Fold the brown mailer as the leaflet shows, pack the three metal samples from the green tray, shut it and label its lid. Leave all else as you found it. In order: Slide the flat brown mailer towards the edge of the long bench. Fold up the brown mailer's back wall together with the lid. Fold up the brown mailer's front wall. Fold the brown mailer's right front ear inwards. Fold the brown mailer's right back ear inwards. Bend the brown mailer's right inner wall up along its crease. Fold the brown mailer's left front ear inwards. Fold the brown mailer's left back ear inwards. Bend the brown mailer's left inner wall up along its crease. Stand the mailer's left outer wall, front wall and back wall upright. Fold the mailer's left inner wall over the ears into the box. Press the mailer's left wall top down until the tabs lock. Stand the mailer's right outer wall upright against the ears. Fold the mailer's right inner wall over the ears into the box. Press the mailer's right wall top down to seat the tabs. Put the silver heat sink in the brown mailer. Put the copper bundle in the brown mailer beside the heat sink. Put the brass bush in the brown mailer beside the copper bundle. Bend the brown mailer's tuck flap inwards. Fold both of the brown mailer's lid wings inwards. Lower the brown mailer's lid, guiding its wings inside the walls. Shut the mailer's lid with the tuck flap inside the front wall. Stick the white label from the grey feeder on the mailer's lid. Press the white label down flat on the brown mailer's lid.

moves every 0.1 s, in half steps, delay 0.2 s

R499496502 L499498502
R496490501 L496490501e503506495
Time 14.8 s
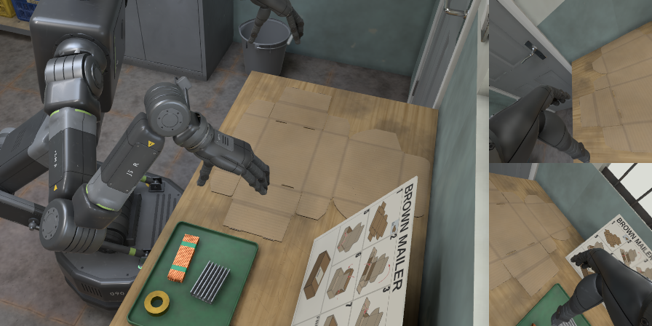C546 R496679409500600500600500503096t515488623i521606624m504606625r487607622l472604602e422686387 L521670522500600500400500497096t515512623i521394624m504394625r487393622l472396602e483637598

R496474501499500498500e496478499 L494472502499500498500e505516488
R494454502e491458499 L494452500e505518482
R495440504e491440497 L494442502e501512477
R497438503e489434497 L497442503e497504476
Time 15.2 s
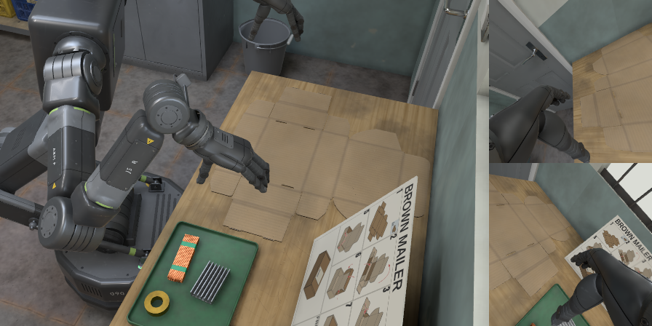C546 R496676409500600500600500503096t515488623i521606624m504606625r487607622l472604602e422685387 L521667522500600500400500497096t515512623i521394624m504394625r487393622l472396602e484639598

R499446502e489436497 L499448502e495500476
R501456502e487444498 L501456504e494502475
R502468501e488456502 L502470501e494510475
R502484501500500500500e490476503 L502488501501500502500e495522476
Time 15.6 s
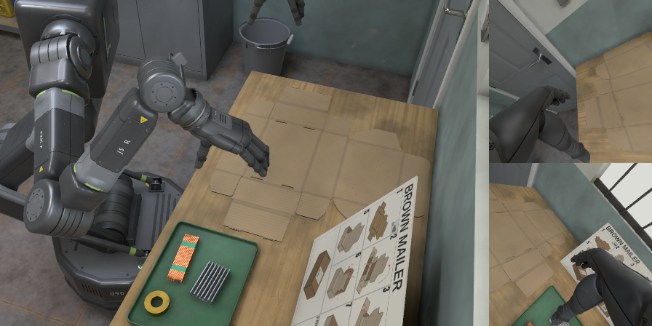C546 R495665409500600500600500503096t515488623i521606624m504606625r487607622l472604602e420672386 L521656522501600500400501497096t515512623i521394624m504394625r487393622l472396602e484640594

Re497492503 Le499520484
hold
R499496503500500500500
hold
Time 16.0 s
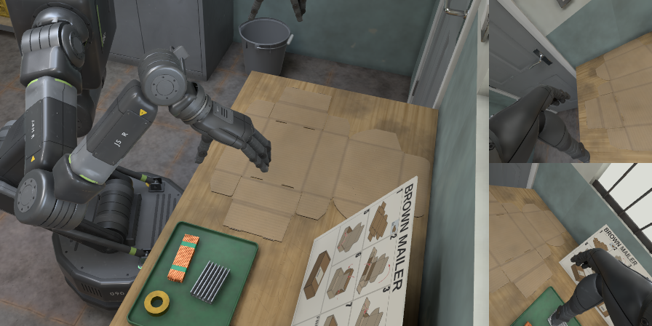C546 R496663409500600500600500503096t515488623i521606624m504606625r487607622l472604602e418666387 L521655522499600500400499497096t515512623i521394624m504394625r487393622l472396602e483643590

L497496503
B499500496
B496502484
B492504466
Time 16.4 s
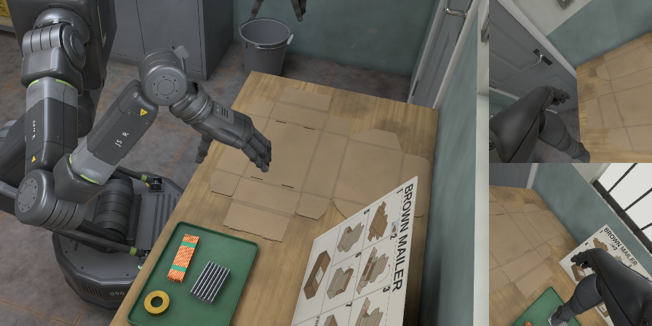C546 R496663409500600500600500503096t515488623i521606624m504606625r487607622l472604602e418666386 L521654522500600500400500497096t515512623i521394624m504394625r487393622l472396602e483643590

B489506450
B486507438
B485508432
B484508432
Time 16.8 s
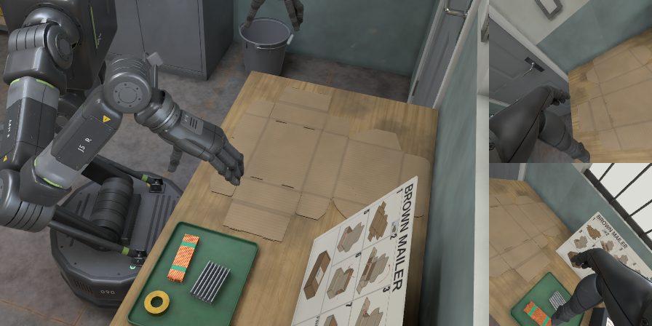C546 R480663401500600500600500492096t515488623i521606624m504606625r487607622l472604602e404666386 L518654510500600500400500508096t515512623i521394624m504394625r487393622l472396602e486643584

B486507437
B488506447
B492504461
B495502478
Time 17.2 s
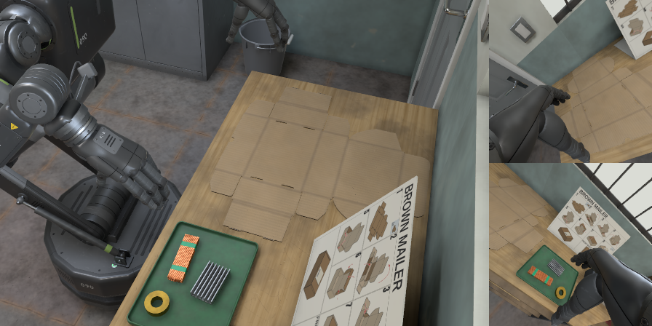C546 R450663390500600500596500474096t515488623i521606624m504606625r487607622l472604602e372666390 L507654490500600500404500526096t515512623i521394624m504394625r487393622l472396602e490643568

hold
hold
hold
hold
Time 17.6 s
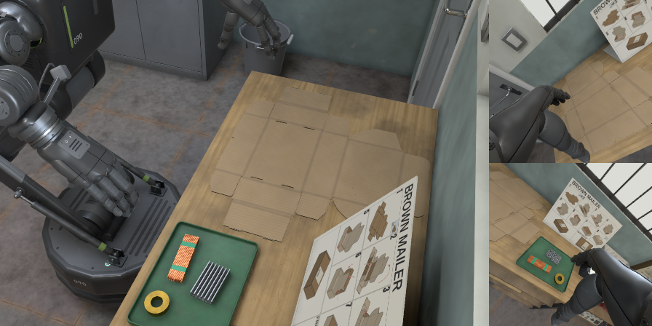C546 R441663388500600500595500468096t515488623i521606624m504606625r487607622l472604602e360666393 L504654485500600500405500532096t515512623i521394624m504394625r487393622l472396602e491643562

hold
hold
E509510
E530534
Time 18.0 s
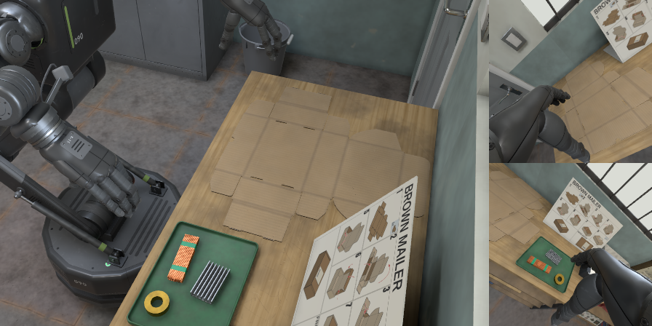C546 R441663388500600500595500468096t515488623i521606624m504606625r487607622l472604602e361666393 L504654485500600500405500532096t515512623i521394624m504394625r487393622l472396602e491643562

E555563
E571581
E566576
E545551
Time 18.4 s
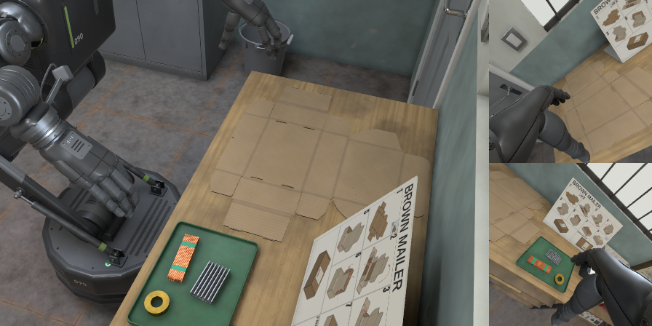C546 R441663388500600500595500468096t515488623i521606624m504606625r487607622l472604602e361666393 L504654485500600500405500532096t515512623i521394624m504394625r487393622l472396602e491643562

hold
hold
hold
hold
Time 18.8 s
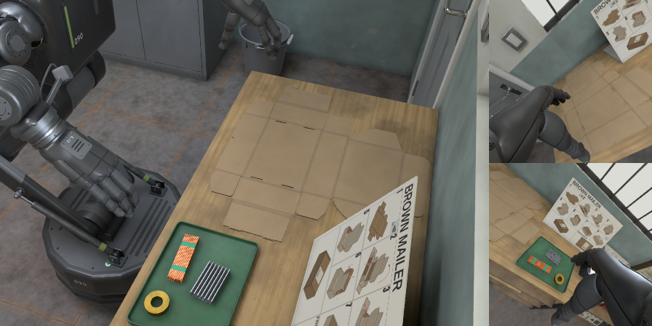C546 R441663388500600500595500468096t515488623i521606624m504606625r487607622l472604602e361666393 L504654485500600500405500532096t515512623i521394624m504394625r487393622l472396602e491643562

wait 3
R502500499502502499500
R511508490506504498500e511516503
R524522477511508496500e525530506
R540536468517510494500e541544510
R558550464522512495500e555552513
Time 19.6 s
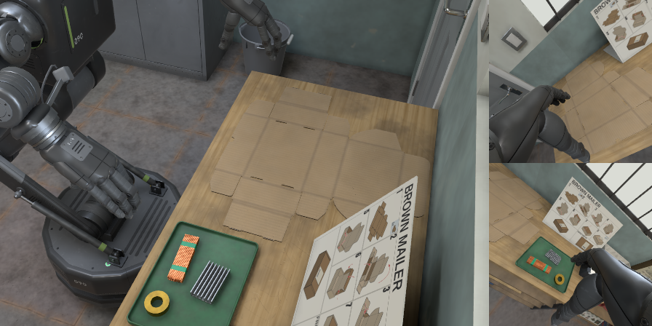C546 R442663387501600502594500467096t515488623i521606624m504606625r487607622l472604602e361667393 L504654485500600500405500532096t515512623i521394624m504394625r487393622l472396602e491643562

R575566467524512496500e574556520
R598580478527512499500e593558526
R618590494526508502500e612552532
R641594518522504508500e629542539
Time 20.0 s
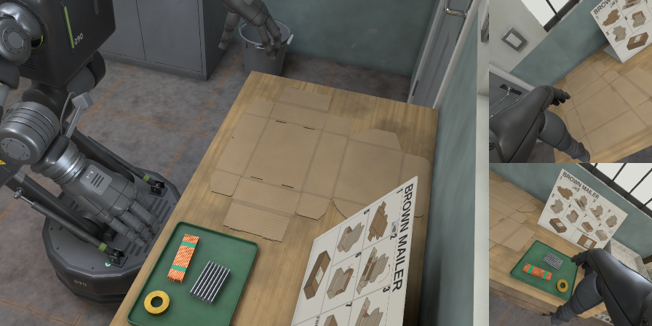C546 R452673381504599516592503461096t515488623i521606624m504606625r487607622l472604602e371676396 L504654485500600500405500532096t515512623i521394624m504394625r487393622l472396602e491643562

R654588544516498511500e640526546
R662576568509492514500e646508553
R660558588499488515500e646490559
R652538601491484516500
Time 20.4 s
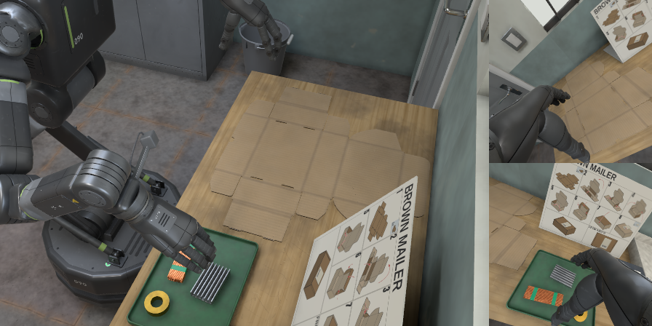C546 R477690383500595531590514459096t515488623i521606624m504606625r487607622l472604602e395683402 L504654485500600500405500532096t515512623i521394624m504394625r487393622l472396602e491643562

R637518606482484516500
R618502600478484516500
R597490588475484513500
R575484572476486510500
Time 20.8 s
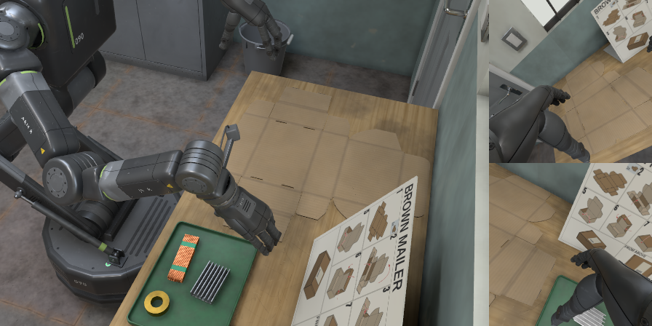C546 R506700400486595528592523468096t515488623i521606624m504606625r487607622l472604602e422679414 L504654485500600500405500532096t515512623i521394624m504394625r487393622l472396602e491643562

R554482556479490507500
R535482537484492503500
R518488522490496501500
hold
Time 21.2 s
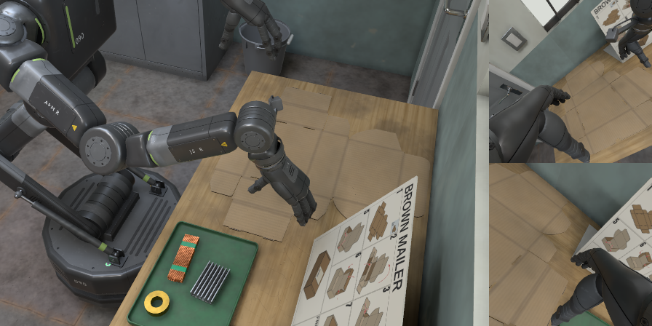C546 R522698414476596512592527473096t515488623i521606624m504606625r487607622l472604602e437670425 L504654485500600500405500532096t515512623i521394624m504394625r487393622l472396602e491643562

hold
hold
hold
hold
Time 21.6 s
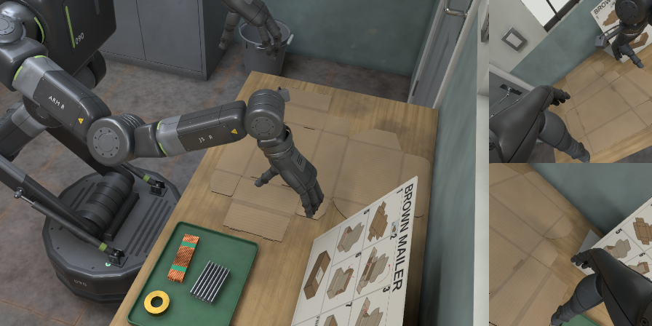C546 R524697416475597507593526473096t515488623i521606624m504606625r487607622l472604602e440668427 L504654485500600500405500532096t515512623i521394624m504394625r487393622l472396602e491643562

R497494503
hold
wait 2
L515514514501500502500t500499500i500501500m500502500r500502500l500501501e504494524
L534530527501502504500t500493501i500507501m500507500r500507500l500505503e507486546
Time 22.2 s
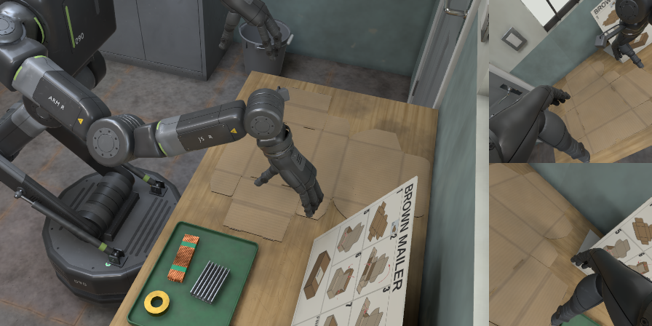C546 R524696416475597507593526473096t515488623i521606624m504606625r487607622l472604602e440668427 L504654485500600500405500532096t515512623i521394624m504394625r487393622l472396602e491643562

L555546539503502508500t500491501i500508501m500506500r500507500l500506503e507490565
L563554544503502508500t500490502i500508501r500509500l500507504e505510559
L571562548503502509500t500497500i500502500m500502500r500501500l501500500e501528554
L575570553503502509500t500497500i500503500m500505500r500504500l500501500e500540551
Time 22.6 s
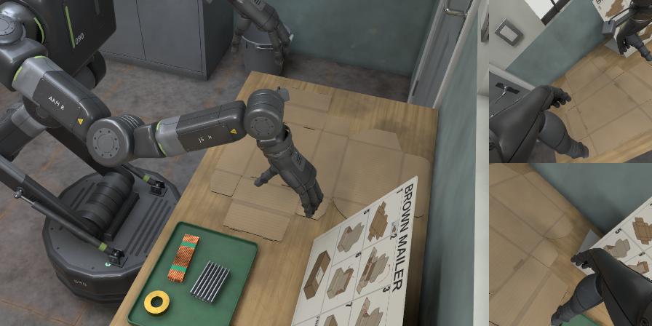C546 R524696416475597507593526473096t515488623i521606624m504606625r487607622l472604602e440668427 L511661489497600502406496533089t515505624i521402625m504400625r488400622l472401605e492641569

L580572556503502509500m500505500l500502501e497538547
L582576557503502509500t500496500i500503500m500501500e497538541
L587576558503504509500t500485501i500508501m500503500e495542529
L587576558504502511500t500501500i501500500m500501500
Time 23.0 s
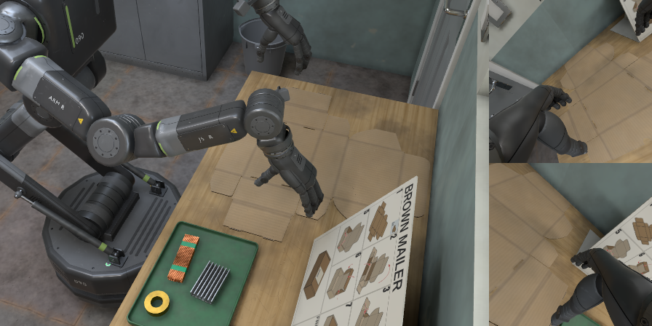C546 R524696417475597507593526473096t515488623i521606624m504606625r487607622l472604602e440668427 L526674499490599504407489534081t515501624i521405625m504404625r488404622l472403606e492647579

L582574555503502509500i500498500m500502500
L579572554503502509500
R496498501 L572566552503502508500
L566560546503502508500t500501500
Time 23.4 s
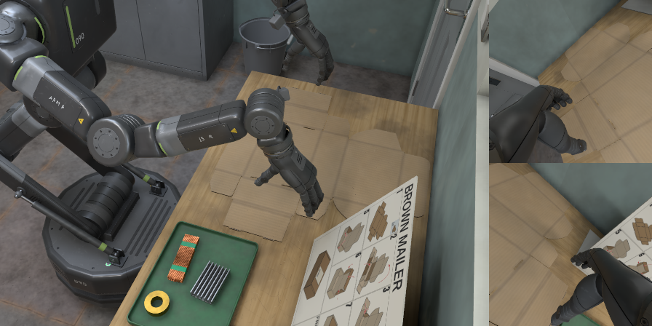C546 R524696417475597507593526473096t515488623i521606624m504606625r487607622l472604602e440668427 L542689510482598507408481535078t515499625i521406626m504405625r488405622l472404607e491654583

L558552540502502506500
L549542532502502506500
L528524520
hold
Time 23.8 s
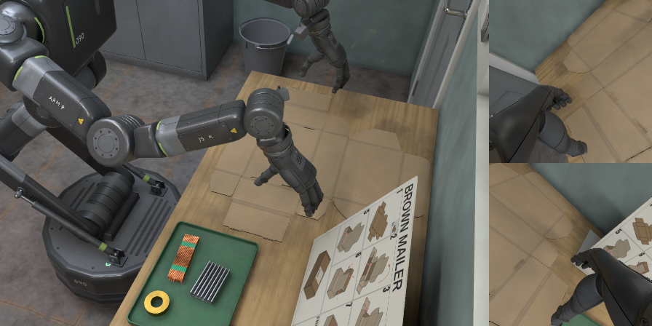C546 R524696417475597507593526473096t515488623i521606624m504606625r487607622l472604602e439668427 L554701519477597509410475536080t515501625i521406626m504406625r488405622l472404607e491657582

hold
hold
hold
hold
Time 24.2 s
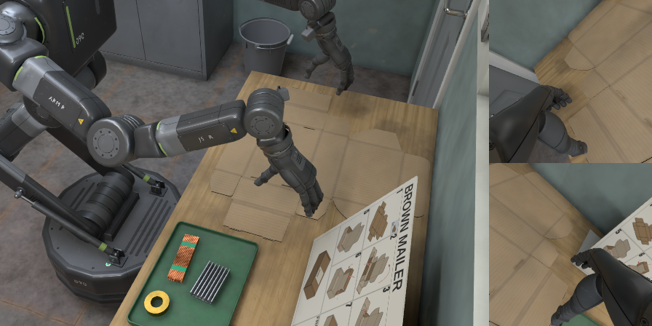C546 R524696417475597507593526473096t515488623i521606624m504606625r487607622l472604602e439668427 L557703520476597509411474536080t515501625i521406626m504406625r488405622l472404607e491658580

hold
hold
L496496499
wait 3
R498520501t500502501i500498501m500497500r500497500l500498501 L498510501
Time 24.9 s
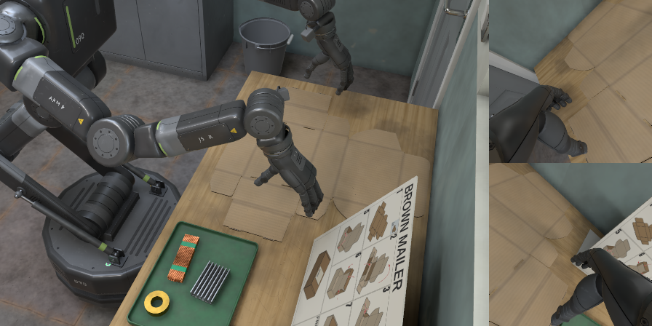C546 R524696417475597507593526473096t515488623i521606624m504606625r487607622l472604602e439668427 L557703520476597509410474536080t515501625i521406626m504406625r488405622l472404607e491658580

R498544501t500508501i500492501m500492500r500492500l500494503 L498524501
R496562501t500511501i500489501m500488500r500488500l500492504 L498536501
R496560499t500512501i500487500m500488500r500488500 L497534499
R496560499t500512500i500489500m500488500r500488500l500496502 L496534499
R496558499t500502500i500500501m500499500r500494500l501494503 L496534499
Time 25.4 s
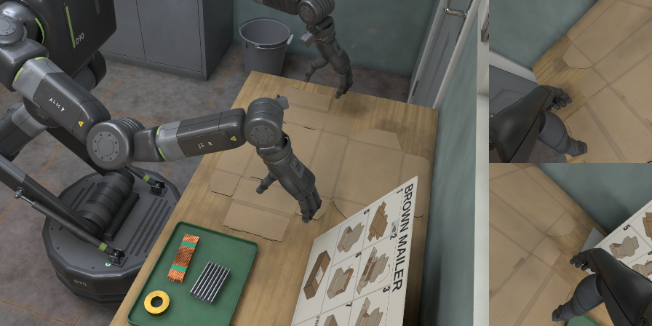C546 R524703417475597507593526473088t515495624i521598626m504599625r488599622l472599605e438671427 L557707520476597509410474536080t515501625i521406626m504406625r488405622l472404607e490660580

R496550501499498498500t500510500i500496500m500497500r500494500l501492503 L496536501
R495540504t500502500i500498500m500498500r500498500l501492502 L494534502
R487522504t500504500i500493499m500495500r500497500l500495501 L487522504
R475508508t500502500m500495500r500498500 L475508508
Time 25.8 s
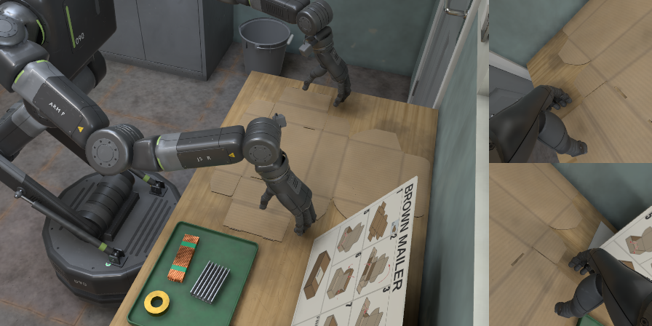C546 R523715416475597507593526473073t515504625i521591626m504591625r488588622l472592608e436676428 L556714520476597510410474536080t515501625i521406626m504406625r488405622l472404607e489663580

R465504514t500509500m500498500 L467502515
R461504517t501520498i500491500m500495499 L464502518e496504537
R456502521t501524496i500488499m500494499 L459502522503500501500i500502500
R449502523t500494500i500499500m500499500 L449502525
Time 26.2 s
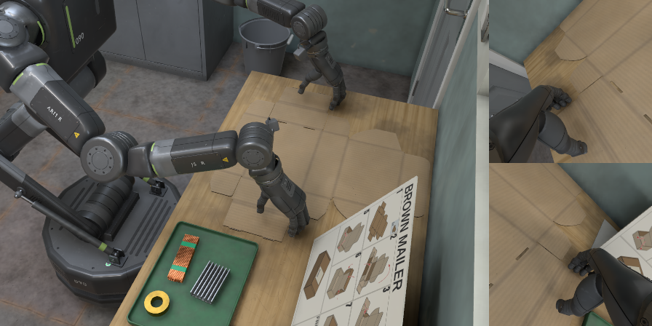C546 R520717418476597506593525474061t515510625i521585625m504586625r488585622l473587609e433681427 L553717521477597509410475536081t515501625i521404625m504406625r488405622l472404607e488666584

R439500527t499485501i500505500 L441502530i500503500
R437498532i500509501 L435502534
R431500534i500505500 L432502535
R429502534 L429500534
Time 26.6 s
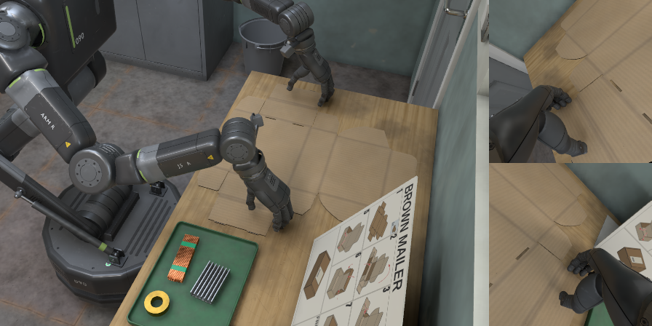C546 R512717422476597506593524474051t515517624i521582625m504583625r488585622l472587609e425688425 L545717525477597510410475536080t515501625i521405625m504405625r488405622l472404607e487667593

R429504534i501501500 L429500534
R433502533e454524488 L433502533
R436502530 L437502532
R440504528i500498500 L442502530e481494544
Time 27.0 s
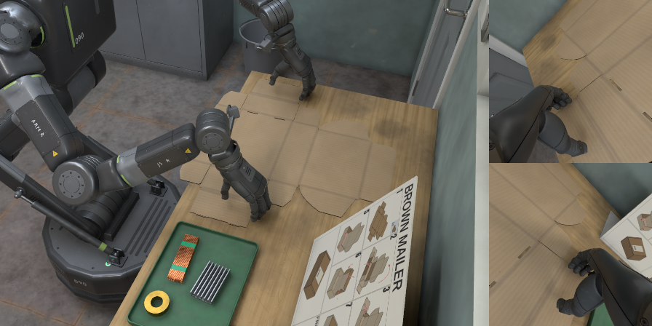C546 R499717428477597506593524474061t515510624i521587625m504585625r488585622l472587609e416695422 L532717531477597510410475536080t515501625i521406625m504405625r488405622l472404607e482668605

R451504523i500497500 L451502525
R460504520 L460500520
R474502511i500497501m500500501 L475500513
Ri500497501
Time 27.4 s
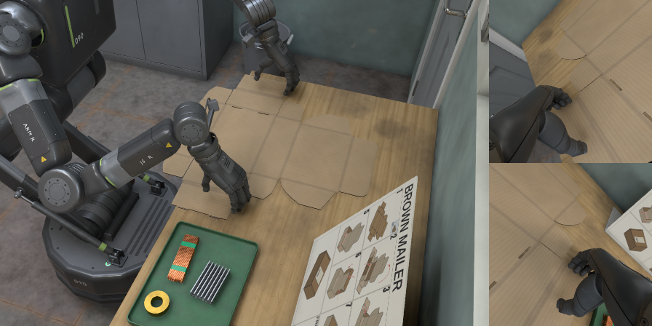C546 R489717434477597506593524474061t515510624i521587625m504584625r488585622l472587609e408698421 L522717537477597510410476536080t515501625i521406625m504405625r488405622l472404607e478668614

Ri500496501m500501501
R496504501
Ri499496500 Li500500501m499501501
R496500501 L498486501500504500500t500506500i500496501m499495501r500495500l500495498
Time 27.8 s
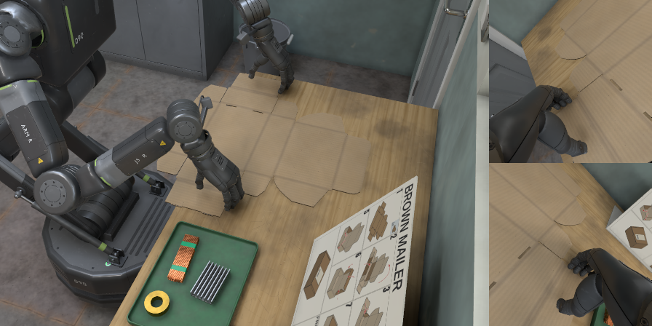C546 R486717435477597506593524474060t515510624i521585626m504584626r488585622l472587609e406699421 L519717538477597510410475536080t515501625i521406625m504405625r488405622l472404607e477668616

R496492501 L500460500497508497500t500511499i500490500m499487501r500493500l500492496
R497482499m500500499 L493438492494512494500t500510498i500490498m500487499r500489500
R499472498503500501500i500500499 L472428480493516492500i500492498m501493499l500494497
R503466497511504503500i500502499 L442450465493520492500i500496499
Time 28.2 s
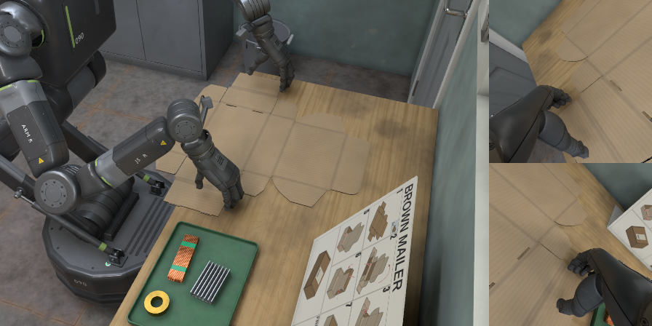C546 R486717435476597507593525474059t515510624i521582626m504585626r488585622l472587609e407699421 L519713538478597509411477539095t515509624i521399626m503397626r488399622l472399604e477667616

R504464494528510508500 L412482451492522490500
R505464490544516513500e521474487 L393514443492524488500
R507464489553520514500e514462472 L380528439490526489500
R512464485558520515500e511454463 L378530437490526489500
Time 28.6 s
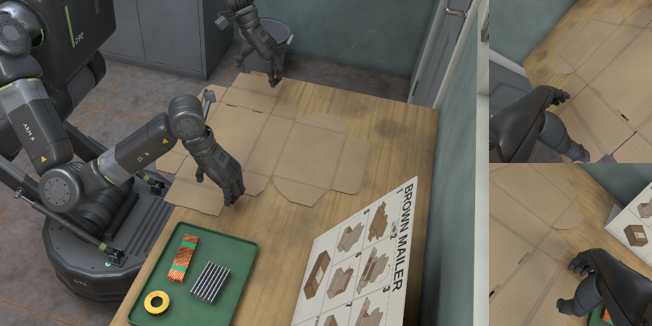C546 R486711435473594519591531473060t515510624i521584625m504584625r488585622l472587609e410697420 L508705531486599507416484552096t515512623i521394624m504393625r487393622l472396603e477665617

R519468487558520515500e509452463 L377530440490526489500
R527474485560522516500e515460474 L379530439489524487500
R534484487560522516500e524474496 L381530441490524489500
R536496488559522514500 L389528444490524489500
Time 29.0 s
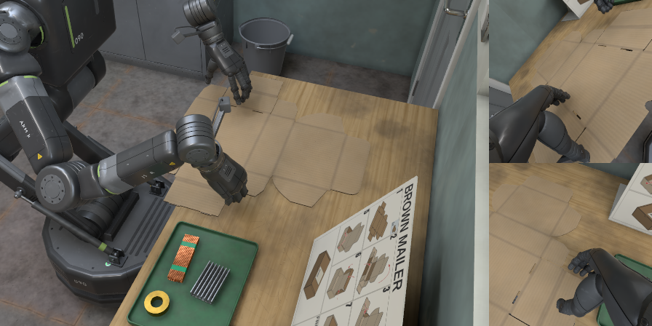C546 R489704434469578555584550477060t515510624i521584625m504584625r488585622l472587609e412689415 L485711519495600502425495566096t515512623i521394624m504393625r488393622l472396603e476672614

R537504490558520515500 L397526450492522490500
R535510491555520513500 L408522457492520490500e493548448
R535512492553520514500 L420520461493516492500e492540450
R532514494549518513500 L442514473494512496500
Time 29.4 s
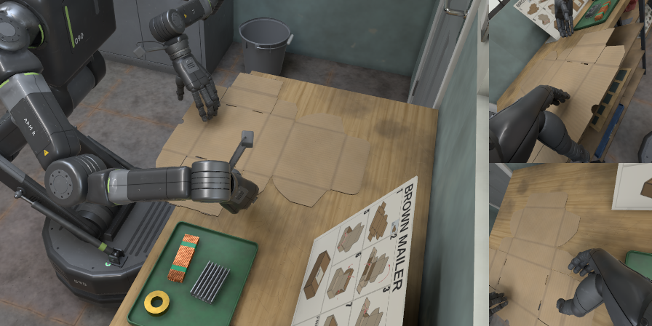C546 R496702432472547584575565489060t515510624i521584625m504584625r488585622l472587609e418686416 L465717508503600496436504576096t515512623i521394624m504393625r488393622l472396603e475683604

R530510494544516513500 L468506487
R524510496535514509500 L491500499
R522506497521510506500
R516504499509504501500
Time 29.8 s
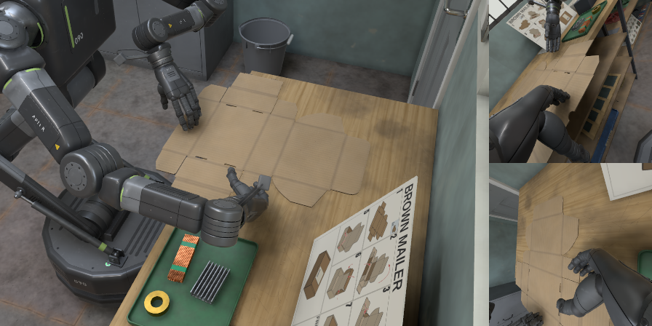C546 R503704431480515597569573503060t515510624i521584625m504584625r488585622l472587609e425682420 L456719504505600493441509580096t515512623i521394624m504393625r488393622l472396603e474689597

L499498503499500498500
hold
L498500501
hold
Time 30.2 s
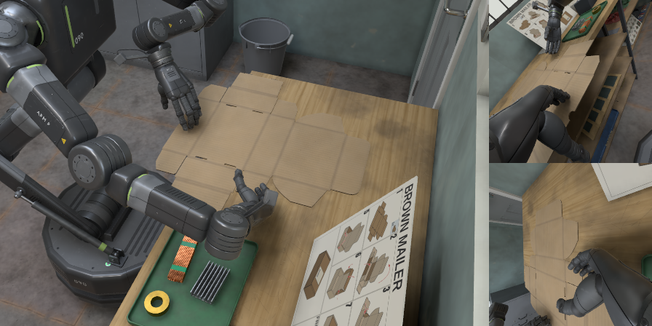C546 R506704431482508598568573506060t515510624i521584625m504584625r488585622l472587609e430678421 L456719504506600493441509580096t515512623i521394624m504393625r488393622l472396603e474689597

hold
Lt501499501i500499500
Lt523485503i501493497m500496500r500499500
Lt551456495i503478488m500484496r499490496l498497498
Lt559427476i504468479m500470490r497479491l495492495
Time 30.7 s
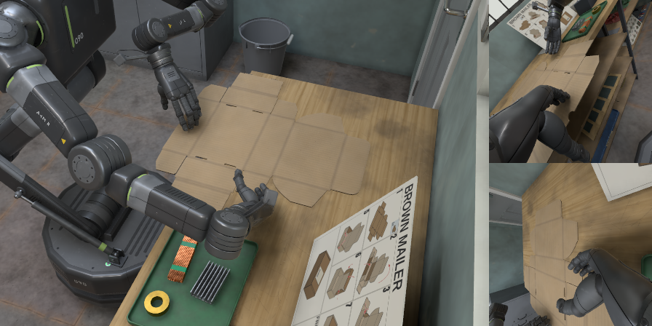C546 R506705431482508598568573506060t515510624i521584625m504584625r488585622l472587609e430678421 L456719503506600493441509580096t516512623i521394624m504393625r488393622l472396603e474689597

Lt532411457i504471478m500462481r496475486l491486489
Lt494423456i503484485m500474485r496474482l490485486
Lt478452471i502493493m500487490
Lt484480487i501496495m500493493r499490491
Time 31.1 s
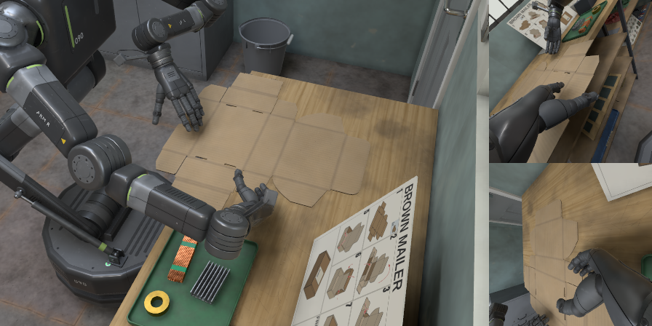C546 R506705431482508598568573506060t515510624i521584625m504584625r488585622l472587609e430678421 L456719503506600493441509580055t579430595i525363605m504357612r484370611l466387596e474689597

Lt491492494r499496495l498496495
L499502503i500497496
L499514504t497498499l499499498
R497496503 L499526504501502502500r500499499l499496495
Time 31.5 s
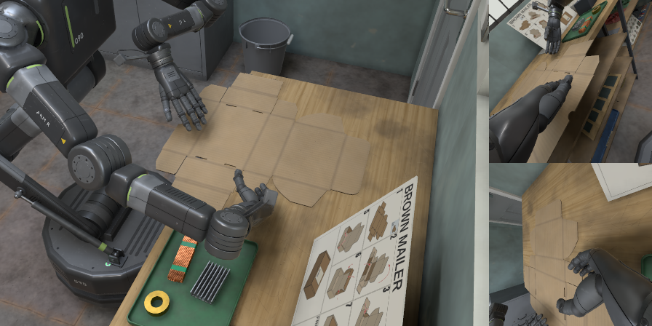C546 R506705431482508598568573506060t515510624i521584625m504584625r488585622l472587609e430678421 L456719503506600493441509580028t558397574i526361602m504347603r482356599l461381590e474689597

R496496506 L499532504
L501530504
R497498503 L499528504
R497498503 L499526503
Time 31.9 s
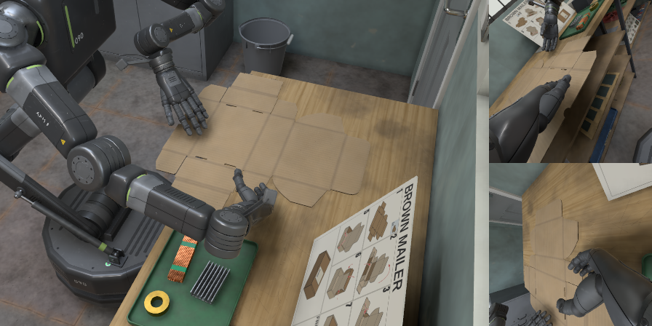C546 R506704431482508598568573506060t515510624i521584625m504584625r488585622l472587609e429679421 L456724504505600493442508581027t556396574i526360601m504347602r482355597l461380589e472690599

L498522501
R497498503 L498520501
R496498501 L499514503i501497496
Lm501502502
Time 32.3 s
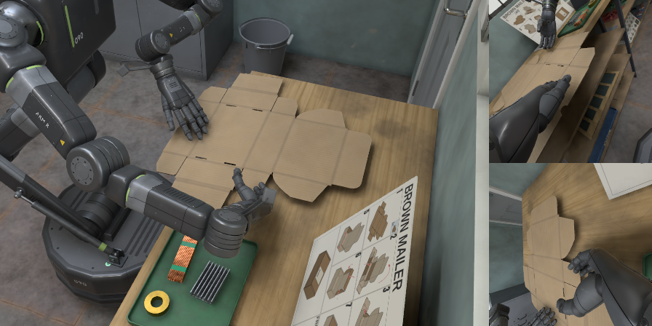C546 R505704432482508598568573506060t515510624i521584625m504584625r488585622l472587609e429680421 L456729504505600493442509581028t556396574i526360601m504345600r482355597l461380588e470692601

hold
Lm501503503
hold
hold
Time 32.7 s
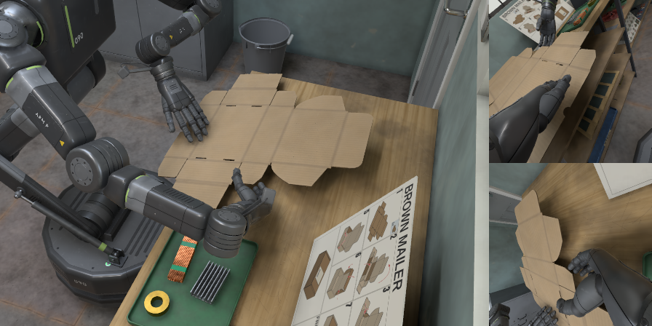C546 R505704432482508598568573506060t515510624i521584625m504584625r488585622l472587609e428680421 L456730504505600492442509581029t556396574i526359601m504345600r482355597l461379588e469693601

L498504501
R500498506 L498508501m500503504r500501501
R509498533 L498508501
R518500561501502502500 Lm500504505
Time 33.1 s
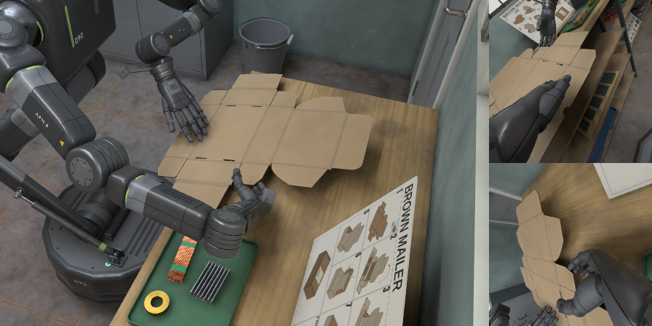C546 R505704432482508598568573506060t515510624i521584625m504584625r488585622l472587609e428680421 L456730504506600492442510581029t556396574i527359601m504345600r482355597l461379588e469693601

R525502582 Lm501504505
R527502586
R525502587 Lm501504505
R522502579 L500496500m501504504
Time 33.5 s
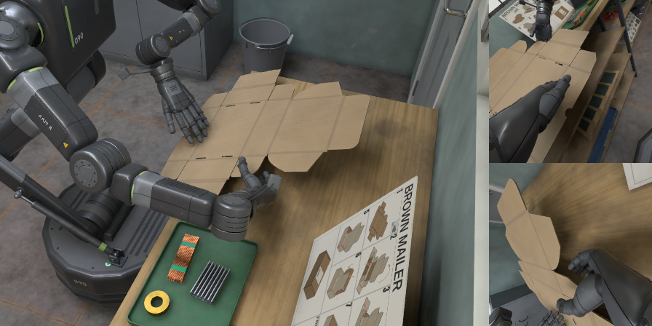C546 R509705443483508598567574506060t515510624i521584625m504584625r488585622l472587609e428685425 L456731504506600492442510581028t556396574i527359601m504346601r482355597l461379588e469693601

R513498552 L515476495497500499500m501503504
R506494523 L533454485492500494500m501504504e522474497
R499494504 L556458473489500491500e525470498
L568480465489500491500m499499498e520476497
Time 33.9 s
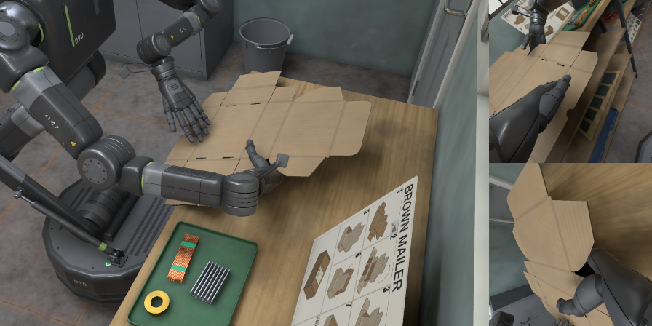C546 R513705455483508598567574506060t515510624i521584625m504584625r488585622l472587609e429689431 L458729504506599491442511581027t556396574i527359601m505348604r482356598l461379588e470692601

L577500460489500491500m499497496
Ri501500501 L573506461489500491500
R498498501499500496500 L550508473
R497500499497500492500 L523508488497500499500
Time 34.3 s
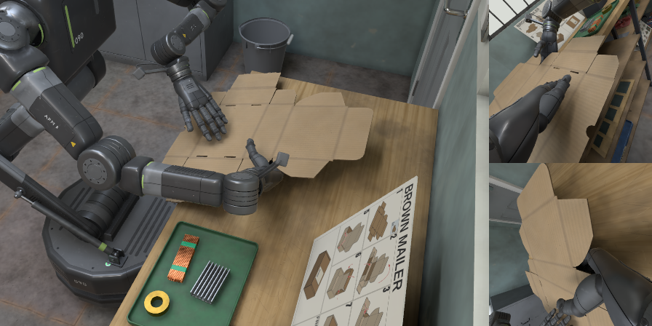C546 R513705456483508598567574506060t515510624i521584625m504584625r488585622l472587609e429690431 L471725496512598484443520580027t556396574i527359600m505348603r482356598l460379588e473688600

R494498500494500481500 L506504498503500503500
R491494503491500472500 L501502502506500504500m500501501
R491492503492500477500
R494494502498500488500
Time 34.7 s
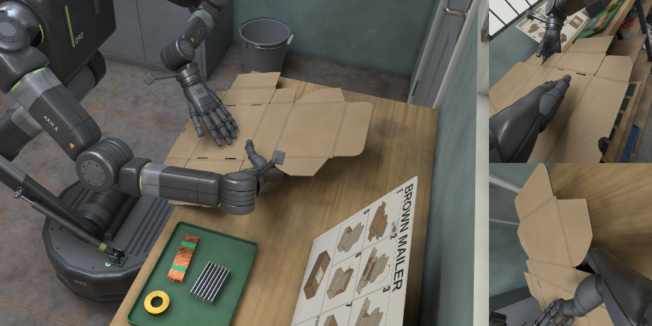C546 R512705456484512598573569504060t515510624i521585626m504584625r488585622l472587609e428691431 L476727494512598483443521580028t556396574i527359600m505346601r482355598l460379588e474688599

Lm499502502r499500500
Ri500499499 Lm499502503
L498502501
R499496503497498491500 L500502500504498505500
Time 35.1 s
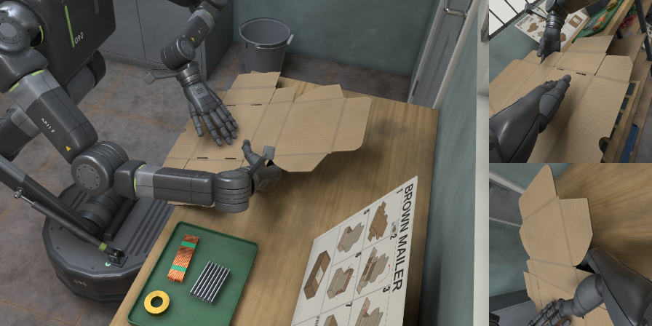C546 R511705456485515598578563503060t515510624i521585626m504584625r488585622l472587609e425694431 L476727494512598483443521580028t556396574i527359600m505347601r483355597l460379588e474687599

R496494508491494472500 L504506499506496506500m499501502
R491492511485492456500 L506510498511494509500m499502502
R480494511484494453500i499498500 L504518501513496508500m498502503r500500501
R476498510487496454500 L503524501514498510500m498502502
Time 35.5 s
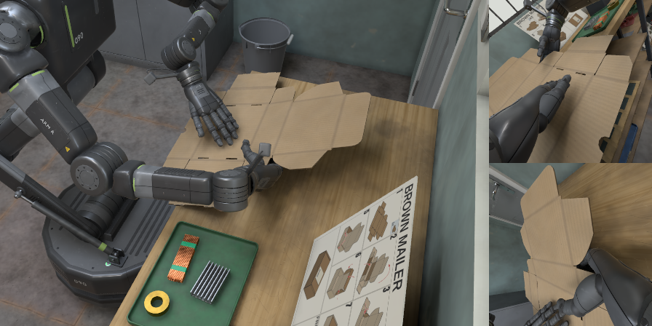C546 R511705456485520597584554502061t515510624i521586625m504584625r488585622l472587609e424695432 L477727494511598484442519579029t556396574i527359600m505345600r482354597l460379588e475687599

R474504511489496460500i500496501 L503532503515498512500i500498497m498503504r500502502
R470502512488496458500i501494501 L501534502r500503503
R461496515485494448500i501493501 L501538504i500498497m498505506r500503503
R453494516482494439500 L499538504m498505506r500502502
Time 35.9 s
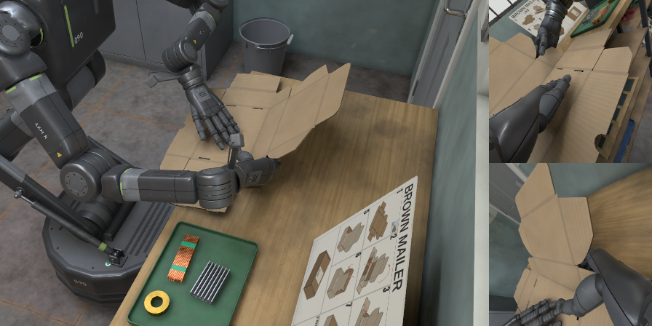C546 R508706458490532594596529501062t515510624i520588625m504584625r488585622l472587609e417701433 L477729493509599488441515579030t556396574i527358599m505344599r482354596l460379588e475687596

R449496517480492435500i502493500 L499534504i501499498m499506506
R450498515482486445500i502492500 L497532505i501499498m499507507
R451498512485478463500 Li501500499m499507508r501503504
R454500509488474477500i501493500 Li501500499m499508508
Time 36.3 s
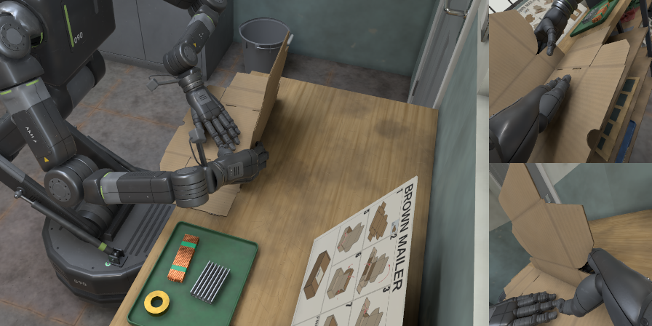C546 R499706460501545589600491503061t515510624i520587625m504584625r488585622l472587609e405710436 L477731493510599486441517579032t556396574i526355596m504343598r482354595l460379588e474689597

R456506508489474485500 Li501501499m499508509r501504505
R460510507489476487500i501494500 Li501500498m499509509
R466512507490476489500 Li501500498m499509509l500501500
R472512505492482490500 Li502499496m499509509r501504505
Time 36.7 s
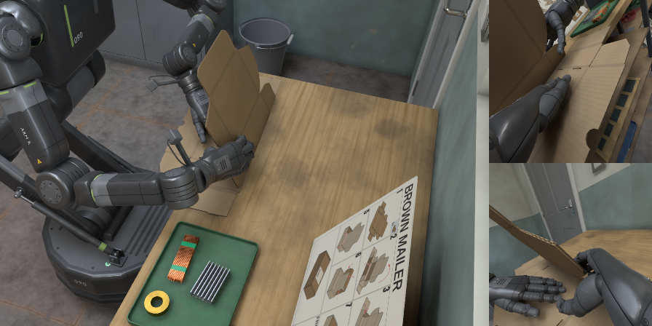C546 R491707462496553585595476520060t515510624i521583626m504585625r488585622l472587609e400712436 L477731493511598486441518579032t556396574i526355595m504343598r482353596l460379588e474689597

R480512504494488496500
R484512503i499499499 Li502498495m499508507l499496495
Li501500497r501505505
R503500501503502503500i499500499m500497500r500497500 Li500501501m499508508r501505506l499496495
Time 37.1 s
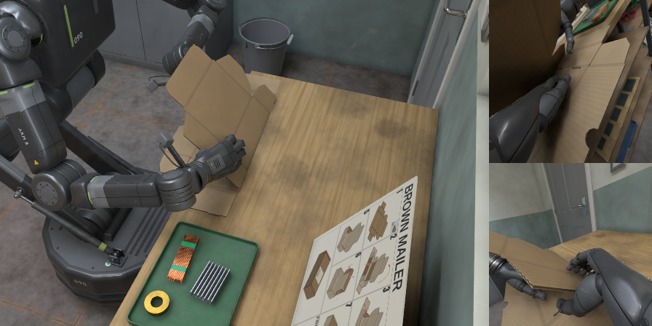C546 R485709463490557581591472530059t515510624i522581626m504586625r487587622l472587609e398712434 L477732493511599487441517579033t556396574i528354592m504342596r482352594l461381590e474689597

R518492498506508506500i499500500m500495500 Li499502504m499510511r501506507l499497495
R536486494510518511500r500495500 L499522504513500513500i499502505m499511512r502508509
R549482490512526517500i500502501m500496501 Li499503505m500512513r502509510l500500499
R559486487514530523500i500502500 L499516504i499503505m500512514r502510511
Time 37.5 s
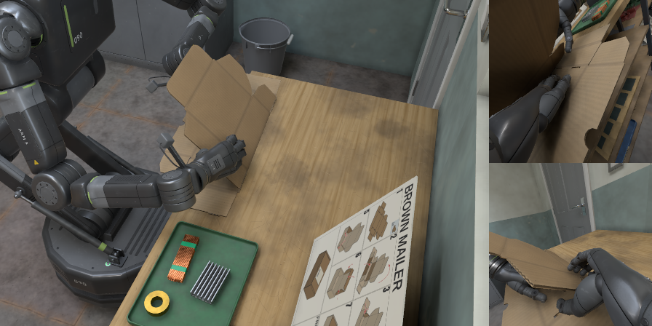C546 R487708463492555583592473527059t515510624i521582625m504585625r488586622l472587609e398712435 L477732493510599487441516579033t556396574i528353591m504342594r482351593l460378587e474689597

R561494486516530528500i500502500r500501500 L497504505m500512514l500501500e516484486
R561500486518526542500m500499500 L497498505i498503504m500513515r502509510l500498497
R563500485521518563500m500501499 Li498504505r502510510
R551498487518510561500m500502499r500501500 Li498504505m499512513r501508508
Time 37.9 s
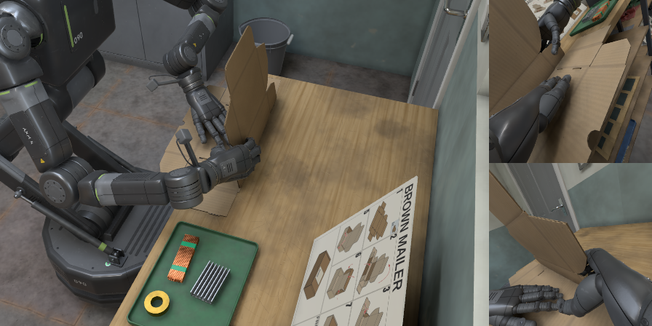C546 R498706461500546589599487507059t515510624i521584625m504582626r487584622l472587609e402711436 L478730493510599488441515579031t556396574i528355595m504344598r482355597l461381590e475688596

R527496493510504537500 Lm499512513l499497496
L494514508m499513513r501507507
Li500501502m499513513
R498498501 Lm499512512r501506506
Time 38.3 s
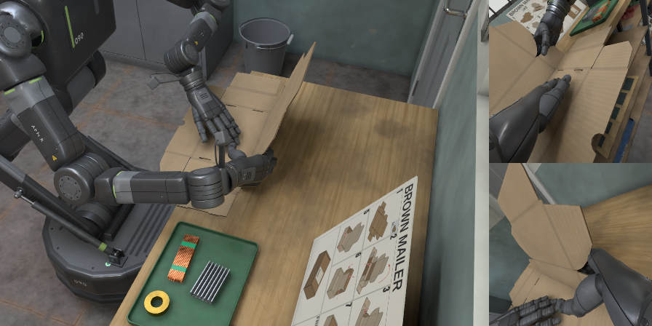C546 R506706459492535593598518502060t515510624i521585625m504584625r487585622l472587609e412705433 L478729493508599489441514579029t556396574i526358598m505346601r483357599l461380589e476687595

Lm499512512r501505505
R506500500502500506500 Li500504504
R526510496508500525500i500499500 Lr501504504
R537514479510498537500t500496500i500503500m500504500r500504500l500504500 L494514508509500508500i500503503m499512512
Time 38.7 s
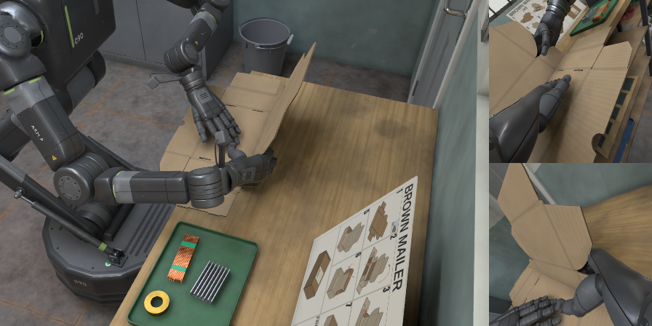C546 R505706459492536593598518501060t515510624i521585625m504584625r487585622l472587609e412705433 L478729493508599489441514579029t556396574i526358599m504347602r483357600l460380588e476687596

R520506441508498529500t500491500i500509500m500510500r500509500l500507498 L494506508509506508500i500501501r501503503
R493492403t500485500i500514500m500514500r500514500l500510497 L494496508511512507500i500500499
R472486391t500483499i500514500m500517500r500517500l500512495 L494486506511518507500r501502502
R465482408493502498500t500486499i500510500m500513500r500511500l500511495 L495476504509522508500i501498497
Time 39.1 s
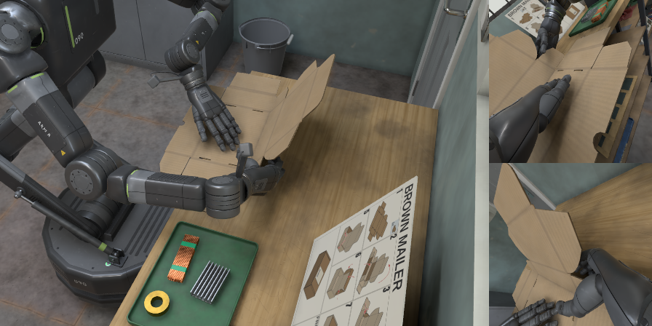C546 R510707452485528595593536504071t515504624i521590625m504590625r487591622l472592608e421698431 L478729493508599490442513581028t556396574i526359600m504347603r483358600l460380588e476686596

R462480443472506492500m500508500r500507500 L501468504508526506500m502510509r500497497
R461476477449512485500i500504499r500503500 L508464506508528504500m503505505r499496496
R460472499430516479500 L518464509505528503500m503501501r499496496
R460470505421518478500 L527466510503530501500m501492492
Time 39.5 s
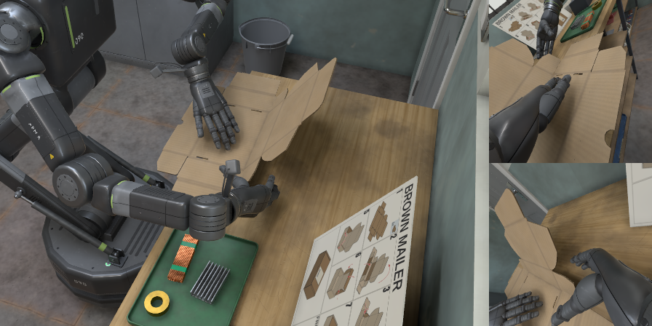C546 R504705436489539592594533498096t515488623i521603625m504606625r487605622l472603603e417693423 L478724494504600494455507589024t556396574i527357597m503357613r483358601l460379588e480680597

R458470508416520475500 L535470511503530501500m500490490
R459472509413520474500 L540474512504532501500m500492492
R456476513413520474500 L542478511504532501500m500495495
R454480513411520475500 L542478511503532501500
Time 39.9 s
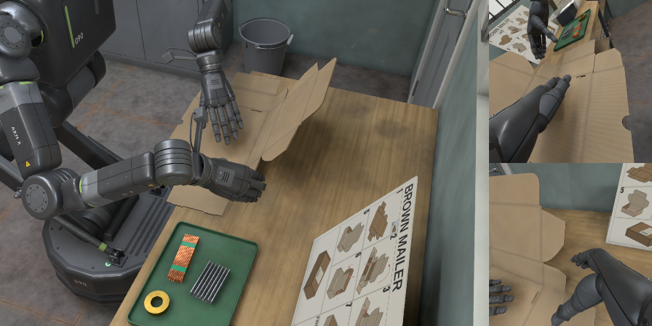C546 R497701435508580560596511473096t515488623i521606624m504606625r487607622l472603603e402697416 L483718496502600496473505596028t556396574i527357597m505350605r483355598l460379588e483671599

R450484515411520475500 L542480511503530501500e511462503
R444490521417520471500 L540480512503530501500
R432496537439518461500 L538482513503528501500
R423504559460514454500 L535482511503528501500
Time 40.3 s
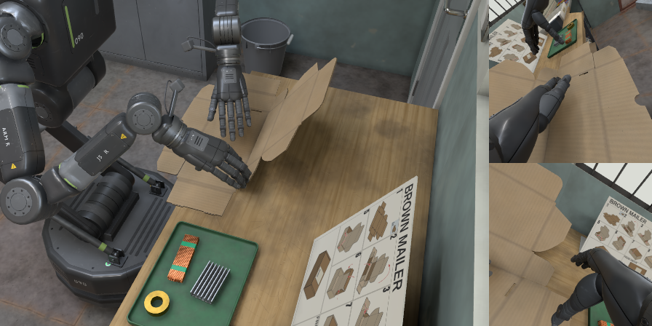C546 R489699435527596505590476464096t515488623i521606624m504606625r487607622l472603603e392698413 L491714498501600498493502600029t556396574i527357597m505346602r483355598l460379588e485664601

R424508582473510452500 L530484509503524501500
R430510599478508453500 L525484506503522501500
R427510609480504454500e405552589 L523488505502518499500
R415512613482500453500e392532580 L521490506502516499500
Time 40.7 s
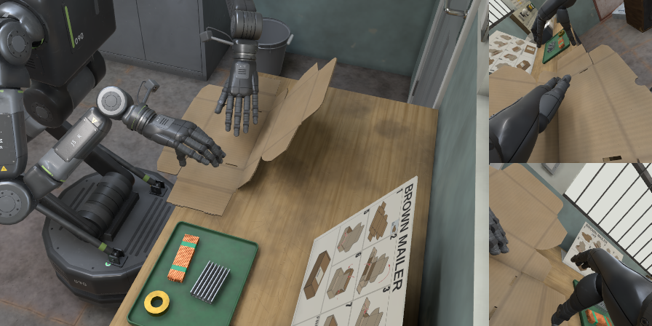C546 R476699445553582477574442467096t515488623i521606624m504606625r487606622l472603603e377707420 L498711499500600499511501599029t556396574i527357597m505346602r483355598l460379588e487660600

R415512613484488453500e387502546 L515494506502510499500
R420518613485468448500e401474501
R433526609484452446500e435458463
R446536602484444446500e479462448 L500500500500500500500
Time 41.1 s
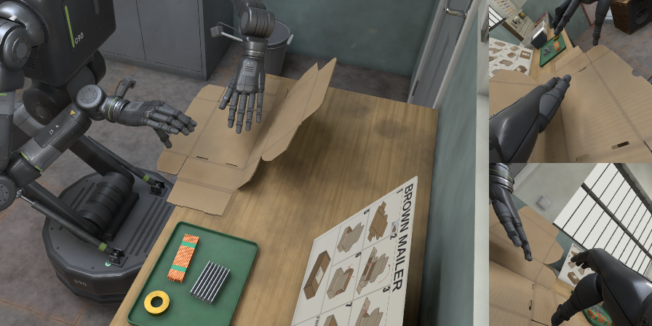C546 R462699466576558471553418476096t515488623i521606624m504606625r487606622l472603603e357714434 L502710500500600500520500598029t556396574i527357597m505346602r483355598l460379588e487660597

R470546588487452456500
R495564573492468471500
R509560552498484488500
R509536527499494496500
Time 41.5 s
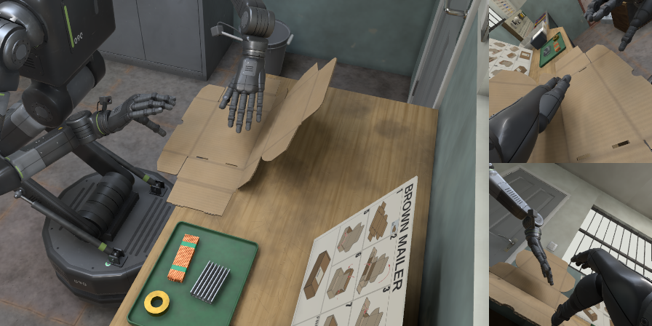C546 R453705485596527494527404497096t515488623i521606624m504606625r487606622l472603603e350707427 L502710500500600500520500598029t556396574i527357597m505346602r483355598l460379588e487660597

R504512507
hold
hold
hold
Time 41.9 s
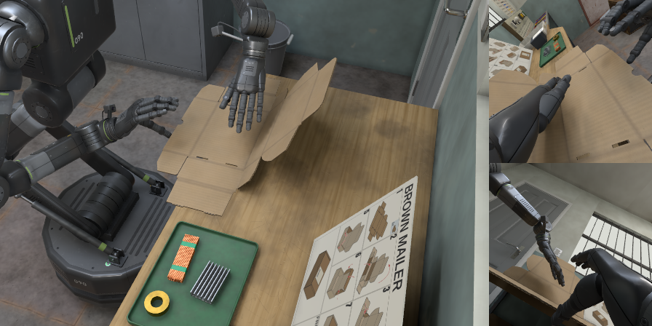C546 R455711491597524498524403499096t515488623i521606624m504606625r487606622l472603603e354710430 L502710501500600500520500598029t556396574i527357597m505346602r483355598l460379588e487660597

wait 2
R501500497 L500500500
hold
R501500497
hold
L500498500
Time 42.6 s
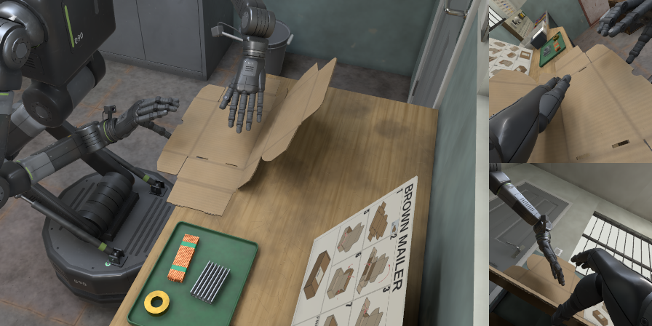C546 R455711490597524498524403499096t515488623i521606624m504606625r487606622l472603603e354710430 L502710501500600500520500598029t556396574i527357597m505346602r483355598l460379588e487660598

Ll501500500
Lt508506504i499503505m500502502l501500500
Lt522530519i497513514m499508508r501504505
Lt516560537i496523520m499524517r502514513l502502502
Lt485584546i495530522m499538520r504523517l506508507
Lt446588533i497522513m500536514r504530518l509512510
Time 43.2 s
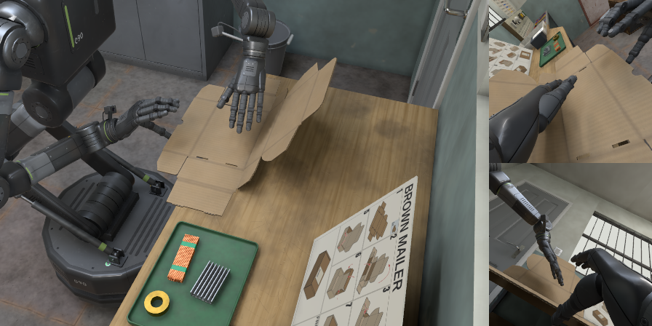C546 R455711490597524498524403499096t515488623i521606624m504606625r487606622l472603603e355710430 L502710501500600500520500598038t571410584i525364605m504351607r483357600l462381590e487660597

Lt448562515i498514507m500523506r503519510l507507506
Lt463533501i499507504m500511502r501515506l504506504
Lt484514497m500504501l502503502
Lt493506498
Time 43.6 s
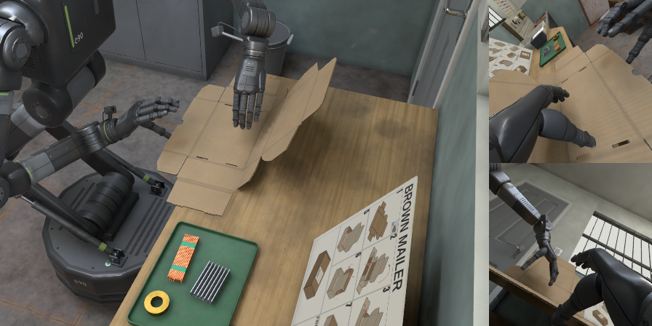C546 R455711490597524498524403499096t515488623i521606624m504606625r487606622l472603603e355710430 L502710501500600500520500598096t527504625i521391623m504391625r487387620l471393600e487660597

R500502500 L500506500t496502499
R506508500500502500500 L497534499500504500500
R513514500 L497560497
R518512498500504500500 L497554497500504500500
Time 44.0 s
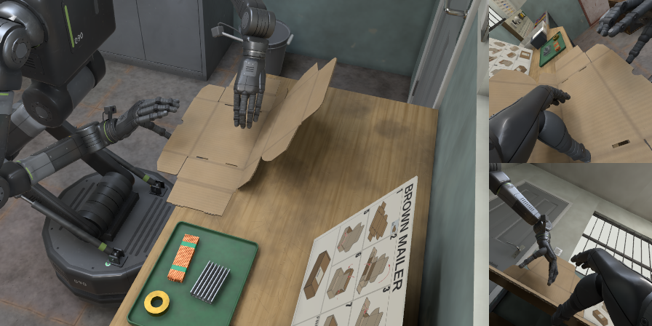C546 R455712490597524498524403499096t515488623i521606624m504606625r487606622l472603603e355710430 L502711501500600500520500598096t516512623i521395625m504394625r487393621l472397603e487660597

R524506496 L499532498
R525502494500504500500 L500516500
R523496494 L499518503
R513482496
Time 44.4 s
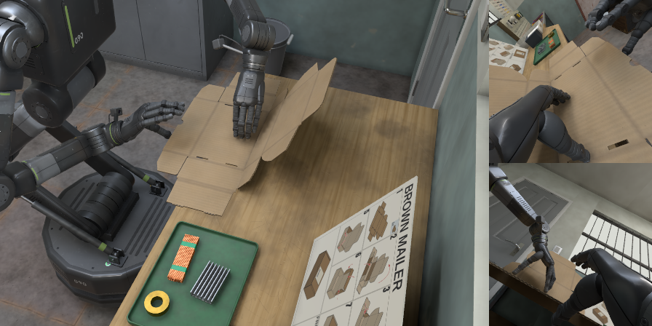C546 R459714489597524496524403499096t515488623i521606624m504606625r487606622l472603603e357712431 L502719500500600499522501598096t516512623i521395625m504394625r487393621l473397603e487664596

R506464498501500502500
R507452496501500508500 Lm500499501
R515448495501500516500
R525454494501502527500t500504502e477510531 Lt499500500
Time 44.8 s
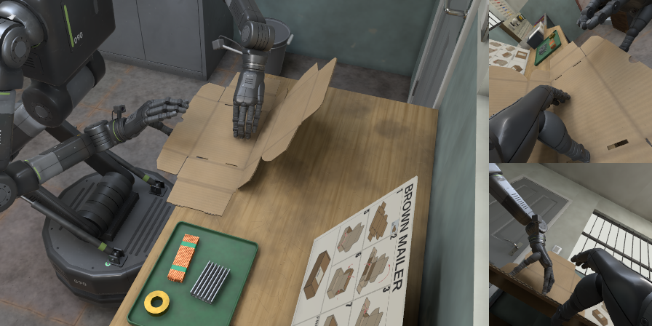C546 R461710489597525495525403499096t515486622i521606624m504606625r487606622l472603603e358712432 L502719500500600498522502598096t515512623i521395625m504394625r487393621l472397603e486665597

R534462495501502535500e469520559 Lm500499501
R540466493503500541500t500507503e480528574
R543468490503500541500t500508503e525526549
R549474490504500543500t500510503
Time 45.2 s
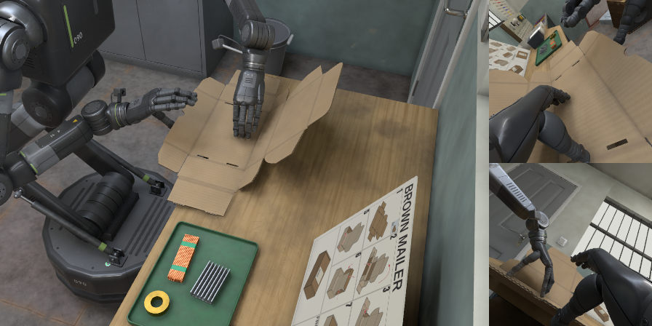C546 R465703488590543495543410497096t515483621i521606624m504606625r487606622l472603603e354714437 L502719500501600498522502598096t515512623i521395625m503394625r487393621l472397603e486665597

R554480491503500546500
R556484490501498542500t501509503
R558484489500498532500t501508502 Lt500500499
R560488484499498522500
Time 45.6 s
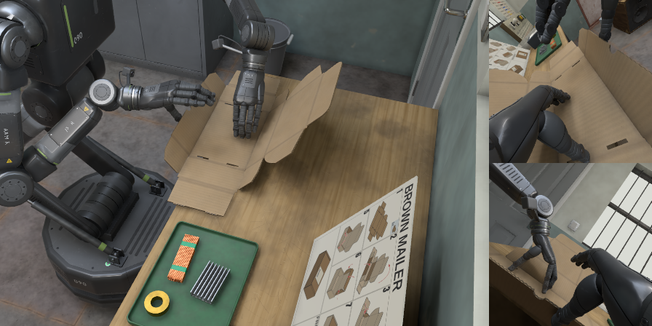C546 R474699486574567496567426495096t515486622i521606624m504606625r487606622l472603603e364718442 L502719500501600498522502598096t515512623i521395625m504394625r487393621l472397603e486665597

R561496482499500515500t501510503 Lm501499502
R559504482500500513500 Lt500498501
R556512484502500512500 Lt500497502
R547518484501500510500t501511503e540488489 Lt500498501m502500501
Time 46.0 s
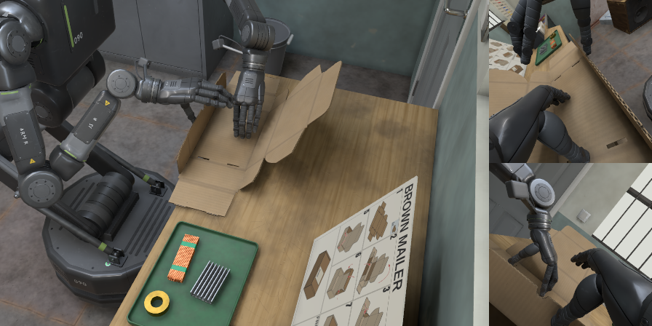C546 R484698484564577497576436496096t515485622i521606624m504606625r487606622l472603603e383718441 L502719500501600497522502598096t515512622i521395625m503393625r487393621l472397603e486665597

R539522485501502510500e530490490
R518514492499502504500t501510503 Lt500500499
R492496501501502497500 Lm502501501
R466486507499500490500
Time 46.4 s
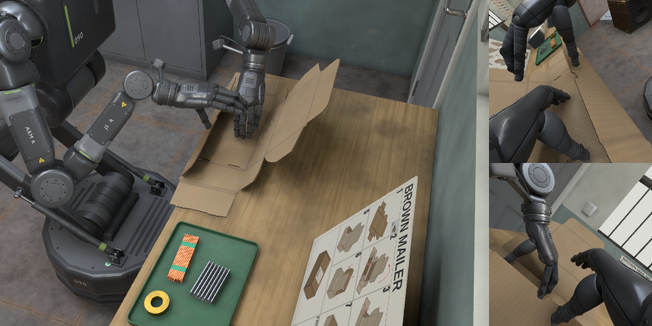C546 R492700482558581497581441496096t516489623i521606624m504606625r487606622l472603603e391716439 L502719500501600497521503598096t515511623i521395625m503392626r487393621l472397603e486665597

R451484512499500485500t500506501 Lt500498501
R446492514499502485500t500503501 Lt500497501m502502500
R444498515499502485500t499501500 Lt500496501
R443508513499502485500t499499500 Lt500496501m502502501
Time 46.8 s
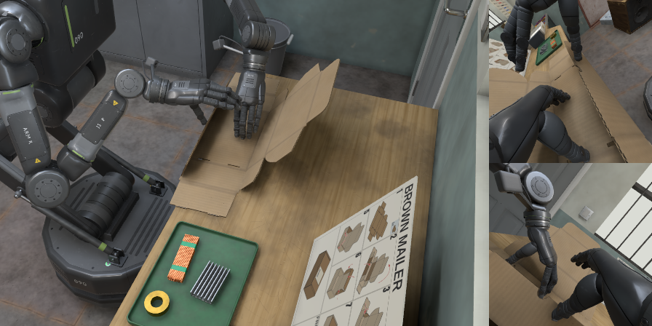C546 R486697484564577497577436497096t516494625i521606624m504606625r487606622l472603603e387717440 L502719500501600497521503598096t515511623i521395625m504392626r487393621l472397603e486665597

R445516512498500482500t499499500e412502502
R457516510499500484500t500497499e426498499 Lt500497501m502503502
Rt500497499
Rt500496499 Lt500498500m502504501
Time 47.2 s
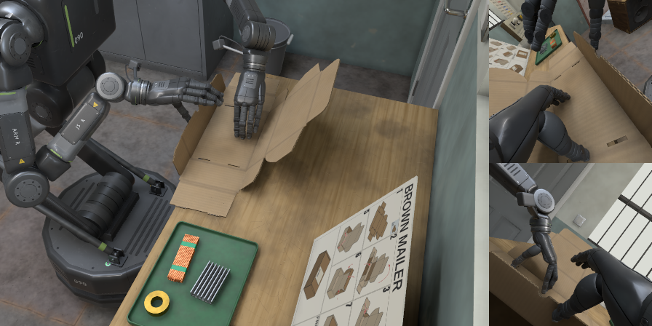C546 R475698486571570496570428496096t515492624i521606624m504606625r487606622l472603603e374719442 L502719500501600498521502598096t515510623i521395625m504392625r487393621l472397603e486665597

hold
hold
R499500498 Lt500497501m502504502
Lm502505502
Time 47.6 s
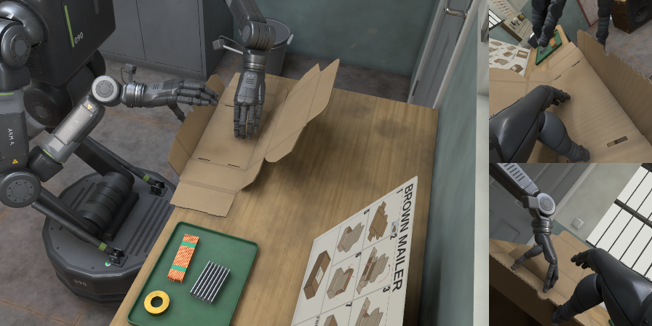C546 R474699487573568496568427497096t515489623i521606624m504606625r487606622l472603603e368718442 L502719500501600498521502598096t515510623i521395625m504392625r487393621l472397603e486665597

hold
Lm503505502
R498502494504500501500
R496512474515498508500
R491522448530496515500 Lt500498500
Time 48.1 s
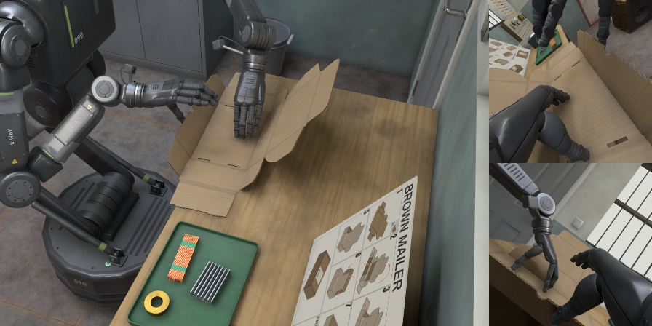C546 R474699487573568496568427497096t515488623i521606624m504606625r487606622l472603603e368718442 L502719500501600497521502598096t515510623i521395625m504393625r487393621l472397603e486665597

R496524423546498525500 Lm502506501
R498522412558502534500
R489522409563506538500e475432401 Lt500497501
R473524412566506541500e458416398
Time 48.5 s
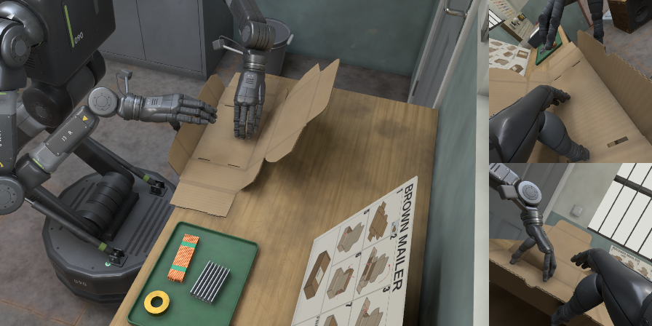C546 R472703477565575513576437482096t515488623i521606624m504606625r487606622l472603603e364714433 L502719500501600497521502598096t516510623i521395625m504393625r487393621l472397603e486665597

R471528413566506541500e453402402
R482530413564504540500
R494530413558504535500
R500526424552506529500 Lt500498500
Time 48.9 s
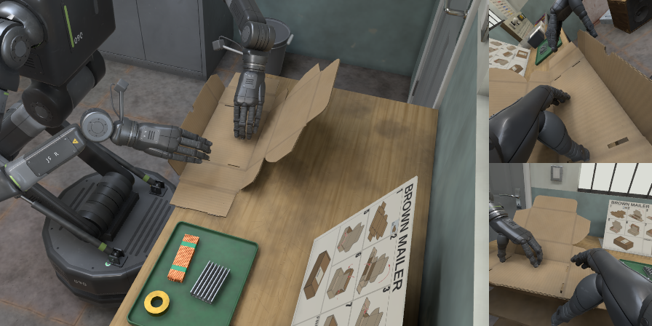C546 R468708461546577544587472459096t515488623i521606624m504606625r487606622l472603603e358699414 L502719499501600498521502598096t515510623i521395625m504393625r487393621l472397603e486665597

R503514451534504518500 Lm502505502
R502504480
hold
hold
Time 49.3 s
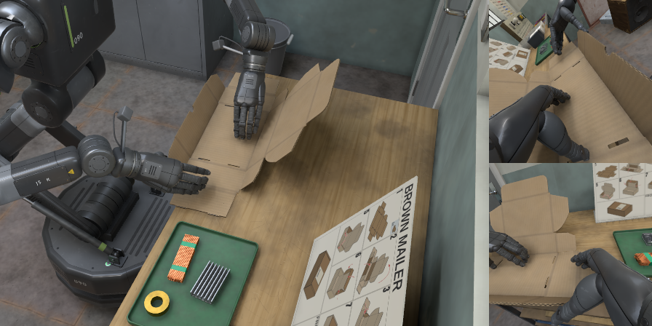C546 R467712449535568565588500453096t515488623i521606624m504606625r487606622l472603603e355682402 L502719499501600498521502598096t516509623i521395625m504394625r487393621l472397603e486665597

hold
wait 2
R499498504
hold
hold
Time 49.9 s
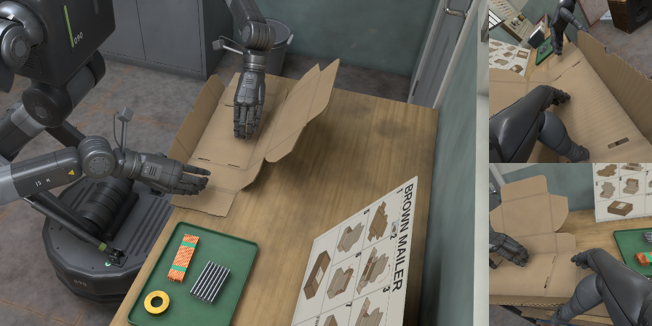C546 R467712449535568565588500453096t515488623i521606624m504606625r487606622l472603603e355681401 L502719499501600497521502598096t515509623i521395625m504394625r487393621l472397603e486665597

R500500500
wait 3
Lm503504502
hold
hold
R530484488501508502500
R558472479499514503500
R577472477498524501500
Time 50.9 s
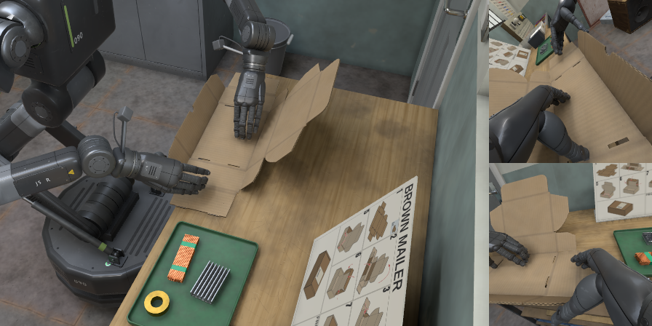C546 R467712450535568565588500453096t515488623i521606624m504606625r487606622l472603603e355681401 L502719499501600497521503598096t516509623i521395625m504394626r487393621l472397603e486665597

R571486487498532501500 Lm502504501
R556492504500542500500
R538490519500548500500
R517488532500554500500t501502501
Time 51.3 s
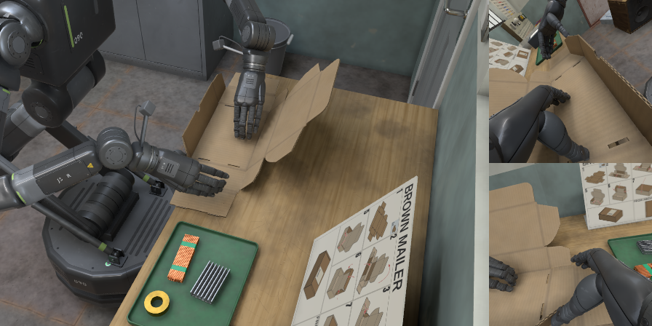C546 R480709445544569558579501439096t514486622i521606624m504606625r487606622l472603603e365691406 L502719499501600497521503598096t516509623i521395625m504394626r487393621l472397603e486665597

R504484532499548498500e544570580
R507478502499514498500t503503501e523512513
R517472463500474500500
R526468432498450501500
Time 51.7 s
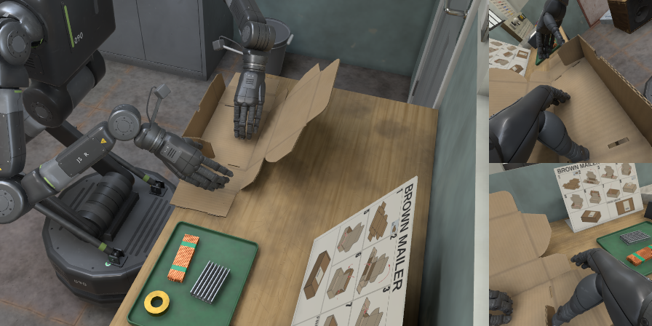C546 R484706450560568542557500418096t514488623i521606624m504606625r487606622l472603603e375707421 L502719499501600497521502598096t516509623i521395625m504394625r487393621l472397603e486665597

R529468429500442500500
R530488439500444500500t500499500
R532514451502446499500t499499500
R533532460502448499500
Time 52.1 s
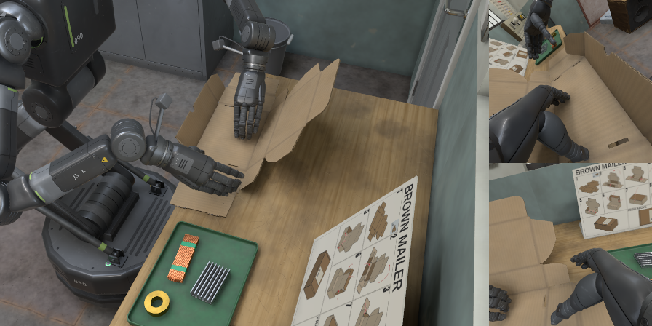C546 R489701439544569558579501439096t516489623i521606624m504606625r487606622l472603603e375694407 L502719499501600498521502598096t515509623i521395625m504394625r487393621l472397603e486665597

R535536461501448497500t499499500
R536536463499448498500
R535534473499448498500 Lm501504501
R534526512499448498500
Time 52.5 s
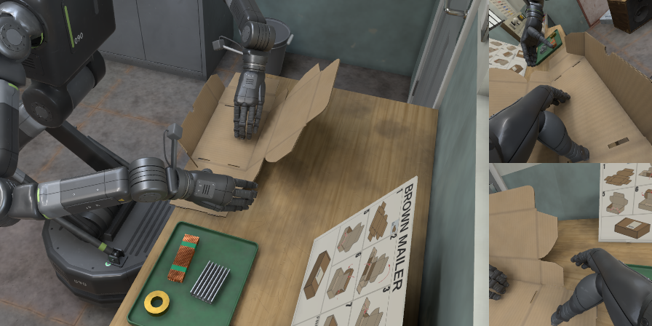C546 R494707432521568570595501470096t515488623i521606624m504606625r487606622l472603603e381686401 L502719499501600498521502598096t516509623i521395625m504394625r487393621l472397603e486665597

R523514551499450498500
R480492561498466501500 Lm501503502
R434476547498486501500
R405480538498508501500
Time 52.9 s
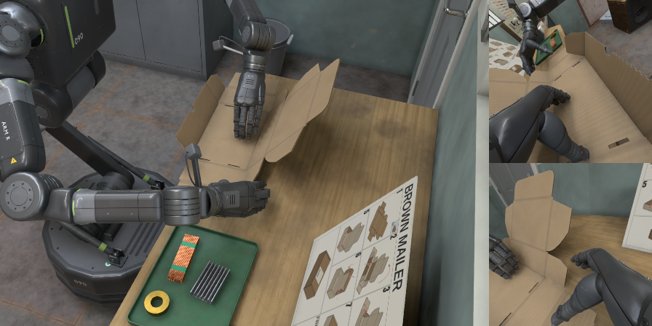C546 R499712435498568573600500503096t515488623i521606624m504606625r487606622l472603603e398688406 L502719499501600498521502598096t516510623i521395625m504394625r487393621l472397603e486665597

R410494540500520500500t500505501m500497500r500498500l500498501
R441502545500532500500t500507501m500495500r500495500l500496502 Lt499499500
R472502543500540500500t500508501m500495500l500496502
R493500542502546499500m500495500r500496500l499498501
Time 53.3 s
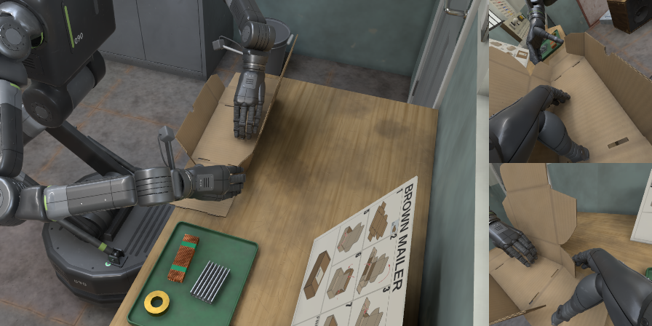C546 R484709443502569573600500498096t515490624i521607624m504605625r487605622l473602604e384687402 L502719499501600497522502598096t515509623i521395625m504394625r487393621l472397603e486665597

R501500546502544499500t500505500m500495500r500494500l499498501
R509504560502530499500t500506500m500495500r500496500l499497501
R521506575t500503500m500495500r500494500l500496502
R523508570m500495500r500496500 Lm502503501
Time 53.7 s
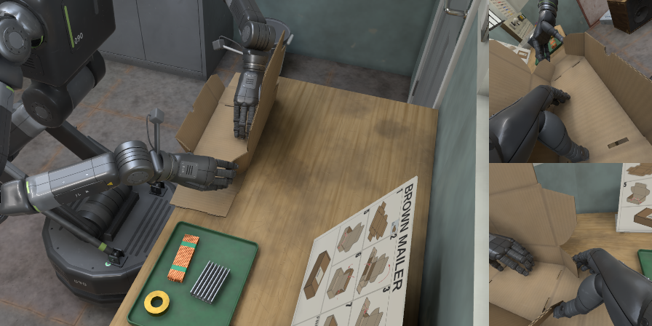C546 R483709451522569569595500469090t515498624i520607624m504598625r487598622l472595607e374687401 L502719499501600497521502598096t515509623i521395625m504394625r487393621l472397603e486665597

R520504554t501503500m500495500r500496500
R513502540t501501500m500499500r500500499l500503499 Lt500499500
R509500535t501512501i501492503m500497500l500504499
R508500523t502524499i500485504m500494500r500499500l500502499 Lt500499501
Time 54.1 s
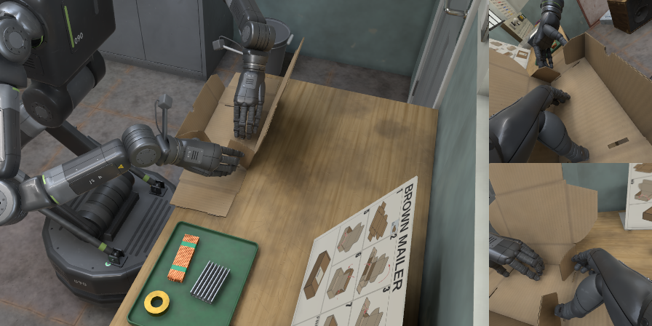C546 R486711462525568569594500466083t514502624i520607623m504592625r487593622l473592608e379695407 L502719499501600497521502598096t515509623i521395625m504394625r487393621l472397603e486665597

Rt503533496i500481504m500491499r500499500
Rt502527495i500482502m500490499r500496501l500498501
Rt501508499i500487499m500495500 Lm502502501
Rt499490502i501494498m500501500r500497500 Lt501499500
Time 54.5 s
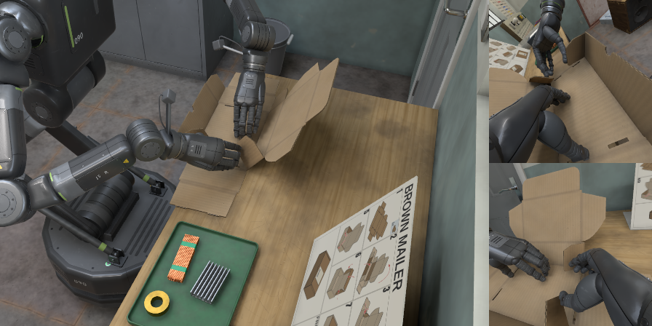C546 R487711465524568569594500466045t516528623i520591628m504585625r487593621l473591608e382697410 L502719499501600498521502598096t515509623i521395625m504394625r487393621l472397603e486665597

Rt499482504m500504501
Rt498481503i501503499m500505501
R496498495t499485501i500504499
R487496466t499488500i500505500m500502500
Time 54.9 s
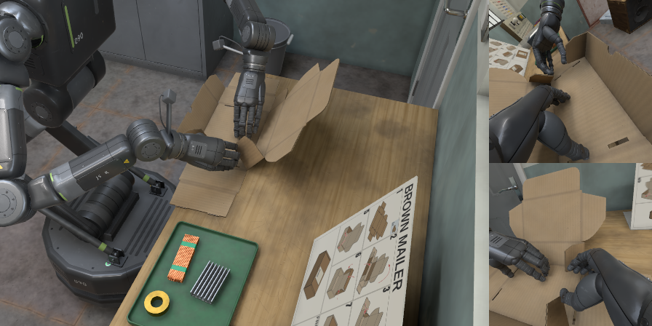C546 R487711465524568569594500467044t516524624i521581626m504585625r487590621l473591608e382697410 L502719499501600498521502598096t516508623i521395625m504394625r487393621l472397603e486665597

R475492432t500492500i500504500m500502500 Lm502503502
R468490410t500494500i500503500
R468488411t500496500i500502500
R479492442t500497500
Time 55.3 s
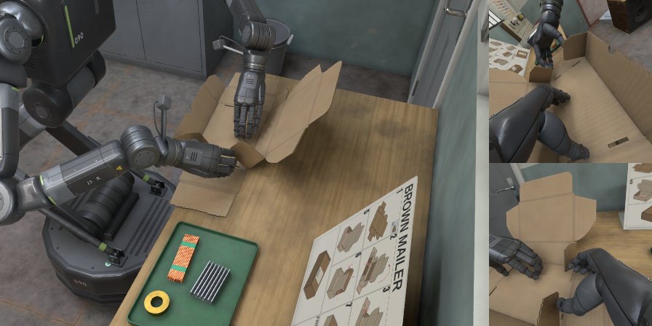C546 R484710457524568569594500467062t515510625i521586626m504588626r487590621l473591608e378693407 L502719499501600498522502598096t516508623i521395625m504393625r487393621l472397603e486665597

R492496475t500496500i500502500m500501500
hold
hold
hold
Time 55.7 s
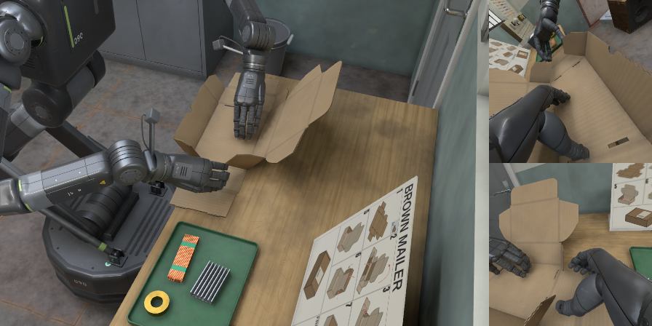C546 R481709448524568569594500467067t515506625i521588626m504589626r487590621l473591608e371685401 L502719499501600497521502598096t516508623i521395625m504394626r487393621l472397603e486665597

L500498500500500500500
hold
Lm501502500
hold
Lt499499500m499499499
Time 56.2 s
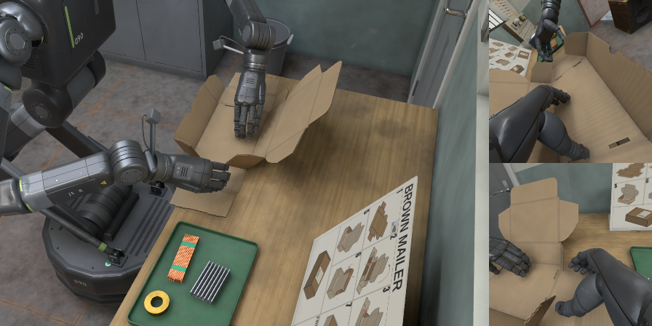C546 R481709448524568569594500467069t515505625i521589626m504589626r487590621l473591608e371685401 L502719499501600497521503598096t516508623i521395625m506396627r487393621l472397603e486665597

L499500503
Lm499499499
R498498501 L496508506503500501500
R496496501 L492514507506502500500m499499500
L492516509
L494516506504502501500
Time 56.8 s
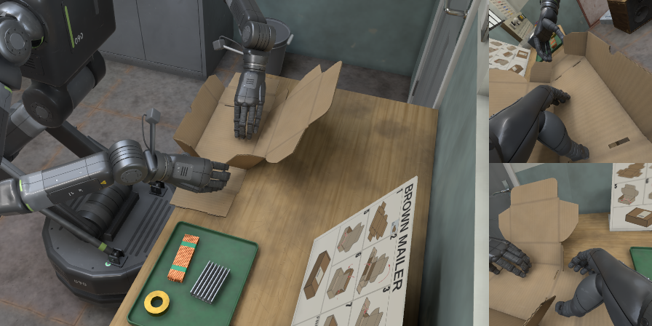C546 R481709448524568569594500467069t515505625i521589626m504589626r487590621l473591608e371685401 L502719499500600498521502598096t515508623i521395625m505395625r487393621l472397603e486665597

Lt501501500
Lt501502500
L496516506
hold
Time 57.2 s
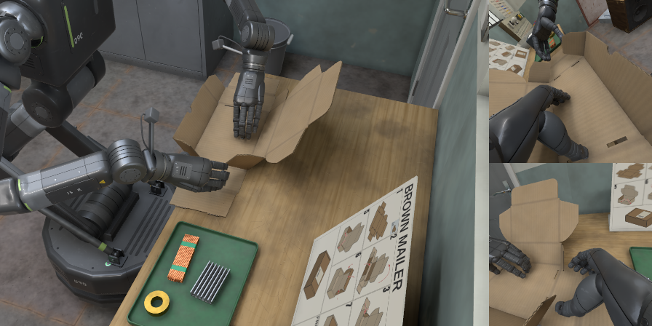C546 R481709448524568569594500467069t515505625i521589626m504589626r487590621l473591608e371685401 L502719500501600498522501598096t515507623i521395625m503393624r487393621l472397603e486665597

Lt502500500m502500501
Lm502500502
Lm503500502
R497498492501504496500t500496500i500504500m500504500r500504500l500503499 L496512506t502500500m503501502
R489494460502522480500t500490500i500510500m500510500r500510500l499508497 L495498504t502500500
R478492427504542467500t500486499i500514499m500515500r500515500l500508496 L490484495
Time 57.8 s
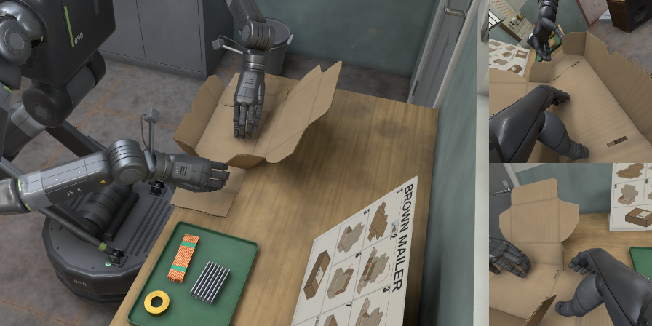C546 R481708448524568569594500467069t515505625i521589626m504589626r487590621l473591608e371685401 L502719500501600498522502598096t515507623i521395625m503393625r487393621l472397603e486665597

R464490417504554456500t500487498i500512498m500513499r500510500l500508496e387534548 L472482465504500501500t500503500
R456490426504556450500r500506500l500507496 L456486432t499505500m500501500
R447494448498546444500i500503499m500503500r500504500l499506497 L445494411502498499500m499500499
R439500468488536439500r500503500l499505497 L442498403t499502500m498500499e512498416
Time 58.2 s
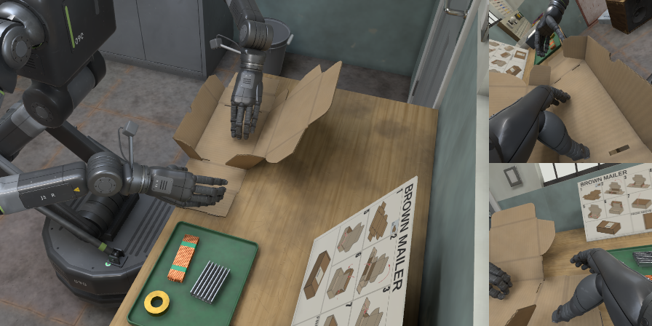C546 R478707434555558560580482443096t515490624i521604624m504604625r487604622l473598605e357686404 L499717496500600500522500598096t516509623i521395625m506394626r487393621l472397603e487664595

R426504493474516435500l499504498 L442498401500498500500t499501500e508496411
R420510512461498433500 L446498406
R432526523449488435500 L461504435498498501500
R456546527445486436500 L481514468
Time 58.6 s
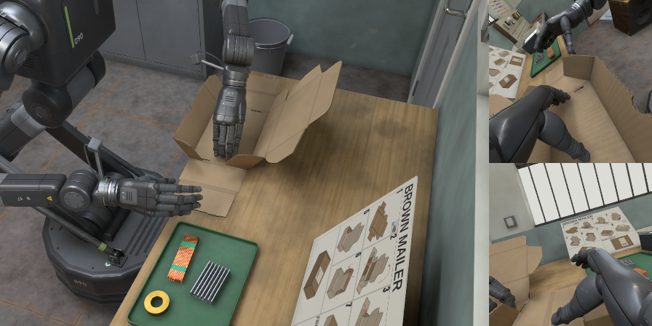C546 R467706428584535543555449434096t515488623i521606624m504606626r487607622l472602603e338702429 L488717478500600501521499598096t515512623i521395625m504394626r487393621l472397603e489664580

R503548520454488450500 L497522497
R547534508469492470500 L501522504
R555504488492494490500 L501520504m500499500
R539480477516494505500
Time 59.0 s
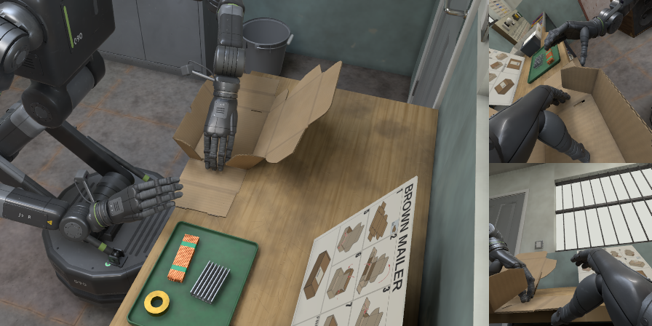C546 R461713432590516541534415460096t515488623i521606624m504606626r487607622l472604602e337705434 L484719471500600500520500598096t515512623i521395625m504394625r487393621l472397603e489666572

R527468472538492519500
R530464475553492527500 L501516504506500500500
R539466489554498535500 Lm499499501
R542468505546504542500
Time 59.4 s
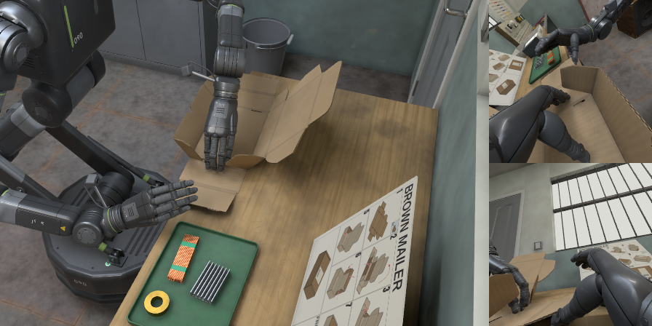C546 R468710428587514547539422451096t515486622i521606624m504606626r487607622l472604602e345706429 L484719471500600498520502598096t515513623i521395625m504394624r487393621l472397603e488667573

R544472525530508547500t503504502 L500516506
R544478538516508549500t505505502 Lm499498502
R543486547501506548500t506506502 Lt499499500
R539492548490506546500t507506502 Lm500498502
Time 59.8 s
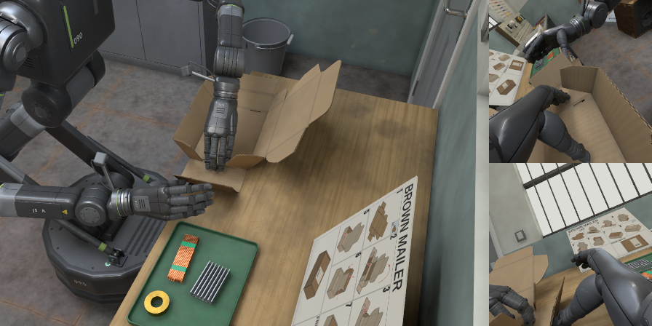C546 R476705429583524550555451432096t511484621i521606624m504606626r487607622l472604602e346704425 L484719471500600498520502598096t515513623i521395625m504394624r487393621l472397603e488667573

R535500543485504539500t506503501
R533504535485502532500t505501501
R523506520488500521500t504500500
R511504507
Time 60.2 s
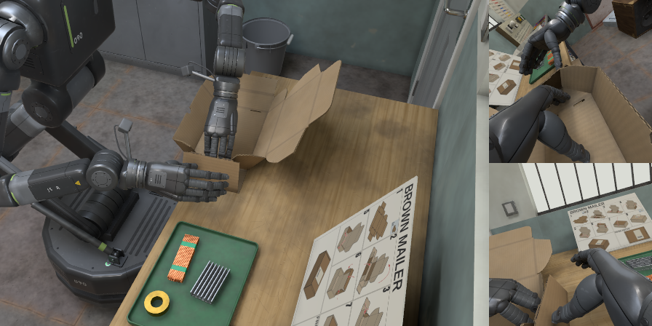C546 R482705438574549546565464433096t516491624i521606624m504606626r487607622l472604602e354708427 L485719471500600497520503598096t515512623i521395625m504394626r487393621l472397603e488667573

R494506477500500506500t502500499
R482510445503500509500t500500499
R475512420502498518500t500500499
R475510413497496522500t498501500
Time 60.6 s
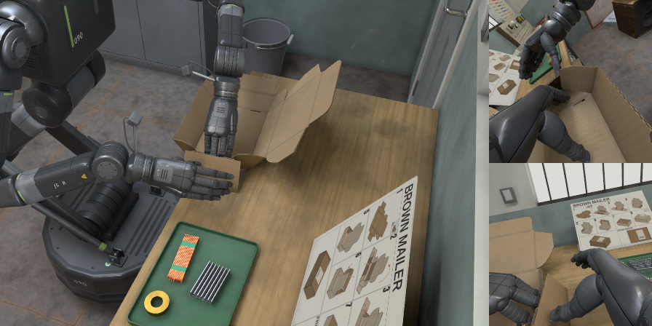C546 R483706437570556545568468435096t519491623i521606624m504606626r487607622l472604602e358708425 L485719471500600497520503598096t515512623i521395625m504393626r487393621l472397603e488667573

R484502434497496518500t499500500 Lt499499500
Rt497497501 Lm499499500
Rt498496500 Lt500498500
R503500501t498497500 Lt500497500
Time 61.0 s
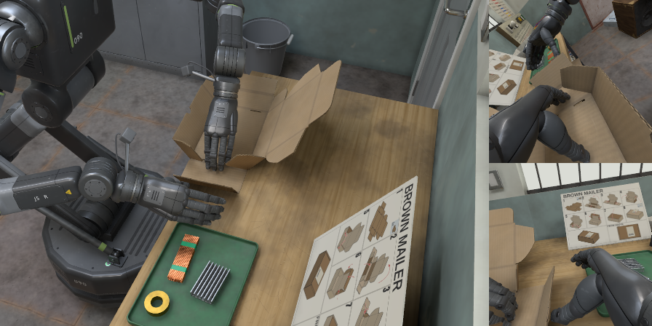C546 R479708423562564546573476436096t518492623i521606624m504606626r487607622l472604602e354693410 L485719471500600497520503598096t515512623i521395625m504394626r487393621l472397603e488667573

Lt500496501
Lm499499501
hold
hold
Lt501497500
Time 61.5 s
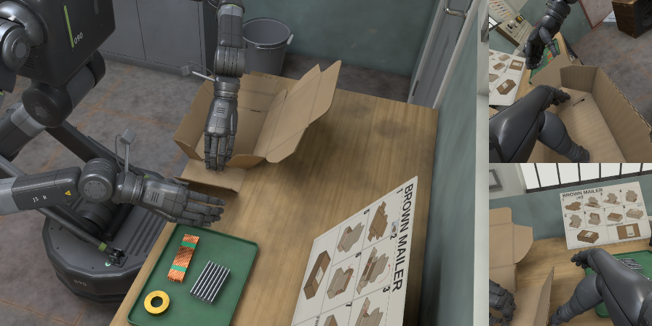C546 R479708423561564546573476436096t515488623i521606624m504606626r487607622l472604602e354692409 L485719471500600498520502598096t515511623i521395625m504393625r487393621l472397603e488667573

hold
R503486501493492511500 L500492506m499500501
R503466503479480526500 L503448514t501497501
R504444501465470541500e557392418 L508414525503494503500t500500501
R503440501460466549500e578428444 L513406538496482508500t500503501
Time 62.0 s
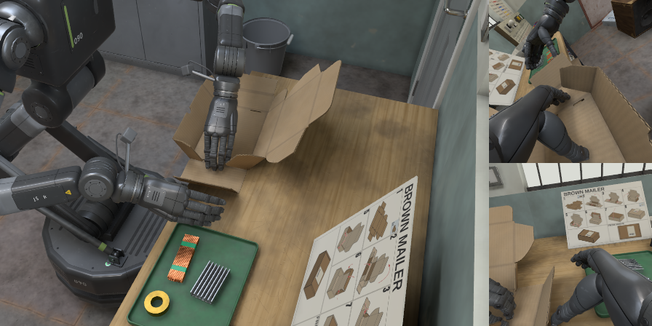C546 R479707423558567546576477439096t515488623i521606624m504606626r487607622l472604602e354691408 L484719472500600499520501598096t516508623i521395625m503392625r487393621l472397603e488667573

R503438508460458543500e587466471 L518428566489466516500m501501500
R504442518461444530500e583482483 L526444597483448525500t500503500e488488628
R508446535466432513500 L537456629478436530500e468496664
R513448557471422501500 L539464654476430535500e442496686
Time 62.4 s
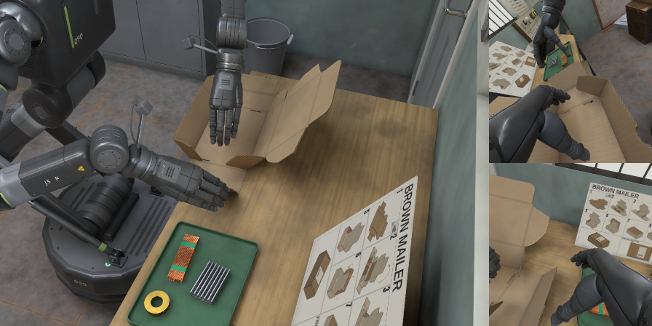C546 R478697423525590536593489464096t515488623i521606624m504606626r487607622l472604602e368677396 L487703480494600495505506600096t515511623i521395625m504393626r487393621l472397603e490660581

R518450585473414496500 L539470668474428536500
R521454609475412494500 L533478670476428535500
R524460623475410494500 L526488660476426535500
R527468626477412493500 L512498637476426535500
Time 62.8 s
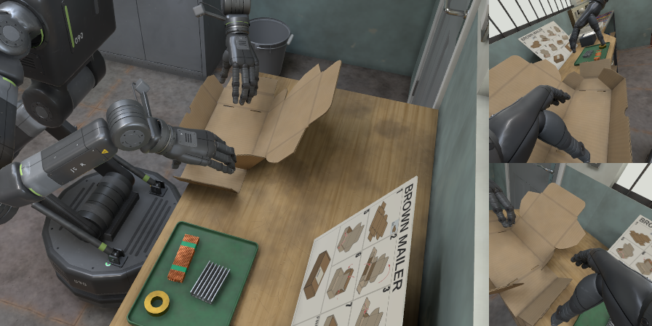C546 R481688434507596526598489517096t515488623i521606624m504606626r487607622l472604602e383675396 L494696508480594472458517589096t516512623i521395625m504394626r487393621l472397603e480659615

R530482621478420492500 L497514611476428535500
R532502609483432493500 L481530589477432533500
R533518599485444494500 L472544573478438530500
R535538587488454496500 L470548554480444528500
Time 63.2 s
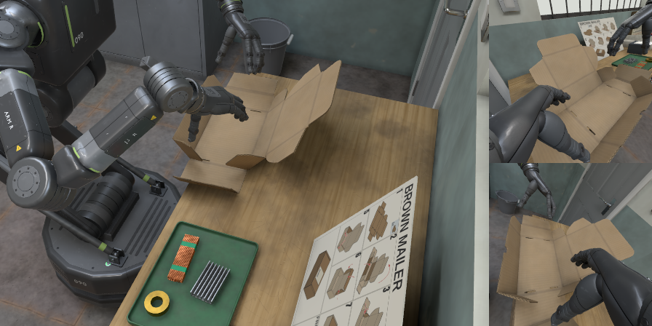C546 R486683457500599512573492568096t515488623i521606624m504606626r487607622l472604602e407675403 L496696532479582447418515555096t515512623i521395625m504394626r487393621l472397603e458654641

R538554582489460497500 L473550539482448527500
R535572575491464497500 L475554521485452524500e476518510
R527584554491468497500 L484558489489466516500e497558492
R515600531493474498500 L489560461492480509500e511588477
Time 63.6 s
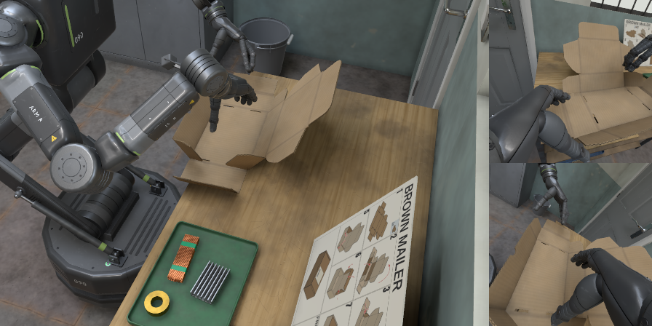C546 R493691474499600503548497588096t515488623i521606624m504606626r487607622l472604602e423677414 L491705542488571431402503520096t515512623i521395625m504394626r487393621l472397603e445650650

R506608511 L494540462
R501604502499496498500
R497566499 L499500496
hold
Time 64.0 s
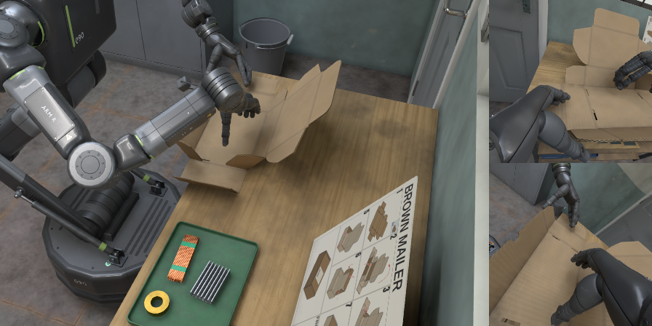C546 R496710480500600499535501594096t515488623i521606624m504606626r487607622l472604602e427683421 L490715537492567426400498508096t515512623i521395625m504394626r487393621l472397603e446663647

R499500498
hold
hold
R497498499
hold
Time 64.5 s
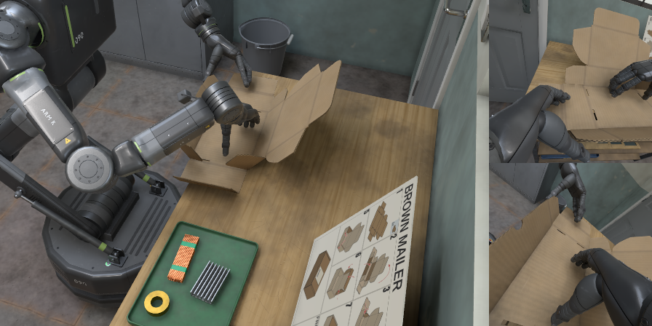C546 R496716480501600499535500594096t515488623i521606624m504606626r487607622l472604602e424686422 L490715537493568427400498508096t515512623i521395625m504394626r488393621l472397603e446663647

hold
Lr500501500
hold
Lr500501501
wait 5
Lr499500500
R499502498 L497498497
R497512499 L495494497501498497500
R497522499503500501500 L495490497r499501499
R496526499 L496486495501496497500
R497518499 L508480493501494497500r501500500
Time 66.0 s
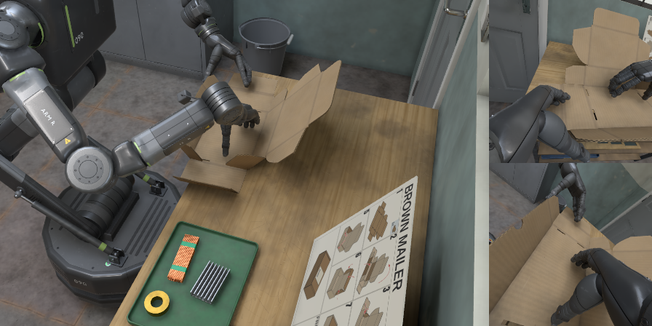C546 R496717480501600499535500594096t515488623i521606624m504606626r487607622l472604602e424687422 L490715537493568427400498508096t515512623i521395625m504394626r487393622l472397603e446663647

R497516497m500501500 L537468490499490498500
L565464485499484498500
L585476476500476500500
R497514499 L576490468500466500500
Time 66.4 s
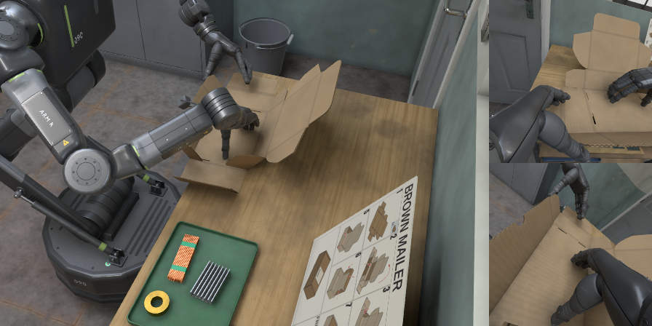C546 R496719480501600502535498594096t515488623i521606624m504606625r487607622l472604602e423688422 L491711536497568427400500504096t515512623i521395625m504394626r488393622l472397603e447664646

Rm500501501 L551494462500456500500t500499500
L519490462500450500500e535588423
L492488463500446500500e531592410
L490484476502460499500t501498501
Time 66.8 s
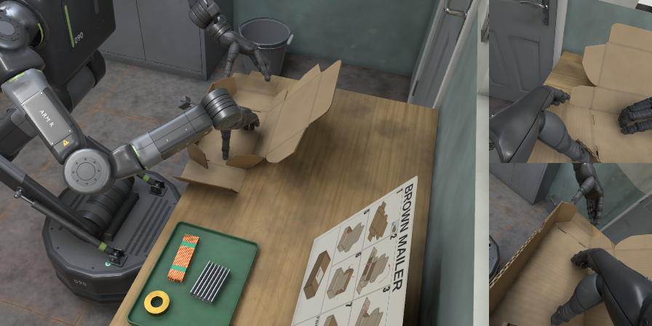C546 R496719480501600502535498594096t515488623i521606624m504606624r487607622l472604602e423688422 L506708531512568428401500484096t515514622i521395625m504394626r488393622l472397603e454675637

L515478501500498500500
Rm499501501 L547472528502534499500t502498501
L566468546500554500500t502499500
Rm499501502 L563474544500558500500
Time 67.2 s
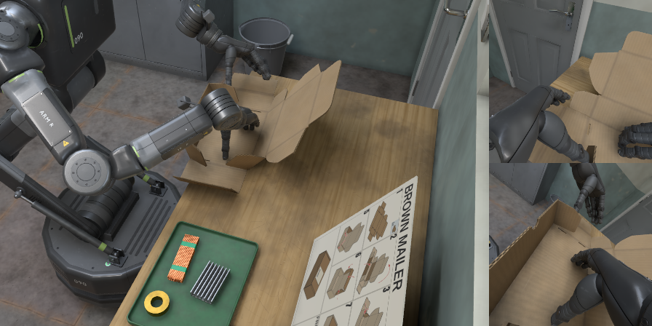C546 R496719480502600502535497594096t515488623i521606624m504606625r487607622l472604602e423688422 L506705527527569432407499462096t514512623i521395625m504394626r488394622l472397603e458685627

L558496534498556501500t500501500
L549518520498552501500
Rt499500500 L540526512497544499500e521458499
Rm500502500 L535524509499538498500e525468492
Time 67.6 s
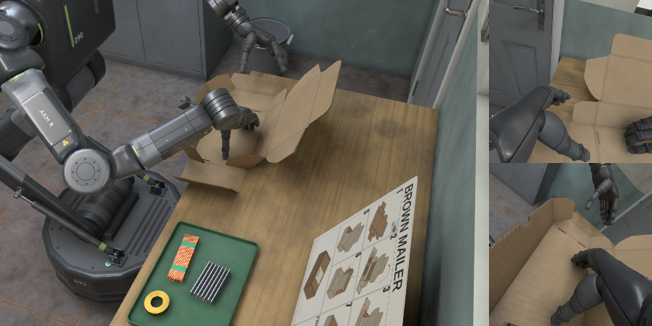C546 R496719480502600502535497594096t515488623i521606624m504606626r487607622l472604602e423688422 L517702534501569428400499497096t516511623i521395625m504394626r488393622l472397603e457667639

L533522510499532498500e523486486
L532524508500532500500e522510478
L534526508500534500500e520532470
R497514499495498504500m499503500 L528522495499538498500e521548461
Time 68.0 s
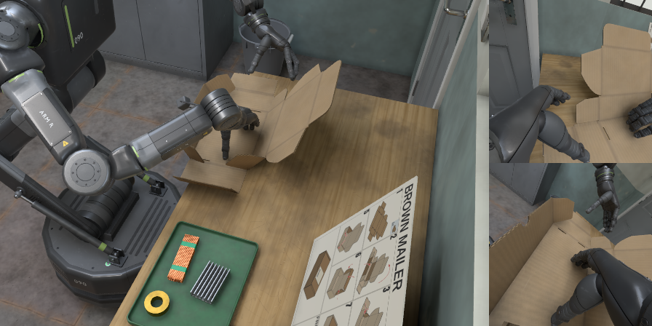C546 R496719480502600502535497594096t515488623i521606624m504606626r487607622l472604602e422688422 L523707536482569429403499524096t515512623i521395625m504394626r488393622l472397603e461662637

L509516463499544498500
L481506443499544498500
L444486464500530500500
Rm499503501 L414474501500510500500
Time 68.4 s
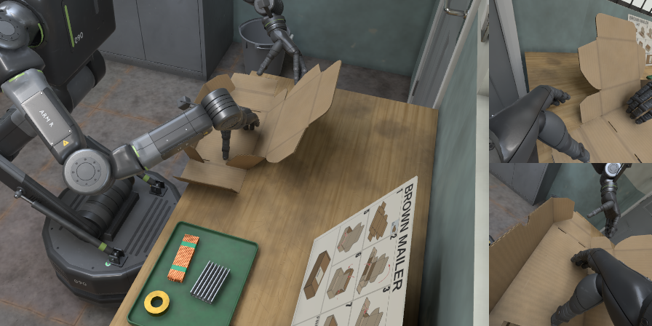C546 R496719480502600502535497594096t515488623i521606624m504606625r487607622l472604602e423688422 L527712535466568435411500547096t515512623i521395625m504394626r488393622l472397603e466669630

L399480519500490500500
L404494511500478500500t500492501i500501500m500504499r500504500l500503502
L435502494500472500500m500505499r500505500l500504502
L465502484500470500500t500493501m500504500l500504502
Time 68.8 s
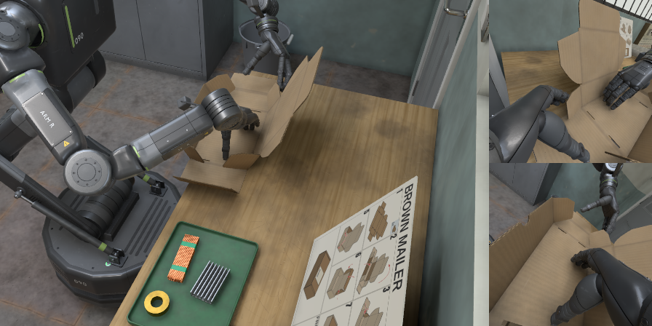C546 R496719480502600502534497594096t516488623i521606624m504606625r487607622l472604602e423688422 L514709532460568439417500555096t515512623i521394624m504394626r488393622l472397603e463667634

Rm499503500 L482500477500470500500m500506500r500504500l500502501
L483500474501470502500t500496501i501501501m500501501r500504500
L483500474499468503500t500493501i501502501m500501500
L485502463498472501500t500492501i501503501m500501500r500503500l499499500
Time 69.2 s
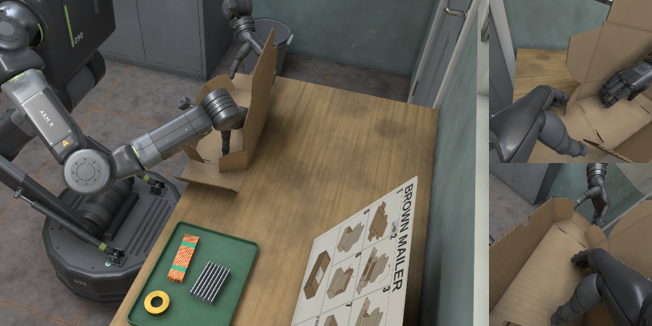C546 R496719480502600502535497594096t515488623i521606624m504606626r487607622l472604602e423688422 L505709530472569433408500539090t515504624i520398625m504399625r488399622l473403606e458663639

L484506440500482500500m500501500
L486508427500492500500m500501500
L487506435t501498500i500503501m500501500r499501500l500501500
L490504451500500500500t501497500
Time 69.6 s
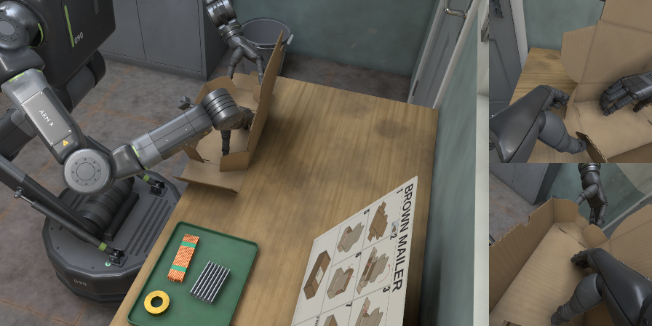C546 R496719480502600502535497594096t515488623i521606624m504606625r487607622l472604602e423688422 L502709524484568429402500522081t515496625i521399626m504401625r488403622l472403606e458671636

L492502463t501496500i500503501m500502500r500501500
L494500470t501495500i500504501m500502500r500501500l500500501
Lt501494500i500504500m500503500r500502500l500501501
Lt501494500i500505500m500504500r500503500l500502501
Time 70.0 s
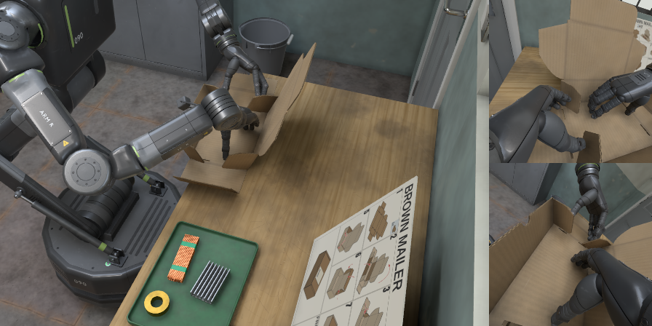C546 R496719480502600502534497594096t515488623i521606624m504606625r487607622l472604602e423688422 L500710513484568428402500521076t514493625i520402626m504402625r487404622l472404606e461679629

Lt501493500i500505500m500504500r500503500l500503501
Lt501492499i500506500m500505500r500504500l500503501
Lt501491499i500507500m500506500l500503501
Lt500492498i501508499m500507499
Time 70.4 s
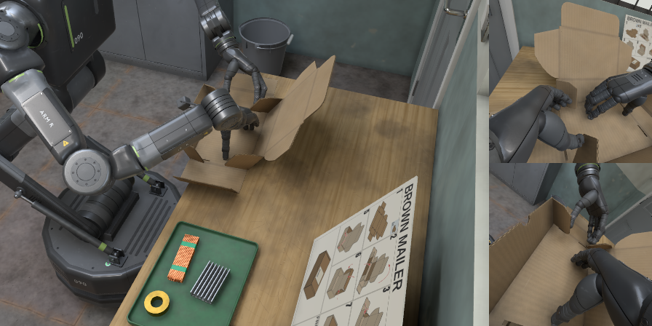C546 R496719480502600502534497594096t515488623i521606624m504607625r487607622l472604602e423688422 L500710512484568428402500521064t515486625i520407627m504407625r487407622l472406607e461681627

Lt500497499i501508498r500501500
L503498516t500504500i501503499m500502500
L510496549t500509501i500498500m500499501
L518492580t500511501i500495500
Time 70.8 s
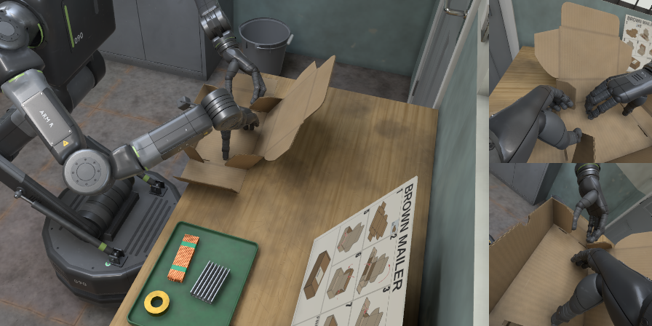C546 R496719480502600502534497594096t515488623i521606624m504607625r487607622l472604602e423688422 L500710512484568428402500521046t515477624i521417626m504414625r487409622l472409608e461681627

Rt499500500m500503501 L521490596t500510501m500498500
L518490580t500507500i500497500
L511496547t500505500i500499500m500501500r500504500l500503501
Lt500506500i500497500m500498500r500501500l501500500
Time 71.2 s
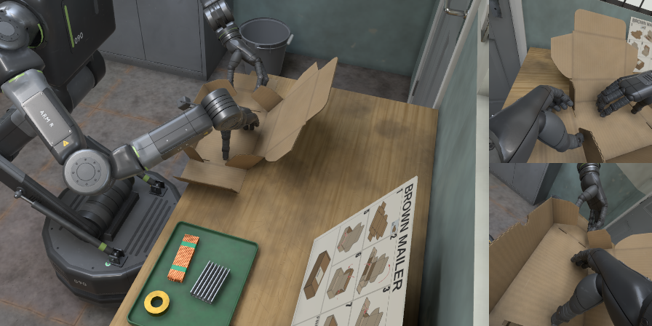C546 R496719480502600502534497594096t515488623i521606624m504606625r487607622l472604602e423688422 L502709524484568429402500521058t515487625i521415626m504413625r487410622l472409608e457672637

Lt500505500l500499500
Rm499503500 Lr500498500
Li500499500
R500500500500500500500
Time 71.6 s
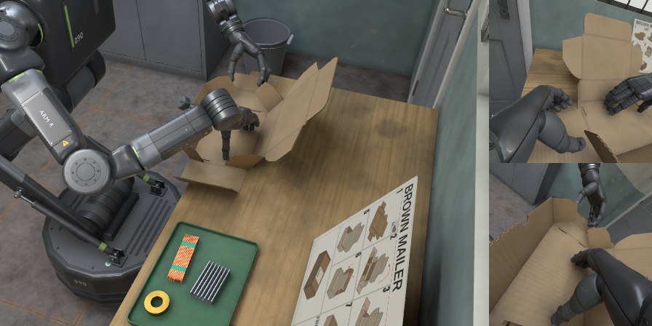C546 R496719480502600502535497594096t515488623i521606624m504606626r487607622l472604602e423688422 L504709530484568428402500521067t515494625i521412626m504411625r487411622l473409608e454667641

hold
hold
Rm500498500
hold
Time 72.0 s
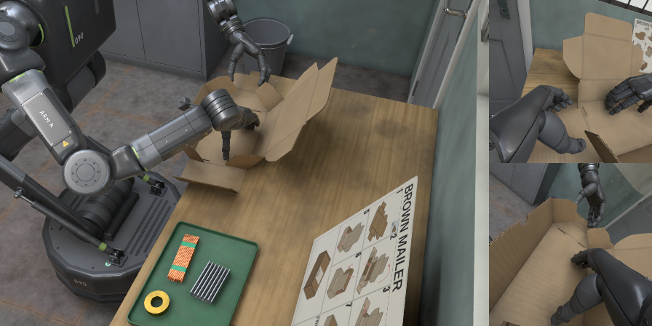C546 R496719480502600503535497594096t515487623i521606624m503609626r487607622l472604602e422689422 L504709530484568428402500521069t515496625i521411626m504410625r487410622l472408608e454667641

Rm501497499
R495508497497500503500t499501500
R495514497495500504500m501498499 L500498500
Rt499502500m501498500
Rm501497501
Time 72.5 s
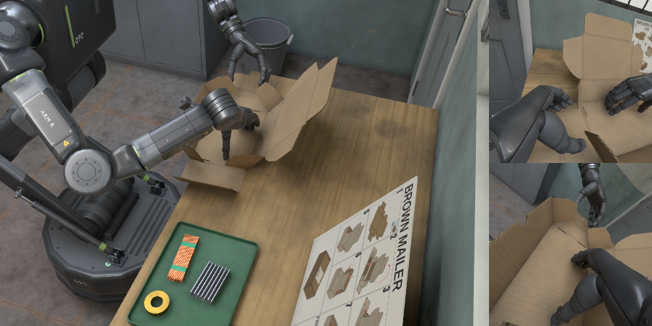C546 R496719480501600502535498594096t515487623i521606624m504607625r487607622l472604602e423688422 L504709530484568428402500521069t515496625i521411626m504410625r487410622l472408608e454667641

R495512497m501496502
Rt500503501m501496503 L499498498
Rt500504501
Rt501504501m501495503
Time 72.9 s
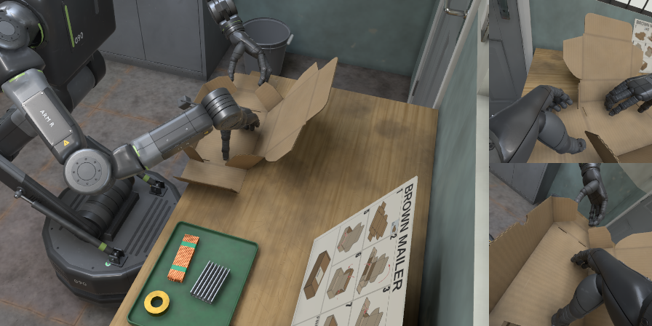C546 R496720480501600501535498594096t514487622i521606624m504608623r487607622l472604602e423688422 L504709530484568428402500521069t515496625i521411626m504410625r487410622l472408608e454667641

R496514499t501504501
Rt501504501m501494502
Rt501504501m501494502 Lt500502500i500498500m500499500r500498500l500499500
R496508499t501505501 L504498513496492495500t500507500i500493500m500493500r500493500l500494498
R496496499t501504500 L510494537489478487500t500513499i500487500m500488500r500489500l500492496
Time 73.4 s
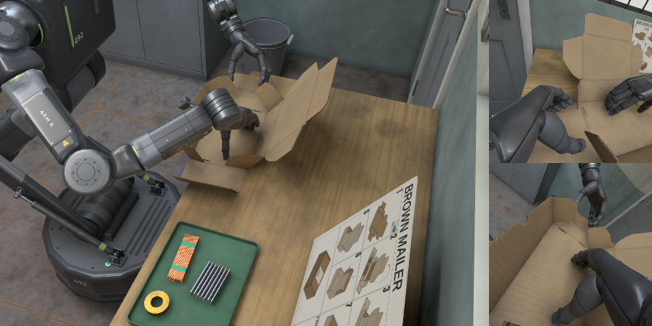C546 R496719480502600502535498594096t515489623i521606624m504608625r487607622l472604602e423688422 L504709530484568429402500521069t515496625i521411626m504410625r487410622l472408608e454667641

R496484499t501502500m501494502 L515492556485468480500t500515498m500485500r500486500l500488494
R495482510 L509492560484464476500t500510498i500494499
R495484529t499496500m500499500 L501494554484466476500i500496499r500494500l500496498e427530522
R496494546t499496500m500503499 L495496548482466477500l500499499e422544513
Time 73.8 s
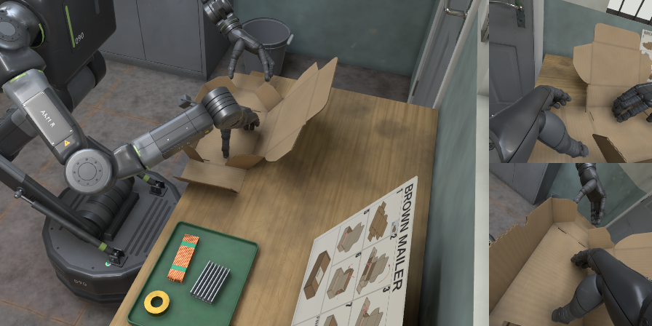C546 R496719480500600501535499594096t516493623i521606624m504604626r487607622l472604602e423688422 L506708536498565424401508510093t515508624i521398626m504399625r487399622l472400605e448667644

R496496550m499504498 L494496546482466477500e413562504
R497498554 L489496544482470470500i500497499e391584490
R496498556 L482496540485476463500e364606472
R497498560 L477496537488480458500
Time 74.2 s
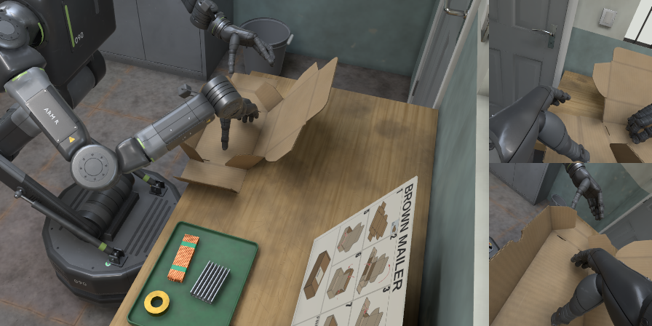C546 R496717487500600500535500594096t515488623i521606624m504605626r487607622l472604602e426688425 L508707546524554420404523486096t515512623i521396625m504394625r487393622l472398603e434674648

R497498554 L472500530493488460500
R497498541 L471502520497496465500
R498498532 L470504510501504470500
R499500530 L470508506503506472500e376594318
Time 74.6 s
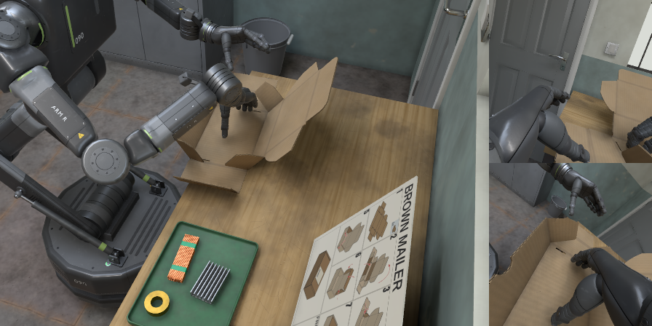C546 R495717498500600500535500594096t515488623i521606624m504606625r487607622l472604602e430689431 L505705553547538420415544471096t515512623i521394624m504394625r487393622l473399604e406695639

R497500530 L470508504504506473500e408572320
R499500530 L468506504503506472500e439546348
R499504523 L468518500504508463500e468532373
R500510513 L468536494509510444500e498526393
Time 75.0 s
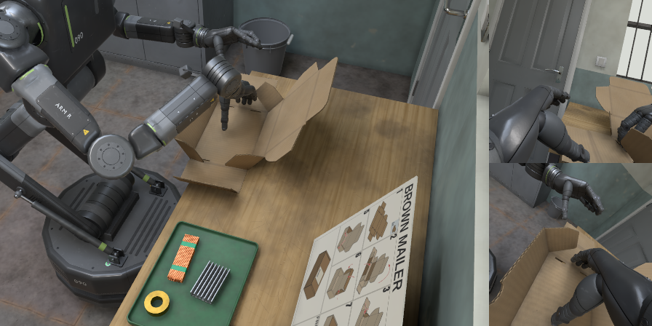C546 R495717505500600500535500594096t515488623i521606624m504606625r487607622l472604602e432689434 L499706555551530419424560475096t515512623i521394624m504394625r487393622l473399604e383712609

R499518503 L489544485511510439500e532528432
R499524498 L527534474511506450500e566528482
R499520498 L556510477505504477500e575520528
R499516498 L551486496493506504500e554502560
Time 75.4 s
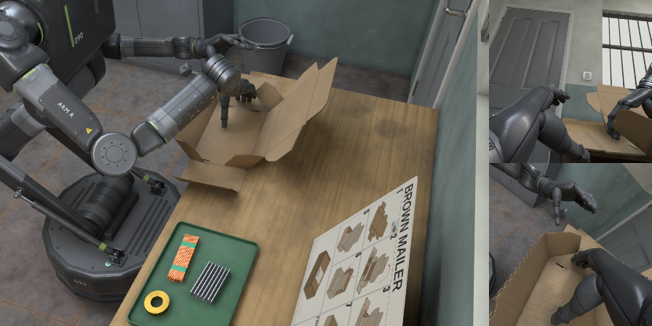C546 R495718508500600500535500594096t515488623i521606624m504606625r487607622l472604602e432690436 L494712555554518418445582482096t515512623i521394624m504394625r487393622l473399604e380717588

L537470511482508529500e529486587
R499514498m500501501 L531466511471510546500e523476600
Rm500501502 L534466495470506556500
L535470478480498559500
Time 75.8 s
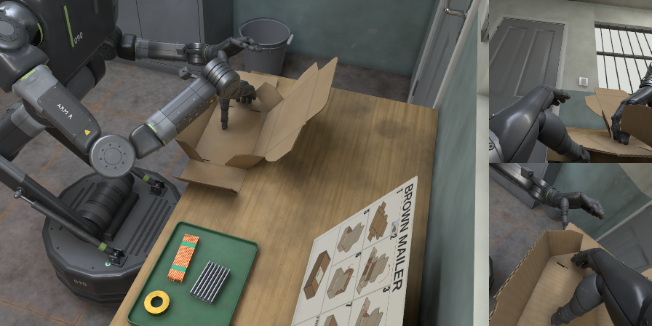C546 R495719508501600502535498594096t515488623i521606624m504606624r487607622l472604602e431691436 L502711553552514416447583482096t515513622i521394624m504394625r487393622l473398604e391719597

L530470463494494559500t501496502
L523474448507492552500t503495502
Rm500502501 L516480440519492544500t505494502
Rm500503501 L511490437528494535500t507494502
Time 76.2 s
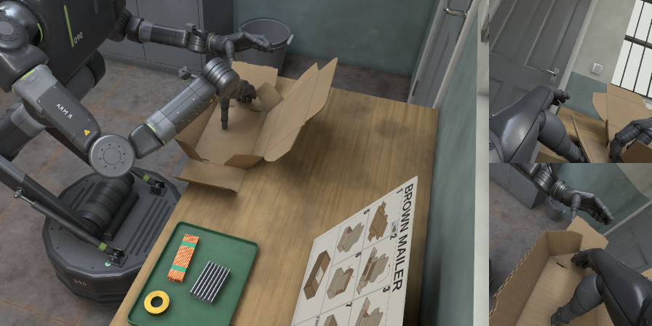C546 R495719508502600502535497594096t515488623i521606624m504605625r487607622l472604602e431691436 L508705550544520413421555472096t511516621i521394624m504394625r487393622l473398604e398712616

Rm500503501 L508496442532496527500t508496502
L508504449532498521500t506499501
Rm500504501 L507506464526500515500t505500500
L504504480515500508500
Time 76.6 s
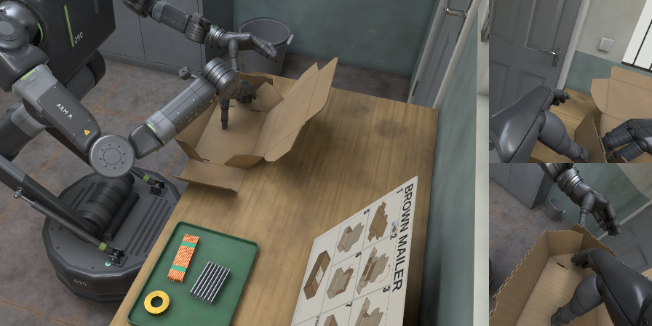C546 R495719508502600502535497594096t515487623i521606624m504605625r487607622l472604602e431691436 L510704540540544419410537476096t514509623i521394624m504394625r487393622l473398604e419701632

Rt499501500 L505502509506500506500t502501499
Rt499502500 L510506543503500508500t501501499
Rm500504500 L520510573506500513500e508420563
L525510587512502517500t499499500
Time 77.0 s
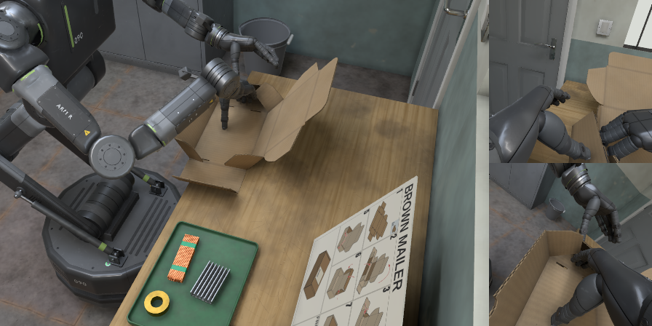C546 R495719508502600502535497594096t515488623i521606624m504605626r487607622l472604602e431691436 L511705536536556425408533480096t518509624i521394624m504394625r487393622l473398603e430697633

Rt500502500m499504500 L525504574514504516500
Rt500503500 L516500541t498501500
L506500513t497503500
hold
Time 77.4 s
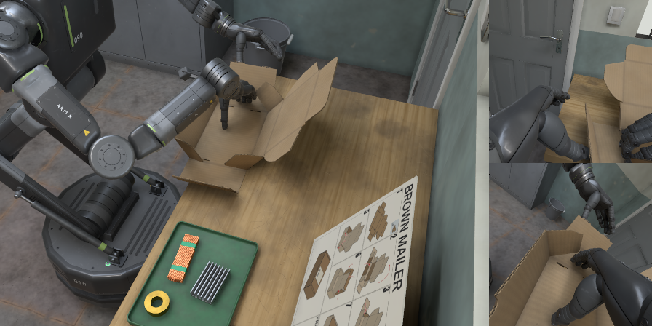C546 R495719508502600502535497594096t515489623i521606624m504606626r487607622l472604602e431691436 L514707551529563428405525484096t518509623i521394624m504394625r487393622l473398603e432679646

Rt500503501
Rm500498501
hold
Rt501503501m501496501 L501498497
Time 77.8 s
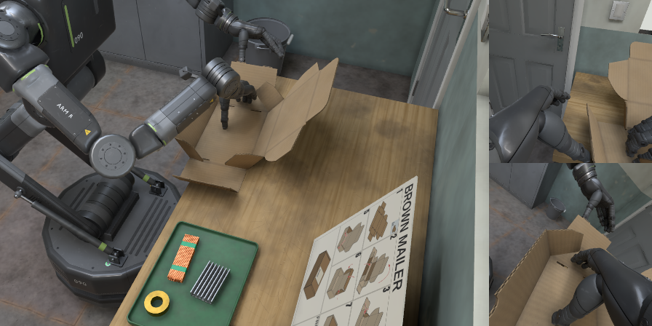C546 R495719508501600501535498594096t515489622i521606624m503611625r487607622l472604602e431691436 L515708553528565429404524484096t515512623i521394624m504394625r487393622l472398603e433677647

Rm501495501
Rm501494501
Rm501493501 L501498497
Rm501492502
hold
Rm501491502
Rm501490503
Rm501489503
Rm501488503
hold
R495504491m501487502
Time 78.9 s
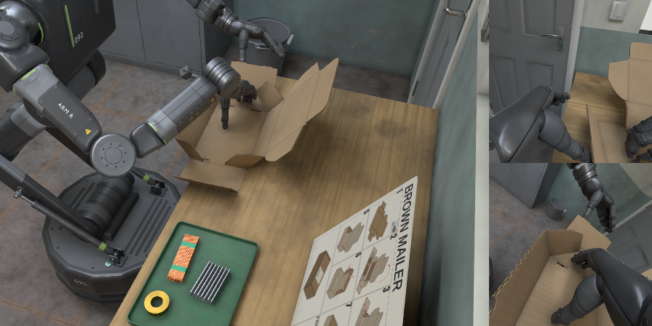C546 R495719509502600502535498594096t515489623i521606624m504610625r487607622l472604602e431691436 L515707552528565429404524484096t515512623i521394624m504394625r487393622l472398603e433677647

R493464479m501486502
R489428468497502503500 L501498497501502502500
R485416467501514504500t500498500m500498500 L509496495504512507500
R476438472505528509500t499496500m499507499 L518494492511520513500
R468466481509552516500m499509499 L527494493514526516500
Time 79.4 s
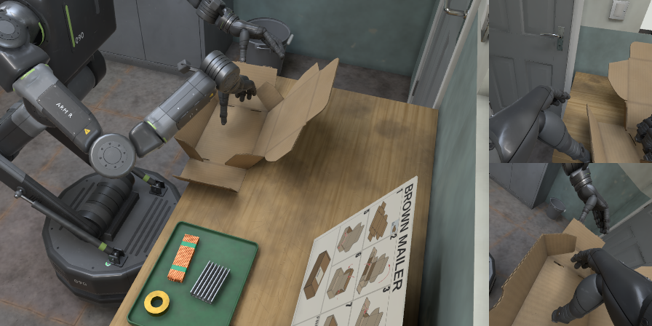C546 R494711505500600501536499593094t516492623i521606624m505597627r487607622l472604602e432689434 L516708552527565429404523485096t515512623i521394624m504394625r487393622l472398603e434676647

R461484490513570519500 L529496492515528518500
R458492499516584522500 L529500492515528518500
R460494505516586524500 L528500489515530520500
R466492513516586524500 L528502484515532520500
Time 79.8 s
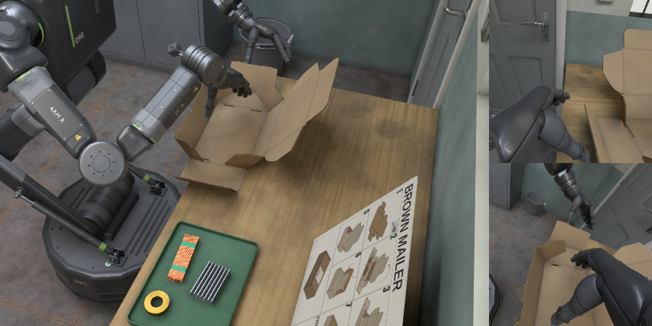C546 R488705502492599508566499575096t515488623i521606624m504606626r487607622l472604602e428689429 L520708551507573432401513504096t515512623i521394624m504394625r487393622l472397603e444665647

R473492520516586522500 L525502481511534520500
R480494528516584522500 L523502480499532511500
R489504535515580520500 L521500480485528501500
R500532551515572518500e512526561 L520502479474524492500
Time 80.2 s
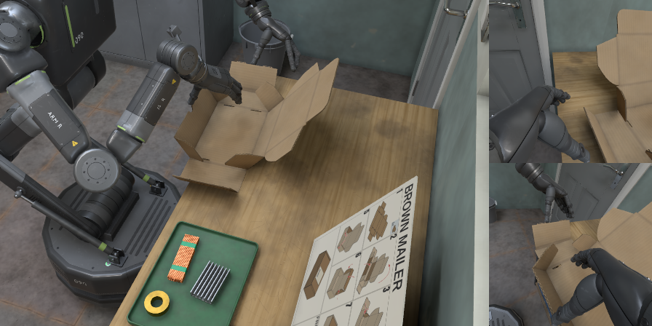C546 R482704505487596525596506527096t515488623i521606624m504606626r487607622l472604602e423695431 L525709549484578439403499525096t515512623i521394624m504394625r487393622l472397603e454663642

R508552556512562517500t500502501i500498501m500498500r500497500l500498501e517510545 L519506475468520487500
R511544539507538515500e520494521 L520510470466520486500
R513518513503516509500i500498501m500498500e519482500 L520514466466518486500
R513502496e518480490 L519520462466518488500
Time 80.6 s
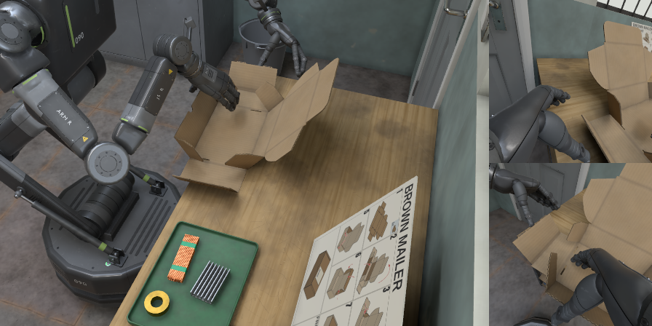C546 R482710515490592539597518483096t515489623i521605624m504605626r487605622l472603603e425700441 L529710544477568430408509539096t515512623i521394624m504394625r487393622l472397603e457670637

R515500493501500502500e515480487 L516524461468518487500
R516500492 L515524461471516489500
R517498494 L514520466473514490500
R516498492t500501500 L507514477
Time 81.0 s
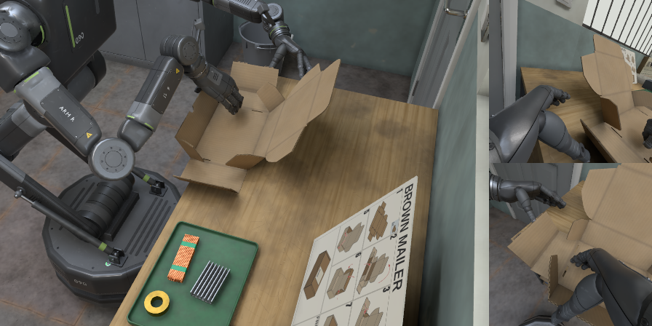C546 R485712516489591540596521480096t515489624i521604625m504604626r487604622l472602603e428697440 L532713537472553420415525546096t515512623i521394624m504394625r487393622l472397603e458686626

R513496496
Rt500502501 L497496499499500498500
Rt500501500
R497498499
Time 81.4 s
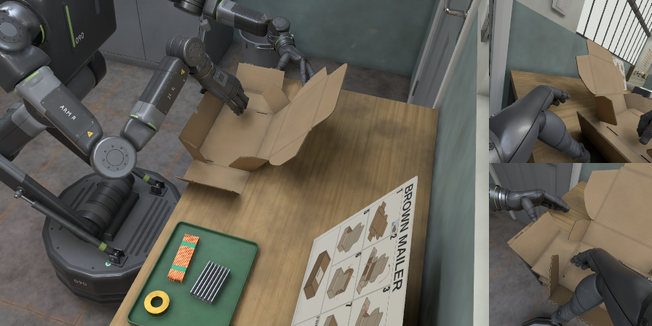C546 R488711515489591540596521480096t515490624i521604625m504604626r487604622l472602603e429696440 L534715533470546417418532547096t515512623i521394624m504394625r487393622l472397603e460693617

hold
Rt500499500
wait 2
R497498497 L496496499
hold
R497498497
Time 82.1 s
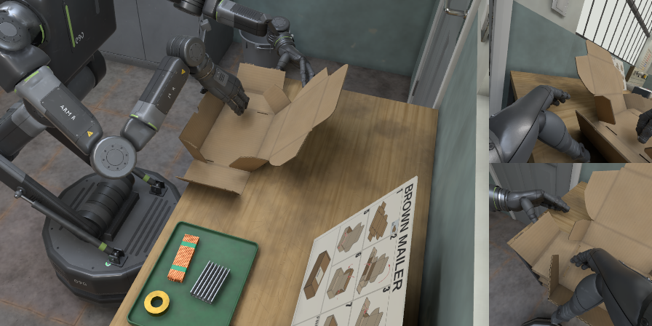C546 R488711515489591540596521480096t515490624i521604625m504604626r487604622l472602603e429696440 L534715533470546416418533547096t515512623i521394624m504394625r487393622l472397603e460693617

hold
hold
R497502497503504508500t500499500i500501500m500501500r500502500l500501499 L497498491500504500500
R497506497504508513500 L496498482502506499500
R497512499504508513500t500498500i500502500m500502500r500502500 L498498475502508499500
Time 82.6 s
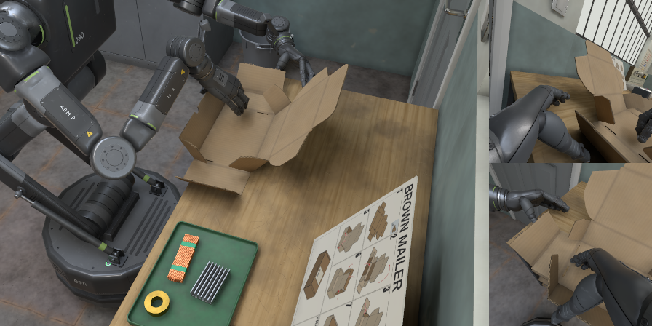C546 R488711514489591540596521480096t515490624i521604625m504604626r487604622l472602603e429696440 L534715533470546416418533547096t515512623i521394624m504394625r487393622l472397603e459693617

R497516499503504509500r500501500l500502499 L498496475502508499500
R497520499502502506500 L496496476502508499500
R496524499l500501500 L496498476502506499500
Rt499500500 L498498482
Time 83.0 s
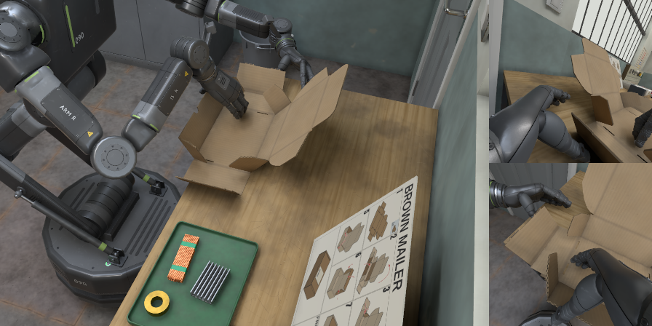C546 R488713514484589543593528477096t515488623i521605624m504605626r488606622l472603602e429696441 L533715530466547418421533551096t515512623i521394624m504394625r487393622l472397603e462693614

Rr498502500 L498498488502502499500
Rt499501501r497502500 L497496492504502507500
Rt499503501r496503500 L497490492509500516500
R496520501 L497486491515498525500t501500500
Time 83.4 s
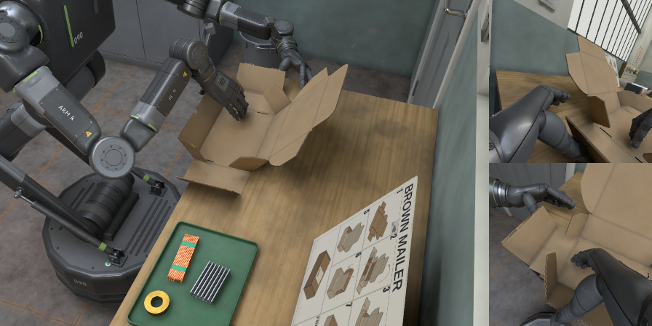C546 R488714514486590542593526475096t516486622i521605624m504606626r490605621l472604602e429697441 L533715526464548420422532554096t515512623i521394624m504394625r487393622l472397603e463693612

Rt499506502r495503501 L494480489516496530500
Rt499507502 L493480485518492536500e520456523
Rt499508503 L492478482516488537500t503500500e520454523
Rt499507502r495503500 L491478478516486535500
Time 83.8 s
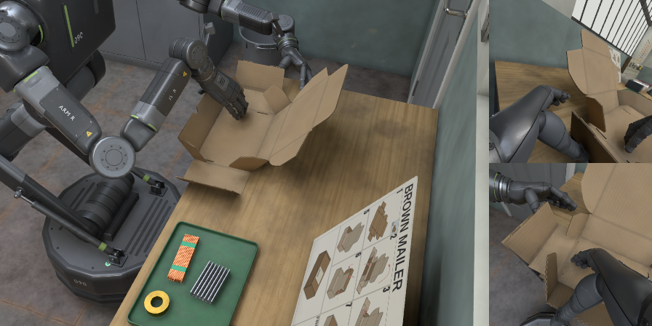C546 R488714514486590542593526475096t515484621i521605624m504606626r489606621l472604602e429697441 L531713525458549423419517556096t513512623i521394624m504394625r487393622l472397603e466689614

Rr495504499 L490480476515484531500t504500500
L490482476513482527500t504500500
Rr495504499 L492484475512482523500t504500500
Rt500506501 L492486477510484518500t504500500
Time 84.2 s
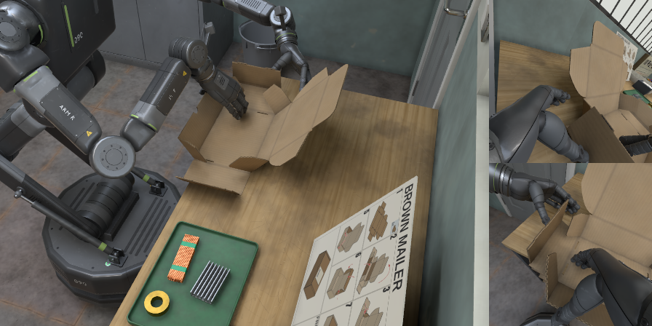C546 R488713514486590542593526475096t515487623i521605624m504606626r488605622l472604602e429696441 L530709522453546425413493549096t513512623i521394624m504394625r487393622l472397603e470681617

Rr495504500 L495490478508486512500
Rt500505501 L497494486t503499500
Rr494504500 L501500496
L507506508496508493500t502498500
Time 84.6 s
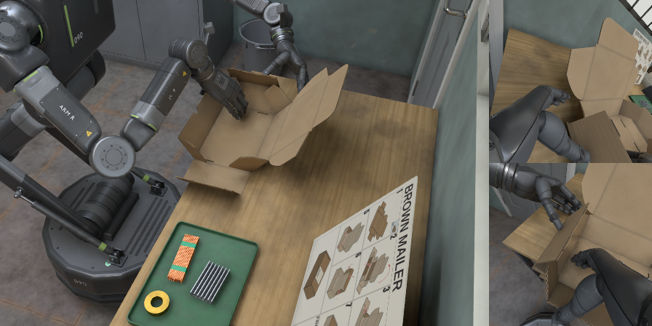C546 R488714514486590542594526476096t515490623i521605624m504606626r488606622l472604602e429697441 L528706518455546423411478539096t516513622i521394624m504394625r487393622l472397603e471675619

L511514522491518484500t503497501
Rr494505499 L519520538485522473500t503496501
Rt500502500 L522522547482522466500t502494502i500502501m500502500r500502500l499500500
Rr494505498 L523522532483524461500t500495501
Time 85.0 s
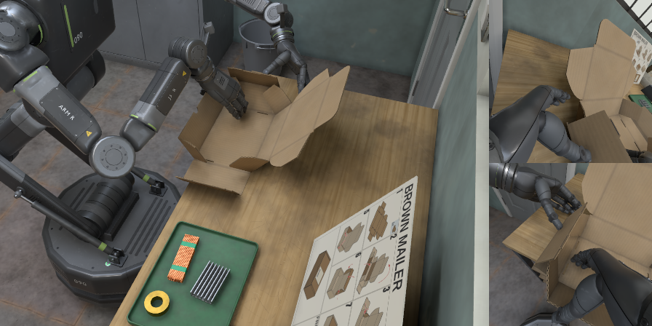C546 R488713514486590542594525476096t515490623i521605624m504606626r488606622l472604602e429696441 L528707520454546424411482543096t518512622i521394624m504394625r487393622l472397603e471677618

L522520509484526459500t497498501
Rt500502501 L519520494486526458500t496502500l500499499
Rt500501500 L516518492487524460500t496503500
L511512494491516473500
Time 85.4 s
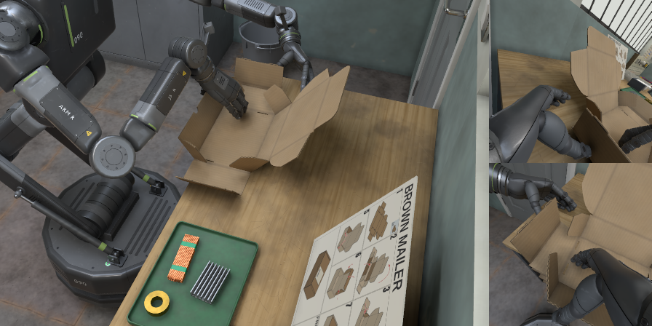C546 R488714514486590541594525476096t515491623i521605624m504606626r488606621l472604602e429697441 L532711526453549426418509557096t519507624i521396625m504396625r487395622l472398604e469685614

Rr494506499 Lt499501500
L501502497499502498500
Rt500501500 L499500498
hold
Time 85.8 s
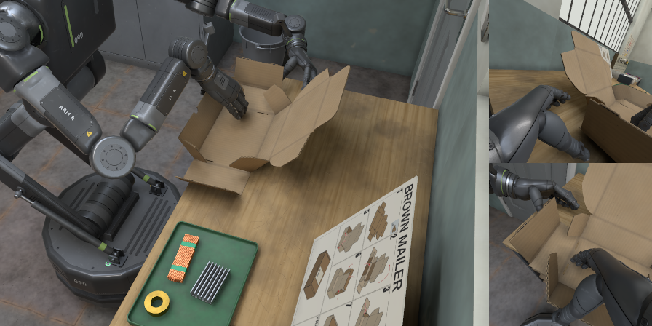C546 R488714514486590542594525476096t515491623i521605624m504606626r488606621l472604602e429697441 L535714525455553428429527565096t515510624i521396625m504396625r487395622l473400605e471688606

hold
Rr494507499
Rt501501501
L506502498
hold
Rt500501500
hold
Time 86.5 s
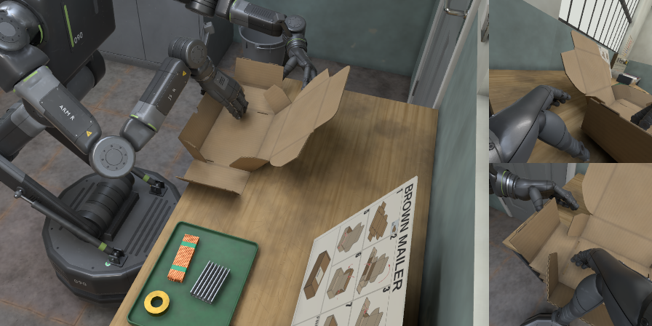C546 R488713514486590541594525476096t516491623i521605624m504606626r488606622l472604602e429697441 L535714525454552428429527565096t515510624i521396625m504396625r487395622l473400605e471688606

L501500497
Rr494507498
hold
Rr494508498
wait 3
L501502497500498500500
R496522499 L503504495t500498501i500502501m500502500r500501499l499498499
R496522499504498507500 L497504478502498499500t500495501i500503501m500501500r500502499
Rt500500501 L492502458504504501500t500498500m500502500r500501500l500502501e509496489
Rt499497500 L485496448514514510500t500495500i500503500m500505500r500505500l500502501e528478476
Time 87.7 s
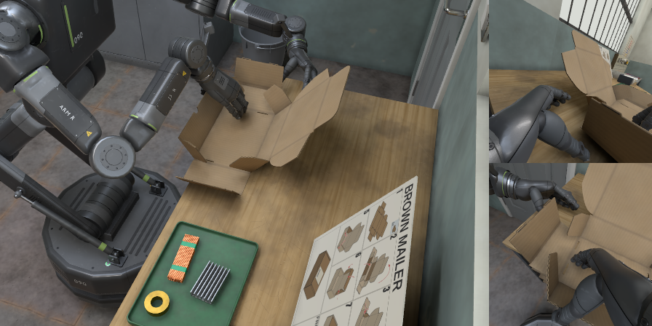C546 R488713514486590541594525476096t516492623i521605624m504606626r488606622l472604602e429697441 L535715525455552428428527564096t515510624i521396625m504396625r487396622l473400605e471689606

R499522496t499496500 L484490453524522522500i500502500r500506500l500502501
L485486463527518529500i500501499m500505500r500505500
R499522496504500511500t500501501i500498501m500498500r495505498l500498501 L486488471522508528500t500498500r500502500
R503520495505500515500t500504501 L479488482513502519500i500496498r500501500
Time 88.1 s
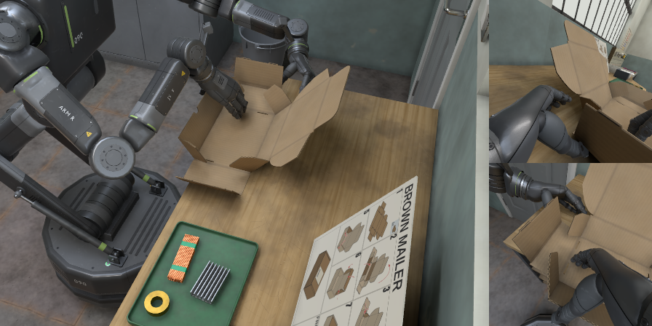C546 R488714514487590541594524476096t515489623i521605624m504606626r487607622l472604602e429697441 L532714518447555436432518571087t515505624i521403627m504401625r487401621l473403606e475685602

R507518496507498521500t500502501i500496502r497501499 L470486487505500509500t501496501i500492498
R508516493509498522500t500507502i500495501r499493500l500497502 L470488491502496506500t502492501i500495499m500502500
R508516493509498522500t500510503i500494501m500499500r500493501l500496502 L472490492501492510500t502487501i501499500m500503500r500502500l500501500
R507516496509498522500r500494501e508490499 L473490490501490510500t503488501m500503500
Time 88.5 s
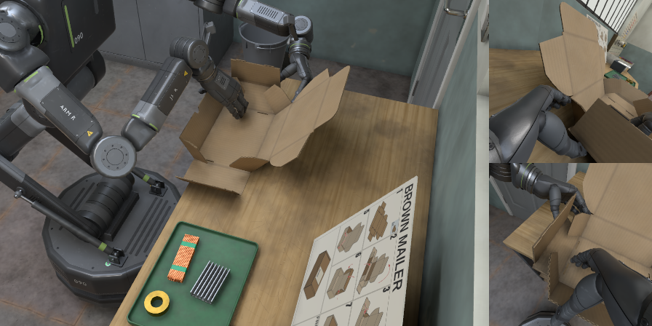C546 R488713514484589542593528477096t515485622i521604625m504604626r487606621l472602603e430696442 L528712514437553443434501575084t513503624i520404627m504403625r487403621l472403606e478682600

R505514496509498522500e512484498 L474490492501490508500i501503501m500503500r500503500l500501501
R505514496509498522500e510486499 L473492494500490506500t503497500m500503500r500504500l499500500
R506514498509498520500e508494504 L473496496499492504500t502503500i500501499l499498499
R504516499509498520500e508494504 L476496497r500503500l500502501
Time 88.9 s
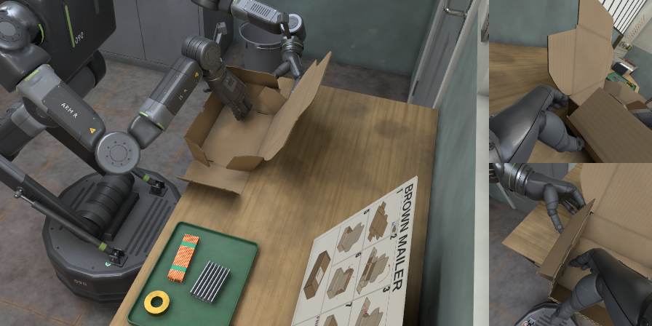C546 R490712513475586545590538478095t516488623i521594628m504602626r489601620l472598605e432693441 L524710513438550440429497571071t513490625i520402627m504406625r488405621l473407608e475682606

R502514499508498518500e509492501 L480498498501498502500i501500499r500502500
R502516499508496518500t499506502i500502499m500501500r499498501l500498501e507492502 L481498500501498502500t502502500i501498499r500502500
R504516499508496516500i500501499 L482500502t503502500i501497498
R506516498t499507502i500500499m500501500r499499501l500498501 L480500503t503503500i500496498
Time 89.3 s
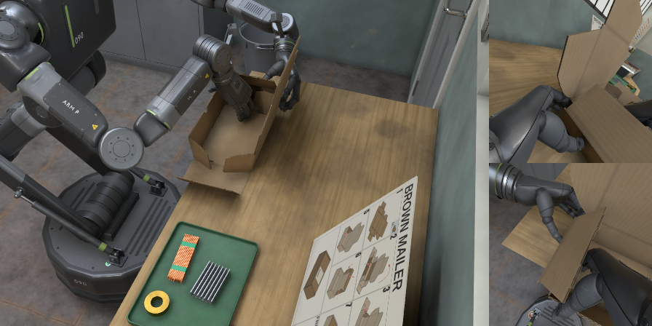C546 R492712512467582547586547480087t516494625i521593628m504599626r489597621l472598605e435690441 L520710513439549438427495568070t512492625i520406627m504408625r488409621l472407608e473683610

R507512496504502507500t499508502i500501499 L480500503i500496498
R509500491499516485500t499509502i500501498m500503500l500499501 L484500501500502500500
R509484484493532460500r499503500 L487500500i500497498
R505474484488536439500t500506501i500504498m500503500
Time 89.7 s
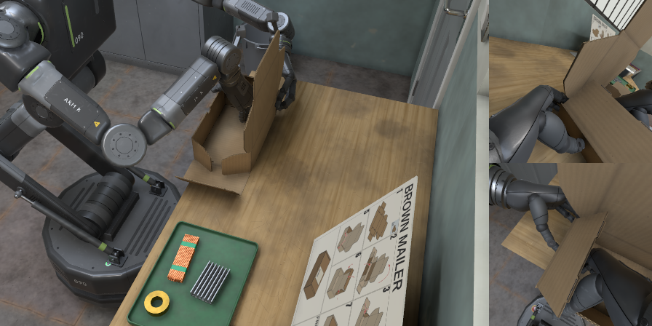C546 R494712512462579548584551482082t516495625i521589628m505595626r489591621l472596606e437688442 L517710514439548437426495567073t513495625i521405627m504408625r488410621l473408608e471683613

R501472485485534429500
R496474489484532425500t501507502i500502500 Li500499499
R491474491484532421500t501508502m499500500 L493500498t501501500i500499499
R485474492486532420500t501511503i500498500m500499500e456538496 Li500499499
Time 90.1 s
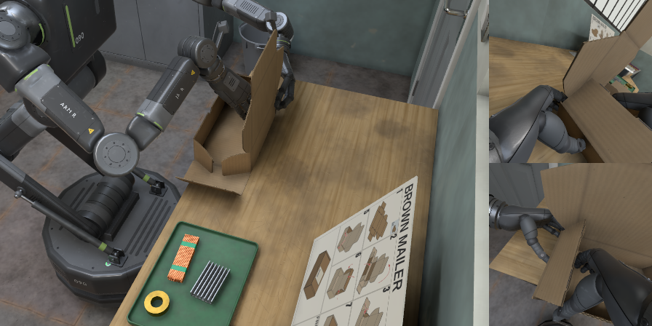C546 R497709509499589546590521462088t514493625i521593626m504599626r488594621l472595607e431692437 L516710514439549437426495568075t514495625i521403627m504406625r488409621l473408608e471683614

R481478494488528420500e456538500 Li501499499
R480480496490522419500t501508502i500501500r500502500l500501499e455538498 Li501499499m500502500
R478482497490514419500t502502501i500508500m500503500r500506500l500505498e452534495 Li501499499
R478484497492506420500t502499500i500511499m500505500r500509500l500507496e455524485 Li500499499
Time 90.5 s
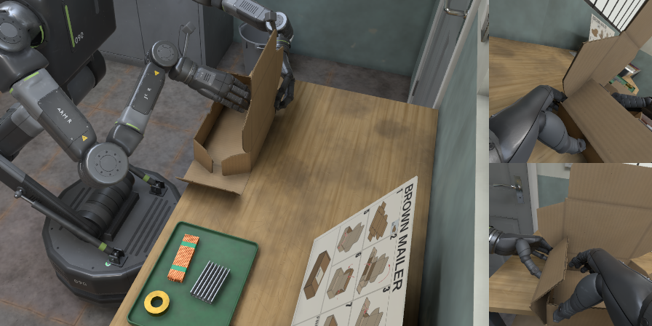C546 R496704508551579533579472445088t513493624i521592626m504599626r488594621l472595607e423699436 L516709514439549437426495567076t514496625i520403627m504406625r488409621l473408608e471683614

R480486496496496423500l500505498e461514479 Li500499499
R482488497497486427500t501500500i500506498m500505499r500507500l500505497e469502470 Li500499499
R487492498497482435500t501502501l500502499e480494471 L493500498501502502500
R498492501498486456500l500502499 L497500497496492508500
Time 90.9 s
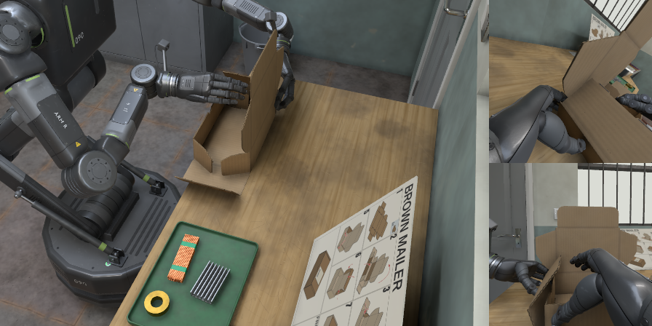C546 R493699507584546527553436444096t514486622i521602626m504603626r488602622l472601604e415704434 L516710514439548437426495568077t514496625i521403627m504406625r488409621l473408608e471683613

R511494501t500506502 L502500493494482513500i501499499
R523494501499500492500t500508503 L508500493494480515500
R530496501501504496500t500509503 L515498493499482511500
R534498499t500511503 L520498491501486508500
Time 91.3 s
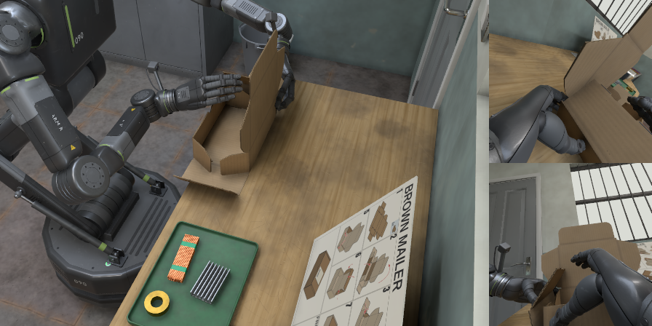C546 R493697507591521535538423449096t516482621i521605624m504606625r488607622l472603603e413702430 L517709514440545433423493564076t513496625i521404627m504406625r488409621l473408608e470683614

R534498499501506497500t499512504 L520498489502488506500i500498499r500501500
R531498498t498513504 L518500490
R527496497499506496500t499512504 L513500494
R518496498499504496500t498512503
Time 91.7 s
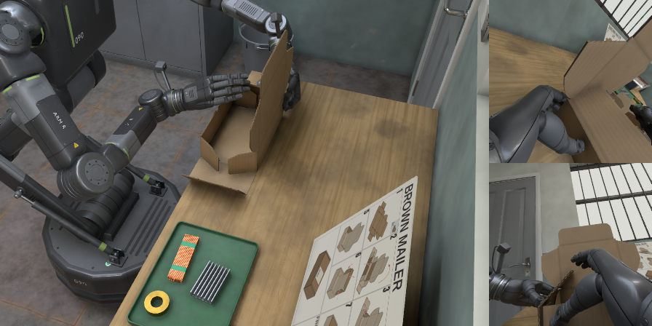C546 R498697508592521534537423448096t517483621i521606624m504606625r488607622l472604602e415702432 L522709512445541428418489556076t512496625i521404627m504406625r488407621l473408608e470683613

Rt498512503 L497500497
Rt498513503
hold
Rt498513503
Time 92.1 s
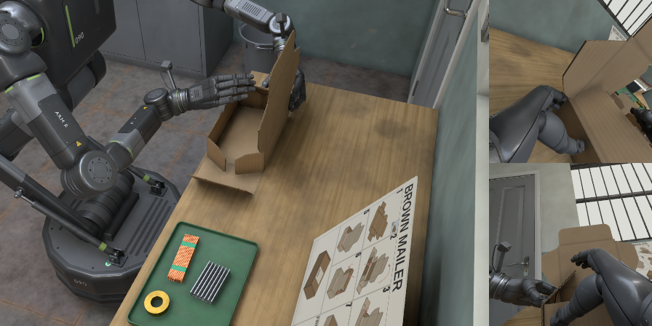C546 R500697508592521533536423448096t516485622i521606624m504606625r488607622l472604602e416702433 L525709512445541427417488555076t512496625i521403627m504406625r488407621l473408608e472683612

hold
Rt498512503
hold
Rt498512503
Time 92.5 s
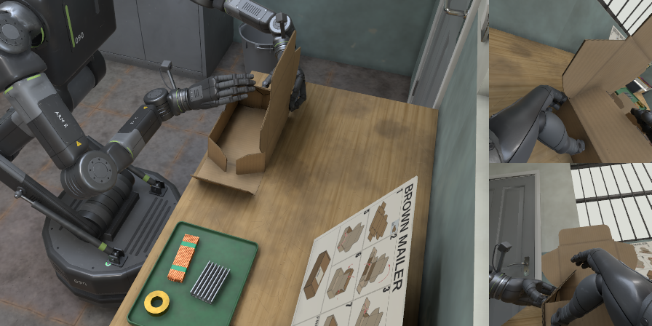C546 R500697508592521533537423448096t515487623i521606624m504606625r488607622l472604602e416702433 L525709512446541427417488555077t512496625i521402627m504406625r488406621l473408608e472683612

hold
R508494497494502500500t498513503
R511494503483498506500
R516492505474496511500e522476484 L491502499500498500500
R517492507471494514500e526470483
R518492509470496516500e530470488 L491500497500500500500i500499499r500501501
R518492509469502521500e532474500 L489500497
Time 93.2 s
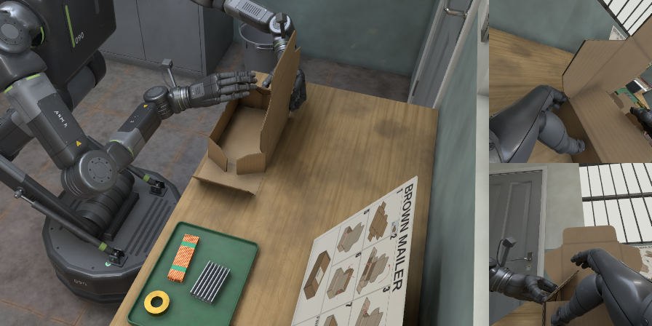C546 R501697509590529533542421456096t515488623i521606624m504606625r488607622l472604602e417700431 L525709512446541427417488555077t512496625i521402627m504405625r488406621l473408608e472683612

R518494511466506524500t498512503e538476513
R518492511465510527500t498511502e543476522 Li500500499r500501500
R520494508470514529500t498511502e545480534
R520498502477524531500t498510502e546486550 Li500500499r499500500
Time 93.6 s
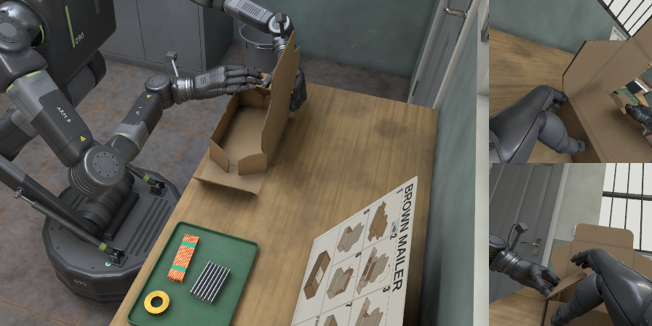C546 R503697511583549527555421472096t515488623i521606624m504606625r488607622l472604602e423695430 L525709512447541426417489554078t513496625i521401626m504404625r488405622l473408608e471683612

R518502498480532534500t498510502 Li500500499r500501500
R520502496482536535500t498509502 Li500500499
R517504494485534537500t498508502 Li500500499r500501500
R516504492490530533500t498507501 Li500500499
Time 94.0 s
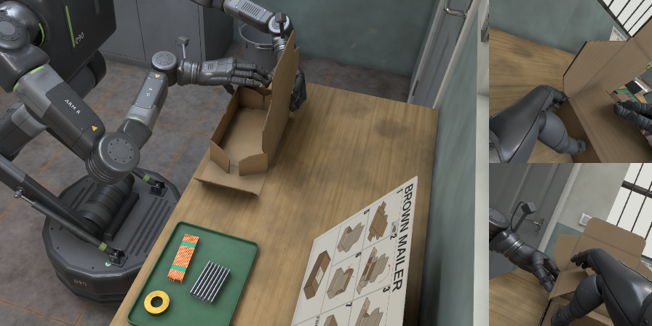C546 R506698512572569508568431476096t515486622i521606624m504606625r488607622l472604602e431692438 L525709512447541426417489554078t513496625i521401626m504404625r487404621l473408608e471683612

R514506491491526530500t499506501 Li500500499
R514506491495524529500t501506501 Li500500499
R513508489499522534500t502508502i500498501m500497500r500497500l500498501e527480544 Li500500499
R513514487508524544500t503508502r500496500e534464531 Li500500499
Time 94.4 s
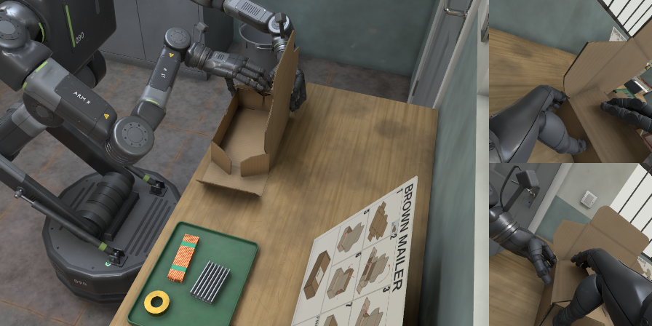C546 R508700510553584490578447467096t512487622i521606624m504606625r488607622l472604602e437691450 L525709512447541426417489554079t514496625i521401626m504404625r488404621l473408608e471683612

R509518484518522542500t504510503i500495501m500499500r500495500l500497502e533454510 Li500500499
R503516484530520532500t504509504m500496501r500496500e520466491 Li500500499
R497514484535518522500i500495500m499494500r500495500e503492482 Lt500506500i500499499m500500501r500499500l500494498
R495518485536514520500t504507502i500496500l501497501 Li500498498
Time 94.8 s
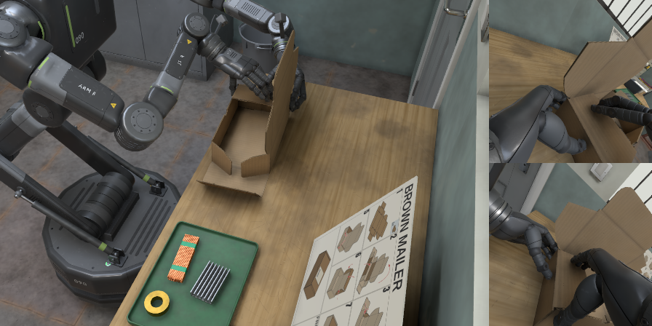C546 R508704509527595488583470454096t511487622i521603625m505604625r488603621l472602603e443686456 L525709512447541426417489554078t515496625i521401626m504404625r488404621l473408608e471683612

R493528485537512523500t504505502i500494501m497491502r500495500l501497502 Li501498497
R494536487539508527500m498490502 Li501498497m500501500
R494526494539502527500t502504502i500492501m500494501r500494500l500496502e485516486
R493528498539498527500t502501500i500493500m500495500l500495502e491502472 Li500502500m500502500r500500501
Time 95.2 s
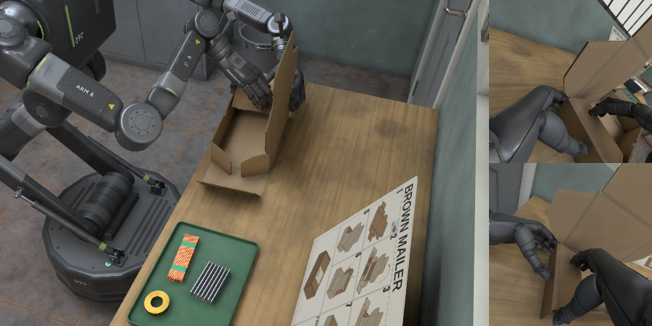C546 R507706508515599507581492443096t513488623i521600625m504600625r488598621l472599605e442686453 L524709512446541426417488554086t515502625i521400626m504402626r487403621l473405607e471683612

R491526503542494526500m500495500r500495500l500494503e490492457 Li499504502
R485524505546494523500t500502501i500494500m500495500l500498501e484496451 Lm500503500
R484522508540490518500i500492500m500495500r499495500l500496502e481506462 Lr500501500
R486516509525486513500i500492501m500495500 Li500502500m500503500
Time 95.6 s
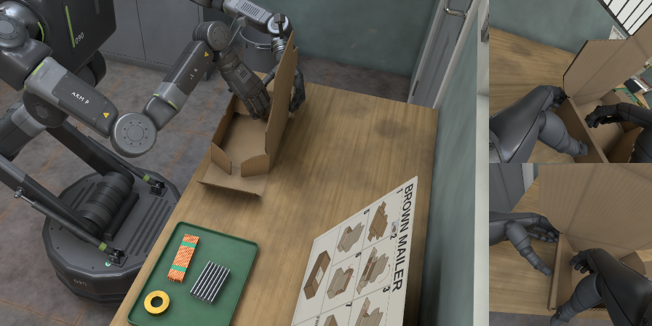C546 R506710508499595532580520444095t516485622i521596625m504593625r488592621l472594607e440687448 L524709512446541426417488554086t515502625i521401625m504402625r487402622l473404607e471683612

R494508508513480506500t500510503i500496501m500499500r500496500l500496501
R499500509504476501500t500522505i500492501m500498500 L497496499500498500500
R501498510502474499500t500534504i500486500m500495499 L497496497500496500500
R502496512502472499500t500536503i501483500m500494499 L496498495500494500500
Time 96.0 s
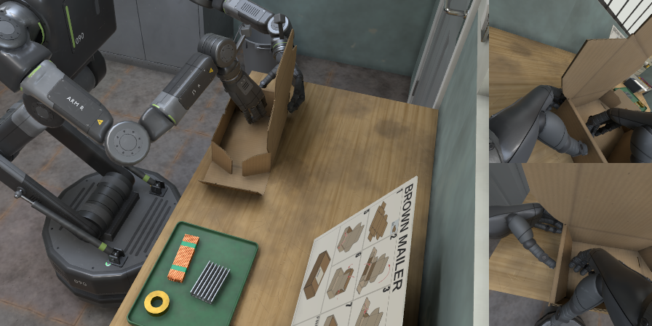C546 R503713510486586548582537456086t516488623i520590625m504588625r487587621l472589609e437688443 L524709512446541427417488554083t515503625i521404625m504404625r488403622l473404607e471683612

R503496514502470499500t499533501i502481499m500493499r500499500l500499500 L494498494499494503500
R503496516503464501500t499528498i503481499m500494499r500496500l500496500 L489500491499494503500t503500500e497494511
R503494516503466501500t499525498m500495500l500496500 L486500490498494501500t504500500
R503494516504474501500 L487500487500494500500t506499500
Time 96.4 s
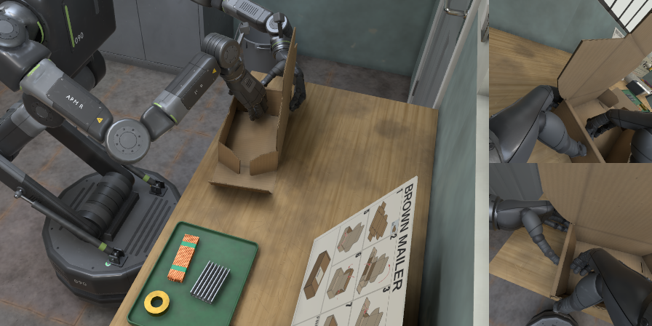C546 R503712512479587545588537470065t518506627i516589625m504583624r488586621l472588609e438686443 L525709513449541425415488551084t512503624i521403625m504404625r488403622l473404607e471683613

R501498515506482500500t498518499i506484500m501499500 Lt507498500i500502501
R500504513507488502500t498512500i506487500m501500500 Lt508497501
R499512511507494502500t498508500i506489500m501501500 Lt509497501i501503501
R499520509505498503500t498505500i506491500m501502500 L487502485498502501500t510496501
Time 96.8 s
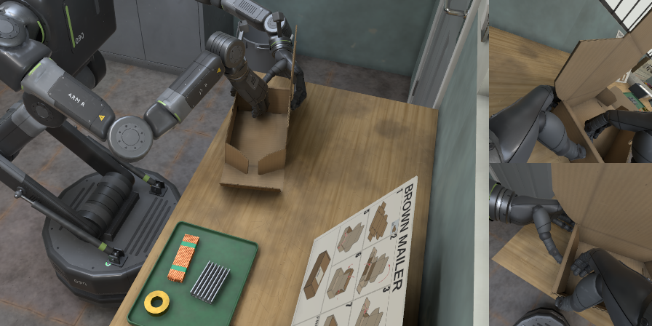C546 R504711512474587541591536481055t518513626i514586625m503579624r488582621l472584609e440685443 L525709513451541423413488549087t510505623i521402625m504403625r488403622l473404606e470682615

R499522509506498504500t498506500 Lt511496501
Rt498507501i505494501m501502501 Lt512496502i500504501m501503501
Rt498508501
Ri505497501 L486500484501500502500t512495502i500505501
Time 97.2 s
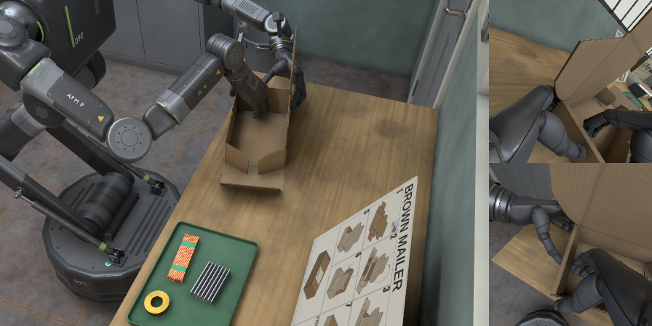C546 R504712512475587542592535481061t518506626i516583624m504580624r488582621l472584609e439685443 L525709513450541424414488550086t512504623i521402625m504403625r488403622l473404606e470682615

Rt498515501i505495501 L486500484
Rt498519500i505494500m500499499 Lt513494501
R494514513503496503500 Li500505500
R494512508503504503500 L487500487500504500500
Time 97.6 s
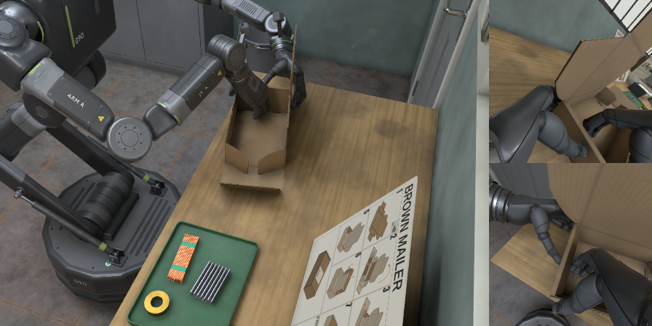C546 R504712512474587542591536481064t518502626i516581625m504581625r488582621l472584609e439685443 L525709513450541424414488550086t512504624i521403625m504403625r488403622l473404606e471682615

R496510501503512503500t497515500 L491498492500506500500t514493501
R497508497503516501500t498512501i504495501m501501501 L494498496502508499500i499506501m500504500
R497506492501514502500t498508501i503496501 L497498497502508499500
R499502496501500502500t498506501i502497501m500502501 L495498497503504501500i499507501m499504500
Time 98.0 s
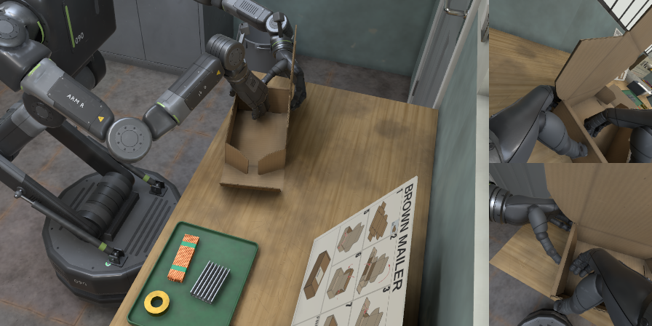C546 R504712512476587544590537477060t518506626i517582625m504581624r488582621l472584609e439686443 L525709514449542425415489552086t515504624i522402625m505403625r488403622l473404606e471682614

R501500502503484501500t499505501i501499500 L494498496t507494501i499508502
R503498508502472499500t499507501 L492498494501496504500t505494501m499504500
R502496512502468499500t498510501i502498500 L492498494501494502500t504494501i499508502
R500492519502460499500t498516500i503495500m500498499 L489500493499490504500t503494501i499508501m499504500
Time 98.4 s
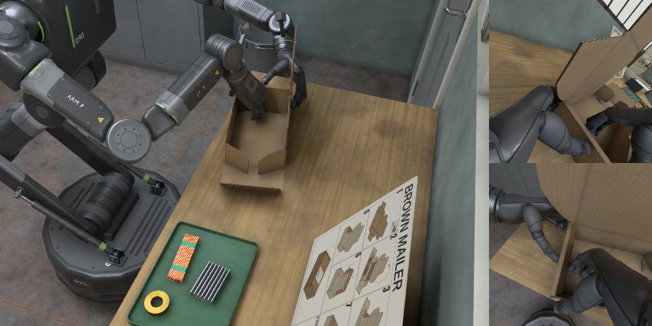C546 R504712512476586544589537475062t517504626i519580626m504582625r488582621l472584609e439686443 L525709514447543427417489554085t520503624i522402625m504403625r488403622l473404606e471682613

R499492523504454501500t497519500i503493500m500497499 L486500490499486503500i499508501
R499490522504460501500t498520499i504491499 L485500488499488503500t503492501
R501492515504474499500t499520498i503489499m500495500r500498500l500498500 L485500488501492502500
R500498513504486499500t500515498i504491499r500495500l500495500 Lt504491502m501503501
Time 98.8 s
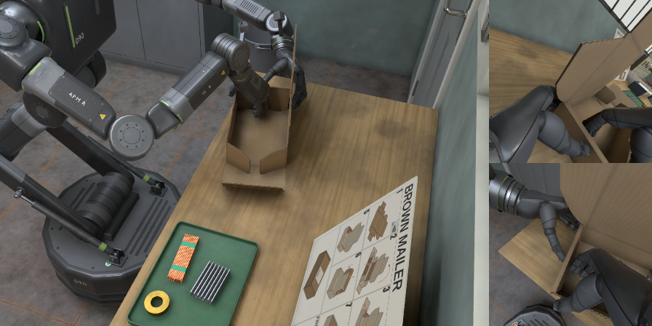C546 R503712513467587537592538495058t517508626i518581625m504581625r488582621l472584609e441684444 L525709514451542424414489550085t518505624i521404626m503404625r488403622l473404606e470682615

R499506511t499509499i504493500m500498500r500496500l500496500 Lt504491502
R499512509504498501500t498503500i504496500m500501500 L487502485500500500500t504490502
R499518509505500503500t497499500i504499500m500503500e499504503 L489502487500502500500m501502500
Rt497498500i504501501 Lt504490502
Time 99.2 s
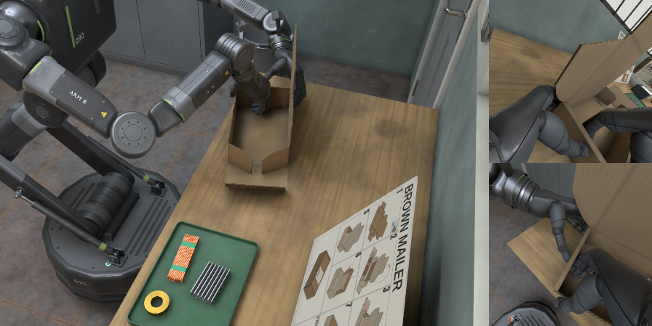C546 R504712514464587534593537504052t518511625i516579625m504577625r488578621l472580609e441683445 L525709514452542423413488547085t515505624i520404626m503405626r488403622l473404606e470681617

R496514508503498503500t497498500i504504501m500503501 Lt504489502
Rt497500500 L489502487500500500500
Rt497500500i504506501 Lt504489501i501506500
Rt498501500i504507501
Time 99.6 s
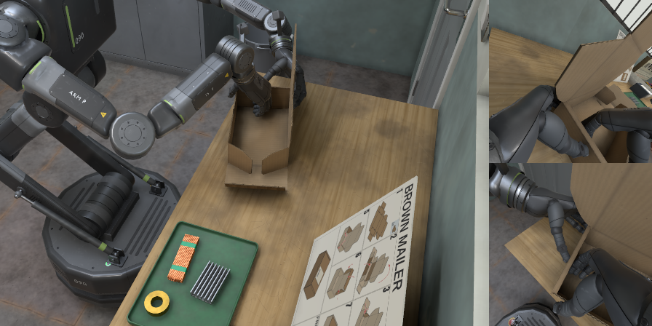C546 R504713514465587535593537502061t518502625i517575624m504580625r488578621l472580609e441683444 L525709514451542423413488548085t516505624i520404626m504404626r488403622l473404606e470681616

R495506510503498501500t498500500m501501500 L489502487500502500500t503488501m501501499
R496504514503504501500 L489502487500508500500
R497504518504510501500i503507501 L491500484500514500500m501501500
R498502520504514501500 L492500484498518501500t502488501i500506501
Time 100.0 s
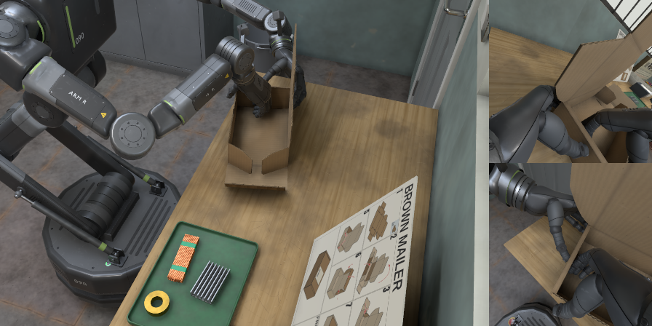C546 R504714513465587535593537502064t517499624i518575624m504581625r488578621l472580609e441683444 L525709514451542424414488549085t516504624i521404625m504404625r488403622l473404606e470681616

R497502518504510499500t498502500 Lt502487502
R498502513502504499500 L491500486499506498500
Li500506502
hold
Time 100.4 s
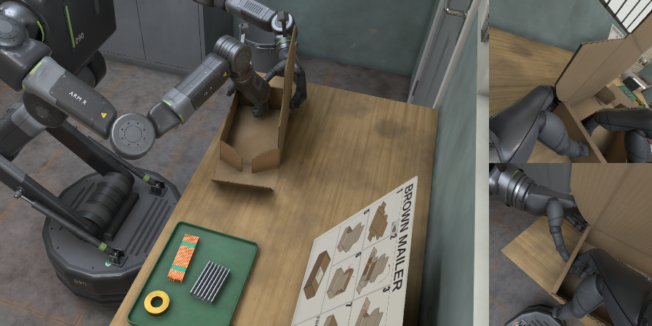C546 R504714515468586539592538493066t517497624i518575624m504582625r488578621l472580609e441684445 L525709514443541429419487557085t516504624i521404625m505404625r488403622l473404606e472682612

R497498499500500500500 L497498499500500500500t502487502m500502501
Lt502486501m499502500
Lm499502500
L496498495t502489501
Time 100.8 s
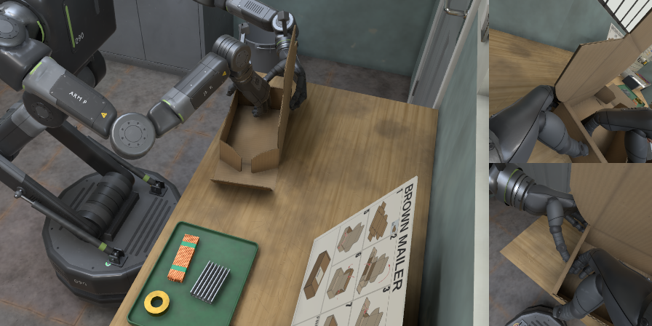C546 R504714515468587539592538492066t516498624i518576624m504582625r488578621l472580609e441684445 L525709514443542429419488558084t516503625i521403626m505403625r488403622l473404606e473682612

Lt502490501i500507501
R499498504 L494498494t502491501
R503500514504498499500 L490500489
R503502522506498498500 L485500482498502501500t502492501i500508500
R504502524506506498500 L485502480498510501500t502492501
R502500525506512498500 L486502477498516501500t503492501m500502500
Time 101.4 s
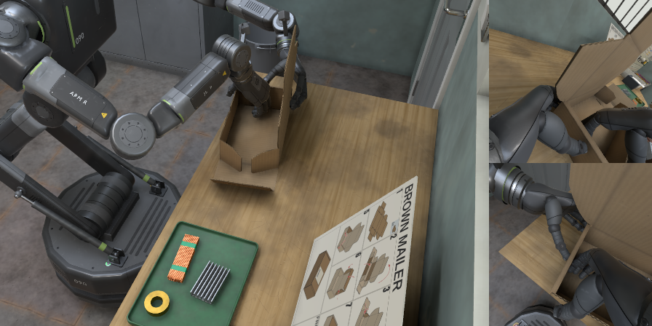C546 R504714515468587538592538491067t516498624i519577625m504582625r488578621l472580609e441684445 L525708514443542429419488558082t515501625i521403626m504403625r488403622l473404606e472682612

R503500520504516499500i504506501 L486502477498518501500i501507501
R503500516504512499500 L489502478497514499500
R501502510504506499500 L499502484499508498500t505491501
R501504504 L511502496t506493502i502504502m501499501r500497500l499497499
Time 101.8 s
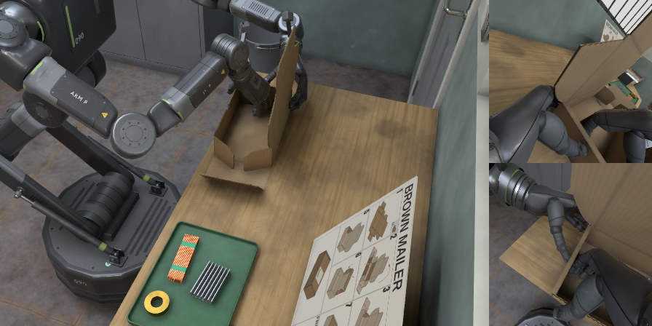C546 R505714517472586542591537485068t515497624i517576624m504582625r488578621l472580609e441685447 L525708513437541434425487564083t513503624i520404625m503404625r488403622l473404606e475682607

R501504502 L523502530t506498502i502497501m501492500r500492500l499493497
L531500568499500496500t505501501i501494500m500489500r500490500l499493496
L523500589500506487500t503506499i500493499l500494497
L507498590500518475500t498510498i499493498
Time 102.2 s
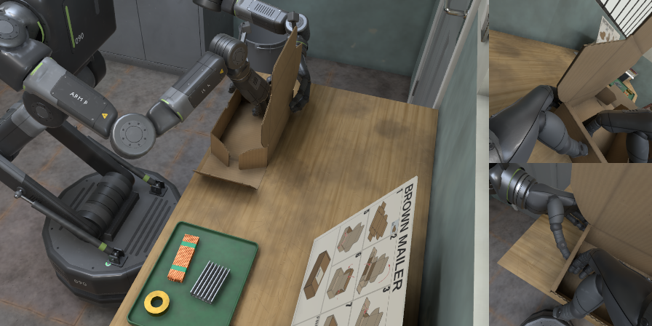C546 R505715517474586544591537482068t516498624i519580625m504582625r488578621l472580609e440686447 L527709514434541437428488568083t516502625i522404626m504402626r487400622l472401605e477682603

L481496582504534456500t496508498i499495499e497478535
Rt500504501i501499500m500498500r499499500l500498500 L461492574506546443500t496505499i499497499
L451486561508554434500t498502499
L447484545507556432500i500499500
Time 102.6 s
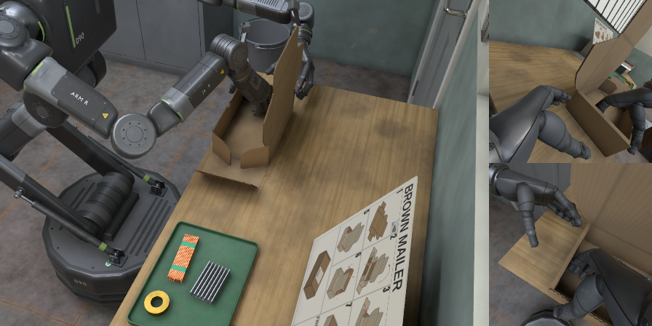C546 R505715518474586544591537482068t515499624i520581625m504582625r488577621l472580609e440686447 L530710532435551444434498575096t517510624i522396625m504394625r487393622l472397603e476680609

L457476523507558432500
R497500499t499503500 L467468509507558432500
L477458499505556433500
L480454496506554435500
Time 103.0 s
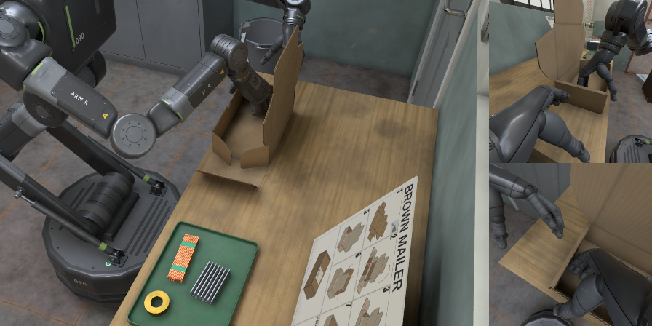C546 R505715518474586544591537482065t516500625i520581625m504580625r487576621l472578609e440686447 L521708542449580469468516594096t515512623i521394624m504394625r487393622l472396603e473675617

L484454495506554437500e509470508
Rt499501500 L489460487506548443500e511472501
L493472460504532461500
Rt499500500i501500500 L497480440502516480500
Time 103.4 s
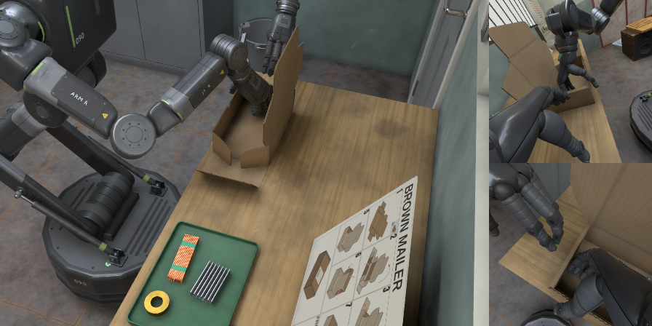C546 R505715518473586544591537482064t516502624i520581625m504580625r487576621l472578609e440686447 L519701542480597486512516598096t515512623i521395624m504394625r487393622l472396603e475670618

L498490450
L499494477
hold
hold
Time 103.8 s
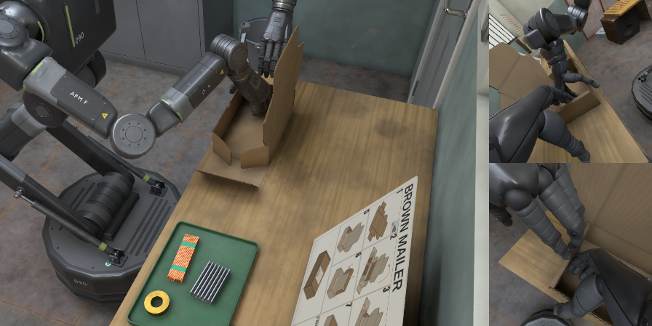C546 R505715518473586544591537483065t516501624i521581625m504580625r487576621l472578609e440686447 L519697534497599490529510595096t515512623i521395624m504394625r487393622l472396603e478669614

hold
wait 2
L496496499
hold
L496496499
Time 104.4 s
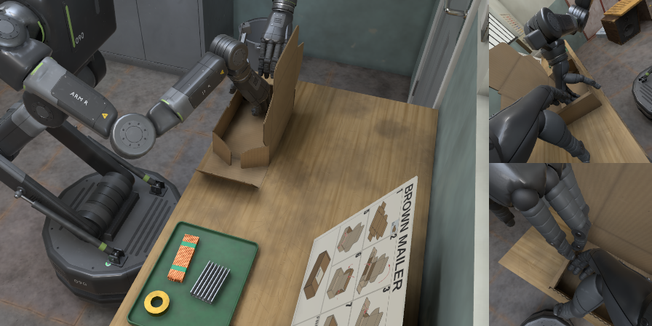C546 R505715518473586544591537483065t516501624i521581625m504580625r487576621l472578609e440686447 L519697534496599490529511595096t515512623i521395624m504394625r487393622l472396603e478669614

hold
hold
L502506499
L506516500499502498500
L508522499
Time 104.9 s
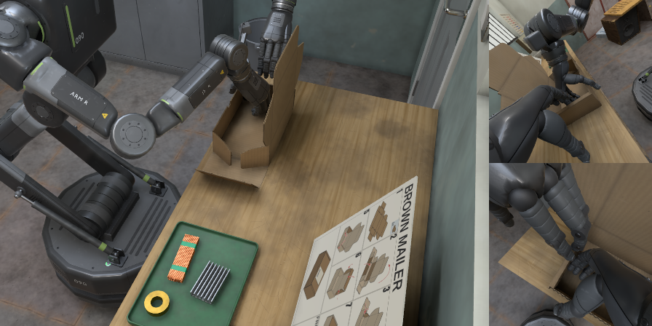C546 R505715518473586544591537483065t516501624i521581625m504580625r487576621l472578609e440686447 L519697534496599490529511595096t515512623i521395624m504394625r487393622l472396603e478669614

L508522499
R497492499 L506520500
R497486499 L503518501
R496486501500506500500 L498510501
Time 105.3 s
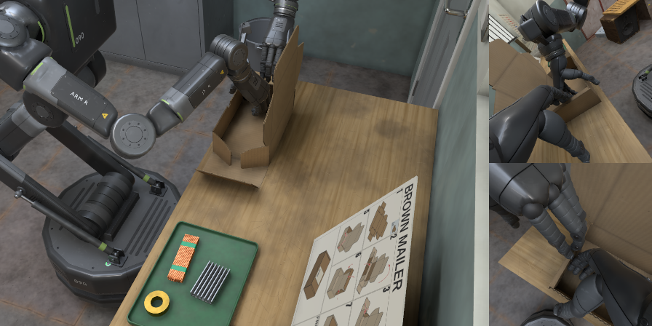C546 R505715518473586544591537482065t516501624i521581625m504580625r487576621l472578609e440686447 L521701534497599489530511595096t515512623i521395624m504394625r487393622l472396603e478670613

R495490504500512500500t500506500i500506500m500506500r500511500l501509500 L497508499
R494496506500516500500i500507500 L497510499
R496498508502514499500i500508500 L497512499
R498498507502502499500i500506500l500502500 L497514499m500501501
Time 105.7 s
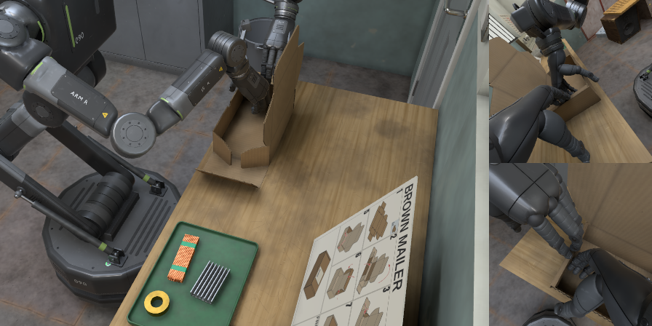C546 R505713518475586545590537478064t515504624i521583625m504583625r487581621l473583609e440686447 L521702534497599488530512595096t515512623i521395624m504393625r487393622l472396603e478671613

R500498506500490500500 L497512499m500502501
R501498508500482500500t499500500l500501500 L497516499
R501498510500482500500i502503500l500502500 L496520501m500503502
R501498508502486499500 L496522501
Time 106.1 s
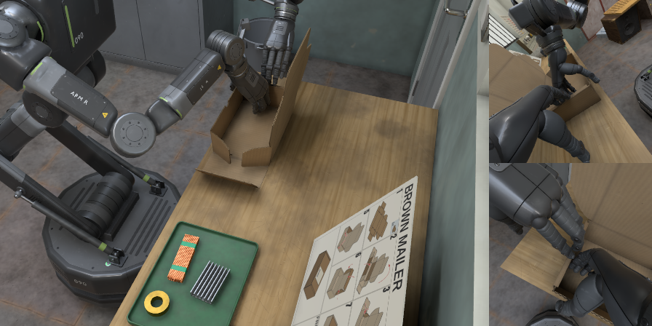C546 R504713519476586545590537477065t515507624i519587625m504586625r487587621l473587609e440686448 L521703534497599487530513595096t515512623i521395624m504392624r487393622l472396603e477671613

R501500508i505502501 L496526501
R498500507502498499500t500501500 L498528501
R498500507502504499500i506502501 L498532501m499503502
R499500504502510499500 L497534499i499500500m499504502
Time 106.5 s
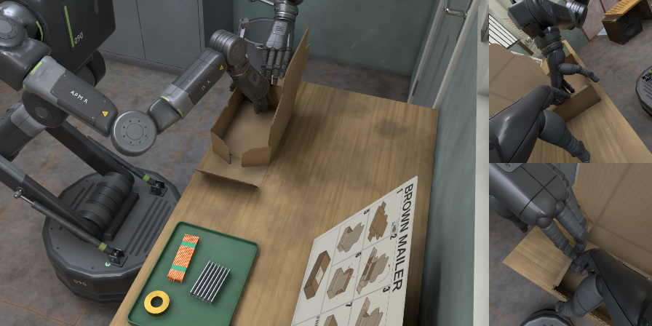C546 R504713519473586543591537482066t515506624i517588625m504586625r487587621l473589609e441685449 L521704534497599485530515594096t515512623i521394624m504392624r487393622l472396603e477672613

R501500502504512499500i505501500 L496534499
R501498502504508499500i505501500 Lm499505503
Ri506501500 Lm500506503
R503496501i505500500 L497530499i500503501
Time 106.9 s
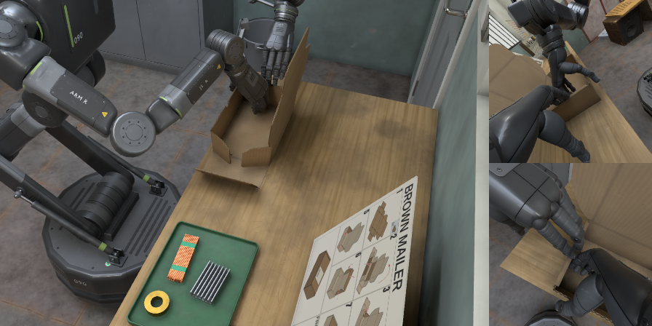C546 R504713519477586545590537475066t515507624i520588626m504586625r487587621l473589609e441686449 L521704534497599484530516594096t515512623i521392623m504391624r487393622l472396603e477673613

R503496501502498499500i505500500 Li500504501m500507503
Li500504502m500508503
R500494500 L496522499
R498492494 L496508499i500505502
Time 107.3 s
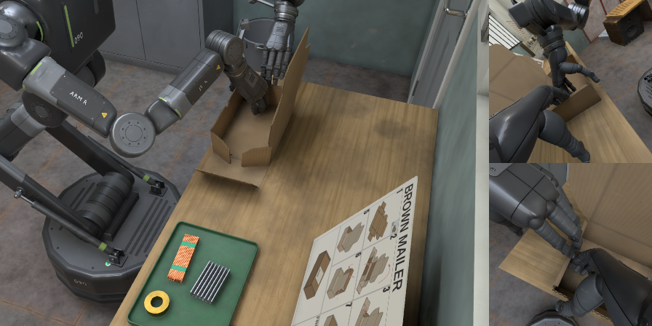C546 R504713519477586545589537474065t515507624i521588626m504586625r487587621l473589609e440687448 L521704534497599483530517594096t515512623i521392623m504391625r487393622l472396603e476673613

R497486491t500494500i504506500m500506500r500506500l500505498 L496492499m500508503
R496478489t500489500i503513499m500512500r500512500l500508497 L496478501
R496464487t500486500i503514499m500515500r501512500l499510496 L497466503i500503501
R493454485i498507500r501508500l499509496 L499456509i500499500m500505500
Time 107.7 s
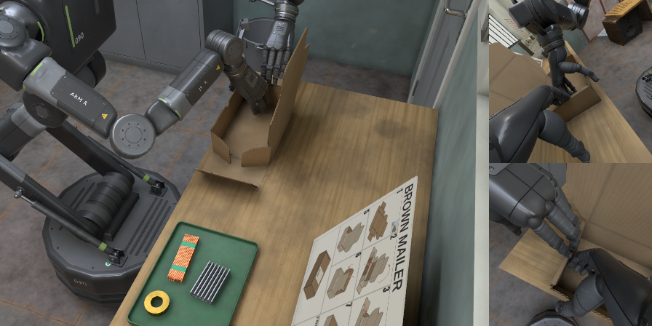C546 R504712518477586546589537475071t515504624i525591626m504589625r487590621l473591609e440687448 L521703534497599486529514594096t515512623i521395625m504394626r487393622l472396603e477672613

R491446486i496503501r500505500e512474485 L502448512i500498499m500498498
R491446486i495500501 L503448514m500495498e508472506
R494458489 L501458510i500498499m500494498
R497476492
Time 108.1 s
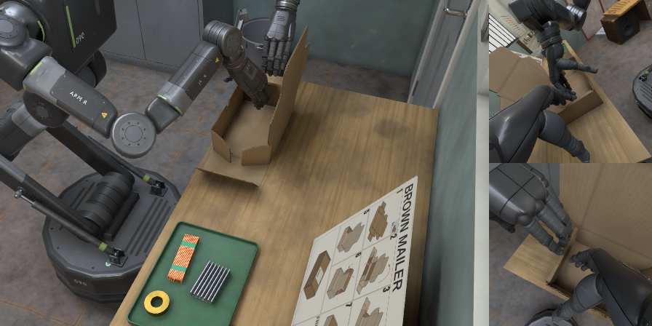C546 R503704516477586546590537475095t515492624i523603625m504602625r488601621l472601604e441684445 L522695536497599489530511595096t515512623i521397625m504399626r487393622l472396603e478669613

R497492497
L497498499
hold
R495490497t500497499i500503499m500503500r500504500l500502499
R485450486t500496499i500504499m500504500r500505500l500503498e511454469
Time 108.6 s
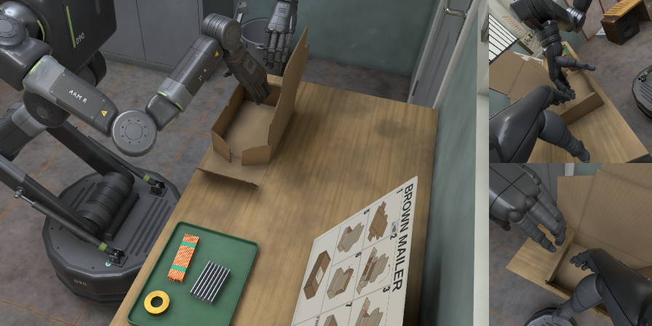C546 R503700514477586546590537475095t515492624i521602626m504602625r487602621l472601604e442681444 L522692537497599490530511595096t515512623i521399626m504394625r487393622l472396603e479666614

R472414472502500499500e513424443
R460426444504498494500e488446420
R451472417511496490500e448500408 L496498493
R449514380516494486500e403546391 L492494465496502501500
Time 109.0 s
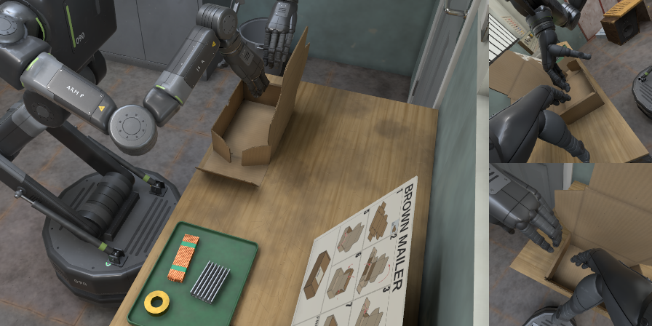C546 R500690511478586546590536476096t515488623i521605625m504606626r487607621l473602604e444674439 L522691537497599489530511595096t515512623i521399626m504394625r487393622l472396603e479666614

R453530351518494484500e370558387 L487490430491504503500
R465536330519494481500 L479490404487504504500
R482532325522492478500 L472494398489504504500
R497524313526490477500 L465500394491504503500
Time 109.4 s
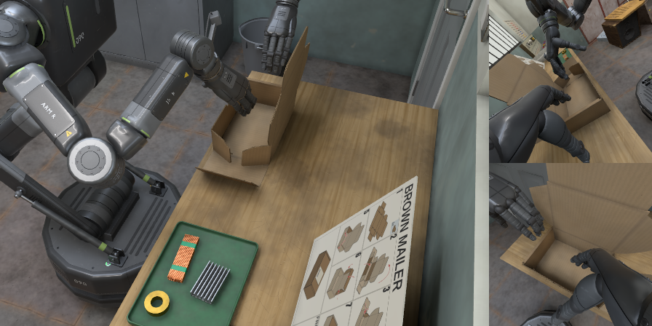C546 R491692488484583554594529482096t515488623i521604625m504606625r487607621l473601604e428678419 L521691529495599486531515594096t515512623i521399626m504394625r487393622l472396603e481667610

R508516303528490472500 L457504390492502503500
R515510310530490469500 L451508386492502503500
R517512336530490469500 L448512387494502502500e511516437
R520524388530490469500 L451520390494502502500
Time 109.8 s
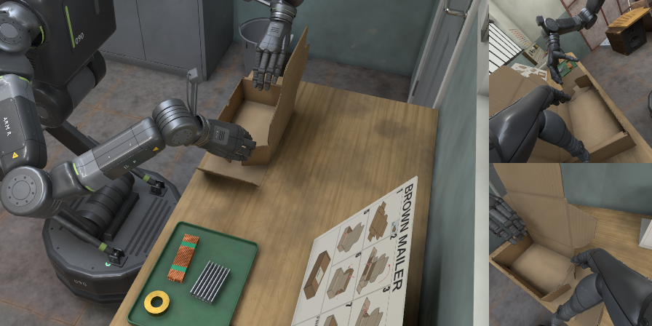C546 R492696453494574567598516492096t515488623i521604625m504606625r487607621l473601604e401682403 L514691508493598480532521592096t515512623i521398626m504394625r487393622l472396603e484670599

R523542442530490469500 L455524395
R531572492530490469500 L459532402
R537594515527490472500 L460540406
R526576521517494482500 L465548413
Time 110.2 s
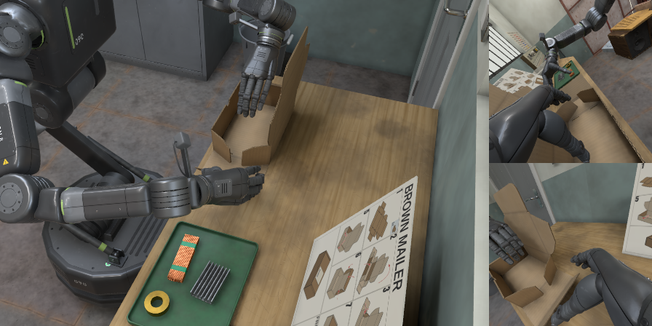C546 R496701434502559580600496500096t515488623i521604625m504606625r487607621l473601604e394687404 L505695487491597478533524591096t515512623i521398626m504394625r487393622l472396603e485674586

R511534513508498491500 L470546423
L480530452
hold
R499498503
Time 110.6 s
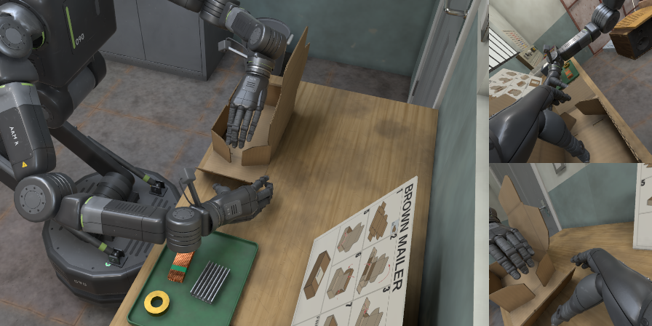C546 R501713436506550587599485502096t515488623i521604625m504606625r487607621l473601604e400696413 L499704470491597478533524591096t515512623i521398626m504394625r487393622l472396603e484678573

hold
hold
hold
hold
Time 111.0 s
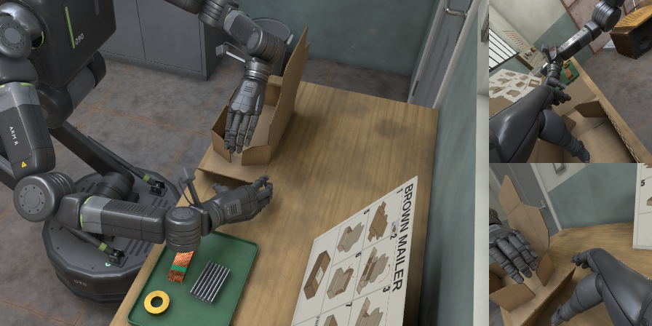C546 R501713436506550586599485502096t515488623i521604625m504606625r487607621l473601604e400696414 L498705469491597478533524591096t515512623i521398625m504394625r487393622l472396603e484679571

R499496504 L499498504
L500498506
hold
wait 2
L498514501
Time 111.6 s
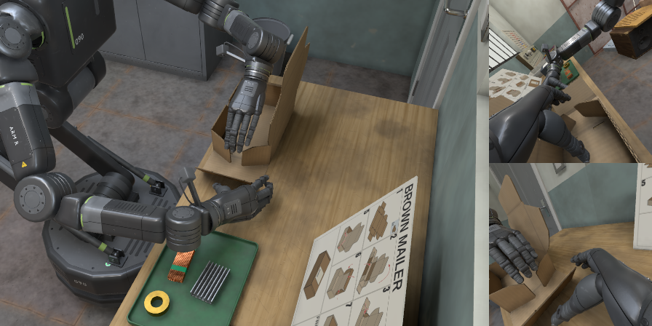C546 R501713436506550586599485502096t515488623i521604625m504606625r487607621l473601604e400696414 L498705470491597477533524591096t515512623i521398625m504394625r487393622l472396603e484679571

L496532501
L496544501e492516503
L497544503e492516503
L499546503e490516501
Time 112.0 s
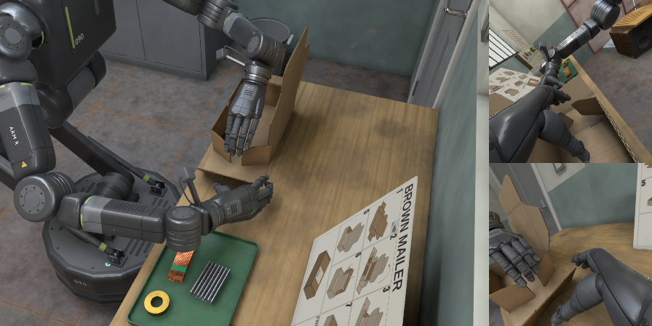C546 R501713436506550586599485502096t515488623i521604625m504606625r487607621l473601604e400696414 L498709469491597477533524591096t515512623i521398625m504394625r487393622l472396603e483680571

L499546503t500494501i500498499m500503500r500503500l500502501
L499532503497500499500t500488501m500509500r500509500l500507504
L499514504496500499500t500485502m500513501r500512500l500501500
L499514504494500502500m500513500r500511500
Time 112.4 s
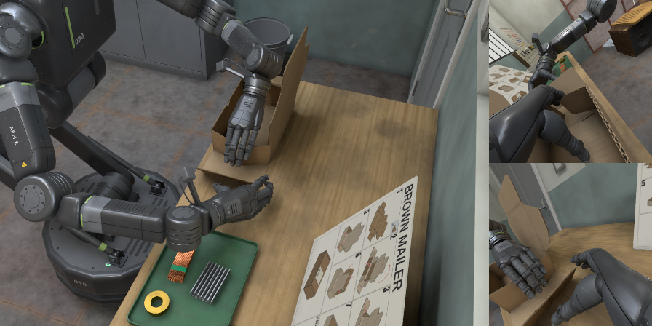C546 R501712436506550586599485502096t515488623i521604625m504606625r487607621l473601604e400696414 L498716469491597477533524591096t515512622i521399626m504395625r488395622l473398603e481683571

Lm500512500r500511500
L498512501495500504500m500512500r500511500l499496498
L498520501493500504500t500499500m500512500r500511500
L498520501489500506500t500490503i500499500m501500500r500498500l500507504
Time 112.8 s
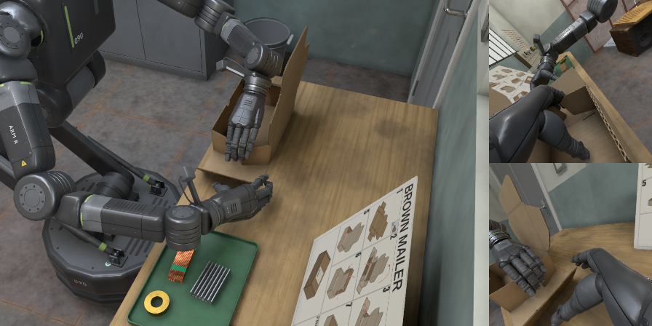C546 R501712437506550586599485502096t515488623i521604625m504606625r487607621l473601604e400696414 L498716470492597476533525591089t515510623i521400626m504411625r488409622l472398603e481683572

Lt500476503i500507502m500501499r500497500l500500501
L497522503489502506500t500461502i500514502m500503499
L497522503489502504500t501457501i500516503m500507499l500501500
L494524500487502504500i500511501l500502501
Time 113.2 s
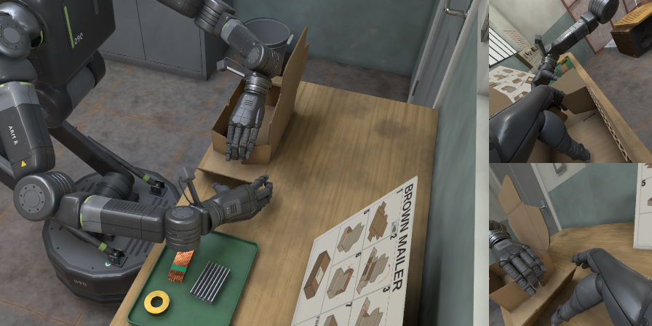C546 R501712437506550586599485502096t515488623i521604625m504606625r487607621l473601604e400696414 L498716470492596475532526591085t516510623i521403627m504417625r488411622l472399604e481684572

L493522498487500506500t501475497i500507499m500504499r500503500l500502501
L496514501489500506500t501484494i500514496m500514499r500508500l500503501
L497508503491500505500t500492496m500514499r500513500
Lt500493497i500513496m500516499r500516500
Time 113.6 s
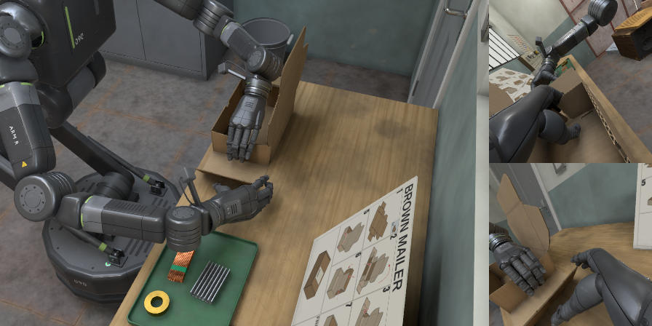C546 R501713436506550586599486502096t515488623i521604625m504606625r487607621l473601604e400696414 L498718470489595470532532589031t516468624i520419628m504424624r488413622l473402605e480686573

L500504506495500504500t498520504i501498500m500491502r500505500l499518502
R500500506499500496500 L499500504494500502500t498522504i501494500m500484502r500499500l499518501
Li500492501l500516500
Lt499520503m500494500l499503499
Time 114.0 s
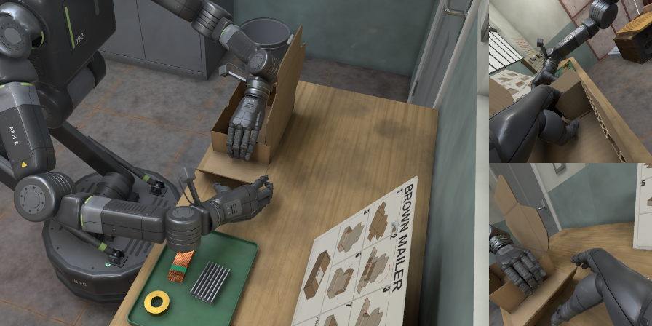C546 R501713436506550586599485502096t515488623i521604625m504606625r487607621l473601604e400696414 L498718469488593466532536588019t516465621i521429625m504433625r488426622l473415610e478688574

R500496500 L501500502t499520503m500501500l500497500
L501500502t499522502m500502500
Lt499523502
Lt499521501
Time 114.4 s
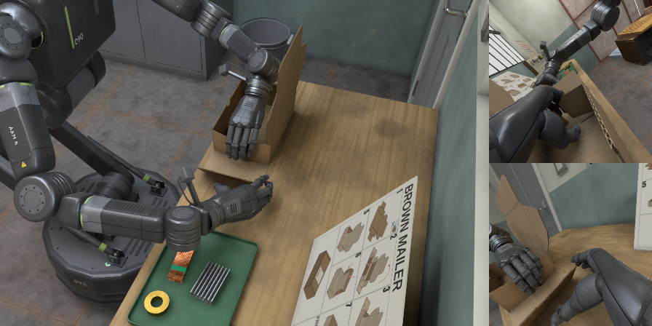C546 R501713437506550586599484502096t515488623i521604625m504606625r487607621l473601604e400697414 L498717469488593465532537587036t516475623i521423625m504423625r488423622l473422609e478688574

R499498503 Lt499520501
L500510506t499520500
R499500504 L501516510
R503502508499502498500 L503526514500500500500t499520500
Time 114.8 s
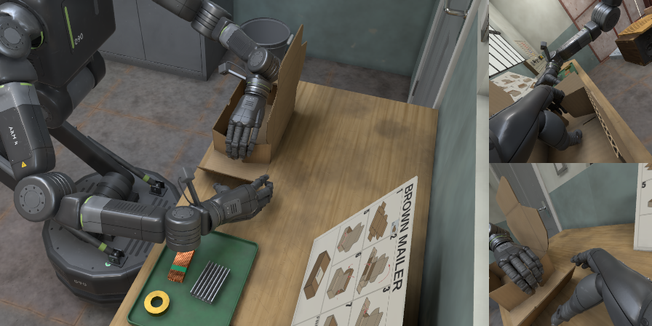C546 R501713437506550586599484502096t515488623i521604625m504606625r487607621l473601604e400696414 L498716469488593465532537587042t515480624i521423625m504423625r488423622l473421609e478688573

R503502509500504494500 L503530514498500501500
R504502511499504492500 L502530512499500503500t499522500
R504504511501504489500 L501528510497500503500t499524501l499500501
R506504511501504489500 Lt499526501
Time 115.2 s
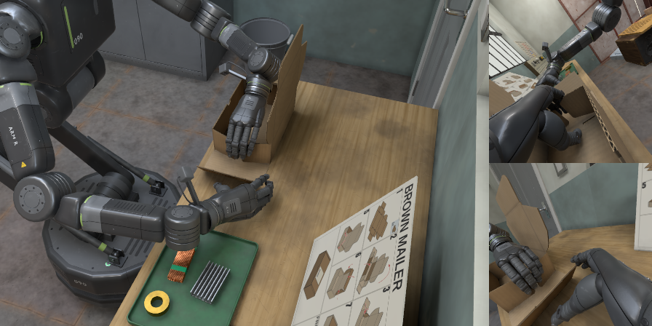C546 R501713438509550586598481500096t515488623i521604625m504606625r487607621l473601604e399697415 L498716469488592464532538587039t515478623i521423625m504423625r488423622l473421609e478688574

R506506511500504487500 L501528508496500501500t499527501
R506504511498504488500 L501528508497500503500t499529500
R504506511498504488500 L501528508497500503500t499530500
R506504511499504490500 Lt499531499
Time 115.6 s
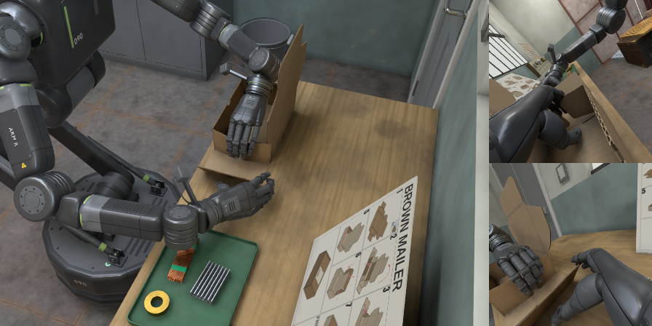C546 R502714440515549586597474498096t515488623i521604625m504606625r487607621l473601604e398700417 L498716470487591462532541586039t516477623i521423625m504423625r488423622l472420610e478689574

R506504511499504492500
R504502507501502496500 Lt499531499
L501530508t499530499
hold
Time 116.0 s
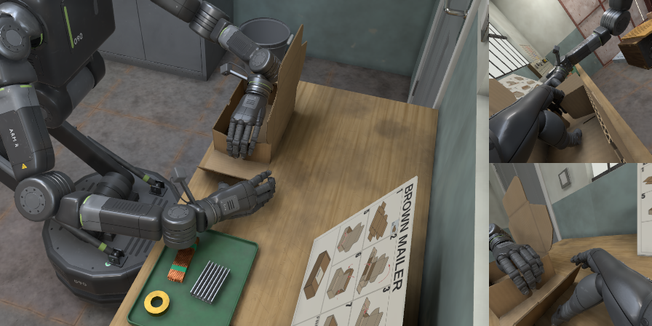C546 R503715441520549585595468496096t515488623i521604625m504606625r487607621l473601604e397703419 L498716470486591460531542585040t516479623i521423625m504423625r488423622l472420610e477690574

Lt499529499
hold
Lt499527499
Lt500526500l501500499
R503500503 Lt500524500
Lt500522500
Lt500521500
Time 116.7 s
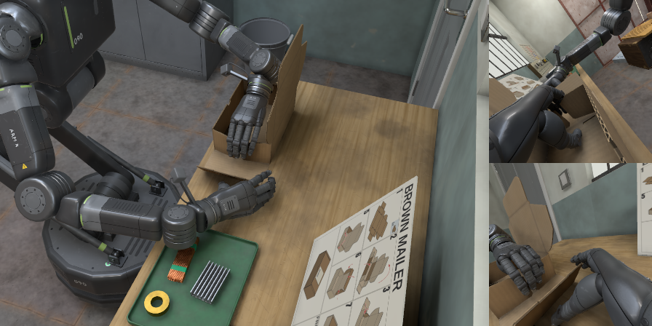C546 R503715441520548585595468496096t515488623i521604625m504606625r487607621l473601604e397703420 L498717470486591460531542585040t516479622i521423625m504423625r488423622l473420609e477690574

R503498501 Lt500520500i501500500
Lt501519501
Lt501517501
Lt501516502l499501501
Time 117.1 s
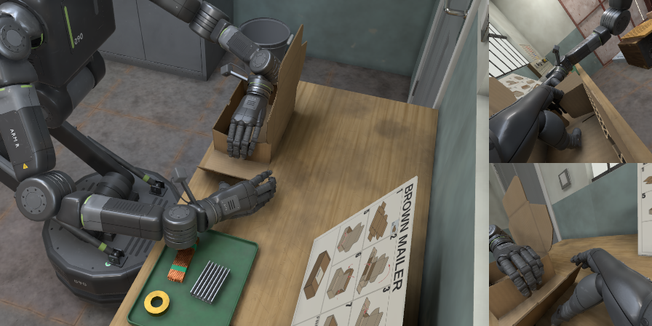C546 R503715441520548585595468496096t515488623i521604625m504606625r487607621l473601604e397703420 L498717470486591460531542585039t516478620i521423625m504423625r488423622l473420609e477690574

Li500501500
hold
hold
L496522506l500501500
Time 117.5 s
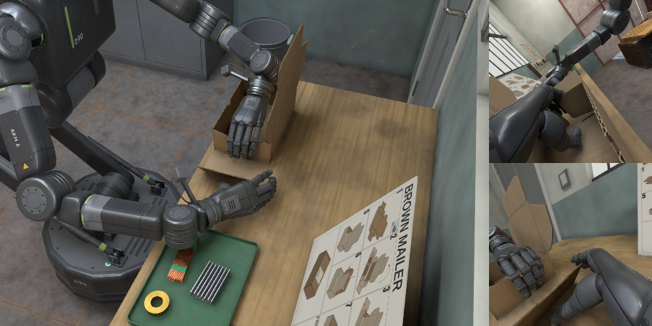C546 R504715441520548585595468496096t515488623i521604625m504606625r487607621l473601604e397703420 L499717470486591460531542585039t517477620i521423625m504423625r488423622l472420609e477690574

L496524506
Lt500517502
Li499501500
hold
hold
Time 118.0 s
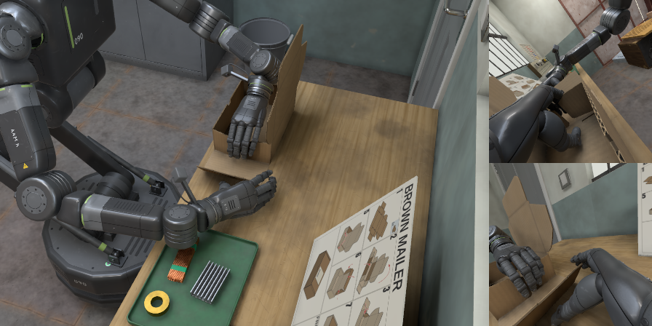C546 R504715441520548585595468496096t515488623i521604625m504606625r487607621l473601604e397703420 L499718470486591460531542585038t516476619i521423625m504423625r488423622l472421609e477690575

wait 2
Li500502501
Ll501500500
Lt501517503i501502500
hold
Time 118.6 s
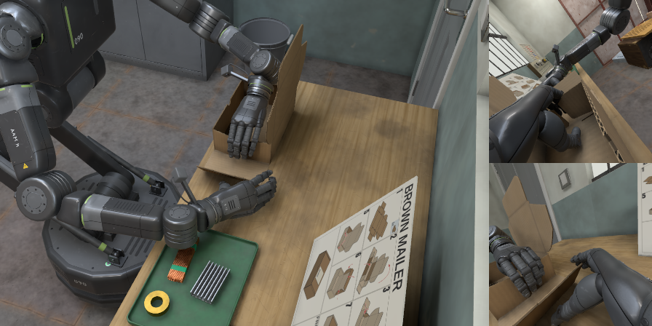C546 R504715441520548585595468496096t515488623i521604625m504606625r487607621l473601604e397703420 L498718470486591460531542585038t516476619i520423626m504423625r488423622l472421609e477690574

hold
L497524505t501516503
L496526506i500499500
hold
Li500499500l499500499
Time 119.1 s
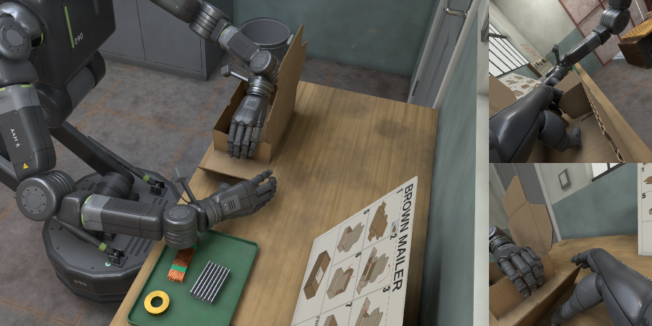C546 R504715441520548585595468496096t515488623i521604625m504606625r487607621l473601604e397703420 L499718470486591460531542585037t517476619i521425626m504423625r488423622l473421609e477690574

L495524504
hold
Ll500501500
hold
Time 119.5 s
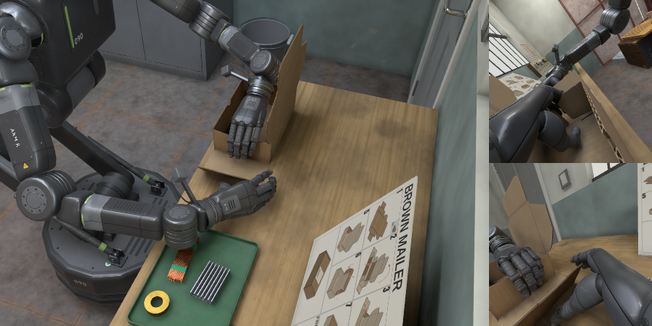C546 R504715442520548585595468496096t515488623i521604625m504606625r487607621l473601604e397703420 L499718470486591460531542585037t517475618i521423626m504423625r488423622l472421608e477690575

hold
L494524502507500496500l500501501
L494524502513500489500
L495524504518500485500
L496524506519500487500
L496524508518500490500
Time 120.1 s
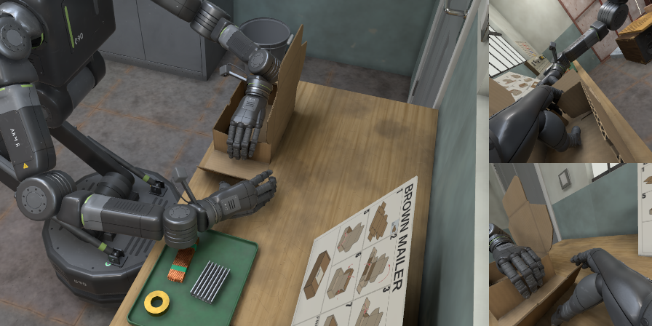C546 R504715442520548585595468496096t515488623i521604625m504606625r487607621l473601604e397703420 L499718470490593465533536587036t517475618i521423625m504423625r488423622l472422609e478689574

L499524509513500494500l500499500
L499522509507500496500t500518504i499500500
hold
L500522513
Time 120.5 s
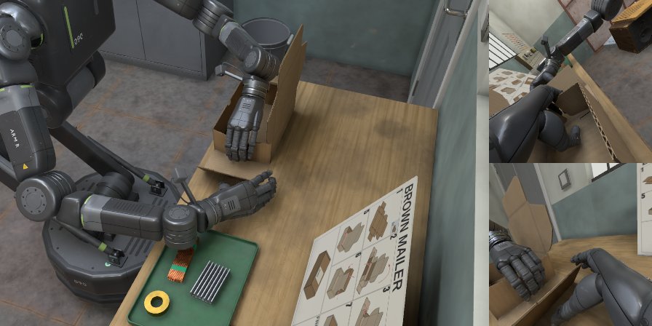C546 R503715441520548585595468496096t515488623i521604625m504606625r487607621l473601604e397703420 L498719470496596474535526590035t517474618i521423626m504423625r488423622l472421609e480686573

L503522514t501519504
L503522516t501520504
L503520516t501521504
Lt501523504i501500499
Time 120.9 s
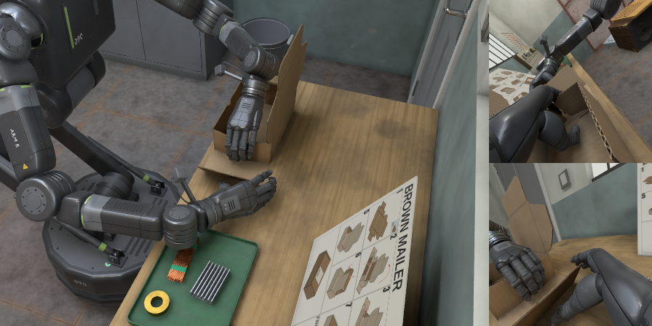C546 R503715441520548585595468496096t515488623i521604625m504606625r487607621l473601604e397703420 L498719470497597474535525590034t516472618i520423625m504423625r488423622l472421609e480686574

Lt500523504
Lt500524504
L499522511i500500501
Lt500524504
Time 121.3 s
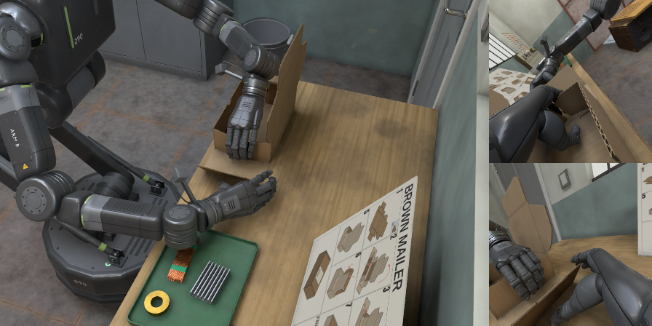C546 R503715441520548585595468496096t515488623i521604625m504606625r487607621l473601604e397703420 L499719471497597474535525590035t517473619i521423625m504423625r488423622l472421609e480686574

hold
Lt500525503
hold
L501518510t500526503
L501512508
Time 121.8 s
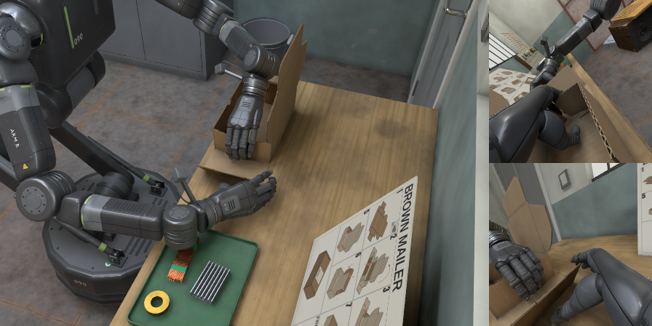C546 R503715441520548585595468496096t515488623i521604625m504606625r487607621l473601604e397703420 L498719471497597474535525590035t516474619i521423626m504423625r488423622l472421609e480686574

L501510508
hold
Lt500520501
Lt500517501
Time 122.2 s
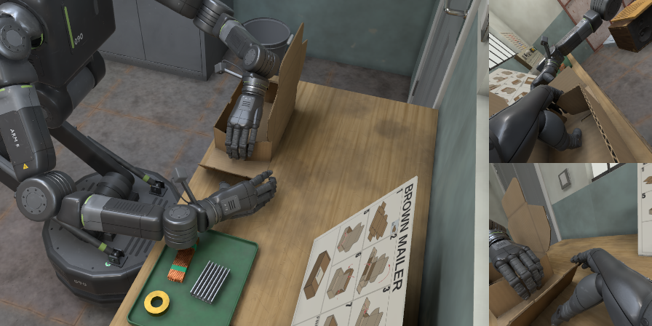C546 R504715441520548585595468496096t515488623i521604625m504606625r487607621l473601604e397703420 L498718471497597474535525590041t516479621i521423626m504423625r488423622l472421609e480685574

Lt501515501
Lt501514501
Lt501513501
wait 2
L500508506t501520501i500492500m500493500r500492500l500493500
L501502508t501526500i500484499m500487500r500487500l501490500
L501500510501500502500t500531500i500482499m500484500r500485500l501488499
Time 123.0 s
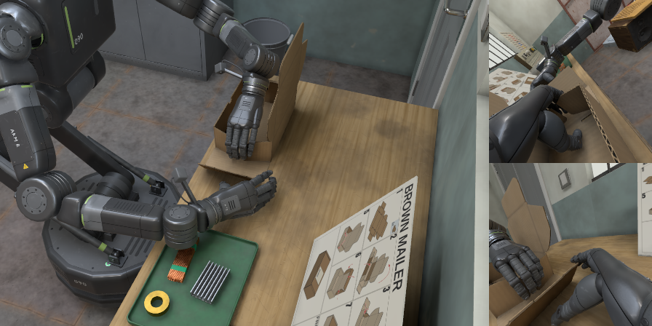C546 R504715441520548585595468496096t515488623i521604625m504606625r487607621l473601604e397703420 L499718471497597475535525590042t517481620i521423626m504423625r488423622l472421609e480685574

L504502511t500526499i500490499
L504504513501500504500t500519499i500497500l499495498
L504506513
L504504513499498504500t500512498
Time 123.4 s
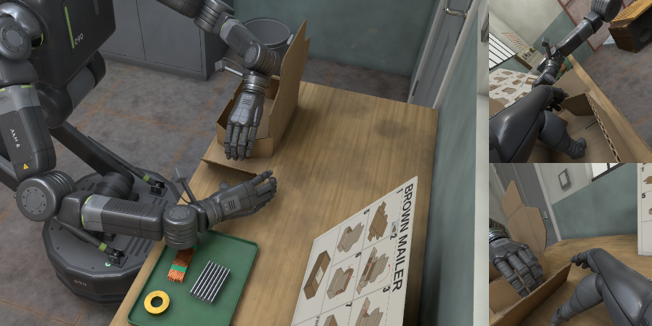C546 R504715441520548585595468496096t515488623i521604625m504606625r487607621l473601604e397703420 L499716471496597475535525590076t517498622i521406625m504408626r488408622l473409609e481685574

L504504511499498504500i500501500
L504502511499500504500t500507499
L502500512499500504500t500508498
L502498512499500504500t500505499
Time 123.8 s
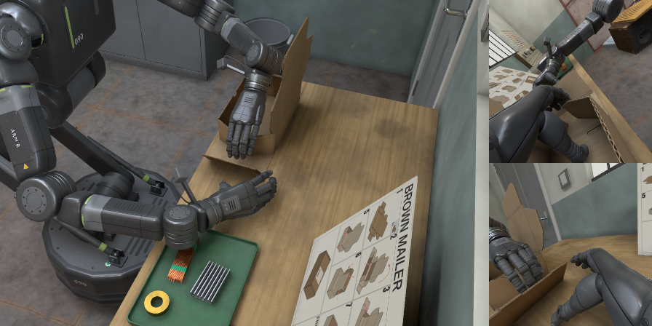C546 R504715441520548585595468496096t515488623i521604625m504606625r487607621l473601604e397703420 L499716473494597476533525591084t517506621i521406625m504406625r488407622l473408608e481684575

L501496510t499507499
L502496506499500503500t500501500
Lt499500500
Lt499497501l500497499
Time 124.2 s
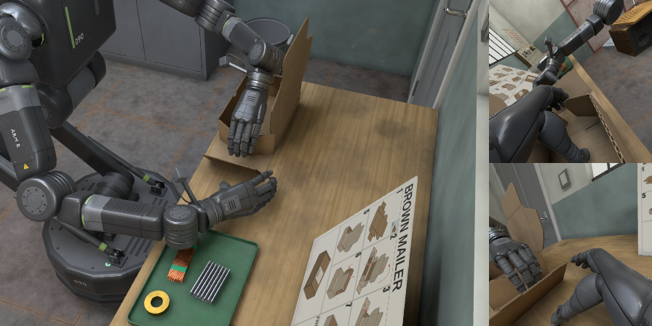C546 R504715441520548585595468496096t515488623i521604625m504606625r487607621l473601604e397703420 L500716475492597476533525591089t517511620i521407625m504406625r488407622l473408608e481684576

Lt498492503
Lt499490503
L499504504500502500500t499488503
L500514506500504500500t499490502
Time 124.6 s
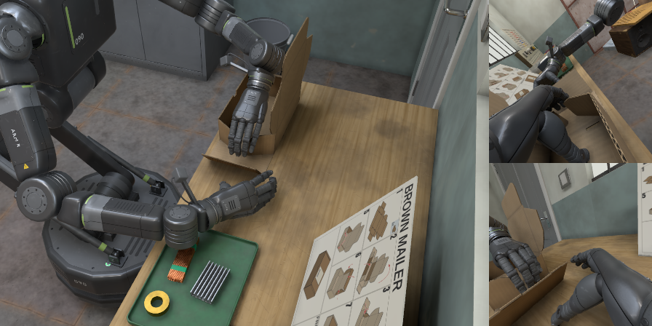C546 R504715441520548585595468496096t515488623i521604625m504606625r487607621l473601604e397703420 L500716475491597476533526591088t516510621i521407625m504406625r488407622l473406607e481684576

L501518508498504501500t499491501i500507500m500505500r500504499l500505502
L501520508496504501500t499487501i500512501m500511500r500510499l500511502
L501522508t499486501i500513501m500512500r500511500l500511502
L501522508494502502500t499486501i500512500m500512500r500512500l500511500
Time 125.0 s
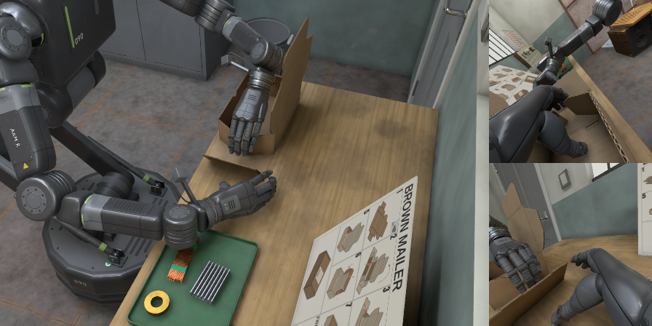C546 R503715442520548585595468496096t515488623i521604625m504606625r487607621l473601604e397703420 L500716475491597476534525591078t516501624i521408625m504407625r488407622l473406607e481684575

L500522506t499487501i500511500m500512500r500512500l500511500
L498524507492500503500t498488500i500512500m500512500r500512500l500511500
L497524505491500505500t498489500i500506500m500505500r500507500l500505500
L497526505t498489500i500505500m500506500r500505500l500504500
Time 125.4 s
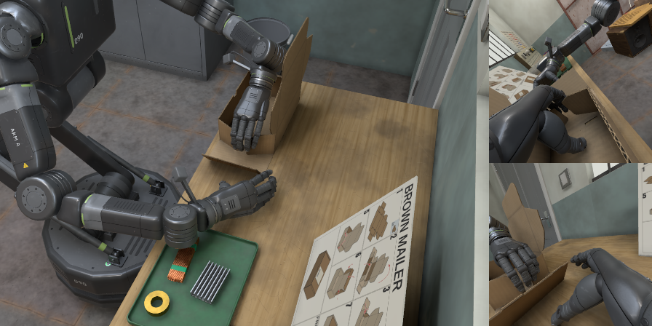C546 R504715442520549585595468496096t515488623i521604625m504606625r487607621l473601604e397703420 L501716477491597476535526590055t517494625i521424626m504422626r488422622l473421609e481684577

L497526505491502505500t498488500r500503500
L497528505t498487500r500503500
L497528503491500503500t498487500
L496528501t498493499i500506498m500502499r500505500l500505500
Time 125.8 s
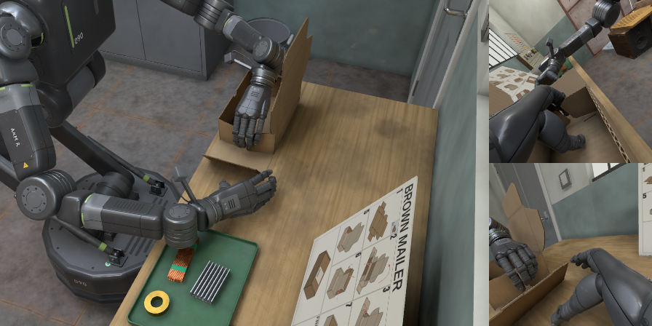C546 R503715442520549585595468496096t515488623i521604625m504606625r487607621l473601604e397703420 L502716479490596474534528590042t517488625i521431626m504431626r488430622l473428609e480685578

L497528503491500505500t499484497i500511497m500505498r500507500l500501500
L497528505493502504500t501477494i499516495m500507497l500501500
L497526505493502504500t500481496i499511497m500505498l500502500
L497518505492500503500i500508498m500506499r500504500l500501500
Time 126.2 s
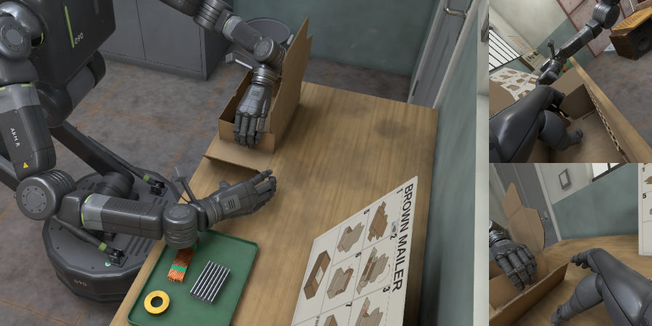C546 R503715442520549585595468496096t515488623i521604625m504606625r487607621l473601604e397703420 L502717480489595471534531589028t517478623i521436625m504434625r488435622l473431609e479686579

R498498501 L499510509t499504503i500503501m500504501r500507500e495506510
L499510511494500502500t499508503i500502501r500507500l500501500
L500512513t498510504i500503501m500502501r500506500l500501500
L503514514497500503500t498512504i500502500m500501501r500504500
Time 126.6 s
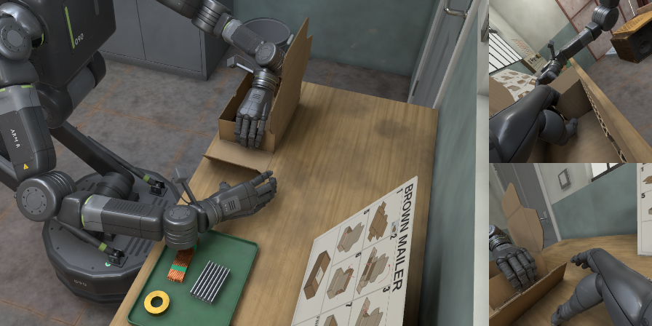C546 R504715441520548585595468496096t515488623i521604625m504606625r487607621l473601604e397703420 L502719480488594467534535587001t517459619i521445623m504441623r488441622l473431609e478688580

L503514514497500503500t498513504m500500501
L503516516t498514504i500502500
L503516514496500501500t498515504i500501500m500499500
Rt500499500
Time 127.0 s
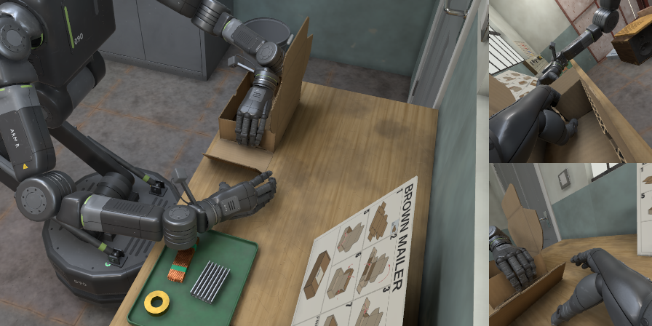C546 R503715441520548585595468496096t515488623i521604625m504606625r487607621l473601604e397703420 L502719481487593465534537586002t517460620i521444625m504443625r488447622l473432609e478689581

Lt498515504
Li500501500
Lt498516505
hold
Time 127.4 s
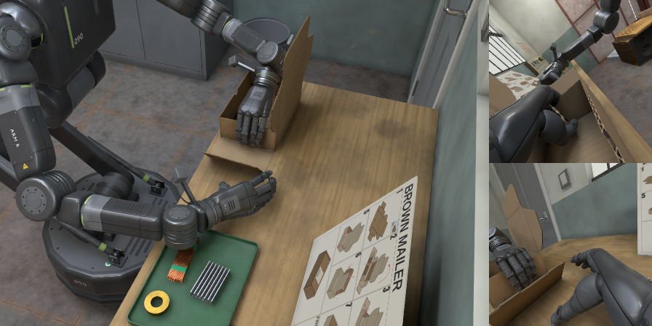C546 R503715441520548585595468496096t515488623i521604625m504606625r487607621l473601604e397703420 L503719482486592464534539586003t517461620i521442625m504442625r488447622l472432609e477689582

hold
R506498519
R513498538497500499500
R519498557
R520498561
R518496559499498498500
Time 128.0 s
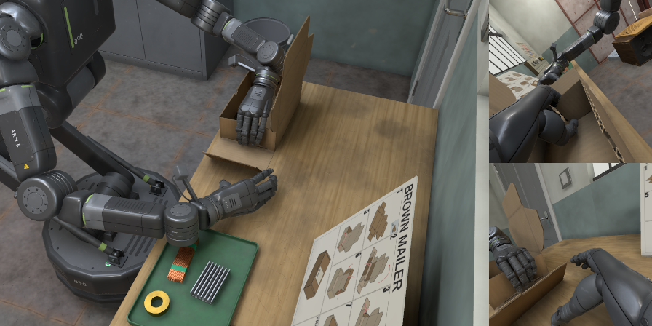C546 R504715444520549585594467496096t515487623i521604625m504606625r487607621l473601604e397704421 L503719482486592464534539586004t517461620i521441626m504442625r488447622l472432609e477689582

R515496550t499501500
R511498534
R506498519498500501500
R503494509499500509500
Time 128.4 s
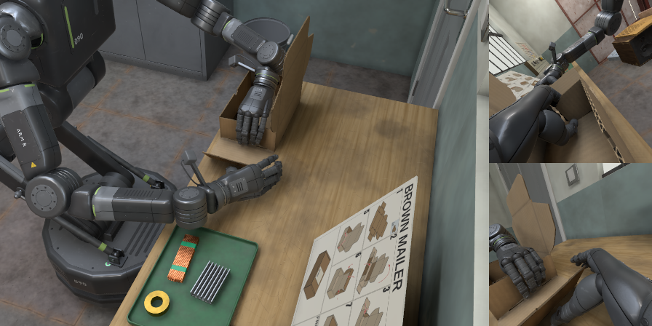C546 R508715455520549585594467497096t515488623i521604625m504606625r487607621l473601604e400705424 L503719482486592464533539586004t517461620i521441626m504442625r488447622l472432609e477689582

R501490508502502518500
R500484513506504530500
R501482515508506535500t502500501
R501478516509510539500e506468466
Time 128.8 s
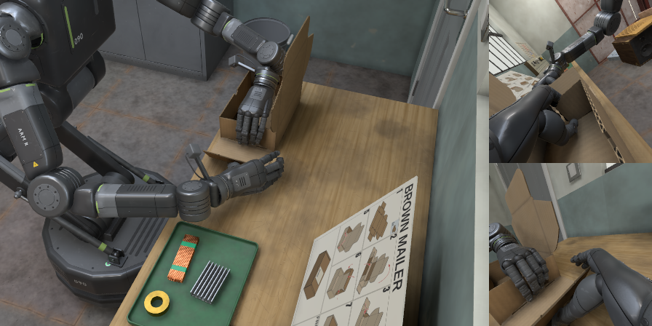C546 R509715457517550585596472497096t513488623i521604625m504606625r487607621l473601604e401704423 L503719482486592464534539586004t517461620i521441626m504442625r488447622l472432609e477689582

R502478518511514539500t504500500e504470469
R503478522510516537500
R506480525509516533500t505501501
R507480527508516529500t505500501
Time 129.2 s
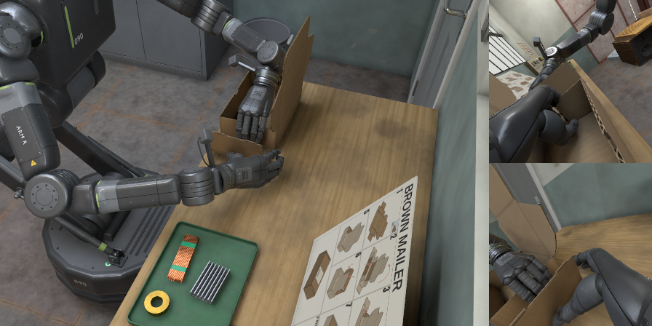C546 R508711460510548587599496491096t512487623i521604625m504606625r487607621l473601604e402699418 L503719482486592464534539586004t517461620i521441626m504442625r488447622l472432609e477689582

R507482527504514524500
R506488523502512518500t504501500
R506492517501508510500
R504496511502506506500t502503501
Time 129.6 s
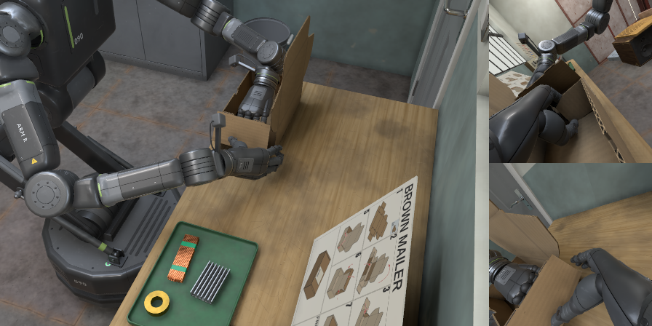C546 R510708464510546588597516481096t515486622i521604625m504606625r487607621l473601604e404695415 L503719482486592464534539586004t517462620i521442626m504442625r488447622l472432609e477689582

R501498504500502500500
R497504492497496492500
R493510479496488482500t501503502
R487516462495484472500
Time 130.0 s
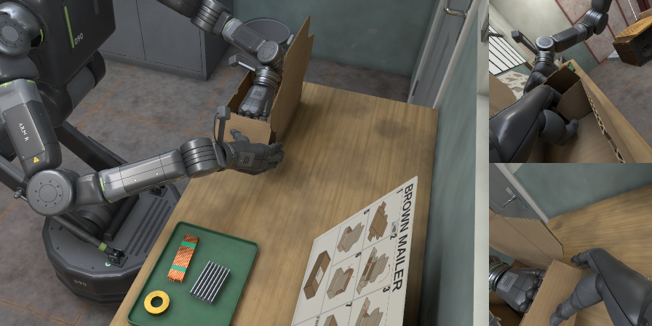C546 R510707466511546588595521478096t517487622i521604625m504606625r487607621l473602604e405695415 L503719482486592463533539586004t517462620i521442626m504442625r488447622l472432609e477689582

R486520452493480466500t499508502i500497501m500498500r500497500l500497502
R497520459488476458500t498506502i500495501m500495500r500494500l500496502
R513518475482470451500t497505501
R522516489479468448500t498505500i500498500m500495500r500495500
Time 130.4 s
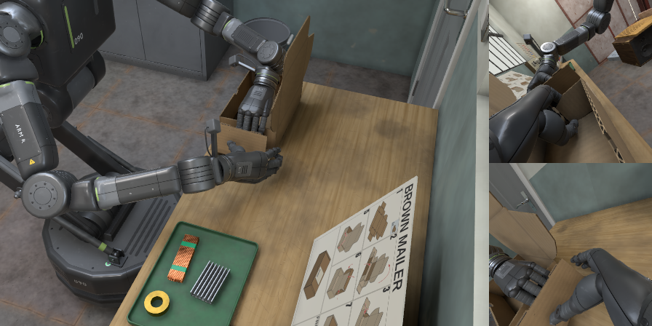C546 R508709460509547588599505487096t518489624i521604625m504606625r487606621l473601604e402697415 L503719482486592464534539586004t517462620i521442626m504442625r488447622l472432609e477689582

R521514493479470450500t499504500i500502499m500495500r500495500
R512510498487480466500
Rt500501500i500507498m499500500l499503499
R501500502499498496500t500510501i500502499m500498500
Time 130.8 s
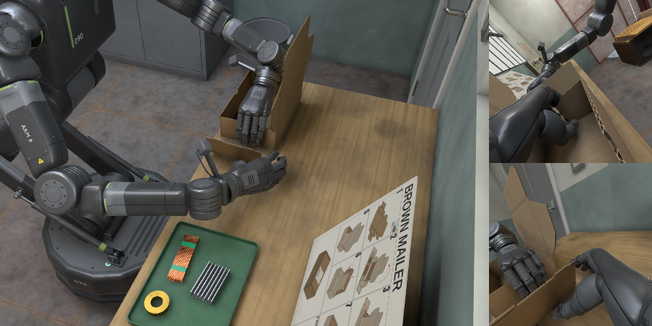C546 R511713455508554584596473508085t515497625i521595627m504599625r487599621l473598606e408699421 L503719482486592464534539586004t517462620i521442626m504442625r488447622l472432609e477689582

R500498500t500499500i500504498m500499500l500499501
Rt500498500
Rt500495499
Ri500504498
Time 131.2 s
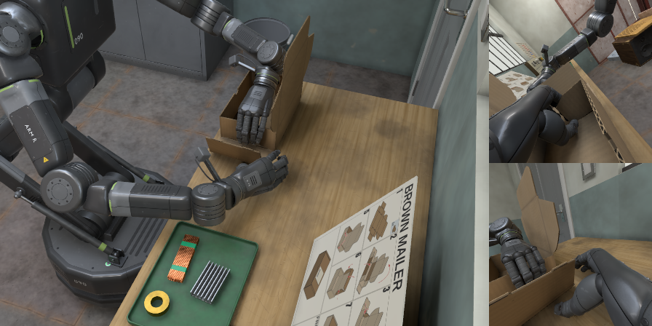C546 R511714455509556583593466512078t515503625i521595627m504597625r487597621l472600605e409700423 L503719482486592464534539586004t517462620i521442626m504442625r488447622l472432609e477689582

Ri500504498
R498500501
Rt500507501i500505499m500498500
Rt500499500i501507498m500499500
Rt500499500i501504498
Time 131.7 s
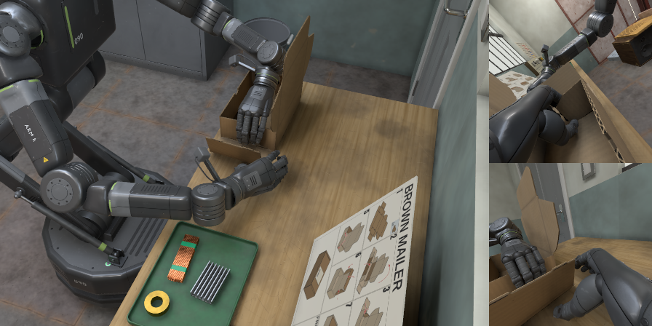C546 R511714455509556583593466512083t515498624i520595627m504597625r487597621l473596607e409700423 L503719482486592464534539586004t517462620i521442626m504442625r488447622l472432609e477689582

Rm500501500
Ri500501499
R500498500499500498500 L498516507t499507502i500501500
R497500499501504496500i500504498 L497508505t500499500i500499500
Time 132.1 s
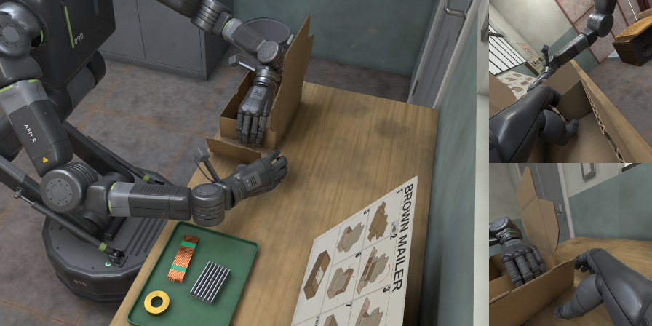C546 R511714455509556583593466512083t515498625i521596627m504596625r487597621l473596607e409700423 L503719482486592464534539586004t517462620i521442626m504442625r488447622l472432609e477689582

R497502497501506491500t500502500i500508498m500499500 L497504503t500501500m500499500r500499500l500499500
R495504497503508491500t500509501i500504499m500498500 L496498499t500503501i500499500m500498500r500498500l500498500
R496502499503506491500t501516501i500499500m500496500 L496470499t500504501i500498500m500497500r500497500l500497500
Rt501515501i500495501m500496500 L496424499t500505501i500497500m500496500r500496500l500496500
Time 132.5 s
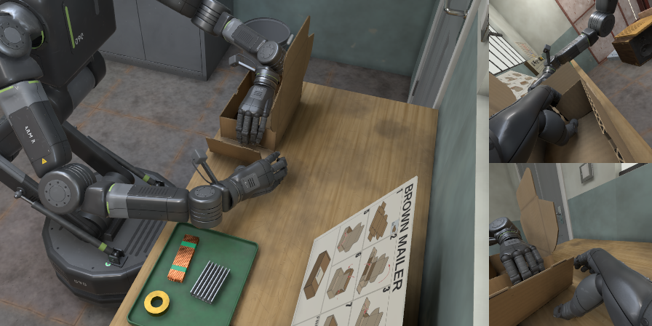C546 R511715454513555583592463510083t515499625i521598627m504596625r487597621l473596607e408701423 L503719482486592464533538586005t517461620i521440626m504441625r488447622l472431609e477689582

Rt500492499i500500499m500502500 L497394503501494504500t499513502i500488499m500488500r500490500l500491500
Ri500501499 L496402506505484509500t499520503i500484499m500484500r499476501l500488500e523458520
R499498503i500501499 L494426513514466516500t499525503i500481500m500485501r500474500l500484500
L491446522521448527500t499521502i500484500m500484501r500480500l501489500
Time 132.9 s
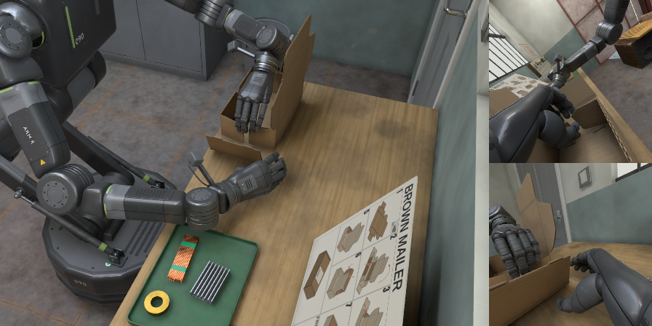C546 R511715454517553583591460507073t515507626i521596626m504594625r487597621l473596607e406703424 L502706482486592464531538587021t516470622i521433625m504433625r488440622l472424610e480685583

L489456535528434535500t499512501r501489499l501496500
L488466546532428538500t500504500r500495499l501500500
L487470551532426540500
L486476553532424540500t500499500l500499500
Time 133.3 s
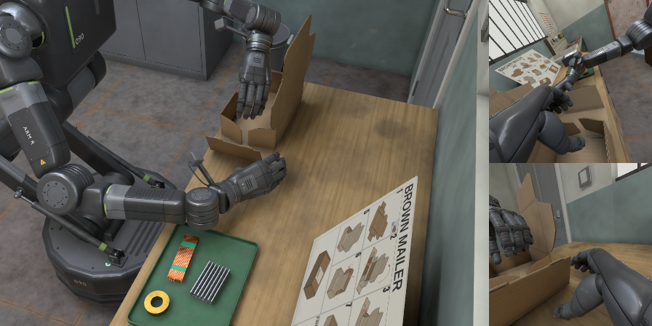C546 R511715454517553583591460507084t515498624i521596626m504596625r487597621l473596607e406703424 L501695487480594473493526596063t515493624i521415625m504415626r488415622l473411609e483678591

L484482547532422540500l499499500
L485486537532424540500
L487498517532424540500l499500500
L488510496532426540500l500499500
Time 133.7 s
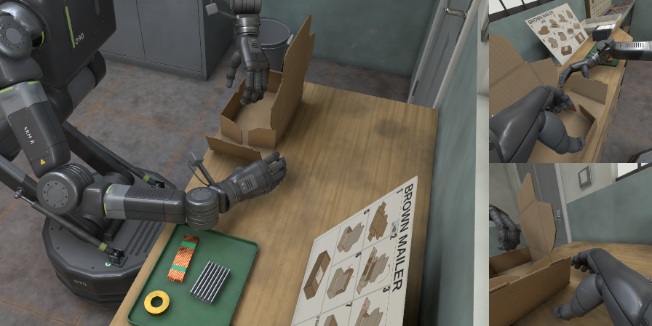C546 R511715454517553583591460507084t515498624i521596626m504596625r487597621l473596607e406703424 L498692496468593480444499583063t515493624i521414625m504414626r487413621l473411609e483671600

L488526477530434534500l501500500
L490542470525446530500
L492568471517462520500l500500499
L494596475
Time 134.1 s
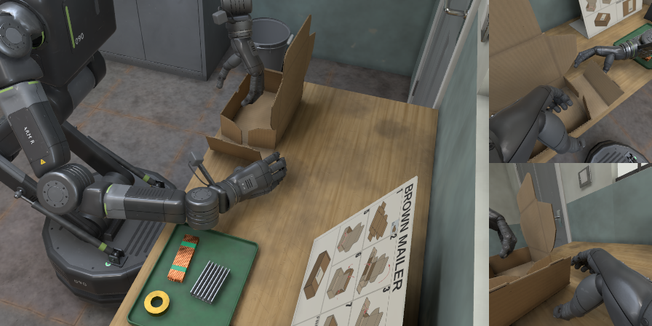C546 R511715454517553583591460507084t515498624i521596626m504596625r487597621l473596607e406703424 L495694495455587480418468547063t515493624i521414625m504414626r487413621l473411609e486668594

L494590483
L496554493l499496499
Ll499496499
L498500501l499496499
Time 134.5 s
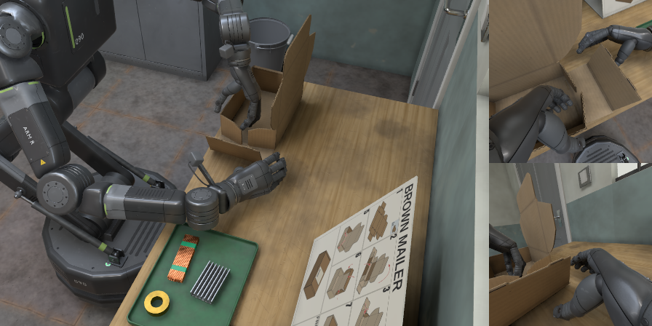C546 R511715454517553583591460507084t515498624i521596626m504596625r487597621l473596607e406703424 L494710491452585479415460535063t515492624i521414625m504414626r487413621l473414610e485674587

Ll500499500
Ll500501500
hold
Ll500501500
R499496503
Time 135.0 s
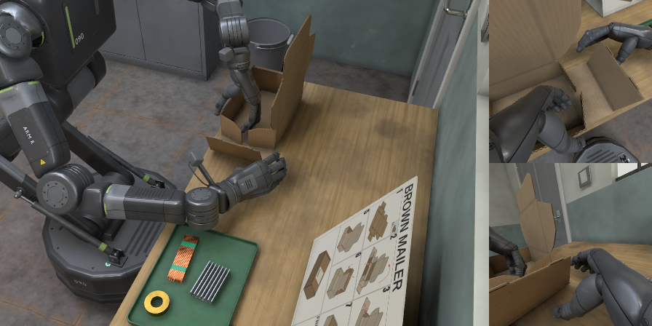C546 R511715454517553583591460507084t515498624i521596626m504596625r487597621l473596607e406703424 L494711490452585479415461535063t515492624i521414625m504414626r487413621l472410609e485675587

hold
L499498503
Le503492501
hold
R497498503 L501498502501500502500t500503500i500497500m500497500r500497500l501500500
R497500509500502500500 L508506504504502511500t500504500i500496500m500496500r500496500l501499500
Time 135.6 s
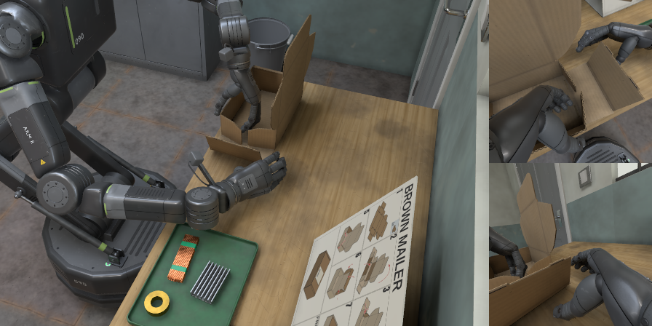C546 R511715454517553583591460507084t515498624i521596626m504596625r487597621l473596607e406703424 L494711491452585479415461535063t515492624i521414625m504414626r487413621l472411609e485675587

R496500514 L515512506506506523500t500502500i500498500m500497500r500498500l501500500
R497498511 L513516506506504523500t500503500i500497500m500497500r500497500l500497499
R499498509 L506516504503502516500l499496499
R507498521 L499522504503500508500t500501500
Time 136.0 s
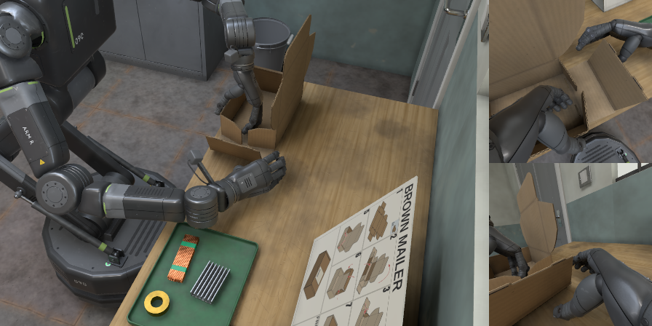C546 R511715456517553583591460507084t515498624i521596626m504596625r487597621l473596607e405703425 L495712491446582482418454535069t515496624i521411625m504411626r487410621l473410609e485674586

R515496539499500503500 L497528503t499500500r499495501
R521488552496490518500 L495530504m500498500
R521480550493482536500 Lt499497500m499496500
R519478544496482544500 Lt499494501m499494500r498490501
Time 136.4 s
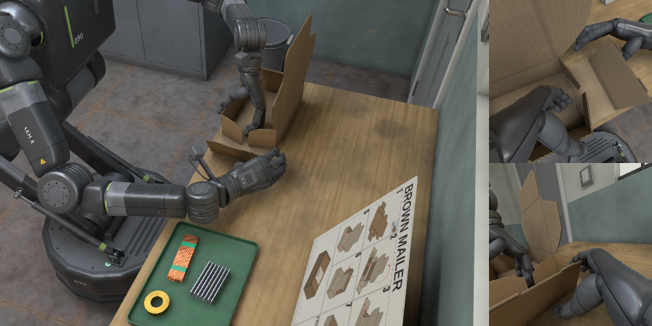C546 R512715459517553583592461507084t515498624i521596626m504596625r487597621l473596607e406704426 L497713491441579483421449536075t516501624i521409625m504412625r489414620l472407608e485674584

R515482539499490542500t507505502 Lt498493501m499493500r497489501
R509486539506498536500t511506502 Lt498491501r497488501
R506486536508506531500t511507502 Lt498489501m499493500r497487501
R497490530509512527500t508506502e497496491 L494524506503500508500t499489501m499492501r496486501
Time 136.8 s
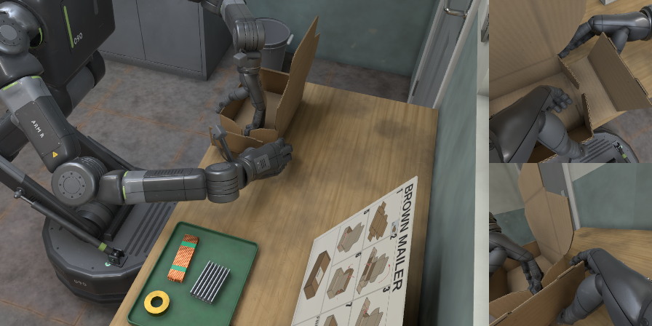C546 R514712467495557582597484517089t508493623i521596626m504596625r487597621l473596607e417696424 L497713491442580483421450536079t516504624i521409625m504412625r489415620l472408608e485675585

R493490523509516522500t507505501 L494520506m499491501r496484501
R487494519509516516500t506503501 L497518505t498490501r495483501
R486494515508514510500t505501500i501499500 L501518502m499491501r495482501
R487496513504508505500t504499500i501498500 L507518502r495481500
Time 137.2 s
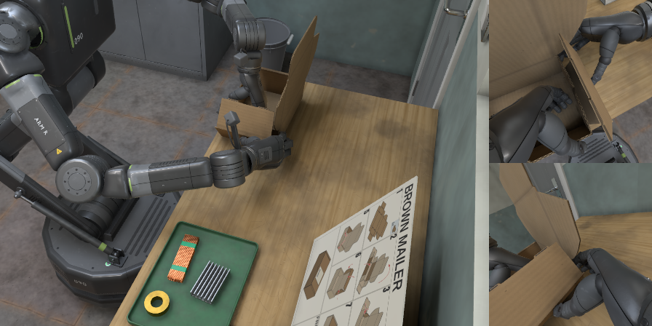C546 R514710472490551585599501511082t516500625i521597626m504596625r487597621l473596607e418694423 L497713491442579483421450535074t515499624i521409625m504411625r489414621l472408608e485674584

R489498512t502498500i501496500 L509518501499498503500t499495501i500499500m500490500r495477499l500498499
R492498509501500502500t502497499 L513506502491492486500t500495501m500490500r496475498
R494498508t501497499i501494500m500497500 L518490503482484466500t500496501i500498500m500489499r496474497l500497499
R494498508t500497499i501492501 L516484505472478448500t501495501i500498500m500491499r497474496
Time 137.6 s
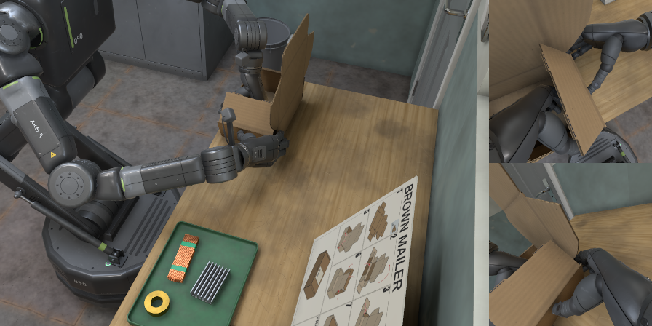C546 R512709474494548587600505504084t518501625i520600625m504598625r487597621l473596607e414696422 L497713491441579483422449535073t514497624i521409625m503410626r487415622l472408608e485674583

L511480509467474439500t501496501i500496500m501500500r498480494l499495498
Ri502491502m500496500 L504476511463470434500i500497500m500504500r502502500
Rt500499500i502490502m500495500 L498476513460468431500t501494502i500496500m500503500r503510502l500496498
L492476515458470430500r503514503e447564543
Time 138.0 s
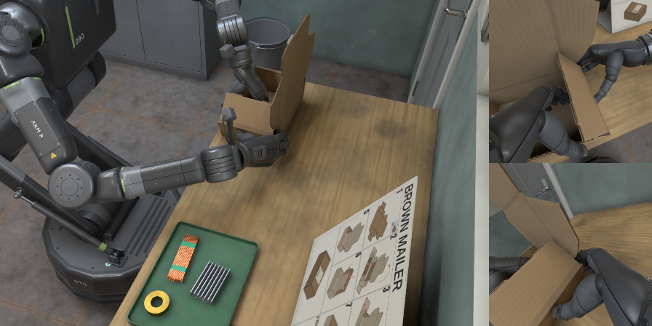C546 R512709474494548587600506504087t517498624i520600624m504599625r487597621l473596607e414696422 L501710491469589465407479530087t514505624i521406625m504398625r484388619l472405607e483677593

Ri501489502m500495501 L489478516458472432500i500497500e441570532
Ri501489502 L486478515456478432500t501492502i500497500m500497500r501502501l500496498e434572530
L484482514454484433500t501490503i500498500m500498500l499497499e425572529
Rt501501501i501489503m500495501 L484484514453494435500t501492503i500497500m500495501r500496500l499495497e426560531
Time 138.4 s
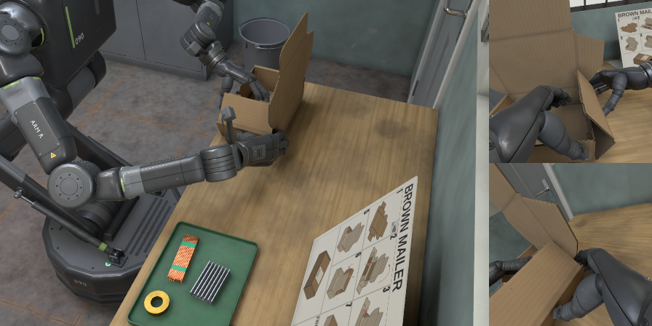C546 R512709474494548587600505504087t515496624i521599624m504597625r487597621l473596607e413696422 L502705493516580442404527511093t514509623i521402625m504402625r487400621l473403606e474687601

Ri501488503 L485486511454502439500t502488503i500499500m500499500r500499500l500498499e434546530
L489490510456510443500t502492502i500495499m500495500r500495500l500496498e449532525
Rt501500500i500492502m500497500 L490490508459518446500e466520518
R489502504505504503500t500505501i500495501m500498500r500496500l500498501 L488492496470514460500t501490503l500498499e481514500
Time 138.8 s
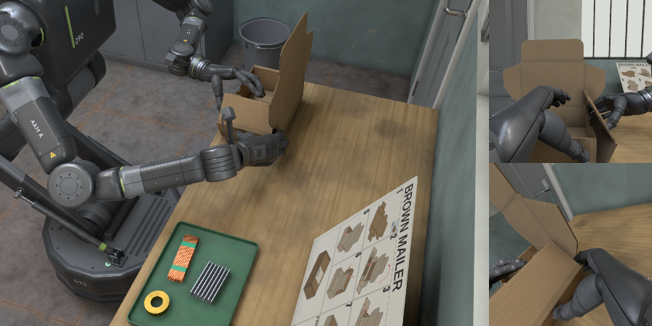C546 R512709474494548587600505504087t515496625i521599625m504597626r487597621l473596607e414696422 L500701495545548425422562493096t515513623i521398625m504397625r487397621l472398604e461698608

R483502499512514504500t500511501i500494501m500497500 L486492484t499488503e492516482
R478500491513518508500t501517501i500490501m500495500 L484492470493498492500t498487503
R475498483511516509500t501516501 L484494463497494497500
R478498478506510506500t502511501 L484496457497492497500t497488503
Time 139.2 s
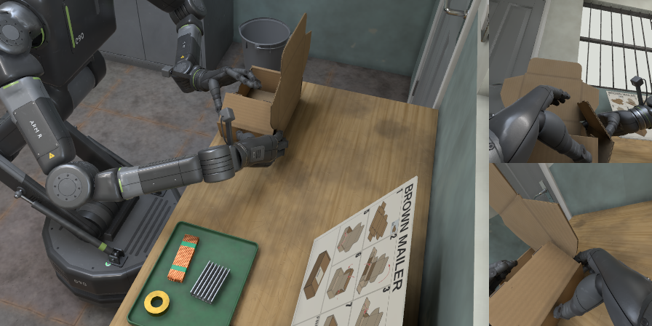C546 R512709474497545589600507500086t514499625i521600625m504598625r487596621l473594607e411697421 L497699495547522414438578486096t518515622i521394624m504394625r487393622l472396602e457701610

R479500475504506505500t502503500i500494501m500496500 L485496456497490497500t496490502
R479500473t502497500i500496501m500497500r500497501 L485496454t495491502
R478500472t502493500i500497501 L486494458497492497500t494492501
R479502475501496502500t502492500i500498501m500498501r500498501 L487494462497492497500t494493501
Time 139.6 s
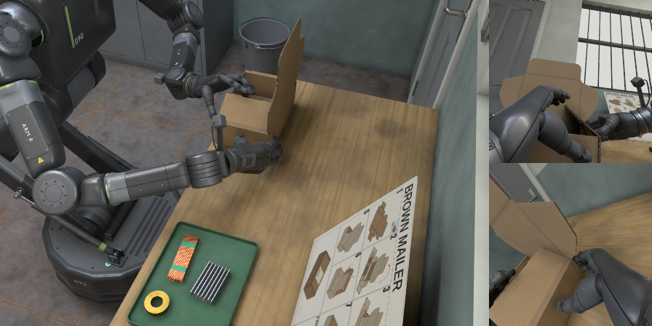C546 R509709469504541591599511491074t513510626i521598625m504598625r487597621l473594608e406698418 L494699488549521416439577484096t518514622i521394624m504394625r487393622l472396602e455706602

R483502480t502493500r500498501 L490496470497492497500e496516455
R486500490t501499500i500495501m500496501 L496496480
Rt501502500r500498500
Ri500493501m500494500r500498500
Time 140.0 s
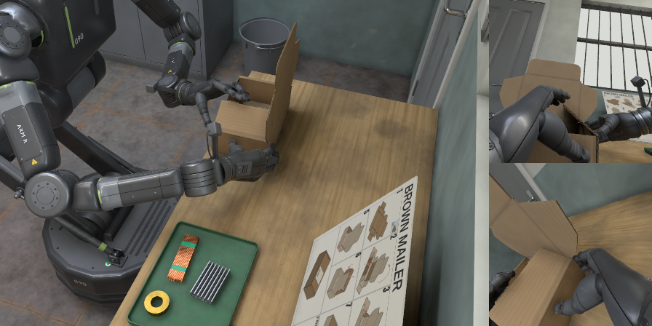C546 R506709463503541591599511491084t514502626i521601625m504601625r487599621l473594608e403697416 L491699481552521417439577482096t516512623i521394624m504394625r487393622l472396602e453710594

R494500506
hold
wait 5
R497500505500500500500 L507494496511498494500
R499500504500504500500 L511492488523500492500
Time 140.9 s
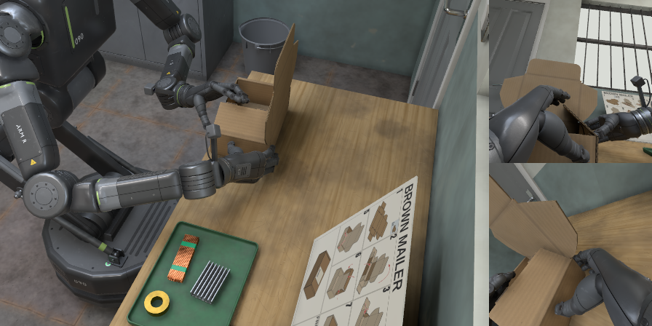C546 R506709462503541591599511492084t514502625i521601625m504601625r487600621l473594608e403697416 L490699480552521418439577481096t515512623i521394624m504394625r487393622l472396602e454710593

R499500504 L514490485532502494500
L512490485534502495500
L511490484537498496500e531480485
L511490482539494497500e535480473
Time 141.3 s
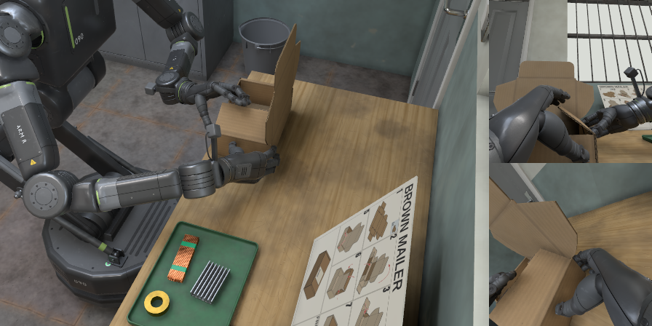C546 R507709462506541591599511489083t513503625i521601625m504601625r487600621l473594608e403697416 L491699478551533421440580495096t515511623i521394624m504394625r487393622l472396602e456708593

L508492480540492501500e535480461
L508494480543490503500
L511496484540480508500
L513498489538470513500
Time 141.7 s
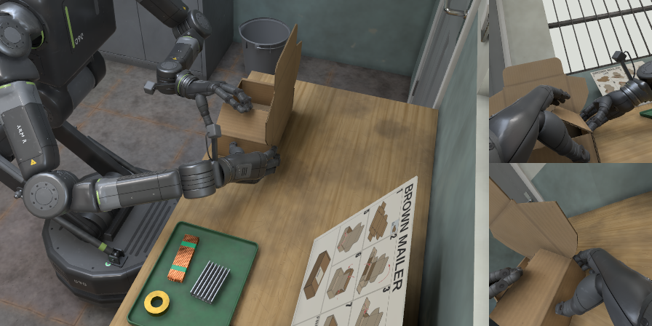C546 R507709462506541591599511489083t513503625i521601625m504602625r487601621l473594608e403697416 L492699475552554434438577514096t515512623i521394624m504394625r487393622l472396602e462705590

L516500492535464518500
L516502492534464520500e504494406
L517504494530468520500
L516504499525474519500
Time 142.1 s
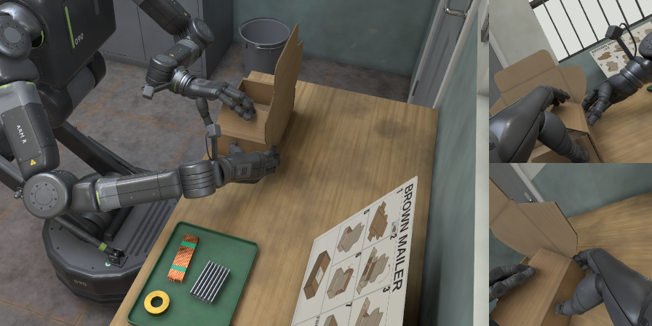C546 R507709462506541591599511489083t514503625i521601625m504602625r487601621l473594608e403697416 L494700474554574459427565521096t514513622i521394624m504394625r487393622l472396602e464704576

L517506501521476520500
Rt501501500 L517506501520478523500t500492501i500503501m500503500r500503500l500502501
Rt501502500i500492502 L518512503520476534500t502492501
Rt501503500m500493501r501496501 L519518506516476543500t503491503i500505501r500503500e499482446
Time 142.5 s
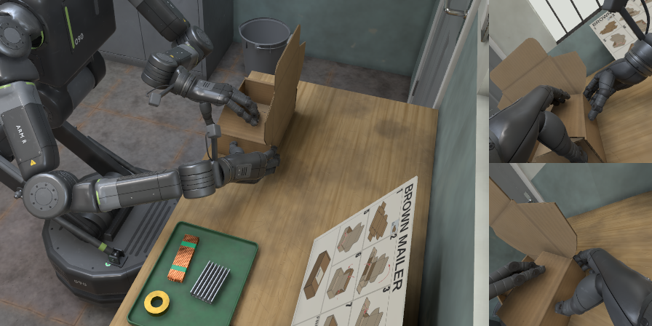C546 R507709462506541591599511489082t515504626i520601625m504602625r487601621l473594608e402697416 L496702474546587482415549518096t511512622i521394624m504394625r487393622l472396602e464702562

Rt500504500i500491502 L514518510503478546500t504491503i500503501r500507500l500504502e508482468
Rt500502500 L511516513488480540500t505486504i500504501m500502501l500504502e508490493
Rt500490499i501496500m500495500l500504498 L505514515482484535500t505484504i500504501l500504502e498504507
Ri501495500r500497500 L504514513482486534500
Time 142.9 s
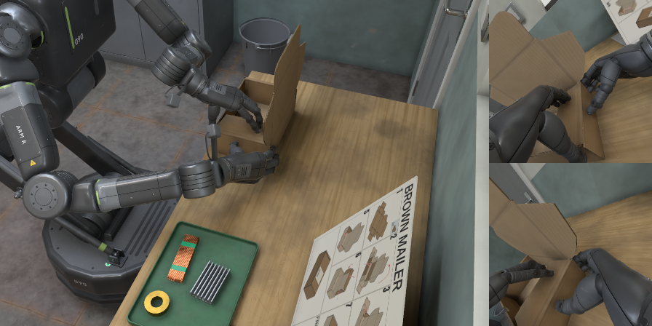C546 R507709462506540591599511489078t515507626i520600625m504600625r488599621l473594608e402697416 L497706475522597493403523509096t510512622i521398625m504397625r488399622l472399604e464699552

Rt500491499i501494500m501494500r500496500 L504516511483492537500t504486503
Ri501493501m501493500 L501520508484494539500t504486503i499506502m500501500e498506507
Ri501492501m501492500r500495501 L498522507485500543500t504485503i499506502e513496519
Rm500492501 L496524506483502544500t503485503i499507502m500501500e525488530
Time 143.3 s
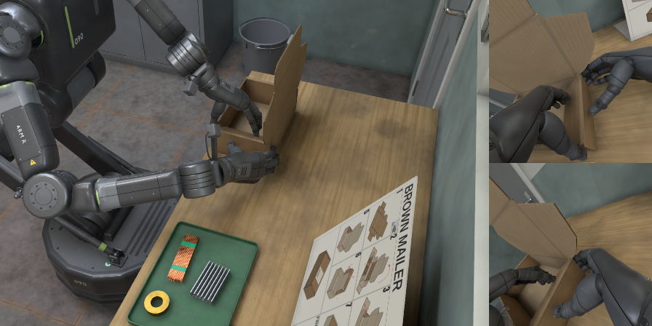C546 R507709462506541591599511489088t515498625i521600624m504600625r487599621l473595607e402697416 L496709476500598483400501501095t512508623i522398625m504398626r488402621l472402605e463701553

Ri500492502m500491501r500495501 L494524506477506546500t502484503m500501500e525490542
Ri500492502 L489522506477506544500t502484502i500506501e521494550
Ri500491502m501491501 L491518503484510533500t501484502m500502500e522490541
L494514500491516518500t500484502i501505501e525482532
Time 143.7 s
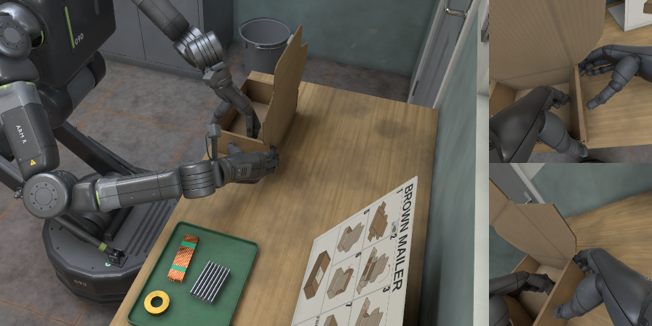C546 R507709462506541591599511489086t515497625i521599625m504599625r487598621l473595607e402697416 L493712476473592471404473506088t515504625i520402626m504399626r488402621l472402606e466700558

R494500506501500502500m501492500 L494512494496522508500t499484501i502507502e527476525
R494498508r501497501 L495510491497526505500t499483501i503509502m500501500e527472518
R493498511501500502500m501492500 L494508489498528507500t498483501e520478508
R494500515502502499500l499502499 L494504487498532507500t498483501i504511503m500502500e515484499
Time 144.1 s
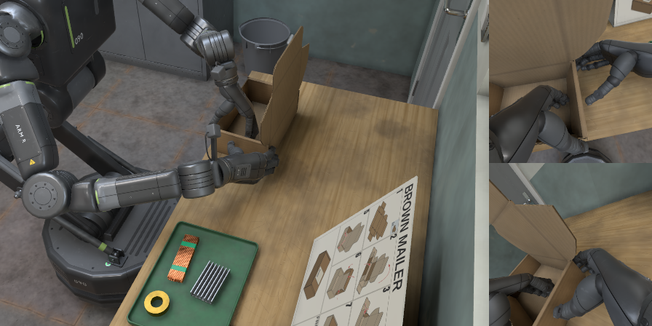C546 R507709462507541591599512487084t515497625i521596625m504596625r487596622l473595607e402697416 L492713476462587470408465516084t517499625i516399625m504401626r488402621l472402606e471696565

R492500515502504499500m501493500r501498500 L491502484498536507500
R492500515502504499500 L492500482497538505500t498481500i506512503m501502500
R492500515501502502500m500495501r500499500 L492500484497530505500
Rr500501500 Lt498480500i508514503m502502500
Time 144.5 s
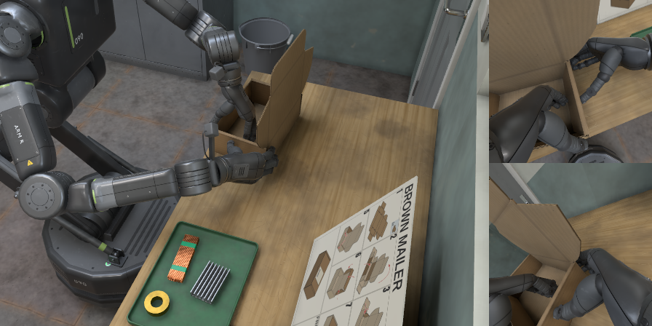C546 R507708462511541591598511483084t514496624i521595626m504595625r488595622l473594607e401698415 L491712475457587478412464530081t518497626i513399625m502402626r488402621l472402606e474692566

R496502518t503503501 Lt498480500
Ri501495501 Lt499479500i507516504m502503501
R499498503500500500500t504504501m501496501r499501500 L501498502500500500500t500478500
Lt500476500i506517504
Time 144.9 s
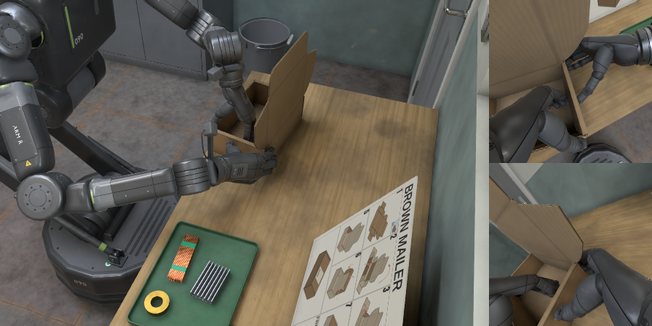C546 R507708461512541591598512482085t513495624i521595626m504595625r488595622l473594607e400697415 L491712474455587481414464537079t517495625i514399625m503403626r488402621l472402606e475691565

Rt505504500r500501500 Lt500475498i505517503m501506499r500501500
Rm500496500 Lt500476496i504517500r500505500l500503502
Ri500495501 Lm500505499l500504502
R494500515t505503501 L498500494497508505500r500504500
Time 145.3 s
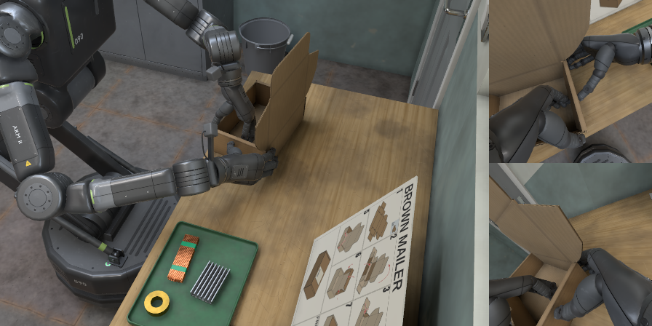C546 R507708460512541590598512481085t514497624i521596626m504596626r488596622l473594607e400697415 L491712475457588481413465535064t517486626i516406627m504408626r488402621l472402606e475691565

R492502526 L497496486496516508500t499483497i504511500
R492502532503496501500i500493501m500494500r500500499 L496496482495518510500t498490499i504508501m500498501
Rt506503501 L495504485t498495500i505504501m500496501
Ri501492501 L499512490496506506500t501499500i504499500m500495500
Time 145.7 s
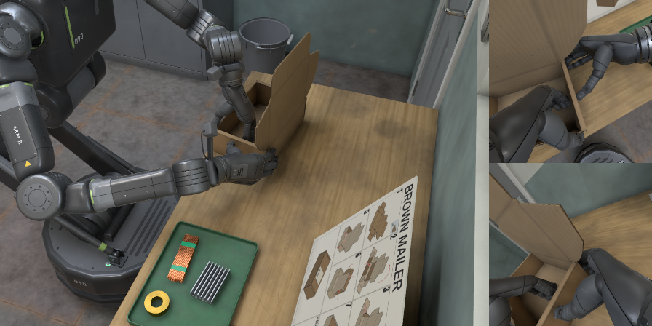C546 R507708461513541590598511481085t514497624i521598625m504598625r488597622l473594607e400697415 L491712474454587483415464539059t516484625i516410626m504411625r488407621l472406607e475691565

R493504523500494500500t507503501i501491501m500492500 L497518492497500503500t501499500m500496499
Rr499499501 L496518495497498505500t501491500i504499500m500499499
Rt507503501i501490501 L494516496t501483500i504500501m500502500
R492502522t507503501m500492500 Lt501481500i504501501
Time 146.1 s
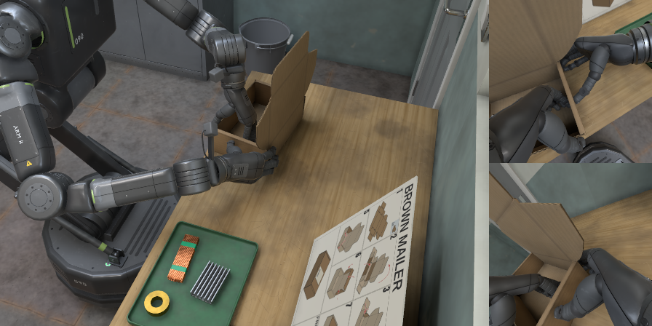C546 R507708462511541591598511483086t514497624i521598625m504598625r488598621l473594607e400698415 L491713473453586482416463541068t515494624i516415626m504406625r488407621l472406607e475691564

Rr500498500
Ri500489501m500491501 Lt501481499
L494514494
R492502521501492502500t508503501m501491501 L493514492499498503500
R493504523501488502500i501489502m501490501 L491514491499492504500t500483500
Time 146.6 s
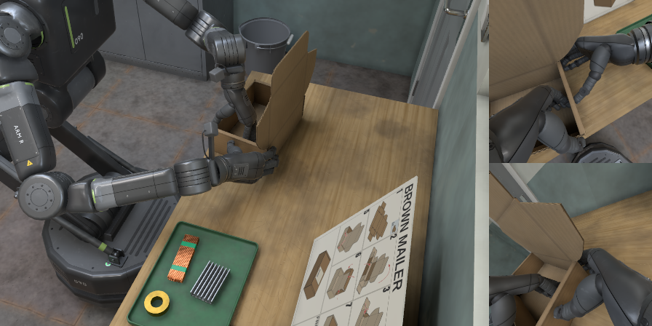C546 R507708462511541591598511483086t514497624i521598625m504598625r487597621l473595607e400698415 L491713474453586481416463540065t516492624i516415627m504408626r488407621l472406607e475691564

R493504523501482502500i501488502r501498500 L490514489499488504500t500485500i504500500
R494502525503478501500 L489514487499484504500t500487500i504499500m500499500
R494502525503478503500 L489514487499484504500
R495502523503482503500i500487502m500490501r500498501 L490512489499488504500t501487501
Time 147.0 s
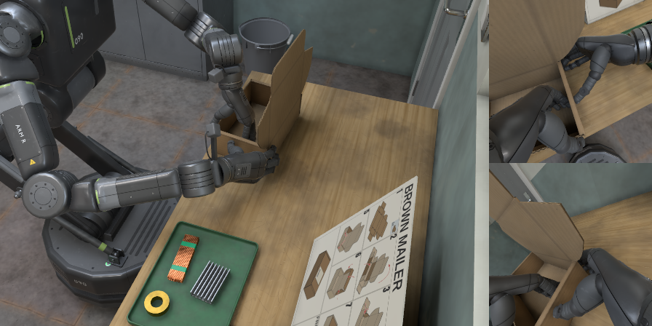C546 R507708462505541591599511490086t515497625i521598625m504598625r487597621l473595607e402697416 L490713473454586478414463534065t515492624i516415626m504408626r488408621l472406607e474692564

R501502515501488502500 L495512491499494504500t501487501
R506502498501492502500t507500501i500491503m500493502r500502501l499505498 Li504498501
R496502461t507495500i500497503m500501502r500509500l499509496 Lt501483500i504499501
R478502427498496501500t506493498i500501501m500505501r500511500l499509495 L499512496499502503500t501479499i504502500m500501500
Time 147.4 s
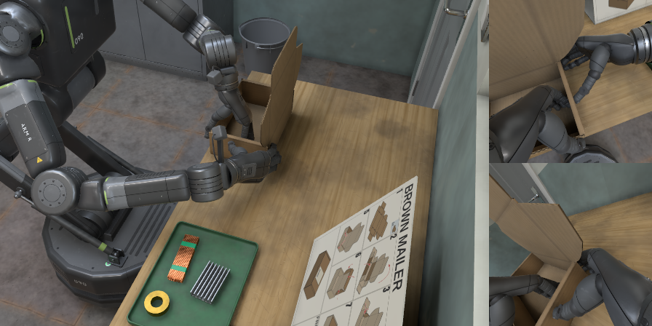C546 R508708462497541591599511498085t516496624i521595626m504595625r488596622l473595607e407696418 L489713472456586474411463527067t515494624i516416626m504407626r488408621l472406607e473693563

R459504421489488491500t500493498i499503500m499507500r500508499l500506497 Lt500476498i503506500m500503500
R447502442479474482500t495495499i499503499m499508499 Lt500479498i502506500
R434498467466458469500t493498499i499502499m500506498 Lt500480496i501510498m500509499r499504500l500504501
R425494478458448461500t495500500m500503499 L503512503t501489498i501504498m500506499r498509501l501508502
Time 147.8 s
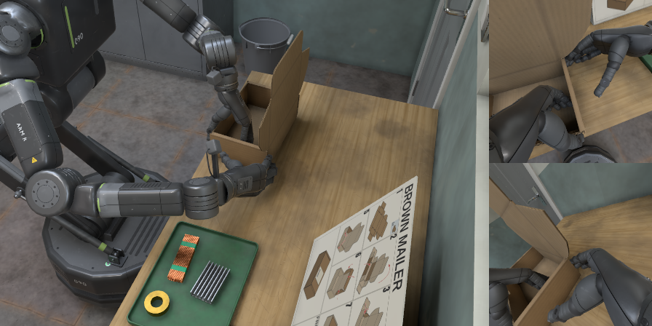C546 R503709451493544590600508503096t521489623i522603625m504602627r488606622l472603603e406694415 L489713471456586474411463528055t515484624i520417627m504409626r489407621l472406607e473693563

R423488485453440454500m501499500 Lt502495499i500499499m500503499
R430484494451434453500i502484506m503495501 Lt503495500i500494500m500498500
R444474504450430451500i505480508m504492502 Lt505493501i500494501m500497501l500502500
R456468515450426451500i510478510m505491502 Lt507492501i500495500
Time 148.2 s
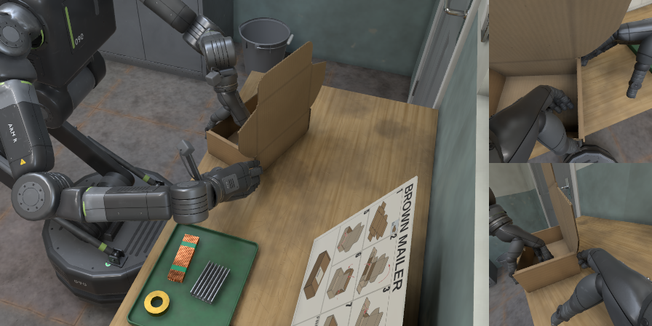C546 R492709443485569570594489532096t515488623i513618617m500613624r488607621l472605602e401691410 L488714471455586474412463529059t509492623i521421625m504415625r489417621l473413609e473694563

R465462528451424453500i513476511m507490503e523468486 Lt510491502i500496500m500497501
R467460540451422455500i514474511m507489503 Lt513490502
R501500502501502502500t500502501i515472511m507489502r501499500l500499501 L501498502500500500500t515485503i500499500
R503520501518516515500i516474509m504496500
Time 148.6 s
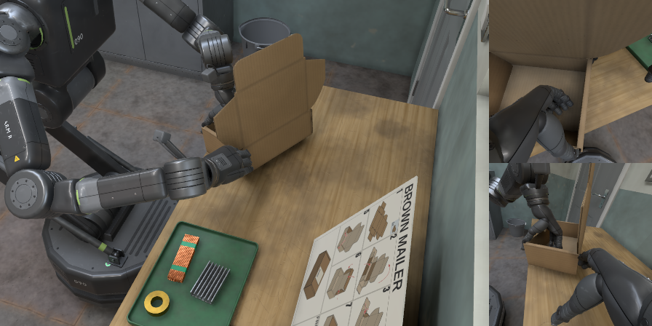C546 R488703438491592538574480565096t515488623i509616618m499608625r487606622l472605602e402685406 L487713472457586473411466531070t499502621i521415625m506417624r489420621l473415609e472695565

R499530498516510516500i516479507m503501500 Lr500498500
Ri511489502m500504499r500499500
R491502518
Ri512497501 L501502497t508485501i500501500m500501500
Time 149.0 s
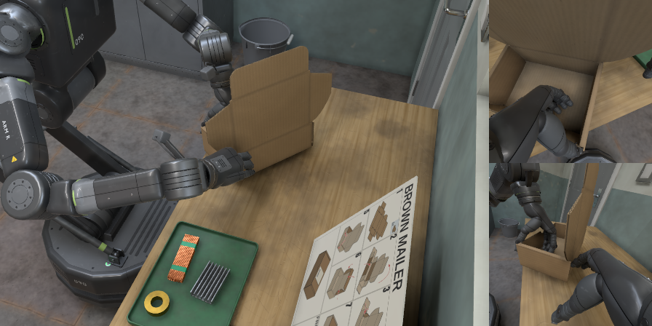C546 R489703436493590542580480557093t515490624i516594627m504603626r488605622l472603603e400685405 L487712473457586473411466532070t507499623i521415625m504412626r487417622l473415609e473695566

Ri513498501 Lt509480501i500504500m500502500
R492506520t500499500i513496502m500501500r500501500
R494512515t500497499i514499500m500502500r500502500l500502499 Lt508486501i500500501m500500499r500497500l500497500
R497520511i515501499 Lt509496502i500493500m500496500r500493500l500496500
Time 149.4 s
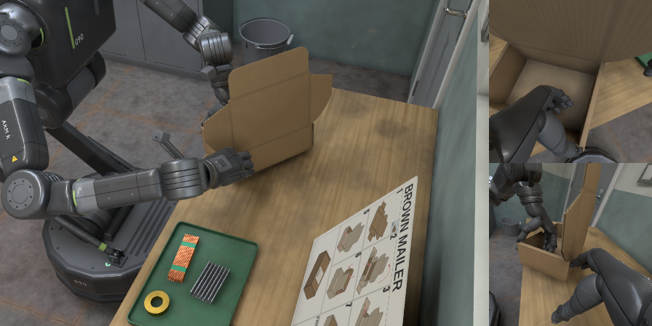C546 R489703436493591542579480558093t515490624i518593627m504604625r488604622l472602603e401684405 L487712473457586473412465532067t506497623i521417625m504413626r488417622l473415609e473695565

R502526506i515503499m500502500 L503506495t508502502i500490500m500494500r500491500l500492498
R506526500i514502500 L503510495t509502501
R506520492i511501500 L501512496t511498502
R501514485i511502499 L499514498t511495502r500496500
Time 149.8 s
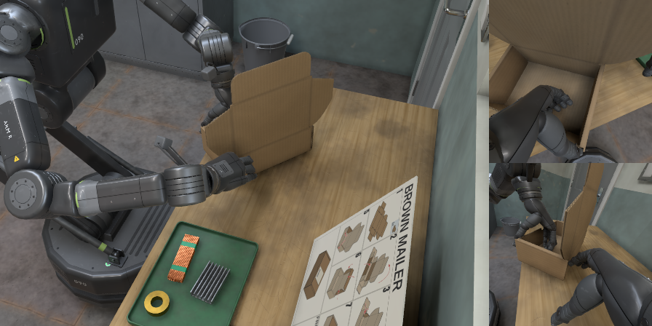C546 R490706434492591542579480558096t515488623i524594627m504606625r488607622l472604602e402685405 L487713473457586473412466532078t507503623i521410626m504409625r488410622l473409608e473695565

R489508478i507505498 L497514499t506493502i500501500m500501500r499502500l500504502
R472504472i504507498 L497514499t504487502i500504500m500503500
R449502468i501505498 Lt502483502i500506501m500504500r498502500
R437504470i498502499
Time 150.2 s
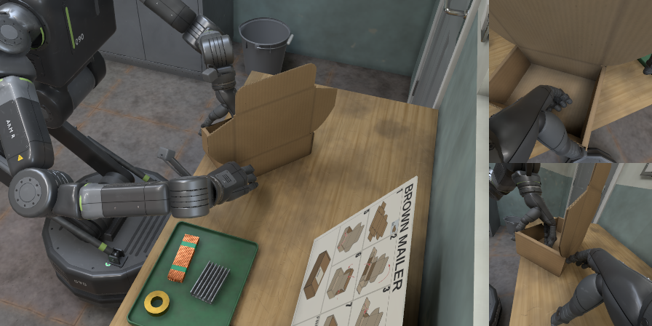C546 R490709430490591541577481560096t515487623i531598626m504606625r488607622l472604602e404685406 L488714472457586473412466532081t513504624i521409626m504408625r489411622l472408608e472695565

R434502480i497499500 Lt502488501i500502500m500501500
R441498488i497492503 Lt503491501i500498499m500499500l499500500
R458496495i498486505 Lt504492501
R484496501500498500500i494500500 Lt503497501i500496500m500498500
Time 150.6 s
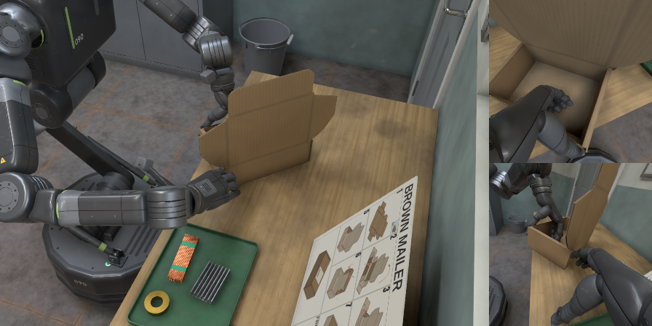C546 R479710425490591541577481561096t515487623i528606624m504606625r488607622l472604602e394685403 L487714471457587474412466533071t512499624i521414626m504411625r488414621l474410609e472695565

R499498503i494505499 Lt503498501
Ri495507498 Lt502499501i500498500l499501500
Lt502499500i500499500m500499500
Lt502494501i500501500m500501500
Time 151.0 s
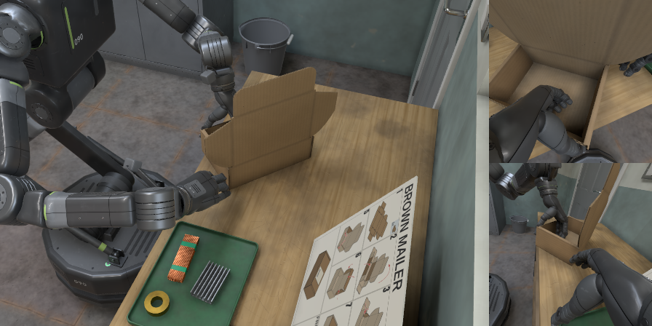C546 R475710425490591541576481562096t515487623i522604625m504606625r488607622l472604602e389684401 L487714472458587474411466532075t513500624i521409626m504409625r489414621l473410609e472695565

Lt502490501i500503500
Lt502491501
Lt502493501i500501500
Lt502495501i500499500
Lt502496501i500498500m500499500
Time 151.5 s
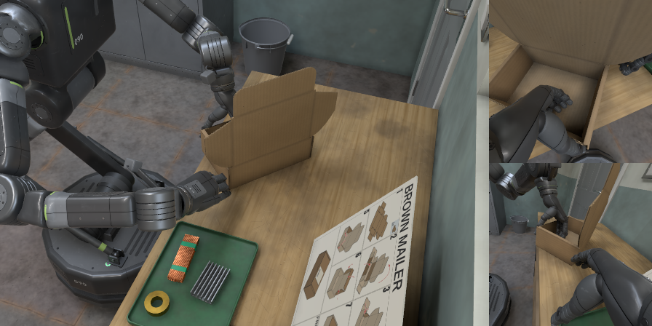C546 R475710425490591541576481562096t515487623i521606624m504606625r488607622l472604602e390684401 L487714472458587474411467532073t513499625i521412626m504410625r489414621l473410609e472695565

Lt502498500i500498500
Li500498500
Lt502496500i500499500
hold
Lt502497501
Lt502498501
Li500499500m500499500
hold
Lt502494501i500501500m499500500
Lt502491501i500503500m500501500
Lt502490501
Li500502500
Lt502493501
Lt502496501i500499500
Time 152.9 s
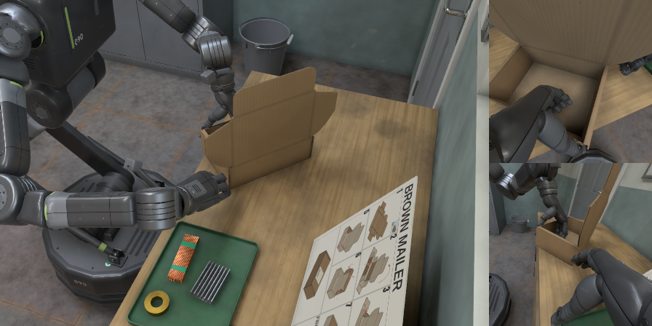C546 R475710425490591541576481562096t515487623i521606624m504606625r488607622l472604602e390684401 L487714472458587473411467532073t513499625i521411626m504410625r489414621l473410609e472695565

Lt502497500i500498500m500499500
Lt502498500i500497500
Lt502498500
hold
Lt502499501m500499500
hold
R488498508496504499500
R462496525484510497500 Lt502494501i500501500m499500500
R437494544471518495500 Lt502489501i500504500m500501500
R430492561464522493500 Lt502484501i500506500m500502500
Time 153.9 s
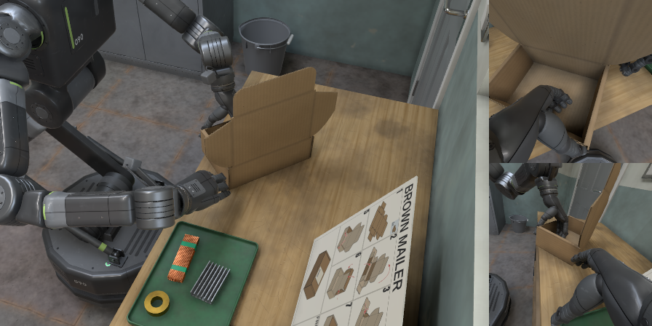C546 R474710425491591540577481561096t515487623i521606624m504606625r488607622l472604602e389684401 L487714472458587473411467532078t513502624i521409626m504409625r489415621l473410609e472695565

R441492570462524494500 Lt502487501i500504500
R463498578464522493500 Lt502491501i500501500r499500500l500501501
R485502577468520494500 Lt502496500i500498500m500499500
R508508573475516494500 Lt502498500i500497500
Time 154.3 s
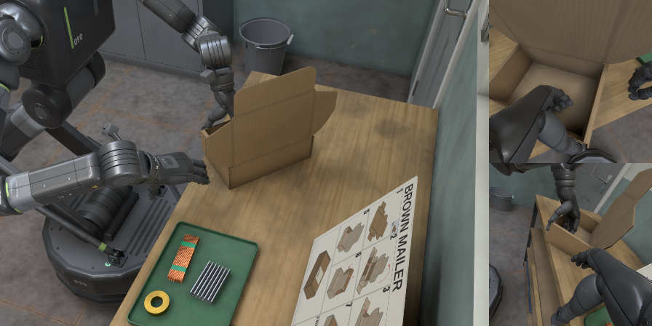C546 R463709435499598518585492552096t515487623i521606624m504606625r488607622l472604602e371678397 L487714472458587474411467532069t513496625i521414626m504411625r488413621l473410609e472695565

R520510561482512496500 Lt502499500i500496500l499500500
R523506539 Lt501500500m500499500l499499500
R519500519 Lt501500500m500498500
R516498511 Lt501500500
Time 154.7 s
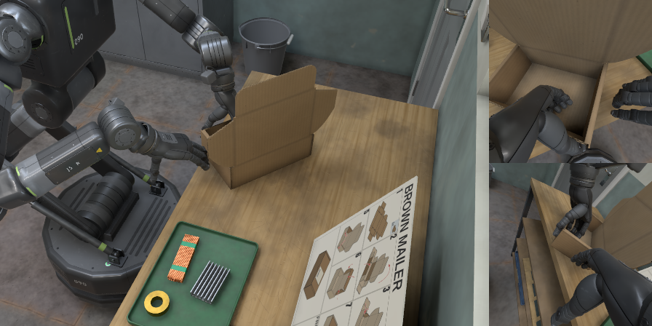C546 R464711448503600502590496544096t515487623i521606624m504606625r488607622l472604602e375682398 L487714472458587474411466532072t514498624i521410626m504411625r489415621l473411609e472695565

R517500507 Lt501500500i500499499
R517500501500494500500 Lr499498501
R516498492500490500500 Lt501500500i500499500
R515498489500484500500 Ll500499500
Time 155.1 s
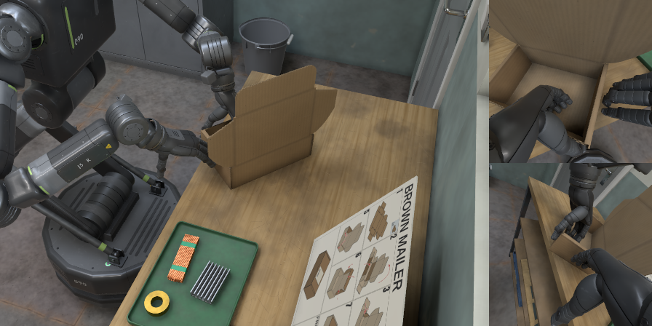C546 R467711449503600502590497544096t515487623i521606624m504606625r488607622l472604602e379685400 L487714472458587473411466531074t514499624i521409625m504411625r489415621l473410609e472695565

R516498486500482500500
R520498483499478498500
R525498479499476498500
R527498480500474500500 Lt501500500l500501500
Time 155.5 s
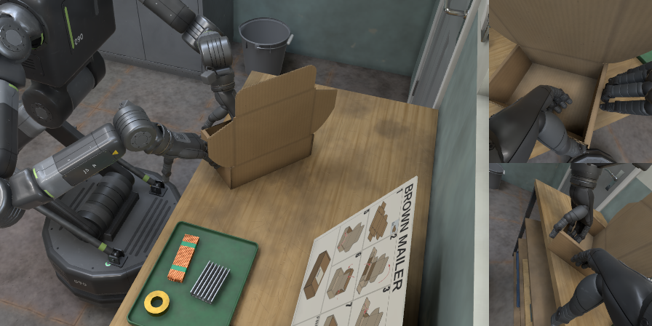C546 R470711447503600502584497554096t515487623i521606624m504604626r488607622l472604602e382684400 L487714472458587473411466531075t514499624i521408626m504410625r489415621l473409609e472695565

R529498480500474500500m499504499 Lt501499500m500498500r499492501l500497499
R532498481500472500500m499505499 Li500499500r499493500
R534498480500472500500m498506498 Lr498492500
R537498484500472500500m498507498r499501500 Lr498492500l499499500
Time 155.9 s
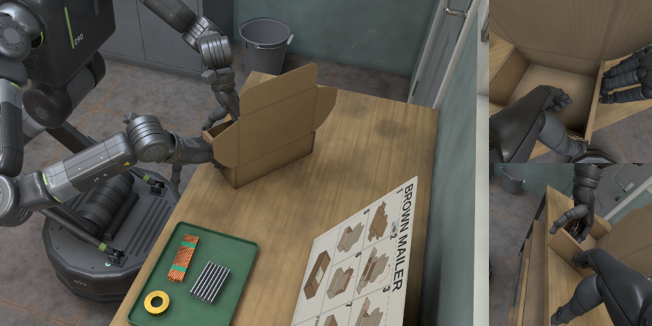C546 R475711443503600503574496567096t515487623i521606624m505603626r488606622l472604602e386684400 L488714472458587473411467531075t515499624i521408626m504408625r489413621l473408608e472695565

R537496485500472500500r499502500 Ll499499500
R536496488498472501500m498507499 Lr498495501
R534496489498472501500 Lr498495502
R533496491500474500500r500501499
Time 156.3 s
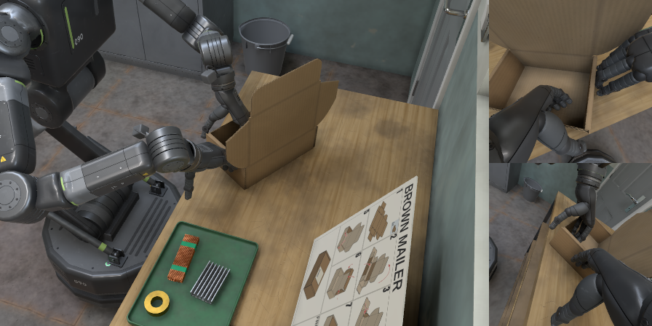C546 R481711439502600503560496580096t515487623i521606624m504605625r487607622l472604602e394684402 L488714472459587473411467531075t515498624i521408626m504408625r488407620l472406607e472695565

R532498496500476500500 Lr498498502
R531498498500478500500
R529498499500480500500 Lr498501501
R523496501500484500500m499505498l499502499 Ll500501500
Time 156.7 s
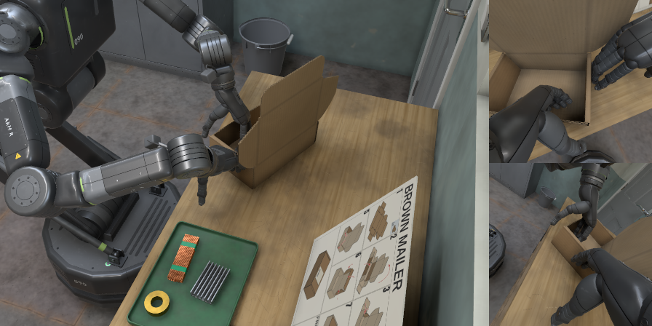C546 R487711436502600503546496589096t515487623i521606624m504607626r487606622l473603603e403683404 L488713472460588473410468530075t515498624i521408626m504408625r487403621l472405607e473695565

R516492499500488500500 Lr499503502
R501480491
R491464486500496500500m500504499r500502499l499503499 L490506501r500504502
R485448488504498499500r500501500l499502499 L488488502
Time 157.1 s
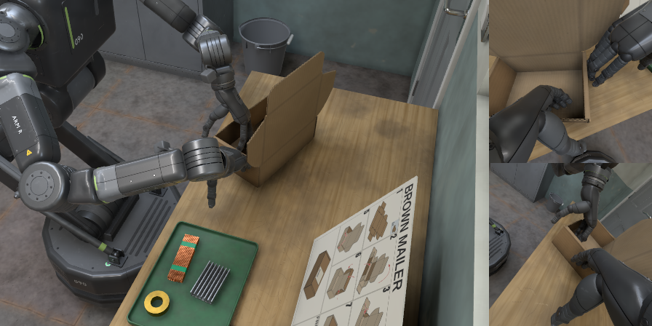C546 R490711435501600504537496593096t515487623i521606624m503608625r487606622l472603603e409681407 L489713472460588473410468530075t515498624i521408626m504408625r487404621l472406607e473695565

R488444496508500497500m501498501r500499500l499500500 L489474497498498507500t500497500i500503499m500503500r500504500l500502501e511482496
R490444501509502497500m501496501l500499500 L492474490499490504500t500495500i500501500m500501500r500505499e515476489
R497452511508500497500l500499500 L497484484501482504500t500488500i500504500m500503500e518472484
R508468529 L496496480503478503500t500499500i500501500m500501500e511478477
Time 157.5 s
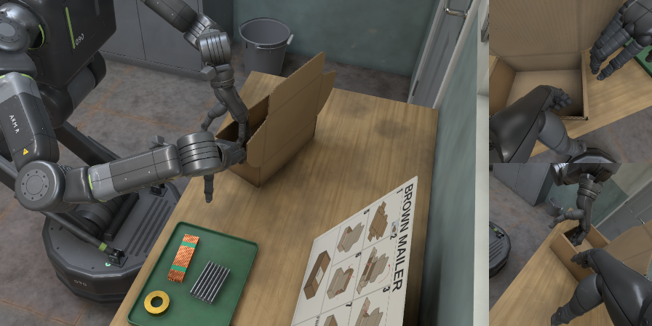C546 R488702433503600507536493593096t515487623i521606624m504610625r487607621l471605602e409679405 L487711472458587473411466529073t515497624i521409625m504409625r487408623l472407608e473694564

R515480539502500499500m500499500l500501500 L497496478503476501500l500501501e506482473
L497498478504478501500e502486468
R502496512 L496498482504482501500t500503500e504486473
L497498491502488499500e503488484
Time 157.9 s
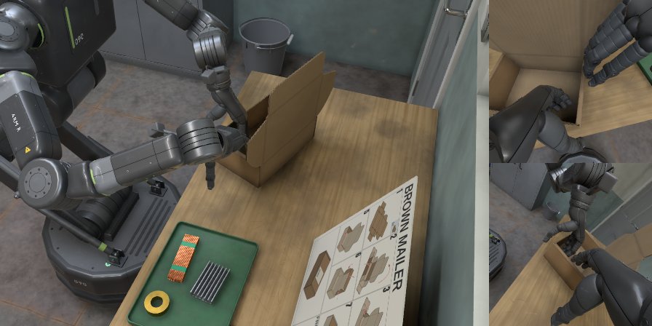C546 R490697438504599510536490593096t515487623i521606624m504607625r487606621l471605602e411677405 L487710467461587469408464516068t515494624i521411625m504410625r487410622l472408608e476689561

Ll500498499
hold
hold
Ll499498499
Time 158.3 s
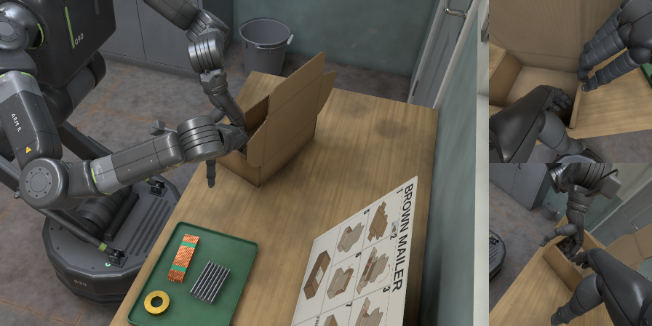C546 R490696439504599510536490593096t515487623i521606624m504607625r487606621l472605602e411677406 L487710465464587467407464509070t515496624i521411625m504410625r487410622l473411609e476687557

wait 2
Ll499495498
Ll499494498
Ll498493498
L499498503500500500500l499496499
Ll500499500
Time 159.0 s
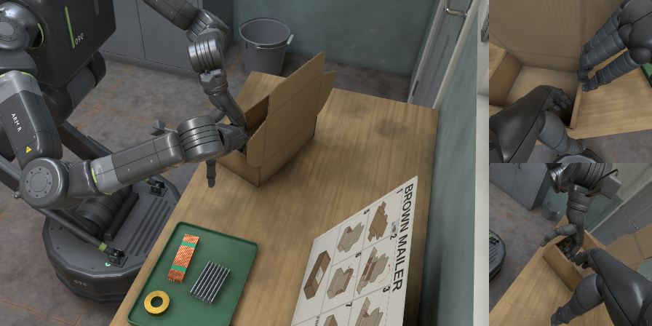C546 R490697439504599510536490593096t515487623i521606624m504607625r487606621l472605602e411677406 L487710465463587467407464509070t515496624i521411625m504410625r487410622l473411609e476687558

hold
Ll500501501
hold
hold
hold
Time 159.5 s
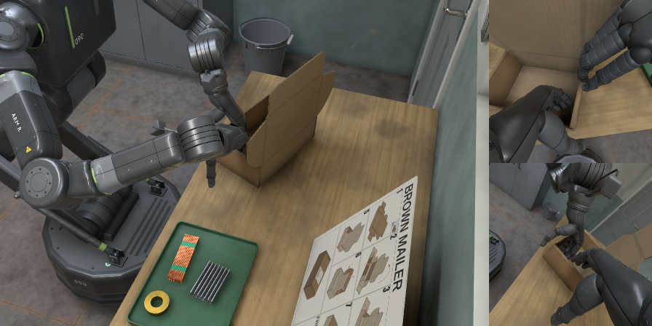C546 R490697439504599510536490593096t515487623i521606624m504607625r487606621l472605602e411677406 L487710465463587468407464509070t515496624i521411625m504410625r487410622l472408608e476687557

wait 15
R493500511500514500500 L504500505500512500500t500498500i500501500r500502500l500501500
R487502519500526500500 L509502508501524502500t500492500i500504500m500502500
R483504525500536500500 L512502511501532502500t500498500i500501500m500501500
R483502525500538500500 L510500511499534503500t500493500i500504500m500503500
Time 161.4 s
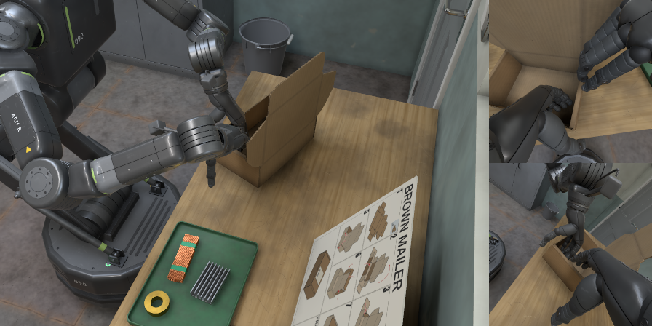C546 R490697439504599510538490592096t515487623i521606624m504607625r487606621l472605602e410678405 L487710465463587468407464511070t515496624i521411625m504410625r487411622l473411609e476687558

R483504525500538500500 L512502511498534501500t500502500i501500500l499496499
R484506522500534500500 L512502511498534501500i501500500m500501500
R489514516500524500500 L511502509498532501500i500499500
R494520508 L509502509501530502500
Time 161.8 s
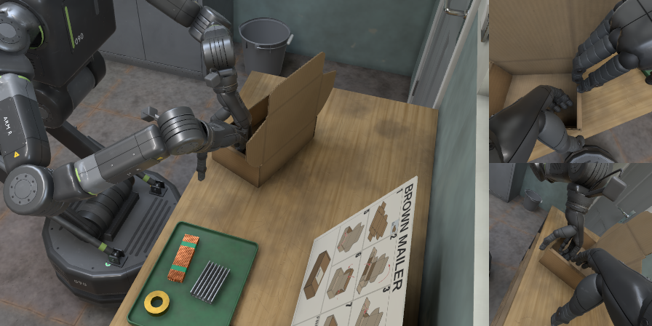C546 R487698443506599508559490580096t515487623i521606624m504607625r487606621l472605602e403680403 L489711467456587477412463530061t515490624i521414625m504413625r487412622l474414610e478686561

R497524503 L507500508501520502500
R498520501 L504500505500512500500
R499512503 L499502498498512501500
R499508503 L497504492498518501500
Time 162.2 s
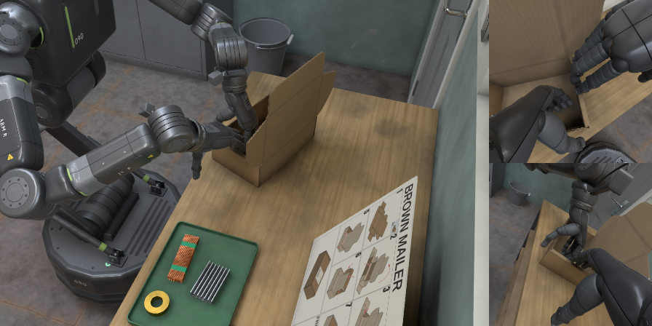C546 R486702445507599508567490573096t515487623i521606624m504607625r487606621l472605602e399682403 L491711469451586486420462546064t515493624i521413625m504413625r487412622l473410609e479684562

R499508503m500499501 L496506489498524501500
R498510501 L499508490500524500500
R499512503m500498501 L497504492500524500500
R499514503i500499500 L496500495498520501500
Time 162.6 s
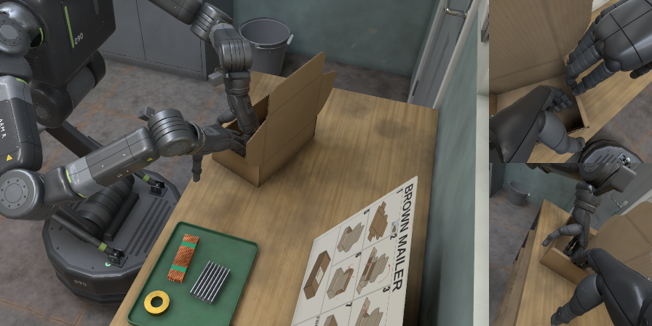C546 R486703445508599508567488573096t515487623i521606624m504608624r487606621l472605602e398683403 L491712468450586491426462555064t515493624i521413625m504413625r487412622l473410609e479683560

R499518503m499497502 L495498497498518501500
R498520501 L492498496498516501500
R496524501 L492498496500512500500
R496526501
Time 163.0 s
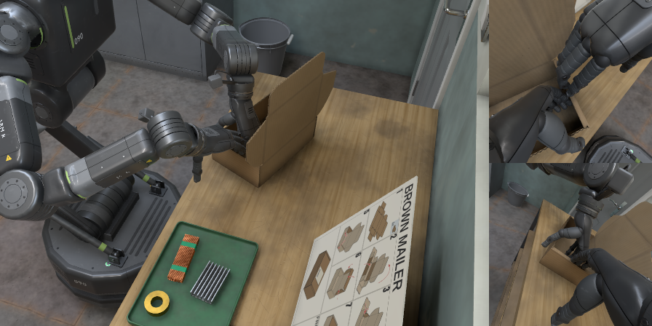C546 R486703445509599509567487573096t515487623i521606624m504607624r487606621l472605602e397684403 L491713467449586498434462565064t515493624i520413625m504413625r487412622l473410609e479682558

R496530501 L493498498500500500500
R498532501i500498501m499497503 L496498499498496501500
R498532501 L498498501499490503500i503502501
R498532501m499496503 L501498502499486503500i504503501
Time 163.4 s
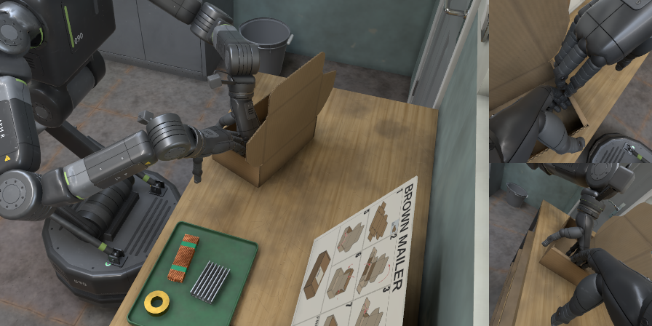C546 R486704445511599510566485573096t515487623i521607623m504608624r487606621l472605602e396684403 L490713467450586500436462567065t515493624i518412625m504413625r487412622l473410609e480682557

R497534503i500496501m499495503 L501498502498488501500
Ri500495501 L501498502498494501500i504503500
R499532503i500494501m499494502
Ri500493502m499494503
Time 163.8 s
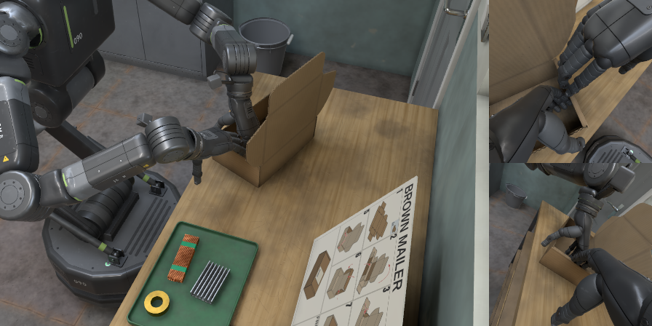C546 R486704445512599511566483573096t515487623i521608623m504609625r487606621l472605602e396685403 L490713467449586496431462562065t515493624i520412626m504413625r487412622l473410609e479683558

Ri500489504m499494503
Ri500488504m499494503
Ri500487504
R496520501i500488503 L503496503
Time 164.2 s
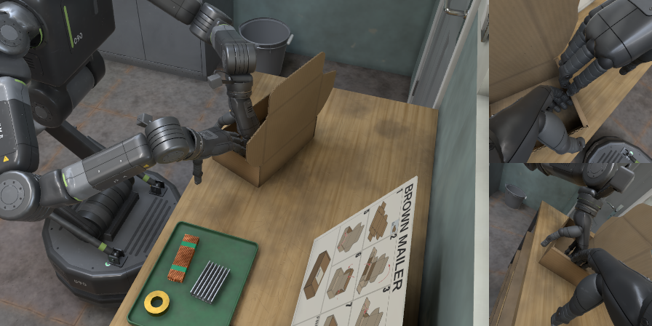C546 R486704445513599511566483573096t515487623i521606624m504607625r487606621l472605602e396685403 L490713467449586496431462562064t515493624i522413626m504413625r487412622l473410609e479683559

R496506499i500488503 L507494508t500502500i501501500m500499500r500499500l500499500
R496490499m499495502 L509486509t500508500i501494500m500493500r500493500l500494498
R497478499i500489502 L510476511t500513500i499489500m500488500r500489500l499490496
R495466497 L508460510t500513500i498485500m500487500r500489500l499490496
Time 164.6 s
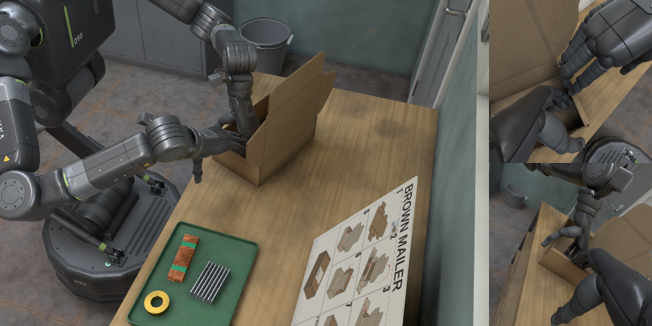C546 R486704445511599511566484573096t515487623i521603625m504606626r487606621l472605602e396684403 L491713468449586496431462562064t515493624i523414626m504413625r487412622l473410609e479683559

R492454494i500501500m500500499 L506452513r500492500l499493497e516474505
R487448494i500509498m501504498 L506444513
R487450492i500511498 L506446513l500498499
R492464494i500509498 L505460509
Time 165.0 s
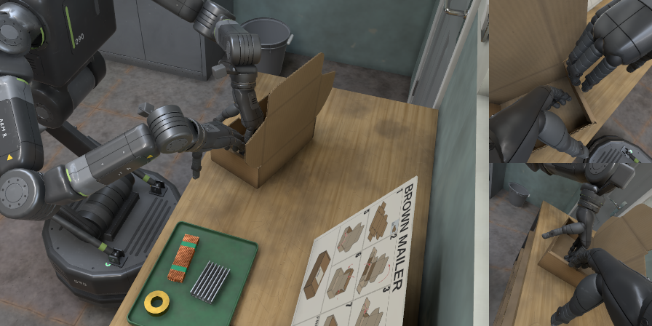C546 R485698444507599508567489573095t515487623i521593627m503602627r487606621l472605602e399681402 L493707469449586496431462562093t515508624i522399626m504399625r487400622l472400605e481680560

R495482497
L499496504
Rm500501500
hold
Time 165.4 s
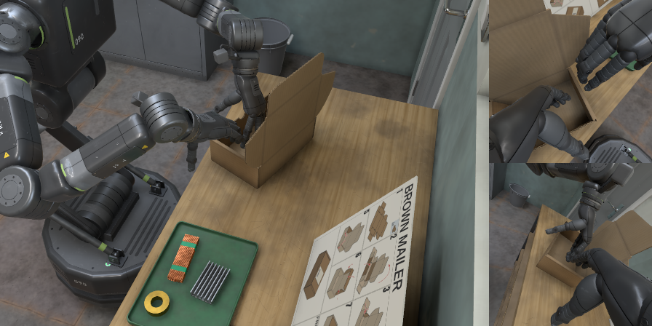C546 R484692443507599508567490574096t515487623i521605625m504606626r487606621l472605602e399679401 L494700471449586496431462562094t515508624i521398626m504399625r487398622l472399604e483676561

hold
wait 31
R501496478500514500500t500507502i500498501m500498500r500497500l500499501 L509478508496520493500t500502499i500498499m500497500r500497500l500498499
R501496451499528503500t500512502i500493501m500493500r500492500l500495503 L517460513490540489500t500504499i500496499m500495500r500495500l500497498
R502498423499544503500t500515502i500488501m500488500r500487500l501491505 L523458518486554484500
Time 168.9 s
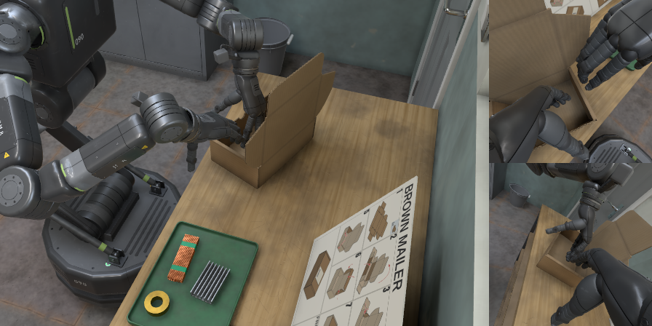C546 R484692443507599508567490574096t515487623i521604625m504606626r487606621l472605602e399679401 L494700471449586496431462562094t515508624i521398626m504399625r487398622l472399604e483676561

R501500413499550504500t499510500i500489500m500489500r500488500 L521476518485558482500
R503498402499558504500t499502499i500498499m500491499r500494500l501492503 L521488520483562480500
R504496393497562505500t500501500i500498500m500495500r500497500l500497501 L522492522483566480500
R505498389497566505500t500503500m500499500l500498501 L522494522483568480500
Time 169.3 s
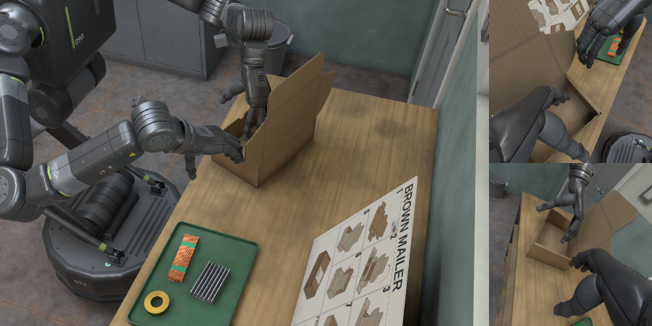C546 R484692430507600506583491555077t515502625i521593626m504596626r487594621l472597606e393677398 L498694473457590504451473583096t515512623i521396625m504394625r487393622l473398604e485673562

R504498387497566505500t500509500i500495500m500499500 L520494521482570478500
R504498385497566505500t500499500i500501500e486478490 L518496522482572478500
R503496389497564505500t500503500i500498500m500497500 L516496522482572478500
R503496396497560505500t500496500i500501500m500499500 L513494521482570478500
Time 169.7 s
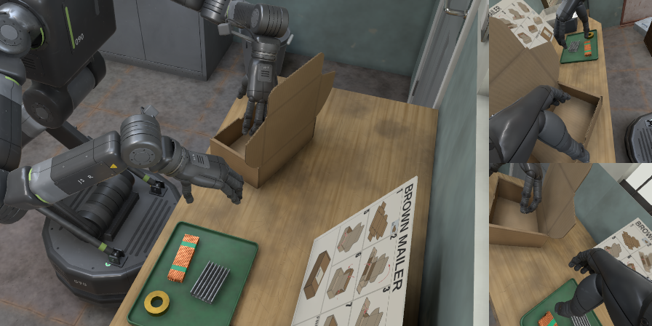C546 R485692409505600503599495516071t515505625i521590626m504592625r487591621l473594608e388673395 L503693477473596509489488599096t515512623i521396625m504394625r487393622l473398604e486671564

R503498402497558505500 L511496520482570477500
R504498417497550505500m500501500 L506498517482568478500
R503498432497540503500 L503504516484562482500
R502496461498524501500 L498530513490540489500
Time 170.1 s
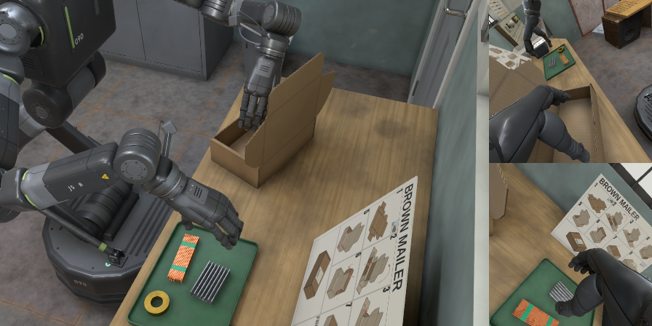C546 R486692388502600501597499476071t515505625i521590626m504590625r487591621l473593608e388670394 L506693481490599506534498594096t515512623i521396625m504394625r487393622l473398604e486670563

R499496485498510501500 L497564509
L492598509499504498500
L490606508500500500500
L479578513500496500500e485542526
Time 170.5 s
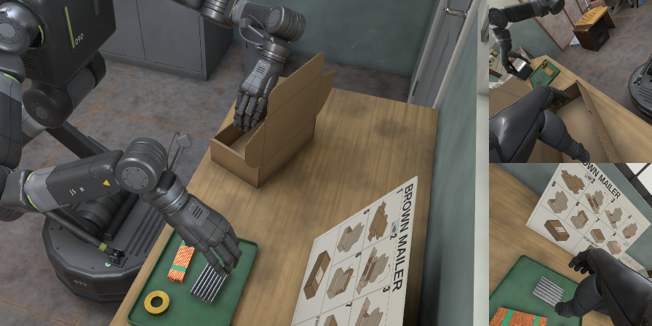C546 R486692378500600500591500458072t515504625i521590626m504590625r487591621l473593608e390669394 L507699483500600500559500581096t515512623i521396625m504394625r487393622l473398604e486672563

L470534516500490500500
L466502513499484498500
L468496506500482500500
L471496501500478500500
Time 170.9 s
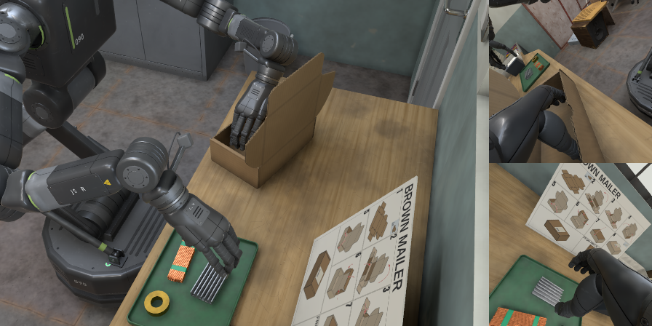C546 R486692378500600500591500458072t515504625i521590626m504590625r487591621l473593608e390670394 L504714484500600500557500582096t515512623i521396625m504394625r487393622l473398604e483680567

L472498499498478501500
L472498499498476501500t501500500
L472498499500476500500
L472498499500478500500
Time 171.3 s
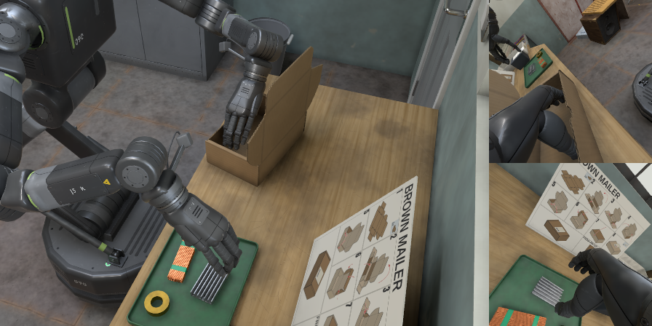C546 R486692378500600500591500458072t515504625i521590626m504590625r487591621l473593608e390670394 L498713485500600500546500589096t515512623i521396625m504394625r487393622l473398604e481684573

L475498500500480500500t501501500
L479498501500482500500
L487492500500486500500
L501464497
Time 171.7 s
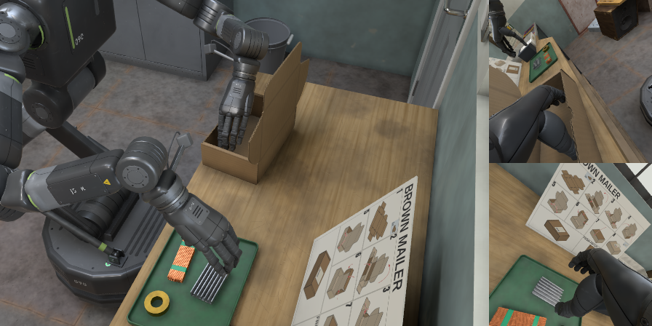C546 R486692378500600500591500458072t515504625i521590626m504590625r487591621l473593608e390670394 L493714484500600500532500595096t515512623i521396625m504394625r487393622l473398604e479687576

L517428494t500499500
L517394494
L509386497
L503416501
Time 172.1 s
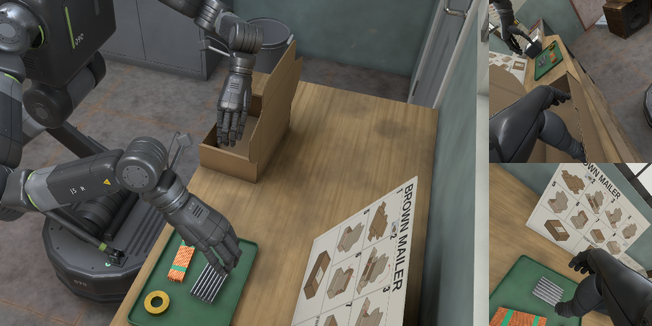C546 R486692378500600500591500458072t515504625i521590626m504590625r487591621l473593608e390670394 L493708483500600500526500597096t516513623i521396625m504394625r487393622l473398604e481685575

hold
L499494503
hold
hold
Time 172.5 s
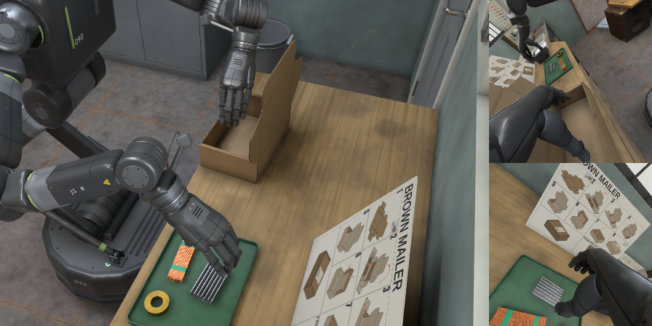C546 R486692378500600500591500458072t515504625i521590626m504590625r487591621l473593608e390670394 L495692483500600500526500596096t516512623i521396625m504394625r487393622l473398604e485677572

R499520503500502500500 L514498542497484499500
R499544503500504500500 L530500583493470498500
R497562505500504500500 L544500618491456499500
R497560505500504500500 L546502626489454499500
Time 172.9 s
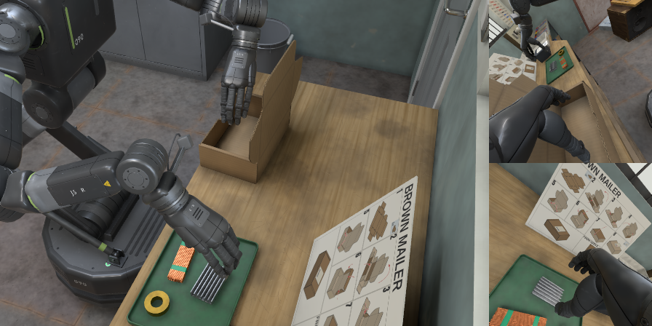C546 R486694378500600500591500458072t515503625i521590626m504590625r487591621l473593608e390670394 L496692486500600500521500598096t516512623i521396625m504394625r487393622l473398603e484677574

R498560501500506500500 L548502632491450499500
R498560501 L549502633491450499500
R498560501 L548500632492452501500
R499558503 L549502629492452501500
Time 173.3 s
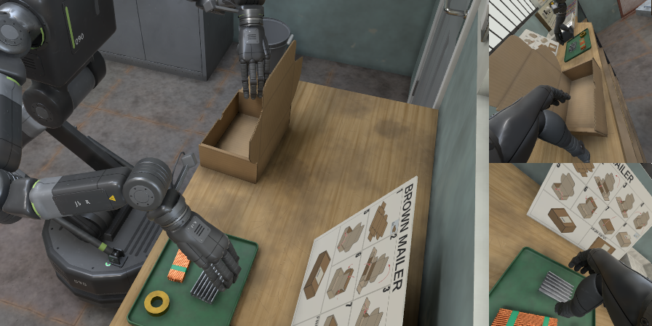C546 R486706378500600500589500455072t515503625i521590626m504590625r487591621l473593608e388674396 L505693510503600493490507599096t516512623i521396625m504394625r487393622l472398603e479681598

R499544503 L544502620492456501500
R501530502t500502500i500498500m500497500r500496500l500498501 L540502607493460498500
R498514501t500507500i500493500m500492500r500491500l500492501 L523498568496474499500
Rt500511500i500489500m500488500r500487500l500488501 L510498530
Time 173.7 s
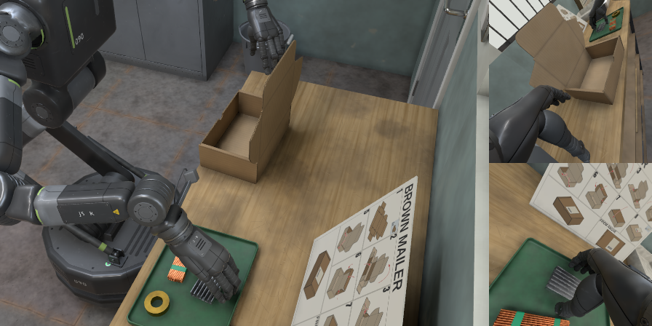C546 R486717378500600500589500454072t515503625i521590626m504590625r487591621l473593608e387678397 L515693533505599488460513591096t516512623i521396625m504394625r487393622l472398603e468680620

Rt500511500i500489500m500488500r500487500l499488500
Rt500510500i500489500m500488500r500488500l499489500
Rt500509500i500488500m500488500r500488500l500488500
Rt500499500i500497500m500499500r500500501l500496500
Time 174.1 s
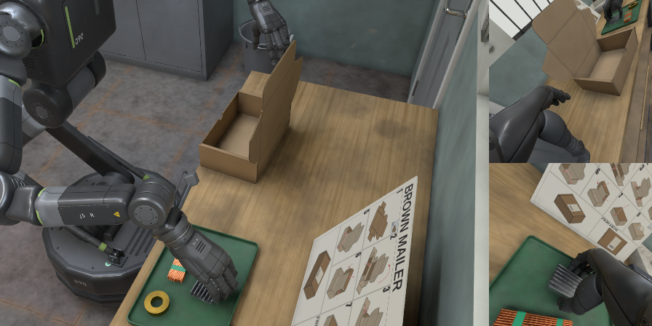C546 R486718378500600500589500454049t515514625i521579626m504578625r487577621l473580609e387679398 L517693539506599487453514587096t516512623i521396625m504394625r487393622l472397603e464678627

Rt500512498i500497499m500500499r500499500
Rt501525494i500493497m500499498r500498499l500502500
Rt502533492i500487497m500494498r500495499
Rt501529493i500485497m500492498
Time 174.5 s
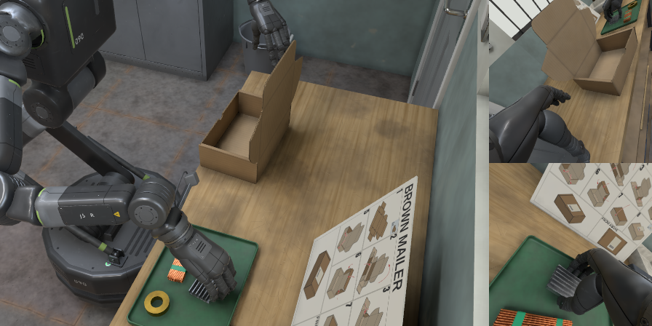C546 R486718378500600500589500454045t515515625i521575626m504575625r487574622l472573609e387679398 L517693539506599487453514587096t516512623i521396625m504394625r487393622l472397603e464678627

Rt501530492i500480496m501488497r501495499l500496500
hold
Rr501495499
Rt500531491i499482496m500490498
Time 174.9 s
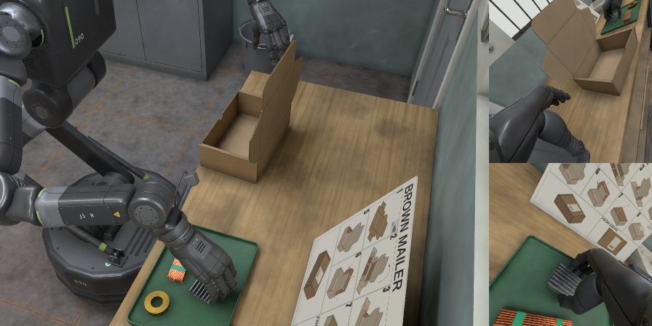C546 R486718378500600500589500454042t516518624i521575625m504575625r487574622l473572609e387679398 L517693539506599487453514587096t516512623i521396625m504394625r487393622l472397603e464678627

hold
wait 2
R498496501
hold
hold
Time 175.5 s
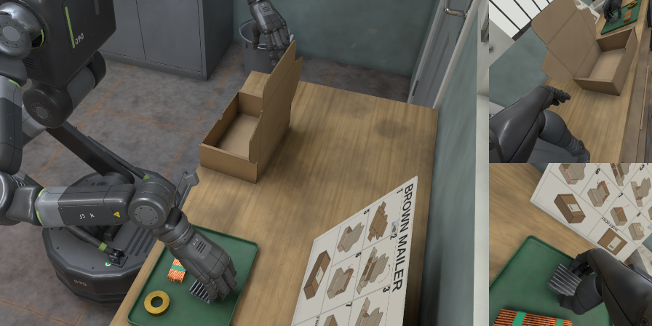C546 R486718378500600500589500454042t516518624i521575625m504574625r488574622l473570609e387679398 L517693539506599487453514587096t516512623i521396625m504394625r487393622l472397603e464678627

R500448500
R499400503500498500500
R501364510499482498500
R500372525500464500500e513450483
R506404561500450500500
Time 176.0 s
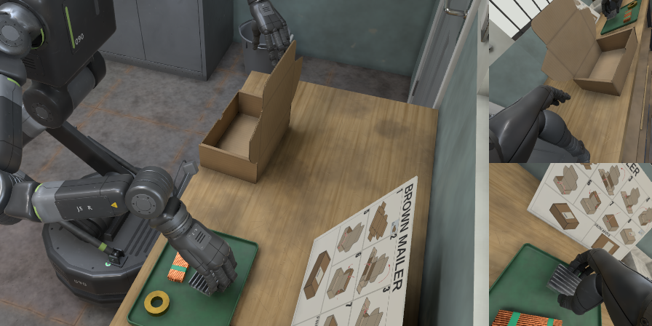C546 R486707378500600500589500455042t516518624i521575625m504574625r488574622l473570609e388676397 L517693539506599488453514587096t516512623i521396625m504394625r487393622l472397603e464678627

R507444597498448501500
R506478626500448500500 L498500501
R499488637500448500500
R489494645501448502500t499531491
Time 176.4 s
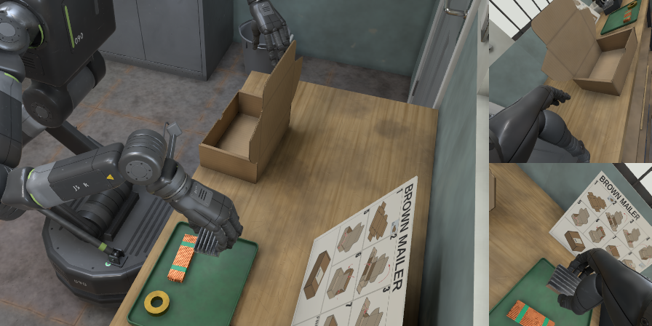C546 R488691391500600499599500485042t516518624i521575625m504574625r488574622l473570609e390670395 L517693539506599488453514587096t516512623i521396625m504394625r487393622l472397603e464678627

R479494646501448502500
R475496647502448499500
R477496647502448499500
R489498643502448499500
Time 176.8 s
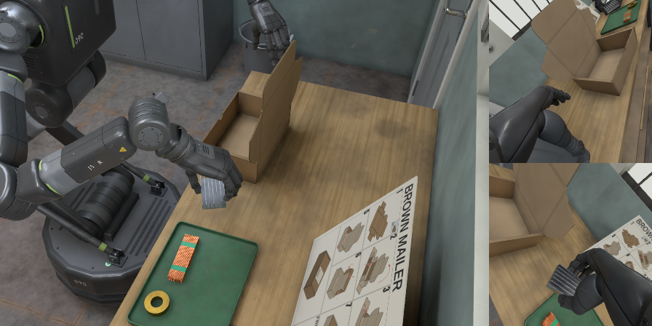C546 R486690418500600499598500519042t515518624i521575625m504575625r488574622l473570609e393672396 L517693539506599487453514587096t516512623i521396625m504394625r487393622l472397603e464678627

R505496635501448502500
R522496630501448502500
R539496622500450500500
R547504615502458499500
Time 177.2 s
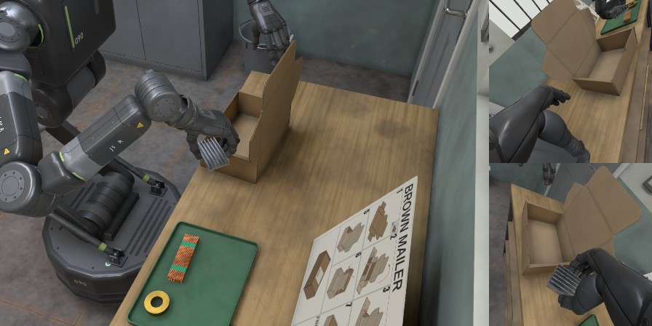C546 R485690445500600499586500551042t515517624i521575625m504575625r488574622l473570609e400676400 L517693539506599488453514587096t516512623i521396625m504394625r487393622l472397603e464678627

R547520604502468499500
R540558571502482499500
R530594534
R515608508
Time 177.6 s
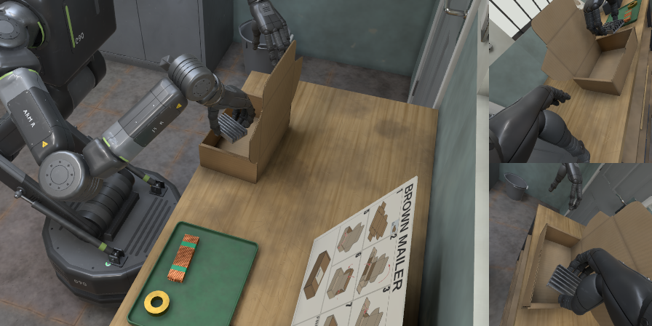C546 R493692466500600500570500571042t515517624i521575625m504575625r488574622l473570609e418678410 L517694540506599487453514587096t516512623i521396625m504394625r487393622l472397603e464678627

R503598497
R499572496
R499550496
R497528499
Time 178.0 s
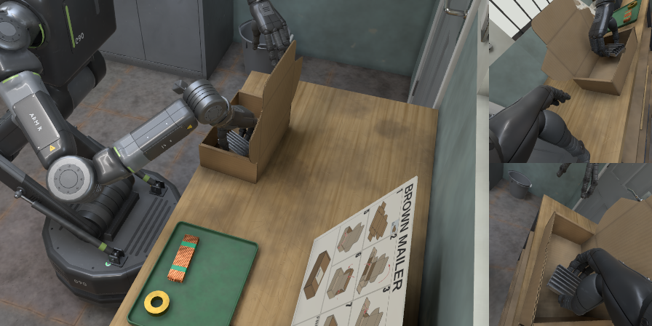C546 R497712468500600500569500573042t515517624i521575625m504575625r488574622l473570609e417686415 L517693539506599487453514587096t516512623i521396625m504394625r487393622l472397603e464678627

R498518501t500524495i500487498m501492498r500496499
R497508499t500508499i500495499m500497499r500499500
Rt500499500i500501500m500501500r500501500l500501500
Rt500499500r500501500l500502500
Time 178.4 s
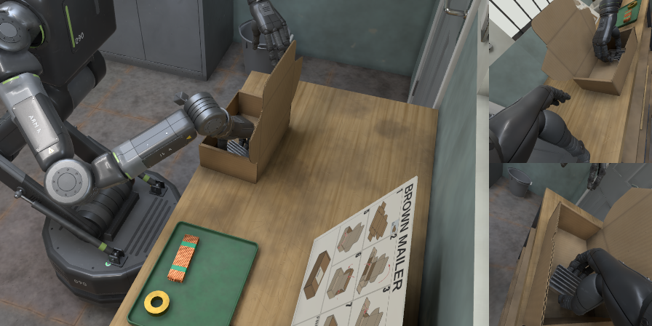C546 R497718468500600500569500572043t515517624i521575626m504575626r487574622l473570609e415689416 L517693540506599487453514587096t516512623i521396625m504394625r487393622l472397603e464678627

Rt500499500i500502500m500502500r500502500l500503500
Rt500499500i500503500m500503500r500503500l500503500
Rt500495500i500506500m500506500r500506500l500507500
Rr500506500l500510500
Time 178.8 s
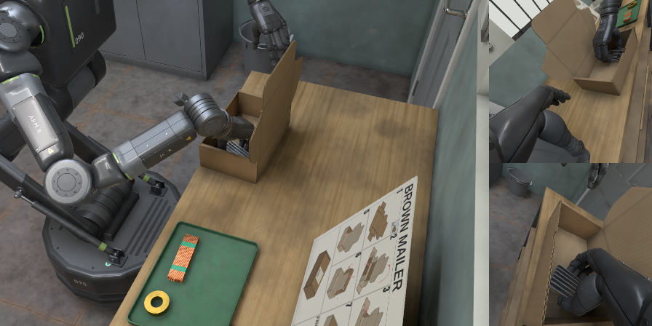C546 R497718468500600500569500572047t515514625i521577625m504576626r487576622l473572609e415689416 L517693540506599487453514587096t516512623i521396625m504394625r487393622l472397603e464678627

Rt500497500i500503500l500509500
Rt500501500m500501500
Rl500503500
hold
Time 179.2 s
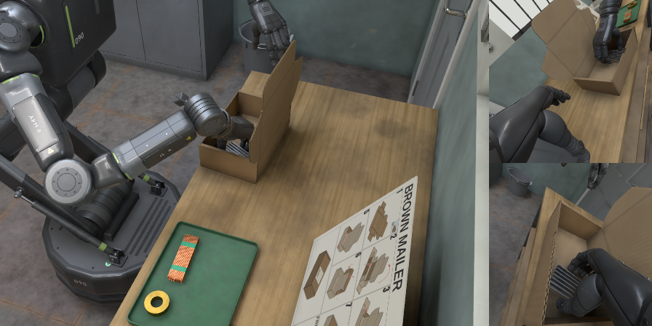C546 R497718468500600500569500572056t515511625i521582625m504582626r487582622l473583609e415689416 L517694540506599487453514587096t516512623i521396625m504394625r487393622l472397603e464678627

hold
hold
hold
R497500499
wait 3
R497440499t500497500i500503500m500503500r500503500l500502500
R497382497t500494500i500506500m500506500r500506500l500506500
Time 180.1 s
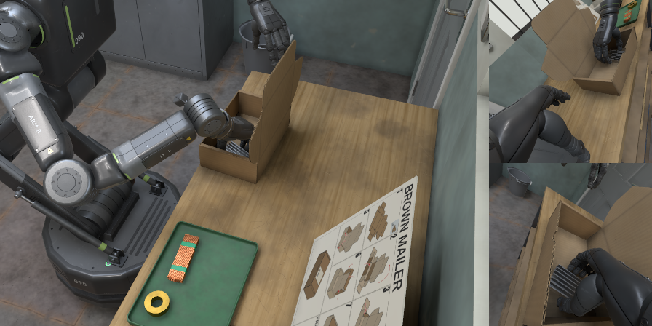C546 R497718468500600500569500572055t515512625i521582625m504582626r487582622l473584609e414689416 L517693540506599487453514587096t516512623i521396625m504394625r487393622l472397603e464678627

R489346485499506498500
R472362467498514501500
R448408427500532500500
R434456389501548502500
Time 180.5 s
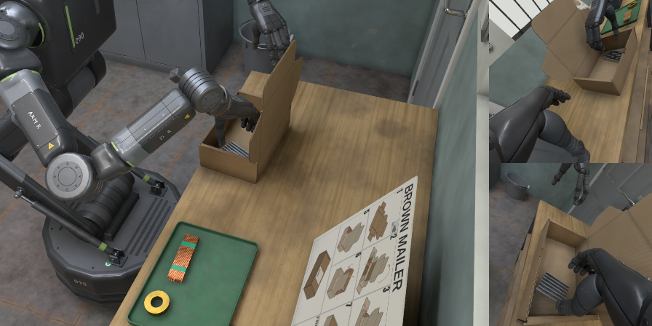C546 R496698467501600500571500571065t515507625i521587625m504587626r487588622l473590609e418683414 L517694540506599487453514587096t516512623i521396625m504394625r487393622l472397603e464678627

R429494361501558502500
R438502352501560502500
R453506351500560500500e388470449
R463506346500562500500
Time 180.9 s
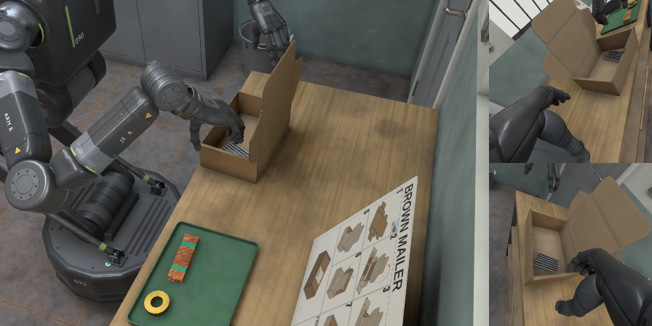C546 R484689446500600500589500546066t515506625i521588625m504588626r487588622l473590609e405677403 L517693539506599487453514587096t516512623i521396625m504394625r487393622l472397603e464678627

R470504346500560500500
R470504341498560501500
R465504343498562501500
R459504358498558501500
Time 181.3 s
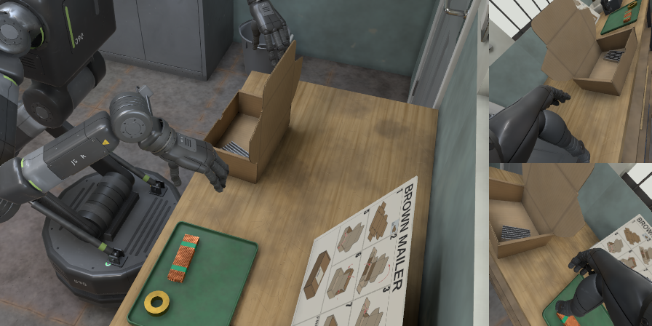C546 R477691416500600500600500507066t515506625i521588625m504588626r487588622l473590609e385672394 L517693539506599487453514587096t516512623i521396625m504394625r487393622l472397603e464678627

R469502407500538500500
R484500459
hold
R499498504498500501500
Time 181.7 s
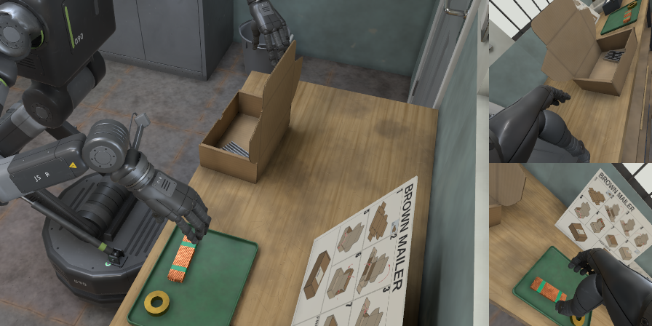C546 R471692393500600501597500475066t515506625i521588625m504588626r487588622l473590609e373665391 L517693539506599487453514587096t516512623i521396625m504394625r487393622l472397603e464678627

hold
R499498503
R500516500
R502550499
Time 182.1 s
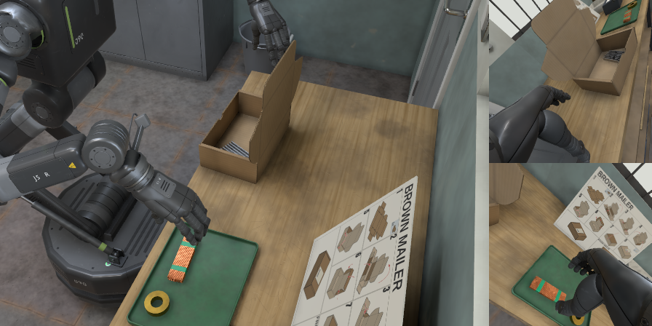C546 R471692393500600500597500475066t515506625i521588625m504588626r487588622l473590609e372665391 L517693539506599487453514587096t516512623i521396625m504394625r487393622l472397603e464678627

R503582501
R503594501
R503588501
R500574500
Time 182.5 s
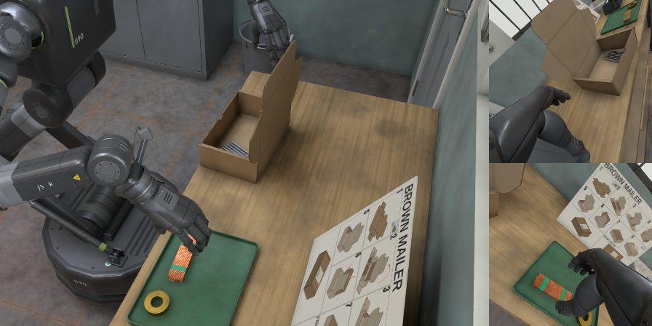C546 R471702393500600500597500475066t515506625i521588625m504588626r487588622l473590609e371667392 L517693539506599487453514587096t516512623i521396625m504394625r487393622l472397603e464678627

R502550499
R508524499
R512510498
R508512499
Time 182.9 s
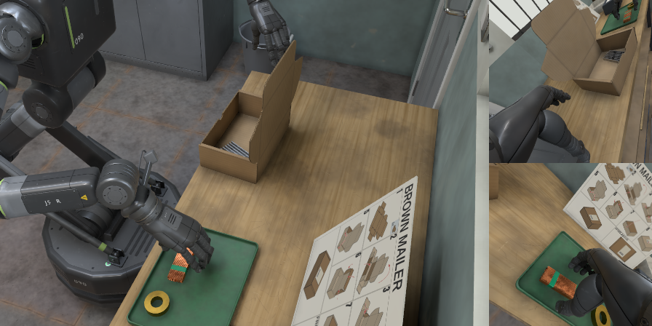C546 R472715392500600500597500475066t515506625i521588625m504588626r487588622l473590609e370672394 L517693539506599487453514587096t516512623i521396625m504394625r487393622l472397603e464678627

R503514501
hold
R498500501
hold
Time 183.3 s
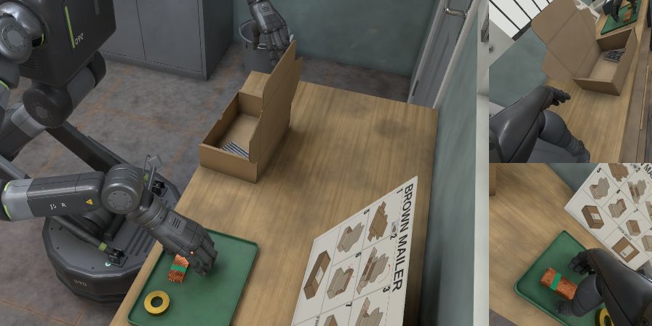C546 R473718392500600500597500475066t515506625i521588625m504588626r487588622l473590609e372674395 L517693539506599487453514587096t516512623i521396625m504394625r487393622l472397603e464678627

Rt500505500i500495500m500494500r500495500l500494500
Rt500511500i500489500m500489500r500489500l500488500
R498498501t500512500i500488500m500488500r500488500l500488500
Rt500511500i500488500m500488500r500488500l500489500
Rt500510500i500488500m500487500r500487500l500488500
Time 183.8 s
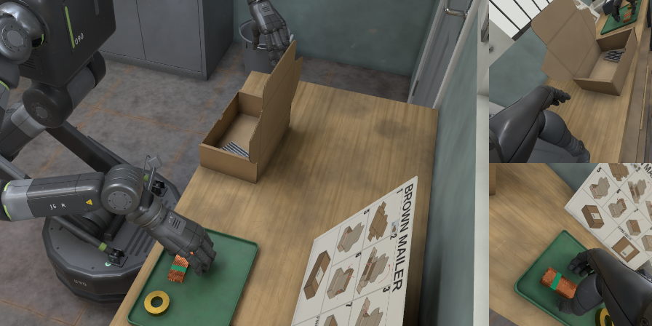C546 R473718392500600500597500475053t515513625i521580626m504580626r487581622l473581609e371674395 L517693539506599487453514587096t516512623i521396625m504394625r487393622l472397603e464678627

Rt500496500i500488500m500487500r500487500l500488500
Ri500487500m500487500r500487500l500488500
Rt500504499i500500499m500501499r500496500l500497500
Rt501522496i500494498m500498498r500498499l500498500
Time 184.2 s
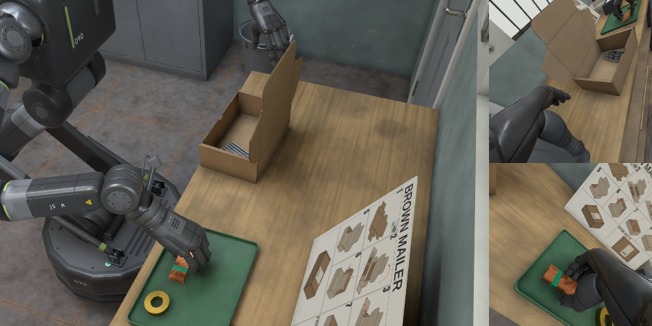C546 R473718392500600500597500475033t515518625i521566626m504565626r487565622l473567609e371674395 L517693539506599487453514587096t516512623i521396625m504394625r487393622l472397603e464678627

Rt502534492i499491496m500497497
Rt503534489i499484495m500492497r501494498l500498500
Ri499482494m501491497r501494498l500498500
Rt502531490i500481494m501490497l500498500
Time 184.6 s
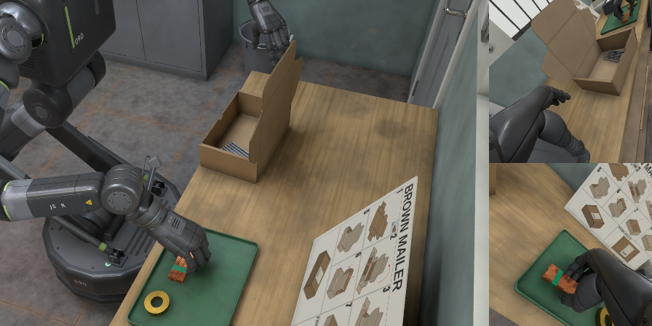C546 R473718392500600500597500475027t516523624i521565625m504565625r487564622l473564609e371674395 L517693539506599487453514587096t516512623i521396625m504394625r487393622l472397603e464678627

hold
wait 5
R499498504
hold
Rt500531489
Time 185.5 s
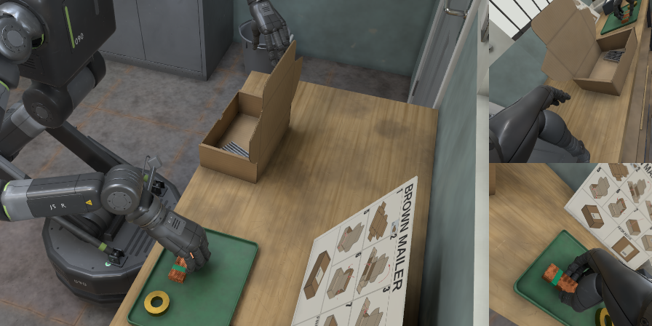C546 R473718392500600500597500475026t517523625i522565626m504564625r488563622l473561609e371674395 L517693539506599487453514587096t516512623i521396625m504394625r487393622l472397603e464678627

hold
hold
R500446500
R501396504500496500500
R506358511497480499500
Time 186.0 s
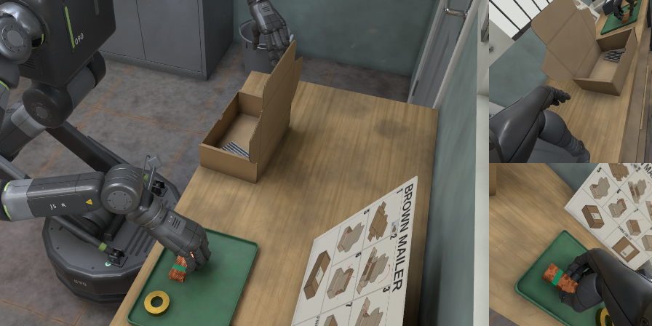C546 R473718392500600500597500475026t516523625i522565626m504564625r488563622l473561609e371674395 L517693539506599487453514587096t516512623i521396625m504394625r487393622l472397603e464678627

R509366533498460501500
R522402566500446500500
R532446603500442500500
R537480629500442500500
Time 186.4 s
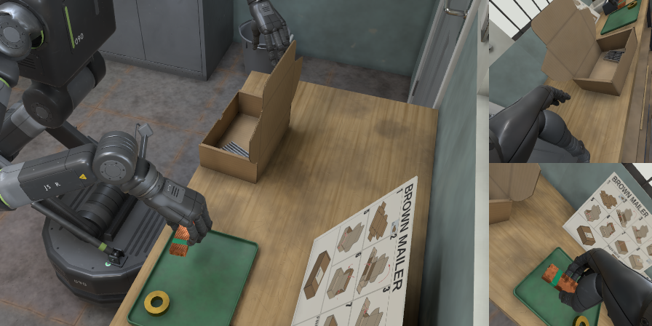C546 R475695396500600499600500491026t516523625i522565626m504564625r488563622l473561609e375668392 L517693539506599488453514587096t516512623i521396625m504394625r487393622l472397603e464678627

R531488637500444500500
R521492645502444499500
R512492644502444499500
R520494641500442500500
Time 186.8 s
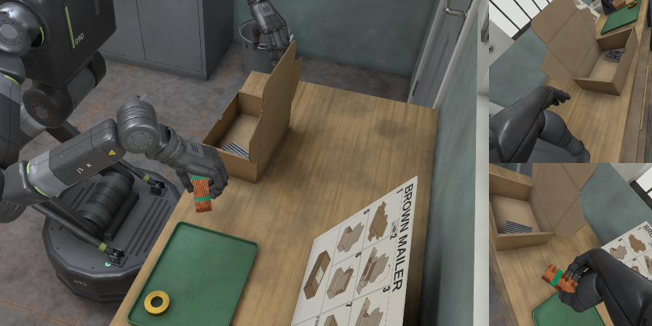C546 R481691420500600499596500529026t516523625i522565626m504564625r488563622l473561609e388672395 L517694539506599488453514587096t516512623i521396625m504394625r487393622l472397603e464678627

R532494635500442500500
R549494629500444500500
R557494627502444499500
R560494623502444499500
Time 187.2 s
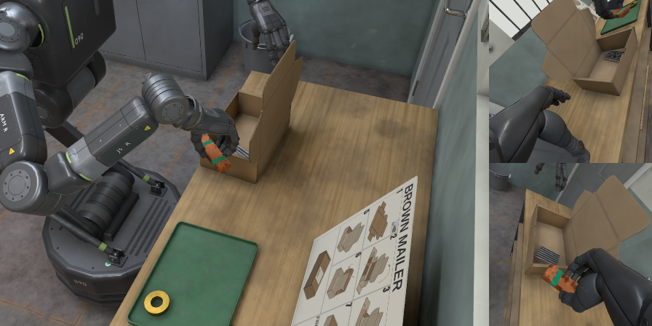C546 R486690446500600499578501562026t516523625i522565626m504564625r488563622l473561609e403676401 L517693539506599488453514587096t516512623i521396625m504394625r487393622l472397603e464678627

R560496623502446499500
R558500622499454498500
R551516616499466498500
R539556584499480498500
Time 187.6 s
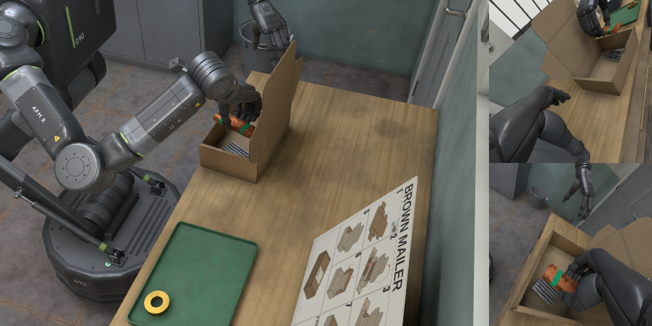C546 R498690470500600500551500586026t516523625i522565626m504564625r488563622l473561609e425676414 L517694539506599487453514587096t516512623i521396625m504394625r487393622l472397603e464678627

R523594545
R510610511t499531489i499481493m500490496
R502598499
R497572497
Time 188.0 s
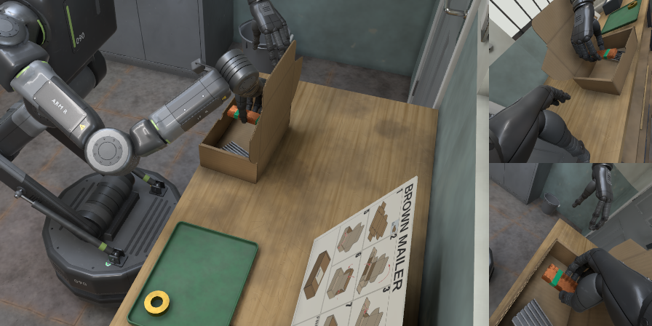C546 R505702484500600499539501592026t516523625i522565626m504564625r488563622l473561609e435679427 L517694540506599487453514587096t516512623i521396625m504394625r487393622l472397603e464678627

R495550497
R497528499
R497518499t499524493i498486495m501493497r500497499
Rt500508499i499495499m500498499r500499500
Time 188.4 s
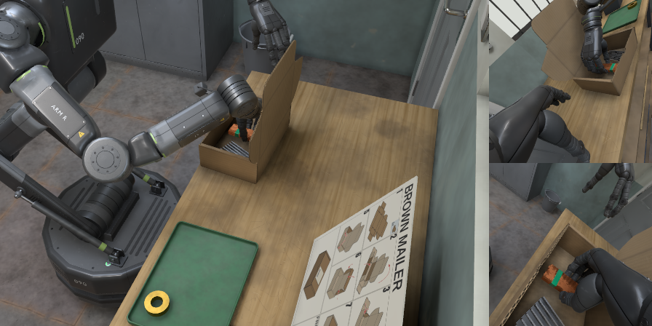C546 R505716484500600499540500592026t515523624i522564625m504564625r488563622l473561609e431686429 L517693540506599487453514587096t516512623i521396625m504394625r487393622l472397603e464678627

R497502499t500499500i500501500m500501500r500501500l500501500
Rt500499500m500501500r500501500l500502500
Rt500499500i501502500m500502500r500502500l500503500
Rt500499500i501502500m500502500r500503500l500503500
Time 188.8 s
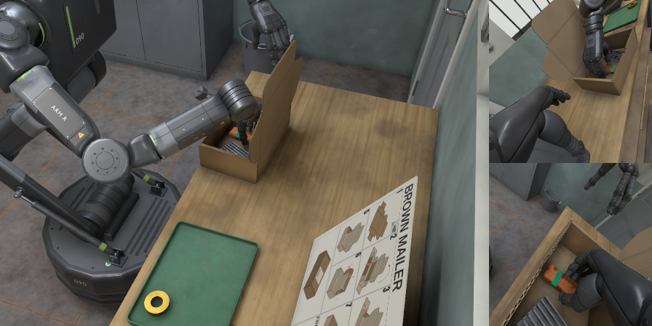C546 R506718484500600500540500592029t516521625i521565626m504565625r488564622l473562609e430687429 L517694540506599487453514587096t516512623i521396625m504394625r487393622l472397603e464678627

Rt500496499i500506500m500506500r500507500l500507500
Ri500507500m500507500r500509500l500510500
Rt500499500i499505500m500506500l500510500
Rt500502500
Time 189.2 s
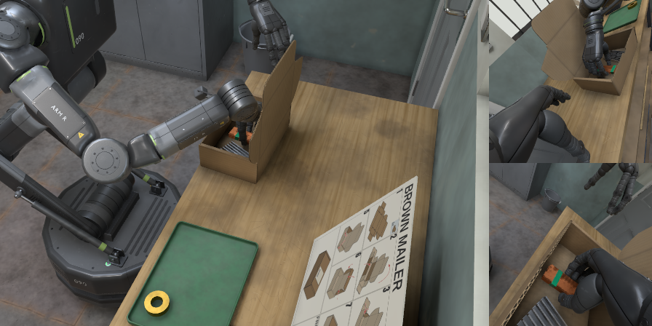C546 R506718484501600499540500592036t515518624i522570626m504569625r488569622l473567609e430687429 L517694540506599487453514587096t516512623i521396625m504394625r487393622l472397603e464678627

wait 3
Rt499501500
R497498497
hold
hold
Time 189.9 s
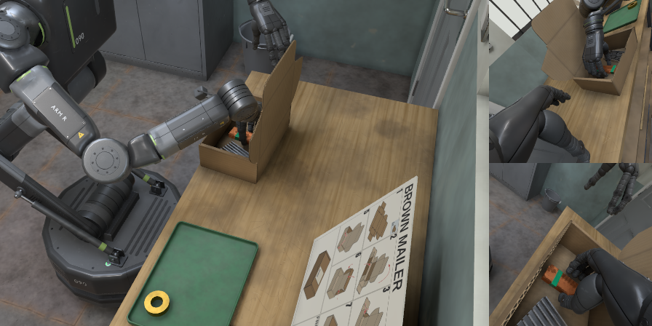C546 R506718484500600499540500592039t515519624i521573626m504573626r487574622l473576609e430687429 L517694540506599487453514587096t516512623i521396625m504394625r487393622l472397603e464678627

hold
R497444499t500498500i500503500m500503500r500502500l499503500e511474490
R497392497t500492500i500509500m500508500r500508500l500507500e524450484
R494354489t500487500i500513500m500513500r500512500l500511500
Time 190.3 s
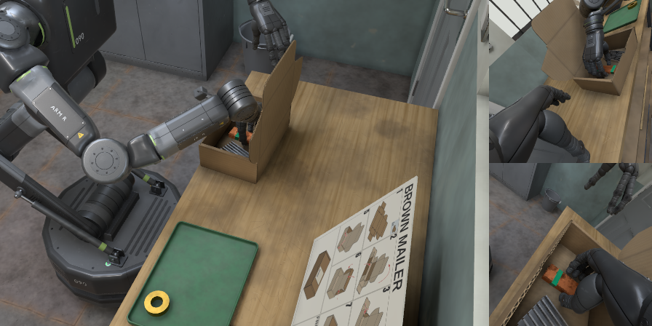C546 R505718484500600499540500592038t515520624i521573626m504573626r487574622l473576609e430687429 L517694540506599487453514587096t516512623i521396625m504394625r487393622l472397603e464678627

R485364475r500511500
R473400437500504500500
R456442399503508501500
R441480372503516501500l500501500
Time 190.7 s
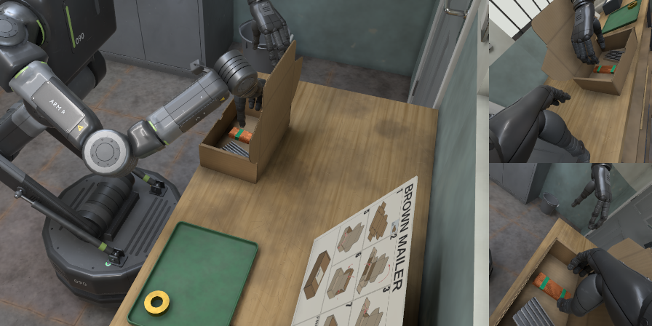C546 R505696482501600499540500592061t515509624i521585626m504585626r487585622l473586609e434677425 L517694540506599487453514587096t516512623i521396625m504394625r487393622l472397603e464678627

R431494369501524502500
R428502372498528501500l500501500
R427502377500530500500l500501500
R432504373500530500500
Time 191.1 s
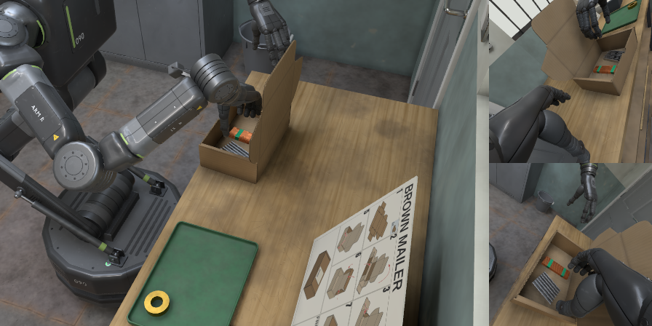C546 R495689461501600500549499587065t515507624i521586626m504587625r487587622l473588609e422675412 L517694539506599487453514587096t516512623i521396625m504394625r487393622l472397603e464678627

R440502370501530502500
R454504361499530503500
R465502358500530500500
R471502356500530500500
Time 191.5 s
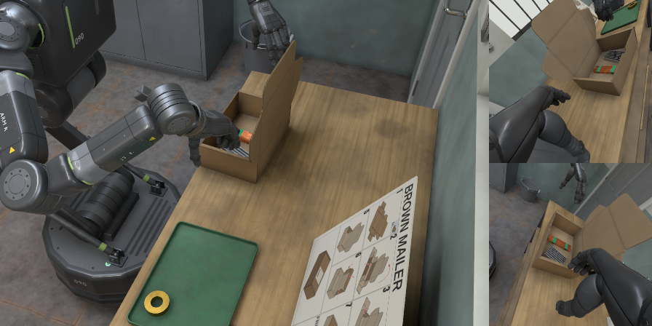C546 R482690437501600500565499576065t515507624i521586626m504587625r487587622l473589609e401675400 L517693540506599487453514587096t516512623i521396625m504394625r487393622l472397603e464678627

R468502359500530500500
R462502361498530501500
R453502364498530501500e437466481
R447500366498530501500
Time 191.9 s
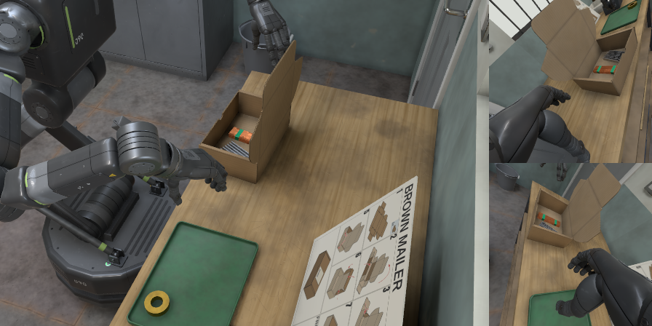C546 R476691410501600500579499562065t515507624i521586626m504587625r487587622l473589609e387671394 L517693539506599487453514587096t516512623i521396625m504394625r487393622l472397603e464678627

R446502364498530501500
R448502368500530500500
R453502377500528500500
R467500418498520501500
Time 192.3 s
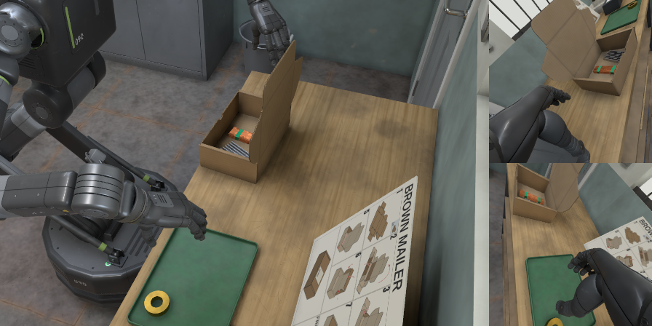C546 R467691383500600500589500545065t515507624i521586626m504587625r487587622l473589609e376665391 L517693539506599487453514587096t516512623i521396625m504394625r487393622l472397603e464679627

R484498465
hold
hold
hold
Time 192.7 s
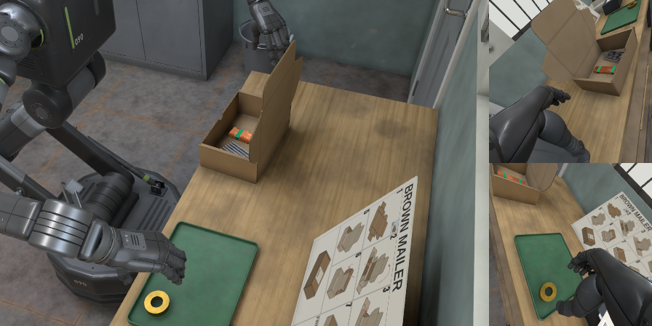C546 R460692366500600500595500532065t515507624i521586626m504587625r487587622l473589609e372662391 L517693539506599488453514587096t516512623i521396625m504394625r487393622l472397603e464679627

hold
hold
R501496504
hold
hold
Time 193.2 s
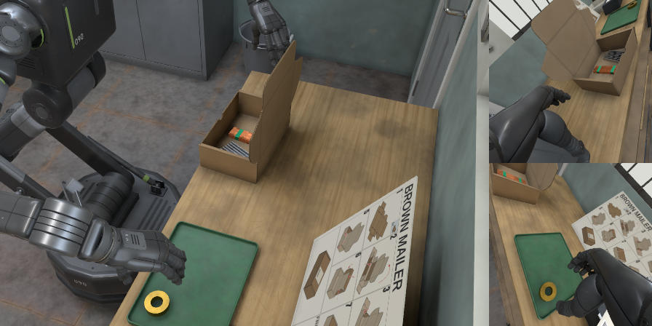C546 R460692366500600499595500532065t515507624i521586626m504587625r487587622l473589609e372662391 L517693539506599488453514587096t516512623i521396625m504394625r487393622l472397603e464679627

R499498504
hold
R499498503
R500516500
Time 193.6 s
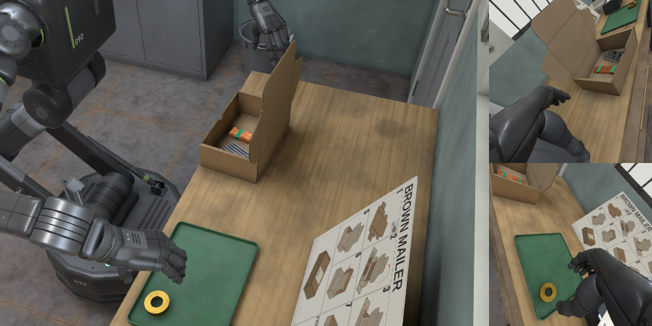C546 R461692367500600499595500532065t515507624i521586626m504587625r487587622l473589609e373662391 L517693539506599488453514587096t516512623i521396625m504394625r487393622l472397603e464679627

R500550500
R501582502
R501594502502500499500
R500586500
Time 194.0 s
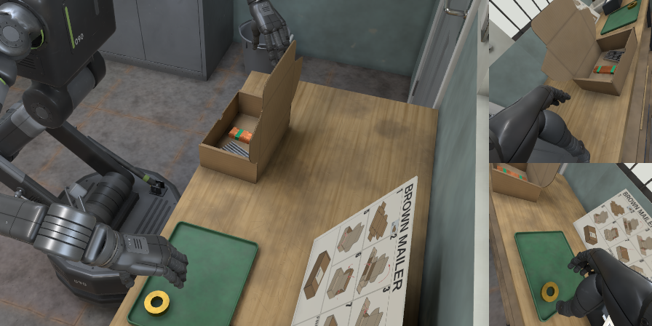C546 R461698367500600499595500532065t515507624i521586626m504587625r487587622l473589609e372663391 L517693539506599487453514587096t516512623i521396625m504394625r487393622l472397603e464679627

R500572500
R501554502
R499538503
R499520503
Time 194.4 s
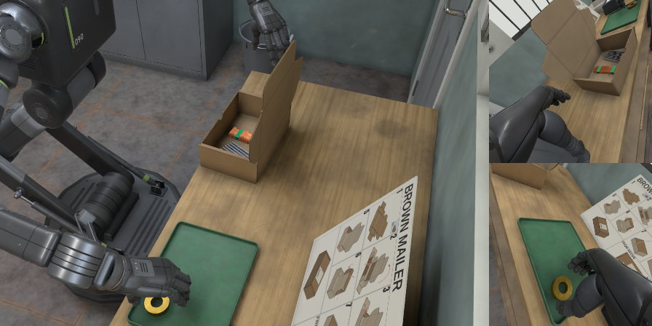C546 R461714367500600500595499532065t515507624i521586626m504587625r487587622l473589609e372669393 L517693539506599488453514587096t516512623i521396625m504394625r487393622l472397603e464679627

R498508501
hold
hold
Rt500506500i500495500m500494500r500495500l500495500
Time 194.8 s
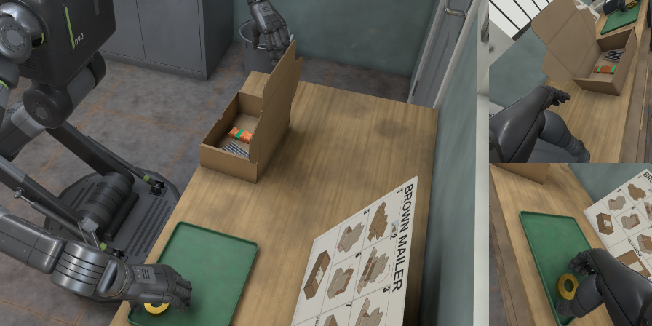C546 R461718367500600500595499532065t515507624i521586626m504587625r487587622l473589609e372671393 L517693539506599488453514587096t516512623i521396625m504394625r487393622l472397603e464679627

Rt500512500i500490500m500489500r500489500l500489500
Rt500512500i500489500m500488500r500489500l500489500
Rt500511500i500488500m500488500r500488499l500490500
Rt500497500i500487500m500487500r500487499l500489500
Rt500498500i500496500m500494500r500493500l500494500
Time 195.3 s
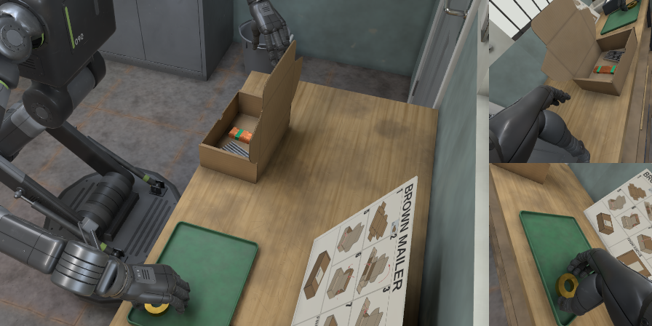C546 R461718367500600500595500532047t515515624i521578626m504577626r487578622l473579609e372671393 L517693539506599488453514587096t516512623i521396625m504394625r487393622l472397603e464679627

Rt501512498i499496499m500499499
Rt502530494i499495498m500501498
Rt503536490i499489496m501497497
Rt502530492i499485496m501492497
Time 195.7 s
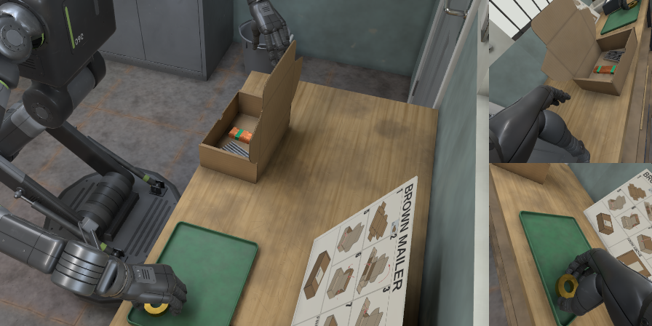C546 R461718367500600500595500532041t515514624i521570626m504570626r487568622l473570609e372671393 L517693539506599488453514587096t516512623i521396625m504394625r487393622l472397603e464679627

Rt502528491i499479494m501485496r500497500l500496500
Rt502527492i499478495
hold
Ri499480495m501487496
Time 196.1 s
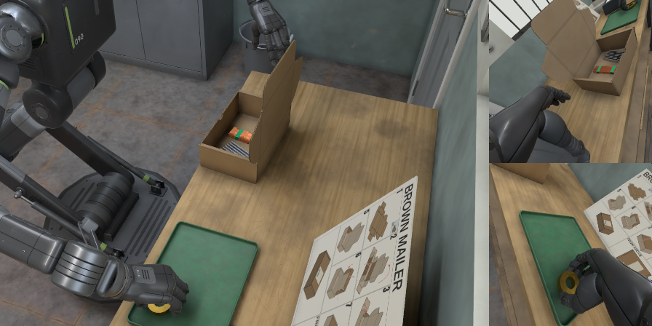C546 R461718367500600500595499532038t515522624i521574626m504575626r487568622l473570609e372671393 L517693539506599488453514587096t516512623i521396625m504394625r487393622l472397603e464679627

hold
R499488503
R501446502
R501396504e499458485
R505364515500502500500
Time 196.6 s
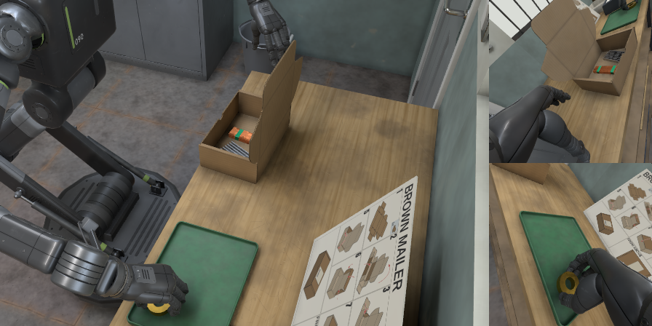C546 R461718367500600500595500532037t515521624i521573626m504574626r487565622l473567609e372671393 L517693539506599488453514587096t516512623i521396625m504394625r487393622l472397603e464679627

R509368535500506500500t501529491
R524404572500510500500
R537446604500512500500
R547480628501512502500
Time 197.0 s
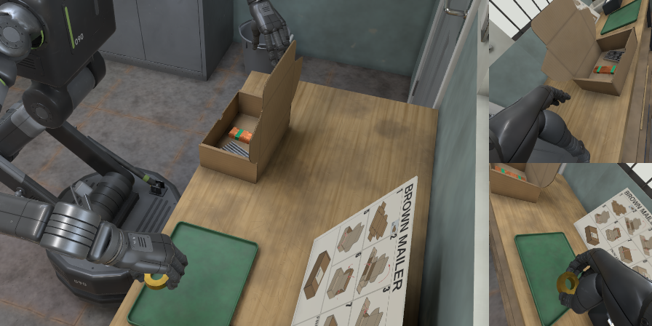C546 R462695370500600500595500530037t515521624i521573626m504574626r487565622l473567609e372664391 L517693539506599488453514587096t516512623i521396625m504394625r487393622l472397603e464679627

R550492631500512500500
R549496633500512500500
R549496633501512497500
R546494632501512497500
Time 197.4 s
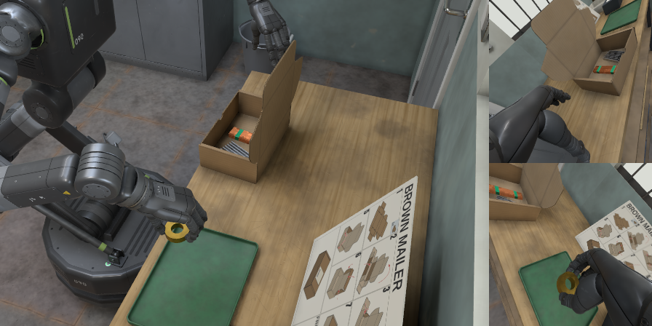C546 R471691393499600500597501522037t515521624i521573626m504574626r487565622l473567609e374664391 L517693539506599488453514587096t516512623i521396625m504394625r487393622l472397603e464679627

R546494632502512499500
R540496634500512500500
R537496635500512500500
R537496635500512500500
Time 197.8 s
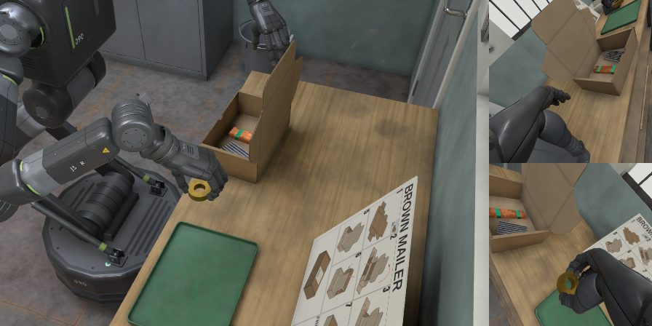C546 R480690418500600500599500514037t515521624i521573626m504574626r487565622l473567609e385671394 L517693539506599488453514587096t516512623i521396625m504394625r487393622l472397603e464679627

R542494633502512499500
R548494632502512499500
R550494631500512500500
R552496626499512498500
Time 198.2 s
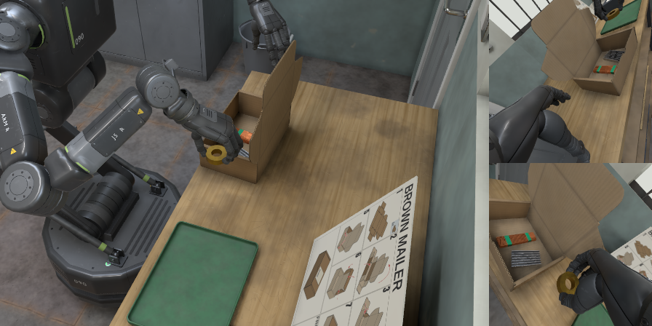C546 R488690444500600500600500506037t515521624i521573626m504574626r487565622l473567609e403677401 L517693539506599488453514587096t516512623i521396625m504394625r487393622l472397603e464679627

R558496628499512498500
R555496627500512500500
R551496628500510500500e591490596
R547502630e578486596
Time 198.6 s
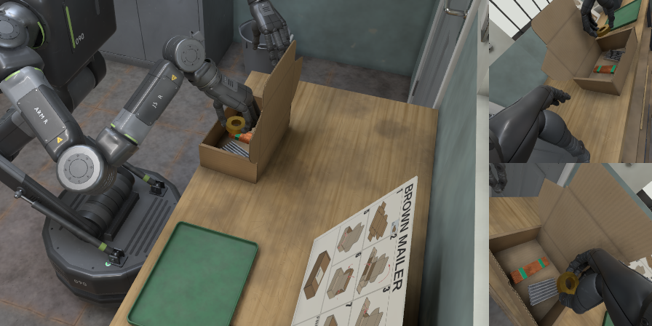C546 R499690468500600500600500498037t515521624i521573626m504574626r487565622l473567609e424680416 L517694540506599488453514587096t516512623i521396625m504394625r487393622l472397603e464679627

R542516621499504498500e564476580
R530558589e532498553
R516596547e497528524
R503612514502500499500e475548508
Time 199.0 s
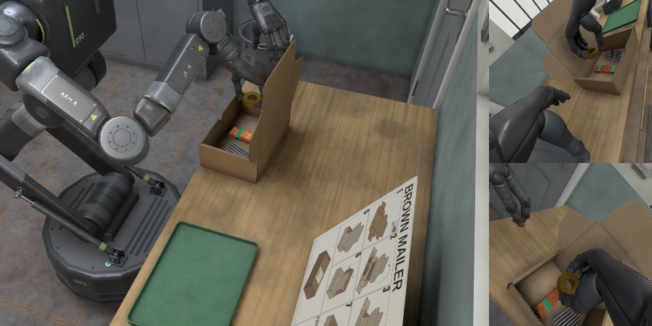C546 R508692492500600500600500494037t515521624i521573626m504574626r487565622l473567609e440677434 L517694540506599487453514587096t516512623i521396625m504394625r487393622l472397603e464678627

R498598501e473546501
R497572497
R497552499
R497528499
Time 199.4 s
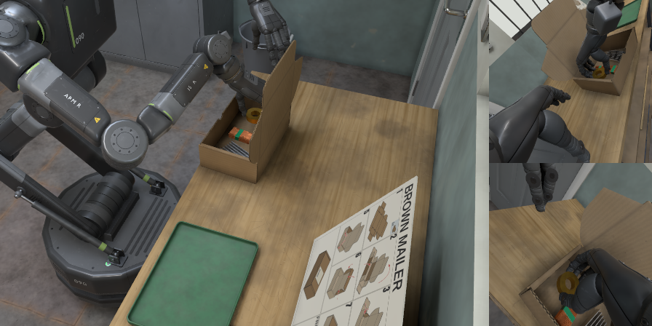C546 R510712496500600500600500494037t515521624i521573626m504574626r487565622l473567609e438683437 L517694539506599487453514587096t516512623i521396625m504394625r487393622l472397603e464678627

R497518499t500522494i499485497m500490497
R497506499t500508498i500495499m500497499
Rt500499500i500501500m500501500r500501500l500501500
R497498499i500502500r500502500l500502500
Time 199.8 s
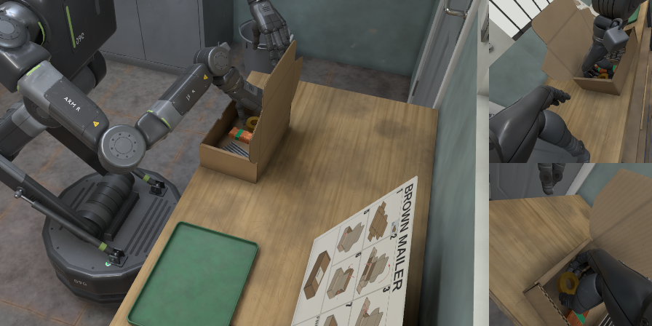C546 R510718496500600500600500494038t515521624i521573626m503574626r487565622l473567609e436687437 L517693540506599487453514587096t516512623i521396625m504394625r487393622l472397603e464678627

Rt500499500i500502500m500502500r500503500l500503500
Rt500499500i500502500m500502500r500503500l500503500
Rt500494500i500505500m500506500r500507500l500507500
Rt500492500i500506500m500506500r500514500l500511500
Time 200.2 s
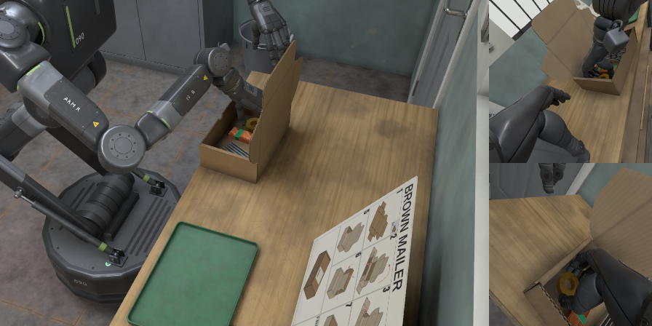C546 R510718496500600500600500494042t515518624i521575626m504576626r487568622l473569609e436687437 L517693540506599487453514587096t516512623i521396625m504394625r487393622l472397603e464678627

Rt500494500i500504500m500504500r500511500l500510500
Rt500498500r500508500l500508500
hold
hold
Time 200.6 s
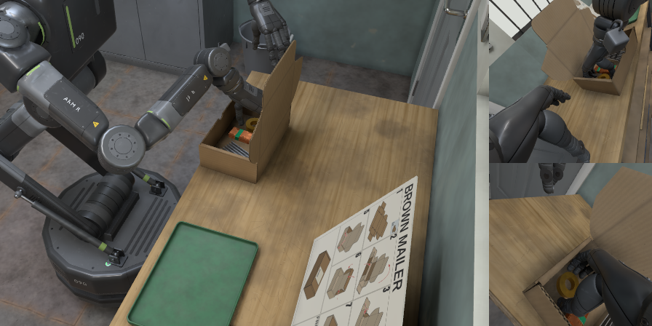C546 R510718496500600500600500494055t515512624i521581626m503581626r487580622l473580610e436687437 L517694540506599487453514587096t516512623i521396625m504394625r487393622l472397603e464679627

Rt500501500
hold
R496498495
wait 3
R497450499
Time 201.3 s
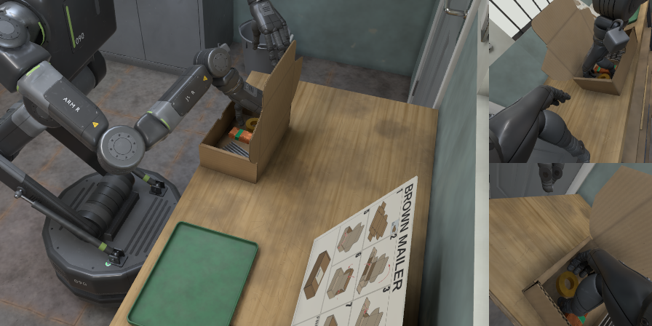C546 R510718496500600500600500494054t515513624i521581626m503581626r487582622l473583610e435687437 L517694540506599487453514587096t516512623i521396625m504394625r487393622l472397603e464679627

R497402499
R498370501e536442501
R496384499e534442501
R494412494500498500500
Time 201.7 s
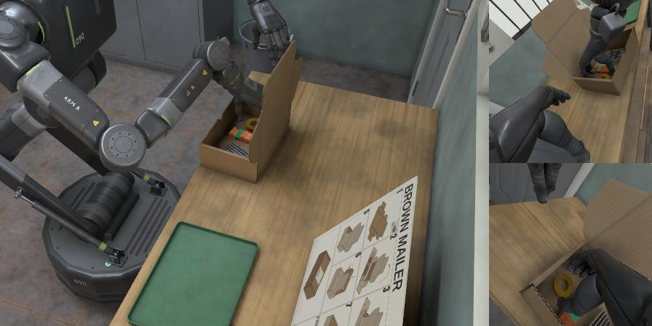C546 R510710496500600500600500494054t515513624i521581626m503581626r487582622l473583610e437684437 L517694540506599487453514587096t516512623i521396625m504394625r487393622l472397603e464679627

R487446481499494498500
R473470452501490496500
R459478421501488496500
R439482387501488496500l499500500
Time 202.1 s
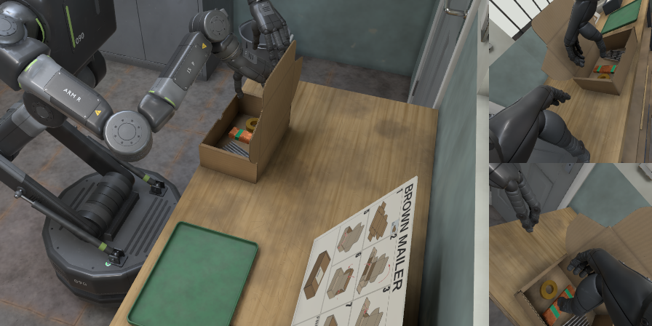C546 R509693495501600500600499495054t515513624i521581626m503581626r487582622l473583610e442676436 L517694540506599487453514587096t516512623i521396625m504394625r487393622l472397603e464678627

R426484367501488496500
R417490351500488494500e370496377
R414492349500488494500
R415494358501488496500
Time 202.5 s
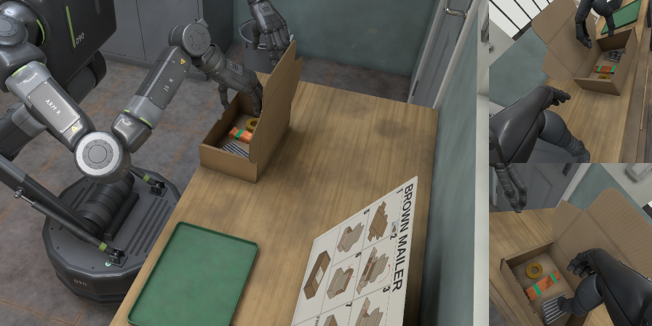C546 R499689476504600501600496503054t515513624i521581626m503581626r487582622l472583610e429677418 L517693539506599487453514587096t516512623i521396625m504394625r487393622l472397603e464678627

R419496371501486496500
R424504386503484495500
R429514401502482493500
R430522411502482493500
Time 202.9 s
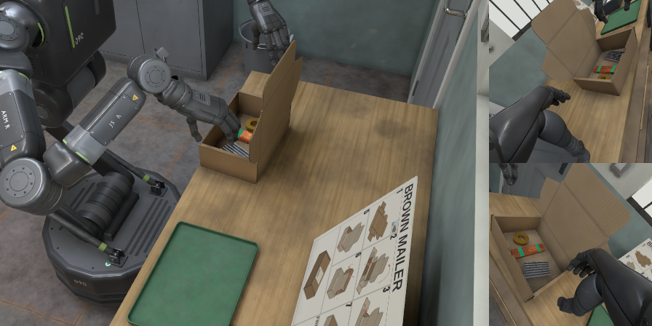C546 R483688449508600501599492511054t515513624i521581626m503581626r487582622l472583610e400673399 L517693539506599487453514587096t516512623i521396625m504394625r487393622l472397603e464678627

R437524424500484494500
R459516453501490496500
hold
hold
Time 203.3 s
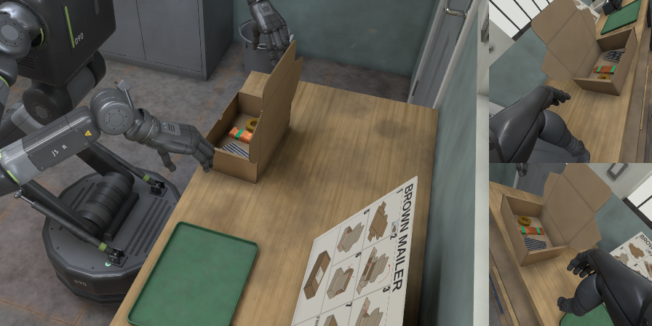C546 R470692431513599503596487523054t515513624i521581626m503581626r487582622l472583610e372663391 L517693539506599487453514587096t516512623i521396625m504394625r487393622l472397603e464678627

hold
R500500500
Lt504498501i500496498
Lt534478501i501485493m500492499r500497499
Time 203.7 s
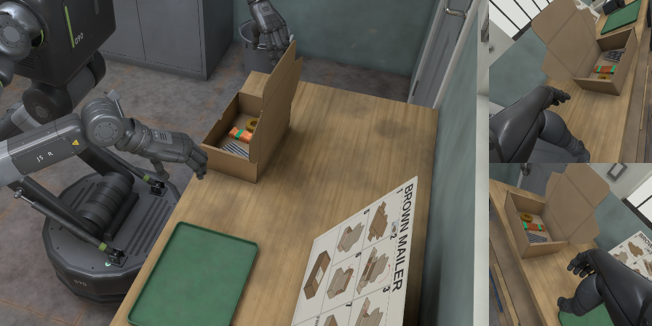C546 R469693429514599504596486525054t515513624i521581626m503581626r487582622l472583610e368660391 L517693539506599487453514587096t516512623i521396625m504394625r487393622l472397603e464678627

Lt557447489i503475486m500478495r499488495l497496498
Lt554419469i505468479m500464486r498479490l493489492
Lt517409453i504474480m500468483r497474485l490484486
Lt488432461m500479486r496474481l491484484
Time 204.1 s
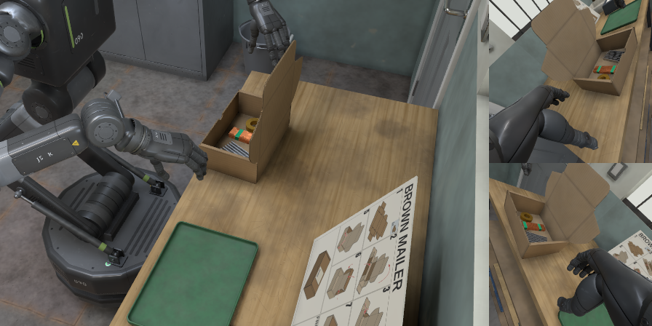C546 R468693429513599504596486524054t515513624i521581626m503581626r487582622l472583610e368660391 L517693539506599487453514587092t547493624i522386621m504385624r487389621l472396603e464678627

Li501491491m500490491l494489488
Lt485487494m500494494
Lt491495499i501497497m500495495r500497497
Rt505502501i500504500 Lt495497499i501495494l499497496
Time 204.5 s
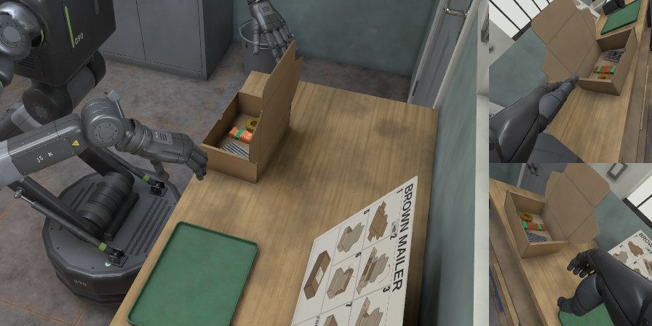C546 R468693429513599504596486524054t515513624i521581626m503581626r487582622l472583610e368660391 L517693539506599487453514587029t564402577i526363604m504352607r483358601l462381590e464678627

Rt529516499i501519498m500511501r500504500l500501500 Lr500499499
Rt550539487i503542488m500532500r499521499l498507498 Lt501500499
Rt550561469i504548480m501554490r497543491l494519493
Rt523570456i504542475m501553482r496549484l490533482 Lt501500500i500500499
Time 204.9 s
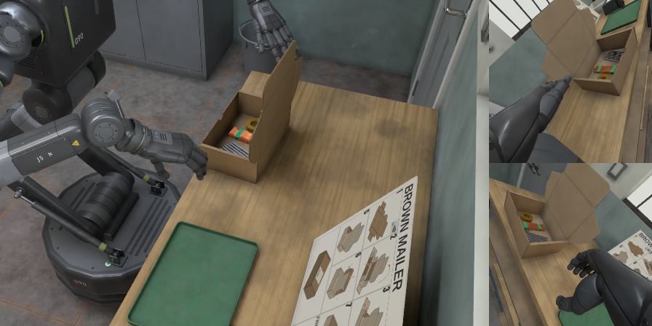C546 R468693429513599504596486524054t523516625i522586626m503583626r487582622l472583610e368660391 L517693539506599487453514587028t556397575i526359600m504347602r483355598l461380589e464678627

Rt492558460m501539478r497536482l490531478 Lt499499500
Rt484533477i501511490l494520483
Ri501504495m500508492r499509491 Lt500500499i501496495
Rt494504498m500504496r499507493l499503497 Lt499500500
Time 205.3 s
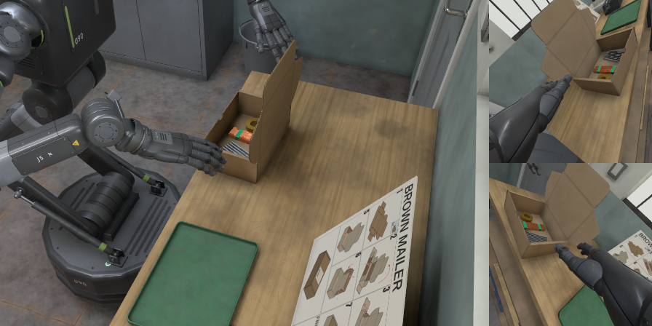C546 R468693429513599504596486524037t571590583i526639601m504644611r484633609l463614595e368660391 L517693539506599487453514587028t557397574i526361602m504347602r482355597l461380588e464678627

R511482501511508501500m500502497 L487478487497498497500
R529452499531526504500r500503497 L468442462487494494500
R548428499551542506500 L451412434479488488500i500497496
R554424499562550509500r500501499 L444400415475486487500
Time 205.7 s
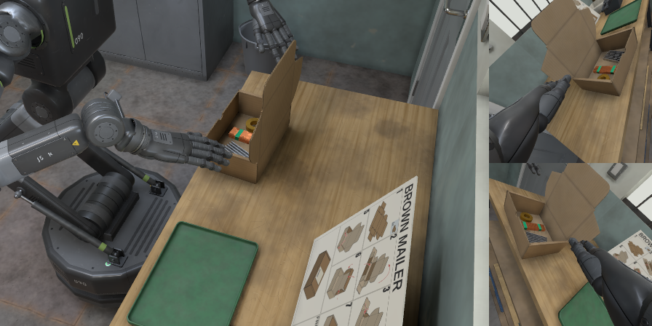C546 R469693429513599505596486523030t557603575i527643597m504654602r483643599l460623585e368661391 L516693539507599487452515587028t556396574i527360601m504347602r482355597l461379588e464678626

R554432503569554511500t500500499m500499500 L450406401472484486500
R549442509571556510500 L464418392472484486500
R545454515573560511500m500504495e527514504 L478432377472484486500
R539464521575562511500 L491444358472486486500
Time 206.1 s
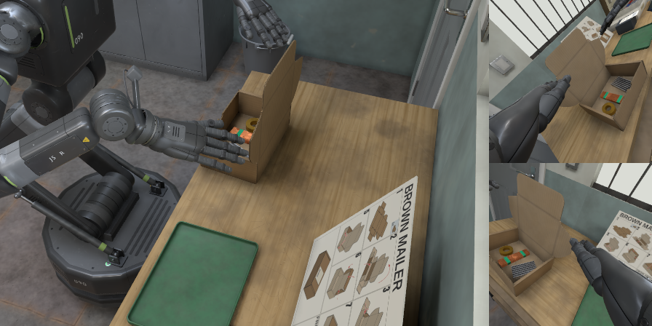C546 R479679430514591538599489488028t556604575i527643596m504650607r483645597l460623585e377665391 L507675523516595473447531579028t555396574i526360601m504347602r482355597l461379588e469680619

R533476523577562510500 L498456347475488487500
R524486528575560509500 L503466349477488487500
R518494534571556506500m500499500 L515480373482490489500
R511500539565550497500 L536498406487492492500
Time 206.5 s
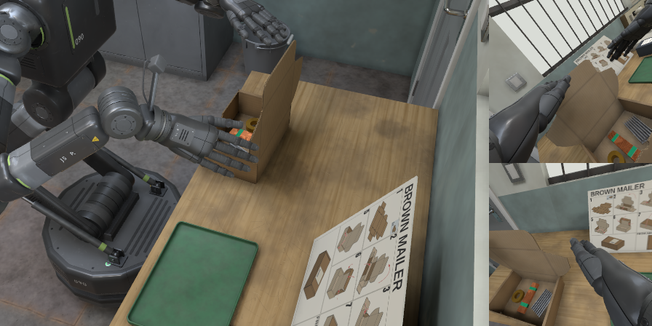C546 R487671434531566569586512450029t556604574i527643596m504651606r483645597l460623585e381668392 L506664497527587459443549566028t555396574i526360601m504347602r482355597l461379588e479684594

R508512548552536479500m500503496 L542510444492496494500
R504528562531520454500 L530510477
R498530558513508449500
R495516535504502467500
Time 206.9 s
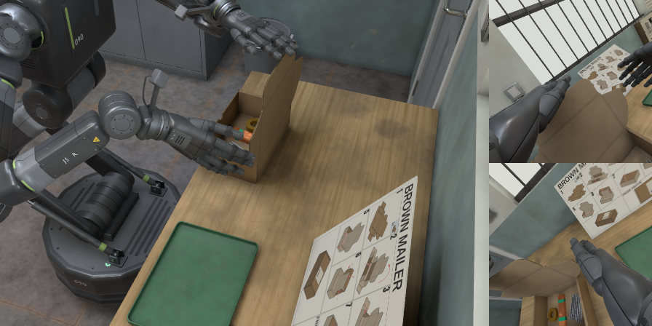C546 R491670441555533576568536435027t556604574i527643596m504647609r483645597l460623585e379676395 L511662476534582453443557559028t555396574i526360601m504347602r482355597l461379588e480686575

R497502511
hold
hold
hold
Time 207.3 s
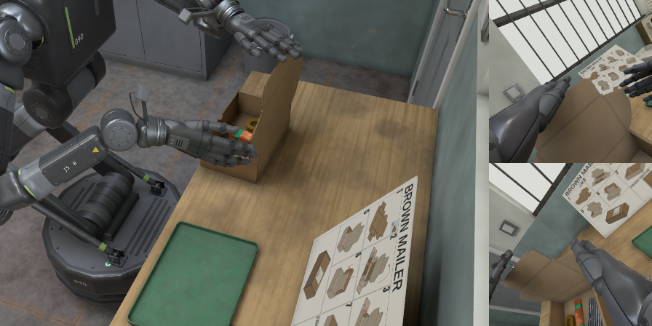C546 R491674448564515576572523435028t556604574i527643596m504650606r483645597l460623585e374688402 L512663475535581453443558558028t555396574i526360601m504347602r482355597l461379588e480686575

hold
R500498506
hold
R500498506
hold
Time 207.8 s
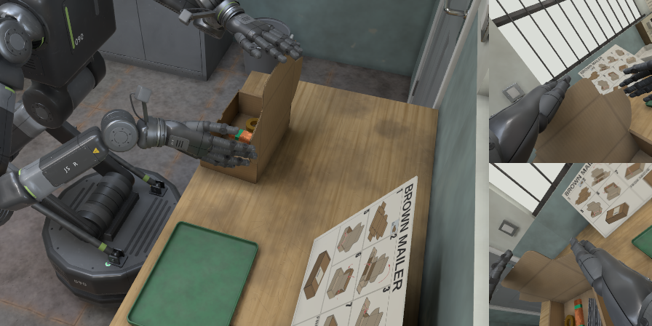C546 R492674448564515576572523435028t556604574i527643596m504650606r483645597l460623585e374688402 L512663475535581453443558558028t555396574i526360601m504347602r482355597l461379588e480687575

hold
hold
L497506505
L496516506498498501500
L494524506
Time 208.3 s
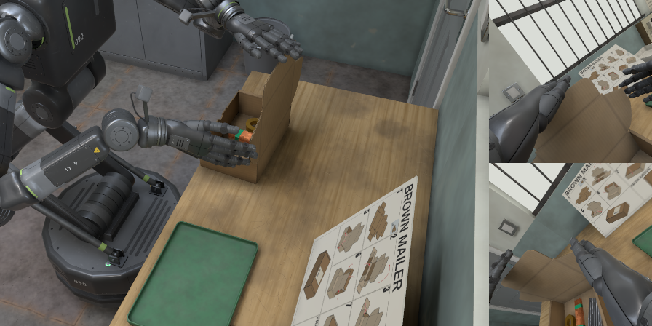C546 R492674449564515576572524435028t556604574i527643596m504650606r483645597l460623585e374688402 L512663475535581453443558558028t555396574i526359601m504347602r482355597l461379587e479687575

L492522507
L482514510
L470508516
L454508521l499500499
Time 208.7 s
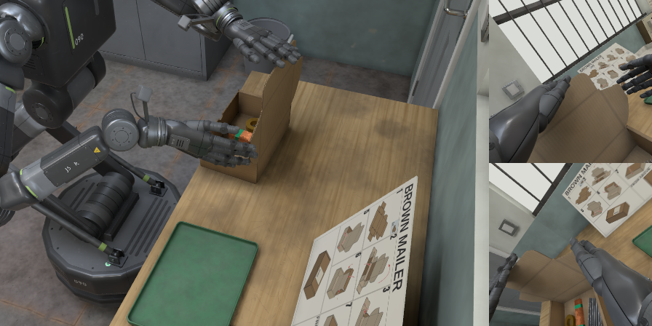C546 R492674449563515576572524435028t556604574i527643596m504650606r483645597l460623585e374688402 L511667476535581452443559557028t555396574i526359601m504347602r482355597l461378586e478689577

L447512526498500501500l499500499
L447520524496500495500l499500499
L453530522494500487500l499500499e465536535
L462538519492500482500l499500499
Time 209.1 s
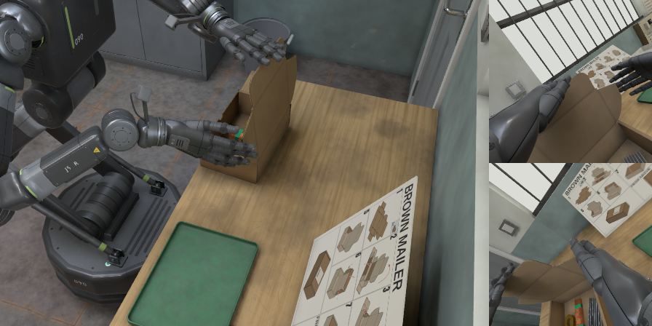C546 R492674449563515576572523435028t556604574i527643596m504650606r483645597l460623585e374688402 L503668480536580452444560557028t555396574i526359601m504347602r482355597l461377585e475693579

L471542514489500478500l499501499
L482550510488500477500l499501499
L489558506488500477500i500497496l498502499
L503558501489500480500l499503501
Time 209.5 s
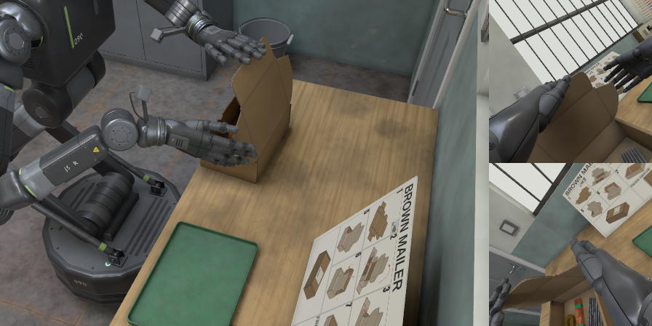C546 R491674449564515576572523435028t556604574i527643596m504650606r483645597l460623585e374688402 L496673483548570447453571553028t555396574i526359600m504347602r482355597l461376584e468700586

L513554496491500486500i500498497l498502500
L525552492494500489500l498502500
R504500501 L534558489495498491500i500504503l498502502
L542564486494498487500i501504503r500503503
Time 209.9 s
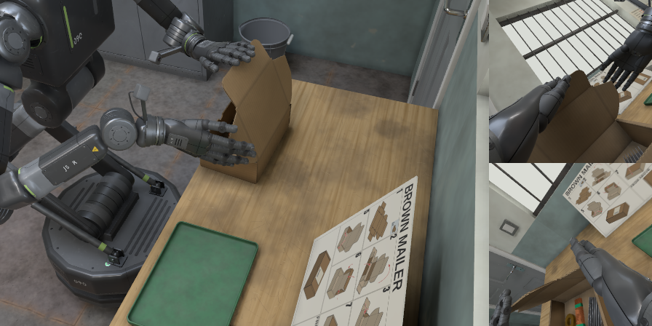C546 R491674449564515576572523435028t556604574i527643596m504650606r483645597l460623585e374688402 L495679483558557442467582547031t555396574i526354594m504347602r482353595l460375580e456708592

L543560484492498484500i501504503r500503503l499502504
L542554486491500478500i501501499r500502502l500502503
L539552485491500478500i500500497r500499500l501502503
L527540491493500485500i500498495
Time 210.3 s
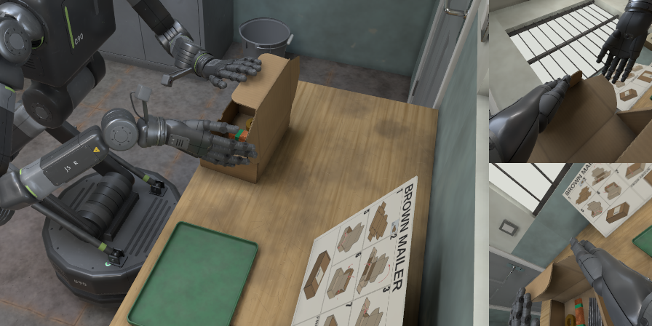C546 R492674449564515576572523435028t556604574i527643596m504650606r483645597l460623585e374688402 L502689480564547439476588542029t555396574i527357598m504347602r482356598l458377583e447714592

L513514496i500501498l501502503
L504466501503500508500i500499499r500502502l501502503
L503426501508500516500i500501503r500503503l501502503
L499400504509500522500i499501503r500501500l501502503e642420535
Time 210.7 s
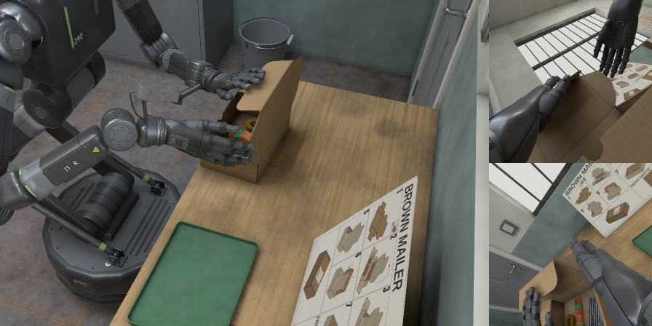C546 R491674449564515576572523435028t556604574i527643596m504650606r483645597l460623585e374688402 L506693478568538437485591539029t555396574i527357595m504347602r482354597l459377584e435720585

L499402509508500525500i500500501r500499498l501501502e622420518
L504416539497502535500l501502503
L513432571482502548500r500499499l500499500
L520444597471500558500l500498498
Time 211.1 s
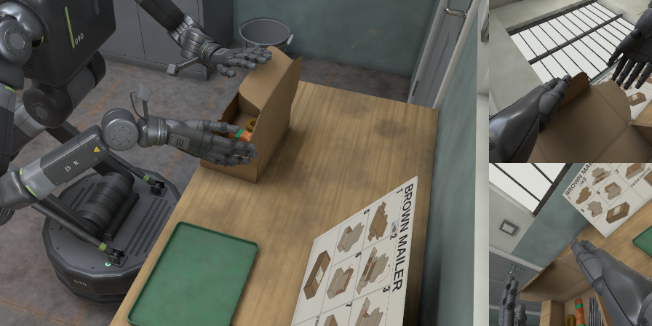C546 R492674449564515576572523435028t556604574i527643596m504650606r483645597l460623585e374688402 L506677479562550440472586543029t555396574i527357597m504347602r482356598l460379587e458708590

L522452598466500564500
L527464592462500570500e499466574
L529472587459500575500
L530480583460500577500
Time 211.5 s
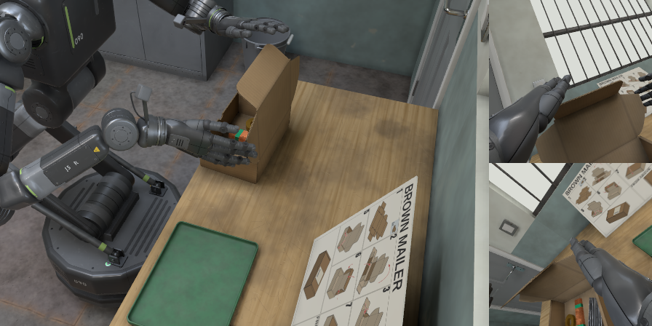C546 R492674449563515576572523435028t556604574i527643596m504650606r483645597l460623585e374688402 L509667496540558429441575528030t555396574i527356596m504347602r482355597l460378586e463700601

L525484576460500577500
L526490565461500578500
Rm500499500 L525496551460500577500
Rm500503496 L524506528461500574500
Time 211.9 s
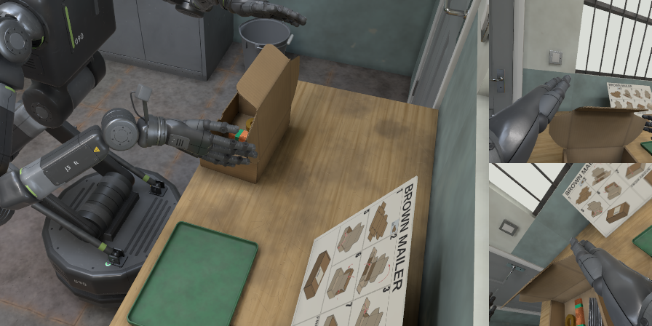C546 R492674449563515576572523435028t556604574i527643596m504650606r483645597l460623585e374688402 L514663510512550414410542512030t555396574i527356596m504347602r482355597l460377585e461694615

Rm500504495 L523524505462500570500
L520552479465500566500
L518574460471500558500
L509560465481500538500
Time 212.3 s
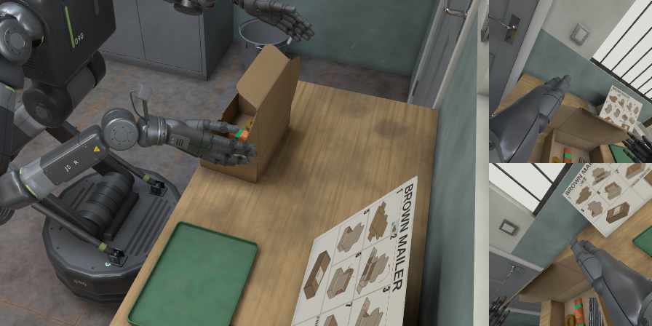C546 R492674449564515576572523435028t556604574i527643596m504650607r483645597l460623585e374688402 L518665515493528404400497507030t555396574i527356596m504347602r482355597l460377585e459693618

hold
Rm500499500
Rm500503496
hold
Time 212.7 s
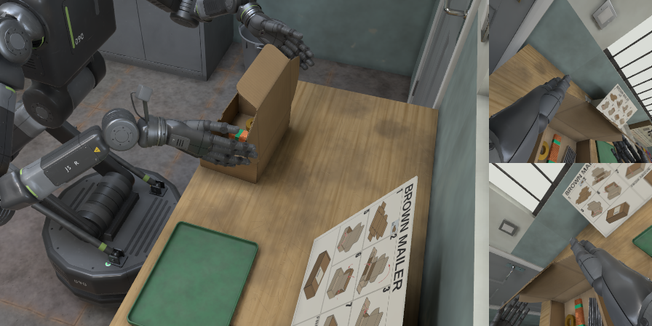C546 R492674449564515576572524435029t556604574i527643596m504650606r483645597l460623585e374688402 L519674509488514402403476508030t555396574i527356596m504347602r482355597l460377585e457700611

hold
L500498500
L499498498
hold
Rm500499500 L500498500
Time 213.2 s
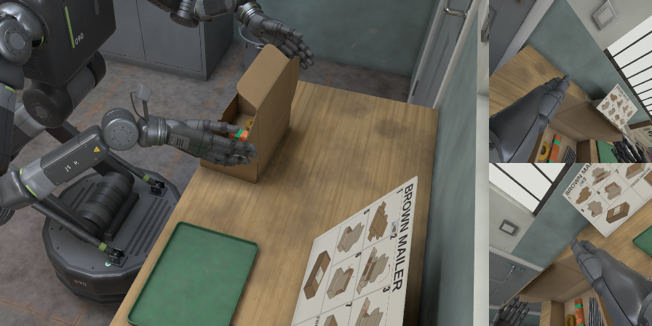C546 R492674449564515576572523435028t556604574i527643596m504650606r483645597l460623585e374688402 L519673509488515402403476508030t555396574i527356596m504347602r482355597l460377585e457700611

Rm500503496
hold
hold
R508498518 L491500480
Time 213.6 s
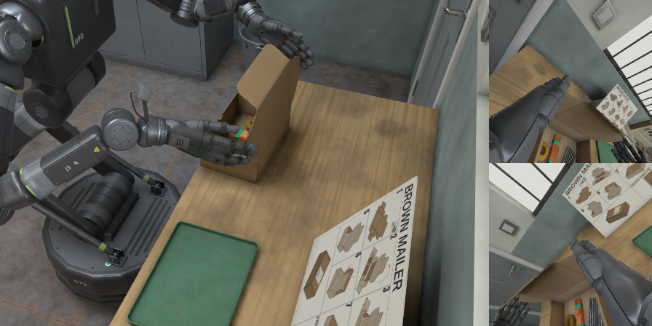C546 R492674449564515576572523435027t556604574i527643596m504648608r483645597l460623585e374688402 L519673509488515402403476508030t555396574i527356596m504347602r482355597l460377585e457700611

R514498535 L483502461500502500500
R509498539 L472502465
R495498529m500503496 L466502488
R478500530 L456504500r500502503
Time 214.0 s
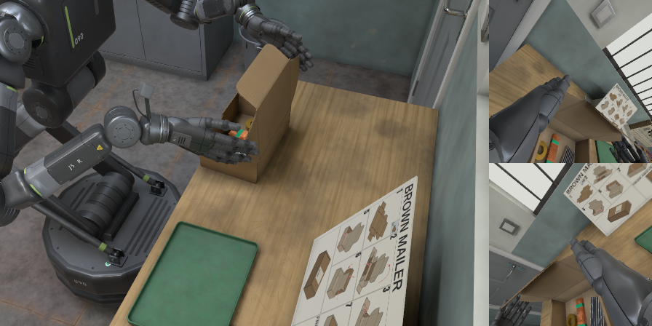C546 R493674452564515576572523435029t556604574i527643596m504651605r483645597l460623585e377691404 L518674506488515402403476509030t555396574i527356596m504347602r482355597l460377585e457701608

R468502538 L449504500r500502503
R466504545m500497503r500498503 L446504495r500503504e476512510
R470504550m501496503r500497504 L444504489m501502503r500505506e477514506
R476506554m501496503 L444506485r501505507e476516497
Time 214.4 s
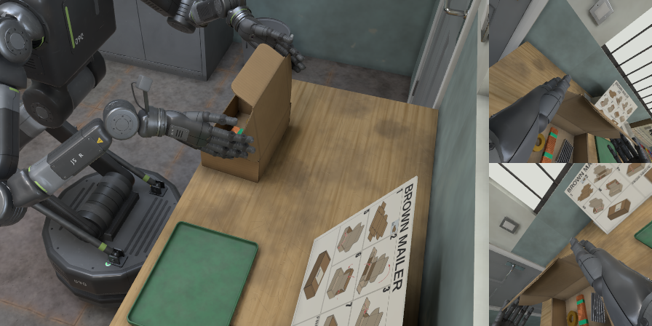C546 R490674456565516574571523433031t556604574i527643596m504656600r482647595l460623585e377694407 L512674505489516402403477507030t555396574i527356596m504345600r482350591l460377585e454703609

R477508552m501500498r500498502 L448508484m501503503r501505506e475518494
R478508547m501501496r500500499 L451510485m500502502r500505506e473518494
R478508541 L454510488r500505506e473518496
R482508540m500501496 L458508487m500499499r500505505e478518491
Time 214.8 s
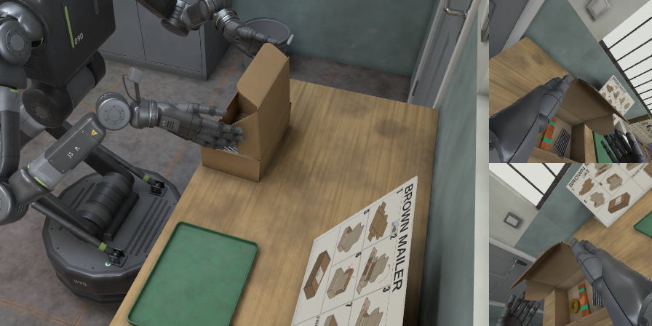C546 R485676464565516575571523434029t556604574i527643596m504652605r482644599l460623585e375699411 L502675503489516402403477508029t555396574i527356596m505347603r483354596l460377585e449706609

R487506538m500501499r501499502 L463506483e483516487
R494504527i500500501r501499502 L476504485m499500500
R501500510m499499503r501499502 L491500492r500502503
R509494482i500498503r501498503 L519494506i499502502r500502502
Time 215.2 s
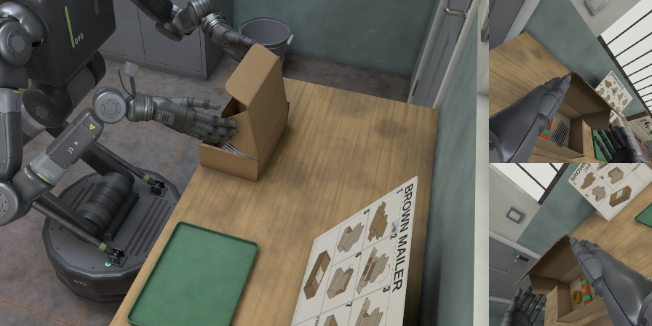C546 R482677472564515575572523434031t556604574i527644595m505654599r482646595l460623585e375704416 L495677501488515402403477508030t555396574i527356596m505346601r483357599l460377585e445710607

R517488456i500499501r500498502 L544490517m499502503r500501501
R524486433i499498502m499498502r500500499 L566488528i499502502m499502503r500501501
R525486424501498502500i499500500m500499501r499500499 L573486535503500503500m500501501r500499499
R518482422498498520500m501500500r499500500 L569482542515502512500i500499500r500498498
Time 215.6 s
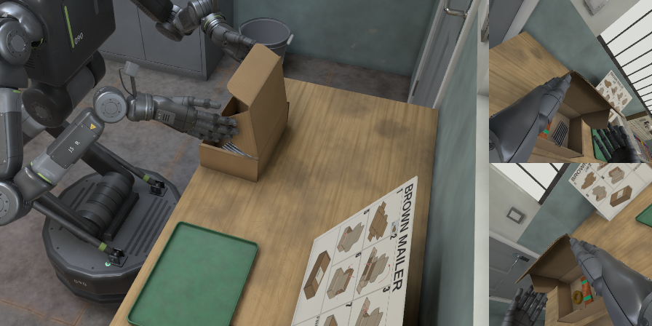C546 R483677470564515575572523434030t556604574i527644597m504654602r483645597l460623585e375702414 L497677501488515402403477508030t555396574i527357597m504346602r483359601l460377585e447709607

R509476425498498539500r500500501 L559474546529502524500m500499499r500497497
R497468434496498550500i501500500m500501499 L547470546538502532500r500497497
R491470448497498547500 L533470542538502532500i500500499
R490478470496498533500r500500499 L518478528526502521500i501499498m500500499
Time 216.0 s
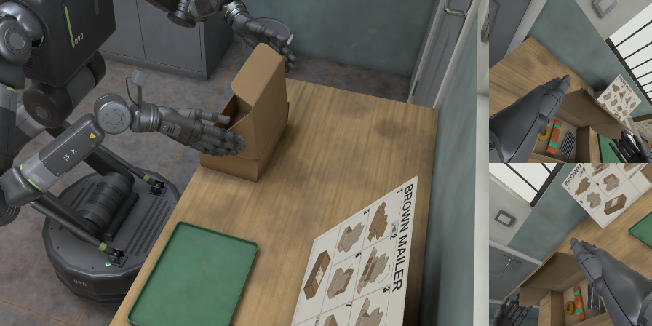C546 R486674455561523576570531435030t556604574i526644597m505653602r482645597l460623585e376688402 L510674509485522404405469507030t555396574i526356597m504347602r483357600l460377585e457699613

R494490489499498515500r500501499 L505488515m500499498
Rr500500499 Li500499498m500500499
Rr500499501 Lm501500500
Li500498497
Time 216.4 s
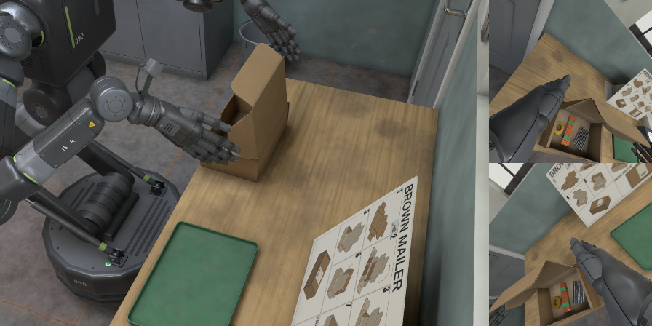C546 R485670448553537576561545435030t556604574i527644597m504654602r482646597l460623585e381677396 L514671514480537409411454501029t555396574i527358599m504346602r483355598l460377585e467688613

Li500498497
hold
R498498501
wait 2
Lt503502501i500499499m500501501
Lt519519511i499507507m499507507r500502502
Lt522547530i497516514m499519516r502509509l502503504
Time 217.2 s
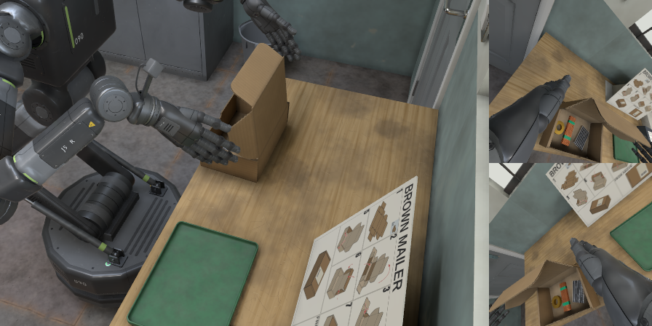C546 R485670448553537576562545436030t556604574i527644597m504654602r482645598l460623585e380677396 L514670515480537409411454501028t555396574i526359600m505346602r483355598l460377585e467688613

Lt501576544i496526519m499533520r503519515l505508510
Lt458591541i496527517m500532515r504525517l509516515
Lt445574524i498518510m500525509r503527515l509516513
Lt455540506i499511505m500515503l506510508
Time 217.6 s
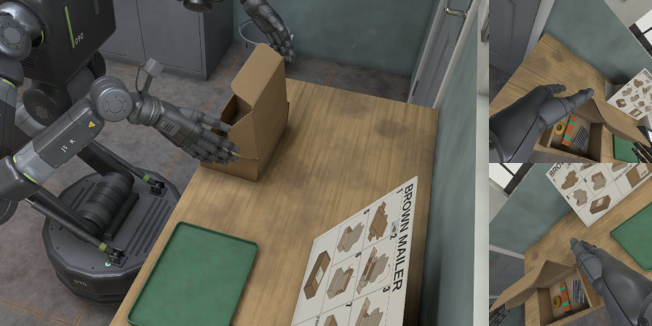C546 R485670448553537576562545436030t556604574i527644597m504654602r482645598l460623585e380677396 L514670515480537409411454501061t573451610i523379617m504372620r485369610l464382591e467688613

Lt480521497m500509501r501512505
Lt489508497m500505500l501501501
Rt503499502i499498502m500499501
Rt518482511i498490510m500493506r500498502 Lt495502499
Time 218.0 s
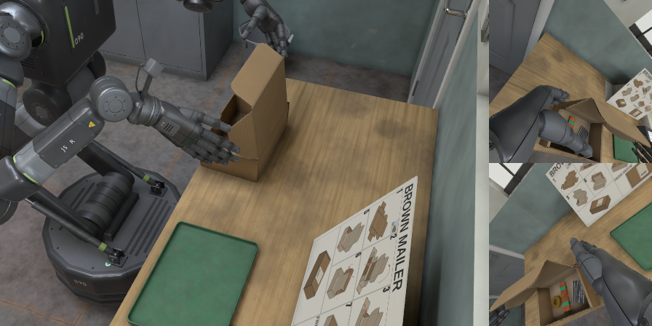C546 R485670448553537576562545436030t556604574i527644597m504654602r482645598l460623585e380677396 L514670514480537409411454501096t521509624i521394624m504393625r487392622l471397603e467688613

Rt521453530i496478519m500481515r502489510l502497504 Lt497501500
Rt501424544i495469523m500472518r503483515l505493508
Rt458409541i496477516m500468515r504473519l509486513 Lt500500501
Rt445426523m500476509r503477513l509485513
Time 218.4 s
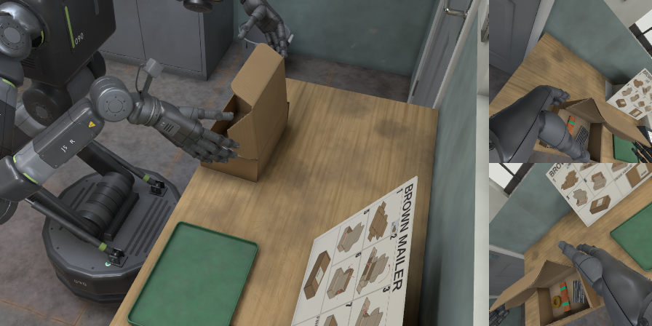C546 R485670448553537576562545436044t576577592i524629611m504641612r483638604l461621587e380677396 L514670515480537409411454501096t515512623i521394624m504393625r487393622l472396602e467688613

Rt455460507i499491504m500482505r502484508l507489509
Rt480479497m500490502r501489504
Rt490491498
Rt494495498l501500500
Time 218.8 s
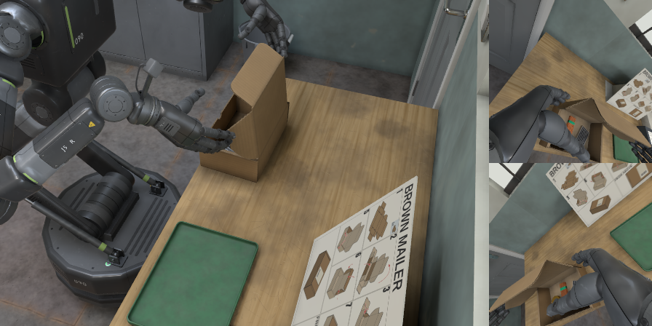C546 R485670448553537576562545436096t523494625i521609623m504610625r487613620l471606601e380677396 L514670515480537409411454501096t515512623i521394624m504393625r487393622l472395602e467688613

hold
hold
hold
R510496480482482491500t499504501i500499500m500498500r500498500l499498501 L528496501507518483500t500496502i500504501m500502500r500501500l500501500
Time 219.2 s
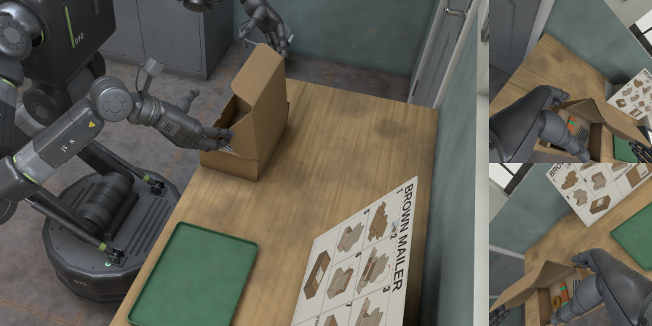C546 R485670448553537576562545436096t516488623i521606624m504607625r487607622l473602604e380677396 L514670515480537409411454501096t515512623i521394624m504393625r487393622l472395602e467688613

R521496461463462483500t499512501i500494501m500493500r500493500l500494503 L557496500513534464500t500490502i500511501m500507500r500507500l500505503
R529494448450448477500t500517501i500489501m500488500r500488500l500490505 L575494498519548449500t500486501i500515501m500512500r500512500l501509504
R533494453445442474500t500514501i500486501m500487501r500489500l500488503 L571496497520552445500i500513500m500513500l500511505
R533494460442440471500t500513500i500488500m500488500r500489500l500490502 L561494499520556441500i500512500m500512500r500511500
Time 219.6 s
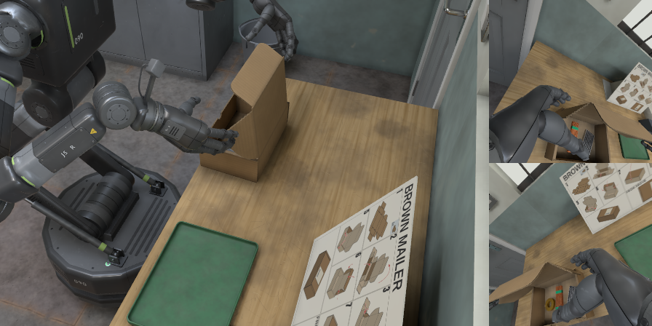C546 R487670444544545578574532440092t515495624i521602625m504602625r487603622l473596607e380675395 L520670515473545415406467512091t515506624i521402625m504398625r487398622l472400605e469686612

R534494468439438470500t500506500i500489500m500488500r500489500 L551496500522558438500t500497499i500505500m500512500r500511500l500507503
R532496477437434468500t500505500i500496500m500490500r500489500 L539494497523560435500t500498498i500505500m500506500r500511500l501507501
R533496485434432467500t500503500i500495500m500495500r500496500 L528496497522560434500t500493499i500504500m500505500r500504500
R531498492432432468500i500499500m499500500r500496500 L518498496522562434500t500496500m500504500r500504500l500503500
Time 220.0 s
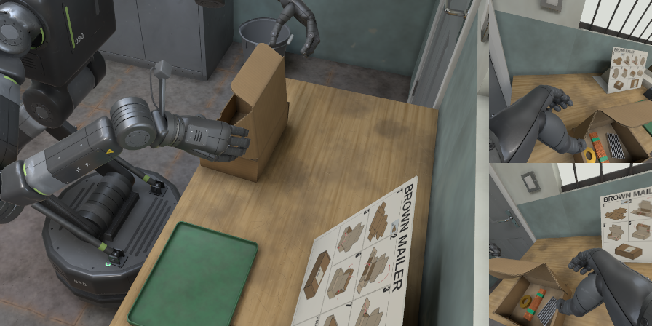C546 R493671436524567570595498469062t515509624i521586625m504587625r487588622l473585609e386673395 L532671515466567434411499545067t515496625i521415625m504413625r487412622l472410609e477680606

R531498498434434467500t500509500i500495500m500500499 L509500497522562434500t500496500i500502500l500501500
R528500503435434469500t500499500i501500500m500499500 L503500495522560434500t500497500i500502500m500501500
R528502508437436470500t500505500i500496500m500497500 L498502494522558438500t500492500i500504500m500501500l500501500
R526504515445444474500t500496500i500499500 L491506491518548448500t500499500i500501500
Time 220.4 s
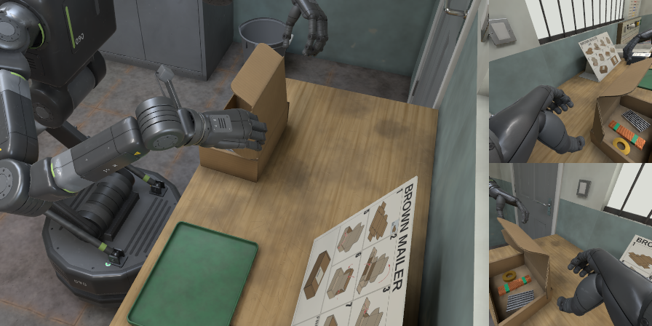C546 R499671433514588545595475519053t515515624i521583625m504584625r488583622l473585609e399672397 L536672514478588457441523578057t515491624i521418625m504418625r488417622l473415609e482674600

R525508525457456478500i500499500m500499500 L482510478514538460500t500499500i500499500
R522516560475476487500 L465518451507522477500t500502500
R519522589 L450520426i500498500
R511518577 L456516439
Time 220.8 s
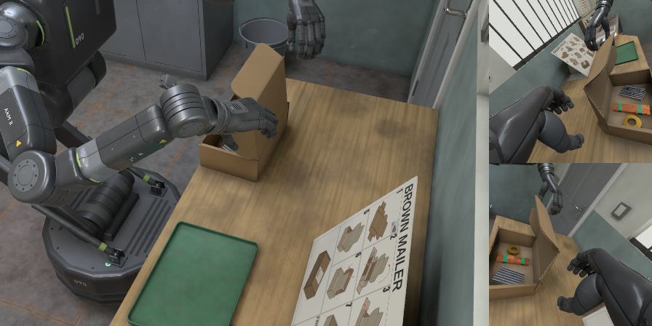C546 R504673435518597519577474558054t515513624i521581625m504582625r488582622l473585609e410669401 L535674512497596472475527593053t515488624i521420625m504418625r488418622l473416609e484672596

R504508537
L495500497
hold
hold
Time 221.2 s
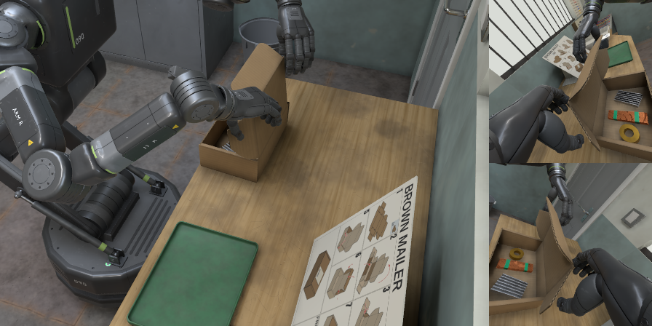C546 R507677447519597517576475560055t515512624i521581625m504582625r488582622l473585609e414671404 L529677503498596472478527594054t515488624i521418625m504418625r488418622l473416609e484674592

R498496501
hold
hold
R498496501
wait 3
R490500514 L484500495503504497500
R482504527503502501500 L472500491504506494500
R482504529509510503500 L469500489501500497500
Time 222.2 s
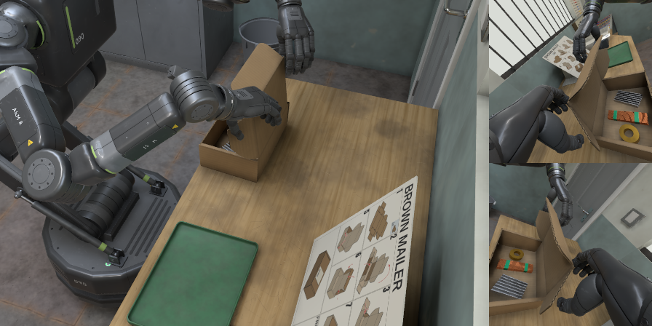C546 R507676447519597517576475560055t515512624i521581625m504582625r488582622l473585609e414671404 L528677503498596472478527594054t515488624i521418625m504418625r488418622l473416609e484675592

R488502521515522506500 L479500494496488506500
R492500515518526504500 L486500496491480511500
R491500518518526503500t501501500 L486500496490476514500
R492502520515522499500e479512494 L481502494489478510500
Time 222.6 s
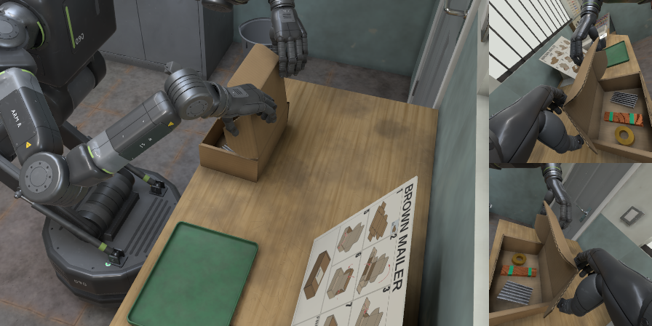C546 R504677451518596521580473553056t514511624i521581625m504582625r488582622l473585609e412673404 L524677501499596473477526594055t514489624i521418625m504418625r488418622l473416609e483676592

R491502522511518494500t502502500 L478504491489482506500
R487506523508512491500 L474506492487488498500t502499500
R483508525506508485500t503503500 L473506494487494494500
R478510522502502480500 L471510501485498488500t503498500
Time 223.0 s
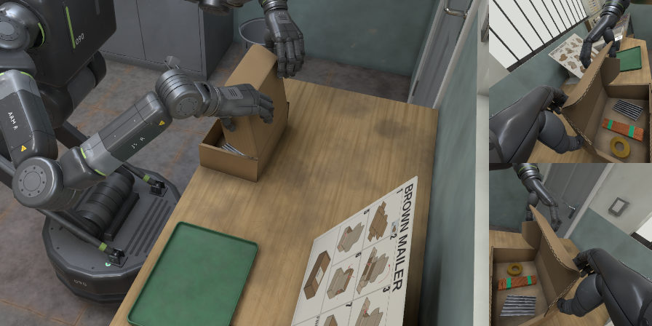C546 R503678454522594527587469538056t513510624i521581625m504582625r488582622l473585609e409676403 L521678499497594466462531587055t513489624i521418625m504419625r488418622l473416609e481680595

R475512519499498477500t504503500 L470512506485502482500
R471516514497494473500 L468516511484504478500
R468518513497494473500t505503500 L468518513484506478500t504498500
R470520512496494474500 L471520514484506478500
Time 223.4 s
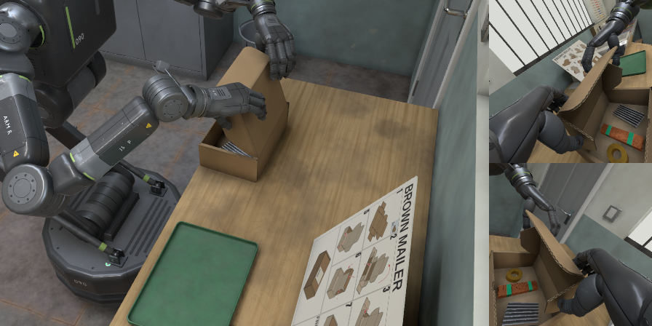C546 R500680458533590528584458535055t513511624i521581625m504582625r488582622l473585609e402680402 L517680499505590458463541583055t513489624i521418625m504419625r488418622l473416609e476686599

R474520511496494474500 L475522513485506480500
R476522510496494474500 L477524512485506480500t504499501
R476524510496494476500 L478522511485508482500
R477524508494492477500t503501501 L480524511487508481500i500501500
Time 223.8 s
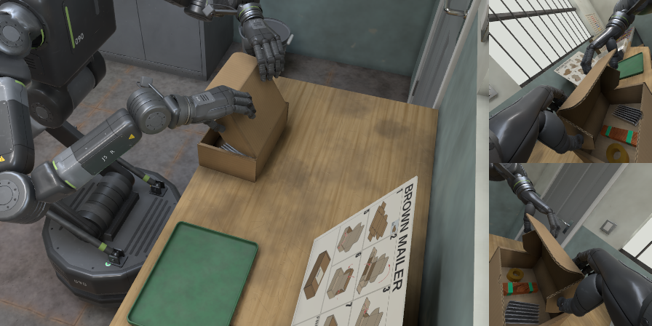C546 R495683460547584527574446539055t515512624i521582625m504582625r488582622l473585609e391684402 L512683501516584448473554580054t515488624i521418625m504419625r488418622l473416609e468692606

R481526506494492477500 L482524510487508481500
R480526504494492477500 L482526510487508479500e466510532
R483526506496492480500t502501500 L484524509487508481500t502499500
R489516504497494486500t501501500 L489516506
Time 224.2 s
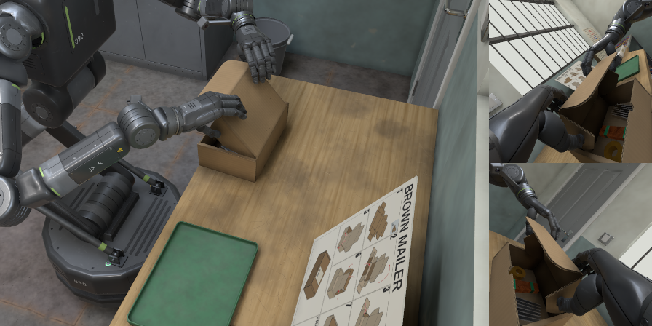C546 R492687461559576527563436545055t516512625i521582625m504582625r488582622l473585609e383686401 L509688502523577440485564576054t516488625i521418625m504419625r488418622l473416609e461696612

L494508502496502495500t501499499
R498500501i499499500
Rt501501499 L498500501
Rt500501499 Lt501499500
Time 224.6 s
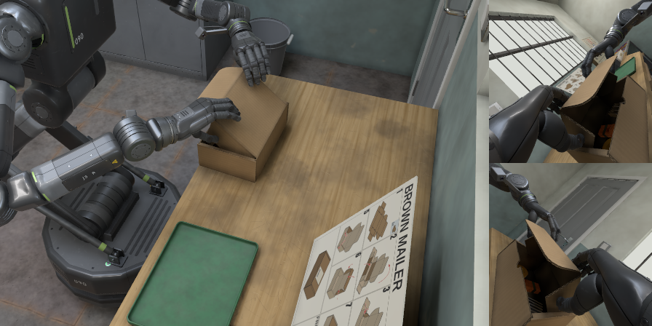C546 R490691462565571528554431548055t516512625i521582626m504582625r488582622l473585609e378685400 L507691503528571435493569572055t516488625i521418625m504419625r488418622l473416609e457697616

hold
Rt500501500
Lt501499500
Rt501500500i501499499m500501500r500501500
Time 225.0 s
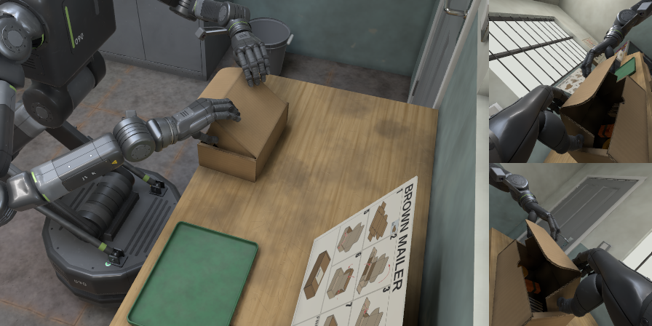C546 R490691461565571528554431548055t515512624i520582625m504582625r488582622l473585609e378685400 L507691503528571435493569572055t515488624i521418625m504419625r488418622l473416609e457697616

R498494501499508515500t501497500i501503499m500504500r500504500l500502500 Li500502500
R497486497500522538500e528522516
R497478492500534557500t501497500i500504500e557500506
R500472487499544568500t501498501i500501501l500502500e589466494
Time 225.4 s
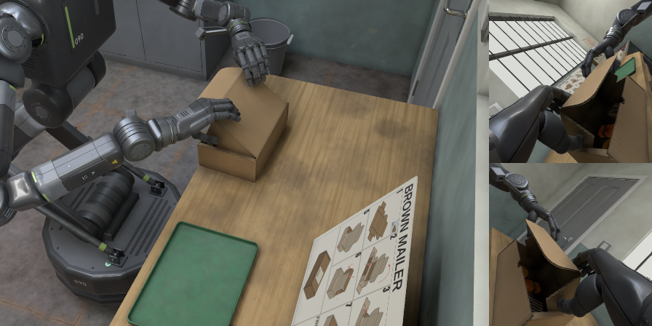C546 R489691461563573527557433548057t515510624i521582625m504583625r487583622l473585609e378685401 L507691503528571435493569572055t515488624i521418625m504419625r488418622l473416609e457697616

R501472483498550577500t500500501l500501500e617452497 Lt501499501
R493470485509552571500t500495500i500504500m500505500r500505500l500502500
R482470491521550558500
R473470496530548545500i500504500l500502500
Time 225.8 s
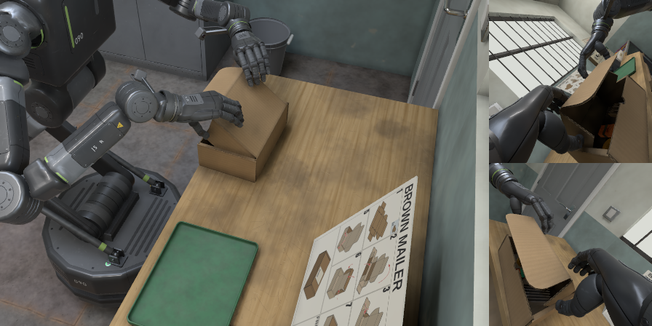C546 R488688459533593515589464528064t516507625i521586625m504586625r487586622l473588609e393682401 L507691503528571435493569572055t515489624i521418625m504419625r488418622l473416609e457697616

R472470499532548540500l500503499 Lt501498500
R472470499534548539500l500503499
R473474501534548539500
R491476528519536525500i500501500m500501500r500501500l500503499
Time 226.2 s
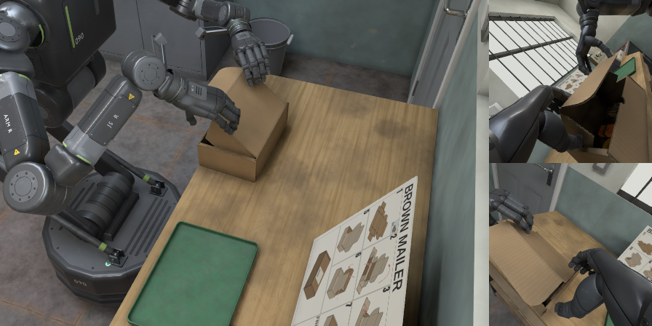C546 R484682458507597525600494494072t515503624i521590625m504590625r487591622l472591609e405678403 L507691503528571435493569572055t515489625i521418625m504419625r488418622l473416609e457697616

R515484569494518506500 Lt501499499
R533492601477502499500e607472555 Li500503500
R540498607474496504500e609444556 Lt501498499
R540506594481496513500e596428548
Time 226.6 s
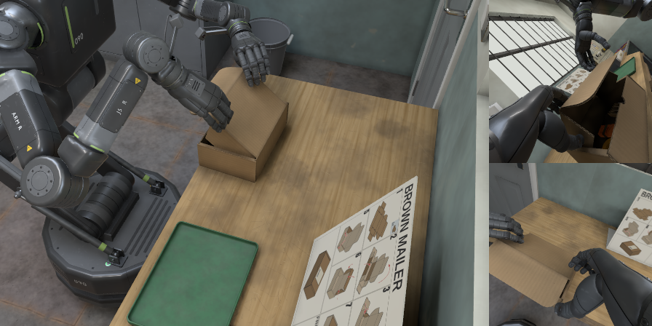C546 R482678464499593537595513470073t515503624i521591625m504591625r487591622l472593608e415676407 L507691503528571435493569572055t515488625i521418625m504419625r488418622l473416609e457697616

R537514578487496519500e575428542 Lt501498500
R528520554496498518500e549454532
R519522532501500515500 Lt501499500i500502500m500499500r500499500l500499500
R509518514503500509500 L508482516t501505501i500495500m500493500r500493500l500493499
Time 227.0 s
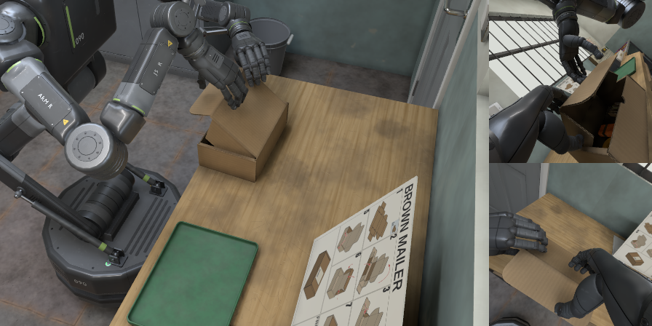C546 R489680481491597523594516471073t516503624i521591625m504591625r487592622l473594608e433665417 L507691504528571435493569572055t515488624i521418625m504419625r488418622l473416609e457697616

L523458539t501513500i500488500m500488500r500488500l500489497
L542450539515498512500t501516500i500485500m500486500r500487500l500489497
L553470514535496530500t500511500
L563490485553494546500t499504500
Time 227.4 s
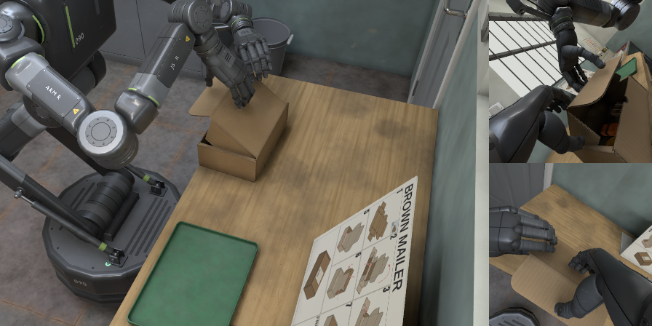C546 R492683486484596523593523471074t516503624i521591625m504592625r487592622l473594608e437663420 L509688507528571435493569572065t516493625i521413626m504412625r487411622l472409608e457694618

L566500470559492552500
L563506460562490553500
Rm500499501 L554512453563492551500
L539536445558492546500
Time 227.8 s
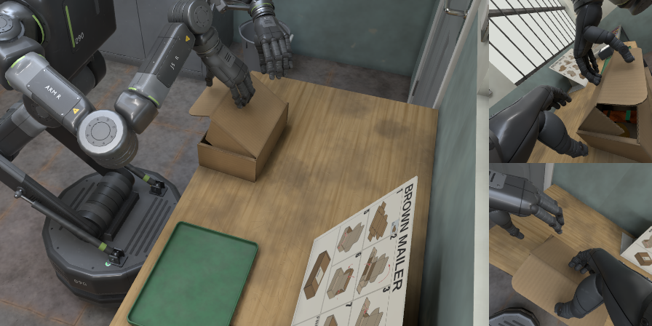C546 R492683486484596523593522471074t516503624i521591625m504592625r487592622l473594608e437663420 L520686507508591459477542588085t515504624i521403626m504403625r487403622l472403606e474682609

R496500501 L524566439549494539500
R503500516498500501500 L506594454534496527500
R515498539494498500500 L491600478516498511500
R524496559490498501500 L487578498
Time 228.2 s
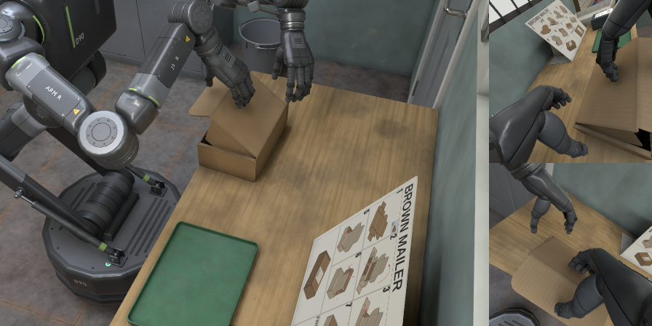C546 R492683486484596524593522471074t516503624i521591625m504591625r487592622l473594608e437663420 L527693499478598495466497594085t515503624i521403626m504403625r487403622l472403606e487670584

R524494566487498500500e546470556 L491538505
R518494549e532468540
R508496523496498499500
hold
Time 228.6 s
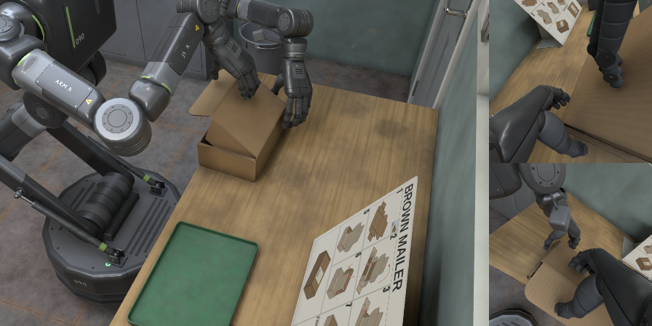C546 R496683495483597518593521471074t516503624i521591625m504591626r487592622l473594608e444660429 L526708496473596502465488593085t515503624i521403626m504403625r487403622l472403606e486674579

hold
hold
hold
hold
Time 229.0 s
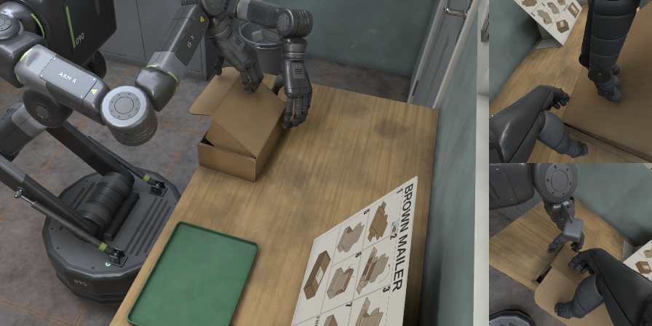C546 R497682497483597516594521471074t516503624i521591625m504591626r487592622l473594608e446657431 L526708496473596502465489593085t515503624i521403626m504403625r487403622l472403606e486674579

R497500499 L496498499
R497502499m500500499
hold
hold
hold
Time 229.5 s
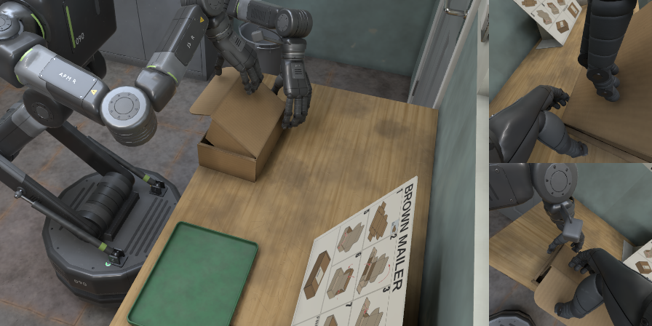C546 R497682497484597516594520471073t516503624i521591625m504591625r487592622l473594608e446657431 L525708496473596502465489593085t515503624i521403626m504403625r487403622l472403606e486675579

R497498499499500496500t499502500i500499500m500498500l500499500 L494496502
R496496499498500494500i500498500m500498501r500498500l500498501 L491496503
R496496499497500492500m500497501 L489498506
R494496500496500489500i500498500l500498501 L489498506
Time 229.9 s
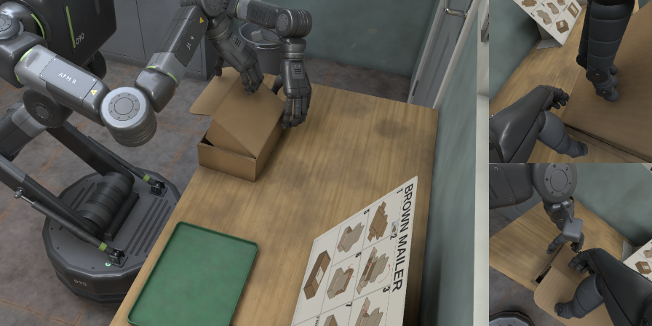C546 R497683497485598515594519471072t515503624i521591625m504591625r487592622l473593608e446657431 L525708496473596502465489593085t515503624i521403626m504403625r487403622l472403606e486675579

R496502499492500475500t500501500r500498500
R496510499487500460500t500503500i500497500m500497500l500498501 L494498502i500501500
R497514499485498454500t500504500i500498500m500499499r500497500l500498501
R501514497485498456500t501511500i500495500m500498499r500494500l500495500 Li501502500
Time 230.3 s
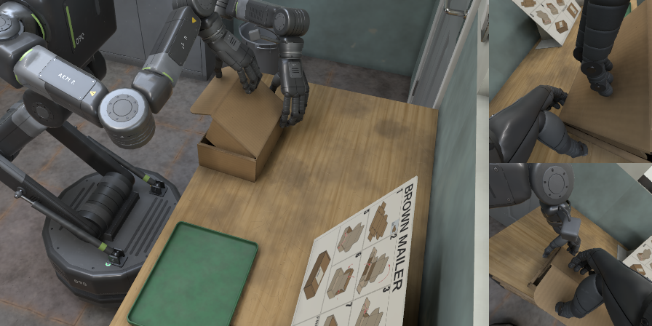C546 R497683497496599511595507471069t515504624i521588625m504589626r487589622l473591609e445658430 L524708497474596502465489593086t515503624i520402625m504403625r487403622l472403606e485675581

R507514496489498466500t501513500i500495500m500497500l500496500 Li501503500
R515514493490498476500t501514500i500494500r500495500l500496500 Li501504501
R522510491496498493500t500509500m500497500r500495500l499498499 L498498501500502500500
R528508489499498504500i500497500m500497500r500495500l499498498e501490497
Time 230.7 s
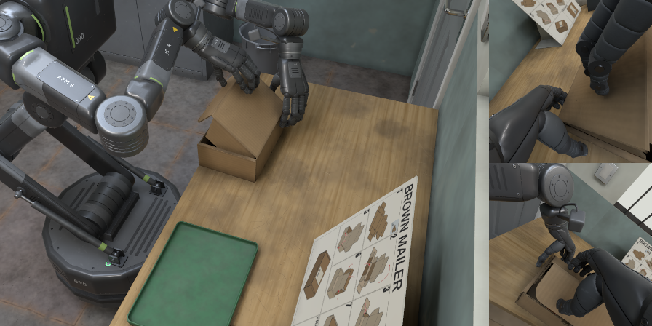C546 R499686496522598503594480473059t515510624i521583625m504586625r488584622l473583611e443660427 L524708497474596502465489593086t515503624i520401625m504403625r487403622l472403606e485675581

R528508489502498512500e502490499 Li502505501
R524508490500500513500t501507500
R516506492501500510500
R509504495500500506500 Li501505501
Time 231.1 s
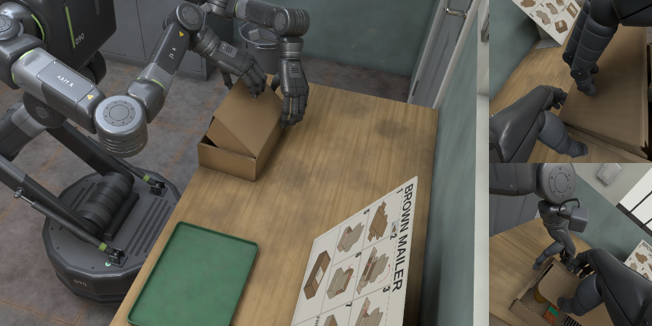C546 R503688494519598502595482474054t515512624i521580625m504582625r488579622l472580609e442660427 L524708497474596502465489593086t515503624i521402625m504403625r487403622l472403606e485675581

Rt501507499i500499500
Rt501510499i500496500m500497500r500497500l500498500 Li501506501
Rt500512499i500495500m500496500l500497500
Rt500512499i500495500m500495500r500497500l500497500
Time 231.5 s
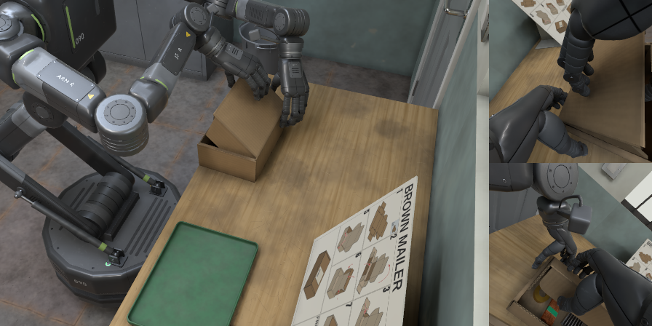C546 R505689494515599502596486474052t515514624i521579625m504582625r488578622l472580609e443659427 L524708497474596502465489593086t515503624i521402625m504403625r487403622l472403606e485675581

Rt501513498i500493499m500496499r500497500l500497500 Li501506501
Rt501513498i500492499m500496499r500497500l500497500
R500498500t501509499i500494499r500497500l500497500 Li501507501
Rt501505500i500495500r500497500l500497500
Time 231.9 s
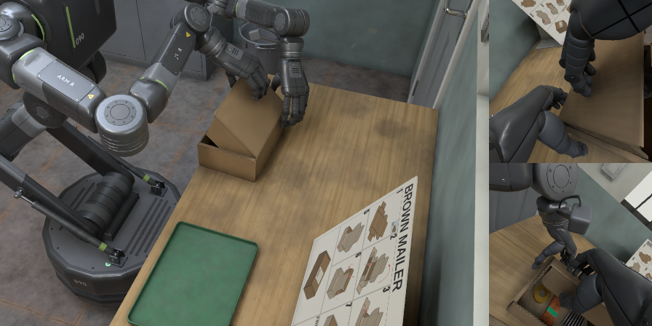C546 R505689493516599502595485474042t515520624i521577625m504577625r488574622l472576609e443659427 L524708497474596502465489593085t515503624i521402625m504403625r487403622l472403606e485675581

Rt501502500i499497500m500499501
R498500501t501501500i500498500r500499500
R489510504497498486500i500499500m500501500l500501500 L496498501500500500500i501505501
R477522506494496470500t500501500i500501500r500501500 L498498501
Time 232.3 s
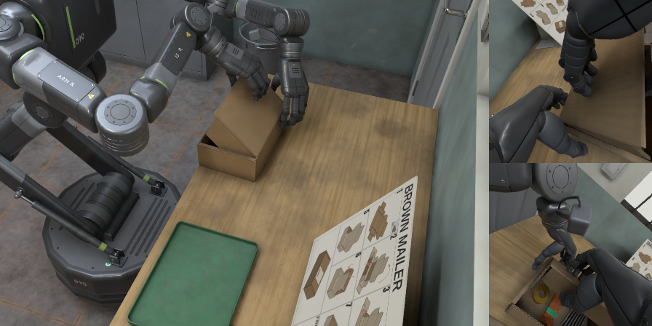C546 R505688493516599502595485474040t515521624i521576625m504575625r488572622l472573609e443659427 L524708497474596502465489593085t515503624i521404625m504403625r487403622l472403606e485675581

R471530508494494468500t500501500i500501500m500501499r500502500l500503500 L500498500500498500500
R475528508499496479500t499501500i500501500m500502500r500503500
R477524508503498491500l500502500
R477520508 Li500503501
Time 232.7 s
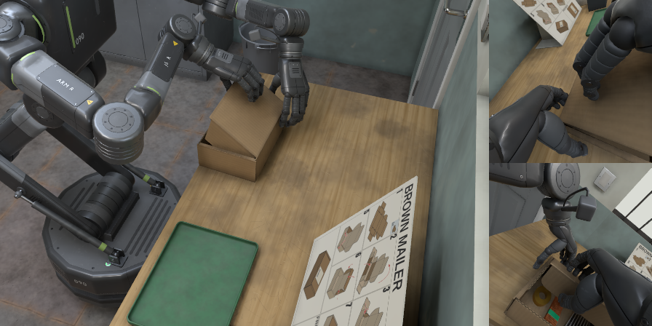C546 R503692494531595499593470477045t515518624i521578626m504577625r487574622l472575609e441663425 L524708497473596501464489593084t515503624i522405626m504403625r487403622l472403606e485675581

R478518509506498506500r500499500 L499498503
R480514509509498516500t499505499i500496499m500496499 Li500502500
R484510508508498516500t500505499i500498499m500499500r500498499l500501500 Li500501500
Rt501510499i500497500m500497500e502496499
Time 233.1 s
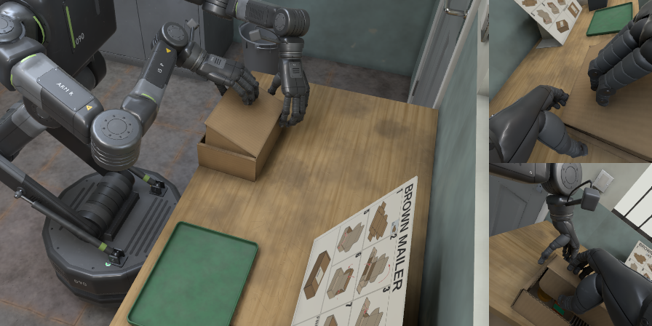C546 R499695496532595502592469477051t515516625i521581626m504582625r487578622l472576609e439667425 L524708497473596501464489593083t515503624i522406626m504403625r487403622l472403606e485675581

Rr500498499 Li499497499
Rr500499499 Li499497499
hold
Li500498500
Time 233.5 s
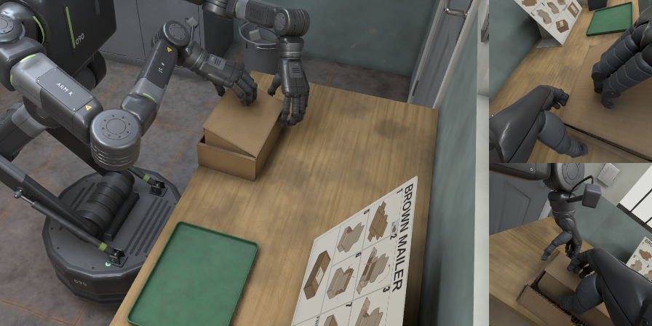C546 R498696496527596504594474477051t515517625i521580626m504584625r487580622l472577609e439666424 L524708497473596501464489593084t515503624i521406626m504403625r487403622l472403606e485675581

R494500502502502512500t500504500i500498500m500497500
R486496503503508528500t500499500i500499500m500499500r500500501 L496498501
R478490503504512543500i500501500m500501500r500501500l500501500 L497498503
R473486503504514549500t500498500i500501500r500502500l500502500 L496498506500498500500
R473484503504512549500t500497500i500502500m500501500r500503500l500503500e524476528
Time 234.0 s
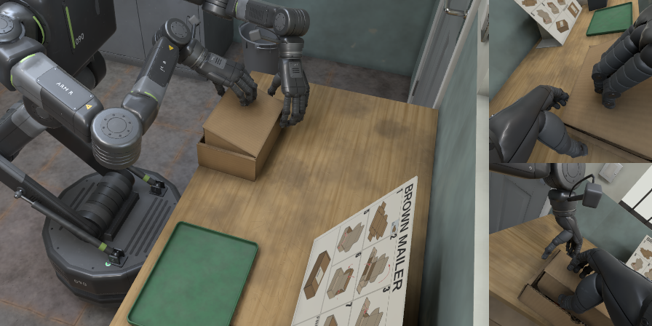C546 R497696496521598505595481475053t515517625i521582626m504586626r487580621l472577609e440666425 L524708497473596501464489593085t515503624i521403625m504403625r487403622l472403606e485675581

R473486503504512549500i500503500m500501500r500504500l500504500e524460522
R473492503503510539500t500489500i500508500m500506500r500508500l500512500e518454511
R470504506501506523500t500487500i500510500m500509500r500510500l501512499e509460501
R473516507i500507500m499509500l501508499e501480496
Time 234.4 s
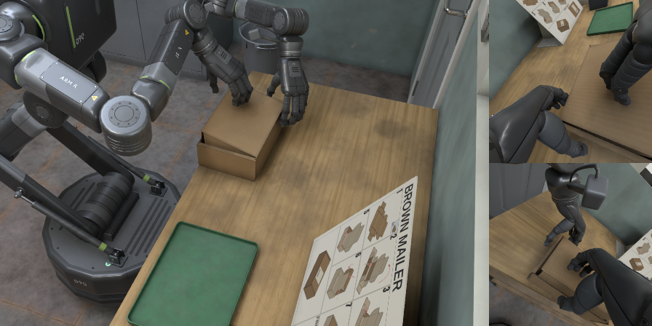C546 R491693497490599506594511467058t515514625i522584626m504590626r487583622l472580609e444661430 L524708498473596501464489592085t515503624i521403625m504403625r487403622l472403606e485676582

R478522505t500495499i499502499l501504499e498496494
R488524502m499501500
R494522500m499498500
R498518501m500497500 L498496501
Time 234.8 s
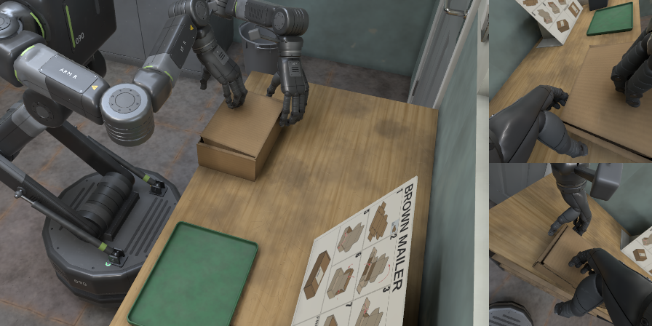C546 R487695498481598507591520464080t515502625i521592626m504602625r487592622l473591608e445656430 L524708498473596501464489592085t515503624i521403625m504403625r487403622l472403606e485675582

R498514501m500496500
R498510501m500496500
Rm500495500
R496492499m500495501 L506496500
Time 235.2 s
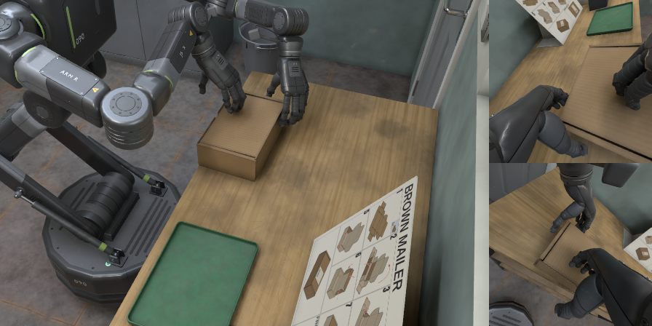C546 R486699498481598507591520464079t515502624i521592625m504601625r487592622l473592608e445657430 L524708498473596501464489592085t515503624i521403625m504403625r487403622l472403606e485676582

R496470499e504478499 L517492501
R498448501e505454496 L524466503
R500436500e507432496 L520426508
R498448501m500498500e505442496 L509416509
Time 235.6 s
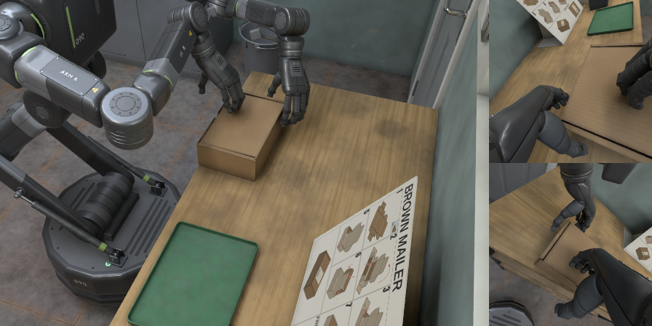C546 R486698498481598507591521464077t515502624i521592625m504596625r487592622l473592608e445657430 L525708498473596501464489592085t515503624i521403625m504403625r487403622l472403606e485675581

Rm500497500e501466497 L502446506
Rm500497500
hold
hold
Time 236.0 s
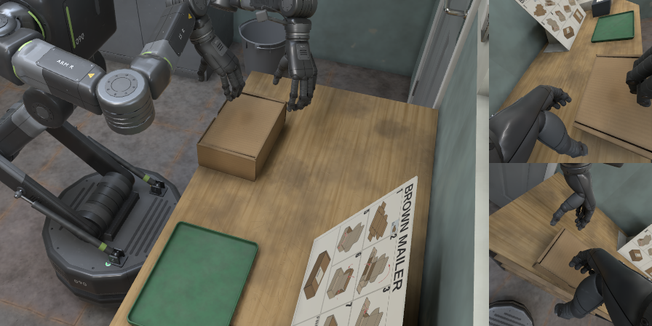C546 R486688498481598507591521464076t515502624i521592625m504594625r487592622l473592608e446646429 L528696500474596501464489592085t515503624i521403625m504403625r487403622l472403606e488669580

L496498501
hold
Ri500501500
Rt500496500i501504501m501502500r500493499l499500500
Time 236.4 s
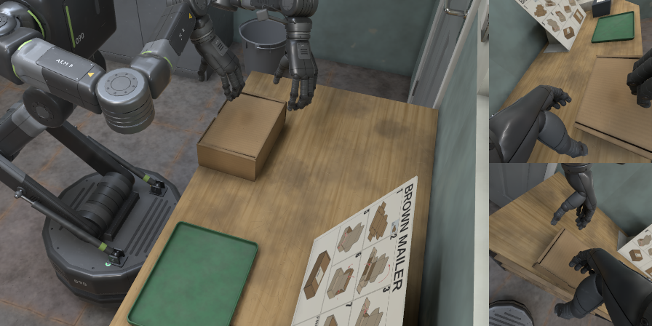C546 R486688498481598507591521464075t515502624i521592625m504592625r487592622l473592608e446646429 L528696499473596501464489592085t515503624i521403625m504403625r487403622l472403606e488669580

Rt500492500i502509500m501507500r501468490l502482503
Rt500488499i502509500m502511500r502450467l506455490
Rt500489499i502509499m502512500r503458450l507448464
Rr501480458l503467449
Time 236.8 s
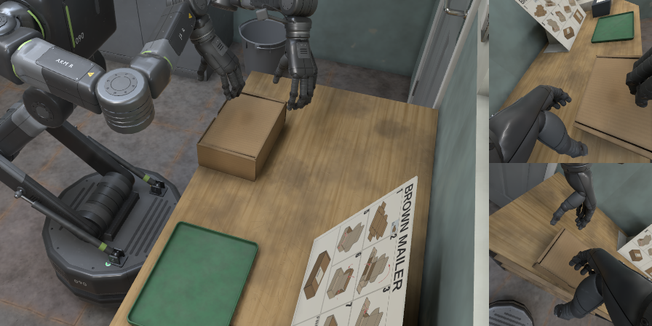C546 R486688498481598507591521464082t515498624i522596626m504595625r487582620l473588610e446646429 L528696500473596501464489592085t515503624i521403625m504403625r487403622l472403606e488669580

Rr501496476
Rl500502485
Rr500500498
R494478487501502497500t500510502i500495501m500494500r500500498l500501498 L497494499t500494500i500505500m500506500r500504500l500503501
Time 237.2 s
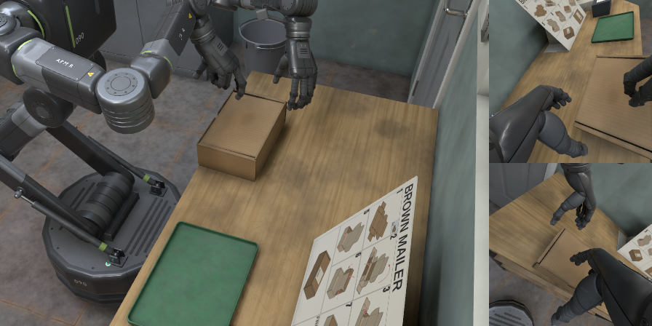C546 R486688498481598507591521464096t515488623i523605624m506606625r489541570l479538565e446646429 L528696500473596501464489592085t515503624i521403625m504403625r487403622l472403606e488669580

R485446467502504493500t500512502i500489501m500489500e479452463 L497486499t500489500i500511500m500511500r500510500l500508503
R474430441504506486500t500512501i500488501m500488500e460442437 L497476499t500489500i500512500m500512500r500511500l500508503
R466448423504506480500t500511500i500489500m500488500e442462420 L497470499t500496500i500502500m500501500r500506499l500505502
R465472406507508477500t500509500i500490500m500488500e424498410 L497468499t501485500i500506500m500504500r500504500l500504501
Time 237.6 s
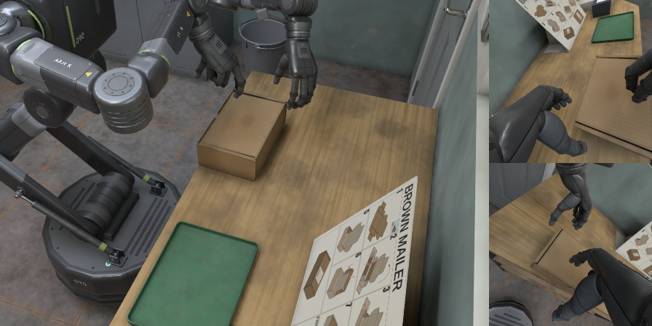C546 R485685496482598508591519463090t515495625i523600626m506601625r490540566l478539561e445643427 L528695500473596501464489592075t515498625i521408626m504408625r488407622l472406607e488668580

R465484394506510475500t500511500i500490500m500488500e403510399 L499466498t500501500i500500499m500501500
R462488380508512474500t500512500i500490500m500488500e379516395 L498468501t500491500i500507500m500505500r500501500
R461488370506510473500t500510500i500489500m500488500e356522398 L498472501t499505500i500499500m500501500
R460490360508510472500t500509500i500489500m500493500e329532405 L498480501i500500501
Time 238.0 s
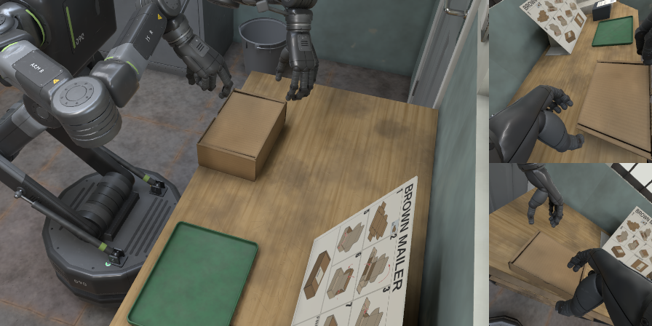C546 R480677480498599512591507459064t515507625i523586626m506586625r490540566l478539560e431639410 L528690499473596501464489592056t516486625i521416625m504415625r488415622l472413610e489666580

R460492349506510473500t500502500i500495500m500495500 L498488501i500498500
R461494338506512473500t500503500i500496500m500497500
R462494329506512473500t500500499m500499500
R461496325506510473500t500506499i500496499m500497499r500500499l501500499
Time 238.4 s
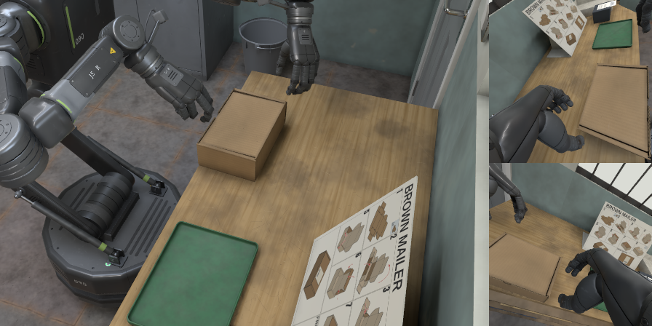C546 R474676454516597517588493453041t515518625i523573626m506575625r490540566l478539560e400644392 L528686499473596501464489592059t515490625i521416626m504416625r488415622l472413610e489664579

R463496320506510473500t500502500i500500499m500499500r501500500 L499498503
R464496322506510475500t500503500i500499500m500498500r501500500
R468496327505510477500t500500501i500502500m500500501r500500501
R475498363504508482500
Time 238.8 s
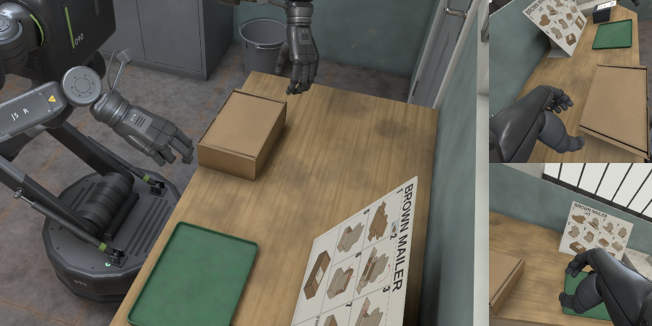C546 R467675420534592519582480447035t515522624i523571625m506572625r490540565l479539559e359643390 L528686499473596501464489592060t515491625i521415625m504416625r488415622l472413610e489664579

R485496425t500499500m500501500
R495498478501502496500
hold
hold
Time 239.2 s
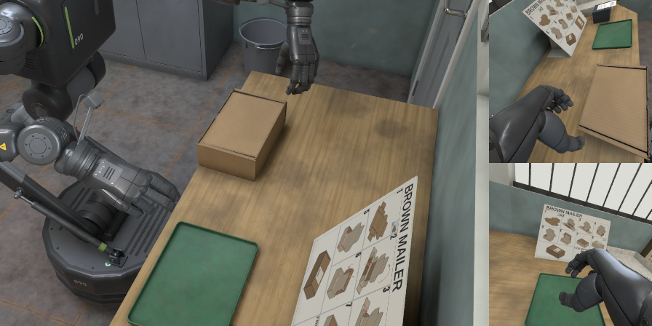C546 R463675394546587520577472442036t515521625i523572625m506572626r490540566l479539559e343638395 L528686499473596501464489592060t515491625i521415625m504416625r488415622l472413610e489664579

hold
hold
R499496504
R500496506
hold
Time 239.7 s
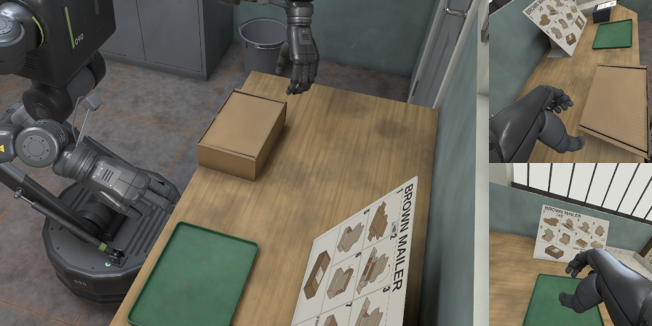C546 R463675393546587519576472442037t515521624i523572625m506573625r490540566l479539559e343638395 L528686499473596501464489592060t515491625i521415625m504416625r488415622l472413610e489664579

hold
hold
B500499500
B501493499
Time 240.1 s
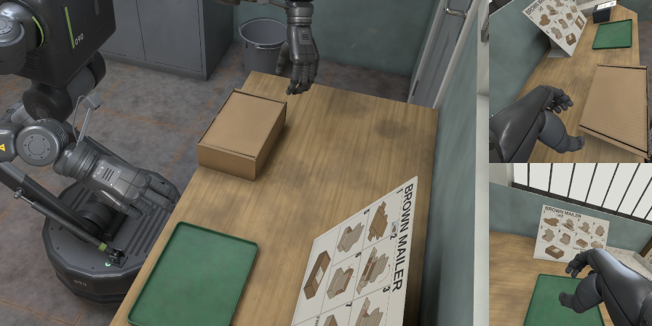C546 R463675394546587519576472442037t515521624i523572625m506573625r490540566l479539559e343638395 L528686499473596501464489592060t515491625i521415625m504416625r488415622l472413610e489664579

B502483499
B502478499
B502482499
hold
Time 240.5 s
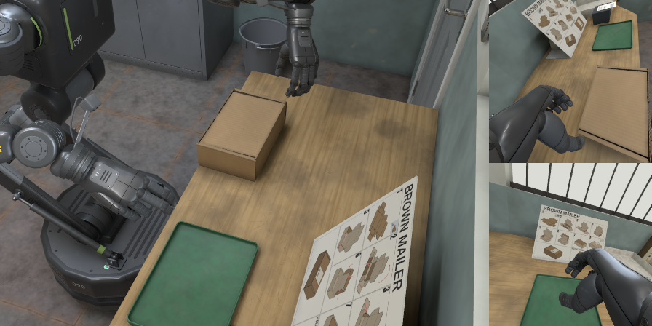C546 R462674391546587519576472442037t515521624i523572625m506573625r490540566l479539559e342638392 L527686496473596501464489593060t515491625i521415625m504416625r488415622l472413610e489664576

R501494510
R504490518
hold
hold
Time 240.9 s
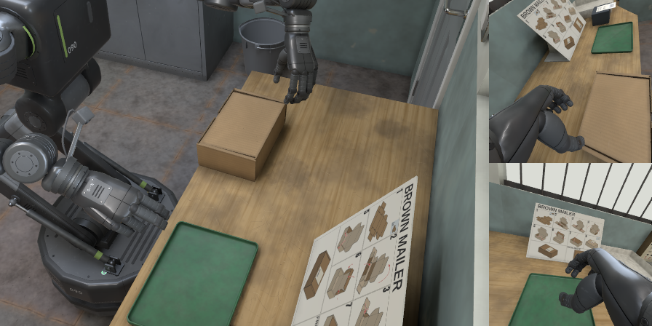C546 R461675386546586519576472442037t515521624i523572625m506573625r490540566l479539559e341638387 L526686491473596501464489593060t515491625i521415625m504416625r488415622l472413610e488664571

hold
hold
hold
hold
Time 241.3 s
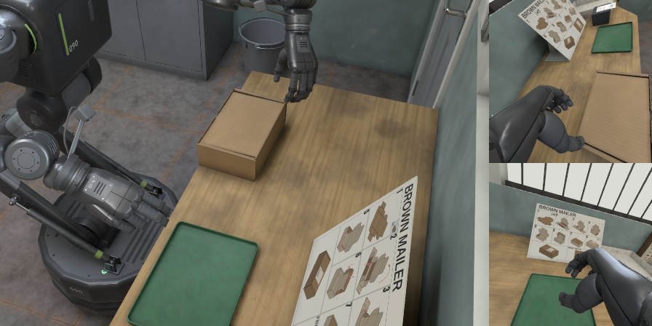C546 R461675386546587519576472442037t515521624i523572625m506573625r490540566l479539559e341638388 L526686491473596502464489593060t515491625i521415625m504416625r488415622l472413610e488664571

R499496504 L499498503
R501498497 L498498501
R506502485499498496500
R511506469496498493500
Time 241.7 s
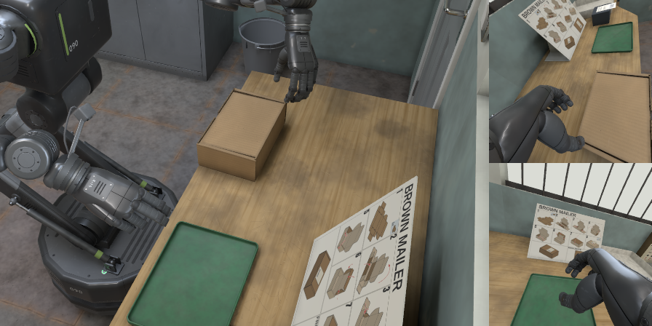C546 R461675386546587519576472442037t515521624i523572625m506573625r490540566l479539559e341638388 L526686491473596501464489593060t515491625i521415625m504416625r488415622l472413610e488664571

R514510449494498487500
R517512431490496482500
R516516415485496480500e511496496
R509520400478496478500e515494495
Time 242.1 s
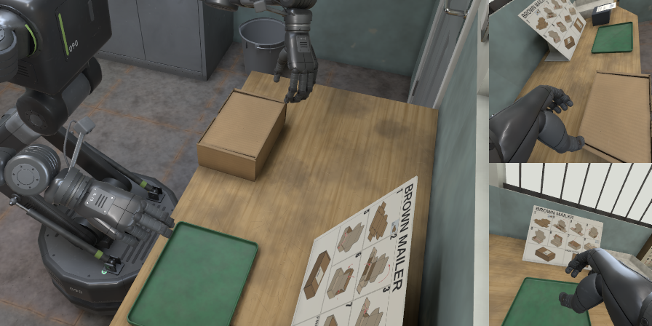C546 R464676379551584517575466444037t515521624i523572625m506573625r490540566l479539559e342639387 L526686491473596501464489593060t515491625i521415625m504416625r488415622l472413610e488664571

R499522391473498477500e517496494
R486524382469500477500e517502494 Le501498497
R476522386465500478500e515506495
R464520388461500479500e515508495 Le502500499
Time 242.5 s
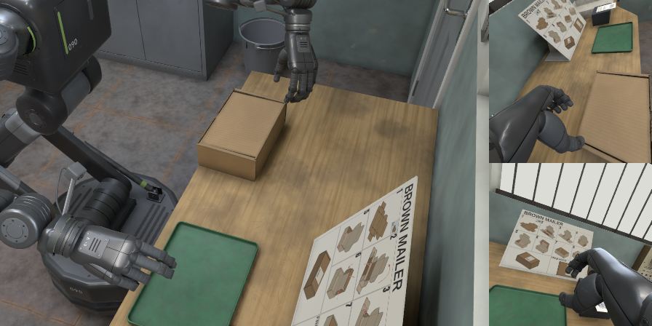C546 R466681359562578507571448452037t515521624i523572625m506573625r490540566l479539559e345638386 L526686491473596501464489593060t515491625i521415625m504416625r488415622l472413610e488663571

R457516398460500482500e513510496
R452514415461500486500e512510498
R454508433466500488500e510510499
R460506450472500491500e508508499
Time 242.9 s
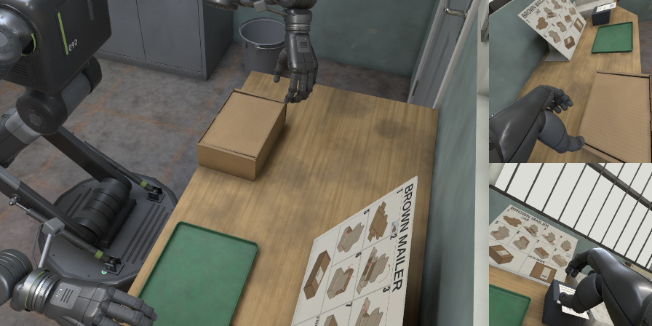C546 R459685338571569489563430467037t515521624i523572625m506573625r490540566l479539559e347639385 L526686491473596501464489593060t515491625i521415625m504416625r488415622l472413610e488663571

R470502466479500494500e508506497 Le501498497
R481500481486500496500
hold
hold
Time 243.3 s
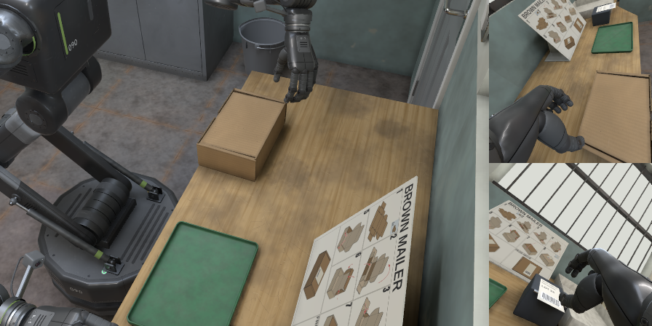C546 R452686328575562478559422481037t515521624i523572625m506573625r490540566l479539559e349641385 L526686491473596501464489593060t515491625i521415625m504416625r488415622l472413610e488663572

hold
R499528503496500489500
R498558501492500477500
R499580496491500467500
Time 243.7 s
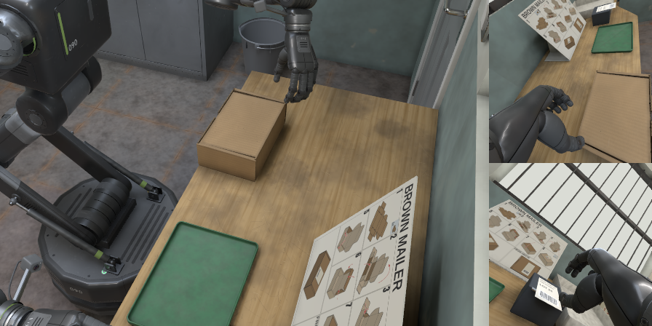C546 R452686327576561477558421482037t515521624i523573625m506573625r490540566l479539559e349641385 L526686491473596501464489593060t515491625i521415625m504416625r488415622l472413610e488663572

R502574493489500466500
R520558491492500475500
R537540492
R541518490
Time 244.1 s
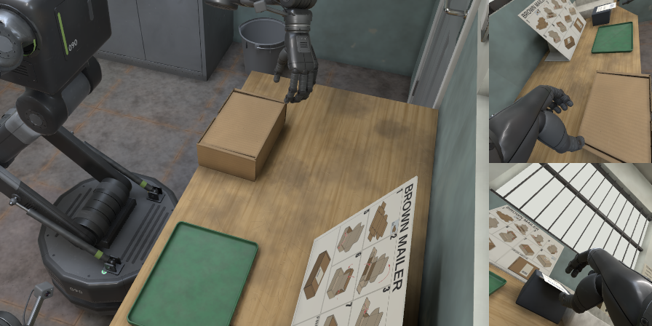C546 R453700326586544474542410487037t515521624i523573625m506573625r490540566l479539559e356654384 L526686491473596501464489593060t515491625i521415625m504416625r488415622l472413610e488663572

R532506494
R525498494
R521496495
R514496497
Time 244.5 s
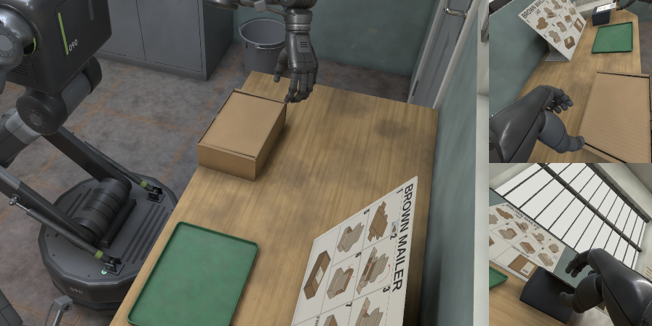C546 R460704324587541474539409488037t515521624i523573625m506573625r490540566l479539559e365664385 L526686491473596501464489593060t515491625i521415625m504416625r488415622l472413610e488663572

R506498500
hold
R499496503t500503500i500498500m500497500
Rt500505500i500496500m500495500
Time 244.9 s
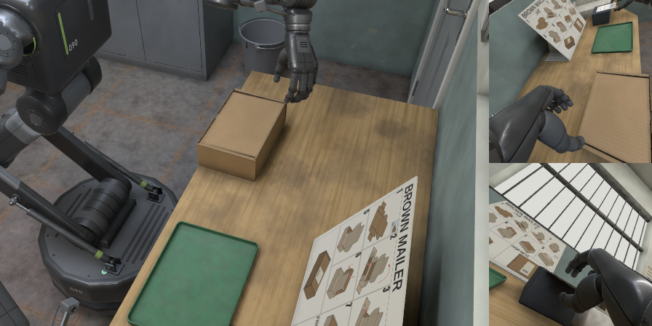C546 R462704323587541473539409488037t515521624i523573625m506573625r490540566l479539559e368666385 L526686491473596501464489593060t515491625i521415625m504416625r488415622l472413610e488663572

Rt500505500m500495500
Rt500505500i500496500m500495500
Rt500504500i500496500m500495500
Rt500504500m500495500
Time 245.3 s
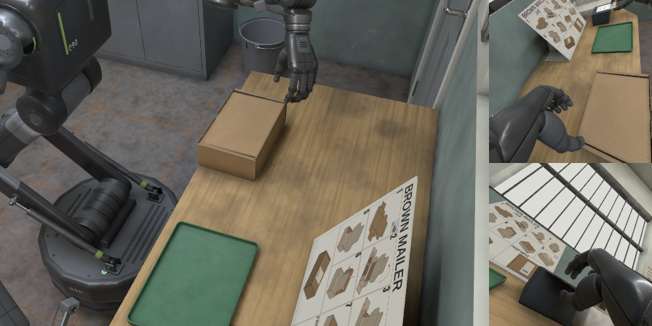C546 R462704323587541473539409488028t515525624i523569625m506568625r490540566l479539559e368666385 L526686491473596501464489593060t515491625i521415625m504416625r488415622l472413610e488663572

Rt500504500i500496500m500495500
Rt500504500i500496500m500495500
Rt500504500i500496500m500495500
Rt500504500i500496500m500495500
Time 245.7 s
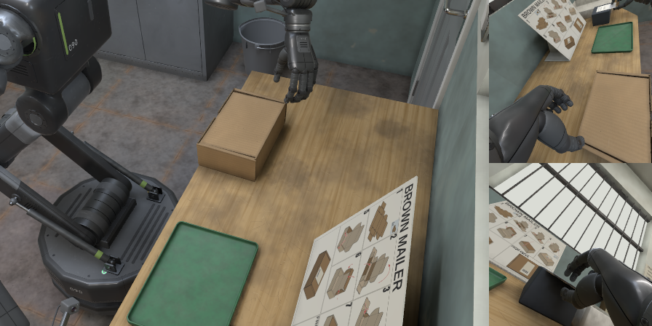C546 R462704323587541473539409488018t515530624i523565625m506562625r490540566l479539559e368666385 L526686491473596501464489593060t515491625i521415625m504416625r488415622l472413610e488663572

Rt500505500i500496500m500495500
Rt500505500i500496500m500495500
Rt500505500i500496500m500494500
Rt500505500i500496500m500500499
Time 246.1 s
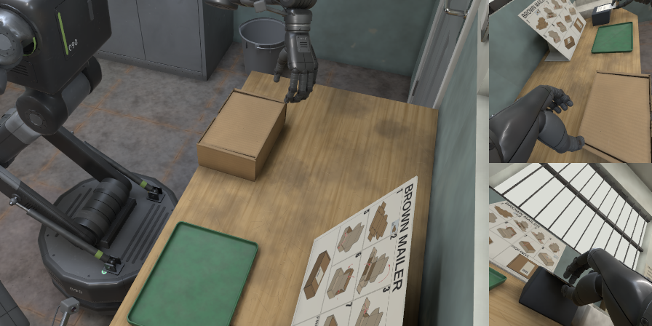C546 R462704323587541473539409488008t515535624i523560625m506556626r490540566l479539559e368666385 L526686491473596501464489593060t515491625i521415625m504416625r488415622l472413610e488663572

Rt500505500i500496500
Rt500505500i500495500
Rt500502499i500498500m500499499
Rt500505498i500498499m500496499r500500499l500500499
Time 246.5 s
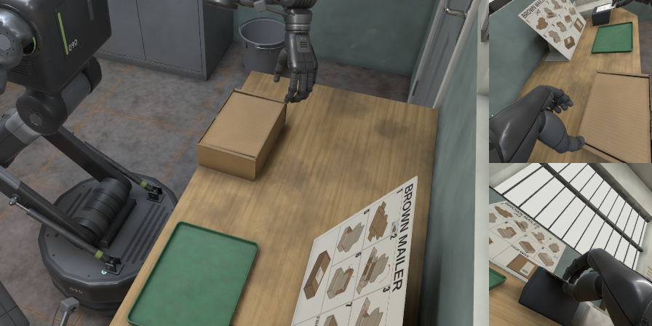C546 R462704323587541473539409488001t515540625i524556626m506556625r490540566l479539559e368666385 L526686491473596501464489593060t515491625i521415625m504416625r488415622l472413610e488663572

Rr500500497l500500498
Rm500497499l500500497
Ri499498499r500500497
hold
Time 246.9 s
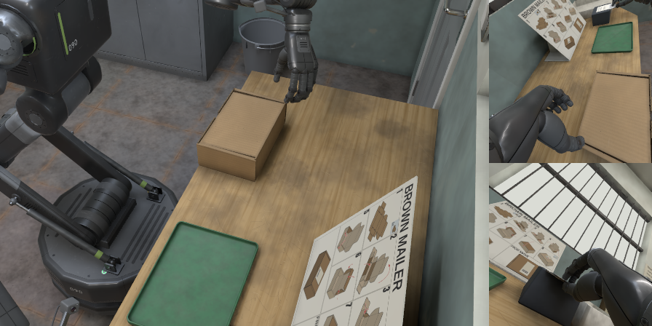C546 R462704323587541473539409488000t515541624i524555625m507555625r490540564l479539558e368666385 L526686491473596501464489593060t515491625i521415625m504416625r488415622l472413610e488663572

hold
Rr500501498l500501499
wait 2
R493496504
R487494506
R484494508
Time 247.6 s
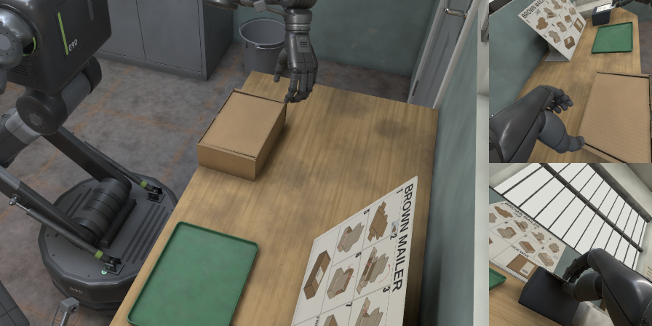C546 R462704323587541473539409488000t515541624i523556625m507555625r490541561l478540555e368666385 L526686491473596501464489593060t515491625i521415625m504416625r488415622l472413610e488663572

R478492510
R464486512
R450474515499500498500
R444444515496500489500 L492496503499500498500
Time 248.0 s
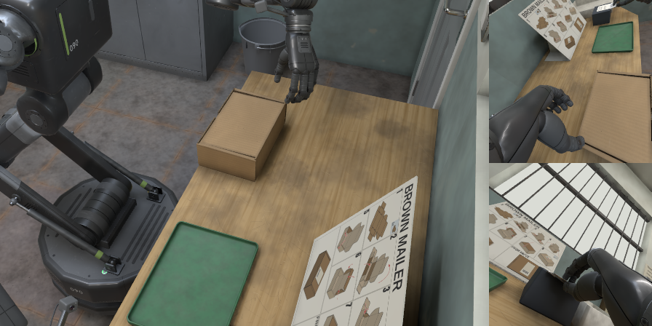C546 R461704324587541474539409488000t515541624i523556625m507556625r490541561l478540555e366665385 L527686491473596501464489593060t515491625i521415625m504416625r488415622l472413610e488663572

R449420517493500479500 L492500501501502497500
R463424521492502477500 L492500501501502496500
R481448530494502483500 L492500501501502496500
R496472546496500489500t502503499i500498499 L490498501501500496500
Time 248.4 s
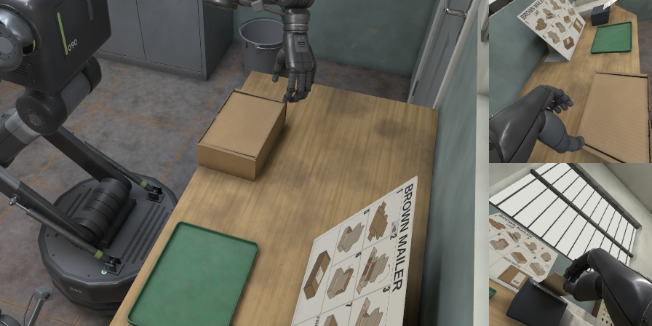C546 R450693326590533472531406490000t515542624i523555625m507554625r490541561l478540555e357657384 L525686491475597502465489593060t515491625i521415625m504416625r488415622l472413610e488663572

R504480562497500491500 L488498502503502495500
R511486583497502492500 L486498503503502495500
R516486598498502494500 L486498503503502495500
R521488618498502494500 L486498503501502496500
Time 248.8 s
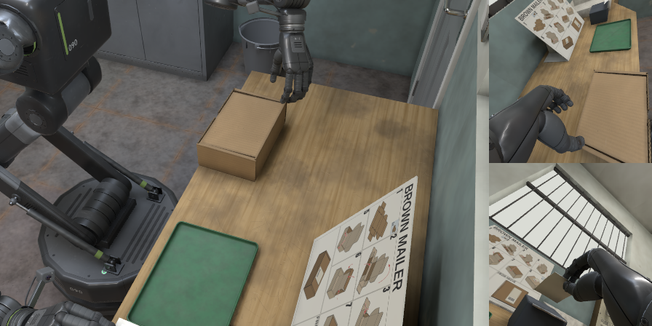C546 R450687335592525470524403492000t516542624i524555625m507554625r490541561l478540555e353651384 L524686491478597503465489593060t515491625i521415625m504416625r488415622l472413610e488664573

R525488631498502494500 L488498502500502494500
R528492647498502494500 L488500502500502494500
R532492658498502494500 L485500501503502495500
R536492669498502494500 L485498501503502495500
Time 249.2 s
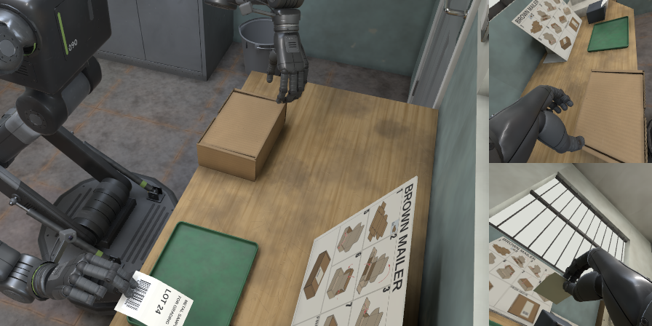C546 R454685357592522468520402493000t516542624i524555625m507554625r490541561l478540555e351646384 L521686491481598504466490593060t515491625i521415625m504416625r488415622l472413610e487665574

R540492674497502492500 L485498501503502495500
R540494676496502493500 L486498503502502493500
R542496680496502493500 L485500501
R543494678e561622524 L485498501501502496500
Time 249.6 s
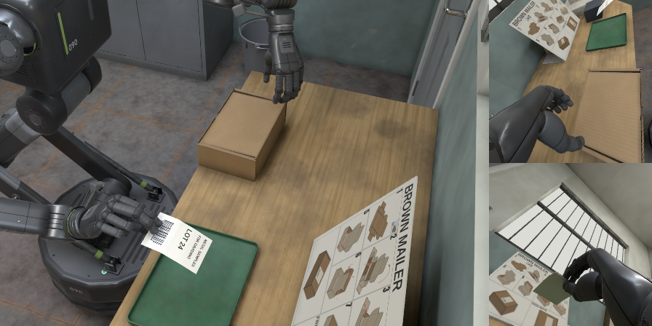C546 R461684389592518466516402494000t516542624i524555625m507554625r490541561l478540555e353653384 L519686491485599506467489594060t515491625i521415625m504416625r488415622l472413610e487665575

R544496675498500494500e574632538 L485498501501502496500
R543496665497500492500e583632552 L486498503502502493500
R542496655496502493500e586626568 L488498502502502493500
R540498645e585612577 L487500500503502495500
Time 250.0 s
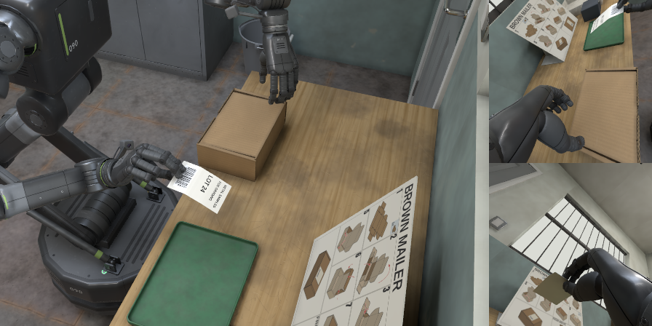C546 R470684422592514464513401495000t516542624i524555625m507554625r490541561l478540555e364675388 L517686491488599507467490594060t515491625i521415625m504416625r488415622l472413610e487666576

R542500636e583596584 L487498500501502496500
R542504625499498498500e578580588 L485498501501502496500
R543508621e575568591 L486498503501502496500
R543508614e571556592 L488498502503502495500
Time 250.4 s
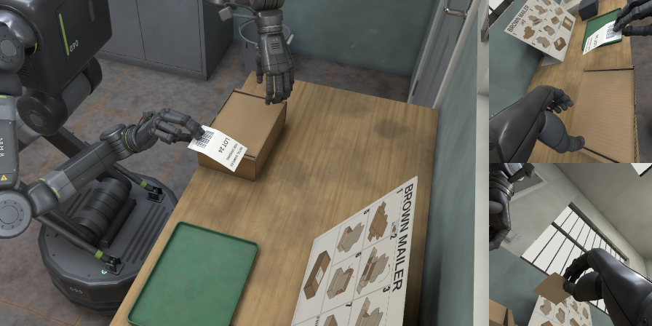C546 R478684449592511463511401496000t516542624i524555625m507554625r490541561l478540555e380698403 L515686491492599508468490594060t515491625i521415625m504416625r488415622l472413610e487666576

R543510610e567546593 L487498500503502495500
R543512604e562536591 L487498500501502496500
R540512594e554526585 L489498499501502496500
R525506561e535514554 L494500500
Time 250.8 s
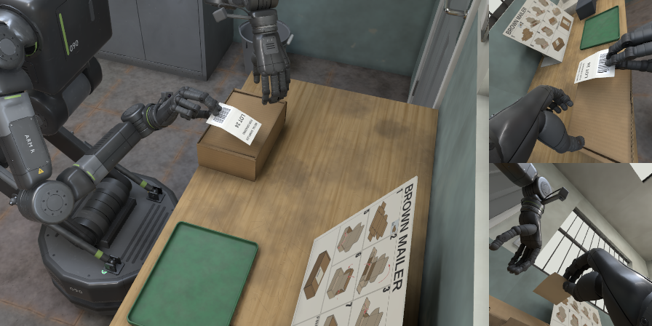C546 R486686470592510463510401496000t516542624i524555625m507554625r490541561l478540555e394709420 L513686491495599510469489594060t515491625i521415625m504416625r488415622l472413610e487666577

L496498499
hold
hold
hold
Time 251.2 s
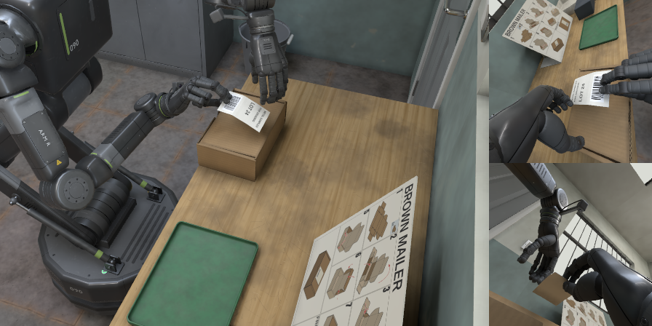C546 R491687481592510463510401496000t516542624i524555625m507554625r490541561l478540555e401713432 L512687491497599510469490595060t515491625i521415625m504416625r488415622l472413610e487666577

R498498501
hold
R497500499
R497500497
hold
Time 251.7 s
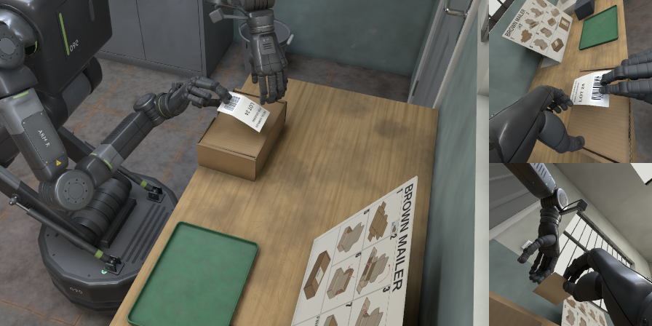C546 R491687480593511463510401496000t516542624i524555625m507554625r490541561l478540555e401713432 L512687491497599510469490595060t515491625i521415625m504416625r488415622l472413610e487666577

hold
hold
R496512501500502500500 L489508485
R496524501 L481518468
R494534502 L473526456
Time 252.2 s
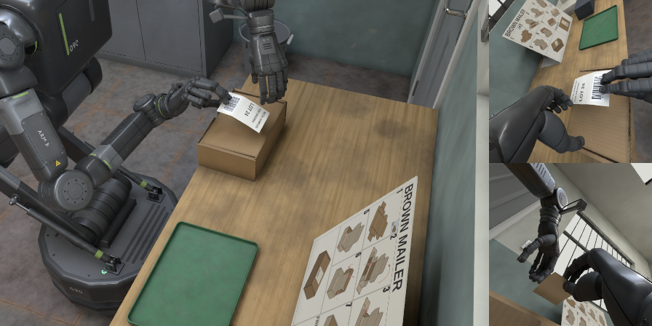C546 R491688480592510463510401496000t516542624i524555625m507554625r490541561l478540555e401713431 L512687491497599510469490595060t515491625i521415625m504416625r488415622l472413610e487666577

R494532502 L475524456
R494526502500502500500 L473526458
R496518501 L475526462
R496512501 L479532475
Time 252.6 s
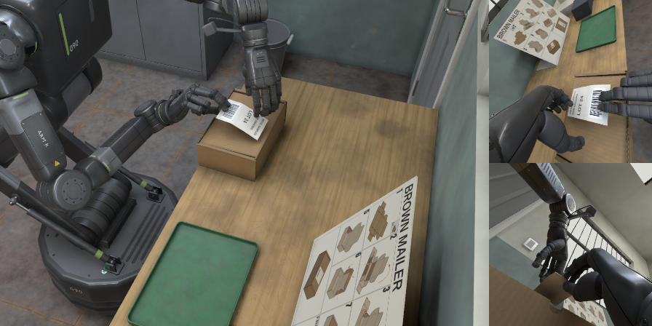C546 R490694480592511463510401496000t516542624i524555625m507554625r490541561l478540555e399714433 L507691483497599510470489595060t515491625i521415625m504416625r488415622l472413610e487669573

R496510501 L486538490
R496506501 L494534500
L499522503
L499514503
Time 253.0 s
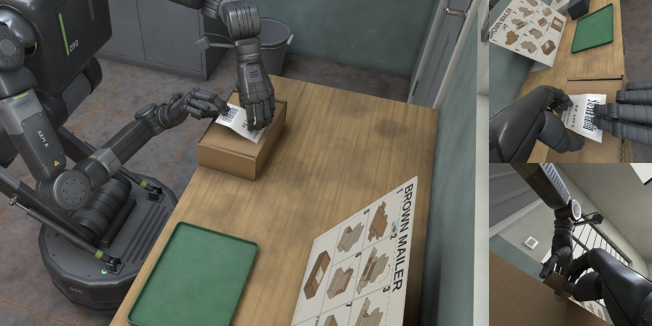C546 R489697480592511462510401496000t516542624i524555625m507554625r490541561l478540555e398715434 L504698479497599510470489595060t515491625i521415625m504416625r488415622l472413610e485672569

Rt500502500i500499500 L499514503
R499496498t500501500m500499500 L499514503
R499492498t500499500i500501500m500501500 L499514503
R499490498i500502500m500502500
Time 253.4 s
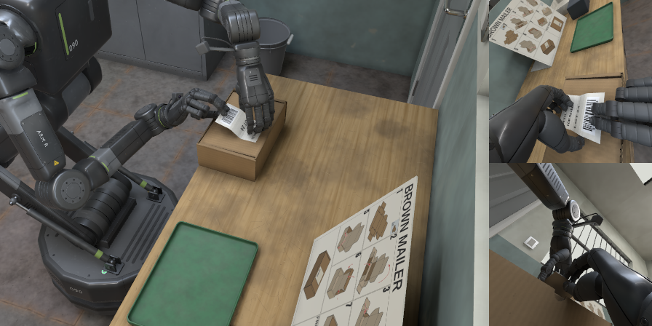C546 R489697481592511462510401496000t516542624i524555625m507554625r490541561l478540555e398715434 L504700479497600508469491595059t515491625i521416625m504417625r488415622l472413610e485674570

R500490500t500498500i500503500m500502500 Lm500498501
R500492500t500497500i500503500m500503500
R498490501t500493500i500506500m500506500r500500501l500500501
R491492503t500491499r500500502l500500502e501498496 Lm499497501
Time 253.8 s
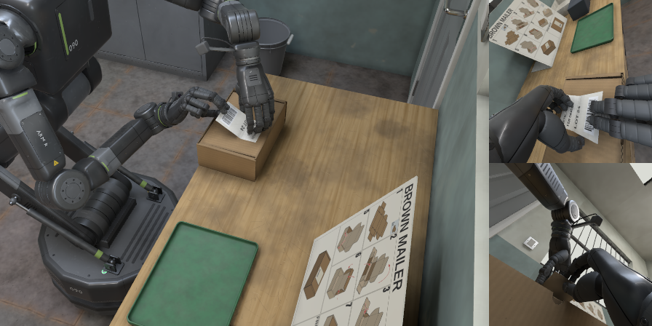C546 R489696481592511462510401496002t516539624i524557625m507556625r490541561l478540555e398715433 L504700479498600508469492595059t515491625i521416625m504417625r488415622l472413610e485674570

R483496506t499492499
R475498508t499495499r500500502l500500502 Li500498501
R472496511r500500502 Lm500496502
R469496515t499505498r500500502
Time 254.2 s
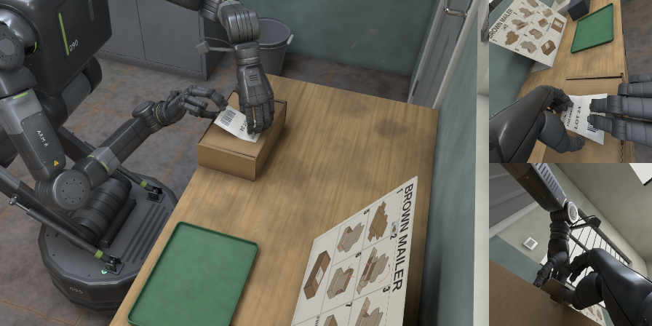C546 R488695481592511462510401496022t516525625i524562625m507562625r490541563l478540557e399714433 L504700478498600508470492595059t515491625i521417625m504417625r488415622l472413610e485674570

R465496516t500508498r500500502l500499501 Li500495500
R443496525t500510498 Lm500495502
R425494527t501505498i500506500m500506500e466512505 Li499495500m499494501
R428488505t500498498i500511500m500511500l501500501e463504485 Li499495500
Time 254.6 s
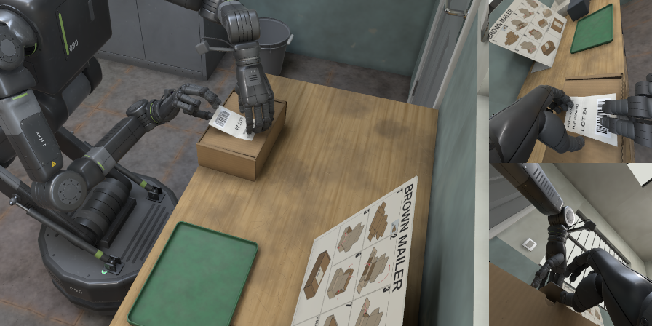C546 R483695483592510462510401496024t514523625i524562625m507562625r490541565l478540558e396715434 L504700478497600508470492595058t515491625i522418626m505418625r488415622l472413610e485674570

R451482466t500486499i500516500m500516500l501500501e467490458 Li499498500m499494501
R464476432t500478500i500517500m500518500e462476432 Lm499494501
R463470415t501475499i500518500m500518500e456466420 L501514502
R456466407t501472498i500517500m500518500e449456412 L490514508i500500499
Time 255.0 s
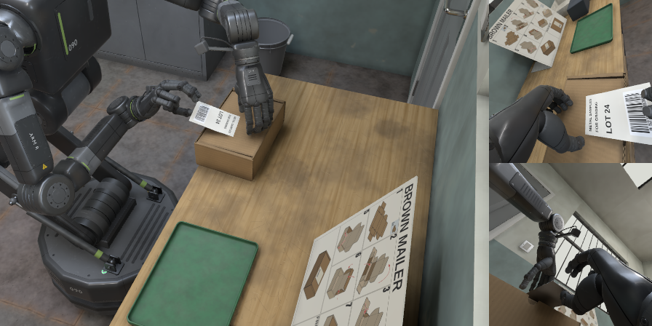C546 R471692482592510462510401496040t514520623i524575625m507575625r490541566l479539560e390716431 L504700479498600508470492595061t515491625i521414626m504416625r488415622l472413610e484674570

R455462403t501472497i500518500m500518500e444448409 L479514511
R455462403t501475495i500513500m500517500e443438412 L468514517i500502500
R457464409t502484495e445432417 L461514517
R461470422t501493497i500504500 L460512520m502501502
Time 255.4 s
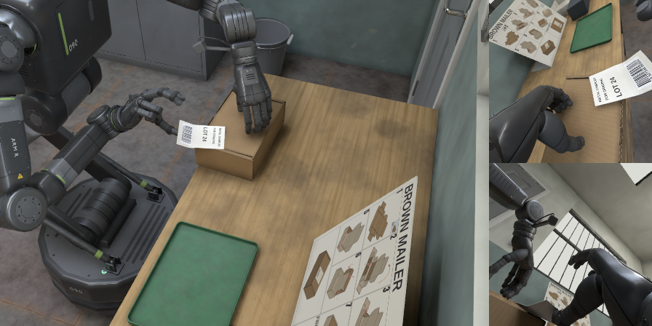C546 R463686464592511462510401496096t516486621i524598625m507598625r490541566l479539560e380708415 L502700480498600508469492595063t515491625i521414625m502411625r488415622l472413610e484675572

R468474437t500500499i500504499 L464514518i500501500m502504501
R481484462t502504502 L475514515m503506501
Rt502507503 L486514509m503508501
Rt500509504 L494512506m503508501
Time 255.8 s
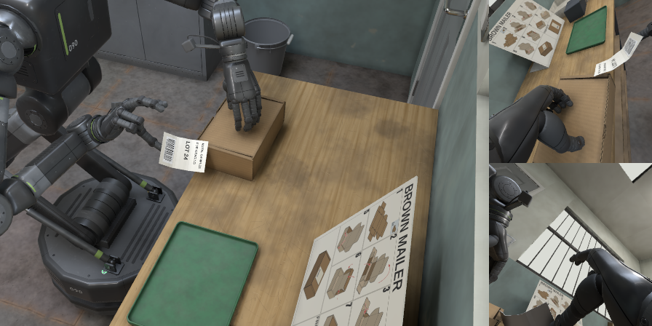C546 R456680449592511462510401496096t517476618i524605625m507606625r490541566l479539560e371696401 L496700482499600507469493595064t515491625i521415625m502408625r488415622l472413610e483676575

Rt499509504 Lm503509501
R501498502t498508503 Lm503509501
Rt499506502 Lm502509501
Rt501504501
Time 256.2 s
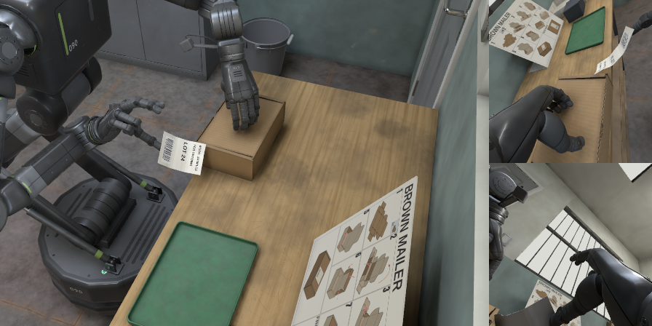C546 R455680449592511462510401496096t517486622i524606624m507606625r490541566l479539560e369694399 L496700482498600508469492595062t515491625i521416625m504413625r488415622l472413610e483676575

Rt500502500 Lm500507500
R503498503t501500500
hold
Rt502498500
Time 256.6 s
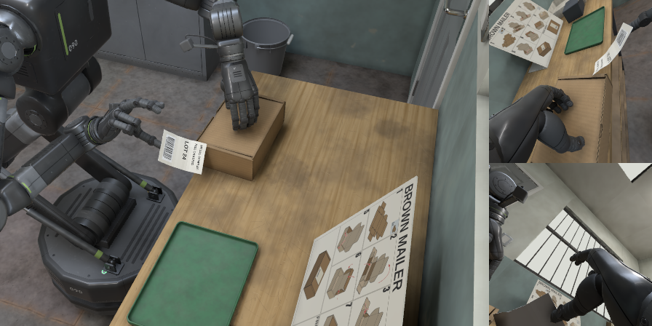C546 R455680448592511462510401496096t517491623i524606624m507606625r490541566l479539560e369694399 L495700482498600508469492595060t515491625i521416625m505416625r488415622l472413610e483676575

Rt500499499 Lm500501501
Rt500499499 Lm499499501
Rt501499499 Li501501501m499498501
Rt499499500 Lm499497501
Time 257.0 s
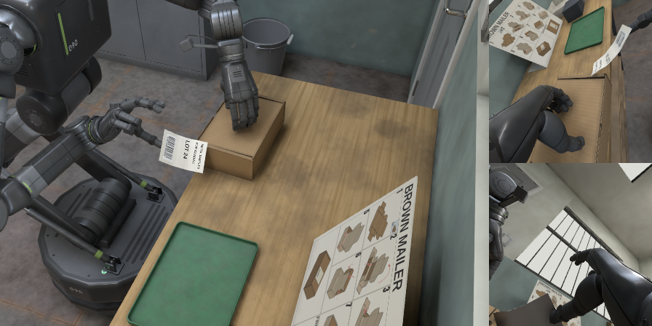C546 R456680449592511462510401496096t518489623i524606624m507606625r490541566l479539560e369694399 L495700482498600508469492595058t515491625i520415625m505420625r488415622l472413610e483676575

Rt501500500 Li501502501
Rt498501500 Li501502500m499496500
R500500500t501500500 Lm499495500
Rt498500500 Li501503500m499495500
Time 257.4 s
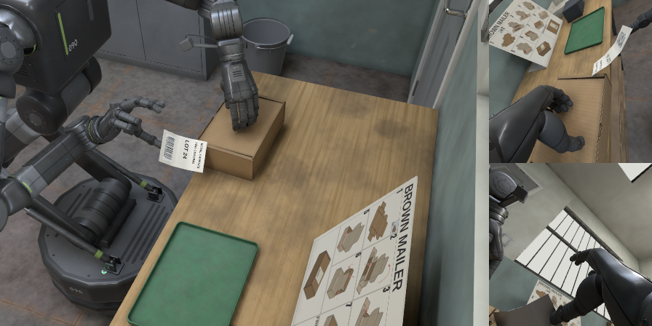C546 R455680449592510462510401496096t518488622i524606624m507606625r490541566l479539560e369694399 L495700483498600508469492595059t515491625i521414626m504420626r488415622l472413610e483676575

Rt501500500 Lm499495500
Rt499500500 Li501503500
Rt501500500 Lm500495500
Rt498500500 Li501504500m500496501
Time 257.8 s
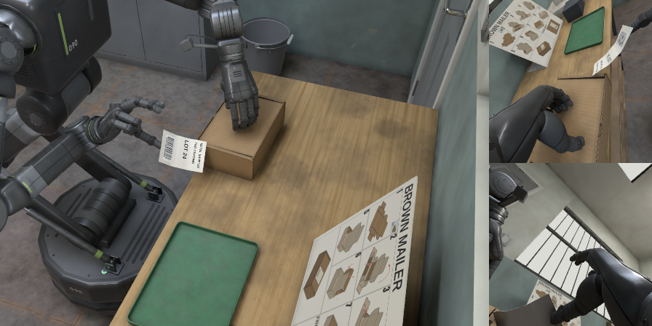C546 R455680449592511462510401496096t518488622i524606624m507606625r490541566l479539560e369694399 L495700483498600508469492595060t515491625i521414625m503417625r488415622l472413610e483676575

Rt501500500
Rt499500500 Lm501497501
Rt501499500
Rt499500499
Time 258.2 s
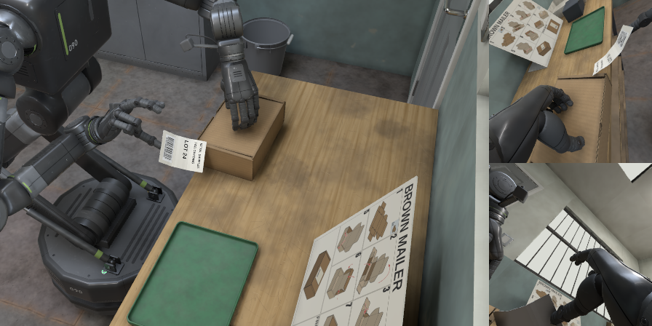C546 R455680449592511462510401496096t517488622i524606624m507606625r490541566l479539560e369694399 L495700483498600508469492595061t515491625i521415625m503416625r488415622l472413610e483676575

Rt501499499 Li500504500
Rt499500500
Rt501500500 Lm501496501
Rt500499500
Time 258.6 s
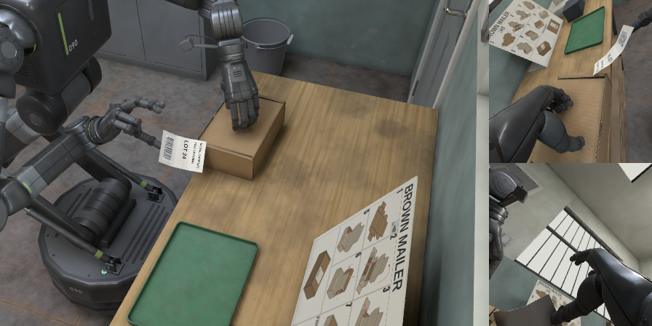C546 R455680449592511462510401496096t517488622i524606624m507606625r490541566l479539560e369694399 L495700483498600508469492595060t515491625i522415625m504416625r488415622l472413610e483676575

Rt497500500 Lm501496502
Rt501500500
Rt501500500 Li499502501
Rt498500500 Li499499501
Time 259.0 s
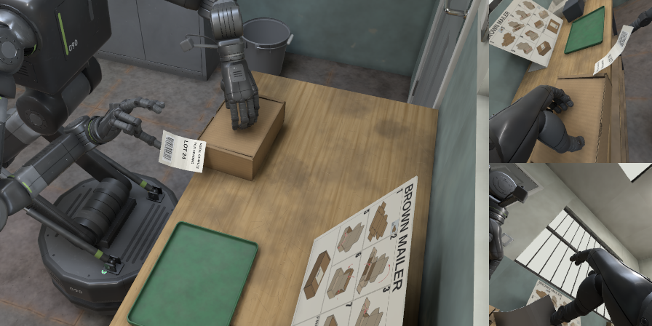C546 R455680449592511462510401496096t516488622i524606624m507606625r490541566l479539560e369694399 L495700483498600508469492595059t515491625i522418625m504415625r488415622l472413610e483676575

Rt501500500 Li499497500
Rt501500500
Rt498501500 Li500496499
Rt501500500
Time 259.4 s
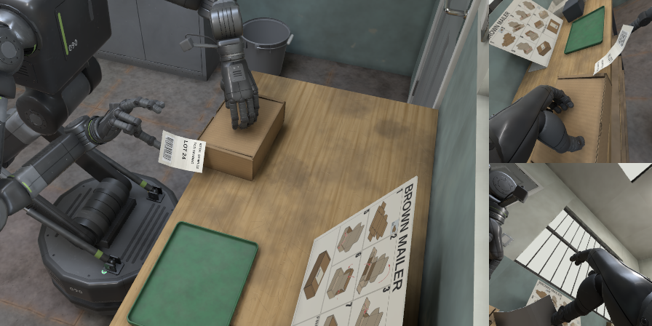C546 R455680449592510462510401496096t516488622i524606624m507606625r490541566l479539560e369694399 L495700483498600508469492595059t515491625i521418626m504415625r488415622l472413610e483676575

Rt500501500 Li500499500
Rt498500500 Li500501500m501497501
Rt502500500
Rt501500500
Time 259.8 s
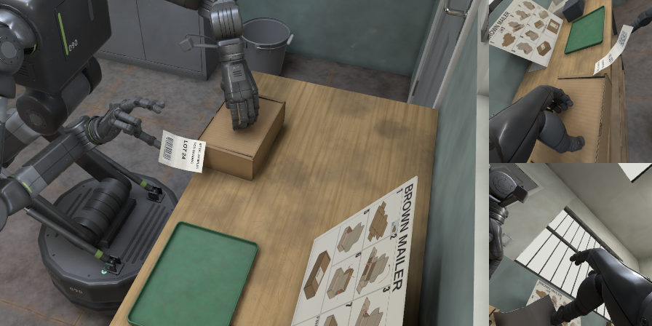C546 R455680449592511462510401496096t517488622i524606624m507606625r490541566l479539560e369694399 L495700483498600508469492595061t515491625i521415625m504415625r488415622l472413610e483676575

hold
Rt497500500 Lm500497502
Rt501500500
Rt500499500
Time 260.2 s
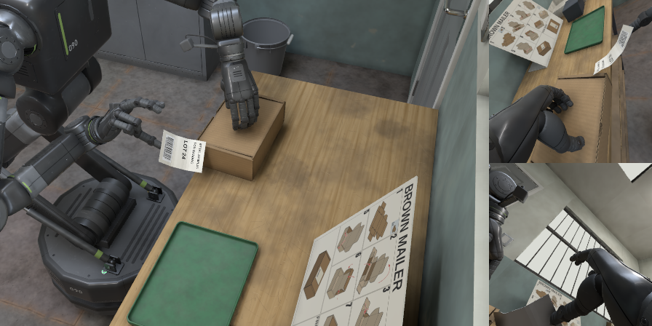C546 R455680449592511462510401496096t518488622i524606624m507606625r490541566l479539560e369694399 L495700483498600508469492595060t515491625i521416625m504415625r488415622l472413610e483676575

Rt500499500
Rt501500500
hold
Rt500501500
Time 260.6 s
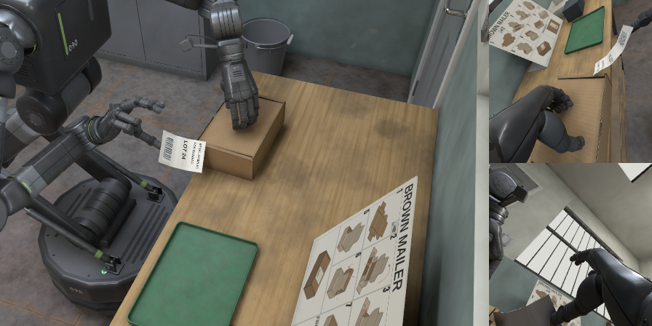C546 R455680449592511462510401496096t517487622i524606624m507606625r490541566l479539560e369694399 L495700483498600508469492595060t515491625i521416625m504416625r488415622l472413610e483676575

Rt501500500
Lm501497502
Rt498500500
Rt501500500
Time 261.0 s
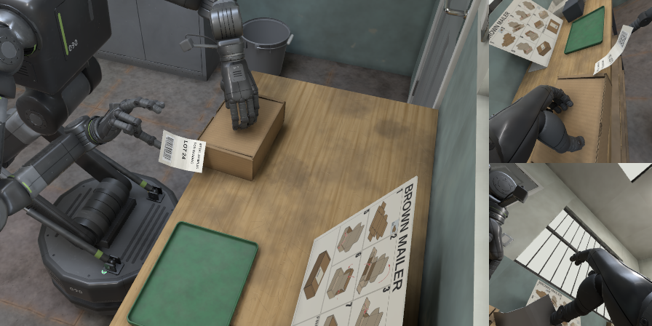C546 R455680449592511462510401496096t518488622i524606624m507606625r490541566l479539560e369694399 L495700483498600508469492595060t515491625i521416625m504416625r488415622l472413610e483676575

Rt500500501
Rt499500500
Rt501500500 Lm501497501
hold
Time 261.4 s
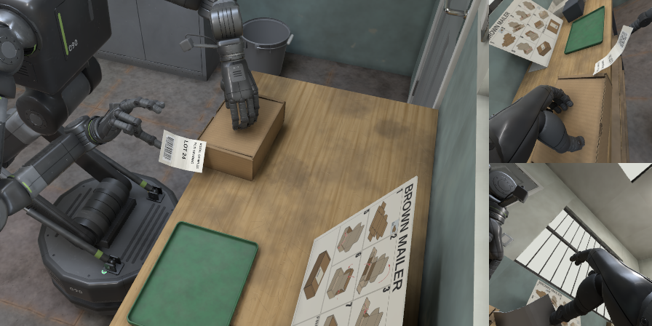C546 R455680449592511462510401496096t518488622i524606624m507606625r490541566l479539560e369694399 L495700483498600508469492595060t515491625i521416625m504416626r488415622l472413610e483676575

hold
Rt499500500
Rt499500500
hold
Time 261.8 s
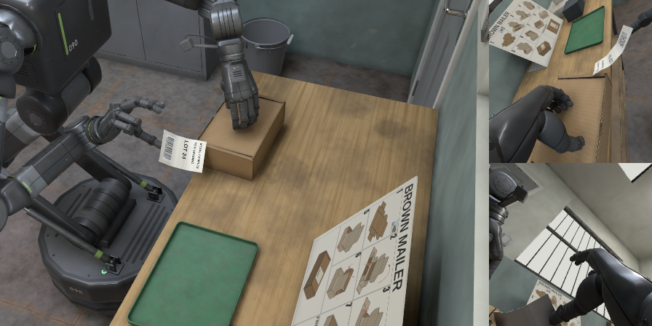C546 R455680449592511462510401496096t519487622i524606624m507606625r490541566l479539560e369694399 L495700483498600508469492595060t515491625i521416625m504416625r488415622l472413610e483676575

hold
Rt499500500
Rt501500500
Rt499500500
Rt501500500
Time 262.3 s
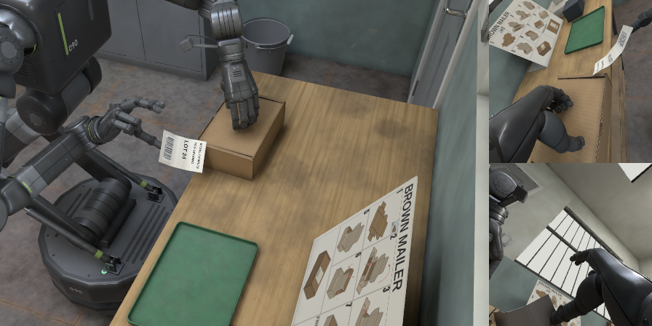C546 R455680449592511462510401496096t518488622i524606624m507606625r490541566l479539560e369694399 L495700483498600508469492595060t515491625i521416625m504415625r488415622l472413610e483676575

Rt499500500
Rt501500500
Rt499500500
Rt501500500
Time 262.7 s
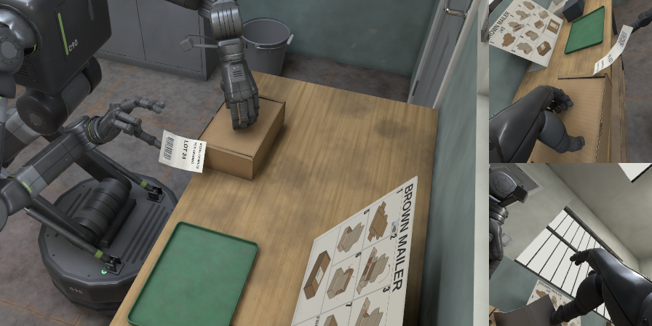C546 R455680449592511462510401496096t518488622i524606624m507606625r490541566l479539560e369694399 L495700483498600508469492595060t515491625i521416625m504415625r488415622l472413610e483676575

Rt499500500
Rt501500500
Rt499500500
Rt501500500
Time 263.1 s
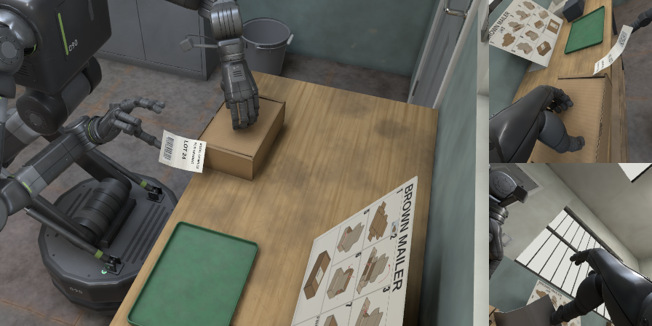C546 R455680449592511462510401496096t518488622i524606624m507606625r490541566l479539560e369694399 L495700483498600508469492595060t515491625i521416625m504415625r488415622l472413610e483676575

Rt499500500
Rt501500500
Rt499500500
Rt501500500
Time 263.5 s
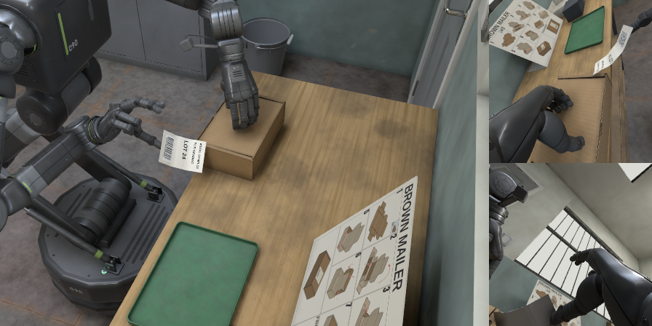C546 R455680449592511462510401496096t518488622i524606624m507606625r490541566l479539560e369694399 L495700483498600508469492595060t515491625i521416625m504415625r488415622l472413610e483676575

Rt499500500 Lm500497502
Rt501500500
Rt499500500
Rt501500500
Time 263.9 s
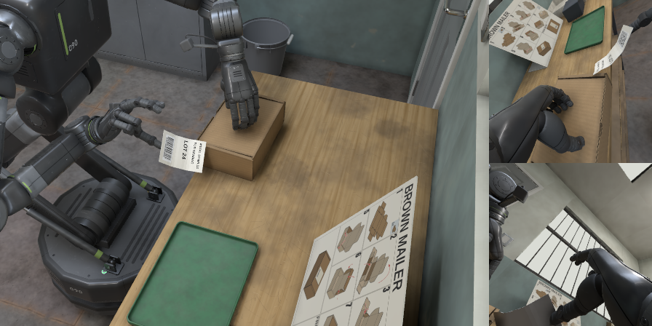C546 R455680449592511462510401496096t518488622i524606624m507606625r490541566l479539560e369694399 L495700483498600508469492595060t515491625i521416625m504416625r488415622l472413610e483676575

Rt499500500
Rt501500500
Rt499500500
Rt501499500 Lm501497501
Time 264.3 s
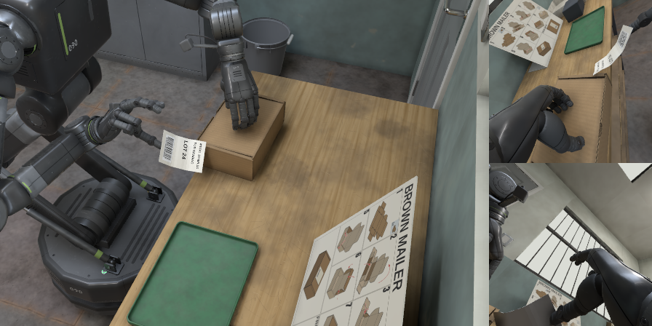C546 R455680449592511462510401496096t518488622i524606624m507606625r490541566l479539560e369694399 L495700483498600508469492595060t515491625i521416625m504416625r488415622l472413610e483676575

Rt499501501i500497501m499498500
R501500502500498500500t501502501 L497500503
R501502502500494500500t499504502i500495501 L497486503
R499504503500492500500t498505502i500497501 L499470503
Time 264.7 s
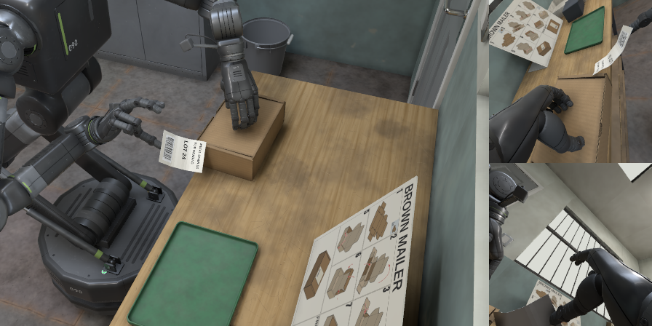C546 R455680449592511462510401496096t518487622i524606624m507606625r490541566l479539560e369694399 L495700483498600508469492595060t515491625i521416625m504416625r488415622l472413610e483676575

R498504501500492500500t497507502i500497501m500498500r500500499l500500499 L501460502m500501500
R499506503500492500500r500500497l500500497 L511462507m499502499
R499506503500492500500 L523470513
R499504503500492500500t500502500i500499500m500499500r500500497 L537474521m500502499
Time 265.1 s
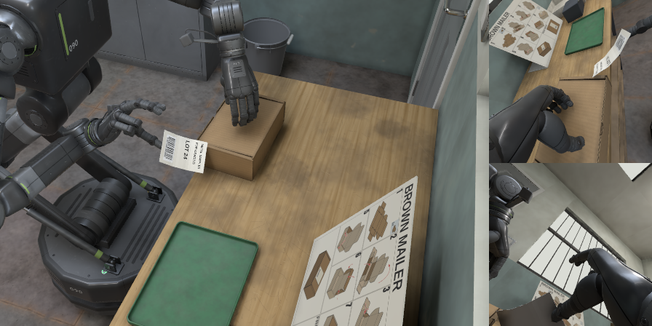C546 R455681449593511466510401496095t516493625i524601626m506604625r490541566l479539560e368692398 L495696483497599510469490595061t515491625i521416625m505413626r488415622l472413610e484674574

R499504503500492500500r500501498l500500498 L544474523
R499504503500492500500t500501500i500499500m500499500r500501498 L546472525
R499504503500494500500t500501500i500499500m500498500 L544472525
R499504503500494500500 L542474524
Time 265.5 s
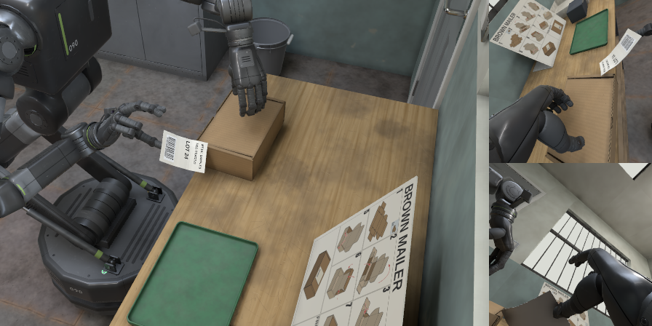C546 R455682449595511471510401497089t515497625i524599626m506602625r490541562l479540556e367690397 L501691486497599510469490595060t515491625i521416625m504416625r488415622l472413610e486670575

R499504503500492500500t500501500i500499500l500501499 L539476521
R497504503500492500500t500501500i500499500m500499500 L526484514
R497504503500492500500t500501500 L511490509
R499506503500492500500t500501500i500499500
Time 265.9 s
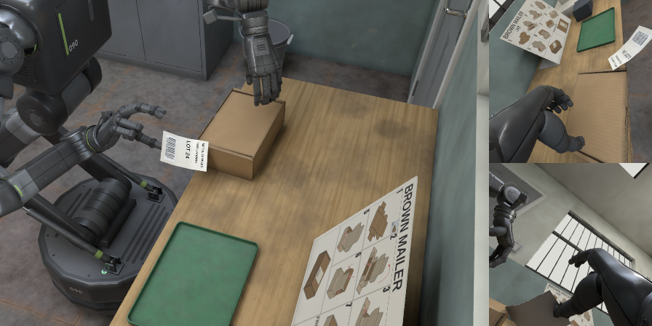C546 R455683450596511475510401497086t515498625i524598626m506600625r490541561l478540555e366688395 L509686490497599510470490595060t515491625i521416625m504416625r488415622l472413610e487667577

R498506501500492500500t500501500m500499500
R498504501500492500500
R499504503500494500500t500501500
R499504503500494500500i500499500
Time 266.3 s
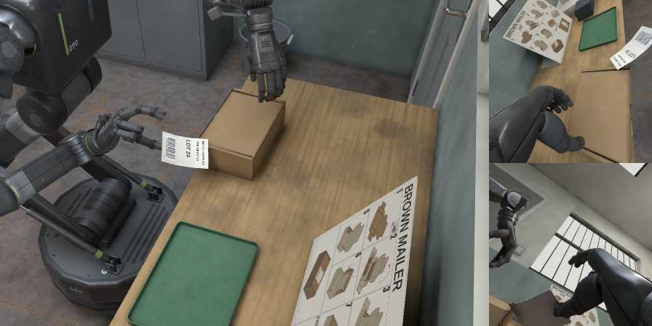C546 R455685450597511480510401498084t515499625i524596626m506600625r490542561l478541555e366686394 L511685491497599510470490595060t515491625i521416625m504416625r488415622l472413610e487666577

R499504503500492500500m500499501
R498504501498492501500
R498504501500492500500m500499500
R499506503500492500500
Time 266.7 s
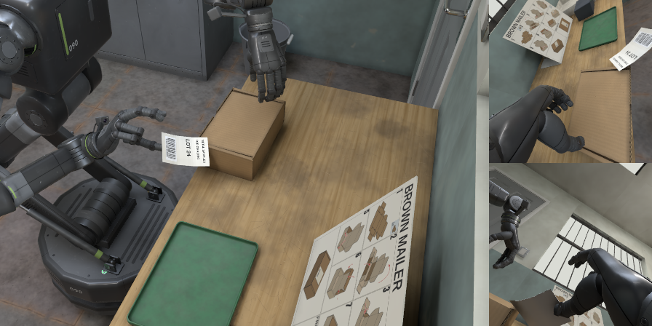C546 R455686450598511485511401498082t515500625i524595626m506599625r490542561l478541555e365685393 L511685491497599510469490595060t515491625i521416625m504416625r488415622l472413610e487666577

R499506503500492500500
R499506503500492500500t500501500
R499504503500494500500
R501504502500492500500
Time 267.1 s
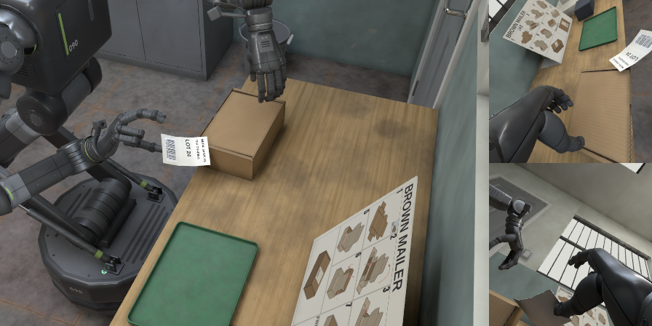C546 R455687450599511490511401499081t515500625i524595626m506598625r490542561l478541555e364683392 L511685491497599510469490595060t515491625i521416625m504416625r488415622l472413610e487666577

R501504502500492500500m500499500
Ri500499500
hold
hold
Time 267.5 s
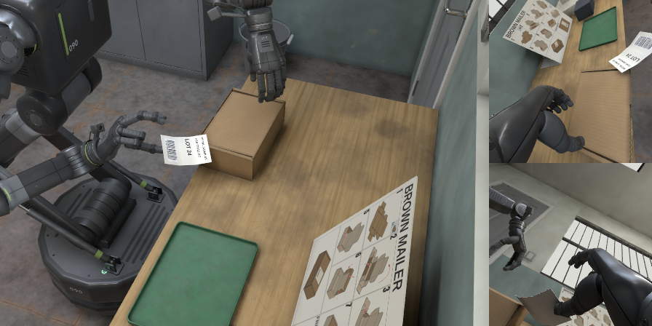C546 R455688450599511495511401499080t515501625i524595626m506598625r490542561l478541555e364681391 L511685491497599510469490595060t515491625i521416625m504416625r488415622l472413610e487666577

hold
hold
L501500502
L501500504
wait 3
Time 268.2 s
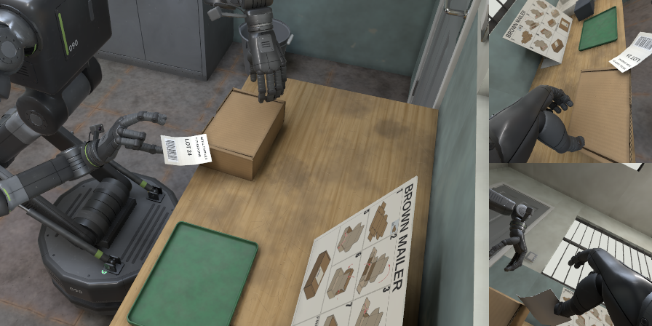C546 R455688451599511496511401499079t515502625i524594626m506597625r490542561l478541555e364681391 L511685491497599510470490595060t515491625i521416625m504416625r488415622l472413610e487666577

hold
hold
hold
hold
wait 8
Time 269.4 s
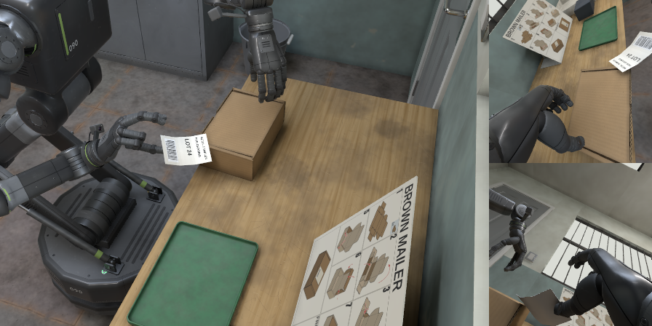C546 R455688451599511496511401499079t515502625i524594626m506597625r490542561l478541555e364681391 L511685491497599510469490595060t515491625i521416625m504416625r488415622l472413610e487666578

hold
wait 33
Rt500504500i500498500m500498500l501499501
Rr500499501
hold
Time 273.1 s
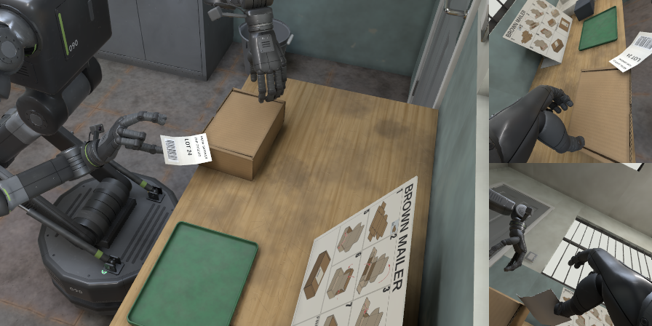C546 R455688451599511496511401499079t515502625i524594626m506597625r490542561l478541555e364681391 L511685491497599510469490595060t515491625i521416625m504416625r488415622l472413610e487666578

Rt500504500i500498500m500497500l500500501
Rt500505500i500497500m500496500
Rt500506500i500496500m500496500
Rt500507500i500495500m500495500r499501499l500500499
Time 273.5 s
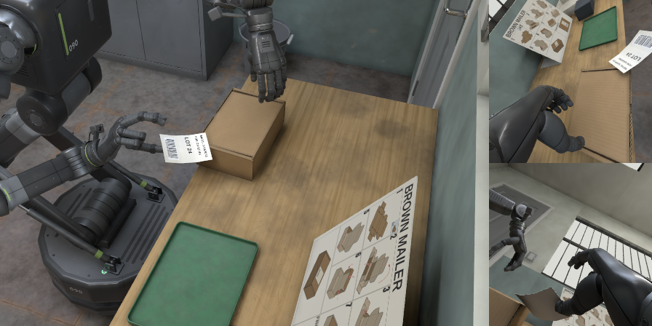C546 R455688451599511496511401499073t515506625i524592626m506595625r491541562l479540556e364681391 L511685491497599510469490595060t515491625i521416625m504416625r488415622l472413610e487666578

Rt500508499i500494499m500495499
Rt500509499i500494500m500494500
Rt500511498i500492499m500492499r500500499
Rt501513497i500490499m500489499l500501499
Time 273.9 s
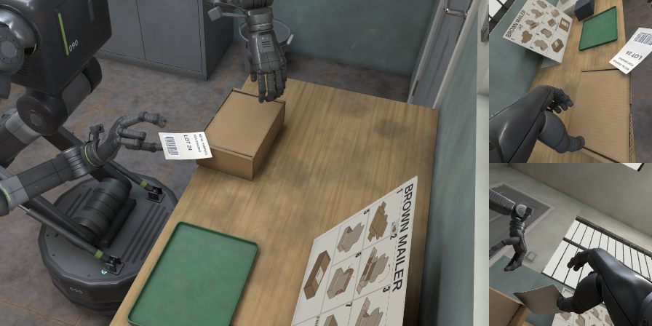C546 R455688451599511496511401499059t515514625i523586626m506589625r490541561l479540555e364681391 L511685491497599510469490595060t515491625i521416625m504416625r488415622l472413610e487666578

Rt501513498i499489499m500489499r500500499
Rt501513497i499489499m500489499
Rt500511498i499490499m500491499r500501499l501500499
Rt500511497i500491498m500491498r500501499
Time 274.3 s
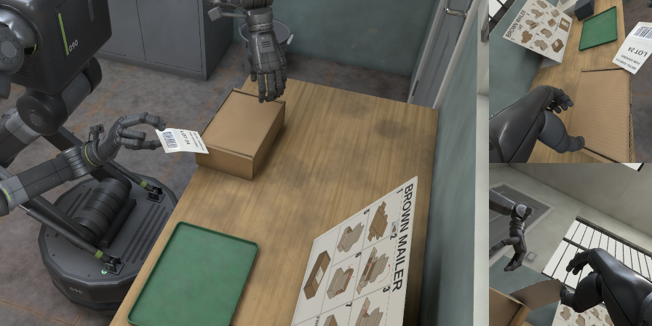C546 R455688451599511496511401499034t516528623i523575625m506578624r490541560l478540554e364681391 L511685491497599510469490595060t515491625i521416625m504416625r488415622l472413610e487666578

Rt500510498i500492499m500492499r500501499
Rt501509498i500492499m500492499r500500499l500500499
Rt501508498i500493499m500493499r500500499
Rt501508497i500493498m500493498r500500498l500501499
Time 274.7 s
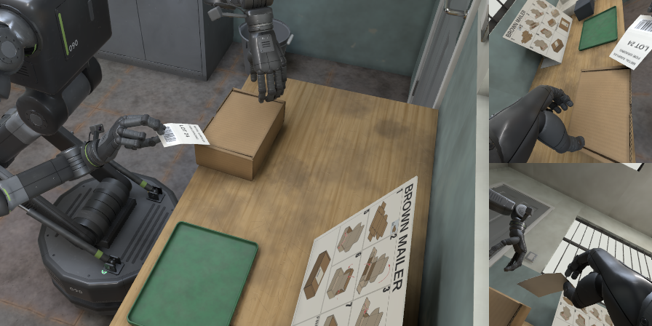C546 R455688451599511496511401499009t516541620i523563623m506566622r490542559l479541554e364681391 L511685491497599510469490595060t515491625i521416625m504416625r488415622l472413610e487666578

Rt500507498i499494499m500494499r500501498l500501499
Rt498479506i501507503m501505504r500499504l500499503
Rt497475507i501509503m501507505l501498507
Rt497473506r500499504
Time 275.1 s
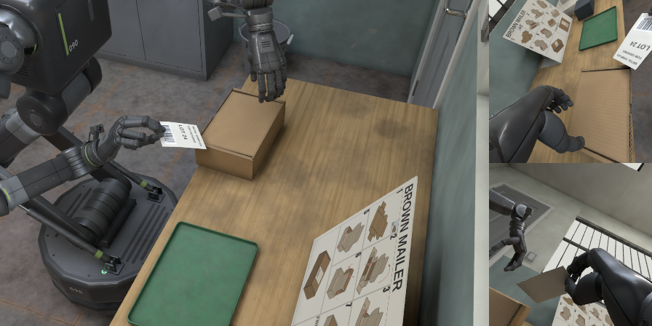C546 R455688451599511496511401499000t517547619i523558623m506559622r490542558l478541552e364681391 L511685491497599510469490595060t515491625i521416625m504416625r488415622l472413610e487666578

Rt498483502i501502500m500502500r500500502
Rt500492501i500499500m500499499r500500502
Rt500498500
Rt501503500r500500502
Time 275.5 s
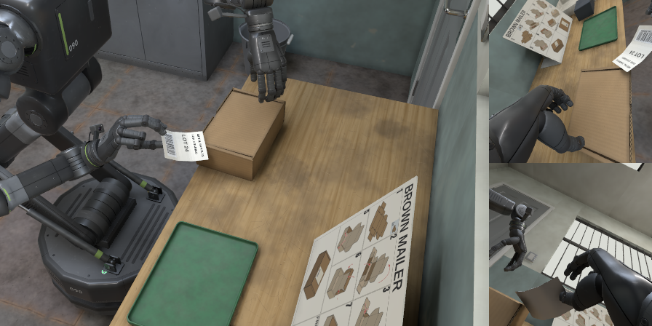C546 R455688451599511496511401499031t514520626i524566626m507566626r490541562l479539559e364681391 L511685491497599510469490595060t515491625i521416625m504416625r488415622l472413610e487666578

Rt501506499r500500502
Rt501507499
Rt501507499r500499501
Rt500507499
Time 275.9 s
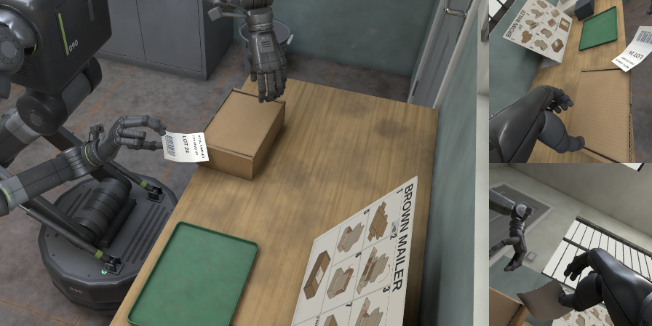C546 R455688451599511496511401499030t514520626i524565626m507565625r490541565l479539559e364681391 L511685491497599510469490595060t515491625i521416625m504416625r488415622l472413610e487666578

Rt500506499
Rt500505499
hold
Rt500499500i500494500m500495500
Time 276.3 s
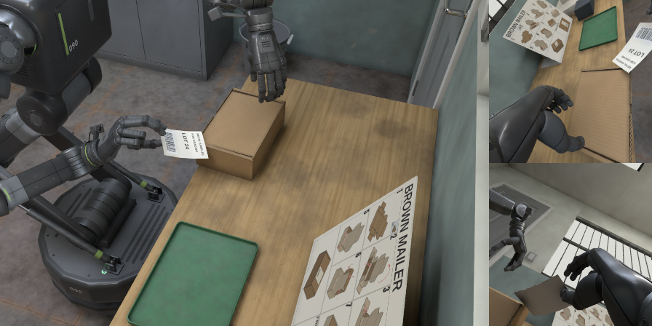C546 R455688451599511496511401499022t515528624i524565626m507565625r490540566l479539559e364681391 L511685491497599510469490595060t515491625i521416625m504416625r488415622l472413610e487666578

hold
Ri500493500m500495500
Ri500493499m500495500
Ri500493499m500495500
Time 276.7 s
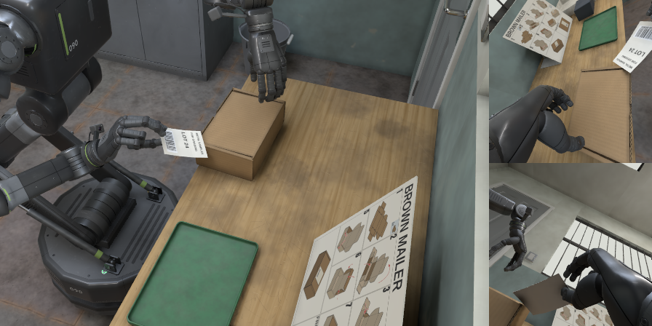C546 R455688451599511496511401499017t515529624i524561626m507561625r490540566l479539559e364681391 L511685491497599510469490595060t515491625i521416625m504416625r488415622l472413610e487666578

Ri500494500m500495500
Ri500496500m500495500
Rt500501500i500499500m500499500
Rt500505499i499499499m500499499r500500499l500500499
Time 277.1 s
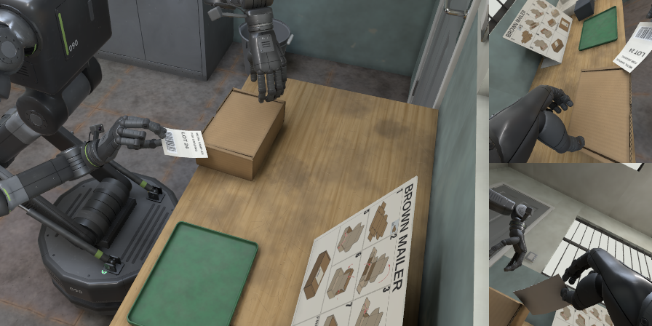C546 R455688451599511496511401499011t515528624i524553625m507555625r490540566l479539559e364681391 L511685491497599510469490595060t515491625i521416625m504416625r488415622l472413610e487666578

Rr500500497l500500498
Rt500505499i499499499m500498499l500500497
Ri500499500r500500497
Rr500501498l500501498
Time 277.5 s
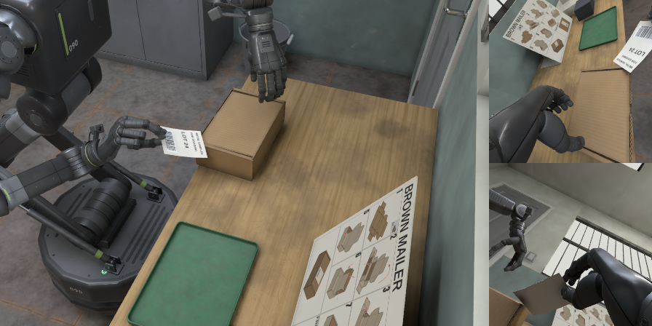C546 R455688451599511496511401499005t515532624i523551625m507553625r490540565l479539559e364681391 L511685491497599510469490595060t515491625i521416625m504416625r488415622l472413610e487666578

Rl500501498
Rt500501500i500499500r500501499
hold
hold
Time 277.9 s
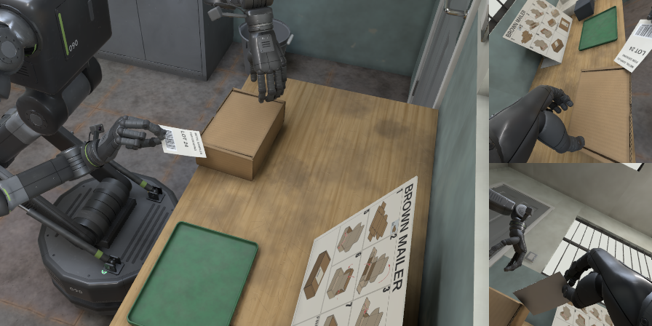C546 R455688451599511496511401499002t515534623i523550625m507552624r490541562l478540556e364681391 L511685491497599510469490595060t515491625i521416625m504416625r488415622l472413610e487666578

Rt500501500i500499500m500499500
hold
Rt500501500
Rt500501500i500499499m500499500
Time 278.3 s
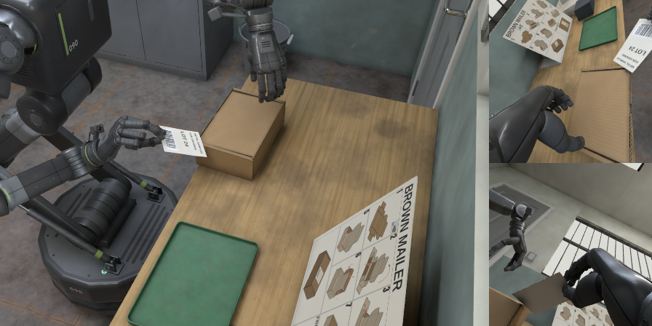C546 R455688451599511496511401499001t515535623i523550625m507551624r490541561l478540555e364681391 L511685491497599510469490595060t515491625i521416625m504416625r488415622l472413610e487666578

hold
R498494501i500499500
R498486501t500501500
R499476503
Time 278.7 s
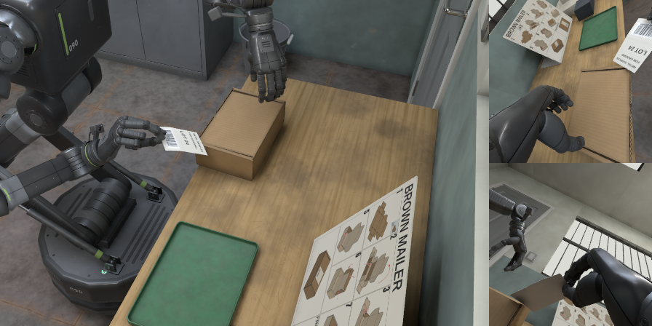C546 R455688451599511496511401499000t515535623i523549624m507551624r490541561l478540555e364681391 L511685491497599510469490595060t515491625i521416625m504416625r488415622l472413610e487666578

R499472503t500502500i500498499m499499500
R499472503
R499472503m500498500
R499476503
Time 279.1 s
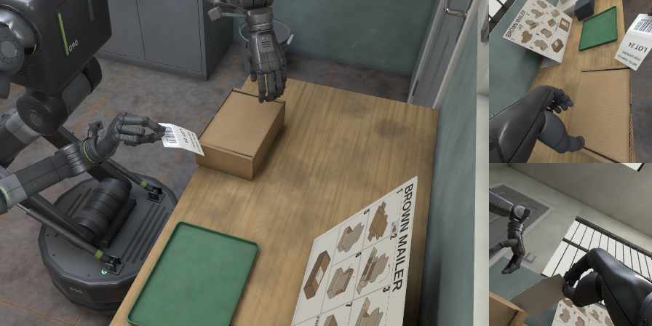C546 R455685451599511496511401499000t515535624i523548625m506550624r490541561l478540555e363680391 L511685491497599510469490595060t515491625i521416625m504416625r488415622l472413610e487666578

Rt500503499
R500494500
hold
hold
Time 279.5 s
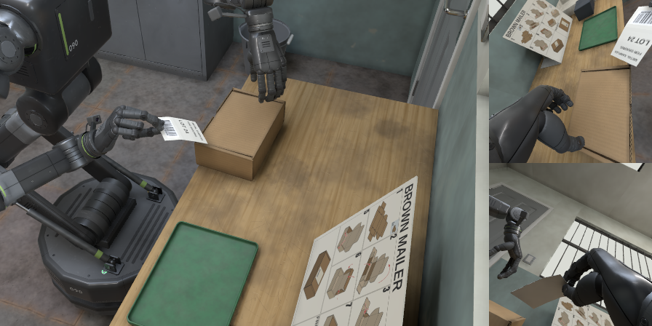C546 R455681451599511496511401499000t515536624i524548625m507550625r490541561l478540555e363678390 L511685491497599510469490595060t515491625i521416625m504416625r488415622l472413610e487666578

R515498518497512499500e526536514
R531498536497524499500e550576536
R546498550500532500500
R550500553500536500500
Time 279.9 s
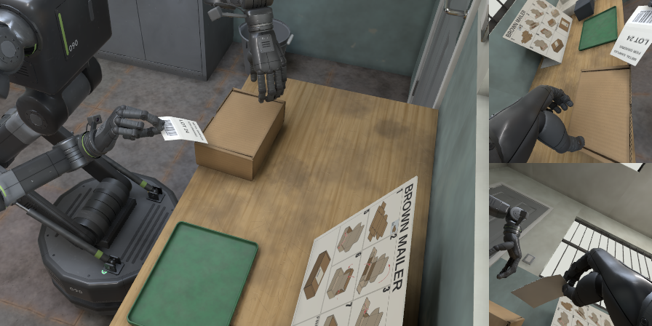C546 R456681451599511494511401499000t515536624i524548625m507550625r490541561l478540555e364679390 L511685491497599510469490595060t515491625i521416625m504416625r488415622l472413610e487667578

R551500557500538500500
R551502559500538500500
R553502558500540500500
R554504560500542500500e581570629 L498498501
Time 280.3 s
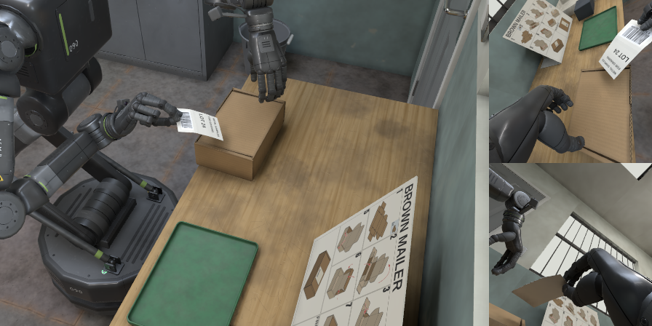C546 R465681460595510471510401497000t515536624i524548625m507550625r490541561l478540555e378700405 L511685491497599510469490595060t515491625i521416625m504416625r488415622l472413610e487667578

R554506560498540501500e579552627
R552508561498540501500e574536627
R551512559500538500500e566524626
R546512556500538500500e562510621
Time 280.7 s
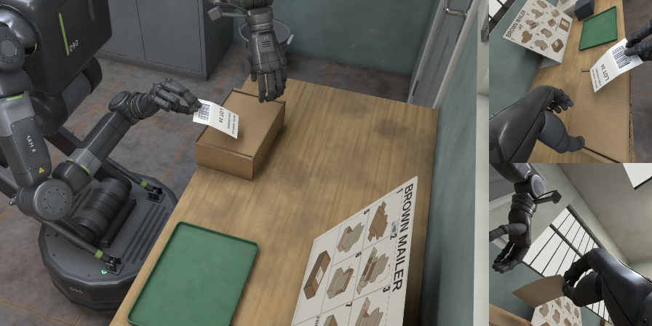C546 R475682470584510447509401495000t515536624i524548625m507550625r490541561l478540555e393714429 L511685491497599510470490595060t515491625i521416625m504416625r488415622l472413610e487667577

R543514551500534500500e555500608
R539512546500530500500e555490589
R525508530500518500500e539488554
Re520492523
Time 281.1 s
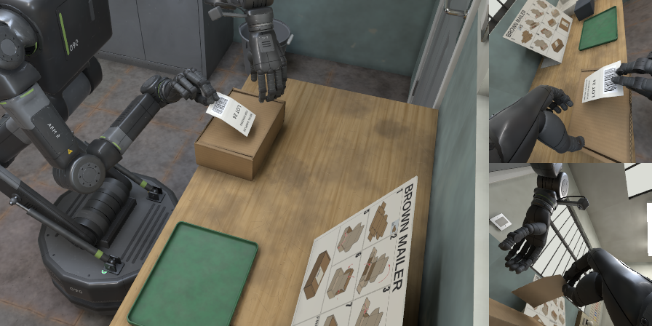C546 R484685480568510428507400493000t515536624i524548625m507550625r490541561l478540555e405717452 L511685491497599510469490595060t515491625i521416625m504416625r488415622l472413610e487666577

Rm499498499
hold
hold
hold
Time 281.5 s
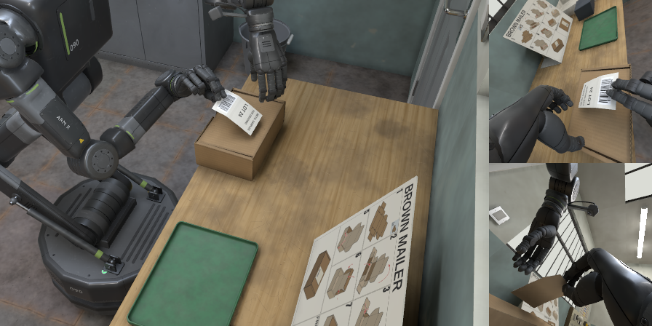C546 R487686484562510422506400493000t515536624i524548625m506550625r490541561l478540555e410716459 L511685491497599510469490595060t515491625i521416625m504416625r488415622l472413610e487666577

hold
R497498497
hold
hold
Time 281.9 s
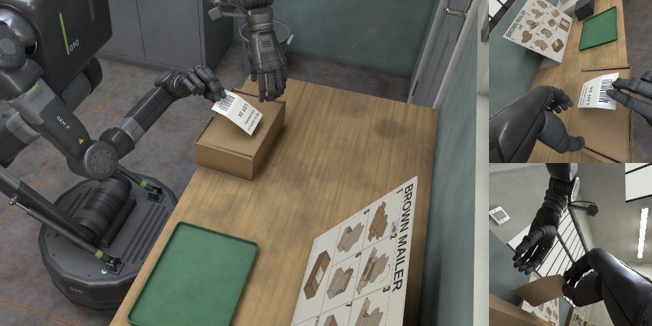C546 R487686484562510422507400493000t515536624i524548625m506549625r490541561l478540555e410716458 L511685491497599510470490595060t515491625i521416625m504416625r488415622l472413610e487667578

hold
R499506496502502499500
R502516493 L497498497
R504522492 L490506489500502500500
R502524493 L482514479
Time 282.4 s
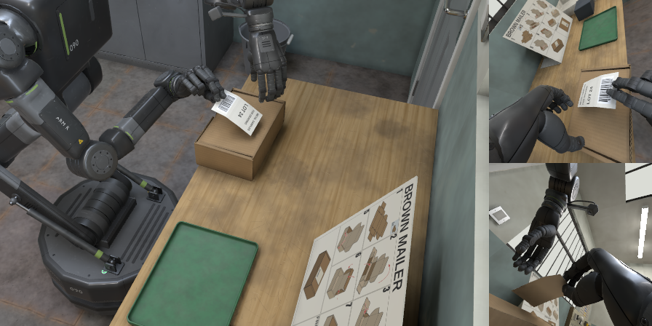C546 R487687483562510422507400493000t515536624i524548625m506549625r490541561l478540555e409716458 L511685491497599510469490595060t515491625i521416625m504416625r488415622l472413610e487667578

R497528497 L477520474
R492530501 L476518472
R491526503 L476520472
R492516503 L476520472
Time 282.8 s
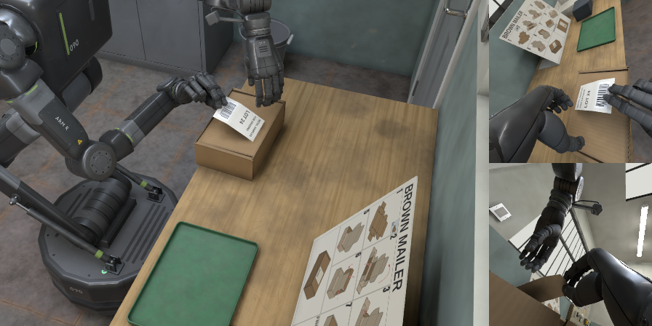C546 R488692482562510422506401492000t515536624i524548625m506549625r490541561l478540555e408716459 L509688489497599510470490595060t515491625i521416625m504416625r488415622l472413610e487668576

R494512500e500500500 L476520472
R494510500e502500499 L477518474
R494506500 L482520483
L489522493
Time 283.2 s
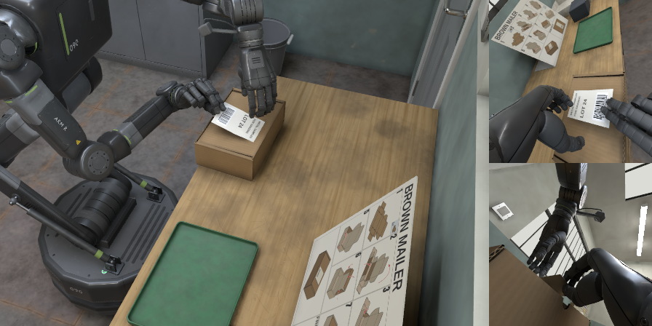C546 R487696483562510422506401492000t515536624i524548625m506549625r490541561l478540555e407717459 L505692483497599510470490595060t515491625i521416625m504416625r488415622l472413610e486670572

L493524498
L496522501
L498520501
L498516501
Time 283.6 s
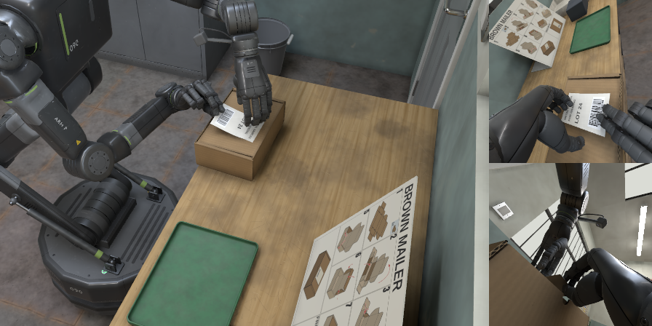C546 R486697483562510422506401492000t515536624i524548625m506549625r490541561l478540555e407717459 L503696481497599510470490595060t515491625i521416625m504416625r488415622l472413610e485673571

L497514499
L497512499
L498512501
Lm500498501
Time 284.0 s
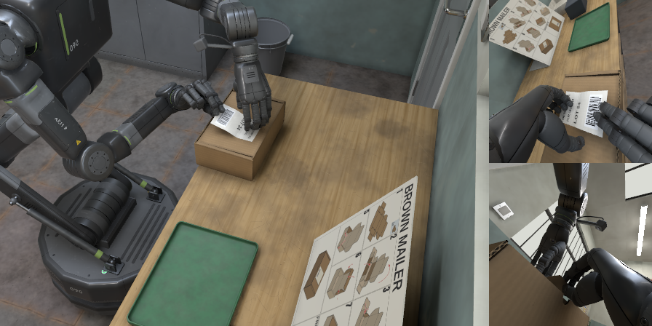C546 R486697483562510422507401492000t515536624i524548625m506549625r490541561l478540555e407717459 L503700481497599510470490595060t515491625i521416625m504416625r488415622l472413610e484675572

Li500498501
hold
Lm499497502
Rt500502500m500499500 L498510501
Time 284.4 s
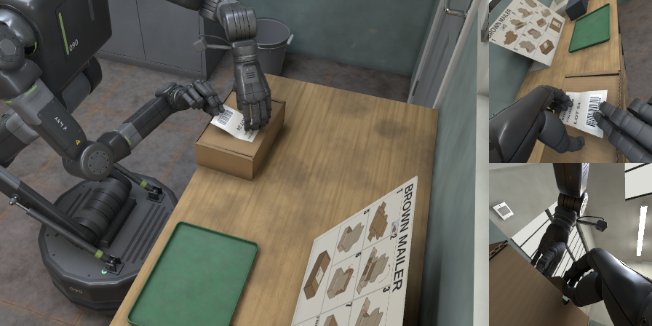C546 R486697483562510422507401492000t515536624i524548625m506549625r490541561l478540555e407717459 L503700481497600508470492595059t515491625i521417625m504417625r488415622l472413610e484675572

R499494498t500501500i500501500m500499500 Lm499496501
R499492498t500499500m500501500 Li501497500
R499490498t500498500i500502500m500502500
R499490498t500497499i500503500m500503499 Lm500495501
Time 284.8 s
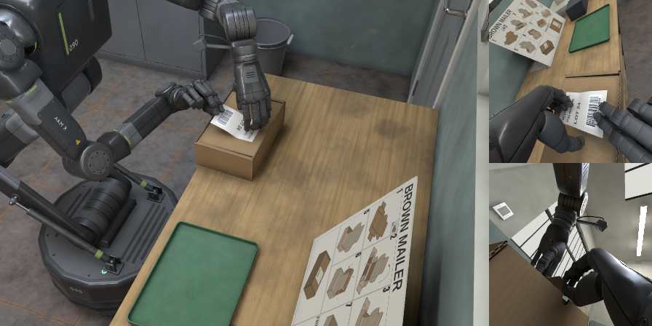C546 R486697483562510422506401492000t515535624i524548624m506550625r490541561l478540555e407717459 L502700481498600508470492595059t515491625i521417626m504417625r488415622l472413610e484675572

R499490498t500497500i500504500m500504500
R499492498t500493500i501513501m500511500r500500502l500500502 Li501496500
Rt500493500i500512501m500511501 Lm499494501
R496498499t500493500
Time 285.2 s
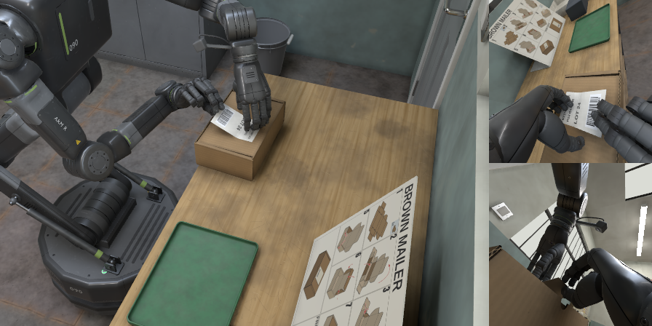C546 R486695483562510422507401492006t515531624i524551624m506552625r490541561l478540555e407717459 L503700481498600508470492595059t515491625i521417626m504417625r488415622l472413610e484675572

R491498503t500495500r500500502l500500502
R483500506
R479500507i500501500r500500502
R476500510t498502500e480508511 Lm500494501
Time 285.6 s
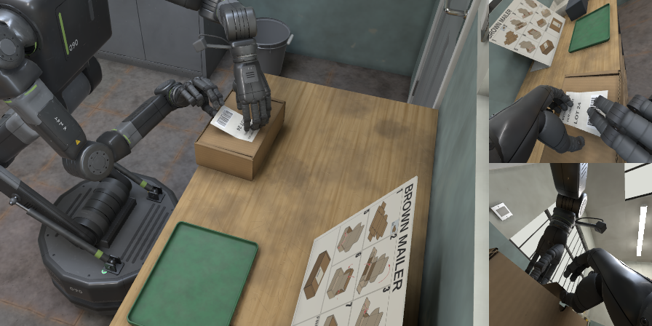C546 R485695483562510422506401492025t516523624i524562625m506563626r490541563l478540557e407717459 L502700481498600508470492595060t515491625i521416626m504416625r488415622l472413610e484675572

R476500510t496503499r500499501l500499501
R476498510t495505499r500499501l501499501 L499510503504500501500m500493501
R476498510t495506499 Li499497499m499494501
R480498509t495507499
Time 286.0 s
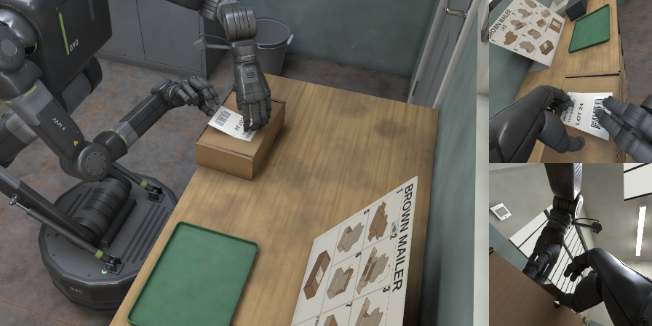C546 R483695484562510422506401492028t518520625i524563625m506563626r490541565l478540558e404718460 L502700481497600508471492595060t515491625i522416626m504416625r488415622l472413610e484675572

Rt494507498
Rt498504499 Li499500501m499496502
Rt502502500 Li500502501
R499500498t503501501 Li500503501
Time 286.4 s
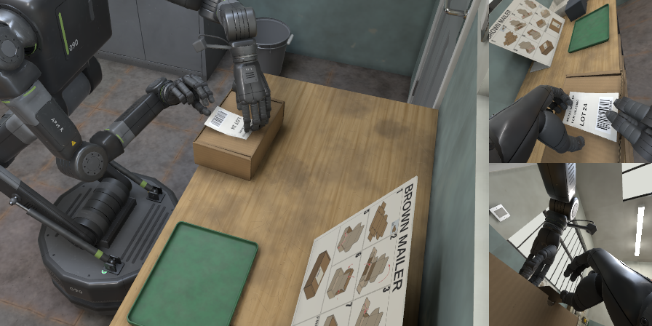C546 R479695486562510422506401492022t513526624i524563625m506563626r490540566l479539559e402719460 L502700481498600508471492595062t515491625i521413625m504414625r488415622l472413610e484675572

Rt502503501 L500512500505500503500i500503500m499497502
Li500503500
R501500497 Li500503500
Li500501500
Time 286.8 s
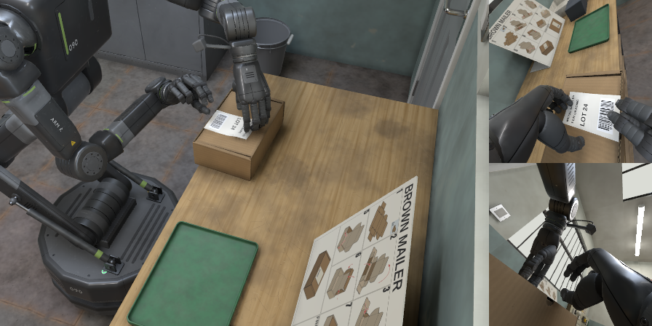C546 R479695486562510422506401492020t515528624i524563625m506563626r490540566l479539559e402719460 L502700481498600508471492595061t515491625i521414626m504415625r488415622l472413610e484675572

Lm500497502
Li500499500
hold
hold
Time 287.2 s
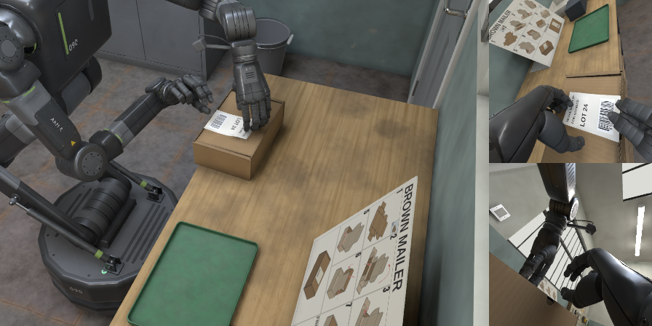C546 R479695486562510422506401492018t515530625i524563625m506563626r490540566l479539559e402719460 L502700481498600508471492595060t515491625i521417626m504415625r488415622l472413610e484675572

R474496511t500495500i500505500m500505500 L503512501m500497501
R448490520502498499500t500489500i500511500m500511500e461514511 L504512501
R430484513503490501500t500484500i500516500m500516500e437520494 L506510500
R432480491500478500500t500482500i500518500m500518500 L507510502
R435478469500472500500t500481500i500518500m500518500 L508510499
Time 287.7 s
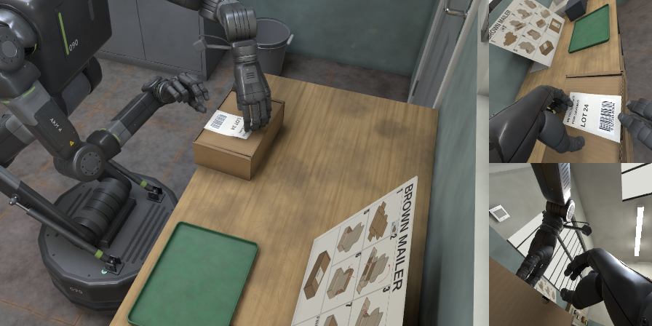C546 R475694488562510422506401492027t515526625i524568625m506568626r490540566l479539559e399720461 L503700481498600508471491595060t515491625i521416625m505416625r488415622l472413610e484675572

R436478454500468500500t500481500i500518500m500518500 L510510499
R440476436500468500500t500483500i500517500m500518500 L510510499m498495502
R445474419499468498500t500484498i500515499m500516499e442468359 L510510499
R453472400499468498500e445444343 L510510499
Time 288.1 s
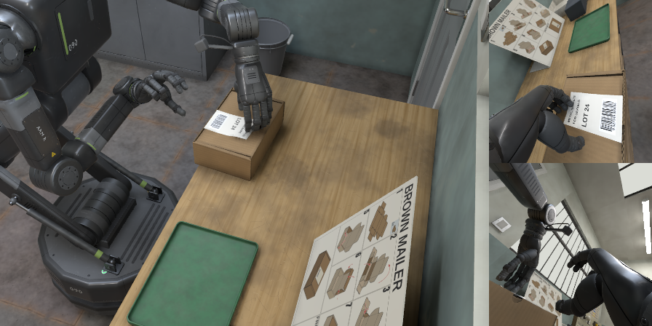C546 R462690484574511434508401492072t515504625i524590626m506590626r490540566l479539559e386722450 L503700480497600509471491595059t515491625i521417625m505417625r488415622l472413610e484675571

R463470384499470498500i500504499e441418332 L512510498i500498500m498494501
R474470374500472500500e437392333
R482472377500476500500e442376353 L506510500i499498500m498493501
R490482415500486500500
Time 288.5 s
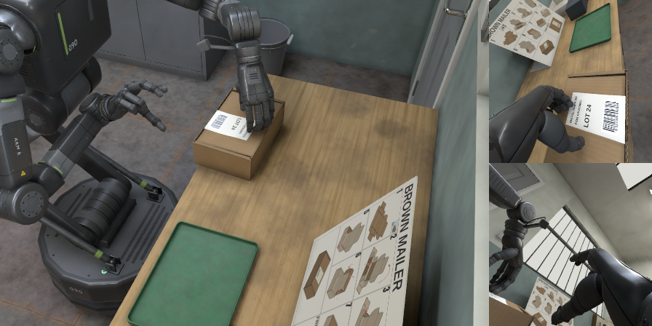C546 R453685467587511451509401494096t515489623i524605624m506606625r490540566l479539559e375713421 L505700480497600509471491595059t515491625i521417625m504417626r488415622l472413610e484674571

R497492461 Li499497500
R501500496500500500500 Lm499492501
R503500501 Lm500492501
R503500501 Li500497500
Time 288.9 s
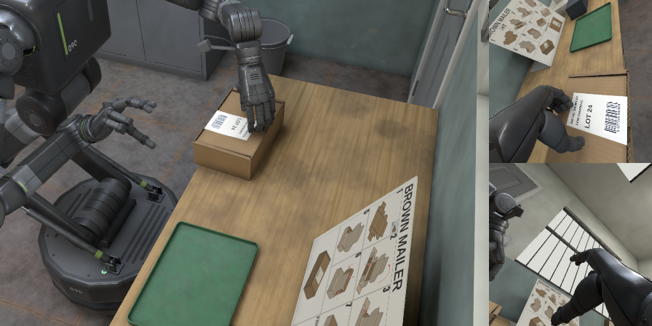C546 R450682451592511462510401495096t515488623i524606624m506606625r490540566l479539559e367695401 L505700480497600509471491595059t515491625i521417625m503417625r488415622l472413610e484674571

Li500497500
Lm500492501
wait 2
L503494501
L499480503
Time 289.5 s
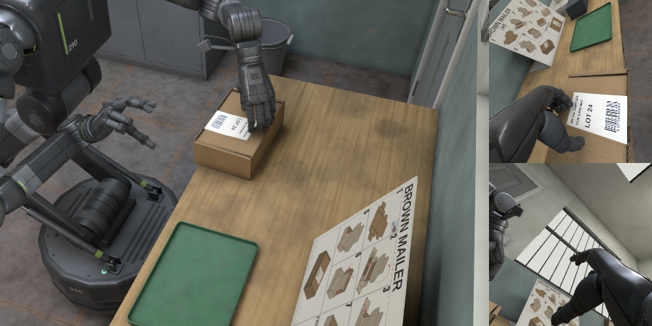C546 R450682451592511461510401495096t515488623i524606624m506606625r490540566l479539559e367695401 L505700480498600509471491595060t515491625i521416625m504416625r488415622l472413610e484674571

L476476510m500493500
L446478520i500501500m500503499e501496523
L422488531i500502500m500506499e496504533
L415494535m500507500
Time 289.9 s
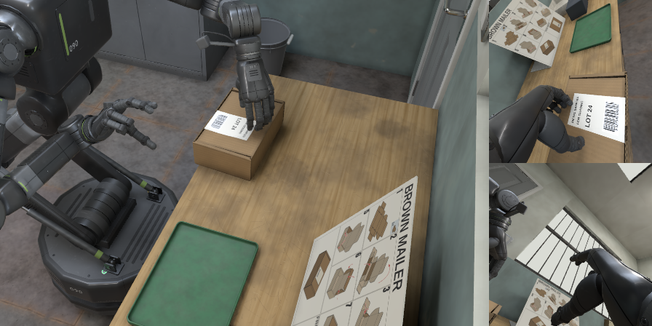C546 R451682450591511461510401495096t515488623i524606624m506606625r490540566l479539559e367695401 L503697481497599510471489595065t515491625i521413625m504408626r488415622l472413610e485673570

L419504536
L429512534
L453516524
L477516512
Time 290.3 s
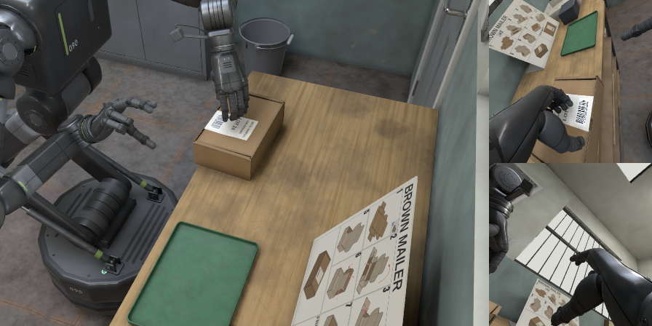C546 R451682451592511461510401495096t515488623i524606624m506606625r490540566l479539559e367695401 L487697487497599510471490595061t515491625i521415625m504415626r488415622l472413610e484675577

L493516504
L498516501
L511510496
L525504492
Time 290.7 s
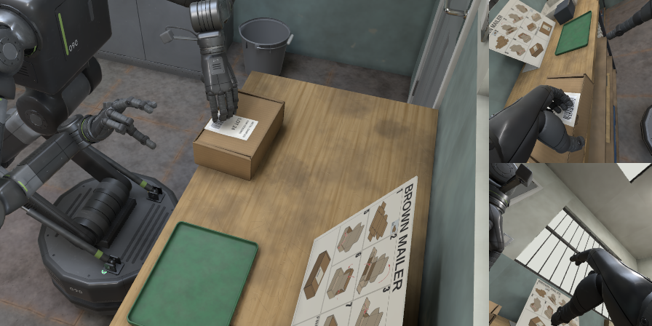C546 R451682451592511461510401495096t515488623i524606624m506606625r490540566l479539559e367695401 L483700489497599510471489595060t515491625i521415625m504416626r488415622l472413610e482677580

L534504488m500498500
L538504487
L537504485
L538502487
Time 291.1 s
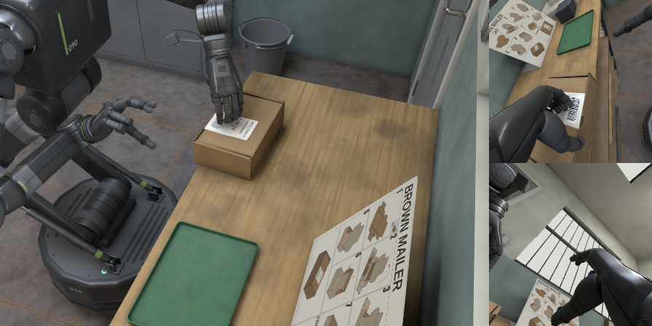C546 R451682451592511461510401495096t515488623i524606624m506606625r490540566l479539559e367695401 L487700487497599510471490595059t515491625i521417625m504416625r488415622l472413610e482677579

L538502487i500497500
L538504487m500499500
L537504485
L536504488
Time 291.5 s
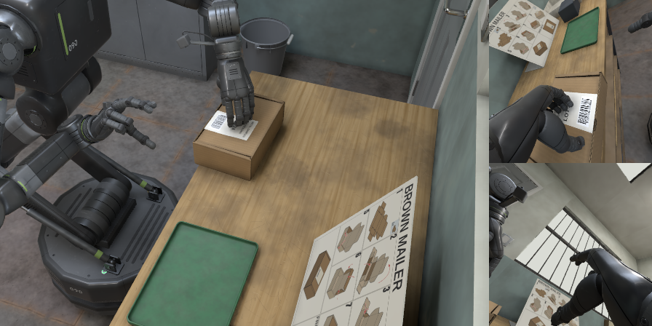C546 R451682451592511461510401495096t515488623i524606624m506606625r490540566l479539559e367695401 L493700485497599510471490595059t515491625i521417625m504417625r488415622l472413610e483676577

L527504493i499497501
Lm500497501
Li499496500
L503506501
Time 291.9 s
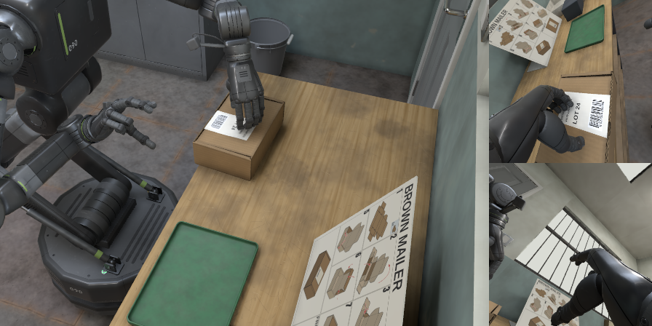C546 R451682451592511461510401495096t515488623i524606624m506606625r490540566l479539559e367695401 L499700482497599510471490595059t515491625i522417626m504416625r488415622l472413610e484675574

hold
Li499497500
hold
L503506501
hold
L504506501i500498500
L512506498
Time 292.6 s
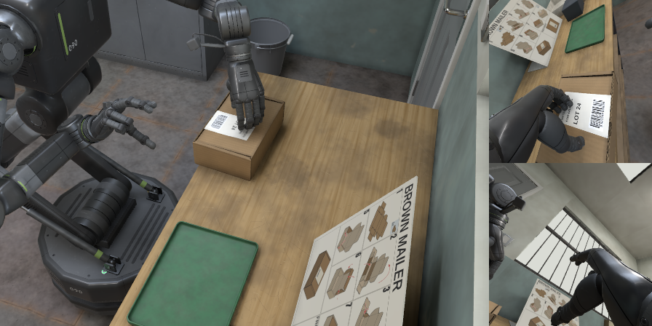C546 R451682451592511461510401495096t515488623i524606624m506606625r490540566l479539559e367695401 L499700482497600509471490595060t515491625i521415625m504416625r488415622l472413610e484675574

L519506494m499497501
L515492493
L503478497
L475476502i500499500
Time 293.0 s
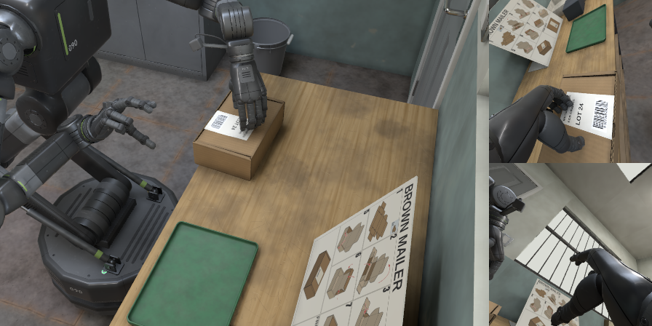C546 R450682451592511461510401495096t515488623i524606624m506606625r490540566l479539559e367695401 L500700482497600509471490595060t515491625i521415625m504416625r488415622l472413610e484675573

L448484507i500502500m500501500
L427496510
L424500511m501502499
L424500511
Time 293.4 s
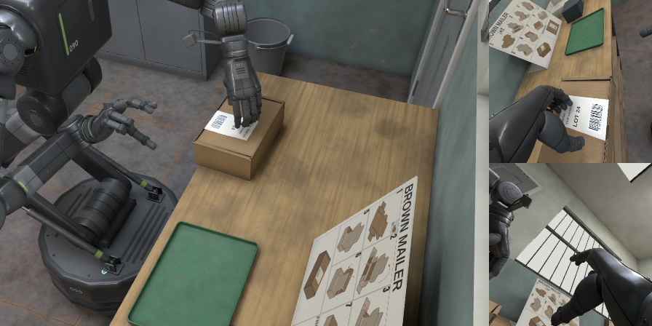C546 R451682451592511461510401495096t515488623i524606624m506606625r490540566l479539559e367695401 L495697482497599510471489595062t515491625i521414625m503414626r488415622l472413610e485674573

L428502512
L450508508
L474514505
L491518503
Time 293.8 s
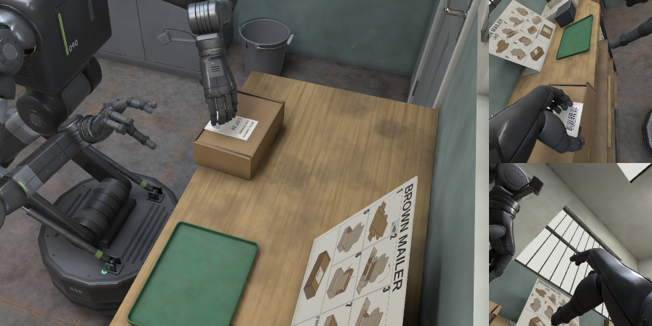C546 R451682451592511461510401495096t515488623i524606624m506606625r490540566l479539559e367695401 L481697484497599510471489595060t515491625i521415625m504415625r488415622l472413610e483677574

L497516503
L511510496
L528504490e505492496
L541504484e508488491
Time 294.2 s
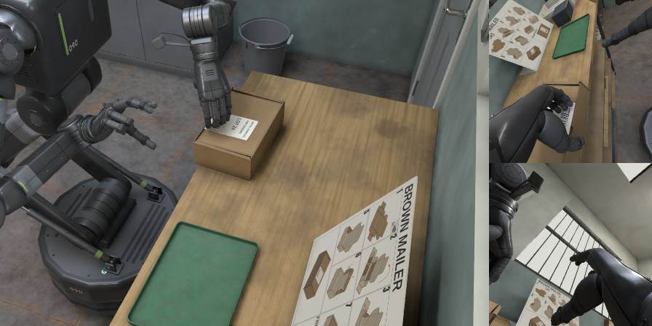C546 R451682451592511461510401495096t515488623i524606624m506606625r490540566l479539559e367695401 L479700484497599510471489595060t515491625i521416625m504415625r488415622l472413610e482679575

L547504484i500499500
L547504482
L547504484i500497500m499499501
L547504484
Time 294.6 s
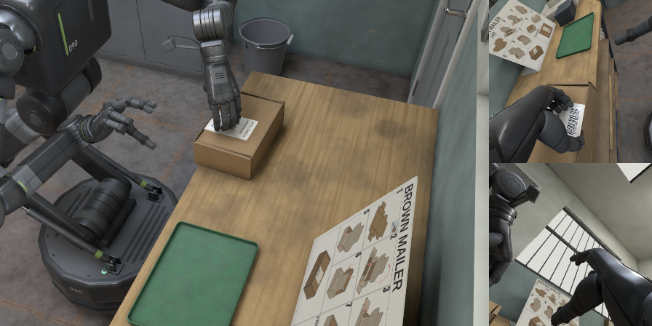C546 R451682451592511461510401495096t515488623i524606624m506606625r490540566l479539559e367695401 L486700481497599510471490595059t515491625i521418625m504417625r488415622l472413610e483677573

L547504484m499498501
L547506484i500496500
L545504485m499496501
L532490494m500495501
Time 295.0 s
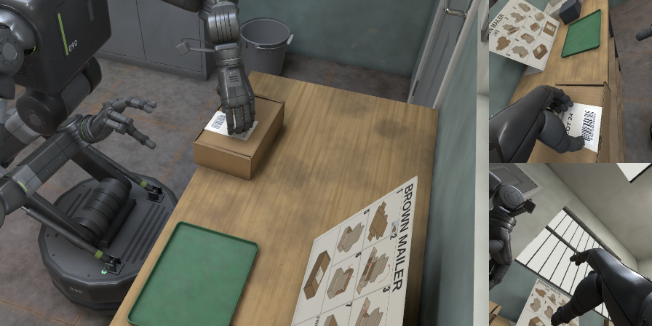C546 R450682451592511461510401495096t515488623i524606624m506606625r490540566l479539559e367695401 L494700478497599510471490595058t515491625i521416625m504419625r488415622l472413610e484675570

L515476506m500495501
L484474522i499500500m500496501
L459484535i500502500m500501500
L441498543i500502500
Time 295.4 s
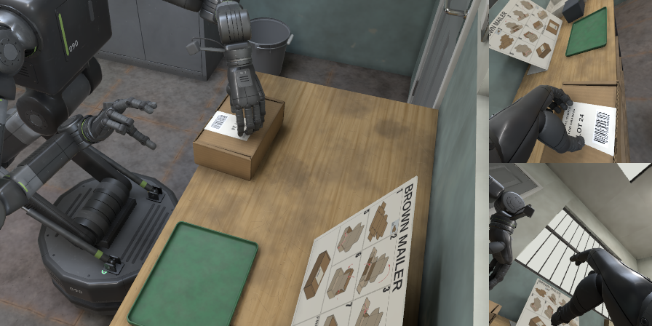C546 R451682450591511461510401495096t515488623i524606624m506606625r490540566l479539559e367695401 L499698477497599510471489595062t515491625i521414625m504414626r488415622l472413610e485673568

L439500544
L439502544
L442502541
L460508530
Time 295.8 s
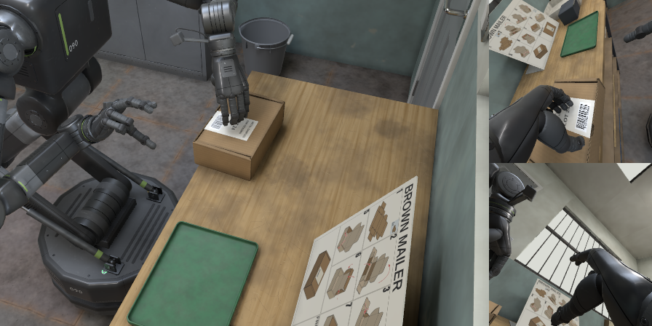C546 R451682451592511461510401495096t515488623i524606624m506606625r490540566l479539559e367695401 L488697484497599510471490595061t515491625i521415625m504415626r488415622l472413610e484675574

L479512518
L492516509
L496516506
L503512514
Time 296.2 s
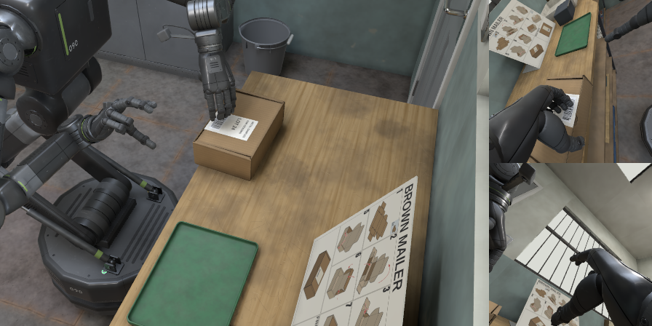C546 R451682451592511461510401495096t515488623i524606624m506606625r490540566l479539559e367695401 L481699489497599510471490595061t515491625i521415625m504415626r488415622l472413610e482677580

L508506523
L513504532
L515502533m500501500
L525502519
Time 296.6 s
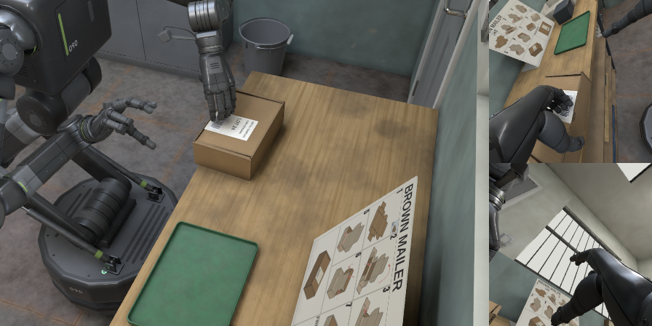C546 R451682451592511461510401495096t515488623i524606624m506606625r490540566l479539559e367695401 L482700492497599510471490595061t515491625i521415625m504415625r488415622l472413610e481678582

L536502501
L544502487
L545502483
L545504483
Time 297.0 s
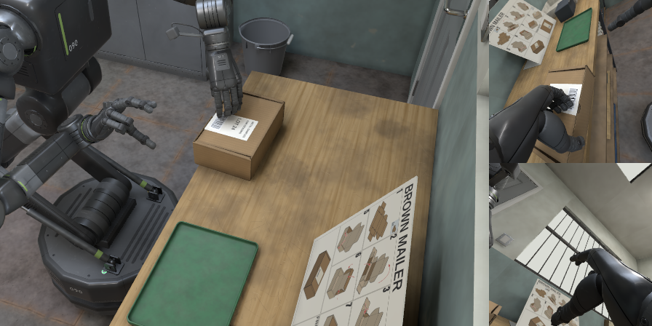C546 R451682451592511461510401495096t515488623i524606624m506606625r490540566l479539559e367695401 L486700494497599510471490595059t515491625i521416625m504417625r488415622l472413610e481678586

L545504483m500498501
L547504482m500497501
L547504482
L547506482i499497501m499496501
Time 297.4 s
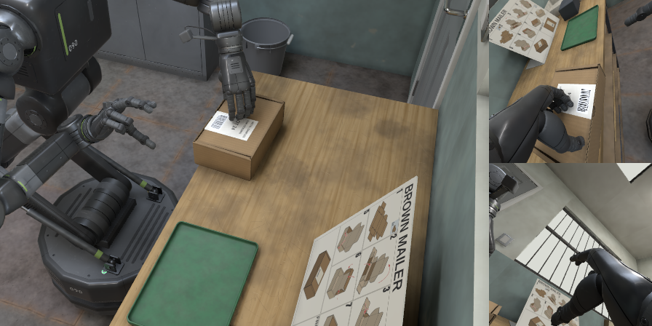C546 R450682451592511461510401495096t515488623i524606624m506606625r490540566l479539559e367695401 L494700491497599510471490595058t515491625i521417625m504418625r488415622l472413610e482677583

L545506485m499495501
L532506489
L518508496i499496500m500495501
Li499495500
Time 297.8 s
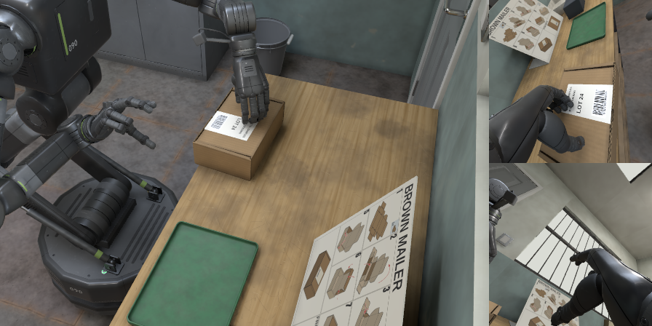C546 R450682451592511461510401495096t515488623i524606624m506606625r490540566l479539559e367695401 L502700487497600509471490595059t515491625i521418626m504417625r488415622l472413610e484675578

hold
Li499495499
Lt500501500i499494499m499494501r500499500l500499500
L503484501t500507500i499487499m499488500r500493500l500494498
L503444501t500512500i500482499m499480500r500488500l500490497e514464491
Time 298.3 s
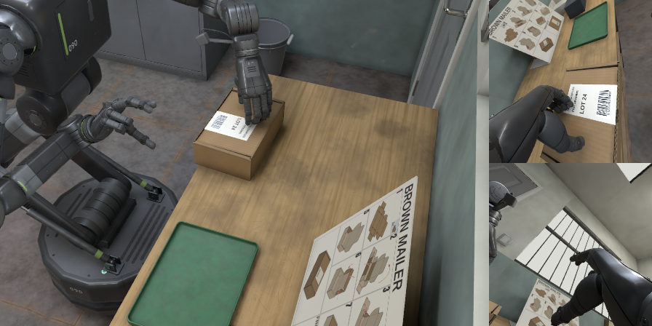C546 R450682451592511461510401495096t515488623i524606624m506606625r490540566l479539559e367695401 L503700487497600509471491595060t515491625i521416626m504416625r488415622l472413610e484675578

L502420506t501516499i501483498m500477498r500485500l500486494
L499422517t501515498i501492499m500487499r500487500l500487494
L493444542i501498500m501495500l500492496
L488452572i500500501m500501501r500494500
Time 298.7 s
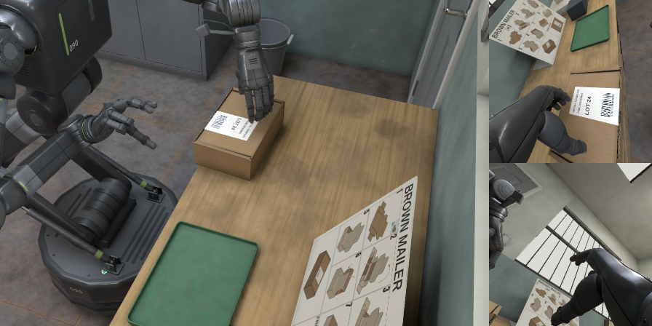C546 R451682451592511461510401495096t515488623i524606624m506606625r490540566l479539559e367695401 L504692487497599510471490595089t515502625i520398624m503398625r487404622l472404606e486670576

L485462604i500499500
L481470631m500501500
L478480649
L475486656
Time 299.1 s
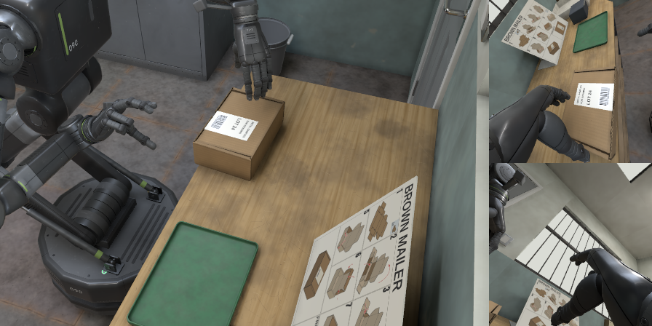C546 R451682450592511461510401495096t515488623i524606624m506606625r490540566l479539559e367695401 L502682499497599510471490595096t515512623i521395624m504393625r487394622l472396602e485666586

L480494623
L489496567
hold
hold
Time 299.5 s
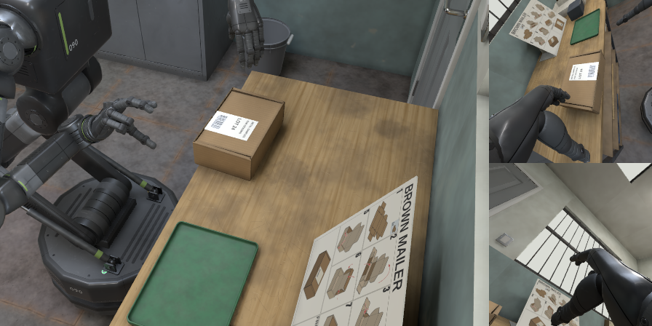C546 R451682451592511461510401495096t515488623i524606624m506606625r490540566l479539559e367695401 L498679526498599510470490595096t515512623i521394624m504393625r487393622l472396602e476665611

hold
hold
L498500501
hold
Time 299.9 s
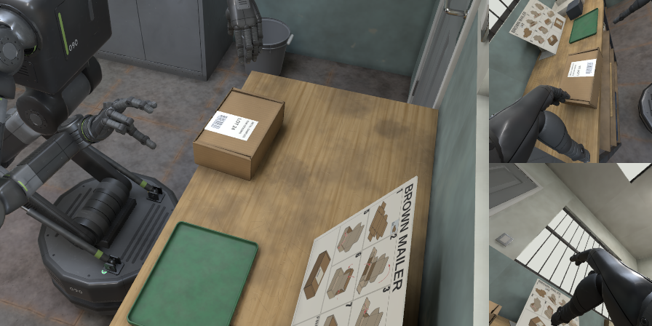C546 R451682451592511461510401495096t515488623i524606624m506606625r490540566l479539559e367695401 L498679528497599510471489595096t515512623i521394624m504393625r487393622l472396602e474664613

hold
hold
hold
L500498500
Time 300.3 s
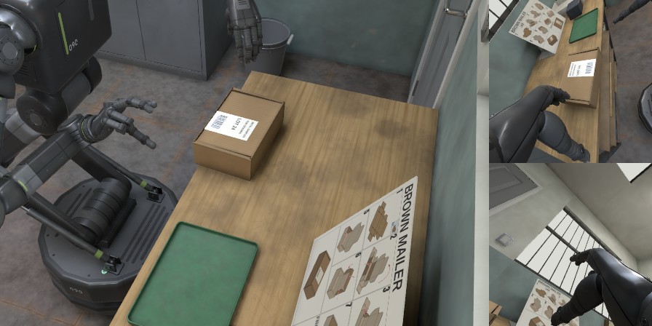C546 R451682451592511461510401495096t515488623i524606624m506606625r490540566l479539559e367695401 L497679528497599510471489595096t515512623i521394624m504393625r487393622l472396602e474664613

hold
hold
hold
hold
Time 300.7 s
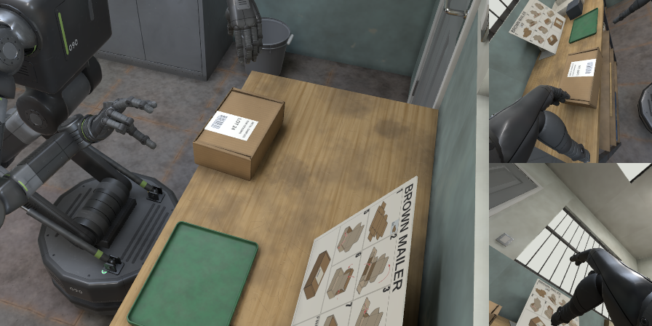C546 R451682451592511461510401495096t515488623i524606624m506606625r490540566l479539559e367695401 L497679528497599510471489595096t515512623i521394624m504393625r487393622l472396602e474664613

hold
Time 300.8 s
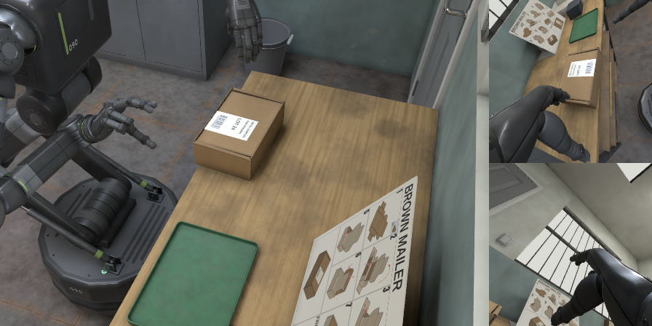C546 R451682451592511461510401495096t515488623i524606624m506606625r490540566l479539559e367695401 L498679528497599510471489595096t515512623i521394624m504393625r487393622l472396602e474664613

hold
hold
hold
hold
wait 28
done
